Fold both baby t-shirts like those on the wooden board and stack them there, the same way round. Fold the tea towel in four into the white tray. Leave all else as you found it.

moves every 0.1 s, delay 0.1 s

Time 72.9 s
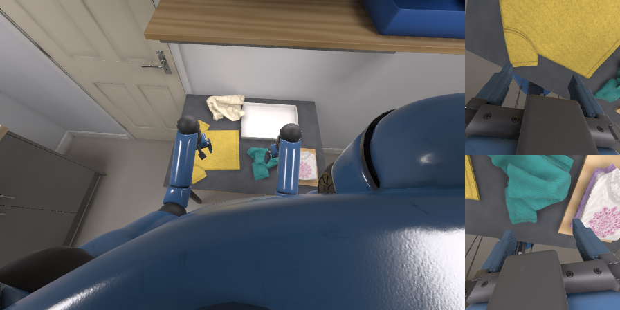C566 R552690330500600500596500530094e546654254 L459684335500600500595500530094e448649259 E483565

hold
B502501495
B506502483
B512504466
B517506451
B520507441
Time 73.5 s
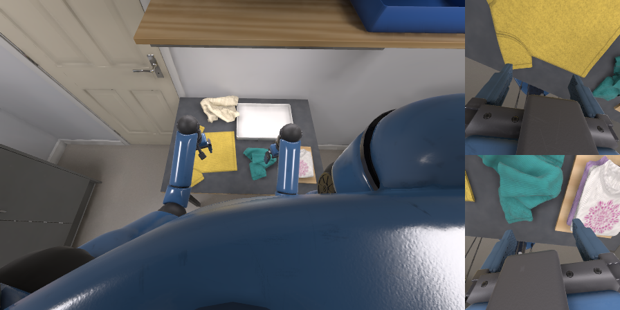C566 R552690331500600500596500530094e546654255 L459684335500600501595500530094e448649258 E483565

B522507435
B523507434
B522506439
B518505448
B513504460
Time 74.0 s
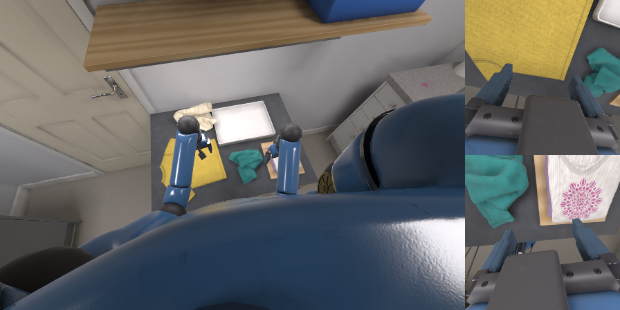C566 R552690330500600500596500530094e546654253 L459684334500600500595500530094e448649257 E483565

B507503475
hold
hold
hold
hold
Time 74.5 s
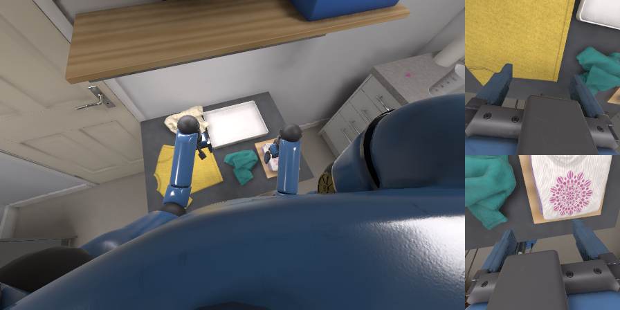C566 R552690330500600500596500530094e546654254 L459684335500600500595500530094e448649259 E483565

hold
hold
hold
hold
hold
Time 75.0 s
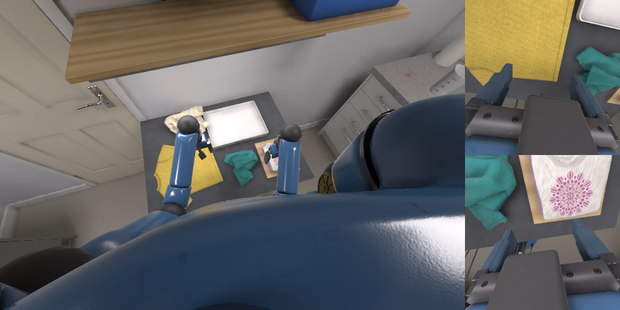C566 R552690330500600500596500530094e546654253 L459684334500600500595500530094e448649259 E483565

R500501499 L500501499
R500506500e500507500 L500506500e500507500
R500514500e500515500 L500514500e500515500
R500521501e500520500 L500521500e500520500
R500524501e500520499 L500524501e500521499
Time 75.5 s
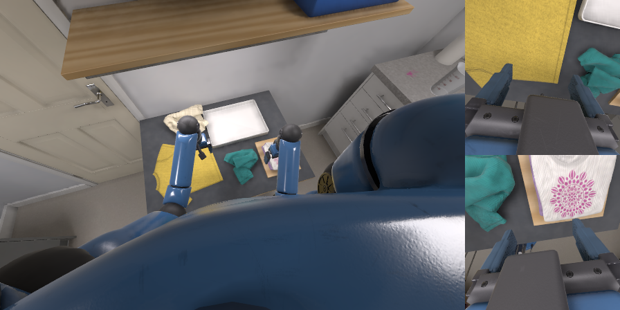C566 R552691330500600500596500530094e546652254 L459684335500600500595500530094e448648259 E483565

R500522500e500520499 L500523500e500520500
R500517499e500520500 L500517500e500520500
R500509500e500516501 L500509499e500515501
L500502500
hold
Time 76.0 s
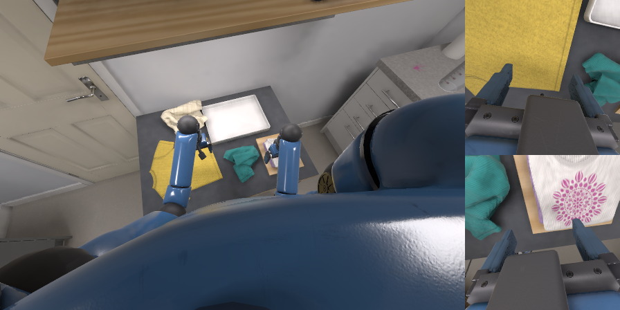C566 R552690330500600500596500530094e546653254 L459684335500600500595500530094e448649259 E483565

R500500499
hold
hold
E510500
E532500
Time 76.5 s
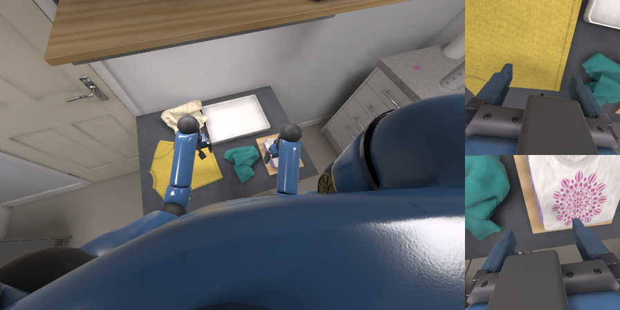C566 R552690330500600500596500529094e546654254 L459684335500600500596500530094e448649259 E483565

E556500
E566500
E554500
hold
hold
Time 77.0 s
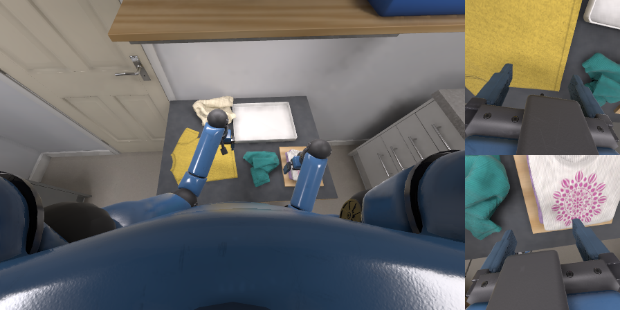C566 R576690312500600500600500503094e549654240 L487684342500600500600500503094e456649272 E498565

hold
hold
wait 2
R499500500500499500494 L499500498500501500495
R492499502500493500500 L493503493500506500500
R484498503500486500489 L487506487500512500490
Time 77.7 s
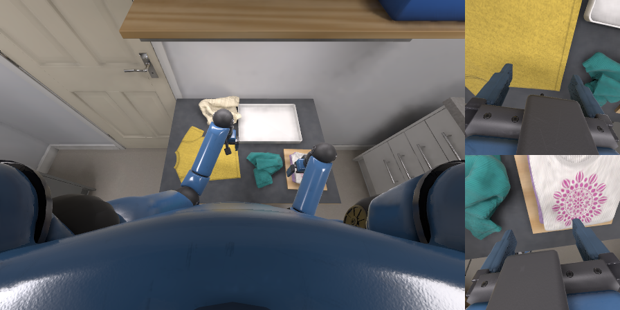C566 R578690310500600500600500502094e550654239 L490684341500600500600500498094e457649273 E500565

R479498503500483500500 L485506483500515500500
R478498503500483500491 L485506483500515500486
R479498504500483500500 L485507483500515500500
R479498504500483500495 L485507483500515500495
R478499504500484501500 L485507484500515500500
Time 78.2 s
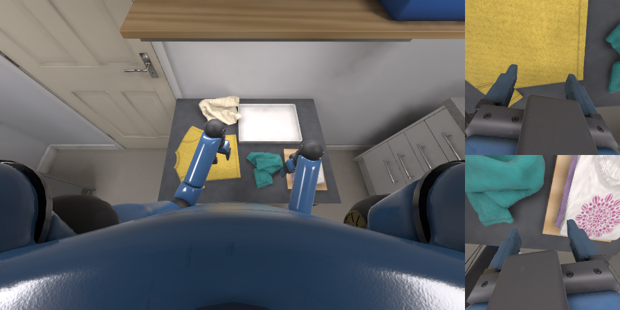C566 R566689313501600500594499534072e551653238 L482688332500600500596500471075e452652263 E500565

R477499503500484501494 L485507484500514500495
R477499503500483500500 L485507484500514500500
R476499503501483500495 L485506483500515500495
R476500503500483501500 L485506483500515501500
R476500502500483501494 L485507484500515501495
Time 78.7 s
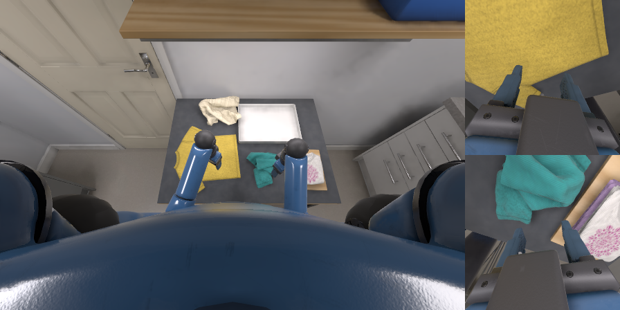C566 R552689314500600500576500564061e553654238 L473692322500600500582500442064e446654249 E500565

R475500502500484501500 L485507484500515500500
R475500502500484500495 L485507484500514500495
R475499501500483500500 L485507484500514500500
R474499501500483501496 L485507483500515500495
R473501501500484501500 L485507483500515500500
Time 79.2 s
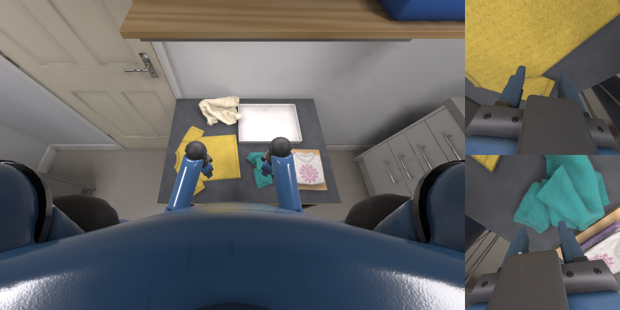C566 R538689315500600500552500585046e554654241 L464696313500600500562500422050e442653237 E500565

R473504501500485500496 L485507484500514500495
R472507501500485500500 L485507484499515501500
R471509501500484501496 L485506483500515501495
R471512501500484501500 L485507483500514500500
R470514501500484500496 L485507484500514500495
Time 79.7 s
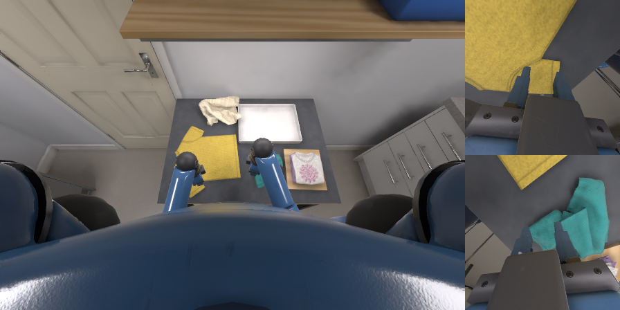C566 R524693316500600500527500596038e554654244 L457699305500600500540500408040e441652228 E500565

R470516500500485500500 L485506484500515500500
R469517501500485501496 L485507484500515500495
R468518501500484501500 L485507484500515500500
R470517500500485501500 L486506484500514501500
R482510500500491500500 L492503490500508501500
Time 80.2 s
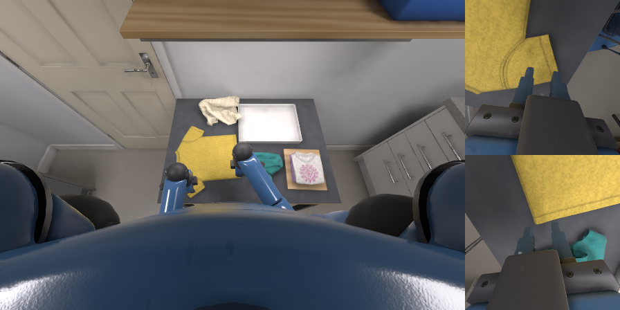C566 R505703316500600500494500600030e550654251 L448704295500600500510500401030e443648215 E500565

R495503500 L497501497500503500500
hold
hold
hold
hold
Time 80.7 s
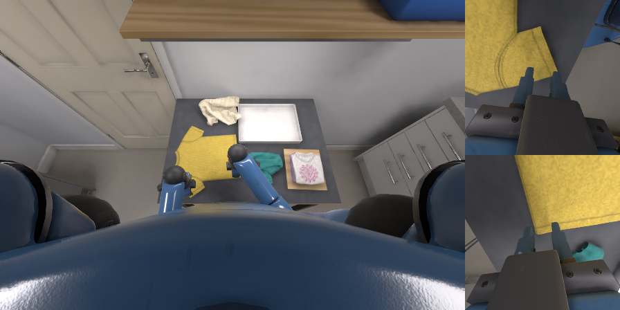C566 R504704316500600500492500600030e549654251 L447704294500600500507500400030e444648214 E500565

R499507501 L500507500
R499514501 L500514500
R500514501 L500514500
R501511501 L500512500
R501509500 L500509500
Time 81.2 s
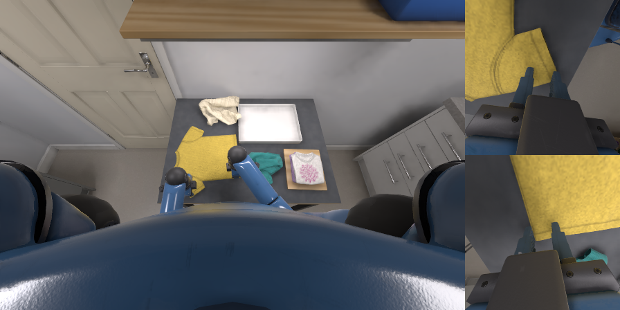C566 R503709317500600500492500600030e549654252 L447709294500600500508500400030e444648214 E500565

R500507500 L500507500
R500505500 L500505500
R500503500 L500503500
hold
R500501500
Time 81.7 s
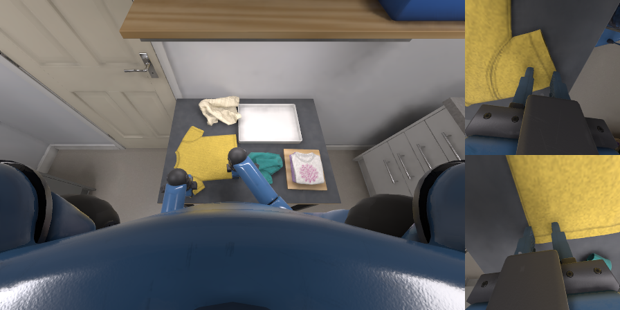C566 R504712317500600500492500600030e549654252 L447712294500600500508500400030e444648215 E500565

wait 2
R499501501500500500496 L500502501500500500496
R499501503500500500490 L500502502500500500492
R500501503500500501490 L500502503
R500501503500500500490 L500502504500500500490
R500501503 L500502505
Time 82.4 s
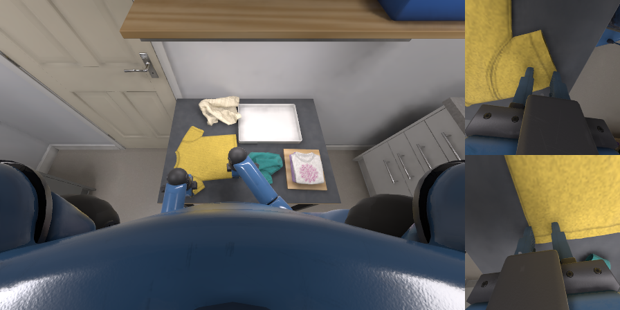C566 R503712318500600500492500600024e549654252 L447712295500600500508500400025e444648216 E500565

R500501503499500500493 L500502503500500500493
R500501503 L500502503
R500501502500500500497 L499502502500500500496
R500501502 L499502503
R500501503500500500497 L500502502500500500497
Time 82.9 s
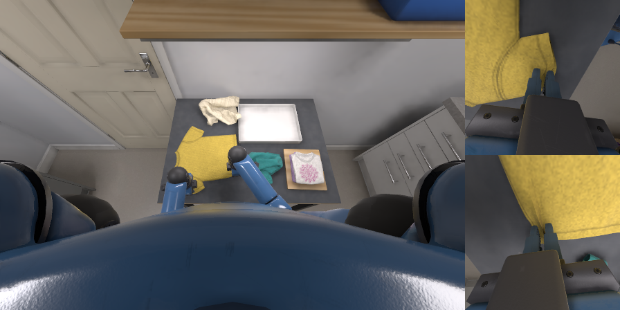C566 R503712319500600500492500600010e549654253 L447712297500600500508500400010e444649217 E500565

L500502502
R499501502 L500502502500500500503
R499501502500500500495 L500502502500500500495
hold
R500501502 L499502502
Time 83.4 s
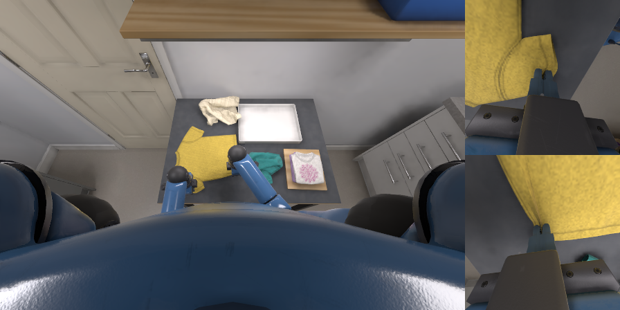C566 R503712320500600500492500600002e548654254 L447712297500600500508500400004e444649218 E500565

hold
hold
hold
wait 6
R500499502 L500497503
R500497503499500500500 L500493505
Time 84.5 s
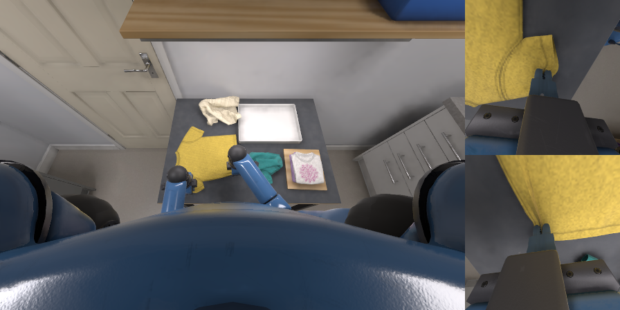C566 R503712320500600500492500600002e548654254 L446712297500600500508500400002e444649218 E500565

R499496503498500500500 L499489506
R499495503498500500500 L499487507
R500494502497500499500 L500486509
R500494503497500499500 L500485510
R500493505496500500500 L499484512
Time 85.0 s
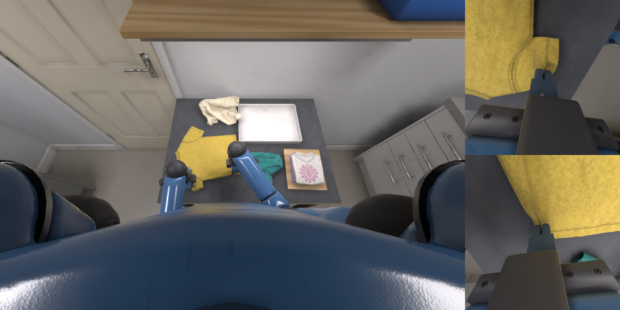C566 R503710321500600496492504600002e547653256 L446705301500600500508500400002e444650221 E500565

R500494505495500500500 L499485513
R500494505495500500500 L499485515
R500494506495500499500 L498485517
R499494507494500499500 L498486519
R499494507493500499500 L499488521
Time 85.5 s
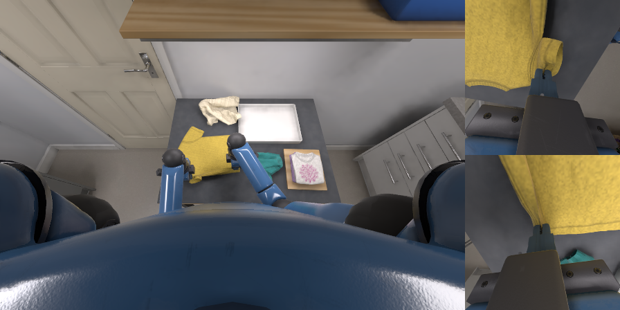C566 R503706324501599487492513599002e544652262 L445697310500600500508500400002e445652230 E500565

R499494508493500500500 L499490522
R500495508493500500500 L498492523
R500497508493500499500 L498495524
R499498508493500499500 L498497524
R499498508493500499500 L498500523
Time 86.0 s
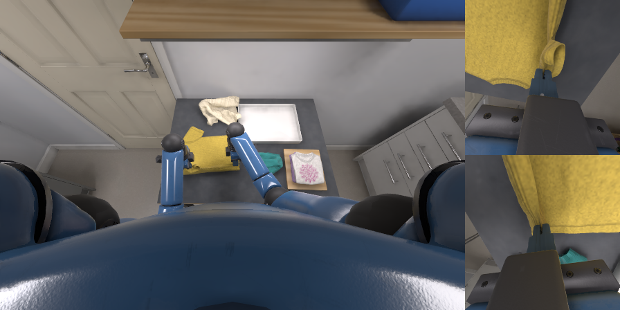C566 R503704329502596472492528596002e538648274 L444692324500600500508500400002e445654246 E500565

R499499508492500500500 L499503523
R499501508492500500500 L499505522499500500500
R500501508493500499500 L498507521498500500500
R500502507493500499500 L498510519495500500500
R500503506493500500500 L499511517491500499500
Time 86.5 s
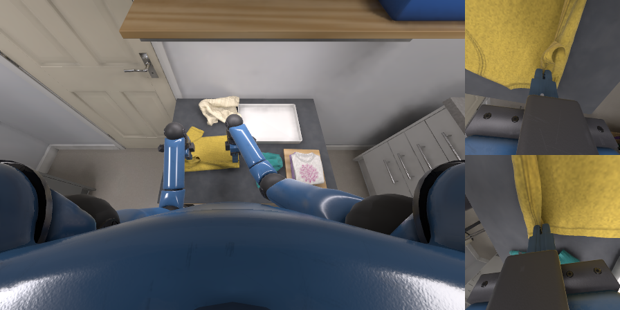C566 R502704333503591460493540591002e535644284 L443695335500600497508497400002e445653257 E500565

R499503506493500500500 L499512516488500499500
R499503505493500499500 L499513515487500499500
R500504504493500499500 L499513512487500499500
R500504504494500500500 L499512510487500499500
R500503503495500500500 L499511509487500499500
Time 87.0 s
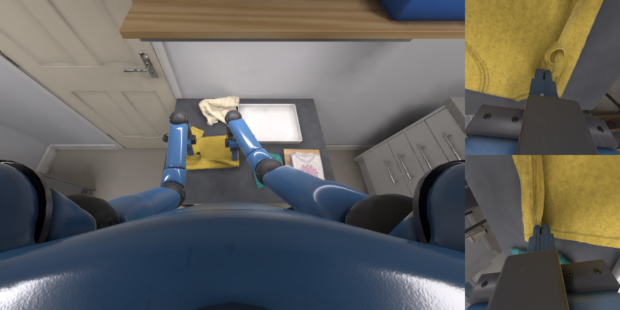C566 R502706335504585447493553585002e531637294 L443703342502596473507473404002e444649276 E500565

R500503502495500499500 L499511507488500500500
R500503502495500499500 L500510505489500500500
R500502502496500500500 L500508504490500499500
R500501501 L500504503
L500501501499500500500
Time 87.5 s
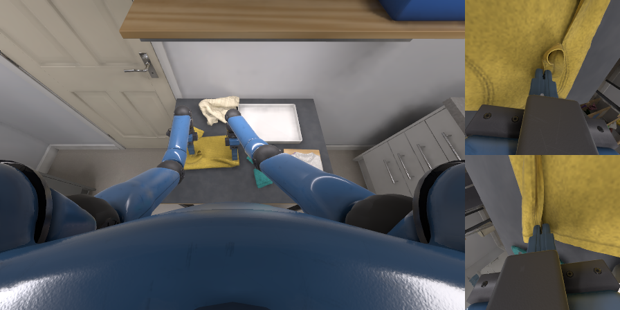C566 R502708337505580440493560580002e528629304 L443708346504588453507453412002e443641294 E500565

hold
hold
hold
hold
R500500503499500500510 L500500502501500500510
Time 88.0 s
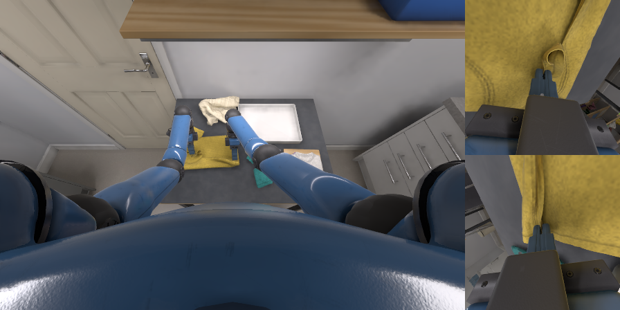C566 R502708337505580441493560580002e528629304 L443708346504589454507453412002e443640295 E500565

R500500504500500500508 L499499504502500500508
R500499504502500500500 L499499504502500500500
R500499503503500500514 L500499503503500500511
R499499502503500500500 L500498501504500500500
R499499501504500500510 L500499501504500501512
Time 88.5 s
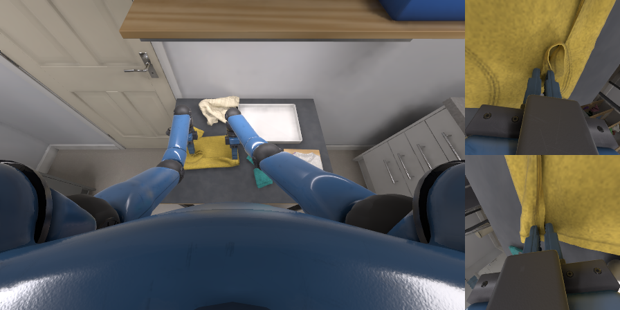C566 R502708339504582443493557582010e528629305 L443708348504590457507457410010e443640295 E500565

R500499501504500500500 L500499501504500501500
R500498502504500501500 L500499502504500500511
R500497504507500501500 L500497504507500500500
R500496507510500501503 L500496506509500501500
R499494508512500501500 L499493509510500501500
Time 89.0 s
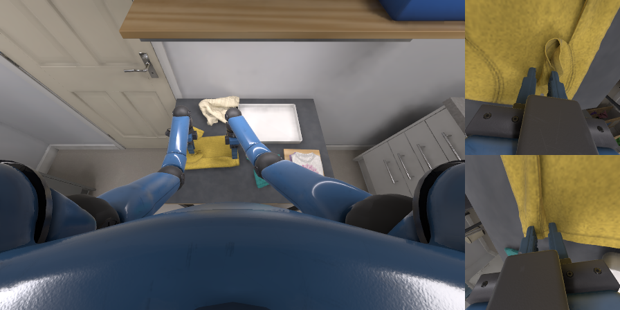C566 R502707340504588452493548587025e530634299 L442707349503594467507467406023e444643290 E500565

R499493510512500501500 L499492512511500501503
R499493513512500501500 L499492514511500501500
R499493515512500500500 L499492515510500500500
R499492516512500501500 L499492517508500500500
R499492518512500501500 L498493519507500501500
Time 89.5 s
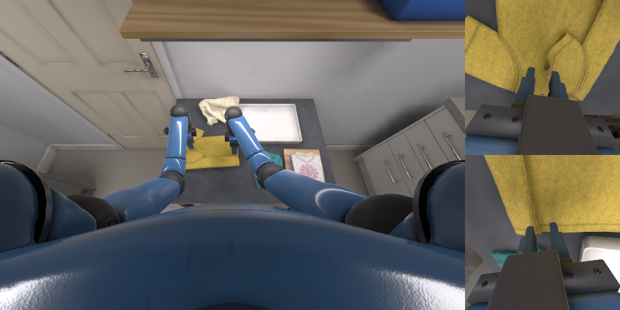C566 R501703348502596474492527596025e533640291 L442703357501599486508486401026e444645285 E500565

R499492520512500501500 L499493521506500501500
R499493521512500501500 L499493523506500500503
R498494521512500501500 L498494523506500500500
R498496521511500501500 L498496522506500500500
R498498519507500500500 L498499521
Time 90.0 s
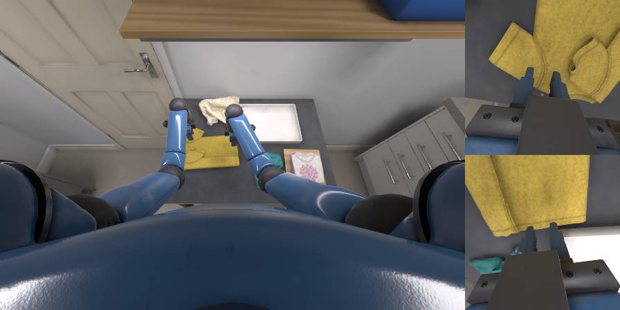C566 R500699359500600496492504600025e534642289 L441699369500600498508498400029e443643290 E500565

R499500518 L499500519
R498502517 L499502518
R498503517 L499504518
R498505516 L499505518
R499506515 L499505517
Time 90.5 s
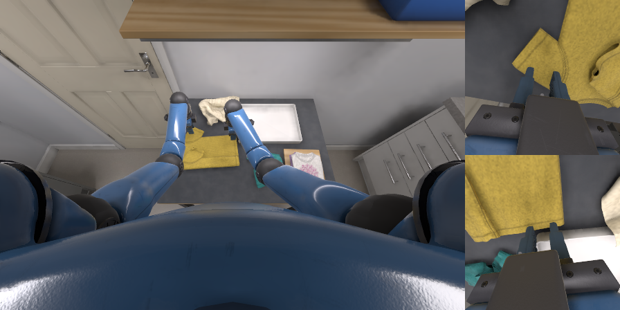C566 R499701370500600500492500600025e531636296 L440701381500600500508500400029e443636301 E500565

R499508513 L499507516
R498508512 L499508515
R498505507 L499505509
hold
hold
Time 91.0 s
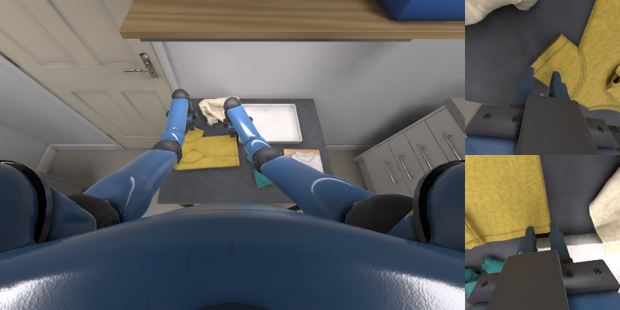C566 R499704374500600500492500600025e529631302 L440704387500600500508500400029e443630308 E500565

R500499499
hold
L500500500
R500504500 L500504500
R500511498 L500511500
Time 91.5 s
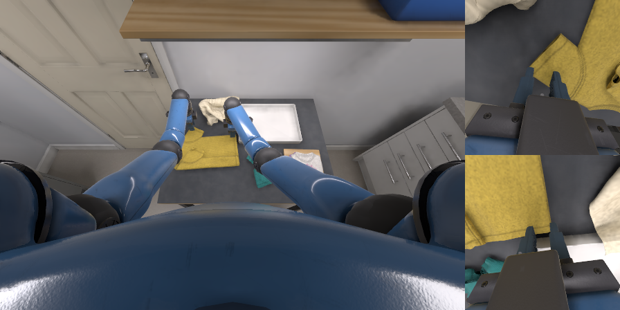C566 R498704375500600500492500600025e529631302 L439704387500600500508500400029e443630308 E500565

R500514497 L500514500
R500513498 L500512500
R499510499 L500510499
R499508499 L500508500
R500506499 L500506500
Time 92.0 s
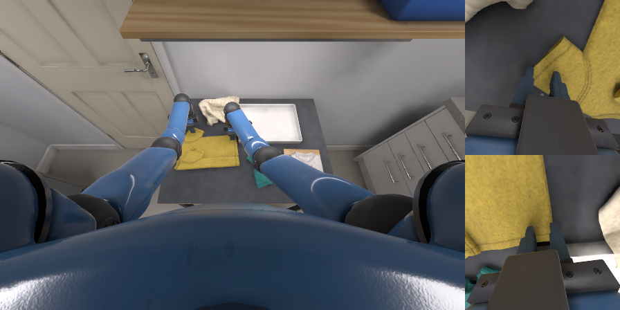C566 R498711374500600500492500600025e529630303 L439711387500600500508500400029e442628310 E500565

R500504500 L500504500
R500503500 L500503500500500501497
hold
L500502499500500500500
hold
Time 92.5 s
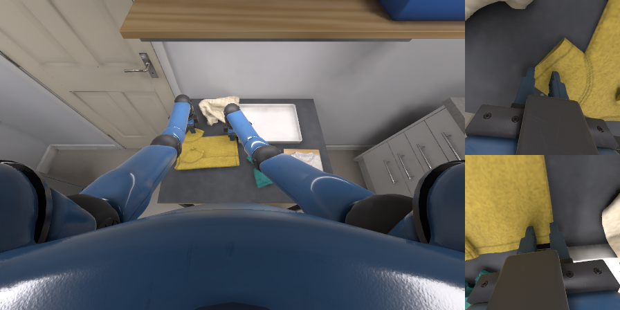C566 R498712374500600500492500600024e528630304 L439712387500600500508500400026e442626312 E500565

R500501500500500500497 L500502499500500500497
hold
hold
hold
R500501499500500500497 L500502499500500500497
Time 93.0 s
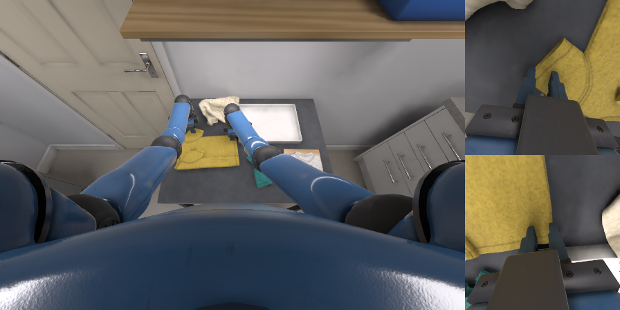C566 R498712374500600500492500600022e528630304 L439712387500600501508501400024e443627312 E500565

L500502498
R501501498500500500497 L500502497499500500496
L500502496
R500501498500500500496 L500502496500500500496
R500501497 L500502495
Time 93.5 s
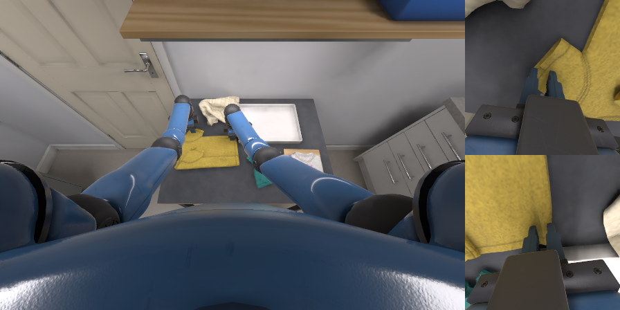C566 R498712373500600500492500600012e529631303 L439712386500600500508500400014e443628311 E500565

R500501496500500500497 L500502495499500500496
R501501496 L500502495
R501501497500500500497 L500502496500500500497
R500501497 L501502496
L501502497499500500495
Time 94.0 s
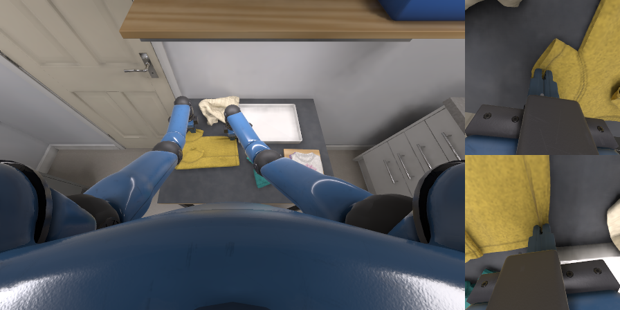C566 R498712372500600501492499600003e529632301 L440712385500600501508501400004e443630308 E500565

R500501498 L500502497
hold
hold
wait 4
R501499498501500500500 L500497496501500500500
R501497497503500500500 L500492493503500500500
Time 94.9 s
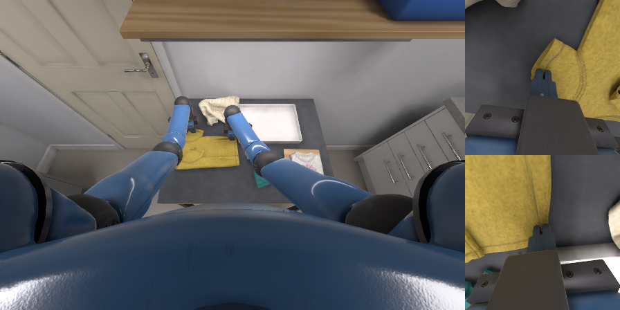C566 R498712371500600501492499600003e530634299 L440712384500600501508501400002e443632306 E500565

R500495497504500501500 L501488492505500500500
R500494497505500501500 L501485491505500500500
R501493497505501500500 L501484490505500501500
R501493497506501500500 L501484489505500501500
R500494496506500500500 L501484487506500500500
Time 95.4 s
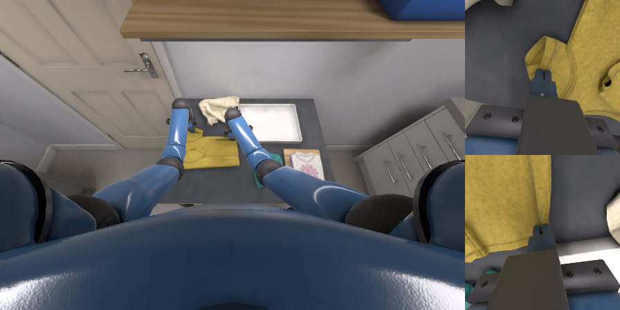C566 R499710370499600508492492599003e532639293 L440705380499600509508509401001e443640296 E500565

R500494495507500501500 L501483485507500500500
R500493494507500501500 L501483483507500501500
R500493493507500500500 L501484481507500501500
R501494493508500500500 L501487479507500501500
R501495493508500501500 L501489477508500500500
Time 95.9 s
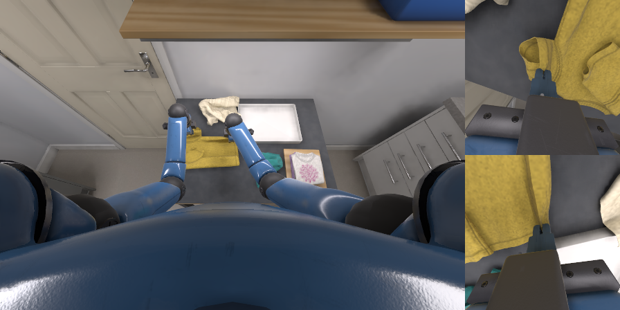C566 R499706367498597523493477597003e536646281 L441695370498597523508523403001e444649276 E500565

R500496492508500501500 L502491476508500500500
R500496492508500500500 L502493476508500501500
R501497491508500500500 L502497476508500501500
R501498492508500501500 L502500475508500500500
R501500492508500501500 L502503476508500500500
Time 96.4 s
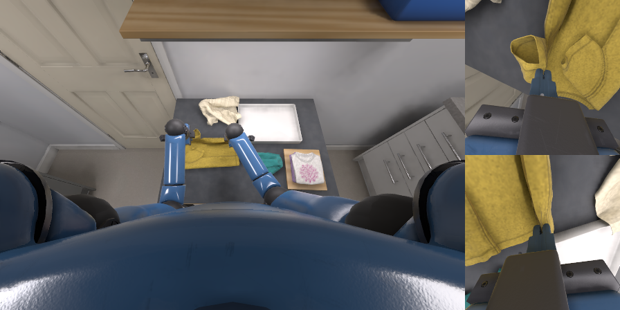C566 R499704363497593536493464593003e539650271 L442692358497593536507536407001e445653258 E500565

R501501493508500501500 L502506477508500501500
R501502493508500500500 L502509479508500501500
R500503493508500500500 L502511480507500501500
R500503494507500501500 L501512482507500500500
R501504495507500501500 L501513484507500500500
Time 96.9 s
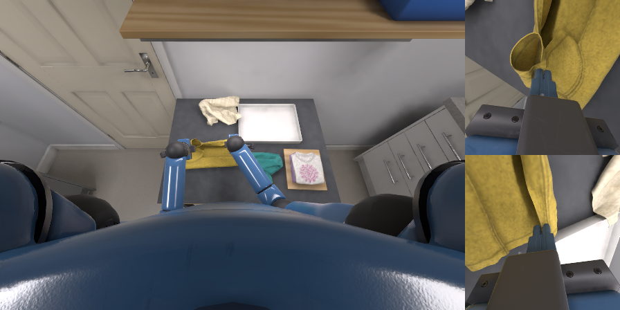C566 R499704359496587550494450586003e544652261 L443695346496587550507550414001e445653237 E500565

R501504496507500500500 L501514487507500501500
R500504496506499500500 L501514489506500501500
R500504497505500501500 L501514490505500500500
R500504497505500501500 L500513492505500500500
R500503498505500500500 L500511493505500500500
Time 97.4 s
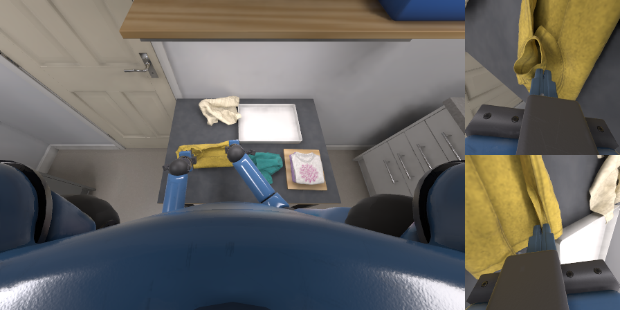C566 R500707356495579561494439579003e548653254 L443704338495580560506561421001e444651222 E500565

R500503498504500500500 L501509495504500500500
R500502499 L500505497
L500502499
hold
hold
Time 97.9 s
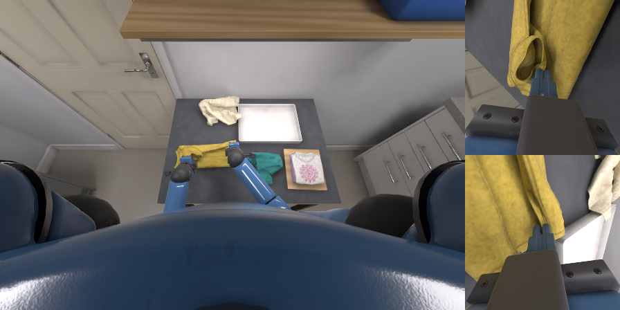C566 R500708356495577564494436576003e548654253 L443707336495577564506564424001e444650220 E500565

hold
R501499496 L500500498
R501500492500500500505 L500500496500500500510
R501500492 L500499495500500500506
R500500494500500500508 L501499495500500500509
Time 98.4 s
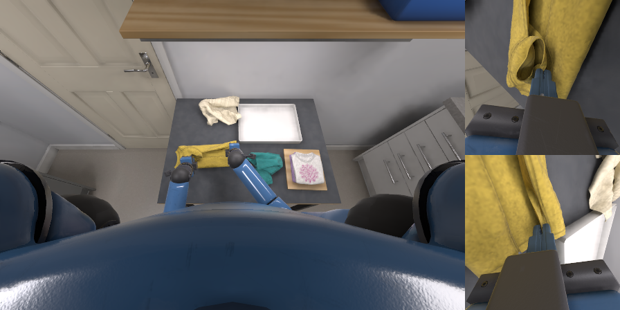C566 R500708353495577564494436576003e550654251 L443707335495577564506564423001e444650219 E500565

R500500495 L501500496
R500499497499500500505 L500500498499500500515
R500499498498500500500 L500499499
R500499499498500500506 L500498499499500500518
R500498498 L500498498498500500500
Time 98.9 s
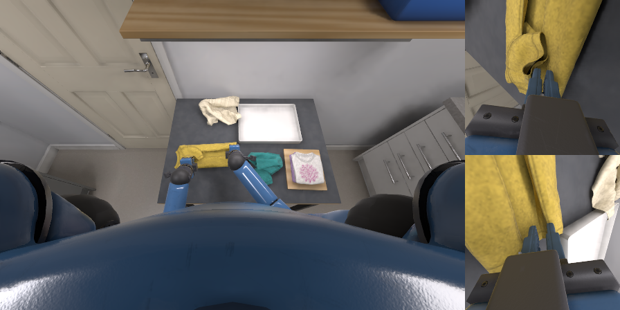C566 R500708352495578563494437577016e550654251 L444707334495577563506563423015e444649218 E500565

R500497497498500500500 L500498497498500500500
R501497495496500499500 L500497495496500500500
R501496493494500499504 L500496492493500500504
R500494491492500500500 L501493490493500499500
R500492489492500500500 L501492488493500499500
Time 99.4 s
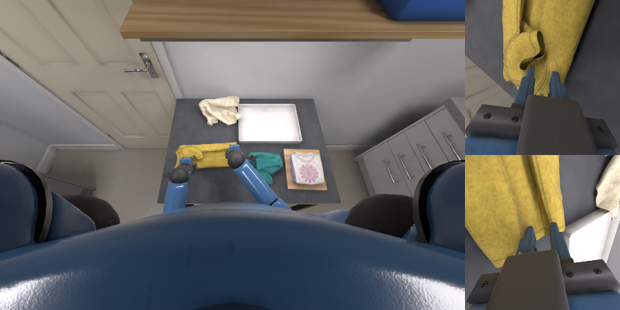C566 R500706349496581558493442581026e550654251 L444705331495582557506558419026e444649218 E500565

R501491487493500499500 L501491487492500500500
R501490486492500499503 L501490488492500500500
R501489486491500499500 L501489490491500499500
R502488486490500499500 L501489492490500499503
R502486485490500499500 L502487493490500499500
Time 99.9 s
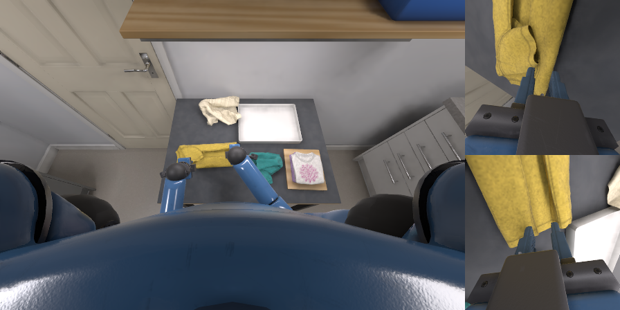C566 R501701342496589545493455589029e549654252 L444700325496589545507545411026e444650219 E500565

R502484485490500499500 L502485493490500499500
R503483484490500499500 L502483494490500499500
R503481483489500500500 L502482494489500499500
R503479482489500500500 L502481494489500500500
R504480483491500499500 L502481496491500500500
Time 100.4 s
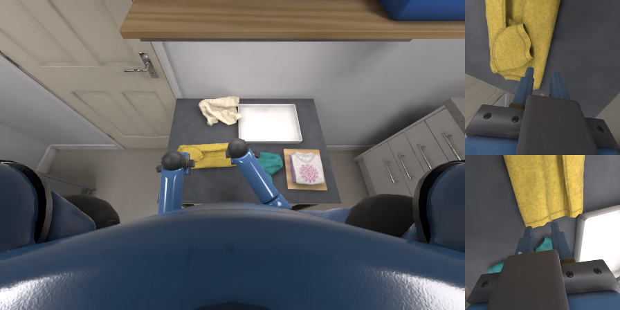C566 R502692333497596526492474596029e548654254 L445692321498596526508526404029e444652228 E500565

R503488489494500499500 L502488498494500499500
R500496496
hold
R500500500
B500501500
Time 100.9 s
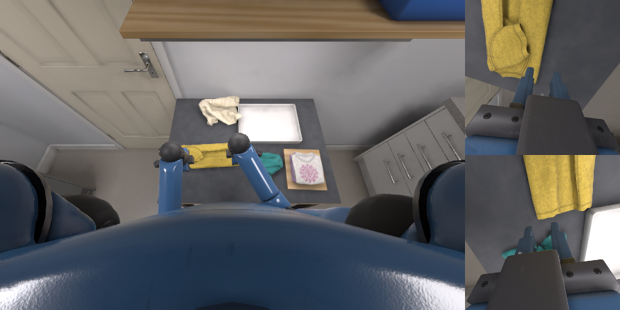C566 R503686328498598517492483598029e547653255 L446686320499598517508517402029e445653234 E500565

B499507500
B497516500
B495522500
B495520500
hold
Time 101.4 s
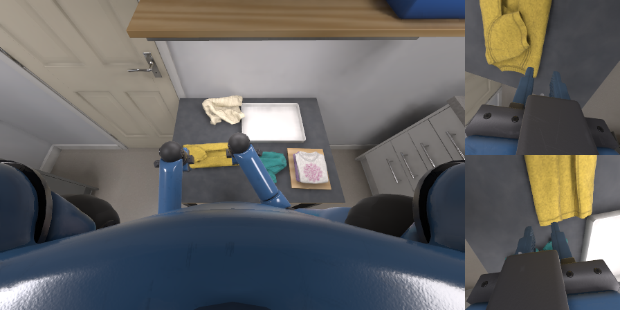C566 R503687328498598517492483598029e548653255 L446686320499598517508517402029e445653234 E500565

B500502500
hold
B500500499
B499502499
B499505500
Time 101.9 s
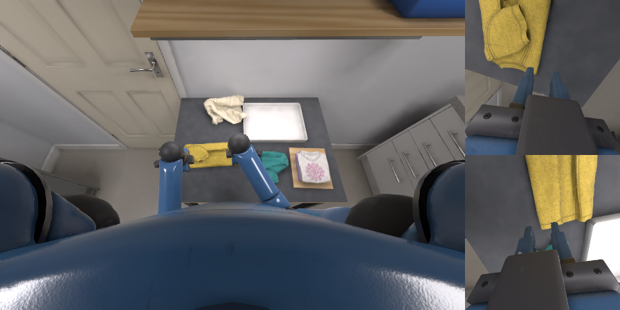C566 R502687328498599517492483598029e545653255 L445686320498598517508517402029e442653233 E500565

B499506501
B499507500
B499507500
B499507500
B498507500
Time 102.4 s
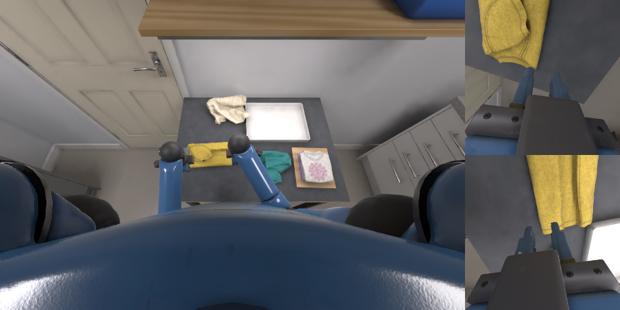C566 R503687328498598517492483598029e547653255 L446686320499598517508517402029e444653233 E500565

B498508500
B498508500
B498509500
B498510500
B498510500
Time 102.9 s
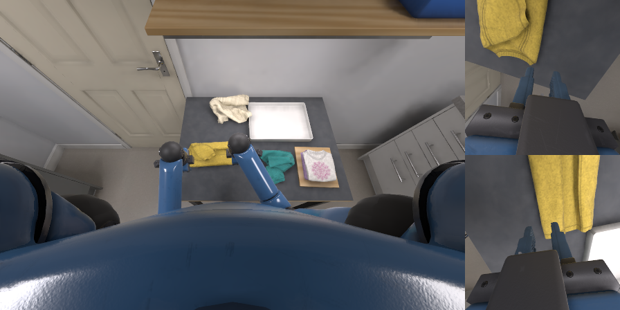C566 R503686328498598517492483598029e548653256 L446686320499598517508517402029e445653234 E500565

B498510499
B498510499
B498510500
B498510500
B498511500
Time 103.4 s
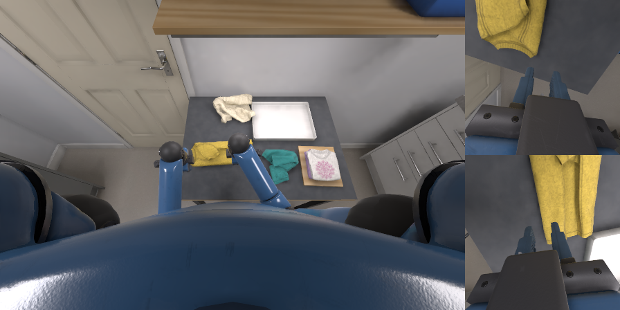C566 R503686328498598517492483598029e547653256 L446686320499598517508517402029e445653234 E500565

B498510500
B498510500
B498509500
B498509500
B498509500
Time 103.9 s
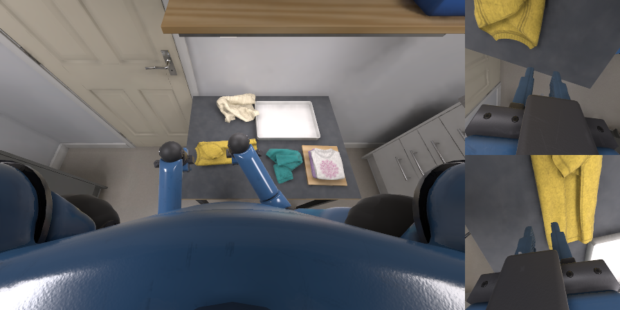C566 R503686328498598517492483598029e548653256 L446687320499598517508517402029e445653234 E500565

B498508500
B498507500
B498507500
B499506500
B499505500
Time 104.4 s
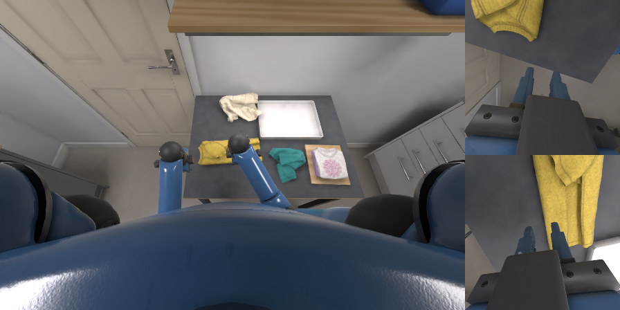C566 R503686328498598517492483598029e547653256 L446686320499598517508517402029e445653234 E500565

B499505500
B499504500
B500503500
hold
hold
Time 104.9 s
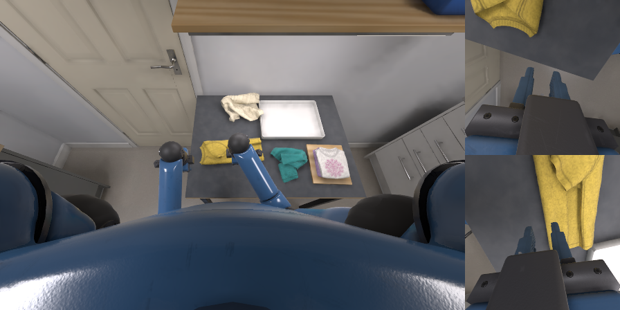C566 R503686328498598517492483598029e547653256 L446686320499598517508517402029e445653234 E500565

hold
hold
hold
hold
hold
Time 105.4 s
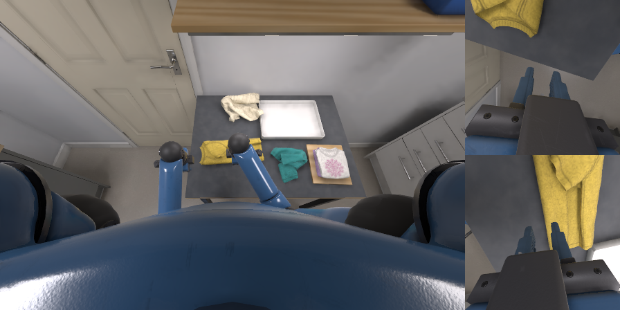C566 R503686328498598517492483598029e547653255 L446686320499598517508517402029e444653234 E500565

hold
hold
hold
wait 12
B498503500
B494510500
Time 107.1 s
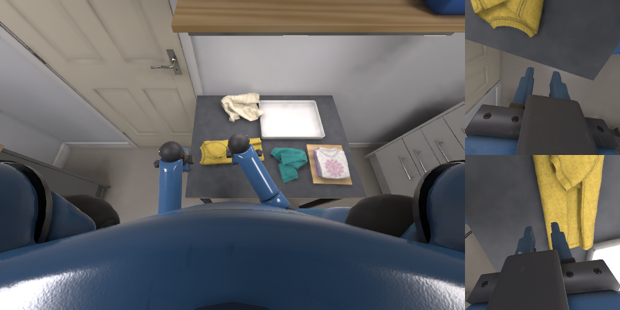C566 R503687328498598517492483598029e547653255 L446686320499598517508517402029e444653233 E500565

B490518500
B486525500
B483531500
B480536499
B479538499
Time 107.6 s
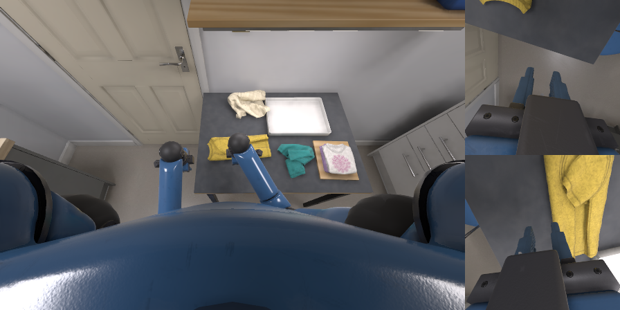C566 R503687328498598517492483598029e549653257 L446686320499598517508517402029e446653235 E500565

B478539499
B478539500
B479538500
B481535500
B483530499
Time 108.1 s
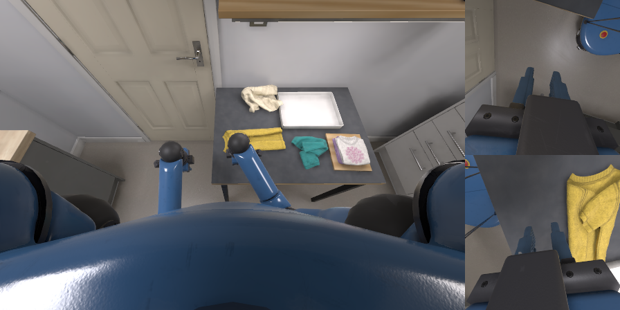C566 R503686329498598517492483598029e549653257 L446686320499598517508517402029e447653235 E500565

B486525499
B490518500
B494511500
B498504500
B500503496
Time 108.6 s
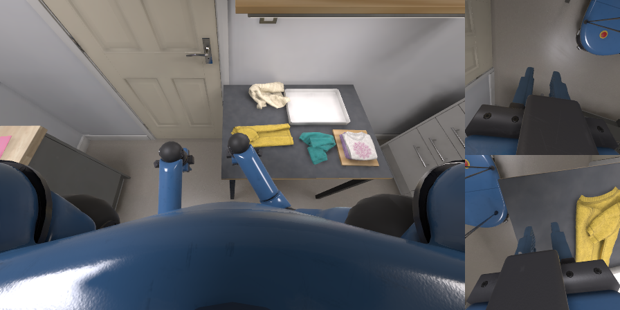C566 R503686329499598518492482598029e548653256 L446687320499598518508518402029e445653234 E500565

B500507490
B500512482
B500518475
B500523469
B500527463
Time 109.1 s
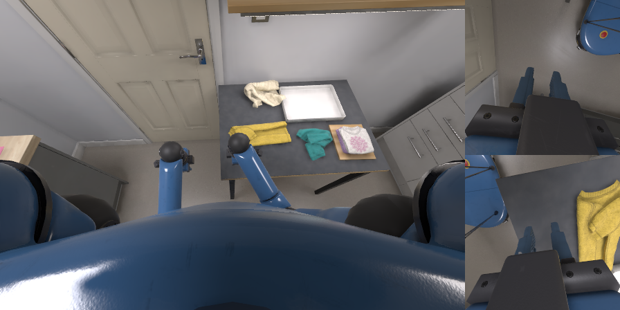C566 R503686328498598517492483598029e547653256 L446686320499598517508517402029e445653233 E500565

B500530457
B501534451
B501538445
B502541440
B502544436
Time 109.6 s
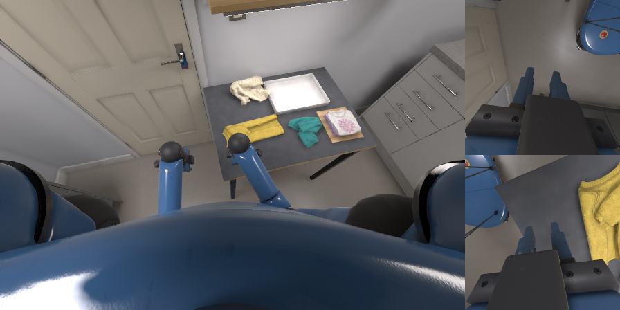C566 R503686328498598517492483598029e548653257 L446686320499598517508517402029e446653232 E500565

B502548432
B502551427
B503552424
B503553422
B503555420
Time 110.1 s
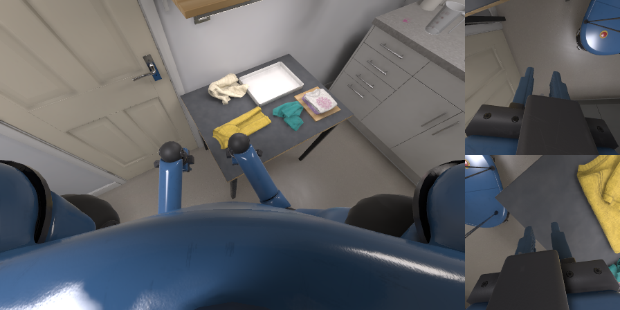C566 R503686329498598517492482598029e549653257 L446686320499598517508518402029e447653233 E500565

B504557419
B504557418
B503557418
B503556419
B503556419
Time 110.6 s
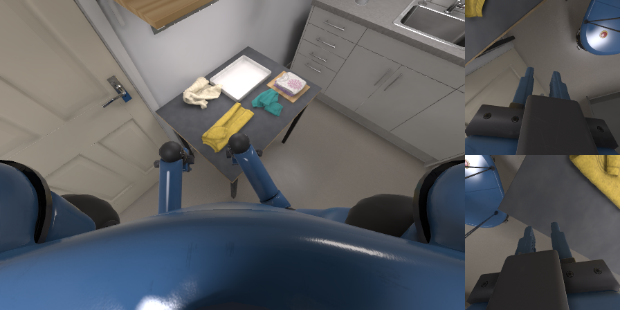C566 R503686329498598517492483598029e550653257 L446686320499598517508517402029e448653232 E500565

B503555420
B503553423
B503551426
B503549429
B502547432
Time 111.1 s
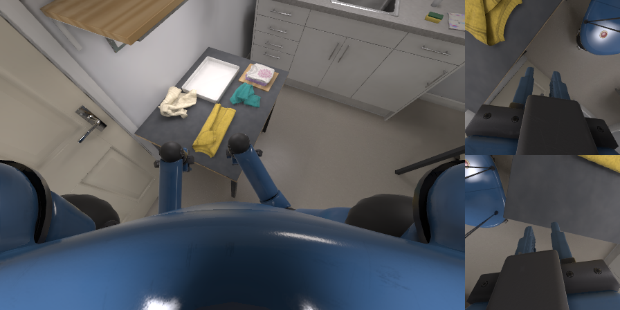C566 R503686329498598517492483598029e549653257 L446686320499598517508517402029e448653232 E500565

B502544437
B501541441
B501537447
B501533452
B501529458
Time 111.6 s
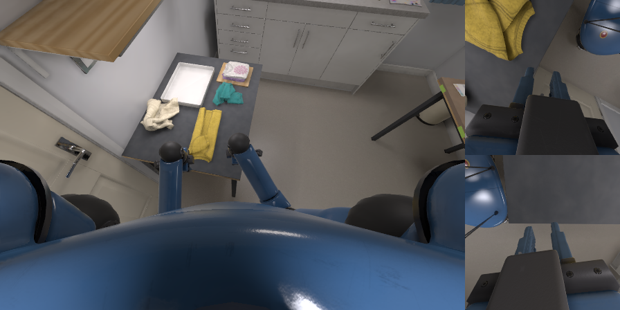C566 R503686329498598517492483598029e549653257 L446687320499598517508517402029e447653233 E500565

B500524464
B500520471
B500516477
B500511484
B500506491
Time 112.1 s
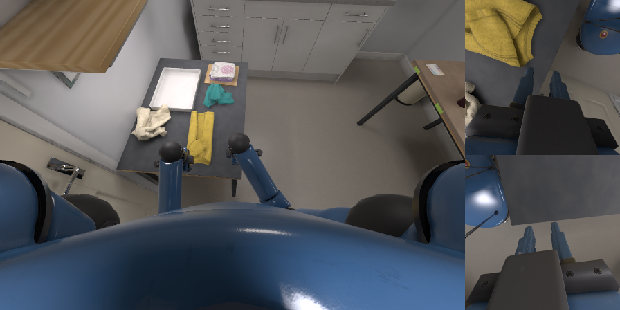C566 R503686328498598517492483598029e548653256 L446687320499598517508517402029e445653233 E500565

B501504497
B504509500
B510521500
B516534500
B521545500
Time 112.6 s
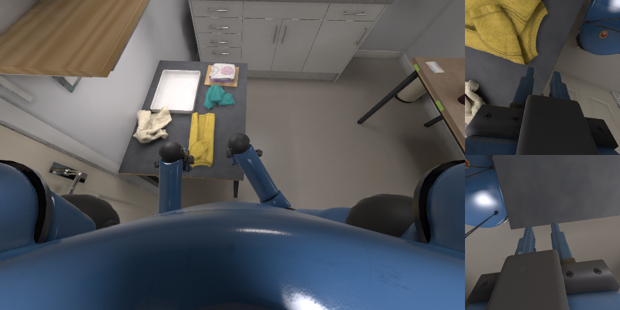C566 R502686329497598518492482598029e544653257 L445686321498598518508518402029e442653235 E500565

B524551500
B526554499
B526553499
B524549499
B521542499
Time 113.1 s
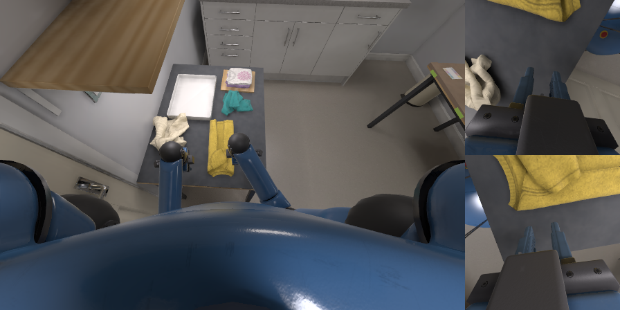C566 R504687328499598517492483598029e551653254 L447687320499598517508517402029e448653232 E500565

B516534499
B511523500
B505511500
hold
hold
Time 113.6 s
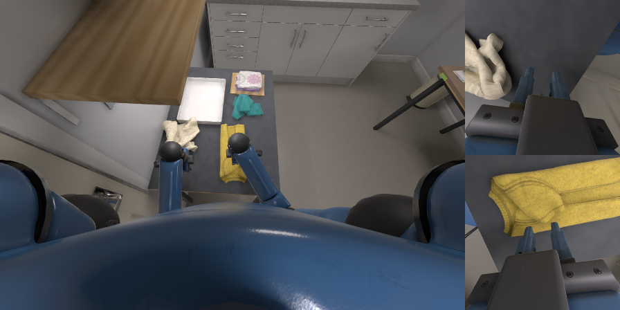C566 R504687328499599517492483598029e549653255 L447687320500599517508517402029e447653233 E500565

hold
hold
hold
hold
hold
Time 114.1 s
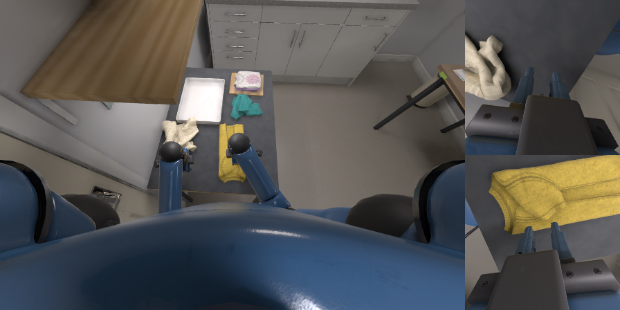C566 R503687328498598517492483598029e547653255 L446687320499598517508517402029e445653233 E500565

hold
hold
hold
R499503500e500503500 L499503500e500503500
R499510500e500510500 L499511500e500510500
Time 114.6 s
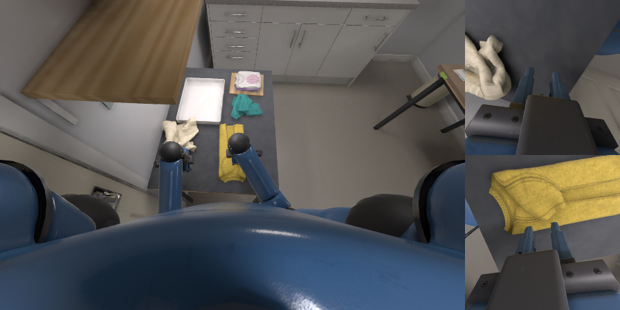C566 R503686329498598517492482598029e547653256 L446686320499598517508518402029e444653234 E500565

R500518500e500517500 L500518500e500517500
R501523500e501520499 L501523500e500520499
R501524500e501520499 L501523500e500520499
R500522500e500520500 L500521500e500520499
R499518500e500520501 L499518500e500520500
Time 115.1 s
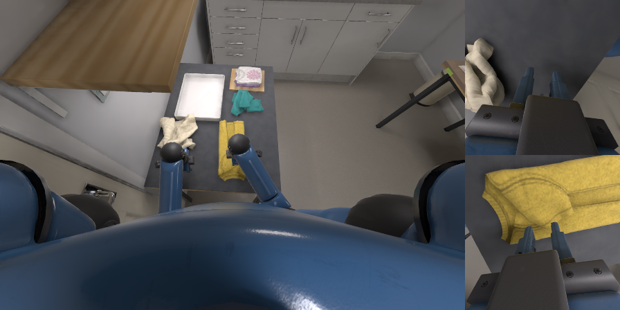C566 R503688328498598517492483598029e547652255 L446688320499598517508517402029e444652233 E500565

R499511500e499518502 L499512500e500519502
L500504500
hold
hold
hold
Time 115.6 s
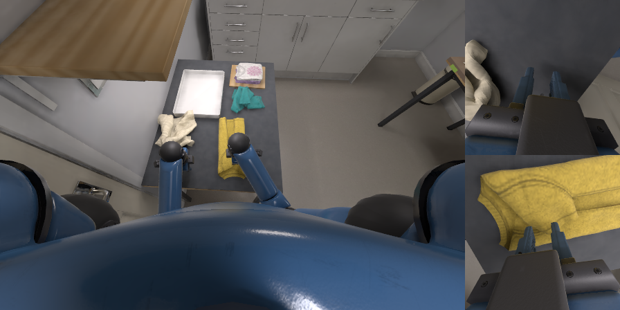C566 R503686328498598517492483598029e547653255 L446686320499598517508517402029e445653234 E500565

hold
R502498509498500501500 L508498511498501499500
R504496518497501502500 L517496522497501498500
R504495523496501502500 L519495527496501498500
R504496523496501502500 L519495527496502498500
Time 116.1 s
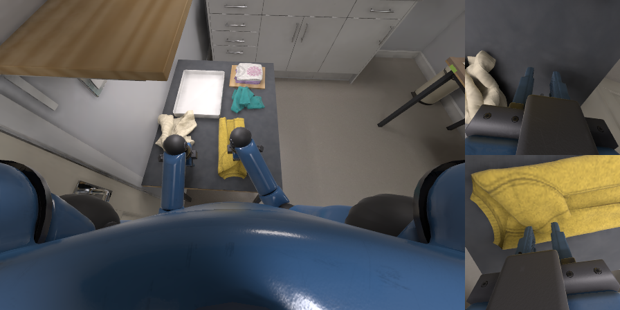C566 R504685334497599514493485599029e545653259 L451685326501599514507514401029e445654241 E500565

R504496522496501502500 L518495527497502497500
R504496521496502502500 L517496526497502497500
R504496521496501502500 L517496525496501497500
R504496522497501502500 L517497525496501497500
R503497523497501502500 L515498526497502498500
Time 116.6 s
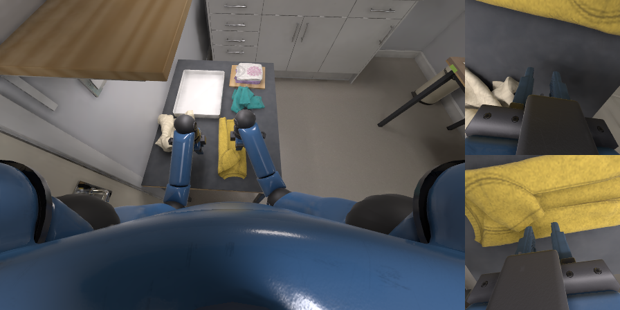C566 R506683346493600506496493600029e542650272 L461683341506600507505507400029e447653261 E500565

R504498523496501502500 L515498526497502498500
R504499522496501502500 L515498525496501497500
R504499522497501501500 L513499525497501498500
R504499523498501501500 L513499526499501498500
R503500523 L513499526
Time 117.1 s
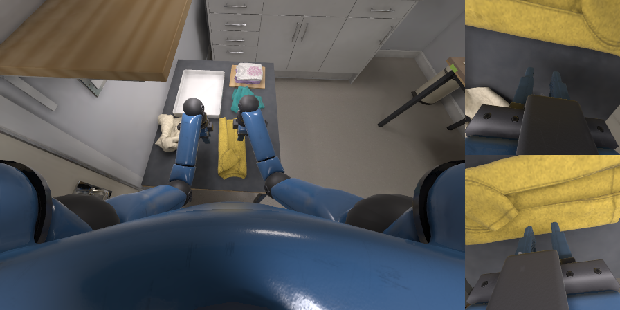C566 R508683359490599500498500600029e540645284 L468683355510599500502500400029e450648278 E500565

R504500523500500501500 L512500525500500499500
R504500523501500502500 L511500525500500499500
R504500523 L511501525
R504501523500500501500 L512501525501500498500
R503501524500500501500 L511501525
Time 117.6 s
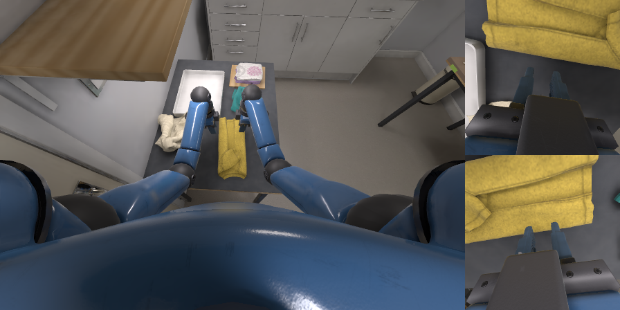C566 R510683372487599499498500600029e539639295 L475683370512599500502499400029e453642291 E500565

R503502524 L510501525
R504502524501500501500 L509502525500500499500
R504502524 L509502525
R504502524500500501500 L509503526501500499500
R504503523 L508503524501500498500
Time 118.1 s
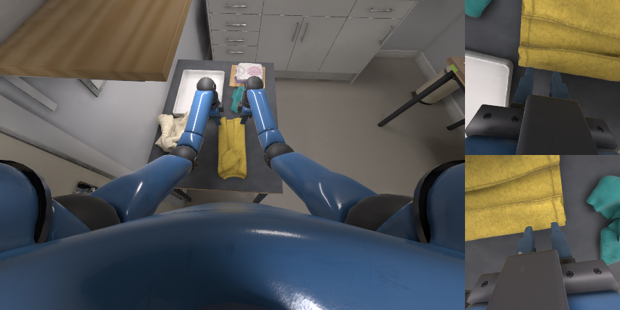C566 R512684385486599499498500600029e539630306 L481684384514599500501500400029e456632304 E500565

R502502514500500501500 L504501514
R500500504
hold
hold
L500500499
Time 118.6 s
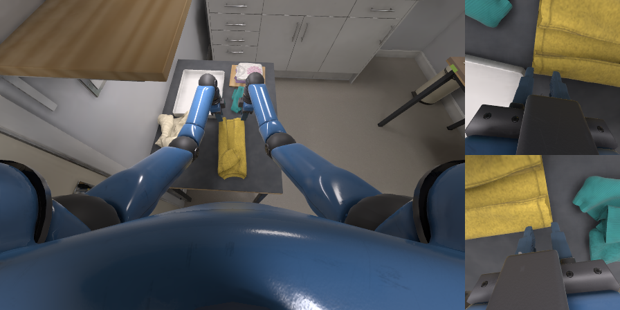C566 R513685390484599499498501600029e539624313 L482685389516599500501500400029e458627310 E500565

R500501500 L500502500
R500507500 L501507499
R500513499 L501513498
R499514498 L501515498
R499513498 L501513498
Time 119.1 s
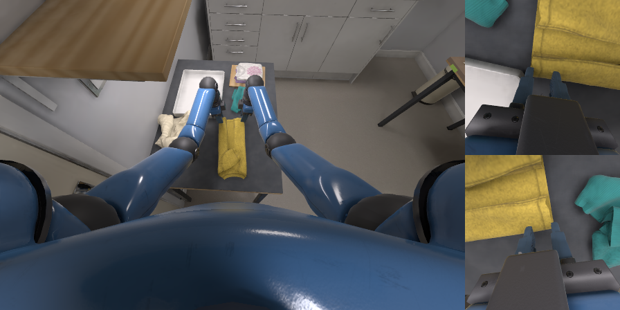C566 R513689390484599499498501600029e539624312 L482689388516599500501500400029e458627310 E500565

R500512499 L501511498
R500511499 L500510499
R500509500 L500509500
R500508500 L500508500
R500507500 L500507500
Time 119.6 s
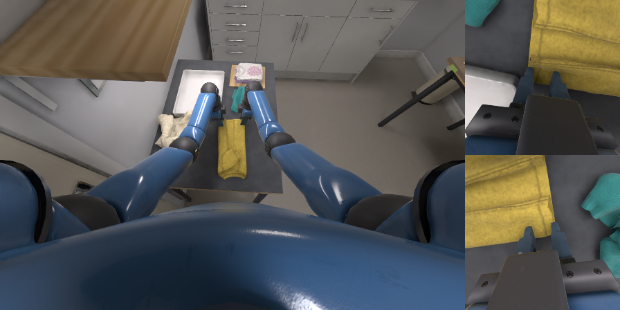C566 R513696389484599499498501600029e539624313 L483696388516599500502500400029e458627310 E500565

R500504500 L500505499
R500502500 L500504499
hold
hold
R500502500500500500497 L500504499499500500497
hold
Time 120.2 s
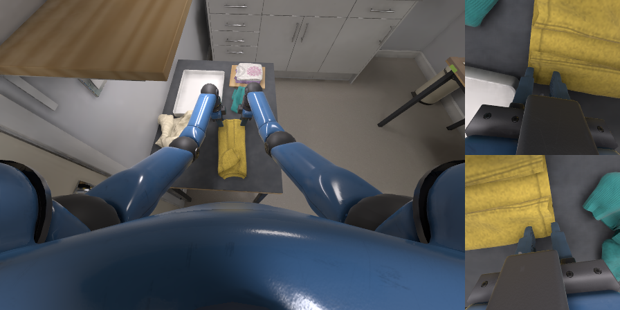C566 R513697390484599499498500600029e538624314 L483696388516599501501501400029e458627310 E500565

hold
hold
hold
hold
R500502499500500500496 L500504498500500500495
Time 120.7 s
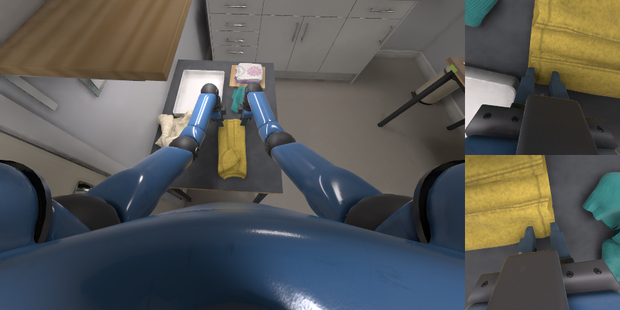C566 R513697390484599500498500600026e539624314 L483696388516599501502500400027e458627311 E500565

hold
R500502498499500500496 L500504497499500500496
R500502496 L500504496
R500502496500500500495 L500504495499500500495
R500502496 L500504495
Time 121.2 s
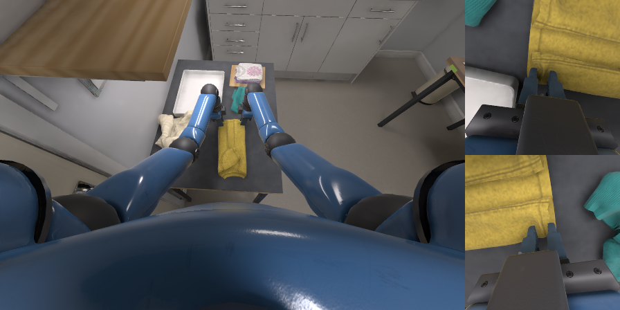C566 R513697389484599500498500600019e539625313 L483696388516599501502501400019e458628310 E500565

R500502496500500500496 L500504495500500500496
R500502496 L500504495
L500504495
R500502497
hold
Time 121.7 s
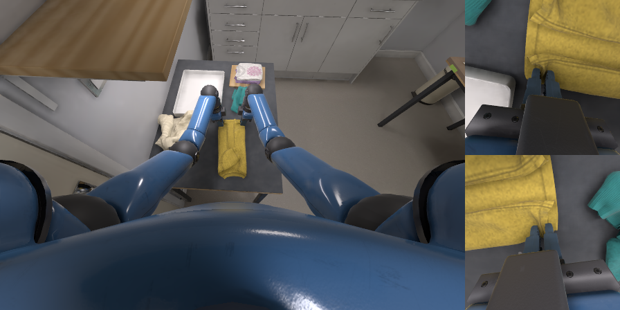C566 R513697388484599500498499600010e539627310 L483696386516599502502501400011e457630307 E500565

R500502498499500500497 L500504497499500500497
R500502498
R500502498499500499503 L500504498
hold
hold
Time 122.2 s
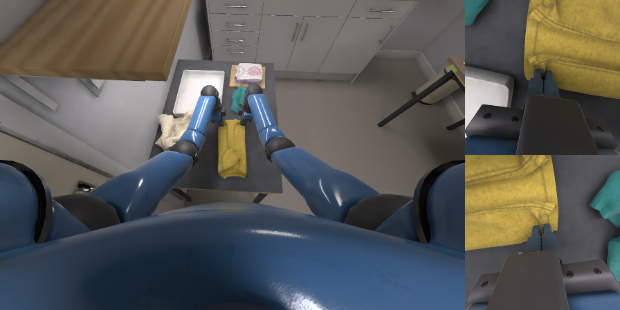C566 R513697387485599500498500600006e539627310 L483696386516599501502501400006e457630307 E500565

R500502499500500500495 L500503497499500500495
hold
hold
L500504499
hold
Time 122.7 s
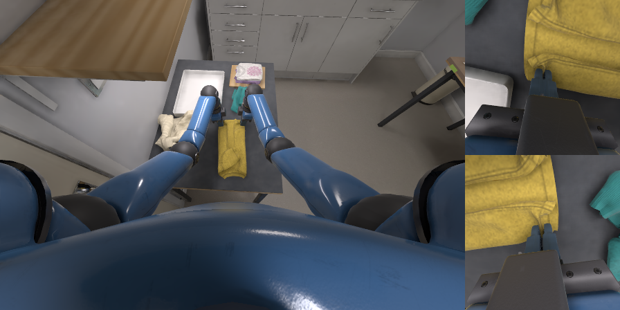C566 R513697387485599500498500600007e539627310 L483696386516599501502501400002e457630307 E500565

hold
hold
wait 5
R500496498501500500500 L500498497501500501500
R500491495502500500500 L500492494502500501500
R500487493503500500500 L501488492503500500500
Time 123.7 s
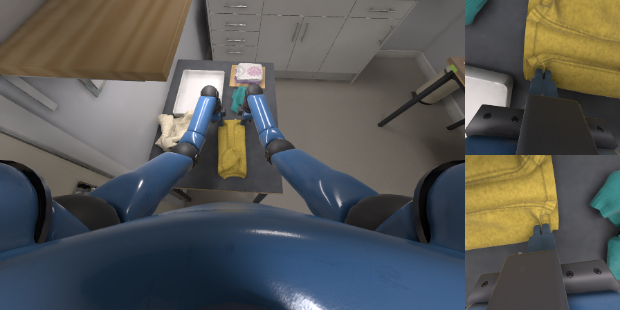C566 R513695386485599501498498600002e539628309 L483695385515599502502502400002e457631306 E500565

R500485492503500500500 L501485492504500500500
R500484490504500500500 L500484490504500500500
R500483489504500500500 L500483490504500500500
R500483489504500500500 L500483489504500500500
R500482488505500500500 L500482487504500500500
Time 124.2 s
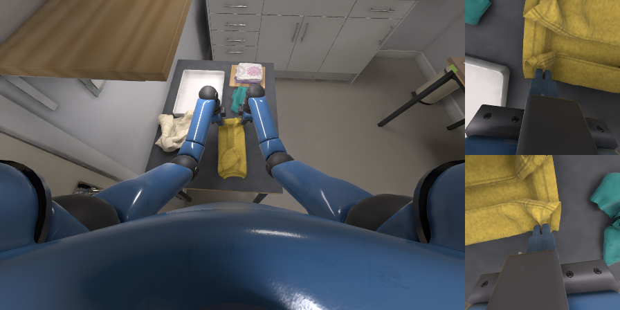C566 R513687382484598509498491600002e540636300 L483687380515598510502509400002e456637298 E500565

R500482485505500500500 L500482485505500500500
R500482483505500500500 L500482484506500500500
R500482481505500500500 L500482482506500500500
R500483480506500500500 L501483480505500500500
R501484479506500500500 L501484479505500500500
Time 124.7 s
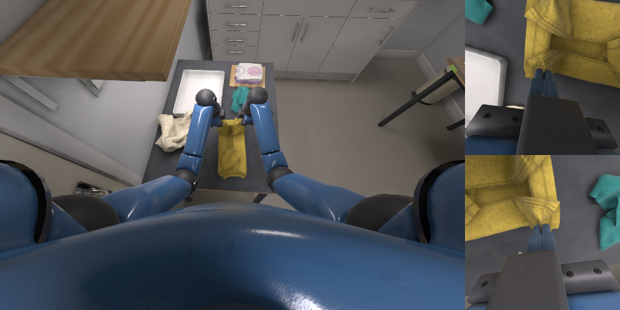C566 R513676371484597520498479598002e542644286 L483676370515597521502521402002e455645284 E500565

R501485477506500501500 L500485477506500500500
R500487475506500501500 L500487476507500500500
R500489474506500500500 L500489474507500500500
R500492474507500500500 L500492474506500500500
R500494476506500500500 L501494476506500500500
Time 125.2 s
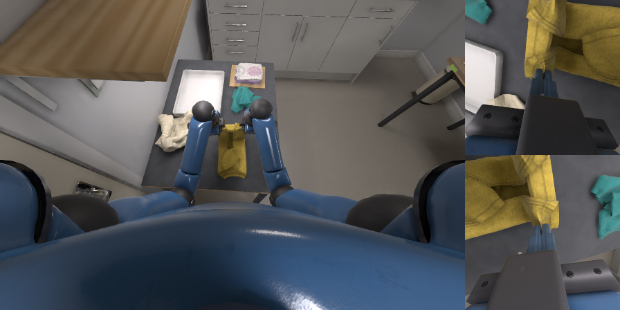C566 R513669359484594531499469595002e544649275 L483669358515594532502532405002e453650272 E500565

R500497485504500500500 L501497485
hold
hold
hold
R500500500
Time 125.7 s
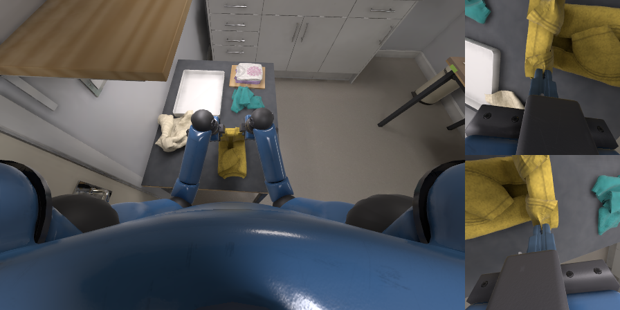C566 R513668354484592535499464593002e546652266 L483668352515592535502536407002e451652265 E500565

L500499499
hold
R500499499 L500499499
hold
hold
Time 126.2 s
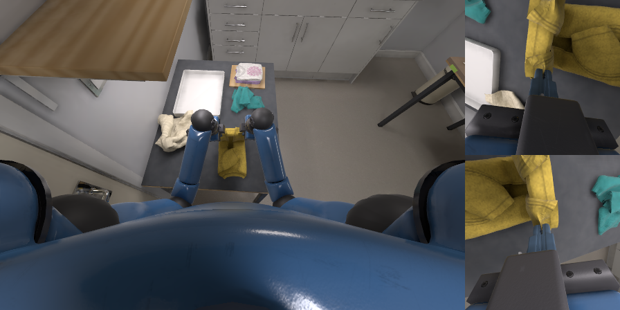C566 R513668354484592535499464593002e546652267 L483668352515592535502536407002e451652265 E500565

R500500488503500500500 L500500488503500501500
R500500476506500500500 L500500476506500501500
R500501471507500500500 L500501471507500500500
R500504472507500500500 L500503473507501500500
R500507475506500500500 L500507476507500500500
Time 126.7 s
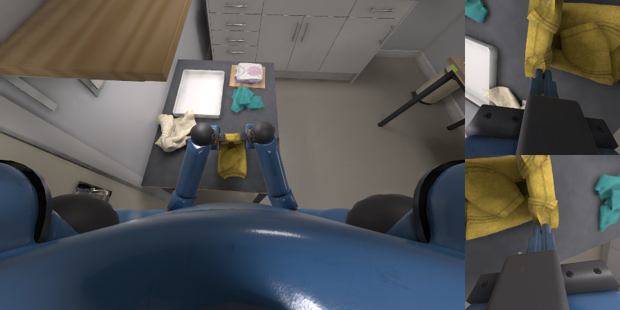C566 R513669343484588544499455589002e551654252 L483669342515589544501544410002e447654251 E500565

R500510478506500500500 L500510478507500500500
R500511480506500500500 L500511479506500500500
R501512479506500501500 L500512480506500500500
R501513480506499501500 L500514480506500500500
R500514482506499500500 L501514482506500500500
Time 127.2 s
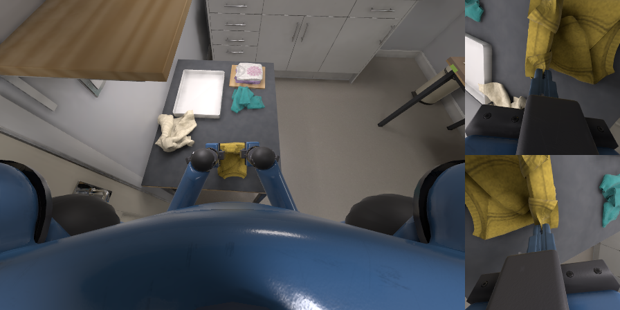C566 R514675332483583553499446584002e558653236 L483675330514583554501554416002e439653235 E500565

R500515485506500500500 L501515485505501500500
R500516487505500500500 L500516487505501500500
R500515489504500500500 L500515489505500500500
R500514490504500500500 L500514490504500500500
R500513491505500500500 L500513491504500500500
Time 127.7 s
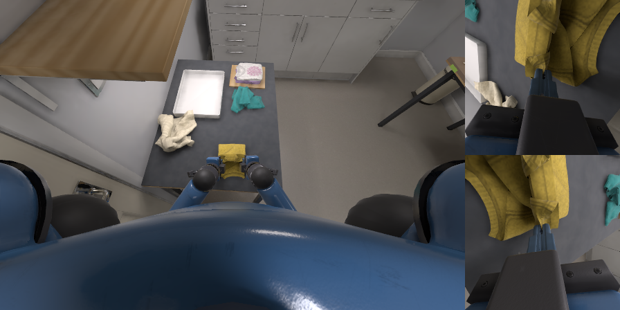C566 R514684324483577561498438578002e570649223 L484684322514577562501562422002e427649223 E500565

R500513492504500500500 L500513492504500499500
R501512493503500500500 L500512493504500499500
R500510495503500501500 L500510495503500500500
R500506497 L500506497
hold
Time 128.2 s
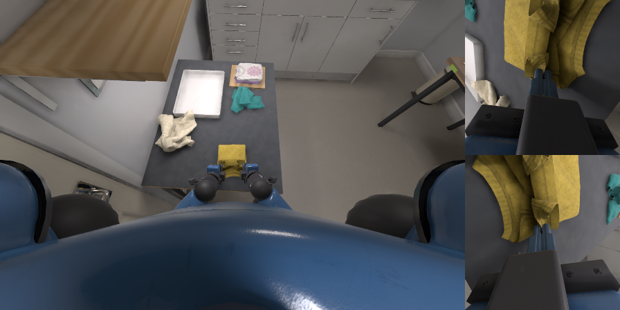C566 R514689320483574565499433575002e575647220 L484689319515573566501567426002e422647221 E500565

hold
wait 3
R500500502 L499500502
hold
hold
hold
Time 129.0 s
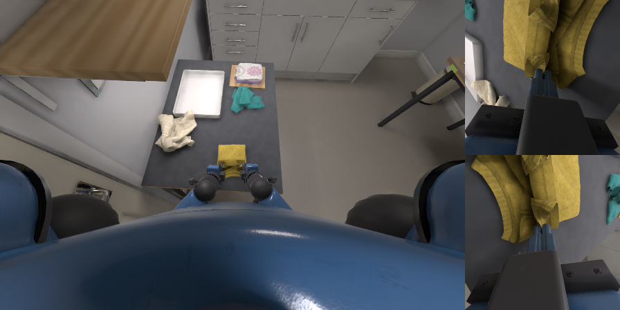C566 R514689321483574565499433575002e574647220 L483689320515573566501567426002e422647220 E500565

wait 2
R500500498500500499510 L500500499500500500510
R500500497500500499512 L500500497500500500512
R500500498497500500500 L500500498497500500500
R500499500495500500521 L500499499494500500521
R500498501494500500500 L500498501494499500500
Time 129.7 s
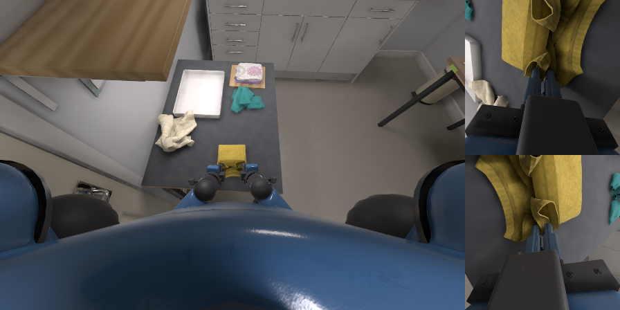C566 R514689320483576563498436577016e574647221 L483690319515576564501564423017e422647221 E500565

R500498501493500500509 L500498501494500500508
R500498501493500500500 L500498501493500500500
R500497502493500500508 L500497502493500500509
R500497503493500500500 L501496503493500500500
R500497504494500500500 L500497503493500500500
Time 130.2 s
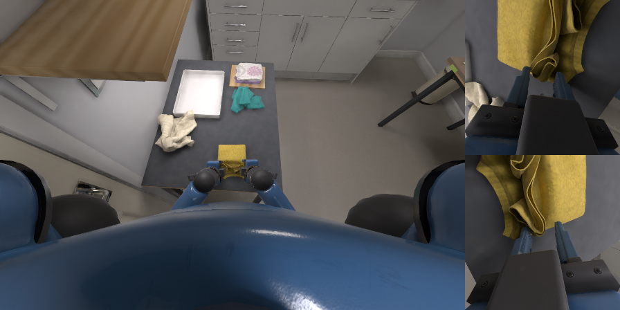C566 R514688321483584552498447585040e568650225 L484688320515584553501553415040e429650224 E500565

R500498502496500500500 L500498503
hold
hold
L500499499
hold
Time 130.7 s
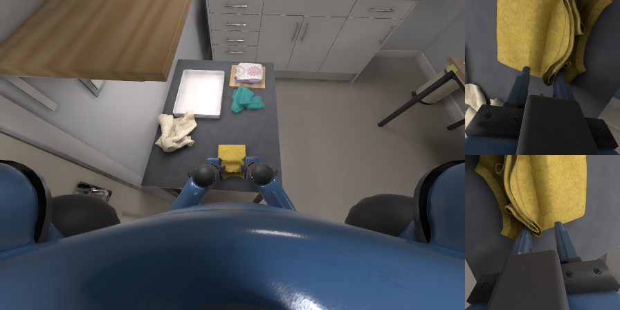C566 R514688322483586549498450587040e566651226 L483688320515585550501550414040e431650226 E500565

hold
R500499496499500500500 L500500496498500500500
R500499491497500500500 L500499491497500500500
R500498490497500500500 L500498490497500500500
R500498491497500500500 L500498491497500500500
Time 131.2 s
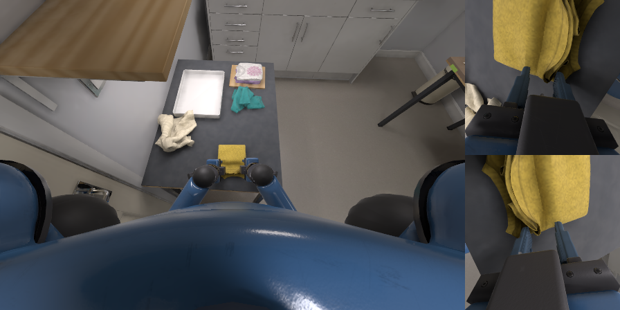C566 R514687319483587546498453588040e567650226 L483687317515587547501547412040e430650225 E500565

R500497492497500500500 L500497492497500500500
R500495493496500500500 L500495493497500500500
R500489494494500500500 L500489494494500500500
R500483494492500500497 L501483494492500500497
R501480495491500499500 L501480496491500500500
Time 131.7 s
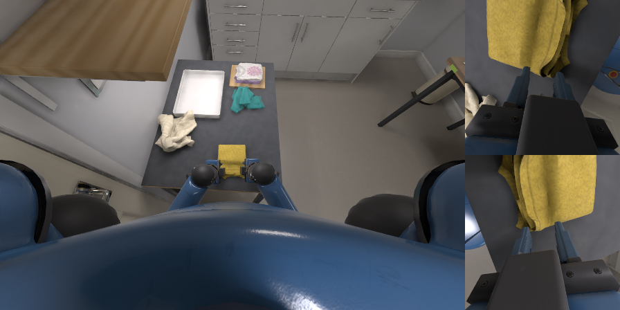C566 R514683315483590539498460592040e566651227 L484683314515590540501540408040e431650226 E500565

R500481498491500499500 L500481498491500500500
R499487506492500500500 L500487505491500500500
R499493514492500500500 L500493514492500500500
R499497522492500500500 L501497523492500500500
R498498529492500500500 L501498530492500500500
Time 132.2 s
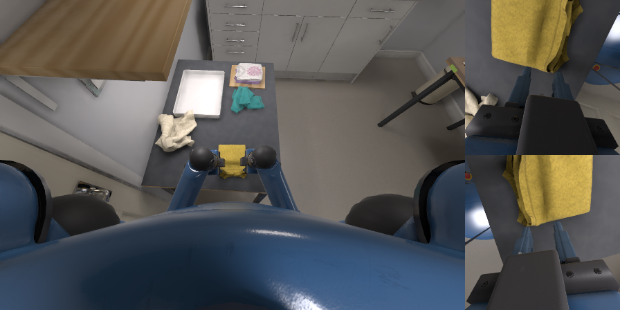C566 R514676318484596524498475597037e558653238 L484676317515596525501525403037e439653237 E500565

R498498531492500499500 L501498532493500500500
R498499530493500499500 L501499531493500500497
R499501527494500500500 L501501527494500500497
R499502523495500500497 L500502523495500500500
R499504521496500500497 L500504521496500500500
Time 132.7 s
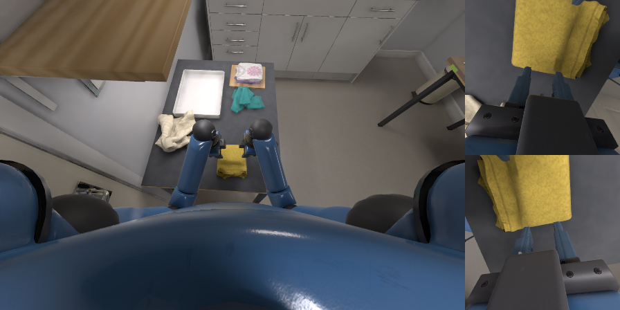C566 R513676334484598511498489599037e548653258 L484676333516598512501512401035e449653257 E500565

R499506521496500500500 L500506521496500500500
R499509520496500500500 L500509521496500500500
R499511520496500500500 L500511521496500500500
R499513520496500500500 L500513520496500500500
R499512518496500500500 L500513517496500500500
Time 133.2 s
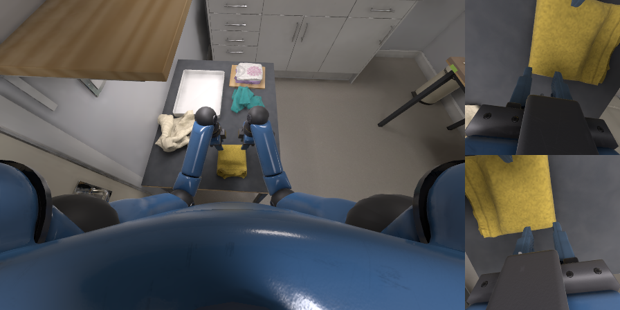C566 R512681345484599502498497600034e545650271 L484681345516599503501503400034e452651270 E500565

R500507510 L500507509
L500501503
R500500499
hold
L500500499
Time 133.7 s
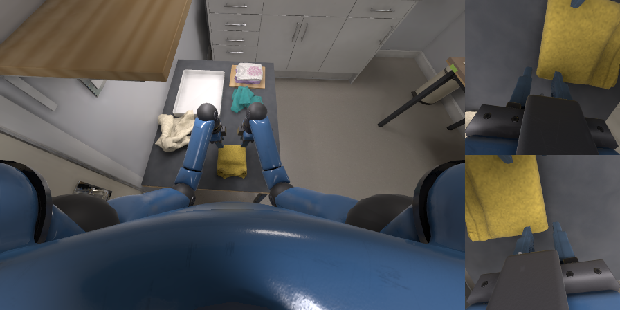C566 R512684349484599500498500600034e544649276 L484684349516599500501500400034e453649275 E500565

hold
hold
hold
L500500499
hold
hold
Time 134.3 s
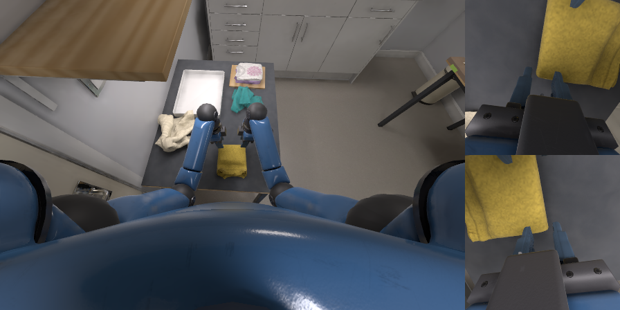C566 R512684349484599500498500600034e544649276 L484684349516599500501500400034e453649275 E500565

hold
R500504499498500500503 L501505499497500500500
R499509498495500500504 L502509498495500500504
R499511498494500500500 L502510498495499500500
R499510498495500500504 L502510499495499500506
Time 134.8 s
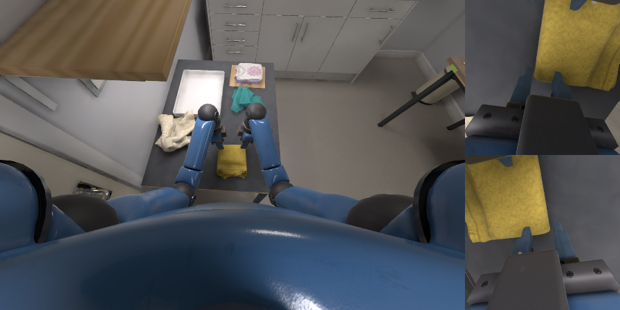C566 R512687349484599494498506600038e543648278 L485687348516599495502494400034e454649276 E500565

R500509498495500500500 L501510499495500500500
R500509498495500500500 L500509499495500500500
R500510499 L500509499
R500511500 L500510500
R500510500 L500510500
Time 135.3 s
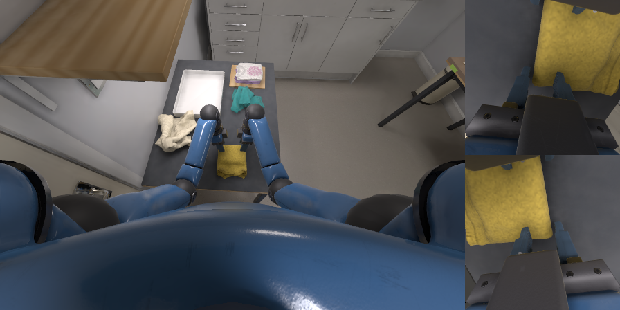C566 R512693348484598488498512599039e543647279 L485693347516598488502488401040e454648278 E500565

R500509499 L500509500
R500507499 L500507499
R500505500 L500505500
hold
hold
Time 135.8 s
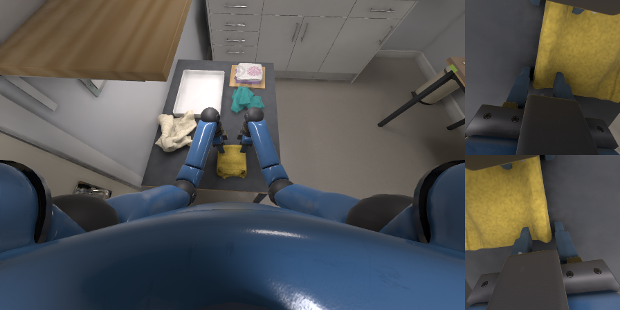C566 R512696348484598488498512599039e543648279 L485696348516598488502488401041e454648278 E500565

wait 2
R500501500500500500495 L500502500500500500494
L500502499
R500501499
hold
R500501500500500500495 L500503500501500500495
R500502500 L500503500
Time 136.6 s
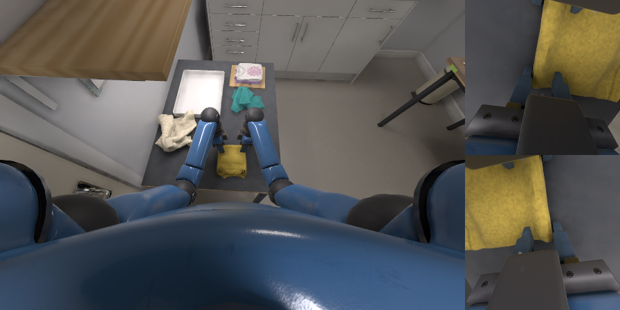C566 R512696348484598488498512599030e543648279 L485696348516598488502487401031e454648278 E500565

R500502499500500499494 L500502499500500500494
R500501498 L500503498
R500502498500500500495 L500503498501500500494
R500502497 L501503496
R500502497500500500494 L501503496500500500494
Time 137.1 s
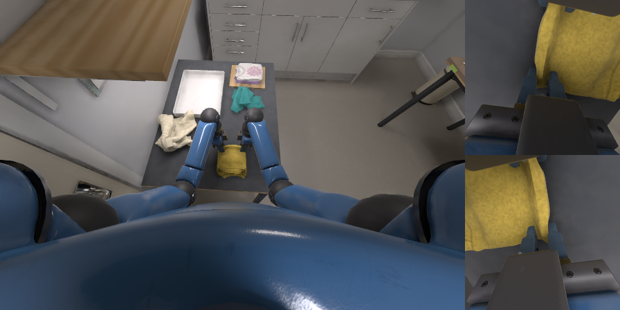C566 R512696347485598487498513599021e543648279 L485695347516598488502488401021e454648278 E500565

R500502496 L500503496
R500502496500501500494 L500504496500500500493
R500502496 L500504496
R500502496500500500494 L500503495500500500494
R500502497500499500494 L500503495499500500494
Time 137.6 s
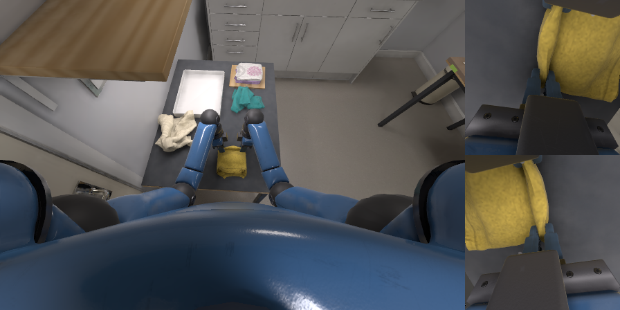C566 R512696345485598488499512599008e544649276 L485695345516598489502488401008e453649275 E500565

R500502498
hold
hold
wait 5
R500497498502500500500 L499499497502500500500
R500492497504500500500 L499494496504500501500
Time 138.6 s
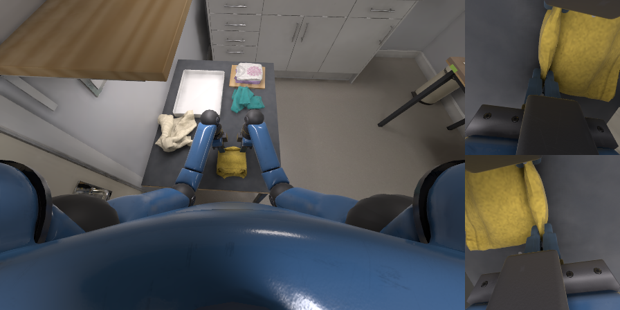C566 R512695345485598488498511599008e544649275 L485695344516598489502489401008e453649274 E500565

R500489496505500500500 L500490495505500501500
R500487496505500500500 L500487496505500500500
R500485497505500500500 L500486496505500500500
R500485497505500500500 L500486496506500500500
R501485495506500500500 L500485495507500500500
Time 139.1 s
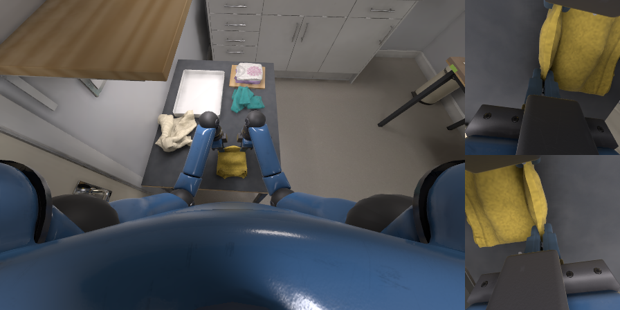C566 R512689343484599498498502600008e545651270 L485689342516599499502498400008e452651269 E500565

R501484493508500500500 L500484493507500500500
R500483490508500500500 L500482491507500500500
R500481488508500500500 L500482489508500501500
R500481488508500500500 L500482488508500501500
R500481488507500500500 L500481487508500500500
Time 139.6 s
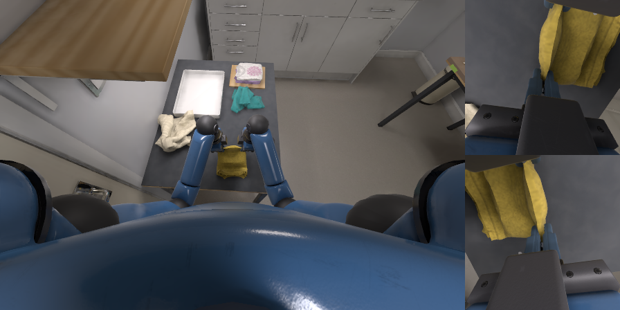C566 R512680339484598511498489599008e547652263 L485680338515598512502511401008e451652262 E500565

R500481488507500500500 L500481487508501500500
R500482489508500500500 L500482489508500500500
R501482490508500500500 L501482490507500500500
R500482490508500501500 L500482491507500500500
R500482491508500501500 L500482491508500500500
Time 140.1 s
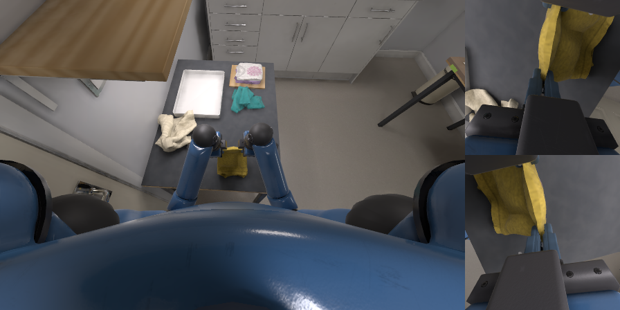C566 R512670332484595526498474596008e550654254 L486670332515595526502526404007e448654253 E500565

R500482492508500500500 L500482491508500500500
R500482492508500500500 L500482492508500500500
R500482492508500500500 L500482492508500500500
R500482493508500500500 L500482492508500500500
R500483493507500500500 L500483493507500500500
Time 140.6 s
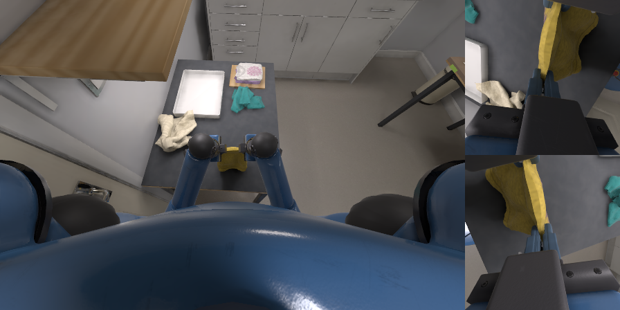C566 R512659327484589541498458591008e553654247 L486659326515590542501542409007e444654246 E500565

R500489496504500500500 L500490496504500500500
L500497499
hold
hold
hold
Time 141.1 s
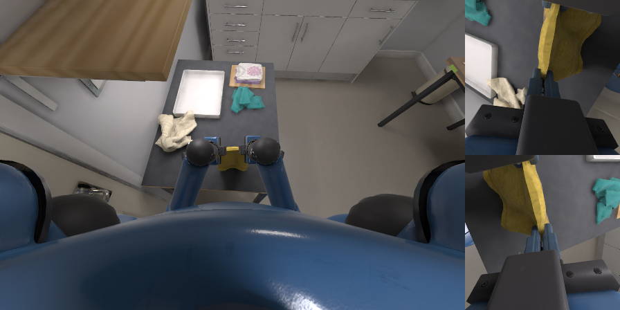C566 R512655326484587546498453588008e553654246 L486655325515587546502547412007e444654245 E500565

R500498499 L500498499
R500492499e500493499 L500492499e500493500
R500484500e500484499 L500484500e500484500
R500477500e500479501 L500477500e500479501
R500475500e499479502 L500475500e501479502
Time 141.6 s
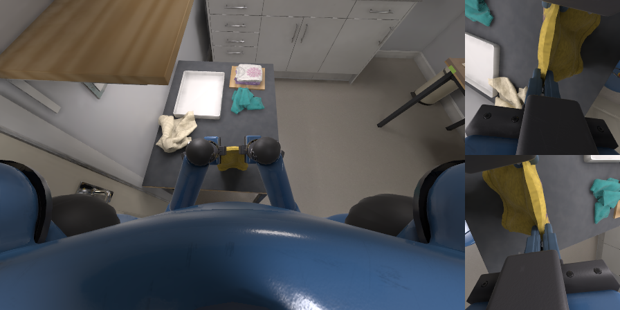C566 R512654326483587546498453588008e553653246 L486655325515587546502547412007e444653245 E500565

R500476500e499479502 L500476500e501479502
R500480500e501480499 L500480500e500480499
R501487500e503480495 L500487500e497480495
L500495500
hold
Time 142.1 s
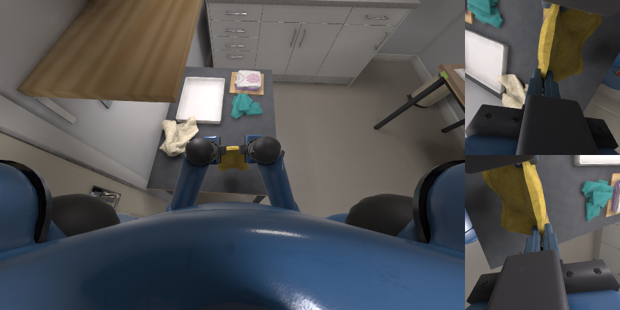C566 R512654326484587546498453588008e553654246 L486655325515587546502547412007e444654245 E500565

hold
L500499501501500500500
hold
hold
L500499499
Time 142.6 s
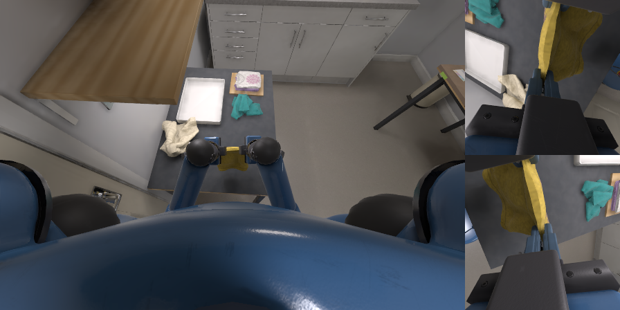C566 R512655326483587546498453588008e554654245 L486655325515587547501547412007e444654244 E500565

B499499500
R500499500 B497494500
B493486500
B489478499
L503498498500500501500 B485472499
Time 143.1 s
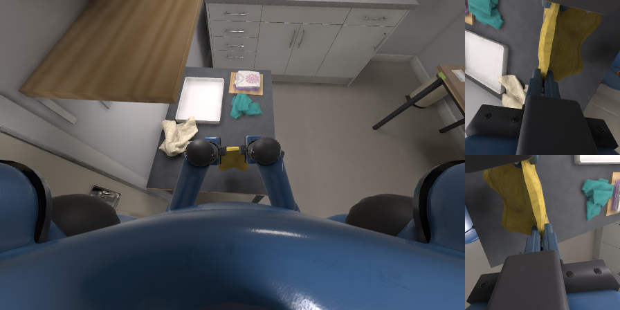C566 R513655325484588546498454589008e557654244 L486655325516587547502547412007e447654243 E500565

L504498498 B482467499
L502499499 B480463499
B478460499
B478459499
B478459499
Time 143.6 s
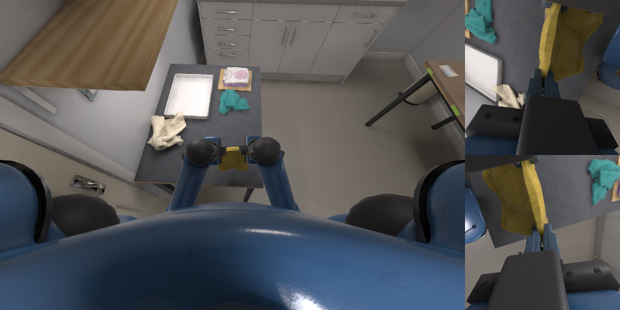C566 R512655326484587546498453588008e554654246 L486655325515587547501547412007e444654245 E500565

B479461499
B481464499
B483469499
B486474499
B489480499
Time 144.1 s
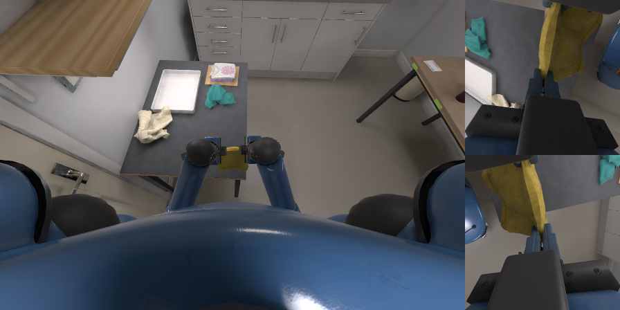C566 R512655326483587546499453588008e552654246 L485655325515587547501547412007e443654245 E500565

B494487499
R498500501 B497495500
B500498503
B500495509
B500489516
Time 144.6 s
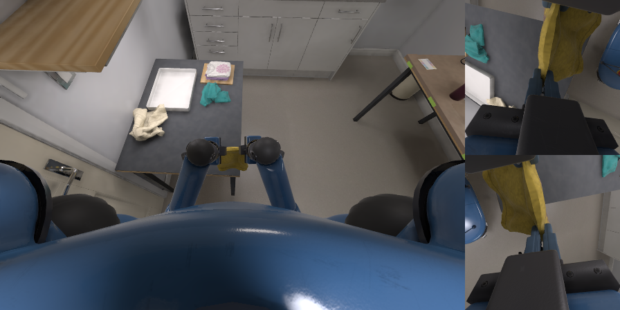C566 R512655326483587546498453588008e554654246 L486655325515587547501547412007e444654245 E500565

B500483523
B501478530
B501473536
B501469542
B501466548
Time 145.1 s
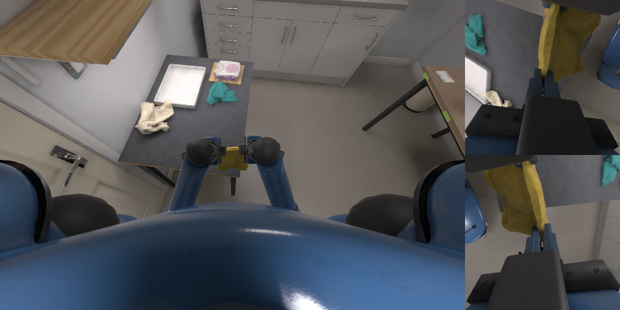C566 R512655326484587546498453588008e553654246 L485655325515587547501547412007e444654245 E500565

B502463554
B503460559
B503456563
B503453567
B503450571
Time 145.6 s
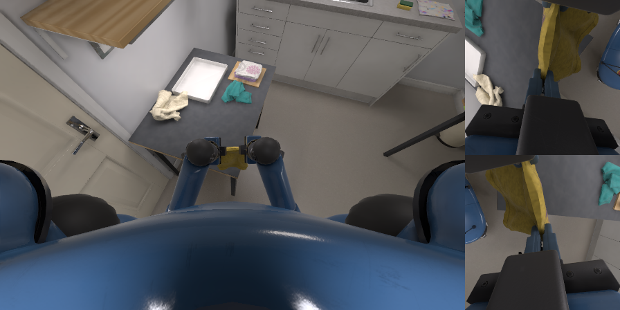C566 R512655326484587546498453588008e554654246 L486655325515587547501547412007e444654245 E500565

B504448575
B504446577
B504445579
B504444581
B505443582
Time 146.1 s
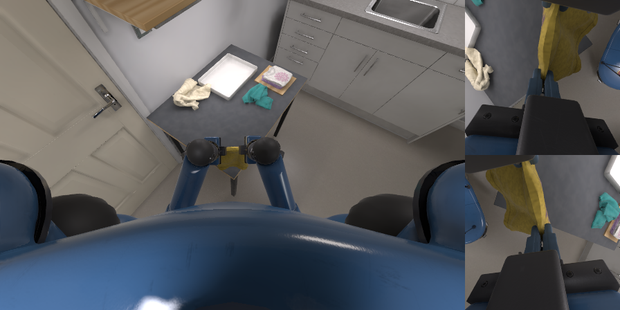C566 R512655326484587546498453588007e554654246 L486655325515587547501547412007e444654245 E500565

B505442582
B505442583
B504443582
B504444580
B504446578
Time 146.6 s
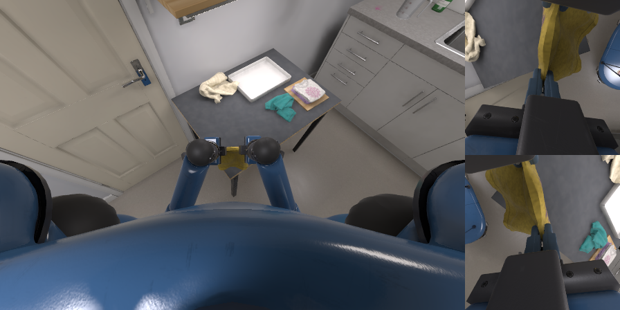C566 R512655326483587546499453588007e553654246 L485655325515587547501547412007e444654245 E500565

B504447576
B504450573
B503452570
B503454565
B502457560
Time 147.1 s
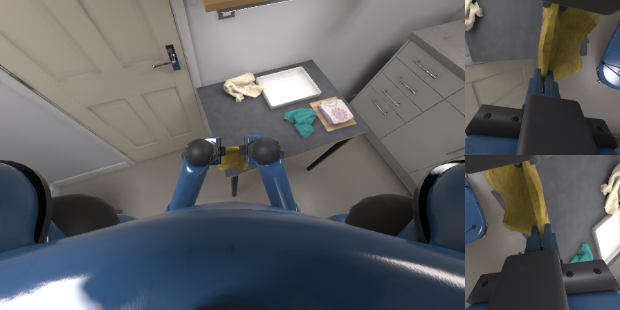C566 R512655326483587546499453588007e553654246 L485655325515587547501547412007e443654245 E500565

B502461556
B502465551
B502469545
B501473539
B500478532
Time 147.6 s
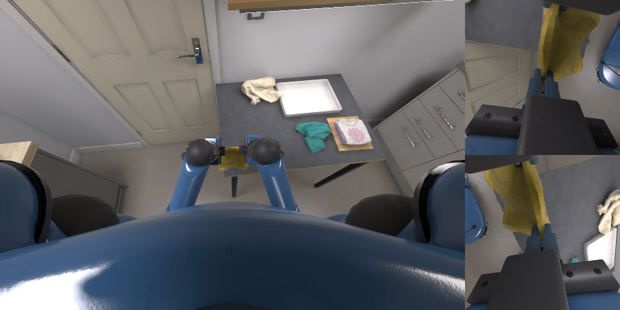C566 R512655326483587546499453588007e553654246 L485655325515587547501547412007e443654245 E500565

B500482526
B500487519
B500491512
B500496505
B500497501
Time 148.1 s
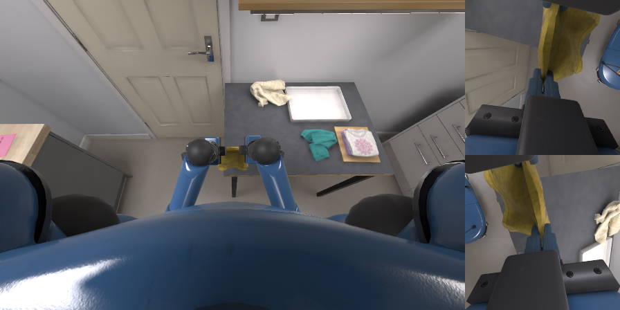C566 R512655326483587546499453588007e553654246 L485655325515587547501547412007e443654245 E500565

B500493500
B501485500
B501477500
B501471500
B501466500
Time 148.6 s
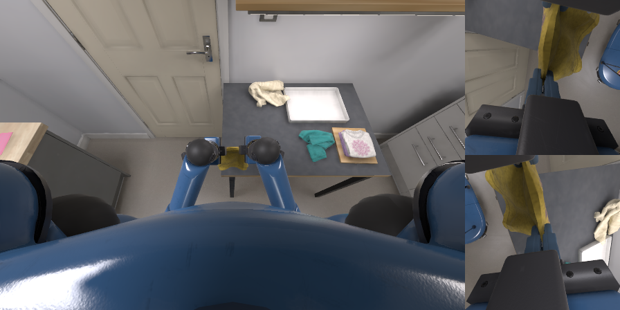C566 R512655326484587546498453588007e557654246 L486655325515587547501547412007e447654245 E500565

B501461500
B501456500
B501452500
B502448500
B502445500
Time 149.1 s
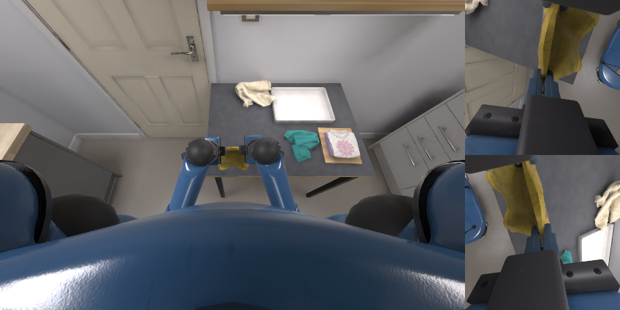C566 R512655326484587546498453588007e554654246 L486655325515587547501547412007e445654245 E500565

B502442499
B502440499
B502440500
B502440500
B502440500
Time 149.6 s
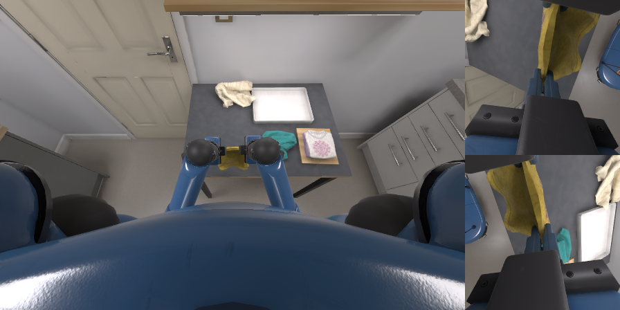C566 R512655326483587546499453588007e557654246 L485655325515587547501547412007e447654245 E500565

B502441500
B501443500
B501446500
B501449500
B502454500
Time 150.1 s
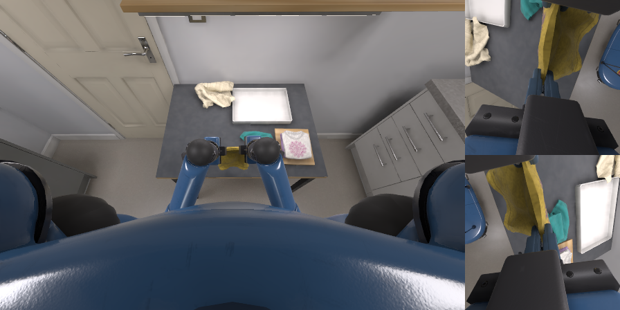C566 R512655326483587546499453588007e553654246 L485655325515587547501547412007e443654245 E500565

B502458499
B501463499
B501469500
B501475500
B501481500
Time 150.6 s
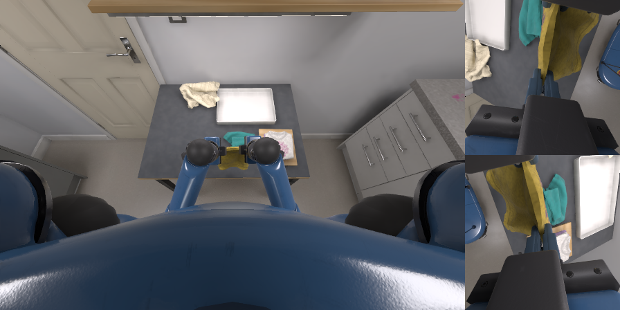C566 R512655326483587546499453588007e553654245 L485655325515587547501547412007e443654245 E500565

B500487500
B500494500
B501495500
B503487500
B505474500
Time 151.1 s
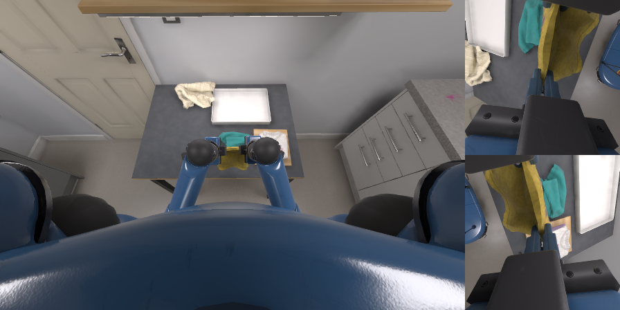C566 R512655326483587546499453588007e553654246 L486655325515587547501547412007e444654245 E500565

B507462500
B509452500
B511445500
B512441500
B512441500
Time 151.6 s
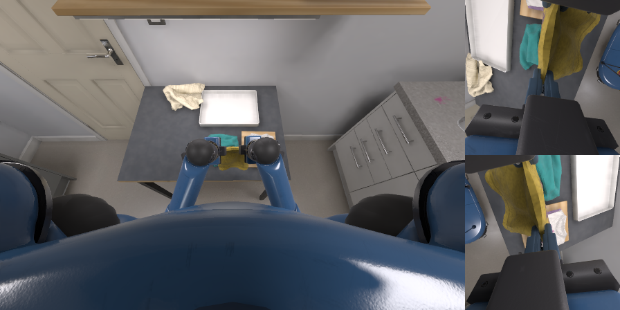C566 R512655326484587546499453588007e553654246 L485655325515587547501547412007e443654245 E500565

B512443501
B511447501
B509453500
B507461499
B506471500
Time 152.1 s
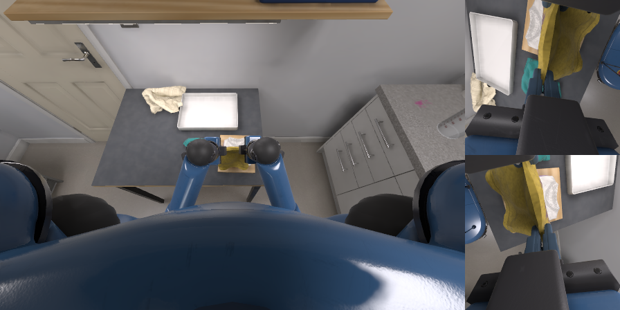C566 R512655326483587546499453588007e553654245 L485655325515587547501547412007e443654244 E500565

B504483500
hold
hold
hold
hold
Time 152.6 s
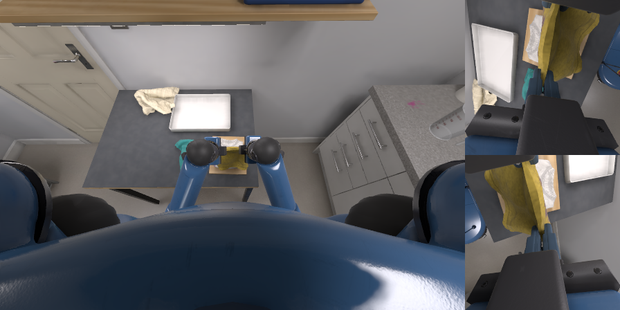C566 R512655326483587546499453588007e553654245 L485655325515587547501547412007e443654245 E500565

hold
hold
hold
hold
hold
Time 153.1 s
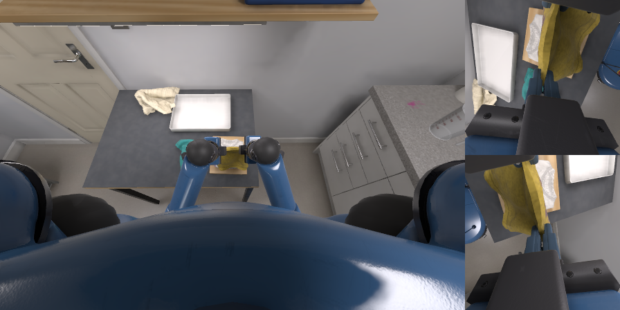C566 R512655326483587546499453588007e553654246 L485655325515587547501547412007e443654245 E500565

hold
hold
hold
hold
hold
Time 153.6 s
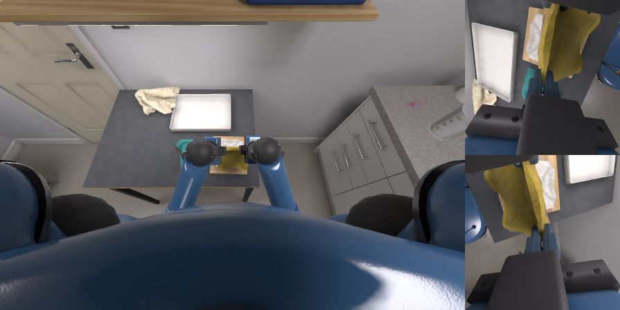C566 R512655326483587546499453588007e553654246 L486655325515587547501547412007e444654245 E500565

hold
hold
hold
hold
hold
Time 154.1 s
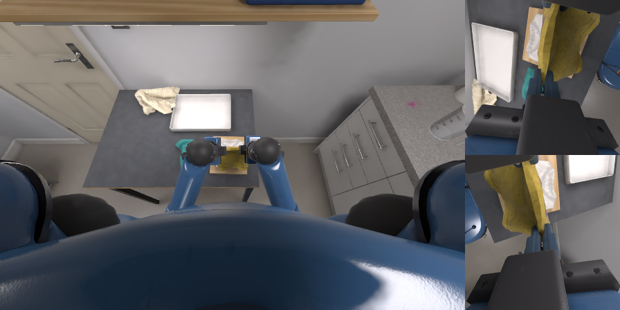C566 R512655326484587546498453588007e554654246 L486655325515587547501547412007e444654245 E500565

hold
hold
R498498512 L498497513
R496496524500501500500 L496495526500501500500
R496496529 L495496531
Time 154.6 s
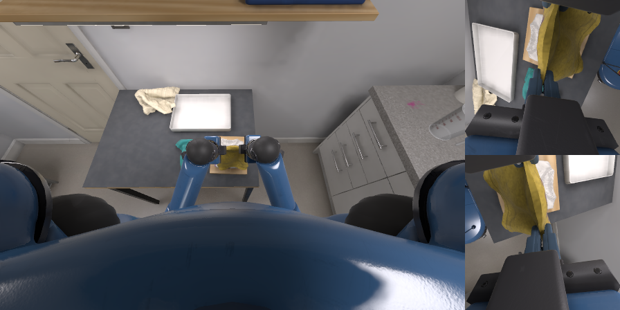C566 R512654328483587546499453588007e552654248 L485655328515587547501547412007e445654247 E500565

R497497529500501500500 L496497531500501500500
R497497528 L496497529
R497497526500501500500 L497497527
R497498525 L497498527500501500500
R498499526501501500500 L498499527
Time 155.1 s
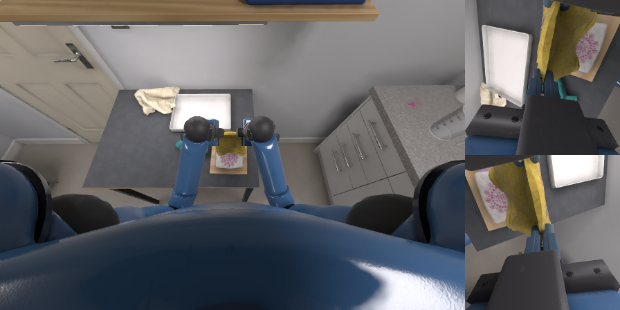C566 R510653343484587546501454589007e546653261 L483653344516587546500547412007e450653259 E500565

R499499527501502500500 L499499528501501500500
R499500527 L499499528
R500500528 L500500528500500500500
R501501528499500500500 L500501528499500500500
R501502530 L500503530499500500500
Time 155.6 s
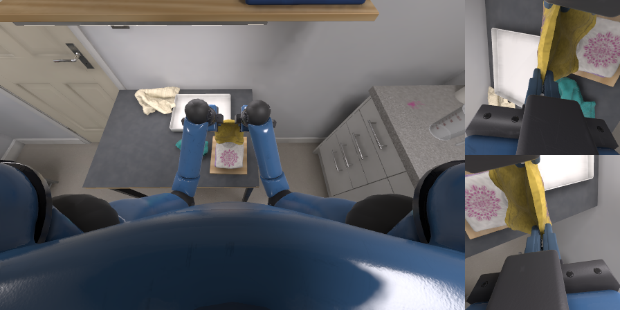C566 R509653359485587547502453588007e542650272 L482653359517587546498547412007e453650272 E500565

R501504531499500500500 L501504531
R501506529 L501505529499500500500
R501506526499500500500 L501506526
R501506520 L501507520499500500500
R501507514 L500508514
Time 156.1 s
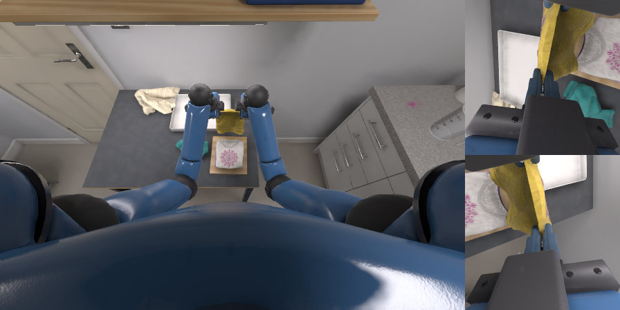C566 R509656375485588544502456590007e540645284 L483656375517588544497545411007e455645284 E500565

R500510508499500500500 L500510508499499500500
R500513504 L500512504
R500517502499500500500 L500516502499500500500
R500520502 L500520502
R500520502499500500500 L500521502499500500500
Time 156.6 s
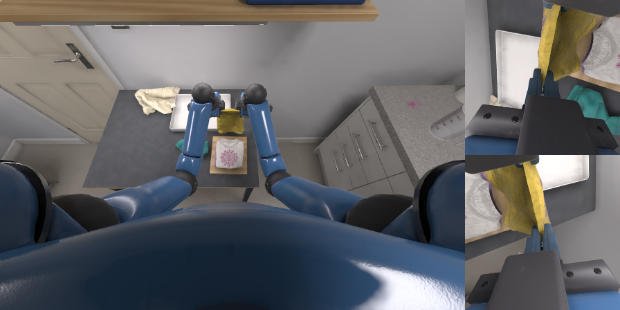C566 R509663380485589543502457590007e540644286 L483663380517589542498543410007e455644286 E500565

R500519501 L500520502
R500517501499500500500 L500517501499500500500
R500514500 L500513499
R500509495501500500500 L500509495501500500500
R500506489502500500500 L500506490502500500500
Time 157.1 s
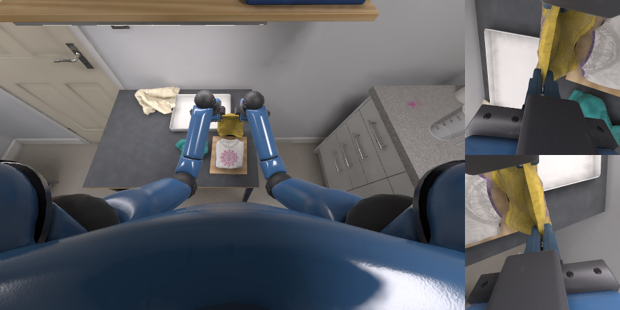C566 R509673380485590541503459591007e541646283 L483673381517590540497541409007e454646283 E500565

R500504482503500500500 L499504482503500500500
R499503477503500500500 L499503477503499500500
R499503475503500500500 L499503475503499500500
R500503477503500499500 L500503477503500499500
R500502486 L500503486
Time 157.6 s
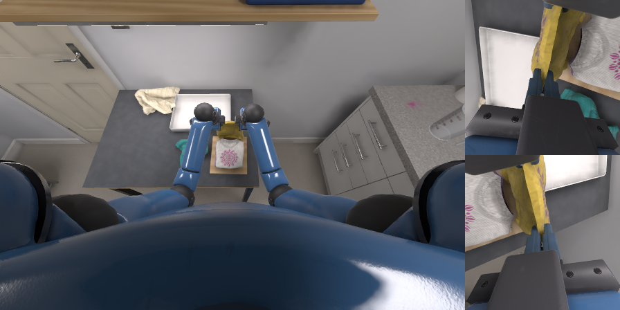C566 R509675371485588546503454589007e543650273 L483675372516588545498546411007e452650273 E500565

hold
L500500501
hold
hold
hold
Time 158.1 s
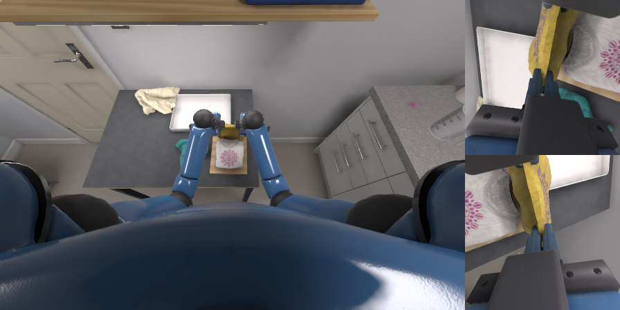C566 R509676367486587547502453588007e544651269 L483676368517587546498547412007e451651268 E500565

L500499499
R501500499 L501499499
R501500499
hold
hold
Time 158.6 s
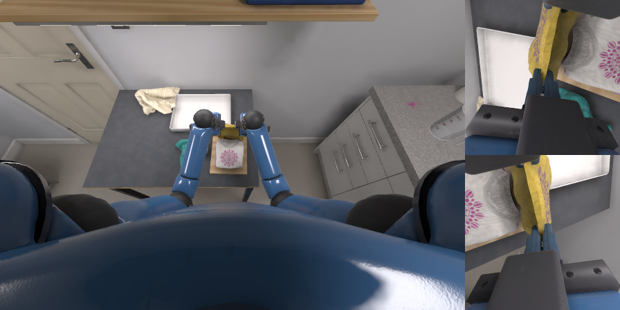C566 R509676367486587547502453588007e544651269 L483676368517587546498547412007e451651269 E500565

hold
hold
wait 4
R500502492503500500500 L499501491503500500500
R500504483505500500500 L499504483505500500500
R499505479506499500500 L499505480506500500500
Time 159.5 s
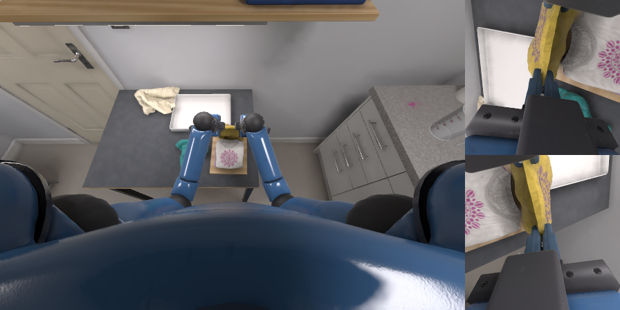C566 R509677364486586549503451587007e545651266 L483677365517586548498549413007e451652265 E500565

R499505480506499500500 L500505480506500500500
R500506481505500500500 L500506481506500500500
R500507482505500500500 L499507482506500500500
R499508483506500500500 L499507483505500500500
R499507483506500500500 L499507483505500500500
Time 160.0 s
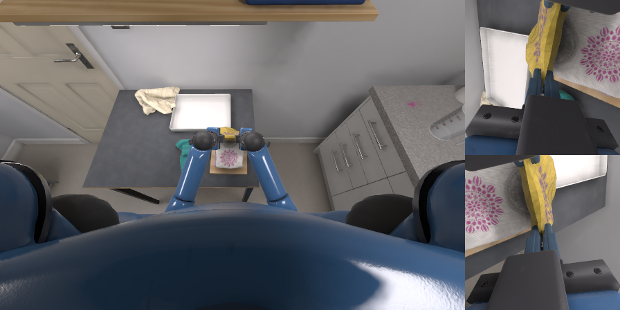C566 R509681353486579559502441580007e552654249 L483681354517580558498559419007e445654247 E500565

R500507483506500500500 L499508483506500500500
R500508483506500500500 L500508483506500499500
R500509483506500500500 L500508483506500499500
R499509484505500499500 L500509484506500500500
R499509484505500499500 L499509484506500500500
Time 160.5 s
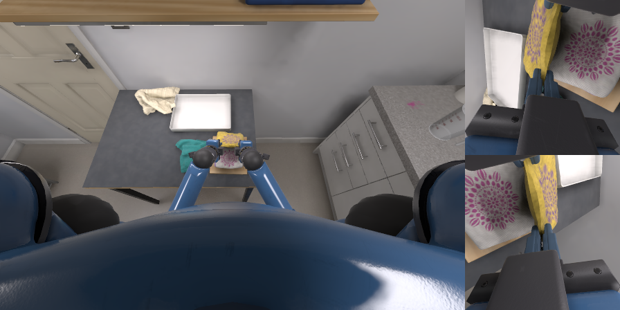C566 R509685345486573567502433574007e557654239 L482685346518573566498567426007e440653236 E500565

R500509485506500500500 L499509485505500500500
R500509485506500500500 L499509485505500500500
R500508486506500500500 L500508486506500500500
R500507487505500500500 L500508487505500499500
R500508488503500500500 L500508488504500499500
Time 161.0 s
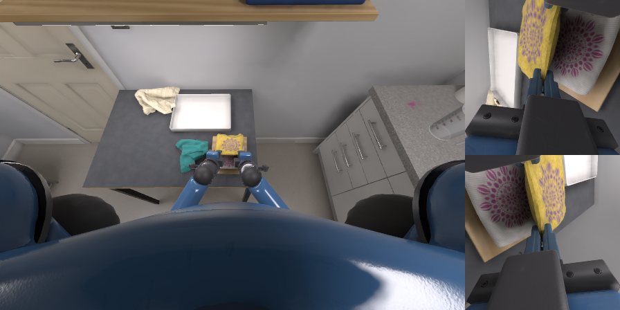C566 R509690336486565575502425566007e566651230 L482690337518565574498575434007e432650224 E500565

R500508489503500500500 L499507489503499500500
R500507489504500500500 L499507489503500500500
R500506489504500500500 L500506489504500500500
R499506490503499500500 L500506490504500500500
R499506491503499500500 L499506491503500500500
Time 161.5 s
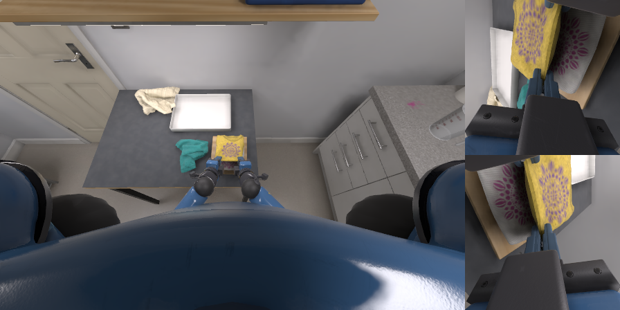C566 R508694330486560579501421561007e572650227 L482694331518560578499579439007e426648220 E500565

R500505492503500500500 L499506492503500500500
R500503495 L500503495
R500501498501500500500 L500501498
hold
L500500500
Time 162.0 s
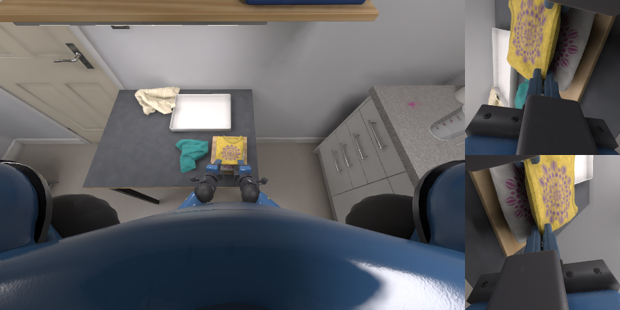C566 R508696328486558580502419558007e574649227 L482695329518558580499581441007e424647219 E500565

hold
hold
R500500501
L500500501
hold
hold
R500500500
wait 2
R500500497 L499500497
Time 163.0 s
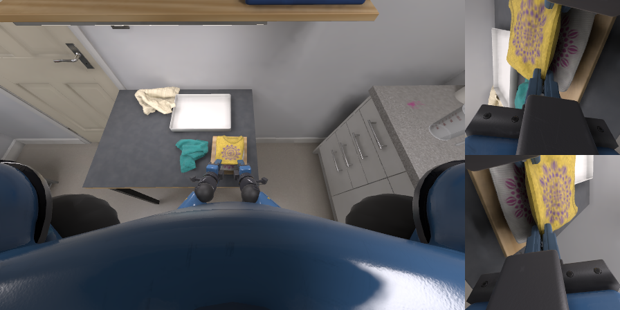C566 R508696328486558580502419558007e574649227 L482696329518558579499581441007e424647219 E500565

R499502493 L499502493
R499503492 L499503491
R500503492 L498503492
R500502494 L499502494
R499501496 L500501496
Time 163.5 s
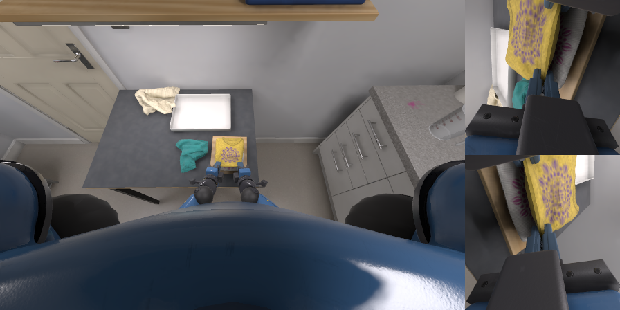C566 R508697325486558580501419558007e577648227 L481697325518558579499581441007e421646218 E500565

hold
hold
hold
hold
R500500500500501500504 L499500500500500500505
hold
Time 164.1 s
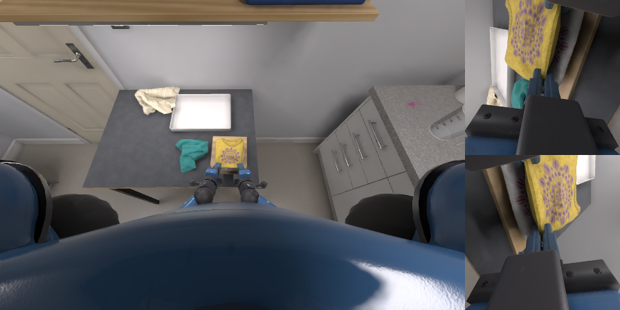C566 R508697324486558580502419558007e577648227 L481697325518558579499581441007e421646218 E500565

R500500499500500500507 L500500499500500500508
L500499499
R500499499 L500499499
hold
hold
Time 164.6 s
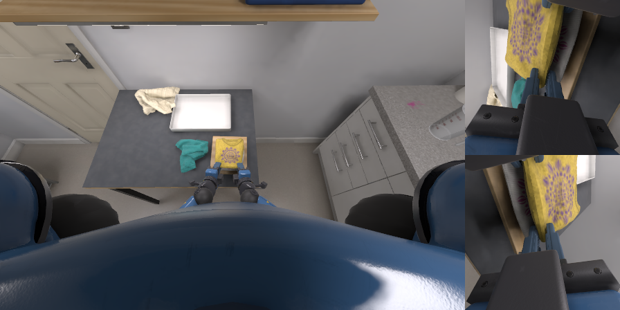C566 R508697324486558581502419558014e577648228 L481697324518558579499581441015e421646218 E500565

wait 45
R500500500500500500508 L500500500500500500507
R500499499 L500499499
R500499497 L500499497
R500499495 L500499495
R500498492 L500498492500500500508
R500497489 L500497489
R500497488 L500496488500500500509
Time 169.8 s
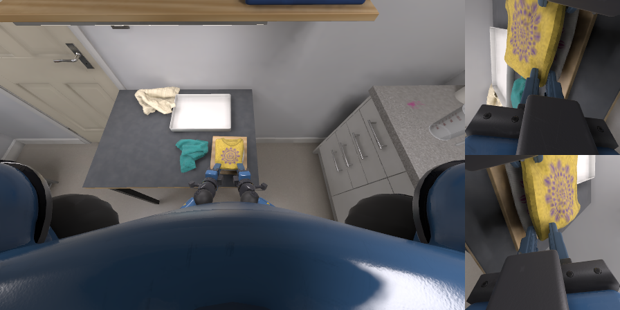C566 R508697321486558581502419558022e579648228 L481696322518558579498581441015e419645217 E500565

R500497489 L499496489
R500495491498500500503 L499495491498500500500
R499493493494500500500 L500493493495499500500
R500491494491500500504 L500491494492500500503
R500488495491500500500 L500489495491500500500
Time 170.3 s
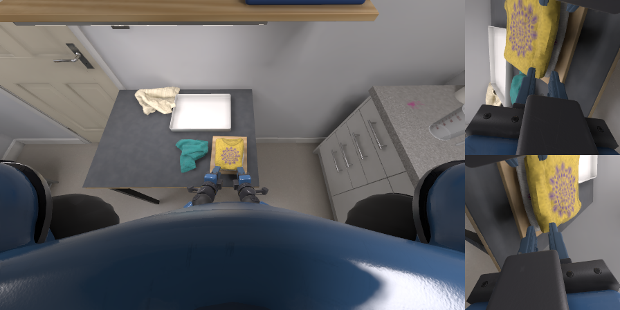C566 R507694316486561578502421562022e583647228 L481694317517561577499579438024e414643217 E500565

R500486495491500500506 L500486496491500500500
R499484496491500500500 L500484497491500501500
R499487498493499500500 L500487497493500500500
R500493499 L501493499496500500500
R500498500
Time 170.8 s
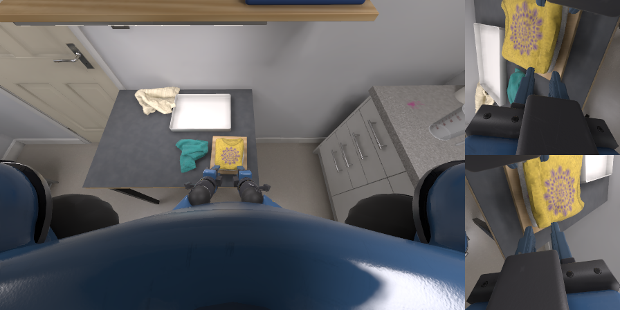C566 R507687314486573567502433574028e580647227 L481687314517573566499568426027e417644216 E500565

hold
hold
B500501500
B500507500
B500514500
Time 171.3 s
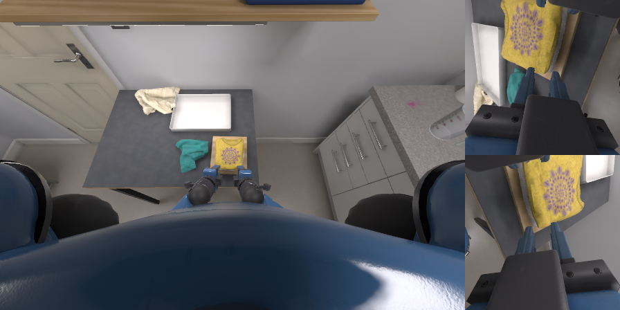C566 R507686314485573567502433574028e579647227 L481686314517574566498567426027e417644216 E500565

B500522500
B501530500
B501537500
B501541500
B500545501
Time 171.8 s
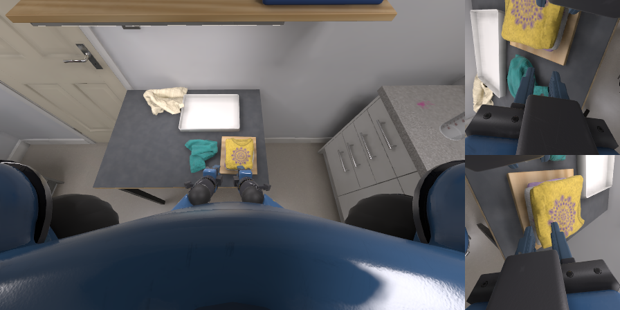C566 R507686314486573567501433574028e582647227 L481686314517574566498567426027e420644216 E500565

B501549501
B501553500
B501555500
B500556501
B501556501
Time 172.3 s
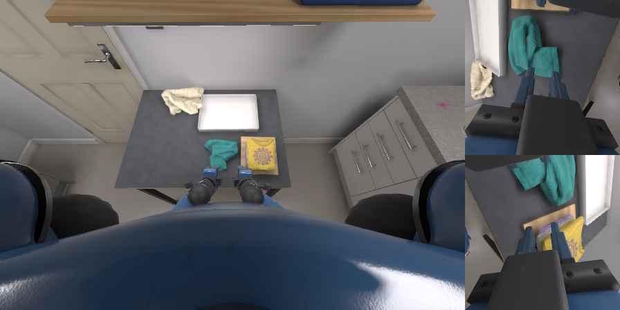C566 R507686313486573567501433574028e580647227 L481686314517574566498567426027e418644216 E500565

B501555500
B501553500
B500549500
B501545500
B501541500
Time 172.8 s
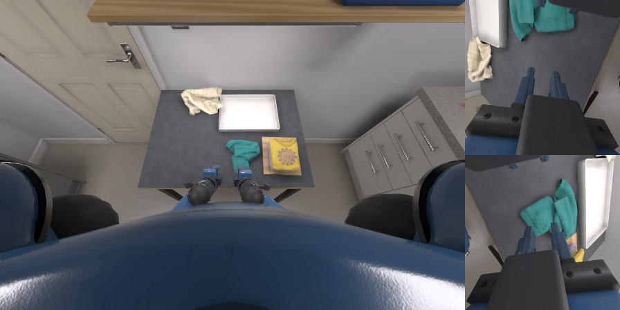C566 R508686313486573567501433574028e583647227 L481686314517574566498567426027e421644216 E500565

L501500500 B500536501
B500529501
B500522500
B501514500
B500507500
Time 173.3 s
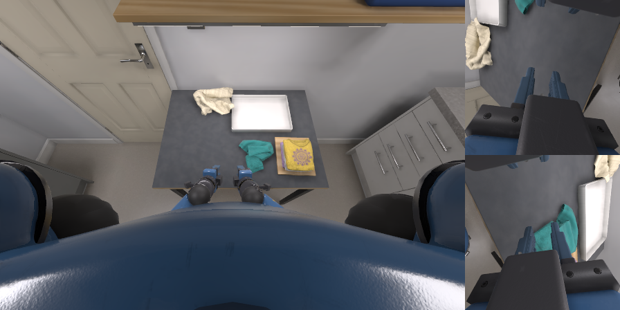C566 R508686314486573567501433574028e582647227 L482686314517573566499567426027e420644216 E500565

hold
hold
hold
hold
hold
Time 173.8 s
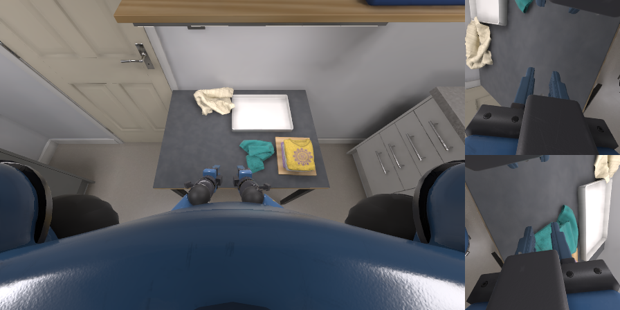C566 R507686314486573567502433574028e579647227 L481686314517574566498567426027e417644216 E500565

R508498501496504502500 L500500507497501502500
R519496503492509504500 L501500514493503504503
R523495504491511504500 L502500516492503504500
R522496504490511504500 L503500516492503505500
R520496504490510504500 L503501517492503505500
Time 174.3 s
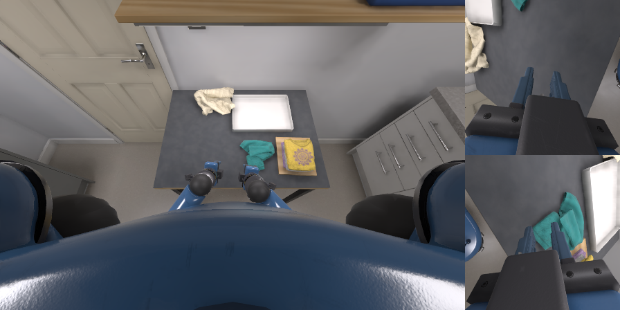C566 R515685315490580560515442580028e577647223 L481686320515580558492559420030e425648220 E500565

R519496504491510504503 L502501517492503505500
R519497504491511504500 L503501516493503505500
R519497505490511504500 L504501516493503505500
R519497505490510504500 L505501517492503504500
R518499505491510504500 L505501517492503504503
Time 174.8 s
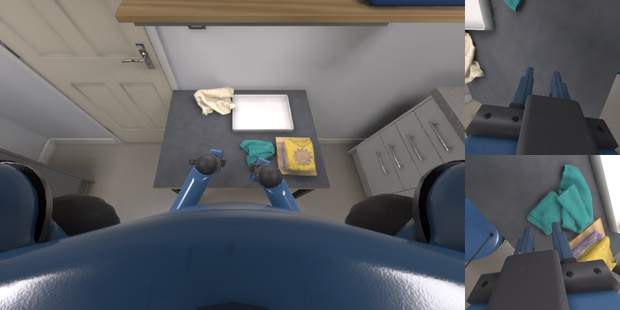C566 R526683317493589545536460584031e567649222 L483687329510589545482546413030e438653234 E500565

R517499505491511504500 L505502517492503505500
R517499505491511504500 L505502517492503505500
R516500506492513503500 L506502517493505504500
R515500506493515502500 L507502517494508502500
R514500506494515502500 L509504517494509502500
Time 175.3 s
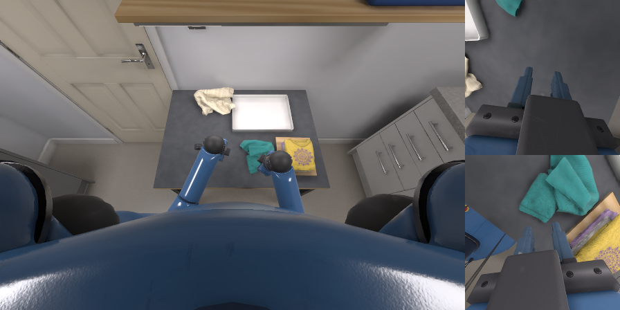C566 R535683320495595532557477579031e558652227 L486688339506595530472531409033e447654251 E500565

R515500506494515503500 L511505517494509502500
R514500506494515503500 L513506518493509502500
R514501507494515502503 L514506518493509502503
R513502507494516502500 L515507518494509502500
R513501507494516503500 L516508518494509502500
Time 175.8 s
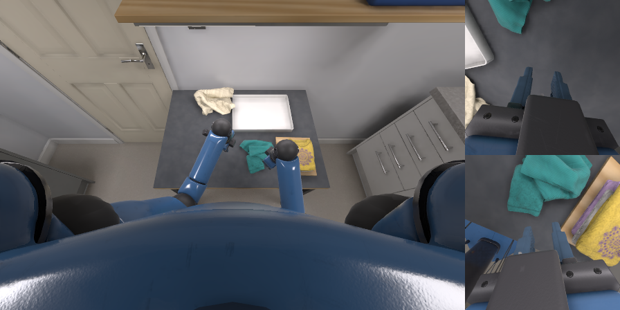C566 R543683324498598521578488561031e554653236 L493692349507598517455518413033e455651267 E500565

R512501507495515503500 L517508518494509501500
R511501507495514502500 L516507517494508501500
R506501504496509501500 L510504510496505501500
hold
R500500499
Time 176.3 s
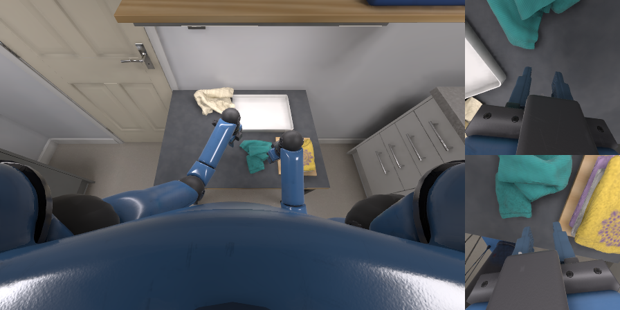C566 R548684327498599513591497542034e553654244 L500695356506600506443508418036e462645281 E500565

R500499499
hold
hold
hold
hold
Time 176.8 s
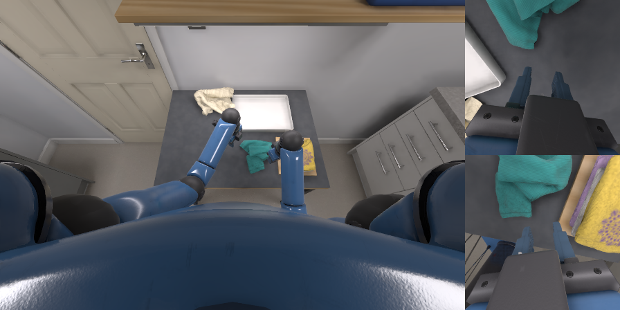C566 R548684327498599513591496542034e553654244 L500695357506600506443509418036e462645281 E500565

L510506503500501501497
L520512506499503502494
L522513506498504502500
L520512506498503502497
L517512505498503502500
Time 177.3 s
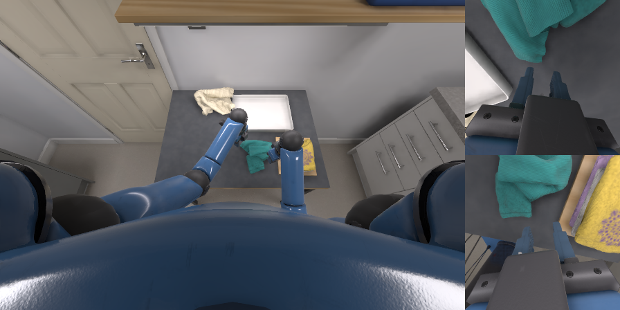C566 R548684327498599513591496542034e553654244 L508700359503600504440505420028e466642286 E500565

L514511504498503502497
L510511503498504502500
L506511502499503501500
L503511501500502500500
L501511500500501500500
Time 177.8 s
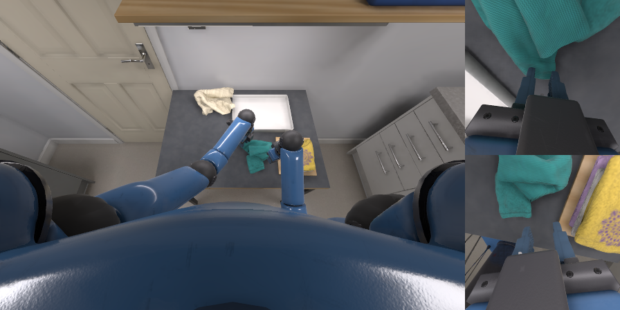C566 R548684327498599513591496542034e553654244 L514707361500600501435500424025e473636293 E500565

L500511499
L499510500
L499508500
L500505500
hold
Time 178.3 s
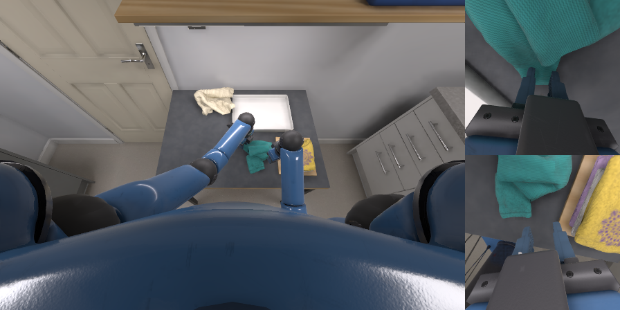C566 R548684327498599513591496542034e553654244 L514712361500600501435501424025e474635294 E500565

L500503500
L500503500500500500496
hold
hold
hold
L500503500499500501496
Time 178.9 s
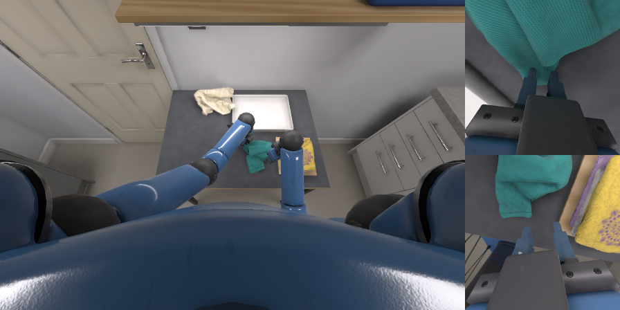C566 R548684327498599513591496542034e553654245 L514712361500600501434501424021e474635294 E500565

hold
L500503500500500500496
L501503501
L501503501500500500495
L501503502
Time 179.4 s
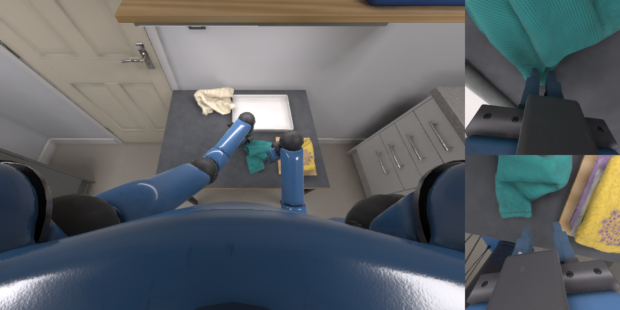C566 R548684327498599513591496542034e553654245 L515712362500600501434501425011e474634295 E500565

L501503502500500501497
L502503502
hold
L501503501
L501503501
hold
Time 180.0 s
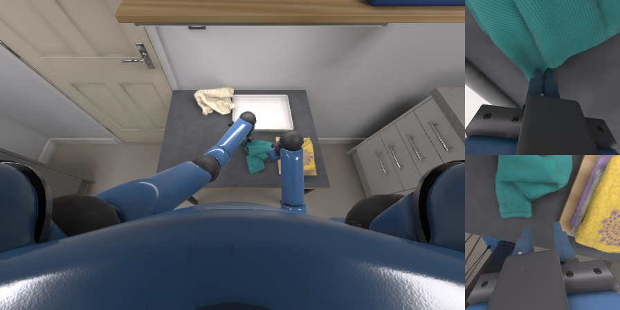C566 R548684327498599513591496542034e553654245 L515712363499600500434500425006e475633297 E500565

L501503501
hold
L501503501500499500495
hold
hold
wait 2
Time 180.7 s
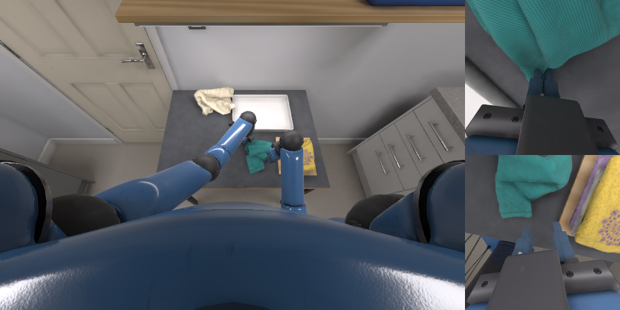C566 R548684327498599513591496542034e553654245 L516712363499600500435500424006e476633297 E500565

hold
hold
L499496500501498499500
L499488502502497499500
L498483503502496499500
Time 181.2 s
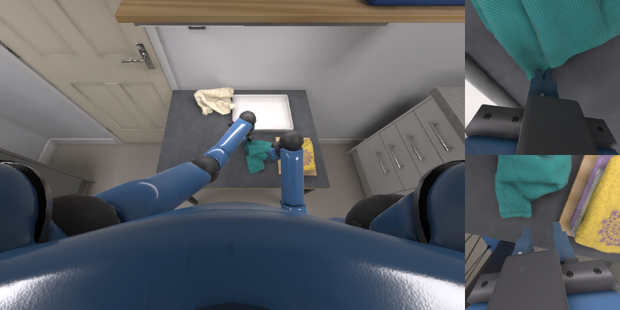C566 R548684327498599513591496542034e553654244 L515710363500600501436501423004e475634296 E500565

L497481501501495499500
L496481501501495499500
L496481501502495499500
L495480501503494498500
L493478501504493497500
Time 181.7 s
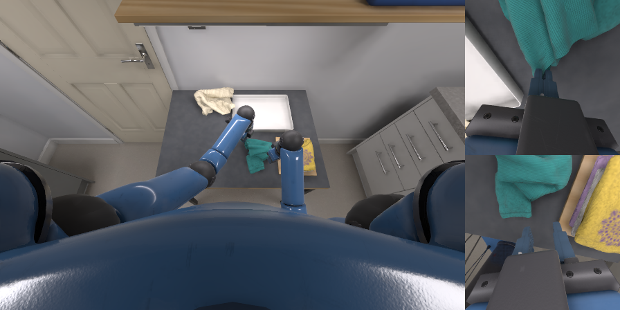C566 R548684327498599513591496542034e553654244 L514700364502600505444506417004e472637292 E500565

L491477500504492498500
L489477500504491498500
L487477501505491498500
L486477501505492498500
L486478500504492497500
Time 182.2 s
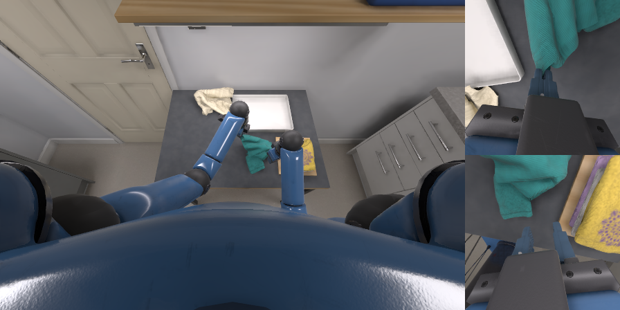C566 R548684327498599513591496542034e553654244 L508687364506599515458516411004e467642287 E500565

L486479500504492497500
L486480500504492498500
L485482499504493498500
L484483499505493497500
L484483499505493497500
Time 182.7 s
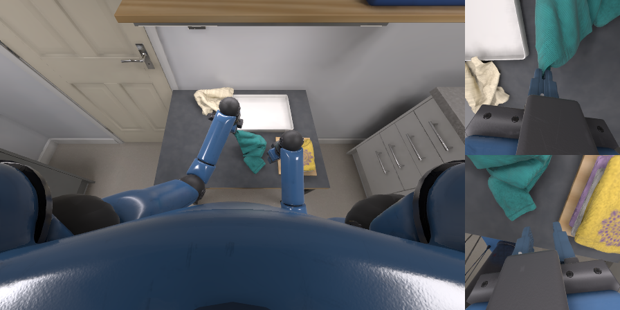C566 R548684327498599513591496542034e553654244 L499675364508596525474527407004e461646281 E500565

L483483498505493497500
L482484497505494497500
L482485497504494497500
L481486497504493497500
L480486497505493497500
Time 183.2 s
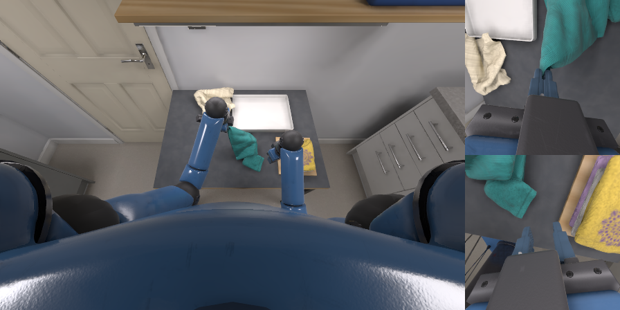C566 R548684327498599513591496542034e553654244 L490667363510594534486535407004e458648277 E500565

L481488497505494498500
L489493498503496499500
L496498499
L500500500500500500500
hold
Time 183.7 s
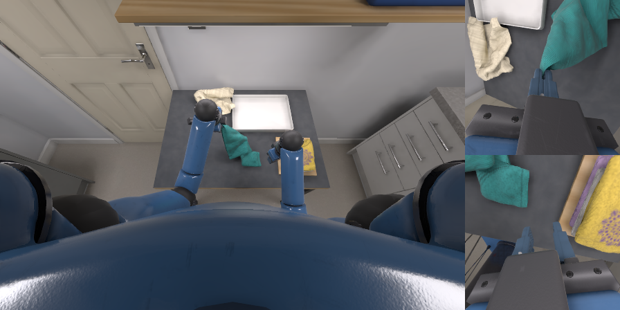C566 R548684327498599513591496542034e553654244 L483663361510591540494540409004e454650273 E500565

hold
L500499500
hold
hold
hold
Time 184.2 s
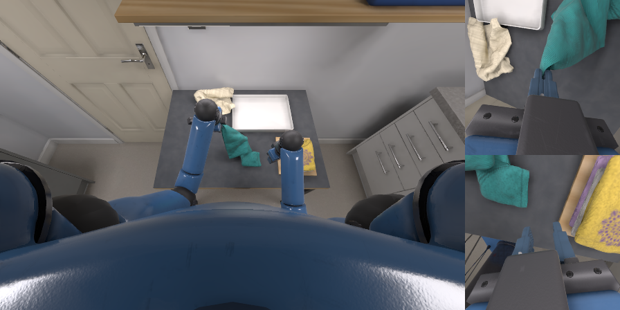C566 R548684327498599513591496542034e553654244 L483663361510591540494540409004e454650273 E500565

L500500500
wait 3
R490500501500498500500 L494505503499502501500
R480500503499496500500 L488511507498505502500
R477500504498495499500 L486514508498507502500
R477501504498495499500 L486514508498507502500
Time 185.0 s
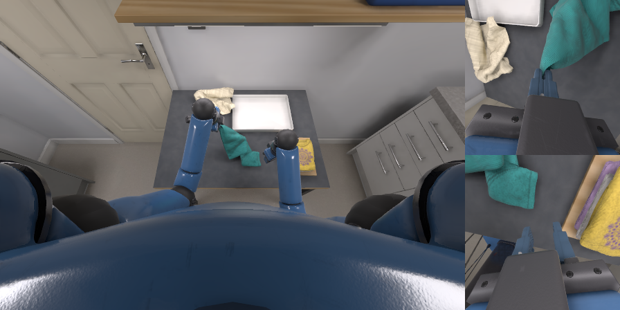C566 R541684328498599512588496547034e553654247 L479667364511592537487538408004e453649274 E500565

R477501504499495500500 L486514507498506502500
R478501504499496500500 L487514506498506502500
R478501504498496500500 L488514506498506503500
R478501504498495499497 L489514506498506503500
R478501505499495499500 L489515506498506502500
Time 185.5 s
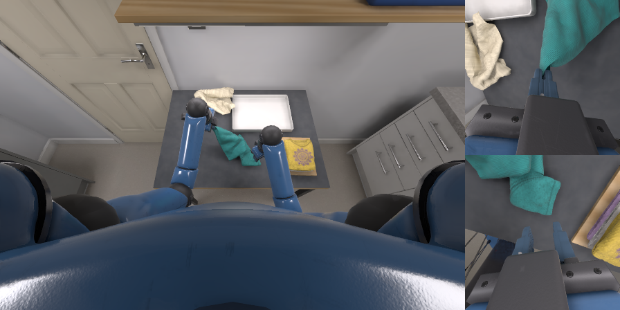C566 R530685330498600509584497554034e551654252 L473674367510594532475534409004e451649276 E500565

R478502506499495500500 L489515506498507502500
R478503506498496500500 L489515505498506502500
R479503505498496500500 L490516505498505501500
R479504505499495500500 L491516505498504501500
R479506506499495500500 L491516504498504501500
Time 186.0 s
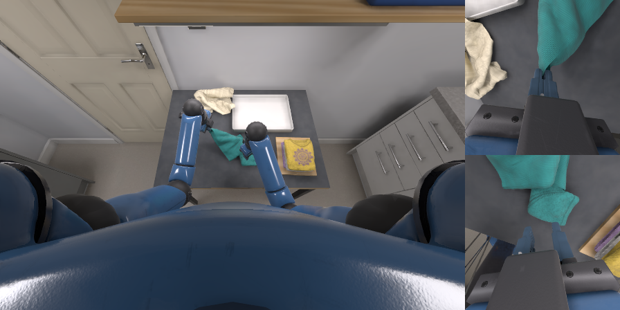C566 R518686333499600506579497561031e548653259 L467683370511596527464529411004e450648278 E500565

R479508507498496500500 L492517504498505501500
R479509506498496500497 L492518504497505501500
R478510507498495500500 L492518505497504501500
R478511507498495500500 L492518504497504501500
R479511507499496499500 L492518503498505501500
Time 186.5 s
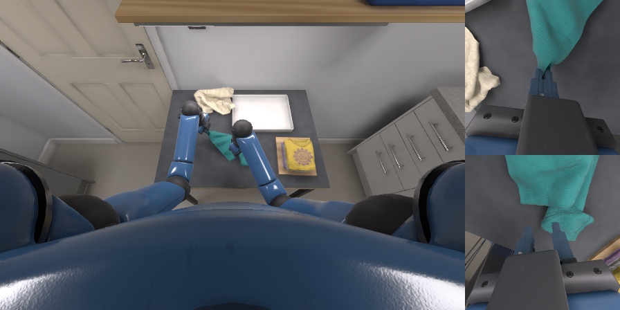C566 R505692337499600501573499569028e542651267 L462694373511597520456523413004e448647282 E500565

R481510507499496500500 L493516503498505500500
R488506504 L496510502
R496502501500499500500
hold
hold
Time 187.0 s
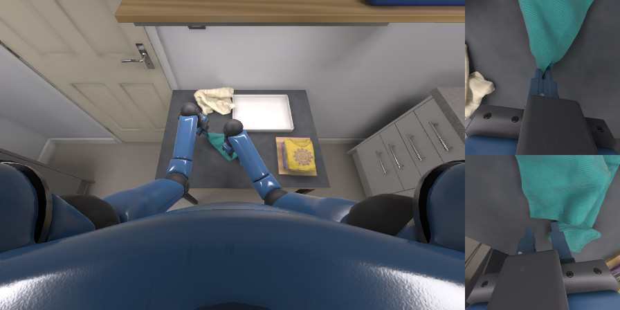C566 R499695339500600501570500571028e539650270 L460699374512598518452521415004e448646284 E500565

hold
hold
hold
hold
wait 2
R496509499500504500497
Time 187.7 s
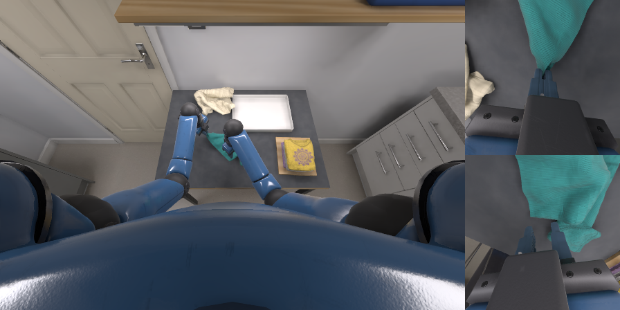C566 R499695339500600501570500571028e539650270 L460699374512598518452521415004e448646284 E500565

R491518499500507500500
R491519500500507500500
R494518500500507500500
R497517500500505501500
R499516500
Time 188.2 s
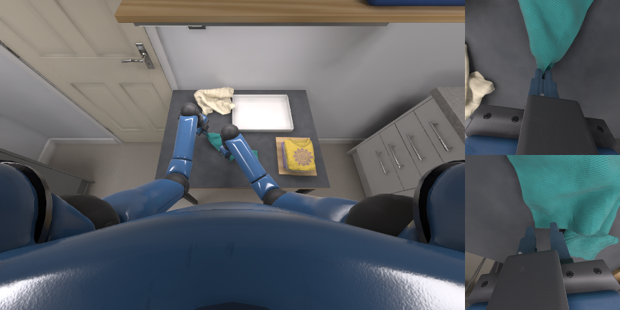C566 R496704339500600500578500563025e538649271 L460699374512598518452521415004e448646284 E500565

R500516500
R500515500
R500511500
R500507500
hold
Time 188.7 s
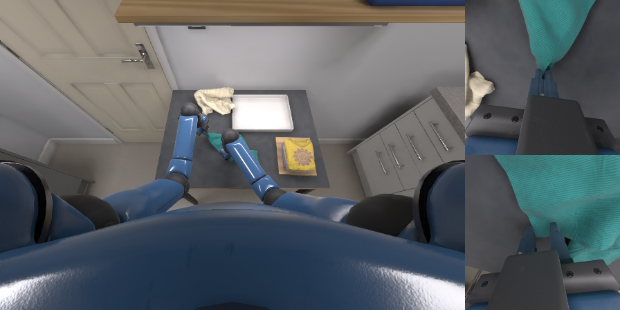C566 R496712339499600500578500562025e538649271 L460699374512598518452521415004e448646284 E500565

hold
R501501499500500500496
R501501500
hold
hold
hold
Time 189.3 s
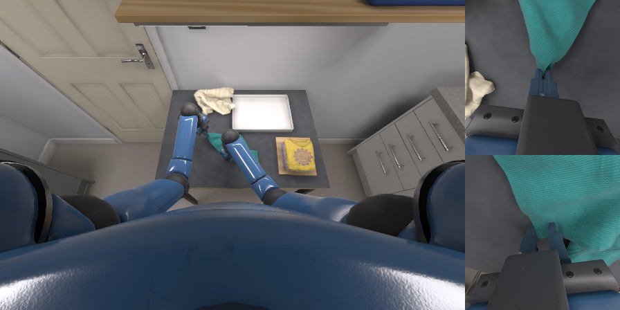C566 R496712339499600501578500562022e538650271 L460699374512598518452521415004e448646284 E500565

hold
R500501499500500500496
R501501500
R502501501500500500496
R502501501
R502501501499500499496
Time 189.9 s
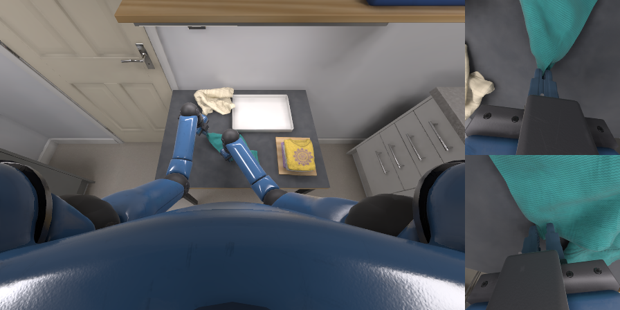C566 R496712339499600501578500562014e538650271 L460699374512598518452521415004e448646284 E500565

R503501501
R503501501500500500497
R503501501
R502501501500500500495
R502501501
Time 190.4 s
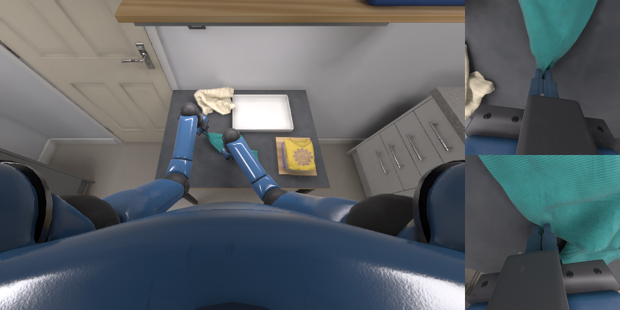C566 R497712340500600501578500562004e538649271 L460699374512598518452521415004e448646284 E500565

hold
hold
hold
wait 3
R502492501502496499500 L500499500499502501500
R504482502503492498500 L500497500498503501500
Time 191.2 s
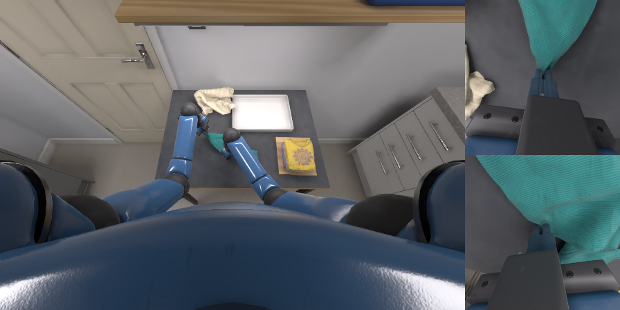C566 R498711340500600502577499564003e539650271 L460699374512598517451520415003e448646284 E500565

R504478503504491497500 L500495501498503501500
R504477503504491497500 L500494500498504501500
R504477503504491497500 L500493499497504501500
R505477505504491498500 L500491500498504501500
R505478505504491498500 L500490500498504501500
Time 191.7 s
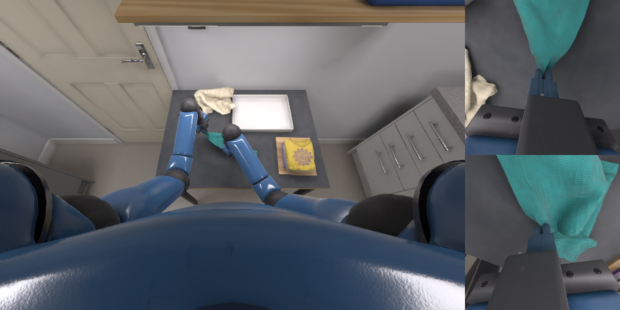C566 R500698342504599510564490576003e539650269 L460695374511599512445516418003e448644287 E500565

R506478506504491497500 L499489500
R506478507505490497500 L499487499501498498500
R507477508506490498500 L499484498504493497500
R508477509507490498500 L498480496505490496500
R509476511507490497500 L498477495505490496500
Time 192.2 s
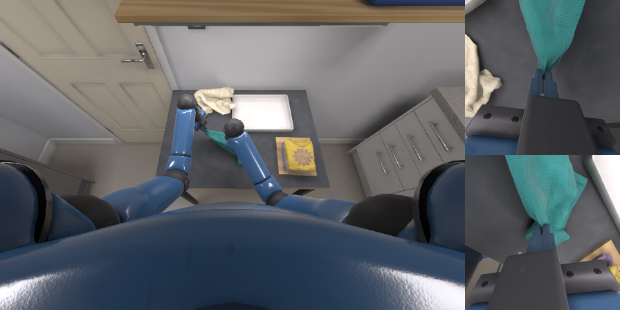C566 R503687346505598520550481584003e540650268 L460688373513598515449520416003e448645286 E500565

R508477511507490497500 L499475493505490496500
R508478512507490498500 L499475493506490496500
R507478512506489498500 L498476494506490496500
R505478511506489498500 L498477493505491496500
R503479509506491498500 L499478494505492497500
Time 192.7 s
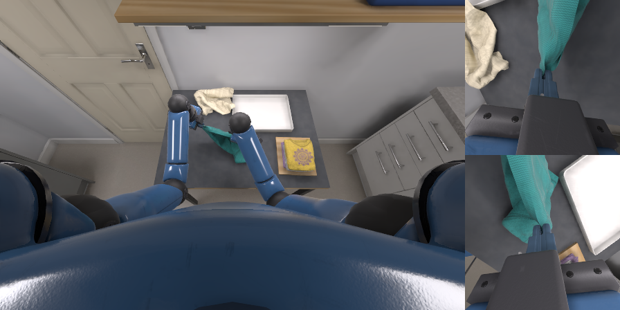C566 R508673353503594534529467590003e541650269 L459673370516594530470534411003e446648278 E500565

R502480508506492499500 L499480494505492498500
R502481508506492500500 L499480494506492499500
R502481508506492500500 L499481493506492499500
R502481508506492499500 L499482493505492498500
R502482507505491499500 L499482493505492498500
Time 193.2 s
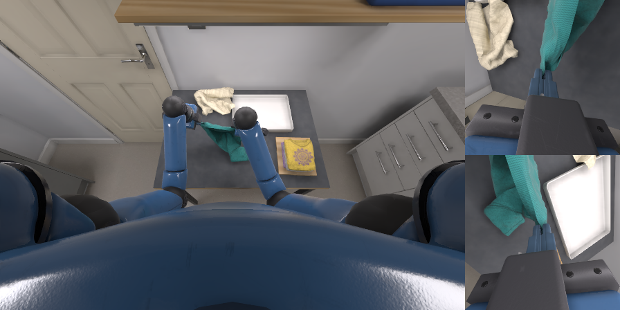C566 R509662358499590545515456589003e541650270 L458663366514590542485544411003e446650272 E500565

R501483507505491500500 L498483492505492499500
R500483506506492500500 L498483492505492499500
R501483506506492499500 L499483492505492499500
R501485505505492499500 L499485492505493499500
R500491503503495500500 L500491495503496499500
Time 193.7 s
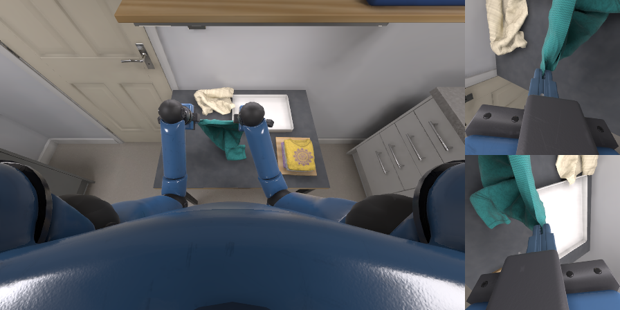C566 R509654361492585552502448585003e541650271 L457654362509585551498552414003e447651268 E500565

L500497499
hold
R500500500
hold
hold
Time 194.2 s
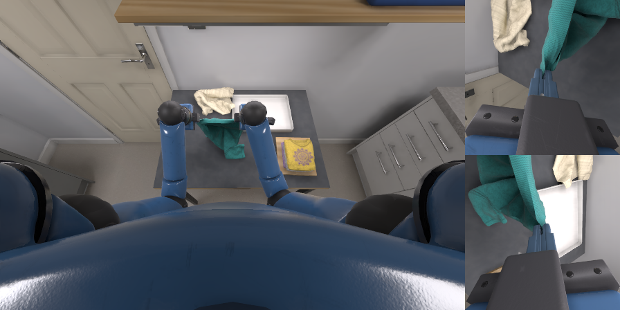C566 R509653361491584553499447585003e542650271 L457653361509584553500553415003e447652267 E500565

hold
R500499499 L500500499
hold
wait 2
L501499500
R500496500e500496500 L501495500e500496499
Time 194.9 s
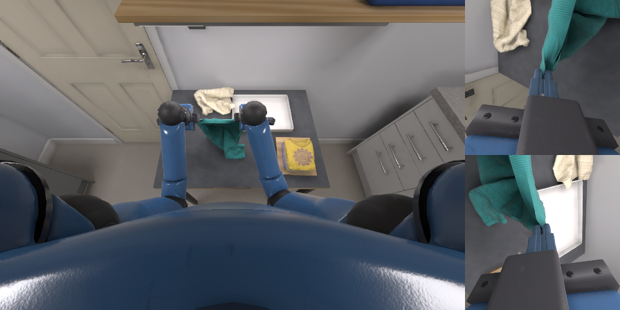C566 R509653361491584553499447585003e542650271 L457653361509584553500553415003e447652267 E500565

R500489500e500489500 L500489500e500489499
R500482500e500482500 L500482500e500483499
R500476499e499479501 L500476499e500479501
R500473499e499478503 L500473499e500478502
R500475500e499478502 L500476500e500479502
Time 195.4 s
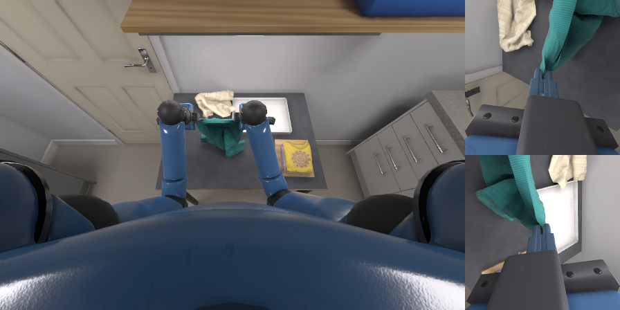C566 R509651361491584553499447585003e542651272 L457651361509584553500553415003e447653267 E500565

R500479500e500480500 L500480500e500480500
R500480500e500480500 L500480500e500480499
R500480500e500480500 L500479500e500480499
R500480500e500480500 L500479500e500480500
R501480500e500480499 L500480500e500480499
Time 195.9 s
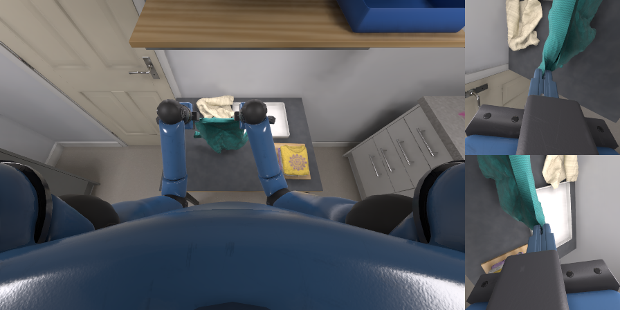C566 R509651361491584553499447585003e541651272 L457651361509584553500553415003e447653268 E500565

R501482500e501480498 L500483500e500480497
R500488499e502483496 L500488499e500483494
hold
hold
hold
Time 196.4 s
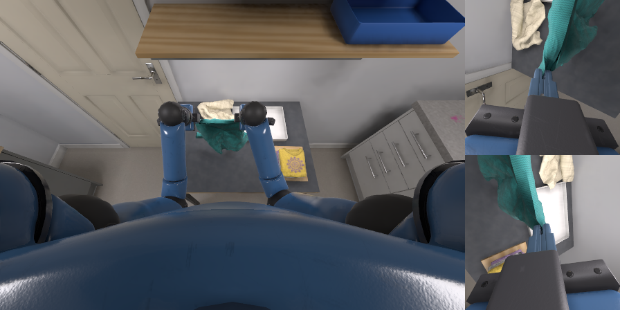C566 R509653361491584553499447585003e542650271 L457653361509584553500553415003e447652267 E500565

hold
hold
L500499500
hold
hold
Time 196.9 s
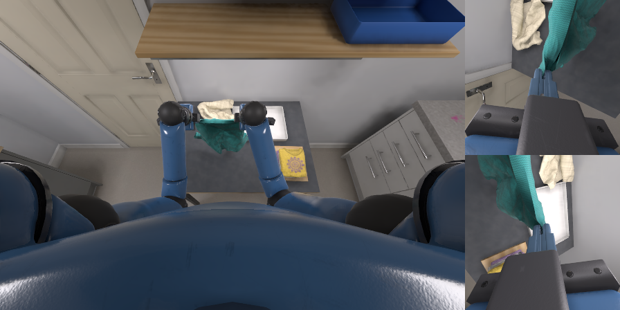C566 R509653361491584553499447585003e542650271 L457653361509584553500553415003e447652267 E500565

hold
hold
hold
hold
hold
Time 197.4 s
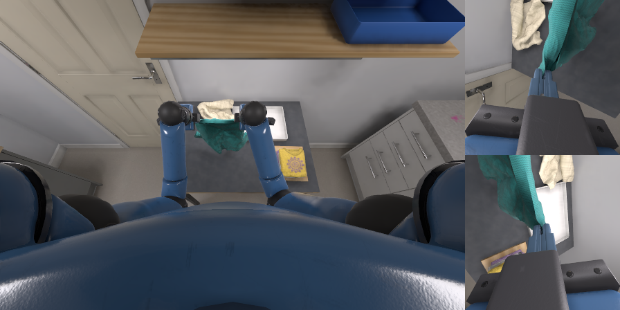C566 R509653361491584553499447585003e542650271 L457653361509584553500553415003e447652267 E500565

hold
hold
hold
hold
hold
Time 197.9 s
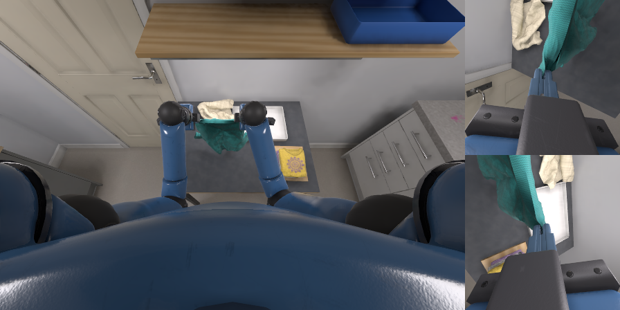C566 R509653361491584553499447585003e542650271 L457653361509584553500553415003e447652267 E500565

hold
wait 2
B497502500
B492507500
B486513500
B480519500
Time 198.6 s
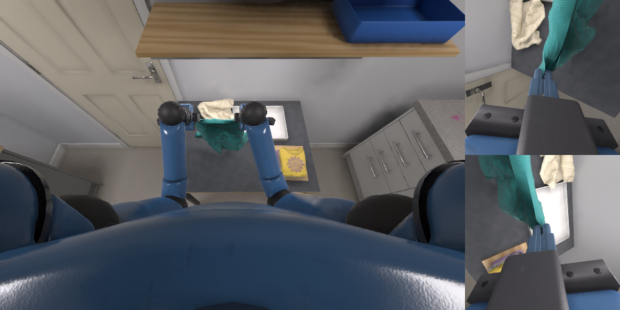C566 R509653361490584553500447585003e541650270 L457653361508585553500553415003e446652266 E500565

B474524500
B470527500
B468530500
B466532501
B464533500
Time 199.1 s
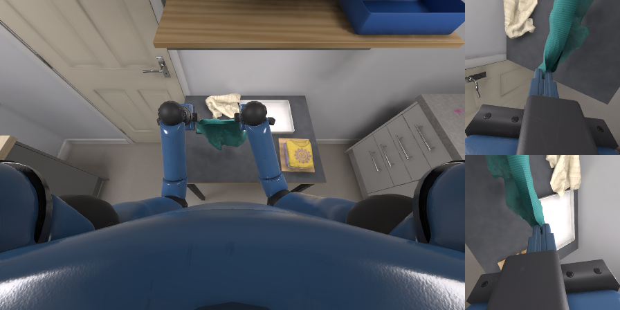C566 R509652361491584553499447585003e540650269 L457653361509584553500553415003e445652265 E500565

B464533500
B465533500
B467531501
B469528500
B473525500
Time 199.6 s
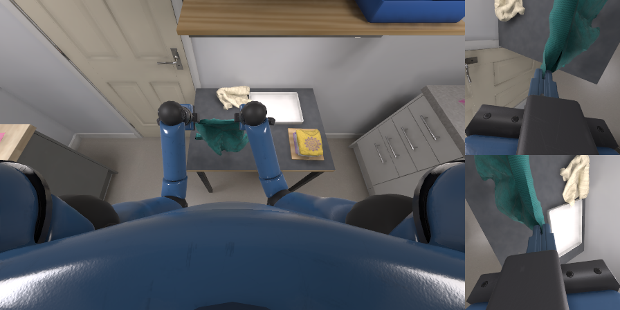C566 R510652361491584553499447585003e542650272 L457653361509584553500553415003e447652267 E500565

B478521500
B484515500
B490509500
B496504500
hold
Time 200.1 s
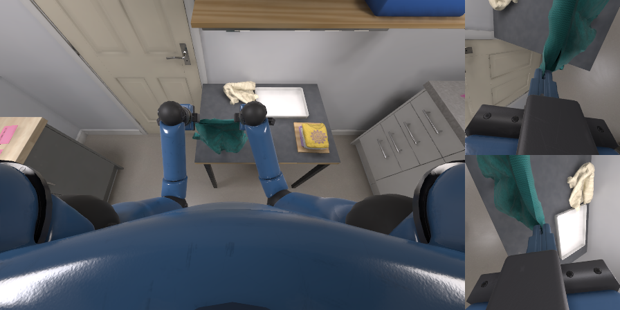C566 R510652361491584553499446584003e543650272 L458653361509584553500553415003e448652268 E500565

hold
hold
hold
hold
hold
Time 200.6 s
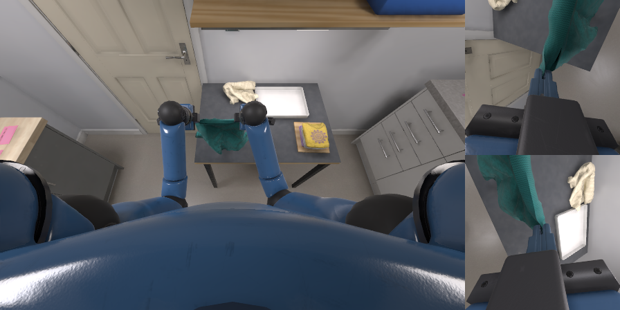C566 R509653361491584553500447585003e541650271 L457653361508585553500553415003e446652266 E500565

hold
hold
hold
hold
hold
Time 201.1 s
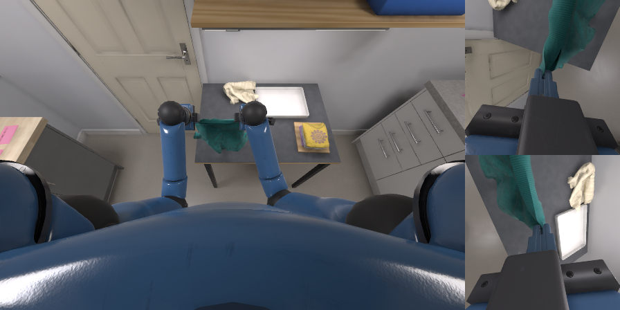C566 R509653361491584553499447585003e542650271 L457653361509584553500553415003e447652267 E500565

hold
R506499487499500500500 L505500486499500500500
R512500474497500500500 L511500474497500500500
R514501470496500500500 L514499471496500500500
R513501472496500500500 L513500472496500500500
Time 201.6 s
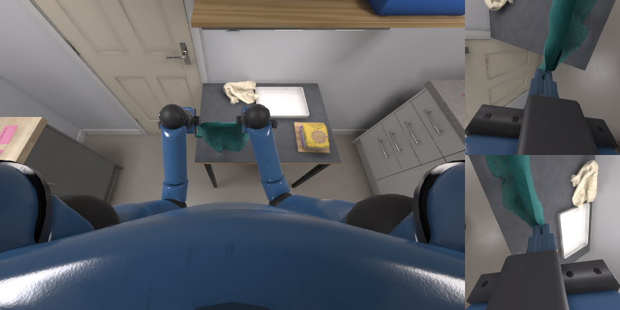C566 R513653354491586551500449586003e545652265 L461653354509586550500551414003e448653262 E500565

R512501475496500500500 L511501474496500500500
R510502478496500499500 L510502477496500500500
R508503480496500499500 L508503480496500500500
R507503482496500500500 L507503482496500500500
R506503483496500500500 L506502483496500500500
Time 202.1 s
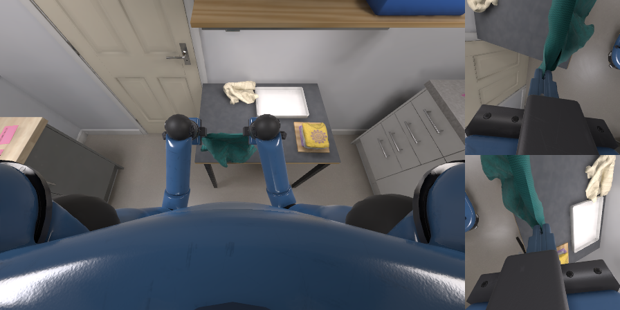C566 R519654341491589544500455589003e548653258 L466654341508589544500544410003e447653256 E500565

R505504485496500500500 L505504485496500500500
R504509487494500500500 L504509487495499500500
R504516488493500499500 L503515488493499500500
R503524490492500499500 L502523490492500500500
R501529491492500499500 L502529491492500501500
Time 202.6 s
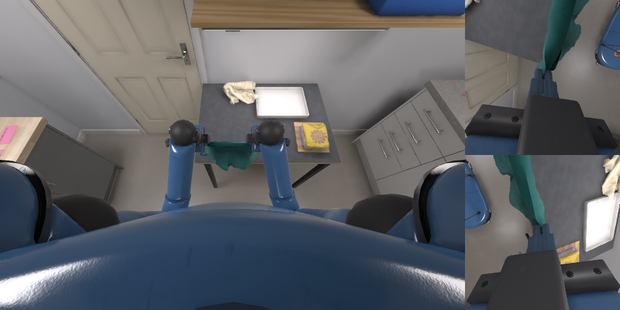C566 R521658334492593536499464593003e549654255 L468658334508593536501536407003e447654253 E500565

R501531493492500499500 L501532493493500501500
R501531495493500499500 L501531495493500500500
R501528497494501500500 L500529497493500500500
R500526499494501500500 L500526499494500501500
R500525501494500499500 L500525501494500501500
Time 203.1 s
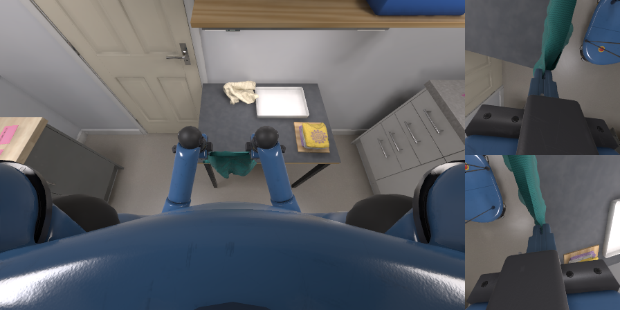C566 R522676331493597522500478598003e551654251 L469676331507597521500521402003e446654249 E500565

R500525502494500499500 L500525501494499500500
R500525503495500500500 L500524502495499500500
R500524503495500500500 L500524503495500501500
R500524504495500499500 L500524504494500501500
R500522505495500499500 L500522505495500500500
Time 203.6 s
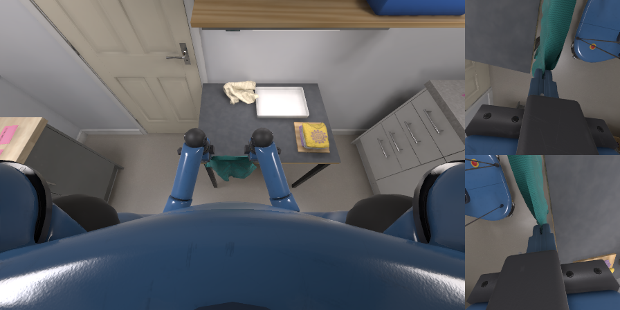C566 R522690332494599511500489599003e550654254 L469691332505599511500511401003e446654252 E500565

R500513504497500500500 L500513504497500500500
hold
hold
R500499498
hold
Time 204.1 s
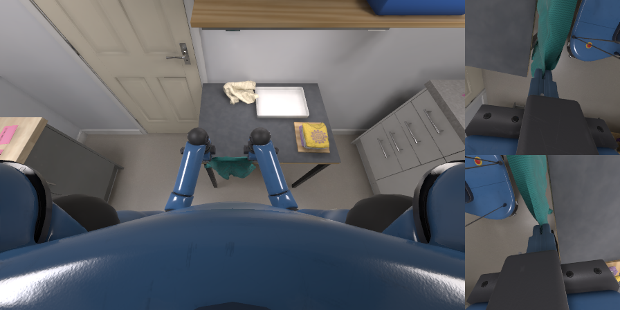C566 R521695333494600507500493600003e550653255 L469695333505600507500507400003e447654253 E500565

hold
R499500501
L499500501
hold
hold
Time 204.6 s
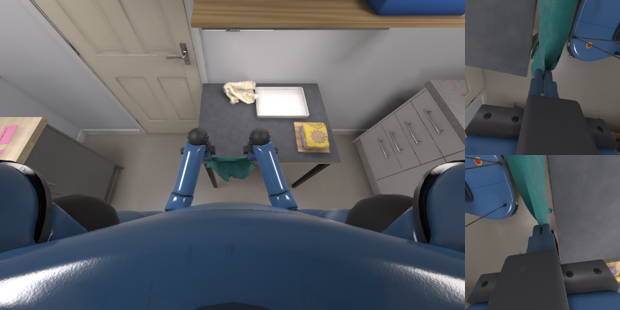C566 R521695333495600507500493600003e550654255 L469695333505600507500507400003e447654253 E500565

hold
R500500499
R500504500e500504501 L500503500e500504500
R500510500e500510501 L500510500e500510500
R500516500e500517501 L500516500e500517500
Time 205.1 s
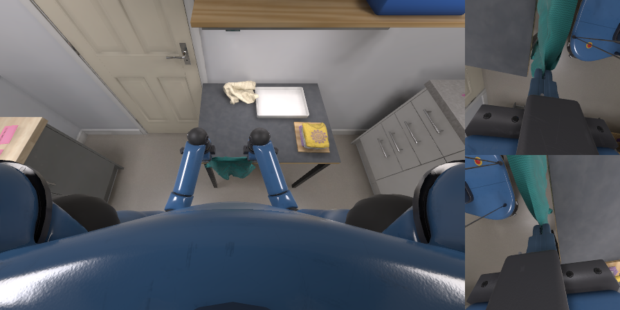C566 R521696334495600507500493600003e550654255 L469695333505600507500507400003e447654254 E500565

R500521500e500520500 L500521500e500520499
R500526500e500521500 L500526500e500521499
R500525500e500521500 L500525499e500521499
R500521500e500521500 L500521499e500521499
R500519500e500520501 L500519500e500520500
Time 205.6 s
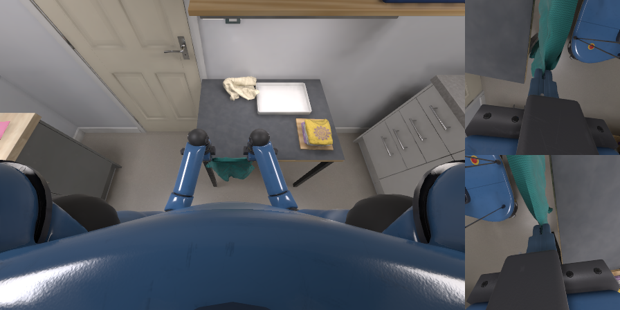C566 R521697334495600507500493600003e550654255 L469697333505600507500507400003e447654253 E500565

R500518499e500520501 L500519500e500520500
R500520500e500520501 L500520500e500520500
R500520500e500520501 L500519500e500520500
R500519500e500520501 L500519500e500520500
R500518500e500520501 L500519500e500520500
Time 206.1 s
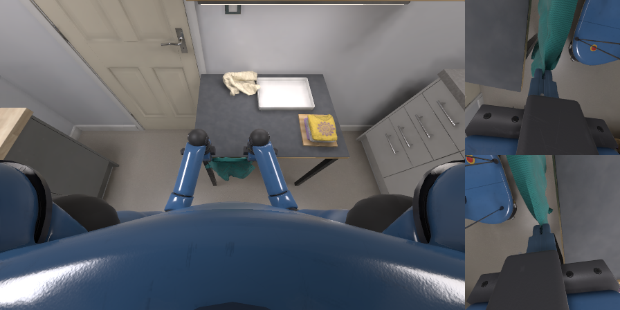C566 R521697334495600507500493600003e550655255 L469697333505600507500507400003e447655253 E500565

R500519500e500520501 L500520499e500520500
R500517500e500520501 L500517499e500520500
R500511499e499518502 L500511500e500518501
R500504500
L500500500
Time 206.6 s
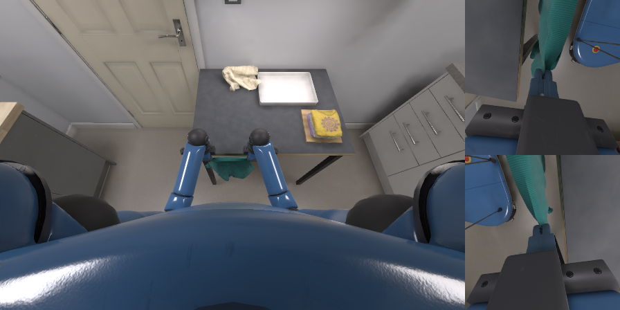C566 R521696333495600507500493600003e550654255 L469696333505600507500507400003e447654253 E500565

hold
hold
hold
hold
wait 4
R500502507499500500500 L500502508499500500500
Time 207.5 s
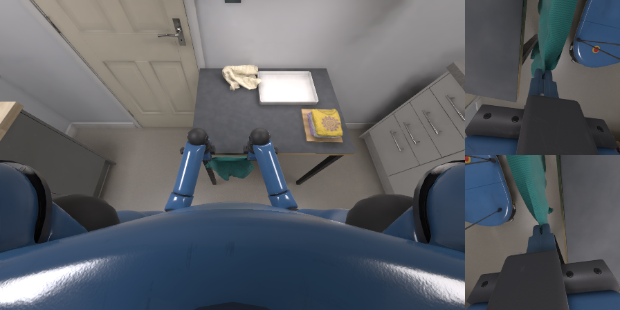C566 R521695334495600507500493600003e550653255 L469695333505600507500507400003e447654253 E500565

R500504515498500500500 L500504515
R500505519498500500500 L500505519498500500500
R500505518498500500500 L500506519498500500500
R500504518498500500500 L500504518498500500500
R501504518498500500500 L500503517
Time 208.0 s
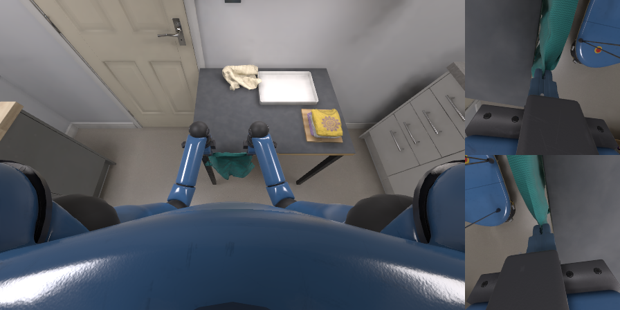C566 R521698341494600504500496600003e548652263 L469698341505600504500504400003e448653261 E500565

R501503517498500500500 L500503518499500500500
R500503517 L500503518498500500500
R500503518499499500500 L500502518
R500502519498500500500 L499502519499500500500
R500501519 L499502519
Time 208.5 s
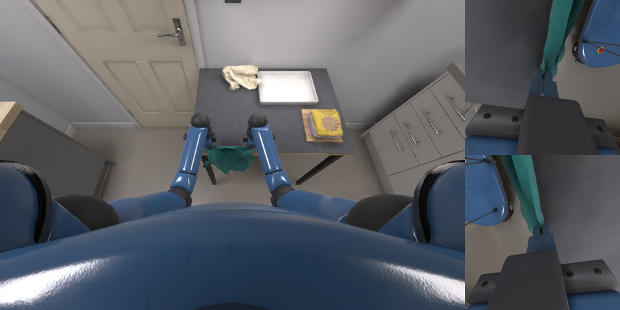C566 R521700352494600500499500600003e545650274 L469699352505600501500501400003e450650272 E500565

R500501519 L500501519
R500501518 L500500518
R500500518 L500500519
R500500519 L500501519
R500501519 L500501519
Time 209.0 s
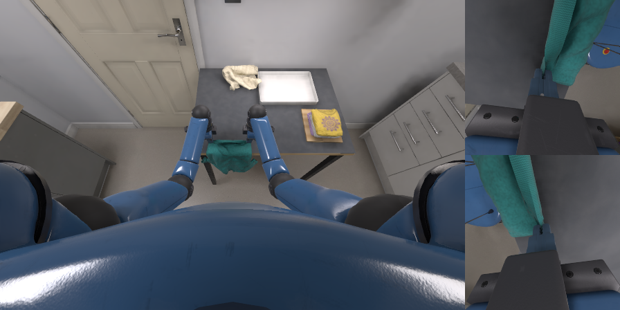C566 R521700363494600499500501600003e543645286 L469700363505600500500500400003e452645285 E500565

R500501519 L500501519
R500501519 L500500519
R500500519 L500500519
R500500519 L500500519
R499500519 L500500519
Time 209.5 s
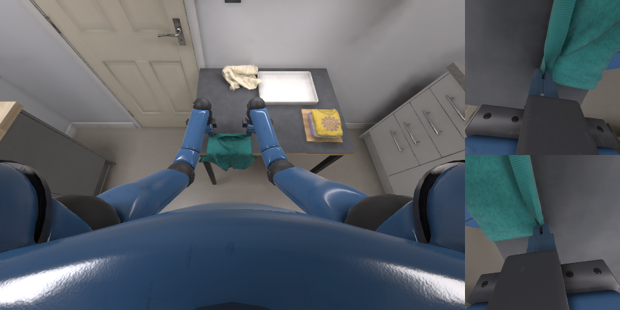C566 R521701373494600499500501600003e542640294 L469701373505600500500500400003e453641293 E500565

R499500520 L500500519
R500500520 L500500520
R500500518 L500499518
R500499511 L500499511
hold
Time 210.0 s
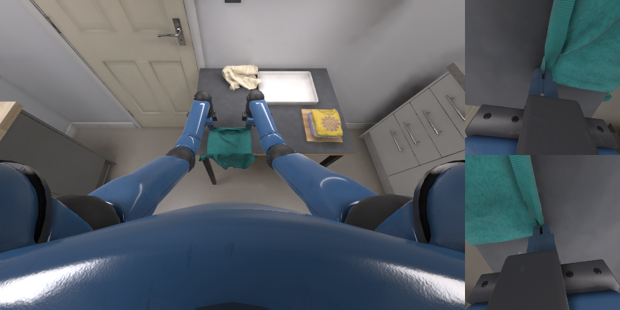C566 R521701383494600499500501600003e540631305 L469701383505600500500500400003e454633303 E500565

hold
hold
hold
hold
B501500500
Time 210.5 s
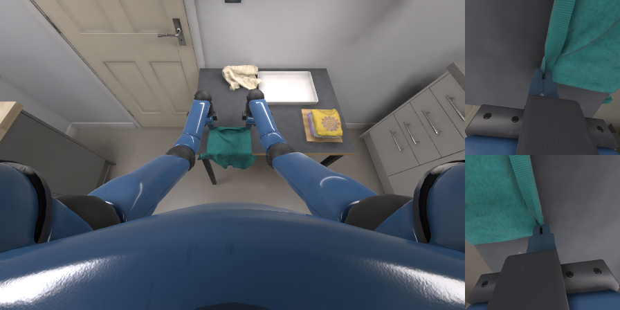C566 R521701383494600500500500600003e540631306 L469701384505600501500501400003e454633305 E500565

B504500500
B509500500
B514500500
B518500501
B522500501
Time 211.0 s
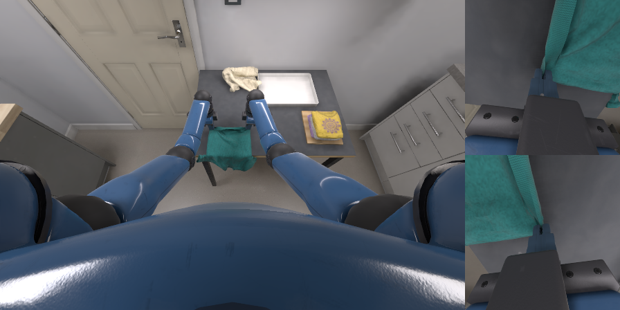C566 R521701384494600500500500600003e540631307 L469701384505600501500501400003e454633305 E500565

B525500500
B528500500
B529500501
B530500501
B531500500
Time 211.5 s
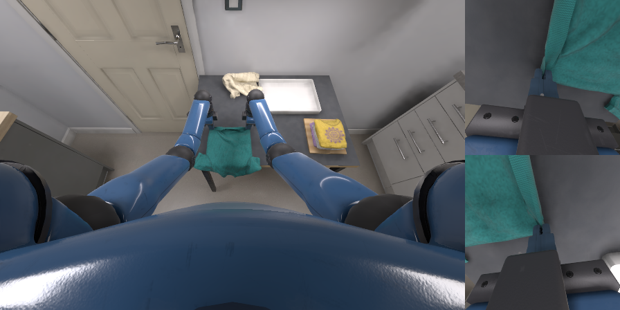C566 R521701383494600499500501600003e540631305 L469701383505600501500501400003e454633303 E500565

B530500500
B529500501
B527500501
B524500500
B520500500
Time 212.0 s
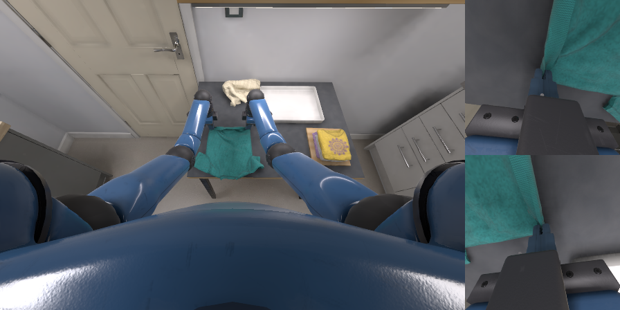C566 R521701383494600499500501600003e540631306 L469701383505600500500500400003e454633304 E500565

B516500501
B512500501
R500499499 B508500500
hold
hold
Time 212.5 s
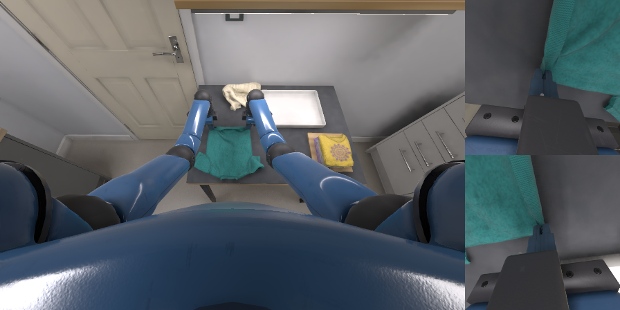C566 R521701383494600499500501600003e540631306 L469701383505600500500500400003e454633304 E500565

hold
hold
hold
hold
R500503504499500500500 L500503504499500500500
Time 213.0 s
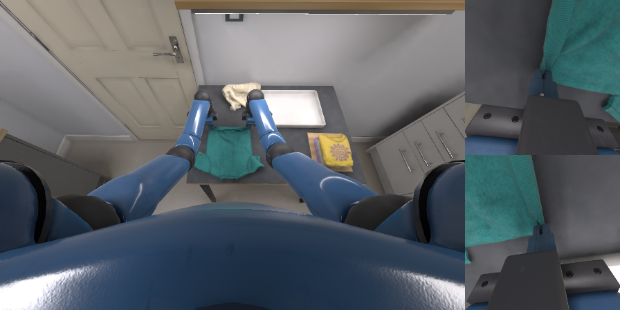C566 R521701383494600499500500600003e540631306 L469701383505600501500501400003e454633304 E500565

R500504507497500500500 L500505507497500500500
R500504508497500500500 L500505509496500500500
R500504508497500500500 L500504508497500500500
R500503507497500500500 L500503507497500500500
R500500506498500500500 L500501505497500500500
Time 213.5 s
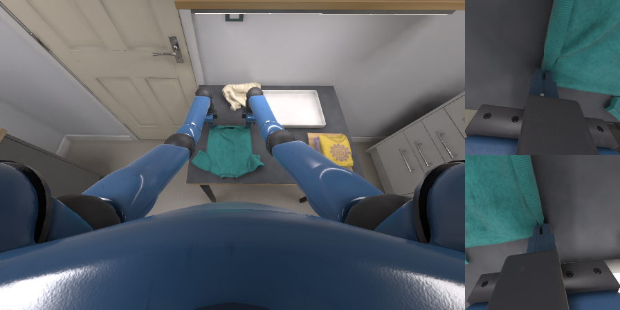C566 R521704387494600494500506600003e539620316 L469704387505600494500494400003e455623315 E500565

L500499503
hold
hold
hold
R500500502500500500510 L500500502500500500510
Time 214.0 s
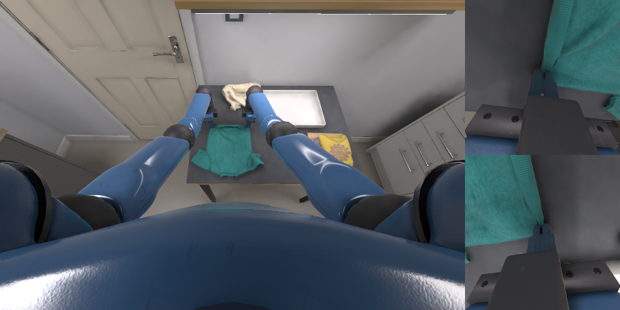C566 R521704388494600493500507600003e539617319 L469704388505600493500493400003e455620317 E500565

R500500504500500500508 L500500504500500500507
R501500504 L500500504
R501500503501500500508 L500500503501500500513
R500499503 L500499503502500500500
R499498502502500500509 L500498502502500500512
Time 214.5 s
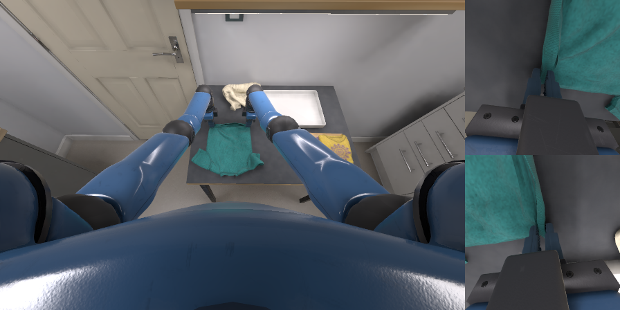C566 R521704390494600494500506600011e538613321 L469704390505600494500494400010e455617319 E500565

R499497503 L500498502
R500498502502500500500 L500498503502500500500
R500496506503500500500 L500496506503500500500
R501497506504500500504 L500496506504500500504
R500493508505500500500 L500494508505500500500
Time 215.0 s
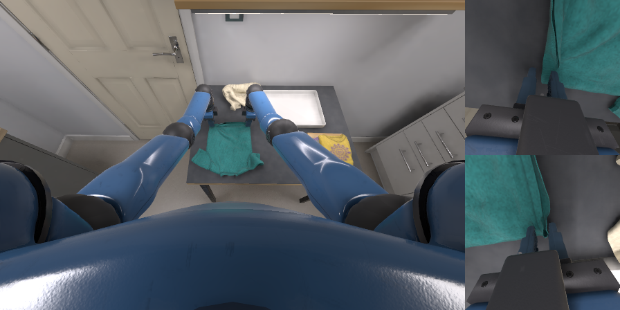C566 R521702392494600498500502600026e539616320 L469702392505600498500498400027e455618318 E500565

R500493507504500500500 L500492507504500500500
R500490507504500500500 L500490506504500500500
R501489504505500499500 L499490504505500500500
R502488499504500499500 L499488500504500500500
R502485494503500500503 L498484494503500500500
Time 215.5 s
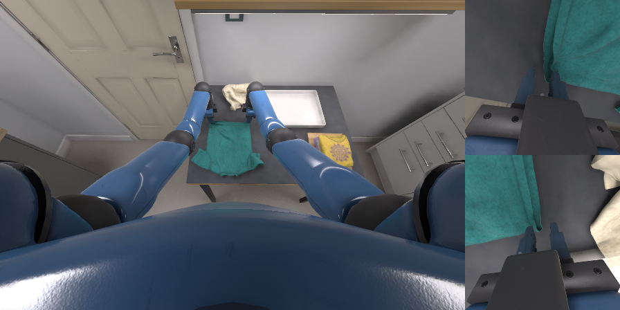C566 R522697395495600508500492600026e540623313 L468697395505600508500508400026e454625312 E500565

R502481490502500500500 L498481489502500501500
R503478485502500499500 L497479485502500501500
R503478481502500499500 L497478482502500500500
R503480479502500500500 L497479479502500500500
R503482478502500500500 L497482478502500501500
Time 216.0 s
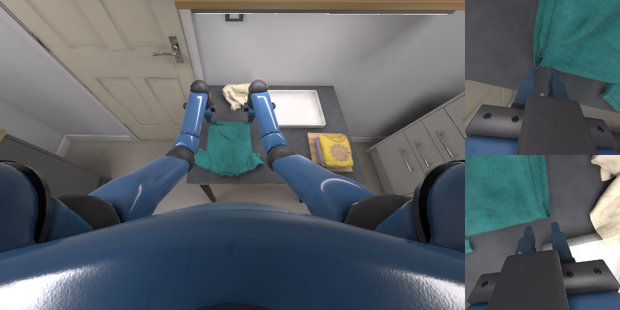C566 R523686388496599512500488599029e541633304 L467686388505599512500512401026e453634303 E500565

R502486477501500499500 L498486478
R501491477 L499491477500499501500
R501494476499500498500 L499494475499499501500
R500495473498501498500 L500495473498500502500
R500496470 L500496471
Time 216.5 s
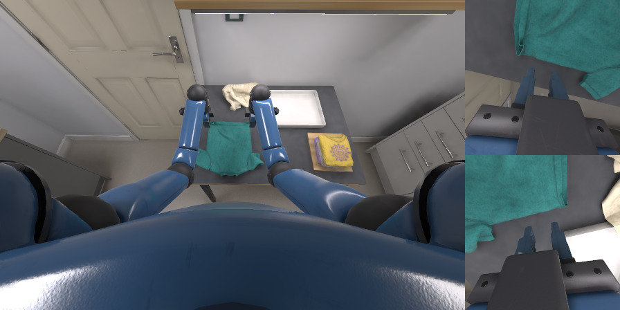C566 R524680373498599512500488599029e542642291 L466680373502599512500512401026e452643290 E500565

R500497467498500499500 L499497468498500501500
R500498468498500498500 L499498468498500502500
R500499481 L500499480
R500500494
hold
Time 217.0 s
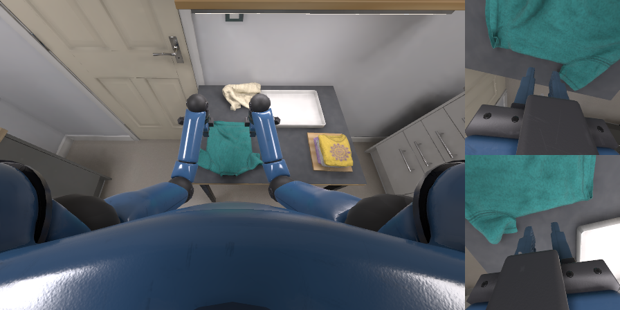C566 R524679362500599511500489599029e543646283 L466679361500599511500511401026e452647281 E500565

L500501501
L500500500
hold
hold
R500499499 L500499499
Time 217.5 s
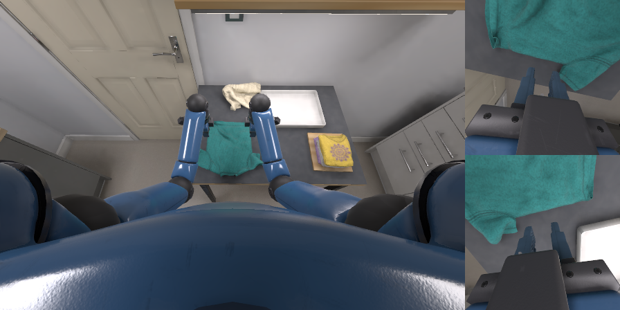C566 R524679361500599510500490599029e543646282 L466679361500599510500510401026e452647281 E500565

hold
hold
hold
B498505500
B495515500
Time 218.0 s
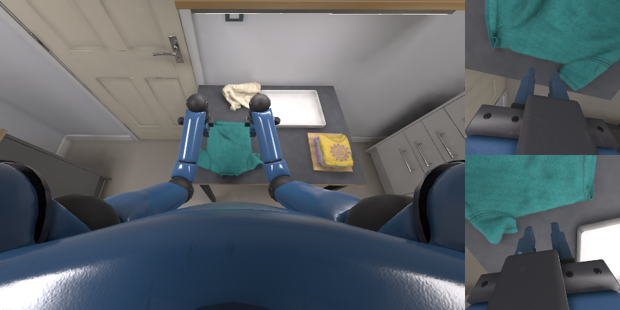C566 R524679361500599510500490599029e543646282 L466679361500599510500510401026e452647281 E500565

R499499499 B493526500
B490534500
B488541500
B487545500
B487547499
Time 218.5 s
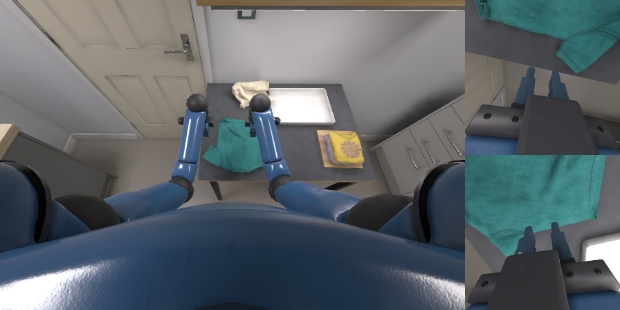C566 R524679361500599510500490599029e546646283 L466679361500599510500510401026e454647281 E500565

B487546499
B488543500
B489537500
L501500500 B491530500
B494521500
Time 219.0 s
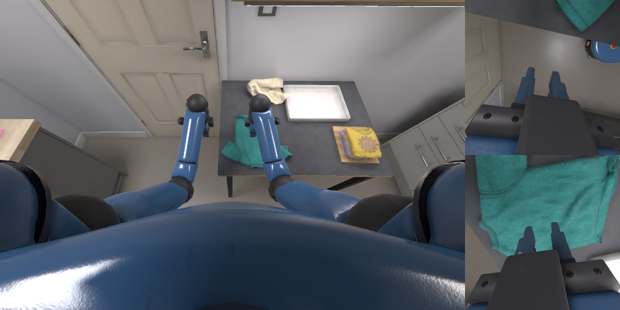C566 R524679361500599511500489599029e546646283 L466679361500599510500510401026e454647281 E500565

B497511500
B499503498
B500502494
B500507488
B500513481
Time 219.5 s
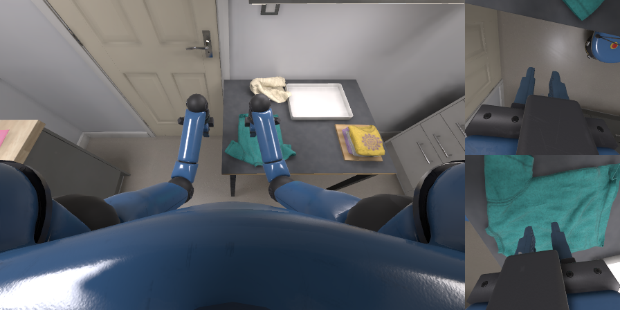C566 R523679361500599510500490599029e542646282 L466679361500599510500510401026e451647280 E500565

B500518474
B500522468
B500525462
B500528456
B500531450
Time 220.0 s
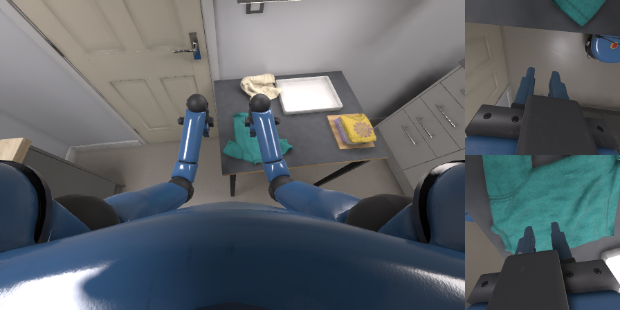C566 R524679361500599511500489599029e544646283 L466679361500599510500510401026e453647280 E500565

B500535445
B501538441
B501541437
B501543433
B501545429
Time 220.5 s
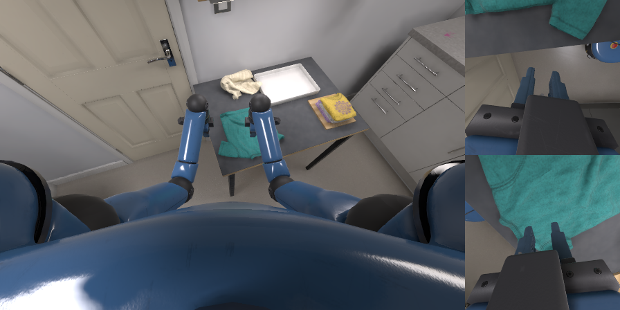C566 R524679361500599511500489599029e544646282 L466679361500599510500510401026e452647281 E500565

B502547425
B502549422
B502550421
B502551419
B502552418
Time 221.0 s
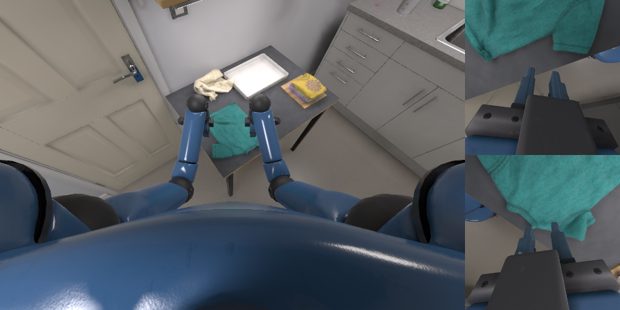C566 R524679361500599511500489599029e544646284 L466679361500599510500510401026e453647280 E500565

B502553417
B502553417
B502552418
B502551419
B502551420
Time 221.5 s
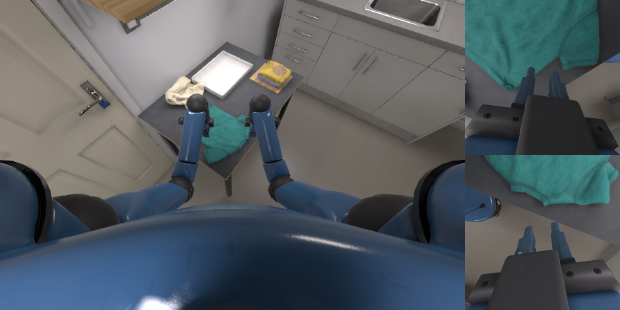C566 R524679361500599511500489599029e545646284 L466679361500599510500510401026e453647280 E500565

B502550422
B502548425
B502545428
B501543432
B501541436
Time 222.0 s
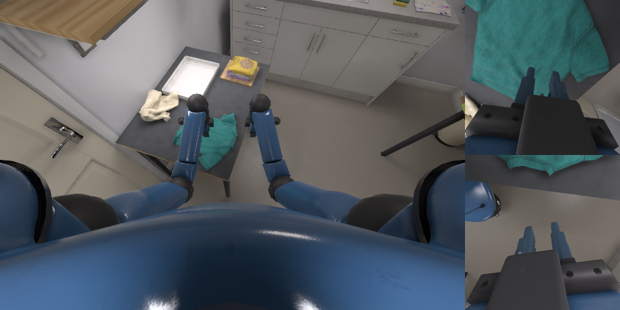C566 R524679361500599511500489599029e544646282 L466679361500599510500510401026e452647281 E500565

B501538440
B501535445
B500531450
B500528455
B500525461
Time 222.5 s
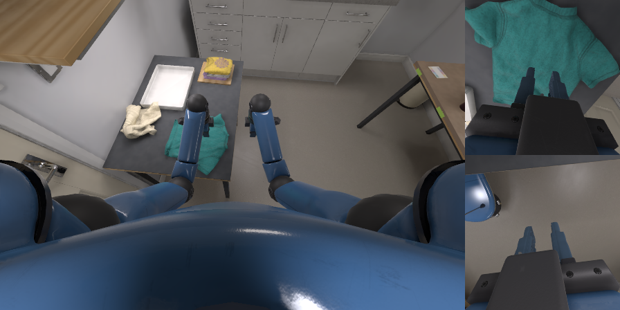C566 R524679361500599511500489599029e544646283 L466679361500599510500510401026e453647280 E500565

B500521467
B499517473
B499513480
B500509487
B500504493
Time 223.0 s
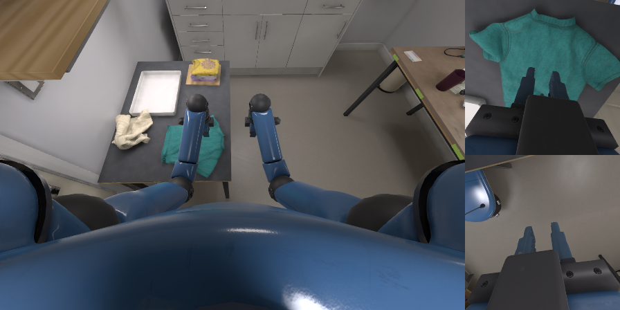C566 R524679361500599511500489599029e544646282 L466679361500599510500510401026e452647281 E500565

B502505498
B507515500
B513529499
B516538498
B516538499
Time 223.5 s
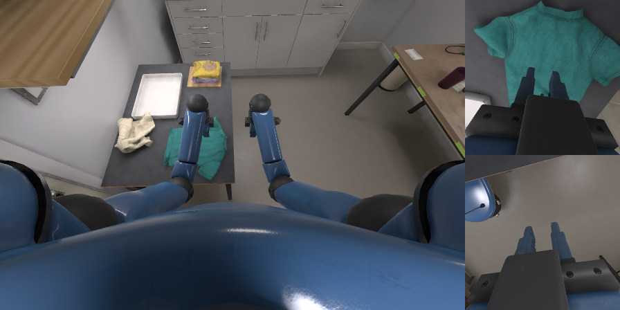C566 R523679361499599511500489599029e542647282 L465679361499599511500511401026e450647281 E500565

B513529499
B506513499
hold
B499497500
B500500500
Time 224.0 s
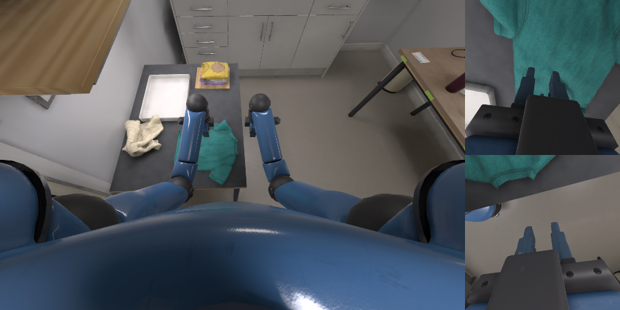C566 R523679361500599510500490599029e542646282 L465679361500599510500510401026e451647281 E500565

B501503500
B502505500
B503506501
B503506500
B502506499
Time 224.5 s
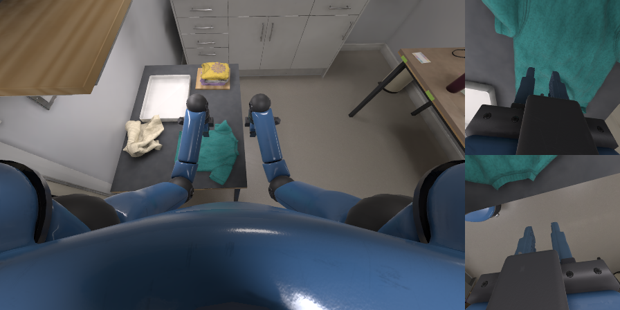C566 R524679361500599510500490599029e545646281 L467679361500599510500510401026e453647280 E500565

B502506499
B503507500
B504508500
B504508500
B504509500
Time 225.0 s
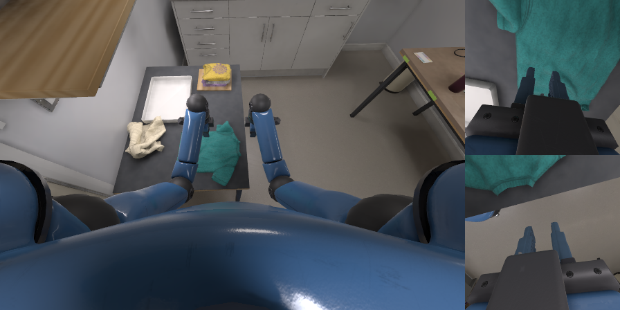C566 R524679361500599511500489599029e544646282 L466679361500599510500510401026e452647281 E500565

B504509500
B504509499
B504509499
B504510500
B504510500
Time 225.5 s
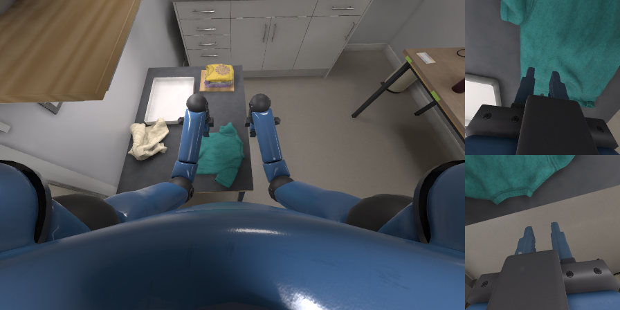C566 R524679361500599511500489599029e543646282 L466679361500599510500510401026e451647281 E500565

B504509500
B504509500
B504509500
B504509499
B504509499
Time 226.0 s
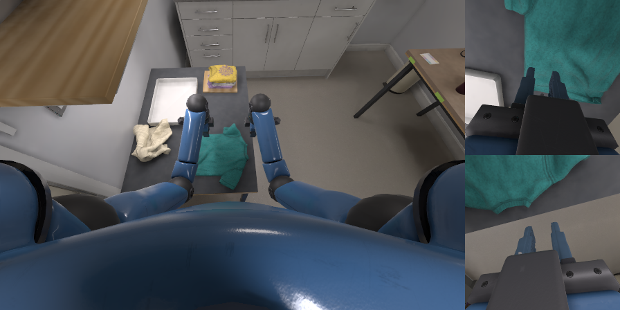C566 R524679361500599511500489599029e543646282 L466679361500599510500510401026e452647281 E500565

B504509500
B504509500
B503508500
B503507499
B503506500
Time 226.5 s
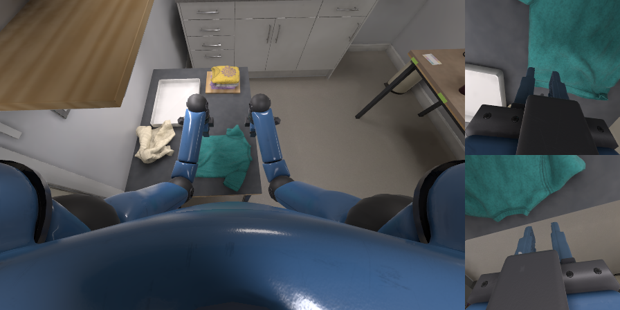C566 R524679361500599510500490599029e544646282 L466679361500599510500510401026e452647281 E500565

B503505500
B502505500
B502505499
B502504500
B501502500
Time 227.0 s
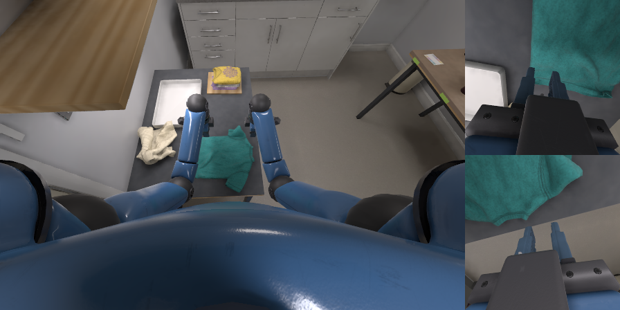C566 R524679361500599510500490599029e544646282 L466679361500599510500510401026e452647281 E500565

B500502500
hold
hold
hold
hold
hold
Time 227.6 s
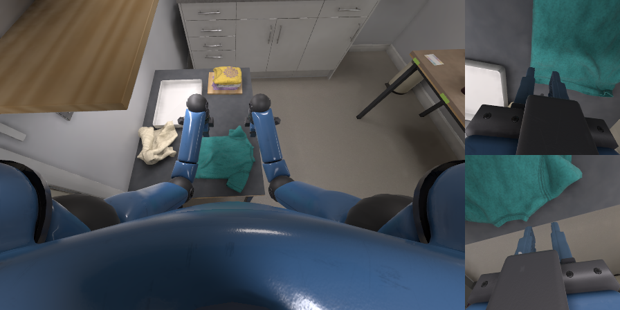C566 R524679361500599510500490599029e543646282 L466679361500599510500510401026e452647281 E500565

hold
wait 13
R494502510498499500500 L495505501499500500500
R488505519496499500500 L490511503498499500500
R487507522495499500500 L487513504498499500500
R487508521496498500500 L487513504498499500500
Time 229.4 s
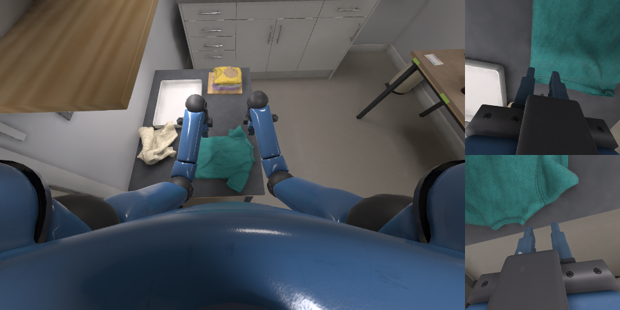C566 R521680366500600507499493600029e541644287 L464681362500600509501509400026e451647282 E500565

R488507519496498500500 L488512504498499500500
R489507516496499500500 L488511503498500500500
R490507515 L488512503498500500500
R490508514 L488512503498499500500
R490509513 L488512503498499500500
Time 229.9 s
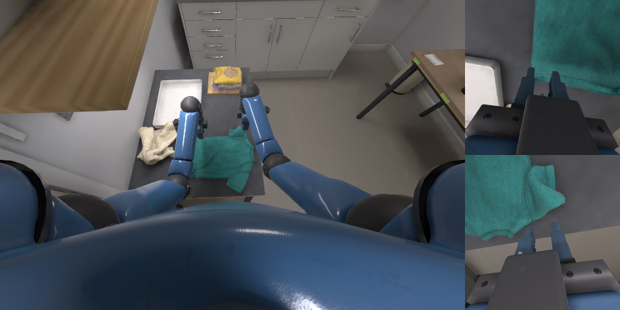C566 R515685375500600500497500600029e537636299 L457689364500600505501505400026e449646283 E500565

R491510512 L488512503498499500500
R492511510 L488512503498499500500
R493510509 L488511503498499500500
R495505505 L493507502
R498501501
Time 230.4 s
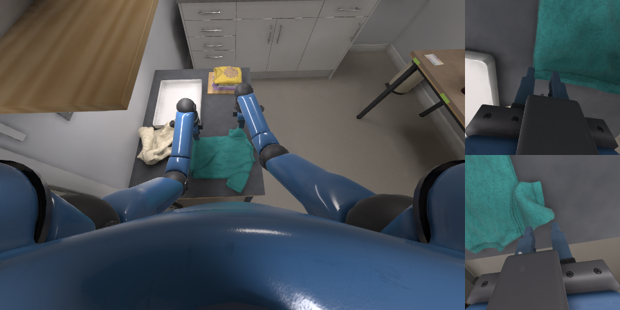C566 R510691382500600500497500600029e534630305 L450695365500600500504500400026e447645286 E500565

hold
hold
R501507500 L501505500
R501515501 L501511500
R501517502 L500513500
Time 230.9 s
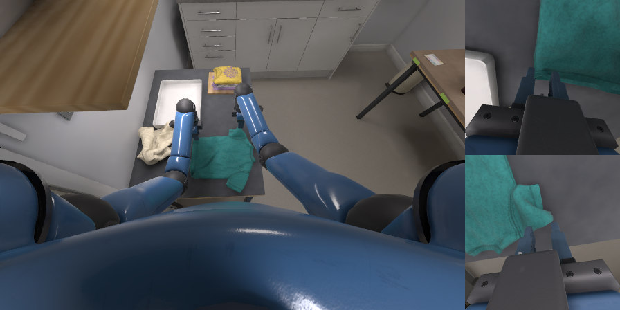C566 R510692382500600500497500600029e534630306 L450697366500600500504500400026e447645286 E500565

R500516502 L500512500
R500515500 L500510500
R500515499 L500509500
R500514499 L500508500
R500512500 L500507500
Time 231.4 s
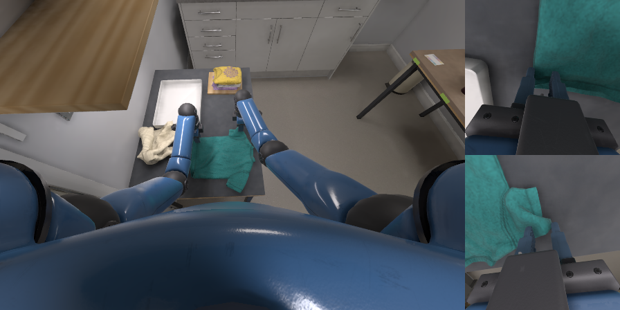C566 R510702383500600500497500600029e534628308 L450704366500600500504500400026e447645286 E500565

R500509500 L500506500
R500507500 L500504500
hold
hold
R500502500500500500495 L500502500499500500496
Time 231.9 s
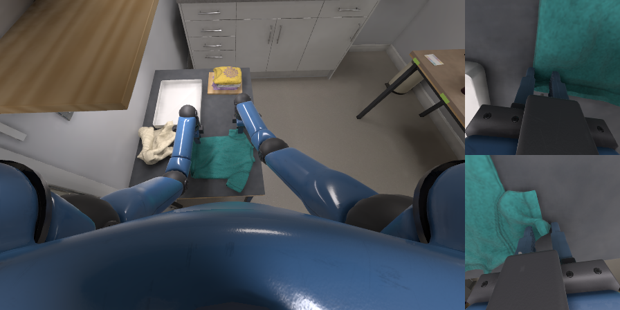C566 R510706383500600500497500600029e533627309 L450706366500600500504500400026e447645286 E500565

hold
R500502499 L500502499500500500500
hold
R501502499500500500496 L500502499500500500496
hold
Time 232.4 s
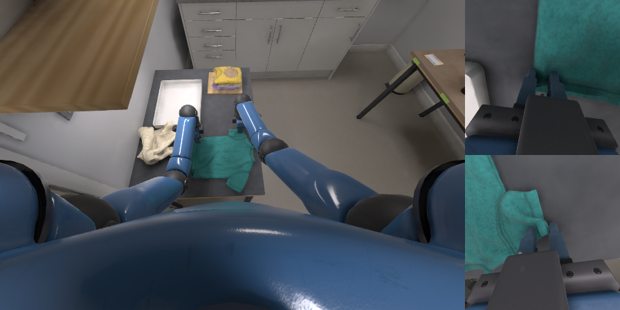C566 R510706383500600500497500600024e533627309 L450706366500600500504500400023e447645286 E500565

R500502498500500500495 L500502498500500500496
R500502497 L500502497
R501502497500500499495 L500502497500500500495
R501502496 L500502497
R500502496499500500497 L500502497500500500497
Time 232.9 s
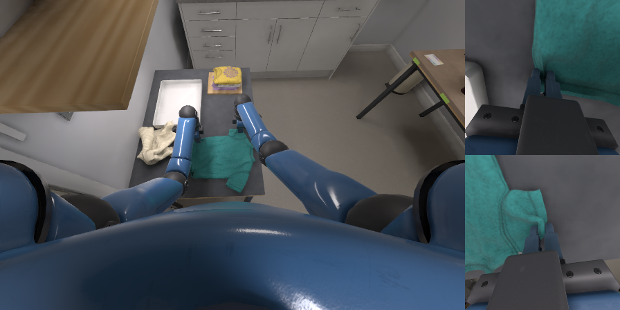C566 R510706382500600501497499600011e534629307 L450706365500600500504500400010e447646285 E500565

R500502496 L500502496
L500502497499500500495
R500502497 L500502497
hold
R500502497
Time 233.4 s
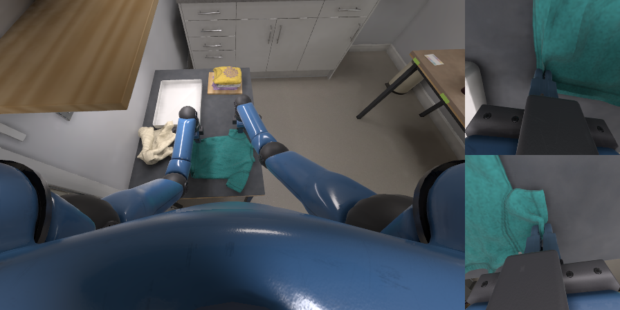C566 R510706381500600500497500600008e534629306 L450706364500600500504500400002e447646284 E500565

L500502498
hold
hold
L500502498
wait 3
R500498497501500500500 L500500498501500500500
R501493494503500500500 L500498497503500500500
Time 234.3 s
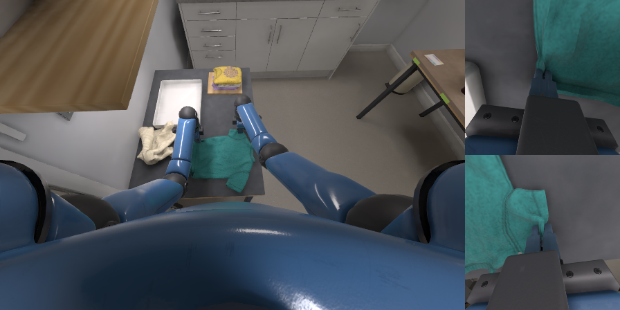C566 R510706380500600500497500600008e534630306 L450706364500600500504500400002e447646284 E500565

R501489493505500500495 L500496496505500500500
R500487492505500500500 L500494496505500500500
R500486491505500500500 L500494496506500500500
R500486490506500500500 L500494497506500500500
R500486489507500500500 L500494496506500501500
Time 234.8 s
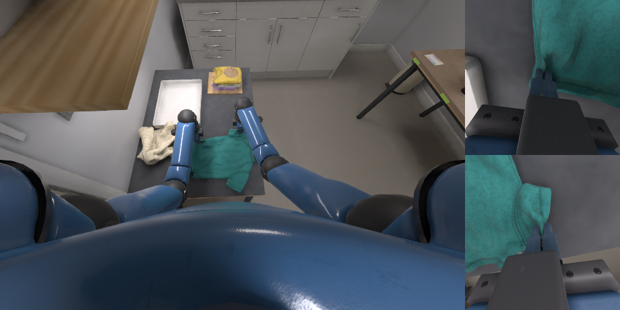C566 R510700377499600509497491600004e536638296 L450703362500600509504509400002e446649277 E500565

R500486487507500500500 L500493495507500501500
R500486485507500500500 L501493494508500500500
R501486483508500500500 L501493493508500500500
R501488481508500500500 L500494492508500500500
R500490480508500500500 L500495492508500500500
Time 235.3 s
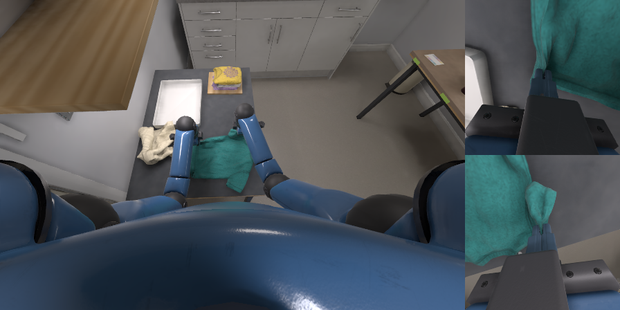C566 R510692369499597523497477597004e539646282 L450700359499597522503522403002e446652267 E500565

R500492479508500500500 L500496492509500500500
R500494479508500500500 L500496492509500500500
R500497478509500500500 L500497492509500501500
R501500478509500501500 L500498492509500501500
R501502479509500501500 L500500491509500500500
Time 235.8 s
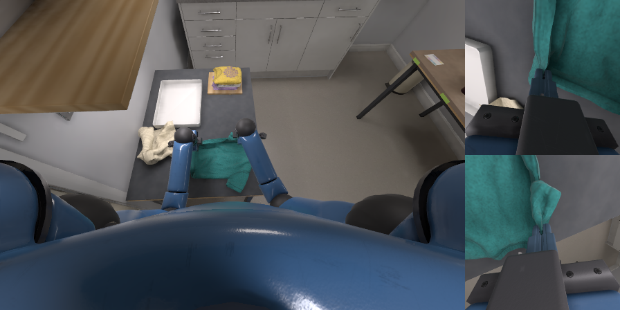C566 R510688357499593538497462592004e544652265 L450698355499593538503538407002e445654253 E500565

R501504480508500500500 L500501492509500500500
R500508481508500500500 L500502493508500500500
R500510483508500500500 L500502493508500500500
R500510485508500500500 L500503494508500500500
R500511486507500501500 L501504495507500500500
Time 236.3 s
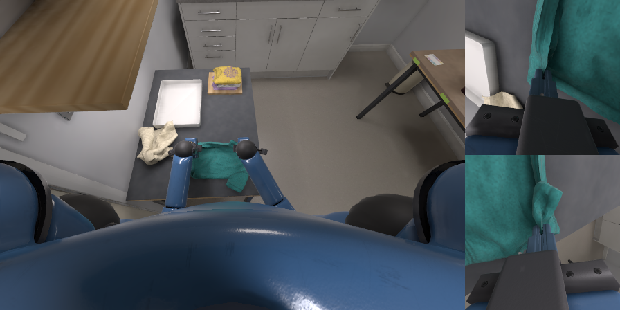C566 R511691346499585552497448585004e552654248 L450698350498585552503552415002e444654240 E500565

R500512488507500501500 L500504495507500501500
R500512490507500500500 L500504496507500501500
R500512491506500500500 L500504497506500500500
R500511493505500500500 L500504497505500500500
R500509495504500500500 L500503497505500500500
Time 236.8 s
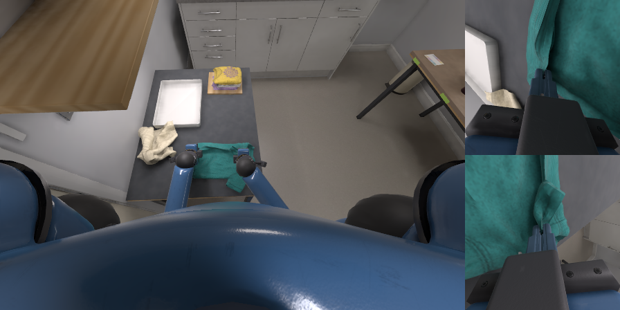C566 R511698340498578563498437578004e559653239 L450701348498578563503563422002e443653232 E500565

R500508495504499500500 L500503498504500500500
R500505497
hold
hold
L500500500
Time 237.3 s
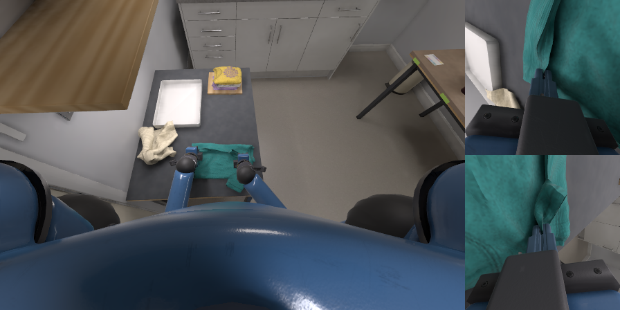C566 R511701338497574567497433574004e561653236 L450702347498575567503567426002e443652229 E500565

hold
R500500501 L500501501
R500500501500501500500
hold
hold
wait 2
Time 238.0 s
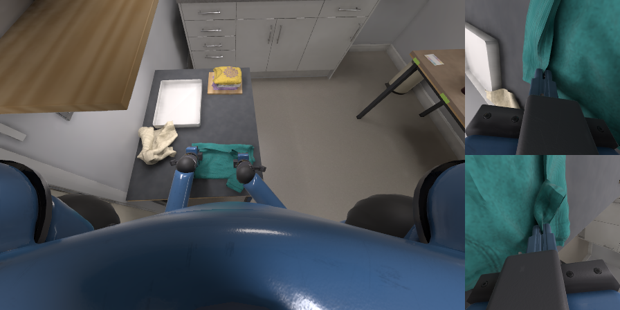C566 R511701338498574567498433574004e561653236 L450702348498575567503567426002e443652229 E500565

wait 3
L500500496
R500500500500500500510 L500500492500500500510
R500500499500500500503 L500499493500500500505
R500500497500500500507 L500499496500500500508
R501499497 L500499497
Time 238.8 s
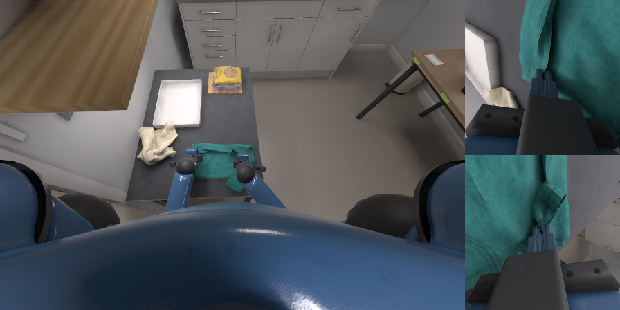C566 R511701338498575567498433575004e561653236 L450702345498575566503567425007e443652227 E500565

R501499498499500500504 L500500498499500500504
R500499498 L500499498
R499499498499500500506 L500499498498500500518
R500498498498500500500 L500499498
R500497497497500500500 L500497497498500500500
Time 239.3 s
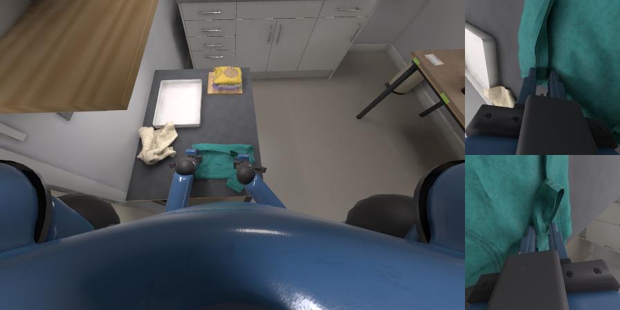C566 R511701337498576566498434575022e562653236 L450702344498576565503565424022e443652226 E500565

R500497495494500500500 L501496495494500500500
R500495493491500500504 L501495493491500500500
R500492492489500500500 L500493491489500499500
R500492490489499500500 L500491489489500499504
R500491488489500499500 L500491488489500500500
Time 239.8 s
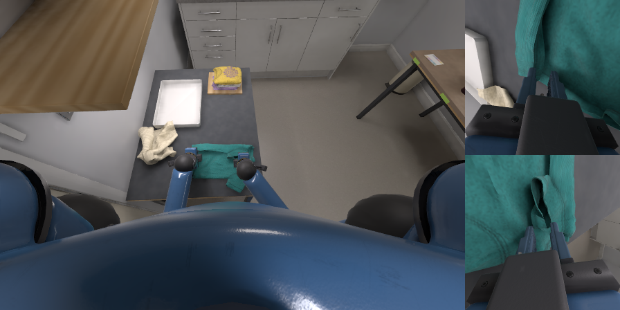C566 R511698334498584555498445584026e560653237 L451699341498583555503555417022e443652229 E500565

R500492485489500499500 L500492487489500500500
R499493483489500500500 L500493486488500500500
R497494482489500500500 L501494485488500500500
R495495480489500499500 L501495485489500499500
R494495477488500499500 L501496484489500499500
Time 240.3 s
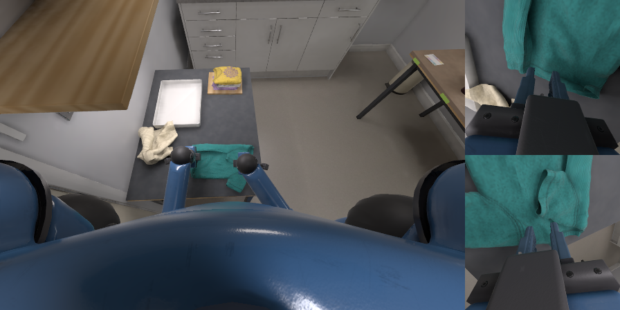C566 R510694325498593536497464593026e558654240 L451695333498593536503536407026e444653234 E500565

R494496476488500500500 L500496484489500500500
R496498476489500500500 L501497484489500500500
R498500477490500500500 L501499484490500500500
R500501477491500500500 L500501484491500500500
R501503478492500499500 L500503484492500500500
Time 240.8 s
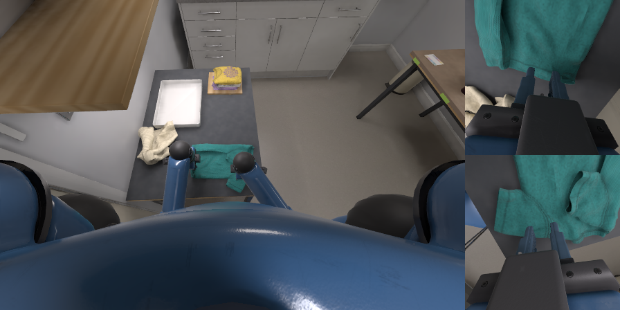C566 R508693312499599516497484599026e557654242 L451693324499599516503516401026e444653237 E500565

R501505478492500499500 L500504484492500499500
R500507478492500500500 L501505484492500499500
R500507479493500500500 L500506485492500500500
R501505487495500500500 L500504491
hold
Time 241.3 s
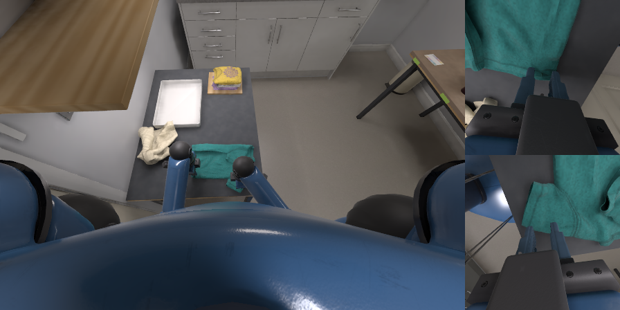C566 R508696299500600501497499600026e559653239 L451696315500600500503500400026e444653237 E500565

R500500500
hold
R499500500 L500500500
R499504498 L502504499
R500508496 L503508498
R500509495 L502509497
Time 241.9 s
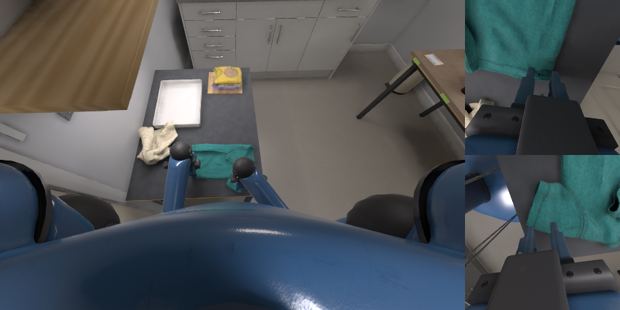C566 R508697299500600500497500600026e559653239 L452697315500600500503500400026e444653236 E500565

R500509496 L502509498
R500510498 L501510500
R500511500 L500511500
R500511501 L500510500
R500510500 L500510500
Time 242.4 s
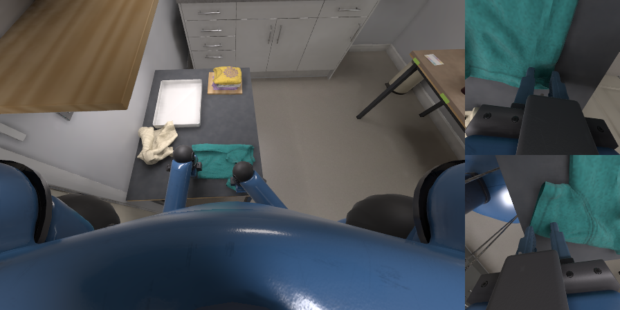C566 R508703297500600500497500600026e561653238 L452703314500600500503500400026e444653235 E500565

R500508500 L500508500
R500505500 L500505500
L500503500
hold
hold
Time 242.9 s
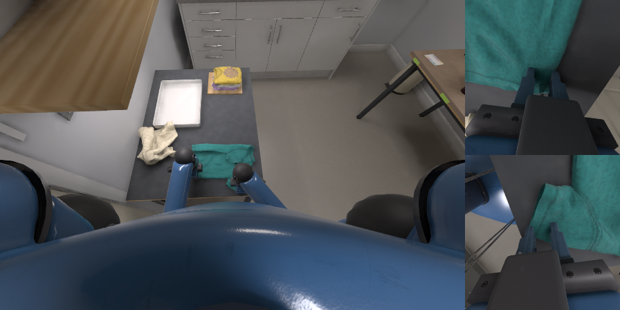C566 R508706298500600500497500600026e561653238 L452706314500600501503501400026e443653235 E500565

R500502500500500500496 L500502500499500500496
hold
R500501501
hold
hold
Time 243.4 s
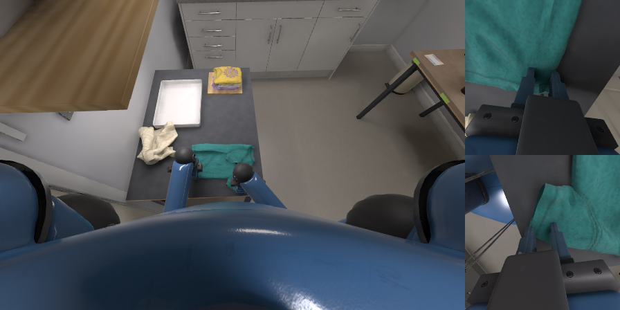C566 R508706298500600500497500600023e561653238 L452706314500600500503500400026e444653235 E500565

hold
hold
L500502500
R500502500500500500496 L500502500500500500495
R500502501 L500502501
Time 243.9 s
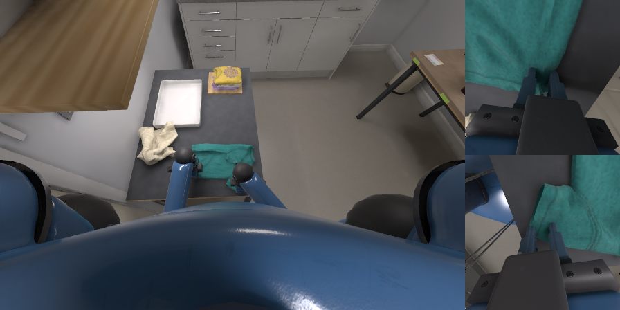C566 R508706298500600500497500600019e561653238 L452706315500600501504501400019e444653235 E500565

R500501502500500500495 L500502502499500500496
R500502503 L500502503
R500502504500500500496 L500502503500500500496
R500501504 L500502503
R500501503500500499497 L500502503500500500497
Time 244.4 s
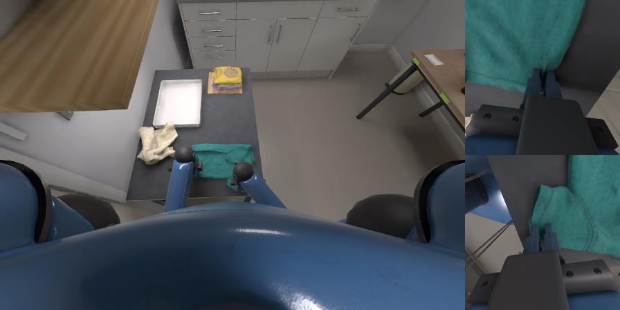C566 R508706299499600500496500600011e560653239 L453706316500600500504500400011e444653237 E500565

R500502504 L500502504
R500502503500500500495 L499502503500500500495
R500501503
L500502502
hold
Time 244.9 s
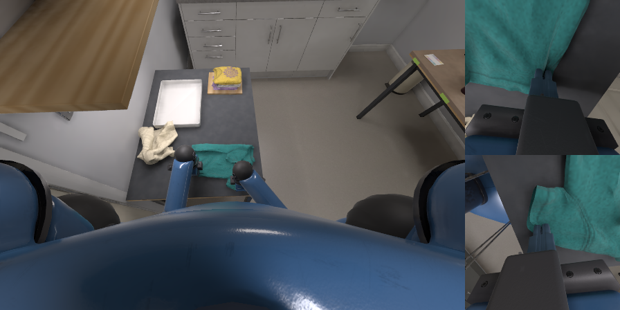C566 R508706300500600500496500600001e559653239 L452706316500600500504500400002e444653237 E500565

hold
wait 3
R500498503 L499501502
R500493505 L499499503
R500490506 L500497503499500500500
R500488507 L500496503
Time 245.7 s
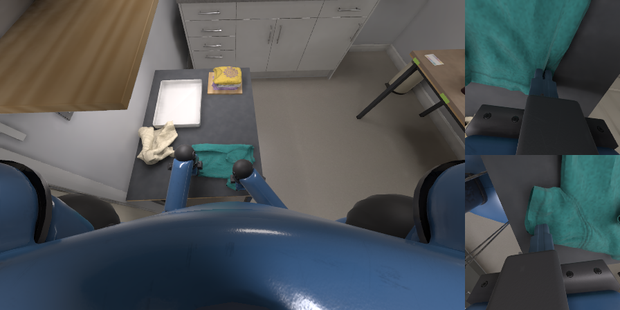C566 R508704301500600500496500600000e559653239 L452705317500600500504500400002e444653237 E500565

R500487507 L500495502498500500500
R500492504499500500500
hold
hold
hold
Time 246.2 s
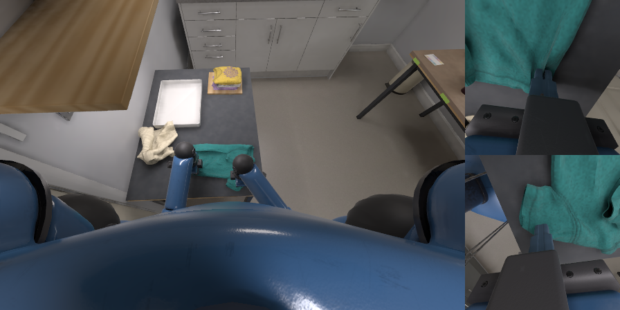C566 R508700303500600499496501600000e557654242 L452704318500600498504498400002e444654240 E500565

Re501497499 Le500497500
Re501492499 L500501500e500492499
R500501500e501487498 Le500487499
Re501484498 Le500484499
Re501483498 Le500483499
Re501482499 Le500482499
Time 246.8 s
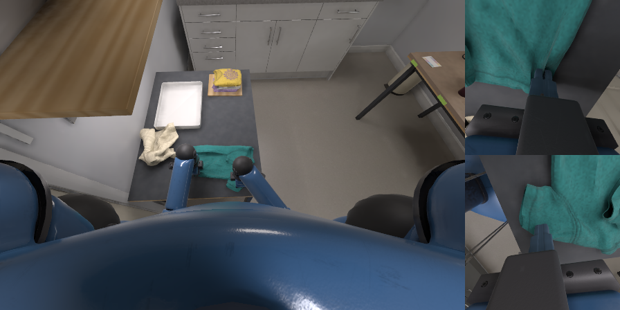C566 R508706303500600499496501600000e557653241 L452710318500600498504498400002e444653239 E500565

R500500500e501482499 Le500482500
Re501483499 L500499500e500483500
R500499500e500486499 Le500486500
Re500489500 Le500489500
R500499500 L500499500
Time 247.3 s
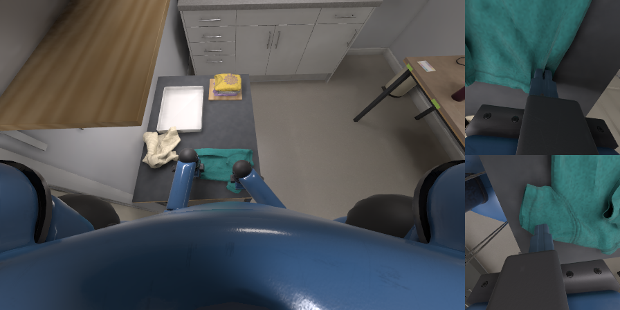C566 R508714303500600499496501600000e557654241 L452718318500600498504498400002e444654240 E500565

hold
hold
hold
hold
R500490507 L500496502499500500500
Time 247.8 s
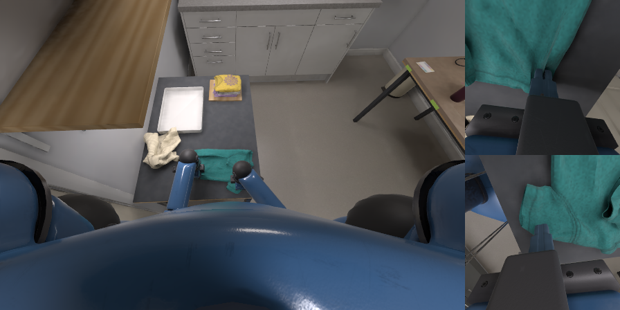C566 R508716303500600499496501600000e558654241 L452719318500600498504498400002e444654240 E500565

R500481514499500500500 L500492504497500500500
R499481517498500500500 L500492505496500500500
R499484517498500500500 L500494506496500500500
R499486518498500500500 L499494506496500499500
R500488519497500500500 L499494506495500499500
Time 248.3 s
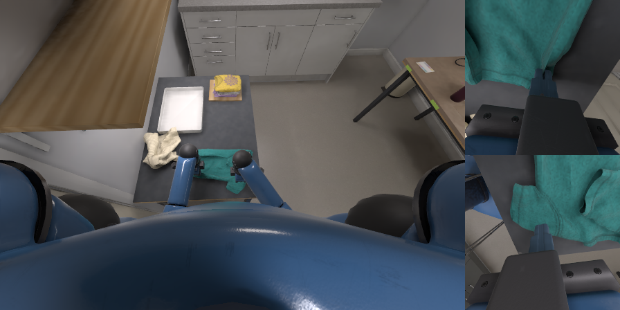C566 R508707311500600497496503600000e553654246 L452716320500600492503492400002e445654244 E500565

R500490519497500499500 L500495506495500500500
R500491520496500499500 L500496507494500500500
R499493522496501500500 L500497507494500500500
R499496523496500500500 L500498507494500500500
R500500521495500500500 L500498507493500500500
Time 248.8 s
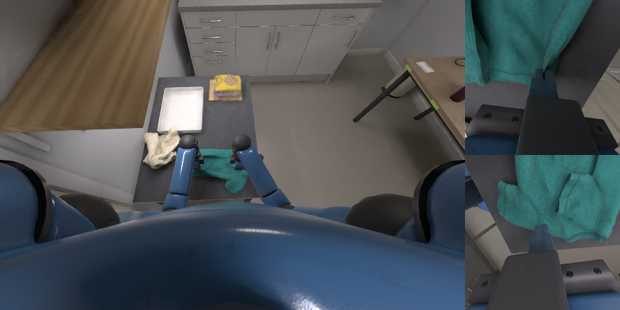C566 R508702324500599489497511599000e545653260 L452714324501598481503481402002e446653256 E500565

R500502520494500500500 L500498507493500500500
R500504520494500500500 L500500507493500500500
R499505520494500499500 L500501506493500500500
R499508518494500499500 L500502505493500500500
R499509516494500500500 L500502505493500500500
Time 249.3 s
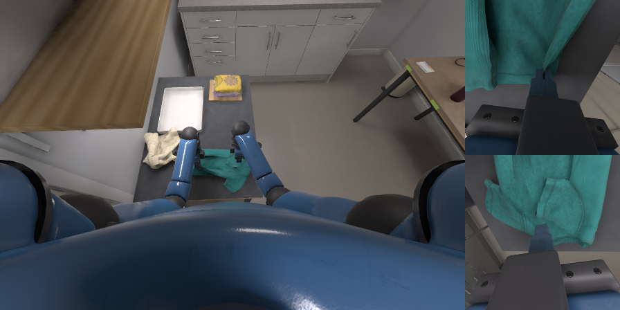C566 R507705334501598478497522597000e541649273 L452714327501595469503469405002e446652265 E500565

R500510514494500500500 L500502505493500499500
R500511513493500500500 L500502504494500499500
R500511511493500500500 L500503504494500500500
R500511510494500500500 L500503503494500500500
R499511509495500500500 L500503503494500500500
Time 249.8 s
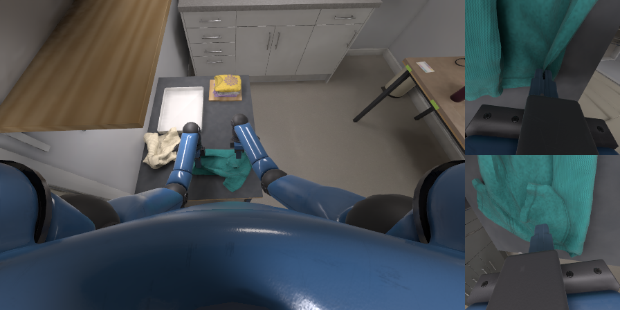C566 R507711341501594465497535594000e536643287 L452716330502590457503457410002e447649275 E500565

R499510507495500500500 L499503502495500500500
R500509505495500500500 L499502501495500500500
R500507504496500500500 L500502501496500500500
R500504502497500500500
L500500500499500500500
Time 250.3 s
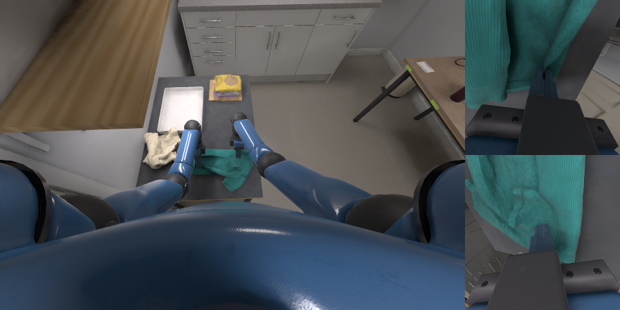C566 R507716344501590456497544590000e533635299 L452717331502586449503449414002e447646283 E500565

hold
hold
hold
hold
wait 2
R500491499504500500507
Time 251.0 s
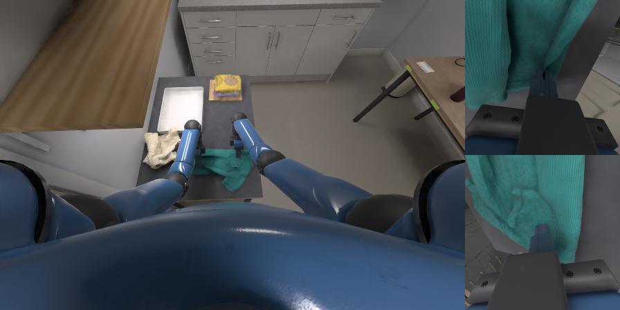C566 R507716344501590456497544590000e533634301 L452717331502586448503448414002e447646284 E500565

R499482497508500500509
R499482493509500500500
R499485490509500500513
R499489487508500500500
R499492484507500500511
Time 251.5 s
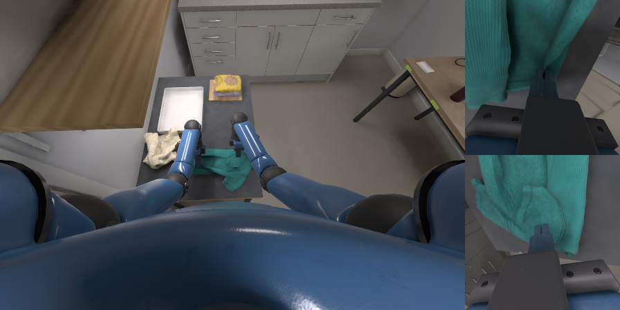C566 R506709342501595468497532595007e536643288 L452717331502586448503448414002e447646284 E500565

R498494479506500500500
R497494475506500500505
R498495472507500500500
R498496469507500500505
R498498470506500500500
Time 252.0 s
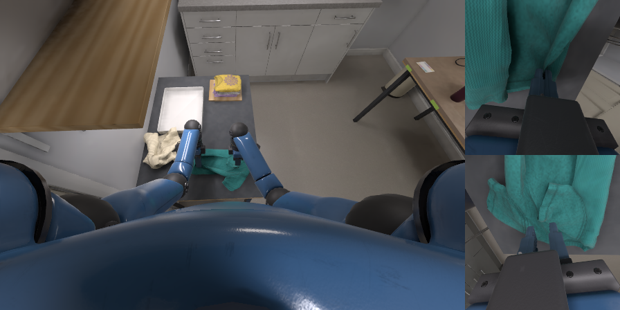C566 R506705330501598481497519598023e541650269 L452717331502586448503448414002e447646284 E500565

R498499472506500501500
R498501473505500501500
R498503475504500500504
R498505476504500500500
R499507476504500500500
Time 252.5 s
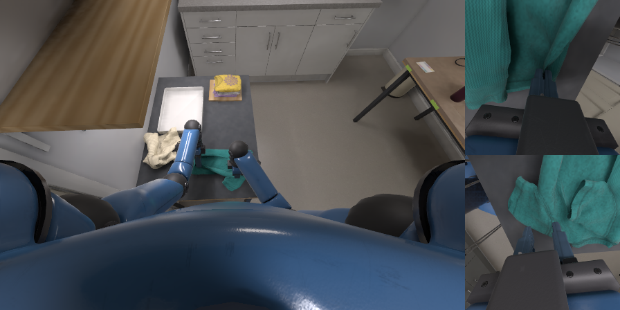C566 R504705314500600492497508600032e549654253 L452717331502586448503448414002e447646284 E500565

R499509475505500500500
R499510477504500500500
R500507487502500501500
R500502496
R499500500500500500500
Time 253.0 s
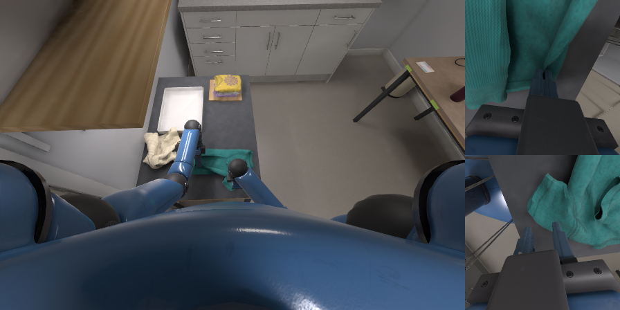C566 R504710303500600500497500600032e556654243 L452717331502586448503448414002e447646284 E500565

L500500500
hold
hold
hold
hold
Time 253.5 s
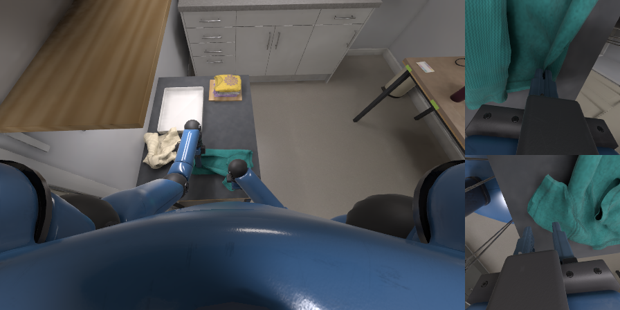C566 R504710303500600500497500600032e556654243 L452717331502586448503448414002e447646284 E500565

hold
hold
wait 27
R501507499500500500503
R501514498500500500505
R501515498
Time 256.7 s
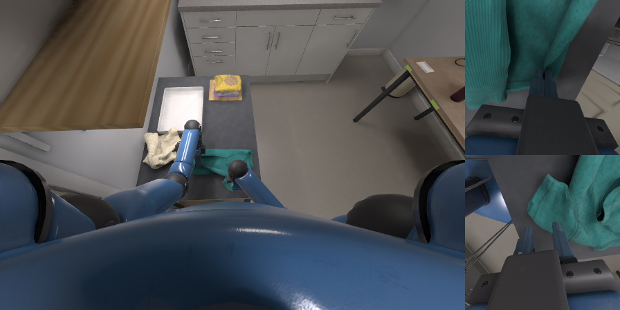C566 R504712303500600500497500600032e557654243 L452717331502586448503448414002e447646284 E500565

R501514499
R501513500
R500511500
R500510500
R500509500
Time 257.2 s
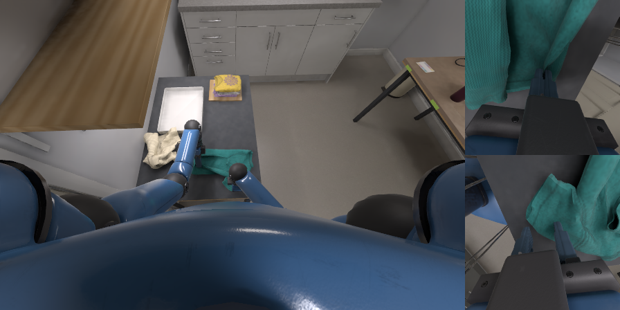C566 R504719302500600500497500600037e557654242 L452717331502586448503448414002e447646284 E500565

R500507500
R500505500
hold
hold
R500502500500500500495
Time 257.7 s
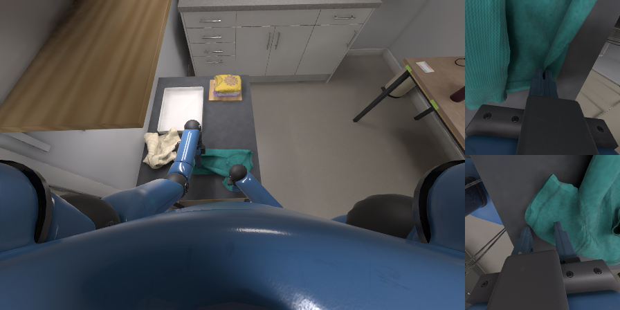C566 R504722303500600500497500600037e557654243 L452717331502586448503448414002e447646284 E500565

hold
hold
hold
hold
hold
R500501499499500500496
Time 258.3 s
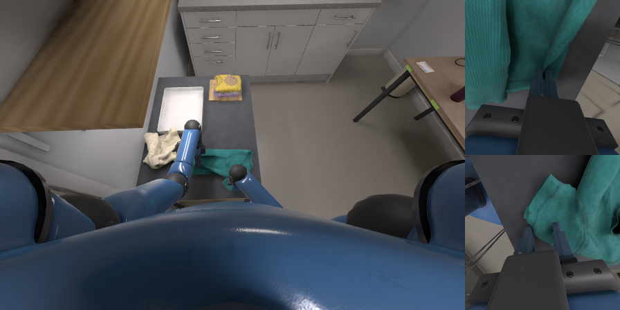C566 R504722303500600501497499600032e557654243 L452717331502586448503448414002e447646284 E500565

R500501500
R500502500499500500495
R500502501
R500501501499500500496
R500501502
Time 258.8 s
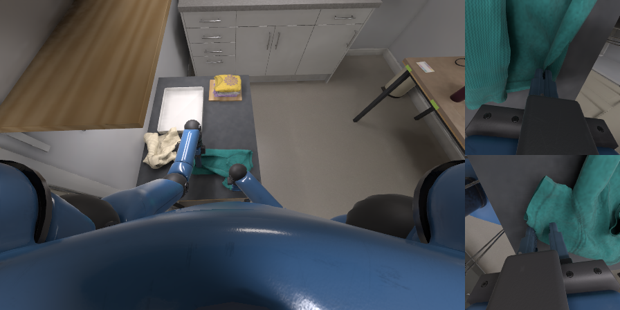C566 R504722303500600500497500600020e556654243 L452717331502586448503448414002e447646284 E500565

R500502502500500500495
R500502503500500500500
R500501503499500500496
R500502504
R500502503500500500497
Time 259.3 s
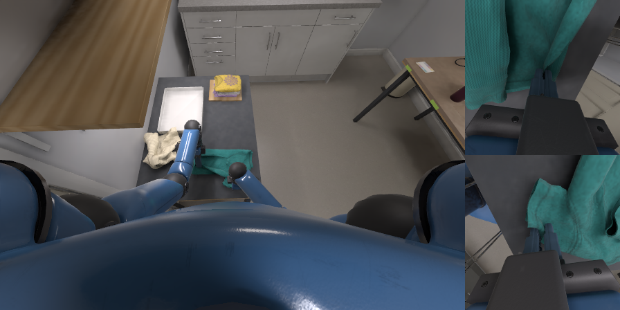C566 R504722305500600500497500600010e555654244 L452717331502586448503448414002e447646284 E500565

R501502503
R501501502500500500495
R500502502
hold
hold
hold
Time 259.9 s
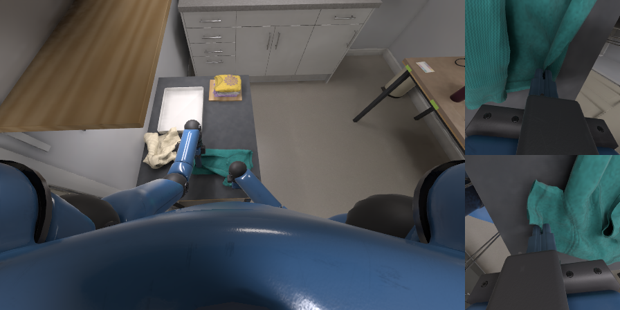C566 R504722306500600500497500600003e555654245 L452717331502586448503448414002e447646284 E500565

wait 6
R501498503
R501493504
R500490505
R501489505499500500500
R501488506
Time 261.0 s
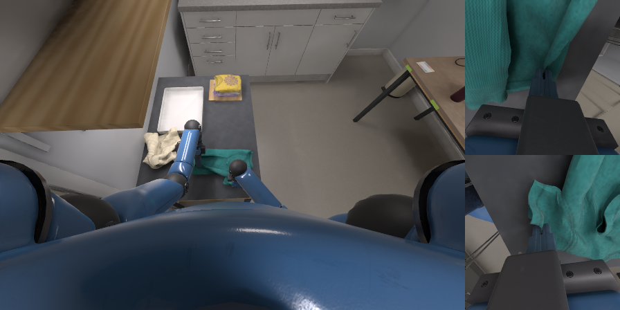C566 R504719307500600500497500600003e554654245 L452717331502586448503448414002e447646284 E500565

R501488507499500500500
R501487510
R501487511498500499500
R501487512497500499500
R501488514497500500500
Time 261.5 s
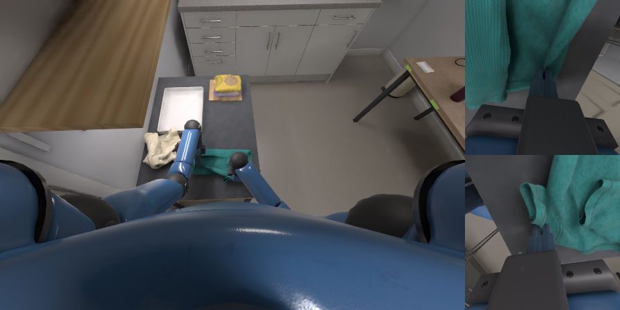C566 R505712313500600497497503600003e551654250 L452717331502586448503448414002e447646284 E500565

R502489515497500500500
R502490515496500500500
R502492516496500500500
R502494517495500499500
R502496518495500499500
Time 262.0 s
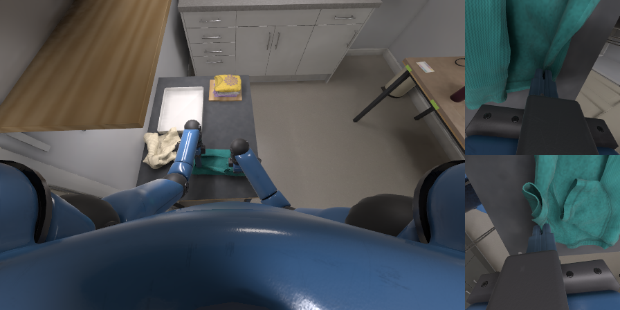C566 R506707320500600491497509600003e547653257 L452717331502586448503448414002e447646284 E500565

R501498518494500500500
R501501517494500500500
R502503516493500500500
R502505515493500500500
R502506514493500500500
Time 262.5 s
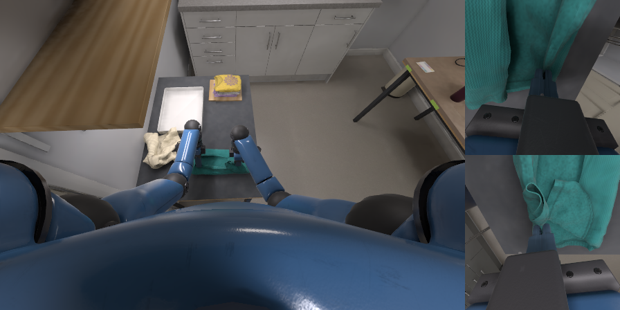C566 R507707331501597477497523597003e540649273 L452717331502586448503448414002e447646284 E500565

R501508512493500500500
R501508511493500500500
R501509510493500500500
R501509508494500499500
R501509507494500499500
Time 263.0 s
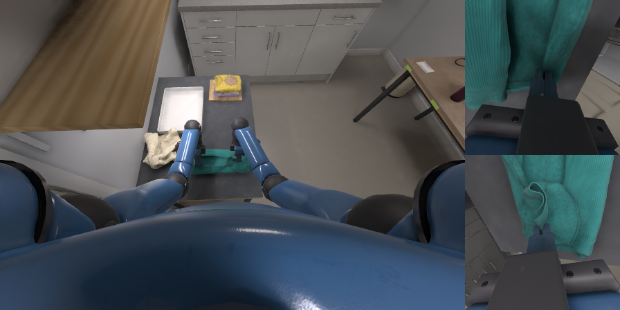C566 R507712337501593464497536593003e537643286 L452717331502586448503448414002e447646284 E500565

R500508506494500500500
R500507505495500500500
R501506503496500500500
R500503501497500500500
hold
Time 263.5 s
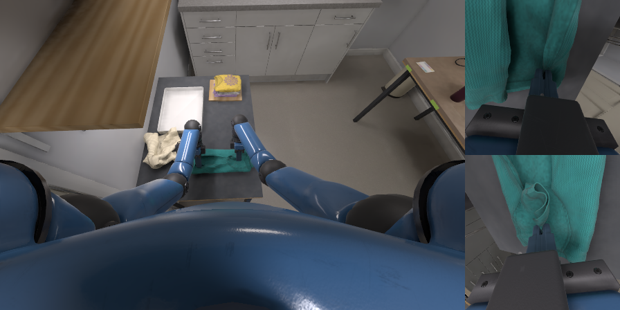C566 R508716339501590455497545589003e534638295 L452717331502586448503448414002e447646284 E500565

R500500500
hold
hold
L500500504
R500500500500500500510 L500500507500500500510
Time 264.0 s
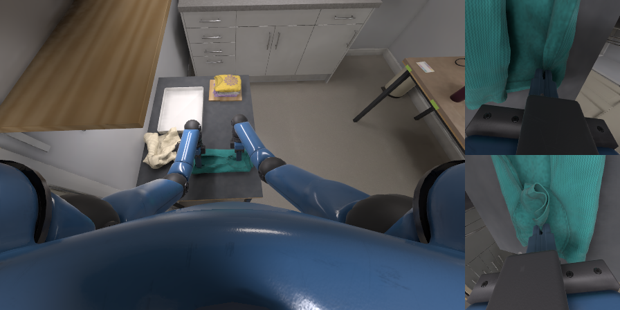C566 R508716340501589454497546589003e534637296 L452717331502586448503448414002e447646285 E500565

R500500501500500500504 L500499506500500500505
R500499502500500500507 L500499504501500500508
R500499503502500500500 L500500503502500500500
R500499502503500500513 L500500502503500500514
R500499501503500500500 L500499501503500500500
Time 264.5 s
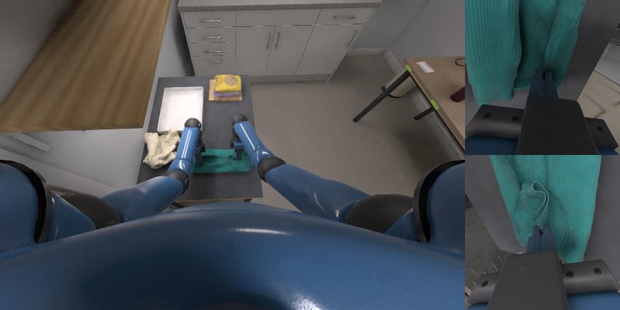C566 R508716341501590456497544590015e534638295 L452717334502587450503450413006e447645285 E500565

R500499501503500500506 L500498501503500500509
R500499502503500500500 L500498502504500500500
R500498503503500500500 L500498503504500500500
R500496505506500501500 L500497504506500500500
R500495506508500501504 L500495506509500501504
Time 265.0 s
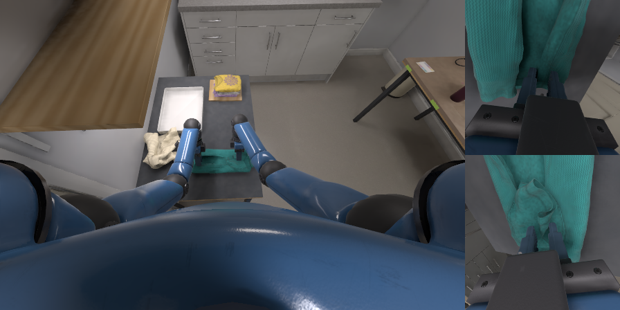C566 R508715342501592461497539592022e535639293 L452717335502590456503455411022e447646283 E500565

R500494508509500500500 L500493508511500501500
R499492510509499500500 L500492510511501500500
R499490511509499500500 L500491511510500500500
R500490511509500500500 L500490513510500500500
R501490511508501501500 L502489513509500499500
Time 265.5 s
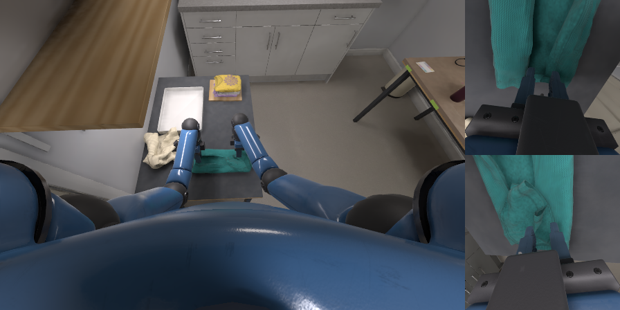C566 R507711348501598478496522598026e537644286 L452712341501597475503475403026e447649275 E500565

R501489511506501503503 L506488513507500498503
R502487510505500503500 L510487513507500498500
R502486510506500503500 L515485514507500498500
R503485511506500503500 L519484515506499497500
R504484511505500503500 L523483516506499497500
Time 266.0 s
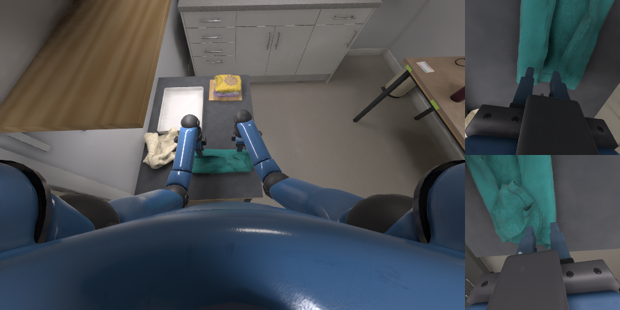C566 R508705353496599490496510599027e539645284 L456706347504599488503488401029e447650274 E500565

R504483510505500503500 L526482517507500497500
R504483510506500503500 L529480517507500497500
R505481510506500503500 L532479518507500498500
R505481510505501502500 L532480517506500498500
R503489506503501501500 L520487510503500498500
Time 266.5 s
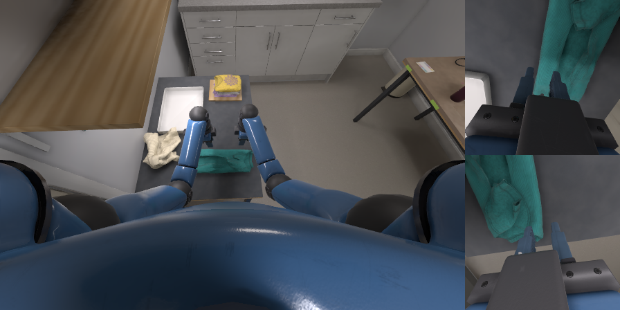C566 R510695359490600500496499600029e541646283 L471695357509600501503501400029e451648278 E500565

R501496502 L506495504
hold
hold
hold
hold
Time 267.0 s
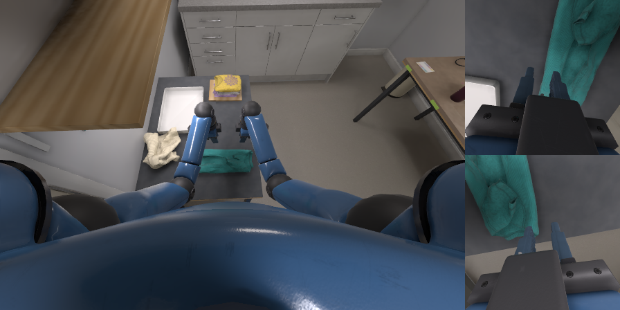C566 R511692360490599503497497600029e541646283 L476692360510599504503503400029e453647280 E500565

B499498500
B495492502
B488484504
B482476505
B478469506
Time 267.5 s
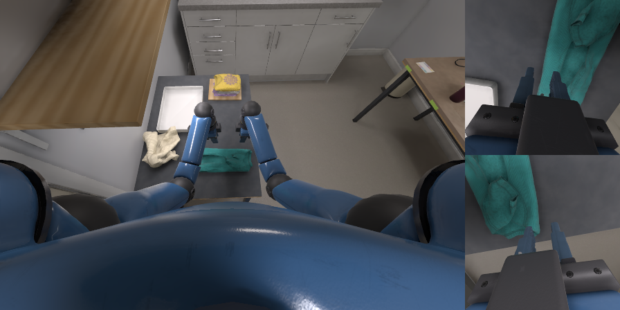C566 R512692360490599503497497600029e543645282 L477693359511599503503503400029e454647279 E500565

B475464507
B473461508
B472461508
B473462508
B475465507
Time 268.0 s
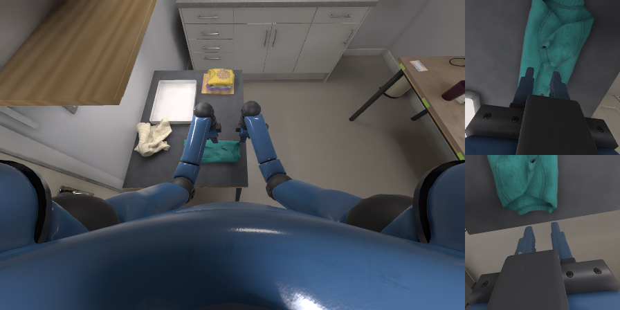C566 R511692360490599503497497600029e541646284 L476692360510599504503503400029e452647281 E500565

R499500500 B478469507
B482476506
B488483504
B494491501
B499497502
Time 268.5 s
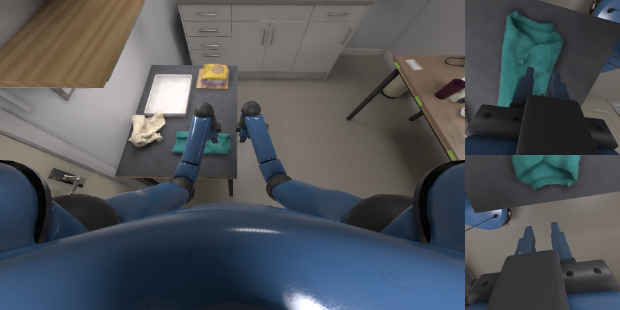C566 R511692361489599503497496600029e540646284 L476692360510599504503504400029e452647281 E500565

B501497506
B501492513
B500486520
B500480527
B500476534
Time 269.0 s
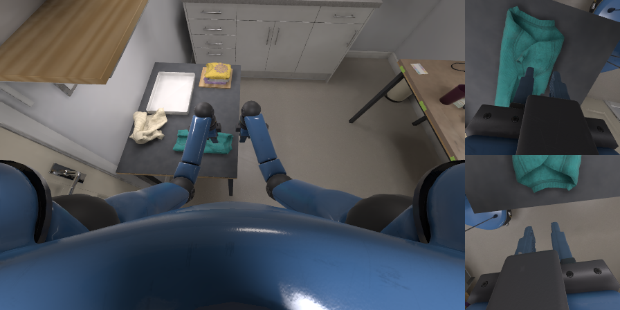C566 R512692360490599503497497600029e543646283 L477692359511599503503503400029e455647279 E500565

B500472540
B501469546
B502465552
B503462557
B503459561
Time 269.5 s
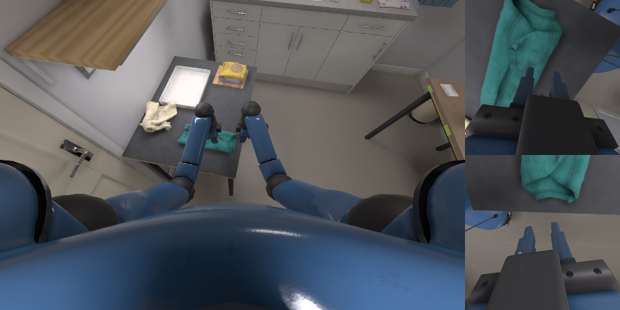C566 R511692360490599503497497600029e543646284 L476692360511599504503503400029e454647279 E500565

B504456566
B504453570
B504450574
B504448577
B504447579
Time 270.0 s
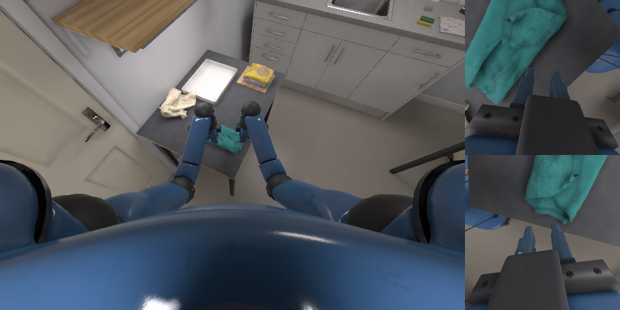C566 R511692360490599503497497600029e543646285 L476692360511599504503503400029e454647279 E500565

B504446580
B505445582
B505445582
B505445582
B505445582
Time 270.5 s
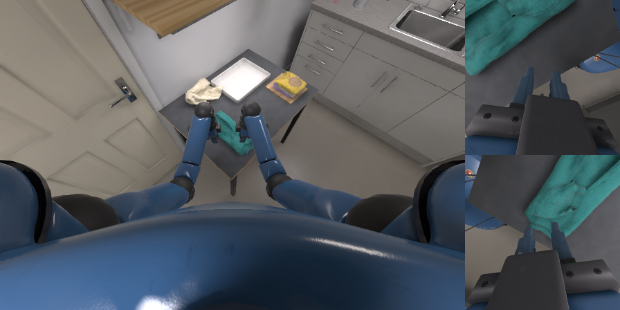C566 R511692361490599503497497600029e541646284 L476692360510599504503503400029e453647281 E500565

B505446581
B504448579
B504449576
B504450574
B504453570
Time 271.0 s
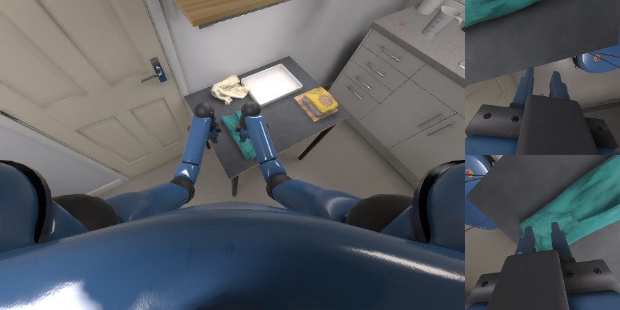C566 R511692360490599503497497600029e541646284 L476692360510599504503503400029e453647281 E500565

B503456566
B502459562
B502462557
B502465552
B502469546
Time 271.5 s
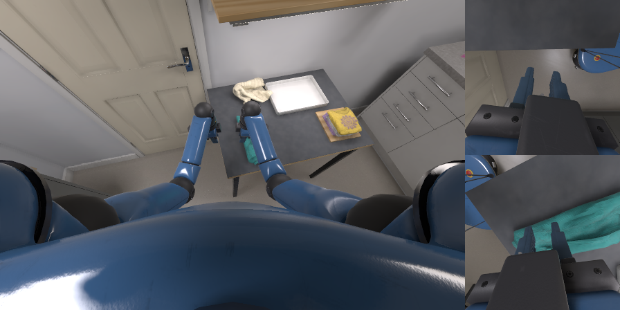C566 R511692360490599503497497600029e542646284 L476692360510599504503503400029e453647280 E500565

B501473540
B501477533
B500481527
B500486521
B500491514
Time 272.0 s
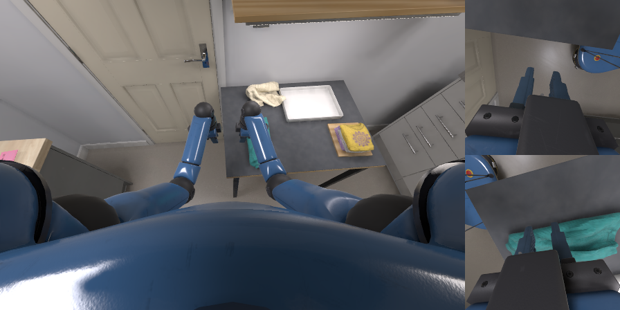C566 R511692360490599503497497600029e541646283 L476692359510599504503503400029e452647280 E500565

B500496507
B502495502
B506486500
B511473499
B515460499
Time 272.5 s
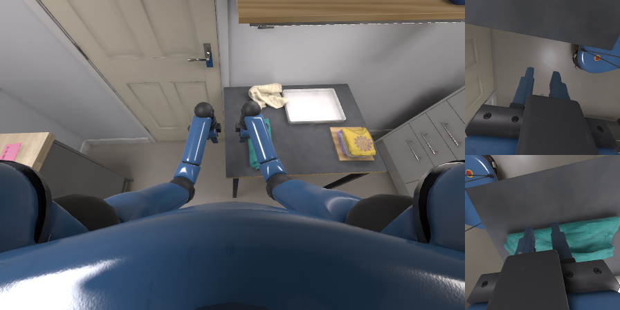C566 R512692361490599503497496600029e546646285 L477692360511599504503504400029e457647282 E500565

B518450499
B520445499
B521445500
B520449500
B517456500
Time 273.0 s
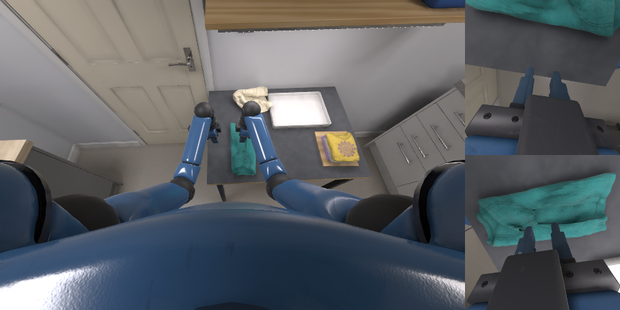C566 R510692360489599503497497600029e542646284 L475692359510599504503503400029e454647281 E500565

B513466500
B509478500
B504491499
hold
hold
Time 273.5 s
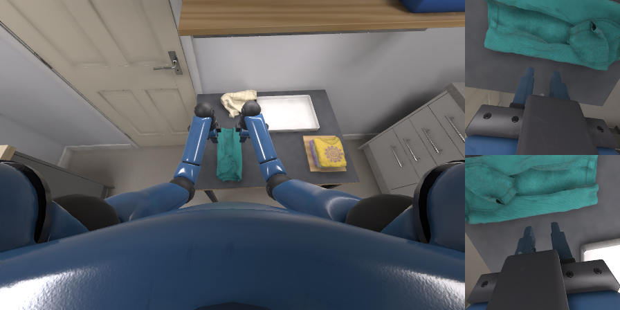C566 R510692360489599503497497600029e539645283 L475692359510599503503503400029e451647280 E500565

hold
hold
hold
hold
hold
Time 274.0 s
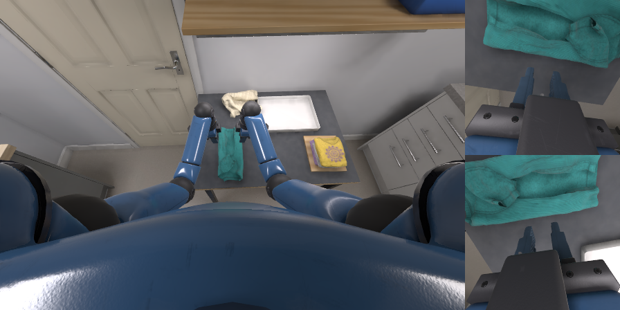C566 R511692360490599503497497600029e541646283 L476692360510599504503503400029e453647280 E500565

hold
hold
R498496508500500501500 L501496508500500499500
R499493516 L504493516
R500492519500500502500 L505492520500500498500
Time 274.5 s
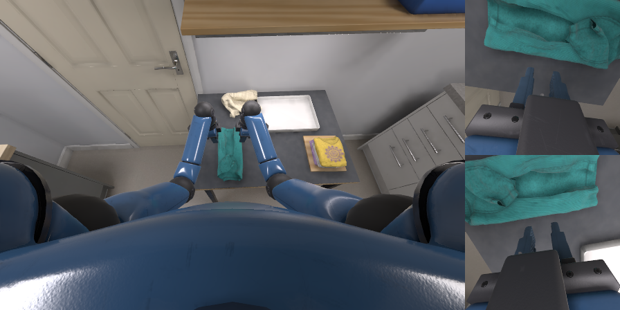C566 R511691362489599503497497600029e541645285 L477692361511599504503503400029e453647282 E500565

R499492519 L504492519
R498492519500500501500 L503491519500500498500
R497492518500500502500 L503491518501501498500
R497491518 L503491518501501498500
R498491517501501501500 L503492517
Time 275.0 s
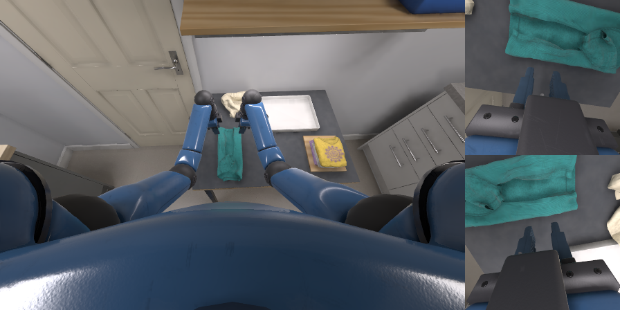C566 R510687372486599503497497600029e539639294 L478687371514599504503503400029e454641292 E500565

R500495510500501501500 L502495510
R501499503500500501500
hold
hold
L500500500
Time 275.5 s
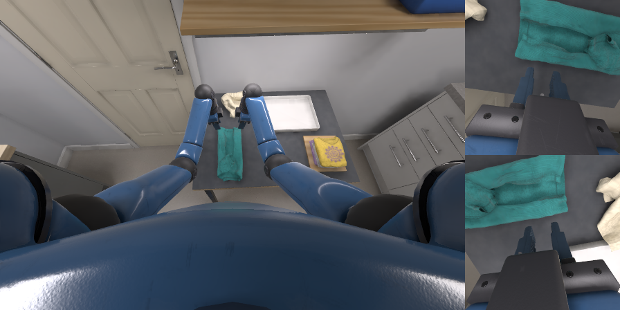C566 R509685377484599503498497600029e539637298 L479685376515599504502504400029e455639296 E500565

hold
R500502500 L500502500
R500507500e500507500 L500507500e500508500
R500515500e500516501 L500515500e500516500
R500521500e500521500 L500521500e500521500
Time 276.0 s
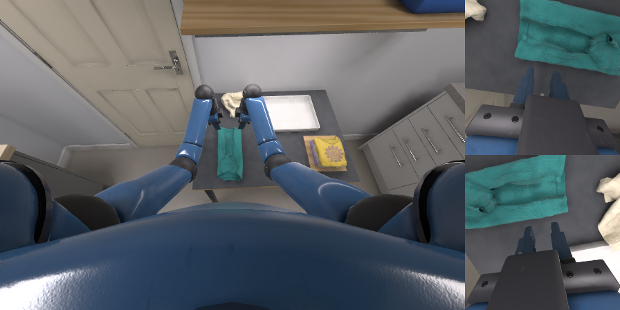C566 R509685377484599503498496600029e539637298 L479686376515599504502504400029e455639296 E500565

R500525500e500521500 L500525500e499521499
R500524500e500520500 L500523500e499520499
R500521500e500520500 L500521499e500520500
R500518500e500520500 L500518500e500520500
R500519499e500520500 L500519499e500520500
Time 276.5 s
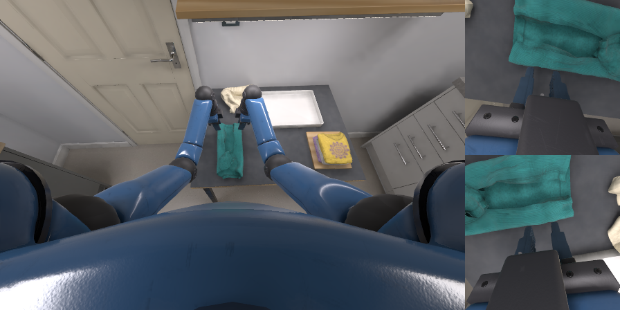C566 R509687377484599503498496600029e539637298 L479687376515599504502504400029e455639296 E500565

R500518499e500519500 L500518500e500520500
R500518500e500520500 L500518500e500520500
R500515500e500520501 L500515500e500520501
R500508500e500514501 L500508500e500514501
hold
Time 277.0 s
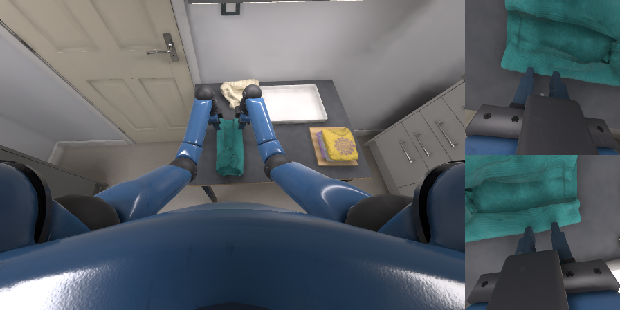C566 R509686377484599503498496600029e539637298 L479686376515599504502504400029e455639296 E500565

hold
hold
hold
R500501501 L500501501
R500501507 L500501507499500499500
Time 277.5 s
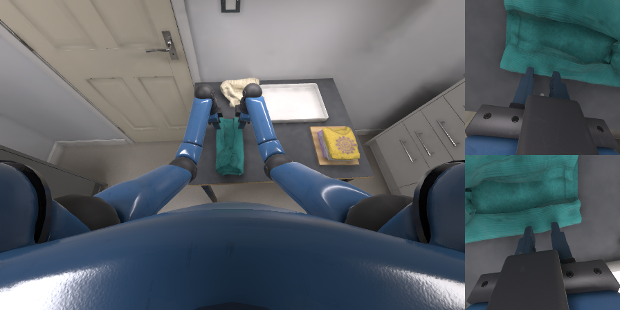C566 R509685377484599503498496600029e539637299 L479685376515599504502504400029e455639296 E500565

R500501513499500500500 L501501514
R499502516498500500500 L501501517499500500500
R499501516 L501502517
R500501516499500500500 L500501517499500500500
R500501515 L500501516
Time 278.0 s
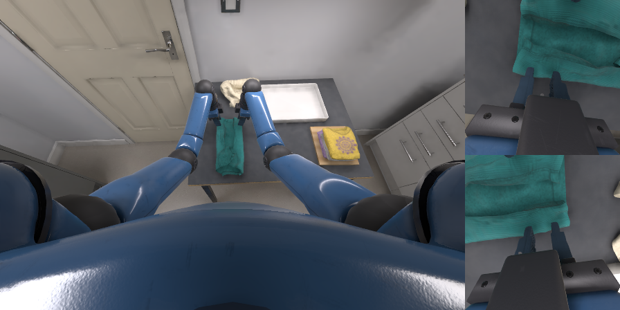C566 R509686383484599501498498600029e538631305 L480686383516599502502502400029e456633303 E500565

R499500516499500500500 L501501516499500500500
R499501515 L501501515
R500500509 L500500509
L500500503
L500499500500500500500
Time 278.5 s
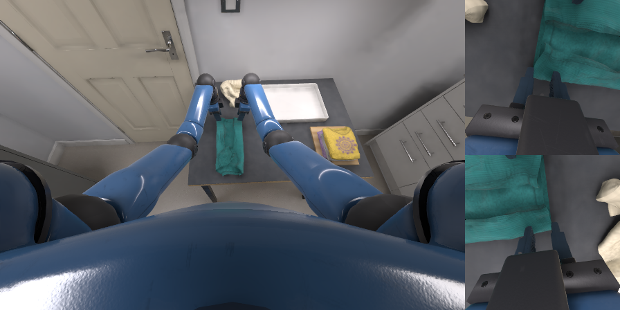C566 R509686391484599499497500600029e537622314 L480686391516599500502500400029e457625312 E500565

hold
hold
hold
L501501500
hold
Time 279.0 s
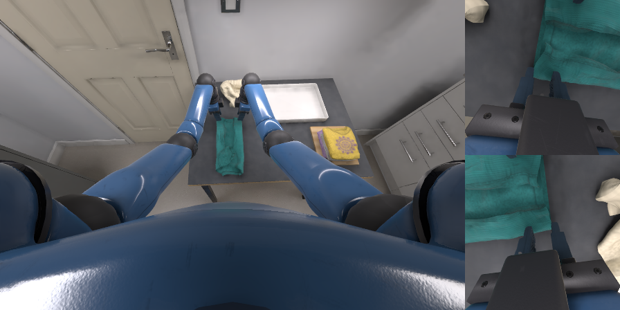C566 R509686391484599500497500600029e537623314 L480686391516599500502500400029e457625312 E500565

hold
hold
R501505499 L500504500
R501511498 L500509501
R501512498 L499511501
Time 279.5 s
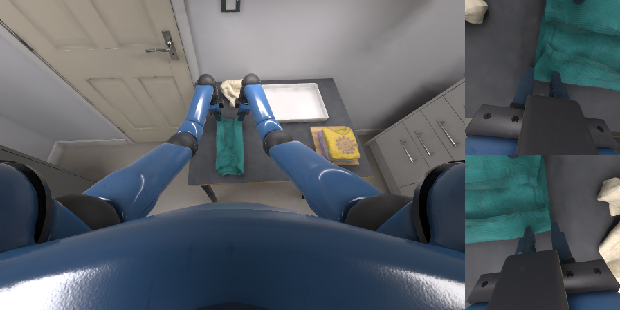C566 R509688391484599500497500600029e537623314 L480688392516599500502500400029e457625313 E500565

R501511499 L499510501
R501510499 L500510500
R500509500 L500509500
R500509500 L500509500
R500509500 L500509500
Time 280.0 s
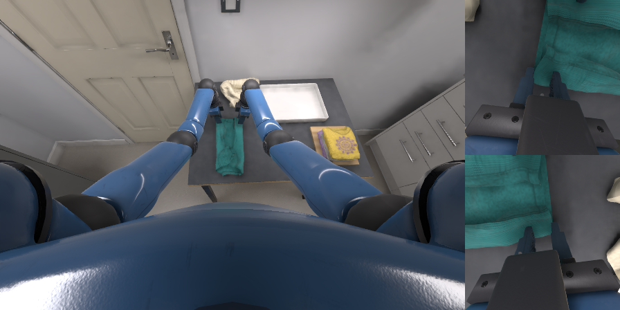C566 R509694391484599500498500600029e537622314 L480694392516599500502500400029e457623314 E500565

R500507500 L500507499
R500504500 L500504500
R500502500
L500502499
hold
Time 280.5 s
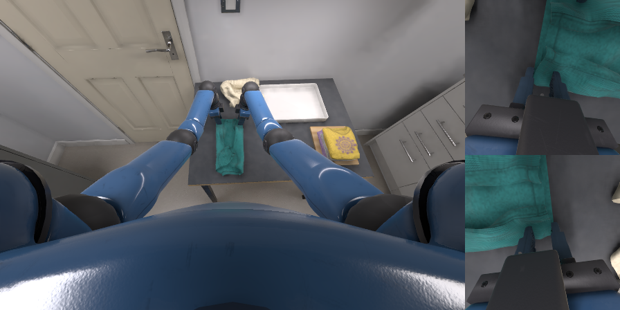C566 R509696391484599500497500600029e537621315 L480696392516599501502500400029e457622315 E500565

hold
hold
R500502500499500500496 L500502499500499500496
hold
R500502499
hold
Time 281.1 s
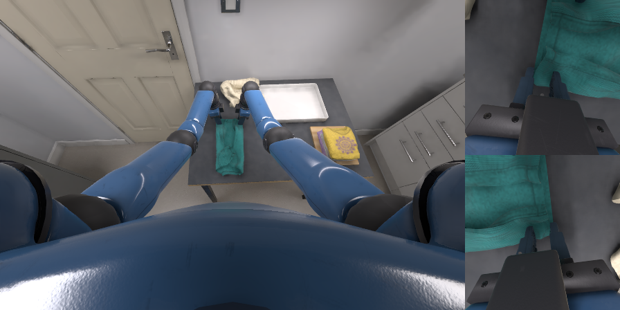C566 R509696391484599499497501600025e537621316 L480696392516599501503500400026e457623314 E500565

hold
hold
R500501499500500500496 L500502499500500500496
R500501498
R500502498500500500496 L500502498500500500496
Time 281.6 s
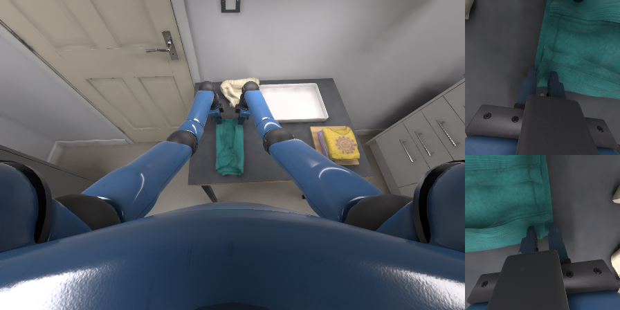C566 R509696390484599499497500600021e537622315 L480696392516599501503500400021e457623314 E500565

R500502498 L500502497
R500501497500500500496 L500502497500500500497
R500501496 L500502497
R500502497500500500496 L500502497500501500496
R500502497 L500502496
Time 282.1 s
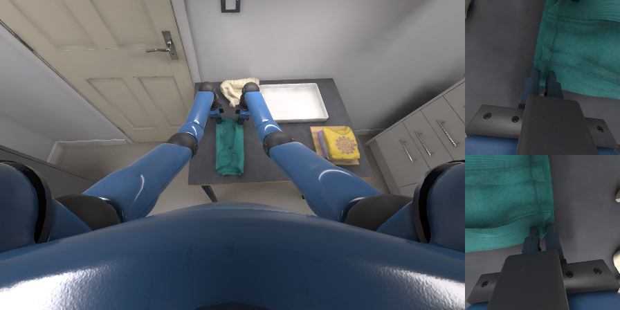C566 R509696389484599500497500600011e537623313 L480696391516599501503500400011e457625313 E500565

R500501497499500500497 L500502497499500500497
R500501497 L500502497
R500502498 L500502497
R500502498
R500501497 L500502497500500500495
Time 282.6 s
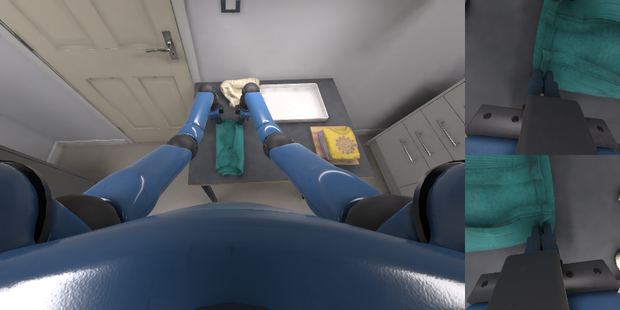C566 R509696388484599499498500600007e537624312 L480696390516599500503500400007e457626312 E500565

hold
hold
hold
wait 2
R500496497502500499500 L500497497501500500500
R500490495503500500500 L500491494502500500500
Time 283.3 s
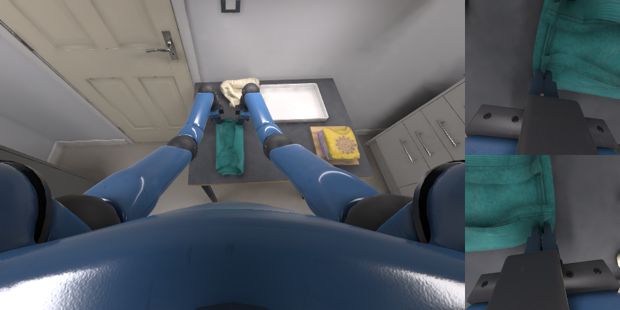C566 R509696388484599499498500600007e537625312 L480696389516599501503500400003e457626311 E500565

R500486493503500500500 L501486492503500501500
R500484493504500500495 L501484492504500501500
R500484491504500500500 L500484491505500500500
R500484490504500500500 L500483490505500500500
R500483489505500500500 L500482488504500500500
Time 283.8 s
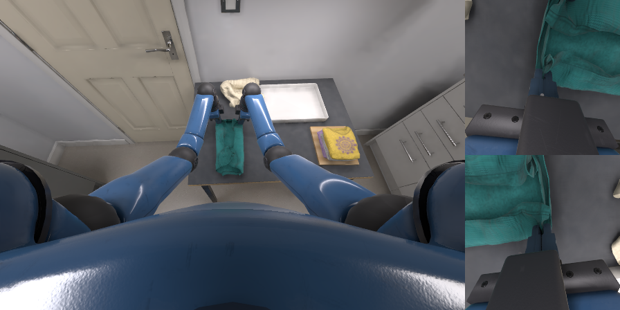C566 R510689384484599506498494600003e538633303 L480689385515599508503507400003e456634302 E500565

R500482488505500500500 L500482487505500500500
R500482486505500500500 L500482485506500500500
R500481484506500500500 L501481482505500500500
R501482482506500500500 L501481481505500500500
R501483480506500500500 L501482480506500500500
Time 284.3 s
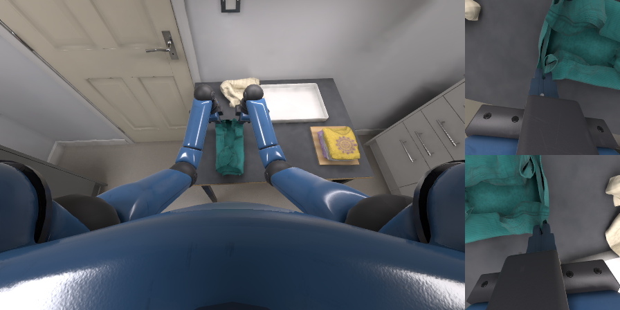C566 R510679377484597516498483599003e540641293 L480679377515597517503517402003e455642291 E500565

R500484479507500500500 L500484478507500500500
R500485478507500500500 L500485476507500500500
R500486476507500500500 L501487474507500501500
R500488475507500500500 L501488474507500501500
R500491474507500501500 L501491473507500500500
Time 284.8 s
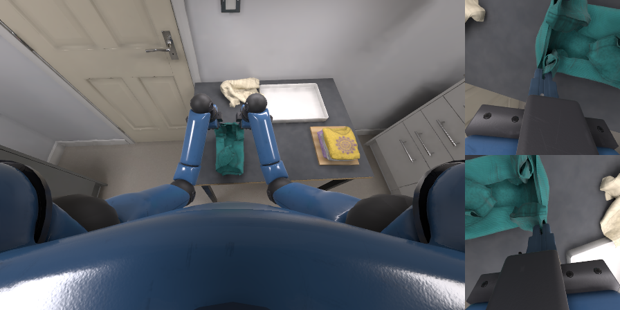C566 R510670365484594529498470595003e542648279 L481670365515594530503530405003e453648277 E500565

R501494474506500501500 L501494473507500500500
R500497474507500500500 L500497473507500500500
R500499474507500500500 L500499472507501500500
R500502474507500500500 L501502472507501500500
R500504475507500500500 L501504473507500500500
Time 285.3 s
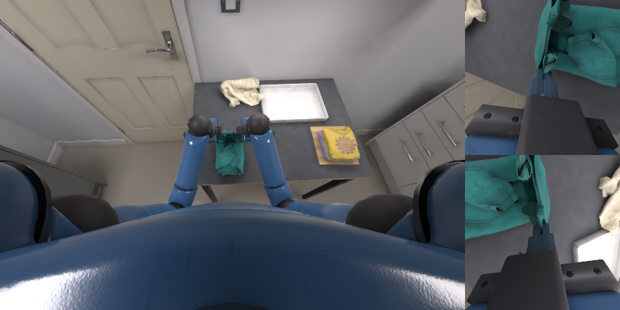C566 R510667350484590541498458591003e547653261 L481667349515589543502543410003e449653258 E500565

R500507476507500500500 L501507475507499500500
R501509477507500500500 L501510476507500500500
R501510479507500500500 L501512477506500500500
R500512480507500500500 L500513479506500500500
R500514482506500500500 L500514481506500500500
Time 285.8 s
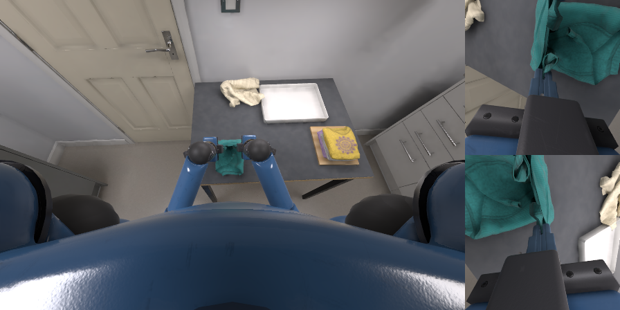C566 R510672336484582554498445583003e558653239 L481672334514582555503555417003e438653234 E500565

R500514483506500501500 L500514483506500500500
R500514485506500501500 L500515484506500500500
R501515487505500500500 L501515486506501500500
R501515489505500500500 L501515488505501500500
R500514490505499500500 L500515489505500500500
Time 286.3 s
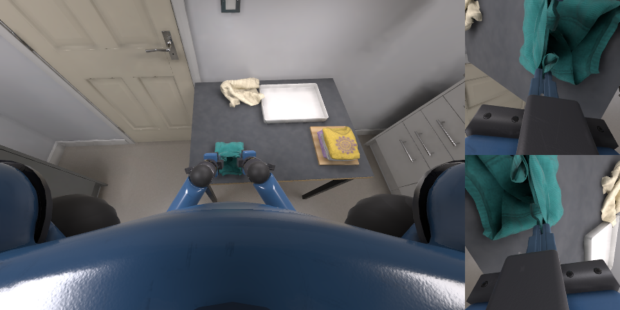C566 R511680328483576563498436577003e568651227 L482680326515576564502564423003e428649222 E500565

R500513491504499500500 L500514491504500500500
R500513492504500500500 L500513492504500500500
R500512494504500500500 L500512493504500500500
R500509495503500500500 L500510495503500500500
R500506496 L500506497
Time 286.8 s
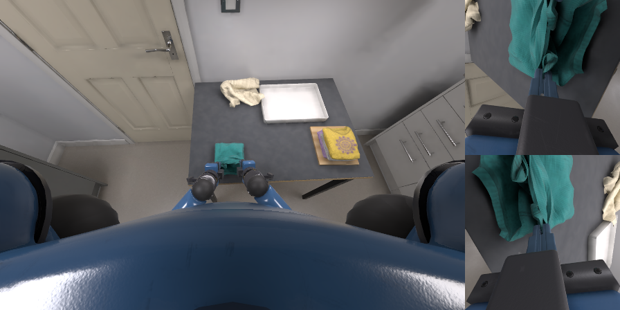C566 R511686324483571568498431572003e573649224 L482687321514571569502570428003e422647219 E500565

R500502499501500500500
hold
hold
hold
hold
L500500500501500500500
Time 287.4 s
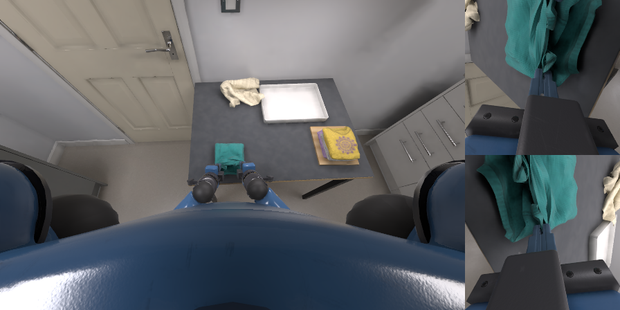C566 R511688323483570569498429571003e574648223 L482688320514570570502570429003e421646219 E500565

R500500500500500500510 L500500500501500500510
R500500499500500500505 L500500499500500500505
R500500498500500500510 L500500498500500500510
R500499498498500500500 L500499498498500500500
R500499499496500500514 L500499499496500500507
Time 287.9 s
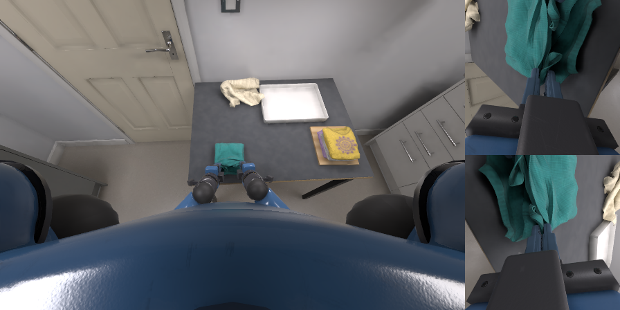C566 R511688322483571568498430572008e574648223 L482688320514571569502570429009e421646219 E500565

R500498500495500500500 L500498500495500500500
R500498500495500500507 L500498500495500500507
R500498500495500500500 L500498500495500500500
R500498500495500500507 L500498500495500500507
R500497500495500500500 L500497500495500500500
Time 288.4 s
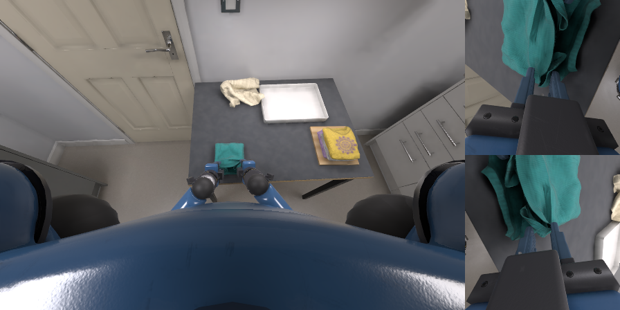C566 R511687322483577561498437578034e571649225 L482687320514577562502563422034e424648220 E500565

R500497500495500500500 L500497500495500500500
R500498499495500500500 L500498498495500500500
R500499496495500500500 L500499496495500500500
R500499493496500499500 L500499494495500500500
R500499491496500499500 L500499491496500500500
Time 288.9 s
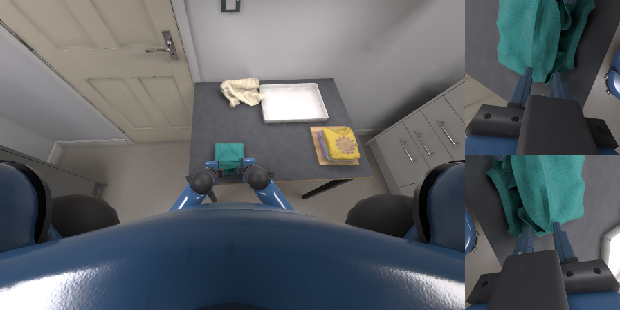C566 R511686321483582554498445583034e569650226 L482686318514582555502555417034e427649222 E500565

R500499488495500500500 L500499488496500500500
R500499486495500500500 L500499486495500500500
R500500490497500500500 L500500490
hold
hold
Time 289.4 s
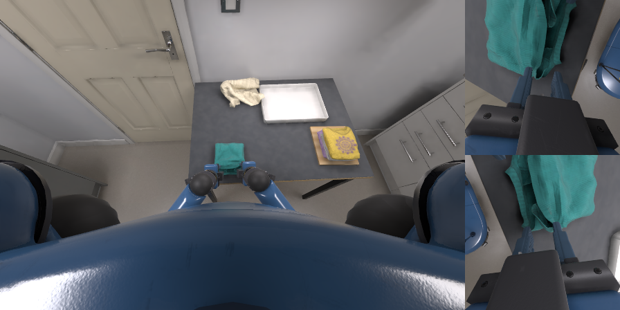C566 R511686316483586549498450587034e570650226 L482686313515585550502550414034e425648221 E500565

R500488497495500500500 L500488497495500500500
R500476494490500500500 L500476494490500500503
R500476495489500500500 L501476495488500500500
R500483499489500499503 L500483499488500500500
R500490507489500499500 L500490507490500500500
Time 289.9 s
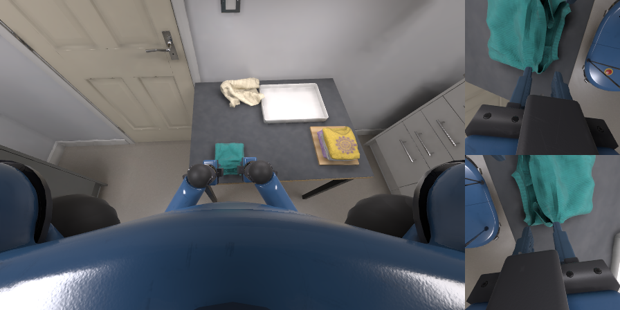C566 R511678314484591537498462593034e565652230 L482678311515592538502538407037e430650225 E500565

R500494515490500500500 L500494516491500500500
R500497524491500500500 L499496527491500500500
R500498532492500500500 L499498535492500500500
R500498534492500500500 L499498537492499500500
R499498532492500499500 L499498535492500500503
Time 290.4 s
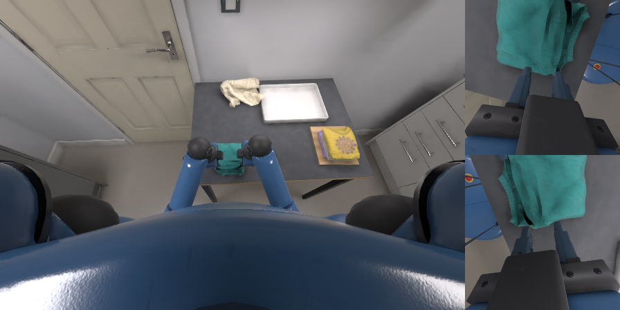C566 R511675326484597520498479598037e553654247 L482675324515596522502521402037e443654243 E500565

R499500528493500499500 L500500531493500500500
R499502525494500500503 L500502526494500500500
R498504522494501500500 L500504523494500500500
R498507521494501500500 L500507523494500500504
R498509521494500500500 L501509523494500500500
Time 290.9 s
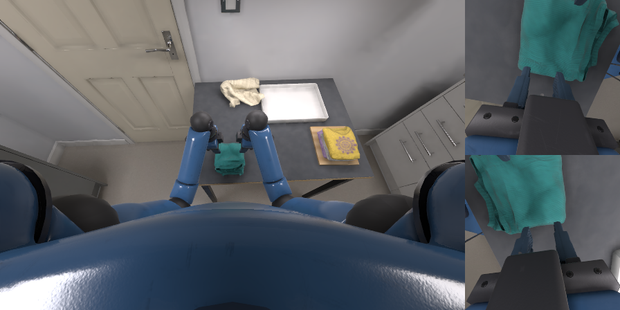C566 R510677340484599507498493600040e545652267 L481677340515598508502508400041e450652264 E500565

R499511521494500500500 L501511522494500500500
R498513520494500500500 L500513520494499500500
R498513517495500500500 L500512517495500500500
R499507509 L501507510497500500500
hold
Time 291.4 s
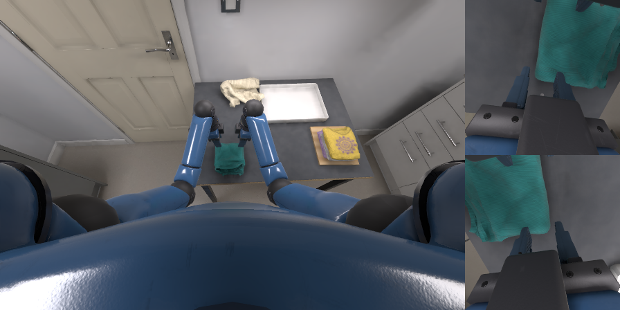C566 R509683350484599496498504600040e542647279 L482683351516599497502497400041e453648277 E500565

R500499499500500500500 L500499499
hold
hold
R500505500499501500500 L500505500499501500500
R500510499497502500500 L500510500497502499500
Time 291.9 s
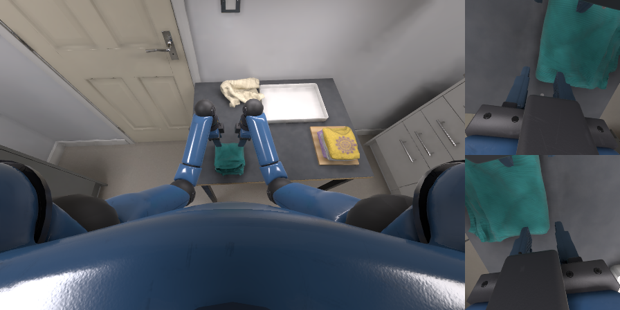C566 R509683351484599495498504600040e542647280 L482683351515599497503496400041e453648279 E500565

R500511498496502500500 L500511499496502499500
R500510497497501500500 L501510499496502500500
R500510498497501500500 L501510499497502500500
R500510499497502500500 L500510499497502500500
R500510500 L500510500
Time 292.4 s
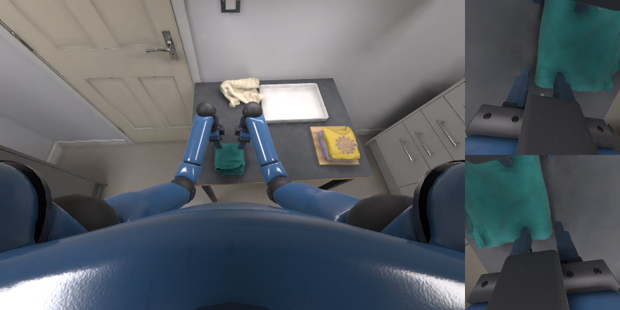C566 R509690350484598489501511599040e542647281 L482689351516598489499489401041e454647281 E500565

R500510500 L500510500
R500510499 L500510500
R500509499 L500509500
R500507500 L500507499
R500505500 L500505500
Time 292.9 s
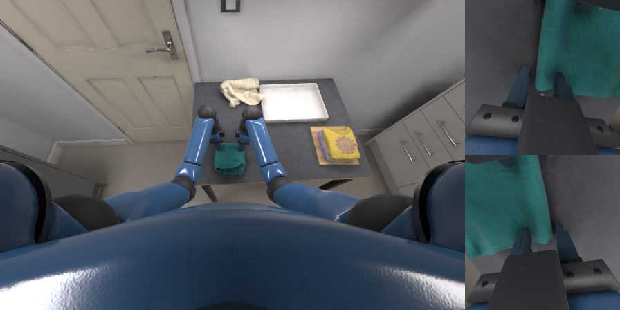C566 R509695350484598489502512599040e542647281 L482695351516598488498488401041e453647281 E500565

L500503500
hold
R500501500500500500495 L500501500500500500494
L500502499
hold
R500501499 L500501499
hold
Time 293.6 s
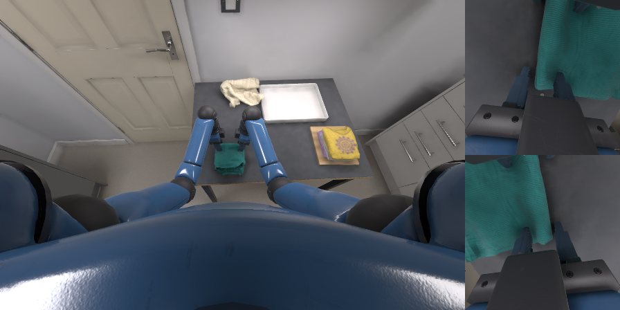C566 R509696350484598489502512599036e542647281 L482696351516598488498488401039e453647281 E500565

hold
R500501500500500500495 L500502500500500500495
hold
R500501499500500500494 L500502499500500500494
R500501498 L500502498
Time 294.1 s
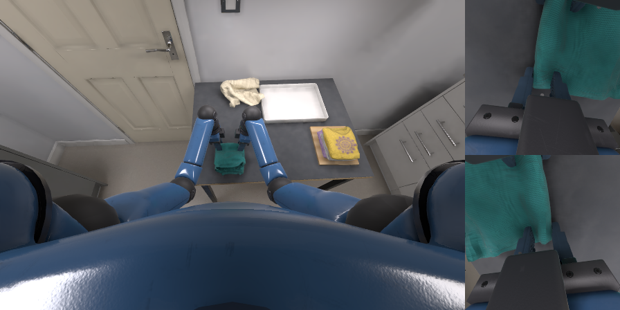C566 R509696350484598489502512599031e542647281 L482695350516598488498488401031e453647281 E500565

R500502497500500500494 L500502497501500500494
R500502496 L500502496
R500501496500500500494 L500502496500500500494
R500502495 L500502495
R500502496500500499495 L500503496500500500494
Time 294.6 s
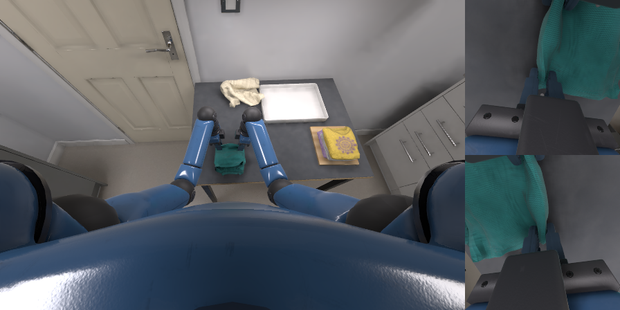C566 R509695348484598489502512599015e543648279 L482695349516598488498488401016e453648279 E500565

R500502496 L500503496
R500502497500500500494 L500503496499500500494
R500502497500500500494 L500503496499500500494
L499503497500500501495
L499503498500500501495
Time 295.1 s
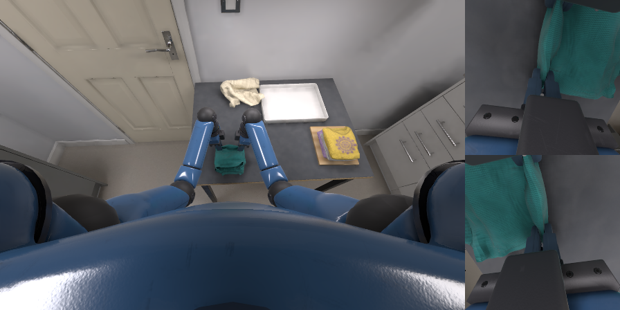C566 R509695347484598489502511599008e543648278 L482695348516598488498488401009e453648278 E500565

hold
L499504499499500500500
hold
hold
R500497498501500500500 L499499498502500500500
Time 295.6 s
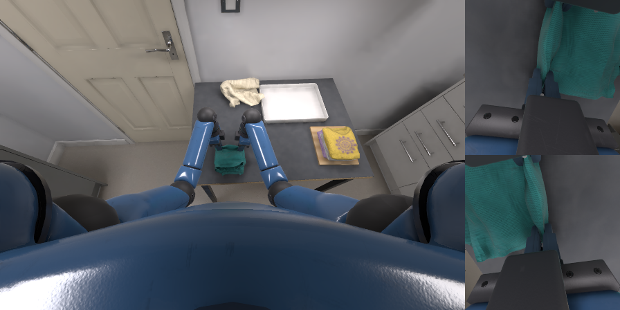C566 R509695347484598489502511599008e543648278 L482695348516598488498488401008e453648278 E500565

R500492497503500500500 L499493497504500500500
R500489497505500500500 L499490496505500501500
R500487496506500500500 L499487496505500500500
R500486496505500500500 L500486496505500500500
R500485496505500499500 L500485496505500500500
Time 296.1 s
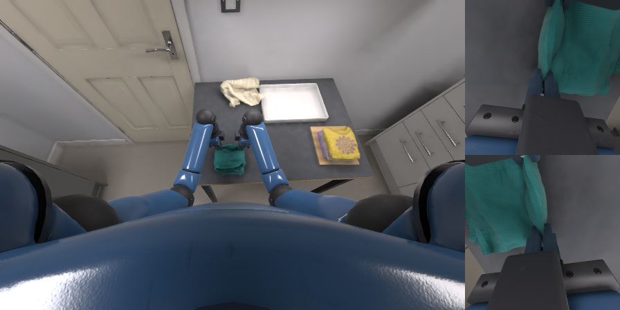C566 R509691345484599496502504600008e544649273 L482691346516599495497495400007e452650273 E500565

R500484496506500499500 L500485495506500500500
R500484495507500500500 L500484494508500500500
R500483492508500500500 L500483492508500500500
R500482490508500500500 L500482489508499500500
R500481489508500500500 L499481488508499499500
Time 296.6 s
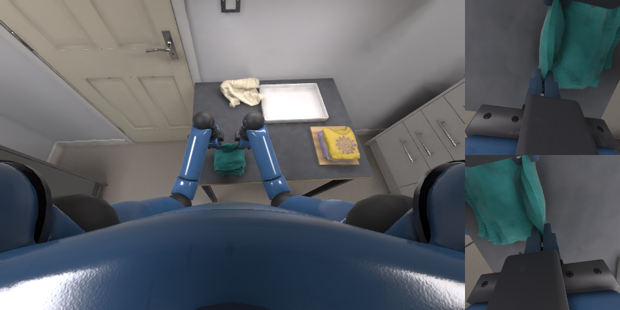C566 R509682342485598509502492600007e545651267 L482682343516598508497508400007e451652266 E500565

R499481489508500500500 L499481489508500499500
R499481490508500500500 L500482490508501500500
R500482490508500500500 L500482490507500500500
R500482491508500500500 L500481491507500500500
R500482492508500499500 L500482492508500500500
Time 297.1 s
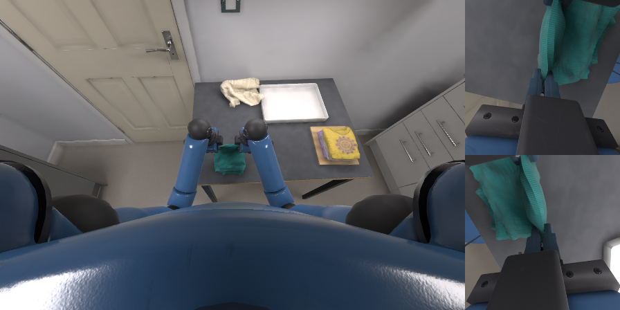C566 R509671336485596524502476597007e547653259 L481672337517596523498523403007e449653257 E500565

R500482492507500499500 L500482493508500500500
R499482493507500500500 L499482493508500500500
R500482493508500500500 L499482493508500500500
R500482493508500500500 L500482493508500499500
R500482494508500500500 L500482493508500499500
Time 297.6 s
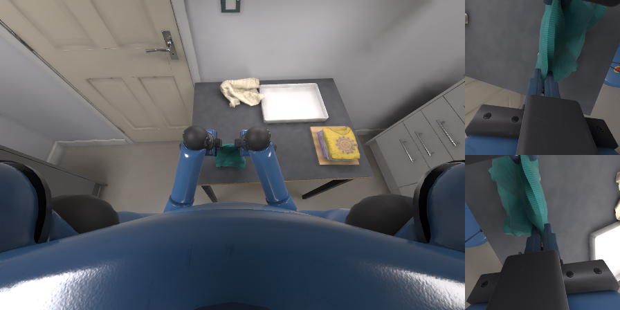C566 R509661332486591538502462593007e549654253 L481661333516591537498538408007e447654250 E500565

R500483494508500500500 L500483494507500500500
R500490496 L500490497505500500500
R500497499 L500497499
hold
hold
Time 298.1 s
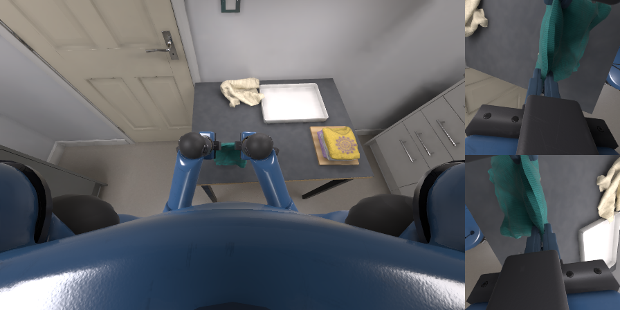C566 R508655330485587547502453588007e551654250 L481655330517587546498547412007e445654247 E500565

hold
R500498500 L500498500
R500493499e500493500 L500493500e500493501
R500485500e501485499 L500485500e500485500
R500479500e500480500 L500479500e501480501
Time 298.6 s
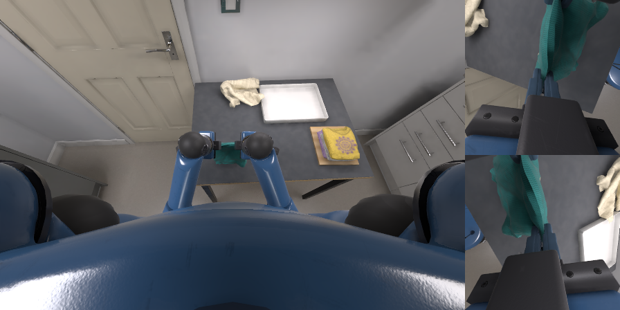C566 R509654330485587547502453588007e550653251 L481654330517587546498547412007e445653247 E500565

R500474500e498480503 L500475499e502480504
R500476500e498480502 L500476499e501480503
R500480500e500480499 L500480500e500480500
R500481500e501480499 L500481500e500480500
R500480500e500480499 L500480500e500480500
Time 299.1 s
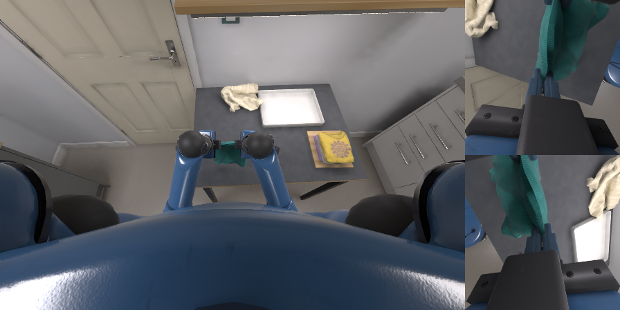C566 R509653330485587547502453588007e550654251 L481653330517587546498547412007e446654248 E500565

R500480500e501480499 L500480500e500480500
R500481500e501480499 L500480500e500480500
R500484500e502480497 L500484500e499480497
R500490499e503484495 L500490500e498484495
hold
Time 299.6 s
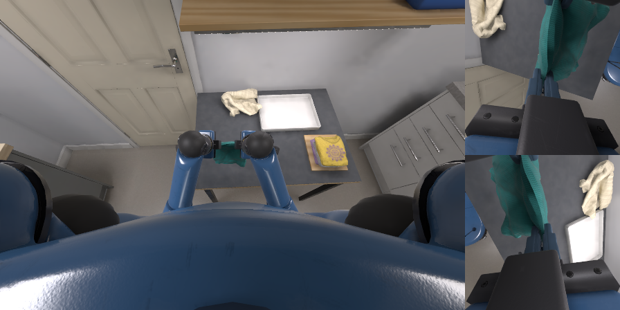C566 R508654330485587547502453588007e550653250 L481654330517587546498547412007e445653247 E500565

L500500499
hold
R500499501
hold
hold
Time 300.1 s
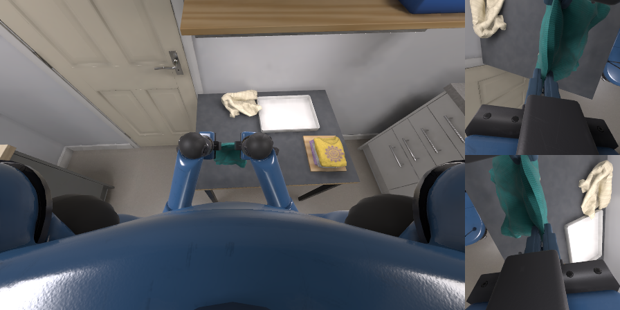C566 R508655330485587547502453588007e551654250 L481655330517587546498547412007e445654246 E500565

L500499500 B500497500
B500491500
B501485500
B501479501
B501473501
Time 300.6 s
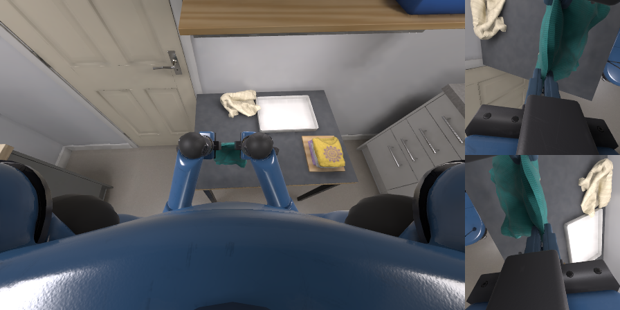C566 R509655330486587547502453588007e553654251 L482655330518587546498547412007e447654247 E500565

B502467501
B502462501
B502458501
B502454501
B502450502
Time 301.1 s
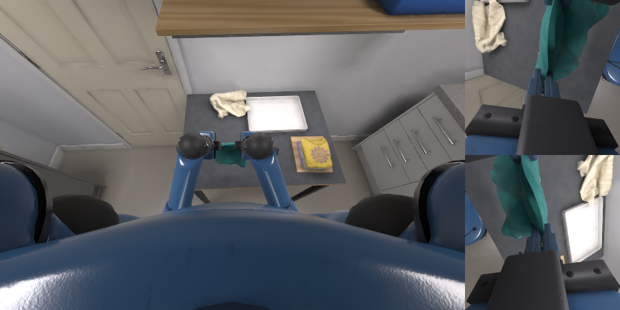C566 R509655330486587547502453588007e554654251 L481655330517587546498547412007e448654247 E500565

B502446502
B503444502
B503441502
B503440502
B503439502
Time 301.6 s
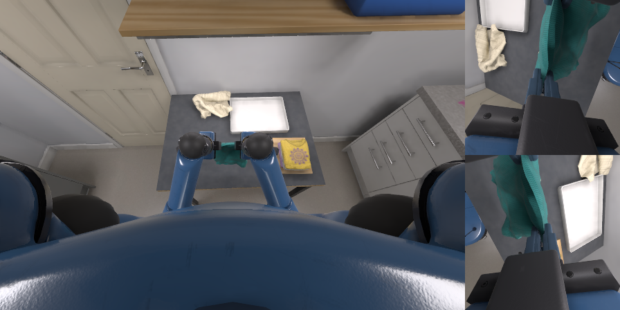C566 R509655330485587547502453588007e551654251 L481655330517587546498547412007e445654247 E500565

B503439502
B502439502
B502440502
B503441502
B503444501
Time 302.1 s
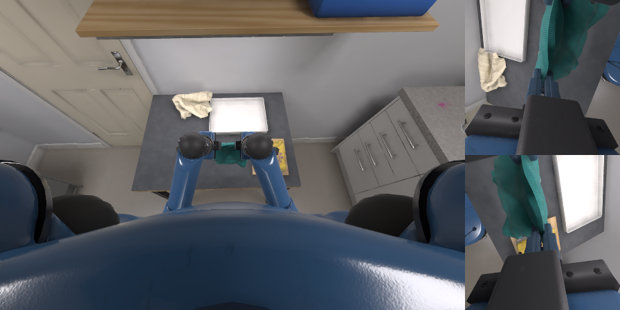C566 R508655330485587547502453588007e550654250 L481655330517587546498547412007e445654247 E500565

B503447501
B502450502
B502454502
B502459501
B502464501
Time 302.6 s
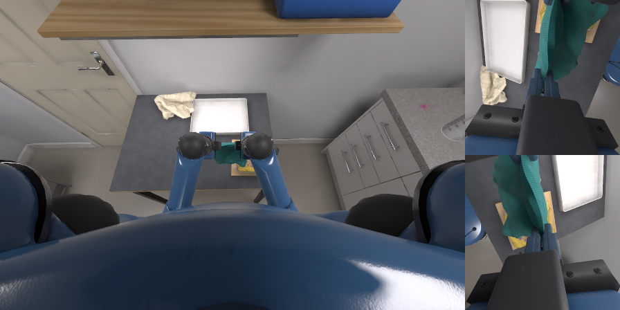C566 R508655330485587547502453588007e552654250 L481655330517587546498547412007e446654247 E500565

B501469501
B501475501
B501480500
B501486500
B500493500
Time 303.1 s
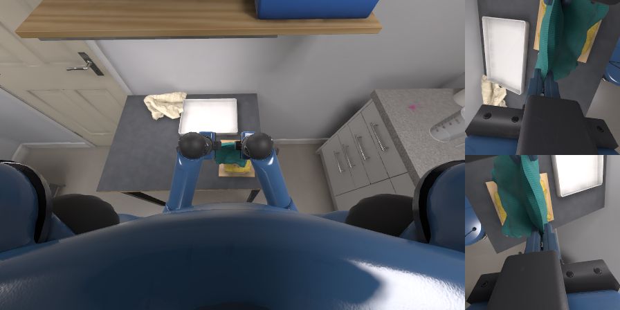C566 R508655330485587547502453588007e550654250 L481655330517587546498547412007e444654247 E500565

hold
hold
hold
hold
hold
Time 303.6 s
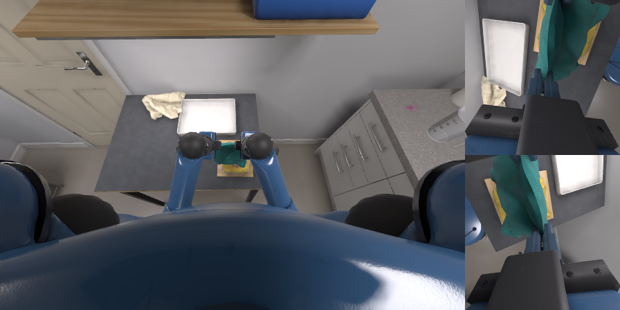C566 R509655330486587547502453588007e551654251 L482655330517587546498547412007e446654247 E500565

hold
hold
hold
hold
hold
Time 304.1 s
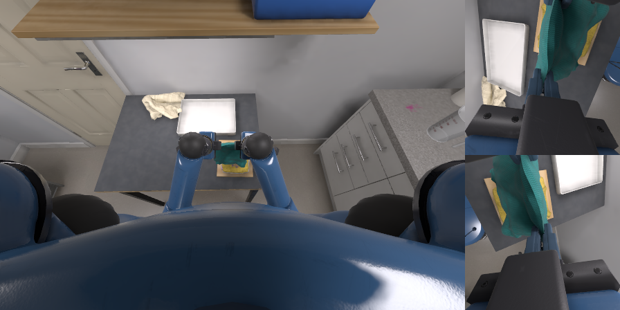C566 R508655330485587547502453588007e550654250 L481655330517587546498547412007e445654247 E500565

hold
hold
hold
R505499509 L505499509
R509499519 L509499519
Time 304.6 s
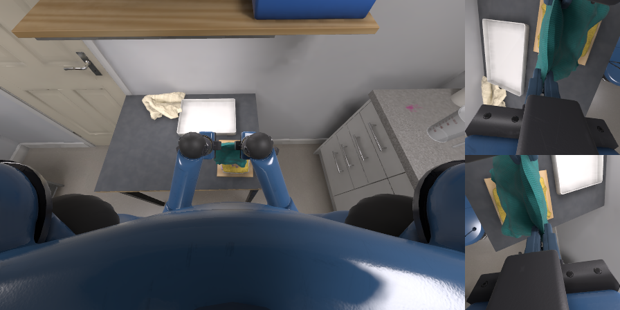C566 R509655330485587547502453588007e550654251 L481655331517587546498547412007e446654248 E500565

R510500523 L510500523
R510501524 L510500524
R509499524 L510499523
R508499522 L508499522
R507499522 L506499522
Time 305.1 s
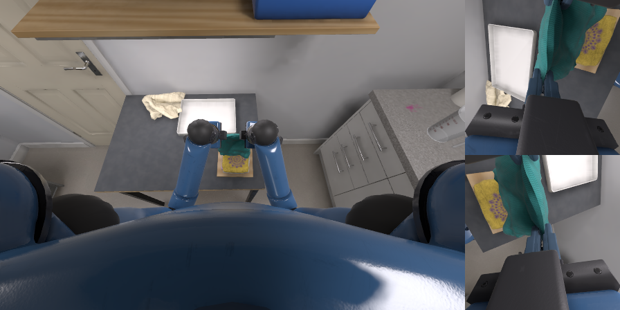C566 R514655342485587546502453588007e548653257 L487655342517587546498547412007e450653258 E500565

R506499523 L506499523500500500500
R504499523 L505499524
R503500524 L504500525
R503501526 L502501526500500500500
R502502527500500500500 L501502527
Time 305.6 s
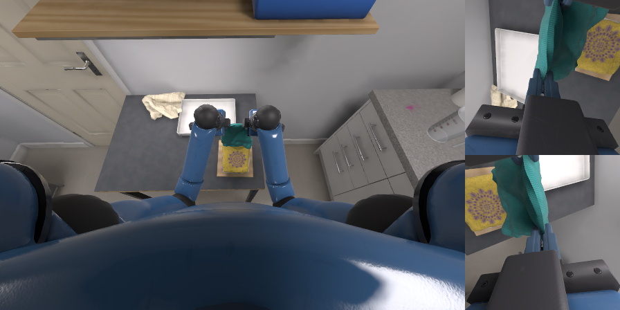C566 R516655355485587546502453588007e546651267 L490655355517587546498547412007e454651269 E500565

R501504529499500500500 L501504529499500500500
R500506530 L501507530
R500508530500500500500 L501509529
R500510527499500500500 L500510526499500500500
R501511521 L500510521
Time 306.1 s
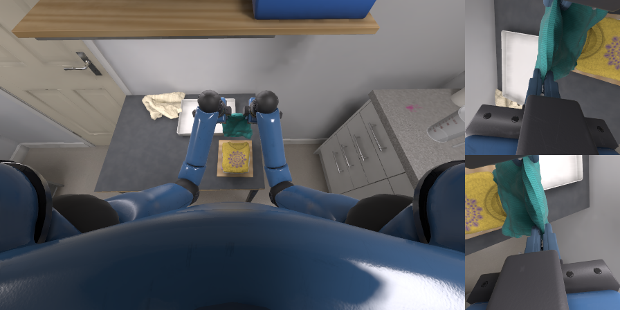C566 R517658371485588545502455589007e544648279 L490658371517588544498545411007e457647280 E500565

R501511514500500500500 L500511515
R500514508500500500500 L500514509500500500500
R500517505499500500500 L500517505499500500500
R500522504 L500522503
R500525503499500500500 L500525503499500500500
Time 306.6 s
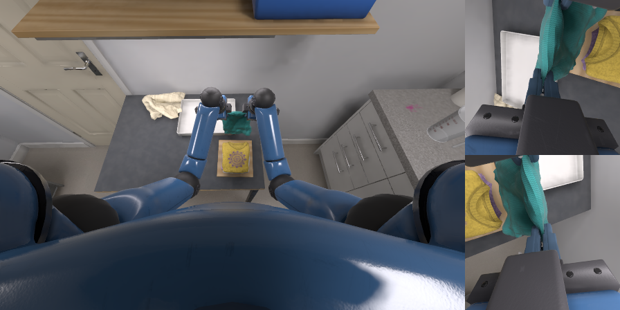C566 R517666379485589543502457590007e544646283 L490666380517589542498543410007e457645285 E500565

R500526502 L500526502
R500524502499500500500 L500524502
R500519501 L500519501499500500500
R500513500 L500513500
R500507497 L500507497501499500500
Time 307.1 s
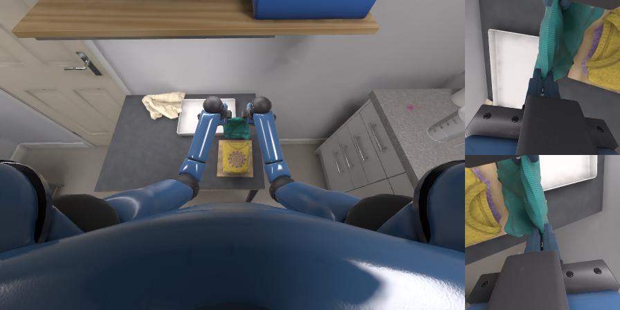C566 R517679380485590541502459591007e544647281 L490679381517590540498541409007e457645283 E500565

R500503494502500500500 L500503493502500500500
R500500489 L500500489502500500500
R500500484502500500500 L499500484502500500500
R499500481503500500500 L499500481503500500500
R499501480503500500500 L499501480503500500500
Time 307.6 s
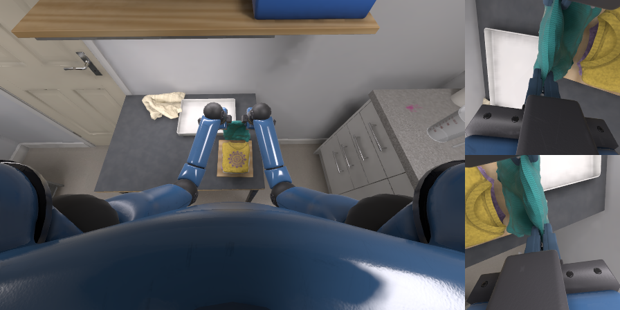C566 R517681375485589544502456590007e546650273 L490681375517589543498544410007e455649275 E500565

R500501480502500500500 L500501481502500500500
R500501482502500500500 L500501482502500500500
R499502484503500500500 L500502483503500500500
R499502485504500500500 L500502485504500500500
R500502485505500500500 L499502486505500500500
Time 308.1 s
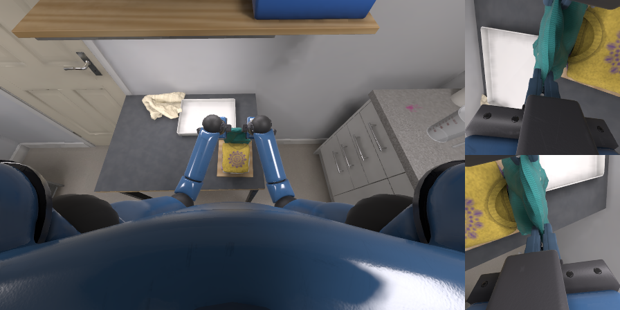C566 R517682366485587548502452588007e548652264 L490682366517587547498548412007e452652266 E500565

R500502486505500500500 L499502486505500500500
R500501491 L500501491
hold
hold
hold
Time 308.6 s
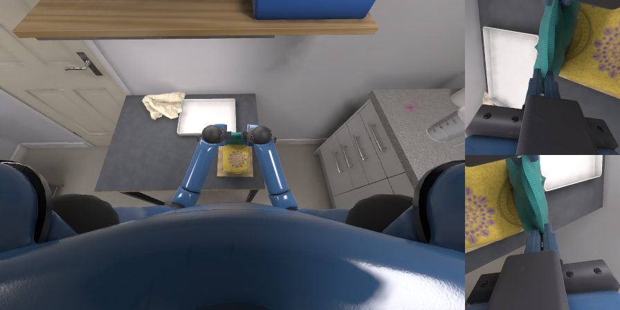C566 R517683360486584553502447585007e550654256 L490683361517584552498553415007e450653259 E500565

hold
hold
L499499499
hold
hold
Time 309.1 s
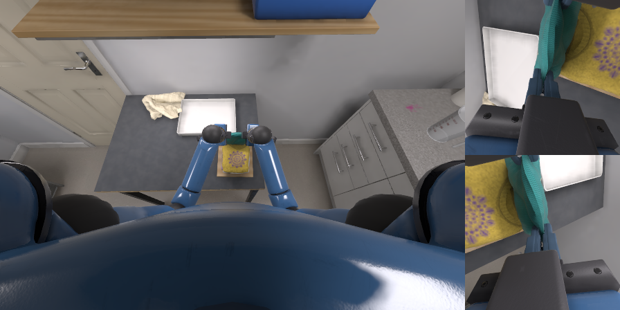C566 R517683360485584553502447585007e550653256 L490683361517584552498553415007e450653259 E500565

L500500500
hold
R500500499 L500500498501500500500
R500501494502500500500 L500501493502500499500
R499502488504500500500 L500502488504500499500
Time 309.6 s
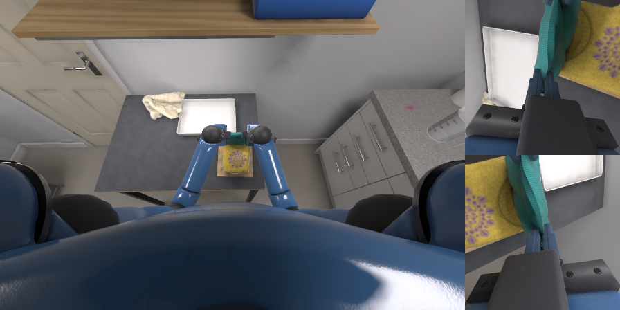C566 R517683360485584553502447585007e550653256 L490683360517584552498553415007e450653258 E500565

R499502485505500500500 L500502485505500500500
R500503484505500500500 L499503485505500500500
R500504485505500500500 L499504485505500500500
R500504486505500500500 L500504485505500500500
R500505485505500500500 L500505485505500500500
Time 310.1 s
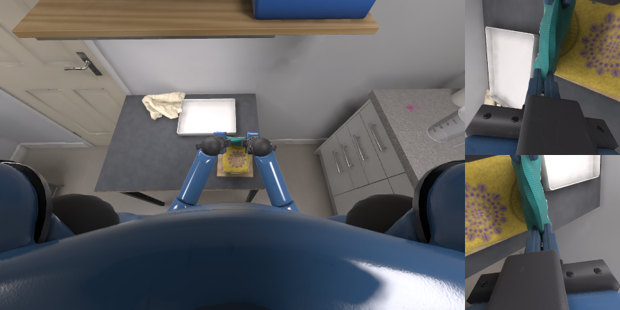C566 R517685353486579559502440580007e554654245 L489685353517579559498560420007e445654248 E500565

R499506484506500500500 L500506485505500500500
R500508484506500500500 L499508484506500500500
R500509483506500500500 L499509483506500500500
R499509483506500500500 L500510483506500499500
R499509485505500500500 L500509485505500499500
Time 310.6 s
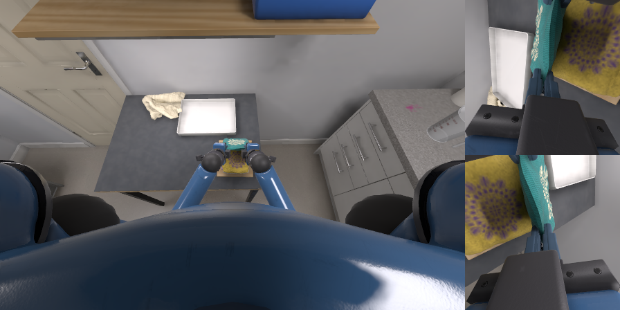C566 R516689343486572568502431573007e561652231 L489689343517572567498569427007e437653234 E500565

R500506491503500500500 L499506491503500500500
hold
hold
hold
hold
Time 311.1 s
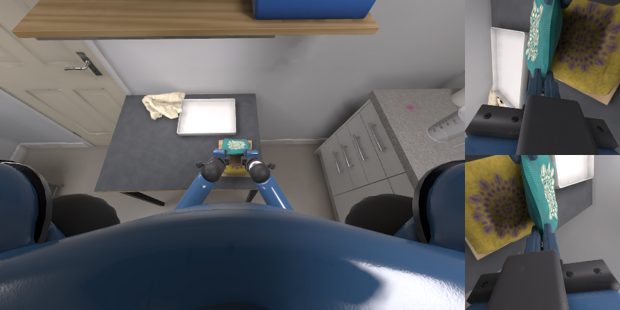C566 R516691340486569571502429570007e563651228 L489691340517569570499571430007e435652232 E500565

hold
hold
hold
hold
hold
hold
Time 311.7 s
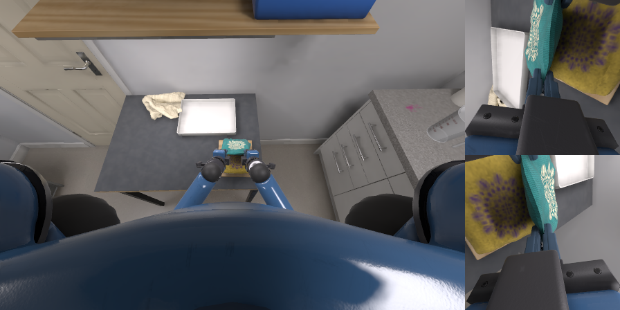C566 R516691340486569571502429570007e563651228 L489691340517569570499571430007e435652232 E500565

hold
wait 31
R500504494503500500500 L500504494503500500500
R500508488505500500500 L500507488505500500500
R500508486505500500500 L500508486505500500500
R499507487504500500500 L500507487504500500500
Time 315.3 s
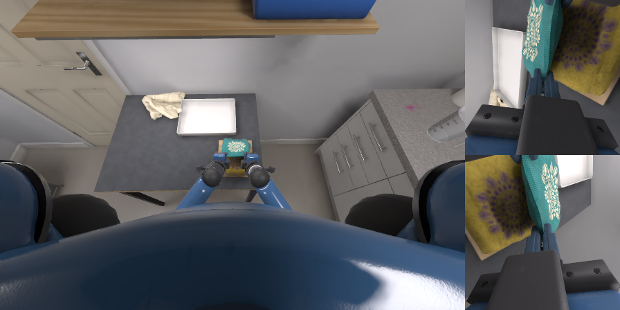C566 R516694336486566574502426567007e565650225 L489694337517566573499574433007e433652229 E500565

R499507489503500500500 L499508488504500500500
R500508489503500500500 L500507489504500500500
R500507490504500500500 L500507490503500500500
R500506490504500500500 L500507490503500500500
R500506490503500500500 L499507490504500500500
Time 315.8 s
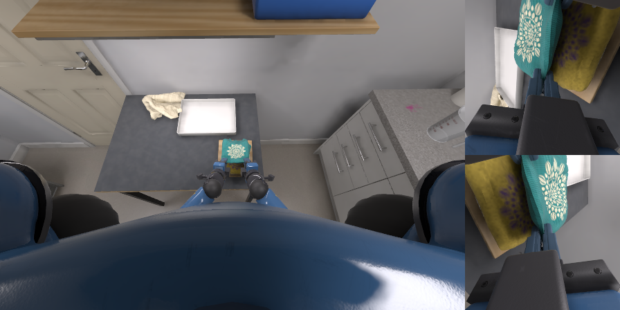C566 R516698330486561578502421561007e571648222 L489698331517561577499579438007e427650226 E500565

R500506492503500500500 L499506491503500499500
R500504495 L500502495502500499500
L500501499501500500500
hold
hold
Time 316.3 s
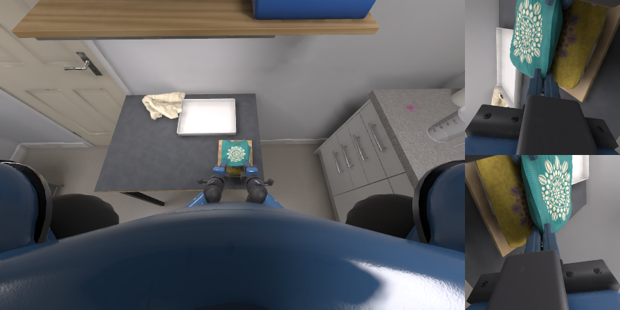C566 R516700328486558580502419559007e575647221 L489700328517558580499581441007e424649225 E500565

hold
hold
hold
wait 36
R500501496 L500501495
R501503492 L500503491
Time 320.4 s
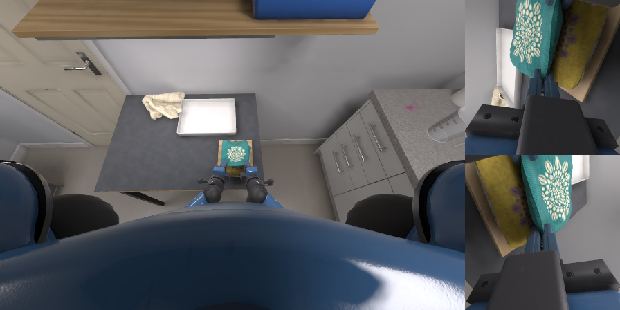C566 R516700327486558580502419559007e575647221 L489700327517558580499581441007e423649225 E500565

R501504491 L500504491
R500503492 L500503493
R500502494 L500502495
R500502497 L500501497
R500501499
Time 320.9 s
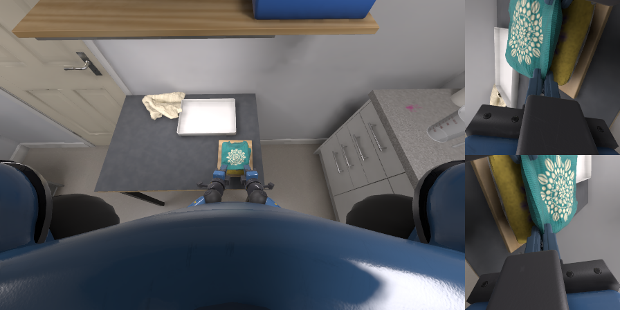C566 R516702324486558580502419559007e578646221 L489702324517558580499581441007e421648225 E500565

hold
L500500500
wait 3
R500500500500500499504 L500500500500500500505
hold
R500499499501500500507 L500499500500500500508
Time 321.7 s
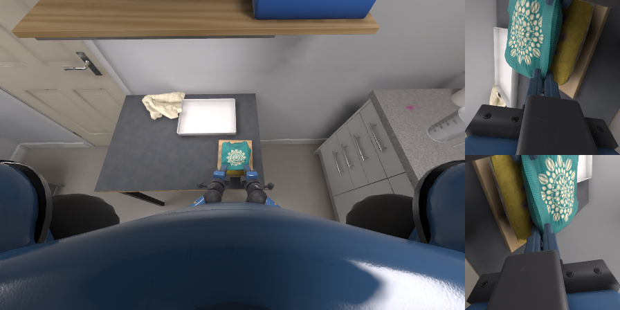C566 R516702323486558580501419559007e578646221 L489702324517558580499581441007e421648225 E500565

L500499499
hold
hold
hold
hold
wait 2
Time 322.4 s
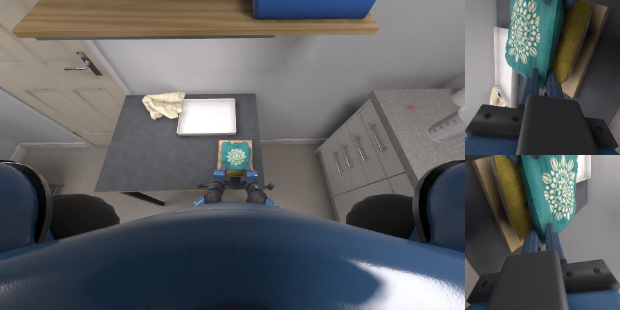C566 R516702323486558581501419558014e578646221 L489702323517558580499581441015e421648225 E500565

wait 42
R500500500500500500507 L500500500500500500507
R500499499 L500499499
R500499497500500500508 L500499497
R500499495 L500499495
R500498492 L500498492
R500497489 L500497489
R500497488 L500497488
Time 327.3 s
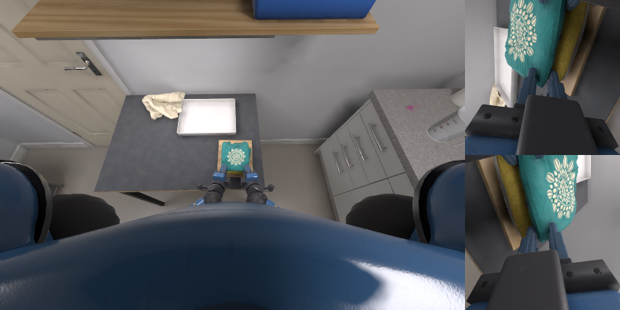C566 R516701321486558581501419558022e580646221 L489701321517558580499581441022e419647225 E500565

R500496489 L499496489
R500495491498500500503 L499495491498500500503
R500494493494500500500 L500494494494500500500
R499492495491500500504 L500491495492500500505
R500489496491500500500 L500488495491500501500
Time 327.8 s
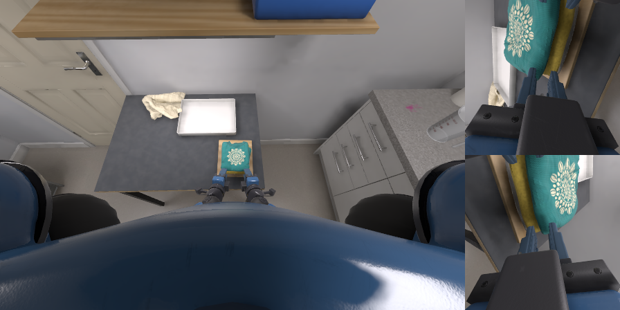C566 R516699315486561578501421562022e585644221 L489699316518561577499578438025e415646225 E500565

R500486496491500501500 L500486496491500501500
R500484497491500501500 L500485498491500500500
R500487498493500500500 L500487499493500500500
R500494499
R499499500499500500500 L500499500499500500500
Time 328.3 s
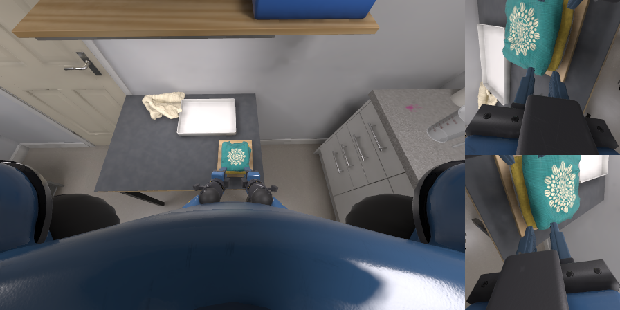C566 R516692314486573567502432574026e582644219 L489691314517573566499568426027e417647224 E500565

hold
hold
B500502500
B500508500
B500517500
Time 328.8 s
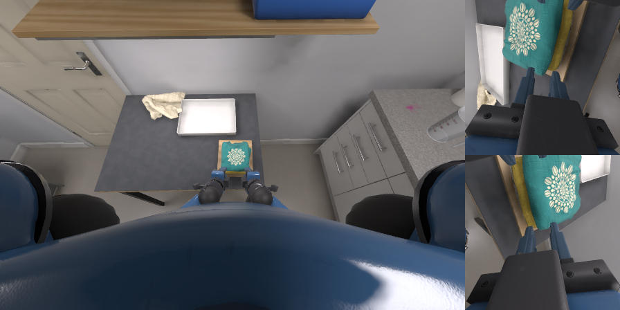C566 R516691313486573566502433574026e580645219 L488691314517573566499567426027e416647224 E500565

B500526500
B500534501
B500541501
R498499500 B499546501
B499549501
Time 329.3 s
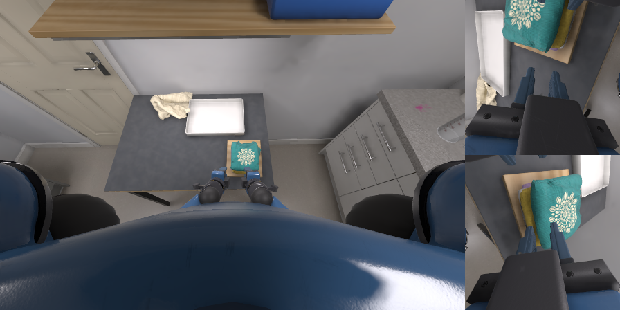C566 R516691313486573567502433574026e579645219 L489691314517573566499567426027e415647223 E500565

B500552501
B500553501
B500553501
B499551501
R500500500 B500548501
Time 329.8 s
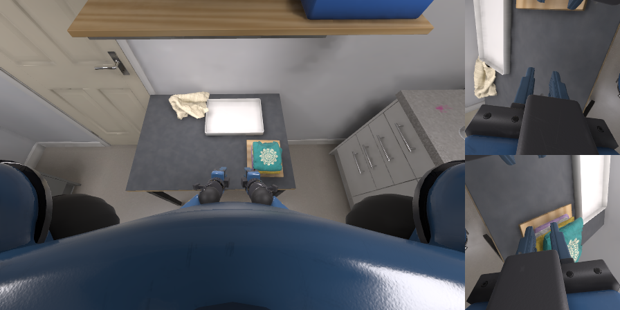C566 R516691313486573567502433574026e582645219 L489691314517573566499567426027e418647224 E500565

B500543501
B500537500
B499530500
B500522500
B500513501
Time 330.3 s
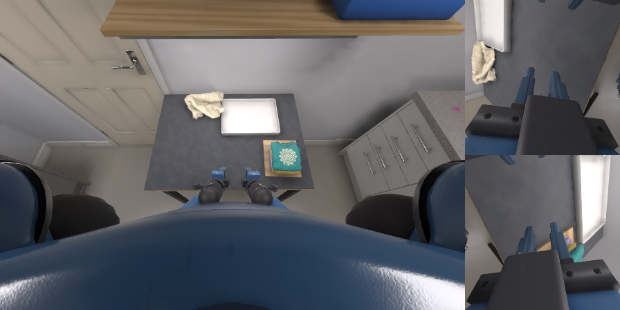C566 R517691313486573567502433574026e583645219 L489691314517573566499567426027e419647223 E500565

B501506500
B505503500
B515505500
B525509501
B532513500
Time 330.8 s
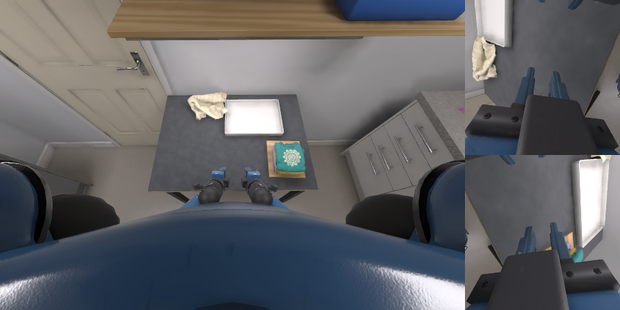C565 R516691314486573567502433574026e581645221 L488691315517573566499567426027e417647225 E500565

B535515500
B534514500
B529512501
B522509500
B512505500
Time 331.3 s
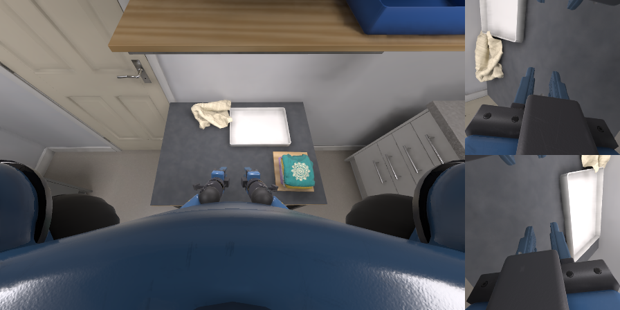C566 R517692313486574566502433575026e583644217 L489692313517574565499567425027e419647222 E500565

hold
hold
hold
hold
hold
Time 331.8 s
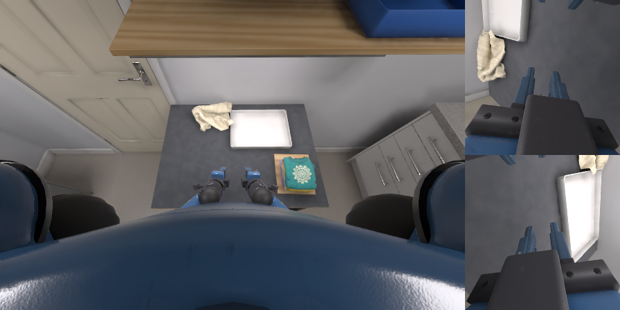C566 R516691314486573567502433574026e582645220 L489691314517573566499567426027e417647224 E500565

hold
R500496510498502501500 L494497512498496499500 B500500500
R500491517496504501503 L488493521496491497500
R499489520496505501500 L487492524495490497500
R499489521496505501500 L487493525494490497500
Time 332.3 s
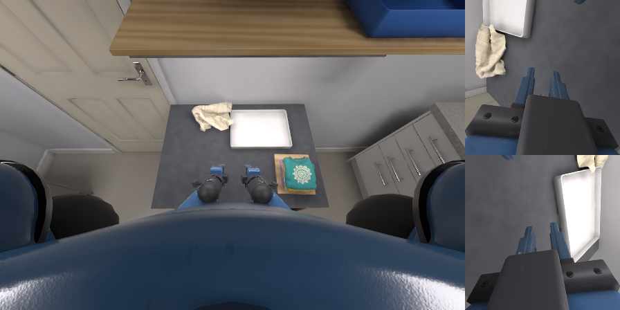C566 R516690317487575565505435576026e577646220 L486690319514575565505565424027e422648223 E500565

R499490522495505501500 L487493526494490497500
R499491522495504501500 L487493526495490497503
R500491522496504501500 L488494525495489497500
R500490521496505501500 L488493524495489497500
R499490521495505502500 L489493523495490497500
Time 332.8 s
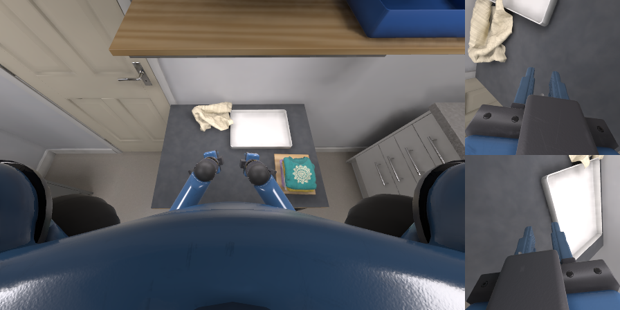C566 R516684330491581559514443581029e563652231 L478686334507581558526554420030e437652232 E500565

R499491521495505502500 L489493523495490497500
R500492521496505501500 L489493523495490497500
R500492522496505501500 L490494523495490497500
R500492522496505501500 L490494523495490497500
R500492521496505501503 L490493522494489497500
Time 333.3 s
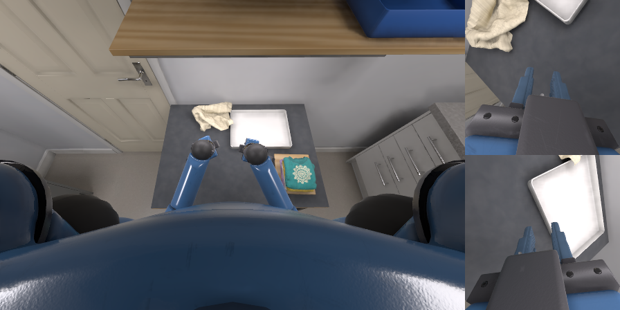C566 R515679342494585552523450584029e553654246 L472682347502586550544544422030e445654247 E500565

R500492521495505502500 L491493522494488497500
R500492522495505503504 L492494522495487496503
R500492522495505503500 L492494521495486495500
R500492522495505503500 L491494521494486495505
R499493522495504503500 L492494521494486495500
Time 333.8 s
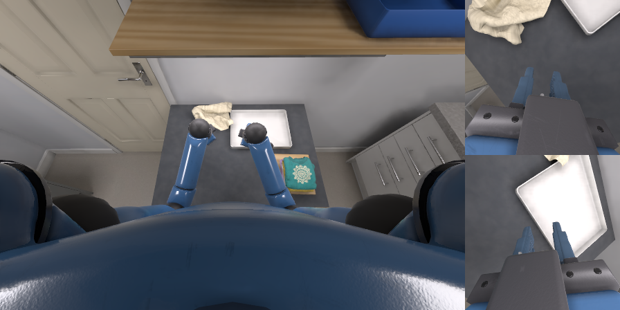C566 R515675353495589545532459585033e548653259 L468679358498591542563533430031e449653261 E500565

R499493522495504502503 L492494521494486495500
R500493522495505502500 L492494520494486495500
R500493522495505503500 L492494520495486495503
R500493522495505503500 L494494519495486495500
R500493522495505503504 L494494519494486495500
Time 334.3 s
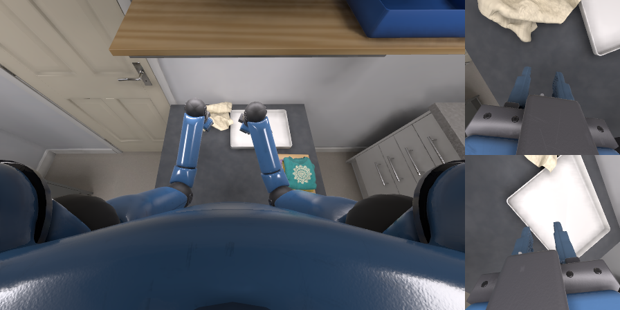C566 R515671367494593536543470585036e542648278 L463676371498596529584517449038e451647281 E500565

R500494523496505503500 L494494519494486495500
R500494521496504503500 L494494518495486495500
R500496512497503502500 L496496511497492497500
R500498504 L499499503499498499503
hold
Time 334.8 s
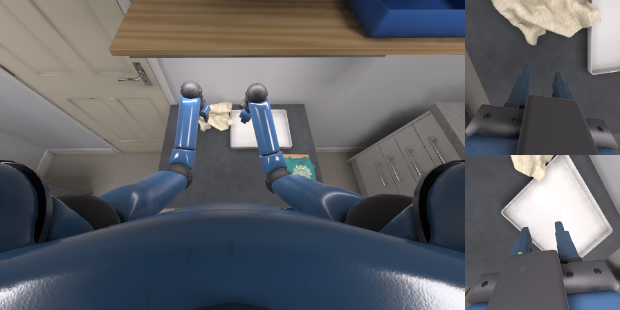C566 R515669376492595529550479584040e541643288 L460674379500598520594507467038e451642291 E500565

hold
L500499499
hold
hold
hold
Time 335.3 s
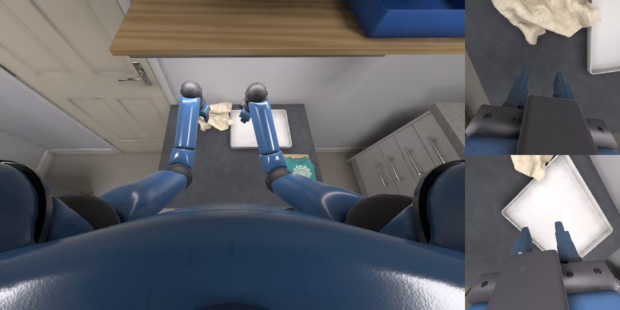C566 R515668377492595530550478584040e541643289 L460674379500598521594507467041e451642292 E500565

hold
hold
hold
hold
R500500499
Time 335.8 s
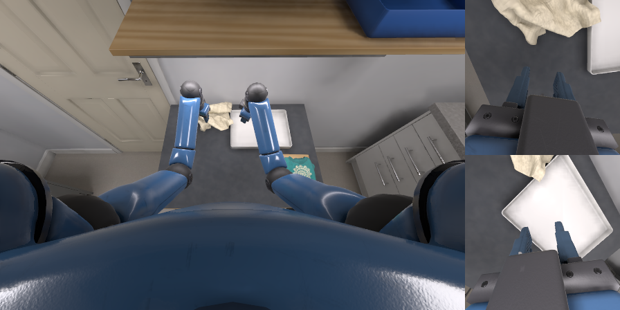C566 R515669377492595529550478584040e541643288 L460674379500598521594507467041e451642291 E500565

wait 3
R500502500 L500501500
R500507500e500507500 L500507500e500507500
R500515500e500516500 L500515499e500516500
R500521500e500521499 L500521500e500521499
R500526500e500522498 L500525500e500521499
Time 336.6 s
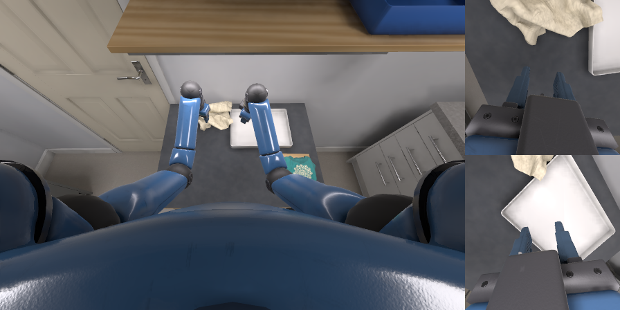C566 R515669377492595530550478584040e541643288 L460674379500598521594507467041e451642292 E500565

R500523500e500521499 L500523500e500521499
R500520499e500521500 L500521500e500521500
R500520499e500521500 L500520500e500521500
R500520499e500521500 L500520499e500521500
R500520500e500520500 L500520500e500521500
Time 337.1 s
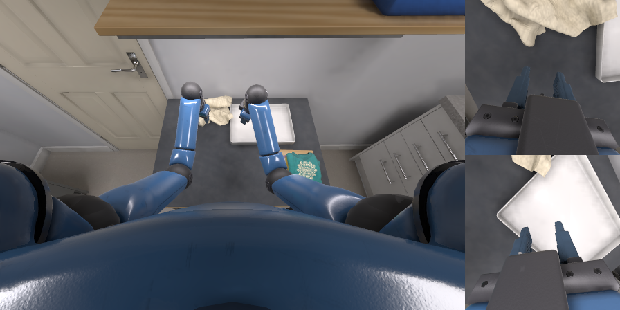C566 R515670377492595529550478584040e541645288 L460675379500598520594507467041e451643291 E500565

R500519500e500520500 L500519500e500520500
R500517500e500519501 L500516500e500519501
R500511500e499517502 L500510500e501517502
L500504500
hold
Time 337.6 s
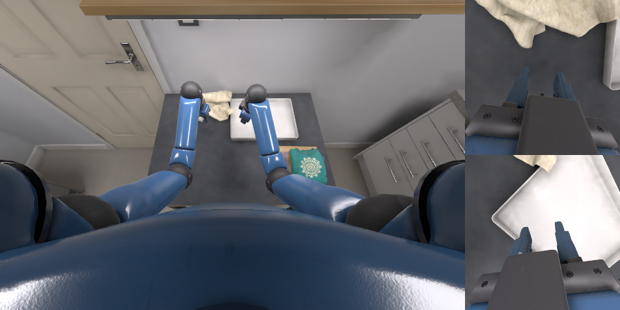C566 R515669376492595529550478584040e541643288 L460674379500598521594507467041e451642291 E500565

hold
hold
hold
R500500503504494500497
R500500505508488500500
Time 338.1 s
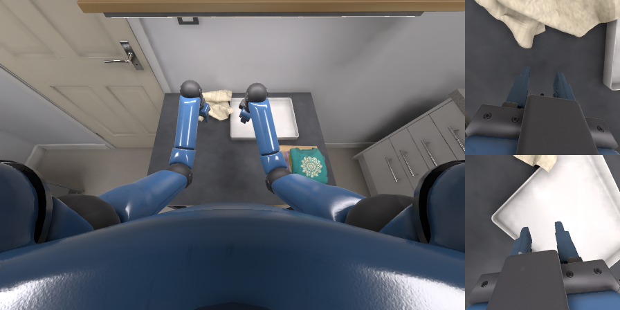C566 R515668377492595530550478584040e541643288 L460673379500598521594507467041e451642292 E500565

R500501506510487500500
R499501506510487500500
R499501506510487500500
R499501506510487500500
R499502506510486500500
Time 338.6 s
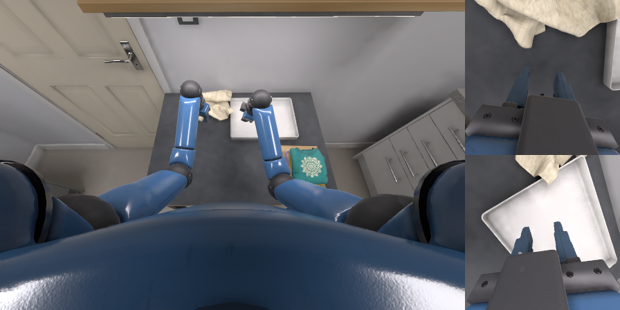C566 R515669380483589542529463588037e543646283 L460673379500598521594507467041e451642292 E500565

R499503505510486500496
R498502506510487500500
R498502506509487500495
R498503506509487500500
R498504506510487500500
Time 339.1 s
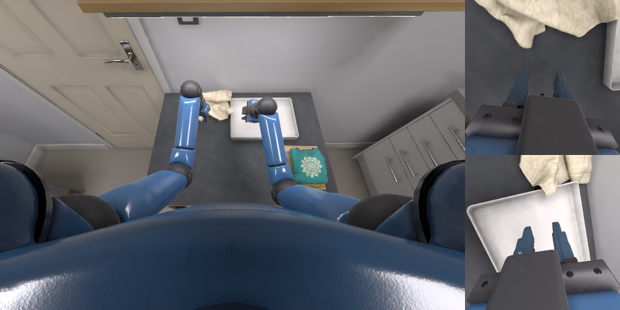C566 R514670384469579553504446584032e547648278 L460673379500598521594507467041e451642292 E500565

R498503505510487500500
R498503505510487500500
R498503506510487500497
R497504506509487500500
R497504505509487500500
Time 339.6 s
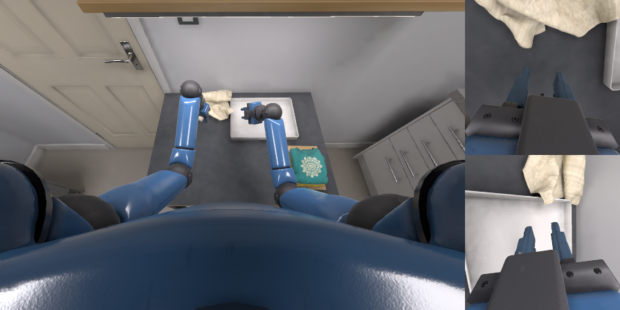C566 R512672387455569557484431571029e549649276 L460673379500598521594507467041e451642292 E500565

R497505505509488500500
R497506506508489500500
R496507506508489500500
R494508505508488500497
R494509505509488500500
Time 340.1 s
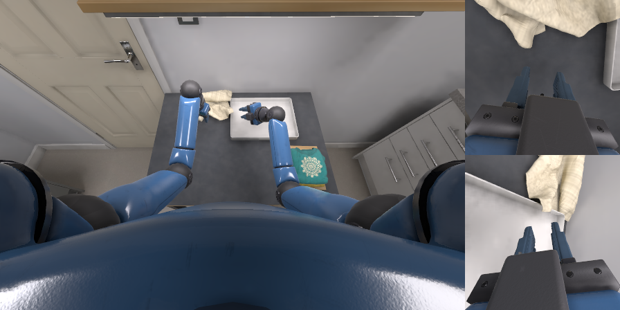C566 R511676390444561556471422555029e550649278 L460673379500598521594507467041e451642292 E500565

R495510505509489500500
R494510505508489499500
R493510505508488499500
R494510505508489500500
R497506503505494500500
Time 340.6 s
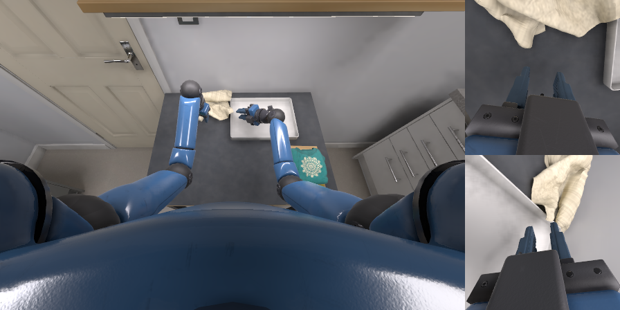C566 R507682393431551550460414532026e551646285 L460673379500598521594507467041e451642292 E500565

hold
hold
R495500501
R491501504
R490501505
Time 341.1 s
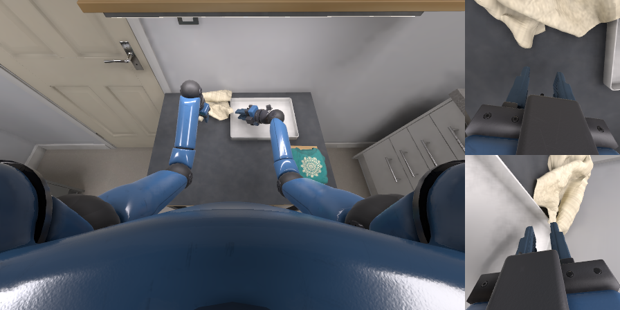C566 R505683394429550550459413528026e550645286 L460673379500598521594507467041e451642292 E500565

R491501504
R492500504
R493499503500499500500
R494499503
R495500503
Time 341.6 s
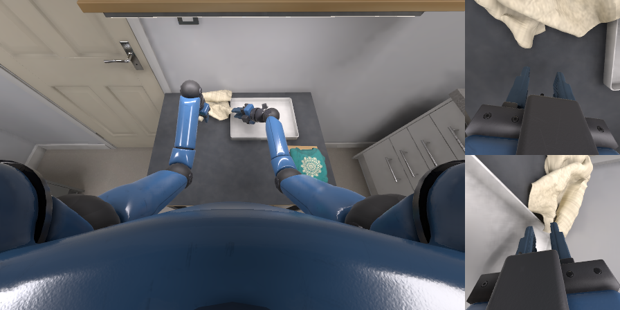C566 R500683397429550549458413528026e549644289 L460673379500598521594507467041e451642292 E500565

R495500503
R495499503
R495498503
R496498503
R497499503
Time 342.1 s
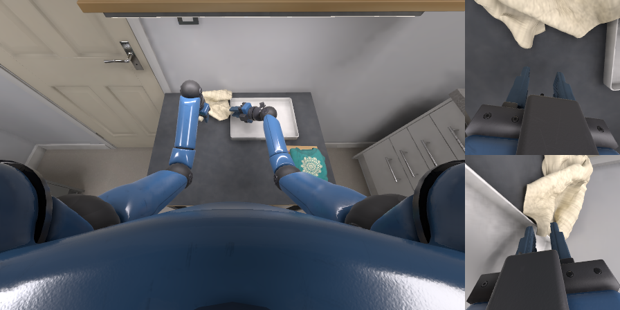C566 R497683398429550549458413528026e548642291 L460673379500598521594507467041e451642292 E500565

R497499502
R496498502
R496497503
R496496503
R496497502
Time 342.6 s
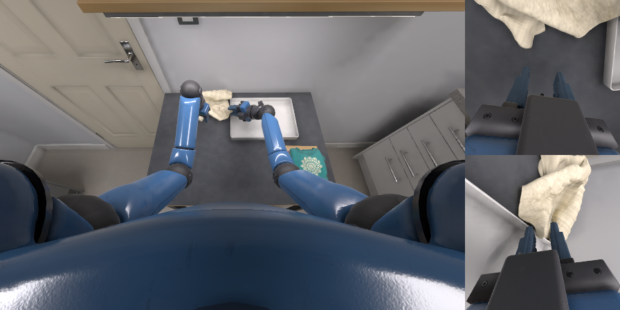C566 R496682400429550549458413528026e547641293 L460673379500598521594507467041e451642292 E500565

R497498501
hold
hold
hold
R499500501
R497501503
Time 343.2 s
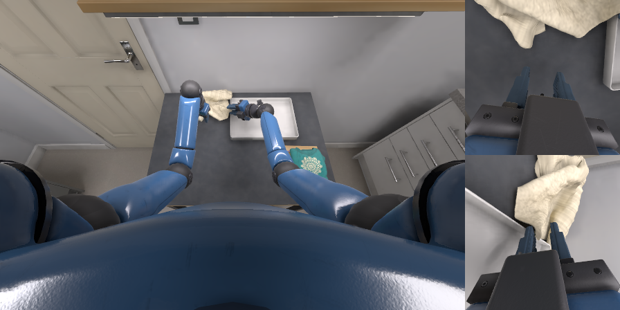C566 R495681400429550549458413528026e547641293 L460673379500598521594507467041e451642292 E500565

R497501503
R498501502500500500495
R499501500
R500501499500500500490
R501502499
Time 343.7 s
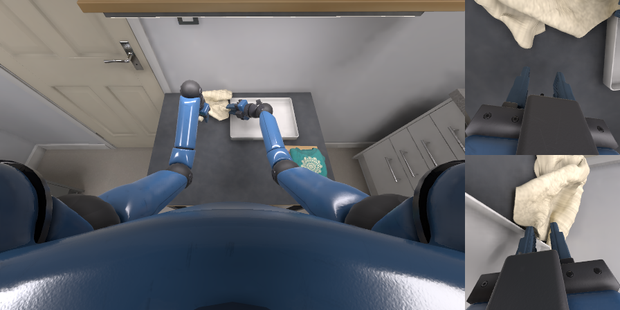C566 R493682401429550549459413528022e546640294 L460674379500598521594507467041e451642292 E500565

R501502500500500500495
R502502499
R502501499500500500497
R501502499
R501502499500500500495
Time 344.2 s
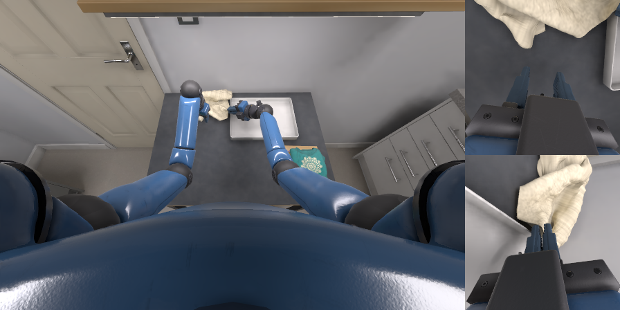C566 R494683401429550549458414528007e546640294 L460674379500598521594507467041e451642292 E500565

R501502499500500500493
R501502499
hold
hold
hold
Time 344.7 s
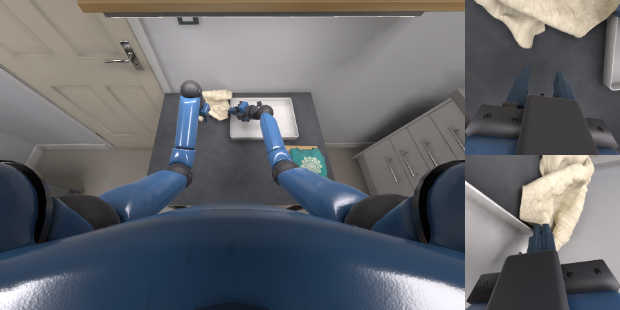C566 R495684401429550549458414528002e547640294 L460673379500598521594507467041e451642292 E500565

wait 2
R499492498501501499500 L492497496500504501500
R497484497501501498500 L484495493500508502500
R496481495501500497500 L481495492499509502500
R496480494502500497500 L481495491499509502500
R496480494502500497500 L482495492499509502500
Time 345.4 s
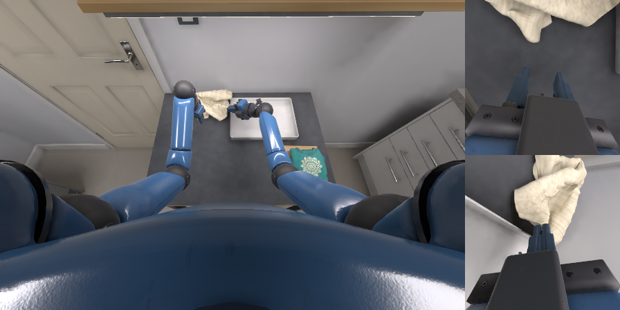C566 R493678399431552550456415527002e546642291 L454672376500598520590509457041e449643290 E500565

R495481493502500496500 L483496492499509502500
R496480492503500495500 L484496492499509502500
R496479489503500494500 L483496492499509502500
R495478487503499493500 L484496491499509502500
R495478485504499493500 L485496491500509502500
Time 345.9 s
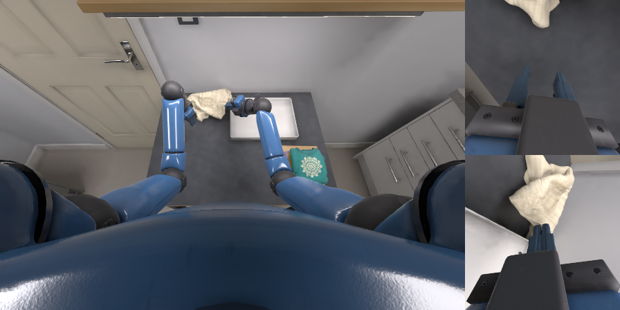C566 R491667394436556553448418523002e545645286 L444670371500598518580511441041e445644288 E500565

R495478483504499493500 L486496491500509502500
R495478482504499493500 L486496491499509502500
R496479481503499493500 L486497491499507501500
R496480480503499493500 L487498491500506500500
R497482481504499493500 L487497491501506500500
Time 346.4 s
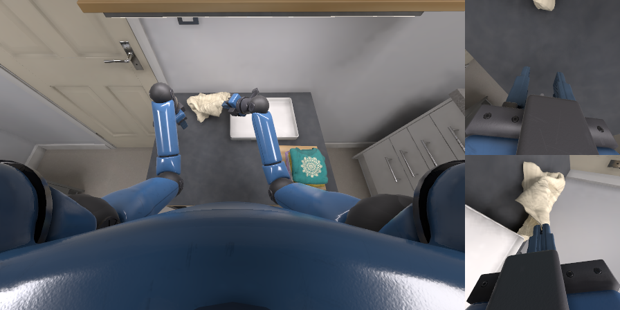C566 R489655385443560556437424516002e543647280 L436668367500598518570513429041e442645285 E500565

R497484480504499494500 L487497491501505501500
R497484480502499495500 L488498491501505501500
R498486480501499495500 L489498491501505500500
R499487480502498495500 L489497491501506500500
R499487480502499496500 L489498490500506500500
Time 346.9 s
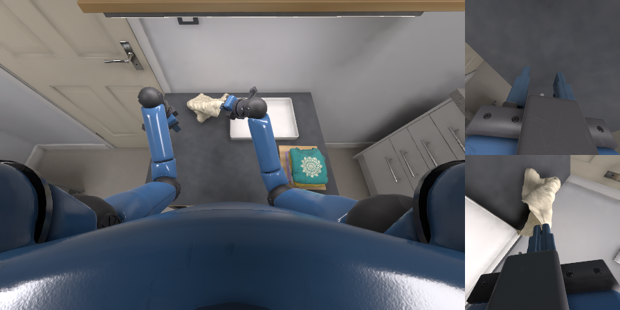C566 R487646373449563558428431511002e542649275 L430666362502598520562514423041e440647281 E500565

R499488479501499496500 L489499490500505501500
R499489478501499496500 L490499490501505501500
R499489478502499495500 L491499491502506500500
R499489477502499495500 L492500491501505500500
R499490476501498496500 L495500494500503501500
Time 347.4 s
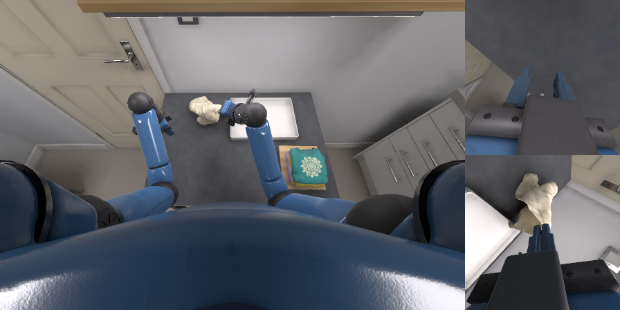C566 R487640362453565560423437508002e542650270 L424666356503598521553516417041e438648277 E500565

R499492476501498496500
R500493476501499496500 L500500500500500500500
R500494477501499496500
R500496486
R500499495500500499500
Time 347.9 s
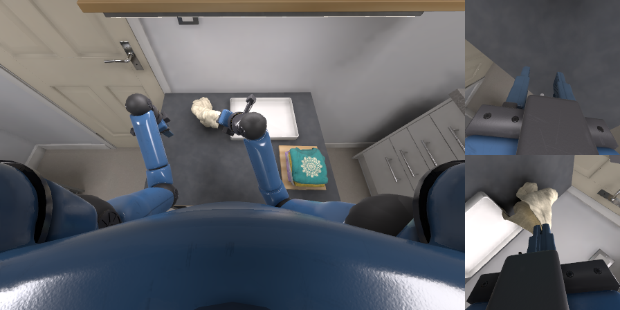C566 R487635349456567560418443505002e542652265 L423666355503598521551517416041e438649276 E500565

R500500500
hold
hold
hold
L500499500
hold
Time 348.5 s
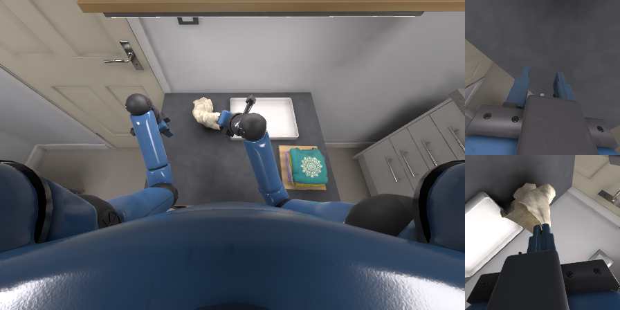C566 R487635349457567560418443505002e542652264 L423666355503598521551517416041e438649276 E500565

hold
hold
L502501508501503496497
L504503516501505492500
L504506519501506491500
L505507519502507491500
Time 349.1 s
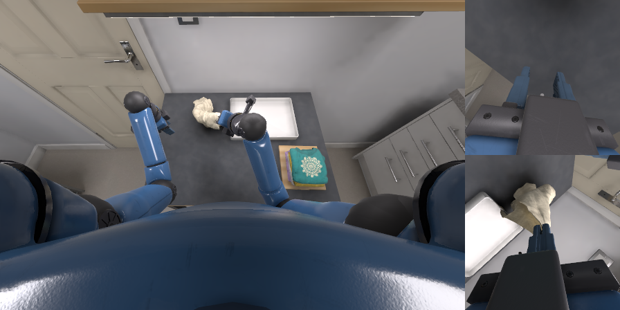C566 R487635349457567560418443505002e542652264 L424667360512597521548513413041e436648279 E500565

L506507519503506491500
L507506518502506491500
L508507517502506491500
L508507517502506491500
L508508516502506491500
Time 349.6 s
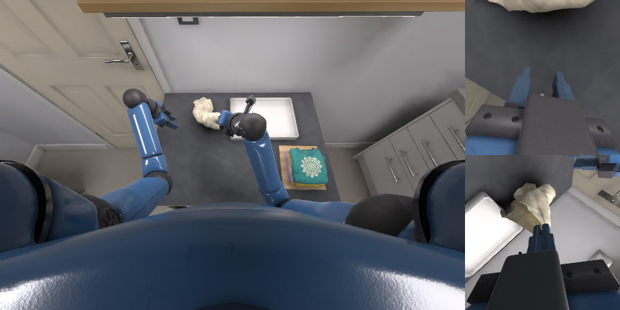C566 R487635349457567560418443505002e542652264 L428671370531593522539509408038e433645285 E500565

L508508516502506491497
L509508515501506492497
L510507514501505493500
L511508514500504493500
L511509514500504493500
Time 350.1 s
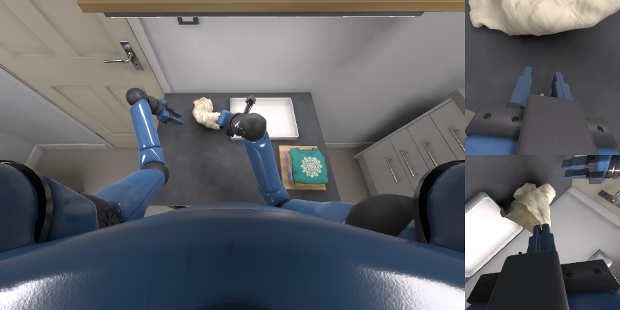C566 R487635349457567560418443505002e542652264 L433676379547586520530505405035e430640292 E500565

L512508514500505493500
L513509513500505493500
L514509512500505493500
L514510511500504494500
L515510511500504494500
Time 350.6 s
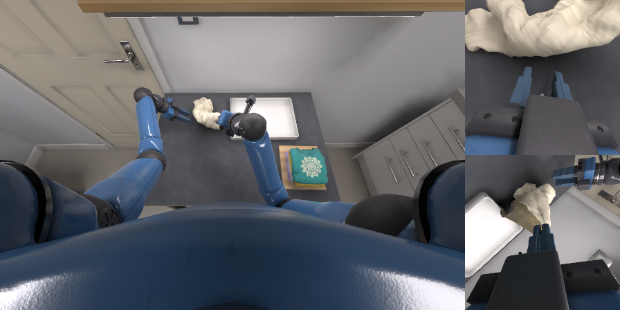C566 R487635349457567560418443505002e542652264 L440681386560579514521501402035e428634301 E500565

L514509511500505494500
L509505507500503496500
hold
hold
hold
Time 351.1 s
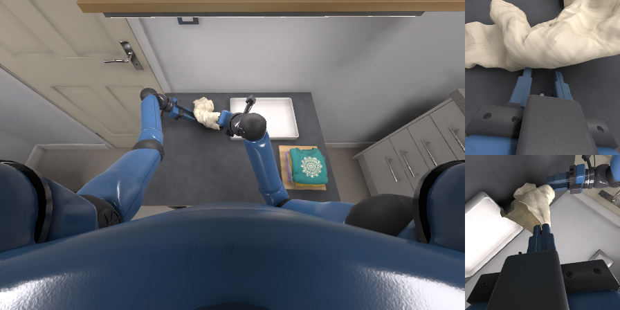C566 R487635348457567560418443505002e542652264 L445685390566574511516500401035e428628308 E500565

hold
hold
L505504500
L510507500
L513508499
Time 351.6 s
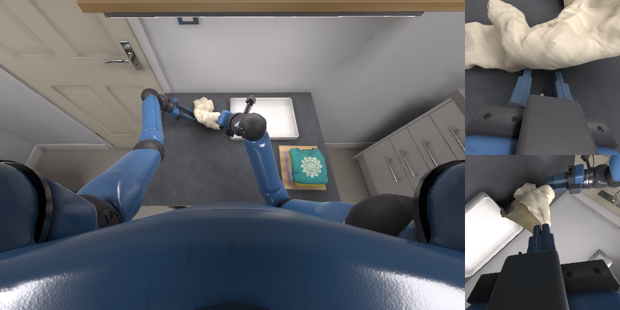C566 R487635349457567560418443505002e542652264 L447686390566574511516500401035e429628308 E500565

L513508499
L512507500
L511505501
L512504500
L513503500
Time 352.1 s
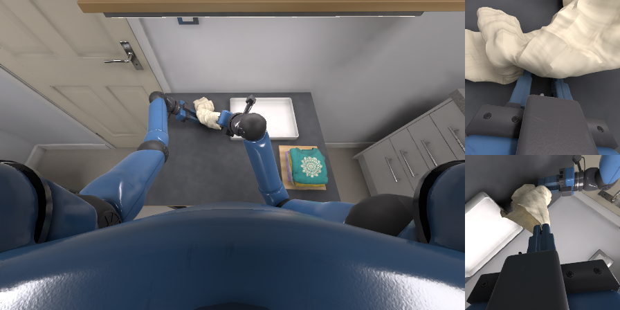C566 R487635349457567560418443505002e542652264 L453690390566574511516500401035e431629308 E500565

L512502501
L511502501
L511502500
L509502501
L507503501
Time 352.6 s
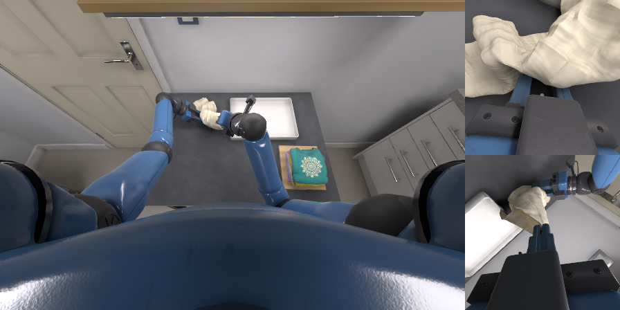C566 R487635349457567560418443505002e542652264 L459691390566574511516500401035e434630307 E500565

L505504500
L504505500
L503503500
L502501500
hold
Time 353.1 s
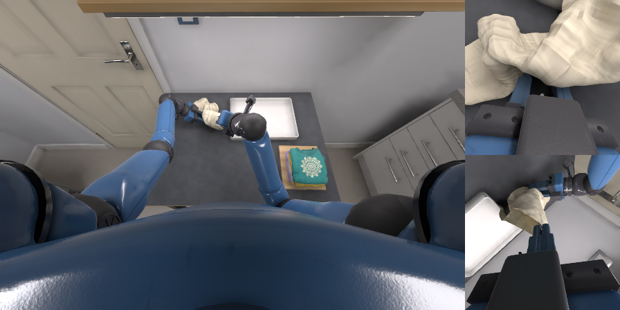C566 R487635349457567560418443505002e542652264 L462693391566574511516500401035e435629308 E500565

hold
R500495503 L501498499500499500500
R500490505 L502495499500497499500
R500489506 L502493499500496498500
R500490505 L503494498500497499500
R499491504 L505496499
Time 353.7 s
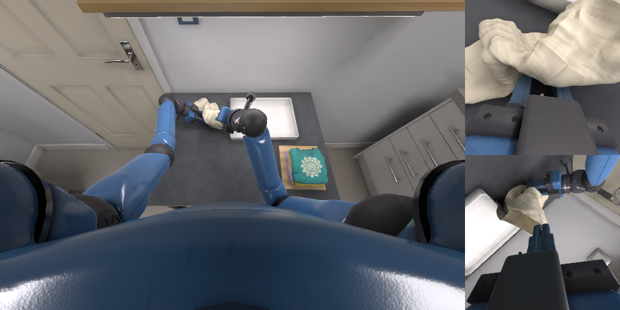C566 R487632350457567560418443505002e540651268 L462692390567573513520500402035e436632305 E500565

R499491504 L507499499
R500493504 L509500499
R500494504 L511499499
R500495503 L512499499
R500496502 L512499499
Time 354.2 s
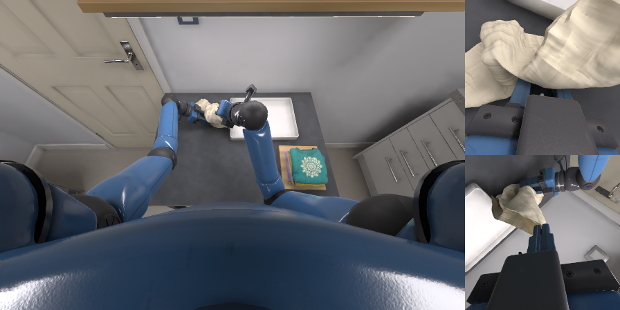C566 R487628353457567560418443505002e538649272 L467691390567573514521500402035e438634303 E500565

L509500499
R501498500 L506500499
hold
R500499500
hold
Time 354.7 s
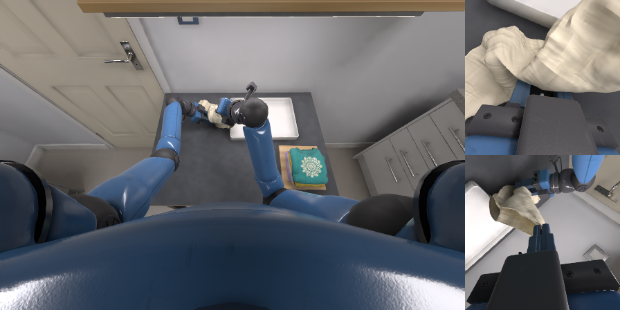C566 R487627353457567560418443505002e538649273 L471691390567573514521500402035e440634303 E500565

hold
R499498499 L489494498500499499503
R497495498 L478489495500499498505
R496493498 L474487494501500497500
R496492498 L475487494501501497504
R496491497 L477488494500500498500
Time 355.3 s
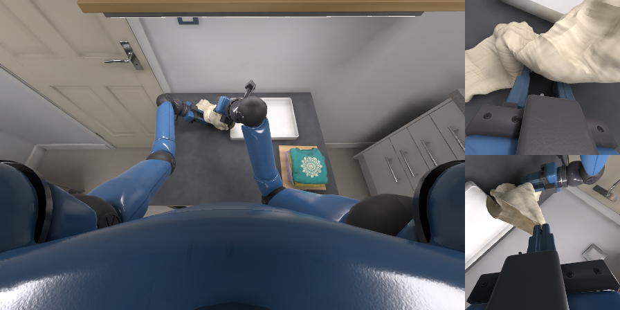C566 R485624353457567560418443505002e536648275 L460685387569571515521500402042e435636300 E500565

R496490497 L478489494500500498500
R495488498501500502500 L479489494500500498500
R494486497502500504500 L480488493501500498503
R492482496503500504500 L481489492501500497500
R491479496503500504500 L481488491500500497500
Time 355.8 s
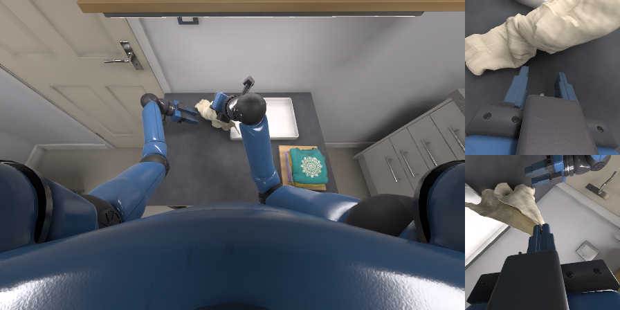C566 R483618351454564562420440504002e534647277 L450680384572568516522500402045e431637298 E500565

R491477496503500505500 L480488491500500497500
R491475497503500505500 L480488490501500497500
R490473496502500505500 L481488489501501497500
R489473496502500505500 L482487489500501497503
R490474496503500505500 L483488489500500497500
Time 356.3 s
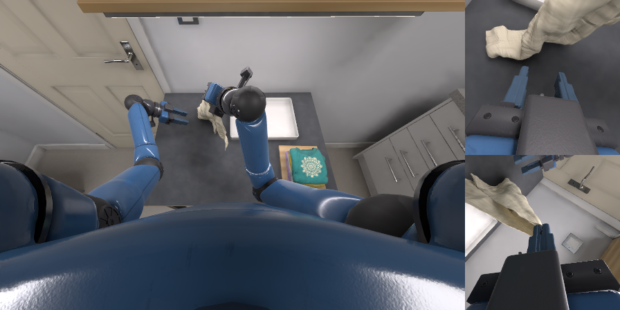C566 R477605349449557565426433501002e528643282 L439673378575564516521500402045e426638295 E500565

R490474496503500505500 L484490490501500497500
R491475496502500505500 L486491491501500497500
R492478497502500505500 L489492492500500497500
R493481497503500505500 L493494495500500497500
R494484498503500505500 L495496497501500497500
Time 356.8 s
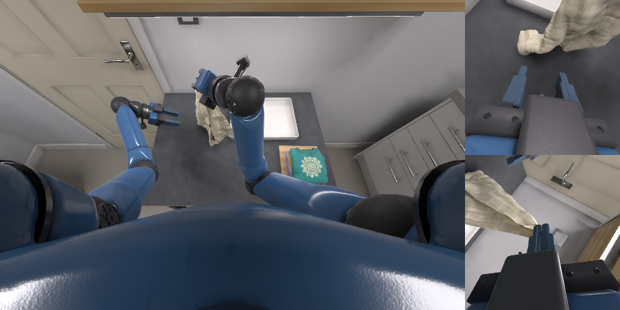C566 R472592348444549567433426498002e522639287 L431668373579559517522499402048e422638293 E500565

R496488498503500505500
R498493499502500504500 L500500499
R499497499501500503500
hold
hold
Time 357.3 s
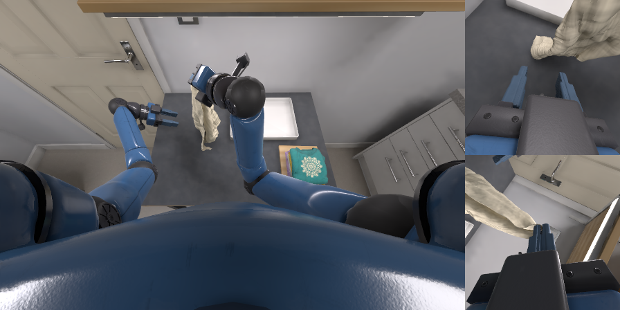C566 R470587347441542569438421495002e521638287 L430668373580557517522500402048e421638292 E500565

R500499500
hold
hold
hold
hold
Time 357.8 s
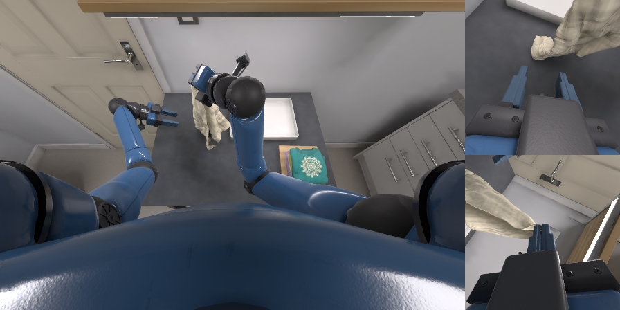C566 R470587347441542569438421495002e521638287 L430668373580557517522500402048e421638292 E500565

hold
hold
hold
hold
hold
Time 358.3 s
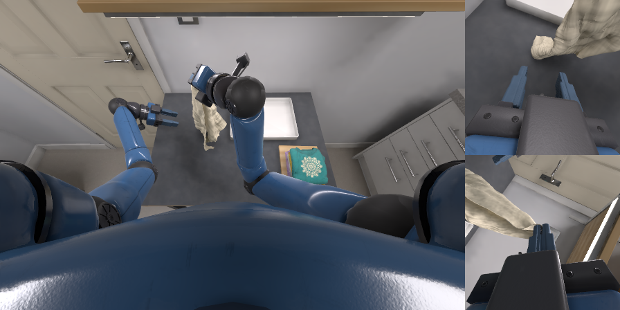C566 R470587347441542569438422495002e521638287 L430668373580557517522500402048e421638292 E500565

hold
hold
hold
hold
hold
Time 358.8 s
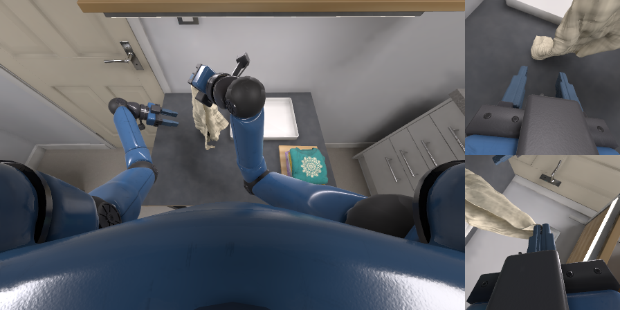C566 R470587347441542569438422495002e521638287 L430668373580557517522500402048e421638292 E500565

hold
hold
hold
hold
hold
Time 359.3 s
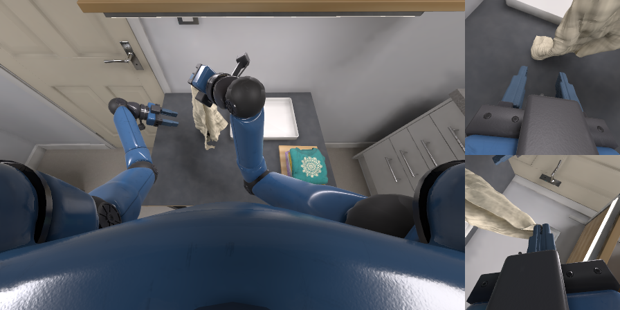C566 R470587347441542569438422495002e521638287 L430668373580557517522500402048e421638292 E500565

hold
hold
hold
L500499499499499500500
L500498495497494500500
L500498492495489501500
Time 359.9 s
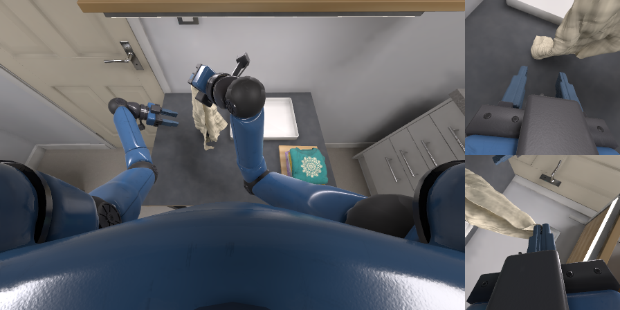C566 R470587347441542569438422495002e521638287 L430667373580558518523498403048e421638292 E500565

L500498490494487501500
L501497489494486501500
L501497489494486501500
L500498490494487500500
R500500500 L500498490494487500500
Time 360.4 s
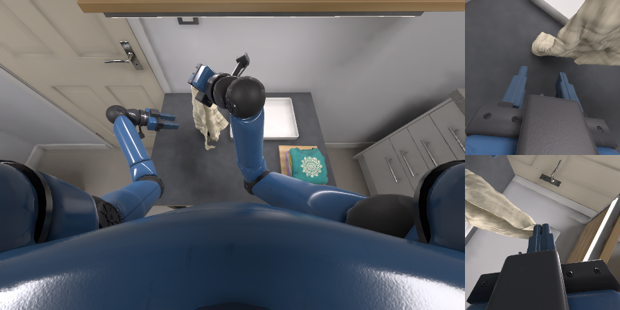C566 R470587347441542569438421495002e521638287 L431666367572562531547489413048e426645281 E500565

L501498490494487501500
L501498489494487501500
L501498489494487501497
L501498489494486501497
L502498489494486501500
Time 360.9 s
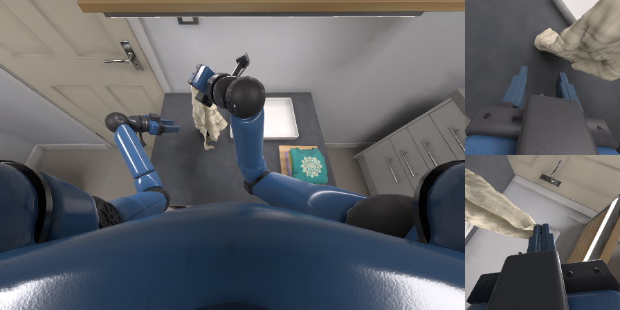C566 R470587347441542569438422495002e521638287 L431665361560568542570480432048e432650269 E500565

L501498490494487500500
L501498490494487500500
L501498489494487501500
L501498488494487501500
L501498489494486501500
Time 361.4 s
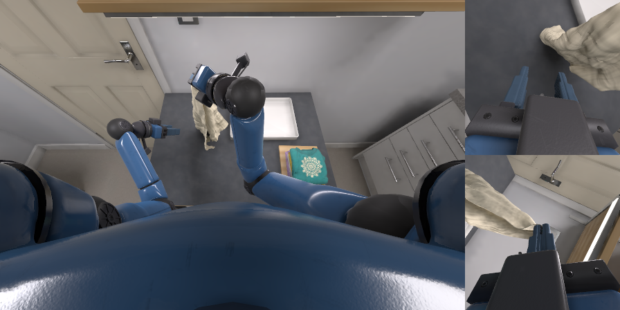C566 R470587347441542569438422495002e521638287 L431664354548574548585474455045e437652261 E500565

L502498489494486500500
L503498488495487498500
L503498488497486495500
L505498487497486494500
L507498486497486494500
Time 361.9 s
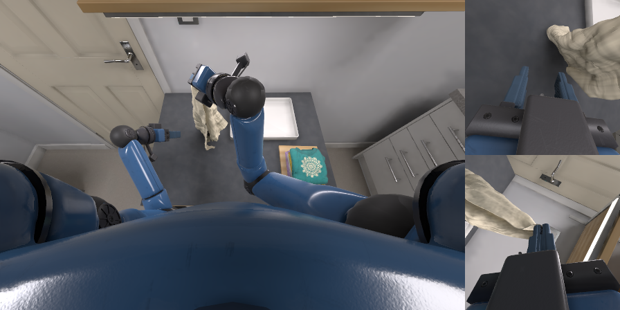C566 R470587347441542569438421495002e521638287 L433663349539576553592467480045e441654254 E500565

L509498486498486494500
L510498486498486494497
L511498486497486494497
L512498486497486494500
L513498486498486494500
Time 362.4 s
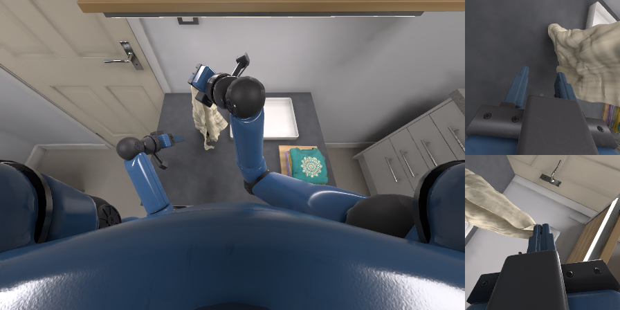C566 R470587347441542569438421495002e521638287 L438662341532575558590456507042e447654242 E500565

L513498486498486494500
L514498487497486494500
L515499488497486494500
L515499489498485494500
L515499490498485494500
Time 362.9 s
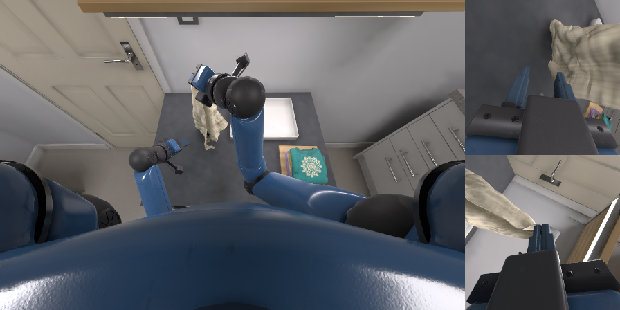C566 R470587347441542569438421495002e521638287 L447661333522574563577447535042e450651225 E500565

L515499492498486493500
L514499494498486493500
L515500495498487493500
L516500496499489493500
L519501496499490492500
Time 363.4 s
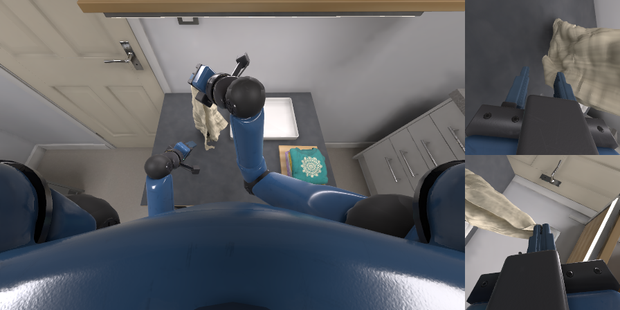C566 R470587347441542569438422495002e521638287 L455661330516574565558439555042e444649218 E500565

L521501496500490492500
L521501497500489492500
L522502497499489492500
L521502497499489492500
L520502497500489492500
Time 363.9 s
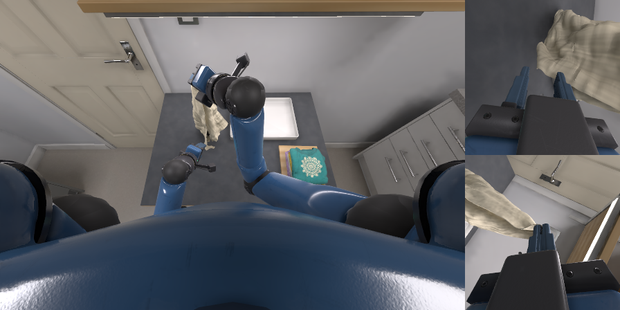C566 R470587347441542569438422495002e521638287 L466662328513573568538433564042e437649217 E500565

L517502498500489492500
L514501499499490492497
L511500499499490492500
L507500499500490492500
L503500499500494495500
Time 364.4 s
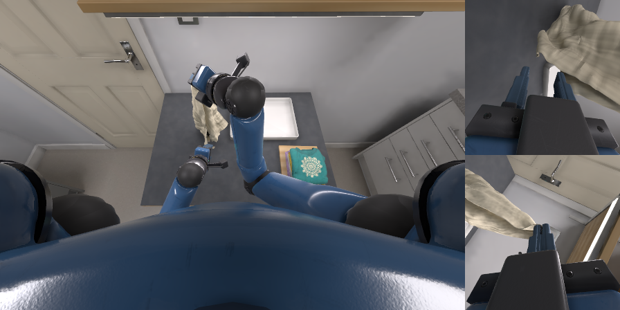C566 R470587347441542569438422495002e521638287 L474663328510571569514430570041e431649222 E500565

hold
L500500500
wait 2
L501508505503498500500
L502516511506496500500
L502518513507495499500
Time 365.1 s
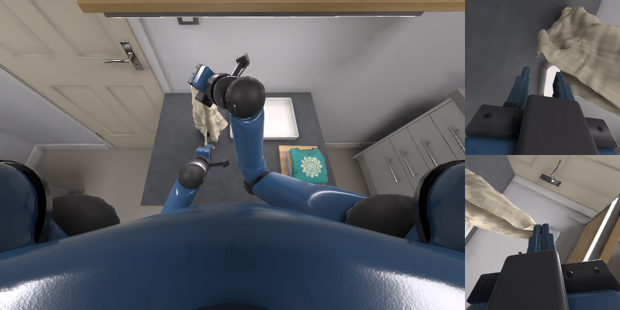C566 R470587347441542569438421495002e521638287 L474664328509570571508428569039e430649222 E500565

L502517512507495499500
L501515511507496500500
L501514512506496500500
L500514513505496499500
L500513513503497500497
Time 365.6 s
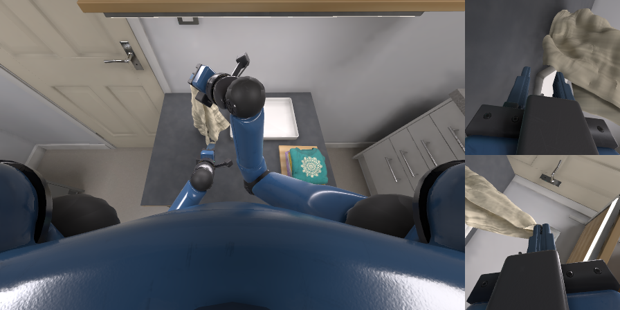C566 R470587347441542569438422495002e521638287 L475674335503560580502420560039e429649223 E500565

L500513513502497500500
L500512512502497500500
L500509509503497500500
L500506506502497500500
hold
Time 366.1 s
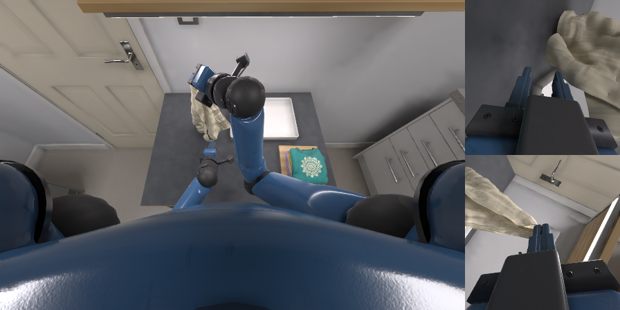C566 R470587347441542569438422495002e521638287 L475681342498555583498417555036e432651227 E500565

hold
hold
L500500500
hold
hold
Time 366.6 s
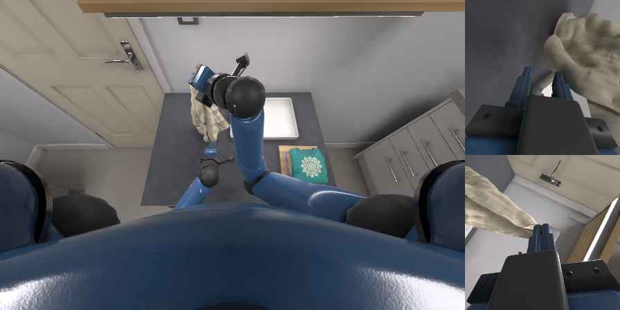C566 R470587347441542569438422495002e521638287 L475681343497555583498417555036e432651228 E500565

hold
hold
hold
L501495493
L502491486501500500504
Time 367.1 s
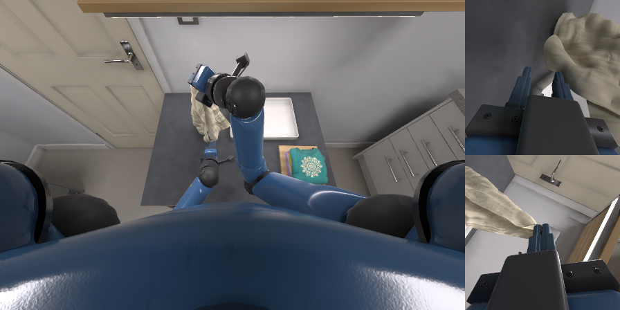C566 R470587347441542569438421495002e521638287 L475680342497555583498417555036e431651227 E500565

L503491485
L505493487500500500506
L509494490
L511495492
L512496493
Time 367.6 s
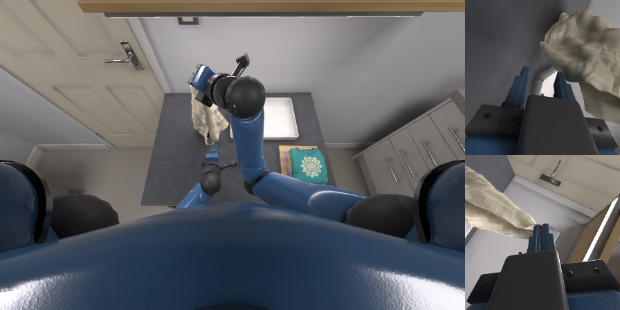C566 R470587347441542569438422495002e521638287 L479677335497555584497416555042e427650227 E500565

L510497495
L505498497
hold
L500500500
hold
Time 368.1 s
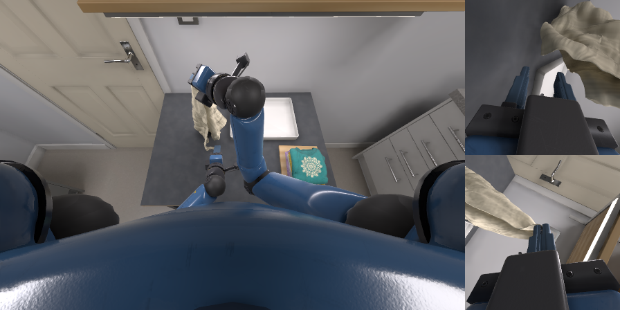C566 R470587347441542569438422495002e521638287 L482676334497555584497416555042e427650229 E500565

hold
hold
hold
hold
hold
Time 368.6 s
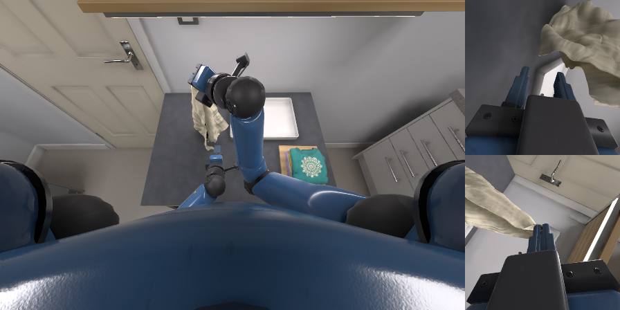C566 R470587347441542569438421495002e521638287 L482676334497555584497416555042e427650229 E500565

hold
hold
hold
hold
hold
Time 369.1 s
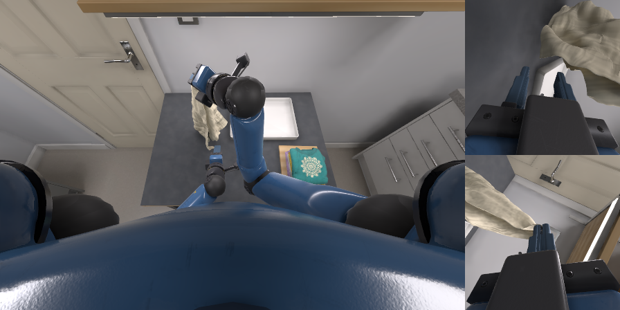C566 R470587347441542569438422495002e521638287 L482676334497555584497416555042e427650229 E500565

hold
hold
hold
hold
L500504506
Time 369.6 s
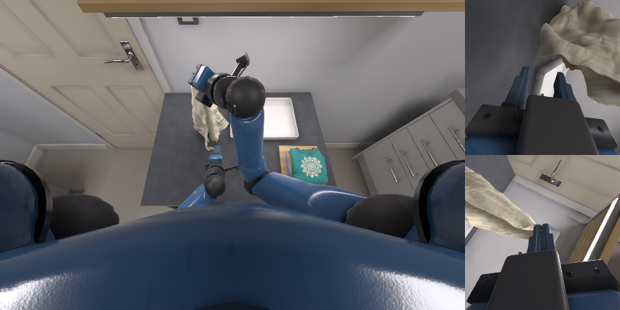C566 R470587347441542569438422495002e521638287 L482676334497555584497416555042e427650229 E500565

L500508513
L500508514
L499507511
L499505508
L498504505
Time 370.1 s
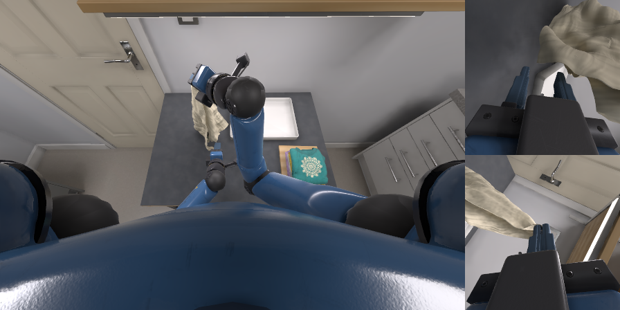C566 R470587347441542569438421495002e520638287 L481680340497555584498416555042e430651230 E500565

L497502503
L496501502
L495501501
L496501500
L497500500
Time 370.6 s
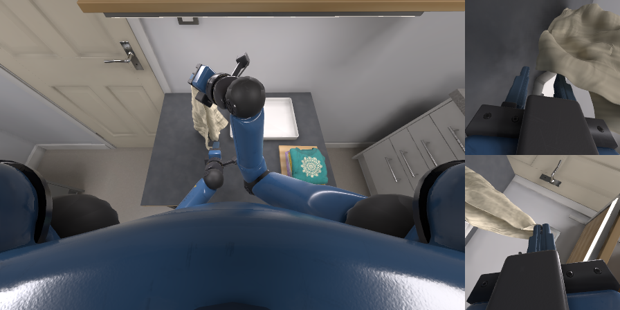C566 R470587347441542569438421495002e521638287 L479681341497555584497416555042e431651230 E500565

hold
hold
hold
hold
hold
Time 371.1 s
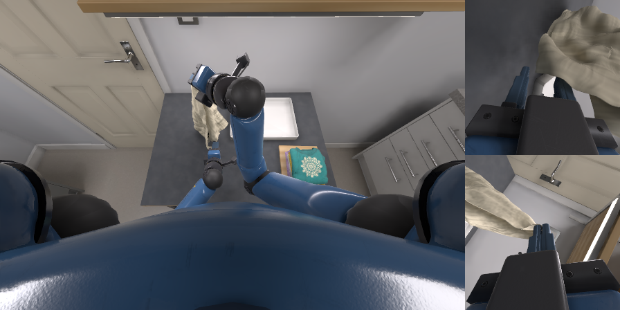C566 R470587347441542569438422495002e521638287 L479681341497555584497416555042e431651229 E500565

hold
hold
hold
hold
hold
L498503503501500500500
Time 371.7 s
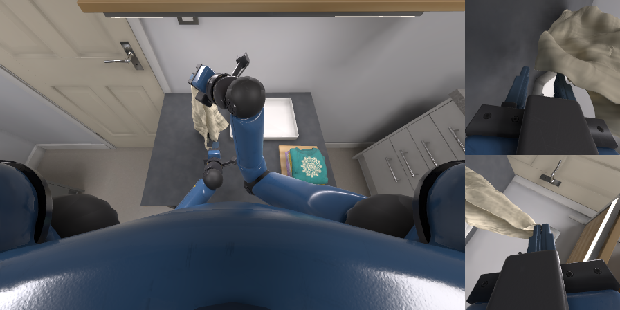C566 R470587347441542569438422495002e521638287 L479681341497555584497416555042e431651229 E500565

L496507506503500500497
L497506506504500500500
L498504504503500500500
L499502502
hold
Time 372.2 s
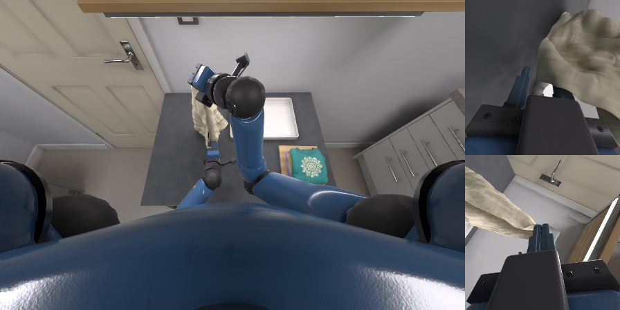C566 R470587347441542569438422495002e521638287 L477683344497551586497414551039e432651229 E500565

hold
L500500500500500500492
hold
L500499500500500500493
hold
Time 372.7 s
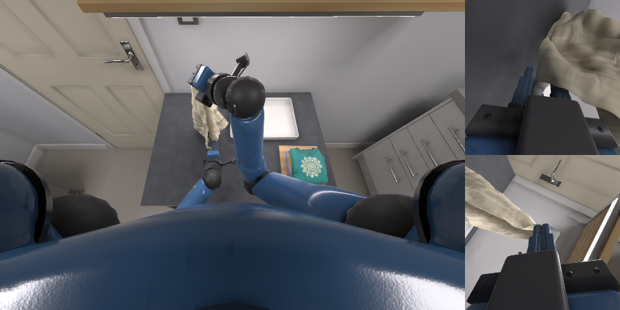C566 R470587347441542569438422495002e521638287 L477684344497551586497414551025e432651229 E500565

hold
L500500500500500500492
hold
L500500500500500500493
hold
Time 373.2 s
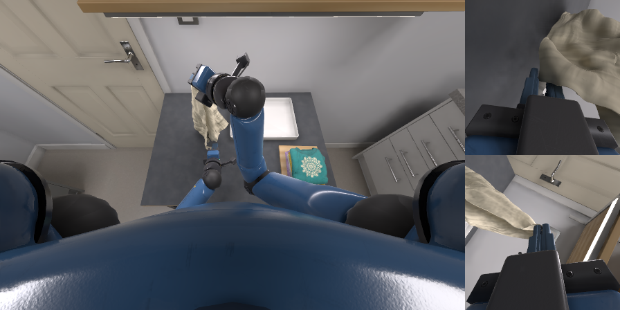C566 R470587347441542569438422495002e521638287 L477683344497551586497414551010e432651229 E500565

L500500500500500500497
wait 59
R500500500
Re502499497 Le500497500
Re505498494 Le500493500
Re507497491 Le500490501
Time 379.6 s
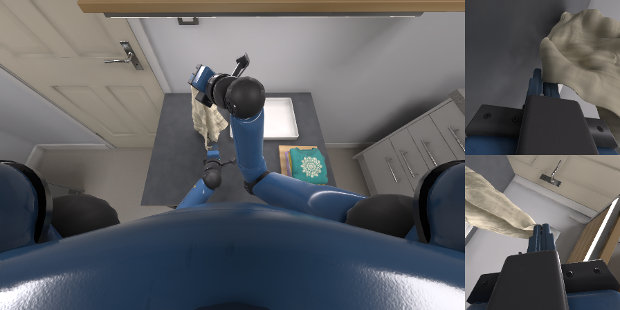C566 R470588347441542569438422495002e521638286 L477684344497551586497414551006e432651229 E500565

Re508496489 L500501500e500488501
R500501499e510495487 Le500486501
Re511494486 Le501484502
Re512492485 Le501482502
Re513491484 Le501481503
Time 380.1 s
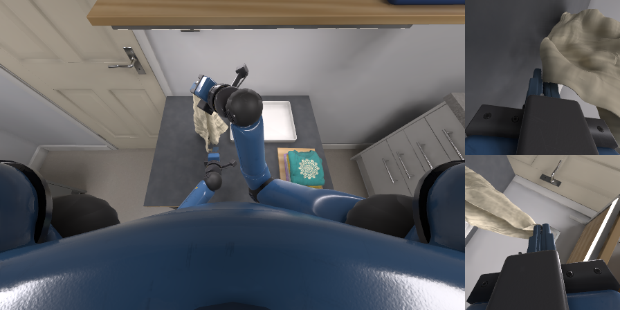C566 R470596347441542569438422495002e527643279 L477692344497551586497414551006e433650230 E500565

Re513490484 Le502481503
Re513489484 Le502481504
Re513488484 Le502481504
Re512487485 L500499499e503481504
Re512487486 Le503482504
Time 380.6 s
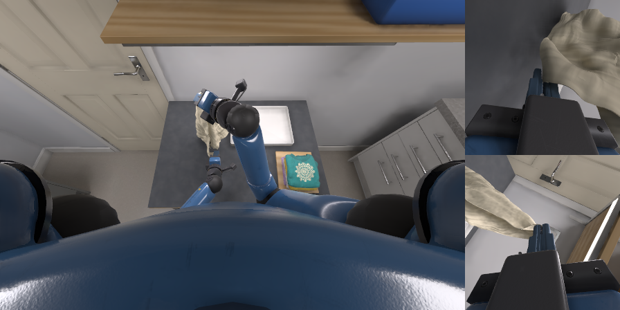C566 R470606347441542569438422495002e532648272 L477702344497551586497414551006e434652231 E500565

R500500500e510488488 Le503484505
R500499500e508490490 L500500500e503487504
Re506492493 Le502490504
Re504494495 L500499500e502493503
R500499500 Le501495502
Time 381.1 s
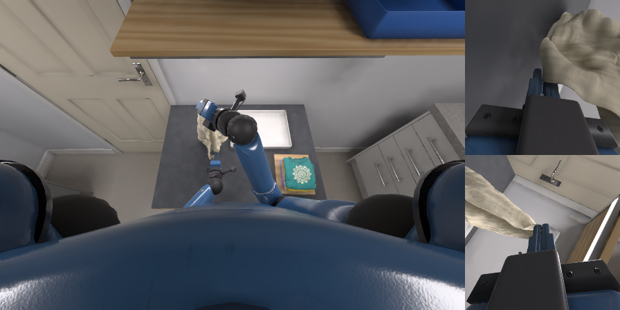C566 R470615347441542569438422495002e537651266 L477711344497551586497414551006e435652233 E500565

hold
hold
hold
hold
R502499500 L498499500500501501500
R508501499499502501500 L490496500500505506500
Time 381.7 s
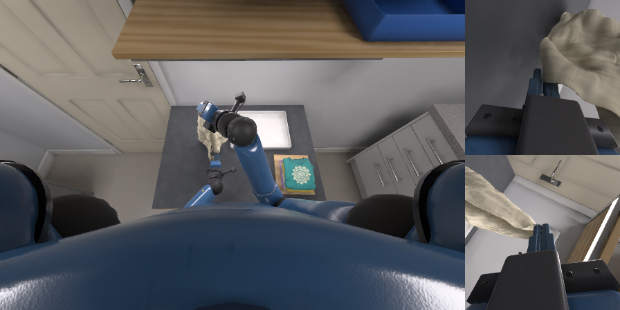C566 R470616347441542569438422495002e538651265 L477712344497551586497414551006e435652234 E500565

R514503498498504501500 L481492500499509511500
R517503497497505501500 L478490500498511514500
R517503497497506502500 L478489500498512514500
R517504498497506502500 L479489501499512514500
R517504498497505502500 L480489501499511514500
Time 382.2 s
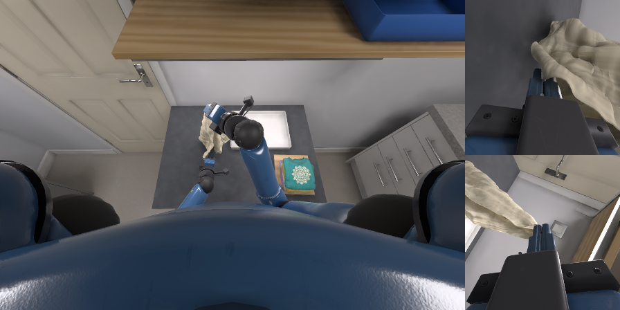C566 R478618346446544572440420504002e542652261 L467708344502553585526418551006e436651224 E500565

R516504498497505502500 L481489501498511514500
R515504498497506502500 L482489501498512514500
R514504498497506502500 L484488500499512514500
R513504499497505502500 L485488500499512514500
R513503499497505501500 L487488500499512515500
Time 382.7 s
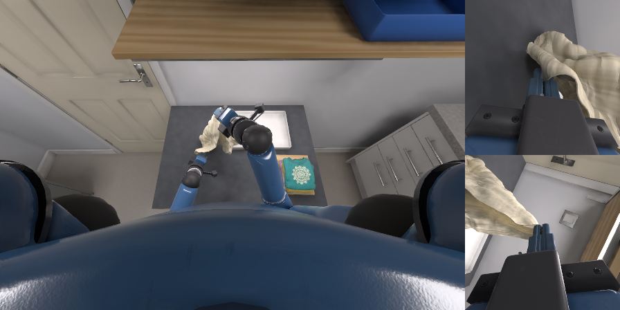C566 R486620345451546574444418514002e545653258 L458702344505556583553428545006e440650220 E500565

R513504499496505501500 L488488500499512515500
R512505499496505501500 L488488500499512514500
R512504499496506501500 L488488500499512514500
R512503500496506501500 L489488499499512514500
R512504500496505501500 L489487499499512514500
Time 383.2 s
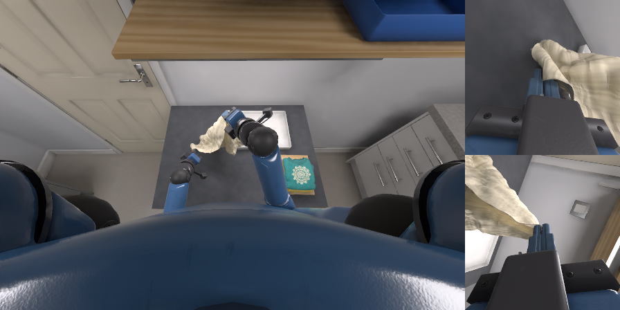C566 R493623344458550575448418525002e547653256 L451696344508559580579447531006e444649218 E500565

R512504499496505501500 L489487499499512514500
R511504499496505501500 L490487500499512514500
R511504500497505501500 L491487500499512514500
R511504500497506500500 L491487499499512514500
R511504499496506501500 L491487499500512514500
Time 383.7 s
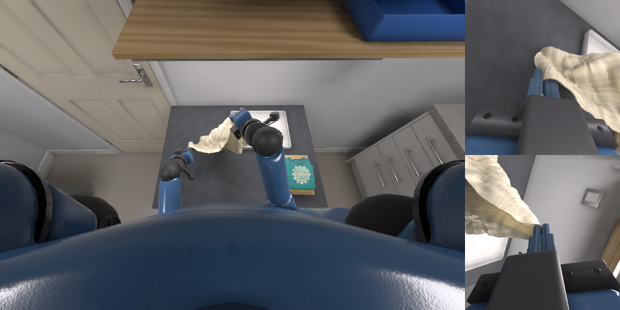C566 R500625344465555576453420537002e548653255 L444688344510564576596473509006e449650220 E500565

R509504499496505501500 L492486499500512514500
R509505499496505501500 L492486499499512514500
R509504500496505501500 L493486499499512514490
R509504500496505501500 L493485500499512513500
R508504499496505501500 L493485500499511513500
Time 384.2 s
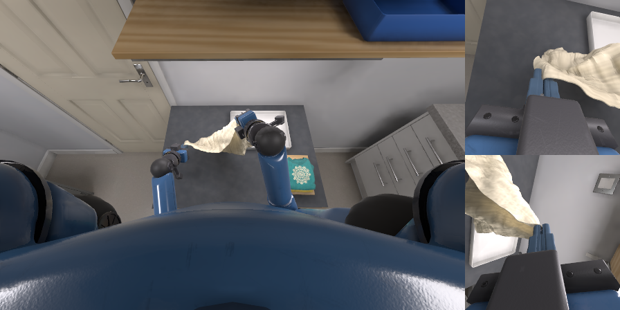C566 R505627344470560574458422546002e548653256 L440681343510567573599497488006e450650222 E500565

R508504499496506501500 L494486499499511514500
R507504499496506501500 L495485499499512514500
R506505499496505501500 L495484499500513513500
R506505500497505501500 L495483499500513512500
R506505500497505502500 L496481499500512511500
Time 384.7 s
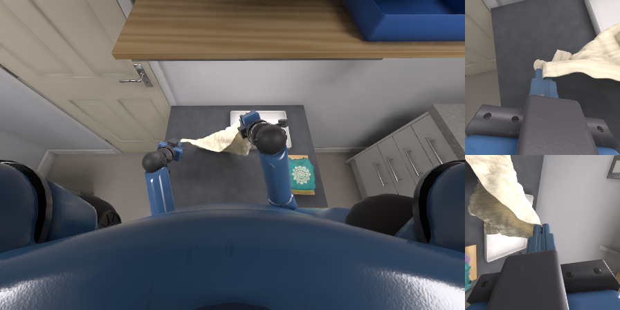C566 R509630344477565572465425557002e548653256 L437672343509571570590524464002e450652227 E500565

R506506499496506502500 L496480499500512511500
R507506499496506502500 L496479499500513512500
R506506499497505502500 L496477500500513512500
R506506499497505502500 L496477499500513511500
R506506499496506502500 L496477499500513511500
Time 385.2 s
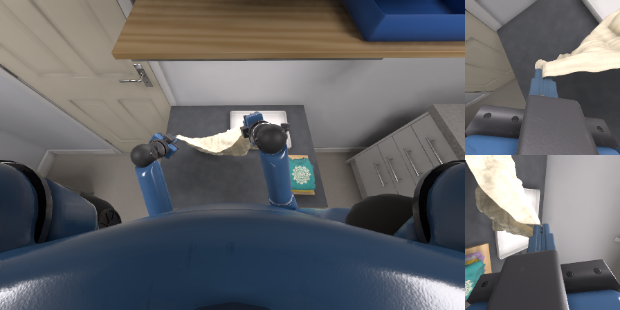C566 R513633343482569570474427564002e548653256 L435661342510573568573541446002e449653233 E500565

R506506499496506502500 L496477499500513511500
R505506499496505502500 L496478500500513512500
R504505499496505502500 L497479500500512512500
R504505499497506503500 L497480499500512511500
R504504499497506503500 L497482499500513511500
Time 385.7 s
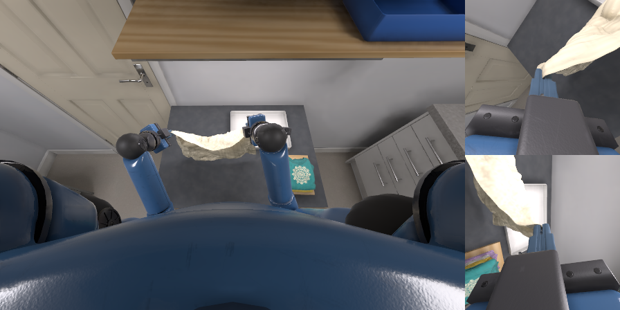C566 R515637343486573567484432571002e548653256 L433649342510575565547554431002e446654243 E500565

R504504499496505502500 L498484499500513512500
R503503500496505502500 L498486500500513512500
R502503500497505502500 L498488500500513511500
R501502500497505502500 L499492500500513511500
R501501499496505502500 L500495500500512511500
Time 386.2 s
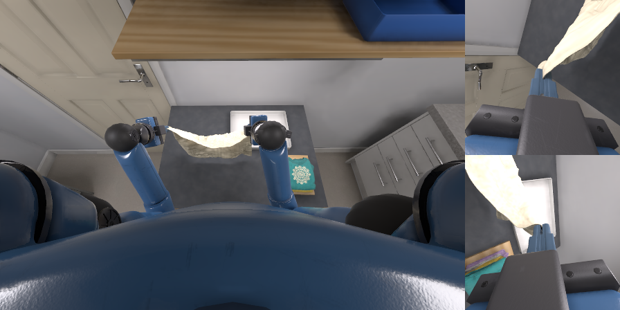C566 R517639343489576564494436576002e548653257 L431641341509577563516561423002e443654253 E500565

L500497500500507507500
hold
R500499500500501500500
hold
hold
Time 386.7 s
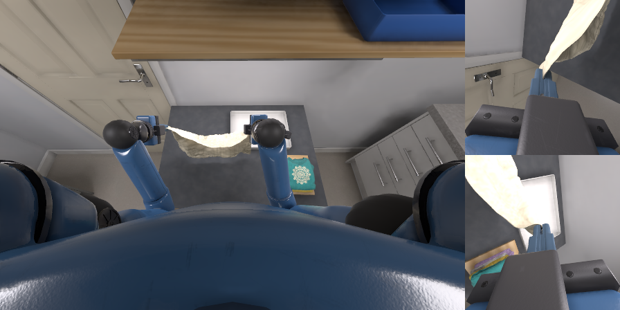C566 R518639343491578561499438579002e547653259 L431639342508578562500562422002e442654255 E500565

hold
hold
hold
hold
hold
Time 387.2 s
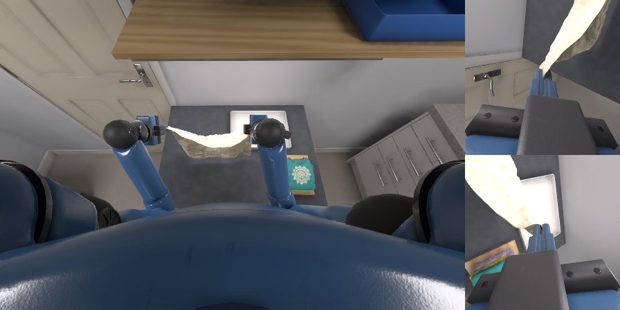C566 R517639343491578561499438579002e547653259 L431639342508578562501562422002e442654255 E500565

hold
hold
hold
hold
hold
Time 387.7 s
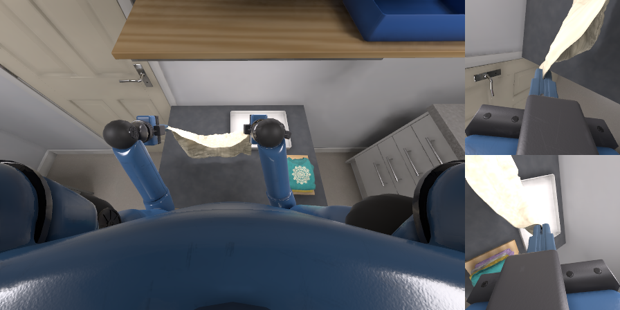C566 R517639343491578561499438579002e547653259 L431639342508578562501562422002e442654255 E500565

hold
hold
R504500500 L496500500
R508500500 L492500500
R510500500 L491500499
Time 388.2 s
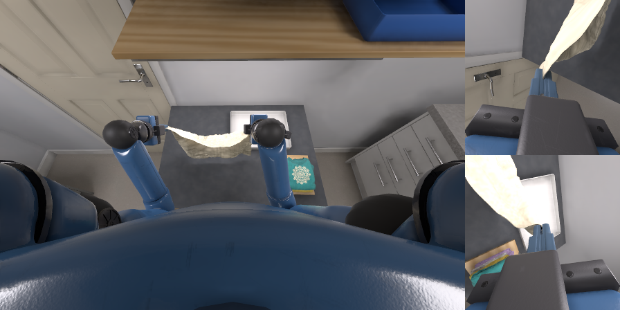C566 R519639343491578561499438579002e547653259 L430639342508578562501562422002e442653255 E500565

R509500500 L492500499
R506500499 L493499500
R505500499 L495499500
R504500500 L497500500
L498500500
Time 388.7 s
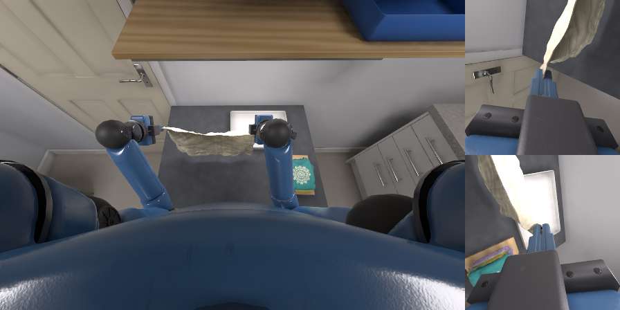C566 R522639343491578561500438579002e548653258 L427639341508578562501562422002e441653256 E500565

R501500500
hold
hold
hold
hold
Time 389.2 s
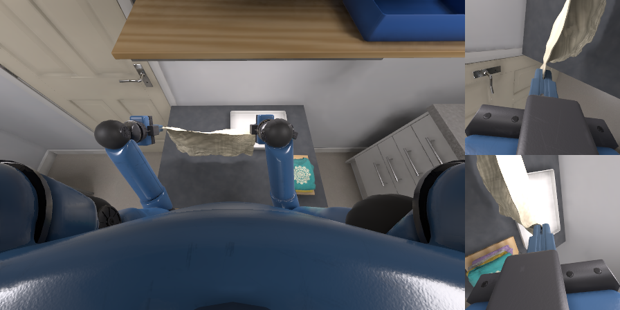C566 R523639343491578561499438579002e548653258 L426639341508578562501562422002e441653256 E500565

hold
hold
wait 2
B499500500
B492500500
B482500500
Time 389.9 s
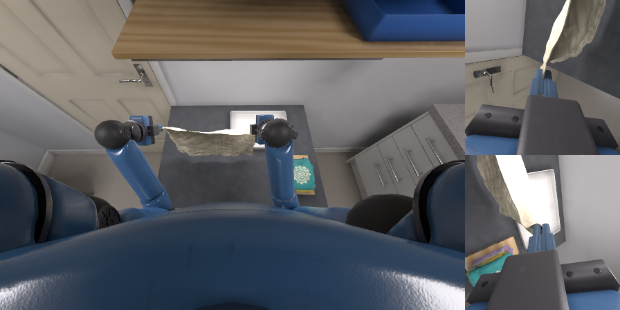C566 R523640342491579561499439579002e548653257 L426640341508578562501562421002e441653255 E500565

B470500501
B459500501
B450500502
B444499502
B440499502
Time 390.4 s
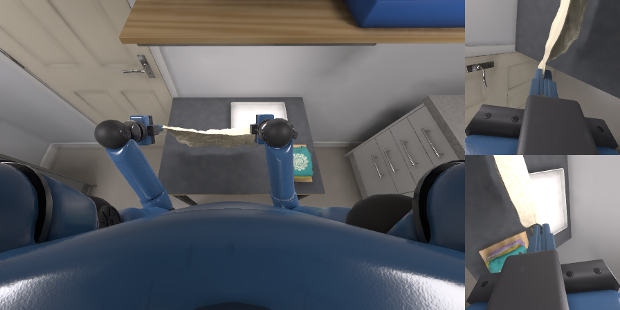C566 R523639343491579561499438579002e548653261 L426639341508578562501562421002e441653259 E500565

B437500501
L500500501 B436500501
B437500501
B441500502
B446500502
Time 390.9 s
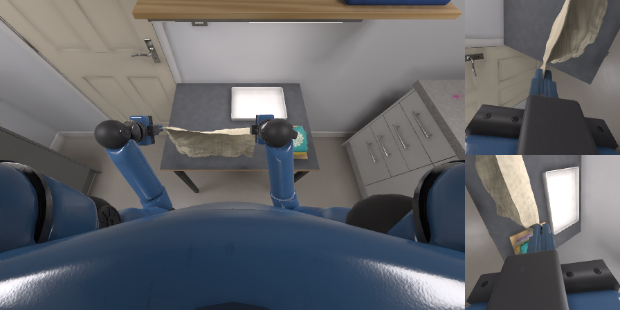C566 R523639343491578562499438579002e548653258 L426639342508578562501562422002e441653257 E500565

B454500501
B463500501
B473500501
B483500501
hold
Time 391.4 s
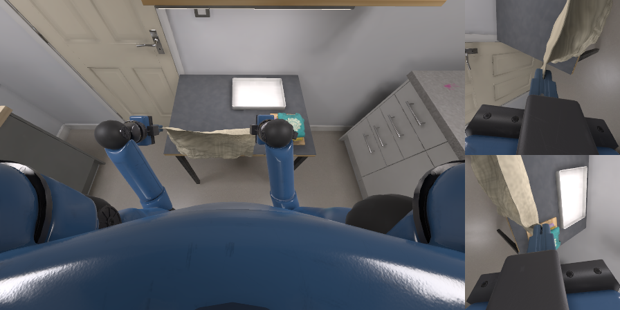C566 R523639343491578562499438578002e548653259 L426639342508578562501562422002e441653257 E500565

hold
R500501503
hold
hold
hold
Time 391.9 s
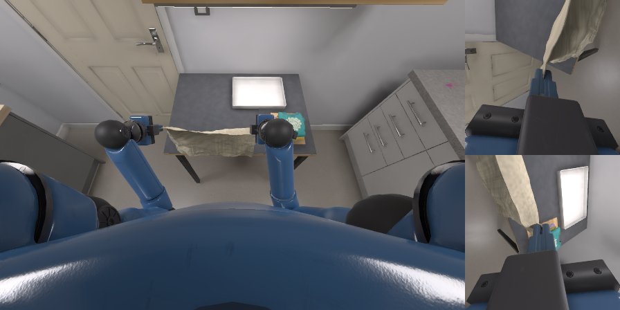C566 R523640342491579561499438579002e548653257 L426639341508578562501562421002e441653255 E500565

B500500500
hold
hold
R500512500497500500500 L501512501497500500500
R501523497495500500500 L501523499495500500500
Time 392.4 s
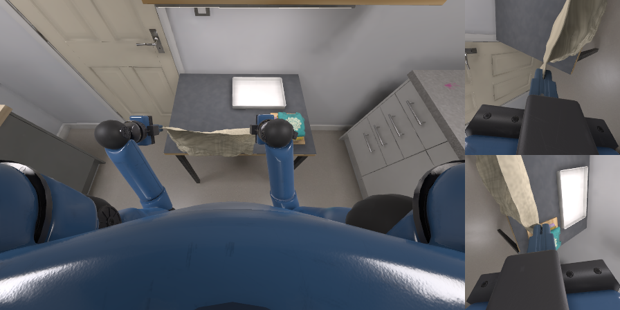C566 R523640342491579561499439579002e548653257 L426640341507578562501562421002e441653256 E500565

R502526496494500500500 L501527497494501500500
R502526496494501500500 L501526497494501500500
R501526497494501500500 L502526498494500500500
R500526498494500500500 L502526499494500500500
R501526498494500500500 L501526500494500500500
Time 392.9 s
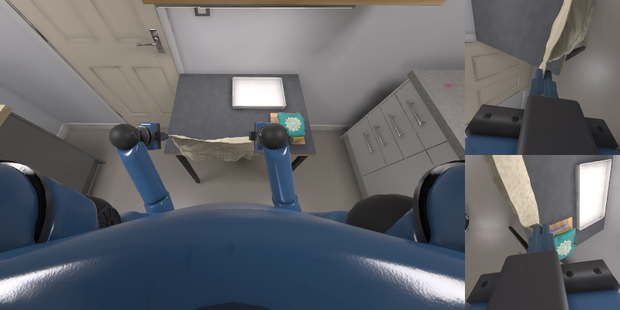C566 R523655341492585552500448586002e551654253 L427655341508585552500552415002e443654251 E500565

R501526498494500500500 L501526500494501500500
R501525498494500501500 L501525499494501500500
R501525498494500500500 L500524499494500500500
R500525499494500500500 L500524499494500500500
R500525500494500500500 L501525500494500500500
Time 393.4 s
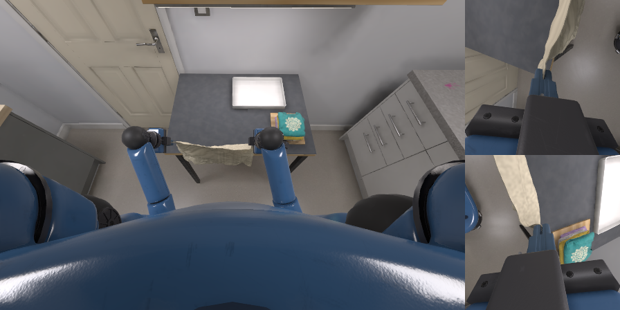C566 R524669340491591541500458591002e552654249 L427669341509590542500542409002e444654249 E500565

R500525500494501500500 L500526500494500500500
R500526500495500500500 L500527500494500500500
R500528500495500500500 L500528501494500500500
R500530501494500500500 L500529501495500500500
R500531501494500500500 L500530501495500500500
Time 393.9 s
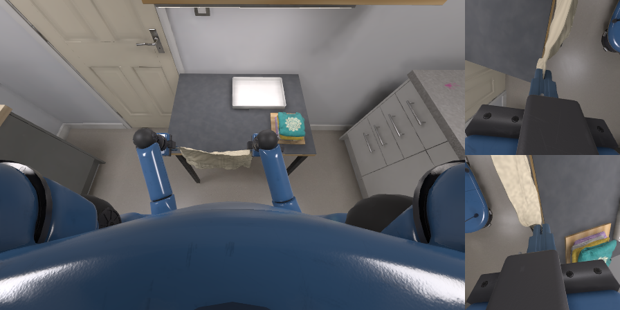C566 R524685340492595531500469595002e552654249 L427685341509595531500531405002e444654250 E500565

R500531501495500500500 L500531500494500500500
R500530501495500500500 L500530501494500500500
R500529502495500500500 L500529501495500500500
R500526502495500500500 L500527501495500501500
R500524501494500500500 L500524501495500501500
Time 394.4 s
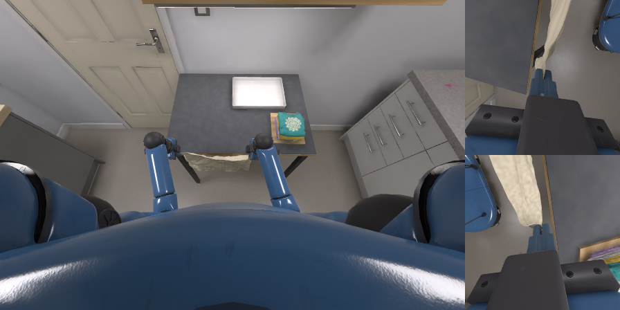C566 R524702341492597521500479598002e551654252 L427702341509597521500521402002e443654252 E500565

R500520500494500500500 L500520501495500500500
R500516501495500500500 L500517501494500500500
R500512501495500500500 L500512501494500500500
R501507500495500500500 L500507500495500500500
R501502500497500500500 L500502500497500500500
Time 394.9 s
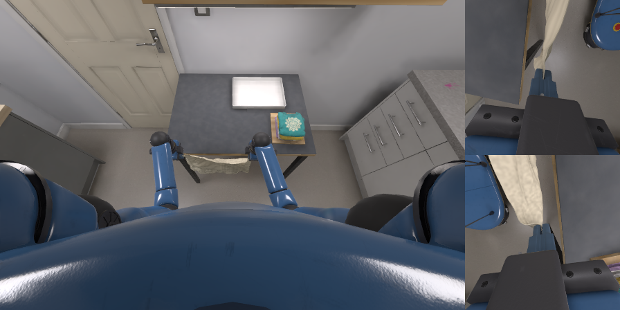C566 R524711342491599511500489599002e550653257 L427711342509599511500511401002e442653258 E500565

hold
R500500499
hold
hold
hold
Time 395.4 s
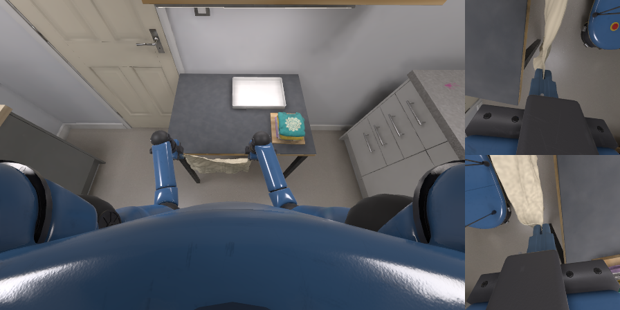C566 R524712342491599510500490600002e550653259 L427712342509599509500509400002e442653259 E500565

hold
hold
hold
hold
hold
hold
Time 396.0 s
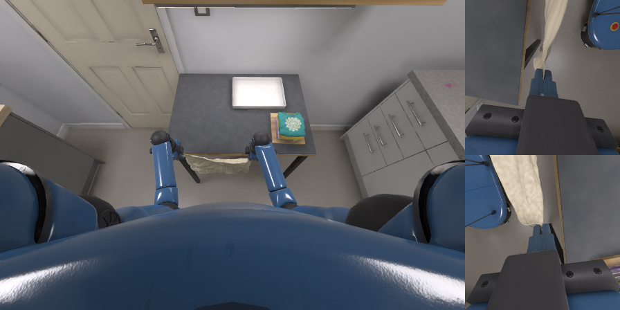C566 R524712342491599510500490600002e550653259 L427712342509599509500509400002e442653259 E500565

R500502505498500500500 L500503506498500500500
R500505511496500500500 L500505513497500500500
R500505514496500500500 L500505516496500500500
R500505514496500500500 L500505516496500500500
R500504513496500500500 L500504515497500500500
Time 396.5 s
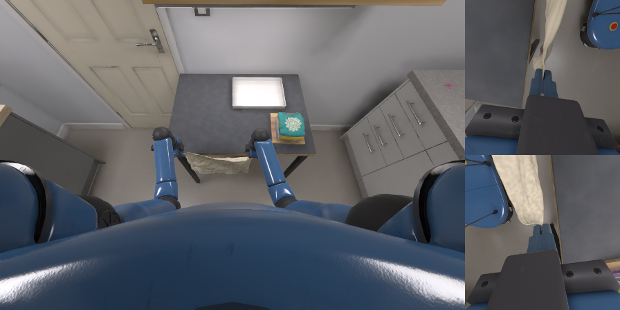C566 R524713346491599505500495600002e548652265 L427713347509600505500505400002e440652266 E500565

R500503512497500500500 L500502515497500500500
R500502512497500500500 L500501515496500500500
R500501513497500500500 L500501515496500500500
R500500514496500500500 L500501515497500500500
R500500514496500500500 L500501515497500500500
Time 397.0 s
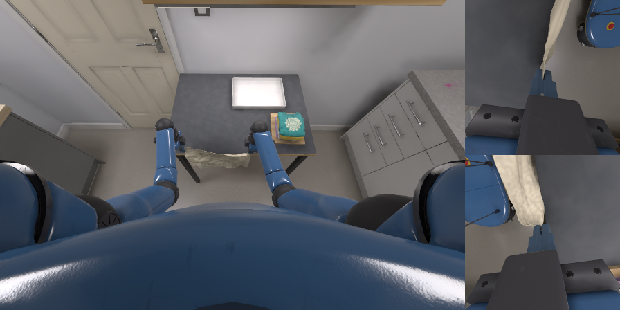C566 R524715353491600499500501600002e546649276 L427715355509600498500498400002e438648279 E500565

R500500513497500500500 L500500515497500500500
R501499513 L500498516498500500500
R501498514499500500500 L500497515498500500500
R500497514498500500500 L500497515
R500496514498500500500 L500497516498500500500
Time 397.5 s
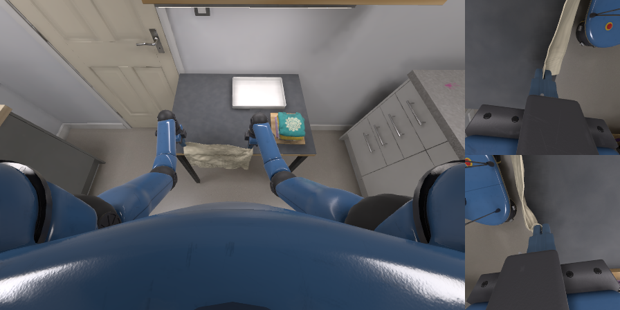C566 R524715360491599494500507600002e545644287 L427715364509599493499493400002e437642291 E500565

R500496515498500500500 L500496516
R500496515498500500500 L500495516498500500500
R500494515498500500500 L501495516
R500493515 L501493516498500500500
R500493515499500500500 L500493515
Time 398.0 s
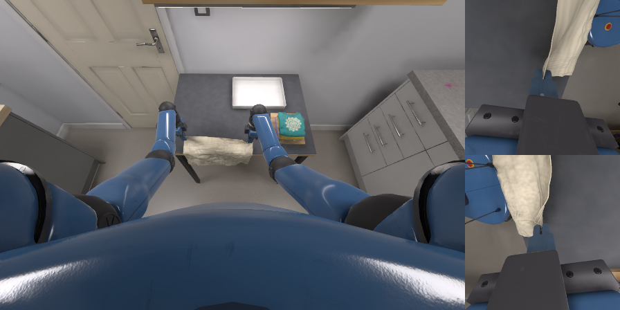C566 R524713369491599489500511599002e543638298 L427713373509599489499489401002e435634303 E500565

R501493515498500500500 L500492516498500500500
R501492515498500500500 L500493515
R500495509 L500495510
R500498502
L500499499
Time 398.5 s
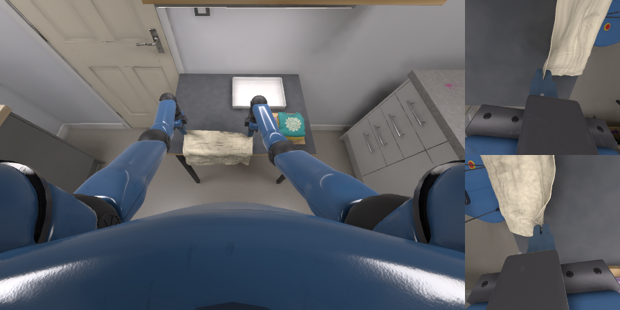C566 R524710376491599487500513599002e542629308 L427710380509599486499486401002e434622315 E500565

hold
L500499499
hold
B503500500
B507500500
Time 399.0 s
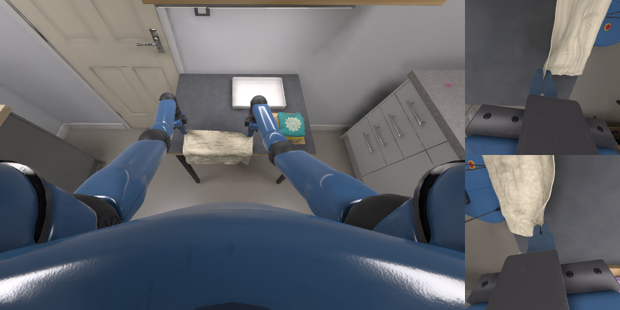C566 R524710376491599487500513599002e542630308 L427710381509599487499487401002e434622315 E500565

B511500500
B514500500
B517500499
B520500499
B523500499
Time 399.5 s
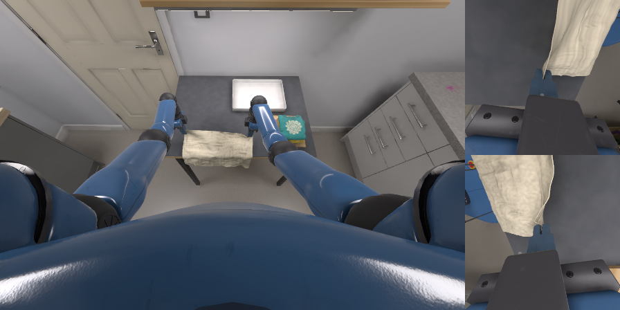C566 R524710376491599487500513599002e542630309 L428710380509599487499487401002e434622316 E500565

B525500500
B527500500
B528500499
B530500499
B530500499
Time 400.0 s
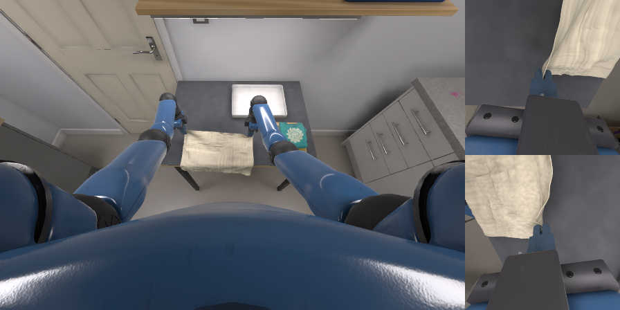C566 R524710376491599487500513599002e542630310 L428710380509599487499487401002e434622316 E500565

B531500499
B531499499
B531499500
B529500500
B528500499
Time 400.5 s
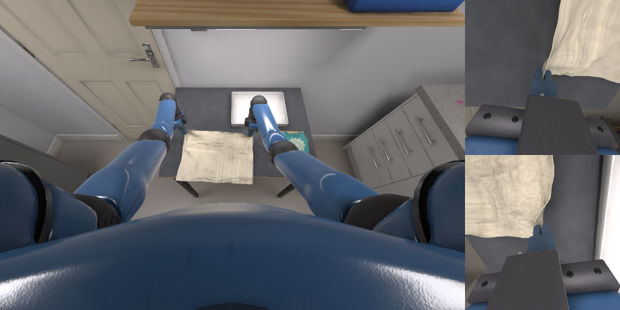C566 R524710376491599487500513599002e542630309 L427710380509599487499487401002e434622316 E500565

B526500499
B525500499
B522500499
B519500500
B516500500
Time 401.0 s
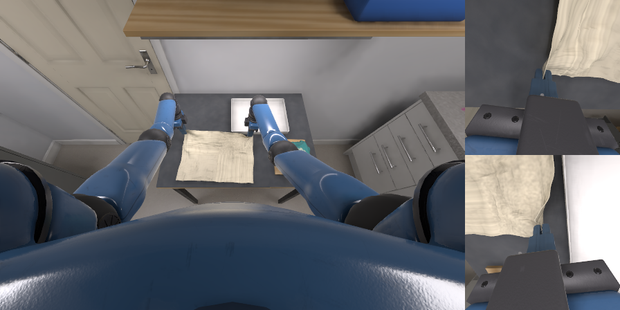C566 R524710376491599487500513599002e542630308 L428710380509599487499487401002e434622314 E500565

B513500500
B510500499
B506500500
hold
hold
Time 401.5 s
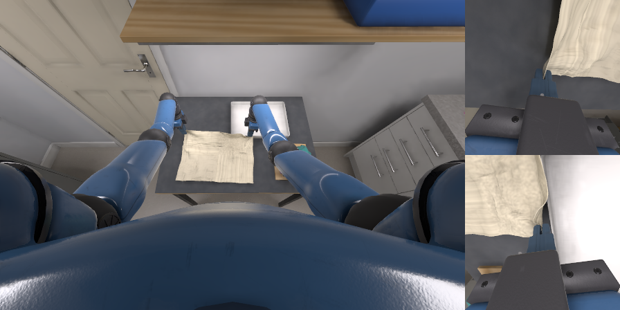C566 R524710376491599487500513599002e542630308 L427710380509599487499487401002e434622314 E500565

hold
hold
hold
hold
R500496497502500500500 L499496497502500500500
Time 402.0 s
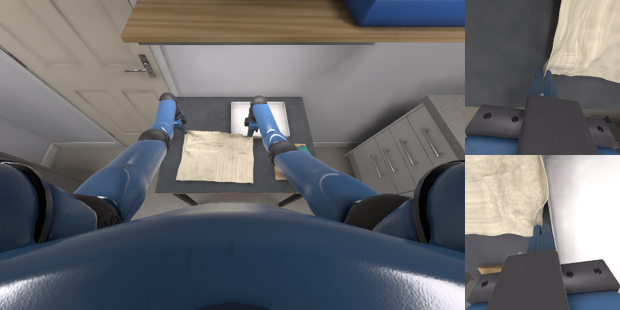C566 R524710376491599487500513599002e542630308 L427710381509599487499487401002e434622315 E500565

R500492492503500500500 L499491492504500500500
R499490489504500500500 L499490488504499500500
R499490489504499500500 L498490488504499500500
R500492489504499500500 L498491490504500500500
R500493491504500500500 L498492491504500500500
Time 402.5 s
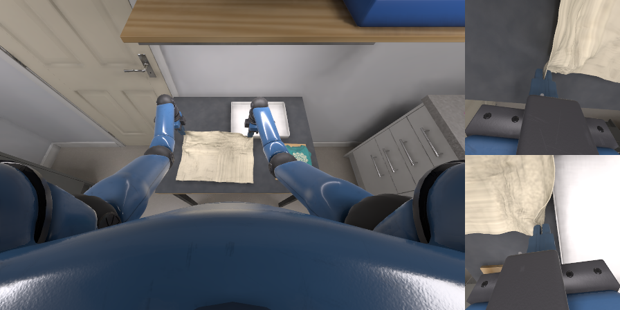C566 R524705372491599494499506600002e544639297 L427705376509599494500494400002e435636301 E500565

R499494491505500500500 L498493491505499500500
R499493490507500500500 L498494490507500500500
R499493489508500500500 L498494489507500500500
R499494489507500500500 L498493489507500500500
R499494490507500500500 L498494490508500500500
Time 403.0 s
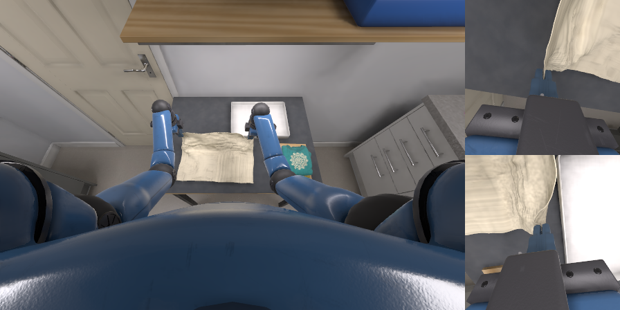C566 R523702366491599506499494600002e545646283 L426702370509599506501505400002e437644287 E500565

R499495492507500500500 L498495491507500500500
R500497495504500500500 L499497495504500500500
hold
hold
hold
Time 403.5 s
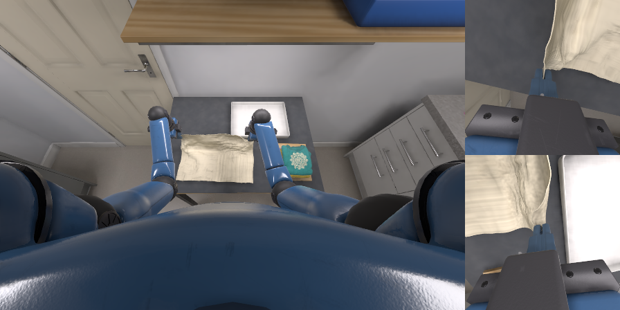C566 R523700364491599514499486599002e546648278 L425700368509599514501514401002e437647282 E500565

hold
R500500499501500500500
hold
B492500500
B478500500
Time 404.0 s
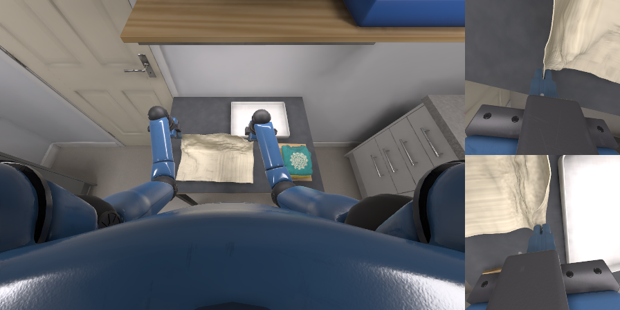C566 R523700363491599514499486599002e546648276 L425700367509599514501514401002e437647281 E500565

L500499498501500500500 B463500500
B452500500
B448500500
L500496495 B450500500
B460500500
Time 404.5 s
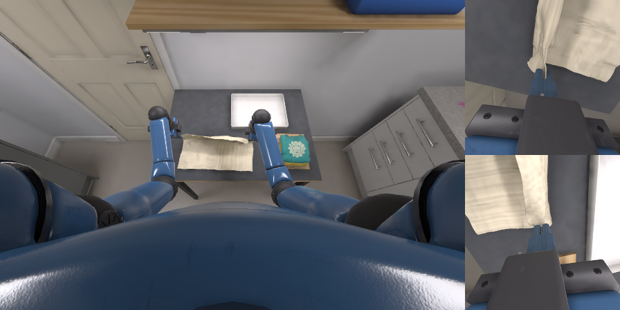C566 R523700363491599514499486599002e546648278 L425700368509599514501514401002e437647281 E500565

B474500499
B491500499
hold
hold
hold
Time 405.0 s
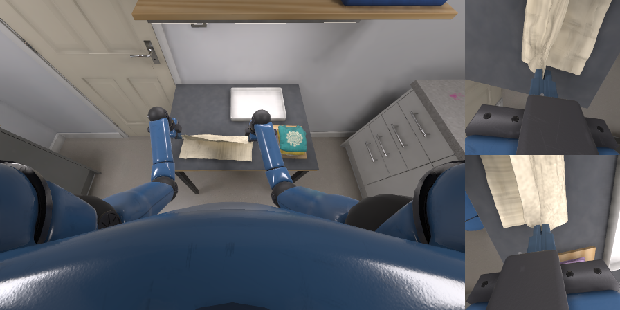C566 R523700364491599514499485599002e546649278 L425700368509599514501514401002e437647282 E500565

hold
hold
hold
hold
hold
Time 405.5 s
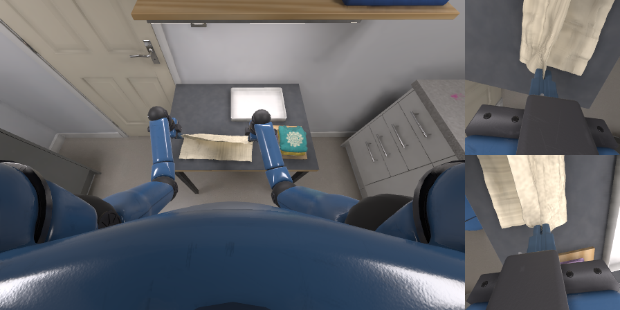C566 R523700364491599514499486599002e546649278 L425700368509599514501514401002e437647282 E500565

hold
hold
R499504493506500500500 L498504493506500500500
R498508487512500500500 L495508487513500500500
R498509484515500500500 L495510485515500500500
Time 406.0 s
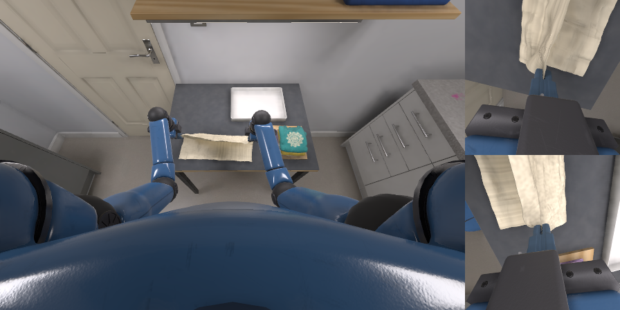C566 R523701362491598517499483599002e546649274 L425701366508598517501517401002e438648278 E500565

R499509485515500500500 L496509487515500500500
R499510488515500500500 L496510489514500500500
R499510491514500500500 L497510491514500500500
R499511491512500500500 L498510492513500500500
R500511491511500500500 L498511491511500500500
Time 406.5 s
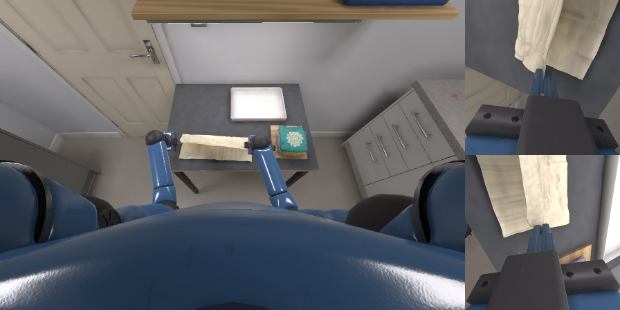C566 R522706356491590543499457590002e551654254 L422706360509590543501543410002e441653259 E500565

R500511491510500500500 L498511491510500500500
R499511491510500500500 L498511491509500500500
R500510492510500500500 L498511492509500500500
R500509493509500500500 L499509494510500500500
R500507495509500500500 L500507495510499501500
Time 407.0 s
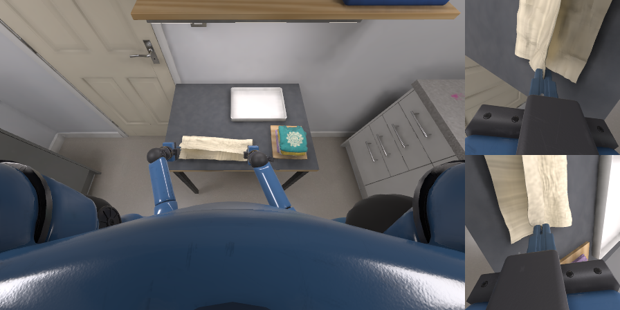C566 R522712351491580560499440580002e555654242 L421713356509580560501560420002e445654247 E500565

R500504497509500500500 L500505497509499501500
R500502498506500500500 L500502498506500500500
hold
hold
hold
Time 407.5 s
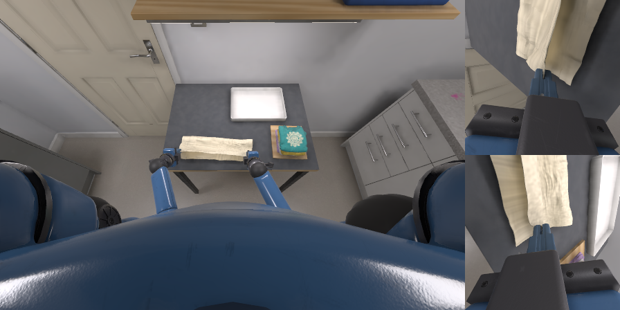C566 R522715349491572569499430572002e557653237 L421715354508571569501570428002e447654242 E500565

R500500500
hold
hold
hold
R502503496502500500500 L500503498502500500500
R504506492503500500500 L500506496503500500500
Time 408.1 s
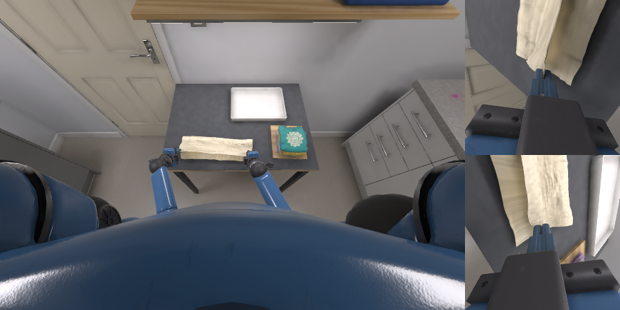C566 R522715349491571569499430572002e557653237 L421715354508571570501570428002e447654242 E500565

R504507491504501499500 L501507495504500500500
R503506492504501499500 L501506495504499501500
R502506493504501500500 L500505495504499501500
R501505496504500500500 L500505496504499501500
R501505497502500499500 L500506497
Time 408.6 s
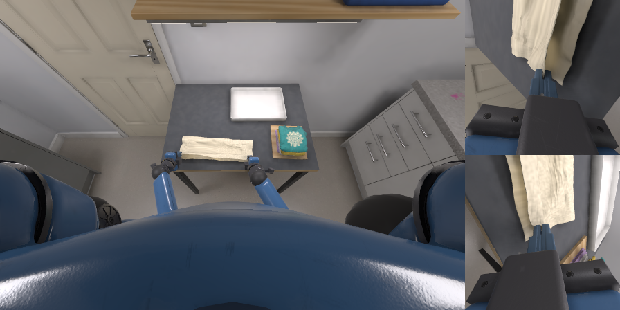C566 R523719345492566575500425566002e559653233 L421719351506566575501575434002e449653238 E500565

R501506497 L500505498
R500505498 L500504499
R500504498 L500503499
R500502500 L500502499
hold
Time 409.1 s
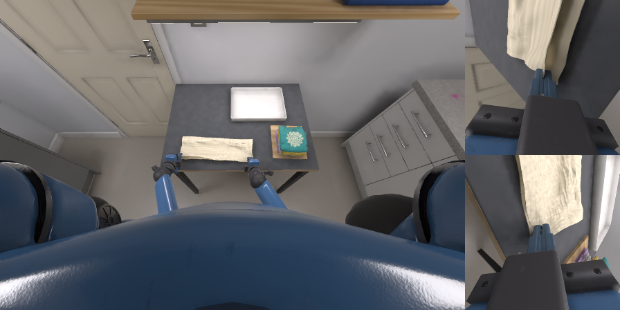C566 R523721344492566575499425566002e560653232 L422721350506565575500576434002e449653238 E500565

hold
hold
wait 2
R501498501500500500510 L500497500500500500510
R501496502500500500516 L500496500500500500516
R500496502 L500496499
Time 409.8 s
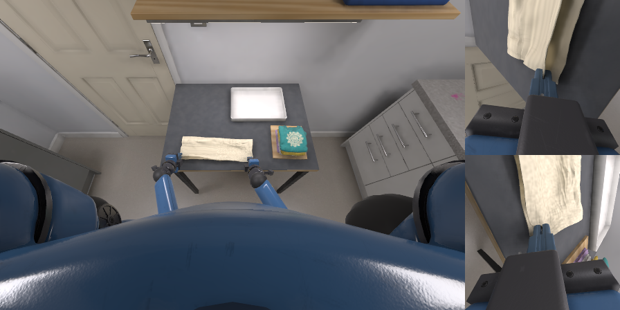C566 R523720344492566575499425566002e560653232 L422720350506565575501575434002e449653238 E500565

R500497501500500500517 L500497499500500500517
hold
hold
R500499500
hold
L500499500
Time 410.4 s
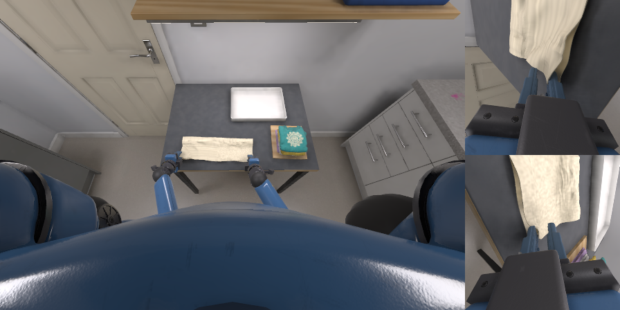C566 R523719344492566575499425566019e559653232 L421719350506565575501575434019e449653237 E500565

L500499499
R500499497 L500499497
R500499494 L500499494
R500499490 L500499491
R500498488 L500498489
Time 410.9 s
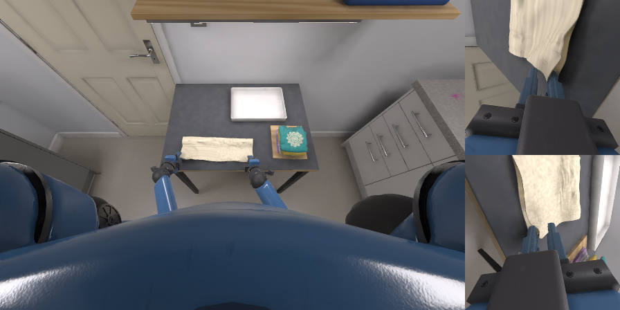C566 R524719342492566575499425566019e561652230 L422719347506566575501575434019e450653235 E500565

R501497489 L500497489
R501497490 L500496489
R500496491 L500495491
R500494493500500500503 L500495492500500499503
R501493494498500500500 L499495493497496496500
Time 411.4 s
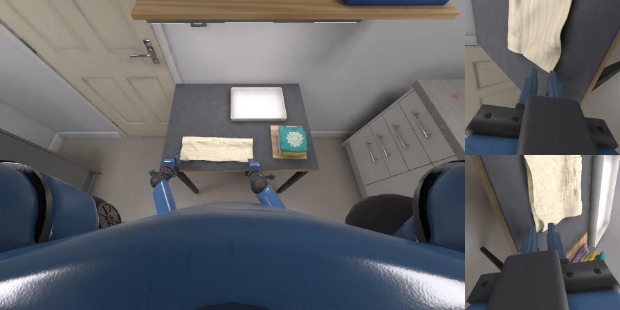C566 R524717336492566575499425566019e564651226 L422717342506565575501575434019e453652231 E500565

R502490496496500501504 L498493495495492493504
R505488498495499501500 L497493496494490492500
R508486498495499501500 L496493495494489491500
R510484498495499501500 L495492496494489491500
R511482498495499501504 L494491496494490491500
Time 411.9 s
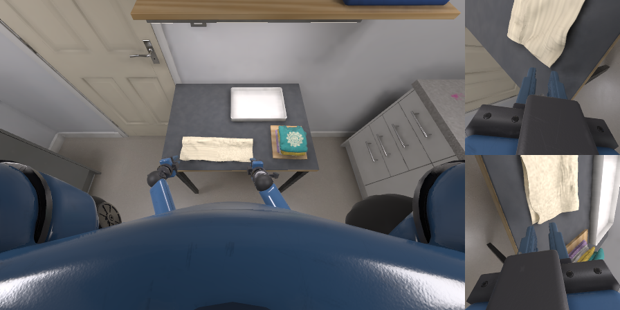C566 R527710335490572569499431572023e563650222 L420713339504572569525566429023e454652230 E500565

R512480499495499501500 L494491497494490491500
R514480499495499501500 L493492497494490491504
R515481499496499501500 L492492497494490492500
R515481499496499501503 L492493497494489492505
R516482499495499501500 L492494497494489491500
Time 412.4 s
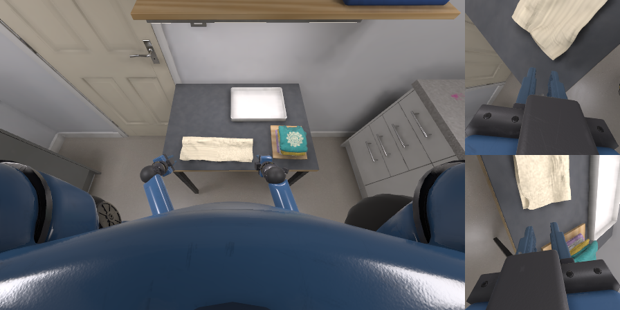C566 R534700334487577562499437578030e559650220 L416709338503579562547553429023e453652232 E500565

R516483499495499501500 L493495496494490491505
R516485499495500501500 L493495496493489493500
R517486499495501501503 L493496497492487495500
R519486499495501500500 L493497496492487495500
R520486499495501500500 L493497496492487494500
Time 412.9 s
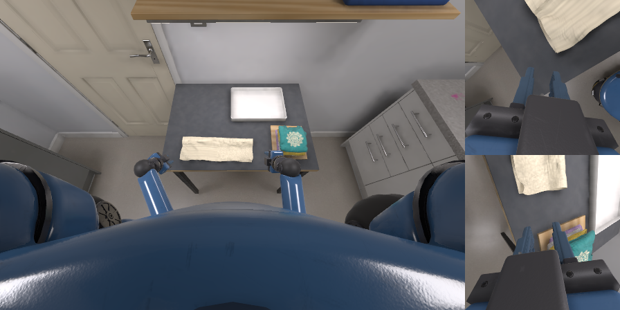C566 R544690333485583554500446584033e553651222 L412706335502586550570535438029e451653236 E500565

R521486498495502501500 L493497496492487495500
R522486499495502501500 L493497496492487495503
R524487499495501500500 L492497496492487495500
R525488499494501500503 L492497496492487495500
R526487499494501500500 L492498495491487494500
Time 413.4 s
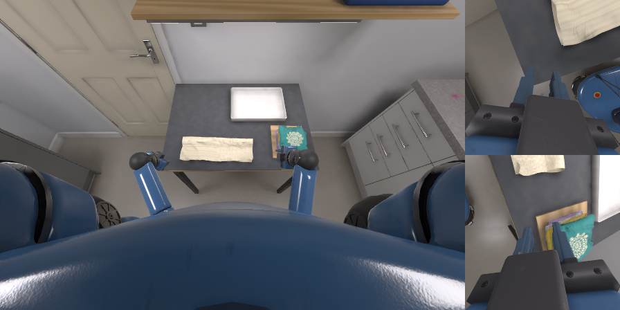C566 R557683333485588546503454589033e549652230 L408705333500593537587518454032e448654242 E500565

R528487500495501500505 L492497496491487494500
R528488499495502501500 L492498496492487495500
R529488499495502501506 L492499496492487495500
R531488499495501500500 L491498496491487495500
R532489499494501500500 L491498495491487495503
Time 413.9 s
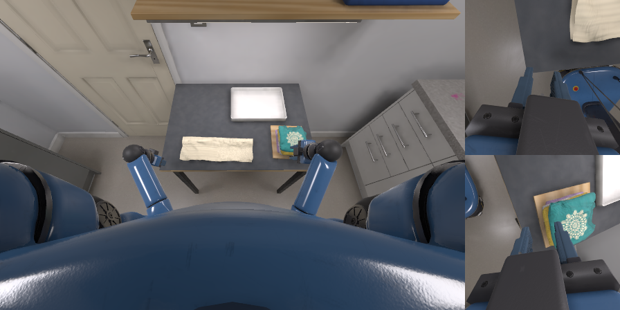C566 R573676332485591538506463593039e551654243 L403704331503598521597503476032e443654250 E500565

R532489499494501500500 L492499495492487494500
R531490499495501500500 L492499496493487495500
R519494499 L495500498495492497500
hold
L500500499
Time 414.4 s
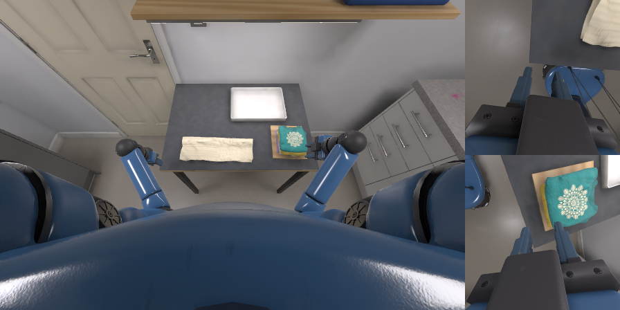C566 R585672331485594532507469595039e556654252 L400704329507599512600494494035e439653255 E500565

hold
hold
hold
hold
B504498500
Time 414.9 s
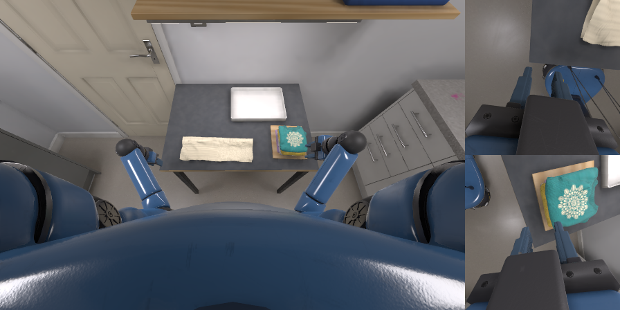C566 R585672332485594532507469595039e556654253 L400703329507599512600494494035e439653255 E500565

B510494501
R501500501 B518490501
B525486501
B530483501
B534482502
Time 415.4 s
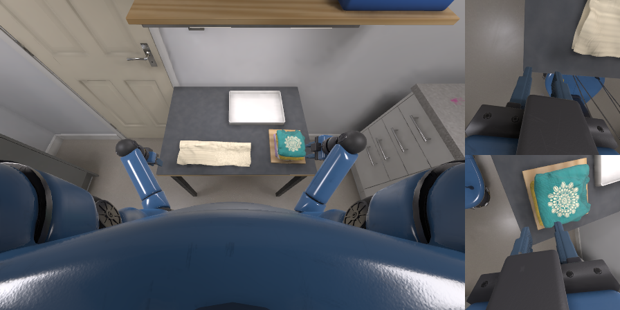C566 R585672332486594532507469595039e556654252 L400703329507599512600494493035e439653255 E500565

B536481502
B535481501
B533482501
B530484502
B525486502
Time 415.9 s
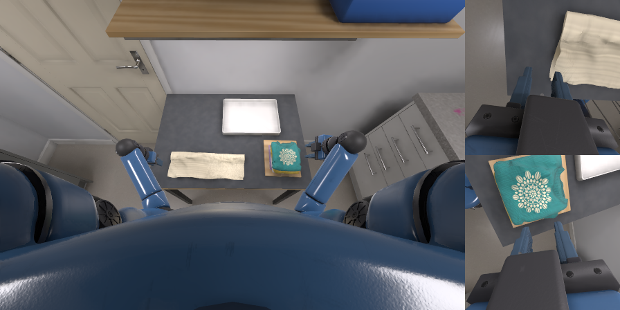C566 R585672332485594531507469595039e555654251 L400704329507599512600494493035e438653253 E500565

B519489501
B512493500
B505497500
hold
hold
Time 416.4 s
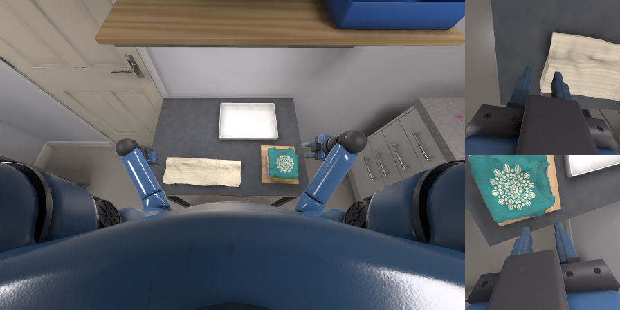C566 R585672331485594531507469595039e556654252 L399704329507599512600494493035e439653255 E500565

L499499499
hold
hold
hold
hold
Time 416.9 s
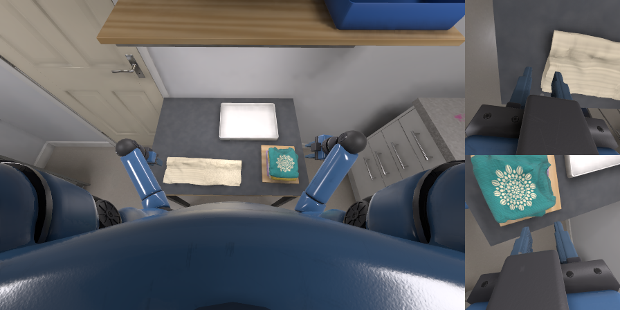C566 R585672331485594532507469595039e556654252 L399703329507599512600494493035e439653255 E500565

hold
L504507498498500500500
L509515497497500500500
L510517498496501500500
L509516498496501499500
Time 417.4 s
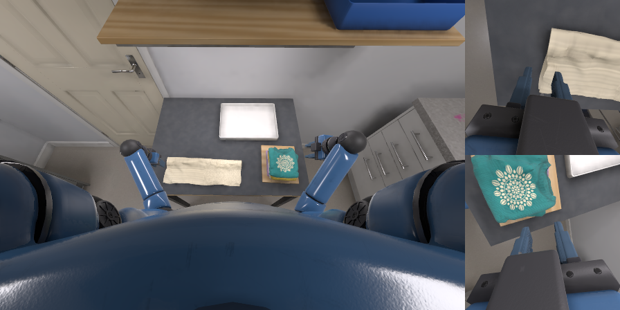C566 R585672332486594532507469595039e557654253 L402708328507599509600494493035e440653255 E500565

L508515498496500499500
L506514498496500500500
L504513499496500500500
L502513499497500500500
L501513500498501500500
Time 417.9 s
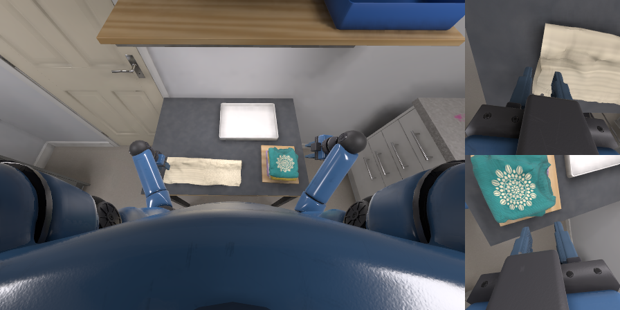C566 R585672332485594532507469595039e556654253 L406716328508600501599492493035e440653257 E500565

L501514500
L500513500
L500512499
L500509499
L500506500
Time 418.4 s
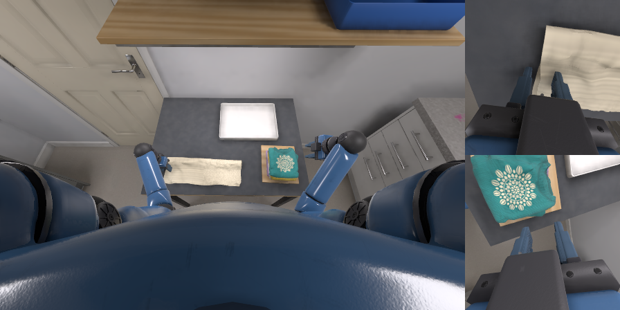C566 R585672332485594532507469595039e556654253 L406724327508600499599492493035e439653258 E500565

L500503500
hold
hold
L500501500500500499495
hold
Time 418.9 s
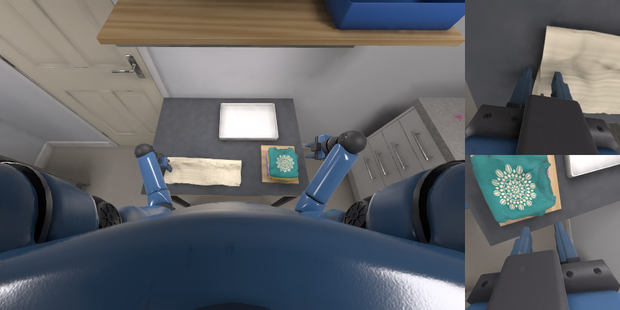C566 R585672332485594532507469595039e556654253 L406724327507600500599493493035e439653258 E500565

hold
hold
L501501500
hold
L501501500500500500495
L502501500
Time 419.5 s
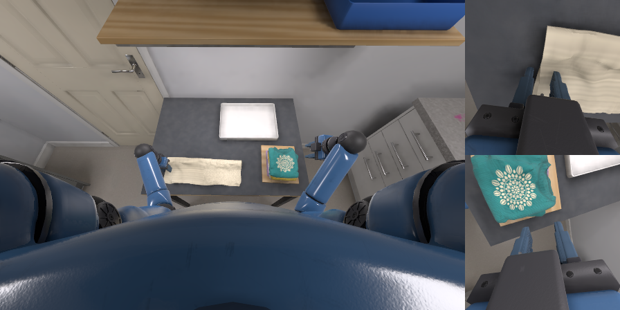C566 R585672332485594532507469595039e556654253 L406724327508600500599492493025e439653258 E500565

L503501500500500500495
L503501500
L503501500500500500495
L503501500
L504501499500500499495
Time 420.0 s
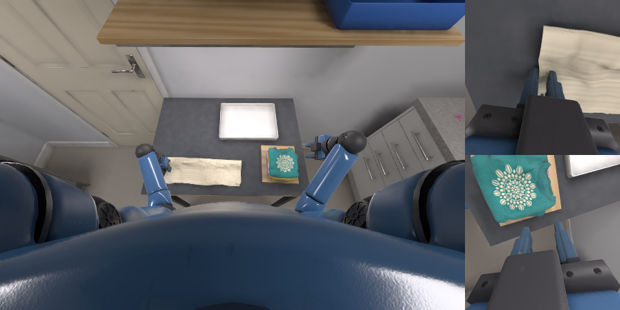C566 R585672332485594532507469595039e556654253 L407724328507600500599493493016e439653258 E500565

L504501499
L504502499500500500495
L504502499
L504502499500500500495
L503502499499500499495
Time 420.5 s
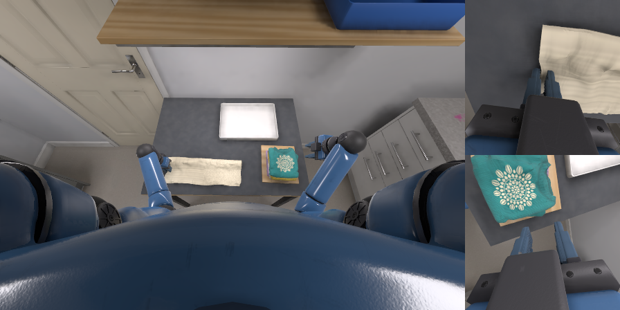C566 R585672332485594532507469595039e556654253 L408724328507600500599493493011e440653257 E500565

L503504499
hold
L502504500500500500500
hold
hold
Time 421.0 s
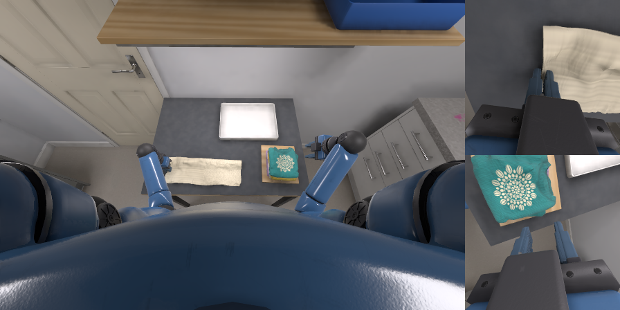C566 R585672332485594532507469595039e556654253 L408723328507600500599493493007e440653257 E500565

hold
L503499499500500498500
L504493499
L503489500499500498500
L502486501
L503484500500500499500
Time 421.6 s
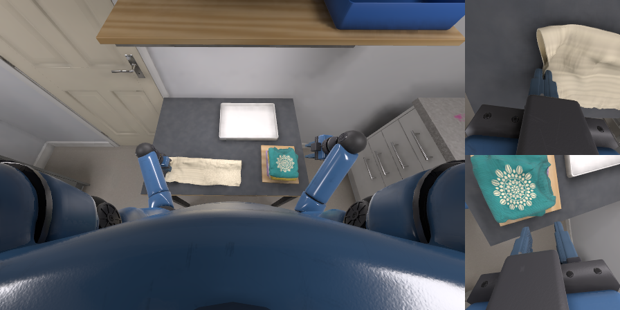C566 R585672332485594532507469595039e556654253 L410720327510599499599490493003e440653256 E500565

L505484499
L506484499
L506483500
L508482500
L508484499
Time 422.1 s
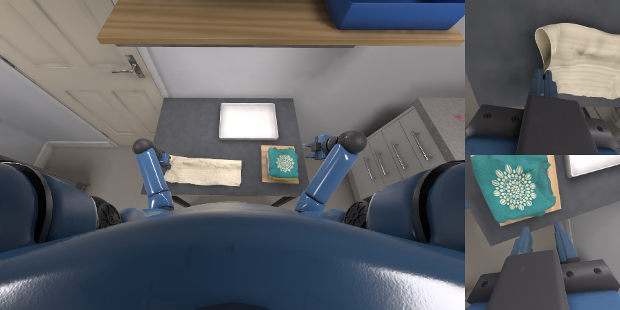C566 R585672332485594532507469595039e556654253 L412712327510599499599490493003e441653255 E500565

L505490499
hold
hold
hold
hold
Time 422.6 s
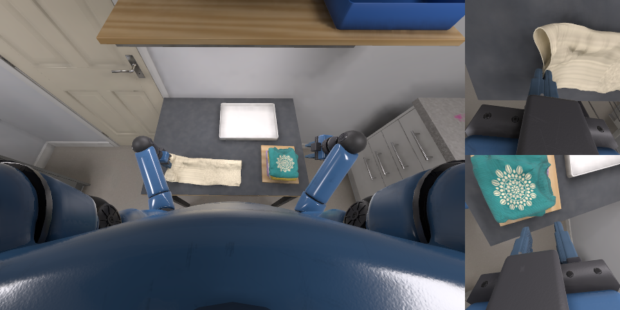C566 R585672332485594532507469595039e556654253 L414707327511599499599489493003e441654255 E500565

hold
L508491499501500501500
L515482499502500502500
L518480499503500502500
L519481498503499502500
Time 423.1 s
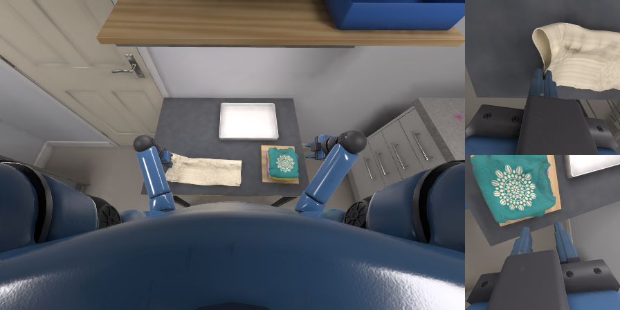C566 R585672332486594532507469595039e557654253 L418703327509600501599491493003e443654253 E500565

L519483498502499502500
L519485499502500502500
L520487499502500502500
L520489499502500502500
L521490499502500502500
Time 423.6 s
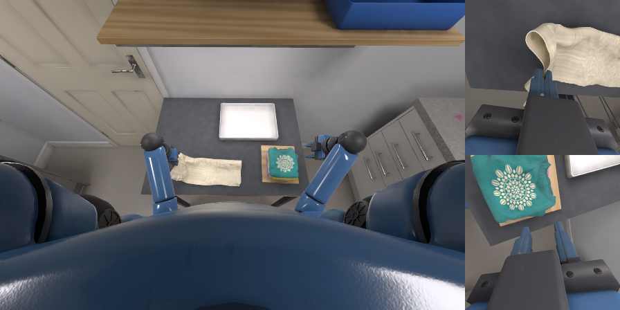C566 R585672332486594532507469595039e556654253 L430693326504600506600496493003e445654246 E500565

L521491499502499503500
L522492499502499503500
L523493498502500503500
L523494498501500503500
L523494499501500504500
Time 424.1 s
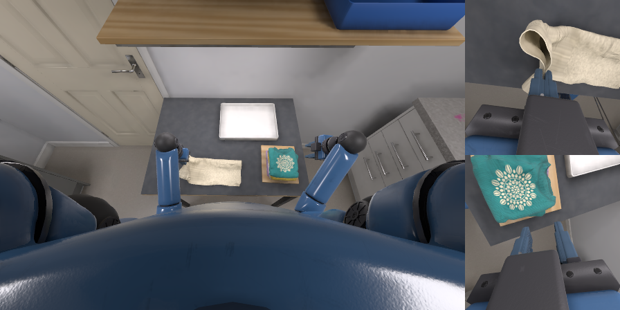C566 R585672332485594532507469595039e556654253 L442689325498600510600503494003e445654243 E500565

L523494499502500504500
L523495499502500503500
L524497499501499503500
L524499499501499503500
L524500499501500504500
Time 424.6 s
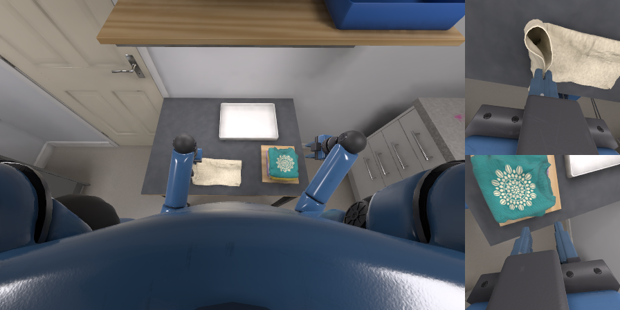C566 R585672332486594532507469595039e556654253 L455687325490599512599510496003e444654244 E500565

L524501499500500505500
L525504498499500506500
L525506498499499506500
L525507499499499506500
L525509499499500506500
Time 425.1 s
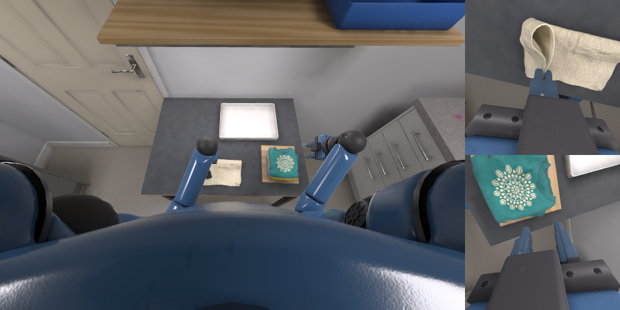C566 R585672332486594532507469595039e556654253 L469689324479597512598521496003e446654249 E500565

L525510498499500506500
L524510498499499506500
L522510498499499506500
L521510499499500506500
L520511499498500505500
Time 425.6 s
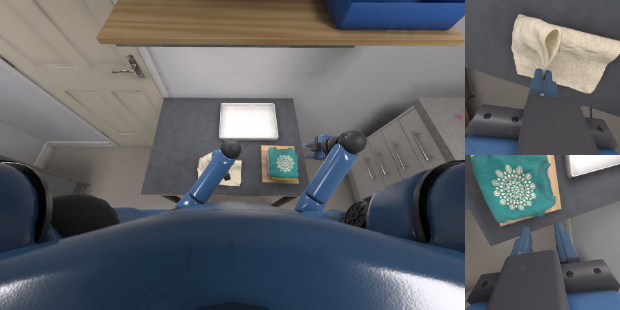C566 R585672332486594532507469595039e556654253 L482694323467594510594533497003e453653256 E500565

L520513499498500505500
L520515499499500505500
L520517499499500505500
L519517499498499505500
L518517499498499505500
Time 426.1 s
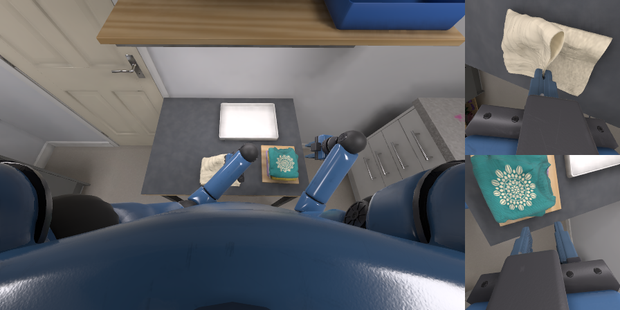C566 R585672332486594532507469595039e556654253 L492702323458591507591542496003e460651262 E500565

L516516499499500504500
L513514499499500504500
L510510500498500505500
L506506500499500505500
hold
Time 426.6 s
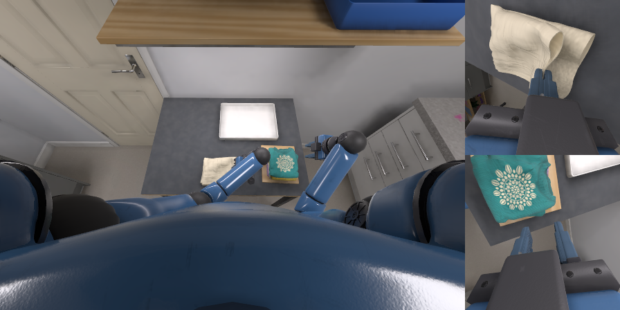C566 R585672332486594532507469595039e556654253 L500710322449586504586551495003e470648268 E500565

L501500499
hold
L500500500499500500500
hold
L500500500500500500500
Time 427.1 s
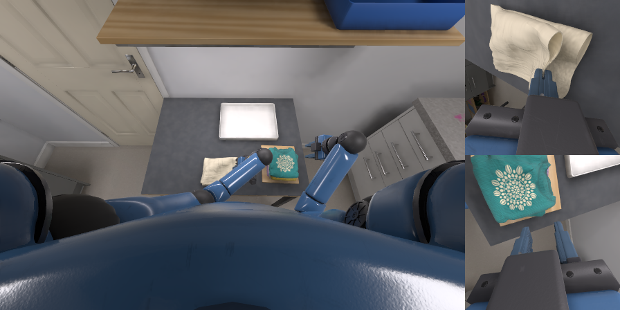C566 R585672332485594532507469595039e556654253 L501711322447585503585553495003e472647269 E500565

hold
L503503499500500501500
L506507498500500503500
L507509498500500503500
L506509498500500503500
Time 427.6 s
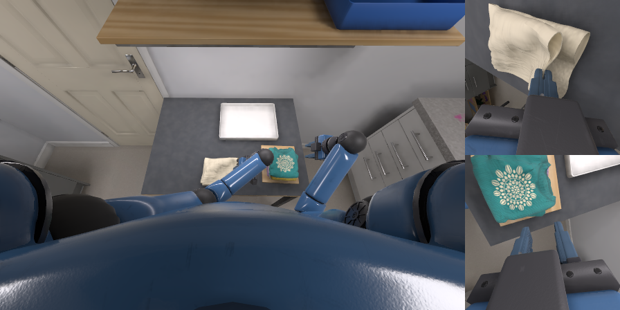C566 R585672332486594532507469595039e557654253 L502712322445584503584555495003e474646270 E500565

L505508498501500503500
L504507498501500503500
L504508499500500502500
L503508499500500502500
L503507499500500502500
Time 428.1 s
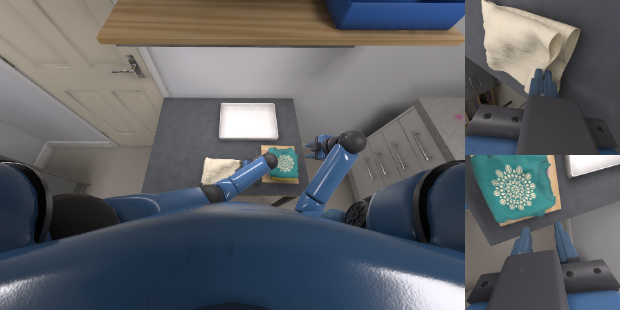C566 R585672332485594532507469595039e556654253 L505717321441580504580559495003e480643273 E500565

L502505498500500502500
L501502499
L500501500
L500500500
hold
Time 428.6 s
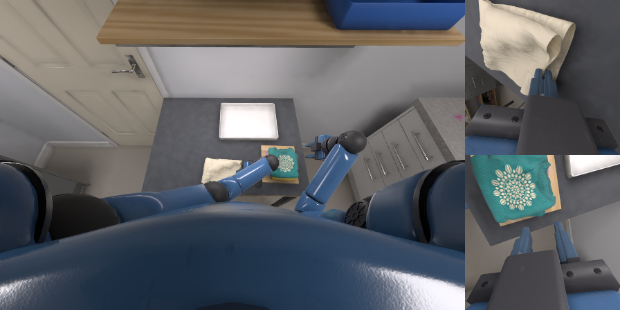C566 R585672332485594532507469595039e556654253 L506720321439579504579562495003e483641275 E500565

hold
L500501501
L500501502500500500507
L499499501
L497497500500500500517
L495496500
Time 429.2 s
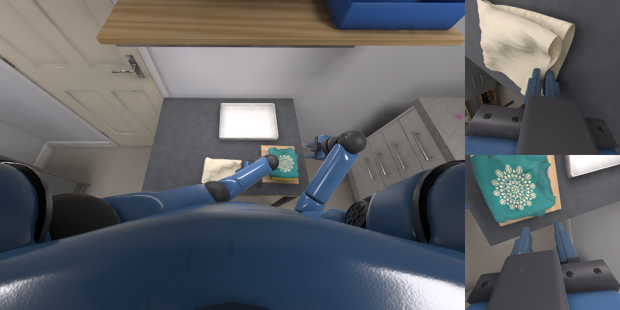C566 R585672332485594532507469595039e556654253 L505720321439579504579562495016e483640275 E500565

L496496500
L498498500
hold
L502499500
L505497500
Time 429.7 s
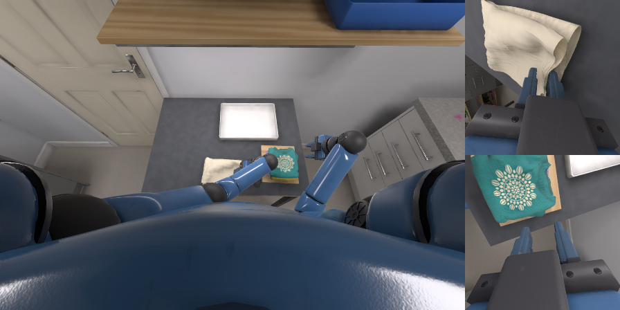C566 R585672332485594532507469595039e556654253 L504718321439579504579562495020e481642274 E500565

L508496500
L510495500
L512494499500500498500
L512492499500500497500
L510490500500500497500
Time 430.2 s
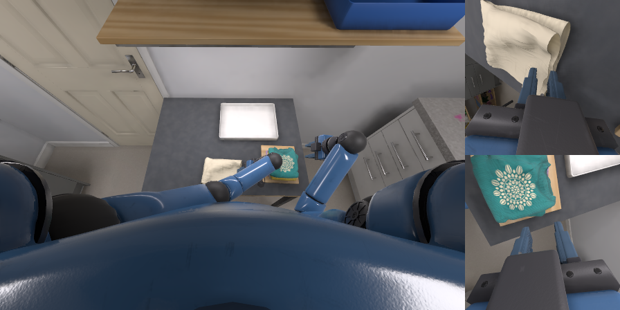C566 R585672332485594532507469595039e556654253 L509716321440580504580560495020e484640275 E500565

L508488501500500496504
L503486501500500494500
L499483501501500491507
L496480502502500490500
L494479503502501491508
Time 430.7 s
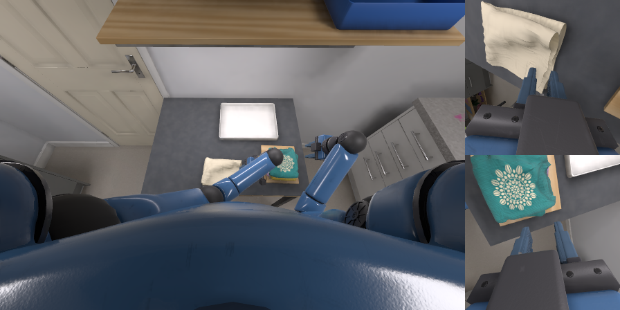C566 R585672332485594532507469595039e556654253 L512708322450587505587550496027e479643272 E500565

L492480504501501491500
L492482504501501491500
L492485504501504492500
L490487504500507494504
L488488504499508494500
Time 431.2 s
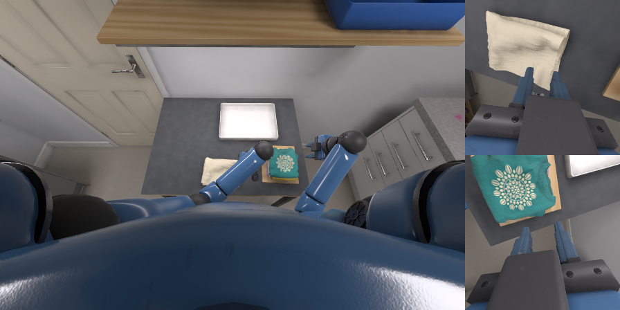C566 R585672332485594532507469595039e556654253 L507697324467594509594534491034e466649266 E500565

L486489504499509494500
L484489504500509495500
L482489504500509495504
L481490504500509494500
L480491504499509494500
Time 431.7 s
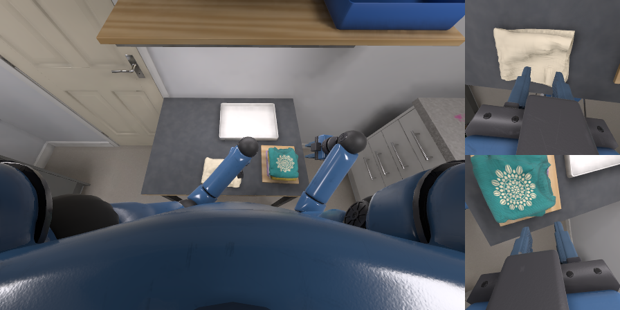C566 R585672332485594532507469595039e556654253 L499691326479597513594524476038e459652262 E500565

L477492504499509494500
L475493504500509494504
L474495504500509495500
L473496504499509495500
L471497504499509494500
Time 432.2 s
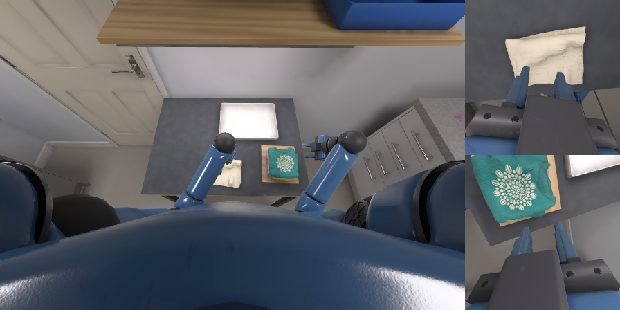C566 R585672332485594532507469595039e556654253 L485688328493599514590513459042e451653255 E500565

L472498504500508495500
L483498503500505497500
L495499501500501499503
hold
hold
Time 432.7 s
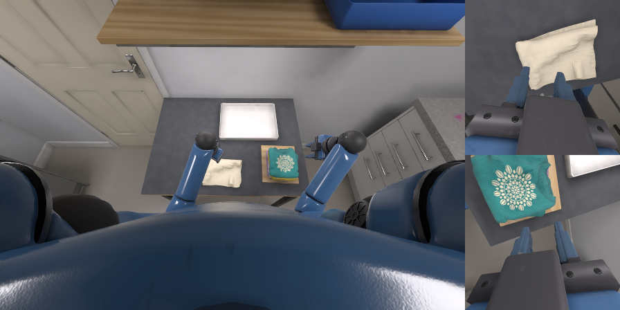C566 R585672332486594532507469595039e557654253 L476687330501599514587506450042e447654251 E500565

hold
hold
hold
R482500501498500500500 L495502502499505500500
R464501502497500499503 L491505505498510499500
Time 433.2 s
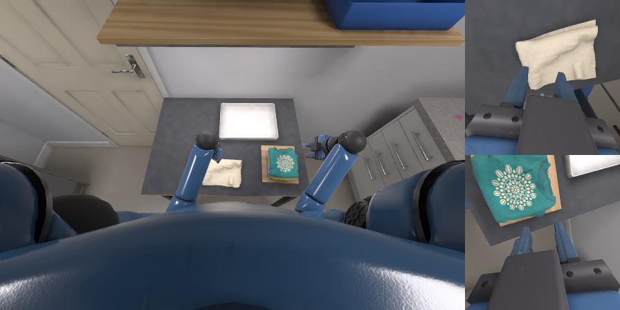C566 R584672332486594531507469595039e556654253 L476687330500599514586507450045e447654251 E500565

R458502502496500499500 L490506507498511499500
R459502503496500500500 L490506507499511499500
R461503503497500500500 L490505506499512499500
R463504502497500499500 L491506506498512499500
R464504502496500500500 L492506506498511500500
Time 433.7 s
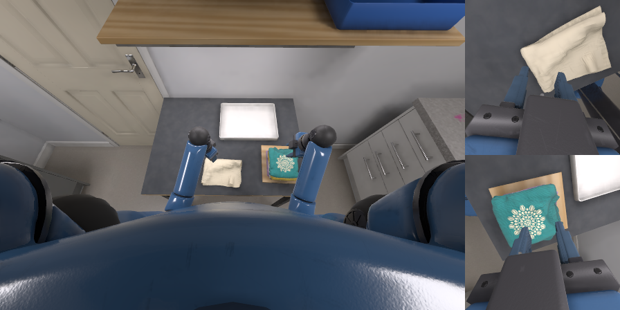C566 R562674333487596525507476597042e554654250 L471690333505599510573503432045e447654253 E500565

R464505502496500500500 L493506505498511500500
R465506503496500500500 L494506505498511499500
R466506503496500500500 L494506505498511499500
R468506503496500500500 L494507504499511499500
R469507502496500500500 L496507504499511499500
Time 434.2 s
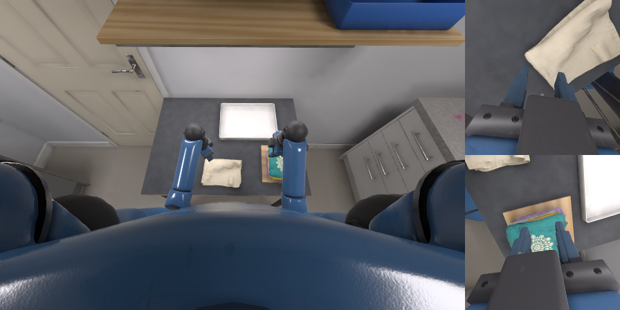C566 R543677334489598517507484598042e553654252 L467694336508600505557499418045e447653257 E500565

R469508502496500500500 L498506504498511499500
R469510502496500500500 L499507503498511500500
R469513503495499500500 L499508502498510500500
R468516503495499500500 L499508502498509499500
R469518503495500500500 L500509502498509499500
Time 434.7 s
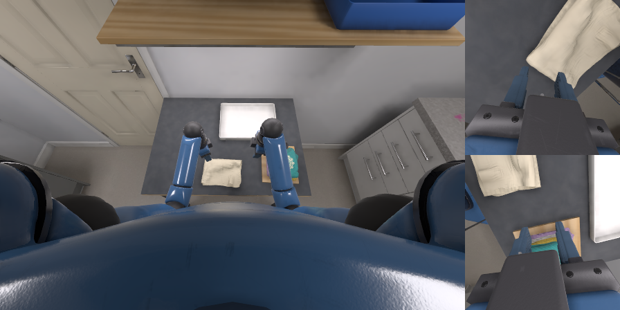C566 R525683336490599508506492600042e550653258 L466698338510600499539495408045e447653260 E500565

R471519502495500500500 L500510502499509500500
R474520502495499500500 L501511502499509500500
R477520501495499500500 L501511502498509500500
R481520502496500500500 L501511502498509500500
R485520502496500499500 L500511502498508499500
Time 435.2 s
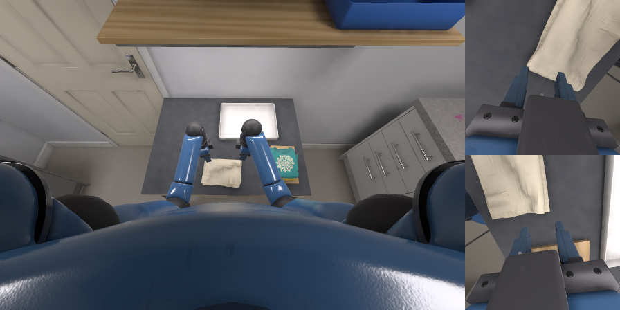C566 R509695337491600498506503600042e545652266 L466705339510599494520492402045e448652264 E500565

R489520501496499500500 L500510501498508499500
R491521501496499501500 L500509501498509500500
R493522501496500500500 L501508501499509500500
R494521501496500500500 L501506501499509500497
R496517501497500501500 L500504501498509500497
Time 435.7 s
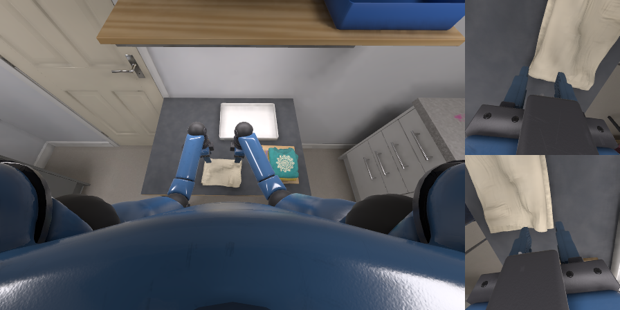C566 R505706338491599490505510599042e543650270 L466710340509599489505489401045e448652267 E500565

R497512501497500501500 L500503500498508499500
L500501500499505499500
hold
hold
hold
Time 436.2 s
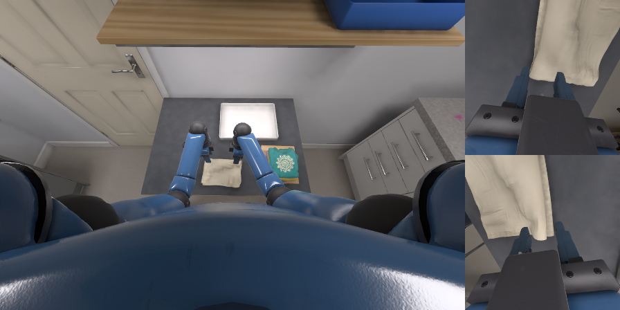C566 R504711338490599487505514599042e541649273 L466711340509599486495486401042e449651269 E500565

R501505499500500500503 L503505500
R501510499500500500504 L506510501
R501512499 L506511502
R501511499500500500505 L505510502
R501510499 L504510501
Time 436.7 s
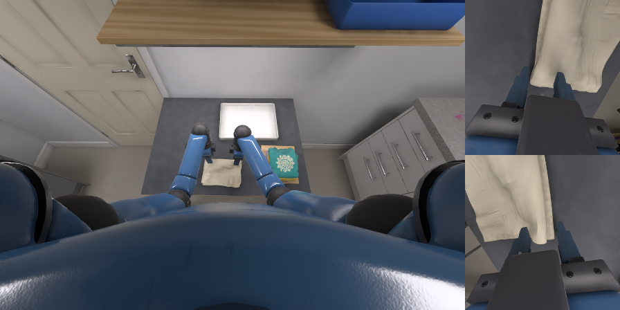C566 R504715338490599487505514599047e541649273 L468715341509599486495486401042e449651270 E500565

R500509500 L503510501
R500509500 L501509500
R500510500 L500509500
R500510500 L500510500
R500509500 L500509500
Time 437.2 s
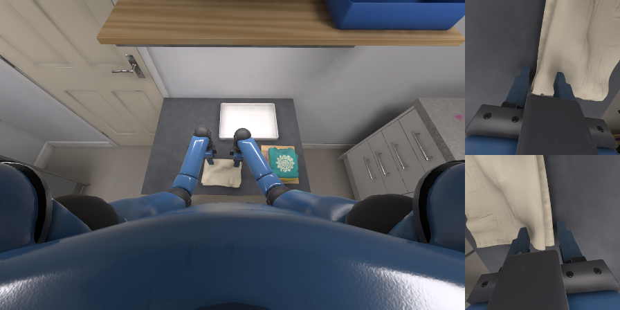C566 R504721338490599486505514599047e541649273 L469720341509599486495486401042e450650272 E500565

R500507500 L500507500
R500504499 L500505500
R500502500
R500501500500500500494 L500501499500500500496
R500500499
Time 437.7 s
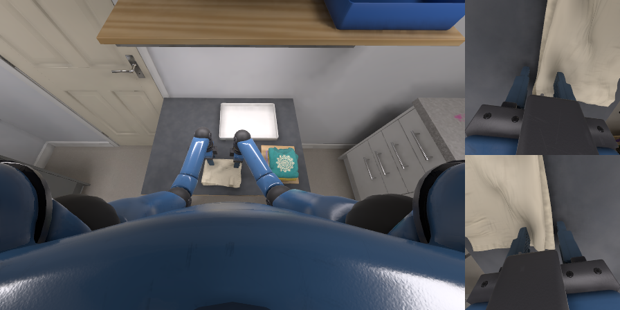C566 R504723338490599487505514599047e541649274 L469723342509599486495487401042e450650272 E500565

R500500499500500500488 L500501499499500500490
R500500498 L500500497
R500500497500500500487 L500500496500500500494
R500499495 L500500496
R500499495500500500493 L500499496500500500494
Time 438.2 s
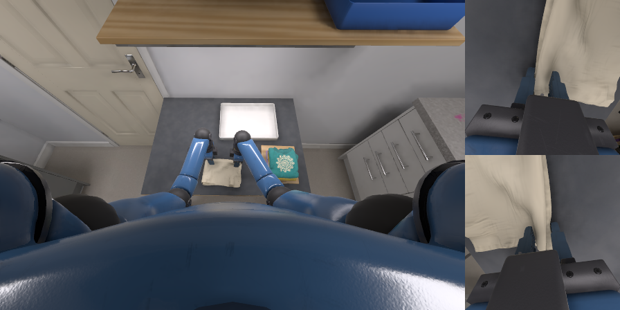C566 R504723337490599487505514599029e541649273 L469723340509599486495486401026e450650271 E500565

R500500495 L500499496
R500500496500500500494 L500499496500500500495
R500500497 L500500497
R500499497500500500493 L500500497500500500494
R500499497
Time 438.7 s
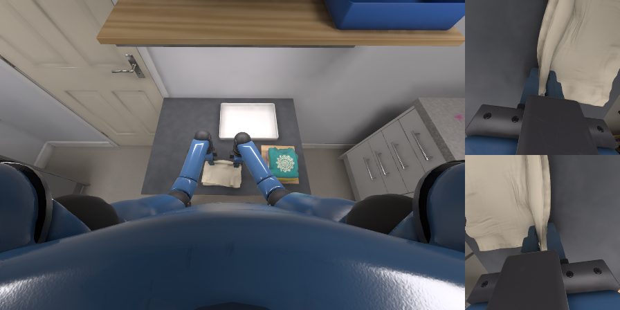C566 R504723334490599487505514599014e542650271 L469723338509599486495486401013e449651269 E500565

R500500497500500500493 L500500498500500500493
R500500499500500500493 L500500499500500500493
R500500501500500500493 L500500500500500500494
R500500501500500500493 L499500501500500500494
R500500500500500500494 L499500500500500500494
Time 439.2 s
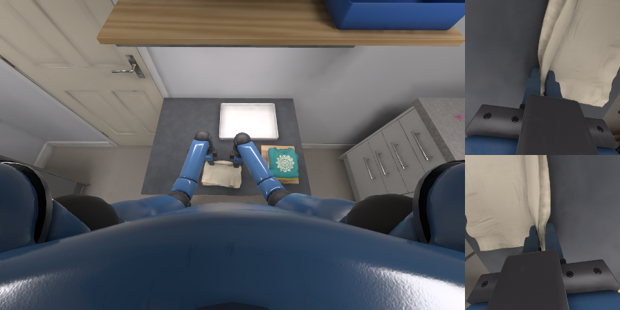C566 R504723334490599487505514599013e542650270 L469723338509599486495486401012e449651269 E500565

L500500500
hold
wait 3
R501493499 L500494499
R501487498501500500500 L499487497501500500500
R500484498502500500500 L499484497502500500500
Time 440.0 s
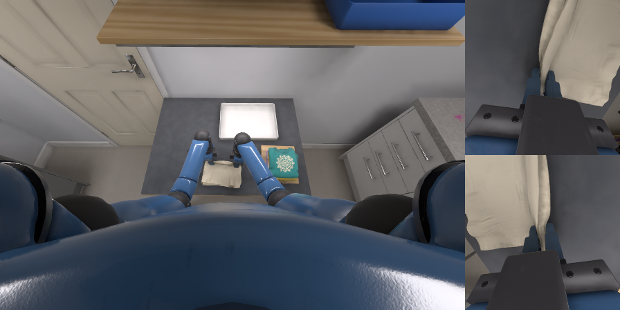C566 R504722334490599487505514599013e542650270 L469722338509599486495487401011e449651268 E500565

R500483498 L500483498
R500482499501500500500 L500482498501500500500
R500482500502499499500 L500482500502500500500
R500481501504499499500 L500482501503499500500
R500480502505500500500 L500480501505499500500
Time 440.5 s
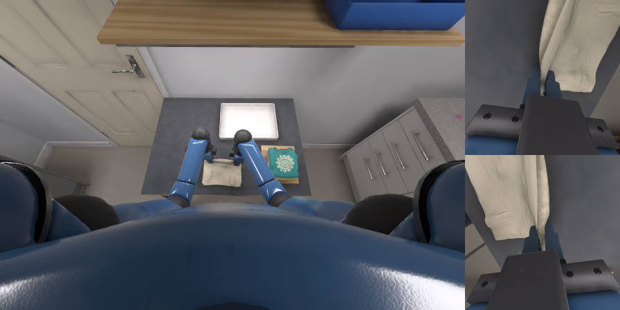C566 R504712333491599490504510599013e543651267 L469712337509599490495490401011e449652265 E500565

R501478503506500500500 L500478502506499500500
R501477504507499500500 L500477504506499500500
R501477505506499500500 L501477505506500500500
R501477507506499500500 L501477506506500500500
R501477509506499500500 L501477508506499500500
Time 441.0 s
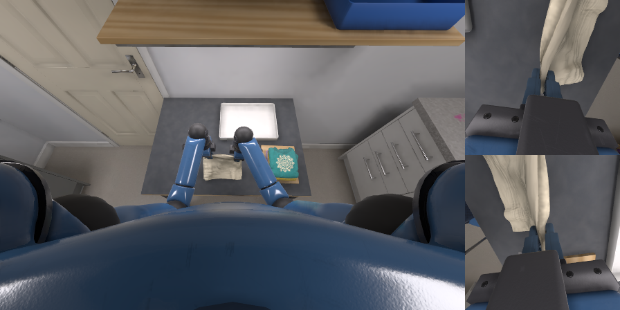C566 R505700335491600501503499600013e545652264 L469700339509600501497501400011e448653261 E500565

R501478509506499499500 L501478509507499500500
R501480509506500499500 L501480509507499500500
R501482510507500500500 L501483508506499500500
R501484510507499500500 L501484509507499500500
R502486511508499500500 L502486511508500500500
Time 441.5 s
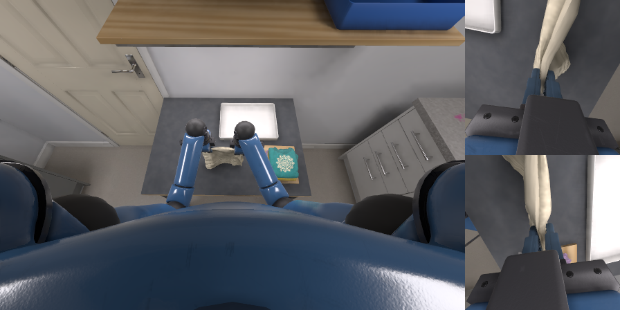C566 R505689340492599513502487599013e544652264 L470689343509599513498513401011e448653260 E500565

R503487514508500500500 L503487513507500500500
R504487515508500500500 L503487515507499500500
R504487517508499500500 L504488517508499500500
R505489519508499500500 L505489518508500500500
R506490520508500500500 L505490519508500500500
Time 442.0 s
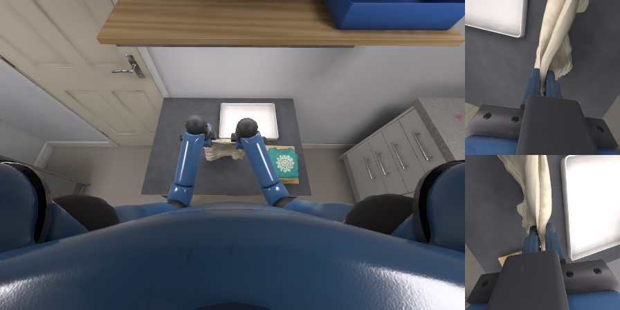C566 R507681348491596527501473596013e544652264 L472682351509596527499527404011e449653262 E500565

R506490521508500500500 L505491520508499499500
R506491522508500500500 L506492522508499499500
R506494521507500500500 L506493521507500500500
R504496513 L503496513504500500500
R501498504502500500500
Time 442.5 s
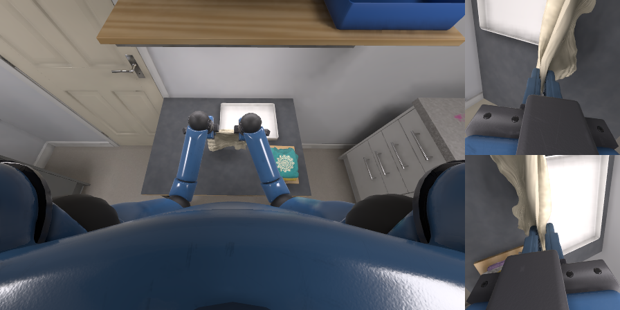C566 R510677360491591541501459591013e544651267 L475677362509591541500541409011e450652266 E500565

hold
R500500498
hold
hold
hold
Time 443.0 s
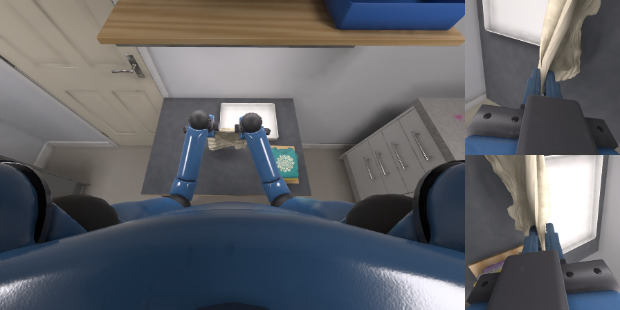C566 R510676361491590542500457590013e544651267 L475676363509590542500542409011e450652266 E500565

B504500500
B512499499
B521498499
B526497499
B528497499
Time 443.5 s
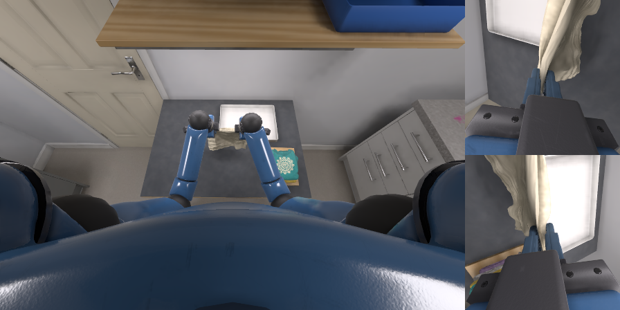C565 R510676362491590543500457590013e545651269 L475676364510590542500543409011e450652268 E500565

B526498499
L500499499 B520498499
B511499499
hold
hold
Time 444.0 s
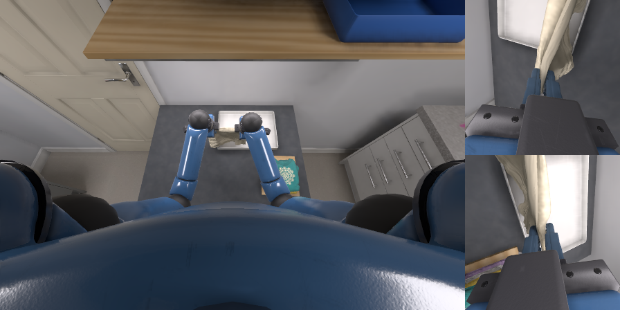C566 R510677360491590542501458591013e544651265 L475677362509591541500541409011e450651264 E500565

hold
hold
hold
hold
hold
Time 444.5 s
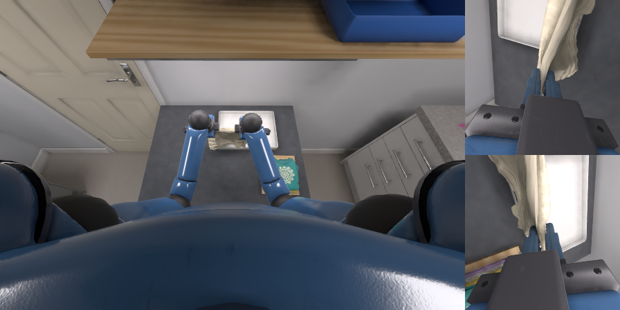C566 R510676361491590542501457590013e544651267 L475676363509590542500542409011e450652267 E500565

hold
hold
hold
hold
hold
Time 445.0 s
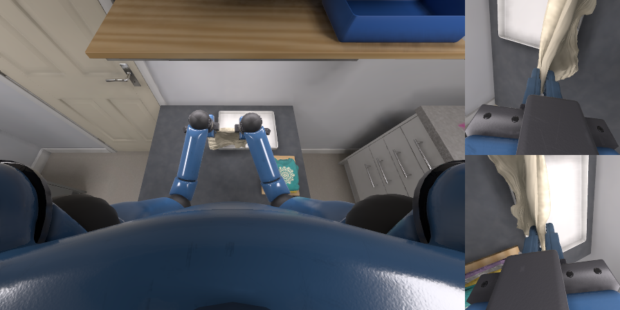C566 R510676361491590542501457590013e544651267 L475676363509590542500542409011e450652267 E500565

R510499511503500500500 L510499511503500500500
R520498521505500500500 L520498521506500500500
R523497525506500500500 L523498524506500500500
R523497525507500500500 L522498524506500500500
R521498524507500500500 L521498523507499500500
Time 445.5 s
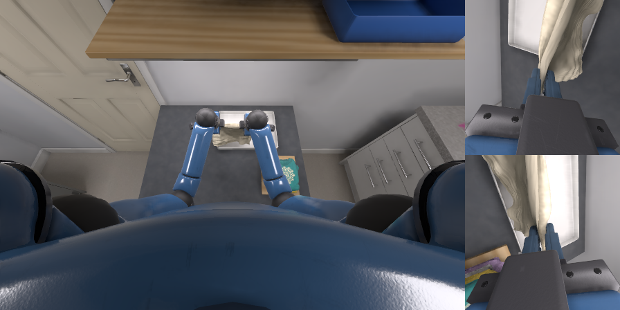C566 R517676368491587548501452588013e546651269 L482676371509587548500548412011e453650271 E500565

R520498523507500500500 L520498522507499500500
R519498522507500499500 L518497522507500500500
R517498522507500499500 L517497522507500500500
R516498522507499500500 L516498522507500500500
R515498522506499500500 L515499521506500500500
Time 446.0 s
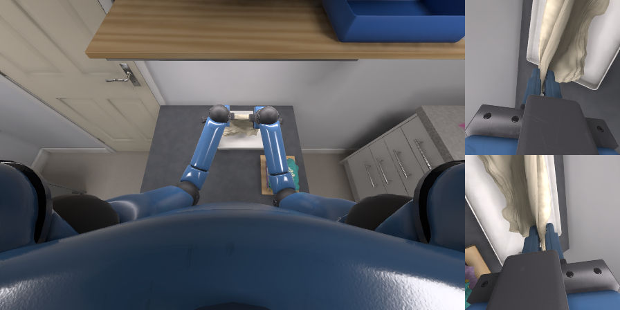C566 R528675381492581558500441581013e548650272 L492675383509581558500558419011e458648278 E500565

R513498522506500500500 L513499521506500500500
R511498521507500500500 L511498521507500500500
R510499521506500500500 L509499521506500500500
R510499522505500500500 L509499522505500500500
R509498524505500500500 L509499523505500500500
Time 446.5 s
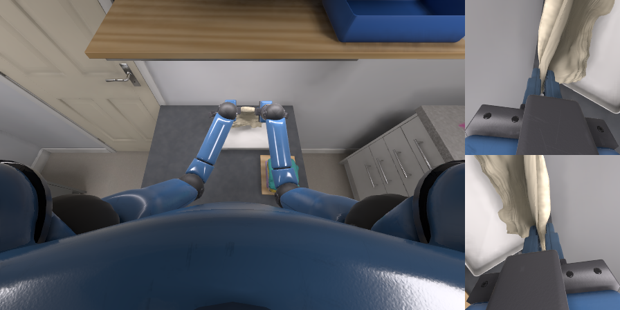C566 R535675395491573568499432573013e549648278 L500675397509573568500568427011e463643286 E500565

R509499525505500500500 L509499524505500500500
R508499525505500500500 L508499524505500500500
R508499524504500500500 L508498524504500500500
R507498522504501500500 L507498522504500500500
R506498521505500500500 L506499520505500500500
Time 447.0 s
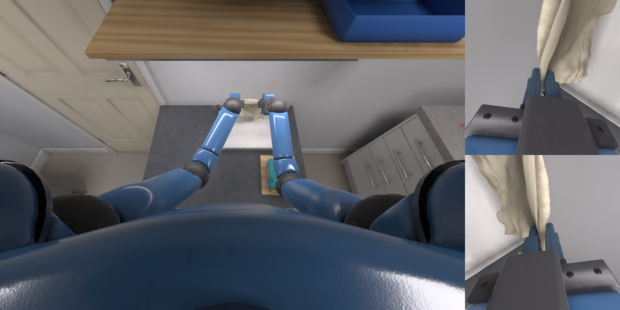C566 R540674409491567574499426567013e550645287 L505674410508567574500574433011e467637295 E500565

R505499518505500500500 L505500517505500500500
R504499514505500500500 L504499514505500500500
R503499510505500500500 L503498510505500500500
R502499506504500500500 L502499506504500500500
R501499502
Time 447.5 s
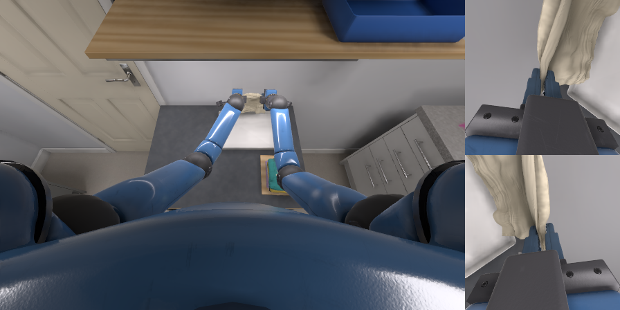C566 R542674417491560579499420561013e551643290 L507674418508560579500580439011e469634299 E500565

R500499500501500500500
R500499500
hold
hold
L500500500
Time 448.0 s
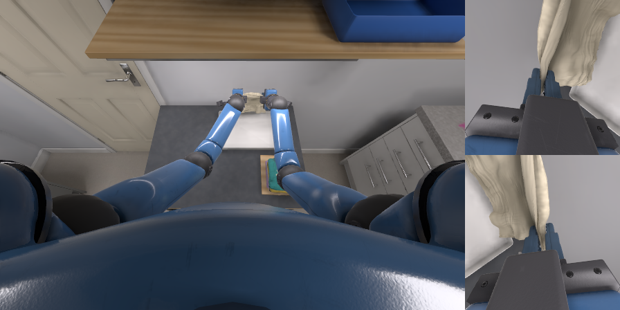C566 R542674418491559580499419559013e551643291 L507674419508559580500581441011e469633299 E500565

R500504499e500504500 L500504500e500504500
R500511499e500512500 L500511500e500512500
R500519500e500519500 L500518500e500519499
R500523500e500521500 L500522500e500522500
R500523500e500521500 L500523500e500521500
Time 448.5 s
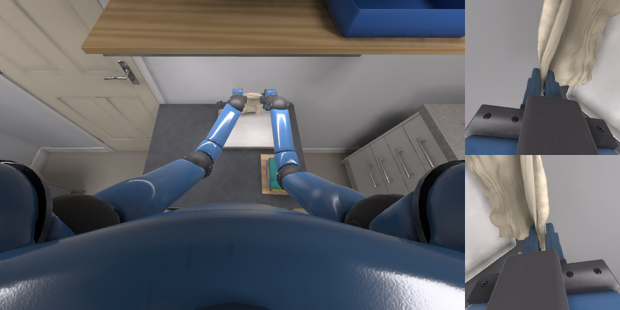C566 R542674418491559580499419559013e551643291 L507674419508559580500581441011e469633299 E500565

R500519500e500520500 L500520500e500521500
R500512500e500517500 L500512500e500518499
hold
hold
hold
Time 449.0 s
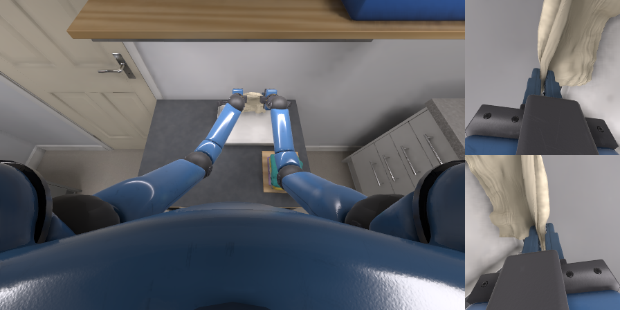C566 R542674418491559580499419559013e551643290 L507674419508559580500581441011e469633299 E500565

hold
hold
hold
hold
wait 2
R500505499 L500505499
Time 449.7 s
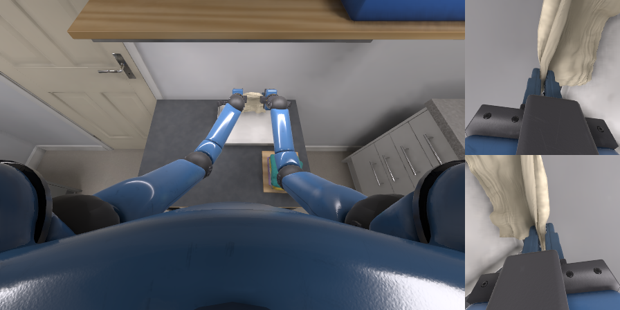C566 R542674418491559580499419559013e551643291 L507674419508559580500581441011e469633299 E500565

R500510498 L500510499
R500511498 L500510498501499499500
R500509497 L499509497
R500506494 L499507495
R500504491 L500504492
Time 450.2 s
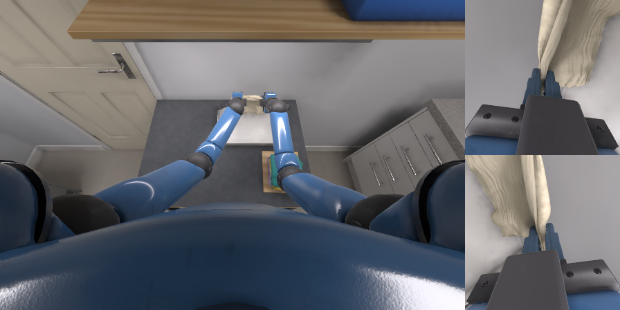C566 R542679416491559580499419559013e551643290 L507679418508558581501581441011e469634298 E500565

R500503488 L500503487
R500503485 L500503485
R500503484 L500503484
R500504484 L499504484
R500504485 L500505485499500500500
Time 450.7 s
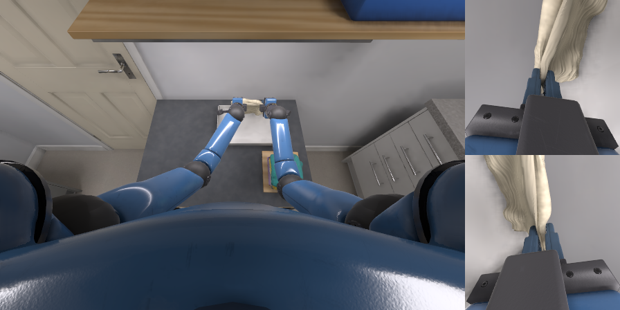C566 R542681408491559580499419559013e551647281 L507681410508558581501581441011e467640291 E500565

R500505486499501500500 L500505486
R500507487498501500500 L500506487498500500500
R500507487498500500500 L500508487
R500508487 L500508487498500500500
R500508487498500500500 L500508487
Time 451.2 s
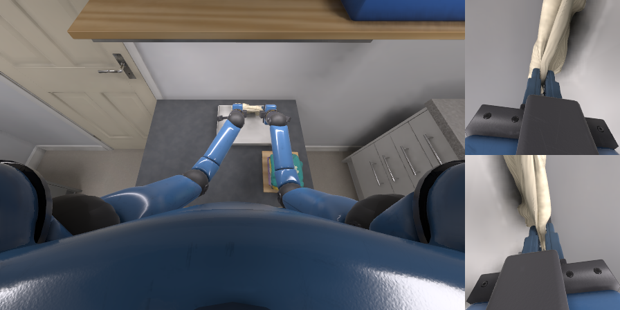C566 R542685401491561579500421561013e551650275 L507685402508561579501579439011e465643285 E500565

R500508486 L500508487498500500500
R500508488499500500500 L500509488
R500506493499500500500 L500505493
R500501498 L500501498
hold
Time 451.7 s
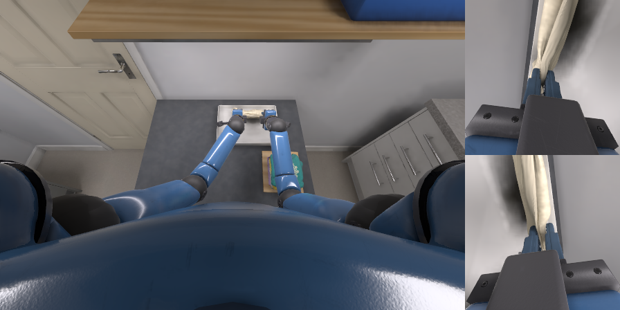C566 R542688396491563577500422563013e552651271 L507688398508562578501578438011e464645282 E500565

hold
hold
hold
R500505493499500500500 L500506493498500500500
R500511486498500500500 L500512486497500500500
R500513484497500500500 L500513484497500500500
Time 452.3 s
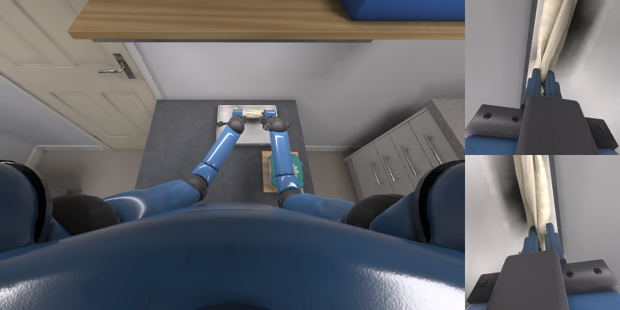C566 R542690394491564577500423564013e552651268 L507690395508564577501577436011e464646280 E500565

R500512486497500500500 L500511486497500500500
R500513487497500500500 L500512487497500500500
R500512488497500500500 L500512488497500500500
R500511488497500500500 L500511489497500500500
R500511489497500500500 L500511489498500500500
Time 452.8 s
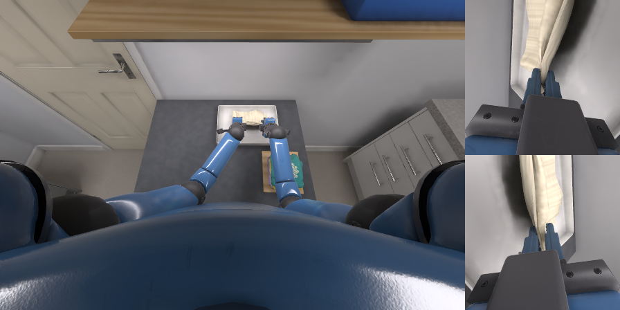C566 R542696387491567573500426568013e552652265 L507696389508568573501573432011e463647277 E500565

R500511490498500500500 L500512489498500500500
R500511490498500500500 L500511490498500500500
R500510491498500500500 L500509492498500500500
R500509493498500500500 L500509493497500500500
R500508494498500500500 L500509494
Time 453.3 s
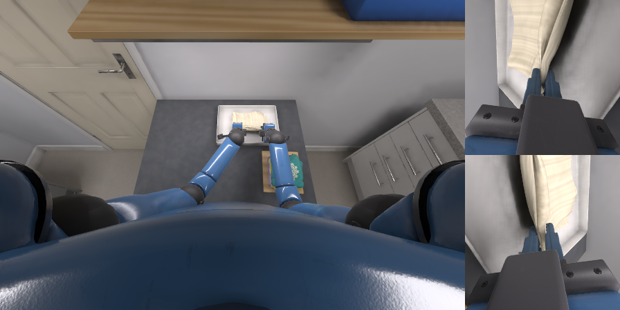C566 R542703381492571570500430571013e552653261 L507703383508571570501570429011e462648274 E500565

R500508494498499500500 L500508494499500500500
R500506495 L500506495499500500500
R500504497499500500500 L500504497
R500502499 L500502499499500500500
hold
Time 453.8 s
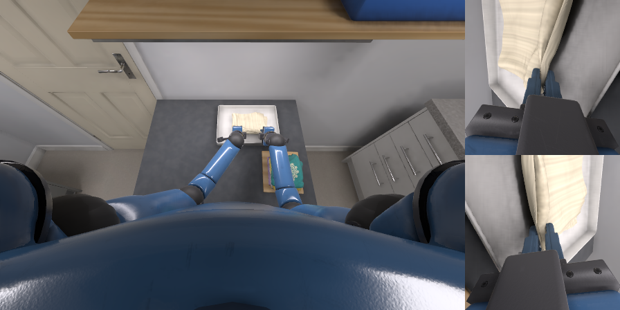C566 R542706379491573568499432573013e552653260 L507706381508572569501569427011e461648273 E500565

hold
hold
hold
R500498501500500500508 L500498501500500500510
R500497502500500500510 L500497502500500500513
R500497502 L500497502
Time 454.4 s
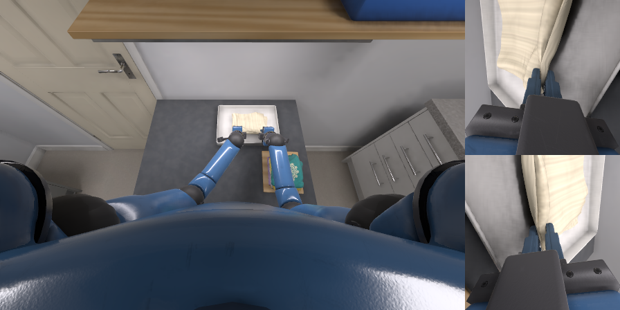C566 R542706379491573568499432573013e552653260 L507706381508573568501568427011e461648274 E500565

R500497502500500500513 L499497502500500500516
hold
R500498501 L500498501
R500498499 L500498499
R500498497 L500498497
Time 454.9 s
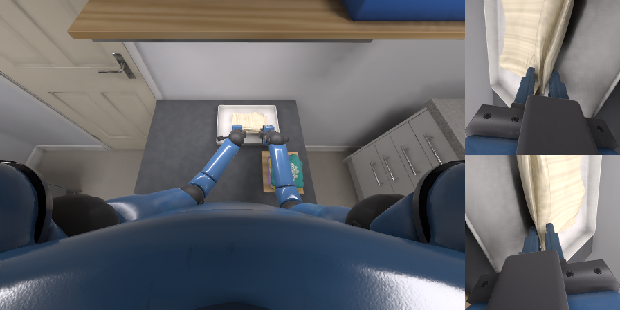C566 R542705380491573568499432573023e552653261 L507705382509573568501568427027e462648274 E500565

R500498494 L500498494
R500497492 L500497492
R499497491 L500497491
R499497491 L501496492
R500494492 L500494491
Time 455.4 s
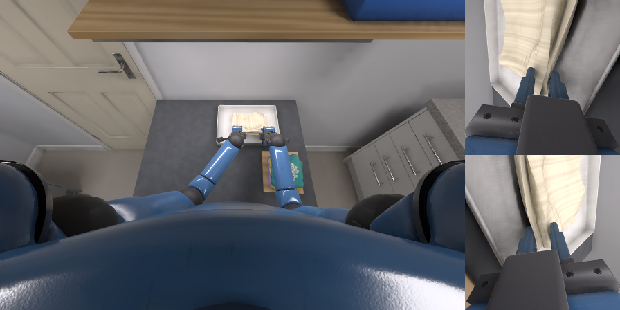C566 R542704377491573568499432573026e552653258 L507704379509573568501568427027e460649271 E500565

R500492492499500500500 L500492491499500500500
R500489491 L500489491
R500486490499500500503 L500486491499500500503
R500483489498500500500 L500483490499500500500
R500480489498500500506 L500479489498500500506
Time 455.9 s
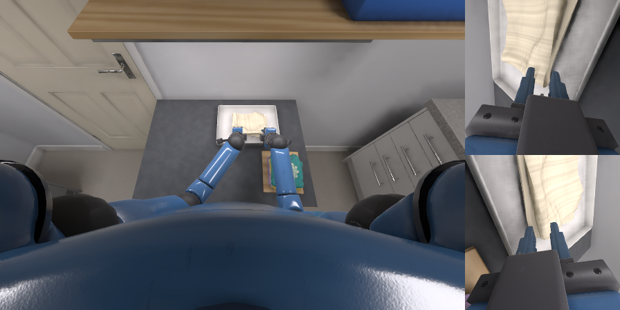C566 R542698372491574567500433574026e552654253 L507698373508574567500567426027e458651267 E500565

R500476488 L500475488
R500473488499500500509 L500473488499500500509
R500472487498500500500 L500473487498500500500
R500473487498500500505 L500474487498500500505
R502475488498500501500 L498477488498500500500
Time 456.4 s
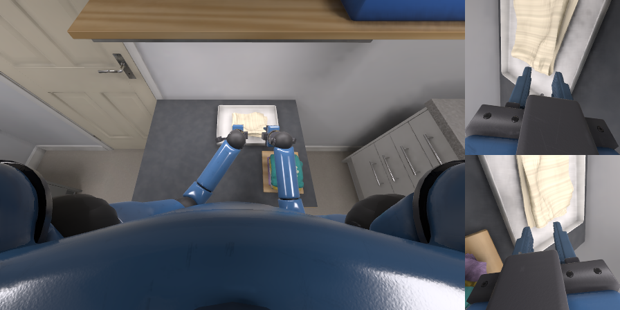C566 R542685365491576565500435576035e553654249 L507685367509576565501565424036e457652264 E500565

R504477489497500501505 L495480488497500499504
R507478489496499501500 L491481488496500499500
R510478488496499501505 L486481488496500499505
R514478488496499500500 L481481488496501499500
R516478489496499500505 L477482488496501500505
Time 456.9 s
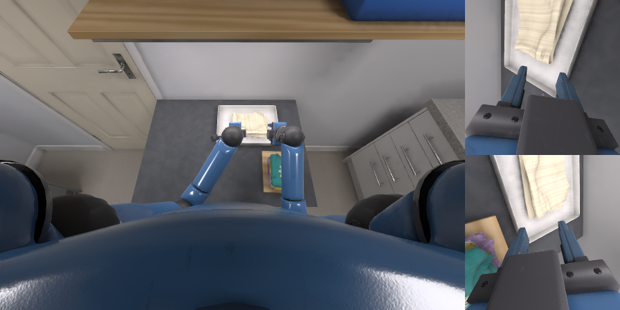C566 R546671358489580559500440580050e553654249 L502672359510580560501560420050e454652261 E500565

R519478489496500501500 L473483487496500500500
R523479489496500501505 L470484487496500499505
R526480489496499501500 L466485488496501499500
R528480489496499501505 L463485488496501499505
R530480489495500500500 L459486488496500500500
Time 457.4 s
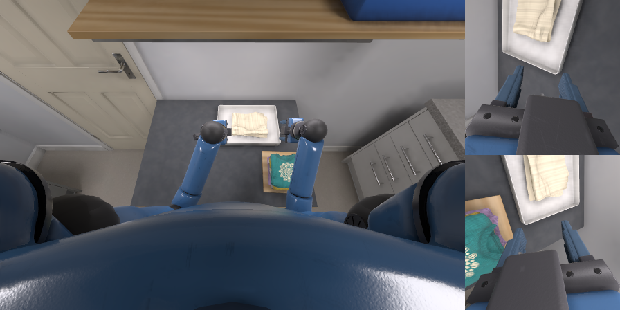C566 R557660352487583554500446584060e554654254 L488664353512583554501554416060e450653258 E500565

R531481489495500500505 L457487488496500500505
R533481489496500501500 L455488487496500499500
R532483490497500501500 L456490488496500499500
R521490494498500500500 L472494493
R507497498 L491498498499500501500
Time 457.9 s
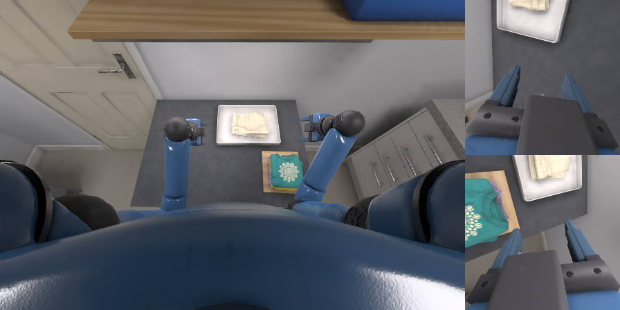C566 R575649346486587548500452588070e560652264 L464657345514587548501548412070e446654254 E500565

hold
hold
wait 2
L500500500
R500500501
hold
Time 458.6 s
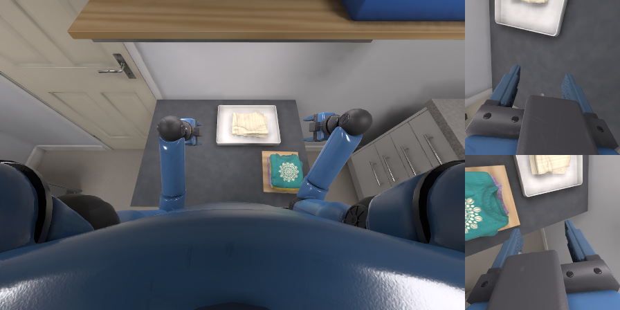C566 R576649346486587547500453588070e561652265 L462656345514587547501547412070e446654255 E500565

hold
hold
B497500500
B488500500
B475500500
B462500500
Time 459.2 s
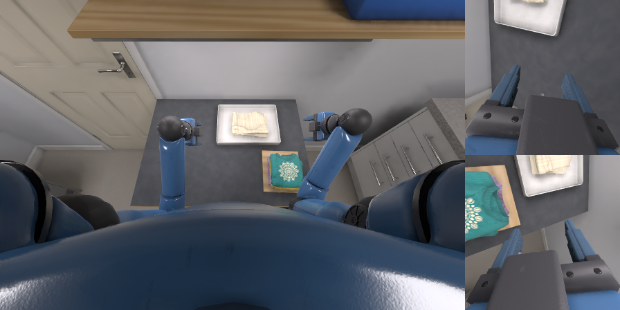C566 R576649345486587546500453588070e561652261 L462657344514588546501547412070e446653251 E500565

B452500500
B444500500
B439500500
B438500500
B441500500
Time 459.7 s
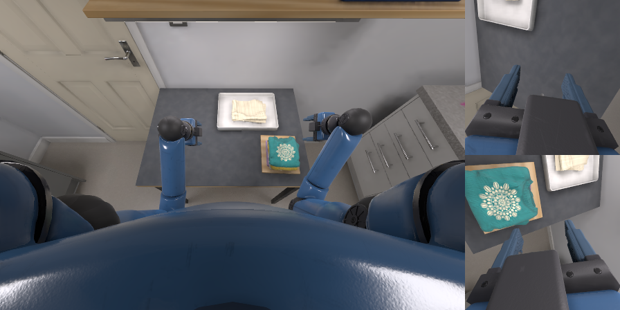C566 R576649346486587547500453588070e561652265 L462656345514587547501547412070e446654255 E500565

R500500501 B445500500
B452500500
B461500501
B472500501
B485500500
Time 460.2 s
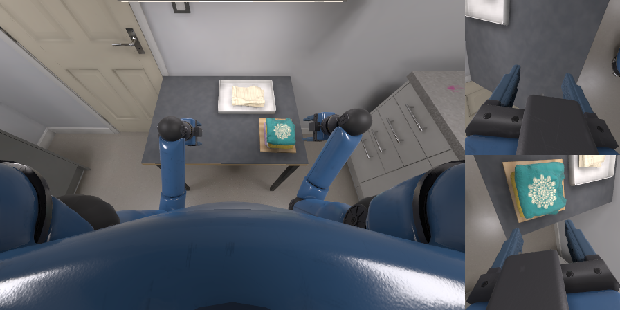C565 R576648347486587547500452588070e561652265 L462656346514587547501548412070e446654255 E500565

hold
hold
hold
hold
hold
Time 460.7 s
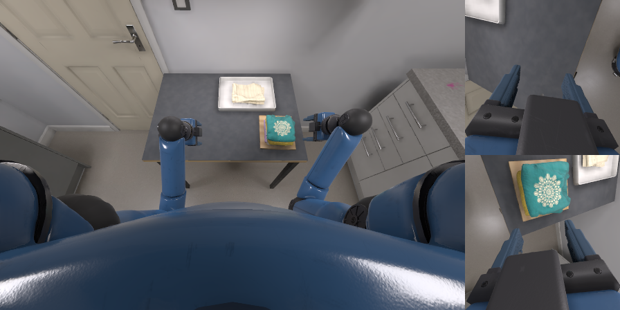C566 R576649345486587547500453588070e561652264 L462657345514587547501547412070e446654253 E500565

hold
hold
hold
hold
hold
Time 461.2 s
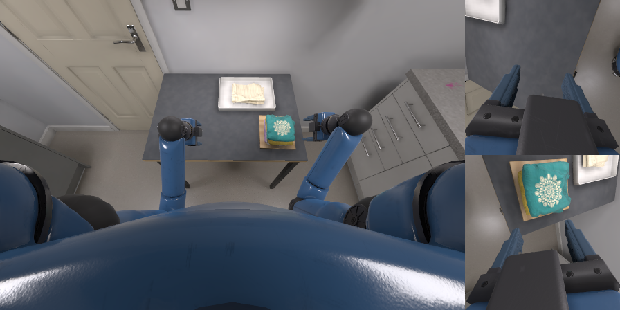C566 R576649346486587547500453588070e561652265 L462656345514587547501547412070e446654255 E500565

hold
hold
hold
hold
hold
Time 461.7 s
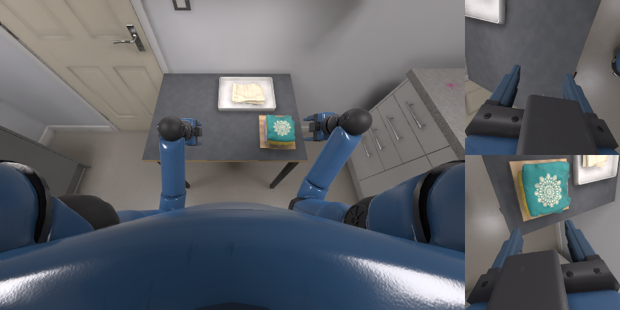C566 R576649346486587547500453588070e561652265 L462656345514587547501547412070e446654255 E500565

hold
hold
hold
hold
hold
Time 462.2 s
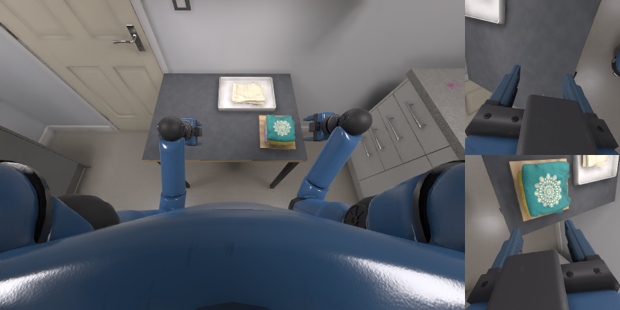C566 R576649346486587547500453588070e561652265 L462656345514587547501547412070e446654255 E500565

hold
hold
hold
hold
hold
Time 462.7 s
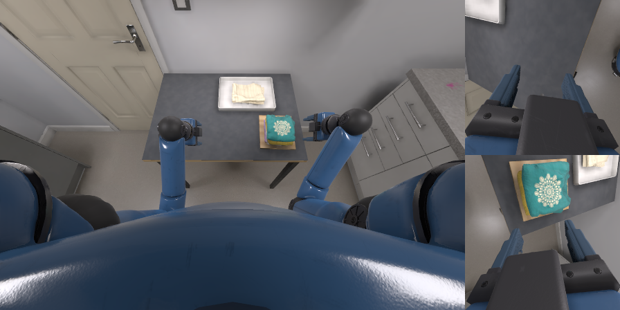C566 R576649346486587547500453588070e561652265 L462656345514587547501547412070e446654255 E500565

done
